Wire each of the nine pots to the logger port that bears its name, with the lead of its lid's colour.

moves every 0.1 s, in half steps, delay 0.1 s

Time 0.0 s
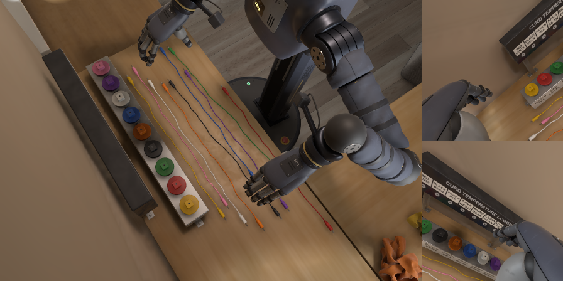C570 R476683376500600500411500454096t515488623i521606624m504606625r487607622l472604602e456639457 L538687294500600500589500546096t515512623i521394624m504394625r487393622l472396602e619692302

hold
R500496500 L500496500
R500486500e500486500 L500486500e500486500
R500470500e500470500 L500470500e500472500
R502458501e500460500 L502458501e500460500
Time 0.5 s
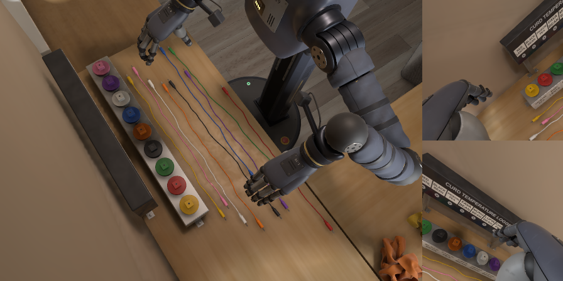C570 R476680376500600500411500454096t515488623i521606624m504606625r487607622l472604602e456636457 L537684294500600500589500546096t515512623i521394624m504394625r487393622l472396602e619689302

R500450503e502456501 L502450501e500452497
R499454502e502458501 L500454500e500454497
R500460500e500462500 L499460502e500460500
R500462500e498462499 L499462502e500462500
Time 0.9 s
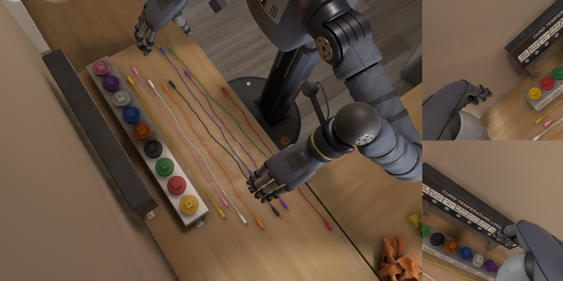C570 R476669376500600500411500454096t515488623i521606624m504606625r487607622l472604602e456626457 L538674294500600500589500546096t515512623i521394624m504394625r487393622l472396602e619679302

R500458500e500458500 L500458500e500458500
R500460500e500458500 L500458500e500460500
R500460500e500458500 L502458501e500460500
R502460501e500460500 L502460501e500460500
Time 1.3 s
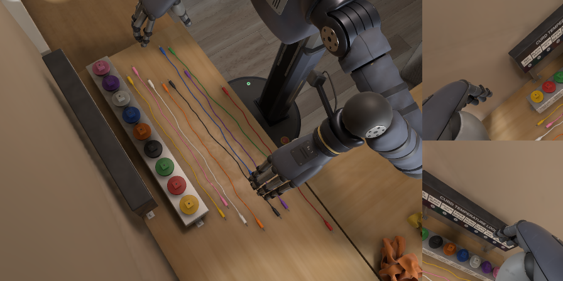C570 R476660376500600500411500454096t515488623i521606624m504606625r487607622l472604602e456617457 L538664294500600500589500546096t515512623i521394624m504394625r487393622l472396602e619670302

R500462500e500462500 L500464500e500462500
R500462500e500464500 L500464500e500462500
R499466502e500464500 L500466500e500466500
R499476502e497468500 L499474502e500474503
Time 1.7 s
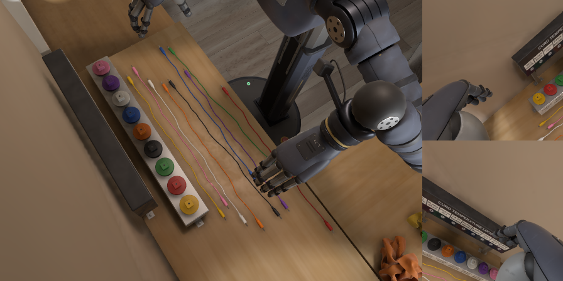C570 R476651376500600500411500454096t515488623i521606624m504606625r487607622l472604602e456609457 L538656294500600500589500546096t515512623i521394624m504394625r487393622l472396602e619661302

R500488500e496482499 L499488502e502488504
hold
hold
R500500500
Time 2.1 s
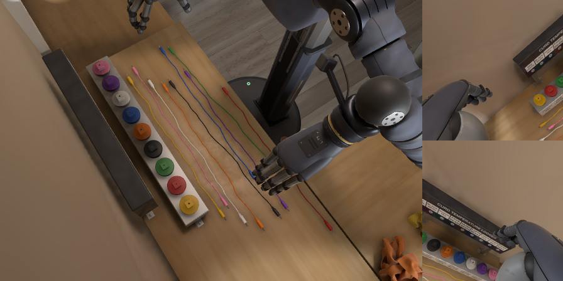C570 R476651376500600500411500454096t515488623i521606624m504606625r487607622l472604602e456607457 L538655294500600500589500546096t515512623i521394624m504394625r487393622l472396602e619660302

hold
hold
Li499500500m500505500r500501500
Li497500500m500529496r500518501l500505503
Li495500500m501554477r501547490l503533506
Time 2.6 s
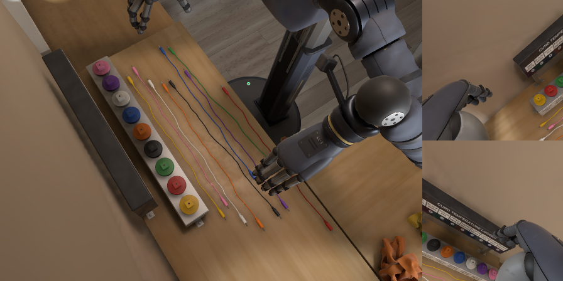C570 R476651376500600500411500454096t515488623i521606624m504606625r487607622l472604602e456607457 L538655294500600500589500546096t515512623i520394624m504403625r487397622l472396603e619660302

Li495500500m502553460r502563461l507560489
Lm502532455r502545449l507558460
Lm501511470r501519456l502531454
Lr501503480l501507471
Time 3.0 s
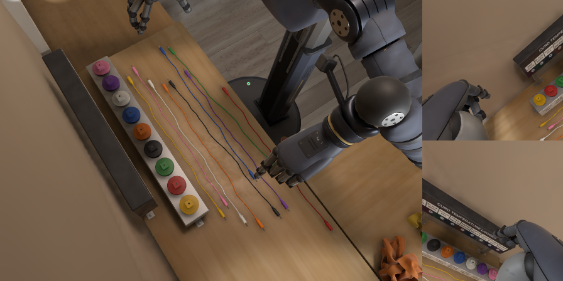C570 R476651376500600500411500454096t515488623i521606624m504606625r487607622l472604602e456607457 L538655294500600500589500546072t515512623i515395624m506456578r489459574l478462572e619660302

Lr501501494l500499489
Lr500500498l501500496
Ri499500500m500495500r500499500 Lr500500498l500499497
Ri497500500m500471496r500482501l500495503 Ll501500498
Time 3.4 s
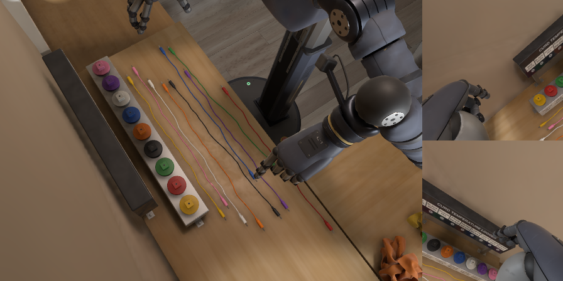C570 R476651376500600500411500454096t515488623i521606624m504605625r487606622l472604602e456607457 L538655294500600500589500546072t515512623i515395624m506456575r490460567l478461561e619660302

Ri495500500m501446477r501452490l503467506
Ri495500500m502447460r502437461l507440489
Rm502468455r502455449l507442460
Rm501489470r502481459l502469454
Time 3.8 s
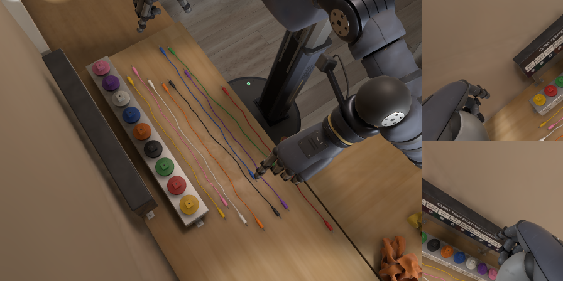C570 R476651376500600500411500454073t515488623i516605624m506546588r489542588l478545593e456607457 L538655294500600500589500546072t515512623i515395624m506456575r490460566l479461560e619660302

Rr501497482l501494468
Rm500499496r500500496l501501491
Rt500501500i500498501r500500495l501500496 Lt500499500i500502501
R494510508498496499500t500509502i500485502 L499506502494500498500t500491502i500515502
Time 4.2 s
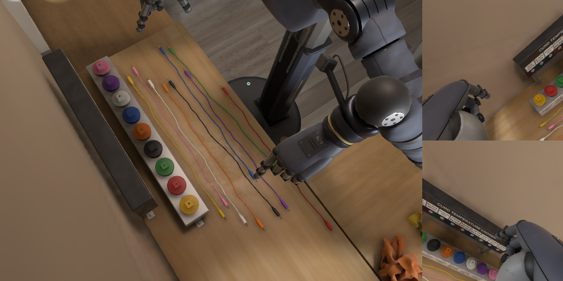C570 R476651376500600500411500454071t515488623i515605624m506544574r490540569l479539562e456607457 L538655294500600500589500546072t515512623i515395624m506456575r490460566l479461560e619660302

R483528520496492499500t500512501i500483501 L496516502484502494500t500489501i500517501
R471548531493480496500t500515501 L489542504476504491500t500485501
R462566539487462494500t500511500i500490500 L482576503475504489500t500488500i500510500
R459584546485454496500t500511500i500487500 L479596503475502489500t500489500i500513500
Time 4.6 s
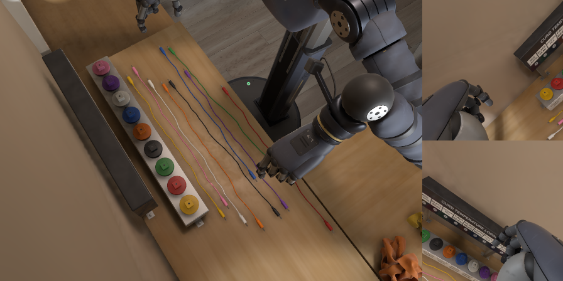C570 R471661381503600494420499439047t515503625i515587625m506544574r490540566l479539560e450617471 L536665294506599485590501544047t515497625i515413625m506456575r490460566l479461560e620663304

R457598548488456498500t500512500i500487500e488588623 L480600502478502492500t500488500i500513500
R459604546493462502500t500511500i500488500 L483600499481504495500t500489500i500512500
R460604545496468505500t500510500i500488500 L485600496483502496500t500490500i500512500e517514517
R461606540498474509500t500509500i500493500 L484602494484502494500t500491500i500507500e514502509
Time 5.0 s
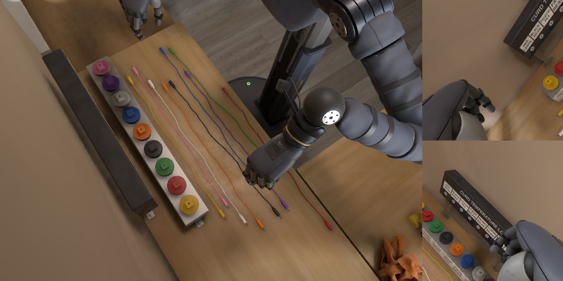C570 R461683391505599490442494419026t515516625i515572626m506543574r490540566l479539560e450636494 L532687293511595470590503543027t515484625i515428626m506456574r490460566l479461560e624668308

R461606540501478511500t500509500i500495500 L481602497484502494500t500491500i500505500e502498501
R461608540505482512500t500503500i500499500 L481600497485502496500t500497500i500501500e494500498
R459610539507486514500t501510498i502486497m500500499r500501499l500500499 L480600496485502496500t501490498i502514497m500500498r500499499l500499499e485512496
R462610536509490518500t500503500i500498500m500500501r500501500l500501500 L481600495485502496500t500497500i500502500m501500500r500499500l500499500
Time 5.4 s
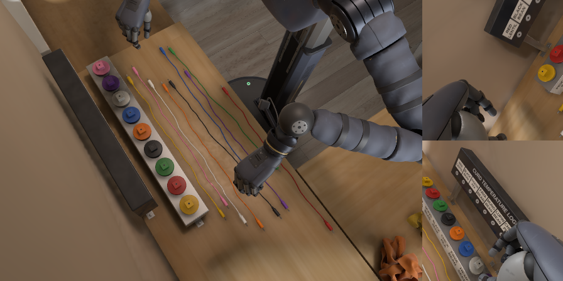C570 R452707400497600493455492411015t515524624i516565625m506543574r490540566l479539559e453646504 L528710292515590459591503541015t515476624i516435625m506456574r490460566l479461559e622669307

R464610533510494522500t501511497i501490497m500500499r500500499l500500499 L483602496485502496500t501489497i501510497m500500499l500500499
R466610531513496524500t502523492i503481492m500500497r500500497l500501498 L483602496485502496500t502476492i503519492m500500497r500500498l500500498
R467610527515498529500t499500501i499504501m500500501r500500501l500500501e503550484 L481602497485502496500t500497499i500502499m499500500r500501500l500501500
R467614524519502534500m500500501r500500501l500500501e502558470 L481602497484502494500t500493498i500505498m500500499r500500498l500500499
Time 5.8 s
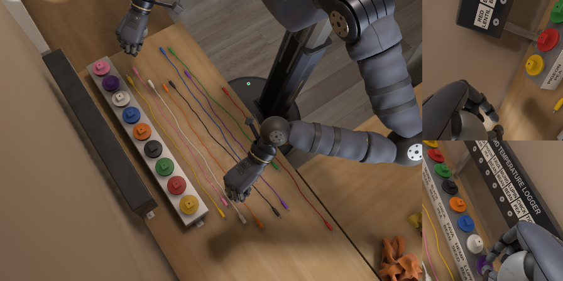C570 R444732408479598503460494409000t517539621i518552621m506543572r490540564l478540558e455658504 L524732290518584449592504539000t517460621i518449621m506456572r490460564l479461558e617685313

R468616520522506536500m500500502e505572457 L480600496484504494500t498512504i497486505m500500502r500500502l500500502
R468614513523512541500e509582442 L478600495484504494500t499509503i498488503m500500502
R471608507525514545500t500498500e514586428 L480602493482502493500m500500502
R476592501522516545500e520584420 L481596492482502493500
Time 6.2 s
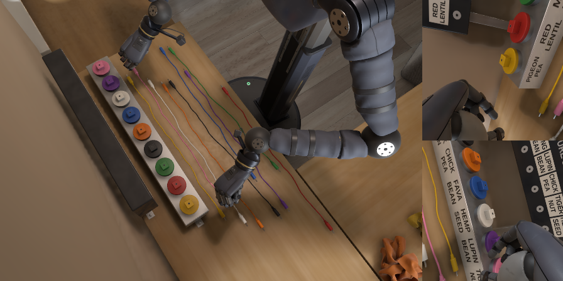C570 R436757412452585522455497411010t515529625i515565625m506543574r490540566l478539559e457675492 L519754289521576439593504537010t515471624i516436625m506456574r490460566l478461560e610699323

R481576495519516540500e526576420 L481586492481502495500
R485558490515514531500e527560428 L482570493483502496500
R489540491512512523500 L485552496485502496500
R492522494506508515500 L491530498493502496500
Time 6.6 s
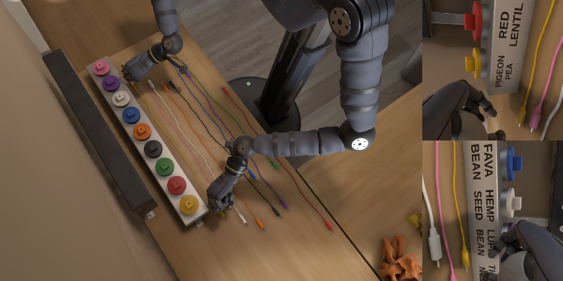C570 R431770411437568537446496416011t515528624i515565625m506543574r490540566l478539559e462688477 L515770287523567429594504535012t515472624i515434625m506456574r490460566l478461560e602708330

R497508497502502507500
hold
hold
R500500500
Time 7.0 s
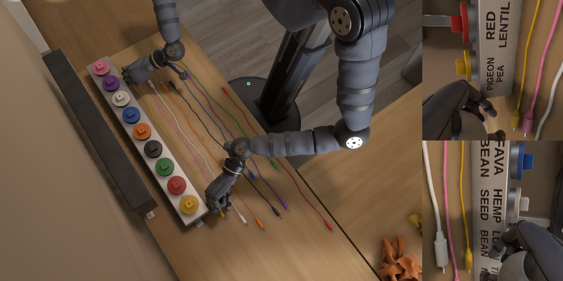C570 R431771411435565539446495416011t515528624i515565625m506543574r490540566l478539559e463689475 L515771287523566429594504535012t515472624i515434625m506456574r490460566l478461560e601708331

hold
hold
R500502500
hold
R500500500
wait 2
R500504500t500502500i500499500 L498516496497498500500t500498500i500502500
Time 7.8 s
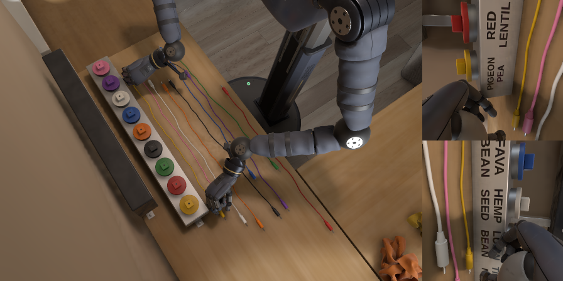C570 R431771411435565539446495416011t515528624i515565625m506543574r490540566l478539559e463690475 L515771287523566429594504535012t515472624i515434625m506456574r490460566l478461560e601708330

R499508502t500507499i500495499m500500499r500500499l501500499 L496532492t500495499m500500499r500500499l501500499
R500508500t500501500i500499500m500500501r500500501l501500500 L495534496t500498500m500500499r500500499l501500500
R500508500t500501500m500500501 L497526497t500496499i500502499
R500510500501498498500t500498500m500500501r500500501 L497520500t501493498i501506498m500499499r500500498l500500498
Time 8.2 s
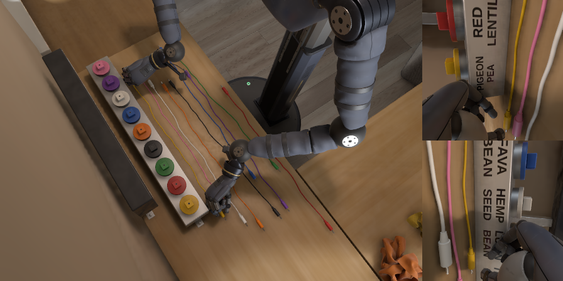C570 R431773411435565539446495416006t515531624i516562625m506543574r490540566l479539559e464691474 L515777286524565428593505535007t515469624i516437625m506457573r490460566l479461559e598711333

R499510502 L497512497t501488497i501511497m500500497r500500497
R499510502 L495506496500506500500t501490497m500500497r500500497l501500497
R497512500 L494506495500512500500m500500497r500500497l501499497
R498520499m500501500 L494506495501516498500m500500497r500500497
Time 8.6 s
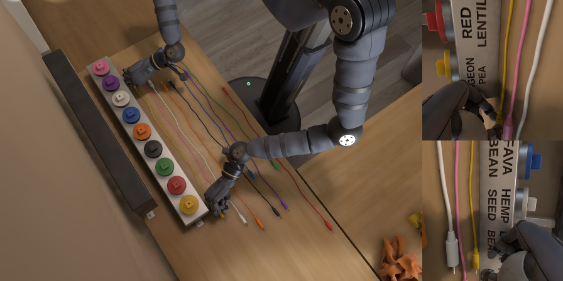C570 R431775411435565538447496416008t515530624i516563625m506543574r490540567l479539559e465691474 L514779285521565427594505532000t515463622i516442623m507457569r490460563l479461557e598710332

R498526499 L494504495501516498500t502497500i500502500m500500497r500500497l500500498
R498522499 L497506497500516500500t502499500i500500501m500500497r500500497l500500498
R498514499 L501506498500516500500t503500501i500498501m500499499r500499498l500500498
L504504501501510498500t503501500i499497500m500498500l500499499
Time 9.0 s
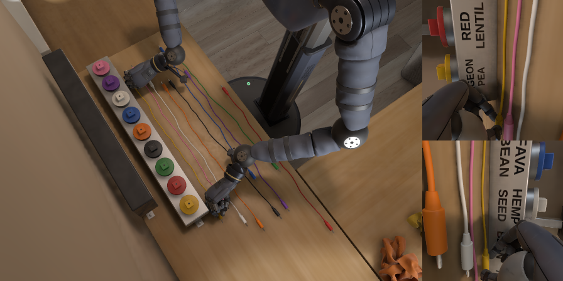C570 R431779411435565538446496416008t515530624i516563625m506544574r490540567l479539559e467694473 L513779285512565425598505521000t513463623i516442624m507457565r490460559l479460554e601708330

L504504501t504502501m500499502r500499501l500499501
Rm499500500 Li499498500m500500503r500500502l500500502
Lt500501501m500500504r500500503l500501502
Rt500504500i500495500 Lt501497500i501504500
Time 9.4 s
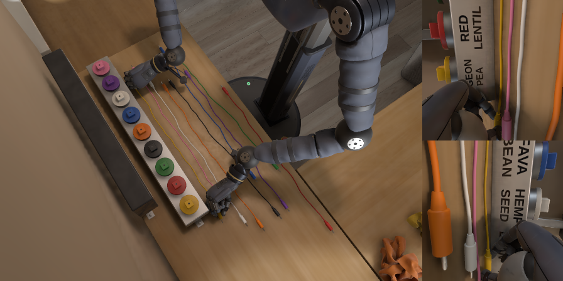C570 R431780411435566538446496416008t514530624i516564625m506543574r490540567l479539559e467694473 L513780285510565425598505518002t515465624i515438625m507457568r490459561l478460555e601707329

Lt501492498i501508498m499500500r499500500
Ri500495500m501500500 L501502498t502489496i502512496m500500497r499500497l501499498
Rt501504500i501494500
Rt501502500i501497499r500500499 Lt502491497i502509497m500500497l501499498
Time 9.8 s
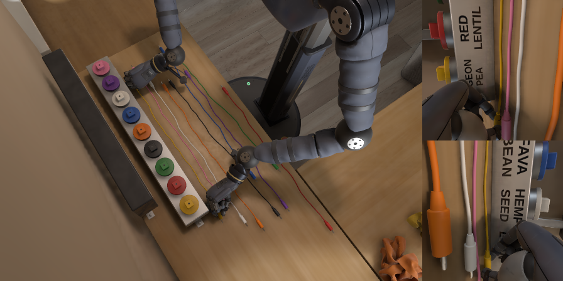C570 R431780411435566538446496416003t514533624i516560626m506543574r490540567l479539559e467694473 L514780285511565425598505518000t515463623i516441624m507456567r490459560l479460554e602707329

Rt501507498i501492497m500500499r500500498l500500499 L500502500t502490497i502510497m500500497r500499497l500499498
Rt502511496i502489495m500500497r500500497l500500497
Rt502509497i501492497r500500497 Lm500499498l500499498
Rt501508498i501495499m500500497r500500497l501500497
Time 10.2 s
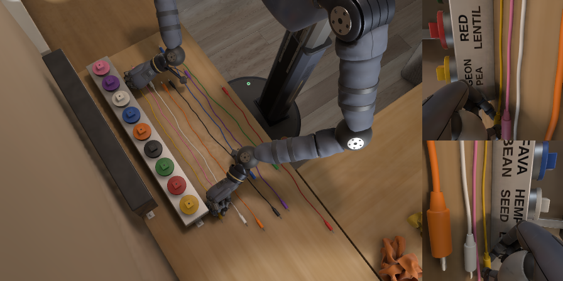C570 R431780411435565538446496416001t515534624i516556625m507543572r490540564l479539558e467694473 L514780285511565425598505518000t515463623i516441625m507456564r490458557l478459552e602707329

Rt501506498i500496499m500500497r500500497l501500498 Lm500499499r500499499
Rm500500497r500500497l500500498
Rt502506499m500500497r500500497l500500498
Rm500500497r500501498l500501498
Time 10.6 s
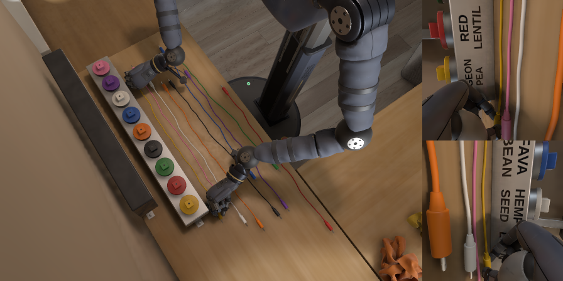C570 R431780411435566538446496416001t514534624i516557625m507544568r490540561l479539555e467694473 L514780285511565425598505518000t515463623i516441625m507455563r490457556l478458551e602707329

hold
hold
Rm500501499r499501499
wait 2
R504482495499496502500 L498480509
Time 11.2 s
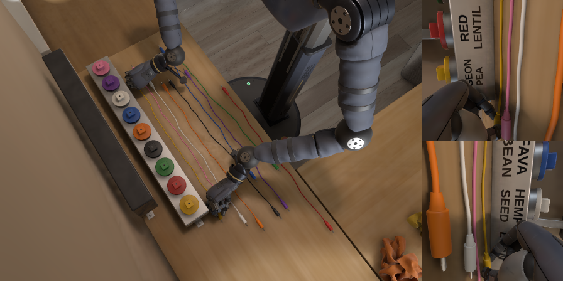C570 R431780411435566538446496416002t514534624i516557625m507545565r490541559l479541553e467694473 L514780285511565425598505518000t515463623i516441625m507455563r490457556l478458551e602707329

R509464489499494504500e486482504 L496454520
R517446486501492508500e483478504 L496430533t502492498i501508498
R527436483501488511500e485480508 L499420541502500501500t502496499i500504499e524478481
R535432483501486514500e485480508 L500432537510496506500i500503499m500500501l500500501e521478481
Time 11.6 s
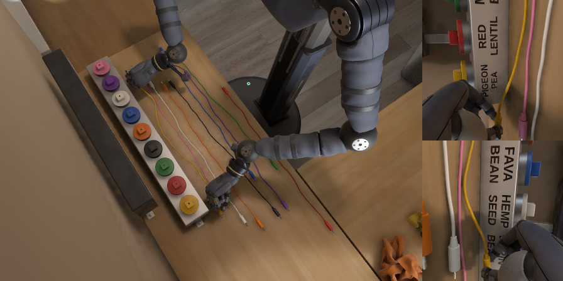C570 R434771408430563534451494413002t515534624i516557625m507545565r490541559l479541553e463689475 L513769291510565425598505518000t515463624i516441625m507455563r490457556l478458551e606704326

R540434481501484514500t501508497i501494498r500501499e488482505 L502452525519494511500t501494498i500505498
R544438479501484511500t501509497i501493498m500500499l500501499e489486501 L500466513525492513500t500496499i500504499
R548444477502482510500t501510496i501491497m500500498r500501498e491488495 L499472507530490514500r500500501
R549448473502482510500t502511497i502490497r500501498l500501498e493490489 L499474507530490517500m500500501l501501501
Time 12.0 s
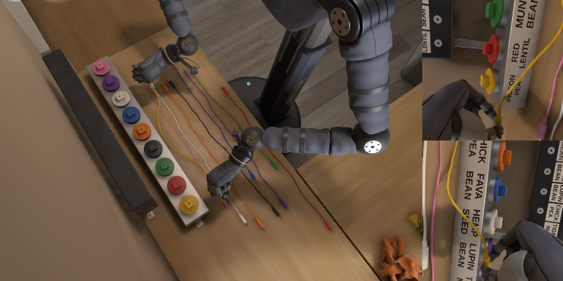C570 R443756404421555525463490407001t514535624i516557625m507545565r490542558l478541553e461686475 L513759296508577437597510524001t515463624i516441625m507455564r490457556l478458552e610699323

R551452470502482510500t502512496i502489496e496492483 L500474506530490517500r500500502
R551452464502480510500t502508498i501493498m500500499e495492478 L500476506530490517500
R550456459502480507500t502506499i500496499e496492473 L499474504530490517500
R547460453502480504500m500500501r500500501l500500501e497494469 L496474505531490516500
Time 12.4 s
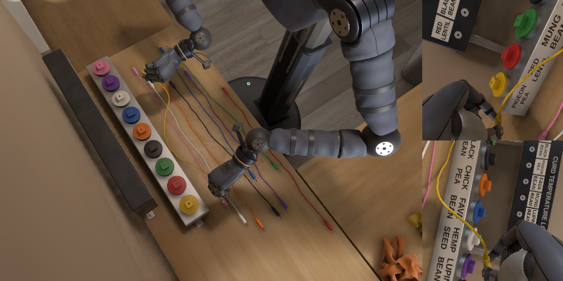C570 R454745396414549514479490403001t514535624i516557625m507545563r490543556l478542551e460684471 L513754298501590457593516534001t515464624i516441625m507455564r490457558l478459553e614694320

R541462448502480504500e496490465 L497474503530488514500
R536466444503480503500m500500502l501499502e495488462 L496476502528488516500
R535468440504480501500e497486461 L496476502530490517500
R530468436503480500500e496482458 L496476502530490517500
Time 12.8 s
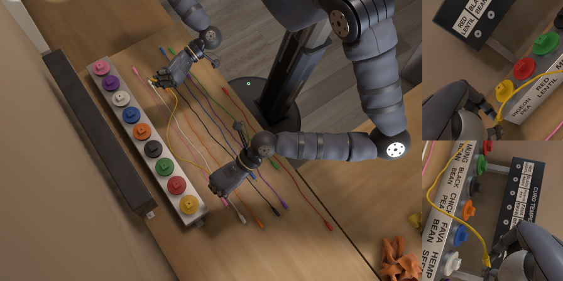C570 R463737384412547501494491401001t515535624i516557626m507545565r490542557l478541552e459682462 L511748300492597478587518546001t515464624i516441625m507455564r490457558l478459553e617690317

R524470434501480498500e495478459 L493474499530488517500
R518472432503480497500 L491476498530488517500
R514474428504478495500 L491476495528488516500
R509478427504478495500 L488476493528488516500
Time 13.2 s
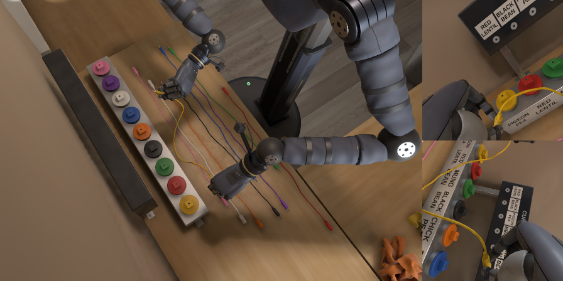C570 R468730368413548489509494401001t515535624i516557626m507545565r490542558l479541553e458677453 L509743300480598499580517557001t515464624i516441625m507455564r490457558l478459553e619686315

R504480427504480495500t501506498i501494498r500500501e497468461 L485476493528488516500
R499482426505480494500t501508497i501493497r499500500e497464461 L484478491528488516500
R496484424505478494500t501509497i501492497m500500499r500500499l500501499e498466465 L480478486528486516500
R491490424505478491500t502511497i502491497m500500498e500468469 L476480482528486516500
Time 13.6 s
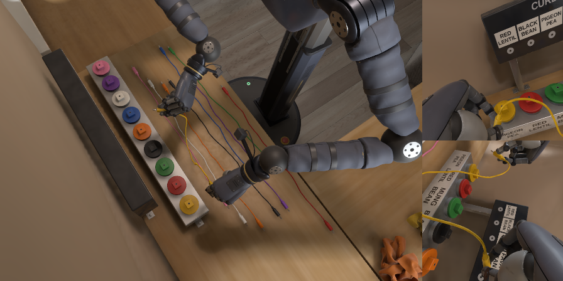C570 R469726351418552478525497403001t515535624i516557625m507545565r490542558l479541553e458670444 L506738299467593518572513568001t515464624i516441625m507455564r490457558l478459553e619684314

R484494426506478490500t502512496i502490497r500501498l500501498e501468467 L471482481528484516500
R477502431506476490500t502513496i502488496e500468472 L465490476528484516500
R473508436506474490500 L461500472527482515500
R471516447507478488500t502513496 L459516468522482511500
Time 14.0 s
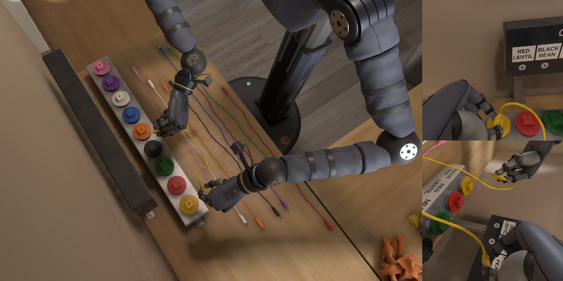C570 R465726334426559467541500409000t515536624i516557625m507545563r490543556l478542551e459663437 L498734295453582532562505578001t515464624i516441625m507455564r490457558l478459553e614687313

R470520461506480490500i502488496 L460532469518482510500
R477518475505484491500 L468538479510488506500
R482514485502490494500 L481534489504492501500t501494498i501506498m500500501
R492508494t502509497i501492497 L494520495t501495499i501505499r500500499
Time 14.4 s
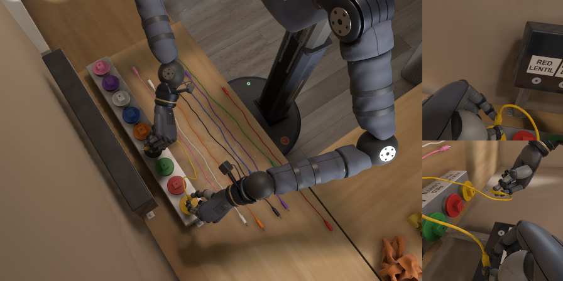C570 R460730326436565460553500415000t514536624i517557625m507545563r490543556l478542551e460660433 L490741289445575536553499585001t515464624i516441625m507455564r490457558l478459553e606695316

Rt502506498i500495498 Lt500495499
Rm500500501r500499501l500499501
R499500502 Lr500501500
Ri501495499m500500502r500499502 L499500502
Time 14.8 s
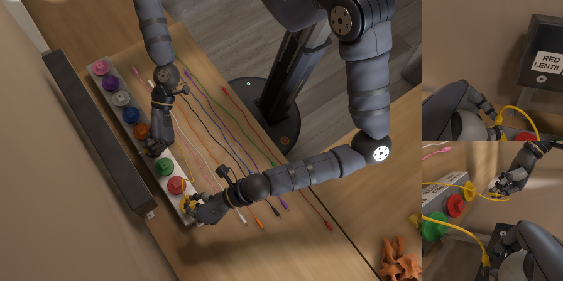C570 R459731325436566460554500416001t515535624i516557625m507545564r490543556l478541551e460661433 L490742289445575536552498585000t514464624i516441625m507455565r490457558l478459553e606695316

hold
hold
Lt502494498
R500500500501498498500
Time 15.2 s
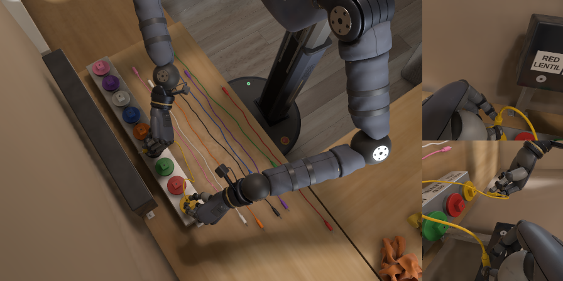C570 R459731325436566460554500416001t515535624i516558626m507545565r490542558l478541552e460661433 L489743289445575535552498585000t514464624i516441625m507455565r490458558l478459553e605696316

R494500498504488495500 L503506500499500504500
R487498494506476492500 L504512501496500507500
R484496494509470489500i501493498l501500501 L506516502494500508500
R482496493509472489500 L504516501494500508500
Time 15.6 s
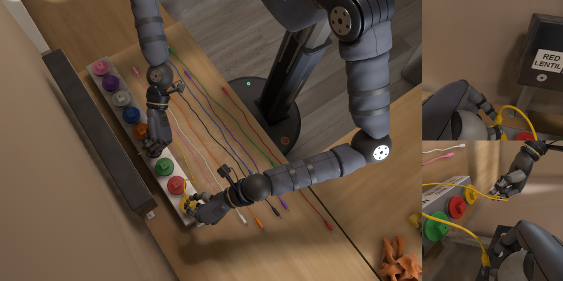C570 R457731324445570455564500423001t515535624i516558626m507545565r490542558l478541552e460652430 L490744289442574534552502585000t515463624i516441625m507455565r490458558l478459553e607697318

R482496490504484493500t501508498i501492497r500500499l501500500 L503518500496500505500
R485496490t501506498i500494498 L502520501
R488500493 L499514502
R490500497r500500501 L499510502
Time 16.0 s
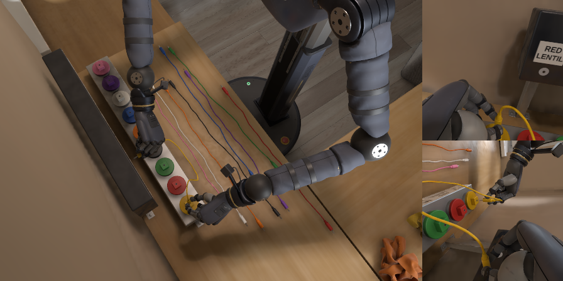C570 R454731322453573451571499430001t515535624i516557625m507545565r490542558l479541552e462648426 L490748289440573532552505585000t515463624i516441625m507455565r490458558l478459553e606698320

R493500496l500500501 L500508500
R494500495 L500508500
R495500496 L500506500
R497500497e501504498 L502506501
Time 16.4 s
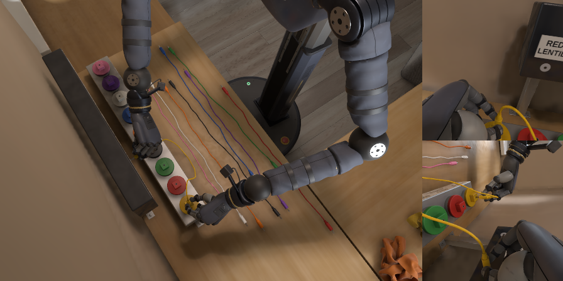C570 R452731321453573451571499430001t515535624i516557626m507545565r490542559l478541553e463648424 L490750289440573532552505585000t515463624i516441625m507455565r490458558l478459553e606699320

Re500504500
hold
hold
hold
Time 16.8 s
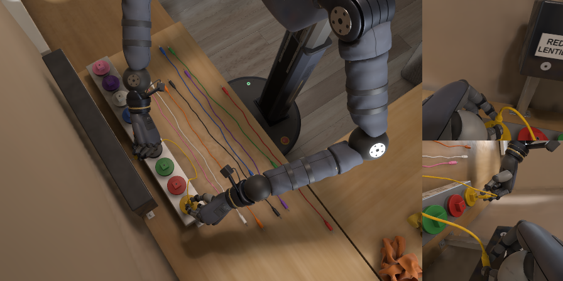C570 R452731321453573451571499430001t515535624i516557626m507545565r490542559l478541553e463649424 L490750289440573532552505585000t515463624i516441625m507455565r490458558l478459553e606699320

Rt500508498i501492498r500500499 Lt501493498i501508497r500499500
R497500500i501492497m500500499r500501498l500501499 L500502500i501509497m500500499r500499499l500499499
R494500498t500509498m500500498l500501498 L500506500t501492498m500500498
R491500495t501510497i502490497 L500508500r500499498
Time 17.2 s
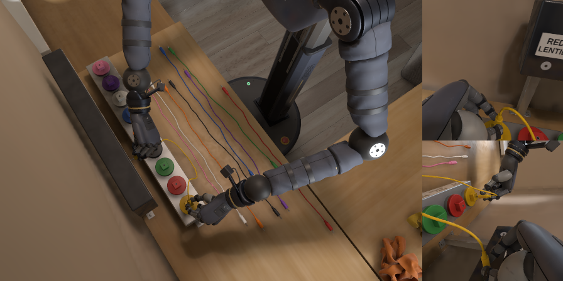C570 R452731321453573451571499430000t515535624i516556625m507545565r490543558l478541552e463649424 L491751289440573532552505585000t515463624i516442625m507455565r490458557l478459552e606699320

R491500495t501512496i502489496r500500499e503504497 L498508499t501490497i501509497l500500499
R491502495502500501500t500514495i502486495e501508498 L497508500t501488496i502511496
R488502495t500515495i502484494 L497510500t501486495i502513495
R488500495t500517494i503483493 L498512499t501484494i503515494
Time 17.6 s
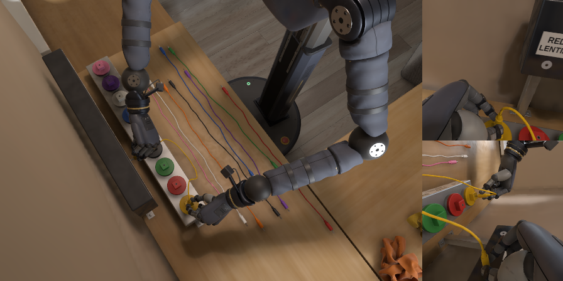C570 R452731321453574452571500430000t516536624i516556625m507545563r490543556l478542551e464650424 L491751289440573532552506585000t516463624i516442625m507455563r490457556l478458551e606699320

R488500495t500518493i503481492 Lt501482493i503517493
R491502495
R494502498 L497506500
R497502497 L497504500m500500499
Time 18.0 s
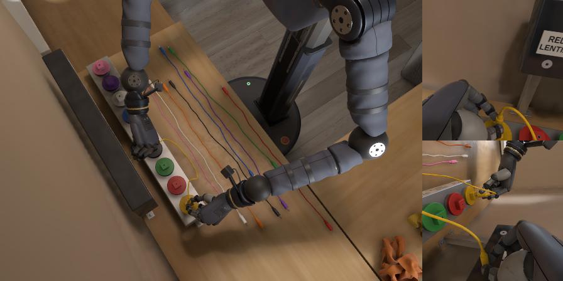C570 R451730321452573452571500430000t517538623i516556625m507545563r490543556l478542551e464650424 L491751289439573532552506585000t516462624i517442625m507455563r490457556l478459551e605699320

R497502497
hold
hold
R495502496
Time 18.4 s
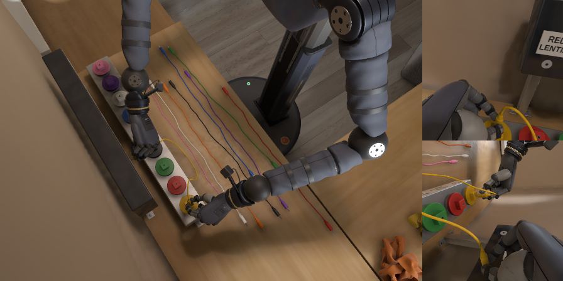C570 R451731321452573452571500430000t517538624i516556625m507545563r490543556l478542551e464649424 L491751289440573532552505585000t516462624i517442625m507455562r490457556l478459551e606699320

R494500495
R490500494e500510503
R485500493t498517494i504481492e500514503
R485502493e503510497
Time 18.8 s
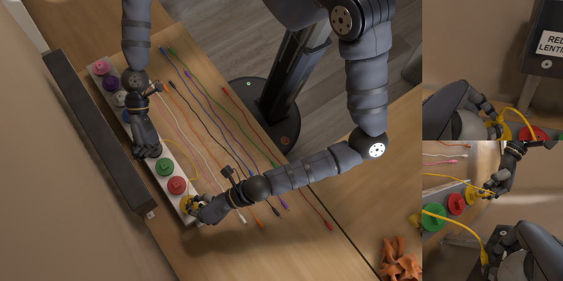C570 R451730320453574452571500430000t517538623i516556625m507545563r490543556l478542551e464651424 L491751289440573532552506585000t516462624i517442625m507455562r490457556l478459551e605699320

hold
Rt503510496i495491496
R499500502i496497499
Rt503491505i495509505m499499511r500498510l501497509
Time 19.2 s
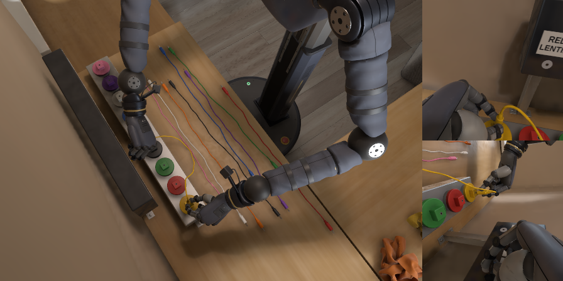C570 R449731319452573452571500430000t512551619i521543621m507545563r490543556l478542551e464651424 L490751289440573532552505585000t516462624i517442625m507455562r490457556l478459551e606699320

R499502502t504492505i496507504
R498502499
R495500496t507496502i499502500r500500502l500500502
Rt507497502i499500500m500500498r500500498l500501498
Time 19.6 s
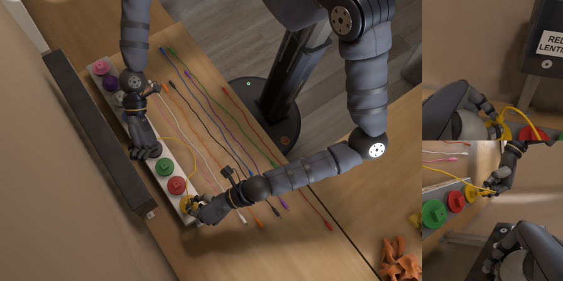C570 R450731320452573452571500430000t508548621i518546624m506544574r490541566l479539560e464651424 L491751289440573532552505585000t516462624i517442625m507455562r490457556l478459551e605699320

Rt506498501i500501500m500500497r500500497l500500497
R498502499i501502501m500500497r500500497 L498502499
Rt505495502i501505502m500500497r500500498l500500498
Ri501505502m500500499r499500500l500501500
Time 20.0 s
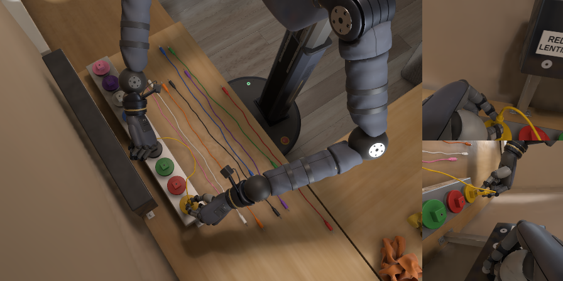C570 R450731320452573452571500430000t508547621i518545624m506544571r490541563l479539557e464651424 L491751289440573532552505585000t516462624i517442625m507455562r490457556l478459551e606699320

Rm500500501r500500501
hold
Ri501504501m500500502r500500501l501500501
Rt504494502i501506502
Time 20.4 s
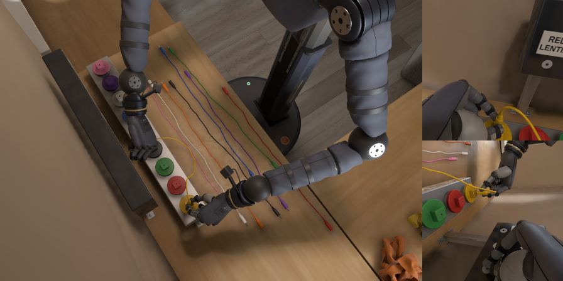C570 R450731320452573452571500430000t509548621i519546624m506544572r490541564l479540557e464651424 L491751289440573532552505585000t516462624i517442625m507455562r490457556l478459551e606699320

Rt503488502i500511503m500500502r500500501
Rt503482502i500517504m500500502r500500502l500500501
Rt502481502i499519503l500500502
Rt502486501i499511500
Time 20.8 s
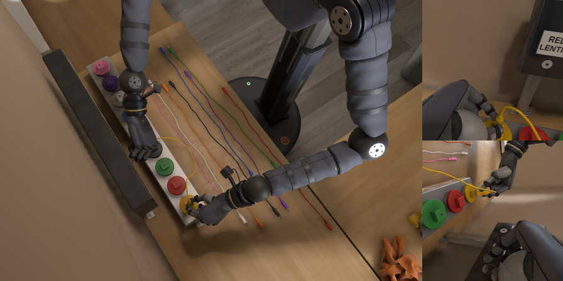C570 R450731319452573452571500430002t513535622i520561628m506544574r490541565l479540559e464651424 L491751289440573532552505585000t516462624i517442625m507455562r490457556l478459551e606699320

Rt501490501i498504499l500499501
Rt501493502
Rt501495502i498500499
Rt501496502
Rt500498502i498500500
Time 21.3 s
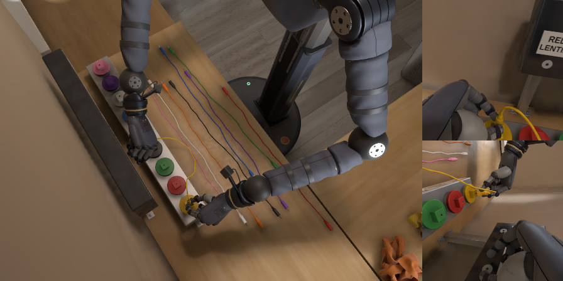C570 R450731320452573452571500430012t517527624i517565626m506544574r490541566l479539560e464651424 L491751289440573532552505585000t516462624i517442625m507455562r490457556l478459551e606699320

Ri499500500
Rt499500501
Rt498500501i499499500
R500502500499502502500
R512506505494508508500t497500500
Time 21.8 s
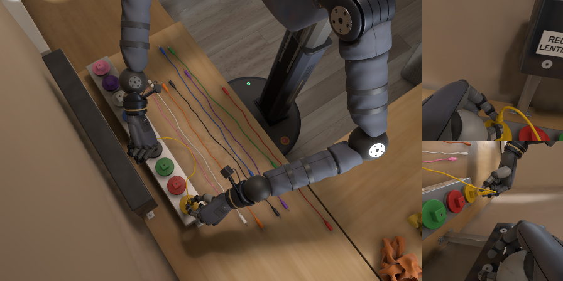C570 R450731320451573452571500429011t517528626i515565626m506544574r490541566l479539560e464651424 L491751289440573532552505585000t516462624i517442625m507455562r490457556l478459551e606699320

R528510513488516514500t498500500
R534508518487518515500t499501499
R528504516488516514500t500502499e489530525
R524506512490514512500e496536517
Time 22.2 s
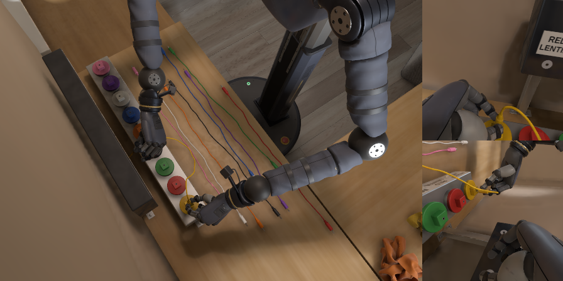C570 R455732323438563453561501421010t515529625i515564626m506544574r490541566l479539560e461655429 L491751289440573532552505585000t516462624i517442625m507455562r490457556l478459551e606699320

R519508511490514512500e500536516
R515506507492510509500e501530511
Re500516506
hold
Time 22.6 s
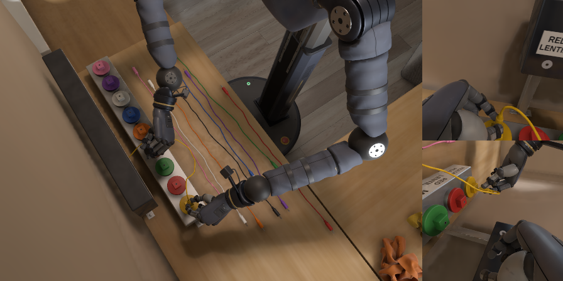C570 R458733325431556454555500417009t515530625i515564626m506544574r490541566l479539560e461661432 L490751289440573532552505585000t516462624i517442625m507455562r490457556l478459551e606699320

hold
R500500500 Li502516494
Lt500492497i501508497
Lt500501500i500499500
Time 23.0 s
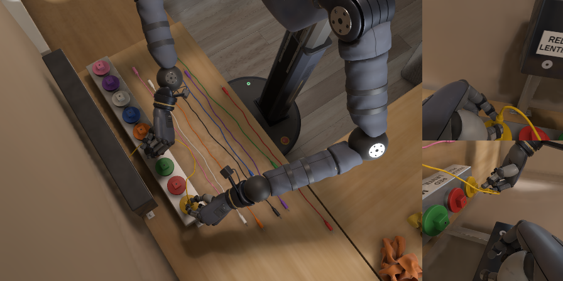C570 R458732325431556454555500417009t515530625i515564626m506544574r490541566l479539560e461661432 L490751289440573532552505585000t516462624i517442625m507455562r490457556l478459551e606699320

Lt500502500i500499500
Lt500503500i500497500
Lt500503500i500497500
Lt500505500m500501503r500502502l500501502
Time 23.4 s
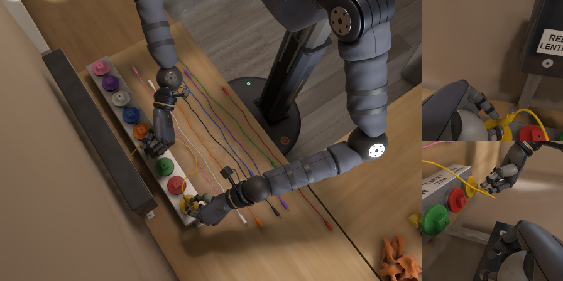C570 R458733325431556454555500417009t515530625i515564626m506544574r490541566l479539560e461661432 L490752289440573532552505585003t516465624i517439625m507455562r490457556l478459551e606699320

Li499498500m500501506r500503504l500501503
Lm499500507r500502507l501503504
L497498500503500497500t499502500m499500506r500500505l501501505
L492500501509500489500t499501501i499499501r500500503
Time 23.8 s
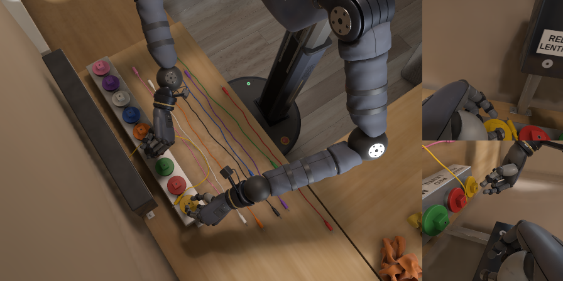C570 R458732325431556454555500417009t515530625i515564626m506544574r490541566l479539560e461661432 L490752289441573533552504585008t516469624i516437625m506456569r490459562l478461555e605699320

L492500501509500489500m500500502r500500502l500500503
Lm500500502r500501503
L500500500m500500502r500500502l500500502
L500500500t500498500i500503500m500500503r500500502
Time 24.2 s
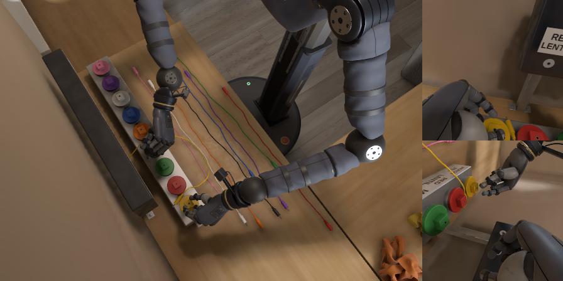C570 R458733325431556454555500417009t515530625i515564626m506544574r490541566l479539560e461661432 L489752289444575536552498585009t515470625i515436626m506456572r490460565l478461558e603698318

Lt500494500i501507500
Lt500494500
Lt500494500i501507500
R500500500 Lt500494500i500507500
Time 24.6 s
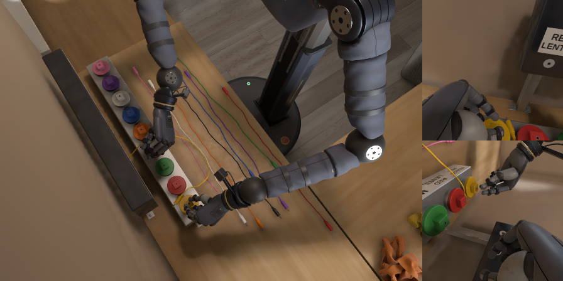C570 R458733325431556454555500417009t515530625i515564626m506544574r490541566l479539560e461661432 L489752289444575536552498585000t515464625i516443626m506456574r490460566l478461559e603698318

L502498501t500494499i501507499
Lt500494499
L500500500t500495498i501506498l501500500
Lt501488496i502513496m500500497r500500498l501500498
Lt500496498i500505498r500500497
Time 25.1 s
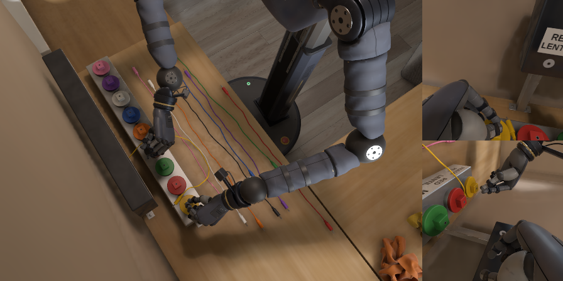C570 R458733325431556454555500417009t515530625i515564626m506544574r490541566l479539560e461661432 L489752289444575536552498585000t515459624i517449626m506456573r490460565l479461558e603698318

Lm500500497l500500497
Lm500500497r500500497
Li501505499m500500497l500499498
L500498500i501504499r500499498
L500494500
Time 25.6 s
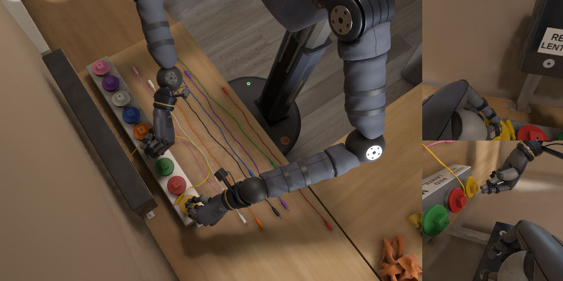C570 R458733325431556454555500417009t515530625i515564626m506544574r490541566l479539560e461661432 L489752289444575536552498585000t515460624i517448626m506456569r490460562l479460556e603698318

L500492500
L502492501t501496499
L502490501
L500488500
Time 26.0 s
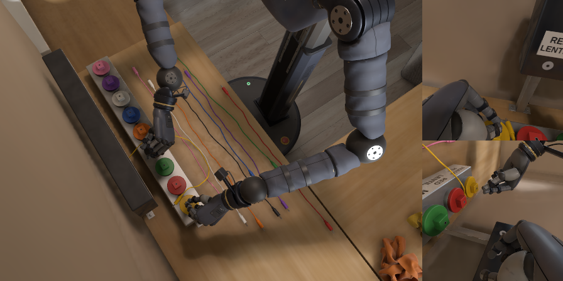C570 R458733325431556454555500417009t515530625i515564626m506544574r490541566l479539560e461661432 L489750289444575536552498585000t515460624i517449626m506456568r491459561l479460555e604697318

L500486500
L500484500t500496499
L500480500
L500474500
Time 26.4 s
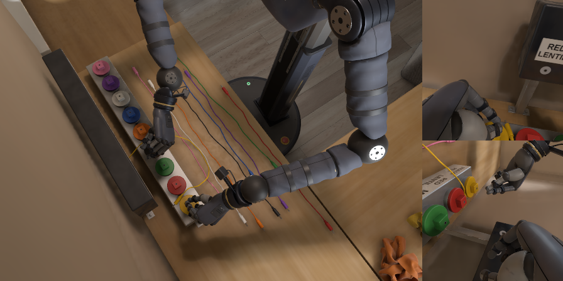C570 R458733325431556454555500417009t515530625i515564626m506544574r490541566l479539560e461661432 L489747289444575536552498585000t515460624i517449626m506456568r491459561l479460555e605696317

L500480500t500497499
hold
Li501503499
hold
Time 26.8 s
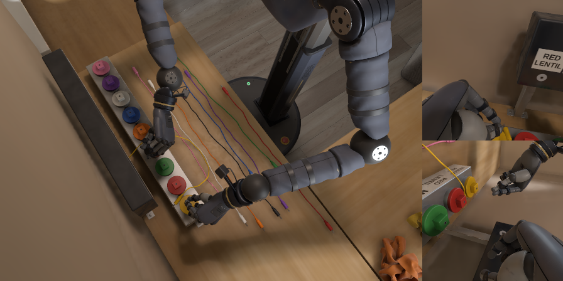C570 R458733325431556454555500417009t515530625i515564626m506544574r490541566l479539560e461661432 L489744289444575536552498585000t515460624i518449626m506456568r491459561l479460555e605696317

hold
L500494500i500503499
L500486500
L500488500
hold
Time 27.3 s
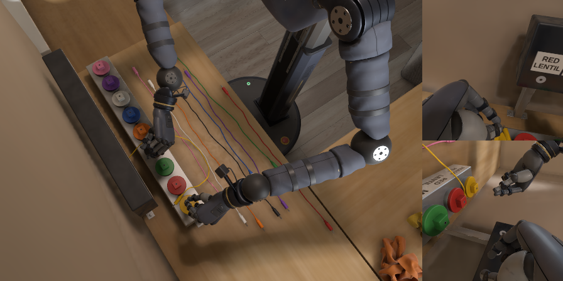C570 R458733325431556454555500417009t515530625i515564626m506544574r490541566l479539560e461661432 L489742289444575536552498585000t515460624i517448626m506456568r491459561l479460555e605695316

L499498502
hold
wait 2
R505500504501502498500t500498500i500502500 L505498504496506499500
R510500506 L508496506492514501500t500501499i499498500m500500501r499500501l500501501
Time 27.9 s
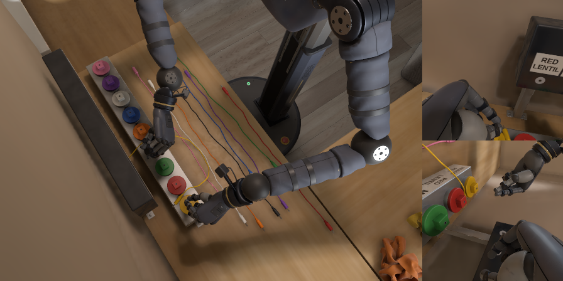C570 R459733325431557455555500416009t515530625i515565626m506544574r490541566l479539560e461660432 L489742289445575536554499584000t515460624i517448626m506456568r491459561l479460555e606695316

R515502510500504497500 L509494508486522501500t500509500i498490501m500500504r500501503l500500502
R517502514501506496500e497508510 L506496508480526502500t500513500i498485500m500500506r500501505l500500502
R518504515e497514513 L504496508479528500500r500501503l500500502
R516506516503504497500e498512512 L504496508479530500500t500506500m500500502r500500502l500500502
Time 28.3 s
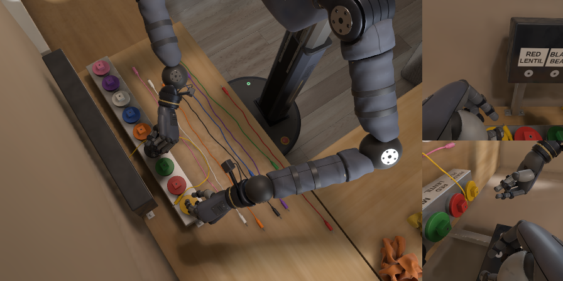C570 R462733328431559457553500415012t515528625i515566626m506544574r490541566l479539560e460662433 L491741291451580535568510572010t515471624i515436626m506456574r490460565l478460557e607687310

R513508516503506497500e499510507 L505496510480530502500
R516510516501504496500e499508504 L504498508480528502500l500500501
R516510516501504496500 L505500507477528502500l500501501
R516510516503504497500 L504498508477528502500
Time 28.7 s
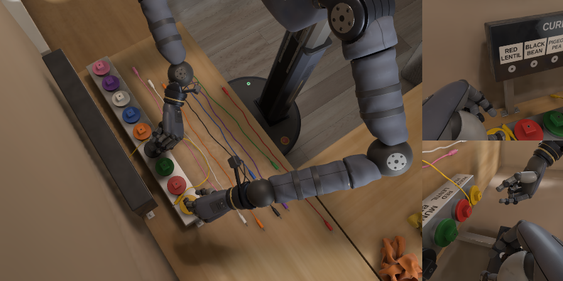C570 R466736332432562461549499413012t515528625i515566626m506544574r490541566l479539560e460664435 L492741293458585531584523550013t515473624i515433626m506456574r490460566l478461559e606678304

R513512516503506497500 L502500510477528502500t500499500
R511512515 L501502511477528502500l501500500
R511512515500504497500 L501502514477528502500
R510514516501504496500 L502504513476526501500
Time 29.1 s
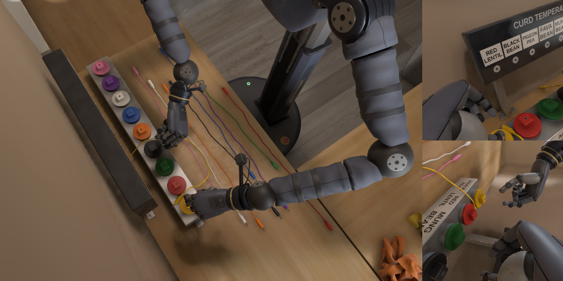C570 R468738335432563464546499411012t515528625i515566626m506544574r490541566l479539560e460666436 L493741294462589525591530530012t515472624i515433626m506456574r490460566l479461559e606679304

R510516516501504496500 L502504513476526501500
R510516516503504497500 L504506514476526501500
R508516515503504497500 L504508514475526502500
R510516513501504498500 L504508514476526503500
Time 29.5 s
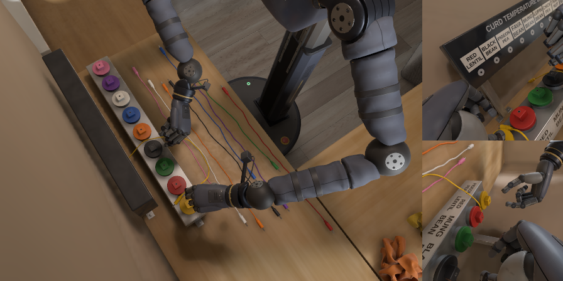C570 R470742338432566467544499410012t515528625i515566626m506544574r490541566l479539560e460669438 L494743297466593515594534505012t515472624i515433626m506456574r490460566l479461559e606681306

R510516513500504497500 L506510515476526503500
R508516515501506496500 L506510515475526502500
R507516516 L504510517475524502500
R506516515503504497500 L506514518475524502500e503502503
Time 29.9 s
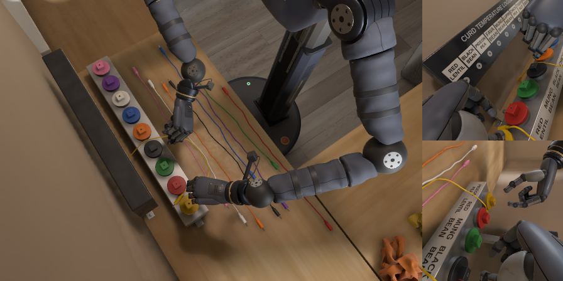C570 R472746341433567469541499409012t515528625i515566626m506544574r490541566l479539560e461672439 L495745300466594504592535481012t515472624i515433626m506456574r490460566l479461559e606684308

R504518514503504497500 L509516518473524504500
R505518512501504496500 L510516516473524504500
R504518514501506496500e506526515 L510518519473522504500
R504518514e507528516 L510518519473522504500
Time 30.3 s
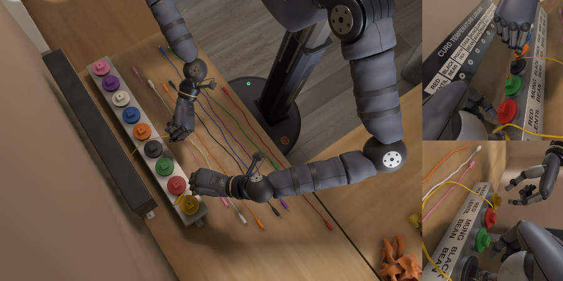C570 R473750345434570473537499407012t515528625i515566626m506544574r490541566l479539560e462676441 L497749303462592491585530458012t515472624i515433626m506456574r490460566l479461559e607685309

R506520515503504497500e508522512 L510520519474522507500
R502518513503506497500e506516508 L511522517474522507500
R502520513501506496500e505514507 L513524519472520505500
R502520513501504496500 L511524517471520507500
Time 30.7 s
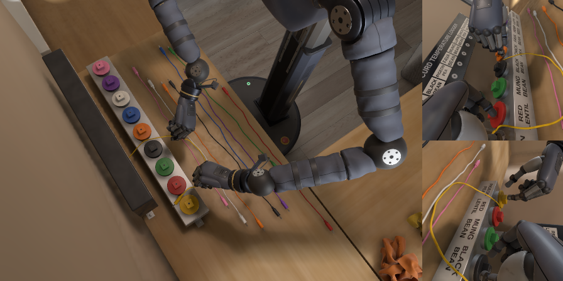C570 R474754348435572476534499406012t515528625i515566626m506544574r490541566l479539560e463680444 L499753307456587478576523439012t515472624i515433626m506456574r490460566l479461559e609687311

R501520511501504496500 L510526516471520507500
R499520510501506496500 L508526515472518508500
R498520509503506497500 L507526514471518510500
R495520506504506495500 L508526509471516510500
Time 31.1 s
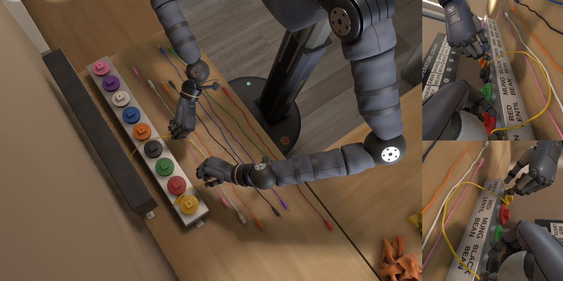C570 R474759350436574480530500405012t515528625i515566626m506544574r490541566l479539560e465682445 L501759309447578467564512424012t515472624i515433626m506456574r490460566l479461559e612691316

R495518503502506494500 L503524505474514509500
R494514500501506496500 L499520502477512509500
R494510500 L496516499481510507500
R496508499501502498500 L496514499486508504500
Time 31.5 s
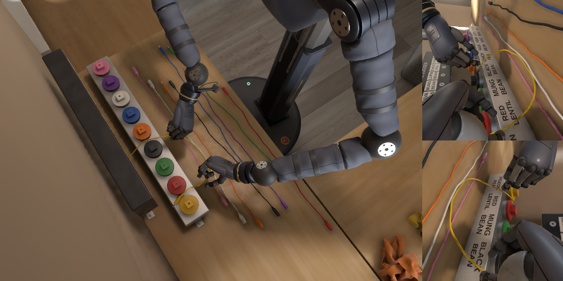C570 R473762350438576483526500403012t515528625i515566626m506544574r490541566l479539560e466684444 L500763310438567459556502417012t515472624i515433626m506456574r490460566l479461559e612696321

L496508499
hold
hold
hold
hold
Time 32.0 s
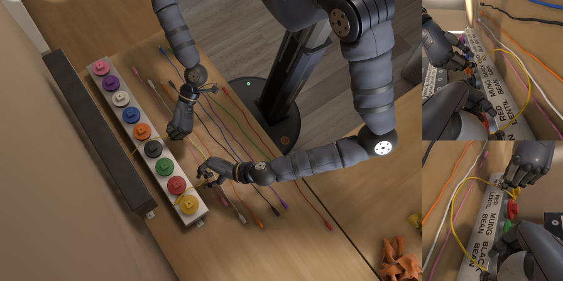C570 R473763350438577484526500403012t515528625i515566626m506544574r490541566l479539560e466684444 L500764309437566458555500416012t515472624i515433626m506456574r490460566l479461559e612698322

hold
hold
R499498502
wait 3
R491508498500498500500t500502500i500498500 L491508492i500501500
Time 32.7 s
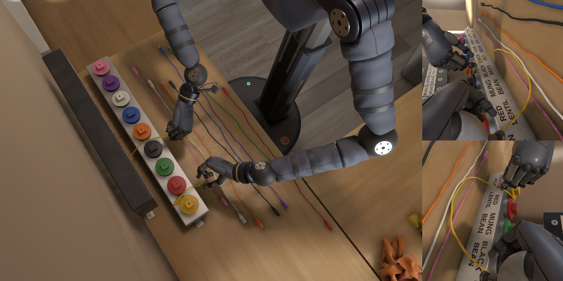C570 R473763351438577484526500403012t515528625i515566626m506544574r490541566l479539560e466684444 L500764309437566458555500416012t515472624i515433626m506456574r490460566l479461559e612698322

R481518497498494499500 L482518485t501495499i501506499m500500499r500500499l500500499
R481522497 L480520486t501500500i500501500m499500500r499500500l500501500
R481518497 L483516489499498502500t501495499i501505499m500500499r500500499l500500499
R490512497 L491510492t500500501i500499501m500500501r500500501l500500501
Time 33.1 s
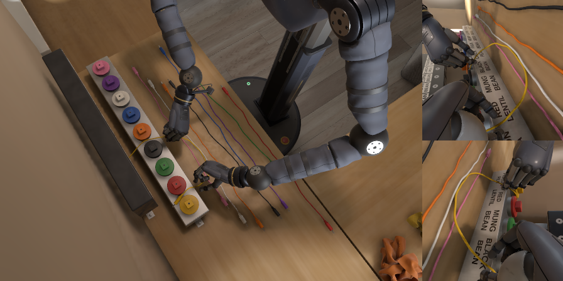C570 R469767350439577482528500404009t515530625i516564626m506544574r490541566l479539560e466685445 L496768306437565458555500417009t516470624i516437625m506456574r490460565l479461559e607702324

R496506499 L495504496500500500500t500498500i500502499m501500500
L498502499t500494499i500507498m500500498r500499498l500500498
Lt500491498i501510497m500500497r500500497l501500497
R500502500 Lt500493498i501507498m500500497
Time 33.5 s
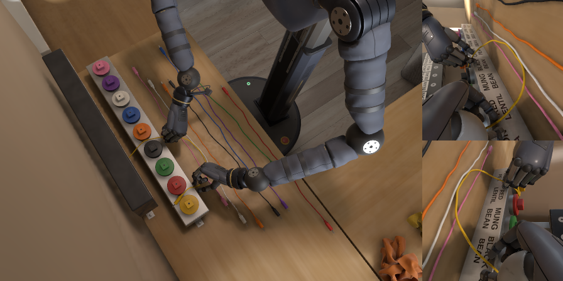C570 R468767349439577482528500404009t515530625i516564626m506544574r490541566l479539560e467686445 L495769306437565458555500417000t516464623i516443624m506456572r490459564l479461558e606702325

Rt500505500i500493500 Lt499502501i499497502m500500502r500500502l500500502
Rt500506500 L500500500t499502502i499497502
R500500500t500506500i501492500 Li499498502
Rt500506500i501492499 Lt499499501i500502501
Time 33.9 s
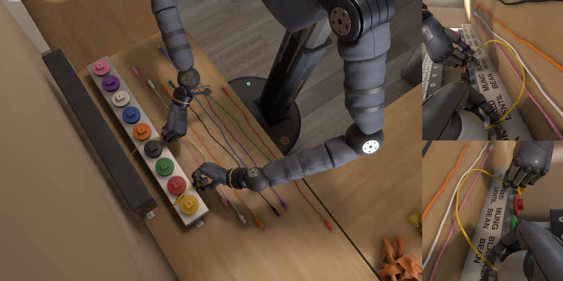C570 R468768350439577482528500404001t515535625i516558626m506544574r490541566l479539560e467686445 L495769306437565458555500417000t516463624i516442625m506456574r490459566l479461559e606702325

Rt500506500 Lt499497501i500504501
Rt500506500i501495499 Li500505500
Rt500507499i501494498 Lt499496500i501507499
Rt500508499i501493498 Lt499494500i501507498
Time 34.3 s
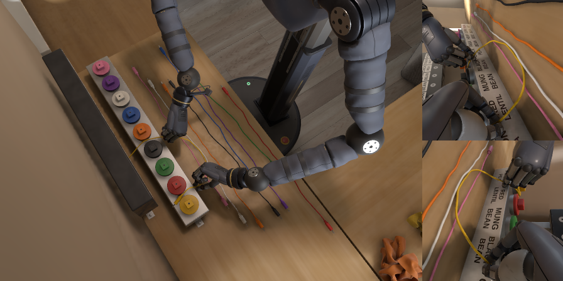C570 R468768349439577482528500404000t515540625i516554626m506544574r490541566l479539560e467686445 L495769306437565458555500417000t516461625i516445626m506456574r490459566l479461560e606702325

Lt499493499i501507498
Rt500505498 Lt499493499i501507498
Rt501511496i502488496m500500498r500500498l500501498 Lt499495498i501505499
Rt502516494i503483494m500500497r500500497l501500497 Lt500490496i502510496m500500499r500500499l500500499
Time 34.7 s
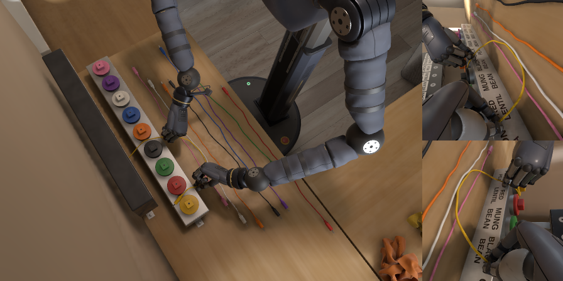C570 R468768349439577482528500404000t515541625i516552626m506544574r490541566l479539559e467686445 L495769306437566458556500417000t516460626i516447626m506456574r490459566l479461560e606702325

Rm500500497 Lt500484494i503515494m500500497r500500497l501500497
Rt501516494i503484494m500500497r500500497l501501497 Lt500482494i503516494
Rm500500497r500500497l501500497 Lt500481494i502515494m500500497r500500497
Rm500500497 Lm500500497r500500497l501500498
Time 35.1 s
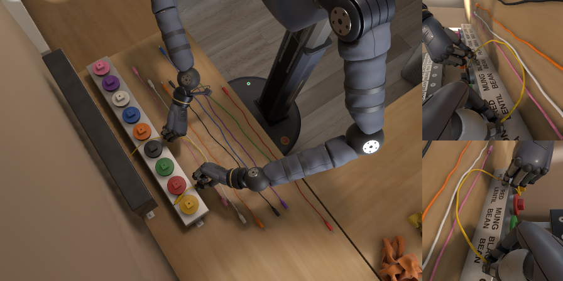C570 R468768349439577482528500404000t517541625i520551626m506544570r490540562l479540555e467686445 L495769306437565458555500417000t518459625i522451625m506456571r490459563l479461557e606702325

Rm500500497r500500497l500500498 Lm500500497l501500498
Rm500500497l500500498 Lm500500497r500500497l500500498
Rm500500497r500501497 Lm500500497r500500497l500500498
Rm500500497l500501498 Lm500500497l500500498
R500500500m500500497 Lm500500497r500499497l500499498
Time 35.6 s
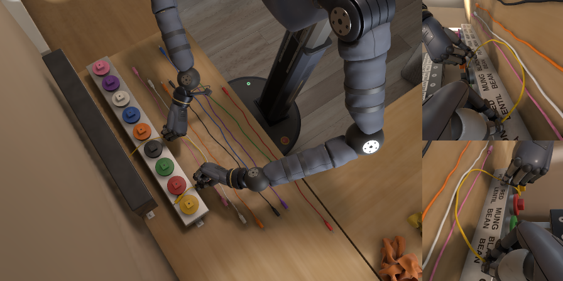C570 R468768349439577482528500404000t518541625i521551626m506544565r490541558l479539553e467686445 L495769306437566458555500417000t517459626i521450626m506456567r491460559l479461554e606702325

Rm500501498r499501498 Lm500500497l500499498
Rl500501499 Lm500499498
R498494499r499501499 L497494500r499499499l500499499
R497488497r500502499l500501499e492486494 L496488499m500499499
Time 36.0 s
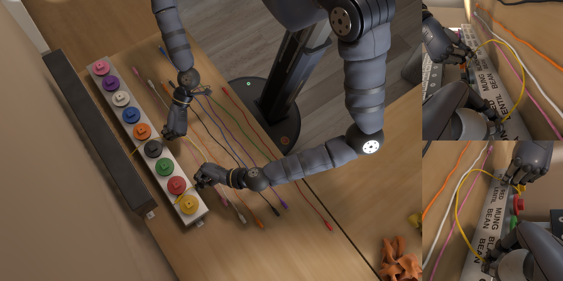C570 R468767349439577482528500404000t518541625i521551626m506545563r490542556l478541551e467686445 L495769306437566458556500417000t517459626i521450626m506456563r491459557l479460552e606702324

R494480498 L497480497r499499499l500499499
R491474495 L495472496r500498499
R488466493 L495464496e506474474
R488462493 L494460498
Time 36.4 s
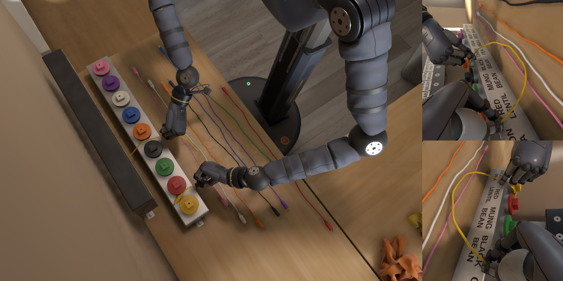C570 R467763349439577482528499404000t518541625i521551626m506545563r490543556l478542551e464681444 L495764306437565458556500417000t517458626i521450626m506455563r490457556l478459551e607698320

R490464494 L497462497t499486496i498511496
R491468495 L497468497t499490497i497508497
R494480498 L497480500m500500501r500501501l500500501
R498494499 Lt501488497i500510497m500501502r500501502l500500502
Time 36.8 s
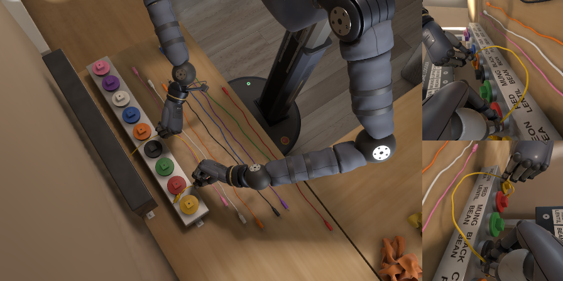C570 R464755347439577482528499404000t518541625i521551626m506545563r490543556l478542551e461677444 L494756305437565458555500417000t515458626i518449626m506455563r490457556l478459551e608694316

L502500501
Lt502489497m500500502
Lm500500501
hold
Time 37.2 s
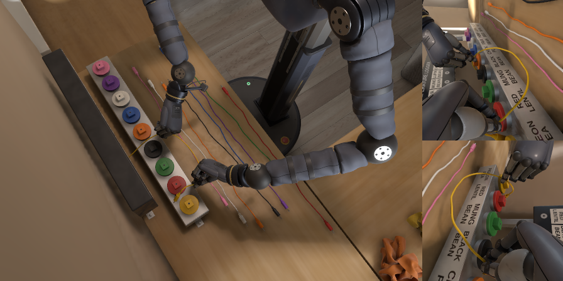C570 R464755347439577482528500404000t518541625i521551626m506545563r490543556l478542551e461677444 L494756305437565458555500417000t514456625i517447626m506455565r490458558l478459552e608694316

R496492499 L499496502
R488482495502500501500 L499488502
R478464492 L497476500
R469444487499500502500e480452496 L497464500
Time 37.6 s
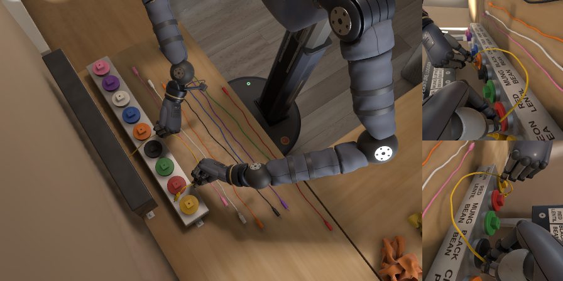C570 R463752346438577482528500404000t518541625i521551626m506545563r490543556l478542551e460673443 L494754305437565458555500417000t514457625i517447626m506456565r490458558l478459552e609692315

R462430486499500502500e477440496 L497454500
R462420486500500503500e478434495 L496446502
R466418487e481434497 L496442502
R474422491500500503500e484438500 L496442502
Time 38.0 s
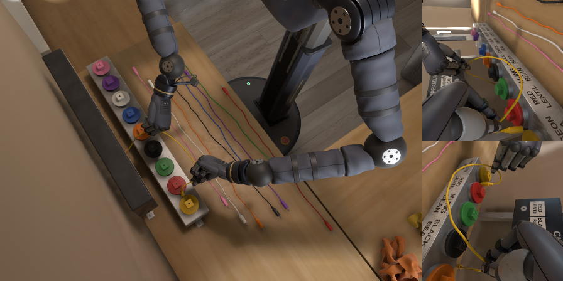C570 R454736343437575482528500404000t518541625i521551626m506545563r490543556l478542551e455659442 L493744306437566458555500417000t514457625i517447626m506456565r490458558l478459552e610685310

R484426494499500504500e487444502 L495446503
R496428499e489450507 L496454505
R504428501499500502500e491448508 L497460503
R507426504499500504500e493446505 L499466504
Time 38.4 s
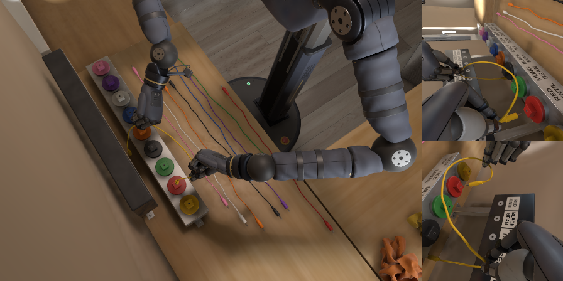C570 R452720342436574481528500404000t518541625i521551626m506545563r490543556l478542551e453647443 L492733306437566458555500417000t514457625i517447626m506456565r490458558l478459552e611680307

R508426506e494444508 L499468507
R508426506500500503500e497446510 L499470507e503494497
R509432505499500504500e498452509 L498472509e499486492
R508440506e500458506 L499476510
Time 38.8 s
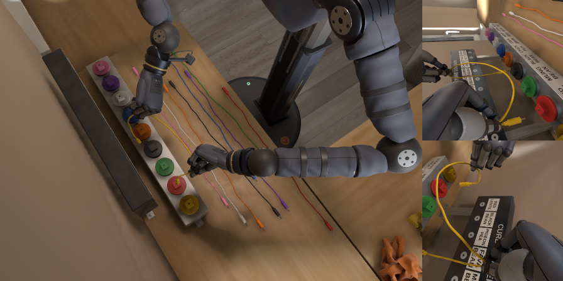C570 R454703343434572480529500404000t518541625i521551626m506545563r490543556l478542551e452636445 L492726307437566458555500417000t514457625i517447626m506456565r490458558l478459552e611678306

R506454505499500502500e502464504 L499482507
R503470503e500476506 L499488504
R502482501e500490503 L500492503
hold
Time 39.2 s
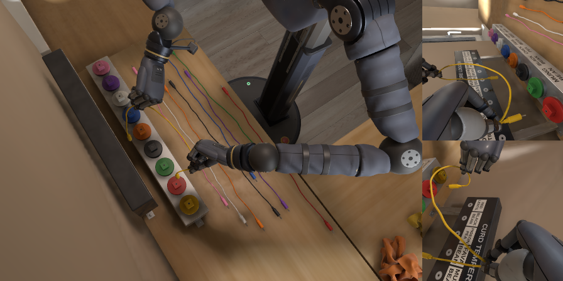C570 R455694344433571480528500404000t518541625i521551626m506545563r490543556l478542551e452630447 L492722309437565458555500417000t514457625i517447626m506456565r490458558l478459552e612676305

hold
hold
hold
hold
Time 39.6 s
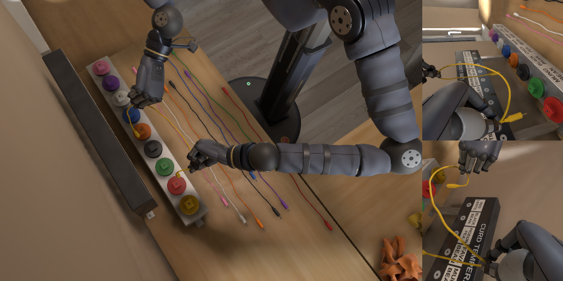C570 R455694344433571480528500404000t518541625i521551626m506545563r490543556l478542551e452630447 L492722309437565458555500417000t514457625i517447626m506456565r490458558l478459552e612676305

hold
hold
hold
hold
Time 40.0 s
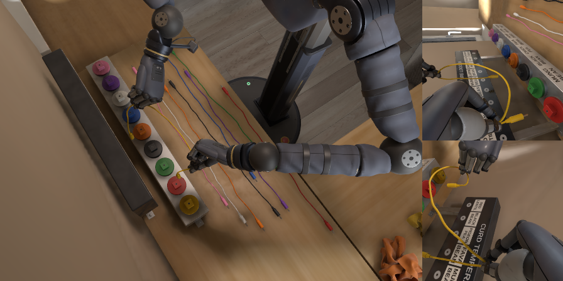C570 R455694344433571480528500404000t518541625i521551626m506545563r490543556l478542551e452630447 L492722309437565458555500417000t514457625i517447626m506456565r490458558l478459552e612676305

hold
hold
hold
hold
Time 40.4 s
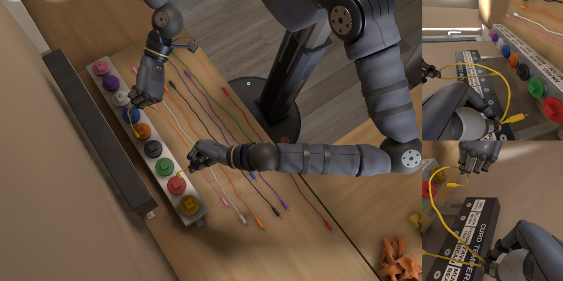C570 R455694344433571480528500404000t518541625i521551626m506545563r490543556l478542551e452630447 L492722309437565458555500417000t514457625i517447626m506456565r490458558l478459552e612676305

hold
hold
hold
hold
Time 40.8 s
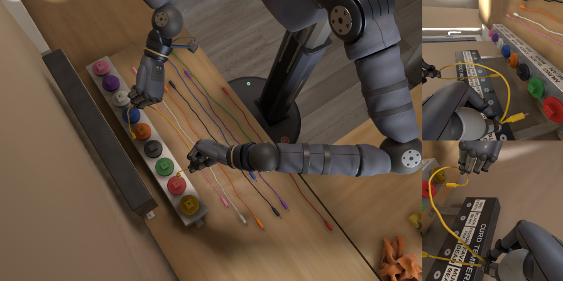C570 R455694344433571480528500404000t518541625i521551626m506545563r490543556l478542551e452630447 L492722309437565458555500417000t514457625i517447626m506456565r490458558l478459552e612676305

hold
hold
hold
hold
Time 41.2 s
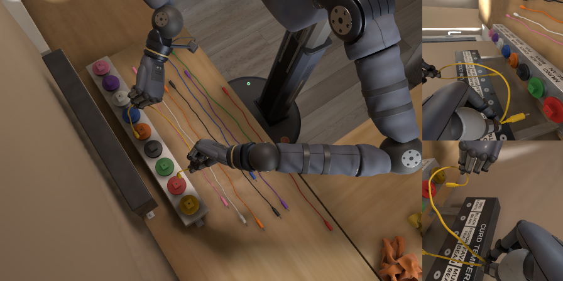C570 R455694344433571480528500404000t518541625i521551626m506545563r490543556l478542551e452630447 L492722309437565458555500417000t514457625i517447626m506456565r490458558l478459552e612676305

hold
hold
hold
hold
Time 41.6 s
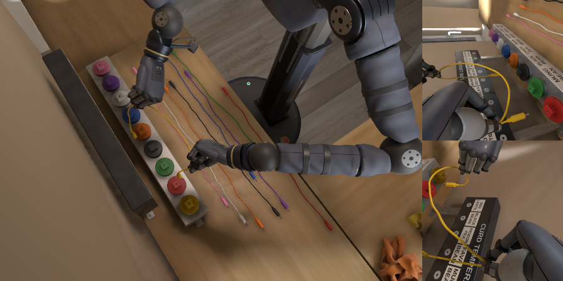C570 R455694344433571480528500404000t518541625i521551626m506545563r490543556l478542551e452630447 L492722309437565458555500417000t514457625i517447626m506456565r490458558l478459552e612676305

hold
hold
hold
hold
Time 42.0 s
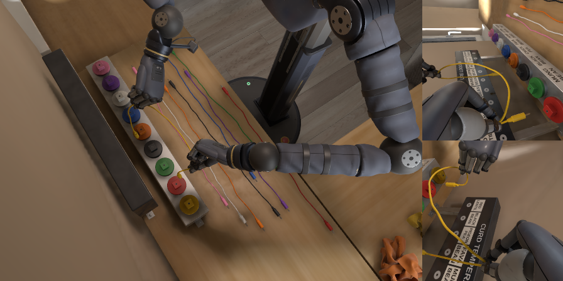C570 R455694344433571480528500404000t518541625i521551626m506545563r490543556l478542551e452630447 L492722309437565458555500417000t514457625i517447626m506456565r490458558l478459552e612676305

hold
hold
hold
hold
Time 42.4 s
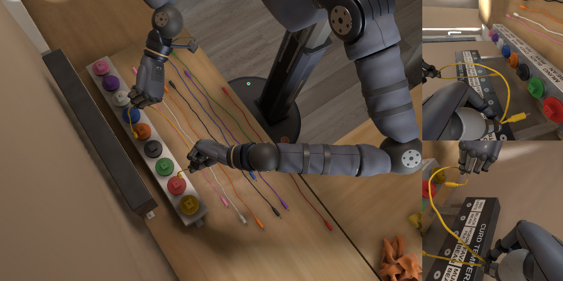C570 R455694344433571480528500404000t518541625i521551626m506545563r490543556l478542551e452630447 L492722309437565458555500417000t514457625i517447626m506456565r490458558l478459552e612676305

hold
R504502514500502500500 L501498511
R508504531500504500500 L501498524
R512508554500508500500 L502500544
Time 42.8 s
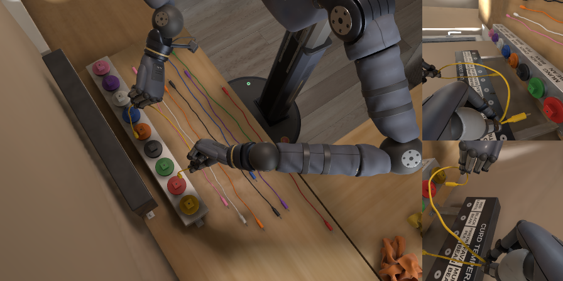C570 R455694346432571481528500404000t518541625i521551626m506545563r490543556l478542551e451631449 L492722310437565458555500417000t514457625i517447626m506456565r490458558l478459552e612677306

R516514574500512500500 L504500561
R518518591500516500500e487514549 L503498574
R518518596500516500500e490508549 L502498578
R514516583502514501500 L501498564
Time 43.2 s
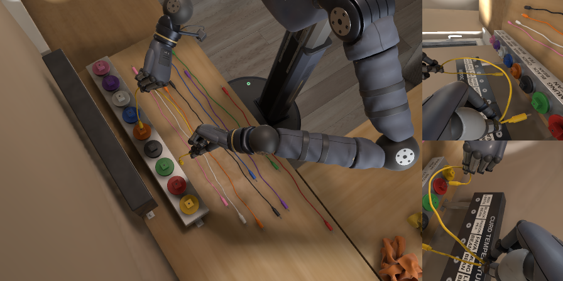C570 R459698363431571487518500402000t518541625i521551626m506545563r490543556l478542551e448634459 L493722324437565458555500417000t514457625i517447626m506456565r490458558l478459552e612687312

R510514563502512501500 L500498550
R507514553500510500500 L501502543
R506514555501510498500 L500502544
R504518566501514498500 L496500554
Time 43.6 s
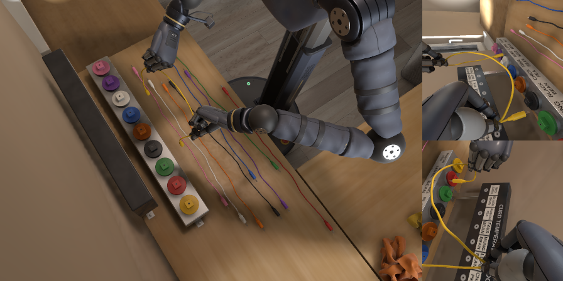C570 R461701378430571493510499400000t518541625i521551626m506545563r490543556l478542551e447637467 L493722335437565458556500417000t514457625i517447626m506456565r490458558l478459552e611694318

R501522582502518501500e498520543 L493498564
R496524586502520501500e498516546 L490500565
R490526583500520500500e502520554 L488502563
R484530584500520500500e505524562 L484506562500498500500
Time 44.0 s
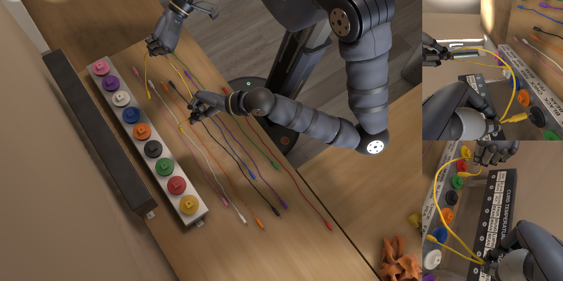C570 R461705396430571502497500400000t518541625i521551626m506545563r490543556l478542551e447641478 L491722349437565458556500417000t514457625i517447626m506456565r490458558l478459552e607705328

R482532587502522501500e506522568 L481508565500494500500
R481534588500522500500e513522568 L481510565500494500500
R478536588500522500500e518522572 L481512565500494500500
R477536583502522501500e525538576 L483514561500492500500
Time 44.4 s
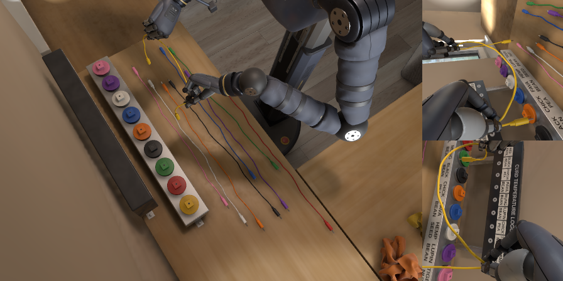C570 R457713415431571513480499402000t518541625i521551626m506545563r490543556l478542551e450646494 L487724363439565455559500419000t514457625i517447626m506456565r490458558l478459552e600715344

R478536576502522501500e529542577 L482514555500492500500
R480536564500520500500e531538568 L484514547500492500500
R483534554500518500500e527528552 L488512539500494500500
R488532539500514500500 L492514528500494500500
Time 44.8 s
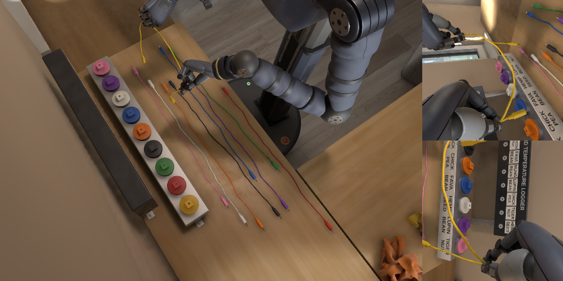C570 R452721432434571524465500406000t518541625i521551626m506545563r490543556l478542551e457655509 L483727375442565452564500423000t514457625i517447626m506456565r490458558l478459552e596720358

R492532522500512500500 L494514516502494501500
R499530507501508498500 L498514506502494501500
R502526494502506501500 L501510496500496500500
R506526487502506501500 L506510490500496500500
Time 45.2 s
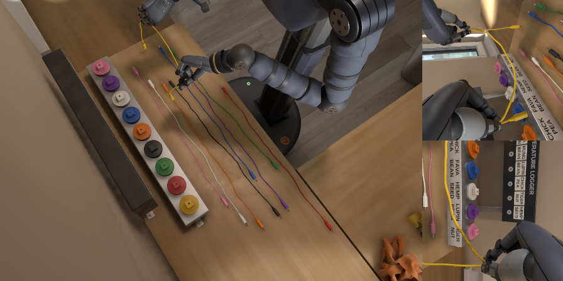C570 R451728437436571530458500409000t518541625i521551626m506545563r490543556l478542551e457659508 L482730378444565449567500426000t514457625i517447626m506456565r490458558l478459552e597721363

R511528483500504500500 L510512485500494500500
R518534473498504499500 L518514479500492500500
R524540462e491540440 L524514471500488500500
R531546450500502497500e492546425 L534514460500484500500
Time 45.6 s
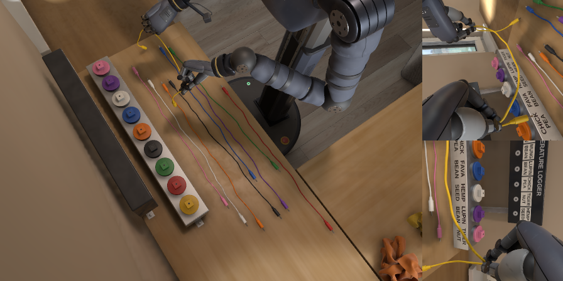C570 R454735432438571532454500411000t518541625i521551626m506545563r490543556l478542551e455666498 L485733374447566447571500429000t514457625i517447626m506456565r490458558l478459552e602720364

R535552443500504497500e499554423 L541514451500480500500
R536554439497504497500e509558424 L544514448500480500500
R537554440497502497500e515554429 L543516450500480500500
R533558442498500496500e520550436 L540516453498478499500
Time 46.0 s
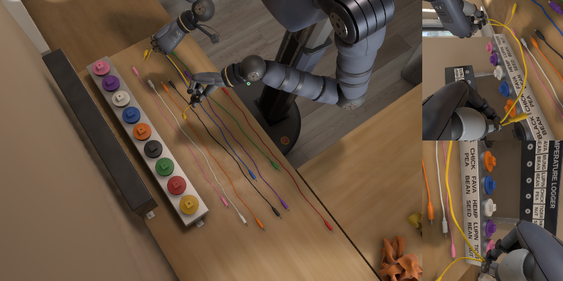C570 R461747419440573533452500412000t518541625i521551626m506545563r490543556l478542551e457679481 L494736363455566440580500440000t514457625i517447626m506456565r490458558l478459552e613716366

R532562443497500495500e523548441 L539518454498478499500
R532566443495500493500e529548444 L539520454500478500500
R532570441495498493500e532546446 L538520451499476502500
R529566444497498495500e534542450 L536520454500478500500
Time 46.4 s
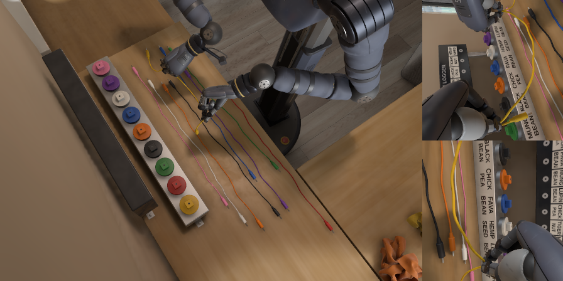C570 R469761406443576531452500412000t518541625i521551626m506545563r490543556l478542551e463689468 L504740352466566433589500455000t514457625i517447626m506456565r490458558l478459553e620713372

R527558452497500495500e533534457 L532520462500480500500
R520544464497500495500 L523514472498484499500
R512528476 L515508482498490499500
R506514490 L506504492e504498498
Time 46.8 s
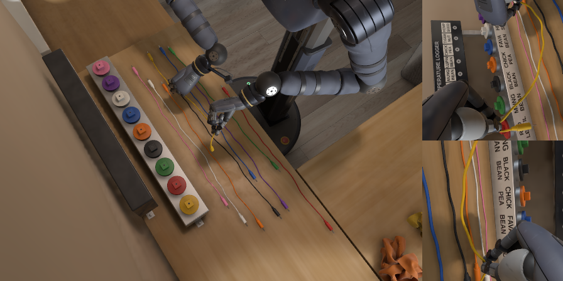C570 R474773396445578530452500412000t518541625i521551626m506545563r490543556l478542551e470696460 L510744344475566429594500467000t514457625i517447626m506456565r490458558l478459553e623712377

R501504498498500499500
L500500500
R500498500
hold
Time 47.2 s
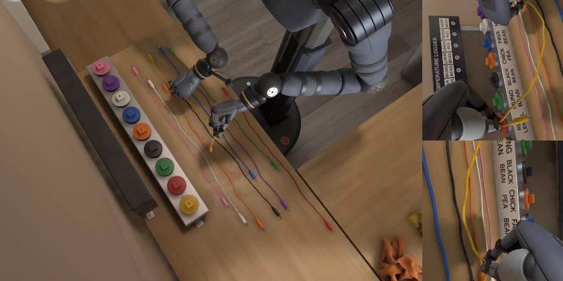C570 R474774396446579529452500412000t518541625i521551626m506545563r490543556l478542551e470696460 L511744343476566429595500468000t514457625i517447626m506456565r490458558l478459553e624711376

hold
R500500500
hold
hold
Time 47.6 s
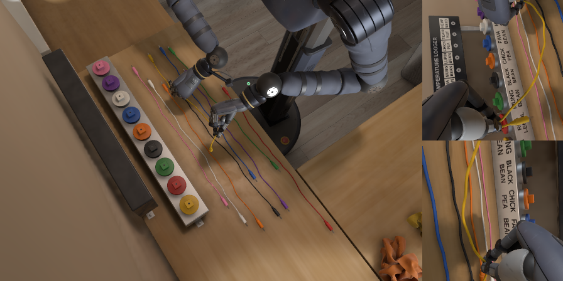C570 R474774396446579529452500412000t518541625i521551626m506545563r490543556l478542551e470696460 L511744343476566429595500468000t514457625i517447626m506456565r490458558l478459552e624712376

hold
hold
hold
hold
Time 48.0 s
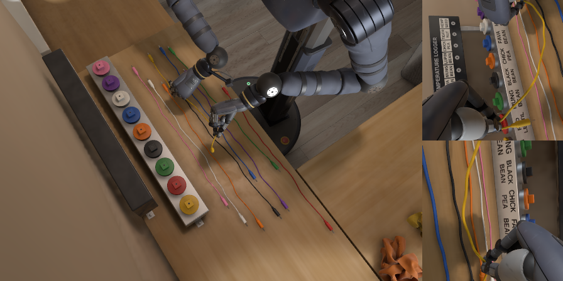C570 R474774396446579529452500412000t518541625i521551626m506545563r490543556l478542551e470696460 L511744343476566429595500468000t514457625i517447626m506456565r490458558l478459553e624712376

hold
hold
hold
hold
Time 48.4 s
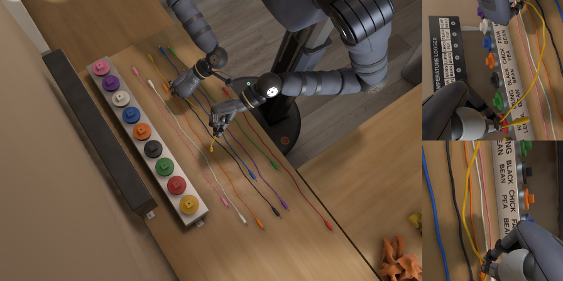C570 R474774396446579529452500412000t518541625i521551626m506545563r490543556l478542551e470696460 L511744343476566429595500468000t514457625i517447626m506456565r490458558l478459553e624712376

hold
hold
hold
hold
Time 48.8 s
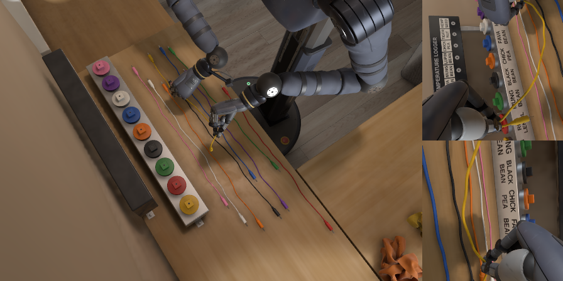C570 R474774396446579529452500412000t518541625i521551626m506545563r490543556l478542551e470696460 L511744343476566429595500468000t514457625i517447626m506456565r490458558l478459553e624712376

R500502500t499515494i498487494r500500501l500500501 L503502497500494500500e498500509
Rt498505497i497495497m500499504r500500503l501499503 L506506492500486500500e496502517
R501504498t498492499i496508500m500499509r500499506l501498507 L510508488500478500500e491504526
R501506498t500487500i498515500m500500508r500498506l500498505 L513510482500472500500e487506531
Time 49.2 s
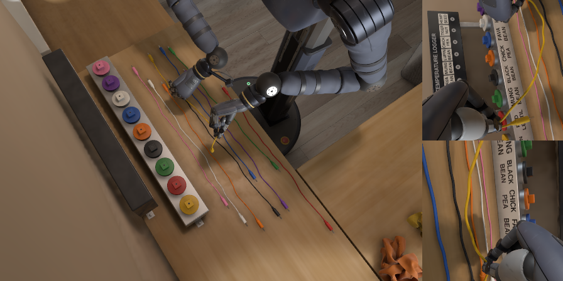C570 R474774395446579529452500412000t515541624i517551625m506544565r490543558l478541552e470696460 L512745342481566427597500475000t514457625i517447626m506456565r490458558l478459553e622712379

R500506500500502500500t500486500i498516500m500500506l500499503 L514514480500470500500e483506533
R500502500500504500500t500491500i498510500r500499502l500500502 L515516479500468500500e481506529
R500492500500504500500t500497500i499503500m500500502r500500502 L517514477500466500500e479506522
R500482503502504501500m500500502r500500502 L517514477498466499500e480508512
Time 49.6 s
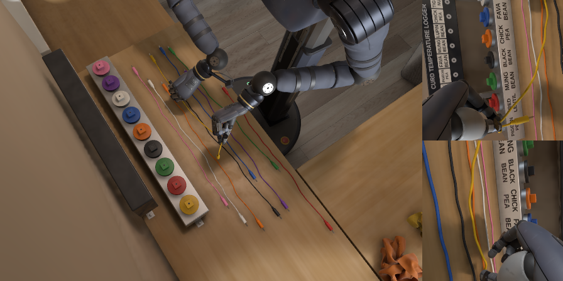C570 R475775395446579530451500413013t515527624i515566625m506544573r490541563l478539557e471696460 L516748337499566425600500498000t514457625i517447626m506456565r490458558l478459553e618713385

R497476503503504503500t500501500i500499500r500500502l500500502 L517512480498472499500e484508500
R497476503502504504500 L514510483500478500500e491508489
R499478504502504504500r500499501 L511510483500480500500e490508481
R499480504503504503500r500499501l501500500 L511510483500480500500e490508478
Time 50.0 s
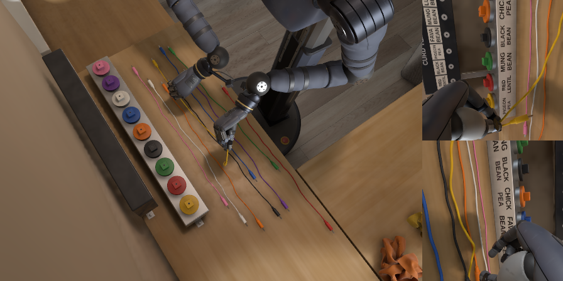C570 R474770396446577533448500415012t515528624i515566625m506544574r490541565l478539559e470695459 L520751333514566426598500519000t514457625i517447626m506456565r490458558l478459552e615715383

R497484503503504503500 L512510486500480500500e490508478
R499486504502506504500 L511510483498480499500e489508475
R499488504502506504500 L511510483500482500500e488506474
R498490506503506503500 L511510483500480500500e487506476
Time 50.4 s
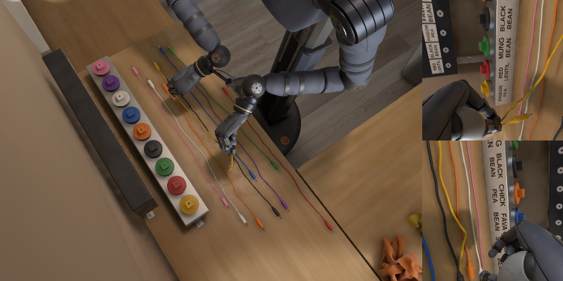C570 R474766397445575536445500417012t515528624i515566625m506544574r490540566l479540559e469695459 L523753329525565429594500533000t514457625i517447626m506456565r490458558l478459553e613717378

R489494517503508505500 L515516482500474500500e480508478
R480498530503514505500 L515520479500470500500e474510478
R470502548505518507500 L511522481501472498500e474510478
R460504560505520507500 L506522487501478498500e474510478
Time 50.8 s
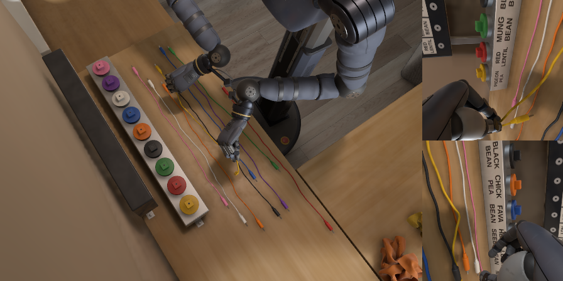C570 R471765402446573543438500422012t515528624i515566625m506544574r490540566l479540559e469695462 L527757325539566435586500551000t514457625i517447626m506456565r490458558l478459553e608719373

R454504571506522505500 L501522496500482500500e477508483
R451502574506522505500 L497522503502486501500e478506489
R452504572506522505500 L492522509503490503500e482504485
R455504566505520504500 L490524512505494504500e484504479
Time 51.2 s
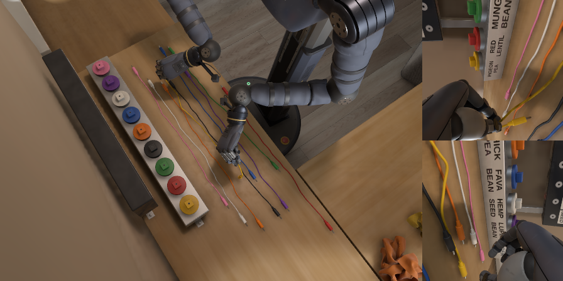C570 R460766418451568554426500433012t515528624i515566625m506544574r490540566l479540559e466693471 L527762325546567441579500562000t514457625i517447626m506456565r490458558l478459553e603720369

R463504553503516503500 L487526512506498505500e487502476
R473504538503512503500 L483528517508500506500e487500476
R485506524502508501500 L479528524509500508500e484502491
R491508514500506500500 L476530529511500509500e482504506
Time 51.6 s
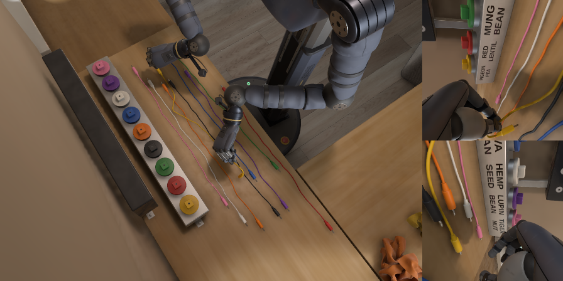C570 R453767429456566561419500442012t515528624i515566625m506544574r490540566l479540559e465692477 L523768329545571445577500563000t514457625i517447626m506456565r490458558l478459553e600720365

R492512509500504500500 L476528529512500507500e483504499
R494512508500504500500 L475524526510500506500e482502487
R496510505 L482518519508500506500e486502491
R499508502 L490512512
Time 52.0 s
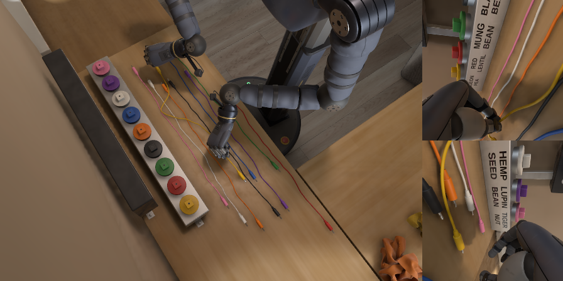C570 R452769432459566563417500445012t515528624i515566625m506544574r490540566l479540559e466693478 L518774335540577451577500563000t514457625i517447626m506456565r490458558l478459553e596721364

L495506506503500503500
hold
hold
hold
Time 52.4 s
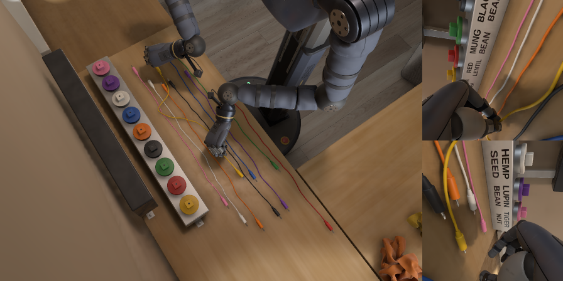C570 R452770432458566562417500444012t515528624i515566625m506544574r490540566l479540559e466693478 L517776336539579453577500564000t514457625i517447626m506456565r490458558l478459553e596721365

L498502499502502501500
R500500500 L494504498503504503500
L493506496503506503500
L488508495505508504500
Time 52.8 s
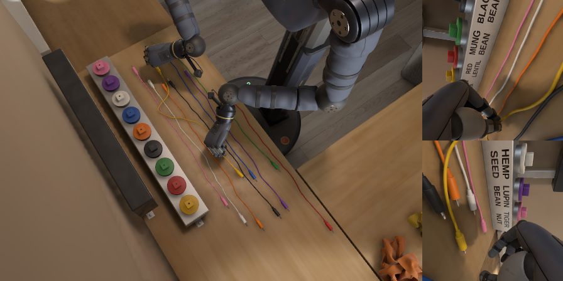C570 R452770432458566562417500444012t515528624i515566625m506544574r490540566l479540559e466693478 L516776336537580453579500562000t514457625i517447626m506456565r490458558l478459553e596721364

L490508497505508504500
L493506496r500500501l501501501
L497504497502502501500t501496499i500506498m500500502r500500502l501501502
Lt501507500i499495500m500500506r500502504l501502503
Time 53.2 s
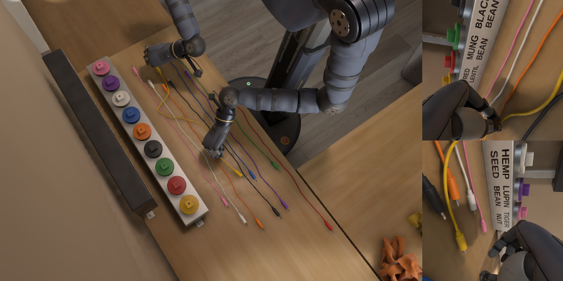C570 R452770432458566562417500444012t515528624i515566625m506544574r490540566l479540559e466693478 L514778335534582453581500558000t514457625i517447626m506456565r490458558l478459553e596721362

Lt501513499i498488499m500500506r500502506l501502504
Lt501515498i498487499m500500506l500501505
Lt501512498i498489499m500500502r500501504
Lt500506499i499496500m500500502r500500502l500500502
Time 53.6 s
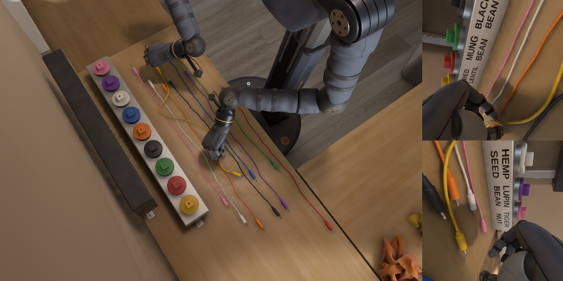C570 R452770432458566562417500444012t515528624i515566625m506544574r490540566l479540559e466693478 L514778335533582453581500558008t515469624i515436625m506456572r490460564l479461558e596721362

Lt500502500
L500502500
Lm500501501
L501498498
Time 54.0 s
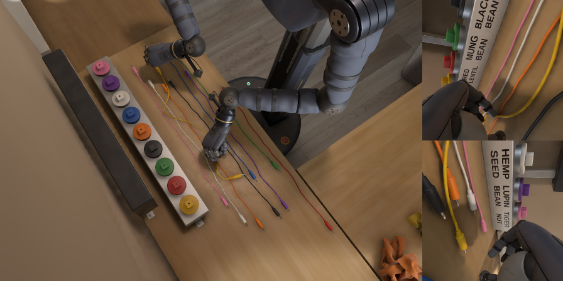C570 R452770432458566562417500444012t515528624i515566625m506544574r490540566l479540559e466693478 L514778335533582453581500558013t515473624i515434625m507456574r490460566l479461559e596721362

L503490497498500499500t500499500
L505482497495500496500
R503500497 L507472495492500494500
R504500493500502500500 L509466492490500494500
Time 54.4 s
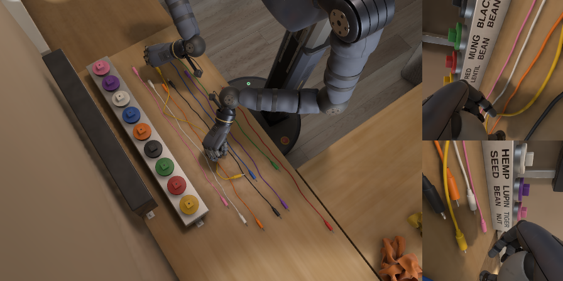C570 R452770431458566562417500444012t515528624i515566625m506544574r490540566l479540559e466693477 L515774334535580451581500558012t515472624i515434625m507457574r490460566l479461559e597721362

R507502485 L510470488490500494500
R511502481500502500500 L514478483491500492500
R512502479500504500500 L521490476489500491500
R512500476500504500500 L527502471488500493500
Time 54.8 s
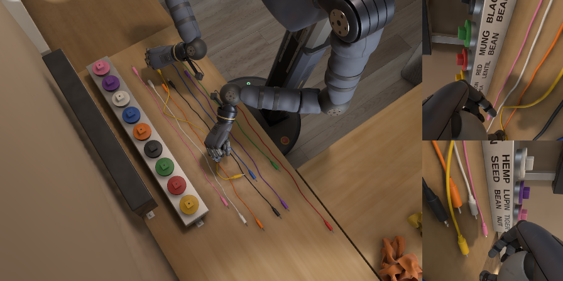C570 R454770428460566563416500446012t515528624i515566625m506544574r490540566l479540559e468695474 L518769331539574446581500558011t515472624i515434625m507457574r490460566l479461559e598720360

R511500478502504501500 L534508463488500493500
R511502478 L538508458490500494500e523490472
R509502484500502500500 L532506465492500494500
R506500490 L522506477495500496500
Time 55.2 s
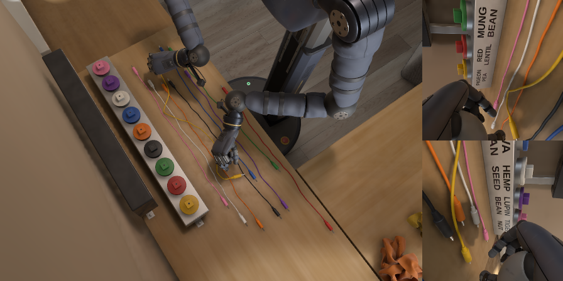C570 R456771423461566565415500448012t515528624i515566625m506544574r490540566l479540559e470697469 L525771322543567440581500558011t515472624i515434625m507457574r490460566l479461559e603718355

L510504488497500497500
L503500497
hold
hold
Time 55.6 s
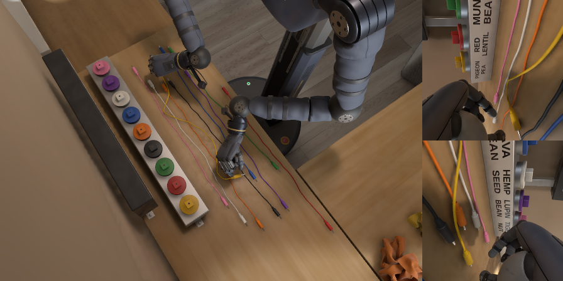C570 R457771423461566565414500448012t515528624i515566625m506544574r490540566l479540559e470697469 L527771320544565438581500558011t515472624i515434625m507457574r490460566l479461559e604718355

L500500500503496503500
L501500498505492504500
R500500500 L500498497508486506500
L500498497511482509500
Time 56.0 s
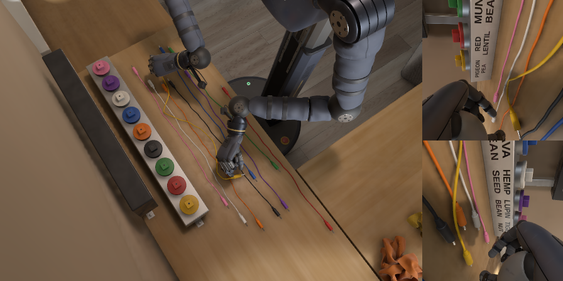C570 R457771423461566565414500448012t515528624i515566625m506544574r490540566l479540559e470697469 L528771320545568442579500561011t515472624i515434625m507457574r490460566l479461559e603718356

L501498496511480509500
L502500494509482508500
L501500496508484509500
L501498498508484509500
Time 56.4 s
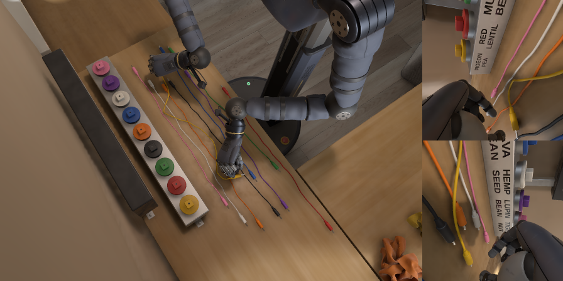C570 R457771423461566565414500448012t515528624i515566625m506544574r490540566l479540559e470697469 L528771319548575454569500572011t515472624i515434625m507457574r490460566l479461559e601719358

L503498497508482509500
L501500496509482511500
L501500496508482512500
L501500496507480511500
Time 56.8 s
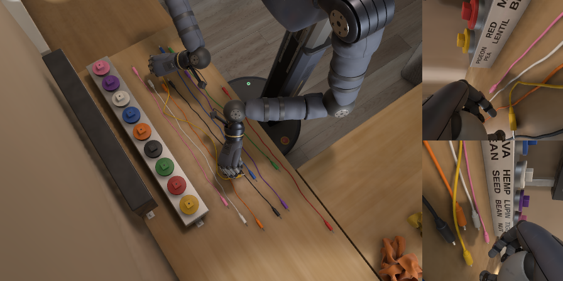C570 R457771423461566565414500448012t515528624i515566625m506544574r490540566l479540559e470697469 L528771319547582466559500581011t515472624i515434625m507457574r490460566l479461559e600720360

L504500495507480511500
L504500495508480512500
L503500497507480514500
L503500497505480512500
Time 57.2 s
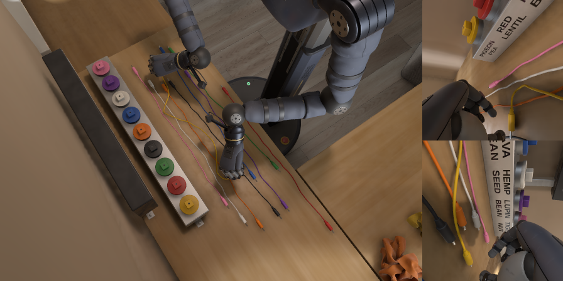C570 R457771423461566565414500448012t515528624i515566625m506544574r490540566l479540559e470697469 L529772318543587478546500589011t515472624i515434625m507457574r490460566l479461559e599721363

L504500495505480512500e497500503
L504500495505480512500e501498490
L504500495504480514500e503496484
L503502497504480514500
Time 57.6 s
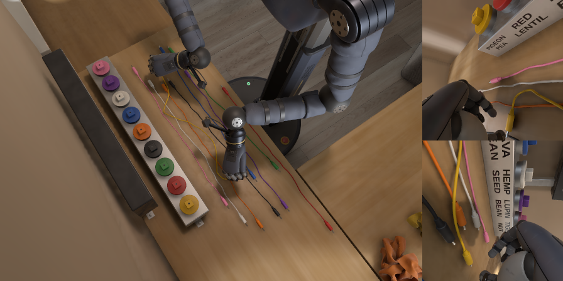C570 R457771423461566565414500448012t515528624i515566625m506544574r490540566l479540559e470697469 L529772318537592488531500595011t515472624i515434625m507457574r490460566l479461559e599720362

L503502497504482511500
L504502498504482511500
L504502498501482511500e502502507
L504502498501482511500t500498500i500503500e504500495
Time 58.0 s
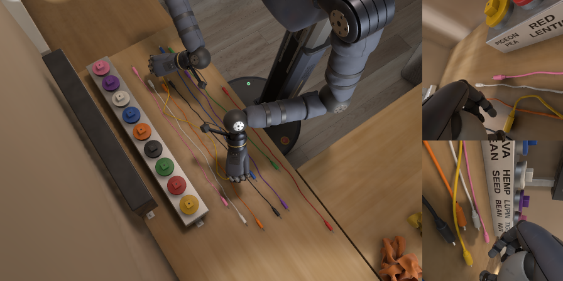C570 R457771423461566565414500448012t515528624i515566625m506544574r490540566l479540559e470697469 L529773318529596495517500598011t515472624i515434625m507457574r490460566l479461559e599721364

L504504495501480514500
L504506495501476514500e501498498
L503508500501478511500t500497500i500503499e502498491
L501508498499484507500t500492499i501508498m500500498r500500498l500499498e499500492
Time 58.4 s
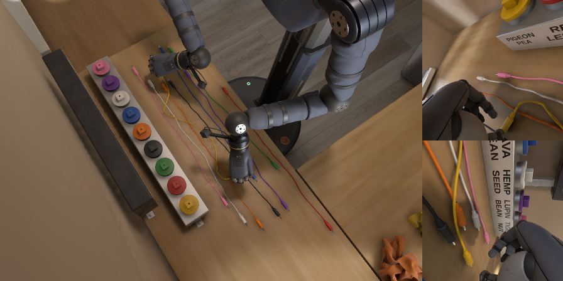C570 R457771423461566565414500448012t515528624i515566625m506544574r490540566l479540559e470697469 L530774317520598500501500600008t515470624i515437625m507457574r490460566l479461559e599720363

L500518500500490503500t500499500i500502500m499500500r499500500l500499500e497502497
L500526500t500502501i500498501r500500501l500500501
L500524500500498500500i499495501m500500501
L502516501
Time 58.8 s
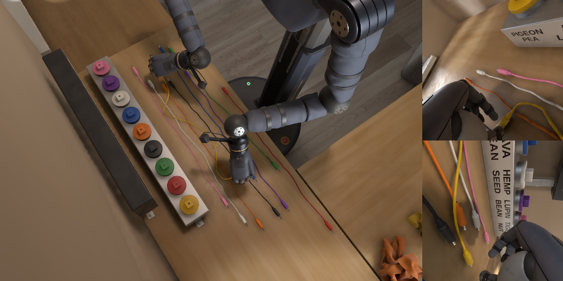C570 R457771423461566565414500448012t515528624i515566625m506544574r490540566l479540559e470697469 L530778317518598501494500600005t515468624i516439625m506457574r490460566l478461559e598721363

Lt500501500
L502504501t500495500i500503500
Lt500494500
L500506500i500504500
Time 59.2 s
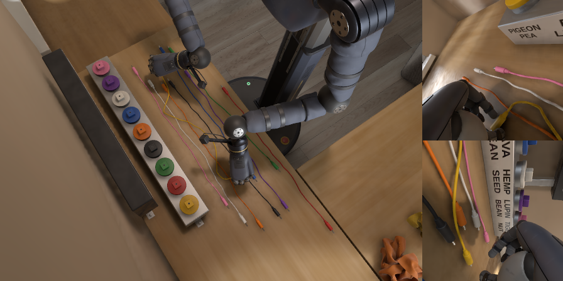C570 R457771423461566565414500448012t515528624i515566625m506544574r490540566l479540559e470697469 L530779317517598501494500600006t515468625i515438625m506457574r490460566l478461560e598721363

L501506498t501493499i501504500
Lt501492499i500504500
Lt501496499i500501500
Lt502493498i501505498r500500499l500500499
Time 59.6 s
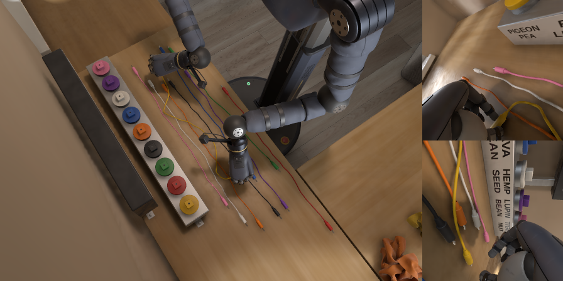C570 R457771423461566565414500448012t515528624i515566625m506544574r490540566l479540559e470697469 L530779317517598501494500600001t514465625i516442626m506457574r490460566l478461560e598721363

Lt502488496i502509497m500500497r500500497l501500497
Lt502484494i502513495
Lt502485495m500500497r500500497
Lm500500497r500500497l501499497
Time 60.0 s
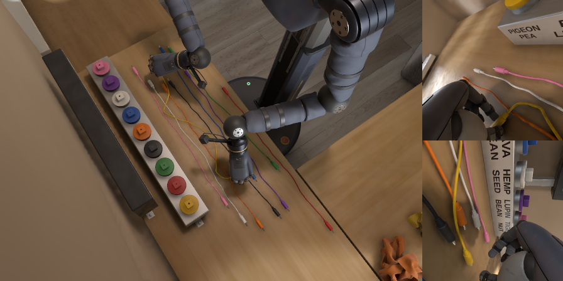C570 R457771423461566565414500448012t515528624i515566625m506544574r490540566l479540559e470697469 L530779317517598501494500600000t514463624i516442625m507457571r490460563l479461557e598721363

Lm500500497
Lm500500497r500500497
L503504500m500500497r500500497l500500498
L503498500500506500500
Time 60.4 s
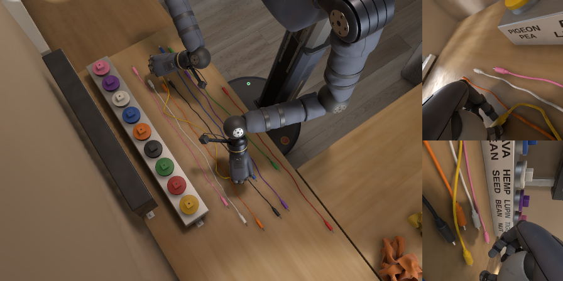C570 R457771423461566565414500448012t515528624i515566625m506544574r490540566l479540559e470697469 L530779317517598501494500600000t514463624i516443625m507456568r491460560l479460554e598721363

L503494500500512500500m500500497r500499497l500500498
L503490497500518500500
L504488495500522500500m500500497l500499498
L505492491500526500500
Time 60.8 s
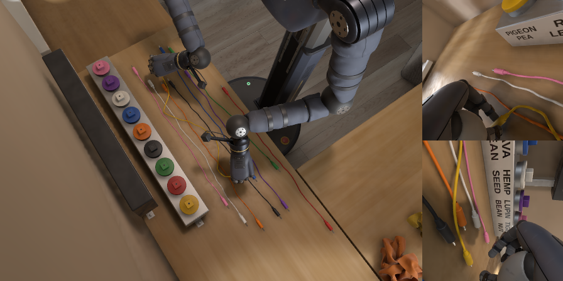C570 R457771423461566565414500448012t515528624i515566625m506544574r490540566l479540559e470697469 L530778316517598499504500600000t513463624i516443625m507456565r491459557l479460552e602719361

L506498490502530501500t504486496m500499498r499499499
L507498488500528500500
L509500489500524500500
L506500490500522500500t503486495r500499499l500499500
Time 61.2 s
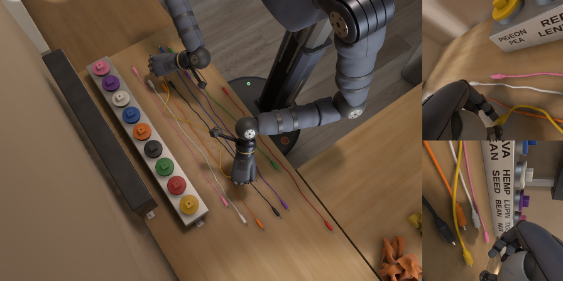C570 R457771423461566565414500448012t515528624i515566625m506544574r490540566l479540559e470697469 L532777314517598495525500597000t514463625i516443625m507455563r490458557l479459551e609716356

L507500488500522500500
L507500488502522501500
L509500486502524501500e528476466
L510500485500524500500e528474464
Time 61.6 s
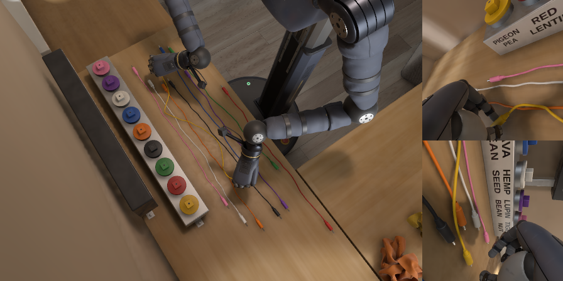C570 R457771423461566565414500448012t515528624i515566625m506544574r490540566l479540559e470697469 L533777311516599493544500590000t514463624i516442625m507455563r490457556l478458551e615712349

L510500485500524500500
L509500486500524500500
L509502486500524500500
L509500486499524502500
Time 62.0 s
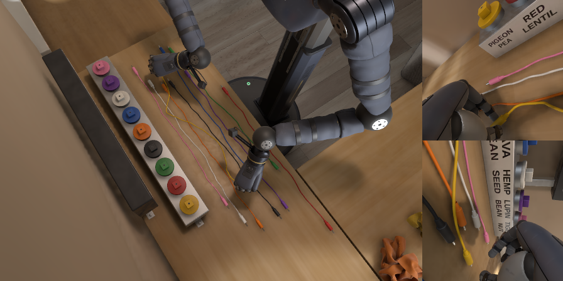C570 R457771423461566565414500448012t515528624i515566625m506544574r490540566l479540559e470697469 L535777308515598490558500582000t514463624i516442625m507455563r490457556l478458551e621706342

L509500486499524502500
L510500488500522500500
L509502486500520500500
L507502488502518501500
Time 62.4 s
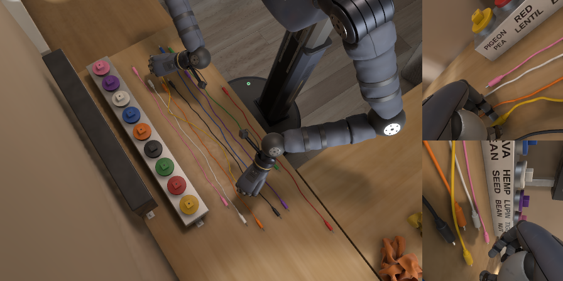C570 R457771423461566565414500448012t515528624i515566625m506544574r490540566l479540559e470697469 L537777305512598487571500570000t514463624i516442625m507455563r490457556l478458551e624700336

L508502491502518501500
L509502489500522500500
L507502488500522500500
L505504491500518500500
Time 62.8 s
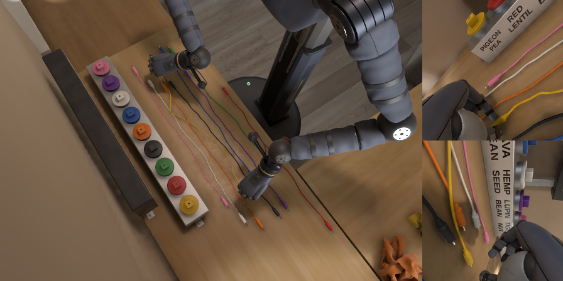C570 R457771423461566565414500448012t515528624i515566625m506544574r490540566l479540559e470697469 L539778302510599486581500558000t514463624i516442625m507455563r490457556l478458551e627694330

L504508495500514500500
L503508497500510500500
L501506498500506500500t502490497i501509497
Lt501496499i501503499
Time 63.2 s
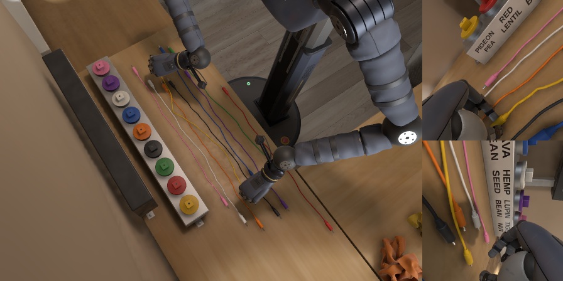C570 R457771423461566565414500448012t515528624i515566625m506544574r490540566l479540559e470697469 L539779301508599485587500550000t514463624i516443625m507455563r490457556l478458551e627692327

Lt500501500i500499500
Lt500502500i500498500
Lt500503500i499497500
L503506500t500504500i499496500
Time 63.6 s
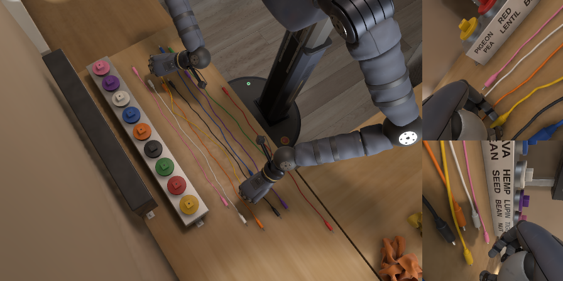C570 R457771423461566565414500448012t515528624i515566625m506544574r490540566l479540559e470697469 L539779301508599485587500549002t514465624i516441625m507455563r490457556l478458551e627692327

Lt501509500i499492500m500501505r500500503l501502502
Lt501510500i499491500m500501504r500501504l501503503
Lt502510501i499491501m500501508r500502507l500501504
Lt502508501i499493501r500501504l500501503
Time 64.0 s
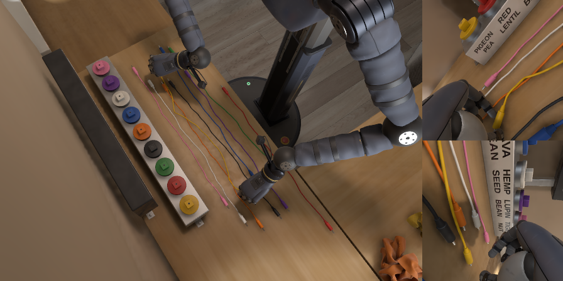C570 R457771423461566565414500448012t515528624i515566625m506544574r490540566l479540559e470697469 L539779301508599485587500549011t514471624i515433625m507457568r490459560l479461554e627692327

Lt502504501i500498501m499500507r500501506l500500506
Lt501496500i500502500m499500503l501501504
L502504501498500499500t501490498i501508498m500499500r500500501l501500501
L500500503494500495500t502484496i502513496m500500497r500500497l501500497
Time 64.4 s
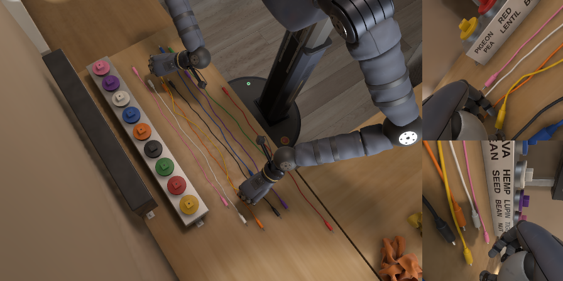C570 R457771423461566565414500448012t515528624i515566625m506544574r490540566l479540559e470697469 L539779301508598484587500549011t514471624i515433625m506457573r490460565l479461559e627692327

L499496504488498493500m500500497
L496492505482496490500t501492498i501507499m500500497r500500497l501500497
L496490505481498489500t499501501i500500501m500500497r500500497l500500498
L496490505481498489500t499507502i499495502m500500497l500500498e490518512
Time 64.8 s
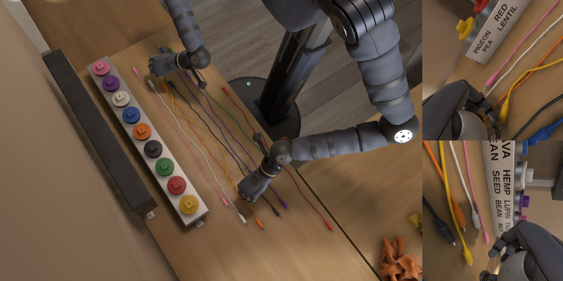C570 R457771423461566565414500448012t515528624i515566625m506544574r490540566l479540559e470697469 L539778302516595473586500550000t516459621i517443623m506457569r490460561l479461555e626696331

L497490503481498489500t499513503i498491503m500500502r500500502l500500503e488518514
L499492504479498488500e486522520
L498492506478498486500i499496501r500501503
L496490505478496486500m500500502r500500502l500500502
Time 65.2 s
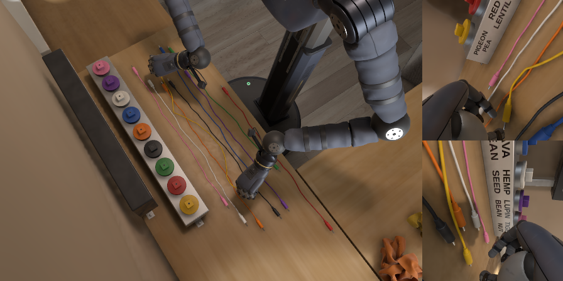C570 R457771423461566565414500448012t515528624i515566625m506544574r490540566l479540559e470697469 L539775302526587457585500552011t515471624i515434625m506457571r491460564l479461558e623701335

L496490505478496486500m500500502r500500502l500500502
L496492505480498486500m500500502
L497494503482498487500m500500502r500500502
L497494503481498489500m500500502
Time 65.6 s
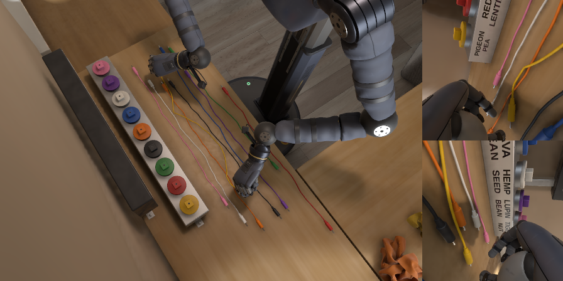C570 R457771423461566565414500448012t515528624i515566625m506544574r490540566l479540559e470697469 L539773302534577447584500554011t515472624i515434625m507457573r491460565l479461559e618706339

L499492504481498489500
L499492504483498489500
L497494503485498490500
hold
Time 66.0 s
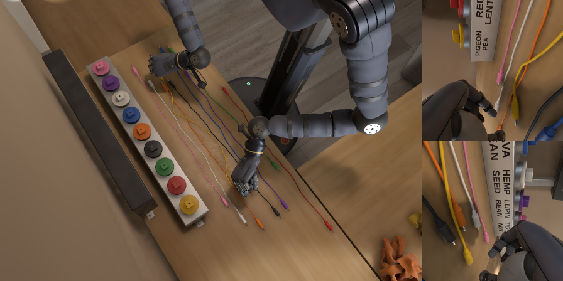C570 R457771423461566565414500448012t515528624i515566625m506544574r490540566l479540559e470697469 L539771303541567438583500555011t515472624i515434625m507457574r491460566l479461560e615709343

hold
hold
R500504500499504502500t500502500i500498500 L496504502500486500500t500499500i500502500
R500510500497506503500t500506499i501494499m500500498r500500499l500500499 L490508502497470500500t500494499i501506499m500499499r500499498l500500499
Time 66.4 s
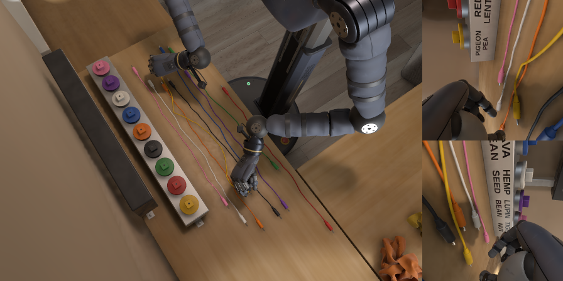C570 R457771423462566565414500449011t515528624i515566625m506544574r490540566l479540559e470697468 L538771303544566439581500559011t515472624i515434625m507457574r491460566l479461560e613711344

R498512499499504502500t500501500i500498500m500500499r499500500l500499500 L486510504497466500500t500499500i500502500m500499500r499500500l500499500
R498510499499504502500t500506499i500494499m500500499r500500499l500500499 L486510504499466502500t500494499i501506499m500500499r500500499l500500499
R498510499499506504500t500501500i500499500m500500501r500500501l500500501 L487510502497466503500t500501500i500501500m500500501r500500501l500500501
R501510498499506504500t501506498i501494498m500500499r500500499l500500499 L490510502497466503500t501495499i501506499m500500499r500500499l500500499
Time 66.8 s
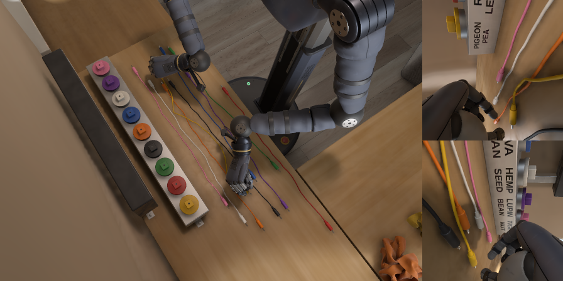C570 R456773422463566566412497453003t515533624i516560625m506544573r490540565l479539559e472699467 L536774304558565451563502578004t515467623i516440625m507457573r490460565l479461559e601718351

R501510498499504502500t500497501i500503501m500500501r500500501l500500501 L490510502497466500500t500503501i499497501m499500501r500500501l500500501e442516516
R501512498499504502500 L490512502497468500500
R498520499e509506486 L492520504499480502500
R500526500e509506486 L497526503
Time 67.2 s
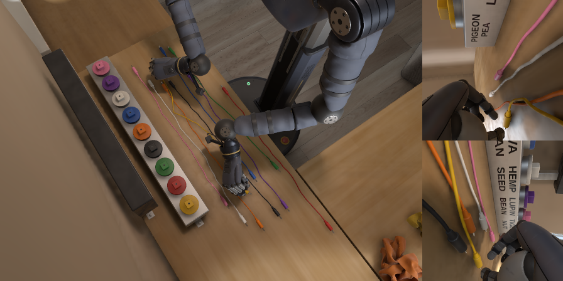C570 R456777422464566566411496456007t515531624i516563626m506544574r490540566l478539560e474701465 L534777305567565464544504590007t515469624i515438626m506456574r490460566l478461560e589720355

R500522500 L501520498
R503512500 L501512498
R502504501
hold
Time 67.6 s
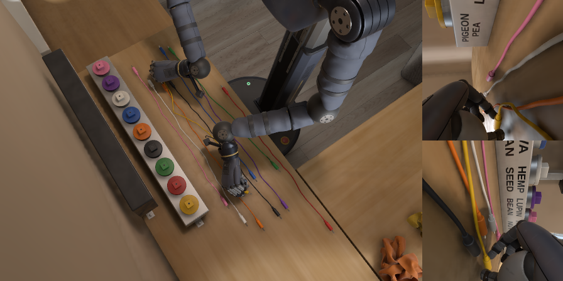C570 R457780422464566566411496455007t514531624i516563626m506544574r490540566l478539560e475702464 L534780305566565464544504590008t514470624i515438626m506456574r490460566l478461560e588721355

Rt501505500i500495500 Lt501495500i501505500
Ri500494500
R499502502t501506500i500494500 Lt501494500i500506500
Rt501506500i501494500 L500502500t501495500i500506500
Rt502503499i501496499 Lt501499499i500503499
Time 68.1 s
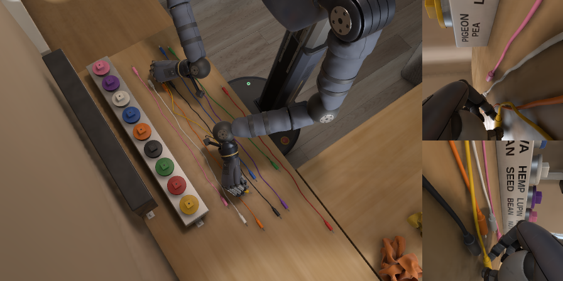C570 R457780422464566566411496455002t514534625i516558626m506544574r490540566l478539560e475702464 L534780305566566464544504590002t514466625i516442626m506456574r490460566l478461560e588721355

Rt502508497i501491496m500500498r500500498l501500498 Lt502494498i501507497m500500499r500500499l501500499
Rt502513495i502486494m500500497r500500497 Lt502489496i502511495m501500497r500500497l501500497
Rt502514495m500500497l501500497 Lt502486495i502514494
Rt502514495m500500497r500500497 Li502513495m500500497r500500497
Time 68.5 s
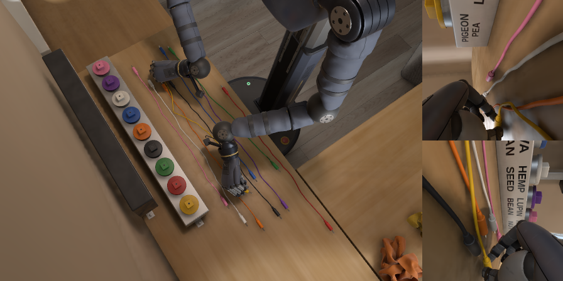C570 R457780422464566566411496455000t514535624i516557625m506544572r490540564l479539558e475702464 L534780305566565464544504590000t514465624i516443625m506456573r490460565l479461558e588721355

Rm500500497r500500497l501500497 Lm500500497r500500497l501500497
R500500500m500500497r500500497 Lt502487496m500500497r500500497
Rt503513496m500500497r500500497l500500498 Lm500500497r500500497
Rt503511497i502489496m500500497r500500497l500500498 Lm500500497r500500497l500500498
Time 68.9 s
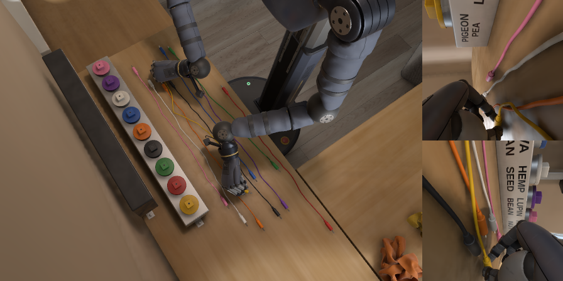C570 R457780422464566566411496455000t514536624i516557625m506544569r490540561l479539555e475702464 L534780305566565464544505590000t514465624i516443625m506456569r491460561l480461555e588721355

Rt502507498i501493498m500500497l500500498
Rt502506498i501494498m500500497r500501498l500501498 Lm500500497r500499497l500500498
Rl500501499
Rm500500499r499502500l500501500
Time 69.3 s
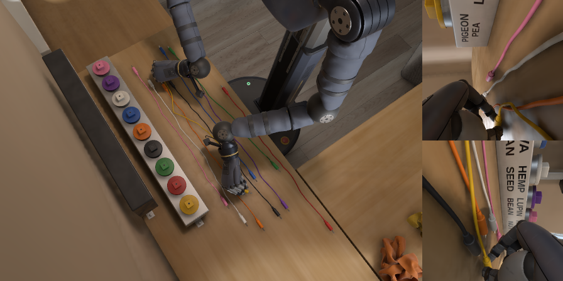C570 R457780422464566566411496455001t514535624i516557625m507544565r490541558l479540552e475702464 L534780305566565464544505590000t514465624i516443625m507456565r491460557l479461553e588721355

Lm500499497r499499499l500499499
hold
R501498498 L500498500
R502488494503492500500 L496488502505500507500r500499499l500499499
R505476488506484500500 L493474502510500513500t502489497i502511497
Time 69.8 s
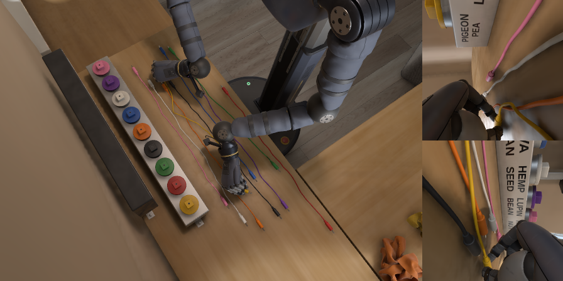C570 R457779422463566566411496455001t515535624i516557625m507544565r490542558l478541553e475701464 L534780305566566464544504590000t514465624i516443625m507455563r490459557l479460552e589721355

R508464478508476499500 L487460500512502520500t502493498i501507498r500498499l500499499
R511452465511470499500 L483448499513502524500t502495499i501505499m500500501r500499500l500499500
R513448453511466499500 L477446496517502527500i501506498m500500502r500500501l500500501
R514448443510466498500e475468474 L474446494517502527500t501494498m500501502r500500502
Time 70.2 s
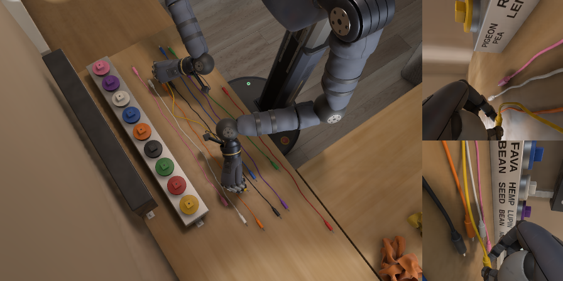C570 R458770416451561562422500438001t515535624i516557625m507544565r490542558l478541553e470697462 L530771305554579471545503589001t515465624i516443626m507455563r490457556l478458551e595719354

R512448437508466496500e476466467 L474448491517502527500m500501502l501501502
R511446431507466498500e480466465 L471448488517502527500
R513446425507466498500e484466460 L468448489515502529500
R513446419507466498500 L468450486515502529500
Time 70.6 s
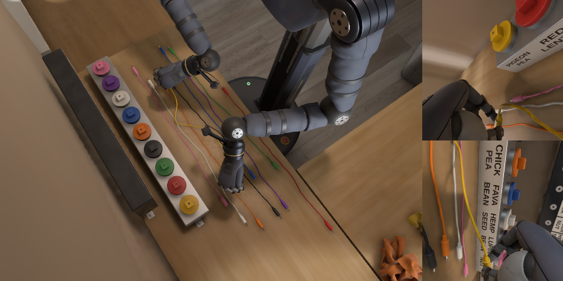C570 R461759401437559551441506420001t515535624i516557625m507544565r490542558l478541553e466689454 L523759304535592481546501589001t515466624i516443626m507456565r490457558l479459553e597719352

R511448418505466497500 L466452484517502527500
R510450417503468497500 L464454483517502527500
R508452416503468497500t500507498m500500501e489460460 L464456483517500527500
R508452416503468497500e489456460 L466458482518500528500
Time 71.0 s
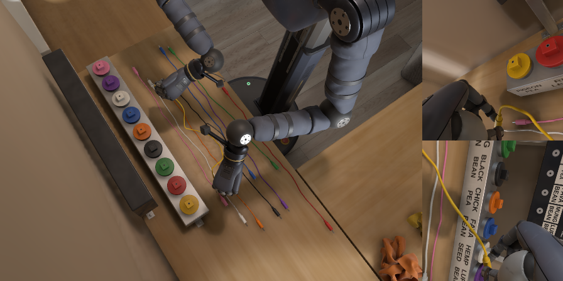C570 R463747382427558535463510408001t515535624i516557625m507544565r490542558l478541553e463681445 L515749301515599493547500588001t515466624i516443626m507456565r490457558l479459553e595718349

R508454416500466497500e493460465 L466462482517502530500
R507456414500466497500e495462469 L466466482515502529500
R506458416500466497500t500509498i501492498m500500499r500501499e495462472 L466470482515502529500
R504462414498466496500t501510497i502490497l500501499e495462475 L466474482517502527500
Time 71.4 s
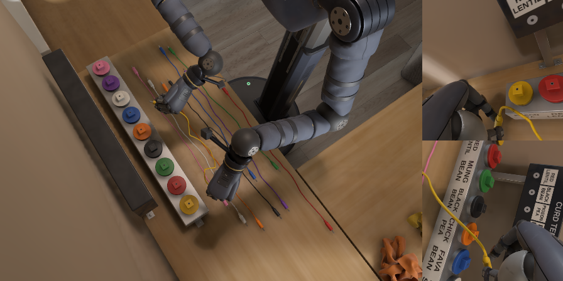C570 R464737362421559517488512401001t514535624i516557625m507544565r490542558l478541553e462672438 L506741297493600505548499588001t515466624i516443626m507456565r490457558l479459553e592718347

R501466418497464495500t501511497i502489496m500501498r500501498 L467480483517502527500
R498468422497464495500t502512496i502487495l500501499 L469484481515502529500
R495474428495466493500t502514496i502487495l500500499 L471490481515502529500
R493482434495466493500m500500499 L473496482517502527500
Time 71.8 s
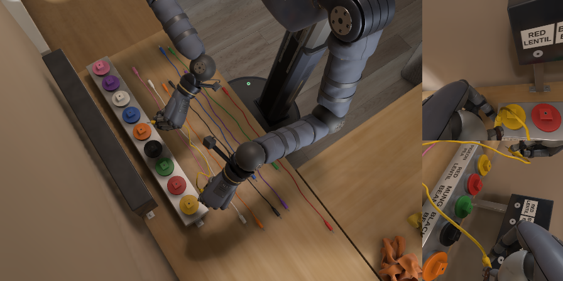C570 R464730343422562494515510402000t514535624i516556625m507545564r490543557l478542552e461666434 L498737293472594518550498587001t515466624i516443626m507456565r490457558l479459553e589718345

R490490444495464493500 L474506484517500527500t500494498
R486498452494466492500e494482500 L476514485517500527500
R481506460492468494500e495488503 L482522487515502526500
R482512472492472494500 L486526488512502523500
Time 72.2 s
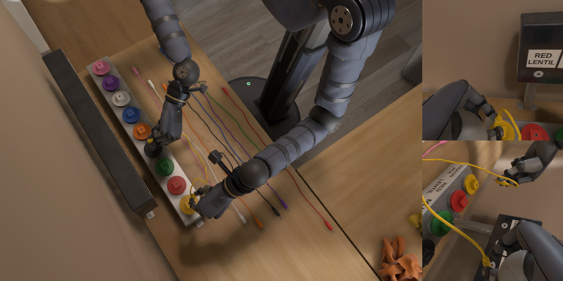C570 R462728329429565472540505409000t514536624i516556625m507545563r490543556l478542551e461662433 L492738290454584530552498586001t514466624i516443626m507456565r490457558l479459553e588718346

R484514484495478493500 L491524492509500518500
R486512491495484496500t502512496i501489496r500501499 L494518495507500514500
Rt502507498i501493498 L498512499
Rt502506498i501495498m500500501r500500501
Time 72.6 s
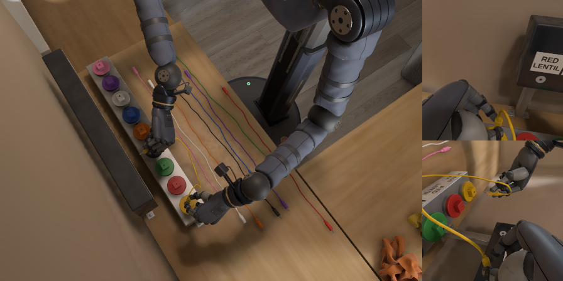C570 R459731325437566460554500416000t514536624i516556625m507545563r490543556l478542551e460663434 L490743289444575536552498585001t514466624i516443626m507456565r490457558l479459553e588718346

Ri501494498l501500501
Rt501506498m500499502r500499502
hold
hold
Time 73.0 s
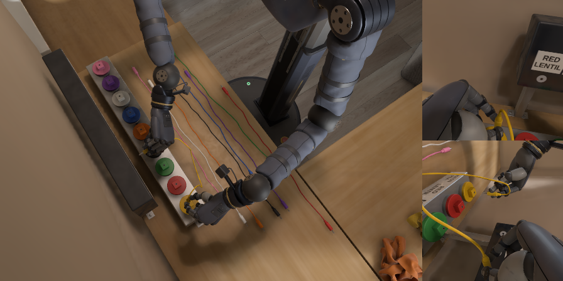C570 R459731325437566460554500416001t515535624i516557625m507544564r490542557l478541552e460663434 L490743289444575536552498585001t514466624i516443626m507456565r490457558l479459553e588718346

R487500494503498497500 L502512501493500502500
R476500488504496493500 L502526501488498505500
R476498485t501507498i501493498l500499501 L502528501
R482498487501500498500i501494498 L502522501
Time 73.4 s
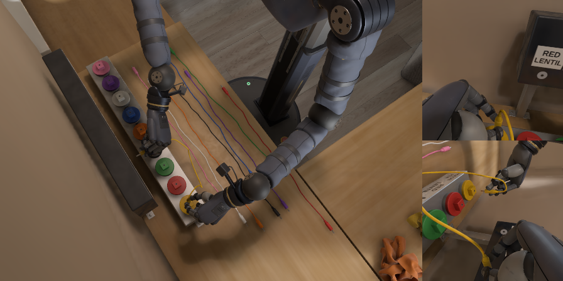C570 R456731323439569460555500417001t515535624i516557625m507544565r490542558l478541552e461659432 L490746289442576531552504586001t514466624i516443626m507456565r490457558l479459553e589719349

R488500493m500500501 L500516500
R491500495 L500512500
R491498495 L499508502
R494498495 L499506502
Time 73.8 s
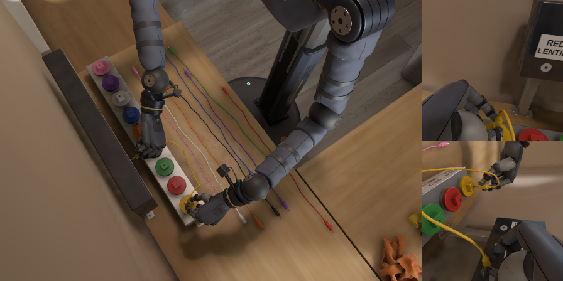C570 R453731322440569460555500416000t515535624i516557625m507544566r490542558l478540553e462658430 L490750289442576531552504586001t514466624i516443626m507456565r490457558l479459553e589719349

R495500496 L500506500
R496500499e500506503
Re499506504 L502502501
Rt500508498i501492498
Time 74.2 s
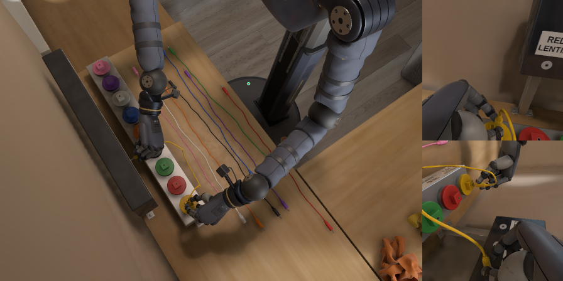C570 R453731321440569460555500417000t515535624i516557625m507544566r490542558l478540553e462659430 L490751289442575531552504586001t514466624i516443625m507456565r490457558l479459553e589719349

Rt500509497i501491497m500501499r500500499l501501499 L500502500
Rt501510497i502489497m500501498
Rt501514496i502486495r500501498 Lt501492498i501507498
R497500497t502519493i503481492 Lt501491498i501508497m500499499r500500499l500499499
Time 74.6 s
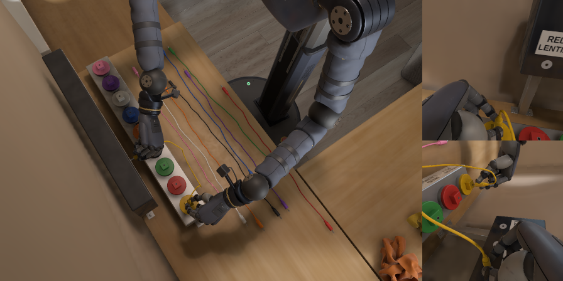C570 R453731321440569460555500417000t515536624i516557626m507545564r490542557l479541552e462659430 L490751289442575531552504586001t514466624i516443625m507456565r490457558l479459553e589719349

Rt502520493m500500499l500500499e502506501 L498504499
R493502496t502520492i504480491 L498506499m500499498r500500498l500499498
R490502497i504481492e502506501 L498510499t501490497i501509497
R488500495t502521492e501504498 L500512500t502488496i502511496
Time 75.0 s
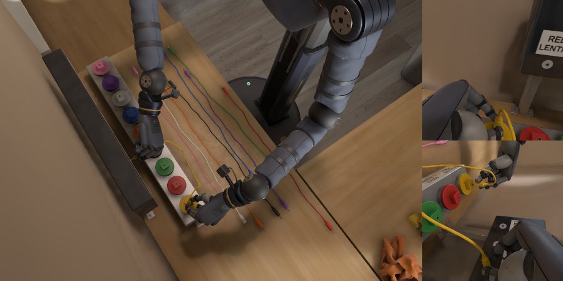C570 R452731321440569460555500417000t515536624i516556625m507545563r490543556l478541551e462660430 L490751289442575531552504586001t515465624i516444625m507455564r490457557l478458551e588719349

R485502493e504504495 L499512502t501486495i502513495
R486502491e504504495 L497514500t501484494i503515494r499499500
R488504493e503504497 Lt501483494i503517493
Re502506501 Lt501481493i503519492
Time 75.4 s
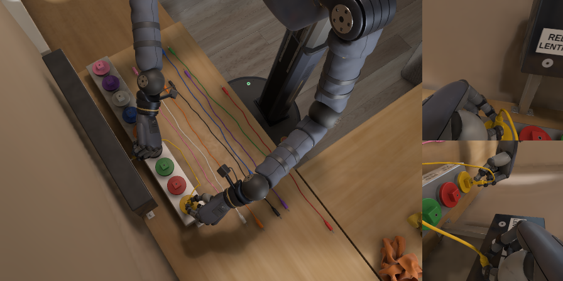C570 R451730320440569460555500416000t515537624i522556626m507545563r490543556l478541551e462660429 L490752289442575531552505586000t515464624i517444625m507455563r490457556l478458551e588719349

Rt504519493i498480491
R497504497e502510501 L498504499
R500504497e501512508 L498500499
R497502500i504481492e499510504
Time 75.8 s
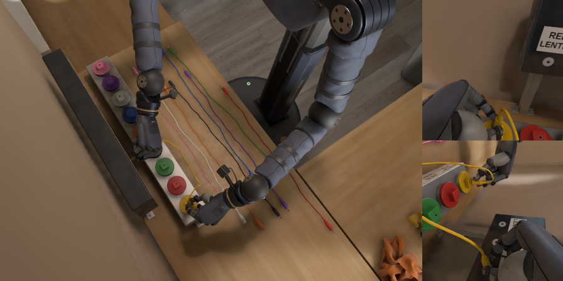C570 R451731320440569460555500417000t515536624i516556625m507545563r490543556l478541551e462663430 L490752288442575531552504586000t515464624i516444625m507455563r490457556l478458551e588719349

Re499506504
R497502500
Rt503518494 Lt502484494i503515494m500500499r500500499
Rt504519493i496479490 Lt501490497i502509497
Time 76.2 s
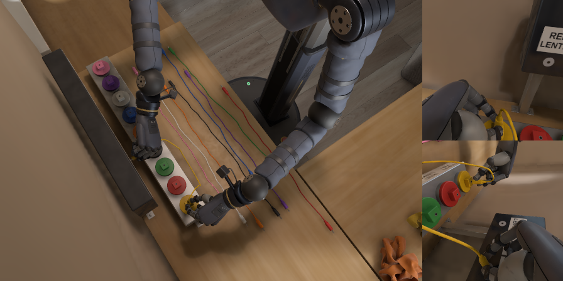C570 R451731320439569460555500416000t516537624i525555626m507545563r490543556l478541551e462663431 L490752289442576531552504586000t514464624i516444625m507455563r490457556l478458551e588719349

Ri495479490 Lt501492498i501507498
Rt505519492
Rt506520492i503481492 Li500508497
hold
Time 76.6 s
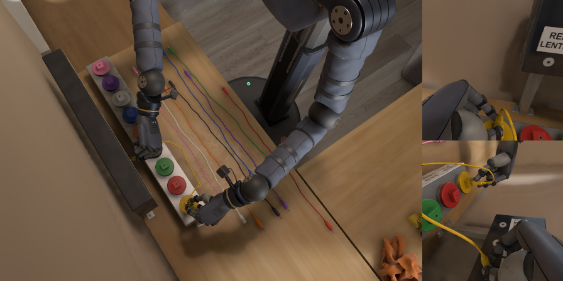C570 R451731320440569460555500416000t516536624i517556625m507545563r490543556l478541551e462663431 L490752288442576531552504586001t515465624i517443626m507455562r490457556l478458551e588719349

Lt500490497i501509497
Lt500491497i501508497
hold
Rt502510497i501490497 L499502502t501496499i501504499
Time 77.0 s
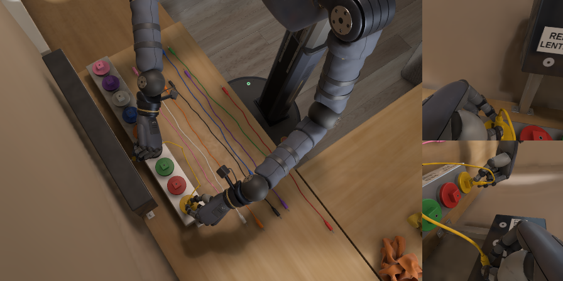C570 R451731320440569460555500417000t516536624i516556625m507545563r490543556l478541551e462663431 L490752288442576531552504586001t514465624i516443625m507455562r490457556l478458551e588719349

Rt499500500i499500500 Lt500501500i500501500
Rt500498500i500501500 Lt500502500i500499500
Rt500497500i500502500 Lt500503500i500498500
Rt500496500i500503500 Lt500504500i499496500
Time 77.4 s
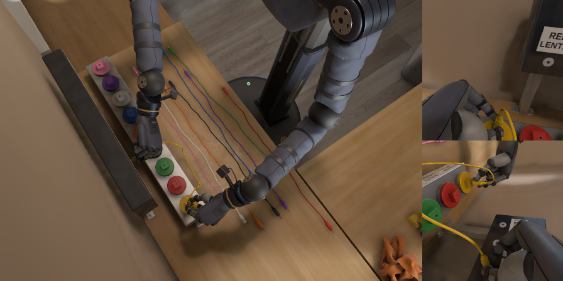C570 R451731320440569460555500417002t516535624i516558626m507545563r490543556l478541551e462663431 L490752289442576531552504586003t514467624i516442626m507455562r490457556l478458551e588719349

Rt500495500i499506500m500500502r500499502l500499501 Lt500504500i499496500
Ri499506499m500501504r500500504l501497503 Lt500502500i499496500m500500502r500501502l500501501
Ri499504499m500500505r500499504l500498505 Lm500501505r500502504l500502504
Ri500501500m500497506r500497504 Lt501500500i500498500m500503506r501503505l501503504
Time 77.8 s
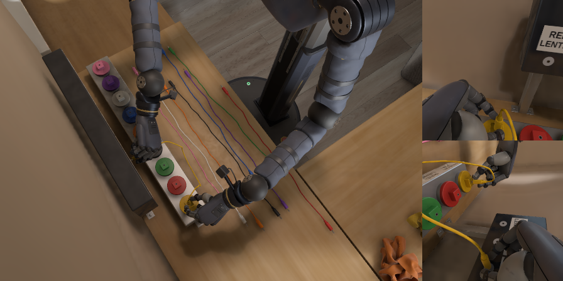C570 R451731320439569460555500416010t516530624i515563625m507545566r490542559l479539553e462663431 L490753289442576531552504586009t514470624i515438626m507455563r490458557l478459551e588719349

Rt499500500m499497505r500498504l500500502 Lm500500505r500501506l501501505
Rm499499504r500499505l501500502 Lm500500503
R503500503m499501503 L500496500498500499500m500500502r500500504l500500503
R512504507496500505500m500500502r500500502l501500502 L499486502498500496500m499500502r500500502
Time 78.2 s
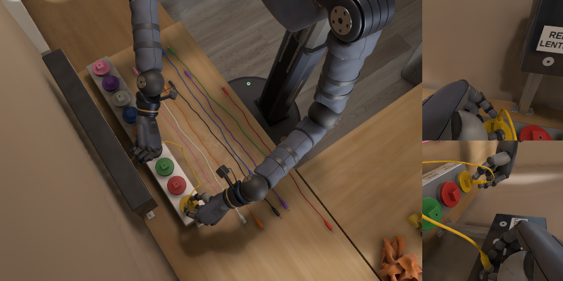C570 R451731320440569460555500416009t515529624i515564626m506543572r490540564l479539557e462664431 L490752289442576531552504586009t515470624i515436626m507456569r490459563l479460557e588719349

R521506515493500512500m500500502r500500501l500500502 L497474503498500490500m499500502r500500502l500500502
R528508523490498515500 L495466503499500486500m500500502r500500502
R528508526489498517500m500501501 L495462503497500485500m500500502
R523506519490500515500l500500501 L496470505498500487500m500500502
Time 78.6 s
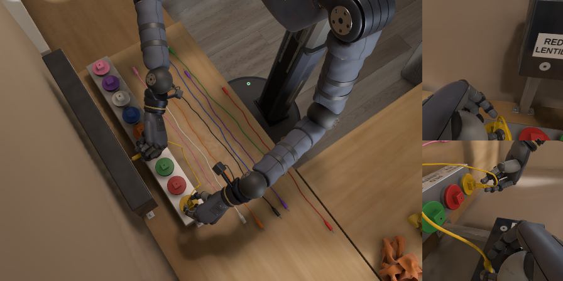C570 R456732324434561456556500417009t515529624i515564626m506543574r490540566l479539559e463676440 L489747289449580530552501586009t515470624i515436626m506457571r490460566l478461559e586719348

R512502507 L499486502m500500502
Lm500500502
hold
hold
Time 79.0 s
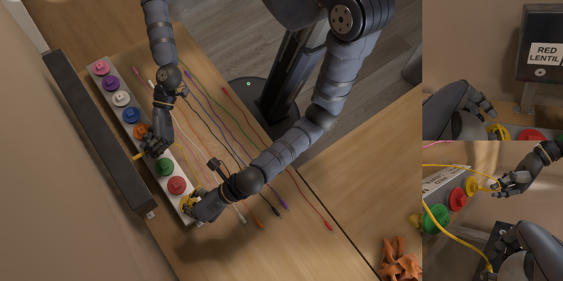C570 R458732325431556454556500417009t515529624i515564626m506544574r490540566l478539559e464680442 L489744289452583529552500586009t515470624i515436626m506457574r490460566l478461559e586718347

hold
R502500501t500504500i500495500 L500498503498502499500t500497500i500505500
R504500498t500505500i500494500 Lt500496500
Rt500505500i500494500 L500500500t500496500i501506500
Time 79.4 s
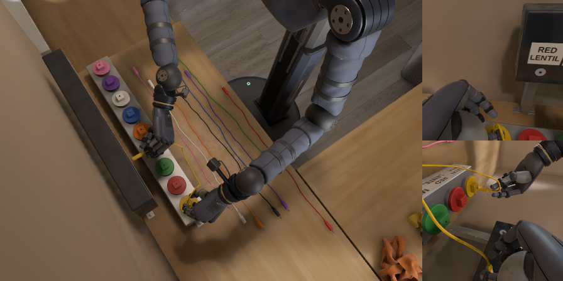C570 R458733325431556454556500417007t515531624i515562626m506544574r490540566l478539559e464680442 L489744289453583529552500585007t515469624i515438626m506457574r490460566l478461559e586718347

Rt500505500i501494500 L500502500t500496500i501506500
Rt500504500i501494500 Lt500496500i501506500
Rt500504500i501494500 Li501506500
R496500499t500505500i501493499 Lt500496500i501506499
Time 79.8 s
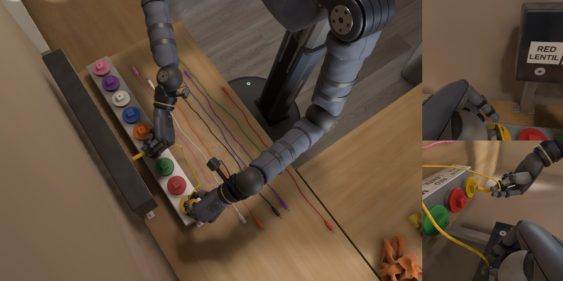C570 R458733325431556454556500417000t515537624i516555626m506544574r490540566l478539560e464680442 L489744289453583529552500585000t515464624i516445626m506457574r490460566l478461559e586718347

R493500496t500505500i501493498 Lt500496500i501506498
R491498495t500505500 Lt500496500i501506498
R488494495499502502500t500505498 Lt499495500
R480494493t501511496i502489496m500500498r500500498l501501499 Lt500495500i500505499
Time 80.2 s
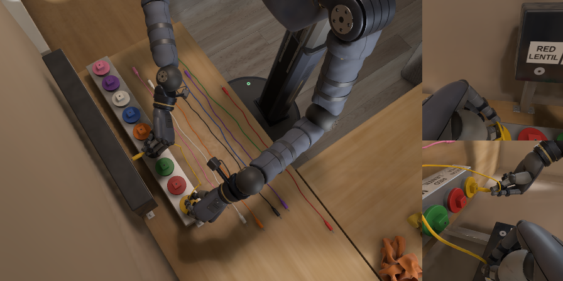C570 R458732324431556454556500417000t515538626i517552626m506544574r490540566l478539559e465680441 L489744290453583529552500585000t515462625i517447626m506457574r490460566l478461559e586718347

R471496491i501490496m500500497r500500497l501500497 Lt500493500
R468498491t500512497m500500497 Lt500498499i500504499
R467498493i501491497m500500497r500500497l500500497 Lt501492497i501508497r500500499
R465500492m500500497r500501498 Lt501487495i502514495m500500497r500500497l501500498
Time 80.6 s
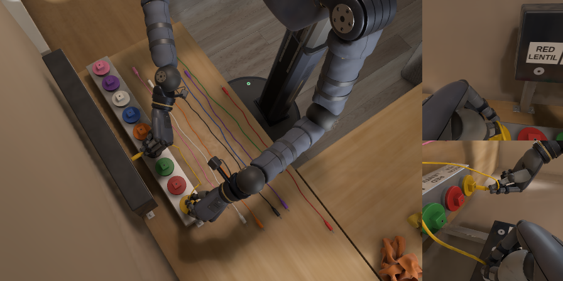C570 R457731324432556454556499417000t516536625i517550625m506544571r490540563l479539557e464679440 L490744290453583529552500585000t515461626i516446626m506457574r490460566l478461559e586718347

Rm500500497 Lt502482494i503517494
R472500492t500513496r500501499l500501499 L494506498m500500497r500500497l501499497
R474500494 L497508497m500500497r500500497
R483502496 L497510497m500500497r500500497l500500498
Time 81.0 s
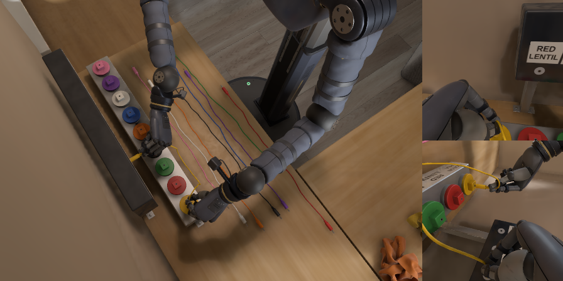C570 R456731323432556454556499417000t516537625i517551625m506544568r490541561l479540555e464679440 L490744290452583529552501585000t515459625i517448626m506457571r490460563l479460556e586718347

R492502501 L498514496m500500497r500500497l500500498
R493502499 L498522496m500500497r500500497l500500498
Ri501489496 L500528497t501486495i502512495m500500497l500499498
Rt501514496i502488496m500500499r500500499l500500499 L501530498t501490497i501509497m500499498r500499498l500499498
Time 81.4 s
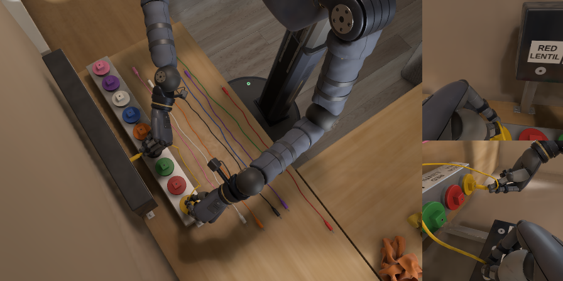C570 R457732324431556454555500417000t515538625i517551626m506544568r490541561l478540555e465679440 L489745289452583529552501585000t515460625i517448626m506457567r490460559l479460554e586718347

Rt501515495i503487495m500500498r499501498 L501532498r499498499l500500499
Rt501516495i503486495l500501498 L500532500m500500501r500499501l500500501
Rt501517494i502484494m500501498r500501498 L499534502
Rt500518494i500485494m500501498r500501498l500501498 L500534503m500500502
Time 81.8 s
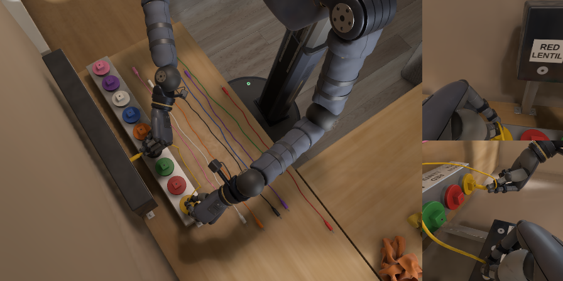C570 R457731324431556454555500417000t517539625i520549625m506544566r490542559l478541553e465679440 L489746288451582528552502585000t515461626i517449626m506456566r490458559l478459553e586718347

Rm500501498r500501498 L502532504
Rm500500498r500501498 L502522504t501487496i501509497
R491502495l500500499 L503514505t501486495i501511496m500500499
L502512504t501488496i501508497
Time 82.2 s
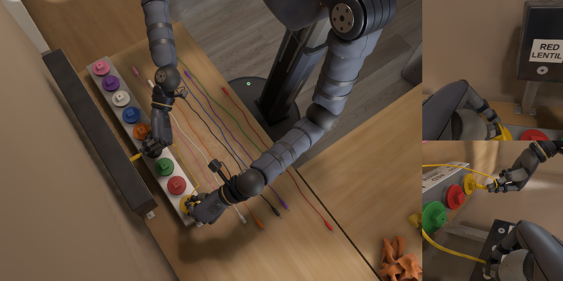C570 R457732324431556454555500417000t515540625i517549625m506545564r490543557l478542552e465680440 L489745289451583528552502585000t515461626i517449626m506456568r490458560l478459554e586718347

Rt501515495i502487495
Rt501511497i501491497m500500501r500499501l501500501 Lm500500501
Ri501490496m500500502r500499502l501499502 Lt500486496i501508497
Rt500513496i500489496 Ll501501501
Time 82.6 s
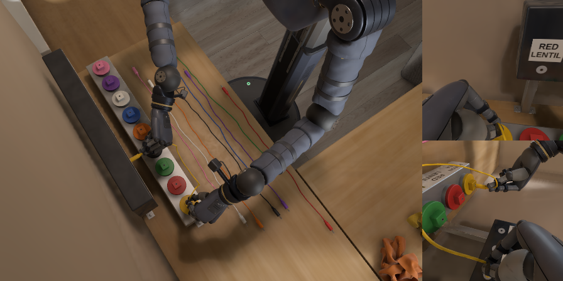C570 R457732324431556454555500417000t515540625i518550625m506545564r490543557l478541552e465680441 L489745289452583529552501585000t515463626i517450625m506456567r490458560l478459554e586718347

Rt501511497i501490497m500500502 L500510500
Rr500500501l500500501 L498510499
Rm500499502r500499501 L498516496
L498524496
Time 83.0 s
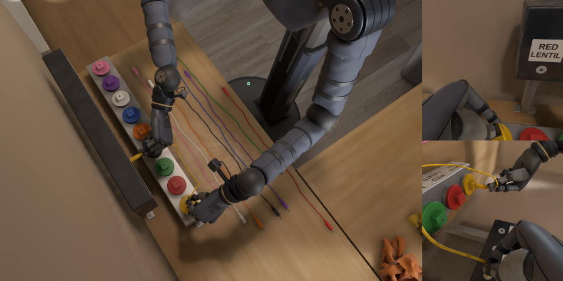C570 R457732324431556454555500417000t514540625i517550625m506545566r490542559l478541553e465680441 L489745289452583529552501585000t515462626i517450625m506456568r490459560l479460555e586718347

Rr500499501l501500501 L500530497
Rt501511496i502489496 L501534498
Rt501513495i502488495m500500499 L500534500t501484496i502509497
Ri502486495m500501499r500501499l500500499 L502534501t501483495i502510496m500500499l500499499
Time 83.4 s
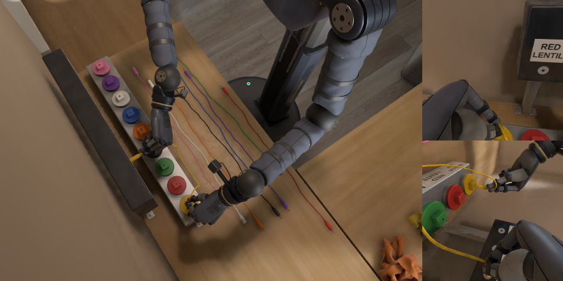C570 R457732324431556454555500417000t515540625i517550625m506544567r490541560l479541554e465680440 L489746288451582528552502585000t515463626i517451625m506456568r490459560l479460555e586718346

Rt502515495i503485494m500501498r500501498 L502534501t501481495i502510496m500500498r499499499
Rt502516494m500501498l500501498 Lt501480494i501512495r499499498l500499498
Rt502517494i503484493m500500498r499501498l500501498 L502522504t501479493i501513494m500499498
Rm500500498r499501498 L500510506
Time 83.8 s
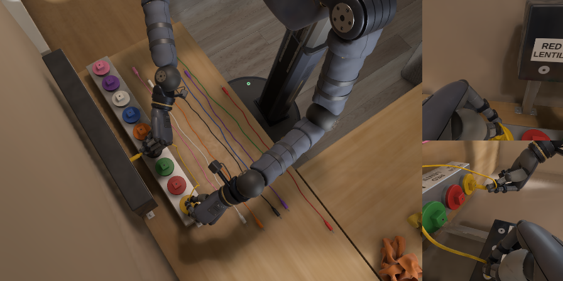C570 R457732324431556454555500417000t514540625i517550625m506545565r490542558l479541553e465680440 L489746288451582528552502585000t515462626i517451625m506456566r490458559l478459553e586718346

L500510503t501479493i502514494m500499498r500499498l500500498
Rt501513496i502488495 Lt500483495i500510496
Rt501510497i501490496m500500501r500500501l500499501 Lt499486496i498508497m500501500r501500500l501500500
Rm500500502r500499502 Lm500501502r500501502l501501502
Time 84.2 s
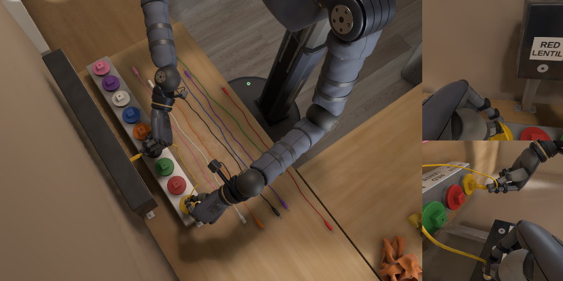C570 R457732324431556454555500417000t516540625i518550625m506545564r490543557l478542552e465680441 L490746289452583529553501585000t516460626i520450625m506455564r490457557l478459551e586718347

Rt501511496i501489495m500500503l501499502 Lm500501503r500501503
Rt501512496i502487495l501500501
Rt501510497i501490496 L500508500t502491497i501505498m500500503r500500502l500500502
Rr500500501 L499504502t501500498i499496500m500500505r500502503l501501502
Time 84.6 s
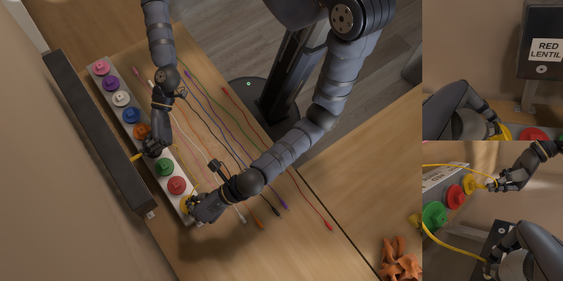C570 R457732324431556454555500417000t516540625i518550625m506545566r490542559l478541553e465680441 L489746289452583529553501585000t514460626i517450625m506456567r490458559l479460553e586718347

Ri501489496l500500501 L499502502t501508498i498488500m500500506r500502504l500501505
Ri502490496m500499501 L500500500t501509498i497483501m500500505r500500502
L500498500t502508499i498482500m500500503r500500502l500500504
L498494499t501505500i499491499r500500502
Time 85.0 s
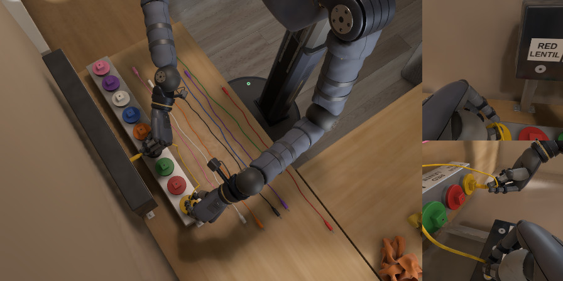C570 R457732324431556454555500417000t515540625i518550625m506544567r490542560l478541554e465680441 L490745289453583529553500585006t515468624i515439626m506456573r490459563l478461558e586718347

L498492499t500501501i500499500r500500502
L498492499r500500502
L498494499t500499500
hold
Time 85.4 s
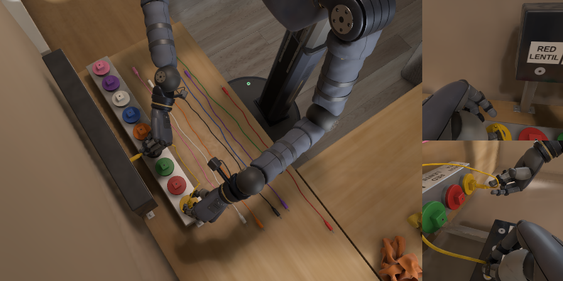C570 R457732324431556454555500417000t515540625i518549625m506544567r490542560l478541554e465680441 L490744289453583529552500585010t515471625i515435626m506456574r490460565l479461560e586718346

Li500501500
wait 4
L497502497
hold
hold
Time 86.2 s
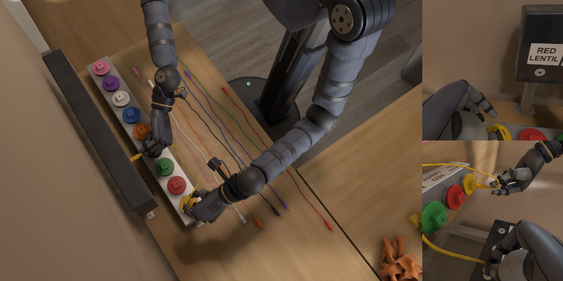C570 R457732324431556454555500417000t515540625i518549625m506544567r490542560l478541554e465680441 L489743289453583529552500585009t515470624i515436626m506456574r490460566l479461560e586718346

hold
L500508500t500495500i501506500
L500512500
L500510500502498501500i501506500
Lt500496500i500506500
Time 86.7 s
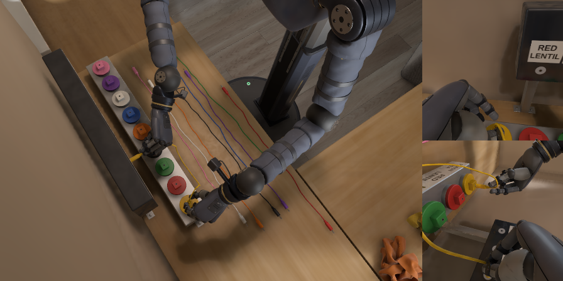C570 R457732324431556454555500417000t515540625i518549625m506544567r490542560l478541554e465680441 L490745289452583529552500585002t515466624i516441626m506456574r490460566l479461560e586718347

Lt500496500i500506500
Lt500496500i501506500
L498506499t500496500i501507499
L498510499t500495500i501507498
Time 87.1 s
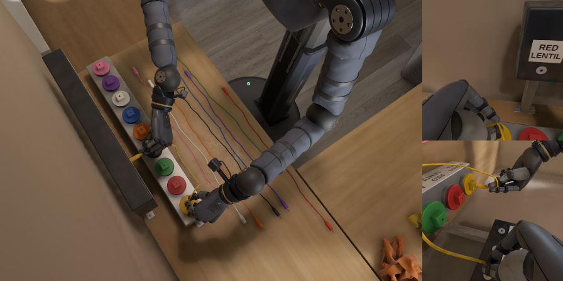C570 R457732324431556454555500417000t515540625i518549625m506544567r490542560l478541554e465680441 L490745289452583529552500586000t516462625i517447626m506456574r490460566l479461560e586718347

L497512500t500494500
L497516500t499496499i500504499
Rt501511496i501490496 L497522497t500489497i501509497m500500499r500500499l500500499
Rt501513496i501489496 L498528496t500488496i502510496m500500497r500500497l500500497
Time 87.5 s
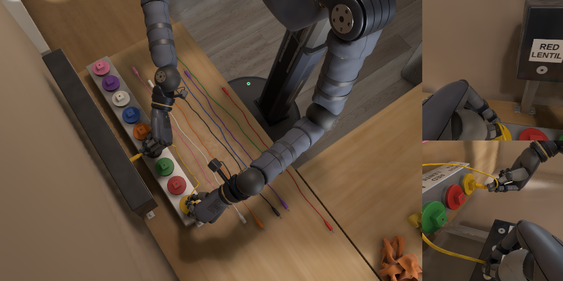C570 R457732324431556454555500417000t515540625i517549625m506544567r490542560l478541554e465680440 L489746289451582529552501586000t516462626i517450625m506456574r490460566l479461560e586718347

Rt501514495i502488495m500501499r500500499l501500499 L498534496
Rt502515495i503487495m500501498 L498536499m500500497r500500497
Rt502516495i503485494r500501498l501500498 L500536500i501508497m500500497r500499498l501499498
Rt500517494i500484493m500500498r500501498l500501498 Lt499486496i501508497m500500497r500499498l501499498
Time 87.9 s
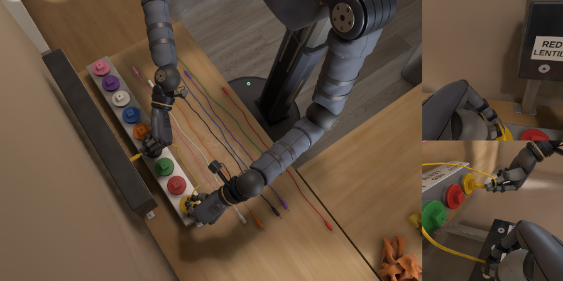C570 R456731324431555454555500417000t518540625i522549625m506545566r490542559l479541553e465679440 L489747288450582528551502586000t517463626i518452624m506456570r490459562l479461557e586718347

Rt498513496i497488495m500500498r500501498 L500536500t499485495i501509496m500500497r500499498l500499498
Rt503514495i503487495m500500498r500501498 L499534502t499484495i502510496m500500497r500500497l500500498
Rt503517494i503486494l500500499 L500520503t499482494i502511495m500500497l500500498
Rt502518493i502484493 L500506506t499481494i501512495r500499497l500499498
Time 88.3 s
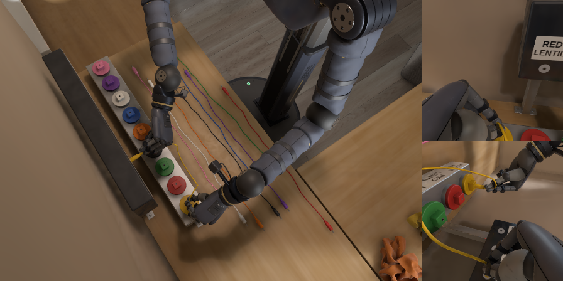C570 R457731324431556454555500417000t516538626i520548625m506545564r490543556l478542551e465680440 L489747288451582528552501586000t519463626i521453624m506456566r490459559l479460554e586718347

Rt501519493m500501499 L497502503t497484495i498509496m500499498l500499498
Rt502515495i501489495 Lt497489497i494505498m500499500r499499499
Rt501512496i500491496m500500501r500499501l501500501 Li495506498m500500501r499500501l500500501
Rt501513496m500499503r500499502l501499502 Lm500501502r500500502
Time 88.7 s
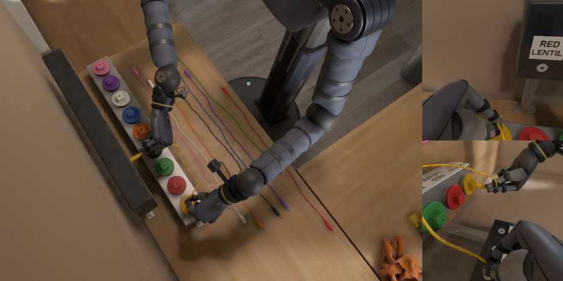C570 R457732324431556454555500417000t514539625i518549625m506545563r490543556l478541551e465680441 L489746289451582529552500586000t514460625i518451625m506455565r490458558l478459552e586719347

Rt502513496i501489496 Lm500501502l501501502
Lt502488496i500510496r500500501
Rt502512497i501491497m500500501r500500501l500500501 Lt502487496i501511496l501500500
Ri501491497m500500501r500499501 Lt502486495i501512495m500500499r500500499l500500499
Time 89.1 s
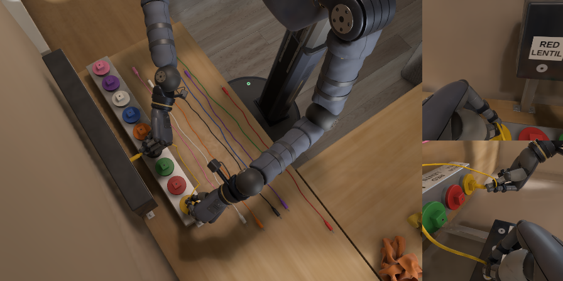C570 R457732324431556454555500417000t513539625i517549625m506544566r490542559l478540553e465680441 L489746289451582529552500586000t514461625i518451625m506456567r490458559l479459554e586718347

Rl500500501 Lt503484495i502513495m500499498
Rm500500501r500499501 Lt502484494i501514494r500499498l500499498
Rr500500501l501500501 Lt503483494i502515493m500499498r500499498
Lm500500498l500499498
Rt502509497i501493497m500499501r500500501 Lt502486495i501512495m500500499l500500499
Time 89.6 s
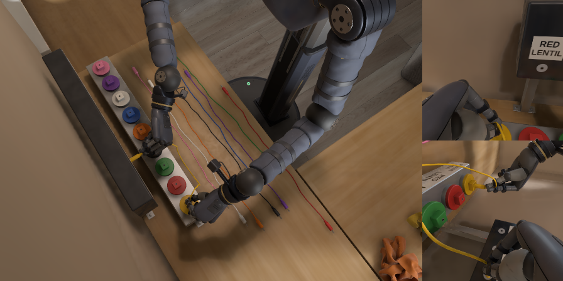C570 R457732324431556454555500417000t513540625i517550625m506544567r490541560l479540554e465680441 L489746289451582529552500586000t513460625i517451625m506455564r490457557l478458552e586718347

Rt502501498i500502499m500499504r500500502l500500502 L500508497t502496498i500501499m500501504r500501502l500500501
Rt502492499i499512500m500500506r500499505 Lt502507499i498488500m500502508r500502506l501502505
Rt502489499i498515500m500500506r500499505 Lt502511500i498483501m500501509r500501504l500502504
Rt502488500i498517501m500500502r500499503l500500502 Lt502512500i498481501r500501503l500501503
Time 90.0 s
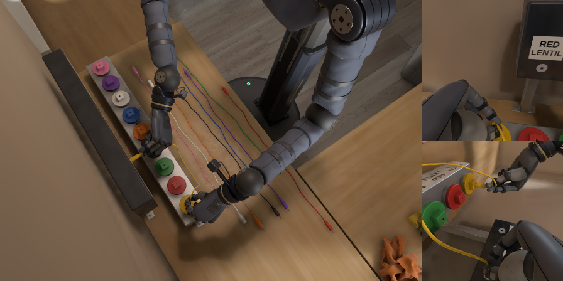C570 R456732324431556454555500417001t515534624i516557624m506544573r490540564l478540556e465680440 L489747289452583529552500586000t515465624i516444624m506457571r490459561l479460555e586719347

Rt500493500i498512501m500500502r500500502 Lt500508500i498486500r500500502l500500502
R501500498i500503500l500500502 Lt500502500i499496500m500500501
Ri500499500m500500501 Li500501500r500500502l500500502
Rt500501500l500499501 Lr500500502l500500502
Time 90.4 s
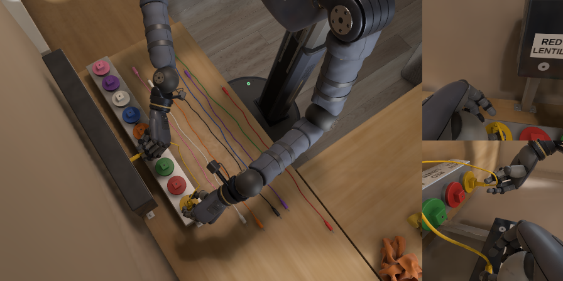C570 R456732323431556454555500417013t515527624i515567625m506544575r490540566l478540558e465679440 L489747289452583529552500586013t515472624i515432625m507457574r490459563l478460557e586719347

Rt500501500
R505486504 L510498495r500500502
R509462508l501500501 L527492484r500501501
R517452517500508500500l501500501 L543478476494502498500l501501501
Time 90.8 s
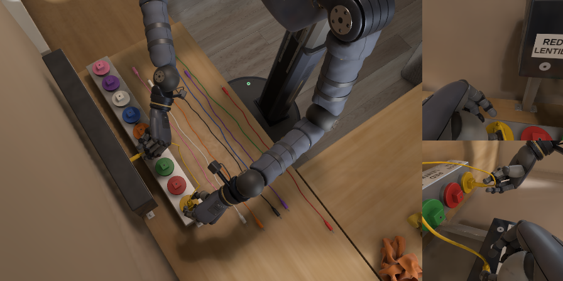C570 R456728324431556454555500416012t515528624i515566625m506544574r490540566l478539559e463677441 L492747287452583529552500586012t515472625i515434625m507457574r490459566l478460559e588718346

R528458532500524497500e496504515 L551456477487504494500
R526476553498538496500e506528524 L551450486478504489500
R512500576498546496500e513546534 L548460499470506483500
R497518594497548497500e515552544 L545478512468506479500
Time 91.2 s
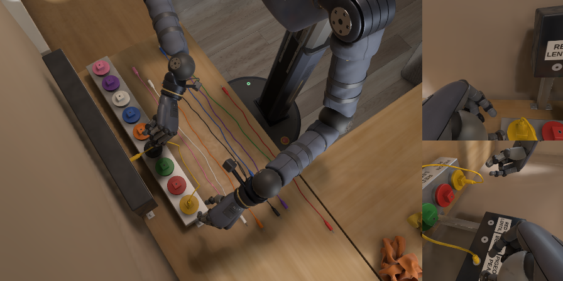C570 R461723336423558472532498405012t515528624i515566625m506544574r490540566l479539560e463682447 L503738283460590516555509583012t515472625i515434625m507457574r490460566l479461560e597716344

R486530601498546499500 L540492521468508476500
R480536601500540497500 L535504524468508476500
R477538601500538497500 L533516526469506474500
R476542600498536499500e512528560 L529524527471506473500
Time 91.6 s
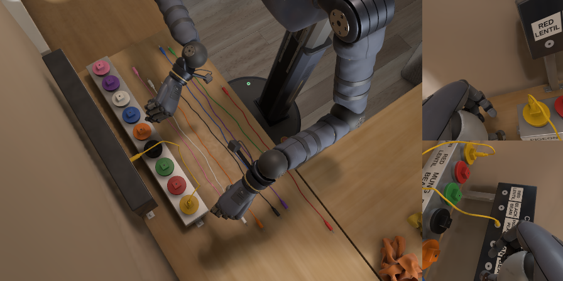C570 R457730359419559497501496400012t515528624i515566625m506544574r490540566l479539560e466692460 L512739288478597495562518577012t515472625i515434625m507457574r490460566l479461560e605716349

R474544599498534499500e511522559 L524530528471508473500
R472546599500532497500e512522560 L518534525474506472500
R470546598500532497500e514520558 L513540524475506471500
R468546594498534499500e515516554 L510542522473506470500
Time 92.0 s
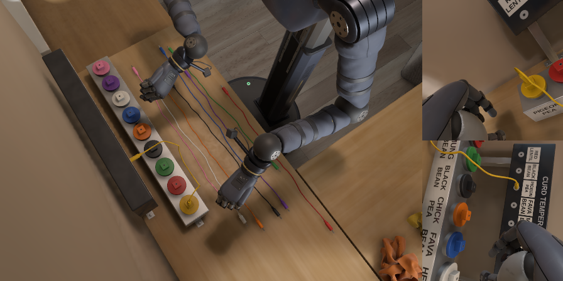C570 R451740382422561516476495403012t515528624i515566625m506544574r490540566l479539560e469696473 L517746292499597475569519569012t515472625i515434625m507457574r490460566l479461560e607717355

R468550591498534499500e516514550 L507546519473506470500
R468552591500534497500e517512545 L504548517475504468500
R466554589500534497500e518512541 L501550514475504468500
R465558585500538497500e520514532 L497550510476504469500
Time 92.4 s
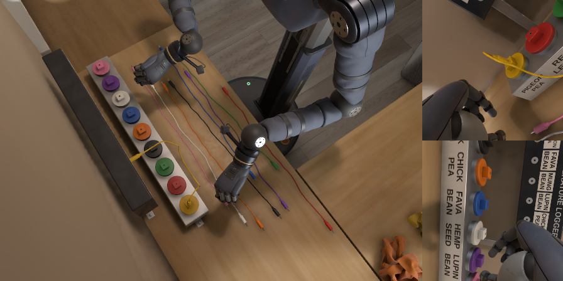C570 R444751403430563534452495412012t515528624i515566625m506544574r490540566l479539560e473699484 L519756295520588456576515563012t515472625i515434625m507457574r490460566l479461560e604719360

R463564584498542496500e523516519 L494552508476504469500
R465564570498542496500e520518504 L492550504476504469500
R469562550500540497500e520520483 L490548502479504472500
R477552528498534499500 L490542499484502479500e470504493
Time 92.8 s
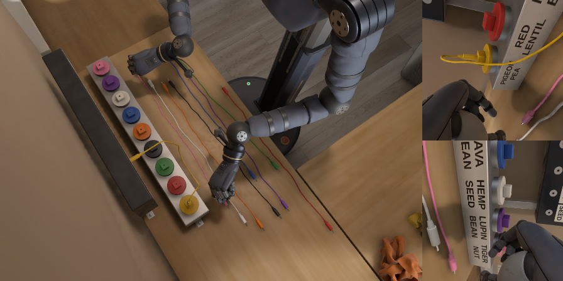C570 R437766419446565554427495432012t515528624i515566625m506544574r490540566l479539560e477703485 L518767296537572441581507559012t515472625i515434625m507457574r490460566l479461560e596721362

R485538511498526499500 L493534496489502485500e476500485
R492522501500518497500 L495522496495502490500e486500488
hold
R500500500 L500502500500500500500
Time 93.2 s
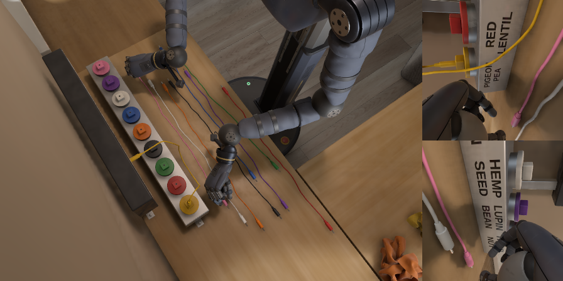C570 R435771421455566560418496443012t515528624i515566625m506544574r490540566l479539560e479706479 L517772295541566437582504558012t515472625i515434625m507457574r490460566l479461560e593721360

hold
hold
hold
hold
R500500497 L502498501
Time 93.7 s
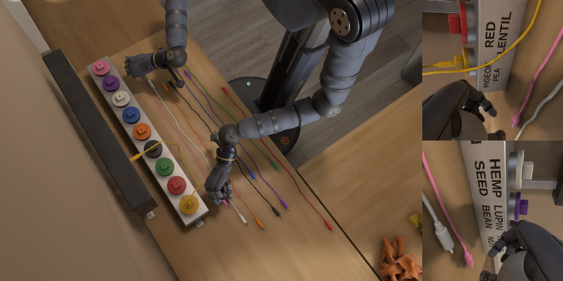C570 R435771421455566560418496443012t515528624i515566625m506544574r490540566l479539560e479706479 L517772295541566437582504558012t515472625i515434625m507457574r490460566l479461560e593721360

hold
hold
hold
R500504500t500501500i500499500 L497514497t500498499
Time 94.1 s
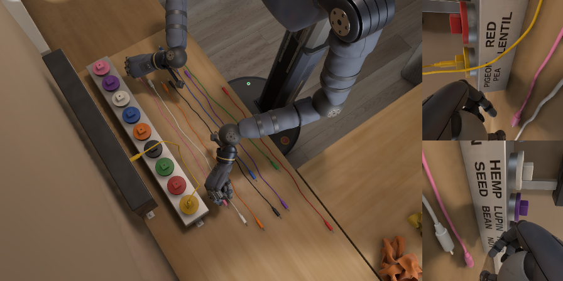C570 R435771421455566560418496443012t515528624i515566625m506544574r490540566l479539560e479706479 L517772296541566437582504558012t515472625i515434625m507457574r490460566l479461560e593721360

R499508502499502502500t501506499i501495499m500500499r500500499l500500499 L495526496500502500500t500493498i500505499m500500499r500500499l500500499
R499510502t500501500i500499500m500500499l500499500 L497528497t500498500i500501500m500500501r499500500l500499500
R500510500t500506499i500495499m500500499l500500499 L500526500t500495499i500504499m500500499r500500499l500500499
R500510500500502500500t499499501i499500501m500500501r500500501l500500501 L500520500t501492498i501508498m500500497r500500497l500500497
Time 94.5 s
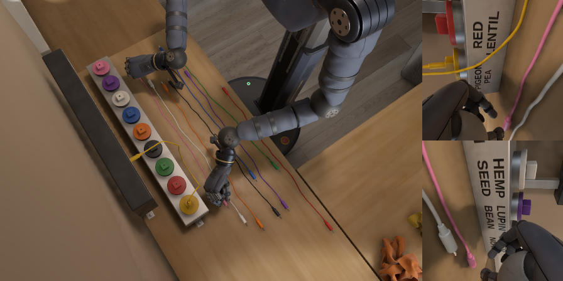C570 R434773421455566560418495444007t515531624i516564625m506544574r490540566l479539559e480706478 L517777295541566436582504557006t515468624i515436625m507457574r490460565l479461559e591721360

R502510501t500503499i500498499m500500501r499500500l500501500 L500512500t500501500i500499500m500499500r500500501l500501500
R500508503t500498500i500502500l500500501 L497508497500502500500t500498500i500502500m499500500r500499500l501500500
R499510502500502500500t500498500i500501500 L494508495t501495499i501505499m500500498r500499498l500499498
R500520500 L492506494500502500500t501490497i501510497r500500497l501499497
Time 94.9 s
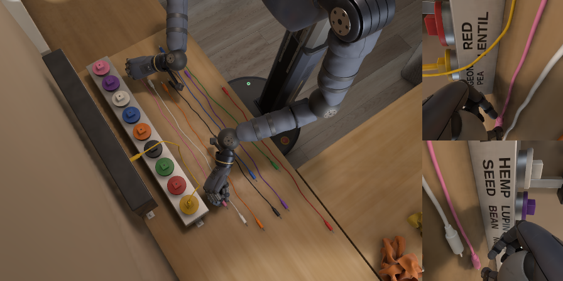C570 R434775421456566561417495445006t515532624i516563625m506544574r489540566l478539560e481707477 L516780294540565436583504556001t515464623i516440624m506457572r490460564l479461558e590721359

R500526500r501500500 L491502495500504500500t500506501i499496501m500500502r500500502l500500502
R500522500 L497502497500504500500t501508502i499494502m500500502r500500502l500501503
R500512500 L503502500500504500500t501508502i499493502m500500502r500500502
L506502502t501506502i499498501m500500502r500500501l500500501
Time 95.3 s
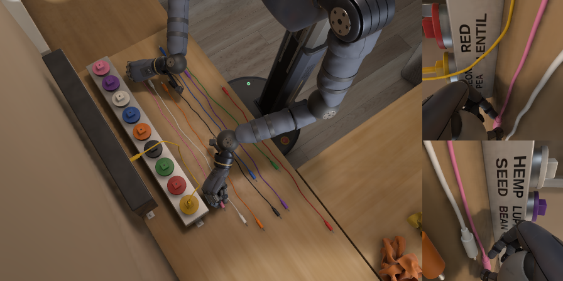C570 R434780421456566561417495445008t514530624i516564625m506544574r490540566l479539560e483708475 L515780294539565435584504554007t514469624i515436626m506457573r490460565l479461559e590721359

L505502504t502505501
Li500501500
L502502501t503503501
Rt501503500i500497500 Lt503496500i501506499
R500502500t501504500i500496500 Lt502494500i501507500
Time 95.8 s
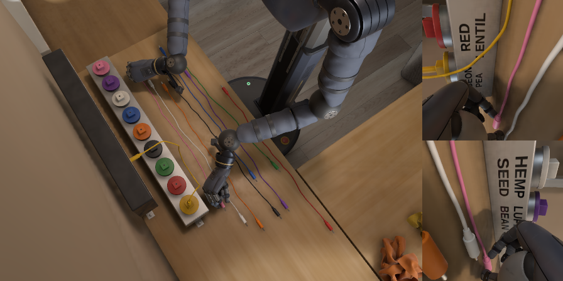C570 R434780421456566561417495445008t514531624i516564625m506544574r490540566l479539560e483708475 L516780294538565435584504554010t513471625i515436626m506457575r490460566l479461560e591721359

L502504501t502493500
Rt501504500i500496500 Lt502493500i501505500
Rt501504500i500496500 Lt502494500i501507500
Rt501504500i500496500 Lt502498499
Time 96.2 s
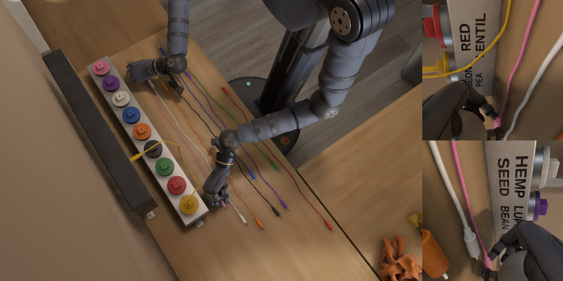C570 R435780421456566561417495445003t514534624i516559625m506544574r490540566l479539560e483708475 L516780294538565435584504554002t514466625i516441626m506457575r490460566l479461560e591721359

Rt501501500i500499500 Lt502493497i501508497m500500499
Rt502506498i501494498m500500499r500500499l500500499 Lt502488496i502512495m500500497r500500497l500500498
Rt503511496i502490496m500500497r500500497l501500497 Lt503483494i503514493l501500497
Rt503514495i503487495 Lt503483495m500500497
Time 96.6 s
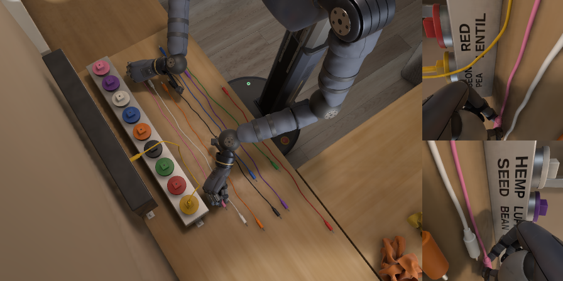C570 R434780421456566561417495445001t514535624i516558625m506544574r490540565l479539559e483708475 L515780294538565435584505554000t513465624i516444627m506457573r490460564l479461559e591721359

Rm500500497r500500497 Lt503484495i503517493m500500497r500500497l501499497
Ri502487495m500500497r500500497l501500497 L502504501i503518494m500500497
R501502498t502512496m500500497
Rm500500497r499500497 Lm500500497r500500497l500500498
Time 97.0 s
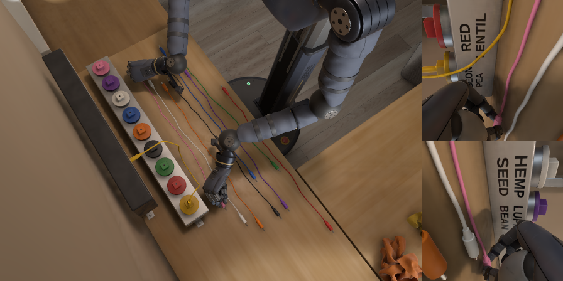C570 R434780421456566561417495445000t514536624i517557625m506544570r491540562l479539556e483708475 L516780294538565434584505554000t514463624i516442626m507457569r490460561l479460555e591721359

Rm500500497r499500497l500500498
Rt502511497i502488496m500500497l500500498
Rt502512496i502487495m500500497r500501497l500500498 Lm500500497r499499498l500499498
Rm500500497l500501498
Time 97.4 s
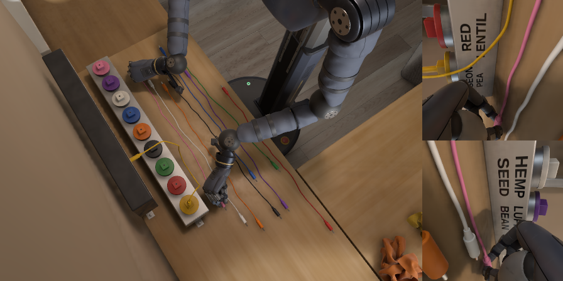C570 R434780421456566561417495445000t514536624i516557625m507544566r490540558l479539553e483708475 L516780294538565434584505554000t514463624i516443626m507457566r490460558l479460553e591721359

Rm500500497
R500500500t502508498i501491497m500501498r500501499 Lm500499498r500499499l500499499
Rt503510497i502490496m500501498r500501499l500501499
R500498500t502506498i501493498 L502502501
R500490497494502498500t502505499i501495499m500500501r499502500l500501500 L498486509502506504500m500499499r500499499
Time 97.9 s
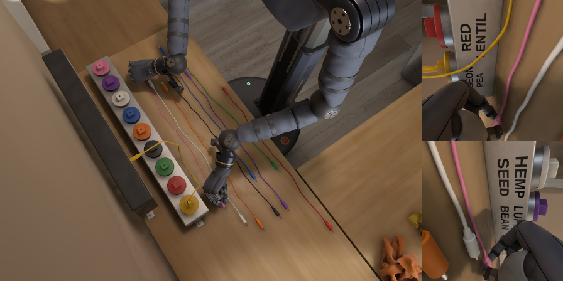C570 R435780421456566561417495445000t514536624i516557625m507545563r490541556l478541551e483708475 L516780294538565434584505554000t514463624i516443626m507456563r490458557l478458552e591721359

R501478496488502495500t501505499r499501501l500500501 L494468516502516507500
R501464496482504493500i501494498m500499502 L492448528502524510500t502489497i501514495r500499499l500500499
R500456494476506491500r500500501l501500501 L488436539502530513500t502493499i500510497
R495452493473506488500e482482537 L484434550502532513500i501510497m500501502r500500501l500500501
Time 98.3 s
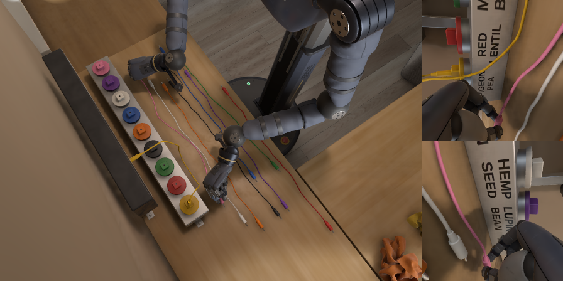C570 R435774420461574555415493448001t515535624i516557625m507544564r489542557l478541552e481706481 L514771299525568431590509542000t514464625i516443626m507455563r490458556l478458551e602719358

R491452495473506488500e481480539 L481436557502534510500t503489497i502511496
R487454497475506489500e485480537 L476440563501534508500t502487496i502512496m500500501
R486456498475506489500 L472444568501534508500t502486495i502513495r500499500l501500500
R486456498475506489500 L469448571501534508500t501485495i502514495m500500499r500499499e521484476
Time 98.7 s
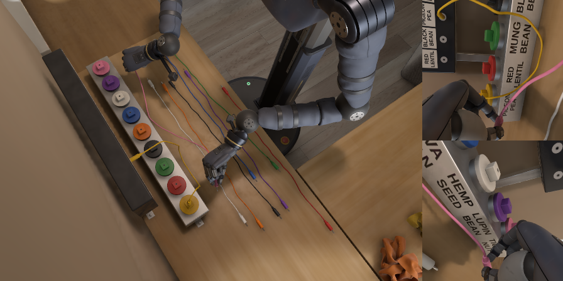C570 R433764418470587540412491453001t515535625i516557625m507544565r490542558l479541552e477702489 L508757312501570429597516517000t515465625i516443626m507455564r490458557l478458552e611715354

R484456500475504489500 L467452574500534506500t502484495i503516494m500500499l500500499
R480456502475504489500 L462454576499534504500t502485496i503514495
R477458502475506489500 L457456576499532504500t502484495i503516494
R476460501474506491500t500507498m500500501r500500501 L454460576500532503500t502485495i502515495
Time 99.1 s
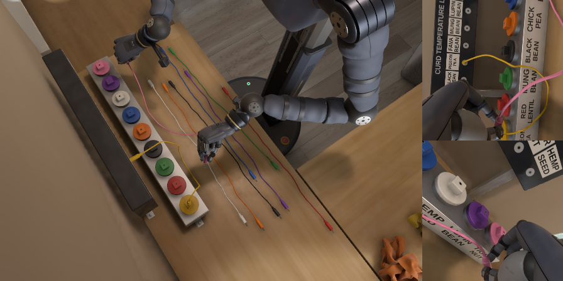C570 R430755417478595523410489459001t515535625i516557625m507544565r490542558l479541552e475698497 L499747329480569431598520492000t515464625i517444626m507455563r490457556l478458551e611714350

R475462502472506490500 L451464574499532502500t501487496i501513495
R476464503473506488500 L448468571497532500500t501489497i501512496
R475464502475506489500 L445468571496532499500t501490497i501511496l501500500
R475466502475506489500e491476526 L441470570497532497500t502488496i502512496
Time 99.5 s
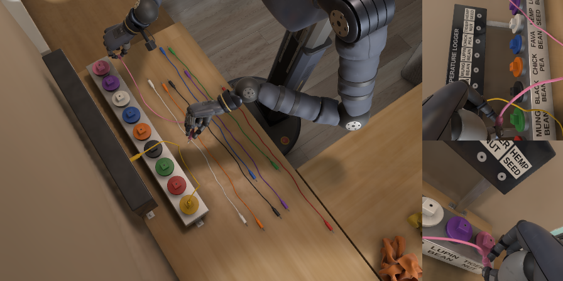C570 R425747417487599504407489465001t514535624i516557625m507544565r490542558l479541552e474694503 L487739346463568437592520468000t514465625i516443626m507455563r490457556l478458551e602715345

R473470504475504489500 L436472569495532496500t502489497i502511497
R472472502475504489500 L435476565494532495500t502488496i502512496
R473476504473506488500 L433476564494532495500t502487496i502514495
R473480504473506488500 L428478560494532495500t501486495i502515494
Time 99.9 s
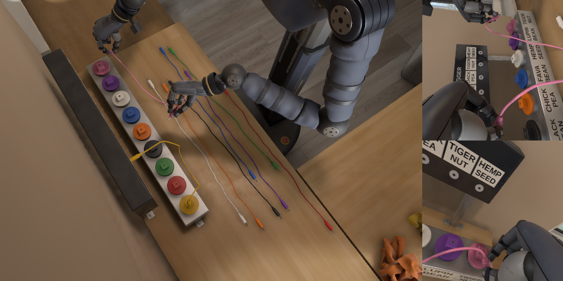C570 R419740417495599485405491471001t514535624i516557625m507544565r490542558l479541552e473689508 L472733361451567444582515446000t515465625i516443626m507455563r490457556l478458551e584716341

R475482502474506491500 L425480557492534494500t502484495i503516494
R476488501474506491500 L424484553491534492500t502483494i503516494
R475492502475506489500 L423486548489532491500
R476496501475506489500 L423488542491528492500
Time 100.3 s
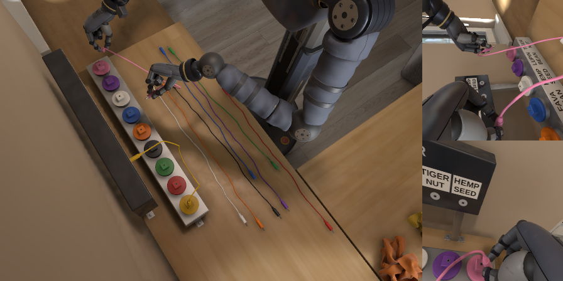C570 R414736417502594466403493477001t514535624i516557625m507544565r490542558l479541552e474688511 L455729374441566453567506426000t514464625i517444626m507455563r490457556l478458551e562712337

R477502499475504489500 L420492540492522494500
R479510500475504489500 L414496537
R482516500475506489500 L410500532501504498500
R483522499475506489500 L414506522
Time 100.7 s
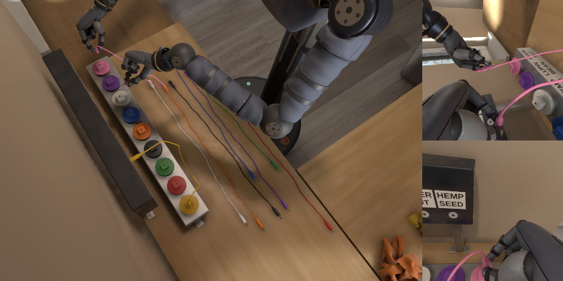C570 R409737416508585448402498481000t514535624i516557625m507544565r490542558l479541552e475689512 L437727383438566457557500418000t514464625i517444626m507455563r490457556l478458551e542706342

R487524497478504492500 L423512511
R493520496484504494500 L445518500
R494516498488504495500 L464520493
L484512494
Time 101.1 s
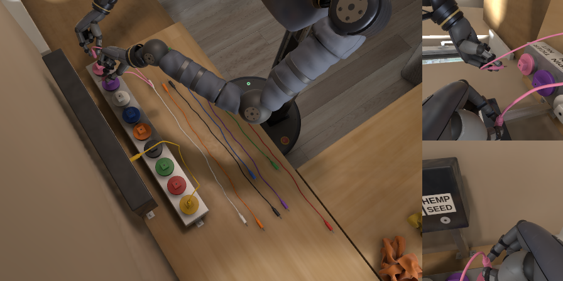C570 R406742415511576436401501485000t514535624i516557625m507544565r490542558l479541552e476690510 L421730385439566458557500418000t514464625i517444626m507455563r490457556l478458551e533701347

R500502500 Lt501488497i501512496
L501500498t501492498i500509497
Li501509497m500500501r500501501l500500501
R501500498 Lt502491497m500500502l500501501
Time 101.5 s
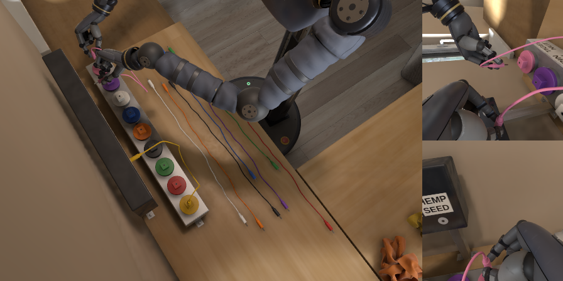C570 R406742415511575435401501485000t514535624i516557625m507544565r490542558l479541552e476690510 L420731384438566458557500418001t514465625i516443626m507455563r490457556l478458551e532701348

hold
hold
hold
R500502500 L498500499
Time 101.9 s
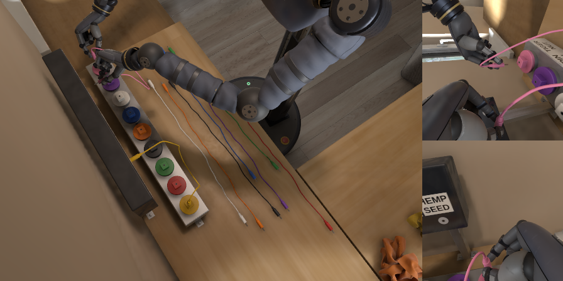C570 R406742415511575435401501485000t514535624i516557625m507544565r490542558l479541552e476690510 L420732384438566458557500418001t515465625i516443626m507455565r490458557l478459552e532701347

R502516501501500493500 L491498492501498496500
R502528501502500488500 L482494487502496494500
R500528500501500493500 L479496485
R501524498 L482500487501500498500
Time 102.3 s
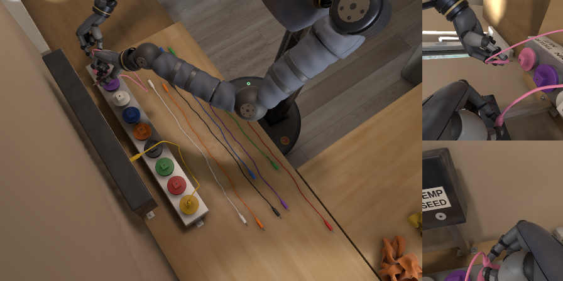C570 R406746415515575435401507485000t514535624i516557625m507544565r490542558l479541552e475691509 L418731382441568457558499419001t515465625i516443626m507455565r490458557l478459552e530699348

R503516500 L488498493
R502510501 L494498495
R502508501 L494498495
R500508500 L493500496
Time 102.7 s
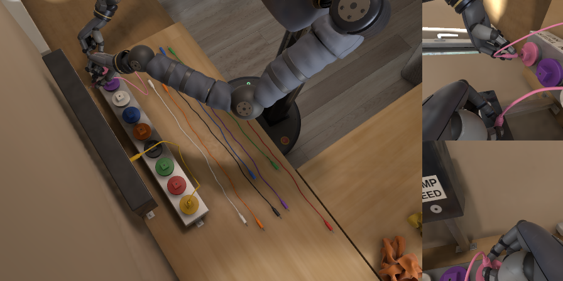C570 R406750415515574435401507485000t514535624i516557625m507544565r490542558l479541552e475692508 L415731380441569458558500418001t515465625i516443626m507455565r490458557l478459552e528697347

R500506500 L494500498
R500504500t502507498i500495499 L495500496
R500504500
Lt500491498m500501501r500500501l501500501
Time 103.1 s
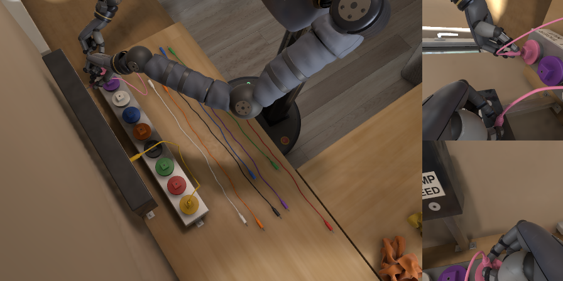C570 R406751415515574435401507485000t514535624i516558625m507544565r490542558l479541552e475692507 L414731380441569458558500418001t515465625i516443626m507455565r490458557l478459552e527697348

Ri501493498r500500499
Rt501508498i501491497m500501499
Rt502511497i502489496m500501498r500500498l500500499 Lt500489497i501510497
R503502500t502516494i503484493 Lt501488496i502512496m500499499r499500499l500500499
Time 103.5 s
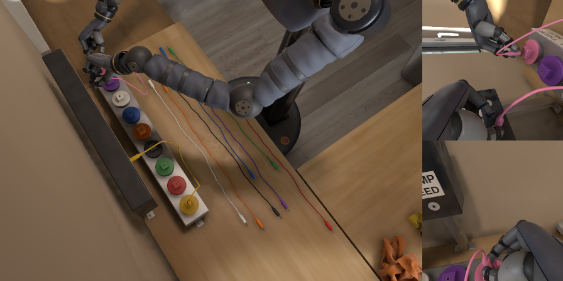C570 R406751415515574435401507485000t515536624i516557626m507545565r490542558l479541552e475692507 L414731380441569458558500418000t515465625i516444626m507456566r490458558l479459553e527697348

R503504500t502520492i503482492 Lm500499498l500499499
R502506501m500500499r500501499 L495500496r500499498
R500508500 L494500495m500500498l500499499
R500512500 L492500494t500486496i502514495r500499499
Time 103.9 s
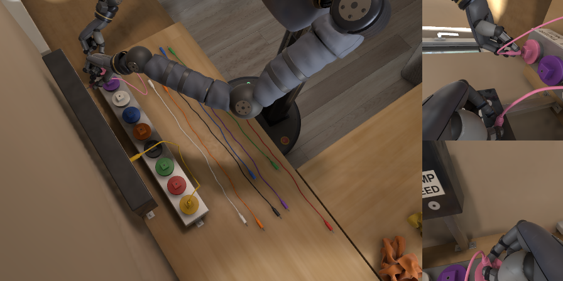C570 R406751415515574435401507485000t514537624i516556625m507545563r490543556l478541551e475692507 L413731379441569458558500418000t515465625i516444626m507455564r490457557l478458552e527696348

R501512498 L492502494t500484495i502516494
R501514498 L491502492t501482494i503518493
R500516500 L491502492t502480493i504520492
Lt502478492i504522491
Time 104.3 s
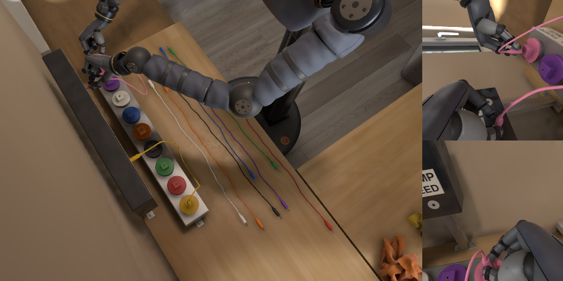C570 R406752415514574435401506485000t515537624i516556625m507545563r490543556l478541551e475692507 L413731379441569458558500418000t514464625i517444626m507455563r490457556l478458551e526696348

Li502523490r500500499
R502506501 L497502500
R500502500e495492503 L499502502t503478492
Re494494500
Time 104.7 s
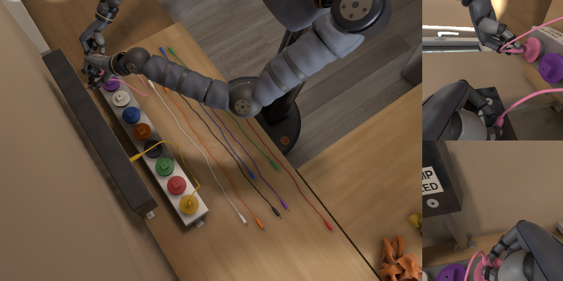C570 R407752415515574435401506485000t514537624i516556625m507545563r490543556l478541551e475692507 L413731379441569458558500418000t513464625i516445626m507455563r490457556l478458551e526696348

R501502498 Lt504479492i504520491
Li504521491
L498500499t504478492
Rt502516494i503485494 Lt503483495i503516494
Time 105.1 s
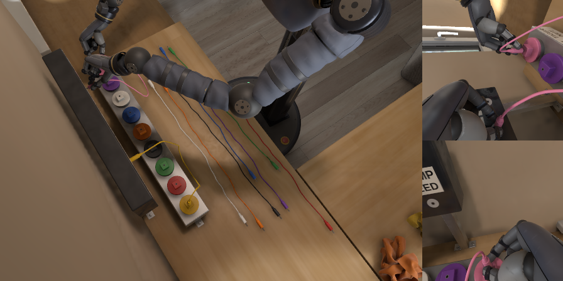C570 R407752415515574435401507485000t514537624i516556625m507545563r490543556l478541551e475692507 L413731379441569458558500418000t513464625i516445626m507455563r490457556l478458551e526696348

Rt501507498i501493498 Lt501493498i501507498
Rt500499500i500501500 Lt500501500i500499500
Rt500498500i499502500 Lt500502500i500498500
Rt500497500i499503500 Lt500503500i500497500
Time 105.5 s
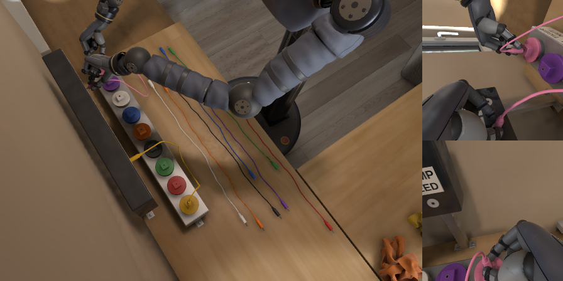C570 R407752415515574435401507485002t514535624i516558625m507545563r490543556l478541551e475692507 L413731379441569458558500418002t513466625i516443626m507455563r490457556l478458551e526696348

Rt500496500i499504500 L498502499t500503500i499496500
R498500499 Lt501506499i499493499m500500502r500502504l501502502
Rm500499503r500499502l500499502 Lt501503499m500501507r500501504l500501502
Rt501498500i500502500m500498504r500498504l501497503 Li499497499m500500506r500502507l501502506
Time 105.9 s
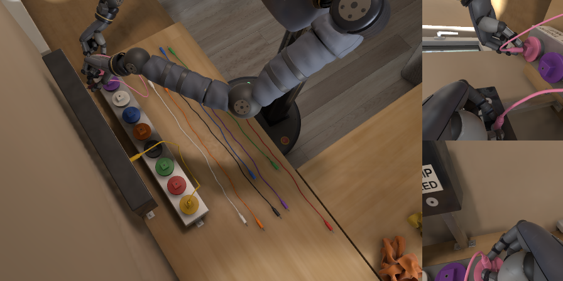C570 R407753415515575435401507485007t514531624i515562625m507545563r490543557l478541552e475692507 L412731379441569458558500418010t514471624i515437625m507456565r490458559l478460553e526696348

Rm500499508r500498507l500498505 Lt501500500m500500503l500500504
Lm500501504r500500504l500501502
R500498500l500500503 L502500501r500500502l500500502
R501494498502500501500m499500502r500500502 L506500502499500502500m499501504r500500502
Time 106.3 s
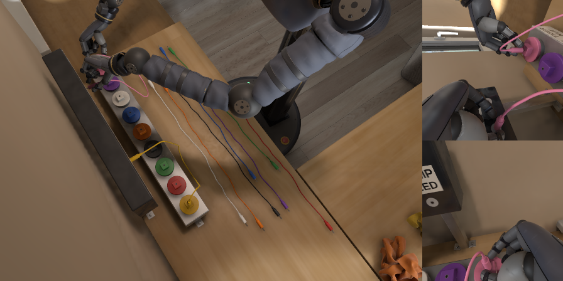C570 R406753415515574435401507485009t515530624i515564625m507544571r490541563l478539557e475692507 L412731379441569458558500418010t515471624i515436625m507457571r490459564l478460557e526696348

R501484498507498504500m499500502r500500502l501500502 L515502507495502506500t500499500
R503472497512498507500 L525506513491502514500m500499502r500500502l500500502
R502462494514500512500m500500502l500500502 L533508517489502517500
R504462493514500512500r500499501l500500501 L536508520489504517500m500499501
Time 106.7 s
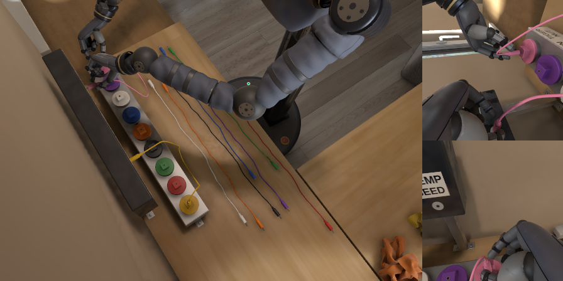C570 R407747414511580441401503485009t515530624i515564625m506543573r490541565l479539559e475692508 L417732381435561455557499418009t515470624i515436625m507457574r490459566l478460559e532701348

R501474496510500506500 L522504514493504512500r500501500
L509502505l501501500
hold
hold
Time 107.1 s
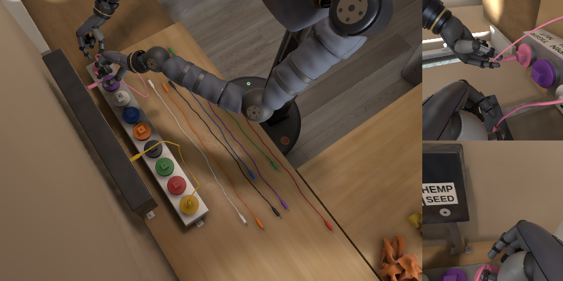C570 R407744414509583445401501485009t515530624i515564625m506543574r490540566l478539559e475691508 L420732383431556454555500417009t515470624i515436625m506456574r490460566l479461559e536704349

hold
R503498500
hold
R500500500 L500498500
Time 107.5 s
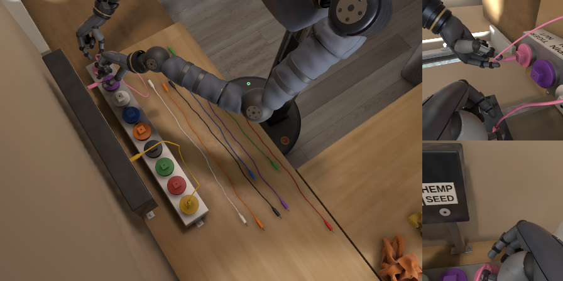C570 R407744414509583445401501485009t515530624i515564625m506543574r490540566l478539559e475691508 L420732383431556454555500417009t515470624i515436625m506456574r490460566l479461559e536704349

hold
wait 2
R503498500500500503500t500504500i500495500 Lt500495500i500504500
R504500501 L500500497
Ri500495500 Lt500495500i500505500
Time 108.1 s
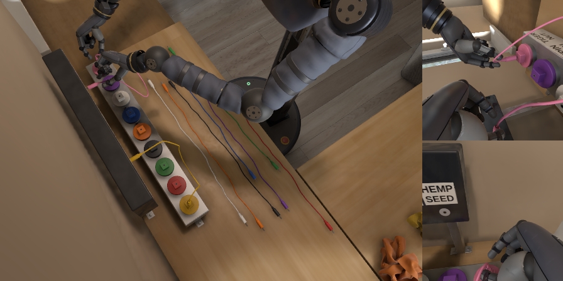C570 R407744414508583445401500485006t515531624i515562625m506543574r490540566l478539559e475692508 L420732383431556454555500417006t515468624i515437625m506456574r490460566l479461559e536704348

Rt500503500i500495500 Lt500495500i500505500
Rt500503500i500495500 Lt500496500i500505500
Rt500503500i501495500 Lt500496500i501505500
Rt500503501i501494500 L497500497t500495500i501505500
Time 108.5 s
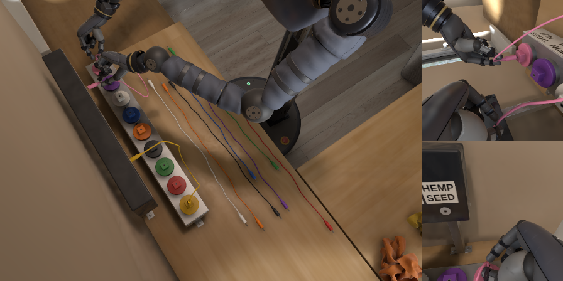C570 R407744414508583445401500485000t515535624i516556626m506543574r490540566l478539559e475692508 L420732383431556454555500417000t515463624i516443626m506456574r490460566l479461559e536704348

Rt500504500i501495499 L493500496t500495500i501505500
Rt500504500i501494499 L491498498t500495500i501505499
Rt500506500 L491498495t500493499i501506498
L486498486t499495498
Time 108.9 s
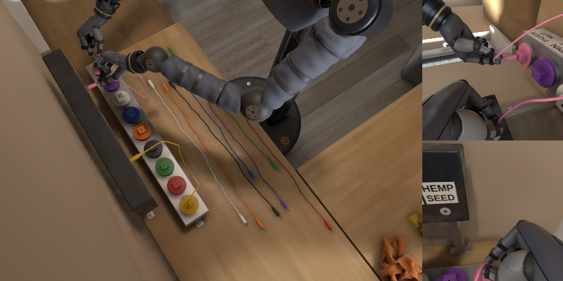C570 R407744414508583445401499485000t515538625i517553626m506543574r490540566l478539559e475692508 L419732383431556454555500417000t516461626i517446626m506456574r490460566l479461559e535704349

Rt500507499i501494498 L481498479t500490496i501510497m500500498r500499498l500499499
L479498475m500500497r500500497l500499498
Rt501510496i502488496m500500499r500500498l500501499 L481500473m500500497l500500497
Rt501515494i502483494m500500497r500500497l501500497 L482500477m500500497r500500497l500500498
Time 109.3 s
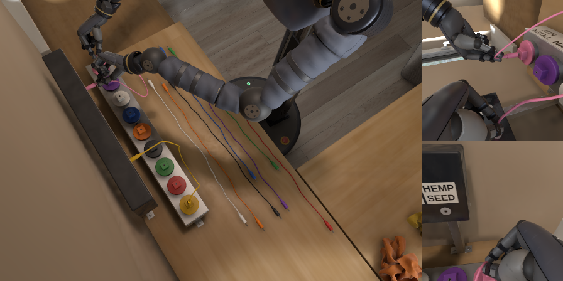C570 R408744415508583445401499485000t515540625i517554626m506543574r490540566l478539559e476692508 L418732382431557455555500416000t516462625i517448626m506456572r490460564l479460558e534702348

Rt501516494i502482493l501501497 Lm500500497l500499498
R495506496m500500497r500500497 L482502477r500499498
R495510496m500500497r500500497l501501498
R495512496m500500497l500500498 L490502487
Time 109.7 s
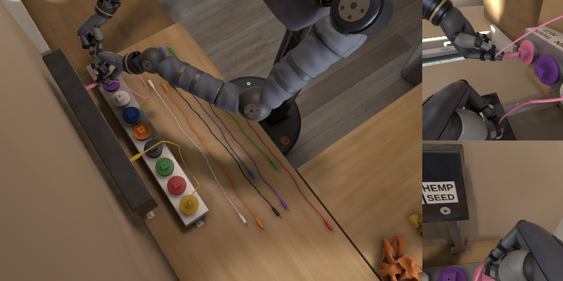C570 R408744415508583445401499485000t515540625i516553626m506543570r490540562l479540556e476692508 L417731382431557455555500416000t516462625i517448626m506456569r490459561l478460556e533702348

R493516499m500500497r500500497l500500498 L497504495
R494524500m500500497l500500498 L497504495r500499499l500500499
R499532502m500500497r500501497l500501498
R503538505t501511496i502487496m500500497l500501498 L495502493
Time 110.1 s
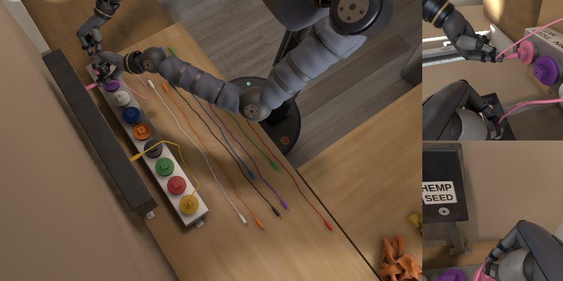C570 R406745414507582444401498485000t515541625i516553626m506544567r490540559l479540554e475692507 L418732382431556454555500417000t516462625i517448626m506456569r490459561l478459555e534703348

R505542507t501509497i502490497m500501499l500501499 Li501509497m500500499
R505542504t500509497m500501501r499501501l500500501 Lt500487496i501510497r500500499
R505542504m500500502 Lt500486495i502511496m500500498l501500499
Rm500500502r500501502 Lt500484495i502512496m500500498r499500498l500500498
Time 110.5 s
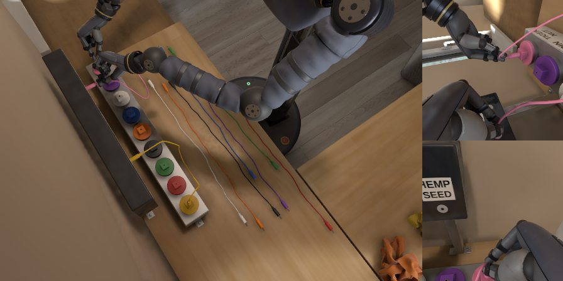C570 R406747415507582443401498485000t516539625i517551626m506544565r490541558l478541553e476693507 L418731382431556454555500417000t516462625i517449625m506456568r490458560l478460555e534703348

R503532503l501499501 Lt501481494i503514495m500500497r499499498l500499498
R503518500m500500501r500500501 Lt501479494i503515494r500499498
R501506498 Lm500499498r500499498l500499498
R500504497 Lm500499498r500499498
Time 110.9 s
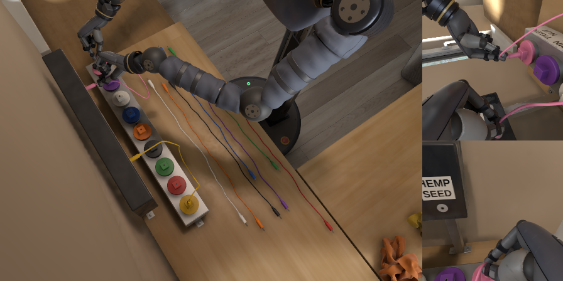C570 R407747415507582444401499485000t516539625i517551626m506544567r490542560l479540554e476693508 L418731382431556454555500417000t517460626i518450625m506456565r490458558l478459552e534703348

Lt500483495i502513495m500499499
Rt500511496i501490496 Lt500482494l501500500
Rt500513496i501489496m500500499r500500499l500501499 Lt500481494i502515494
Lt500481493i502516493
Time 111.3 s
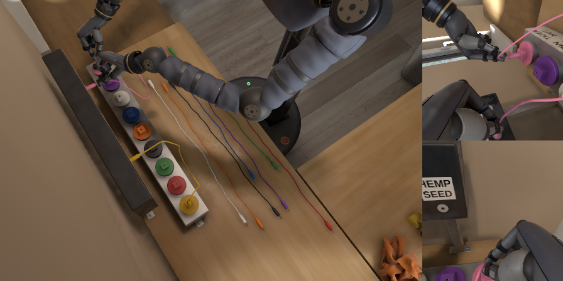C570 R407746415508583444401499485000t516540625i517552626m506544567r490541560l479540554e476693508 L418732382431556454555500417000t516460626i517450625m506455563r490457556l478458551e534703348

R498506499t500507497i501494497m500500501r500500501l500500501 Lt500481494i500515494
R498504499t500497499i500504500m500500505r500499504 Lt496486496i494509497r500500501
R498502499t499490499i498513500m500500506r500500504l501497504 Lm500501502r500501502l500501502
R500500497t499489500m500500506r500500504 Lt498485496i497511496m500501503r500501503
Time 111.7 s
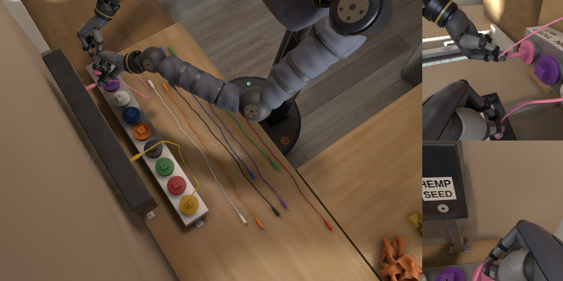C570 R407746415508583445401499485000t515539624i517554625m506544570r490541562l478540555e476693507 L418732382431556454555500417000t516460626i520449626m506455563r490457557l479458551e534703348

R498498499i498512499r500500502l501499503 Lm500501503l500501502
R498498499i499504500r500500502 Lm500500502
R498494499t500499500i500501500 Ll501500501
R498492499i500499500r500499501l500501501 Lm500500501r500501501
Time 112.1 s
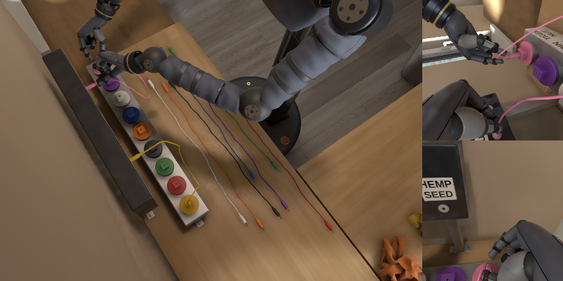C570 R407746414508583445401499485010t515529624i515565625m506544574r490541565l479538558e476692508 L418732382431556454555500417000t514459626i517448626m506456567r490458559l478459554e534703348

R497492500r500499501
R498492499i500499500
R498494499
hold
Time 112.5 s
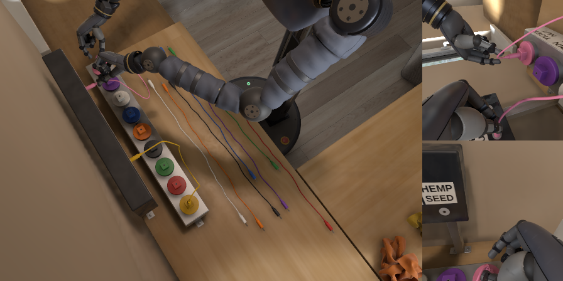C570 R407744415508583445401499485010t514529624i515564625m506544574r490540566l479539559e475692508 L418732382431556454555500417000t514459626i517448626m506456567r490459560l479459554e534703348

hold
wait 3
R497502497
hold
hold
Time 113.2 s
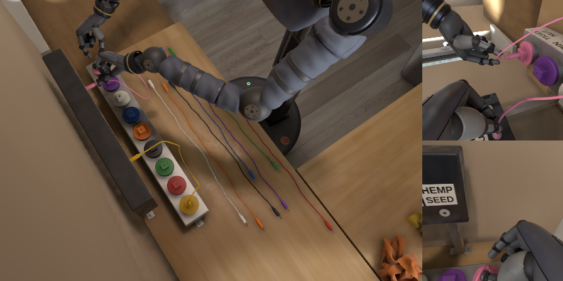C570 R407744415508583445401499485010t514529624i515564625m506544574r490540566l479539559e475692508 L418732382431556454555500417000t514459626i517448626m506456567r490459560l479459554e534703348

R498502499
hold
Rt501499500i500501500 Lm500500501
Lt501493498i501506498m500500502r500500501l500500501
Lt500506500i499495500m500502504r500500503l500500503
L492502494t501512499i498484501m500501504r500500504
R498502499 Lt501513498i499487499m500500505r500499503
Lt499514497i499489499m500500502r500500502l500500502
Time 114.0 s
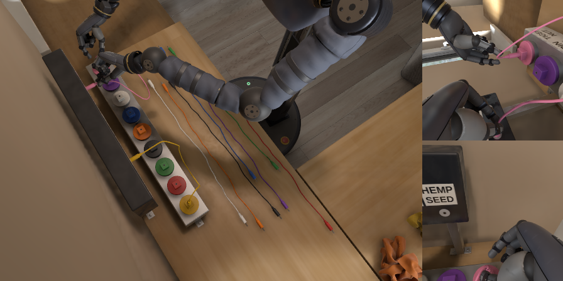C570 R407744414508583445401499485011t515528624i515565625m506544574r490540566l479539559e475692508 L417732382431556454555500417002t515465626i515440626m506457571r490459563l479459557e534703348

Lt500505499i500497499m500500502r500500502
Lm500500501l500501501
Lt500499501r500501501l500501501
hold
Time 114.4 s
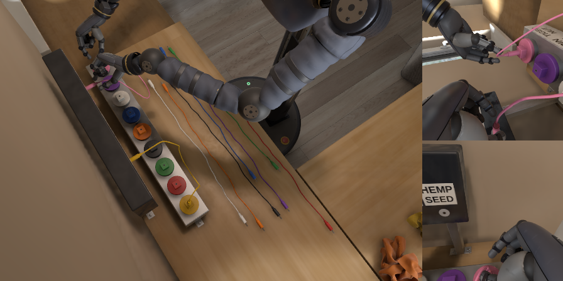C570 R406744414508583445401500485011t515528624i515565625m506544574r490540566l479539559e475692508 L417732381431556454555500417013t515473624i515434625m506457574r490459566l478460559e534703348

R499500502 L503496500
R497496516 L507474504
R496490533 L519450505
R498478543503500503500 L551446498
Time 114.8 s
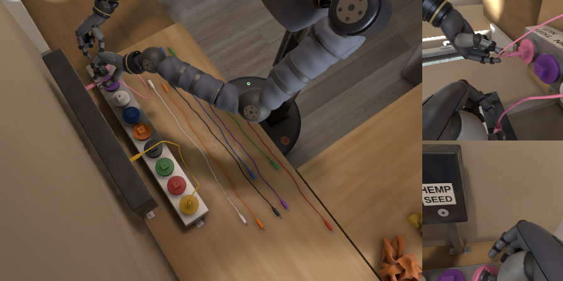C570 R406743417508583445401500485011t515528624i515565625m506544574r490540566l479539559e476690511 L418728382431556454555500417012t515472624i515434625m506457574r490460566l478461559e534702346

R501468543510498506500 L581456485
R511468525517496511500 L594474459500494503500
R520474507524494515500e497484513 L593492437500486503500
R529482496528492516500 L587506427500470503500
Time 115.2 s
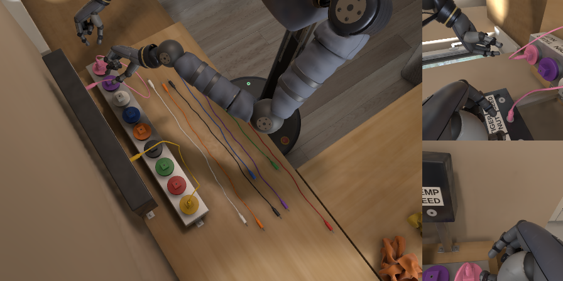C570 R407737424503588453402495483011t515528624i515565625m506544574r490540566l479539559e476685517 L436720376432555452558501418012t515472624i515434625m506457574r490460566l478461559e550707337

R535486490527492518500 L583510426502456504500
R543492486527494518500 L582512428502450507500
R550496484528494516500 L583514426502450507500e583530523
R554502480528494516500 L584518422502454504500
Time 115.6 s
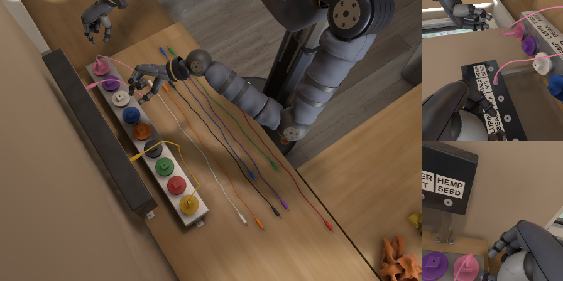C570 R415735423493596473404486476011t515528624i515565625m506544574r490540566l479539559e476687515 L455722360448554434580505440012t515472624i515434625m506457574r490460566l478461559e569715340

R555506475530494514500 L582522418502456504500
R557510472528492513500 L580524418502458504500
R556512474528492513500 L580526418500460503500
R557518475528494513500 L580528421502460501500
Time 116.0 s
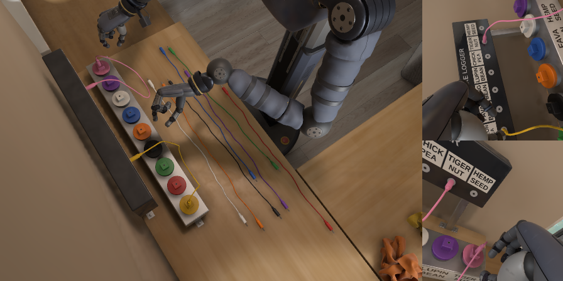C570 R427737418483598494407482467011t515528624i515565625m506544574r490540566l479539559e477693508 L473726341469554422594508468012t515472624i515434625m506457574r490460566l478461559e585717342

R556522474531494513500 L580530421502462501500
R553526474531494513500 L578532419503464503500e559492498
R549528473529496512500e502526444 L578534419503466503500e556488495
R545534475531496510500 L577536421503466500500e551488498
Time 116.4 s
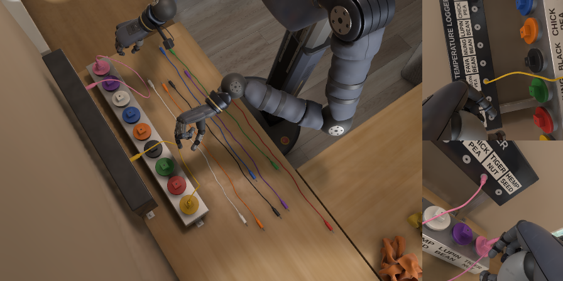C570 R439742414473595515411481459011t515528624i515565625m506544574r490540566l479539559e478700497 L492733324490556418599511496012t515472624i515434625m506457574r490460566l478461559e599715342

R539536478531496510500 L576540423503468500500
R537540481531494510500 L574542424504468501500
R533544483532494509500 L574544424506468500500
R526546485532496509500 L572550424506468500500
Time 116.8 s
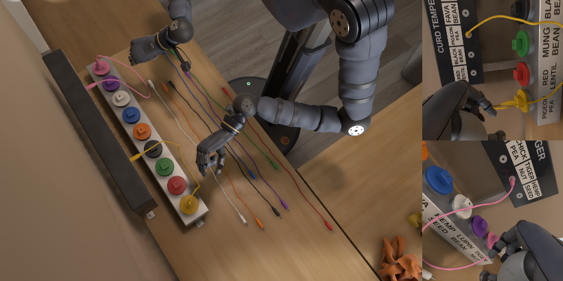C570 R447750410464586535414484451011t515528624i515565625m506544574r490540566l479539559e480706484 L509742306510559420597511520012t515472624i515434625m506457574r490460566l478461559e609712343

R520548486532498509500 L570554426506468500500e521490500
R513552488530498507500 L568560429507468498500
R508554491529498506500 L561566431508468496500
R504552493525498505500 L550572443510472498500
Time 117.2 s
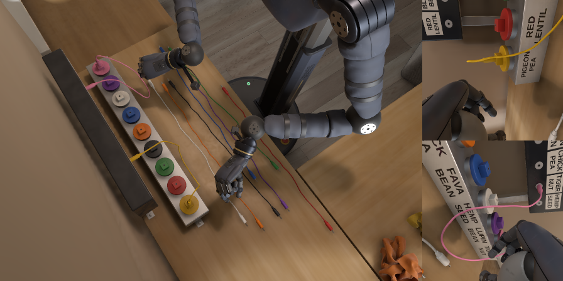C570 R451760408458573554416492447011t515528624i515565625m506544574r490540566l479539559e484709472 L526755290530563428589508544012t515472624i515434625m506457574r490460566l478461559e612711343

R500550494517498504500 L536570454510476498500
R497542497e508504475 L520560470504486498500
R497532497501500498500 L507546485
R497516500 L501524496500500500500
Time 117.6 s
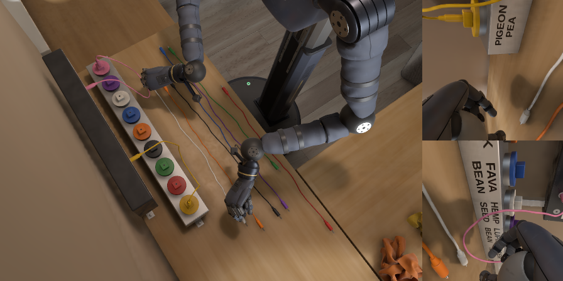C570 R450770407456566561416495445011t515528624i515565625m506544574r490540566l479539559e486710466 L533770281541566436582504557012t515472624i515434625m506457574r490460566l478461559e608713344

R502506501 L500506500
hold
hold
hold
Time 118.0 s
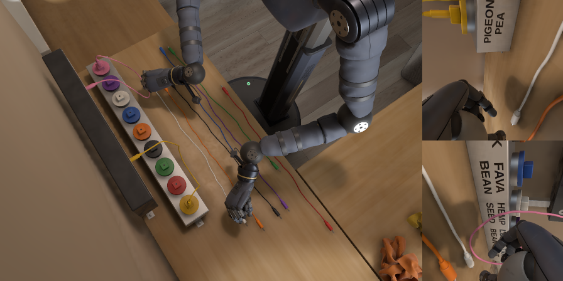C570 R450772407457566561416496445011t515528624i515565625m506544574r490540566l479539559e487710466 L533772281541566436582504557012t515472624i515434625m506457574r490460566l478461559e607713345

hold
hold
R502498501 L497500500
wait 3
R499516502502500501500t500502500i500498500 L500516500500502500500t500498500
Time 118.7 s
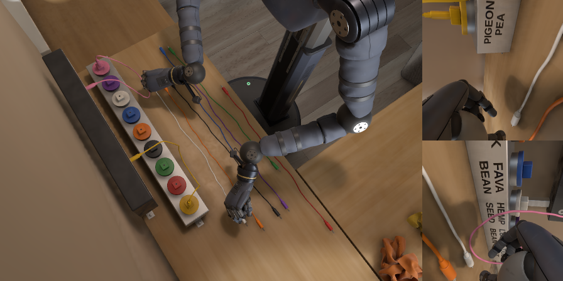C570 R450771407457566561416496445011t515528624i515565625m506544574r490540566l479539559e487710466 L533772281541566436582504557012t515472624i515434625m506457574r490460566l478461559e607713344

R499532502t500507498i501493498m500500498r500501498l500500499 L500532500500504500500t500493499i500505499m500500499r500500499
R500536500t500502500i500498500m500499500r500501500l500500501 L502536501t500498500i500501500m500499500r500500501
R500532500t500506499i500494499m500500499r500500499l500500499 L500530503t500494499i500505499m500500499r500500499l501500500
R502522501t500498501i500501501m500500501r500500501l500500501 L499522502t500502501i500500501m500500501r500500501
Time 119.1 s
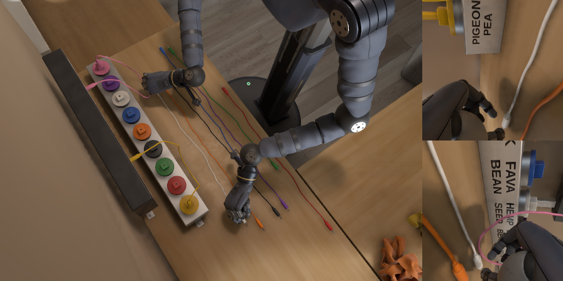C570 R450778407456565562416496446005t515532623i516561625m506543574r490541565l479539559e489712463 L533778281540566436583504555007t515468624i515436625m506456574r490460566l478461559e605714346

R502512501i500502501 L500512500t500497499i500502499m500501500r500500499
Lt500503501i500499501m500500501r500500501
R500502500
Rt500502501i500495500 Lt501499501i500501501
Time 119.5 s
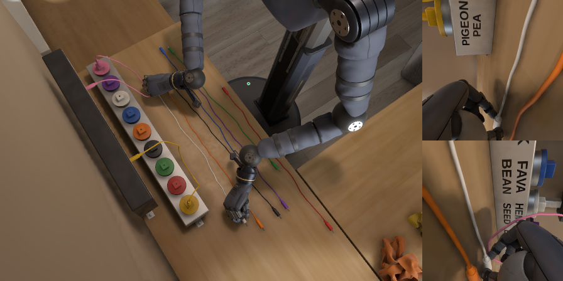C570 R450780407456565562416496445006t514532624i516562626m506544574r490541566l479539560e490712463 L533780281539566436583504555005t514467624i516437625m506457574r490460566l479460559e604715346

Rt500503501i500494500 Lt501496500i500505500
Rt501504500i501493499 L501502498t501495500i500506500
Rt501506500i501493500 Lt502494500i501506500
Rt501503499i500497499 Li501507500
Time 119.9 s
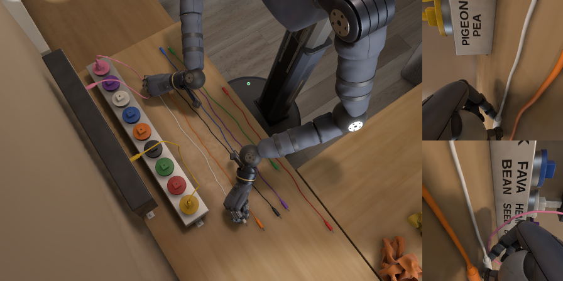C570 R450780407456565562416496445002t514534625i516558626m506544574r490541566l479539560e490712463 L533780281539566436583505555002t514465625i515440626m506457574r490460566l479460559e604715346

Rt502506498i501493497m500500499r500500499l500500499 Lt502497499i501505498r500500499
Rt502511496i502488494m500500497r500500497l501500497 Lt502492497i502510496m500500498r500500498l500500499
Rt503515495i503485493 Lt503486495i503514494m500500497r500500497l500500497
R500502500m500500497r500500497 Lr500500497
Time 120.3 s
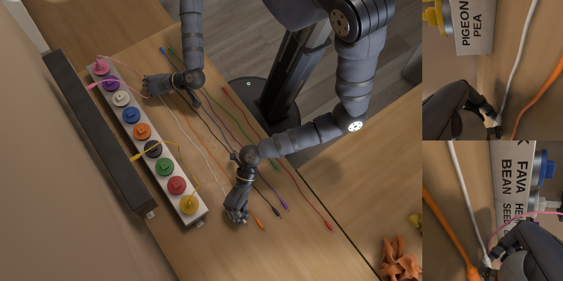C570 R450780407456565562416496445000t514535624i516557626m506544572r490541564l479539558e490712463 L533780281539565435583505555000t514464624i516442626m506456574r490460565l479460559e604715346

Rm500500497r500500497l501500497 Lt502486495i502514495m500500497r500500497
Rm500500497 Lm500500497r500500497l501499498
Rm500500497r500500497 Li502515495m500500497r500500497l501499498
Rm500500497r500500497l500500498
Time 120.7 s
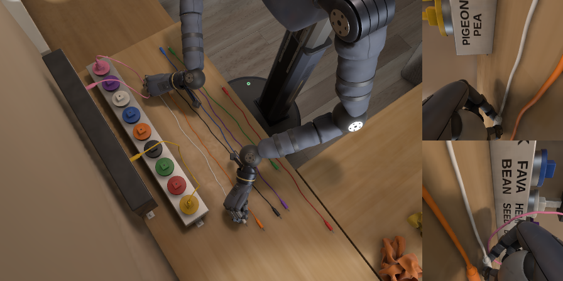C570 R450780407456565562416496445000t514535624i516557625m506544569r490540561l479539555e490712463 L533780281539566435583505555000t514463624i516442626m507456570r490460561l479460555e604715346

Lm500500497r500500497l500500498
Rm500500497r500501497l500501498
hold
Lm500500497r500499498l500499498
Ri502486495m500501498r499501499l500501499
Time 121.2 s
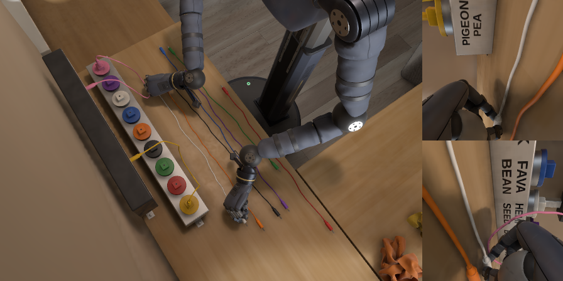C570 R450780407456565562416496445000t514535624i516557625m507544565r491541557l479540552e490712463 L533780281539566435583505555000t514463624i516442626m507456566r491460558l479459553e604715346

hold
R501498498 L500500500m500499498r499499499l500499499
R504482495m500500499r500501499l500501499 L498488506500500506500
R504462493500498497500t501512497i502488496 L495476512501500514500e521494500
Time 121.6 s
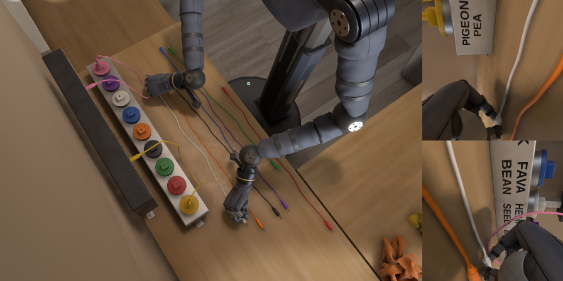C570 R451779407456565562416496445000t514535624i516556626m507545563r490542556l478541551e490712463 L532779282538566436583506555000t514463624i516442626m507455563r490459556l478458551e605715346

R504456493501490490500t501508498i501492498r500501499 L494468516501500524500t502491497i502510496r500498499e529492503
R504458495501480483500t501506498i501493498m500500501r500501501l500500501 L495468519501498533500t502494498i501506498e534492513
R503460500503478481500r500500501 L492470522502498535500t501494498m500500501r500499501l500501501e531494519
R500460500503478481500m500499502r500500502 L488470527503498537500t501493498m500501502
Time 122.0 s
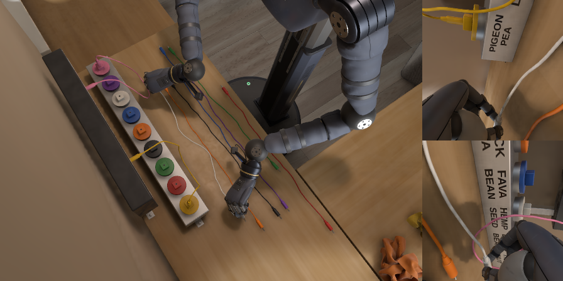C570 R452769405456570557424505436001t514535624i516557626m507545564r490543557l478542551e484709470 L530773286523574437579524556001t515464624i516442626m507455563r490457556l478458551e612713348

R498462499503476481500l501499501e465476536 L485472530503498537500r500501502l501501502
R499460502503476481500e465472536 L484472531503498537500
R497460503500478482500e469472534 L483472536506498536500
R496460502500478482500 L482474540506500536500
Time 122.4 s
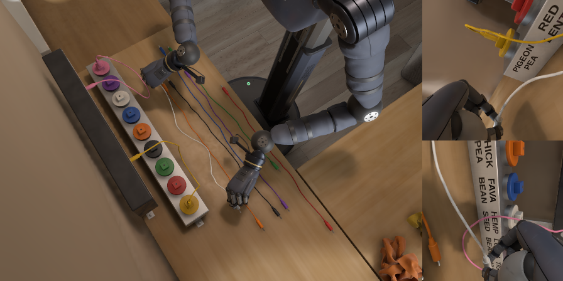C570 R451761405457575550438516423001t514535624i516557626m507544565r490543558l479541552e477703478 L526766293502580440569543559000t515464624i516442626m507456565r490458558l479459553e617713355

R495460503501476483500 L478472542507500535500
R493458505501474483500 L474472546510498535500
R492460504501474483500 L469472552512498536500
R490460505500476484500 L464472556513500534500e499506536
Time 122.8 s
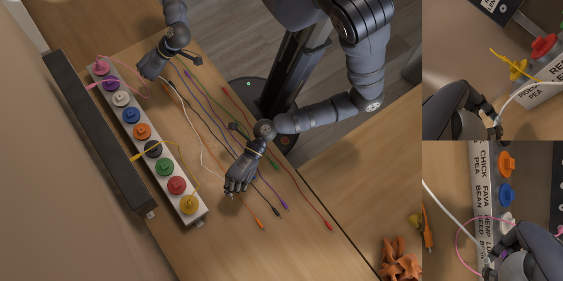C570 R450752406458580543457524413001t514535624i516557626m507544565r490543558l479541552e471697485 L519760304480582446555555563000t515464624i516442626m507456565r490458558l479459553e619714364

R489458507500476484500 L460470560515500531500e494506532
R488458505502474486500 L456470565518500531500e490508536
R486458504500472487500 L450470568521500531500e483510538
R483458504498472487500 L444468570522502529500e480510520
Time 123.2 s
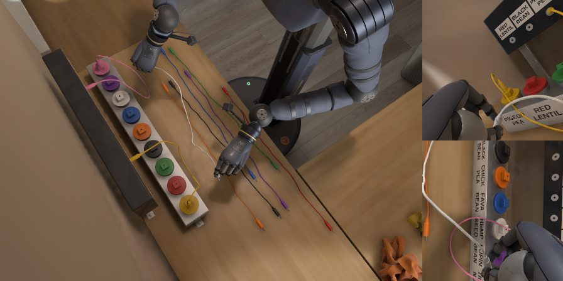C570 R447743406459584534478527406001t514535624i516557626m507544565r490543558l479541552e465689492 L509754318460581457541558571000t515464624i516442626m507456565r490458558l479459553e616715372

R481460505499474489500 L439468572523504525500e477510496
R479462503498474490500 L439472572524504521500e473510480
R476462501496472492500 L436472569526506519500t501492498i501507498e464512483
R473464501495470493500t501508498 L435472568528508516500e457514480
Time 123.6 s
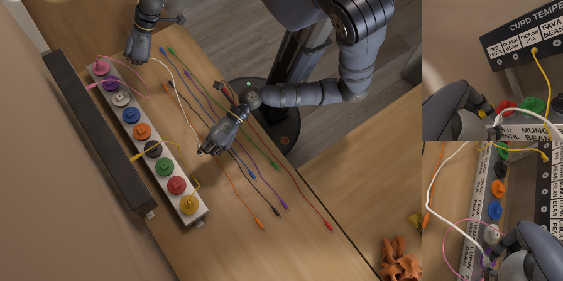C570 R443734407459588524500527404001t514535624i516557626m507544565r490543558l479541552e462680497 L494747335445579473534550580000t514464624i516442626m507456565r490458558l479459553e610718370

R470466501494472495500t501507498 L432472568529508512500e449516480
R467468501491472498500t501509498i501492497 L429474566532510509500e441514471
R466474497490472502500t501507498i501493497 L427476564533512504500t501493498e435512471
R464480493489472504500t501509498i501492497 L427478562533514501500t501492497i501508497e427508465
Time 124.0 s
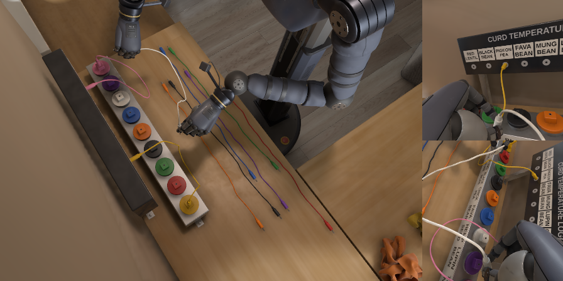C570 R436727406456589509522521405001t514535624i516557626m507544565r490543558l479541552e460674502 L478741351439579497537532587000t514464624i516442626m507456565r490458558l479459553e597721365

R462484492488474505500t501507498i501493498 L428480557534514500500t501491497i501510497m500499499r500499499l500500499e425506465
R462490489485476508500t501509498i501492498 L431482551534516500500t501489496i501511496r500499498e422500456
R462496489485478511500t501507498i501493498 L432484547532516496500t501488496i501512496m500499498l500499499e424494460
R462500489483480514500 L433486543531516495500t502486495i502513495l500499499e422488463
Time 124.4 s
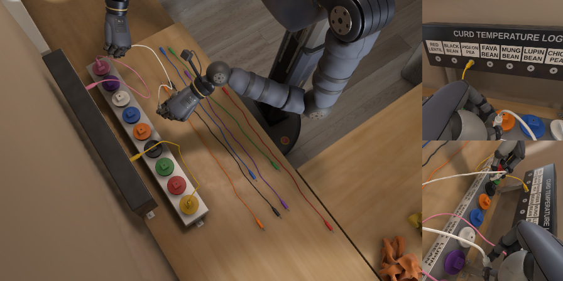C570 R427725403451587491539513409001t514535624i516557626m507544565r490543558l479541552e460671504 L463737364441577523546509588000t514463624i516442626m507455564r490457557l478459552e580721357

R465506486481482516500 L428488549522514495500i502514495e413482461
R468510486481484516500 L422490549511508496500e406480478
R470514486480486517500 L415494548e407484514
R473516488479486519500 L412502549503500500500e414486537
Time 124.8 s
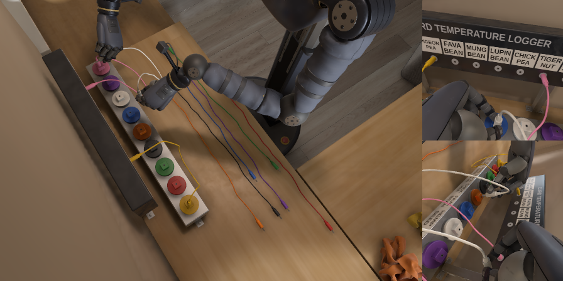C570 R419726399443577473549505413001t514535624i516557626m507544565r490543558l479541552e461673505 L445735375444575535552499585000t514463624i516442626m507455563r490457556l478458551e560717354

R478518489480488517500 L418514541e425484539
R479516490483492514500 L430524527
R482518490489496509500 L451532511
R485518487 L473532501e477488502
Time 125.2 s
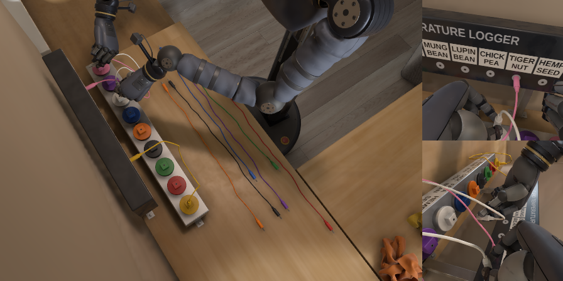C570 R414730397437567460554500416001t514535624i516557626m507544565r490543558l479541552e463678504 L430740382445575536552498585000t514463624i516442626m507455563r490457556l478458551e546714361

R491512489 L491522495e489492491
Lt502488496i502512496
L501500498t501492498i501508498
Lt501494498i501506498m500500501
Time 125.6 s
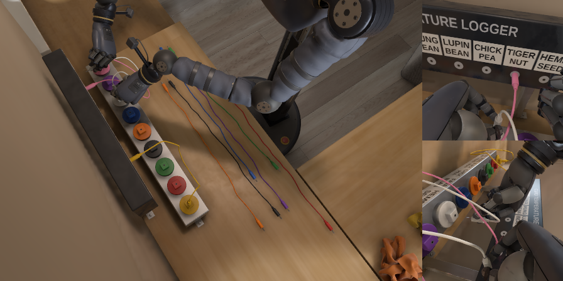C570 R413731395437567460554500416001t514535624i516557626m507544565r490543558l479541552e463679502 L428743381444575536552498585000t514463624i516442626m507455563r490457556l478458551e545713360

Li501507498m500501502r500500501l500501501
hold
Lr500501502
R494498495 L503510500
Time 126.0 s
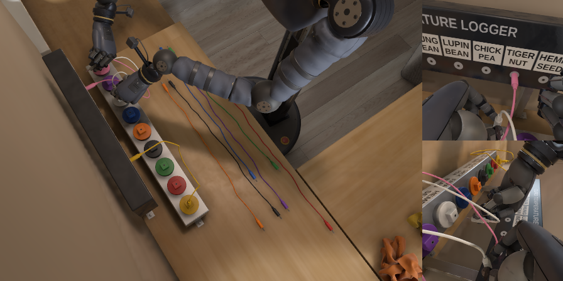C570 R413731395437567460554500416001t514535624i516557626m507544565r490543558l479541552e463679502 L428743381444575536552498585000t514464624i516442626m507456565r490457557l478459552e545713360

R485498487503504497500 L504524501499500502500
R480500483 L503528503
R480500486 L502524501
R483500489 L500518500
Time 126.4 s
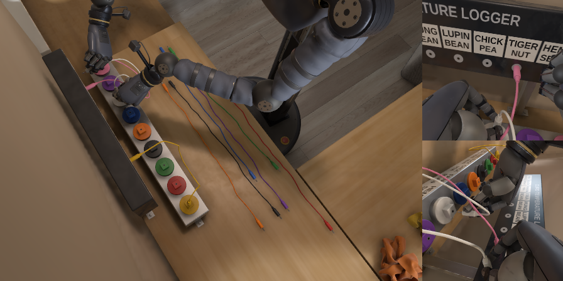C570 R408731392438568462552500415001t514535624i516557626m507544565r490543558l479541552e461679498 L429749381444575535552499585000t514464624i516442626m507456565r490458558l478459552e546714361

R490498494 L500512500
R494500495 L502508501
R494500495 L502506501
R495500496 L500506500
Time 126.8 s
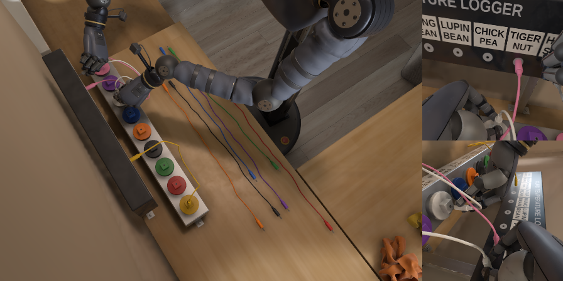C570 R407731391438568462553500415001t514535624i516557626m507544565r490543558l479541552e461680496 L429750382444575535552499585000t514464624i516442626m507456565r490458558l478459552e546714362

R494500498 L501506498
L501504498
Rt500508498
Rt500509497i501491497
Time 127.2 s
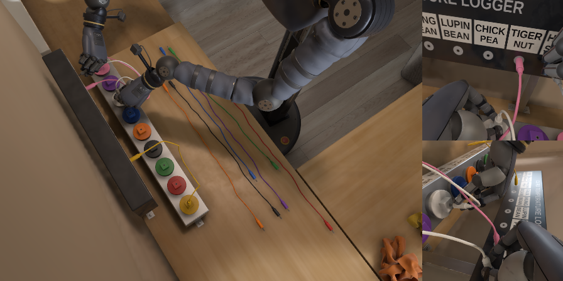C570 R406731391438568462552500415001t514535624i516557626m507544565r490543558l479541552e461680495 L429751381444575535552499585000t514464624i516442626m507456565r490458558l478459552e546714362

Rt500508498i501493498m500501499r500500499
Rt500510497i501491497l500501499
Rt501514496i503486495 Lt502491498i502509497r500500499
R497500497t501517494i503482493m500500499 L497504500t502489497i502512496m500499499r499499499
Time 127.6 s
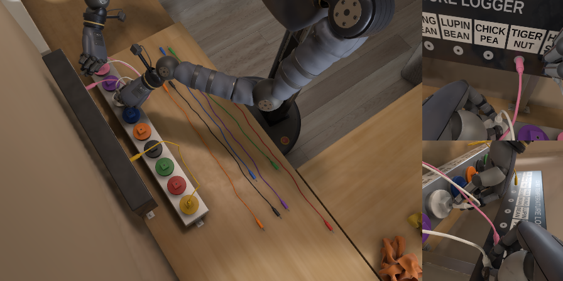C570 R406731391437568462552500415001t514535624i516557626m507545564r490542557l478542552e461680495 L429751381444575535552499585000t514464624i516442626m507456565r490458558l478459552e546714362

R495500496t502519493i504480492r500501499 L497506500t502491498i502510497r499499498l501499499
R492500494t502520492i503480491 L498508499t501490497i501511496
R491500492m500500499 L500510500t501488496i502513495m500500499
R492502491t503519493 L500512497t501485495i502515494
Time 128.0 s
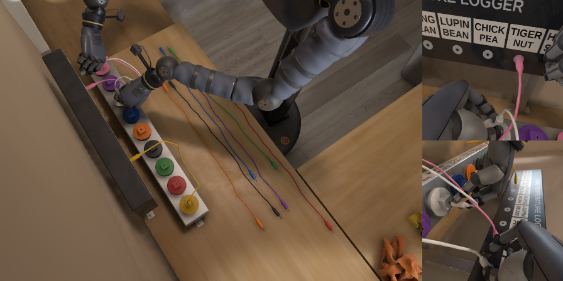C570 R405731391437568462552500415000t512538623i527553625m507545563r490543556l478542551e460680494 L429751382443574535552499585000t515464624i516443625m507455564r490457557l478458551e546714362

R493504489 L500514497t502483494i503516494
R493502489t508517494i493481491 L501516496t502481493i503518493
Lt502479492i503519492
Rt509517494i495480490l500500499
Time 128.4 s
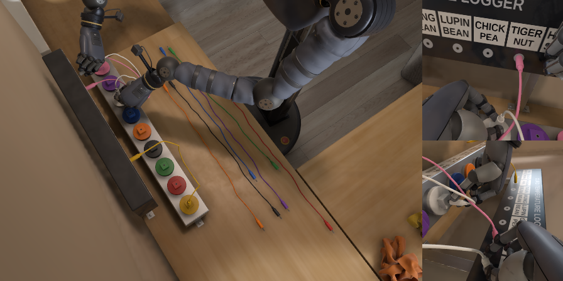C570 R405731390437568462552500415000t512537623i519556626m507545563r490543556l478542551e460680493 L429753382443574535552499585000t515463624i516443625m507455563r490457556l478458551e546714362

R494502495t510519493i501481491 L496506499
R497502500 L497502500
R500502503 L497500500
hold
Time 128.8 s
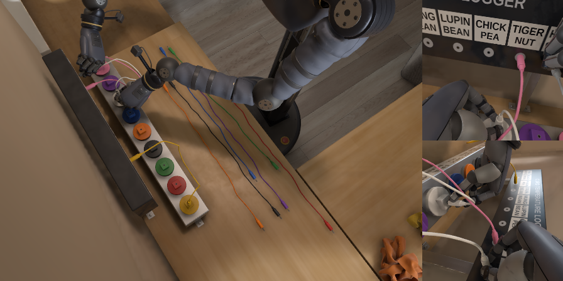C570 R405731390437568462553500415000t516536624i517556625m507545563r490543556l478542551e460680493 L429752381444575535552499585000t515463624i516443625m507455563r490457556l478458551e546714362

Rt504518494i502485494
Rt503512496i500490497r499500499
Rt503509497i500492497
Rt502504499i500496499 L500502500t502483493i503516493m500500501
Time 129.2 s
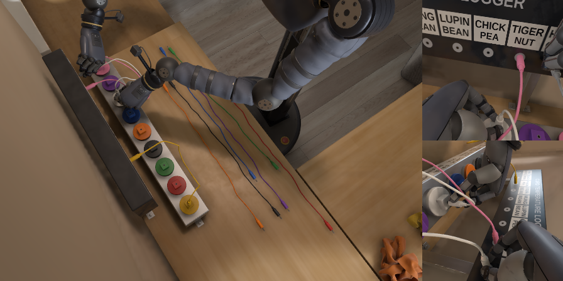C570 R405731390437568462553500415000t516536624i516557626m507545563r490543556l478542550e460680494 L429752381444575535552499585000t515463624i516443625m507455563r490457556l478458551e546714362

R498502499t501500500i501499500r501500501 Lt501493497i501507497m500500502r500501504l500501502
Rt500498500i501501500 Lt500504500i499496500m499501506r501503506l500501505
Rt501497500i501502500 Lt500507500i499493500m499501510r500502505l501502507
Rt501496499i500503499 Lt500507500i499493500l501502505
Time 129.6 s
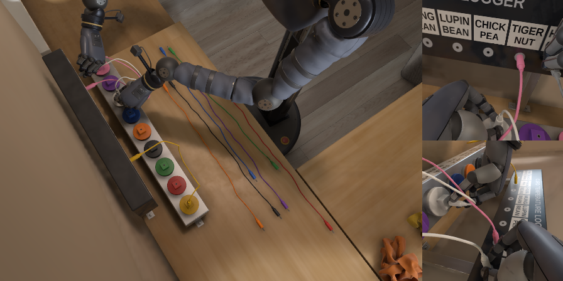C570 R405731390437568462552500415003t516533624i517558626m507545563r491543557l478542550e460680494 L429753381444575535552499585003t515466624i516440625m506456569r490460562l478460556e546714362

Rt500495500i499505499m500499503r500499502l500499502 Lm500500505r500500502
R500500500t499497500i498505499m500499506r499500504l501498505 Lt500502500i500499500m500500502r500500502l500500502
Rm500500507r499498506l500499504 Lr500500502l500500502
Rt499500500i499501500m500498505r499500504l501498504 L500498500t500499500r500500502
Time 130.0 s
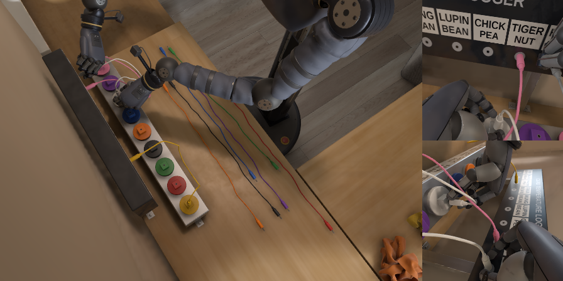C570 R405731390437568462552500415010t516529624i516564625m507544568r490542560l478540554e460680493 L429753381444575535552499585010t515471624i515436625m506456574r490460564l479461559e546714362

R504500501499500502500m499500505l500499504 L500496500498500499500r500500502
R512500507496498505500m500499504r500498503l501499504 L497486500495500496500e489492485
R523502517494498510500m500500502r500498504 L496474502494502492500e475484474
R532504521490496515500m500500502 L495464503492500488500e470480480
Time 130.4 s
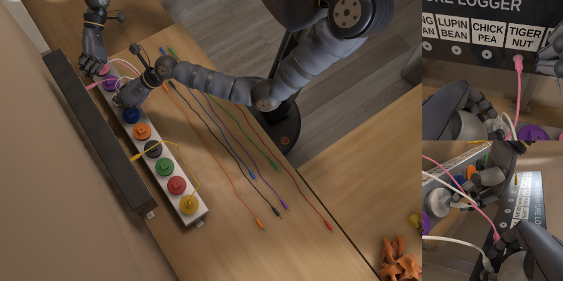C570 R407731391435564460553500415009t515529624i516564625m507543573r490540565l479539559e462681497 L428750381446577533553500585009t515470624i516436625m506456574r490460566l479461560e544712359

R536508522489496517500l500500501 L495462503490500487500e468478486
R526506516491498514500 L496470505493502489500e473482488
R510502506m500501501 L499486502497500495500e487490494
hold
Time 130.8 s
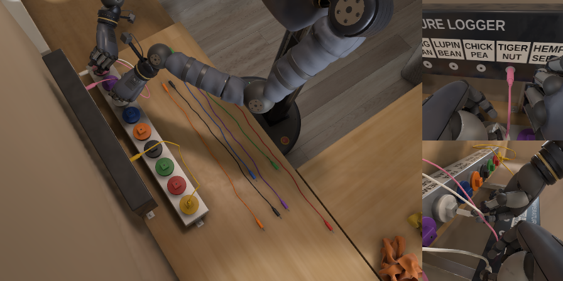C570 R412732395430556455555500416009t515529624i516564625m506543574r490540566l478539560e466683504 L428744382452583529552500585009t515470624i516436625m506456574r490460566l479461560e538709357

hold
R501500498
hold
Rt500505500i500497500 Lt500497500i500504500
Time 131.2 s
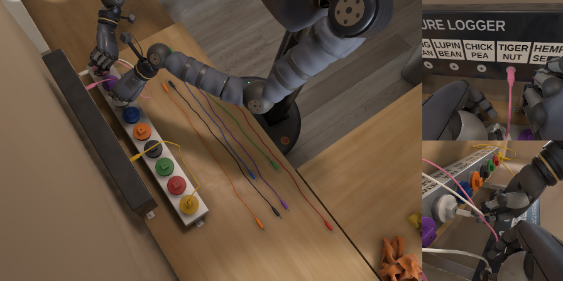C570 R412732395431556455555500416009t515529624i516564625m506544575r490540566l478539560e466683504 L428744382452583529552500585009t515470624i516436625m506456574r490460566l479461560e538709357

R500500500500498500500 L501502498
R498502499i500497500 L503502500t500497500
Rt500504500i500496500 Lt500497500i500504500
Rt500504500 L500500500i500504500
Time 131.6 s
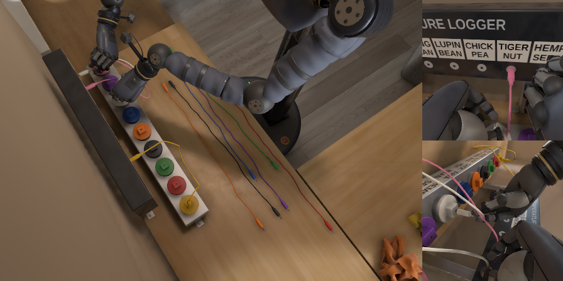C570 R412732394431556454555500417002t515534624i516560625m506544575r490540566l478539560e466684503 L428744382452583529552500585003t515467624i516440625m506456574r490460566l479461560e539709357

Rt500504500i501496500 Lt500497500
Rt500504500i501496500 Lt500497500i501504500
R497500497t500504500i501496500 Lt500497500i501504500
R493500496t500504500i500496500 L500500500t500497500i501504500
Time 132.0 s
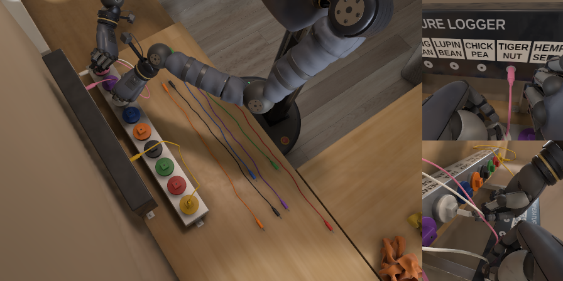C570 R412733394431556454555500417000t516539624i517556625m506544575r490540566l478539560e466684503 L428744382452583529552500585000t515463624i517445625m506456574r490460566l479461560e539709357

R493496496t499505500i500496500 Lt499497500i500504500
R490494497t499505500i500495500 Lt499496500i500505499
R481496492t499502500i501494499 Lt500495500i501505499
R475496487t500506498i501494498m500500499 Lt500494500i501506499
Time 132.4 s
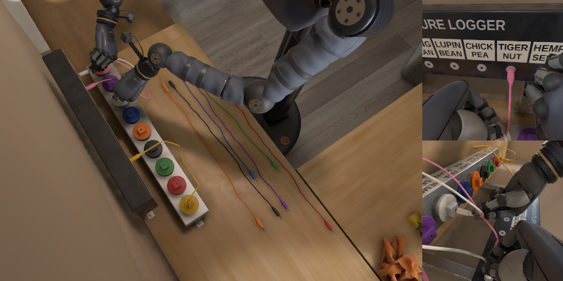C570 R411732394431557454556500417000t516540625i516555626m506544575r490540566l478539560e466684502 L428744382452583529552500585000t515462625i517447626m506456574r490460566l479461560e538709357

R470494486t500510496i502489496m500500497r500500498l501501498 Lt500493500
R475496487r500500497l501500497 Li500502499
R476494488m500500497 Lt500491497i501508498m500500499l500500499
R478496486m500500497r500500497l500500498 Lt501486495i502514495m500500497r500500497l500500497
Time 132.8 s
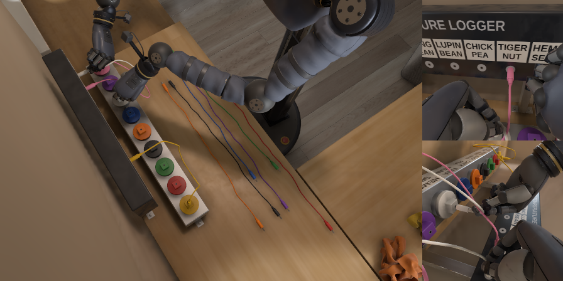C570 R410732394432557454556500417000t518542624i517554626m506544572r490540564l479539557e466685500 L428744383452583529552500585000t515461626i516446626m506456574r490460566l479461560e538709357

R478496486m500500497l500501498 L495510496t501482493i503518493l501500497
R479496488r500501498 L495512496m500500497r500500497
R490498494 L497514495m500500497r500500497l501499497
R498498496e498492509 L498516493t501484494m500500497
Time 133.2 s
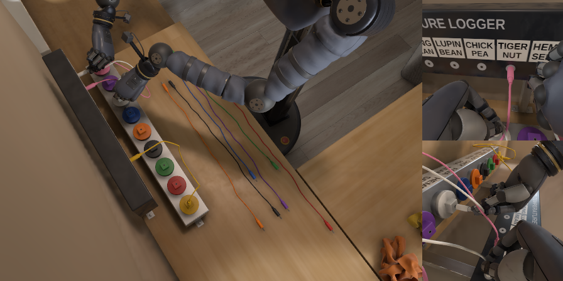C570 R410732394431556454556500417000t518542624i517554626m506544569r490541561l479540555e466684501 L428745382452582529552501585000t516459625i517448626m506456570r490460562l479461556e539709357

R498500496m500500499r500501499 L499524489m500500497r500500497
Ri501490497 L503534487m500500497r500500497l500500498
L505538488m500500497l500500498
L506542490m500500497r500499497l500500498
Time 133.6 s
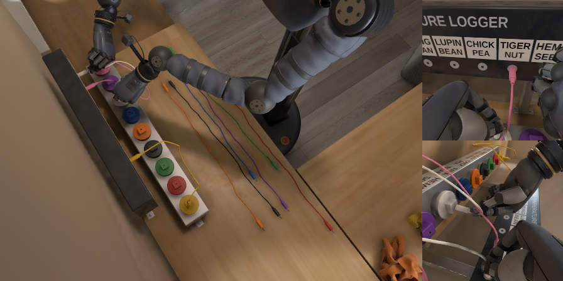C570 R410732394431556454555500417000t518542625i517554626m507544568r490541561l479540555e465683501 L428747381451582530553501585000t516459625i517449625m506456567r490460559l479460553e539709357

L502536491m500500497l500499498
hold
L502538491m500499498r500499499
L501534493l500499499
Rt498511497i501489496r500500499l500500499 L501520498r500499499
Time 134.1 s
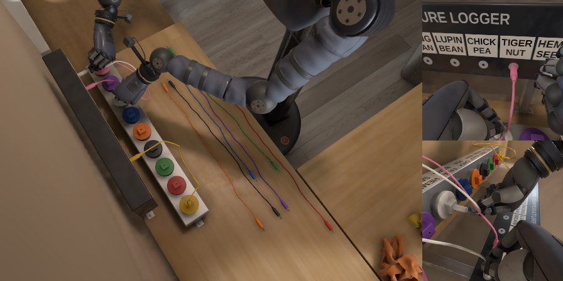C570 R410732394431556454555500417000t518541625i517554626m507544568r490541561l479540555e465684501 L428747381450581530553501585000t516459625i517449625m506455563r490458557l478459551e540709357

Rt498512496i502488495m500500499r500500498 L499508502r499499499
Rt498509497i501490497 L499508502r499499499
hold
Rr500500501 Lr500499500
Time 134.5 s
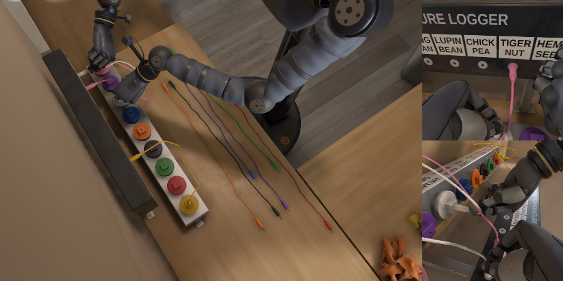C570 R410732394431556454556500417000t518542625i516554626m507544567r490541559l478540554e465684502 L428746381452582529552500585000t516459625i517449625m506455563r490458556l478458551e539709358

Rm500500501
Lt501485494
Rt498503498i501496498m500500502r500500502l501500502 Lt500492496i501507497m500500503r500501502l500501501
Rt498493499i499508500m500500505r500500503l500500503 Lt499504499i499494500m500502507r500502506l501502505
Rt498487500i499513500m500500506r500500504l500500503 Lt499512500i498486500m500500508r500501506l501501506
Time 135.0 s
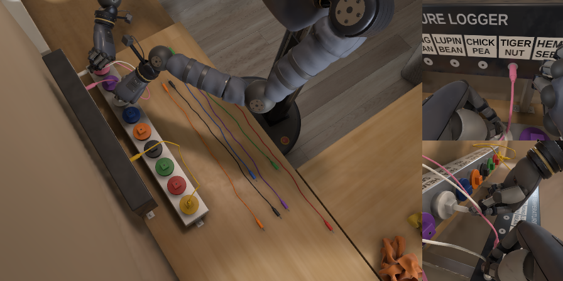C570 R410732394431556454556500417000t518539625i516553626m507544569r490541562l479540556e465683502 L428746381452582529552500585000t516460624i517448625m506456566r490458558l478459552e539709358

R494500495t497487500i498517500r500500502l500500503 Lt499513500i498485500r500501504l500501504
Ri499510499r500500502 Lt499513500i499488500m500499504r500500502
Rt499497500i499502499 Lt500505500i500495500r500500502l500500502
Lt500501500i500499500r500500502
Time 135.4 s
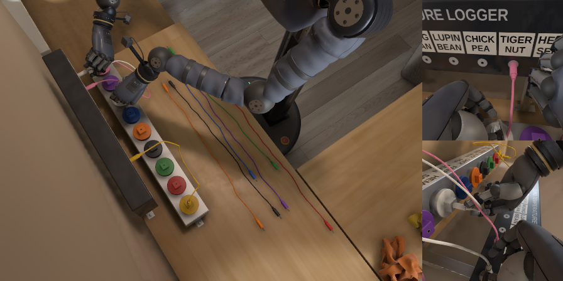C570 R409732393431556454555500417013t515527625i515567625m507544574r490541565l478540559e465684501 L428748381452583529552500585014t515474624i515434625m506456573r490459563l478460557e539709358

Ri500499500r500499501l500499501 Li500501500m500501501r500500502
Ri500499500 Lr500500502l500500501
R502496501r500499501 L505498497t500499500m500501501
R505478504l501500500 L526490485r500501501
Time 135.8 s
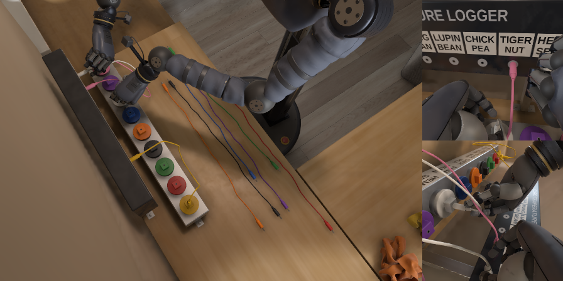C570 R410732393431556454555500417012t515528625i515566625m507544574r490540566l478539560e465683501 L428747381452583529552500585012t515473624i515434625m506456574r490459565l478460559e540710358

R514458509 L544480472496500499500r500501501l501501501e535510462
R533446520 L554460467484502494500
R552448531501500498500 L555446468469506490500
R562468539507502495500 L557450470458506485500
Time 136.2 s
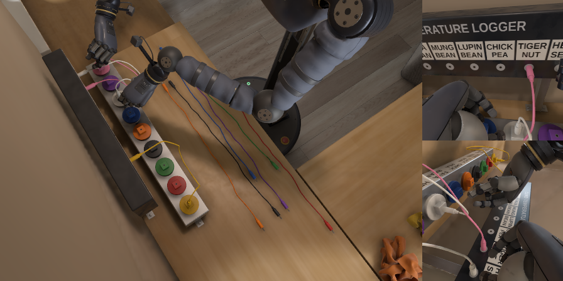C570 R416721397431556454555500417012t515528625i515566625m507544574r490540566l479539559e465676510 L440739374456588520554508584012t515472624i515434625m506457574r490460566l479461560e546711349

R566494537513506490500 L558460468452506483500
R561518527520514486500 L563472462451508480500e509488461
R554534517524520481500 L571484453451508477500e516486453
R552548507523526482500 L580496442451506477500e528490451
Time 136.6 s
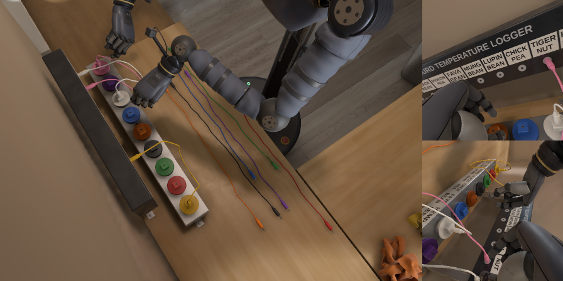C570 R430724405434568469548507412012t515528625i515566625m507544574r490540566l479539559e469677515 L454733365469594488561529573012t515472624i515434625m506457574r490460566l479461560e549709341

R553558503520532486500 L588504436454506477500e541490448
R551560501516536490500 L592512434460506476500e551488446
R548558499512538495500 L592518431462504476500e556486446
R548556496508538496500 L589522429467504477500e559484448
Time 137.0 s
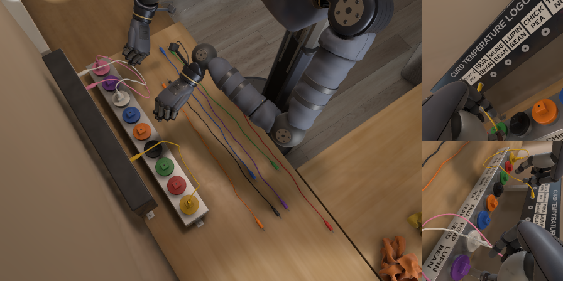C570 R441738406435576496525515404012t515528625i515566625m507544574r490540566l479539559e475691509 L475735349484590459570539560012t515472624i515434625m506457574r490460566l479461560e560706329

R545554493506540500500 L587526427471502478500e562480448
R542548491503540503500 L586528426476502479500e564476452
R537544490502540504500 L584530425478500479500e566472453
R536540491500540506500 L584530425481500479500e565468458
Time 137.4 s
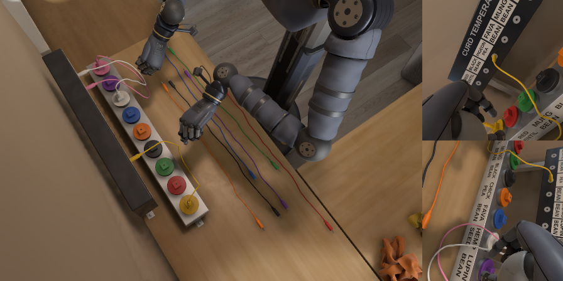C570 R450749405437576517495518402012t515528625i515566625m507544574r490540566l479539559e487706499 L495741332497582443577538551012t515472624i515434625m506457574r490460566l479461560e574701318

R533538491499538507500 L582532425484500479500e563466462
R531536492498538509500 L580532424486498480500e561462465
R528534492497538510500 L580534421488496480500e555460468
R525532492497538510500 L578534419491496479500e552460473
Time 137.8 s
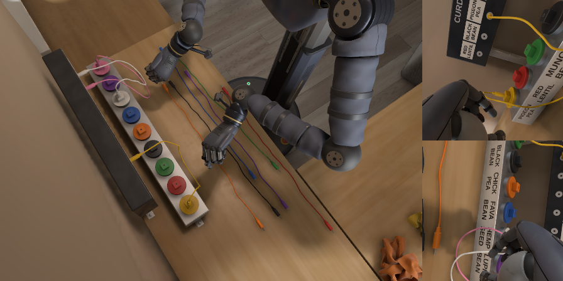C570 R457757404441573534465515408012t515528625i515566625m507544574r490540566l479539559e500715489 L513748314510574434582531548012t515472624i515434625m506457574r490460566l479461560e588692310

R522530492498538512500 L575536420492496478500e546460476
R519530493497536513500 L574536418495494478500e539460478
R515530494495536512500 L575540417499490476500e533464483
R512530495495536512500 L571542416501488474500e526468485
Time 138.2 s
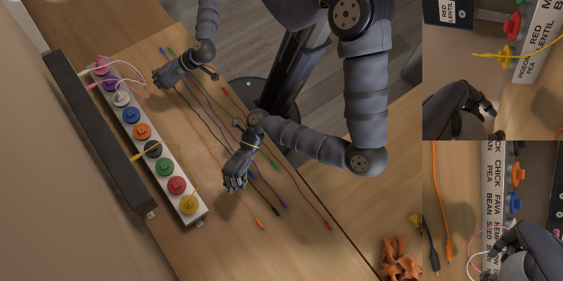C570 R462764403447569549439508421012t515528625i515566625m507544574r490540566l479539559e510720479 L531756296526569432584518551012t515472624i515434625m506457574r490460566l479461560e597684305

R510528495496536515500 L565542419503488474500
R505526497496534515500 L559546427505490481500
R503524497495530512500 L549548439503494490500
R501520498496522507500 L532546459501498496500
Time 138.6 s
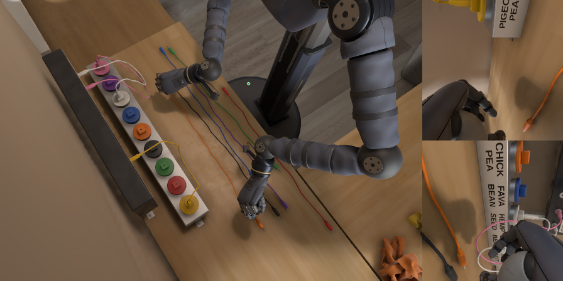C570 R464769403454566559420499440012t515528625i515566625m507544574r490540566l479539559e516722467 L545766280541566436582505557012t515472624i515434625m506457574r490460566l479461560e601680303

R500514500498514506500 L517538480
L505520494
hold
R500500500500500500500
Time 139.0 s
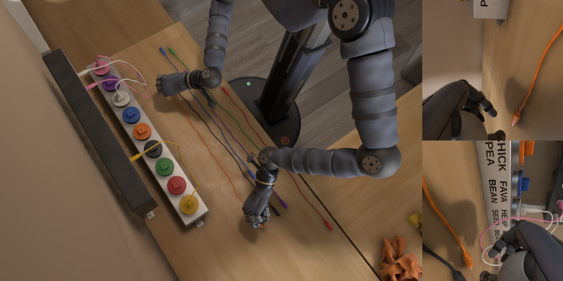C570 R464771403456566561416496445012t515528625i515566625m507544574r490540566l479539559e517722464 L547772277541566437582504557012t515472624i515434625m506457574r490460566l479461560e601682304

hold
hold
R498516499500502500500t500501500 L500504500
R498532499t501506499i501496499 L500508500500502500500t500496499i500504499r500500499
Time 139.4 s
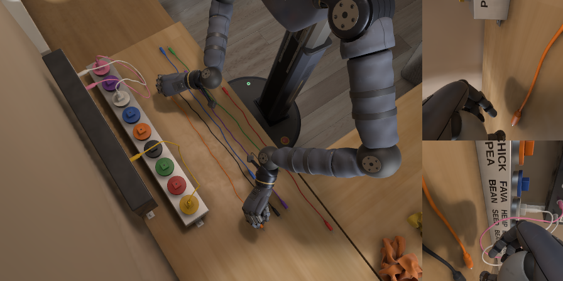C570 R464773403457566562416496446012t515528625i515566625m507544574r490540566l479539559e517721464 L547772277541566437582504557012t515472624i515434625m506457574r490460566l479461560e601682304

R497534500500502500500t500502500i500498500 L499510502t500498500i500502500r500499500
R499528502t500504499i500497499 L500510500500502500500t500496499i500503499r500500499
R500518500t500499500i500500501 L502510501t501492498i501507498m500500497r500500498l500500498
R500510500t500504499i500498499 L500508503500502500500t500499500i500501500m500499500r500501500l500501500
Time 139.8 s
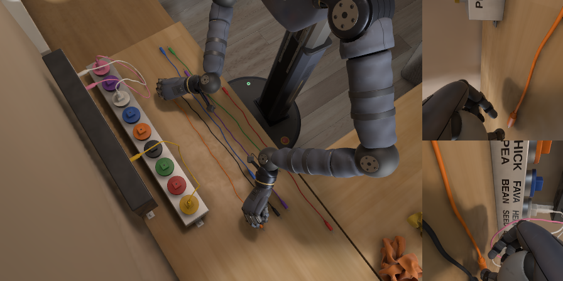C570 R463779403457565562416496447006t515532624i515563625m507544574r490540566l479539559e518721461 L547774277540566436583504556005t515467623i516439624m506457573r490460565l479461559e600683305

R497506497t501508498i501493498m500500497r500500498l500500498 L499508502t500496499i500503499m500500499r500500499l500500499
R495506496500498500500t500499500i500501500m499500500r499500500l500500501 L500512500500502500500t499505502i499496502m500500502r500500501l500500501
R494504498t500496501m500500501r500500501l500500501 L500520500t500499500i500501500m500500501
R494502498500496500500t500494502m500500502r500500501l500500501 L500526500t500504501i500497501
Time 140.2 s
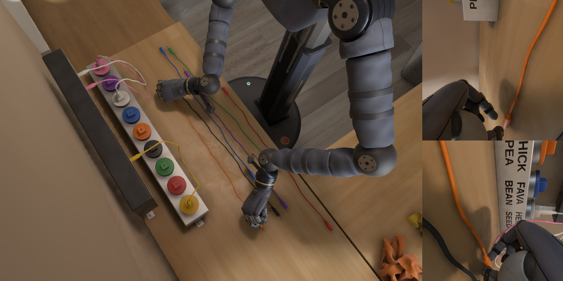C570 R463780402456566562416496446006t515532624i516563625m506544574r490540566l479539560e517721460 L547778277539566436583504555005t515467624i516439625m506457574r490460566l478461559e600685306

Rt500495502 L500520500
R500502503500498500500 L499512502i499498501
R505502504
Rt502498500
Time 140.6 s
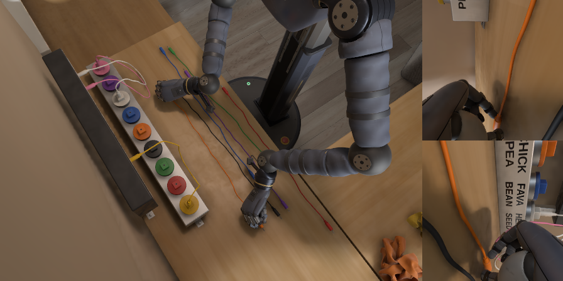C570 R463780402455565561417496444009t513530625i516564625m506544574r490540566l479539560e517721461 L546780277539566435583504555007t513469624i515437626m506456574r490460566l478461559e599687307

hold
R502500501t502506500i500498501 Lt502497501i501505500
Rt502506500i500497501 Lt502496501i501506500
R500502500i500496500 Li501507500
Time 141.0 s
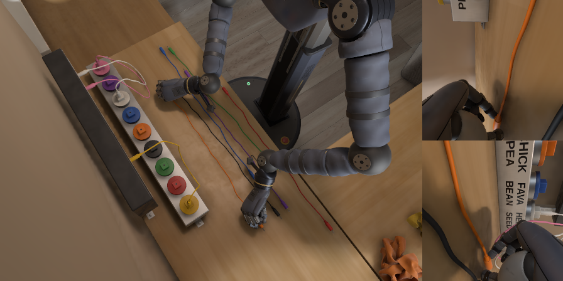C570 R463780402456566561417496444005t514533625i516562626m506544574r490540566l479539560e517721462 L546780277539566435584504555005t513468625i515439626m506456574r490460566l478461559e599687307

Rt501507500i500493500 Lt502493500i501508500
Ri501493500 Lt501493499i501508499
Rt502507500i501493500 L501504498500500500500t502497499i501505499
Rt502506498i501494498 Lt502492497i502509496m500500499
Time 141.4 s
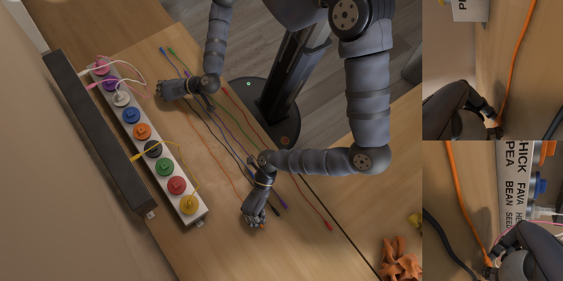C570 R463780402455565561417495444000t513536626i516559627m506544574r490540566l479539560e517721461 L546780277539565435584505555001t513466625i516443627m506456574r490460566l478461559e599687307

Rt503511495i502489495m500500497r500500497l500500498 Lt503487496i503514495m500500497r500500497l501500497
Rt503516493i503485493l501500497 Lt503484495i503517494
Rt503515494m500500497r500500497 Li503517494m500500497r500500497
Rt502515495i503484494m500500497r500500497l501501497 Lt502486495m500500497r500500497l501499497
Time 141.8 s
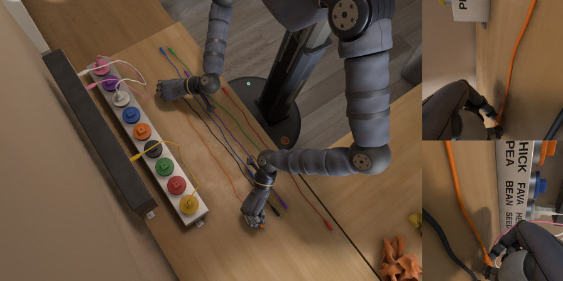C570 R463780402455565561417495444000t514537624i516558626m507544571r490540563l479539557e517721461 L546780277539565435584505555000t514464625i516443626m506456571r490460563l479461557e599687307

Rm500500497r500500497 Lm500500497
Rm500500497r500500497l500500498 Lm500500497r500500497
Rm500500497r500500497l500500498 Lm500500497r500500497l500500498
L502504501
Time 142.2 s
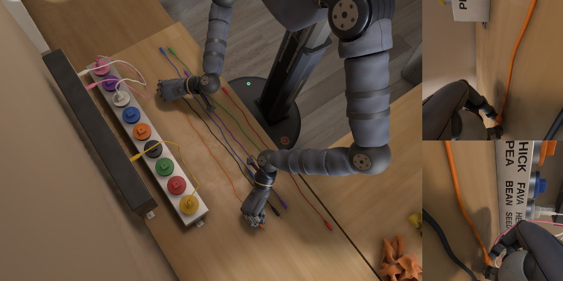C570 R463780402455565561417495444000t514537624i516558626m507544568r490540560l479540554e517721461 L546780277539565435584505555000t514464624i516443626m506456567r490460560l479460554e599687307

Rm500500497r500501497l500501498 Lm500500497r500499497l500500498
hold
Rm500500497l500501498
Lm500499498r499499499l500499499
R501498498m500501498r499501499l500501499 L502500501
R503480497 L498480509505500504500
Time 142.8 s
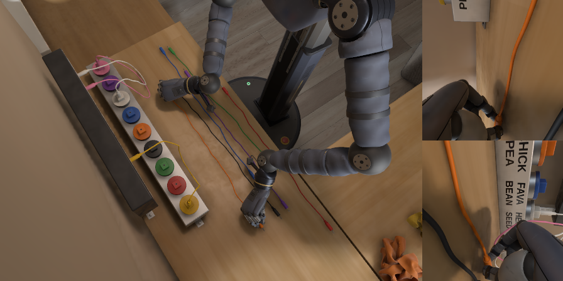C570 R463780402455565561417495444000t514537624i516558626m507544564r490541557l478541552e517721461 L546780277539565435584505555000t514464624i516443627m506455564r490459557l479459552e599687307

R502460494500498497500t502512496i502486495r500502499 L491454514509502511500r500498499l500499499e515460479
R503450497501490493500t502508498i501491497 L482428521514502517500t501490497i501513495
R499450502502480486500t501507499m500500501r500501500e481500541 L477414530520502522500t501491498i501511496
R492452506503474484500t501507498i501492498m500499501r500500501l501500501 L470410535523500525500t501492498i501509497m500500501r500500501l500500501
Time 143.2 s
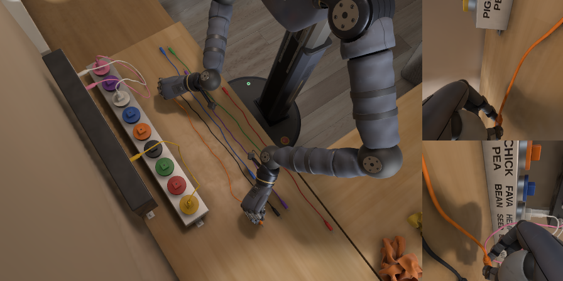C570 R463771401455567559420499440000t514537625i516558626m507545563r490543556l478542551e515721467 L543769281531574441584508554000t514465624i516444626m506455563r490457556l478458551e604675302

R489454507503472484500m500499502r500500502 L463414537523500525500t502490497i502510497
R490454505503472484500 L457422539522500526500t502488496i502511496
R489452504502472486500 L455430538522500526500t502486496i502513496m500500499r500500499
R485452503500472487500 L452436541525498526500t501489497i501512496r500499499l500500499
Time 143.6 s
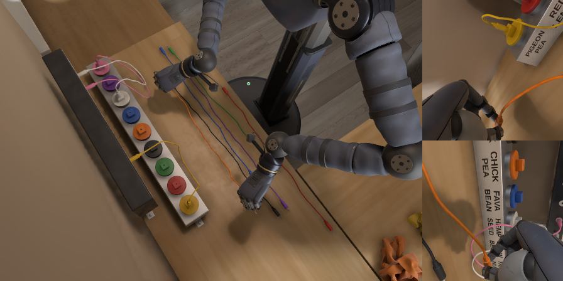C570 R461760402451572549438510422000t514536625i516558626m507544565r490543558l479542552e510720477 L533749291512589457581516556001t514465625i517444626m506455564r490457557l478458552e609664299

R483452501502470488500 L449442546526498525500t502490497i501510496
R482452500501470490500 L444448547525498523500t502492498i501508497m500500501l501500500
R480452499499470492500 L442452548523496525500r500501501l501501501
R480454496499470492500 L438456549526496525500t501491498m500501502r500501502l501501502
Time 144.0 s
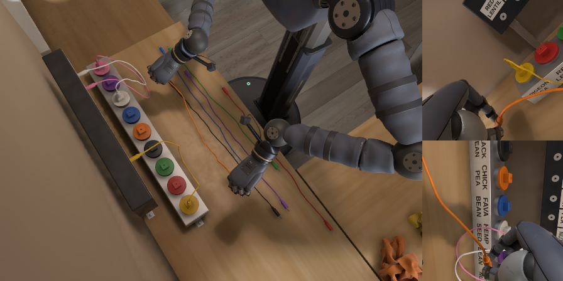C570 R457750402447576539456514412000t514536625i516558626m507544565r490543558l479542552e502717484 L522738301498596472577519561001t515466625i516444626m507455563r490457556l478458551e608662298

R478454492500468494500 L436462551526496525500
R478456489498468496500 L435466552526494522500e469522497
R476460488497468497500t501509498i501491497l500499501 L432470553526494522500
R476462485496468499500t501508498i501492497 L429474553528494523500
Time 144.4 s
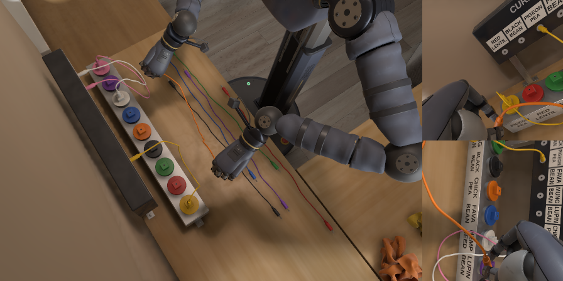C570 R453740399442578525479515403000t514536625i516558626m507544565r490543558l479542552e492712488 L507730313481598492571520568001t514466625i516444626m507456565r490458558l478459553e602667298

R476462482496470499500i501491497 L431478554529494522500
R477464478494470500500i501492498 L431480554527492520500
R477470475493468502500 L431484554527492520500
R475476474493468505500t501510497i502490497l500500499 L429490553529492519500
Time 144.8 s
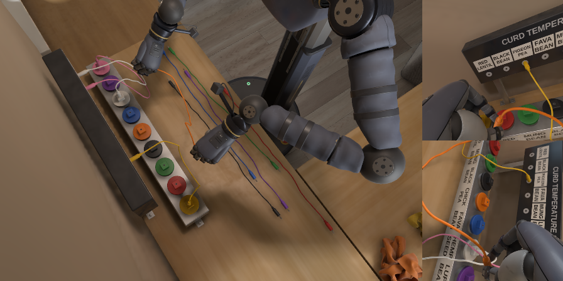C570 R447732394438578507503512401000t514536625i516558626m507544565r490543558l478541553e483706491 L491725326465593511564515575001t514465625i516444626m507456565r490458558l478459553e593678300

R475478474493470505500t501512496i502488496m500500499r499500499l500501499 L429494553529490519500e447550523
R476480472492470504500t501513495i502487495m500501498r499500498l500501498 L432498553530490517500e447548526
R476484472490470505500t501514495i502486495 L433502548528490516500e451548530
R475490471491470508500t501516495i502485494 L434510547527490515500e451548537
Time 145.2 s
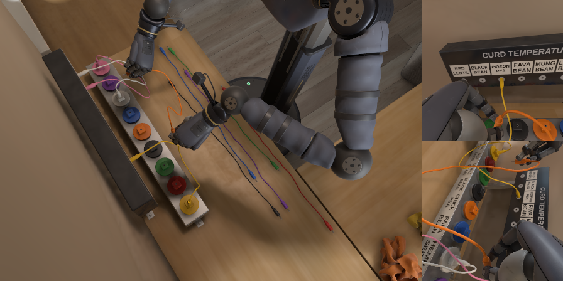C570 R442728387436576488526507404000t514536625i516557626m507545564r490543557l478542552e476700492 L474724338451583528557506582001t514465625i516444626m507456565r490458558l478459553e581689306

R475494471489470509500t502516495r500501499 L433518545522492511500
R476498472488470508500 L428532542512496507500
R474502472488472508500 L427544538t501490497
R468510470491480508500 L438556527t501489497i501510497
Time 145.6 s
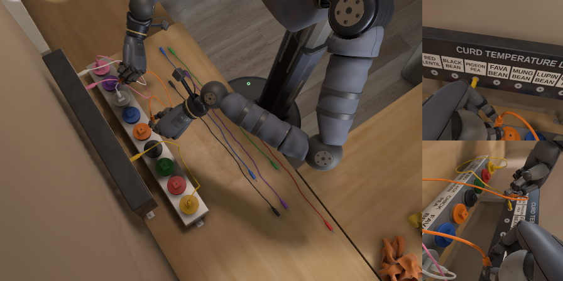C570 R436726380436570467547502412000t513537625i516557626m507545563r490543556l478542551e470694492 L459729348444575536553498585001t514465625i516444626m507456565r490458558l478459553e568699316

R466518466493488505500t502511497i502489497m500500499 L453560513500500500500t502488496i502511496m500499499r500500499l500499499e463520532
R472522468t501507498i501493498m500499500 L472554500t502487496i502513496e478512520
R480520478t501508498m500499501r500499501l501500501 L485540493t502486495i503514495m500499498r500499498e488508514
R491512489m500499502r500499502 L495522496t502487496i502513496l500500499
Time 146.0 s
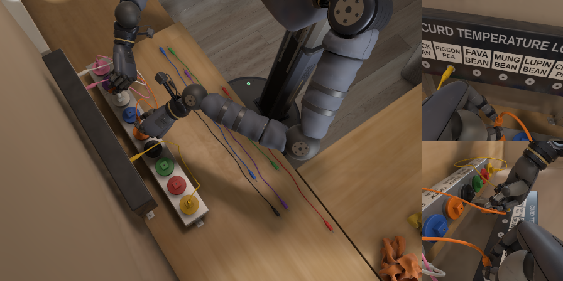C570 R429730373437566460554500416000t514536625i516558626m507545563r490543556l478542551e467693486 L449741351444575536553498585000t514465625i516444626m507455564r490458557l478458552e563702322

Rl501499502 Lt501491497i501509497
Lt501492498i500508497m500500501r499500500l501500500
Lm500501502r500501501l501500501
Lr500501502
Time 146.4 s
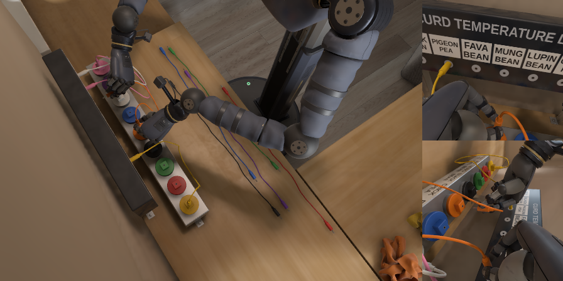C570 R428731372437566460554500416000t513536625i516558626m507544565r490542558l479541553e467693486 L449743350444575536553498585001t514465625i516443626m507455563r490457556l478458551e563702322

hold
R501500498 L501500498
hold
hold
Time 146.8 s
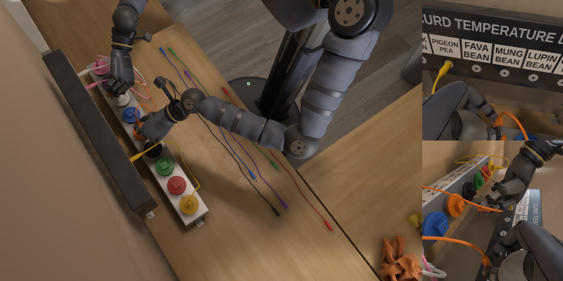C570 R428731372437566460554500416000t513536625i516558626m507544565r490542558l479541553e467693486 L449743350444575536553498585001t514465625i516443626m507456565r490458558l479459552e563702322

hold
hold
hold
R490498494503506497500 L500514500504498498500
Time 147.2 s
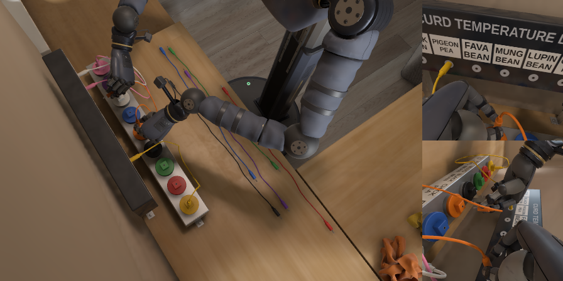C570 R428731372437566460554500416000t513536625i516558626m507544565r490542558l479541553e467693486 L449743350444575536553498585001t514465625i516443626m507456565r490458558l479459552e563702322

R478498486505510494500 L503528500505498497500
R477498483504508495500 L502528501504500498500
R482498487 L500522500
R485498493 L500514500
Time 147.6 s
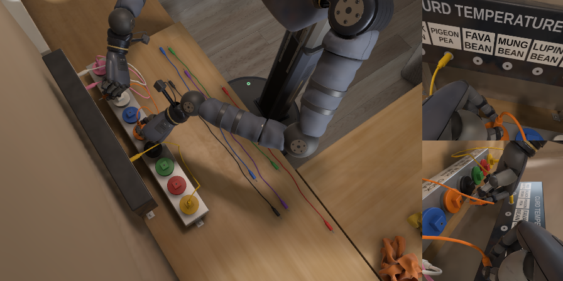C570 R424731369437569465549500413000t513536625i516558626m507544565r490542558l479541553e466692481 L449748350445574538552495585001t514465625i516443626m507456565r490458558l479459552e563704324

R491500495 L500510500
R495500496 L500508500
R495498496 L500508500
R494500495 L501506498
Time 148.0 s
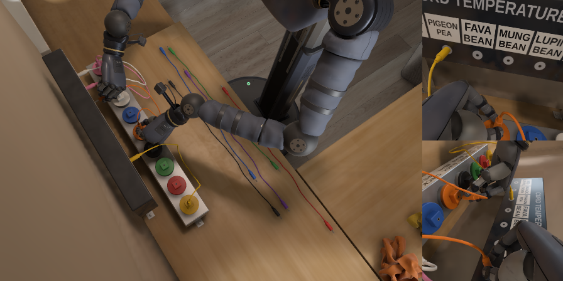C570 R422731368437569465549500413000t513536625i516558626m507544565r490542558l479541553e465692479 L449750350445575538552495585001t514465625i516443626m507456565r490458558l479459552e563704325

R495500496 L501504498
L500504500
Rt501510497i501491497
Rt501508497i501492497l500500499
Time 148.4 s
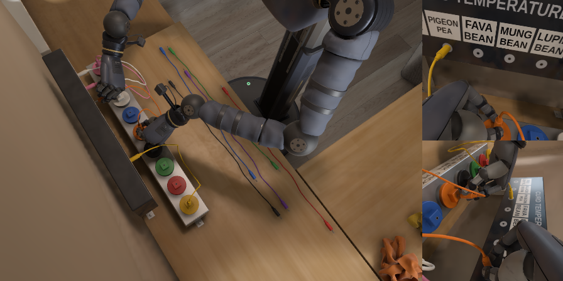C570 R422731368437569465549500413000t514536625i516558626m507544565r490542558l479541553e465692479 L449751350445574538552495585001t514465625i516444626m507456565r490458558l479459552e563704325

hold
Rt501511497i502490497 Lt502490497i502510497m500500501l500501501
R497500500t501512496i502489496m500500499r500500499 Lt502486495i502514495m500499500r500500499l500501500
R496500499t501511497m500501499l500501499 L500502500t502484494i503517494m500499499l500500499
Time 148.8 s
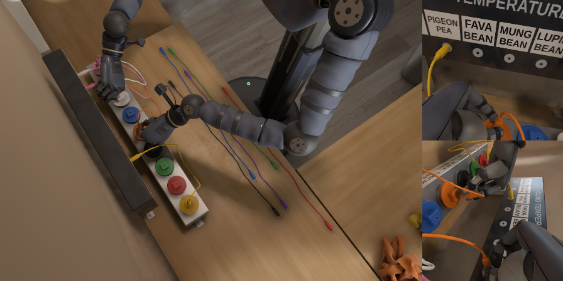C570 R422731368437569465549500413000t514536625i516558626m507544565r490542558l478541552e465692479 L449751350445574538552495585000t514465625i516444626m507456565r490458558l478459553e563704325

R494500498t502513496i502487496r500501498 L500506500t502489497i502512496m500499498r500499498
R491500495t502515495i502486495m500501499 L500510500m500500498l500499499
R490500494t501517494i502484494 L500510500t502487496i502513495
R487502494t501519493i503482493 L498512499501500498500t501484495i502515494
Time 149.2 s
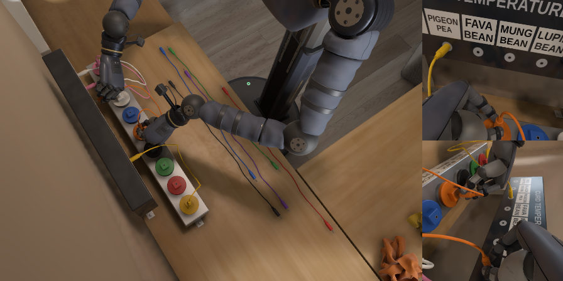C570 R421731367437569465549500413000t515537625i516557626m507545563r490543556l478542551e465691478 L449752350445574538552495585001t515465625i516444626m507455563r490457556l478459551e563705325

R487502494t502521492i504480492 L498514499t502482494i503517493
R488502495t502522492 Lt502480493i503519492
Ri500480491 Lt502478492i503521491
R498504496t502520492i495480490
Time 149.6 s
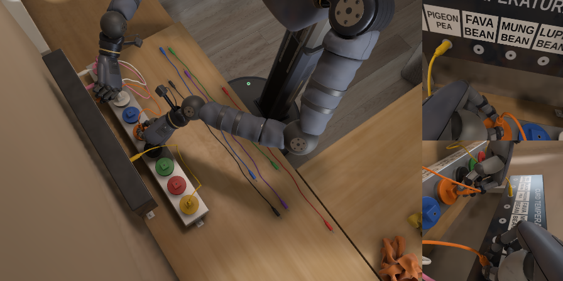C570 R419730367437569465549500413000t514539624i525556626m507545563r490543556l478542551e464691477 L449752350445574538552495585000t515465625i517445626m507455563r490457556l478458551e563705325

R501504498 L498504499
R503504500t506519492i497479490 L497500500
R504504501
Rt507519493m500500499
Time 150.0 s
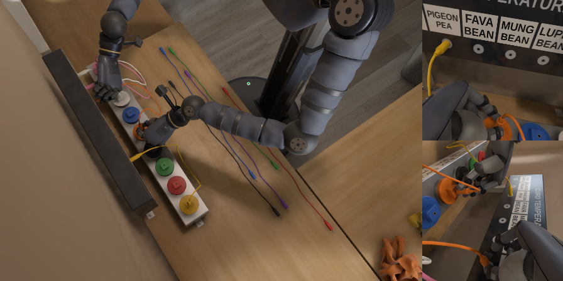C570 R420731367437569465549500413000t512539624i522556626m507545563r490543556l478542551e465691478 L449753350445575538552494585000t514465625i520445626m507455563r490457556l478458551e563705325

Rt508516494i498482492 L498500499
Rt509510497i498488495
R501500498t508509498i499491497 L498500499
Rt507511497i501492497
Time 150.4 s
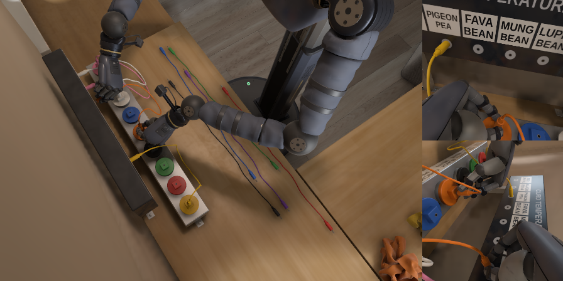C570 R420731367437569465549500413000t514537624i516556625m507545562r490543556l478542551e465691478 L449753350445575538552494585000t514465625i520445626m507455563r490457556l478458551e563705325

Rt503507498i501495499 Lt503479492i500520491
R499502502t499502500i500499500 Lt502488496i499512495m500501504r500502502l501501502
Rt498499500i500501500 Lt501499499i498499499m500502508r500501504l501501503
Rt499497499i500502499 Lt501505500i498491500m500501507r500502506l500502505
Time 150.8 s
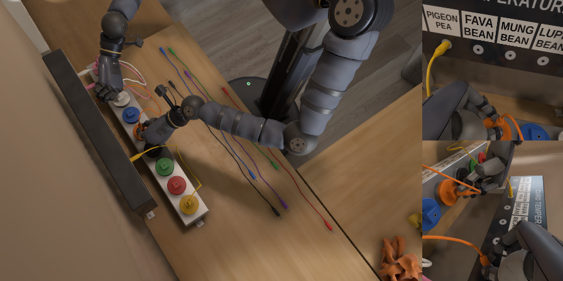C570 R420731367437569465549500413000t514536625i516558626m507545562r490543556l478542551e465691478 L449752350445575538552495585000t513466625i518445626m507456565r490458557l478459552e563705325

Rt499496499i499503499 Lt502505500i498490500m500500506l500501504
Rt500493500i499506500m500500502r500499501l500499501 Lt502505500i498491500m500500505r500500502
R498500499t501495500i499506500m500497504r500500503l500500503 Lt501502500i499497500m500500502r500500502l500500502
Ri499503500m500499505r500499504l500499504 Li499500500m499500502r500500502
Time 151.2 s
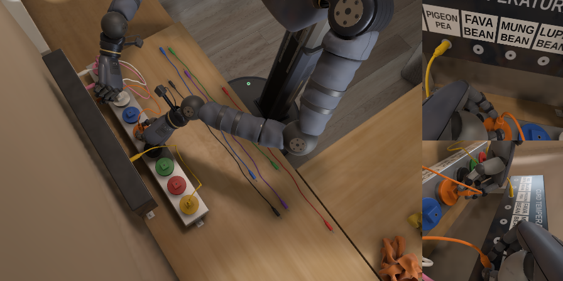C570 R420731367437569465549501413008t513531624i515562625m507545563r490542557l478541551e465691478 L449753350445575538552495585010t515471625i515435626m507457573r490459562l478460557e563705325

Rm499499508r500497505l501497504 Ll500500502
Rt501500500i500499500r500498506l501498505 Li500501500m500500501r500500502
hold
R503500503m500500502r500501503 L500498500498500499500l501500501
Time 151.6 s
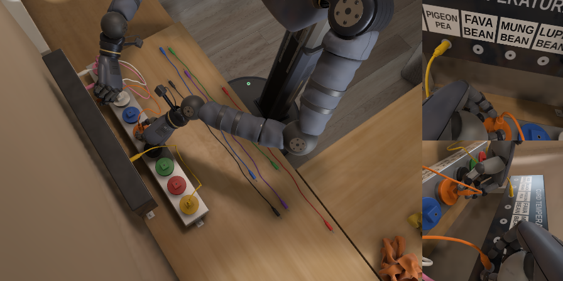C570 R420731367437569465549500413009t515529624i515564625m506543571r490540563l478539557e465691477 L449753350445575538552495585010t515471625i515435626m506457574r490459565l478460559e563705325

R510500506497498503500m500500502r500500502l501500502 L500490503497500497500r500501501e492492494
R520504514494494510500m500500502 L499476504492500494500
R527506520490492515500 L498466506486500491500
R533508523487490518500 L496462507485502490500
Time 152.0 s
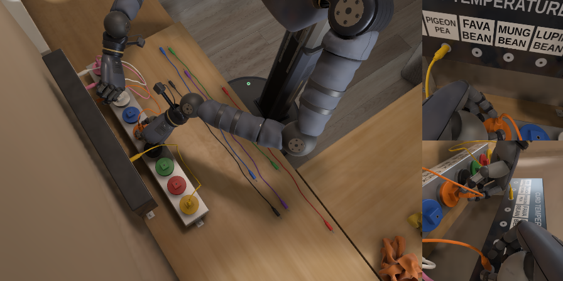C570 R423732369435565461552500414009t515529624i515564625m506543573r490540566l479539560e467693483 L449749350448578535552497586010t515471625i515436626m507457574r490460566l479460559e561703324

R527506520490492518500 L498468506488502490500
R515504510495496509500 L500482503
hold
hold
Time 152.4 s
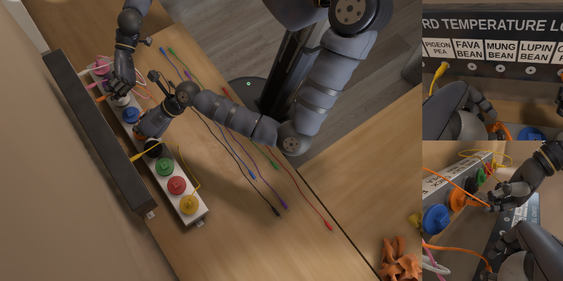C570 R428732372431556454555500417009t515529624i515564625m506543574r490540566l479539560e470695488 L449744352452583529552500585010t515471625i515436626m507457574r490460566l479460559e558702324

hold
R500500500t500505500i500496500 L498502499t500495500i501506500
R498502499 L496502499
Rt500505500i500495500 Lt499495500i500506500
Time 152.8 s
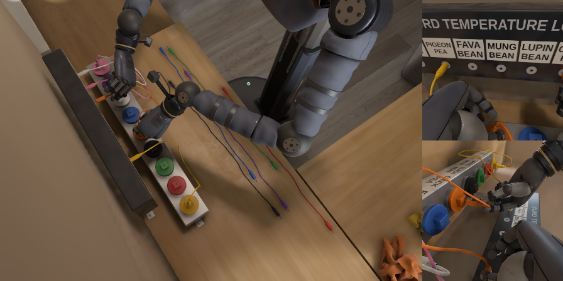C570 R427732372431556454555500417006t515532624i515562625m506543574r490540566l479539560e469695488 L449744351452583529552500585006t516469625i516438626m507457574r490460566l479460559e558702324

Rt500505500i501495500 Lt499495500i500506500
Rt500504500i501495500 Lt499495500i500506500
R500500500t500504500i501495500 Lt500495500i501507500
R497500497t500504500i500495500 Lt500495500i501507499
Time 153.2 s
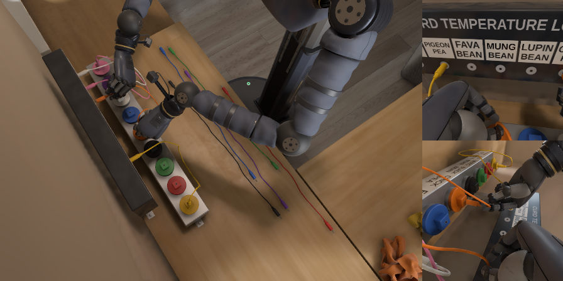C570 R427733371431556454555500417000t515537624i516556626m506543574r490540566l479539560e469695487 L448744351452583530552500585000t515463625i516445626m507457574r490460566l479460559e558702324

R494500495t500505500i500495500 L500502500t500494500i501507498
R493496496t500505500i501495499 L500502500t500493499
R490492494t499500499i501494498 Li500503499
R482492490t500504498 Lt501492497i502509497m500500499r500500499
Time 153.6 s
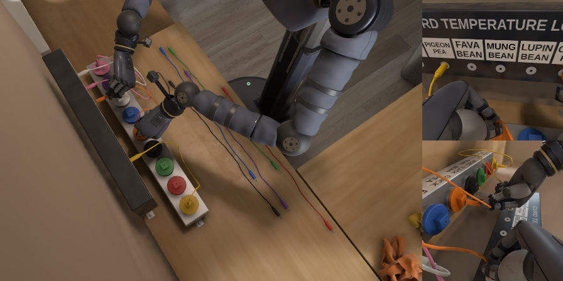C570 R427733371431556454556500417000t516540625i516554626m506543574r490540566l479539560e469694487 L448744351452583529552500585000t515460625i516446626m507457574r490460566l479460559e558702324

R475494489t499509497i501489497m500500499r500500499l500500499 Lt501487495i502514495m500500497r500500497l500500498
R471496488m500500497r500500497l500500498 Lt501484493i503518493
R469496487l500500497 Lt501484494m500500497r500500497l501500497
R475498489m500500497r500500497 Lm500500497r500500497
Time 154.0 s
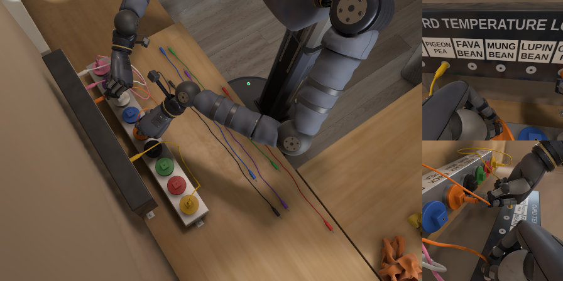C570 R425732370432557454556500417000t517539625i516553626m506543572r490540564l479539558e467693485 L449744351452583529552500585000t515460625i516447626m507457572r490460563l479460558e558702324

Rm500500497r500501497l501501498 L494502498500500500500m500500497l501500498
R473500488 L494506498m500500497r500500497l500500498
R475500489 L495510496m500500497r500500497l500500498
R485500493l500501499 L495512493m500500497l500500498
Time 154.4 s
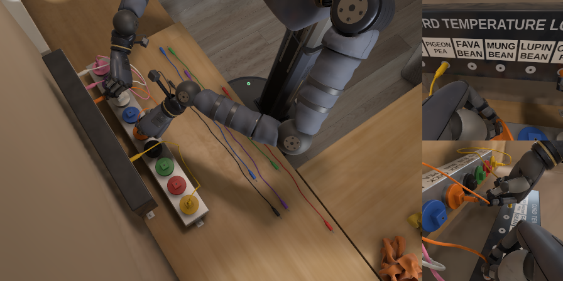C570 R425732370432557454556500417000t517539625i516553626m506544569r490541561l479540556e467692485 L449744352452583529552501585000t515460625i516447626m507456568r491460560l479460555e558702324

R494502498 L495514491t501486495i502514495m500500497r499499497l500500498
R494502498 L496522489t501491497i502510497m500500497l500499498
Rt499509497 L501532490m500499499r499498500l500499499
L504538493m500499501l500499500e502504501
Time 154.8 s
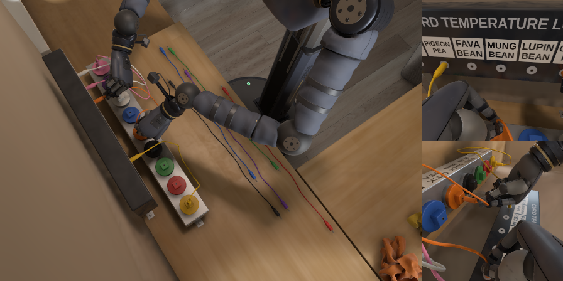C570 R426732370431556454556500417000t517540625i516553626m506543569r490541561l479541555e468693486 L448746350451582529552501585000t516461625i517449626m507456564r490460557l479460552e558702324

R494502495 L504536493m500500502r500499502l500500501
L502534491m500500502l500500502
L502536491m500500502
Lr500500501
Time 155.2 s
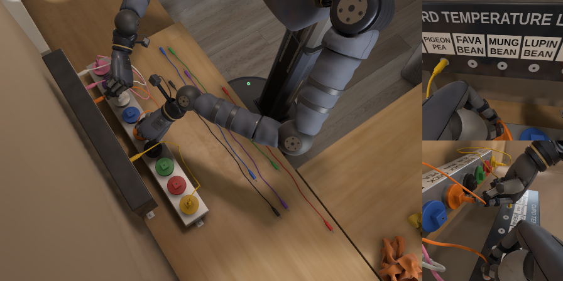C570 R426732370431556454555500417000t517540625i516553626m506543569r490541561l479541555e468693486 L448747350450582530553501585000t517462625i518450625m507456566r490459559l478459554e558702324

L502532494
L501520498
L502508501
L499506502
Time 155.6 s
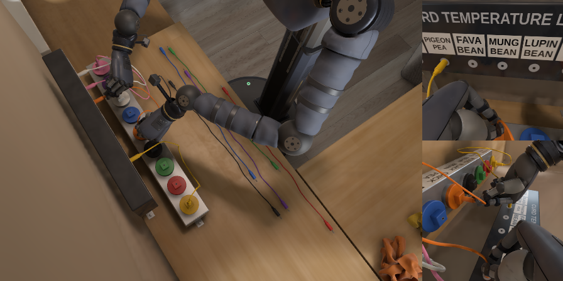C570 R426732370431556454555500417000t517540625i516553626m506543569r490541561l479541555e468694486 L448746350451582529552500585000t516462625i518449625m507456567r490459560l478459554e558702324

hold
L500508500
hold
Li500508497
Rt499504498i501496498m500500501r500500501l500499501 Lt499494498i499502499m500501502r500500502l501501501
R493502496t498495499i499505499m500500504r500499503l500500502 Lt499503499i499492500m500501505l500500502
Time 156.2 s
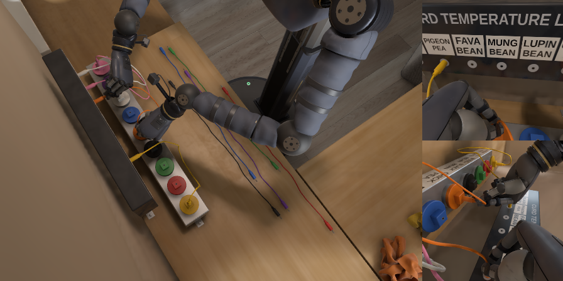C570 R426732370431556454555500417000t517540625i516553626m506543569r490541561l479540555e468694486 L448746350452583529552500585000t516462625i517450625m507456568r490459560l478459555e558702324

Rt498489499i498514500m500500505r500498504l500500502 Lt499509499i498485500m500500506l501502503
Rt498487500i499512499m500500505l500500502 Lt499510499i498482500m500500505r500500502l501502503
Ri499509500m500500502r500500502l500500502 Lt500509500i499489500r500500502l501501503
Rt500496501i500503500 Lt500504500i500497500r500500502
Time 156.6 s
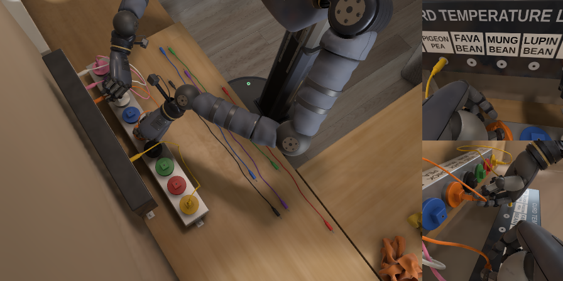C570 R424732370431556454555500417011t515528624i515565625m506543574r490539565l478540558e467693485 L448748350452583529552500585012t515472624i515433626m507456574r490459563l479462558e558702324

Rr500501501l500500501 Lt500501500i500501500r500500502
Rt500501500l500499501 Lt500499500
Ri500499500 Lr500501501
R502498501 L503500497r500501501
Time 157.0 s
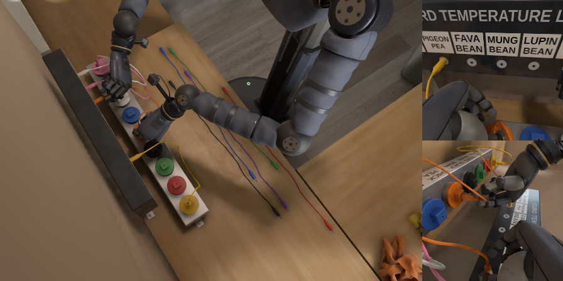C570 R425732370431556454555500417011t515528624i515566626m506543574r490540566l478539559e467693485 L448747350452583529552500585012t515472624i515434626m507457574r490459565l479461559e558702324

R506480502 L523492485
R512460507l501500500 L546480473
R528452516501504498500 L561450471497500497500e547472453
R543456526504510498500 L567424473495502493500e544458445
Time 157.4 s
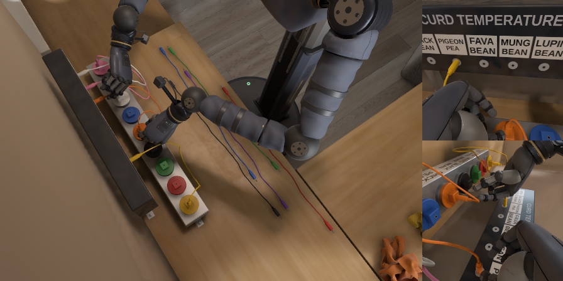C570 R428725372431557455555500416011t515528624i515565625m506543574r490540566l479539559e468693488 L457742346453584528552500585012t515472624i515434626m507457574r490460566l479461559e565699318

R544474529507522498500 L578420482487504484500e534456450
R538494527510532498500 L589432491478504476500e528460458
R536508525511538496500 L598458489473506470500e527462465
R538518527510540498500 L605484481472508466500e531466469
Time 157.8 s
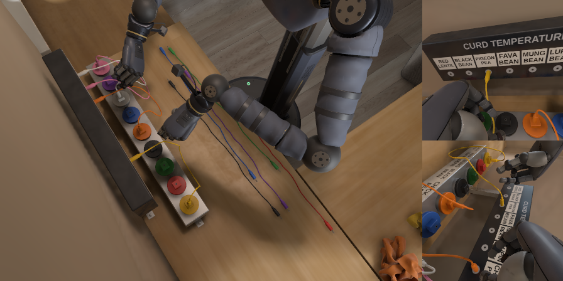C570 R436722379425561475535505407011t515528624i515565625m506543574r490540566l479539559e479703489 L477728342468593517555504583012t515472624i515434626m507457574r490460566l479461559e573690308

R539526528510540498500 L607506472472508466500e538470474
R541530529508540496500 L605518463470506467500e543472476
R540536531507540498500 L601528457472506468500e547472482
R541544532506540500500 L597534453473506467500e548472483
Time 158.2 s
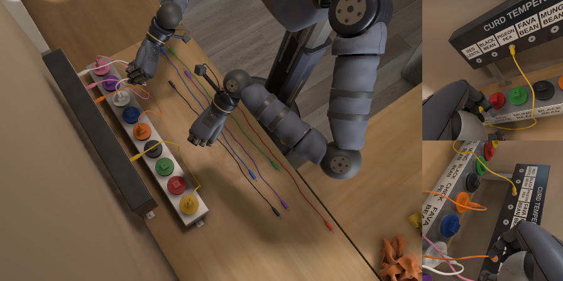C570 R445729386423563502506510401011t515528624i515565625m506543574r490540566l479539559e493714484 L501732333492600497561508579012t515472624i515434626m507457574r490460566l479461559e582684303

R544546532503538500500 L593536448473506467500e546472486
R544550532502538501500 L589538444473506470500e544472488
R542554530500540500500 L586540442473506470500
R541554529500540500500e567518486 L586544439473506470500
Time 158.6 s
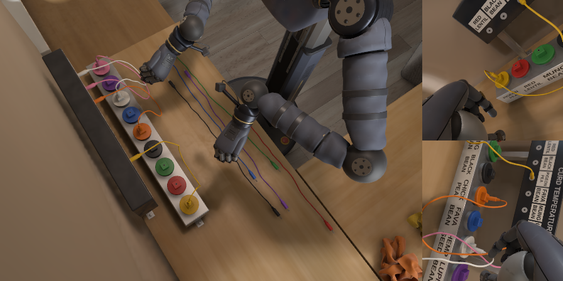C570 R454740395427564525476511404011t515528624i515565625m506543574r490540566l479539559e511720482 L522740320515596476566508574012t515472624i515434626m507457574r490460566l479461559e593678300

R539556528499538502500e543510492 L584546437472506468500
R538556527495538503500e535506493 L581548438472506468500
R535558527495540503500e543506486 L577550437470506467500
R533558523493540505500 L577552437470508467500
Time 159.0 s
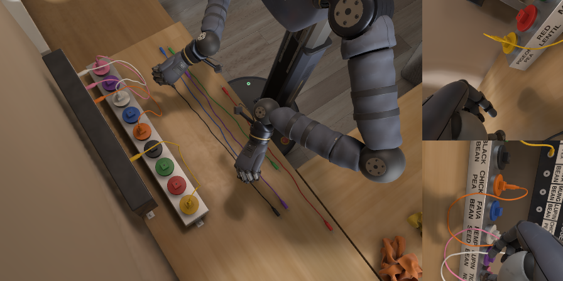C570 R463753402437564544448508415011t515528624i515565625m506543574r490540566l479539559e521722479 L541750305535582455572507569012t515472624i515434626m507457574r490460566l479461559e599675300

R531556519490538505500 L574556437473506470500
R526554516490536505500 L573560436478504474500
R518550513490534505500 L562560442486504483500
R514544509490530505500 L551558452
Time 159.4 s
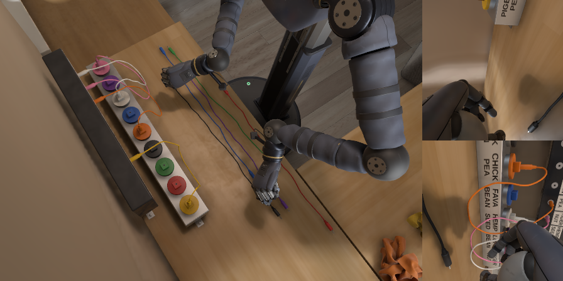C570 R469765406448565556426499432011t515528624i515565625m506543574r490540566l479539559e530723473 L557762291547566441576504565012t515472624i515434626m507457574r490460566l479461559e602676302

R507538504493518505500 L534552469
R503532503496508502500 L519542484
R502518501 L505524494
R499506502500502500500
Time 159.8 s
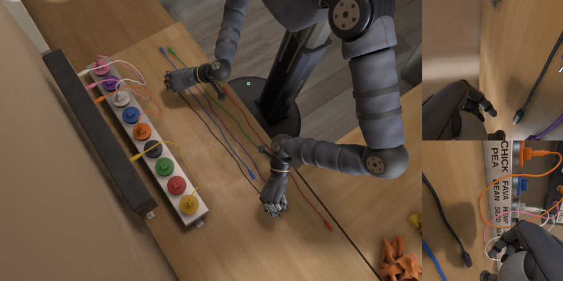C570 R471771406452566558421496439011t515528624i515565625m506543574r490540566l479539559e531723470 L562772286547565441576504565012t515472624i515434626m507457574r490460566l479461559e603679303

R500500500
hold
hold
hold
hold
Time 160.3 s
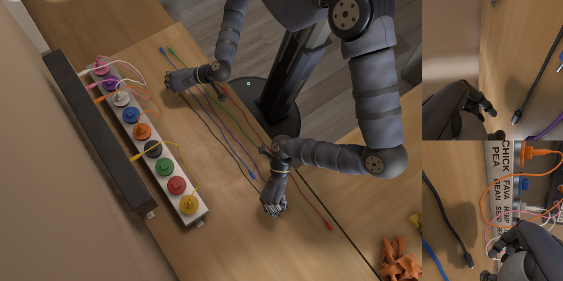C570 R471771406452566558420496440011t515528624i515565625m506543574r490540566l479539559e531723470 L562772286547565441576504565012t515472624i515434626m507457574r490460566l479461559e603679303

L499500502
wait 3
R499516502t500501500i500498500 L499516504500506500500t500498499i500503499e492506501
R499532504500502500500t501506499i501493498m500500499r500500499l500500499 L499532504500512500500t501493498i501508498m500500498r500500499l500500499
R497536503t500501500i500498500m500500501r499500500l500499500 L497534503t500498500i500503500m499500500r500500501l500500501
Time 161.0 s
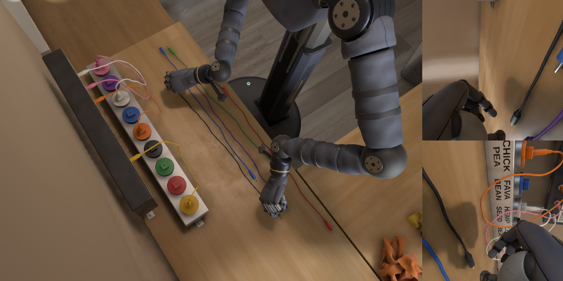C570 R471774407453566559420496440010t515529624i515564626m506543574r490540566l479539559e531723469 L562774287545565440578504563010t515471624i515435625m507457574r490460566l479461559e601680304

R500530500t500506499i500494499m500500499r500500499l500500499 L499530502t500495499i500505499m500500499r500500499l500500499
R500522500t500499500i500501500m500500501r500500501l500500501 L500522500t500492498i501508498m500500497r500500497l501500497
R500514500i500502500 L500512500t500501500i500501500m500500501r499500500l501500500
Rt500497501 Lt499505502i499495502r500500501l500500501
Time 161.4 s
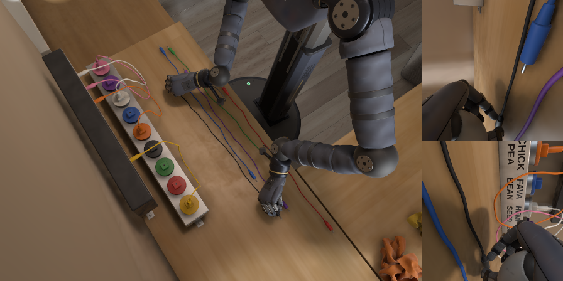C570 R471780407453566559420496441004t515533624i516560624m506543574r490540566l479539559e530723468 L561780286544565438579504561000t515465622i516442624m507457572r490460564l479461557e600683305

L502502501t500506502i499494502
Rt501501501i500498501 Lt501501502i500501501r500500501
Rt501503501 Lt502496501i501506500
Rt501504500i500496500 Lt502495500i501507499
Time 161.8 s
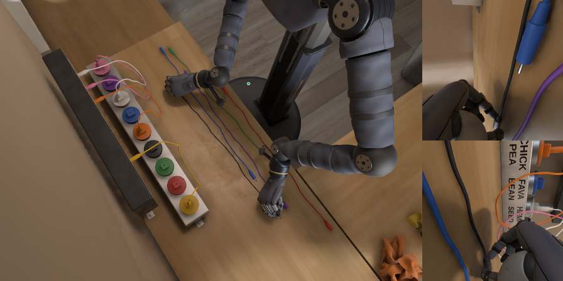C570 R471780407453566559420496441006t514532624i516562626m506543575r490540566l479539560e531723468 L561780287544565439579504561006t514468624i515438626m506457574r490460566l479461559e600683305

Rt501505500i500494500 Lt501493500i501508500
Rt501506500i500494500 Lt501493500
Rt501503500i500498500 Lt502494498i501506498m500500499
Rt502505498i501494498m500500499r500500499l500500499 Lt503489496i502511495m500500497r500500498l500499498
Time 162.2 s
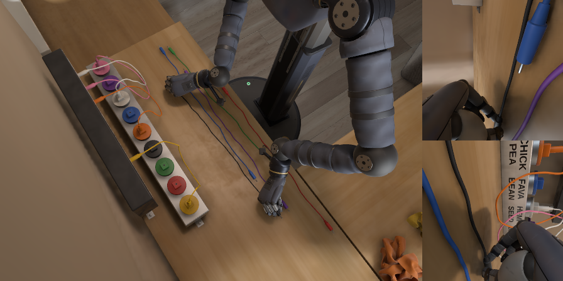C570 R471780407453566559420496441001t514535625i516558627m506543575r490540566l479539560e531723468 L561780287544565439579504561001t513465626i516442627m506457574r490460566l479461559e600683305

Rt502510496i502490496m500500497r500500497l500500497 Lt503485494i503515493r500500497l501500497
Rt503514495i503486494l501500497 Lm500500497l501499497
Rm500500497r500500497 Lt502485495i503516494m500500497r500500497l501499498
Rt502514496i502486495m500500497r500500497l501501498 Lm500500497r500500497l501499498
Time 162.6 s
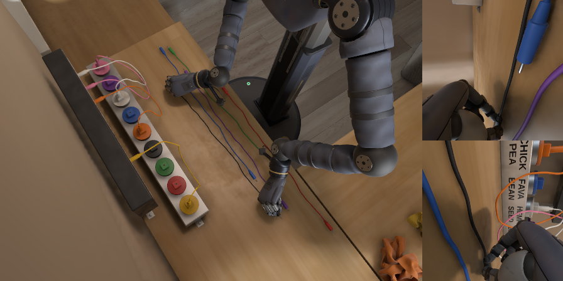C570 R470780407453566559420496441000t514536624i516558625m506544572r490540564l479539557e530723468 L561780286544565438579504561000t514464624i516443626m506457571r490460563l479460556e600683305

Rm500500497l501500498 Lm500500497l500500498
Rm500500497r500500497l500500498 Lm500500497r500500497l500500498
Rm500500497r500500497l500500498
Lm500500497r500499497l500499498
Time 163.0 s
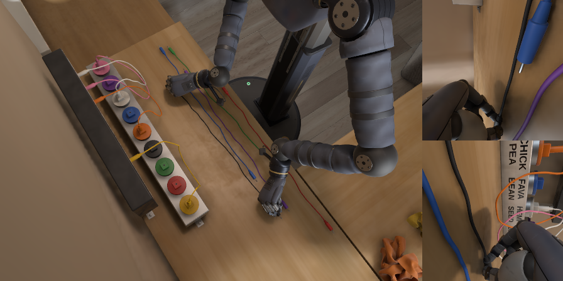C570 R471780407453566559420496441000t514537624i516558626m506544569r490540561l479540555e530723468 L561780286544565438579504561000t514464624i516443626m506456567r490460560l479460554e600683305

Rm500500497r500501497l500501498
Lm500500497r500499498l500499498
Rm500500497l500501498
hold
R500498500m500501498r499501499l500501499 L499500502502502501500m500499499r500499499
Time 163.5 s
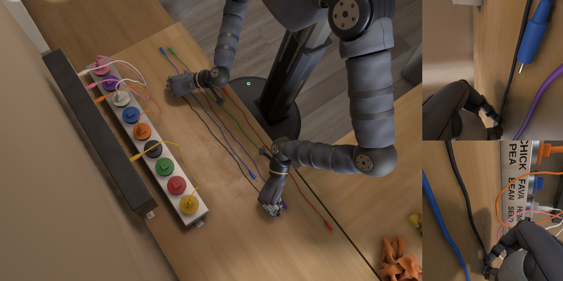C570 R471780407453566559420496441000t514537624i516558626m507544564r490541557l478541552e531723468 L561780286544565438579505561000t514464624i516443626m506456564r490459557l478459551e600683305

R501488498493498502500 L495484506502506501500
R504476495483494504500t502511496i502488496m500501499l500501499 L488464514503514500500
R505464491473492504500t501507498i501492498r500501499 L479444519501522498500t502490497i501511496m500499499r499499499
R503456490466490506500t501506498i501493498r500501500l500500501 L469434524500526500500t502493498i501508497m500499500r499499500
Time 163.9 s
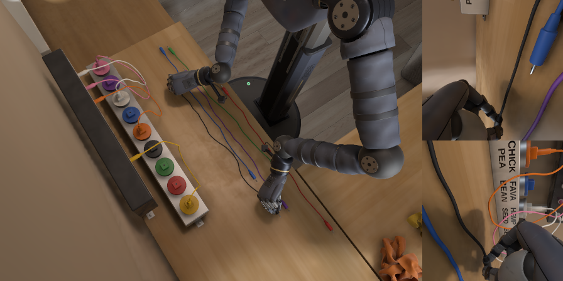C570 R471775405450571549422487439000t514536624i516558626m507545563r490542556l478542551e532723473 L558773289538566435585504553000t514464624i516443626m506455563r490458556l478459551e603678303

R502454486465490504500m500499501r500501501 L460434526502528501500i501509497m500500501
R499452483465492504500t501507498i501492497m500499502e491498542 L454438527503530500500t501490498i501510497
R495450481465492504500i501493498r500500501l501499501 L447444526501530498500t501489497i501511497
R494450476465492502500 L443448525500528500500t501487496i502513496m500500499
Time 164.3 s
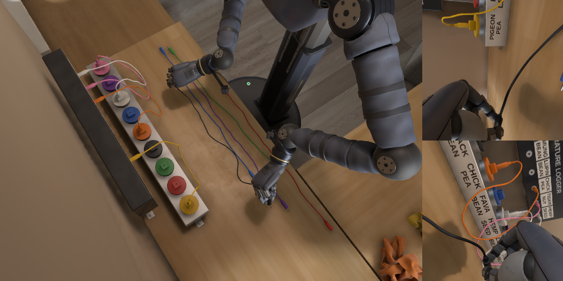C570 R471765401444579525427467440000t514536624i516557626m507544565r490543557l478542552e530722483 L548759295522567429594503533001t514465625i516443626m506455564r489457556l478458551e605670300

R492448472463492500500m500500501 L441452526502528501500t501492497i501509497
R489446470463494500500 L438454527502528501500t501493498i501508497m500500501e492480491
R487446466464496499500 L437456525500528500500r500500501l501500501
R485446462464496496500 L435458524500526500500t501491498
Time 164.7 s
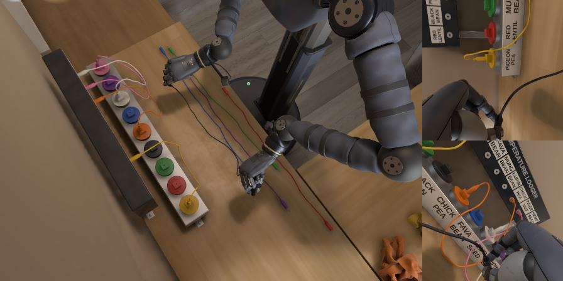C570 R469753393444583499430452448000t514536624i516558626m507544565r490542558l478541553e529722486 L534748300507567426599503512001t514465625i516443626m506455564r489457557l478458551e604666298

R486446457464496493500 L434460523500526500500
R486446454465496492500 L433462524501528498500
R486448452465498489500e481502479 L431466526501528498500
R483452449465498486500e465502476 L430466524502528501500m500501501r500500501l500501501
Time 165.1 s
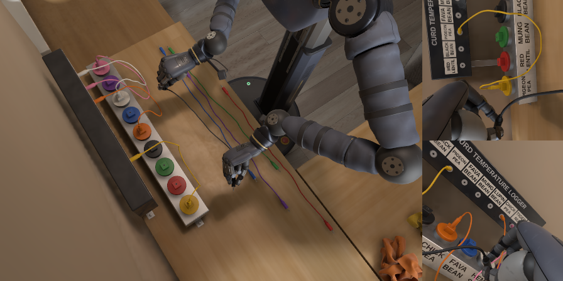C570 R466741382450583475427444460000t514536624i516558626m507544565r490542558l478541553e526722483 L518740306492567427600502491001t514465625i516443626m506455565r490458557l479458552e601665297

R484456445467498483500e456500471 L429466522502528501500
R485460443470500480500e467500462 L429468522500530500500
R485466443472502477500e482500453 L431472520500530500500
R488472443475502474500e472496453 L432474519500530500500
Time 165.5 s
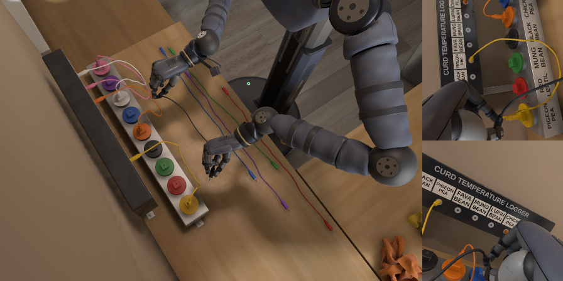C570 R463732368463581455419448473000t514536624i516558626m507544565r490542558l478541553e519722474 L502733311476568430595502469000t514465625i516443626m507456565r490458558l478459553e596664296

R490478444478500471500e460492458 L436476517500530500500t501490497i502510497m500499499r500500499l501499499
R490484447479500469500e465492458 L436480517500530500500t501488496i502511496m500499498r500500498
R490492450482502469500e461488459 L439484514500528500500t501487496i502513496l500499498
R490498453484502466500e463486461 L441488511499528502500t502489496i502512496r500499498
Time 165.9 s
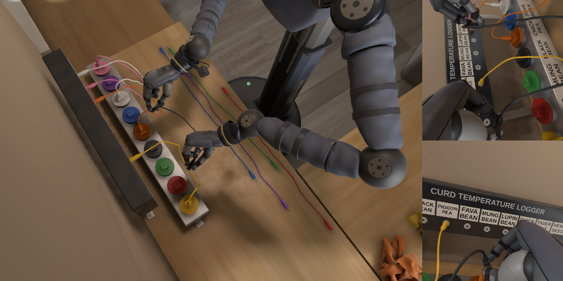C570 R461729356481580443408465481000t514536624i516558626m507544565r490542558l478541553e510720465 L487728315461567437586502449000t514464625i516443626m507455564r490458557l479458552e589664294

R491504455487502466500i501492497e477488459 L447492507499530502500t502488496i502513495m500500499
R492510459490502465500t501507498i501493497e472486466 L449496504498530499500t502489497i502511496
R491514464491502464500e461482472 L453500500498530499500t502487496i502512496
R491520467493500465500t501508498i501492498m500500499e471484473 L457506498500530500500t501491498i501508498
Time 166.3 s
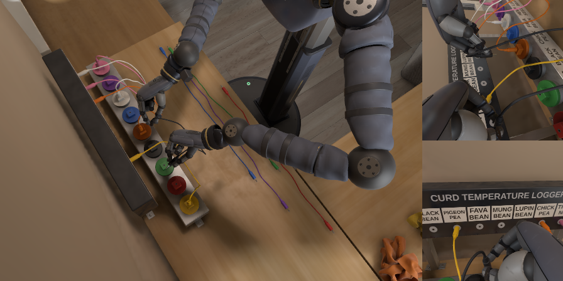C570 R460731346501577436402489485000t514535624i516557625m507544566r490542558l478541553e503717457 L475728316448567447572500430001t514465625i516444626m507455563r490457556l478458551e582661293

R490534465497500476500t502510497i502491497r500500499l500500499e486488470 L464512496500526500500t501492498i501507498r500500501
R490546463498500487500t501508498i501492498m500501498l500501499e482486472 L471514491498524499500m500500501r500501501l501501501
R490546471500500494500m500500499e476486482 L479514490500518500500i501508497m500500502
R489538485t502509497i501492497e485490490 L486512491499510502500r500501501l501501501
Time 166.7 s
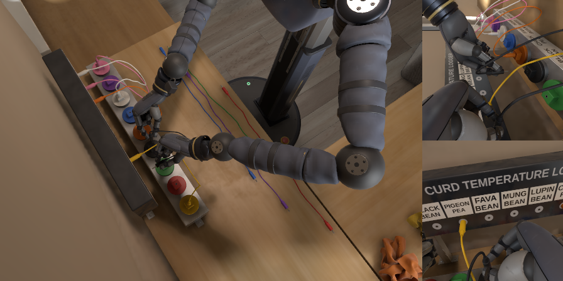C570 R458740338511575434401502485001t514536625i516557626m507545564r490542557l478542552e499714451 L468730314439566456558500419001t514465625i516443626m507455564r490458557l478459552e576658293

R494522495t502508498i501493498e495496496 L493508496
Rt502507498 L497500500500502500500
Rm500500501r500500501l501499501 L502498501
hold
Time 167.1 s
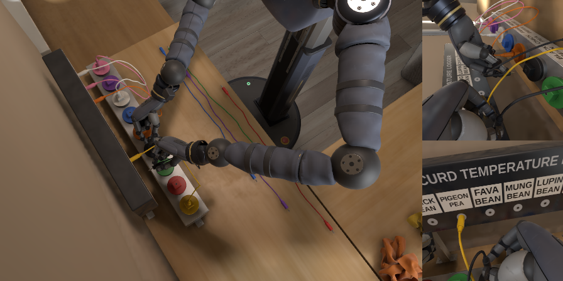C570 R457742337511575435401502485000t514536624i516557626m507544564r490542557l478542552e498713451 L466731314438566458556500417001t514465625i516443626m507455565r490458558l479459552e575658293

Rt501507498
hold
L500502500
hold
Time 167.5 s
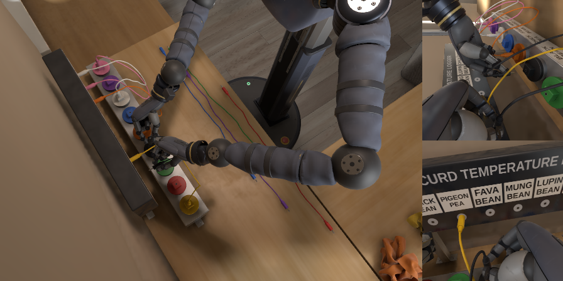C570 R457742337511575435401502485000t514536624i516558626m507544565r490542558l479541553e498713451 L467732314438566458556500417001t514465625i516443626m507455565r490458558l479459552e575659293

hold
hold
hold
R500514503498500499500 L490498494503498497500
R502528504 L478496486504496495500
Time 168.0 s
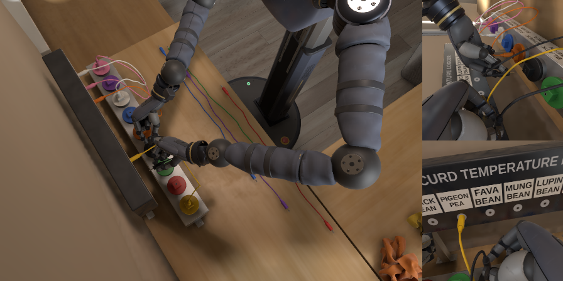C570 R458743337511574434401502485000t514536624i516558626m507544565r490542558l479541553e499713451 L466732313439567458557500418001t514465625i516443626m507455565r490458558l479459552e573658293

R499530504500500497500 L476494485503496497500
R499522502 L482498487
R500514500 L486500491
R501510498 L491500495
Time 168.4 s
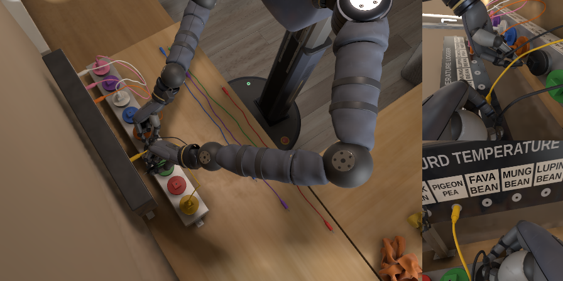C570 R457749338512574434401503485000t514536624i516558626m507544565r490542558l479541553e500714451 L461731311441568458558500419001t514465625i516443626m507455565r490458558l479459552e569656293

R500508500 L494500495
R500508500 L493498496
R500508500 L494498498
R500506500 L496500499
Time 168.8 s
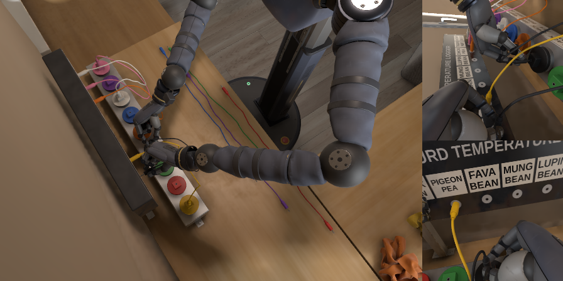C570 R457750338512574434401503485000t514536624i516558626m507544565r490542558l479541553e500714451 L460731310441568458558500419001t514465625i516443626m507455565r490458558l479459552e567655293

R502504501
Rt501508498i501492497 L498500499
Rt502510497i502490497
Rt502511497i502489497m500500499r500500499l500501499 L498500499
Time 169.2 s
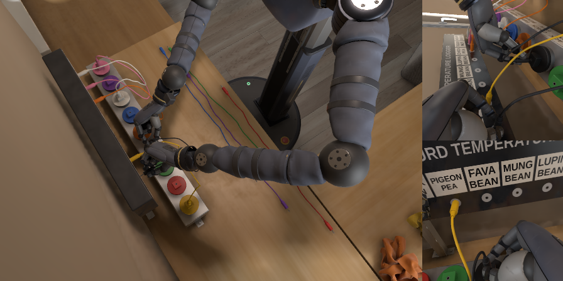C570 R458751338512574434401503485000t514535625i516557626m507544565r490542558l479541553e500714451 L460731310441568458558500419001t514465625i516443626m507455565r490458558l479459552e567655293

Rt502514495i502486495r500501499 Lt501490497i502509497m500501501l500500501
R498502499t503520493i503481492 Lt501489497i502510497m500500499r500499500l500499500
R498504499t503522492i504479491m500501499r500501499 L497500497r500499499l500499499
R498506499l500500499 L495500496i501511496
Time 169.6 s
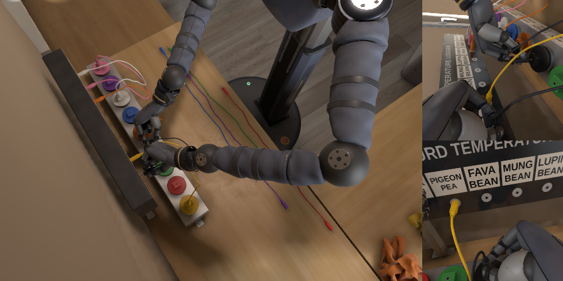C570 R457751338512574434401503485000t514536624i516556626m507545564r490543557l478542552e500714451 L460731310441568457558500419000t514464625i517443626m507455564r490457558l478459552e567655293

R498510499 L491500495t500488496i501512496m500500499r500499498
R497512500m500500499 L490502494t501486495i502514495m500500499
R499514502 L489502491t501484494i503515494
R499516502 L489502491t501482494i503518493
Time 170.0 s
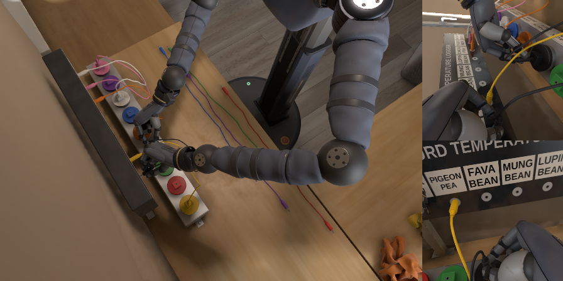C570 R457751338512574434401502485000t515536624i516556626m507545563r490543556l478542551e500714451 L459731309440568458558500419000t515464625i517443626m507455563r490457556l478459551e565655294

R497516500 L491502492t502481493i503519492
Lt502478492i503521491
R497510500 L494502495
R498506499 L497502497
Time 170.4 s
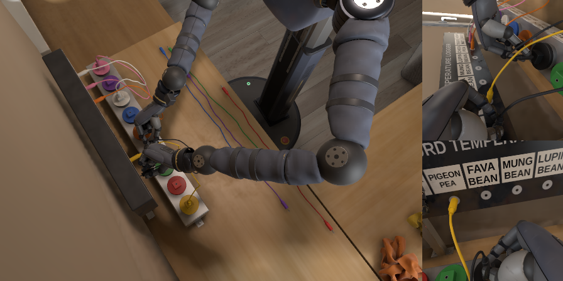C570 R458752338512574434401502485000t514536624i516556626m507545563r490543556l478542551e500714450 L459731309440568458558500419000t515464625i518444626m507455563r490457556l478459551e565654294

R498504499 L500502500t502479492
R498502499 L500502500
L500502500
Lt502485495i501515494m500500499
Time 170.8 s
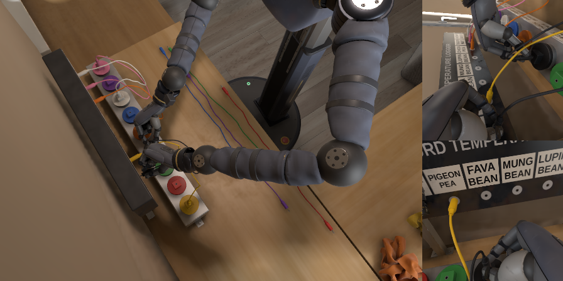C570 R457752338512574434401503485000t514536625i516556626m507545563r490543556l478542551e501714450 L459731309440568457558500419000t514464625i518444626m507455563r490457556l478459551e566655294

Lt502490497i500510497l500500499
Rt503521492 Lt501492498i500508498
Rt502515494i502486494m500500502r500499502l500499501 Lt501497499i501503499m500500501l500499500
R498504499t501503498i500498498m500499505r500496504l501498505 L498502499t500501500i501500500m500500501l500500501
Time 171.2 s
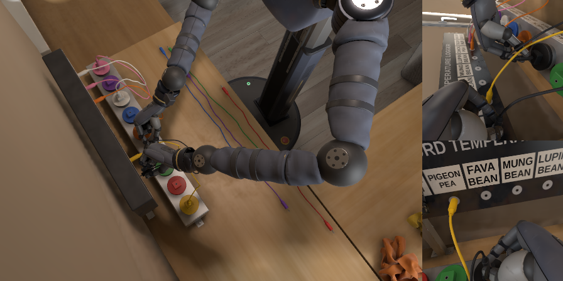C570 R457752338512574434401503485000t514536624i516556626m507545563r490543557l478542551e501714450 L459731309440568458558500419001t514465625i517443626m507455562r490457556l478458550e566655294

Rt501495500i499507500m500497508r500498508l500499505 Lt500502500i501498500
Rt501493500i499508500m499499508r500499508l501498507 Lt500503500i500497500
Rt501493500i499508500r500500507 Lt500504499i500496499
Rt500496500i499504500m499501503 Lt501504500i499494499m500501505r500502504l501501503
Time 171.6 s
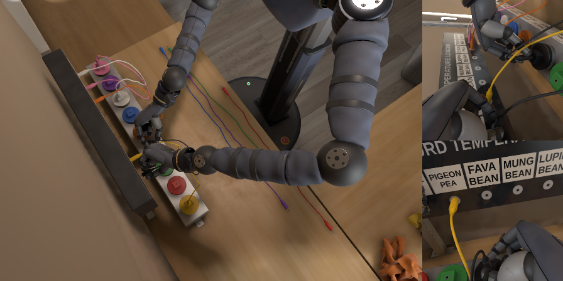C570 R458752338512575434401502485008t515530624i515563625m506544572r490540565l479539558e501714450 L459731309440568457558500419005t514468625i518440626m507455563r490457556l478458551e566655294

Rt500499500i500501500m500500502r499501504 Li498496500m500502507r500501503
Rt500501500i500499500 Lt501501500i498498500m500502508r500502507l500501504
Lm500500506r500501504
Lr500500504l501502503
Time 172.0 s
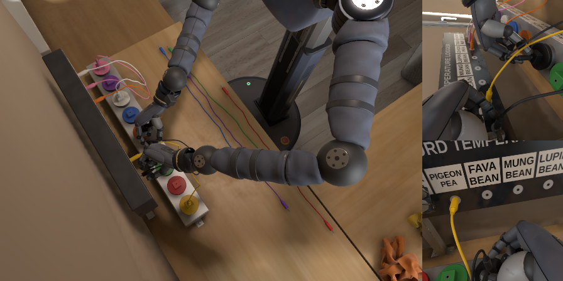C570 R458752338511575434401502486009t515529624i515564625m506544574r490540568l479539559e501714450 L459731309440568457558500419009t515470624i516436626m507457572r490459562l478460555e566655294

R496500502r500501500 L499500502r500500502l501502503
R496496502502500501500 L503502505499500502500m499500501r500500502l501501503
R496484499507498504500e474490499 L515504513495502506500r500500502
R498470496513498503500r500501500e457480495 L527506518491504514500m500500501r500500502
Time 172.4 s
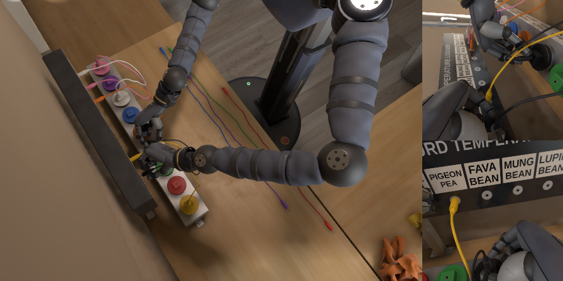C570 R457751338510576436401502486009t515530624i515564625m506543574r490540567l479539559e499714450 L460732310439566457558500418009t515470624i516436626m506457573r490459565l479461559e569658294

R500460494515498504500r500501499e463480488 L533506520489504517500m500500501r500501501l500500501
R502462494516500506500r500500499e472480484 L534504518489504517500r500501501
R503478497510500503500e481486489 L521502510
R500492500r500499499 L506500502497502503500
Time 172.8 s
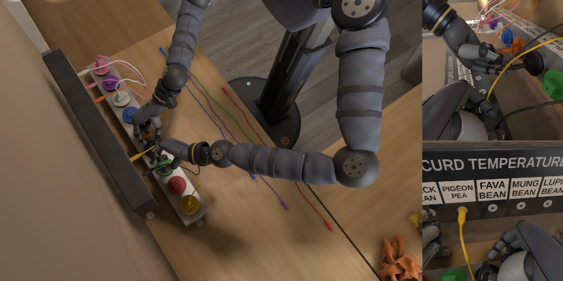C570 R458744337508583444401500486009t515530624i515564625m506543574r490541567l479539559e493710447 L466732313431557454556500417009t515470624i516436626m506457574r490460566l479461560e580669296

hold
hold
R500500500
hold
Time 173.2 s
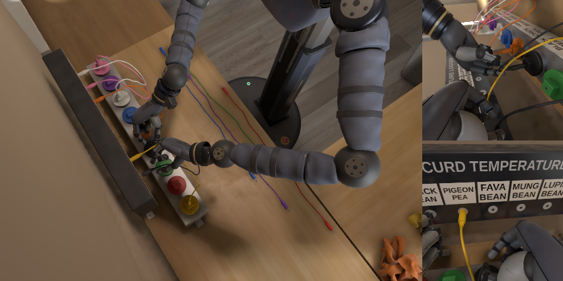C570 R457744337508583444401500486009t515530624i515564625m506543574r490540566l479539559e493710447 L466732313431556454555500417009t515470624i516436626m506457574r490460566l478461560e581669296

hold
hold
hold
R500502500t500503500i500497500 Lt500496500i500505500
R503502500502498501500t500504500i500496500 L498502499t500495500
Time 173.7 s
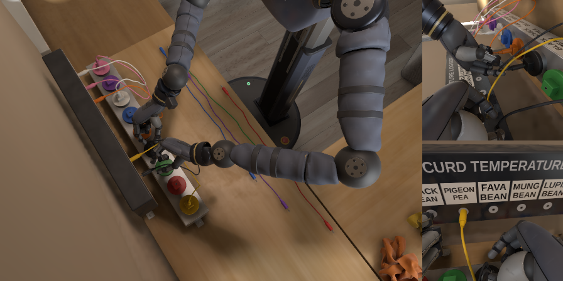C570 R457744337508583444401500485008t515530624i515564625m506543574r490540566l479539559e493710447 L466732313431556454555500417008t515470624i516437626m506457574r490460566l478461560e581669296

Ri500496500 Li500506500
R501500498500500500500t500504500i501496500 Lt500496500i501506500
Rt500503500i501496500 Lt500496500i501506500
Rt500503500i501496500 Lt500496500i501506500
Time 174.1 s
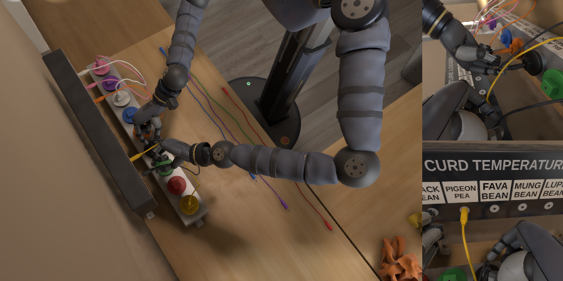C570 R458744337508583445401500485002t515534624i516559625m506544574r490540566l479539559e493710447 L466732313431556454555500417000t515465624i516444626m506457574r490460566l479461560e580669296

R499500502t500504500i500496500 L497500497t500496500i501506499
Ri500496500 L494500495t500495500i501506499
Rt500504500i500495500 L493498496t500494500i501506498
Rt500504500i501495500 L490496494t499496499i500503499
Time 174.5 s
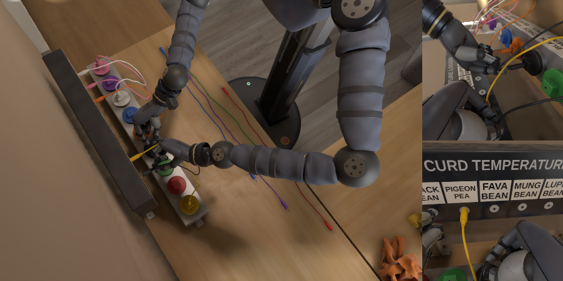C570 R458744337508583445401500485000t515538624i516555626m506544574r490540566l479539559e493710447 L466732313431556455555500416000t516462625i517448626m506457574r490460566l479461560e580669296

Rt500505500i501495499 L483496489t500491497i501508497m500500499r500500499l500499499
R498502499t500506500i501494498 L479496482499498502500t500488496i501510496m500500497r500500497l501499498
Rt500508499 L477496478l501500497
Rt500507498i501494498 L474496478m500500497r500500497l501500497
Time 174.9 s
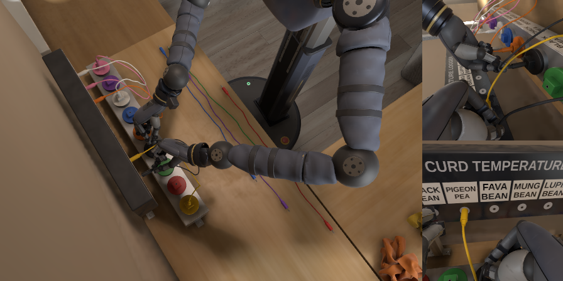C570 R458744337508583445401499485000t515538626i517552626m506544574r490540566l479539559e493710447 L465732313431556455555500417000t516464626i517452624m506457573r490460564l479461558e578668296

Rt501513495i502488496m500500498r500500498l500501498 L475498477m500500497r500500497
R495506496501500498500t501518493i503483493m500500497r500500497l501500497 L475500477
R495508496t501519493m500500497l501500497 Lm500500498r499499498l500499499
R495510496m500500497r500500497l501501497
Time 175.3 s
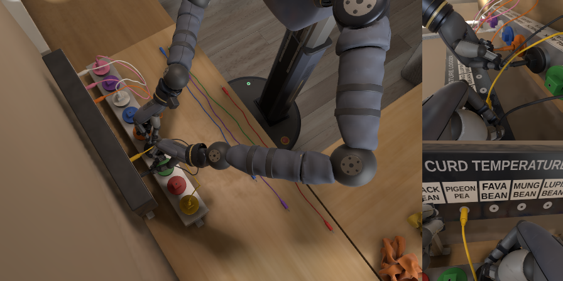C570 R458744337508583445401500485000t515539625i517552626m506544572r490540564l479539557e493709447 L463732312431557455555500417000t516465626i517452624m506457569r490460561l479461556e577668296

R494512498m500500497r500500497l501500498 L490500487
R492516501m500500497l500500498 L498502493
R492524504m500500497r500500497l500500498 L498502493
R494532508t500513496i502487496m500500497
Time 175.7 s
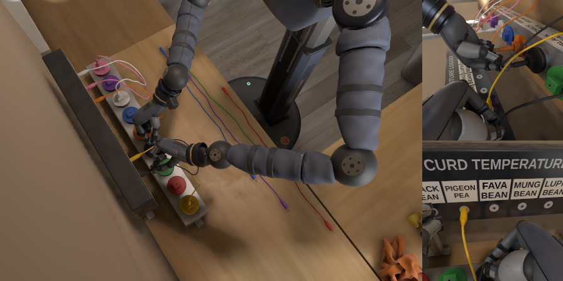C570 R457745337508583444401500485000t516540625i517552626m506544568r490540561l479539554e493710447 L464732313431556454555500417000t516465626i517452624m506457569r490459561l479460555e578669296

R497538510t500511497i502489497r500501498l500501499
R498542509r500502499l500501500
R495536506m500500501r500502500l500501501 Lt500486496
Rr500501501
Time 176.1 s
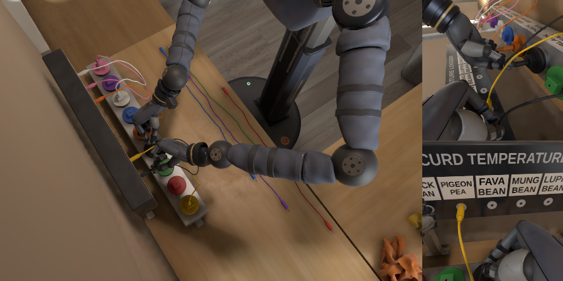C570 R457747338508582443401499484000t517539626i518551626m506544566r490541559l479540553e493710448 L464731313431556454555500417000t516464626i517452624m506457569r490459561l479460555e578669296

R496536505
R497534503m500500501
R499520502
R501508498
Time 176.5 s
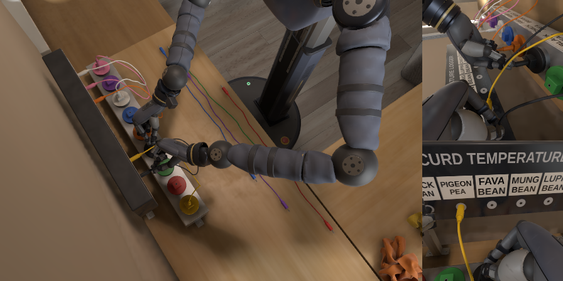C570 R457747338508582443401499485000t517538626i518551625m506544567r490542560l478541554e493710448 L464732313431556454555500417000t516464626i517452624m506457569r490459561l479460555e578669296

R500506497
hold
hold
Rl500499501
Rt499507497i500496498m500500502r500499502 L495502493t500491497i500501499m500500501r500500501l500500501
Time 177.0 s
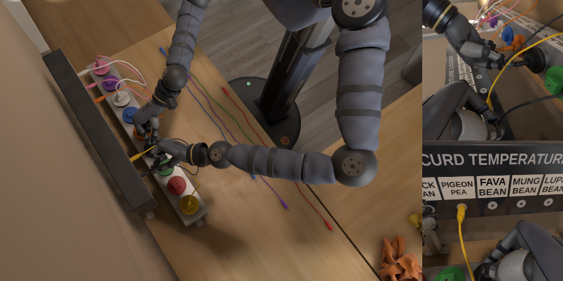C570 R457746338508583445401500485000t516538626i518551625m506544568r490542560l478540554e493710447 L464732313431556454555500417000t516464626i517452624m506457569r490459561l479460555e579669296

Rt499497498i498507500m500500505r500500502l500500503 Lt499501499i498489502m500500504r500500502l501501502
R500510497t499491499i497517501m500500506r500500502l500500503 Lt499507498i497481502m500500505r500500504l501502503
Rt499490499i498517500m500500505r500500502l500500503 Lt500507499i498481501m500500505r500499503l501502503
R500506500i498515499r500500502 Lt500507499i499485498r500500502l500500502
Ri500504499r500500502 Lt500503500i500495499m500500501r500500502l500500501
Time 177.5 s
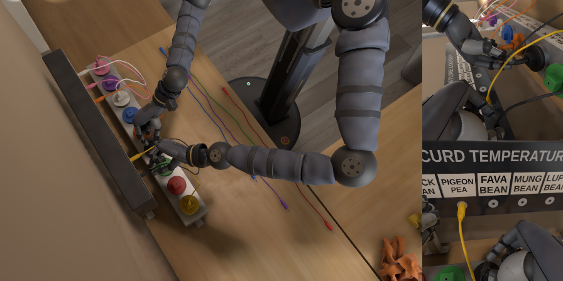C570 R457748337509583445401500485009t515530624i515565626m506544574r490541563l478540558e494710447 L463732311431556454556500417009t515470624i515436626m506457574r490459564l479462558e578669296

Rt500499500i500499500r500500502l501500501 Li500499500l500499501
Li500502500r500501501l500500501
Rr500499501 Li500502500
R498498506r500499501l500499501 L500496500
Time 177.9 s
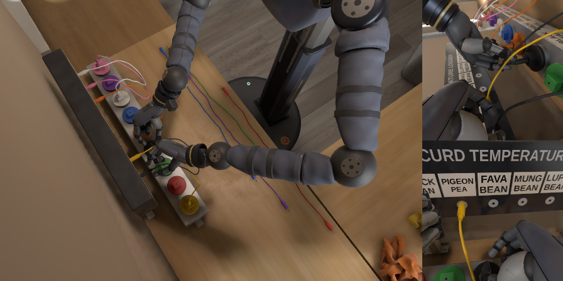C570 R458748337508583445401500485012t515528624i515566625m506544574r490541565l479540559e494710447 L463732312431556454556500417012t515472624i515434625m506457574r490460566l479461560e578669296

R495490527e488504529 L506476505
R493478555500498503500e483508554 L515454510500498500500
R498452571502492513500e478506573 L531454519500486503500
R505432578506484521500 L548468527503470505500
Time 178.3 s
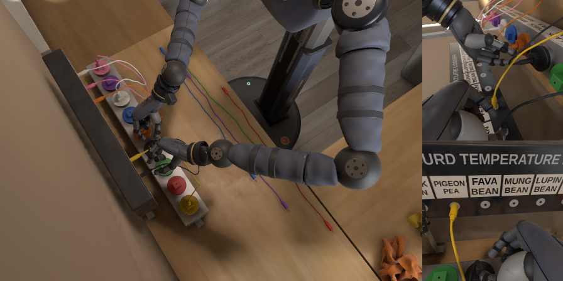C570 R456744345507584446401498484012t515528624i515566625m506544574r490540566l479539560e490711458 L465725313432555452557500418012t515472624i515434625m506457574r490460566l478461560e582665295

R520444585514478530500 L563490527504460508500e554540517
R533472591523474538500 L573508519502454510500
R537504599530478536500 L582524514504452508500
R532526608534482531500e493490586 L591536514504452508500
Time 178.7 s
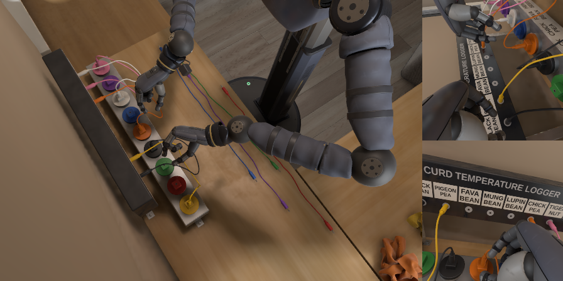C570 R461734365494590457409478466012t515528624i515566625m506544574r490540566l479539560e487711477 L481724317446554435579506440012t515472624i515434625m506457574r490460566l478461560e594674299

R524536612535486527500e493484583 L595542512503454505500
R517542611536490522500e498484577 L594548509505456504500
R509544610539494519500e503484568 L591554506503456503500
R505546609540498518500e505482562 L591558504504456501500
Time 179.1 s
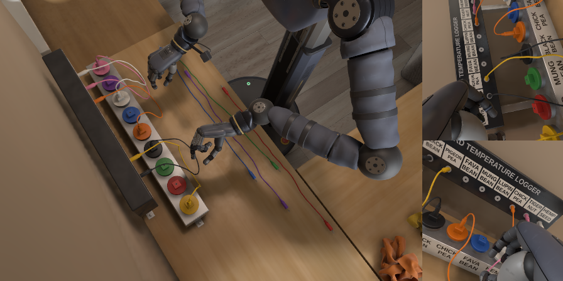C570 R465743391479596481417472451012t515528624i515566625m506544574r490540566l479539560e486707494 L502734319469554422595512470012t515472624i515434625m506457574r490460566l478461560e602682305

R501546608540500518500e505480556 L590562502506458500500
R496546607541502516500 L587564503504458498500
R494548607544504516500 L584566503505456497500
R490550604547506516500 L579570499508454496500
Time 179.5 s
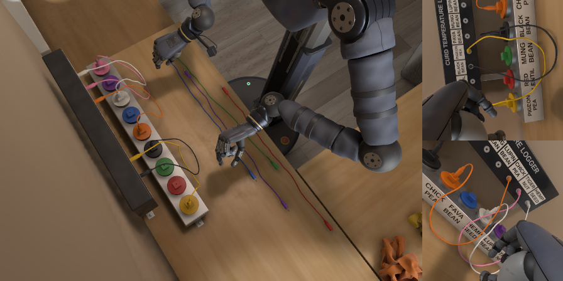C570 R464753416466593511420478444012t515528624i515566625m506544574r490540566l479539560e488704506 L523747319495558419599513503012t515472624i515434625m506457574r490460566l478461560e606690312

R487552596550508516500e505498512 L572572498508454496500e503538534
R487552583550508516500e504506495 L562570498510454495500
R488548563547510513500e508514481 L545564496510456495500
R491544545541510511500e510520469 L529556496510462495500
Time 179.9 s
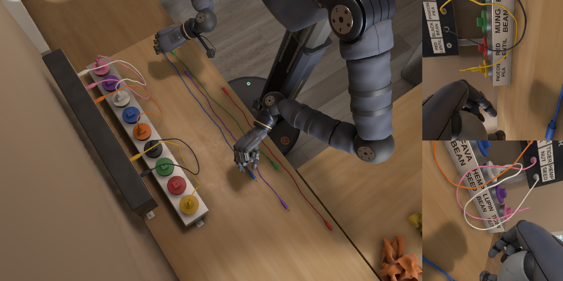C570 R461764438457578545419489442012t515528624i515566625m506544574r490540566l479539560e490705506 L539763319524563426592509538012t515472624i515434625m506457574r490460566l478461560e606698320

R494540529529508509500 L515544497507472495500
R496534517516504506500 L506532500505482497500
R501520508507502501500 L502516501
R500506503 L500504500500498500500
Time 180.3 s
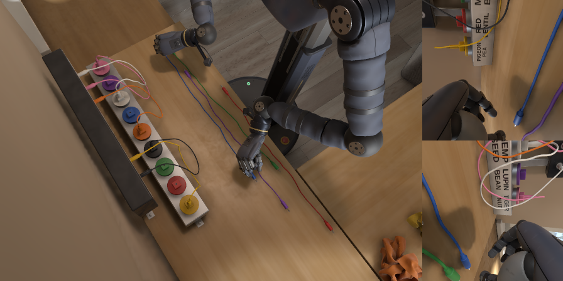C570 R460771444456566561417496445012t515528624i515566625m506544574r490540566l479539560e491708502 L543771319539566435584504555012t515472624i515434625m506457574r490460566l478461560e604702324

R500500500
hold
hold
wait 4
R497514500499502502500t500502500i500498500 L497504500t500498500i500502500
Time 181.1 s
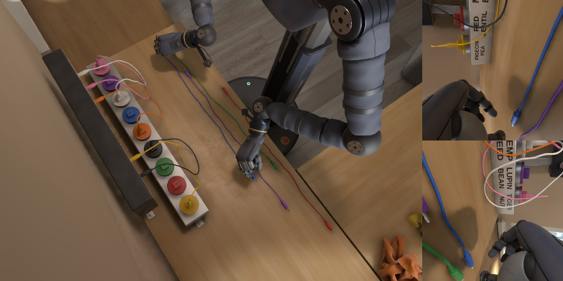C570 R460771444456566561417496445012t515528624i515566625m506544574r490540566l479539560e491708502 L543772319539565435584505555012t515472624i515434625m506457574r490460566l478461560e604702324

R496530499t500506499i500494499m500500498r500500499l500500499 L497508500t501494499i501506499m500500498r500500499l500500499
R496532499t500502500i500498500m500500499r499500500l501500500 L500508500501498498500t500498500i500502500m500499500r500499500l501500500
R498526499t501506498i501494498m500500499r500500499l500500499 L500508500t500494498i500506498m500500499r500500499l501500499
R500520500t500499500i500502500m500500501r500500501l500500501 L499510502t499501500i499498500m500500501r500500501l501500500
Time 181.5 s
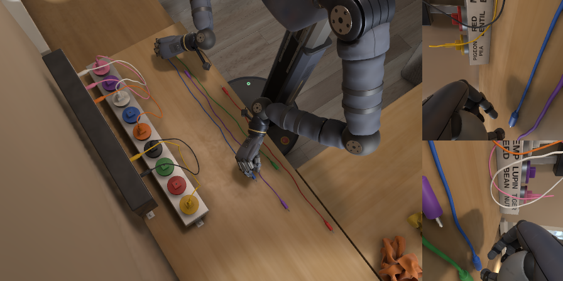C570 R459777444456566561416495446006t515531624i516562625m506543573r490540565l479539559e493709499 L543773319540565436583504556006t515469624i516438625m506456574r490460566l479461559e604703325

R500512500 L499510502
R497508497i499503501 L500508500t500503501l500500501
R495506496t500498501 L500510500i500499501
R494502495500498500500l501500500 L500518500
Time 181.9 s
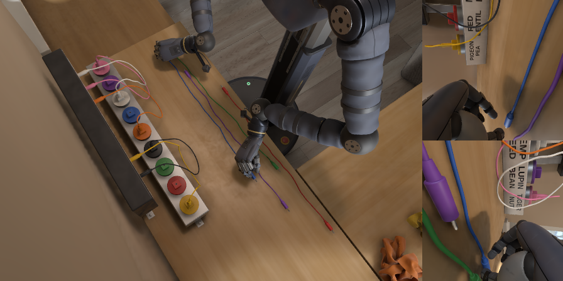C570 R459780444456566561416495446007t515531624i516563625m506544574r490540566l478539560e493710498 L543775319540565436583504556007t515469624i515437625m506457574r490460566l479461560e603704326

R494502498 L500526500
R497502500500496500500t501501500 L500522500
R500502503 L499512502
R502502504 L500504500
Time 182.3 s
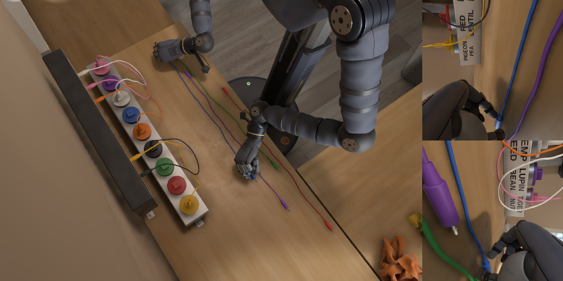C570 R458780443455566560417495444009t514529624i515563625m506544574r490540566l479539560e493710499 L543780319540565436583504556008t515470624i515437626m506457574r490460566l479461560e602706327

R503502503t502501500
hold
R502500501t502504500i500497500 Lt501497501i500505500
R502502501i500496500 Lt501496501i500506500
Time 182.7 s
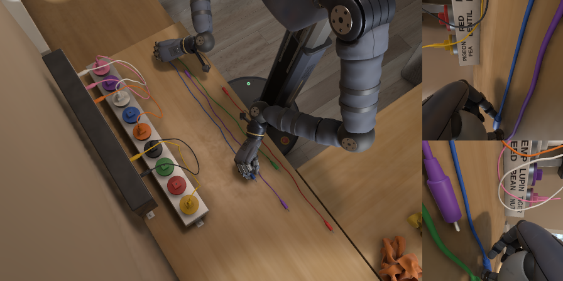C570 R459780443455566560417495444007t514531624i515563625m506544574r490540566l479539560e493710499 L542780319540566436583504556008t514469624i515437626m506457574r490460566l479461560e602706327

Rt501504500i500496500 Lt501495500i500506500
Rt501505500i500496500 Lt502493500i501507500
Ri501496500 Lt501493499i501507499
Rt502503500i501495500 Lt501496499i501505498
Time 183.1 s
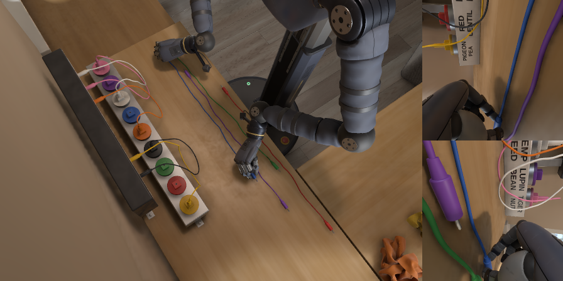C570 R459780444455566560417495444002t513534625i516559626m506544574r490540566l479539560e493710499 L542780319540566436583504556001t514466625i516442627m506457574r490460566l479461560e602706327

Rt502503499i501497499l500500499 Lt502492497i502509496m500500498r500500498l500499498
Rt502509497i501492497m500500498r500500498l500500498 Lt502487495i502514494m500500497r500500497l501500497
Rt502514495i502488495m500500497r500500497l500500497 L500502500t503485495i503515494m500500497
Ri502487495m500500497l501500497 Lt502486495m500500497r500500497l501500497
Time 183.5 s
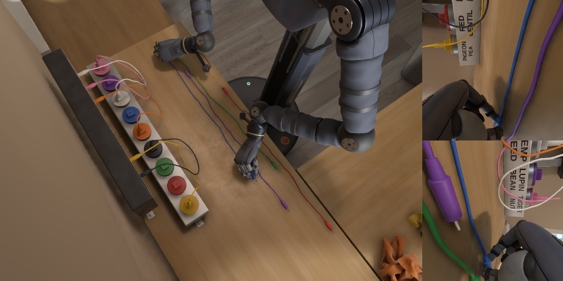C570 R459780443455566560418495444000t514536624i516558625m506544573r490540565l479539559e493710499 L542780319540565436583504556000t514465624i516443626m506456572r490460564l479461558e602706327

Rt502513496i502486495m500500497r500500497 Lm500500497r500500497
Rm500500497r500500497l501501497 Lm500500497l500500497
Rm500500497 Lm500500497r500500497l500500498
Rm500500497r500500497l500500498
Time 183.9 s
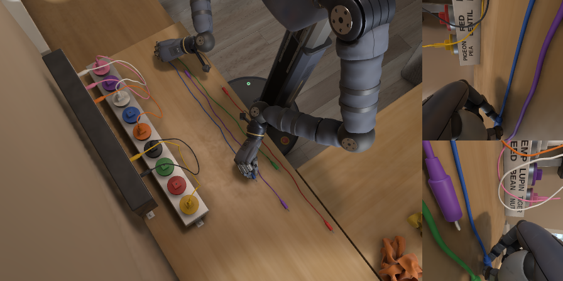C570 R459780443455566560418495444000t514536624i516557625m507544569r490540561l479540555e493710499 L542780319540565436583504556000t514464624i517443626m506456568r490460560l479461554e602706327

Rm500500497r500500497l500500498 Lm500500497r500499497l500499498
hold
Rm500500497r500501498l500501498 Lm500500497r500499498l500499498
hold
Lm500499498r500499498l500499499
Rm500501498r499501499l500501499
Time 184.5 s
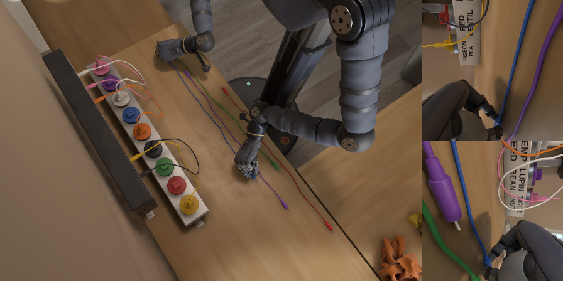C570 R459780443455566560418495444000t514536624i516557625m507544564r491541558l479540552e493710499 L542780319540565436583504556000t514464624i517443626m506456564r490459557l478459551e602706327

hold
R501496498 L499498502r499498499l500499499
R504478493496500499500r500501499l500501499 L494482508501504498500
R506454484490498497500t502511496i502489496e484486516 L488464514501508498500t502488497i501512496m500500499
R508430475480498493500t502507498i501493498r500501499e478478526 L482454519502518494500t502492498i500508498
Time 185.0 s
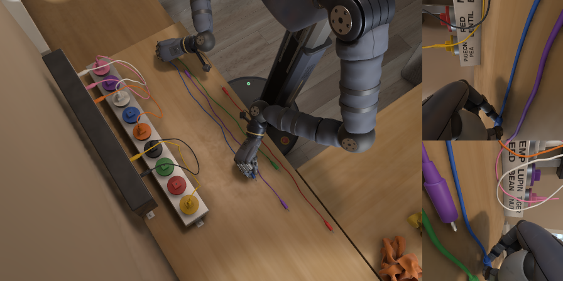C570 R459777442455568559418494444000t514536624i516557625m507545563r490542556l478542551e492708501 L541777320539565435584503554000t514464624i517443626m506455563r490457556l478458551e603705326

R507416467468498491500t502506498i501494498m500500501r500501500l500500501e481474531 L476450522501528490500t502494498i500507498m500500501r500500501l501501501
R502416457465498489500r500500501l501499501e484476526 L469448524501532490500r500501502l501501502
R496420452465500489500t501508498i501492497e481482516 L464448524501534490500m500500502
R493424450465500489500t501507498i501494498e482486506 L458448522502534491500
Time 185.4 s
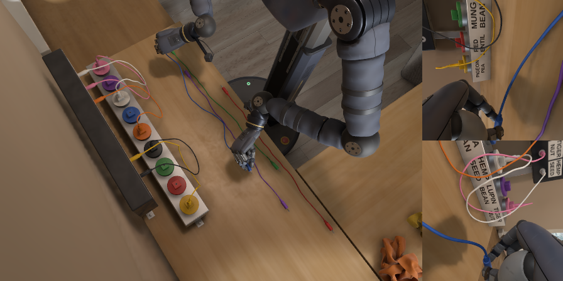C570 R460759433460582540418487444001t514535624i516557625m507545564r490542557l478542552e488703506 L535766325529564429594497535001t515465624i516443626m506455564r490458557l478459552e602701321

R490430447466502487500e484488500 L455448525502534491500
R487434444466502487500m500499501l500500501e485492493 L448448527502534491500
R484438442466502487500r500500501e483496486 L444448526501534493500
R482442440468504486500t501506498e484498481 L440448525502534494500
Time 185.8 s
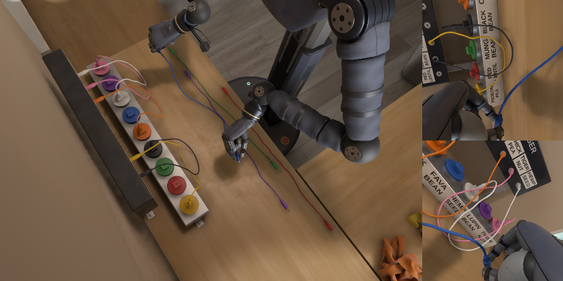C570 R458744420469593517416481450001t514535624i516558625m507545564r490542557l479541552e484701505 L524754330514563424599490509001t515465624i516443626m507455565r490458558l478459552e598698316

R482444438468504486500e485500477 L435450524502534494500
R482450438466506484500e488502474 L431452523503536497500t500492498m500501501
R479454438466506484500 L429452522503536497500t500491498i502509497
R478460439469506484500 L426454519504534498500t500489497i502511496m500500499r500499499l500500499
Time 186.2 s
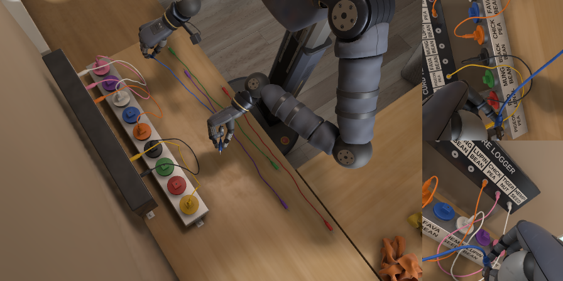C570 R455733406480598494412480458001t514535624i516557625m507544565r490542558l478541553e481702499 L508743335495564423597486482001t515465624i516443626m507456565r490458558l478459552e590695312

R477466441469506484500 L424458519503534500500t501488497i502512496m500499498
R478472442467508483500 L422460515504536501500t501487496i502513495l500499499
R478478442469508481500 L419462513504536501500t502485495i502514495r500500499e455472475
R475488445471508481500 L420466508505534504500m500500499e457470477
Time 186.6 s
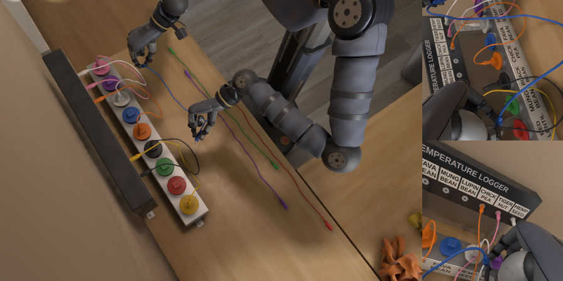C570 R450726391492595471407482468001t514535624i516557625m507544565r490542558l478541553e480704492 L491734339475566429589487457000t514465624i516444626m507455564r490457557l478458551e580691308

R476496448471510481500 L421472507506534505500
R475506452470510480500t500507498 L422480502506534505500
R475516455470510480500e511512481 L425484499506534505500
R474530460471510481500t500509498i501492498r500500499 L430490496506534508500
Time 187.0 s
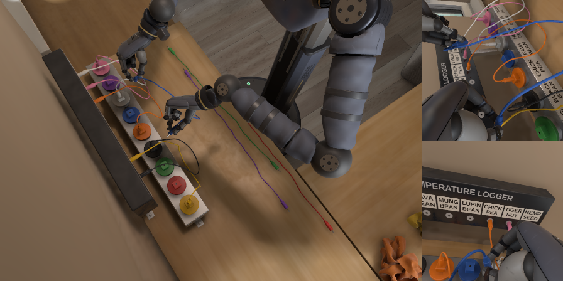C570 R445725379504587451403491477000t514535624i516557625m507544565r490542558l478541553e482707486 L472728341456567440575491435000t514464624i516444626m507455563r490457556l478458551e572685304

R473542464473510480500t501510497i501491497m500501499r500501499l500500499 L434498491508534509500
R475556468479508485500t502511497i502489496r500501498 L439508485508528509500
R475562474488506493500t502512496i502488495m500501498 L445514482505520507500
R481554482495502496500t503513496i503487495l500501499 L458520485503510503500
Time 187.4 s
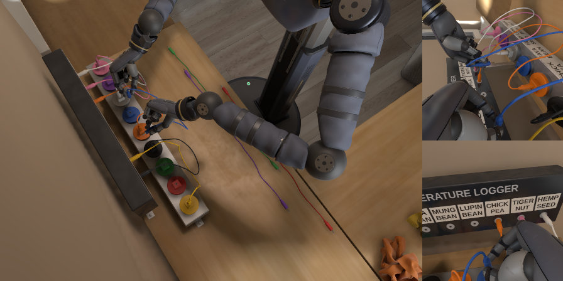C570 R439735370511576436401501484000t513536624i516557625m507545564r490543557l478541552e486710481 L457728340440566455559499419000t514464624i516444626m507455563r490457556l478458551e566679302

R488542490498500499500t503514496 L469520487
R494524498t503512496i501489496 L484512494t501491497i502511496
Rt503507498i500493498 L497504497t500494498i501507497
Rt502506498i499495498m500499501l501499501 Lm500500501r500500501l501501501
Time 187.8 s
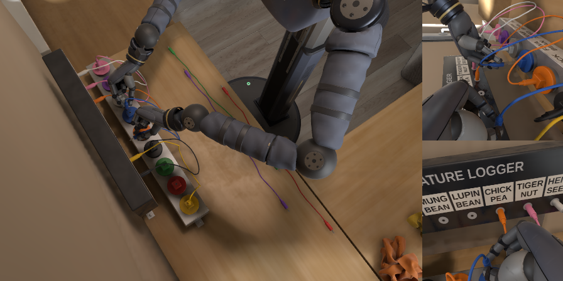C570 R437743368511575435401502485000t513536624i516557625m507545563r490543556l478542551e487711479 L451731337438566457557500418001t514465624i516444626m507455563r490457556l478458551e563679303

Rm500499502r500500501 Lt501493498i501506498m500501502
Ri501494498
R498500499r500499501l500500501
hold
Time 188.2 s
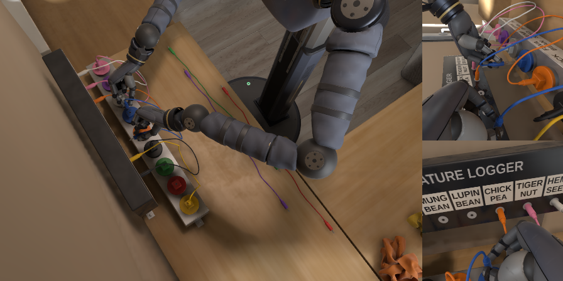C570 R437743368511575435401501485000t514536624i516558625m507544564r490543557l478541552e487711479 L451731337438566457557500418001t514465624i516443626m507456565r490457557l479459552e563679303

hold
hold
R500514500500502497500 L487498494503492497500
R500528500 L475496489504486495500
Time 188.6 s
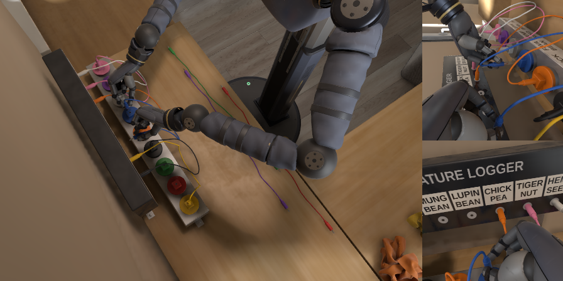C570 R437743368511575435401502485000t514536624i516558625m507544565r490542558l478541552e487711478 L451731337439567457557500418001t514465624i516443626m507456565r490457557l479459552e562680304

R500530500501500498500e501500498 L473498488503490497500
R499524502501500498500 L481500489501496498500
R499516502 L488500490
R503512500 L492498494
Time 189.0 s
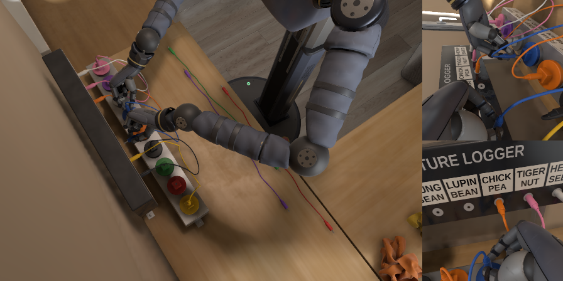C570 R437749368512575435401503486000t514536624i516558625m507544565r490542558l478541553e488711478 L446731335443569455562500422001t514465624i516443626m507456565r490457557l479459552e558679305

R501508498 L494500495
R500508500 L493500496
R499508502 L493500496
hold
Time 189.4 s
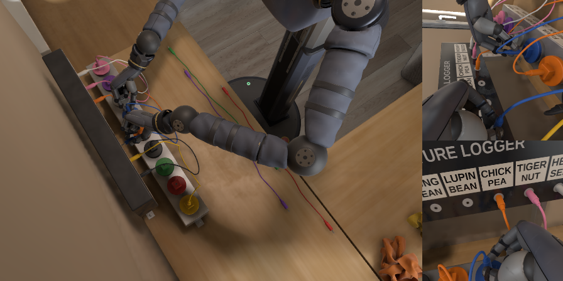C570 R437750368512575435401503486000t514536624i516558625m507544565r490542558l478541553e488712477 L445731333443569455562500422001t514465624i516443626m507456565r490457557l479459552e557679305

R500504500 L497500497
Rt502508498i501492498
Rt501509497i501491497
Rt502511497i502490497m500501499r499501499l500500499 Lt501491498i501508498
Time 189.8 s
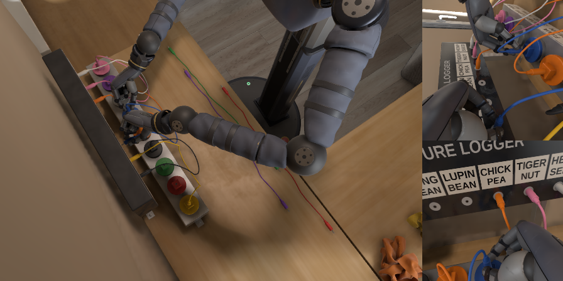C570 R437751368512575435401503486000t514536624i516558625m507544565r490542558l478541553e488712477 L444731333443569455562500422001t514465624i516443626m507456565r490457557l479459552e556679305

Rt502514496i502487495 Lt502488497i502511497
R500504500t502519493i503481492 Lt502483495i502516494m500499499
Rt503520493m500500499 L498500496t502481493i503519492r500500499l500499499
R500508500r500500499 L495500493t503480492i504520491
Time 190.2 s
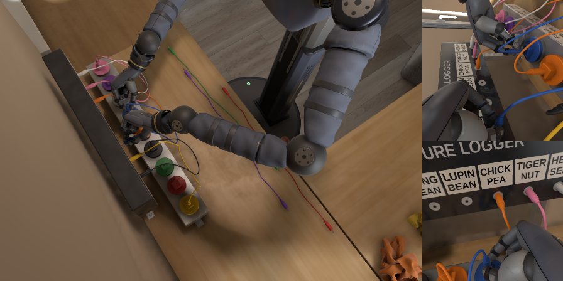C570 R437751369512575435401503486000t514537624i516557625m507545564r489543557l478541552e488712477 L444731333443569455562500422000t514464625i516444626m507455564r490457557l479459552e557679305

R500512500 L492500494m500500499
R500512500 L491500492
R500514500 L491502492r500499499
R500516500 L494502492
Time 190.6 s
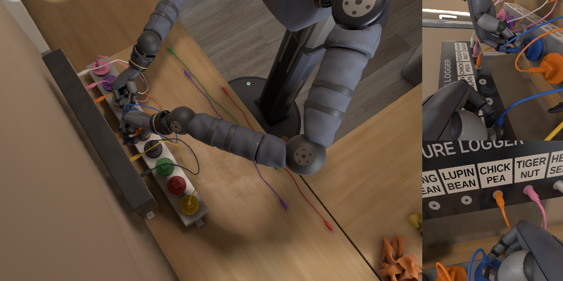C570 R437751369511575435401503486000t515537624i516557625m507545563r490543556l478541551e489712477 L443731333443569455562500422000t515464624i516445625m507455563r490457557l478458551e555678305

R500516500 L494502492
L494502492
hold
R498506499 L497502495
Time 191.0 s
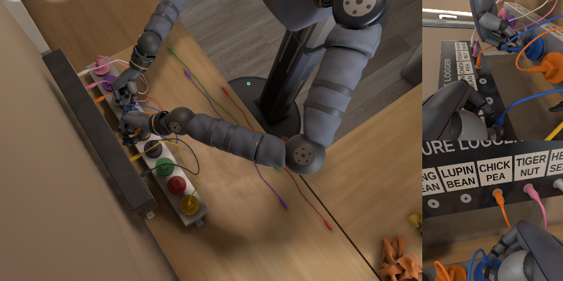C570 R437752369511575435401502486000t515537624i516557625m507545563r490543556l478541551e489712477 L443731332443569455562500422000t515464624i516445625m507455563r490457556l478458551e555678305

R498504499 L500502497
R498502499
hold
L500502497
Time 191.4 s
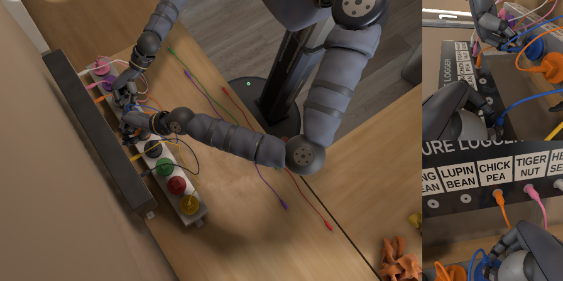C570 R437752369511575435401503486000t515537624i516557625m507545563r490543556l478541551e489712477 L443731332443569455562500422000t515464624i516445625m507455563r490457556l478458551e556678305

hold
Lt501485495i502515494
Rt501513495i502487495m500500502r500500502l501500501 Lt501495498i501505498
R500504497t501502499i501498499m499499507r500499504l501499504 Lt500501500i500499500
Rt500494500i499506500m499499506r500499506l500499505 Lt500502500i500498500
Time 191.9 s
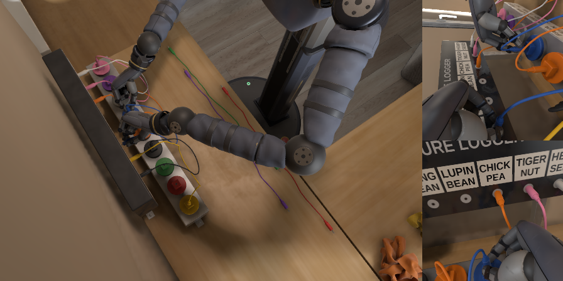C570 R437752369511575435401503486000t515537624i516557625m507545564r490542557l478541552e489712477 L443731332443569455562500422001t514465624i516444626m507455563r490457556l478458551e556678305

Rt500493500i499507500m500499508r500499505l500499504 Lt501503500i500497500
Rt500493500i499507500m500500505r500499504 Lt501504500i500496500
R497504500t500496500i499503500m500499504r500500504l501500502 Lt500504500i499494500m500500502r500502503l501502502
Rt500499500m500500502r500500505 L497502500m500501507r500501503l500501503
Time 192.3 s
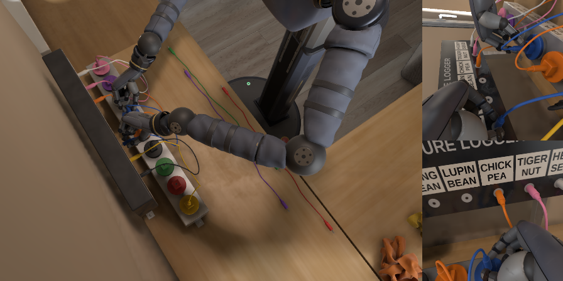C570 R437752368511575435401503486009t515530624i515564625m506544573r490541563l478540557e489712477 L443731332443569455562500422006t515469624i516440626m507455563r490457556l478458551e556678305

Ri500499500r500500506 Lt500501500m500501505r500502506l501502506
Rr500500505l500500501 Lm500503505r500501503l500501504
Rr500500504 Lm500501504
R496500502 L500502503r500500502l500500502
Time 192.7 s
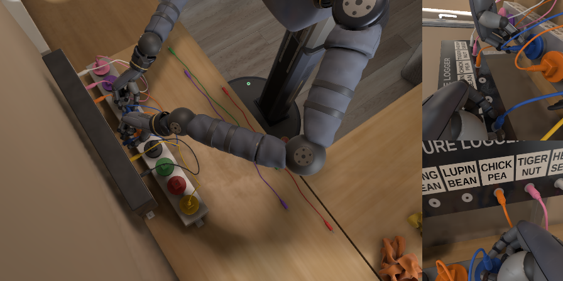C570 R438752368511575435401502486009t515529624i515564625m507543574r490540568l478540558e489712477 L443731332443569455562500422009t515470624i515436626m507458570r490459561l479460556e556678305

R494496500501498498500 L505502504499502502500
R493484499506498502500r501500501l501499501 L515504510494506508500m499499502
R494468498512498505500r501500500 L526506516491510514500r500500502l500500502
R498460493515498504500r500501498 L533508520489510517500
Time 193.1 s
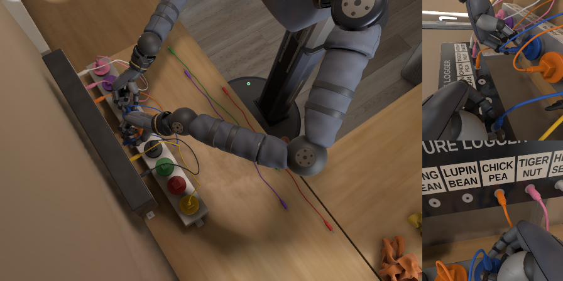C570 R437749368510579439401502486009t515529624i515564625m507543574r491540570l479539559e488711476 L446732334438564455559500419009t515470624i515435626m506457573r490459564l478460558e560681305

R501462493513498506500r500501497 L533506520489510517500m500499501r500500502
R502474494509500505500r499500497 L521502512492506509500r500501501
R501488496 L506500502497502503500m500500501r500501501
L500502500
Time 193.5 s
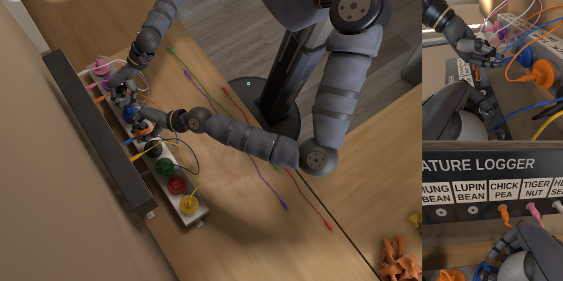C570 R437744368508583445401500486009t515529624i515564625m507543574r490540567l479539560e486710474 L450732337431556454555500417010t515470624i515435626m506456574r490459565l478461560e566686306

L500502500500500500500
Ri500501501
Rt500501500i500500501 Lt500499500i500503500
R503500497500498500500t500504500i500495500 L500500497t500495500i500506500
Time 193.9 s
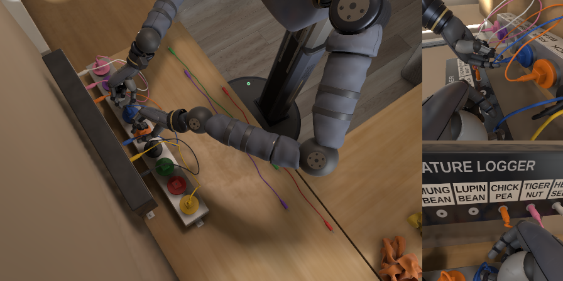C570 R437744368508583445401500486010t515529624i515564626m507543574r490540567l479539560e486710474 L450732337431556454555500417009t515470624i515436626m506457574r490460566l478460560e567686306

R503500497i501493499 L501502496
R503500497501498498500t500504500i501493499 L501502496t500496500i501506500
Rt500504500i501495500 L500502497t500496500i501506500
L498500499t500496500i501506500
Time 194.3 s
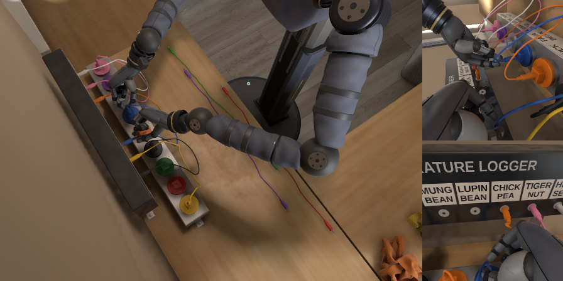C570 R437744367509583445401501485002t515534624i516557625m507543574r490540567l479539560e486710474 L451732336431556454555500417001t515466624i516442626m506457574r490460566l478460560e567685306

Rt500504500i500496500 Lt500496500i501506499
Rt500504500i500495500 L498500499t500496500i501505499
Rt500504500 L495500496t500495500i501506499
R500502500t500504500i501495499 L493500496t500495500
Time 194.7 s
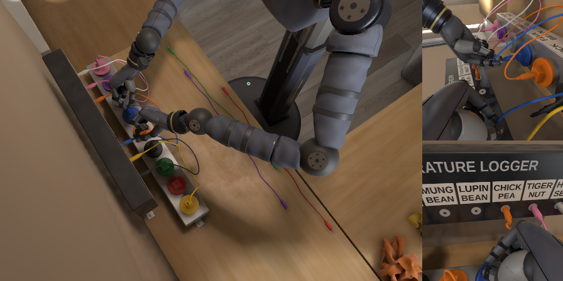C570 R437744367509583445401501485000t515537624i516554626m507543574r490540567l479539560e485710474 L450732336431556454555500417000t515462625i517447626m506457574r490460566l478460560e566685306

Rt500505500i501494498 L490498497t499493499i500506498
R498502499t500506500 L486498491t500492498i501506498
Rt500507499i500498499 L481496482t500488496i501509497m500500497r500500498l501500498
Rt500506498i501493498r500500499 L478496476i501510496r500500497
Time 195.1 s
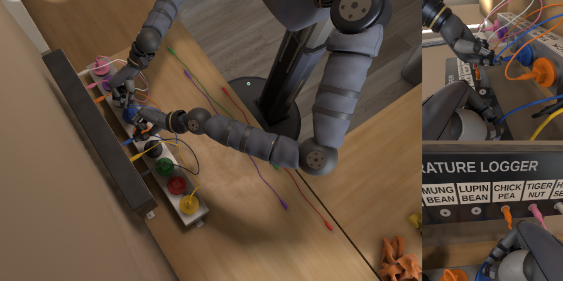C570 R438744367509583445401500485000t515540625i516554626m506544574r490540567l479539560e485710474 L449732336431556455555500416000t516462626i517449625m506457574r490460566l478460560e565684306

Rt501510496i502487496m500500497r500500497l500500498 L480498478i501509497m500500497l501500497
Rt501515494i503482494 L480498478m500500497r500500497
Rt501516494m500500497r500500497l501500497 Lr500499498l500500498
R495508496m500500497r500500497 Lm500500497
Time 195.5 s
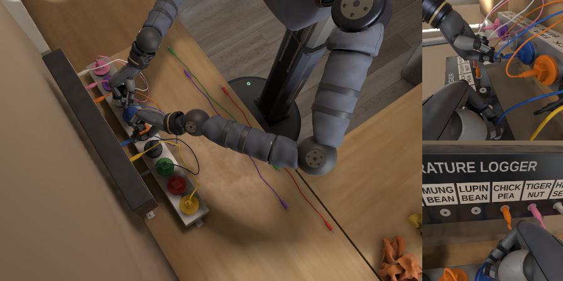C570 R438744368509583445401500485000t515539625i517551626m507544571r490540564l479539557e485710474 L448732335431557455555501416000t516462625i517450625m506457570r490460562l479460556e564684305

R495512496m500500497r500500497l501501497 L480500478r499499499l500499499
R496512499m500500497r500500497 L486500483
R496514502m500500497r500500497l500500498e496498507 L494500492
R495522503m500500497r500501497l500500498 L497502495
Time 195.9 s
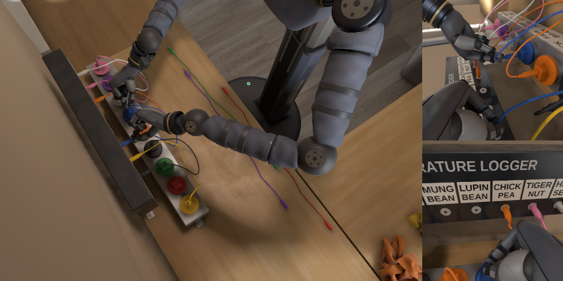C570 R438744368509583444401500485000t515540625i517551626m507544568r490540561l479540555e485710474 L448732336431557455555500416000t515462625i517450625m506457568r490459561l479460555e564684306

R495532506m500500497l500500498
R498536506i503484494m500500497r500501498l500501498
R499540507r500501498 Lr500500499
R500542506504500498500m500501498l500501499
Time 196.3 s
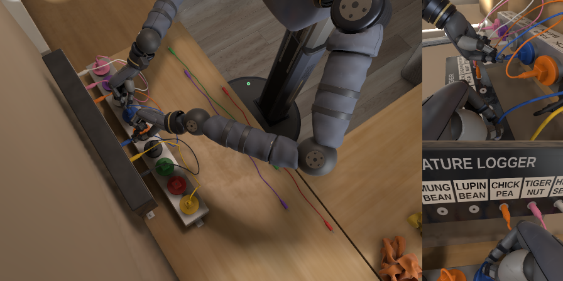C570 R437746368508582443401499485000t517539625i519551626m507544564r490540558l479540552e486710475 L449732336431556455555500416000t515462625i517450625m506457568r490459561l479459555e565685306

R499540504t499517494r500501499l500501499
Rt498512496i498491496m500501500r500502499
Rt498513496m500500502r500501501l500500501
R502526501t499515496i499490496
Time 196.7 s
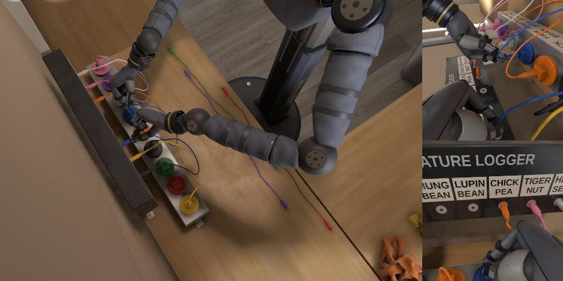C570 R437747368508582443401499484000t516537625i519548625m507545563r490542556l478541551e486710475 L449732336431556455555500416000t515462625i517450625m506457568r490459560l479459555e565685306

R501506498t501516496i500493497
R503502497t502518495i501492497l501500501
Rt503519495i502490496
Rt503517495i502491496
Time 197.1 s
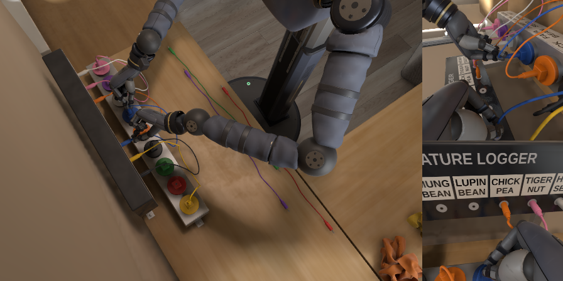C570 R437747368509583444401500485000t513537626i517548624m507544565r490542558l478541553e486710475 L449732336431556455555500416000t515462625i517450625m506457568r490459560l479459555e565685306

Rt502514496i501493497m500500501r500500501
R500504497i499492497m500500502l500499501
hold
Rr500499501
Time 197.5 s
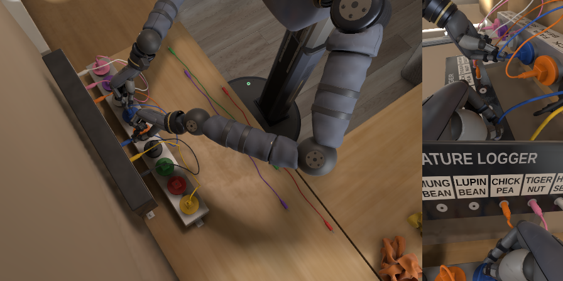C570 R437746368509583444401500485000t513539626i518549625m507544566r490542559l479541553e486710475 L449732336431556455555500416000t515462625i517450625m506457568r490459560l479459555e565685306

Rm500499501l500500501
hold
Rt502507498i500499499m500499503r500500502l500500502 Lt500494498i500502499m500500502r500500502l501501501
Rt503496499i499510501m500500505l500500503 L494502492t500503499i499491501m500500505r500500503l501501503
Rt502490499i498517501m500500506 Lt500509499i498484501m500500506r500500504l500501504
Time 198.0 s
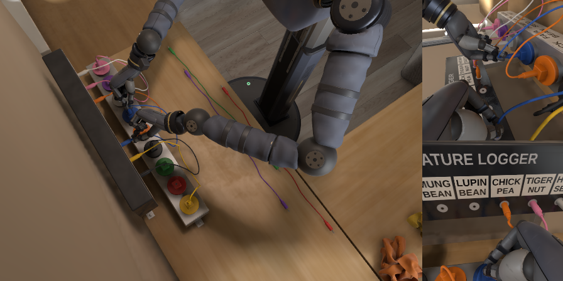C570 R437746368509583444401500485000t513537626i517548625m507543570r490541561l478540556e486710474 L449732336431556455555500416000t515464625i517450625m506457570r490459562l479460556e565685306

Rt502490498i497522501r500500502 Lt500509499i498480501r500500502l500501503
Rt502491498i498521499l500500502 Li499486499r500500502l500500502
Rt501496499i499512497r500500502 Li500496499
Rt500499500r500500502 Lt500501500r500500502
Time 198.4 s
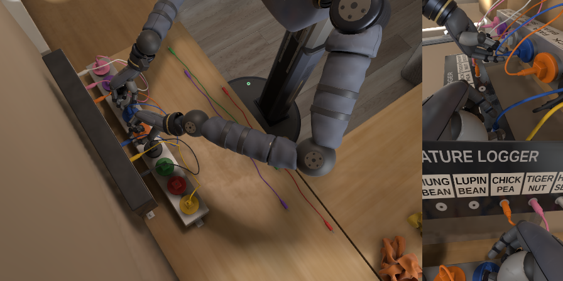C570 R437747368509583445401500485014t515528624i515570625m507543574r490541563l478540558e486710475 L448732334431556454555500417013t515472624i515432626m506457574r490459565l479461559e564685306

Ri500501499l501499501
Ri500499500r500500502
R497500503i500497501 L502494501
R495494522i500496501r500499501 L506472505
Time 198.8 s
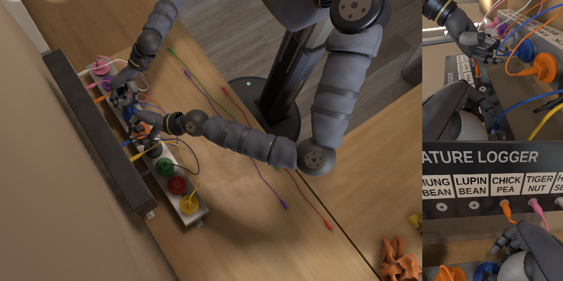C570 R437747368508583445401500485015t515528624i515572624m507543574r490541565l479539559e486710475 L448732335431556454555500417013t515473624i515434626m506457574r490459566l479461560e565684306

R495484543i500496501 L515452510500496500500
R494464557i500496501 L534454518500480500500
R495448561503498503500i500496500e480478561 L553468524502466501500e534542521
R504446558512492510500i500497500 L574490518504456501500e545552530
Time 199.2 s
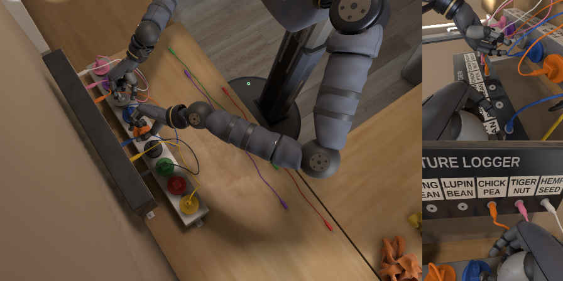C570 R436741378508583445401500485013t515528624i515567625m507543574r491540566l479539559e484708486 L454724337436556448563500422012t515473624i515434626m506457574r490459566l479461560e570687306

R513454550523486517500 L587506508504450501500e553556537
R521468544529484519500 L599518500503452503500
R525480542530484520500 L605526497502456501500
R531492544530484523500 L606532495503458500500
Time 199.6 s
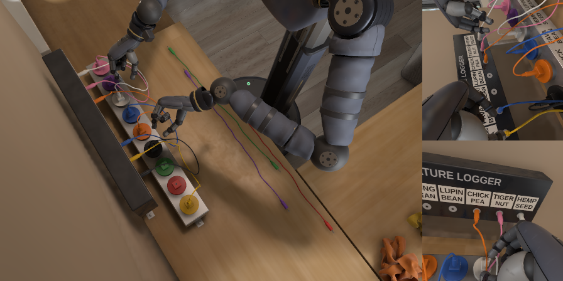C570 R439733389502592461404491474012t515528624i515565625m507543574r491540566l479539559e480702494 L474725338456558431586504449012t515473624i515434626m506457574r490459566l479461560e583697314

R535502548530486523500 L605536494503460500500
R540512552530486520500 L606538492502462501500e566514524
R541518553531486519500 L606540490500464500500
R545526556533488520500 L604544488501466498500
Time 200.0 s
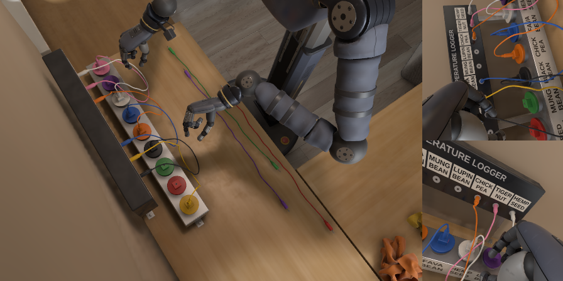C570 R446734401489598482410483461012t515528624i515565625m507543574r491540566l479539559e481701501 L498733336478559423597506476012t515473624i515434626m506457574r490459566l479461560e598701319

R546532557533488520500e511494527 L601544489503466500500
R548536561534488518500 L603546487503464500500
R547540563534490518500 L601546489501464498500
R542544565533492517500 L600548487501466498500
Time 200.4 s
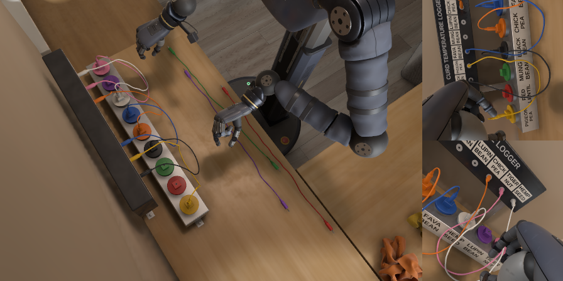C570 R456741416474596506417481448012t515528624i515565625m507543574r491540566l479539559e484700508 L522742333498561421600506502012t515473624i515434626m506457574r490459566l479461560e612700324

R540546565533492517500 L598550486503464500500e541490516
R537550565534494516500 L597552485503462500500e534494518
R535554564534496516500 L594556485503460500500e532500524
R531558560536496517500 L588560485503456500500e525506532
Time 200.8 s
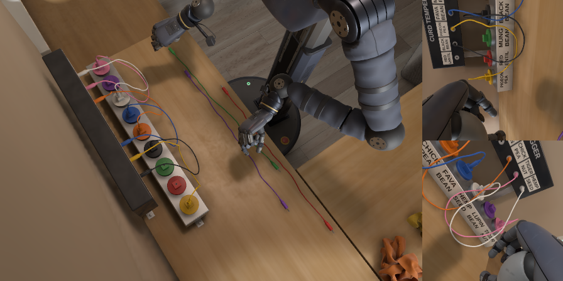C570 R465753433460586531422486438012t515528624i515565625m507543574r491540566l479539559e490701512 L547755330523563426594506534012t515473624i515434626m506457574r490459566l479461560e620698328

R525562555536498517500 L580560486503454500500e517512535
R519566542532500514500 L562558489503456500500
R512564529529502512500 L539552491503460500500
R504552514524504509500 L519538495503468500500
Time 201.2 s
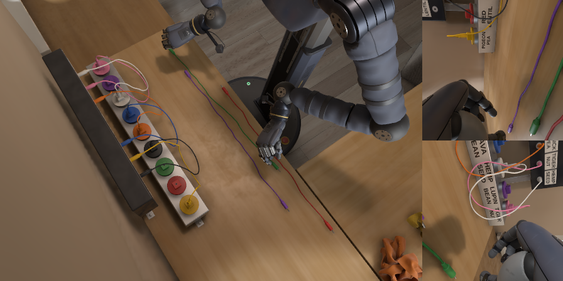C570 R469765443451573548424492435012t515528624i515565625m507543574r491540566l479539559e495706509 L561767328543565437580505560012t515473624i515434626m506457574r490459566l479461560e623702336

R502538504516502506500e505518473 L507526498503478500500
R502520501
L498502499
L500500500500500500500
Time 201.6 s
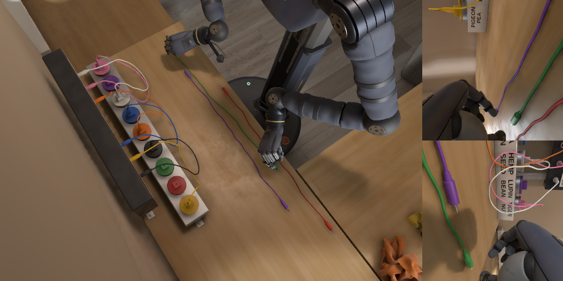C570 R469771444449566556424496436012t515528624i515565625m507543574r491540566l479539559e496708506 L563772327551566444571504570012t515473624i515434626m506457574r490459566l479461560e621704339

hold
R500502500500502500500t500503500i500498500 L500504500500502500500t500499500i500502500
R500518503500504500500i500497500 L502518501500514500500t500495499i500506499m500500499r500500499l500500499
R500532503500506500500i500498500 L503530503500522500500t500499500i500501500m500500501r500501500l500501500
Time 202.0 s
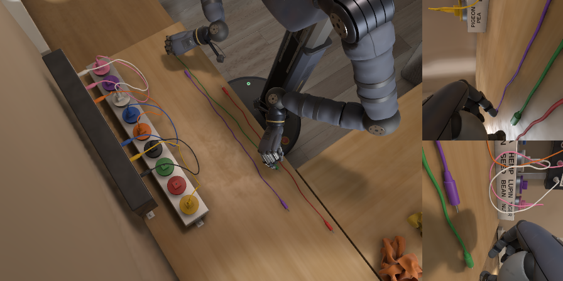C570 R469773444450566556423495437009t515530624i515564625m507543574r491540566l479539559e496709505 L563773327549566442574504567010t515471624i516436626m506457574r490459566l479461560e621704339

R502534501t500503499i500497499 L504534501500514500500t500495499i500505499m500500499r500500499l500500499
R502530501t501508498i501492498m500500498r500501498l500500498 L502530501t500502500i500499500m500500501r500500501l501500500
R500520500t500501500i500498500m499500500r499500500l500499500 L499520502t500496499i500505499m500500499r500500499
R500512500t501504499i501495499m500500498r500500499l500500499 L499512502t500501501i500498501m500500501r500500501
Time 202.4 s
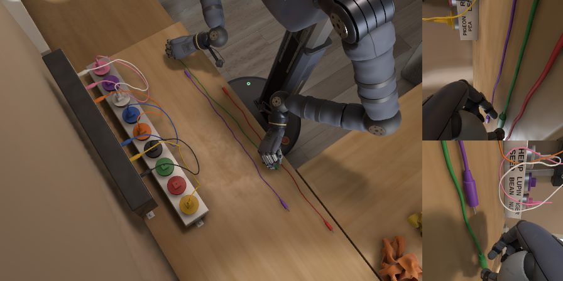C570 R470779445451566557421496438002t516534623i516559624m507543573r490541565l479539558e498711503 L563779327545566439578504562007t515469624i516438625m506457574r490460566l479461559e621705340

Rt499495502i499505502m500500502r500500502l500500501 L500504500
R500500500r500500501
Rt501497501i500502500 Lt501497500i500505500
Rt501507499i501492498m500500499r500500499l500500499 Lt501495500i500506500
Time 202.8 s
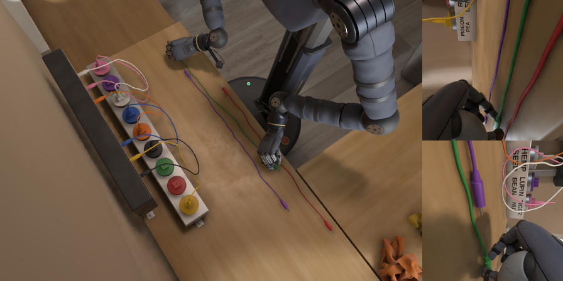C570 R470780445451566557422495438006t514532624i515563626m507543574r490540566l479539559e498711502 L563780328545566439578505562007t514469624i516437626m506457574r490460566l479461559e621705340

R499502502t502513497i502486496m500500497r500500497l501500497 L501502498i500507500
Rt502514496i502487496 Lt501495500i501507499
Rt502509497i501491497m500500497r500500497l501501497 Lt501500500i501507499
Rt502510497i501490497m500500497r500500497l501501498 Lt502495498i502508497m500500499r500500499
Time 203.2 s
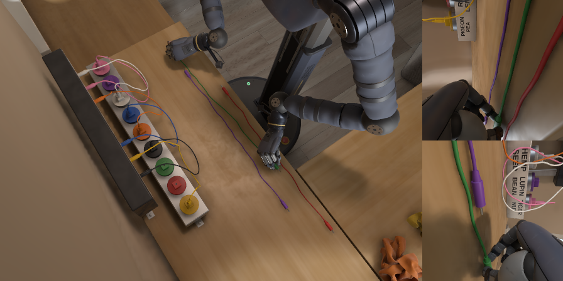C570 R469780445451566557422495438000t514536624i516557624m507543572r490540563l479539557e498711503 L563780327545566439578505562001t514465625i516441627m506457574r490460566l479461559e621705340

Rt502510497m500500497l500500498 Lt502490496i502513495m500500497r500500497l500500498
Ri502489496m500500497r500500497l500500498 Lt503485495i503516494
Rt503511496m500500497l500500498 Lm500500497r500500497l501500497
R500500500 Lm500500497r500500497
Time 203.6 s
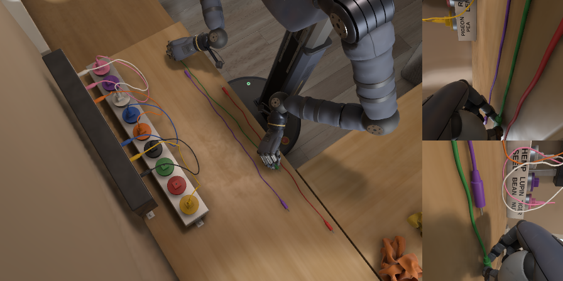C570 R469780445451566557422495438000t514535623i516557624m507544567r490540559l479540553e498711503 L563780327545565439578505562000t514464624i516443626m506457571r490460563l479461556e621705340

Rm500500497r500501497l500501498 Lt502487496m500500497r500500497l501499498
Lm500500497r500500497l500500498
Rt502511497m500500497
Lm500500497r500500497l500500498
Rm500501498r499501499l500501499
hold
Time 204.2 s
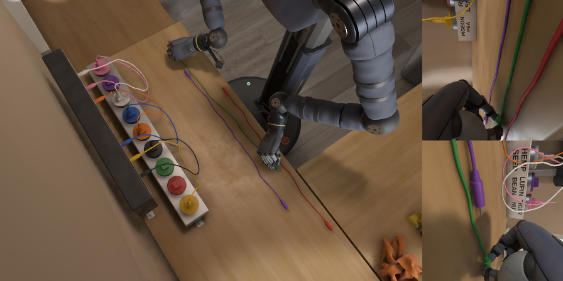C570 R469780445451566557422495438000t514535624i516557624m507544563r490541556l478541551e498711503 L563780327545565439578505562000t514464624i516443626m506456566r490460559l479460553e621705340

Lm500500497r500499498l500499498
Rr500502499
hold
R501496498 L500498503m500499498r499499499l500499499
R505476491501500498500 L498484506503500505500
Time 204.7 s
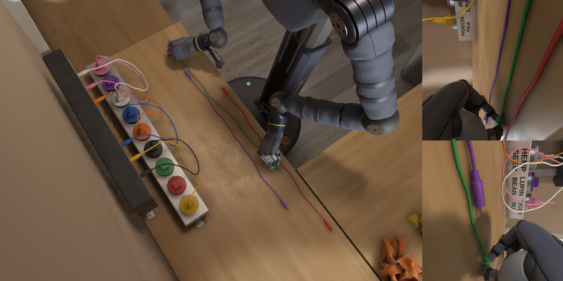C570 R470780444451566557422496438000t515535624i516556624m507545563r490543556l478542551e498711503 L563780328545566439578505562000t514464624i516444626m506456563r490459557l478459551e621705340

R506458484503496497500t502509497i501492497 L491466508504498514500t502489496i502512495m500499499r500499499
R507452477507486495500t501505499i500496499 L481452510506496524500t501493498i500508497r500498499e513482482
R506452474512476492500t501504499i500497499m500500501r500499501l500500501e472484502 L470442511508496531500t501494499i500506498m500500501r500499500l500500501
R505454470515470489500r500499502 L460440511510498532500t501493498m500500502r500500501
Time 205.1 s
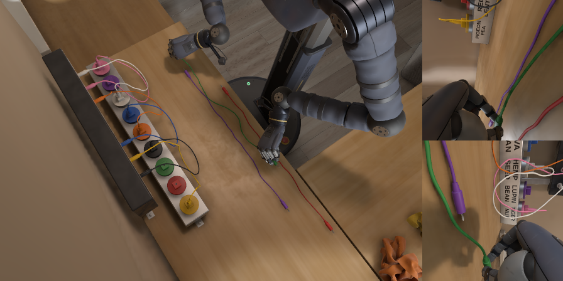C570 R471770440448565556428502430001t515535624i516557625m507545563r490543556l478542551e495709503 L559770330534575443575514564001t514465624i516444626m506455563r490457556l478458551e624701336

R503458466515470489500m500500502l501499502 L453442510511496530500
R501460462513470488500t501505499i501495499 L447442507513496532500m500500502r500500501l501501501
R498460459512470489500 L442442504514496530500r500500501
R498460456511470491500 L438442502515496529500
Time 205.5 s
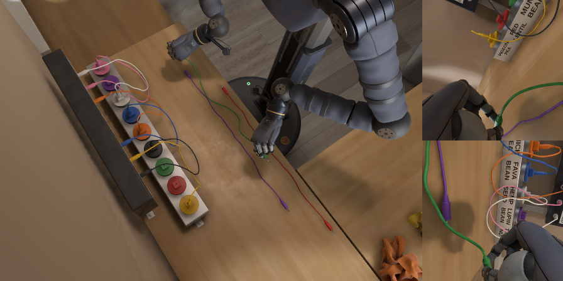C570 R471760431441564549447516417001t515535624i516557625m507545565r490542558l479541553e489706502 L546758332517586452568525569001t514465624i516443626m506455565r490458558l478459552e624700334

R496462452511470491500 L432442500517498530500
R493462447511468491500 L428444499517498530500e476508488
R491460443511468491500 L426444498518498528500e469510487
R490460437511468491500 L424446497519498527500e467514490
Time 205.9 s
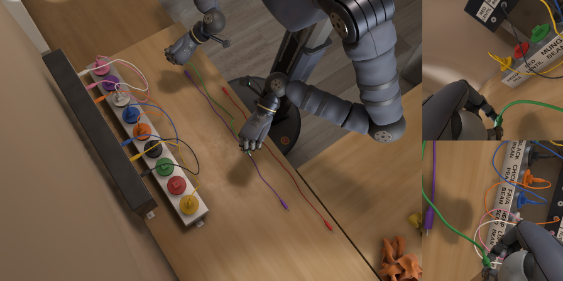C570 R469752419435565540470526408001t515535624i516557625m507545565r490542558l479541553e482703497 L530745332497593464561530573001t514465624i516443626m506455565r490458558l479459553e619701332

R487460432508468491500e460480458 L423446492521498525500e464516493
R484460429505468491500t501507498i501493498e458476457 L422448490522498524500e460516492
R482460425505468491500t501509497i501492497m500500499l500501499 L422452490522498524500e457514492
R480462421504468493500t501510497i501490497r500501499 L424456488523500525500e457512492
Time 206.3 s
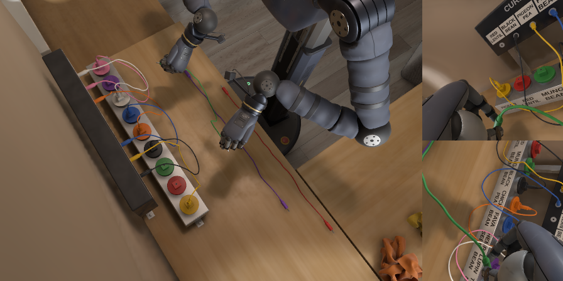C570 R466743403431567527495533406001t515535624i516557625m507545565r490542558l479541552e473698487 L512734331480596480554528579001t514465624i516443626m506455565r490458558l479459553e610705330

R479460417501468493500t501511496i501489496m500500498 L424460485525500523500e458510491
R477460415498468493500t501512496i502488496r500501499l500500499 L426466485526500522500i502508497e457510490
R476464417497470495500t501513496i502488495 L428472483526502522500i501507498
R473466417494472495500 L432484482527502520500t501492498i502508497
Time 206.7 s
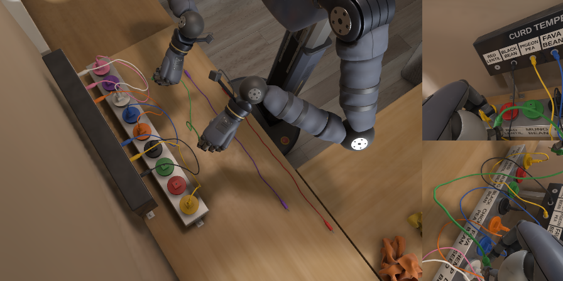C570 R461735384430570510519532407000t514536624i516556625m507545563r490543557l478542551e466693476 L495726328464593499551521584001t514465624i516443626m506455565r490458558l479459553e600707328

R472466416490472497500r499500499 L436492480527502520500t501490497i501509497m500500499r500499499l500499499
R467472418487472497500 L440504478529502519500t501489497i501511496m500500498
R466478419483474496500 L444518479529504519500t501488496i501512496r500499498
R464486422477476496500 L448534477527504518500t502486496i502513496e488498495
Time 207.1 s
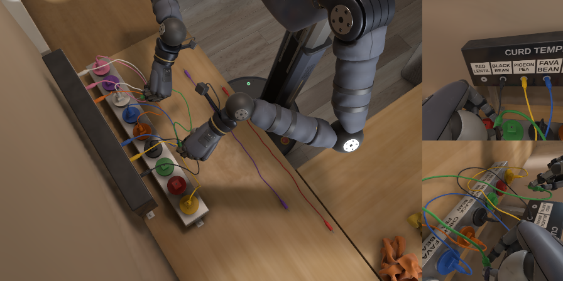C570 R454728364432572489539523411000t514536624i516556625m507545563r489543556l478541551e462687468 L480726325451585520550509586001t514465624i516444626m507455564r490457557l478458552e595708328

R461496431474478497500 L454546477527504515500i502514495m500500499l500500499
R463506448474482499500 L461556478524504512500
R468516463474486499500 L470562483516502509500
R477520478480490499500 L481554489507502504500
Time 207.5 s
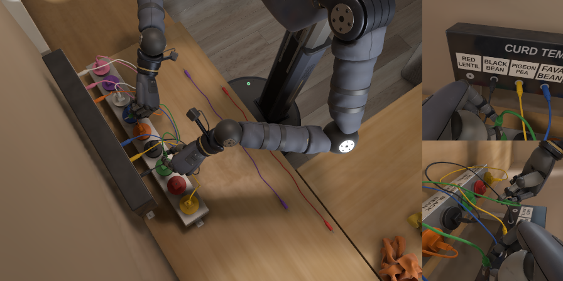C570 R446729350436569466552506415000t514536624i516556625m507545563r489543556l478541551e461686465 L471738320444575535552499585000t514465624i516444626m507455563r490457556l478458551e591708328

R482518490486494498500 L490538494i503515494
R490510497492498501500t502511497i502490497 L495520496t502488496i502513495
R497504500t502507498i501494498 Lt502492498i502509497
Rt502505499i501495499m500500501r500500501l501500501 Lt502493498i501507498m500500501r500500501l501500501
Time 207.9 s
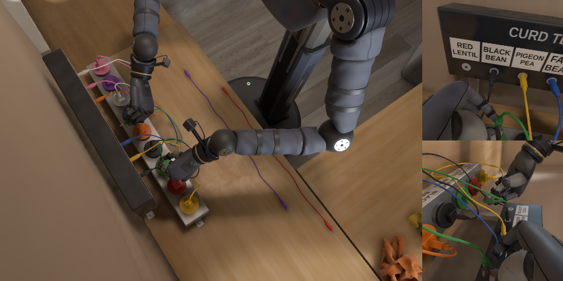C570 R444731348437566460554500416000t514536624i516557625m507545563r489543556l478541551e462687466 L469743319444575536553498585001t514465624i516444626m507455563r490457556l478458551e590709329

Rr500499501 Lm500500502
Rm500500502r500499502 Lr500501502l501501502
Rt501506498l500500501
hold
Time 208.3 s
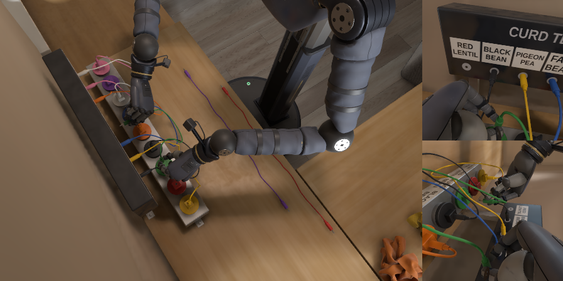C570 R444731348437566460554500416001t515535624i516557625m507545565r490542558l478541552e462687466 L469743319444575536552498585001t514465624i516444626m507455565r490458558l479459552e590709329

R500500503
hold
hold
hold
R489498491501500498500 L501514498503500500500
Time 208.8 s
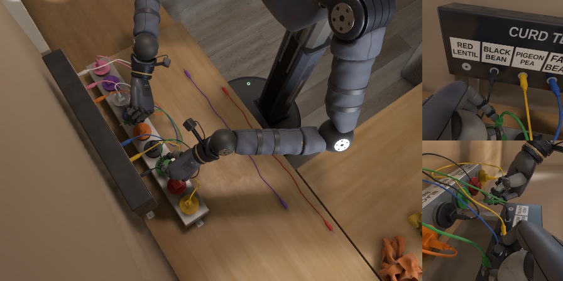C570 R444731349437566460554500416001t515535624i516557625m507545565r490542558l478541552e462687466 L469743319444575536552498585001t514465624i516444626m507455565r490458558l479459553e590709329

R477496483503502497500 L504528498506498500500
R476496482 L504530498
R482500487 L500522500
R488500493 L500516500
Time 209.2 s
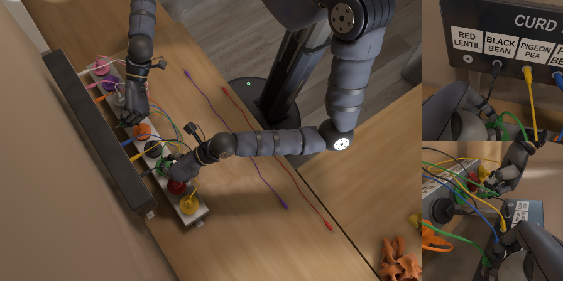C570 R440731346437568461553500415001t515535624i516557625m507545565r490542558l478541552e460684462 L470748319444574537552496585001t514465624i516444626m507455565r490458558l479459553e590710330

R491500495 L500510500
R493500496 L500508500
R494498495 L500508500
R494498495 L500506500
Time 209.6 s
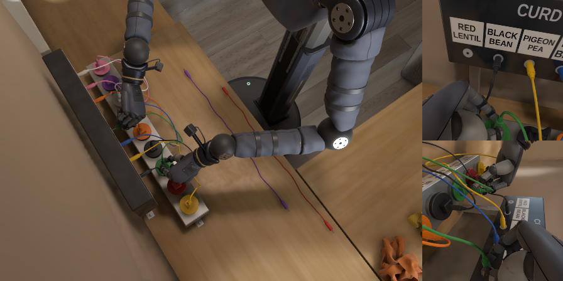C570 R438731345437568461553500415001t515535624i516557625m507545565r490542558l478541552e460683460 L470750319444574537552496585001t514465624i516444626m507455565r490458558l479459553e590711331

R493500496t500506498i501493497 L500504500
Rt500507498i501492497
Rt499509498i501491497m500500499r500500499l501500499
Rt499510497i501490496r500501498
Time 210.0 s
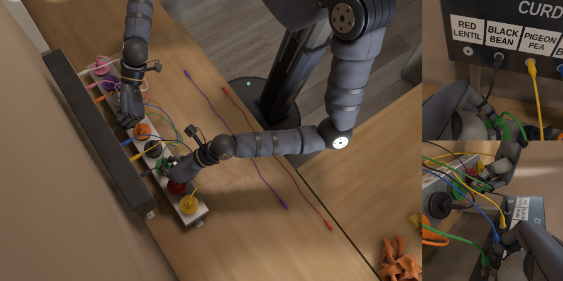C570 R437731344437568461553500415001t516535624i516556625m507545565r490542558l478541552e460683460 L470751319444574537552496585001t514465624i516444626m507455565r490458558l479459553e590711331

Rt500512497i502489496m500500498l500500499
Rt500515495i502486494 Lt501491498i501510497m500501501
Rt500519493i503483492 L497504500t501490497i501511496m500500499r499500499l500499499
R494498498i503482492 Lr499499498
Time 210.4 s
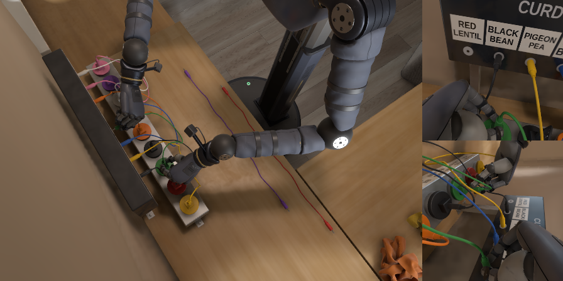C570 R437731344437568461553500415000t515535624i516555625m507545563r490543556l478541551e460683460 L470751319444574537552496585001t514465625i516444626m507456565r490458558l479459553e590711331

R493498496t501519493 L497508500t502488497i502512496
R490500494 L498510499t502486496i502514495m500500499l500500499
R487500494 L498510499t502484495i503515494m500500499
R487500494 L498512499t502482494i503518493
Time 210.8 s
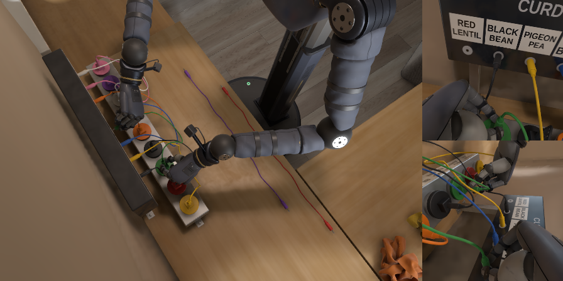C570 R437731344437568461553500415000t516536624i516555624m507545563r490543556l478541551e460682459 L470751319444574537552496585001t515465625i516445626m507455564r490457556l478458551e589711331

R487502494 L498512499t502480493i503519492
R488502495 L498514499t503478492i504521491
L497508500
hold
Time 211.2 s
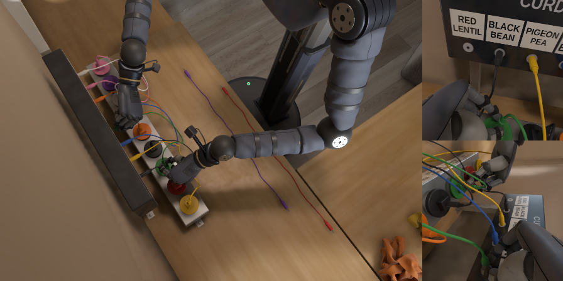C570 R436730343438568461553500415000t516536624i516555624m507545563r490543556l478541551e459681459 L470753319444574537552496585000t515465624i521446626m507455563r490457556l478459551e589711331

R494502498t499519493 L496504499
R496502499 L497502500
hold
R496502499
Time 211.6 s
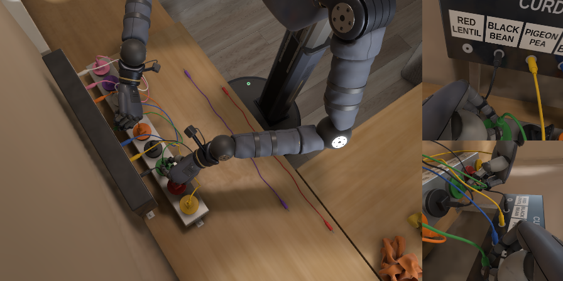C570 R436731344438568461553500415000t515536624i517555624m507545563r490543556l478541551e460682459 L469752319444574537552496585000t513465624i516446626m507455563r490457556l478459551e589711331

hold
hold
Rt500510497i502491497 Lt504481493i504518492
Rt501500500i500499500 Lt503490496i502508496m500501504r500500503l500501501
R494502498t500498500i500501500 Lt502501499i500495499m500503506r501503505l501502506
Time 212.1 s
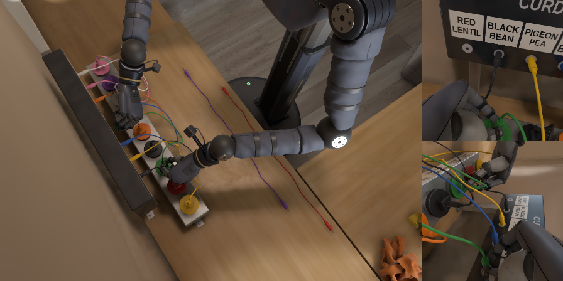C570 R436731344437568461553500415000t516535624i517556625m507545563r490543556l478541551e460682459 L469752319444574537552496586000t513465624i516445626m507455564r490457557l478459551e589711331

Rt499497500i499502500 Lt502505500i499491500m500501506r500502509l501502505
Rt499497500i499504500 Lt502506500i498491500
Rt499497500 Li498492500m500500502r500500504l500500502
Rt500497500i500503500m500500502r500499501l500499501 Lt500502500i499495500m500500502r500500502l500500502
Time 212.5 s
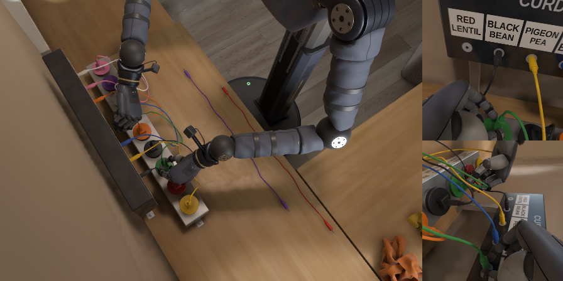C570 R435731343437568461553500415006t515531625i516559625m507545563r490543556l478541551e460682459 L469753319444574537552496585009t515470624i515436625m507457570r490459565l479461557e589711332

R502500501i499503500r500500503l501499504 Lm500500502
Ri499503500m499499507r500498506l501499503 Lm500500502l500500502
Rm499499504r500499503l501499505 Lm499500502
Ri500502500m500497505r501497504l501499504 Lm499500502l501500501
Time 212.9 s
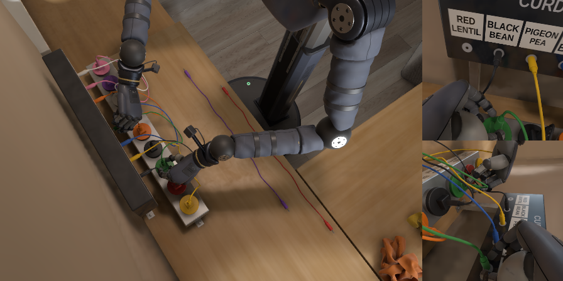C570 R436731343437567461553500415009t515530624i515563625m506544568r490541561l478540555e460682459 L469753319444574537552496585011t515471624i515433625m507457572r490460566l478461559e589711332

Rm500499504r500498503l501499504 Li500501500
Rr500499504 L500500500
Rr500500502 Li500502500
Rm500501502l500500501 Li500502500
Rr500501501 Li500502500
hold
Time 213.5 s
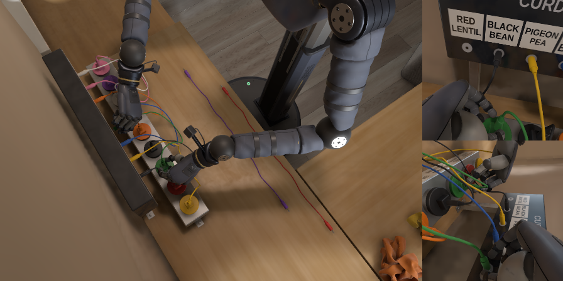C570 R436731343437568461553500415009t515530624i515564625m507543573r490540566l479539560e460682459 L469753319444574537552496585010t515471624i515435625m506457574r490460566l479461559e589711332

Rm500501501
R502500501 L500498500
R503500503499498502500 L500496500
R510502506496498505500 L499488502495500496500
R521504515492498509500 L499474504491502492500
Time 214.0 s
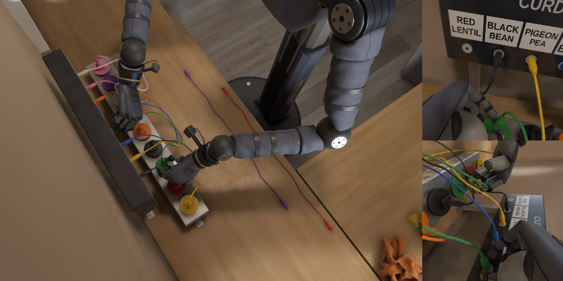C570 R437731344437566460554500416009t515530624i515564625m507544574r490540566l479539560e460683460 L469752319445575536552497586010t515471624i515436625m506457574r490460566l479461559e589711331

R530506520491498514500 L498464506488502490500
R532508524490498515500 L498462506486500488500e485494487
R526506519493498512500 L499470504489500491500i500501500
L499484502494500495500
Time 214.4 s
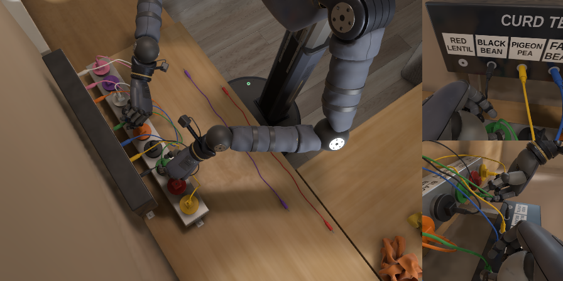C570 R443732349431556454555500417009t515530624i515564625m507544574r490540566l479539560e466692468 L469744320452583529552501585010t515471624i515436625m506457574r490460566l479461559e587710329

R501500498499500502500
hold
hold
L500500500
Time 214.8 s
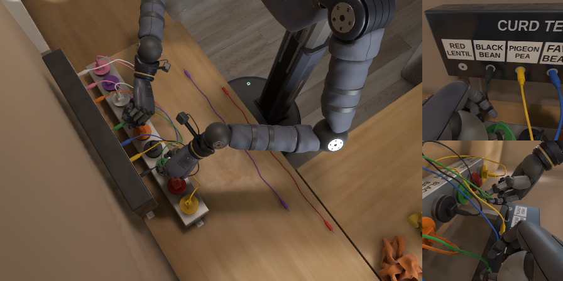C570 R443732348431556454555500417009t515530624i515564625m507544574r490540566l479539560e466693468 L469744320452583529552501585009t515471624i515436625m506457574r490460566l479461559e586710329

R500500503t500504500i500497500 Lt500497500i500504500
Rt500505500 L499500502t500496500i500505500
R497502503t500505500i500497500 L496502502503500500500t500496500
Rt500505500i500496500 L497502503t500496500i501505500
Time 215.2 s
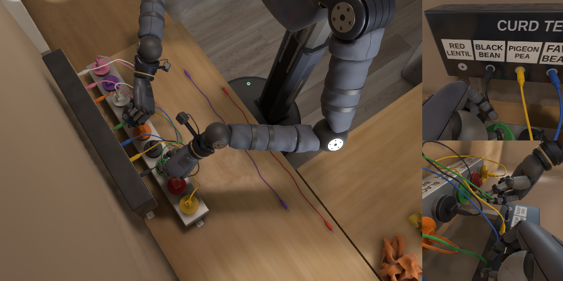C570 R443732348431556454555500417004t515534624i516561625m507544574r490540566l479539560e466693468 L469744320452583529552500585004t515468624i516441625m506457574r490460566l479461559e586710329

Rt500504500 Lt500496500i501505500
Rt500505500i500496500 Lt500496500i501505500
Rt500505500i501496500 Lt500496500i501505500
R497498497t500505500i501496500 Lt499496500i500505500
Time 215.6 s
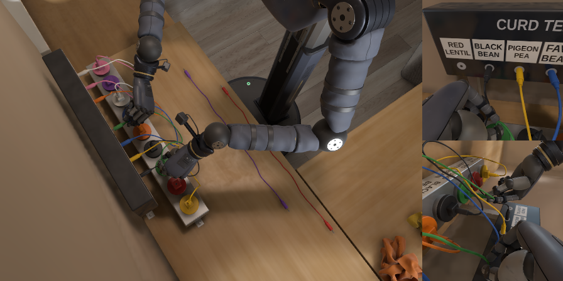C570 R443732349431556454555500417000t515539625i516557625m507544574r490540566l479539560e466693468 L469744321452583530552499585000t515463624i517446626m506457574r490460566l479461559e586710329

R494498495t500505500i501496500 Lt499496500i500505499
R494498495t499506500i500496500 Lt500495500i501506498
R490498494i500495500 Lt500493499i500502499
R481496492t499504499i500496499 Li501506498
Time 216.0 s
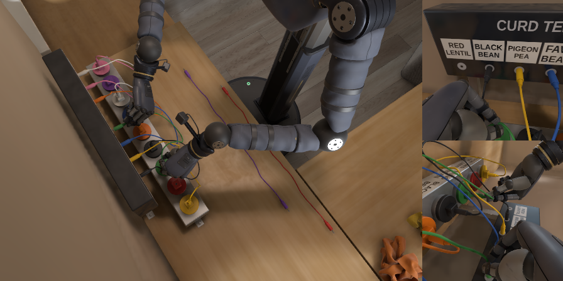C570 R443732348431557454555500417000t516542626i516556627m507544574r490540566l479539560e465692467 L469744321452583530552500585000t515463625i517448626m506457574r490460566l479461559e586710329

R472496490t500511496i502488496m500500499r500500499l500500499 Lt501487496i502512496m500500498r500500498l500500499
R468496489t499512496i502486495m500500497r500500497l500500497 Lt501482494i503517493m501500497r500500497l500500497
R467498490 Li503518493
R465498492m500500497r500500497 Lm500500497r500500497l501499497
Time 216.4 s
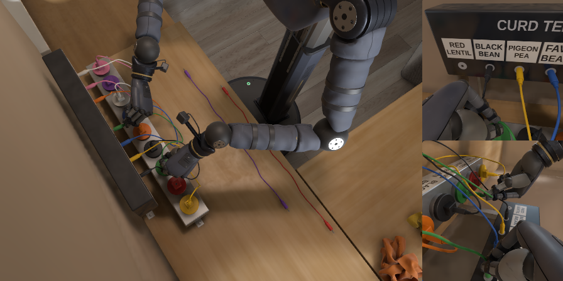C570 R442732347432557454556500417000t518542626i516554626m507544572r490540563l478539557e464690466 L469744321452583530552500585000t516461625i518447626m507457571r490460564l479461557e586710329

R467498490m500500497r500501498l501501498 L493504496m500500497r500500497l501499498
R467500490r500501498 L493508496m500500497l501499498
R475502492 L495510496m500500497r500500497l500500498
R484504494 L497512495m500500497l500500498
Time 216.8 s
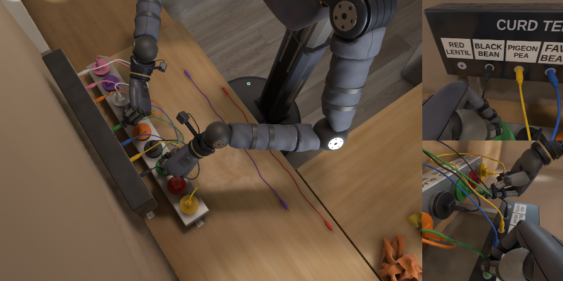C570 R441731347432557454556499417000t518542626i516554626m507544569r490541561l479540555e464690466 L469744321452582530552500585000t516461625i518447626m506457568r490460561l479460554e586710330

R494504498 L498516493m500500497r500499497l500500498
R496504499m500500499l500500499 L499524492m500500497r500499497l500499498
L501532493500500497500m500499498
L502538494i502518493m500499498r500499498
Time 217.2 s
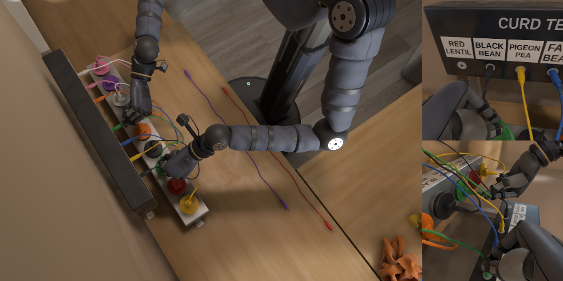C570 R441731347431556454555500417000t518542626i516554626m507544568r490541561l479540555e465691467 L468745320451582530552501585000t516461625i518448626m506456564r490459558l478459552e586710330

L504540495t500490497i501512496m500499500
Rt498514496i502488496r500500499 L501534496t500489497i501509497m500500502r500499501l500500501
Rt498515495i502486495m500500499 L503536497m500500503r500500502l500501502
Rt498516495i503485495m500500498r500501498l500501499 Lm500500503r500500503
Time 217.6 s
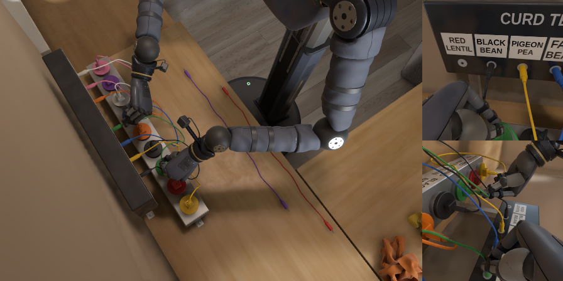C570 R441731348431556454555500417000t518543626i516555626m507544568r490541560l479540554e465691466 L468747319450581530552501585000t516463626i517451625m506456565r490458558l478459552e586710330

Rt498517494i503484494l500501498 L503532497l501501502
Rt498518494i503482494m500501498r499501498 L503520500
Rt498519493i503481493m500501498r499501498l500501498 L503506503
Rt498518493m500501498r500501498 L500506503m500500501
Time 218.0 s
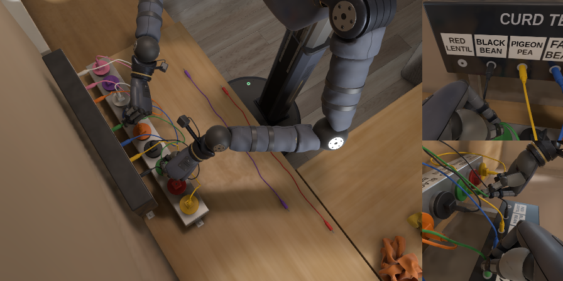C570 R441731347431556454555500417000t520543626i519555627m507545565r490542558l478541552e465691467 L469746320451582530552500585000t516462626i517451625m506456567r490458560l479460554e586710330

Rt496514495i500485495m500500499 Lt500488496
Rt493514495 L502508501
Rt493515494i493486494 L502508501
Rt498517494i500483493
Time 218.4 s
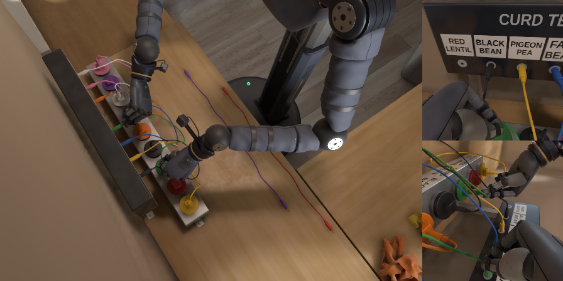C570 R441732347431556454555500417000t517544625i517554626m507545564r490543557l478542552e465691467 L469746320452582529552500585000t516462626i517451625m506456568r490458560l479460554e586710330

Rt499516494i502484494 Lt500489497
Rt499506498i501492497m500499503r499499502l501499502 Lt499495498i500501499m500501502r500500502l500500502
Rt499492499i500504499m500499507r500498506l500499503 Lt499504499i499490501m500501505l500500503
Rt499486499i499511499m500499509r500498508l500498504 Lt499510499i498482501m500500506l500500503
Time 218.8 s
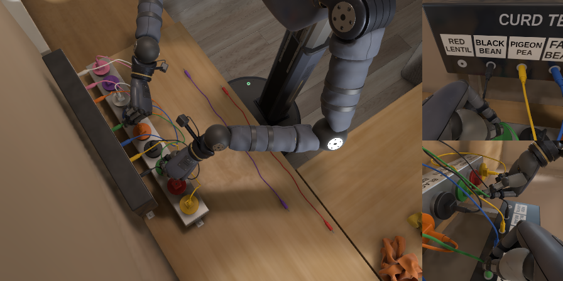C570 R441732347431556454555500417000t516544625i516555626m507544567r490542559l479541553e465691467 L469746320452582530552500585000t515463625i517448625m506457570r490458561l479460556e586710330

Rt499482499i499512499l500499503 L500508500t499511499i498485500r500500502l500500503
Rt498482500m500500502r500499503 Li499488499m500500502
Rt499492500i499504500m499500501r500500502l500500502 Lt500503500i499494499r499500502
Rt500499500 Ll500501501
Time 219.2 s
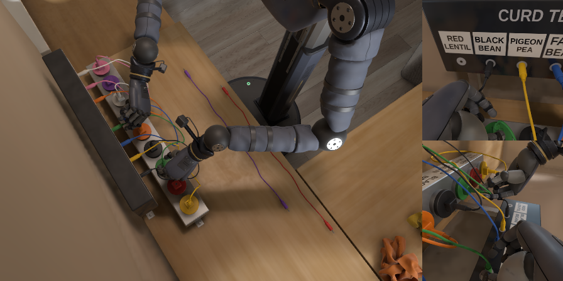C570 R440732347431556454555500417014t515526624i515566625m507544573r490540565l478540556e465691466 L469747320452583530552499585014t515473624i515432625m506456574r490458563l478460559e586711330

Ri500499500r500500501l500500502 Lr500501502
Rm500500501 Lt500499500
R503494500 L507498495i500501500
R507472504l501500501 L528490482r500501501
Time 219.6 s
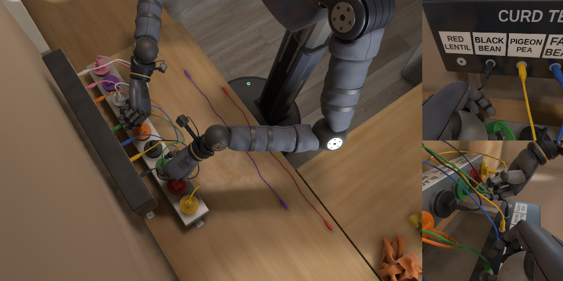C570 R441731347431556454555500417012t515527624i515566625m506543574r490540566l478540558e465691467 L469747320452583530552500585013t515472625i515431625m506456574r490459565l478461559e586710330

R517454511500504500500 L550474472498500499500i500502500
R536454525500516500500 L565444469493502499500e560462459
R552468538501530498500l500499501 L573426478483504496500i500502501e566454456
R553490552501540498500 L580432492468504489500e561456468
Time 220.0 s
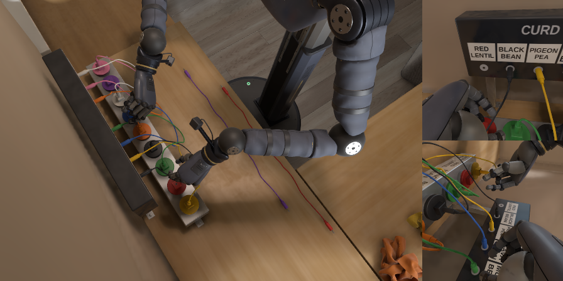C570 R447723352427557463545500411012t515527624i515566625m506543574r490540566l479540559e469697470 L483736313454585524553505585012t515472624i515433625m506457574r490460566l478461559e599703322

R552510562498546499500 L585454501457504480500i500502500
R552528572498550499500e587568521 L595478505454506474500
R552536578500550497500 L604500501456504471500
R552542581500546497500 L609520495460502466500
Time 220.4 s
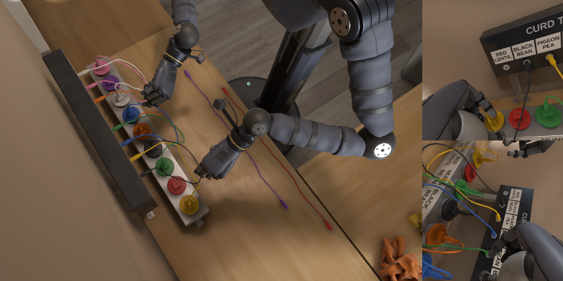C570 R458727369420559490511499401012t515527624i515566625m506543574r490540566l479539560e487711475 L504731313471595496558522578011t515472624i515435625m506457574r490460566l478461559e613694319

R552548581498544499500 L611534489464502465500
R551552579498544499500 L608542484468500463500e547454490
R548556580500542497500 L605548478471498463500
R545558577500542497500 L601552473473498461500
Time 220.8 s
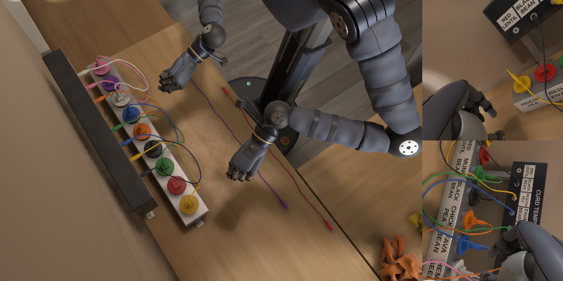C570 R469738388422560516478497402012t515527624i515566625m506543574r490540566l479539560e506719483 L529739308497596472565524572011t515472624i515435625m506457574r490460566l478461559e624684318

R543560576500542497500 L600558472474496460500
R543562576497544497500e566508521 L595560468475494458500
R540564573497544497500e561506515 L591564467478494455500
R536568567498546496500e560506503 L584568466479492454500
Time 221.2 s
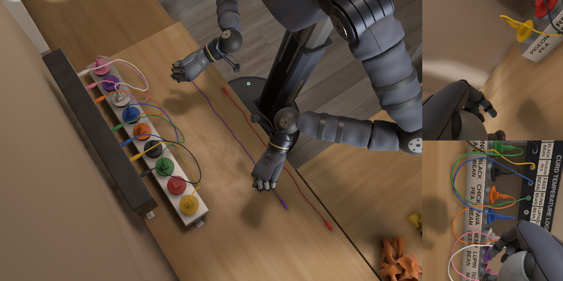C570 R479752406432563539448496415012t515527624i515566625m506543574r490540566l479539560e521721488 L552752300527585455569516571011t515472624i515435625m506457574r490460566l478461559e627683319

R530568557497546495500e553504493 L575568467481492455500
R524564543497542497500e541504485 L561566471483492462500
R517558533498532499500 L545560478488494471500
R509550521498516499500 L530552486494496485500
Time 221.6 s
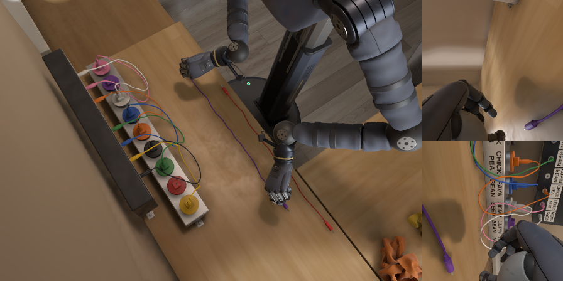C570 R485766417449565556424496435012t515527624i515566625m506543574r490540566l479539560e531722486 L567766294552567447568505573011t515472624i515435625m506457574r490460566l478461559e625690324

R505538510 L516540493
R502522504 L507522498
hold
hold
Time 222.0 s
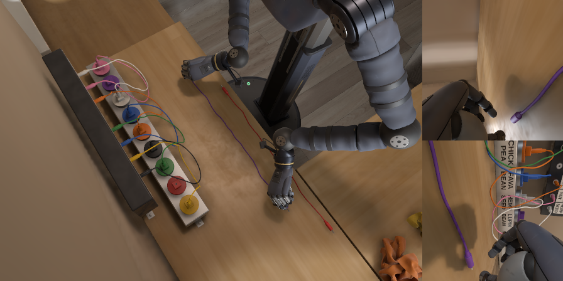C570 R486772418450566556423496436012t515527624i515566625m506543574r490540566l479539560e532722485 L569772292554566447567504574011t515472624i515435625m506457574r490460566l478461559e624693326

hold
hold
R499508502500502500500 L499508502500514500500t500499500
R500516503t500504499i500496499m500500499r500500499l500500499 L500516503500528500500t501495499i501504499m500500499r500500499
R502518501t500502500i500498500m500501500l501500500 L503518503500532500500t500498500i500502500m500500501r500499500
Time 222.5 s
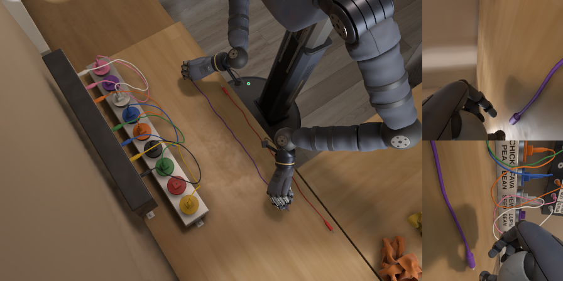C570 R485773418450566557423496437011t515528624i515565625m506543574r490540566l479539560e532722485 L569773293548566442575504567010t515471624i515435625m506457574r490460566l478461559e626691325

R500518500t500502500i500497500m500500499 L503518503500528500500t500496499i500503499m499500500
R500524500t500506499i501494499m500500498r500500498l500501498 L502524504500518500500t501492498i501507498m500500498r500500498l501499498
R500528500t499500500i500499500m500500501r500500501l500501500 L500528503t500499500i500501500m500499500r500501500l501500500e492510504
R500522500t500505499i500495499m500500499r500500499l500500499 L497522500t500496499i500503500m500500499r500500499l501500499
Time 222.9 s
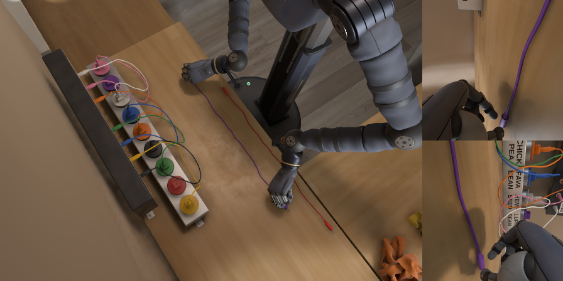C570 R486778418450566557423496437004t515533623i516560624m506544573r490540565l479540558e532722484 L569779293540565436583504555001t516464623i516441624m506457573r490460565l479461558e626690324

R498512499t500498501i499503501m500500502r500500501l500500501 L498512499t499505502i499496502m500500502r500500501l500500501
Rt500498501m500500501 Lr500500501l500500501
Rl500500501 Lt501505501m500500501
Rt501502501i501497500 Lt501498500i500504500
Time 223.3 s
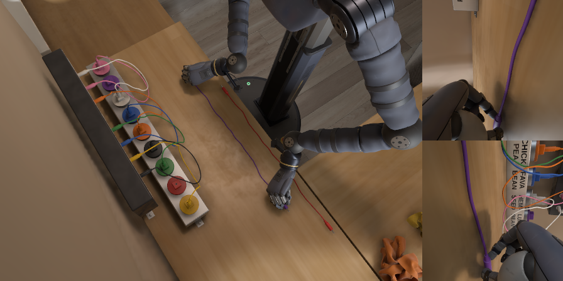C570 R485780418450566556423496437006t514532624i515562625m506544574r490540566l479539559e532722483 L569780293540565436583504555006t514467624i515437626m506457574r490460566l479461559e625691325

Rt501504500i501495500 Lt502495500i501505500
Rt501505500 Li501506500
Rt501506500i500495500 Lt501495500i501507500
R500502500t501501500i500499500 Lt501500500
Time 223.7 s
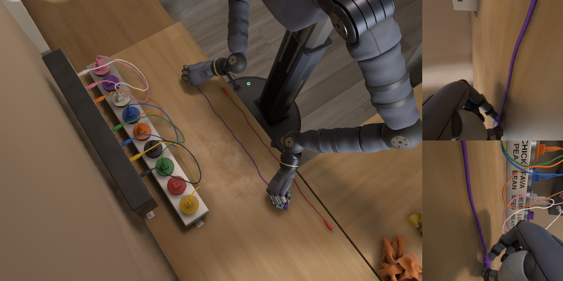C570 R485780418450566556423496437002t514535625i516559626m506544574r490540566l479539559e532722483 L569780293540565436583504555001t514464625i516440627m506457574r490460566l479461560e625691325

Rt502505498i501494498m500500499r500500499l500500499 Lt501495498i501507497m500500499r500500499
Rt502510496i502489495m500500497r500500497l500500497 Lt502489496i502511495m500500497r500500497l500500498
Rt502513495i502486494l501500497 Lt503485495i503514494l501500497
Ri502487495m500500497r500500497 Lt502486495m500500497r500500497
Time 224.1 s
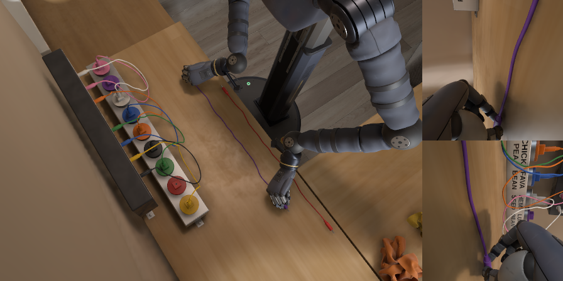C570 R485780418450566557423496437000t514535624i516557625m506544572r490540563l479539557e532722483 L569780293540565436583504555000t514464624i516442626m506456572r490460564l479461558e625691325

Rt502511497i502490497m500500497r500500497l501501498 L502502501m500500497r500500497l501499497
Rt502512496i502489496m500500497l500500498 Lm500500497r500500497
Ri502488496m500500497r500500497l500500498 Lt502488496m500500497r500500497l500500498
Rm500500497r500500497l500500498 Lm500500497r500500497l500500498
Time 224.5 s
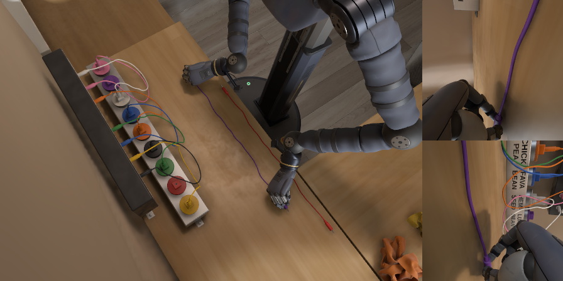C570 R486780418450566556423495437000t514536624i516557625m506544569r490540561l479540555e532722483 L569780293540565435583504556000t515463624i516442626m506456569r490460561l479460555e625691325

Rm500500497l500501498
R500500500 Lm500500497r500499497l500499498
Rm500500497r500501498l500501498
Rt503510497i502490496m500500497 Lm500500497l500499498
Rt502506499i501494498
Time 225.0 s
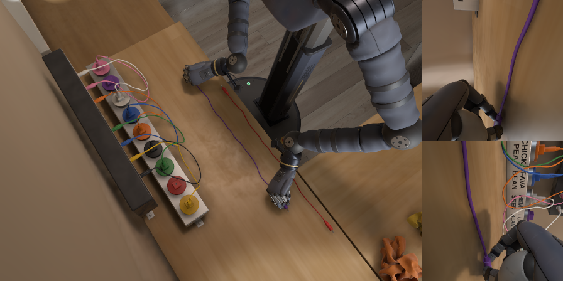C570 R486780418450566556423496437000t514536624i516557625m507544565r491541557l478541552e532722483 L569780293540565435583504556000t515463624i516442626m506456565r491459557l479459552e625691325

Rt502505499i501495499m500501499r499502500 Lm500499498r499499499l500499499
R500500500m500500501l500500501 L500502503
R500488497496500499500t502506498i501494498 L494486508
R501472493487500500500 L484466516r500498499
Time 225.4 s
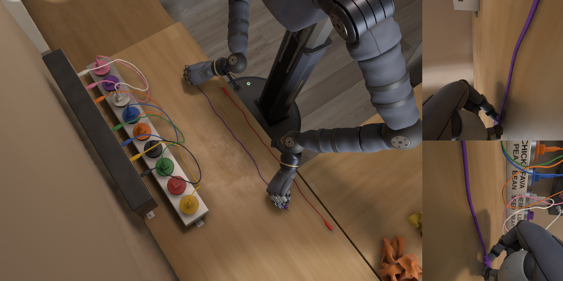C570 R486779418450567556423495437001t515535624i516557626m507544564r490542557l478541552e532722484 L568779293540566436583504555000t515463624i517442626m506455563r490459556l478458551e626690324

R498456490479500500500t501506498i501495498 L474450522498510506500t501491497i501510496
R492446491474500499500r500500501 L464446530494522513500t501495499i500507498r500499500
R482442490473500498500m500500501 L455448538493528518500m500500501r500500501l500500501
R473444488470500498500e481494529 L444450539493530518500t501492498i500509497
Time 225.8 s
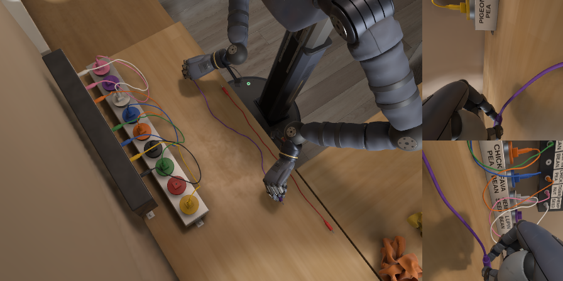C570 R484768415451576542423484439001t515535624i517558625m507544565r490542558l478541552e531721489 L560767300525566429589513543001t515464624i516442626m507455563r490457556l478458551e628686322

R465446489470500498500e474494528 L435452542493530515500t501490497i501510497
R457446492471500497500 L430454546494530513500t501491497i501509497l500500499
R451448493470502495500 L426456547495528512500t501494498i501506498l501500500
R448448490470502495500 L424460546495528509500t501492498i501507498
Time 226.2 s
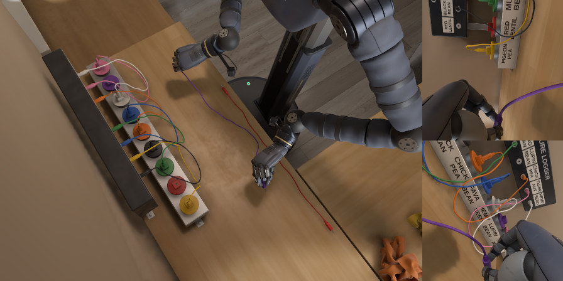C570 R475757412453585524422473444001t515535624i517558625m507544566r490542558l478541553e526720495 L544757309501564423595524522000t515464624i516442626m507455564r490457557l478458551e627686321

R444450492473502495500 L423462545496528507500t501494498i501506498m500500501r500500501e477516496
R440452494471502494500 L423464545496526507500t501492498i501508498e474520497
R437452494471502494500 L422466546496526505500t501494498i501507498e473524501
R436454496472502492500 L422468546497526503500l500501501e471526504
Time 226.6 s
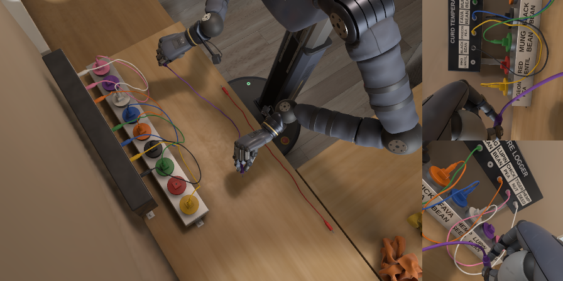C570 R462746410458590505419465452001t515535624i517558625m507544566r490542558l478541553e519718498 L526749320483561423596529501000t515464624i516442626m507455564r490457558l479458552e621691321

R434456494471502491500 L422468546497524503500t501492498i501508498e466526503
R433456496471502491500 L420468545496524502500t501491497i501509497
R434458497472502490500 L420470545497526500500t501492498i501508498r500500499l500500499
R437460497473502488500 L419472547497526500500t501491497i501509497m500500499l500499499
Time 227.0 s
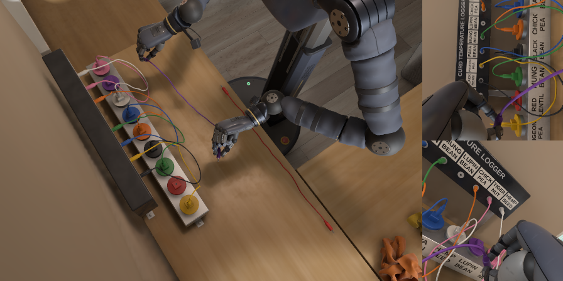C570 R448736408465592486416462462001t515535624i517558625m507544566r490542558l478541553e510716500 L507742330468559426594529483000t515464624i516442626m507455564r490457558l478459553e613697322

R440462497473504488500e458486504 L419472547497524500500t501489497i502510496
R443466496475504487500 L420472545497524497500t501491497i501509496r500499499l500499499
R446472496476504485500 L419474544497526495500t501489497i502510497m500500499
R449476496474504484500 L417474545497528495500t502488496i502511496e425510489
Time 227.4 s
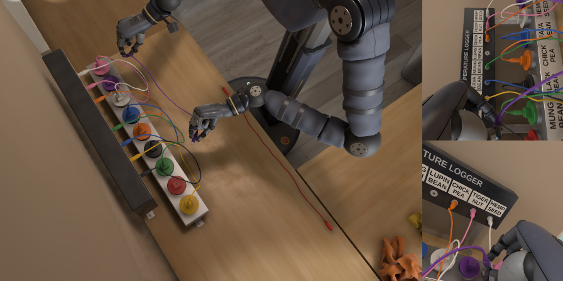C570 R434728406475591467410465473001t515535624i517558625m507544566r490542558l478541553e501713501 L486735342454558432589526462000t514464624i516442626m507455563r490457556l478458551e600703323

R454480495476502482500 L417474545497528495500t501487496i502513496e419504487
R459486496479502482500 L417476543496528492500t502487496i502514495e417500487
R464494496480504480500 L416480541498528490500e411494485
R468500494478504479500 L414480543496530489500t502486495e406484484
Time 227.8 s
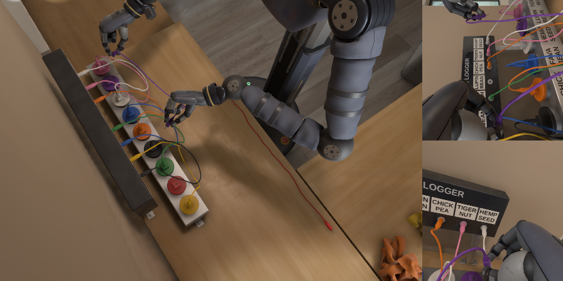C570 R426726405486587454406474479001t515535624i517558625m507544566r490542558l478541553e496710500 L469731350446558440582520446000t514464624i516443626m507455563r490457556l478458551e581703320

R471508494480502478500 L417482540495530488500e404474484
R477518493482502477500 L419486534494530485500
R478530492482504477500 L423492529494532485500
R479542490484502476500 L430496524496532483500
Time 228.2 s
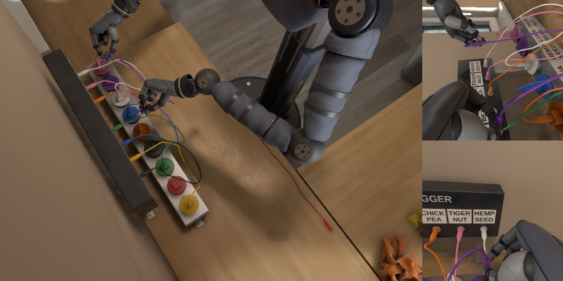C570 R421729403499581441402488484001t515535624i517558625m507544566r490542558l478541553e493710499 L451728359439562450568508427000t515463624i516443626m507455563r490457556l478458551e560696317

R481550489485500477500 L439502517496526483500
R481552489488500480500i500494498 L444508508495518488500
R486546491493502486500 L455514501498512493500
R490536494 L466518497
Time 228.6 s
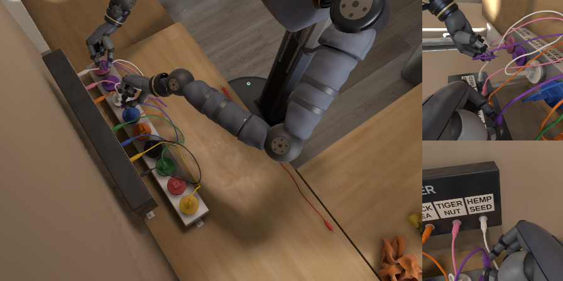C570 R417740400511575434401502485001t515535624i516557625m507544566r490542558l478541553e490709495 L438730361438566457557500418000t515463624i516443626m507455563r490457556l478458551e545687316

R495520496 L481514495t501488496i502512496
Lt500493498i501508498
Lt500494498i501506498m500500501
Lr500501501l501501501
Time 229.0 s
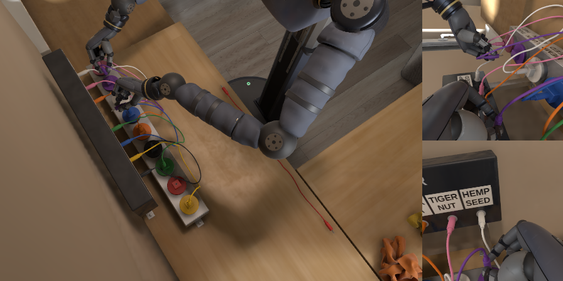C570 R416742400511575434401501485001t515535624i516557625m507544566r490542558l478541553e490710494 L436731361438566458556500417000t514464624i516442626m507455563r490457556l478458551e544687317

Lt501494498m500500502
hold
hold
R503516500498498509500 L489498491502498494500
R506530500497498516500 L479496485505496491500
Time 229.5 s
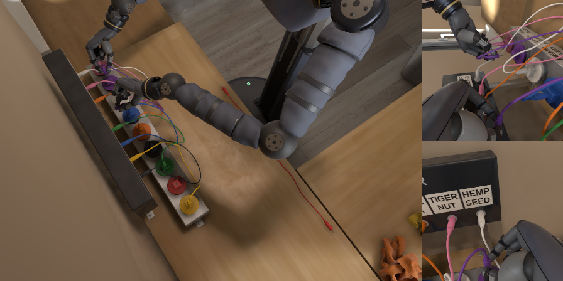C570 R416743399510575434401500485001t515535624i516557625m507544566r490542558l478541553e491710495 L436732361438567458556500417001t514464624i516442626m507455565r490458557l478459552e542686317

R503530500 L477496483505496494500t501493498i501507498r500500501l500500501
R500524500 L482500487i501506498
R500518500 L486500491
R500512500 L491500495
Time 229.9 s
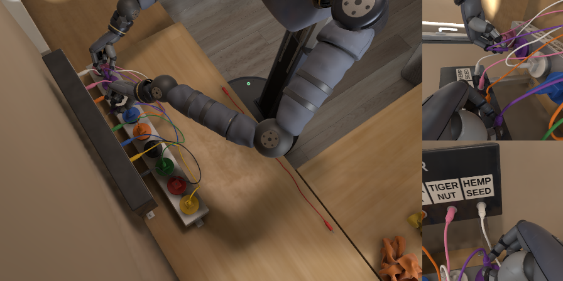C570 R417749399506574434401494485001t515535624i516557625m507544566r490542558l478541552e493711494 L431731357442570458558500419001t514464624i516442626m507455565r490458558l478459553e539683317

R500508500 L493500496
R500510500t501507498i501493498 L493500496
R499510502t501508498i501492498m500500499r500500499 L493500496
R497508500t502510497i502491497m500501498r500500498l500500499 L495500496
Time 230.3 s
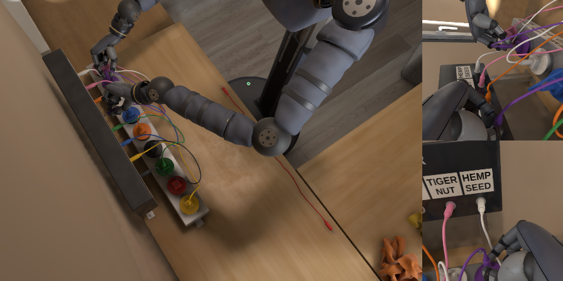C570 R417750399506575434401494485001t514535624i516557625m507544566r490542558l478541552e494712494 L429731356442570458558500419001t514464624i516442626m507455565r490458558l478459553e538683317

Rt502511497i502489496r500501498l500501499
Rt502513496i502488495m500501498
R500504500i502488496
hold
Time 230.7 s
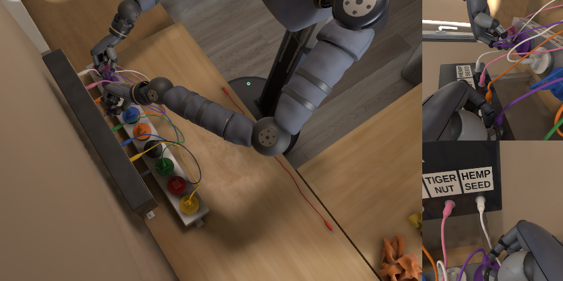C570 R417751399506575434401494485001t515535624i516556625m507545563r490543556l478542551e493712493 L429731356442570458558500419001t514464624i516442626m507455565r490458558l478459553e538682317

Rt502516495i502486495 Lt501492498i501508498
Rt502519493i502482492 Lt501491497i501509497r499500499l500500499
R499506502i503481492 L496502499m500500499r499500498
R499510502t503520493 L493502496m500500498
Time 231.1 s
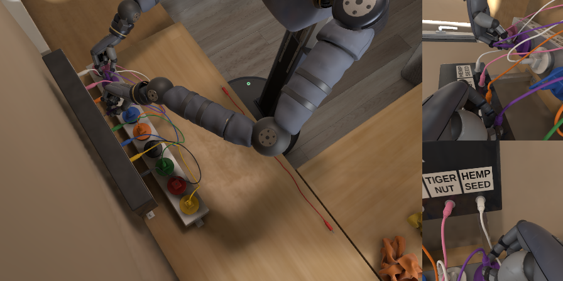C570 R417751399506575434401494485000t515536624i516556625m507545563r490543556l478542551e493712494 L429731356442570458558500419000t514464624i516442626m507455565r490458558l478459552e538682317

R500512500 L491500495t501490497i502510497r500499499l500499499
R498512499 L491500492t501488496i502512496r500499499
R497514497 L488502490t501486495i502513495
R497516497 L486502488t501484494i502515494
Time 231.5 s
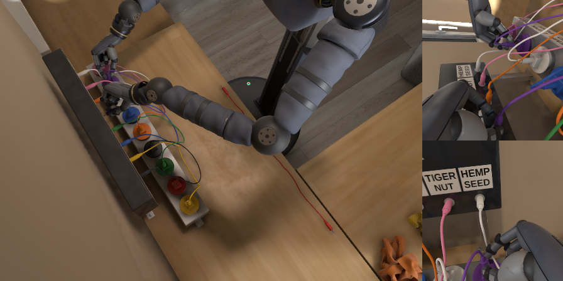C570 R417752400506575434401494484000t515536624i524555625m507545563r490543556l478542551e493712493 L429731356442570458558500419000t515464624i516443626m507455563r490457556l478458551e537682318

R497516497 L486502488t501482493i503517493
R497516497 Lt501480493i504519493
R497514497 L492504494i503519492
R497510497 L497502497t501481493
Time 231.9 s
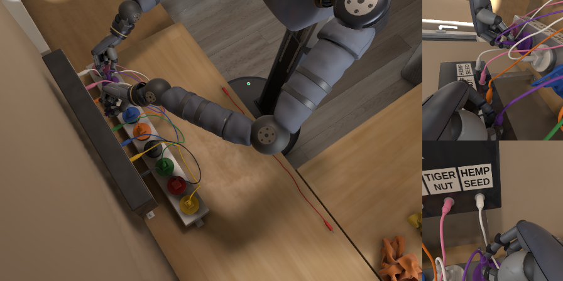C570 R417752400506575434401494484000t516536624i524555625m507545563r490543556l478542551e493712493 L428731355442570458558500419000t515463624i520443626m507455563r490457556l478458551e537681318

R497508497 L499502502
R497506497 L497502500
hold
Lt503487496i503513495
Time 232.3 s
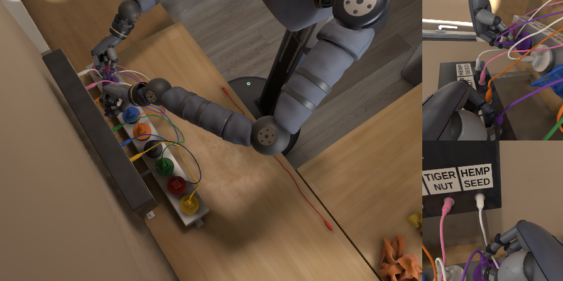C570 R417752400506575434401494484000t515536624i524555625m507545563r490543556l478542551e493712494 L428731355442570458558500419000t513463624i516443625m507455563r490457556l478458551e537682318

Lt502492497i501508497m500500499l501500499
hold
Li501509497
L496504499
hold
L496504499
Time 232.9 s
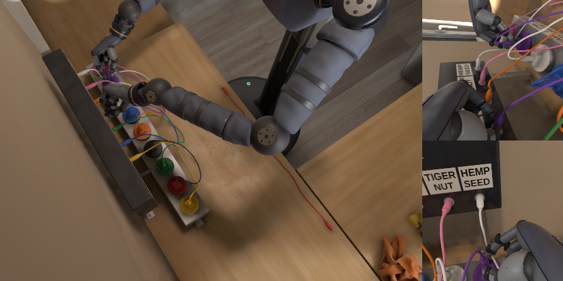C570 R417752400506575434401494485000t515536624i524555625m507545563r490543556l478542551e493712494 L428731355442570458558500419000t514464624i516442625m507455562r490457556l478458550e537682318

hold
hold
Lt502489497i502511496
R497508497 Lt502486496i502514495m500500501
R494510498 Lt503484495i503516494
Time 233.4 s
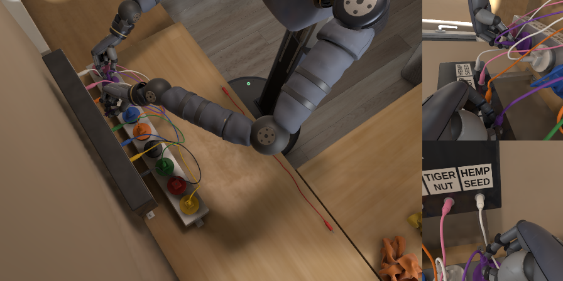C570 R417752400506575434401494484000t515536624i524555625m507545563r490543556l478542551e493712494 L428731355442570458558500419000t514464624i516442625m507455562r490457556l478458550e537682318

Lt502486495i502514495
R496514499 Lt502489496i502512496
R496516499 Lt501492497i501509497m500500499
R497516497 Lt501492498
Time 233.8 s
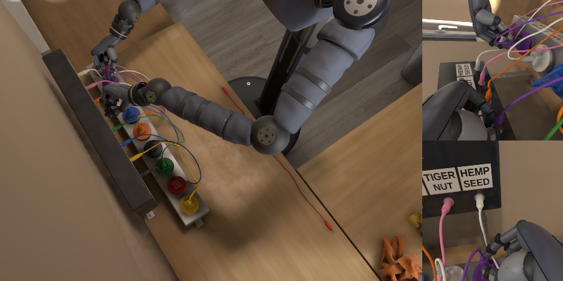C570 R417752400506575434401494485000t516536624i524555626m507545563r490543556l478542551e493712493 L428731355442570458558500419000t514463624i516442626m507455563r490457556l478458550e537682318

hold
R494514498
R496512499
hold
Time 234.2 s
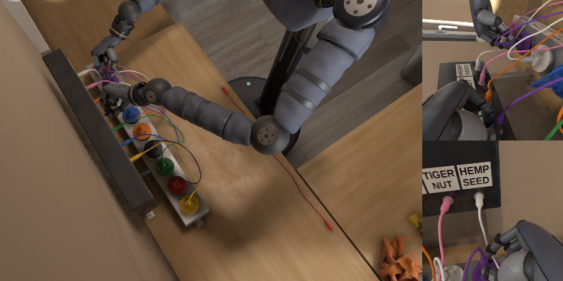C570 R417753400506575434401494485000t516536624i524556626m507545563r490543556l478542551e493712493 L428731355442570458558500419000t514464624i516442625m507455562r490457556l478458550e537682318

R498512499
R497514497
hold
hold
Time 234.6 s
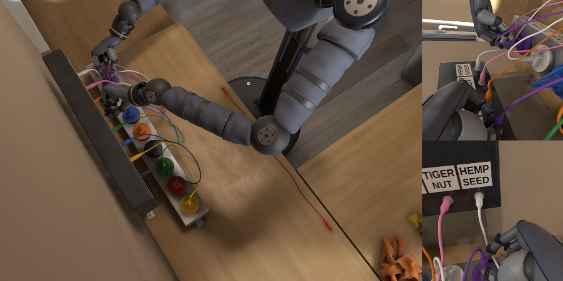C570 R417753400506575434401494485000t516536624i524556626m507545563r490543556l478542551e493712493 L428731355442570458558500419000t514464624i516442625m507455562r490457556l478458550e537682318

R497510497
R497506497
R497506497
R497506497 Lt502490497i502510497m500500501
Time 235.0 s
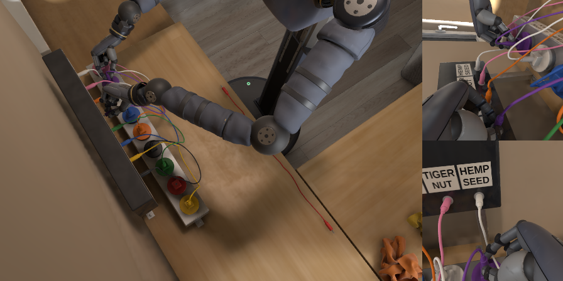C570 R417753400506575434401494484000t515536624i524556626m507545563r490543556l478542551e493712493 L428731355442570458558500419000t514464624i516442625m507455562r490457556l478458550e537682318

Lt502488496i502512496
Lt502486495i503514495
Lt501491497i501509497
Rt501517494i495483493m500499501 Lt500496499i500504499
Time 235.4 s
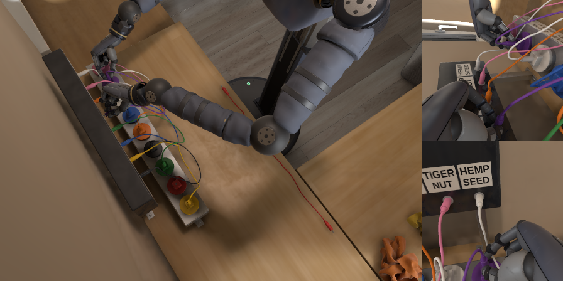C570 R417753400506575434401494485000t515536624i524556626m507545563r490543556l478542551e493712493 L428731355442570458558500419000t515463624i517442626m507455563r490457556l478458550e537682318

Rt501508497i494493496m500499505r500498503l500499501 Lt500501500i499500500
Rt500497500i494503499m500499506r500498507l501498504 Lt500502500i500499500
R497510497t501493501i498507500m500498508r500498508l501498505 Lt500503500i500498500
Rt500493500i498508500m500500504r500499507 Lt500504500i500496500
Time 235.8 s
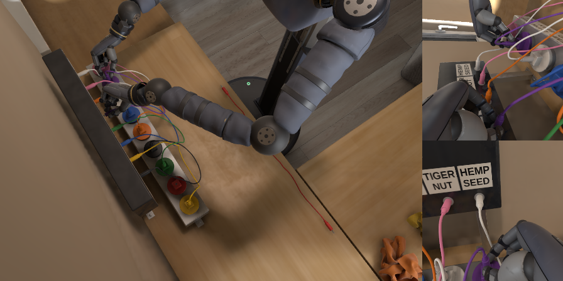C570 R417752400506575434401494485001t515535624i517558625m507544568r490541560l478540554e493712493 L428731355442570458558500419002t515465624i516441626m507455563r490457556l478458550e537682318

R497506500498500499500t500494500i498507500r500500506 Lt500505500i499495499m500500502r500501502l500501501
R497506500t500498500i499502500m499500502l500500502 Lm500501505r500500504l501502505
Rm499500502r500501504 Lm500503506r500501504l500502504
Rt500501500m500500502r500501503l500500502 Lm499501506r500502506l501502504
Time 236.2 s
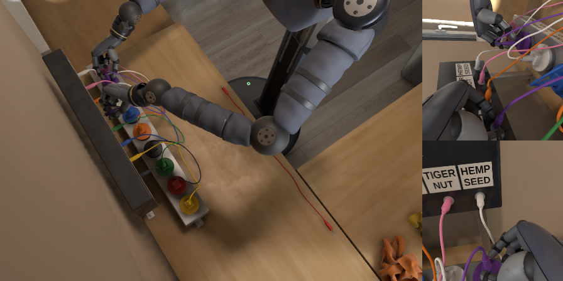C570 R417753399505575434401493485010t515529624i515565625m506544572r490539566l478540557e494712493 L428731355442570458558500419009t514470624i515436625m507456566r490458559l478460553e537682318

Rm500500502 Lm499499504r500502505l500501504
R494504500 Lm500499504r500500503
R494502500500498497500l501499501 L499502502499502502500m500500502r500500502l500499503
R496492499504498495500 L508504506496502505500m500500502r500500502l501500502
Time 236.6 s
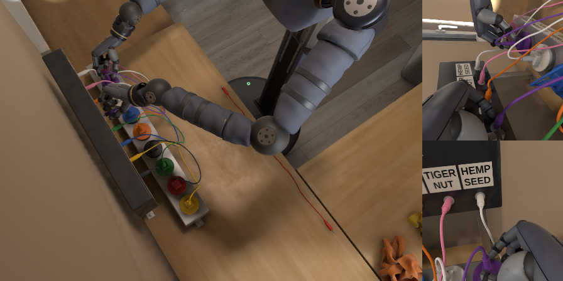C570 R417753399504575434401493486009t515529624i515564625m506543574r490540568l478540559e494712492 L428731355442570458558500419010t514470624i515435625m506457572r490459564l478461558e537682318

R498476496510498495500r500501501 L520508514491502511500m500500502
R499462492515498494500r500501500 L530508520489504517500
R502456491518500494500r500501499 L534506521487504518500
R505466494514500496500r500500498 L528504516490502515500
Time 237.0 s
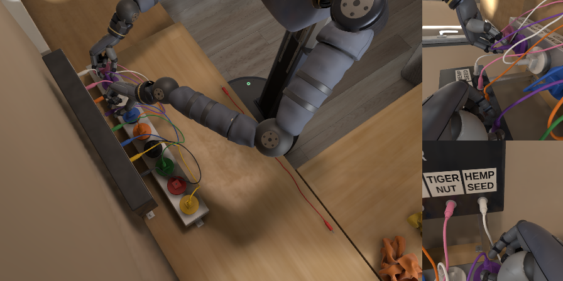C570 R417747399507580441401498485009t515529624i515564625m506543574r490540568l479539559e491711490 L432732358435561456556500417009t514470624i515435625m507457574r490459566l479461559e545690319

R503484497507500498500 L514502509
hold
hold
hold
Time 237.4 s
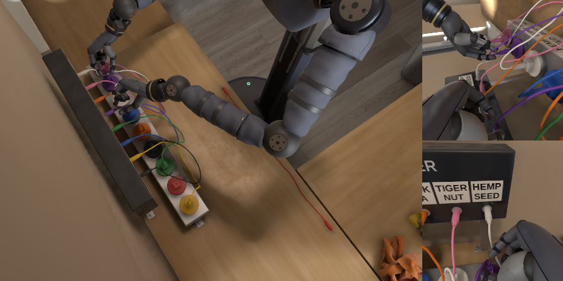C570 R417744398508583445401500485009t515529624i515564625m506543574r490540567l479539559e490711490 L435732360431556454556500417010t514470624i515435625m507457574r490459566l479461559e547693320

hold
hold
R501498498 L503498500
L503498500
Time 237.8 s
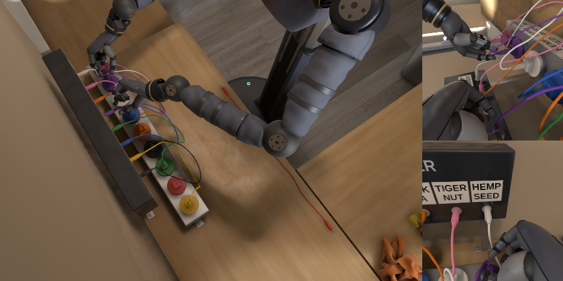C570 R417744398508583445401500485009t515529624i515564625m506543574r490540567l479539559e490711490 L435733360431556454556500417010t514470624i515435625m507457574r490459566l479461559e547693320

hold
hold
R500498500t500504500i500495500 L500502500499500502500t500496500i500503500
R499498502 L500504500
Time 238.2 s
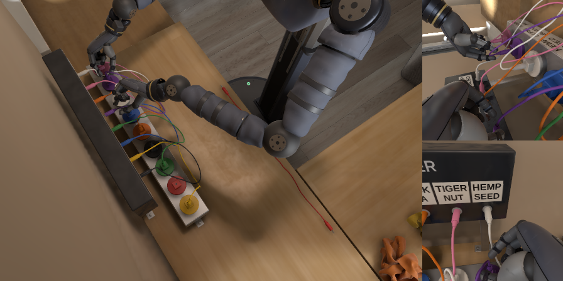C570 R417744398508583445401500485006t515531624i515562625m506543574r490540567l479539559e490711490 L435733360431556454556500417007t514469624i515436625m507457574r490459566l479461559e547693320

R499500502t500504500 Lt500496500i500503500
Rt500504500i501495500 L497500500500502500500t500496500i500504500
Ri501495500 Lt500496500
R500500500t500504500i501495500 L500500500t500496500i500504500
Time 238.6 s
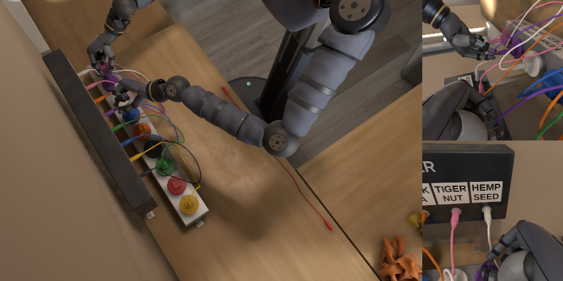C570 R417744398508583445401500485000t515535624i516557626m506543574r490540567l479539559e490711490 L435733360431556454555500416001t515465624i516440625m507457574r490459566l479461559e547693320

Rt500504500i500495500 L498500499t500496500i500504500
Rt500504500i500495500 L495500496t500496500i500504500
Rt500504500i501495499 L494496495t500496500i500504500
Rt500505500i501494498 L494494495t500496500i500504500
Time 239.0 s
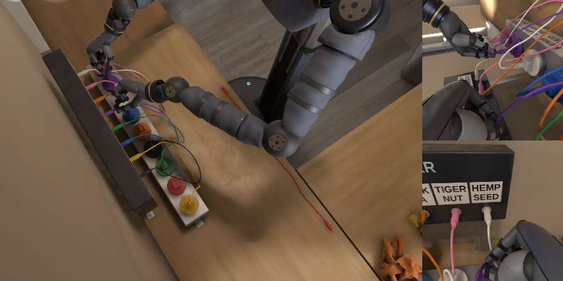C570 R417744398508583445401500485000t515538625i516552626m506543574r490540567l479539559e490711490 L434733360431556454555500416000t515461624i516444626m507457574r490459566l479461559e547692320

Rt500506500 L489494488t500499500i500501500
Rt500506498i501494498r500500499 L484494479t500493498i501508498m500500499r500500499l500500499
Rt501511496i502489496m500500498r500500498l500501499 L481496476t500490497i502510497m500500497r500500497l500500498
Rt501516494i503483493m500500497r500500497l500500497 L484500481t500488496i502512496l501500497
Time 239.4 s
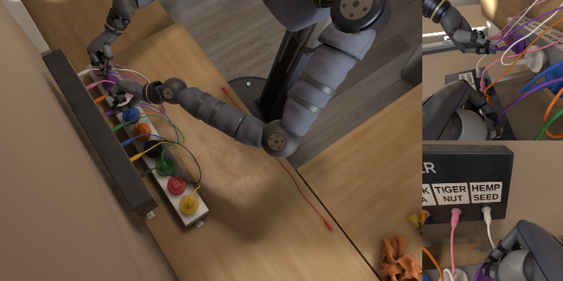C570 R417744398508583445401500485000t515538625i517550625m506543574r490540566l479539559e490711490 L433732358431556455555500416000t516461625i516444626m507457573r490459565l479461559e545691319

Rt501518494i503483493m500500497r500500497 Lt500487496i502513496m500500497r500500497
R498504499m500500497r500500497l501500497 L487498484499498502500t499486495i502514495m500500497r500500497l501499497
R497506497m500500497r500500497 L486500483t499485495i502515495m500500497
R497510497m500500497r500500497l501501498 L488500487t499483494i502516494m500500497r500500497l500500498
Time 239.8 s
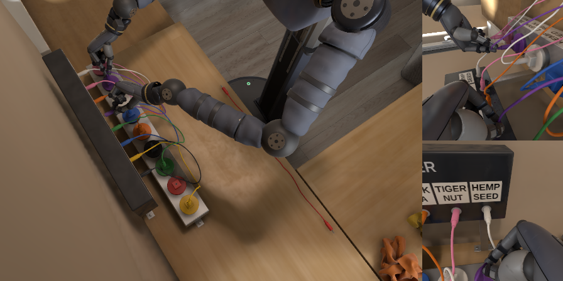C570 R418744399508583445401500485000t515539625i517550625m506543570r490540562l479539556e490711490 L432732358431556455554500416000t517461625i516444626m507457569r490459561l479460555e545690319

R496512499m500500497r500500497l500500498 L495502493t499486495i502514495m500500497r500499497l500500498
R495516503m500500497r500500497l500500498 L502502501t499487496i502512496m500500497
R498524506m500500497l500500498 L502502501t500486495i503513495l500499499
R501532508m500500497r500501497l500501498 L500502503t500485495i502514495m500499498r500499498l500499499
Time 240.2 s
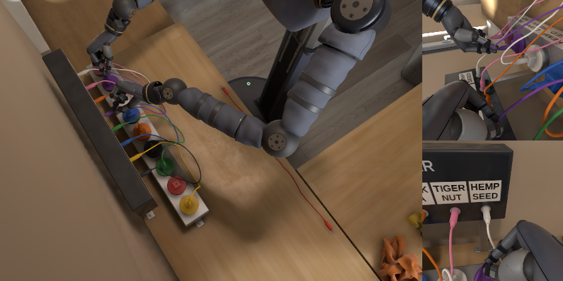C570 R417745399508583444401499485000t515540625i517550625m506544566r490540559l479540553e490711490 L433732358431556454555500416000t516461625i516444626m507457566r490459558l479460553e546691319

R504536508t501514495i503486494 Lt500489497i502510497m500499498l500499499
R503540505t501510497i502490496m500501499r499502499l500501500 L499502502t500491497i501509497m500499499l500499499
R502534504503500497500t499510497m500501501r499501501 Lt501490497i502511497
Rm500500502r500501502l500500502 Lt501488496i502513496
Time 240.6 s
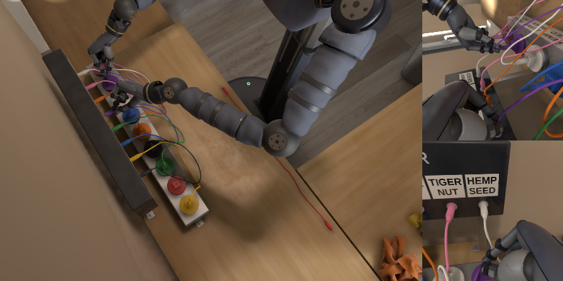C570 R417747399507582443401498485000t517540625i519550625m506544564r490542558l479541552e491711490 L433732358431555454555500417000t515461625i516444627m507455564r490458557l478459552e546691319

R503532503m500500503r500500502 Lt501486495i502514495m500500499
R502532504 Lt501487496i502513495r499499499l500499499
R502518501 Lt501486496i502514495
R503506500 Lt501485495i502515495
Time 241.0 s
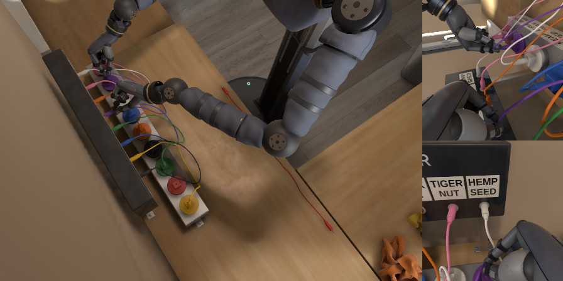C570 R417747399508582443401499485000t516540625i518550625m506544567r490542559l478541554e491711490 L433732358431555454555500417000t515461625i516444626m507455563r490457556l478458551e546692319

R501504498 Lt502483494i503517494
Rr500500501l501500501 Lt501488496i502513496
Lt501491497i502510497l501501500
Lm500500501r500500501l501501501
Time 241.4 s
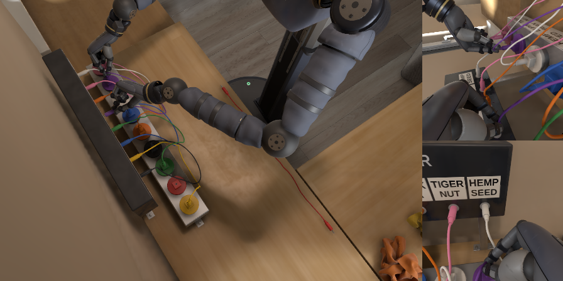C570 R417746399508583444401500485000t515540625i517550625m506544567r490542560l479540555e491711490 L433732358431556454555500417000t515460625i516444627m507455563r489457556l478458551e546692319

hold
Lt501490497m500500502r500501502l501500501
L497502500
L496502499
hold
Li501511496l500501501
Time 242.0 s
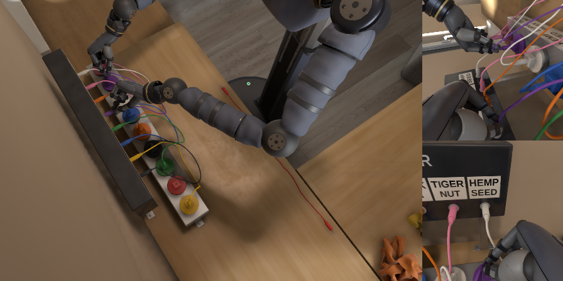C570 R417746399508583444401500485000t515540625i517550625m506544567r490542560l479541555e491711490 L433732358431556454555500417000t515461625i517444627m507455565r490458558l478459552e546692319

Lt500488496i501512496r500500499
Lt501486495i502514495m500500499r500499499l500500499
L497502500t501488496i502512496l500500499
L499502502t500497498i500504498m500501503r500500502l501500502
L500502503t500506499i499495499m500500506r500500504l501501504
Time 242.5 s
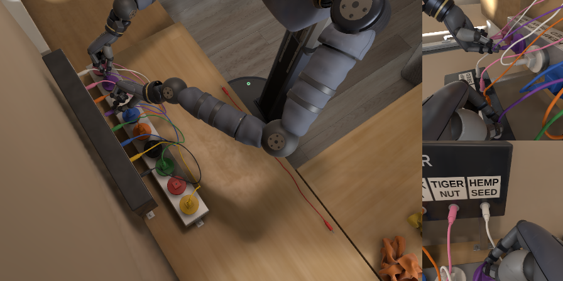C570 R417746399508583444401500485000t515540625i517550625m506544567r490542560l479541555e491711490 L433732358431556454555500417000t515461625i516444626m507456565r490458558l478459552e546692320

L502502504t500509499i499492499m500501505r500502507l501502507
Lt500510499i499492499
L502500501t500506500m500500502
L503500500i500498500m500500502r500500502
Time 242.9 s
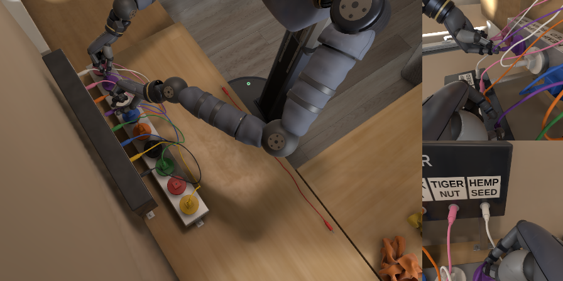C570 R417746399508583444401500485000t515540625i517550625m506544567r490542560l479541555e491711490 L433732359431556454555500417009t515471624i515436625m507456570r490459564l479461559e546692320

L506502502r500500502
L508500506t500499500m499500502
L508500506m499500502
L506502505
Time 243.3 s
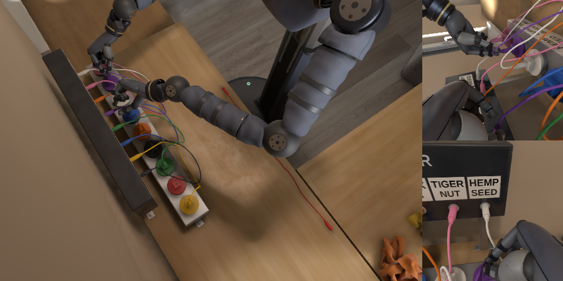C570 R417746399508583444401500485000t515540625i517550625m506544567r490542560l479541555e491711490 L435732360431555454555500417010t515470624i515436625m506456573r490459566l479461559e547693320

hold
Lm500500501
L498500499
hold
L498502499t500496500i500504500
L495504496
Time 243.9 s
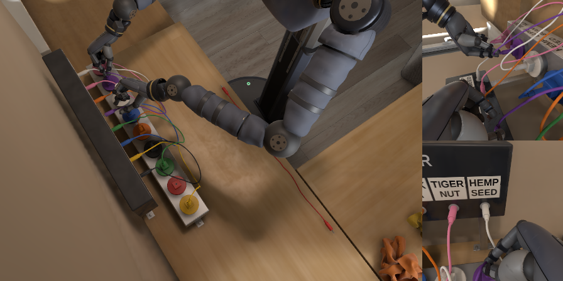C570 R417746399508583444401500485000t515540625i517550625m506544567r490542560l479541555e491711490 L435732360431556454555500417008t515469624i516436625m506457574r490459566l479461559e548693320

L494506498501500498500t500496500i500505500
L496504499t500496500i500505500
Li500505500
Lt500496500i501505500
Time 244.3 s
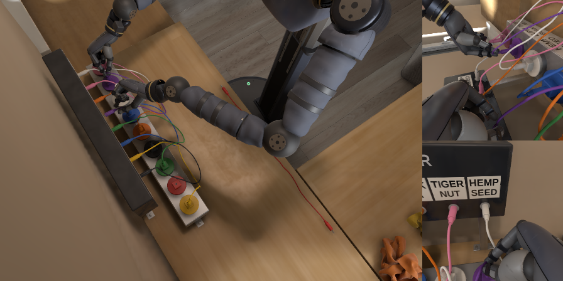C570 R417746399508583444401500485000t515540625i517550625m506544567r490542560l479541555e491711490 L435733360431556454555500417000t515464624i516442626m506456574r490459566l479461559e547693320

L498500499t500496500i501505500
L494500498t500496500i501505500
L491498495t500496500i501505499
L492496494t500495500i501506499
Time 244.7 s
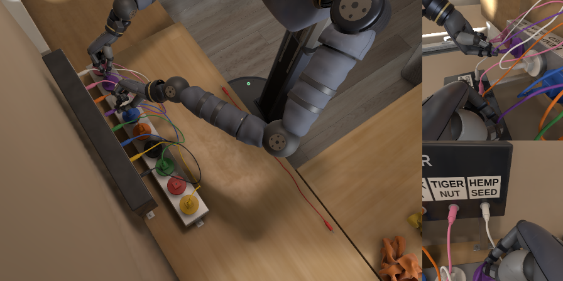C570 R417746399508583444401500485000t515540625i517550625m506544567r490542560l479541555e491711490 L434733360431556455555500416000t516462625i517447626m506456574r490459566l479461559e547692320

Ri501489496 L489494488t499496500i500502500
Rt501511496i502488495r500500499l500500499 L483494480t500494498i501507498m500500499r500500499
Rt501512496i502487495m500500499r500500498 L479496475t500491496i501511496m500500497r500500497l500499498
Rt501514495i502486494m500500498l500500498 L476498472
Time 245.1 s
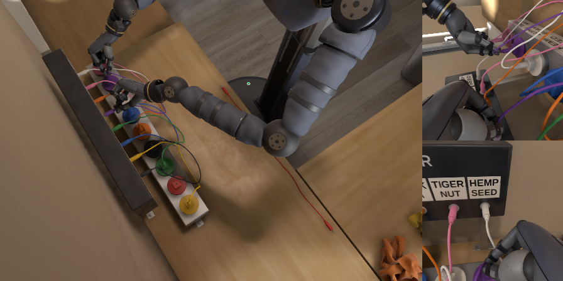C570 R417746399508583444401499485000t516540625i518550625m506544567r490542560l479541554e491711490 L434732359431557455555500416000t517462625i517449626m506456573r490459565l479461559e546691319

Rt500515495i501485494r500501498l500501498 L475500471t499489497i501509497m500500497r500500497l501500497
Rt501516494i502484493m500500497r500501498 Lt499487497i501508497m500500497r500500497l501500498
Rm500501498r500501498 L476500472l500499498
Ri500484493m500501498l500500499 L475500474
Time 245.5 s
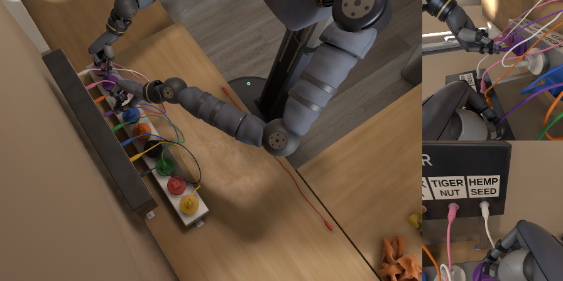C570 R417746400508583444401500485000t516541625i521549625m506545564r490542557l478541552e491711490 L433732359431557456554501416000t516462625i517449626m506456569r490459562l479460556e545690319

Rt500515495 L484500481
Rt501508497i498491496 L493500489e500498500
Rm500499502r500500501l501500501 L495502493e501500498
Rm500499503r500499502l501499502 L495502493m500500499r500499499
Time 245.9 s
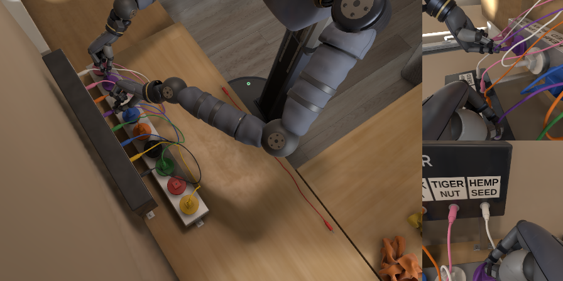C570 R417746399508583444401500485000t512541624i517549625m506545564r490543557l478541552e491711490 L433732359431557455555500416000t516461625i517448626m506456569r490459561l478460555e545691319

Rm500499503r500499503
Rm500500502l500499502
Rm500500502
Rt503507498i501493498r500500501l500500501 Lt500491497i502508497
Rt504499500i500502500m500499504r500500502l500500502 Lt499499498i500500499m500500503r500500502l501500501
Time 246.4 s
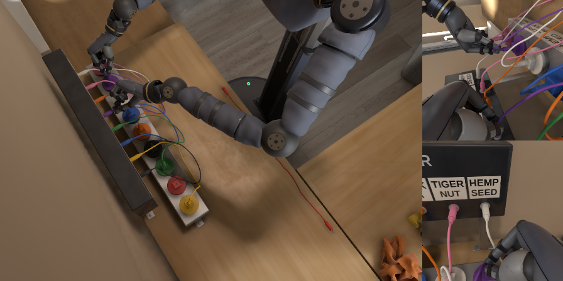C570 R417746399508583444401500485000t512541624i517549625m506544567r490541560l478540554e491711490 L433732359431556455555500416000t516461625i517448626m506456568r490459560l478460555e545691319

Rt503491500i498513501m500500505r500498504l501498503 Lt499508499i499490500m500500505l500500502
Rt503488500i498516500m500500506r500498504l501498503 Lt499511499i498487499m500500506
Rt503487500i498518500m500500504l501499503 Lt499511500i498487500m500500502r500500502l500500502
Ri499510500r500500502 Lt500506500i499492500m500500501r500500502
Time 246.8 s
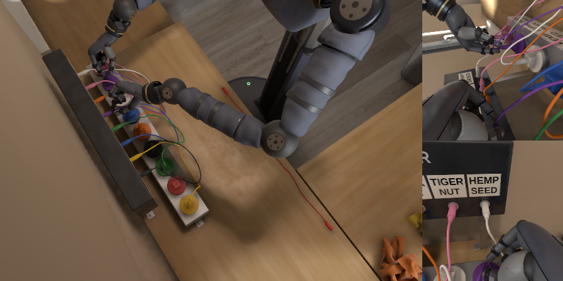C570 R417747399509583445401500485008t515530624i515563625m506544574r490540564l479538558e491711490 L432732358431556454555500417009t515470624i515436625m506456574r490459563l478460557e545691319

Rt500498500i499504500 Lt500502500i500498500r500500502
Rr500501501l500501501 Lm500500501l500501501
Li500501500r500501501
Ri500499500r500500501 Lr500501501
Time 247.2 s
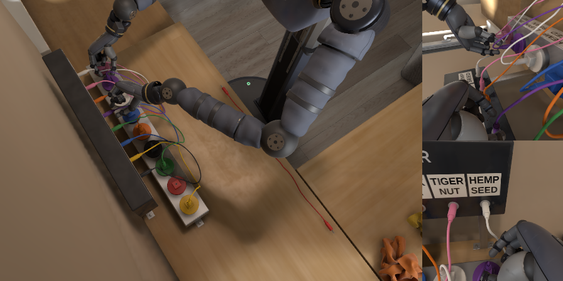C570 R417747399508583445401500485012t515528624i515567625m506544574r490540565l479539559e491711490 L432732358431556454555500417012t515473624i516434625m506456574r490459565l478460559e545691319

R497498510 L503486503l501500501
R495494527e495488527 L510460506r500500501l501500501
R495480543 L535446511r500500501
R495460553 L572452514
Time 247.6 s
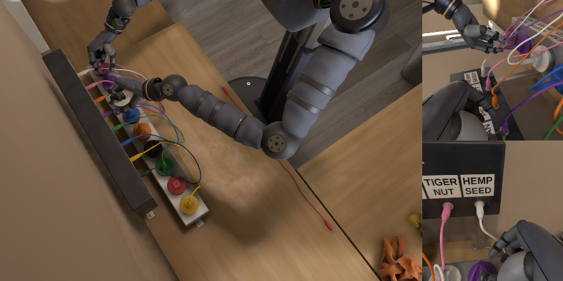C570 R416745404508583445401500485012t515528624i515566625m506543574r490540566l479539559e490709495 L436725359431556455555500417012t515473624i515434625m506456574r490459566l479461560e547688316

R500444547502500501500 L598472502
R511436530505498504500 L609492476
R522444508512496510500 L610510457
R529458490520494517500 L605520444
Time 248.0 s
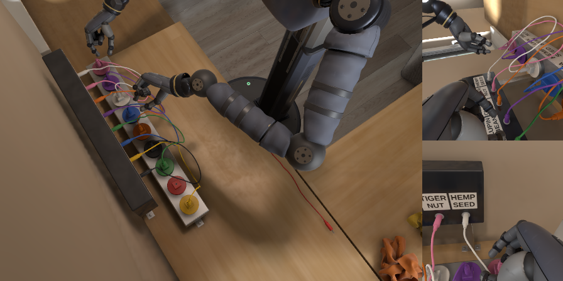C570 R418733412506586449401497484012t515528624i515566625m506543574r490540566l479539559e489706503 L459722356431556454555500417012t515472624i515434625m506456574r490460566l479461560e566687307

R538474477526494519500 L598526436
R546486471529494519500 L595528434
R552496466529492519500 L591528430500494500500
R556504461529492519500 L587530427502488501500
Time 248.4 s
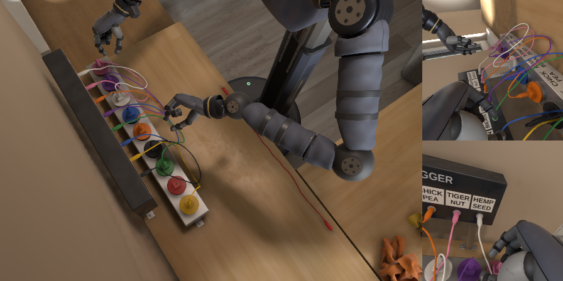C570 R427729406494594467404486477012t515528624i515566625m506543574r490540566l479539559e490708498 L480728341432556453556500417012t515472624i515434625m506456574r490460566l479461560e591681302

R560512459530494517500 L583532426500476503500e593478508
R566518459531494516500 L580532424500462503500
R569524461531494516500e510518451 L574532421503454503500
R569528464531494516500e510516451 L573534420503452503500
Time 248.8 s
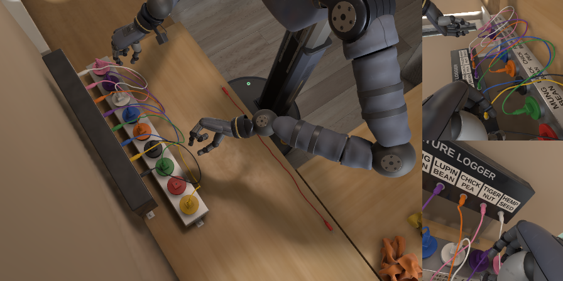C570 R441733398483598490407480469012t515528624i515566625m506543574r490540566l479539559e492712487 L498735323444556439575503434012t515472624i515434625m506456574r490460566l479461560e610677305

R568532469532496514500 L570534417503452503500
R569538471534496513500 L567534415503454503500
R567542476532496511500 L565536414503454503500
R566542480533496510500 L562536411504452501500
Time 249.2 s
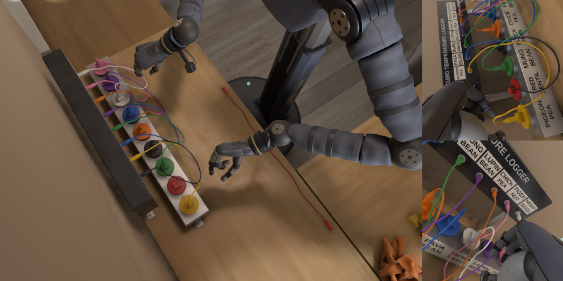C570 R456741393472595513410479461012t515528624i515566625m506543574r490540566l479539559e496716476 L514742304467557425593506464012t515472624i515434625m506456574r490460566l479461560e618675308

R564544486533496510500 L559536408503450500500e506502505
R557546491533496510500 L556538409504450498500
R550548493535498508500 L552540408506450500500
R546548495535498508500 L549540405507450501500
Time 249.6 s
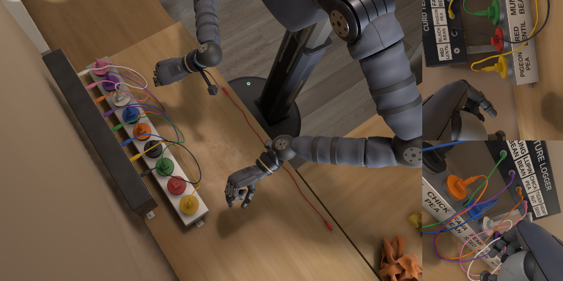C570 R469751391465586537413484454012t515528624i515566625m506543574r490540566l479539559e502718466 L528751283497560420600507501012t515472624i515434625m506456574r490460566l479461560e619677310

R541550495533498507500 L543542408508448499500
R534552497535500506500 L537542413510448498500
R523550498533500504500e516496453 L529542419507458498500
R513546498529500503500e505492457 L521546426504474498500
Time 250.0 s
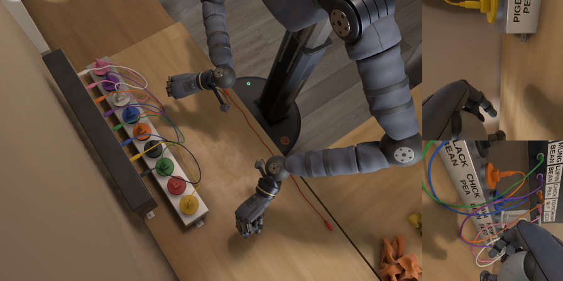C570 R476761391460572557414492450012t515528624i515566625m506543574r490540566l479539559e508718456 L538760263525565428593505537012t515472624i515434625m506456574r490460566l479461560e615685312

R507542498520500501500e497490463 L513546441503486500500
R500536497e489490475 L505544463
R497524497502500501500e488494487 L500530482
R497510500e492498494 L498512496
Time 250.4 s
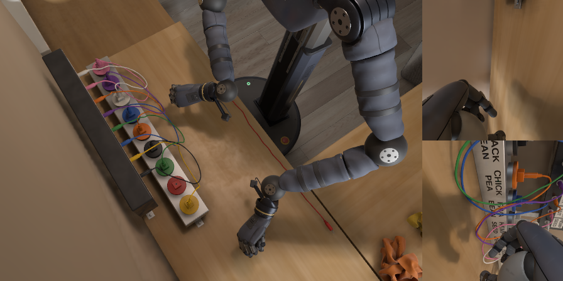C570 R476769391459565564414496449012t515528624i515566625m506543574r490540566l479539559e506716450 L540770254530566431590504543012t515472624i515434625m506456574r490460566l479461560e611690314

R502502501498500499500
hold
R500500500 L500500500
hold
hold
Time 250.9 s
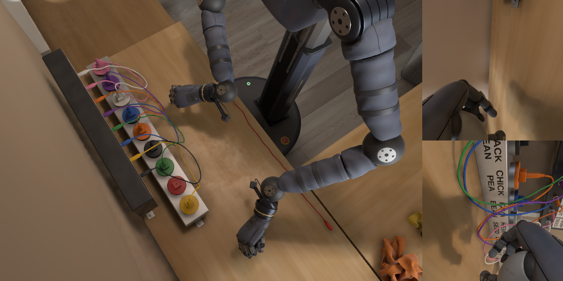C570 R476769391459566563414496449012t515528624i515566625m506543574r490540566l479539559e506716450 L540770254530566431590505543012t515472624i515434625m506456574r490460566l479461560e610691314

R497500500
hold
hold
hold
B496500502
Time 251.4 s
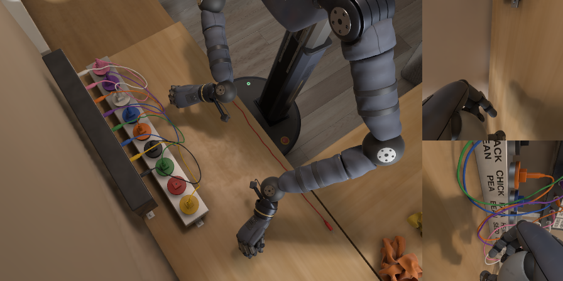C570 R476769391459566563414496449012t515528624i515566625m506543574r490540566l479539559e506716450 L540770254530566431590505543012t515472624i515434625m506456574r490460566l479461560e610691314

B486500507
B472500514
L507496504500500500500 B459499521
B449499527
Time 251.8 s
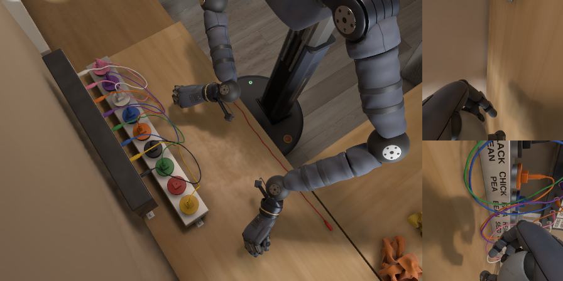C570 R484770392458566562415496447012t515528624i515566625m506543574r490540566l479539559e515716453 L551770257532566432589504546012t515472624i515434625m506456574r490460566l479461560e624691321

B444498528
B443498528
B447499525
L497500500 B456499520
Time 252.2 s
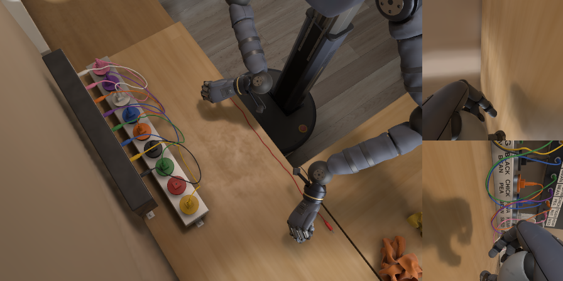C570 R510769397452566558420496440012t515528624i515566625m506543574r490540566l479539559e535716460 L589770268538566435585504553012t515472624i515434625m506456574r490460566l479461560e655691338

B468499516
L495502497 B482500509
hold
hold
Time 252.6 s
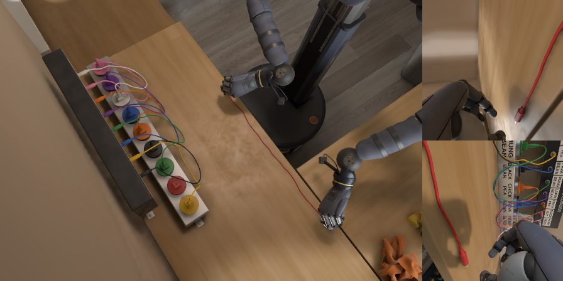C570 R523769401450566556423495437012t515528624i515566625m506543574r490540566l479539559e542716463 L607769275540566436582505556012t515472624i515435625m506456574r490460566l479461560e666691346

hold
hold
hold
hold
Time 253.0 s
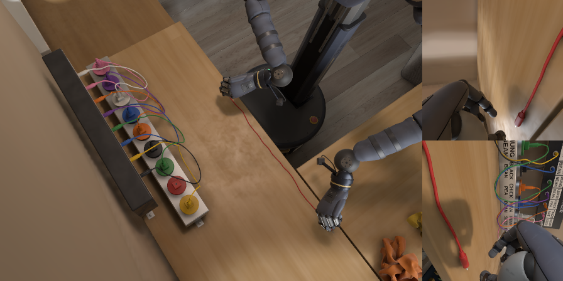C570 R521769400450566556423496437012t515528624i515566625m506543574r490540566l479539559e542716463 L605770275540566436582504556012t515472624i515434625m506456574r490460566l479461560e666691345

hold
hold
hold
hold
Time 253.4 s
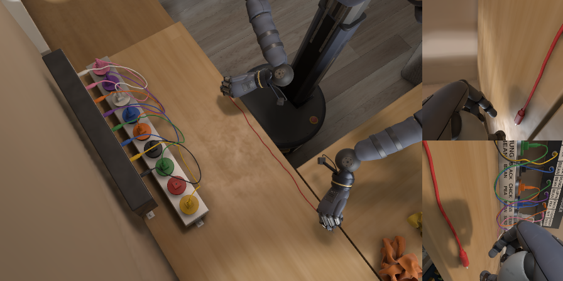C570 R521769400450566556423496437012t515528624i515566625m506543574r490540566l479539559e542716463 L605770275540566436582504556012t515472624i515434625m506456574r490460566l479461560e666691345

R504524502e498494489 L500520503500502500500t500499500i500501500
R506546500t501505499i501496499m500500499r500500499l500500499e503494479 L500542503498504501500t500494499i500506499m500500499r500500499l500500499
R502546499t500502500i500498500m500501500r499500500l500499500 L497546503500504500500t500499500i500501500m500500499r500501500l500501500
R500534500t500503500i500498500m500500499l500499500 L498536501t501494499i501506499r500500499l500500499
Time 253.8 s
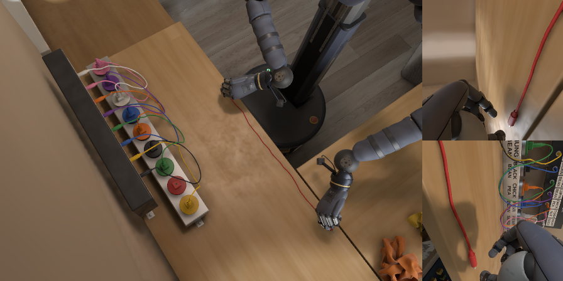C570 R522776400450566556423496437009t515530624i516564625m506543574r490540566l479539559e543715460 L605776275539566435583504555008t515470624i516437625m506456574r490460566l479461559e663695348

R500522500500500500500t500506499i500495499m500500498r500501498l500500499 L501520502t500500501i500501500m500500501r500500501l501500500
R500512500t500499500i500501500m500500501r500501500l500501500 L501510502t500495499i500506499m500500499r500500499l500500499
Rt500504499i500496499m499500500r500500499l500501499 Lt500502501i499497501m500500501r500500501l500500501
Rt501507498i501493498m500500497r500500497l500501498
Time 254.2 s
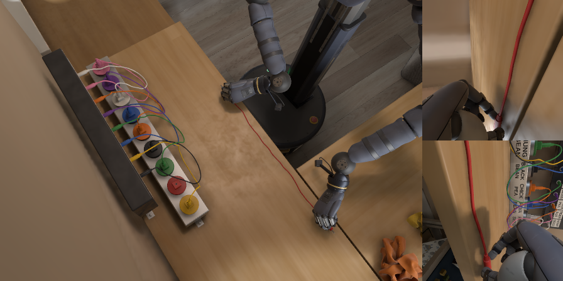C570 R522780400450565557423495437005t515533623i516563624m506544574r490541565l479539559e544715459 L605780275539566435584504555003t515467624i516441625m506456573r490460566l479461559e661697349

Rt501507498m500500497r500500497l501500497 Lt500499501i500501501
Rt501507498i501493498m500500497r500500497l501501498 L500502500t501496500i501505500
Rt501503499i500497499m500500497r500500497l501501498 Lt501495500
Rt501500500i500500501l500500498 Lt501494500i501506500
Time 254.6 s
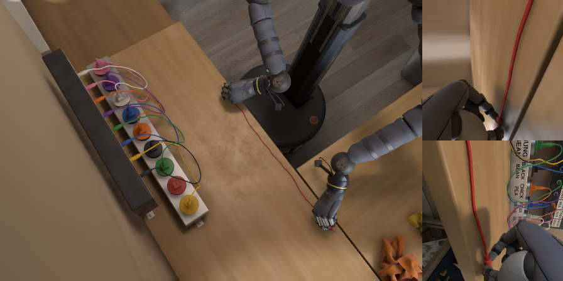C570 R522780400450566557423496437000t515536623i516559624m506544570r490540562l479540556e544715459 L605780275539566435584504555002t514466624i516441626m506457575r490460567l479461560e661697349

R500502500m500500497r500500497l500500498 Lt501498500i500503499
Rt500501500i500499500m500500497r500501498l500500498 Lt501494498i501508497m500500498r500500498l500500498
Rt501502500i500497499 Lt502488496i502513495m500500497r500500497l501500497
Rt501504499i500495498m500501498r500501499l500501498 Lt502487495i502514495
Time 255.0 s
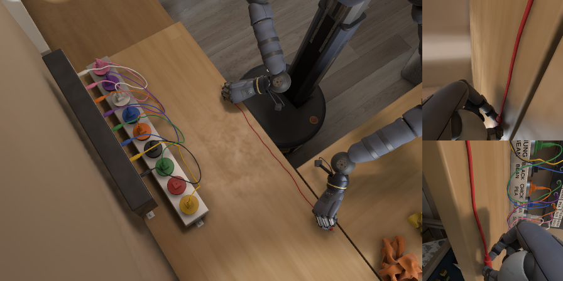C570 R522780400450566557423495437001t514536623i516560625m506544566r490541559l479541553e544715459 L605780275539566435584504555000t514465625i516442626m506456574r490460566l478461559e661697349

Rt502505499i501494498m500501498r500501498 Lt502486495i502514495m500500497r500500497l501499497
Rt502507498i501493498m500501498 Lm500500497r500500497
R500500500t502508498i501492498 Lm500500497l500500498
Rt502509497i501491497m500500499r499501499l500500499 Lm500500497r500500497l500500498
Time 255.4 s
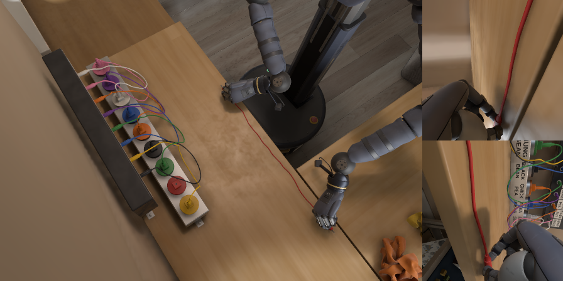C570 R522780400450566557423496437000t515536623i516558624m506545564r490542557l478541552e544715459 L605780275539566435584504555000t514464624i516443626m506456570r490460561l479460555e661697349

Rm500500499
Rt501506499i501494498r500501499 Lm500500497r500500497l500499498
Rt501502500i500498499
Rm500500501r500500501l501500501 Lm500500497r500499498l500499498
Rt501503499i500497499
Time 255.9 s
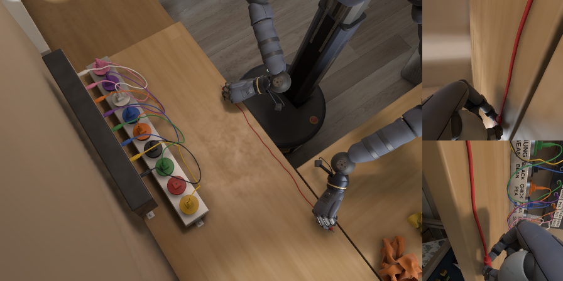C570 R522780400450566557423496437001t514536623i516559624m506545563r490543556l478541551e544715459 L605780275539566435584504555000t514464624i516443626m506456566r490460558l479459553e661697349

Rm500499502 Lm500500497r500499498l500499498
Rl500500501
R500498500r500500501 L500500500
R500492500503494497500 L498494501502504496500t503487496m500499499r499498499
R500484500505488493500e472498511 L497484505505508493500t502489497i502512496
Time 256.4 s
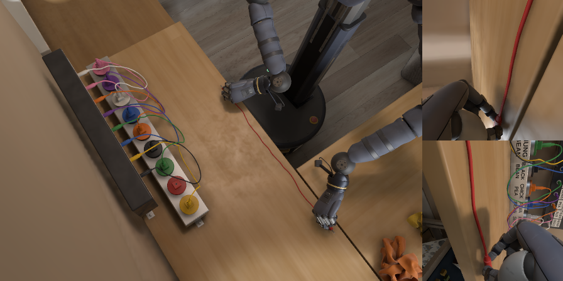C570 R522780400450566557423496436001t515536623i516559624m506544565r490543558l478541552e543715460 L605780275539566435584504554000t514464624i516443625m507456563r490459556l478458551e662696348

R500468497503486495500e465496515 L491464511503510495500t502493498i501508497
R502454496502484499500m500500501e466496519 L485448519500512497500t501494498i501506498m500500501r500500501l500500501
R502444493500480500500 L481438524500518500500m500500502
R502438490500476500500 L478432527500522500500m500501502r500500502l501501502
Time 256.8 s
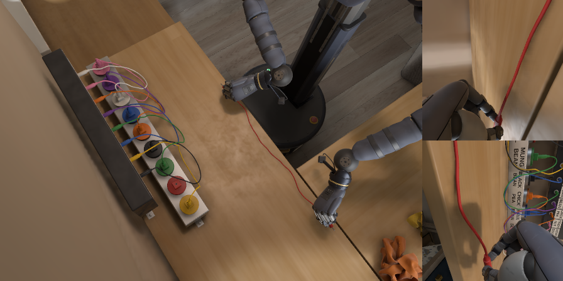C570 R522772399445566552431500427000t515536623i516559624m507544565r490543558l478541553e535714464 L602771278535565433588500547001t514465624i516443625m507455563r490457556l478458551e668688344

R502438487501472502500 L470432529500524500500t501492498i501507498
R501440480501470502500 L462434533500526500500t501491497i501509497l501500500
R503440473502468499500 L456436538500528500500t501492498i501507498r500500499
R504440468500468500500e459480499 L452436539500530500500t501493498r500500499
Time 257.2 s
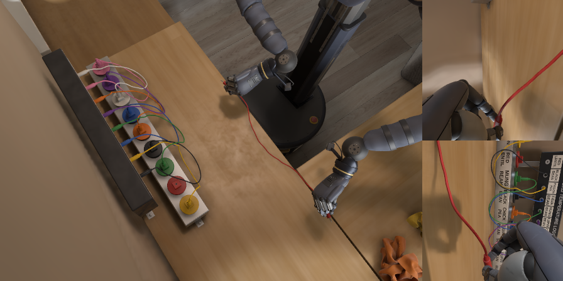C570 R523758395435565538449500414000t515536623i516559624m507544566r490543558l478541553e527712467 L595756285522565427596500529000t514464624i516442626m507456565r490457558l479459552e673676340

R505444466500468500500e461478494 L453440538500530500500t501492497i501509497
R505450469500470500500e466480495 L458448534500528500500t502490497i502511497m500499499
R503464476500478500500 L469462525501522502500t501492498i501509497r500499499l500500499
R502478485500486500500 L479474516501514502500t501494499i501507498l500500499
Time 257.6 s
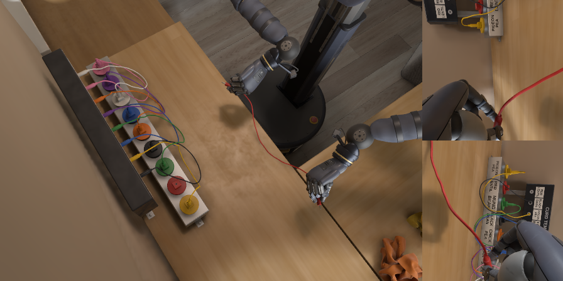C570 R523746387428565522470500405000t515536623i516559624m507544566r490543558l478541553e520708466 L584744293505565424600500507000t514464624i516443626m507455564r490458557l479459552e674668336

R502488493500492500500 L488488508500506500500m500500501r500500501l500500501
L497498503t501492498i501506498
hold
hold
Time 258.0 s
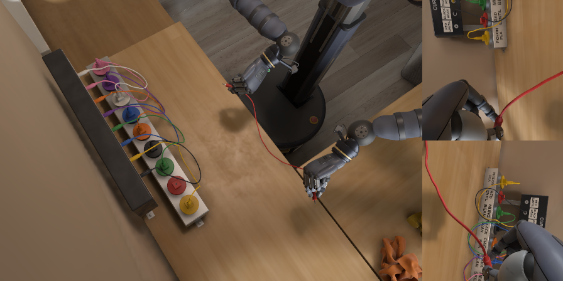C570 R524744386427565519475500403000t515536623i516559624m507544566r490543558l478541553e519707466 L582742295502565424600500503001t514465625i516443626m507455565r490457558l478459552e674667335

hold
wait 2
L503498500
hold
hold
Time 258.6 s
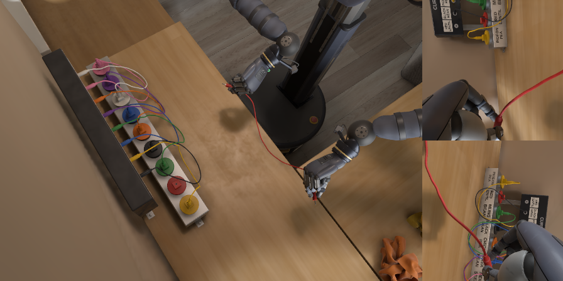C570 R523744386427565519475500403000t515536623i516559624m507544566r490543558l478541553e519707466 L582741294502565424600500503001t514465625i516443626m507455565r490457558l478459553e674666335

hold
B504500500
B514500502
B529500503
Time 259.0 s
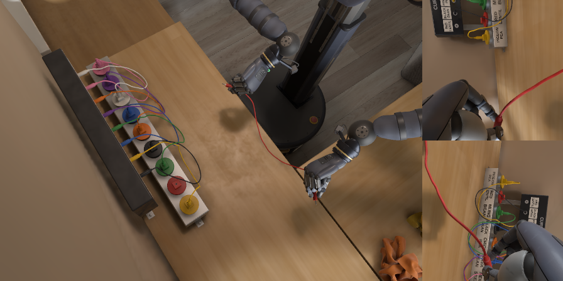C570 R523744385427565519475500403000t515536623i516559624m507544566r490543558l478541553e517707464 L582741294502565424600500503001t514465625i516443626m507455565r490457558l478459553e672666334

B543500504
B552500504
L490506495502500499500 B556500505
L497500500 B555500505
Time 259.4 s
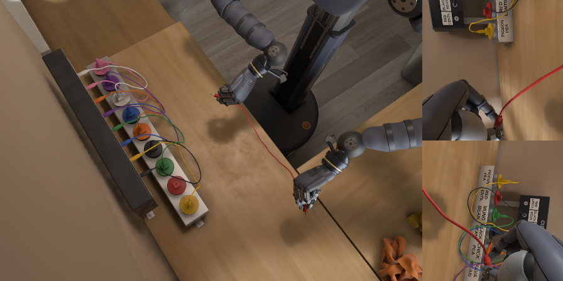C570 R508744371426565517477500403000t515536623i516559624m507544566r490543558l478541553e499707450 L569742281503565424600500505001t514465625i516443626m507455565r490457558l478459553e657667322

B550500506
L505496503 B540500505
B526500504
B511500502
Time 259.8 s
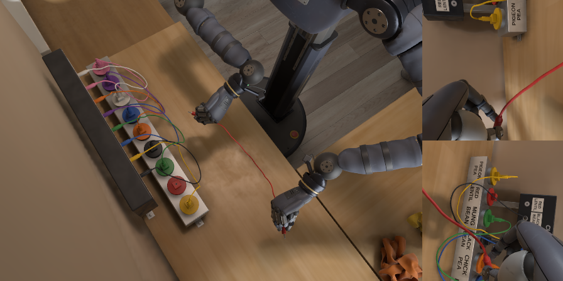C570 R493744357426566517478500402000t515536623i516559624m507544566r490543558l478541553e485707437 L555742268505566425600500506001t514465625i516443626m507455565r490457558l478459553e644666312

hold
hold
hold
hold
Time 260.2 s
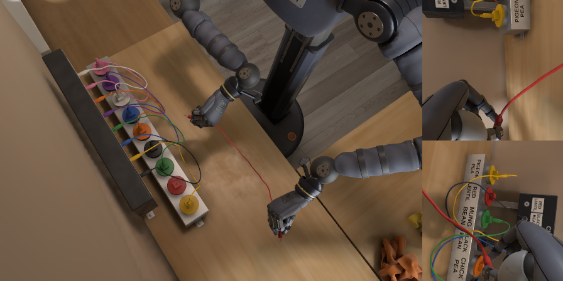C570 R493744357426565516478500402000t515536623i516559624m507544566r490543558l478541553e485707437 L555741268505565425600500506001t514465625i516443626m507455565r490457558l478459553e644666312

hold
hold
hold
hold
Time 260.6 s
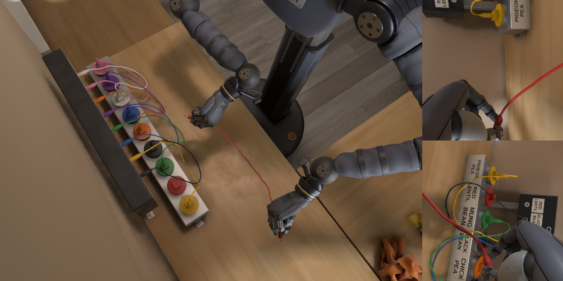C570 R492744357426565516479500402000t515536623i516559624m507544566r490543558l478541553e485707437 L554742268505566425600500506001t514465625i516443626m507455565r490457558l478459553e644666312

hold
hold
R498492494498500501500 L493492501505496503500
R498482488494498502500t500502499 L488482504513494507500
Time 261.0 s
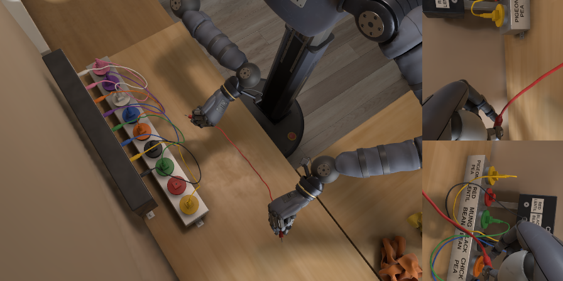C570 R492744357426565516479500402000t515536623i516559624m507544566r490543558l478541553e485707437 L554741268505566425600500507001t514465625i516443626m507455565r490457558l478459553e644666312

R500482487487496506500 L479478509522490511500
R500488487481494508500 L470478511527486514500
R499490483478492510500t500503500 L462480513528484516500
R495490478478492510500 L455480518528484516500
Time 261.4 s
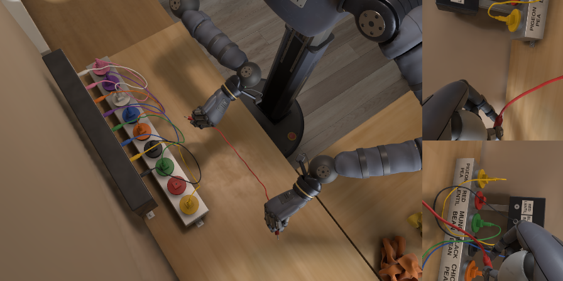C570 R492740353423563506482488402001t515535623i516559624m507544566r490543558l478541553e484706437 L549737270504578438598508516001t514465625i516443626m507455565r490457558l478459553e642666310

R494490474478492508500 L450480520529486517500
R496488470478492508500 L445480521529486517500
R496486467478490508500t501504499 L440480525529484517500
R494486464479488506500 L439482526528484516500
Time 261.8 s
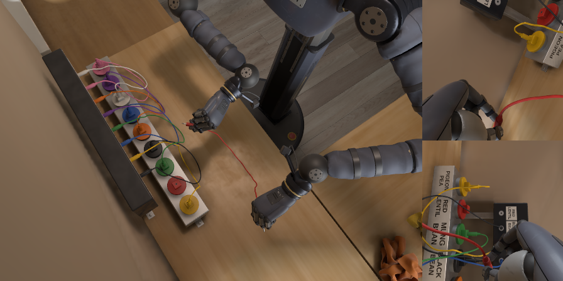C570 R491738346419557491490470405001t514536624i516559624m507544566r490543558l478541553e483706437 L537733275500590457594515530001t514465625i516443626m507455565r490457558l478459553e637672309

R492486458479486506500e487486487 L437484528528486516500
R491486454481484505500e486484483 L436484529529486517500
R488482450483484504500e487482484 L434486530529484517500
R486482447484482503500e486482486 L434488530528484516500
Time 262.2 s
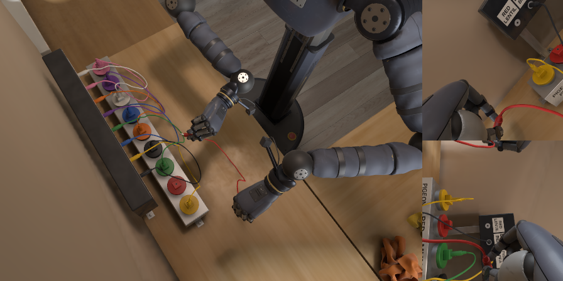C570 R489734334418550472503455411001t515536624i516559624m507544566r490543558l478541553e480702434 L521730284490598481587518547001t514465625i516443626m507455565r490457558l478459553e627681309

R483482444486480501500e482480484 L434490530527484517500
R483482444487478500500i500496499e481476482 L436494529528484519500
R482482445490476498500t501506498i501495499m500501499r500500499 L439496529529484517500
R480484447493476498500t501507498i501493498m500501498l501500499 L442498527528484516500
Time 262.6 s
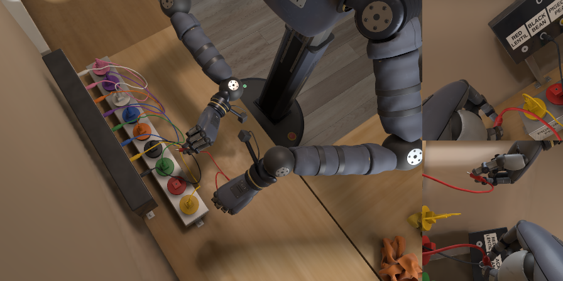C570 R486730323423547456515447416000t515536624i516559624m507544566r490543558l478541553e476697430 L508728290480598498579517559001t514465625i516443626m507455565r490457558l478459553e616691312

R478488451497476497500t501508497i502492497r500500498 L443502525527484517500
R478490456499474496500t501509497i502491497l500500499 L446508523527484517500
R477494462502476496500t501511497i501490497m500500499 L451514522528484519500
R476500468503476495500r500501499 L455516518528484519500
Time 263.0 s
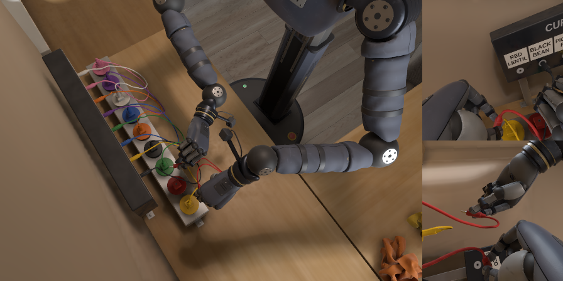C570 R481728312434548442529446421000t515536623i517558624m507545564r490542557l478541552e472691428 L495729296467593516569513571001t514465625i516443626m507455565r490457558l478459553e607699317

R476504470505476493500e478468492 L462522513528484516500
R477506475508476494500t502512496i502489496 L466528509527484517500
R481508479509478495500 L473532504524484517500
R483512485508482494500 L480534501523486515500
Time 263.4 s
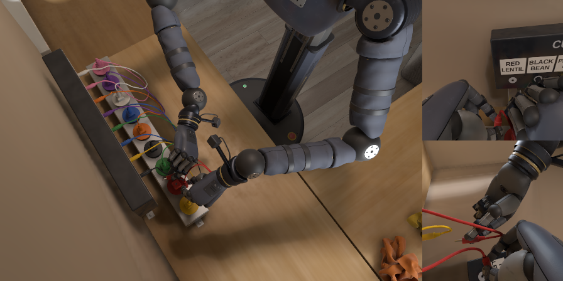C570 R477729305447553434541448425000t515537624i516558624m507545563r490543556l478541551e468686426 L486735299452583530558505581001t514465625i516443626m507455565r490457558l478459553e602705323

R486510489506486495500 L487528497519490511500
R489508493506490498500 L492520496512494508500
L496510498505496503500
hold
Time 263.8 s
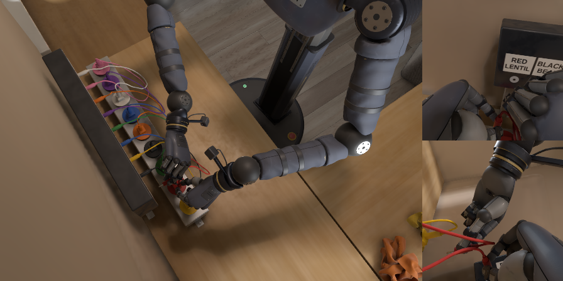C570 R474731303455558432546450427000t515537624i516558624m507545563r490543556l478541551e468685426 L483740299444575536553498585001t514465624i516443626m507455565r490457558l478459553e600707326

L501500502
hold
hold
hold
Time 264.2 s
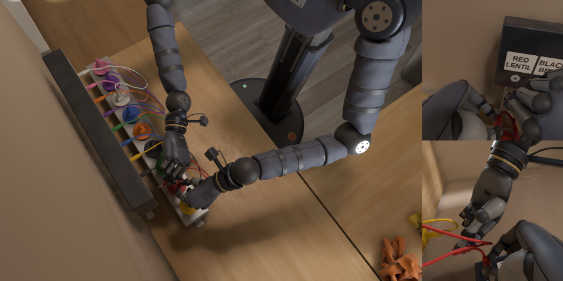C570 R474731303455558432546450427000t515537624i516558624m507545563r490543556l478541551e468685426 L483740299444575536552498585001t514465624i516443626m507455565r490457558l478459553e600707326

hold
hold
hold
hold
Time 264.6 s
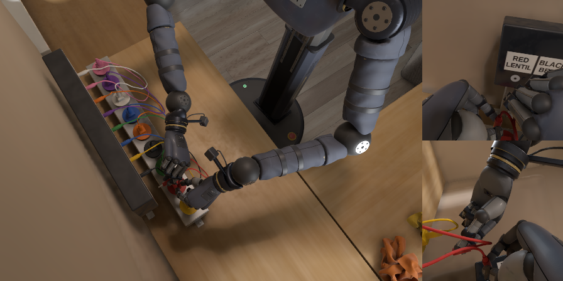C570 R474731303455558432546450427000t515537624i516558624m507545563r490543556l478541551e468685426 L483740299444575536552498585001t514465624i516443626m507455565r490457558l478459553e600707326

hold
hold
hold
hold
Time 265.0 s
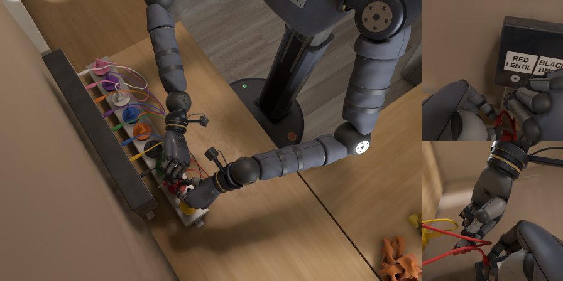C570 R474731303455558432546450427000t515537624i516558624m507545563r490543556l478541551e468685426 L483740299444575536552498585001t514465624i516443626m507455565r490457558l478459553e600707326

hold
hold
hold
hold
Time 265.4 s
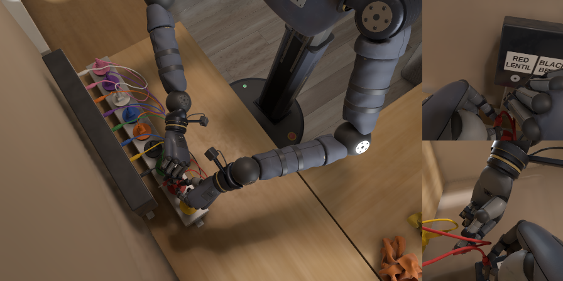C570 R474731303455558432546450427000t515537624i516558624m507545563r490543556l478541551e468685426 L483740299444575536552498585001t514465624i516443626m507455565r490457558l478459553e600707326

R493500498500500497500 L488504517
R488500494502500496500 L480512532
R484498493502500496500 L483524529501500502500e489512514
R484498493502498496500 L491532515
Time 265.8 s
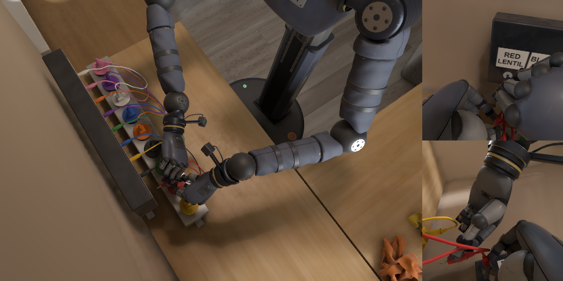C570 R472731302456560433545450426000t515537624i516557624m507545563r490543556l478541551e468685425 L480743304444575536552498585001t514465624i516443626m507455565r490457558l478459553e598709329

R485498491 L498532504498500501500
R486500489 L500528500
R488500492 L500520500
R491500495 L500512500
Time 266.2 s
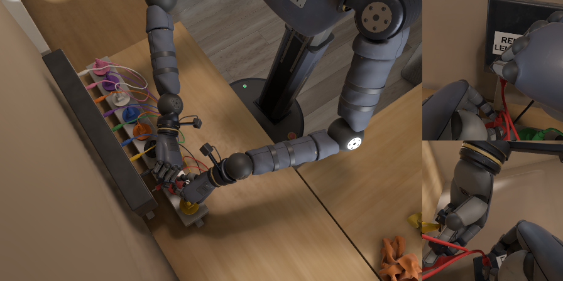C570 R469731300458561433545450426000t515537624i516557624m507545563r490543556l478541551e469686424 L480748304444575535552499585001t514465624i516443626m507455565r490458558l478459553e597710330

R491500495 L500512500t502492497i502509497
R492502493 L500510497t502490497i502510497r500500499
R496502495 L500508497t502489497i502512496m500500499l500500499
R495500497 L500508497t502488496i501513495
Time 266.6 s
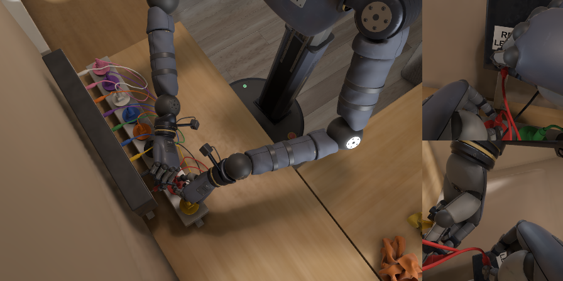C570 R468731299458561433545450426000t515537624i516557624m507545563r490543556l478541551e470687424 L480750304444575535552499585000t514464624i517443626m507455565r490458557l478459552e597711331

Lt502486496i502514495m500500498r500499499
Li502514495l500500499
hold
Lt502485495
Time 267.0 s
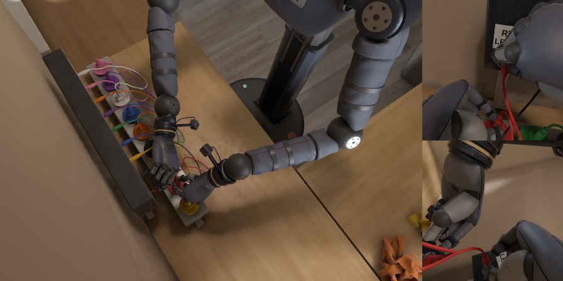C570 R468731299458561433545450426000t515537624i516557624m507545563r490543556l478541551e470687424 L480751304444575535552500585000t514464625i516443626m507455563r490457556l478458551e597711331

Rt501514495i502487495 Lt503483494i503517494
Rt501517494i502484494 Lt503480493i504520492
R495500497t502518493 L500504497t503479492i504521491
R492500496i503484494 L500508497
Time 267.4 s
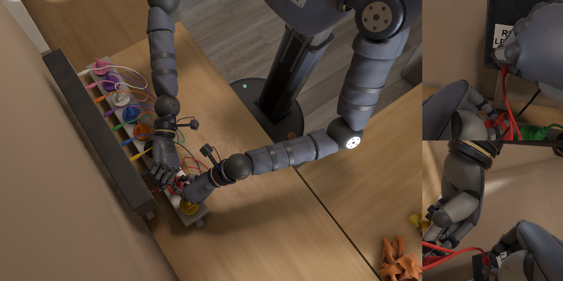C570 R468731299458560433546450426000t515537624i516557624m507545563r490543556l478541551e470687423 L480751304444575535552499585000t514464624i521444626m507455563r490457556l478459551e597711331

R489502493t501518493 L497512497
R488502494 L497514497
R488502494e499494496 L500514497
R488502494e499494496 L500516497
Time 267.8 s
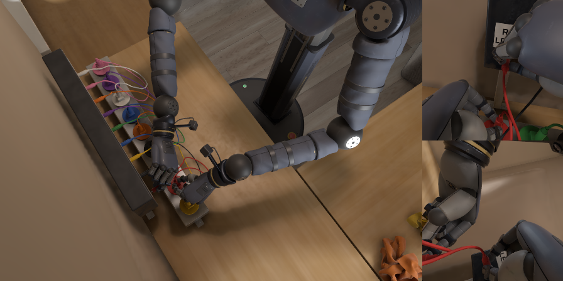C570 R467731298458561432546450427000t515537624i517557625m507545563r490543556l478541551e471687423 L480751304443575535552500585000t513464624i516444626m507455563r490457556l478459551e597711331

R488500494e500498497 L500516497
Re502500499
R491500495
R493500498 L499508498
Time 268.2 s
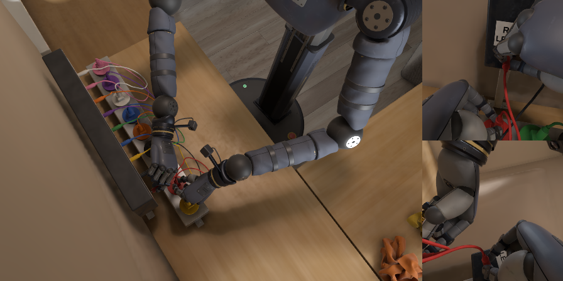C570 R467731298458561432546450427000t515538624i517557625m507545563r490543556l478541551e471687423 L480752304443575535552500585000t513464624i516444626m507455563r490457556l478459551e597711331

R496502498 L499504498
hold
hold
L499504498
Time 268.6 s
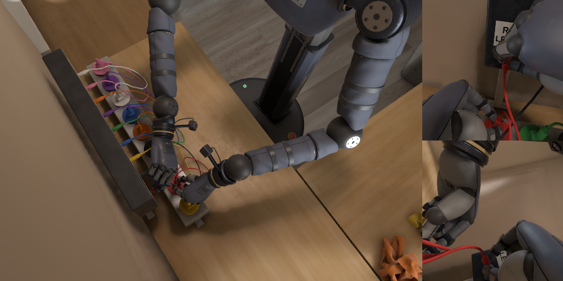C570 R467731298458560432545450427000t515538624i517557625m507545563r490543556l478541551e471687423 L480752304444575535552500585000t513464624i516444626m507455563r490457556l478459551e597711331

hold
Rt501513495i502487495
Rt500504499i500495499 Lt503485495i502514494m500500502r500501502l501500501
Rt500499500i500501500 Lt502497498i500502498m500500505r500502506l501501503
Rt500498500i500502500 L499506498t502506500i499493500m500502508l501503506
Rt500497500i500503500 Lt502507500i499492500m499501509r500501505l501502507
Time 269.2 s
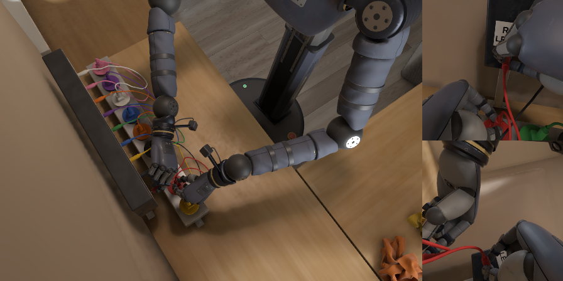C570 R467731298458560432545450426001t515536624i517559625m507545563r490543556l478541551e471687423 L480752304444575535552500585000t513464624i516443625m507455566r490459559l478459553e597711331

Ri500503500 Lt502507500i499492500r500500504
Rt500498500 Lt501503500i500496500m500500502r500500504
Rt500497500i499501500m500499504r500499502l501499502 Li500499500m500500502r500500505
Rt500497500i499501500m500499506r500498506l500499503 Li500501500m500500501r500500506l500500501
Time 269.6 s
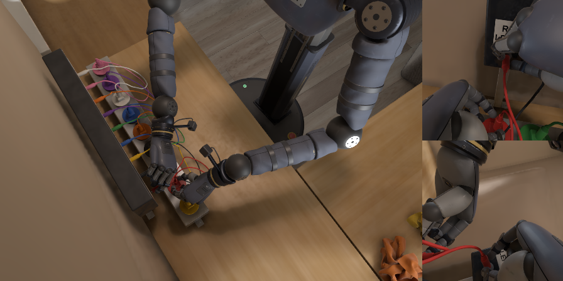C570 R466731298457560433545450426005t515533624i517562625m507545563r490543556l478541551e471687423 L480752304444575534552500585010t515471624i515435625m506456573r490460563l479461559e597711332

R502502499i499502500m500499504r500499504 L499500496r499499506
R506502501500502503500m500500506r500498506l501499506 L499494496502500499500
R515504506496504508500t500499500i499501500m500500505r500499505 L499482496498500494500
R526506513492506512500m500500505r500498503 L496470495494502489500r500499502
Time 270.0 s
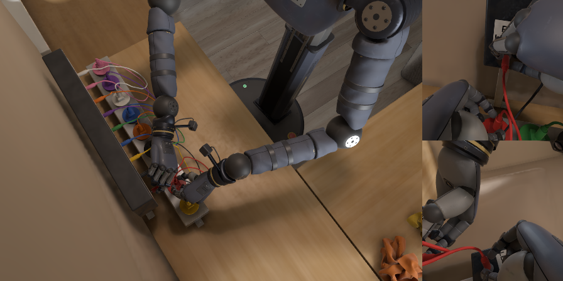C570 R467731298456559433546450426008t515531624i516564625m507543570r490541563l478540557e471687423 L480752305445576534551499586010t515471624i515436625m506457574r490460569l479461560e596711332

R535508518490506516500r500500502 L496460495490502488500
R534506516490506516500m499500502l500500501 L497462503490502488500r500500499
R522504511493504511500 L497474503r500500498
R508500504 L498490501
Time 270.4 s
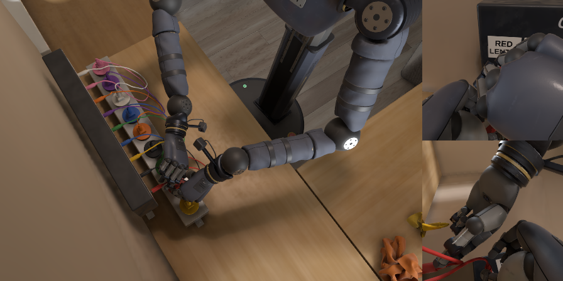C570 R473732302447549431548450428008t515530624i515564625m506543574r490540565l479539559e473691426 L479744304452582529552501585010t515471624i515436625m506457574r490460570l479461560e594710330

Lr500500498
Lr500500498
hold
hold
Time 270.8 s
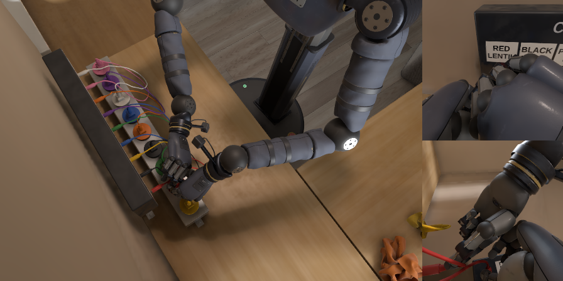C570 R474732302446548431548450428008t515530624i515564625m506543574r490540566l479539560e473691426 L479744304452582529552500585010t515471624i515436625m506457574r490460567l479461560e594710330

L500500503r500500499
hold
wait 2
Rt500504500i500496500 L498500504500500497500t499496500i500504500
R498502501 L497500505
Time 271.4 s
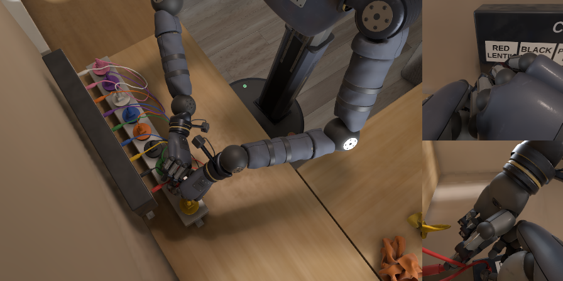C570 R474732302446548431548450428008t515530624i515564625m506543574r490540566l479539560e473691426 L479744304452583529552500585010t515471624i515436625m506457574r490460566l479461560e594710330

Li500504500
R500502500t500503500i500496500 L498502501t500496500i500505500
Ri500496500
Rt500503500i500496500 Lt501497500i501505500
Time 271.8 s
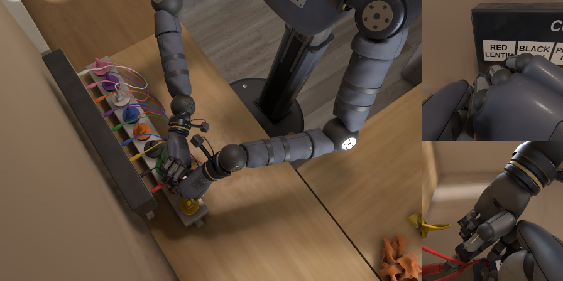C570 R473733302446548431548450428001t515535624i516559625m506543574r490540566l479539560e473691426 L479744305453583530552500585002t515466624i516442626m506456574r490460566l479461560e593710330

R499500498500502500500t500503500i501496500 L500498500t500496500i500505500
R495500497t500503500i501496500 Li500505500
R492498496500500500500t500503500i501495500 Lt500496500i501505499
R492496496t500503501i500495500 Lt500496500i501506499
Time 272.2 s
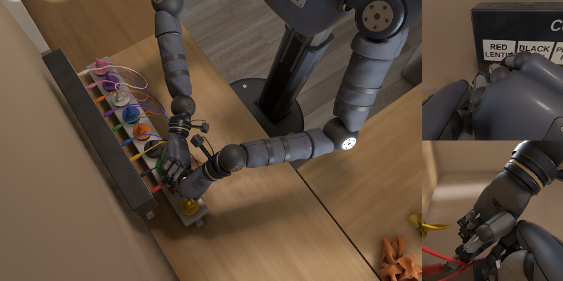C570 R473733301446549431547450428000t515538624i517554626m506543574r490540566l479539560e473691425 L479744305453583530552500585000t515463624i516446626m506456574r490460566l479461560e593710330

R483496495t499504500i500495499 Lt500495500
R474496493t499501499i500497499 Lt500494500
R468496492t499507497i501491497m500500499l500500499 Lt500493499i501506498
R467496494t499509497i501490497m501500497r500500498l500500498 Lt500492499i501507498
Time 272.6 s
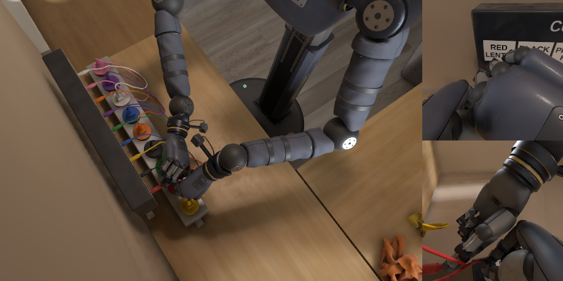C570 R472732301447549431548450428000t517537625i517551626m506543574r490540566l479539560e473690425 L479744305452583529552500585000t515461625i516446626m506456574r490460566l479461560e593710330

R472500494r500500497l500500497 Lt500494498i501507498
R472500494m500500497 L496504498t501490496i502513496m500500498r500500498l500500498
Rm500500497r500500497l500500498 L496508498t502484493i503519493m500500497r500500497l501500497
R477500493r500501498l500501498 L497510497m500500497
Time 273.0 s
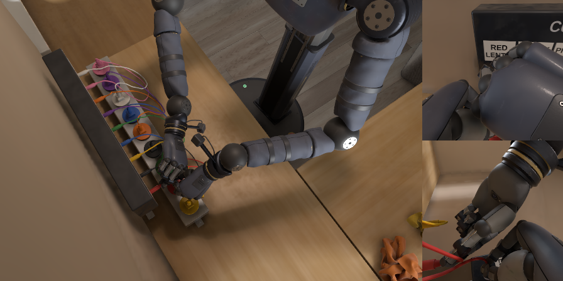C570 R471732300448549430548450428000t517538624i516552626m506543571r490540563l478539557e473690425 L479744305452583529552500585000t515461625i516446626m506456573r490460565l478461559e593710330

R486502496 L499512496m500500497r500500497l501499497
R497502500 L498514494m500500497r500500497
R497502500 L498522494m500500497l500500498
Ri502490497m500500499r500500499 L501532494m500500497r500500497l500500498
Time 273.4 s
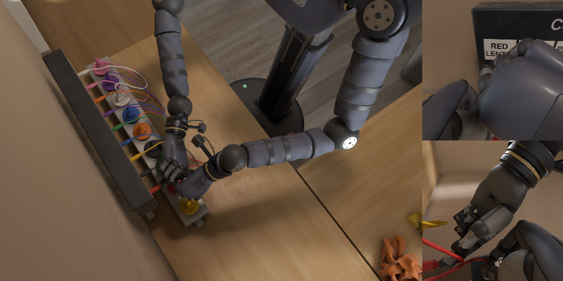C570 R471732301447549431548450428000t517538625i516552626m506543569r490541561l478540555e473691425 L479745305452583529552500585000t516460625i517449625m506456569r490460562l479460555e593710330

L503536497m500500497l500500498
L505540496m500500497r500499497l500499498
L503542497m500500497r500499497l500499498
Lt500485495i502514495m500500497
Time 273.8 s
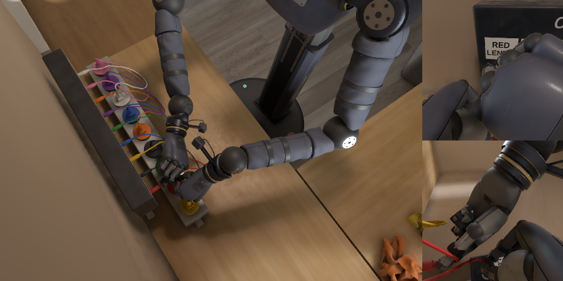C570 R471731301446548431548450428000t517538625i517552626m506543568r490541560l478540555e473691425 L479747304451582529552501585000t516460625i517449626m506456566r490460559l478460553e593710330

L502536499t499490497i501509497m500499499r500499499l500499499
L502534499m500499501r500499501l500500501
L501522502t500488497i502509497m500500502
L501508504t500487496i502511496
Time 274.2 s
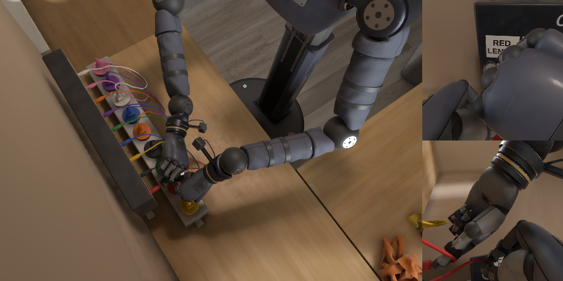C570 R471731301446548431548450428000t517538625i517552626m506543568r490541560l478540555e473691425 L479746304451582529552501585000t516460625i517449626m506455565r490458558l478459553e593710330

L501506504t500486495i502512495
Lt500486495i502514495m500500499r500499499
Lt500485495i502516494l501500499
Lt500484494m500499498r500499498l501499499
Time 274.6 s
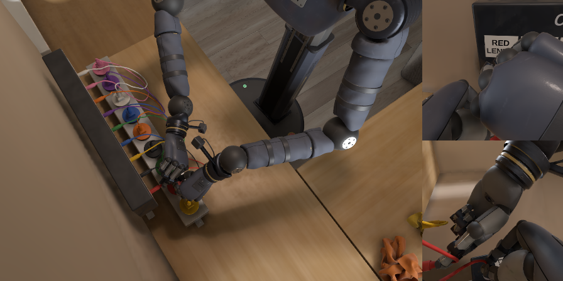C570 R471732301446548431548450428000t517538625i517552626m506543568r490541560l478540555e473691425 L479746304452583529552500585000t517459625i517448626m506456565r490458558l478459553e594710330

Lt500484494l500499498
Li503516494
Lm500500499
Rt498508498i500493498 Lt500487495i502513495m501500500l500500501
R495502497t498501499i499501500m500500503r500500502l500500501 Lt499497498i499503498m500501504r500501502
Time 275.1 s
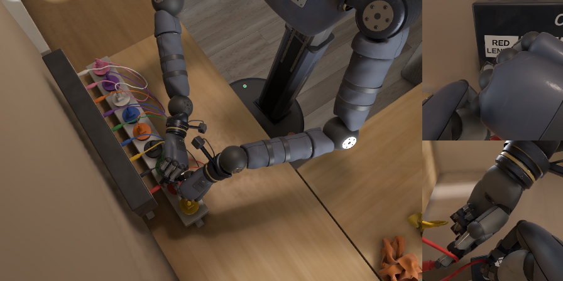C570 R471732301446548431548450428000t517538625i517552626m506543568r490541560l478540555e473691425 L479746304452583529552500585000t517459625i518449626m506455563r490457556l478458551e594710330

Rt498493499i498511500m500500505r500501503l500500502 Lt498509499i497488500m500499507r500502506l500501504
Rt498490500i499513500m500500506r500500504 L498510501t499512499i498485500m499501510r500502508l501502505
Rt498489500i499513499r500500502l500500502 Lt499512500i498483499
Rt499494500i499507499r500500502 Li499491499m500500502r500501504
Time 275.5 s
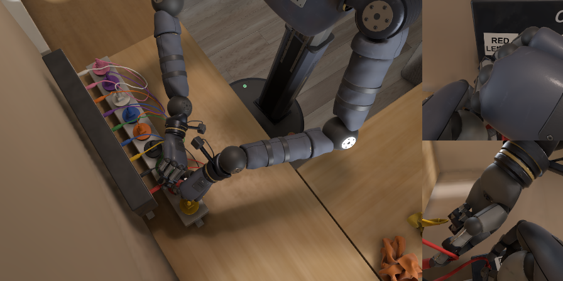C570 R471732300446549431547450428009t515530624i515564626m506543574r490541564l478540557e473691425 L479747305453583530552499585009t515470624i515436625m506456573r490459564l478460556e593710331

Rt500498500i500502500r500500502l500500501 Lt500503500i500498500m500500501r500500502l500500502
hold
Rr500499501l500499501 Lt500499500l500500502
Rl501499502
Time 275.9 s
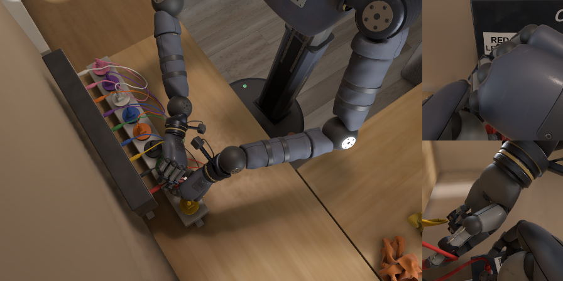C570 R471732300446548431548450428012t515528624i515566626m507543574r490541566l478540558e473691425 L479747305453583529552500585013t515473624i515434625m506456574r490460566l478460558e593710331

R500488510e483490508 L505498496
R500464526 L514496491l500501501
R503454539498506491500 L524492485
R511460545492516478500 L532484482e531486480
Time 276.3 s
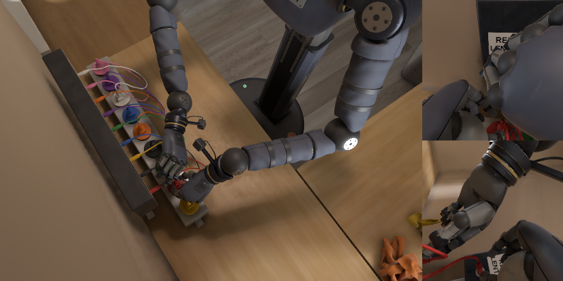C570 R471726305446550432545448427012t515528624i515566626m507543574r490540566l479539560e467688430 L482747303453583530552499585012t515472624i515434625m506456574r490460566l478461559e596710329

R513472554489524468500 L532476482e532486479
R507482566489528460500 L526468487500498503500l501500500e527490486
R499486578486528457500 L516462495498496504500
R490490590484530459500e500528577 L508458504499494506500
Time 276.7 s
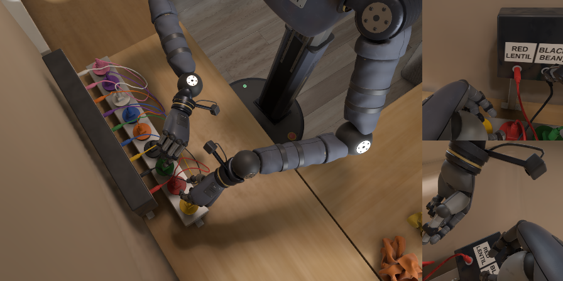C570 R473721320449559437513433427012t515528624i515566626m507543574r490540566l479539560e466693443 L488740299451582528551501586012t515472624i515434625m506456574r490460566l479461560e602708326

R484494601486530460500e501524584 L501456514499492506500
R480496609487530459500e506520593 L499458521499492506500
R478498613487530459500e508514599 L500462526499492506500
R475498615486530460500e508506602 L504466530499492506500
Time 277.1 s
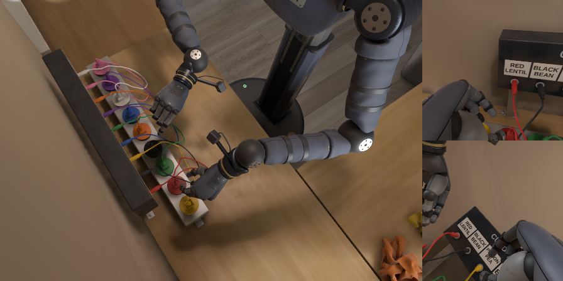C570 R469720344456568442474428435012t515528624i515566626m507543574r490540566l479539560e467697463 L487730304445580525545504589012t515472624i515434625m506456574r490460566l479461560e603709329

R473500617486528460500e508498602 L506470533501492504500
R471502616486528460500e509486603 L510472538501492504500
R469502618487528462500e511476602 L514478540503494503500
R469502618489528460500e509464601 L520484538503494503500
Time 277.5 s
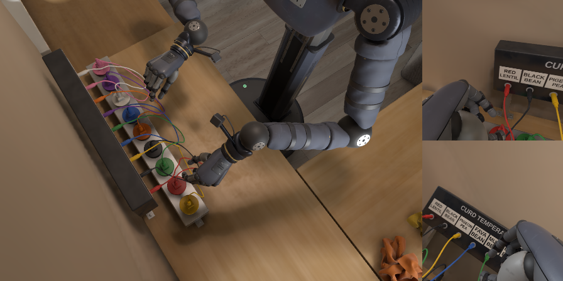C570 R463721370465574443441435452012t515528624i515566626m507543574r490540566l479539560e469694486 L490724311442578522540504592012t515472624i515434625m506456574r490460566l479461560e605712334

R469504615487530459500e510454598 L525486537503494503500
R470504612487530459500e509442593 L527490537504494502500
R469504608487530459500e507432585 L529494536504494502500
R471504601487530459500e506426575 L530496535504494502500
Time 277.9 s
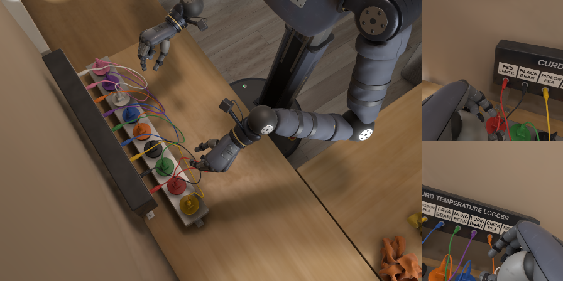C570 R457721395477578442415455474012t515528624i515566626m507543574r490540566l479539560e470681507 L496722320439576521535503593012t515472624i515434625m506456574r490460566l479461560e610715340

R475504590487530459500e503424562 L534498532504494502500
R479504576486530457500 L535502531503494500500
R482504561486528460500 L535504528504494499500
R486502543490526465500 L533504525506494501500
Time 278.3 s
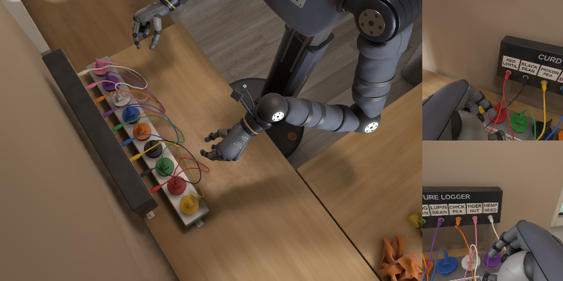C570 R452722412488577437401483498012t515528624i515566626m507543574r490540566l479539560e471665518 L503722326438575520531500595012t515472624i515434625m506456574r490460566l479461560e616716347

R490502526492520471500 L526504520506494501500
R496502511492516478500 L520504515
R498502504496510485500 L512504508
hold
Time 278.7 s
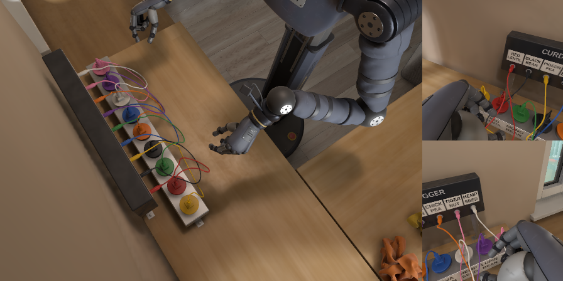C570 R451723416494575434401501511012t515528624i515566626m507543574r490540566l479539560e471661520 L508723330437575520528498596012t515472624i515434625m506456574r490460566l479461560e621716351

hold
L500500500
hold
hold
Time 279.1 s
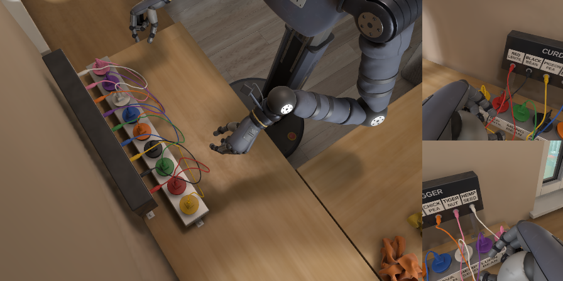C570 R451723416494575434401502511012t515528624i515566626m507543574r490540566l479539560e471661520 L508723330437575520528498596012t515472624i515434625m506456574r490460566l479461560e621716351

hold
hold
hold
hold
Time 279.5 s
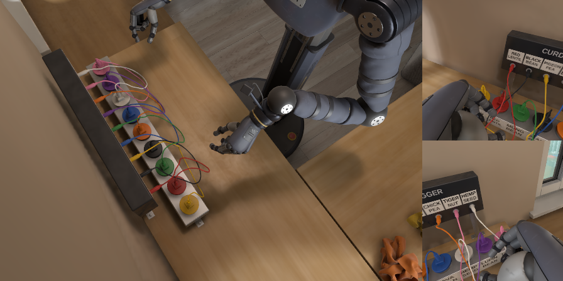C570 R451723416494575434401502511012t515528624i515566626m507543574r490540566l479539560e471661520 L508723330437575520528498596012t515472624i515434625m506456574r490460566l479461560e621716351

done
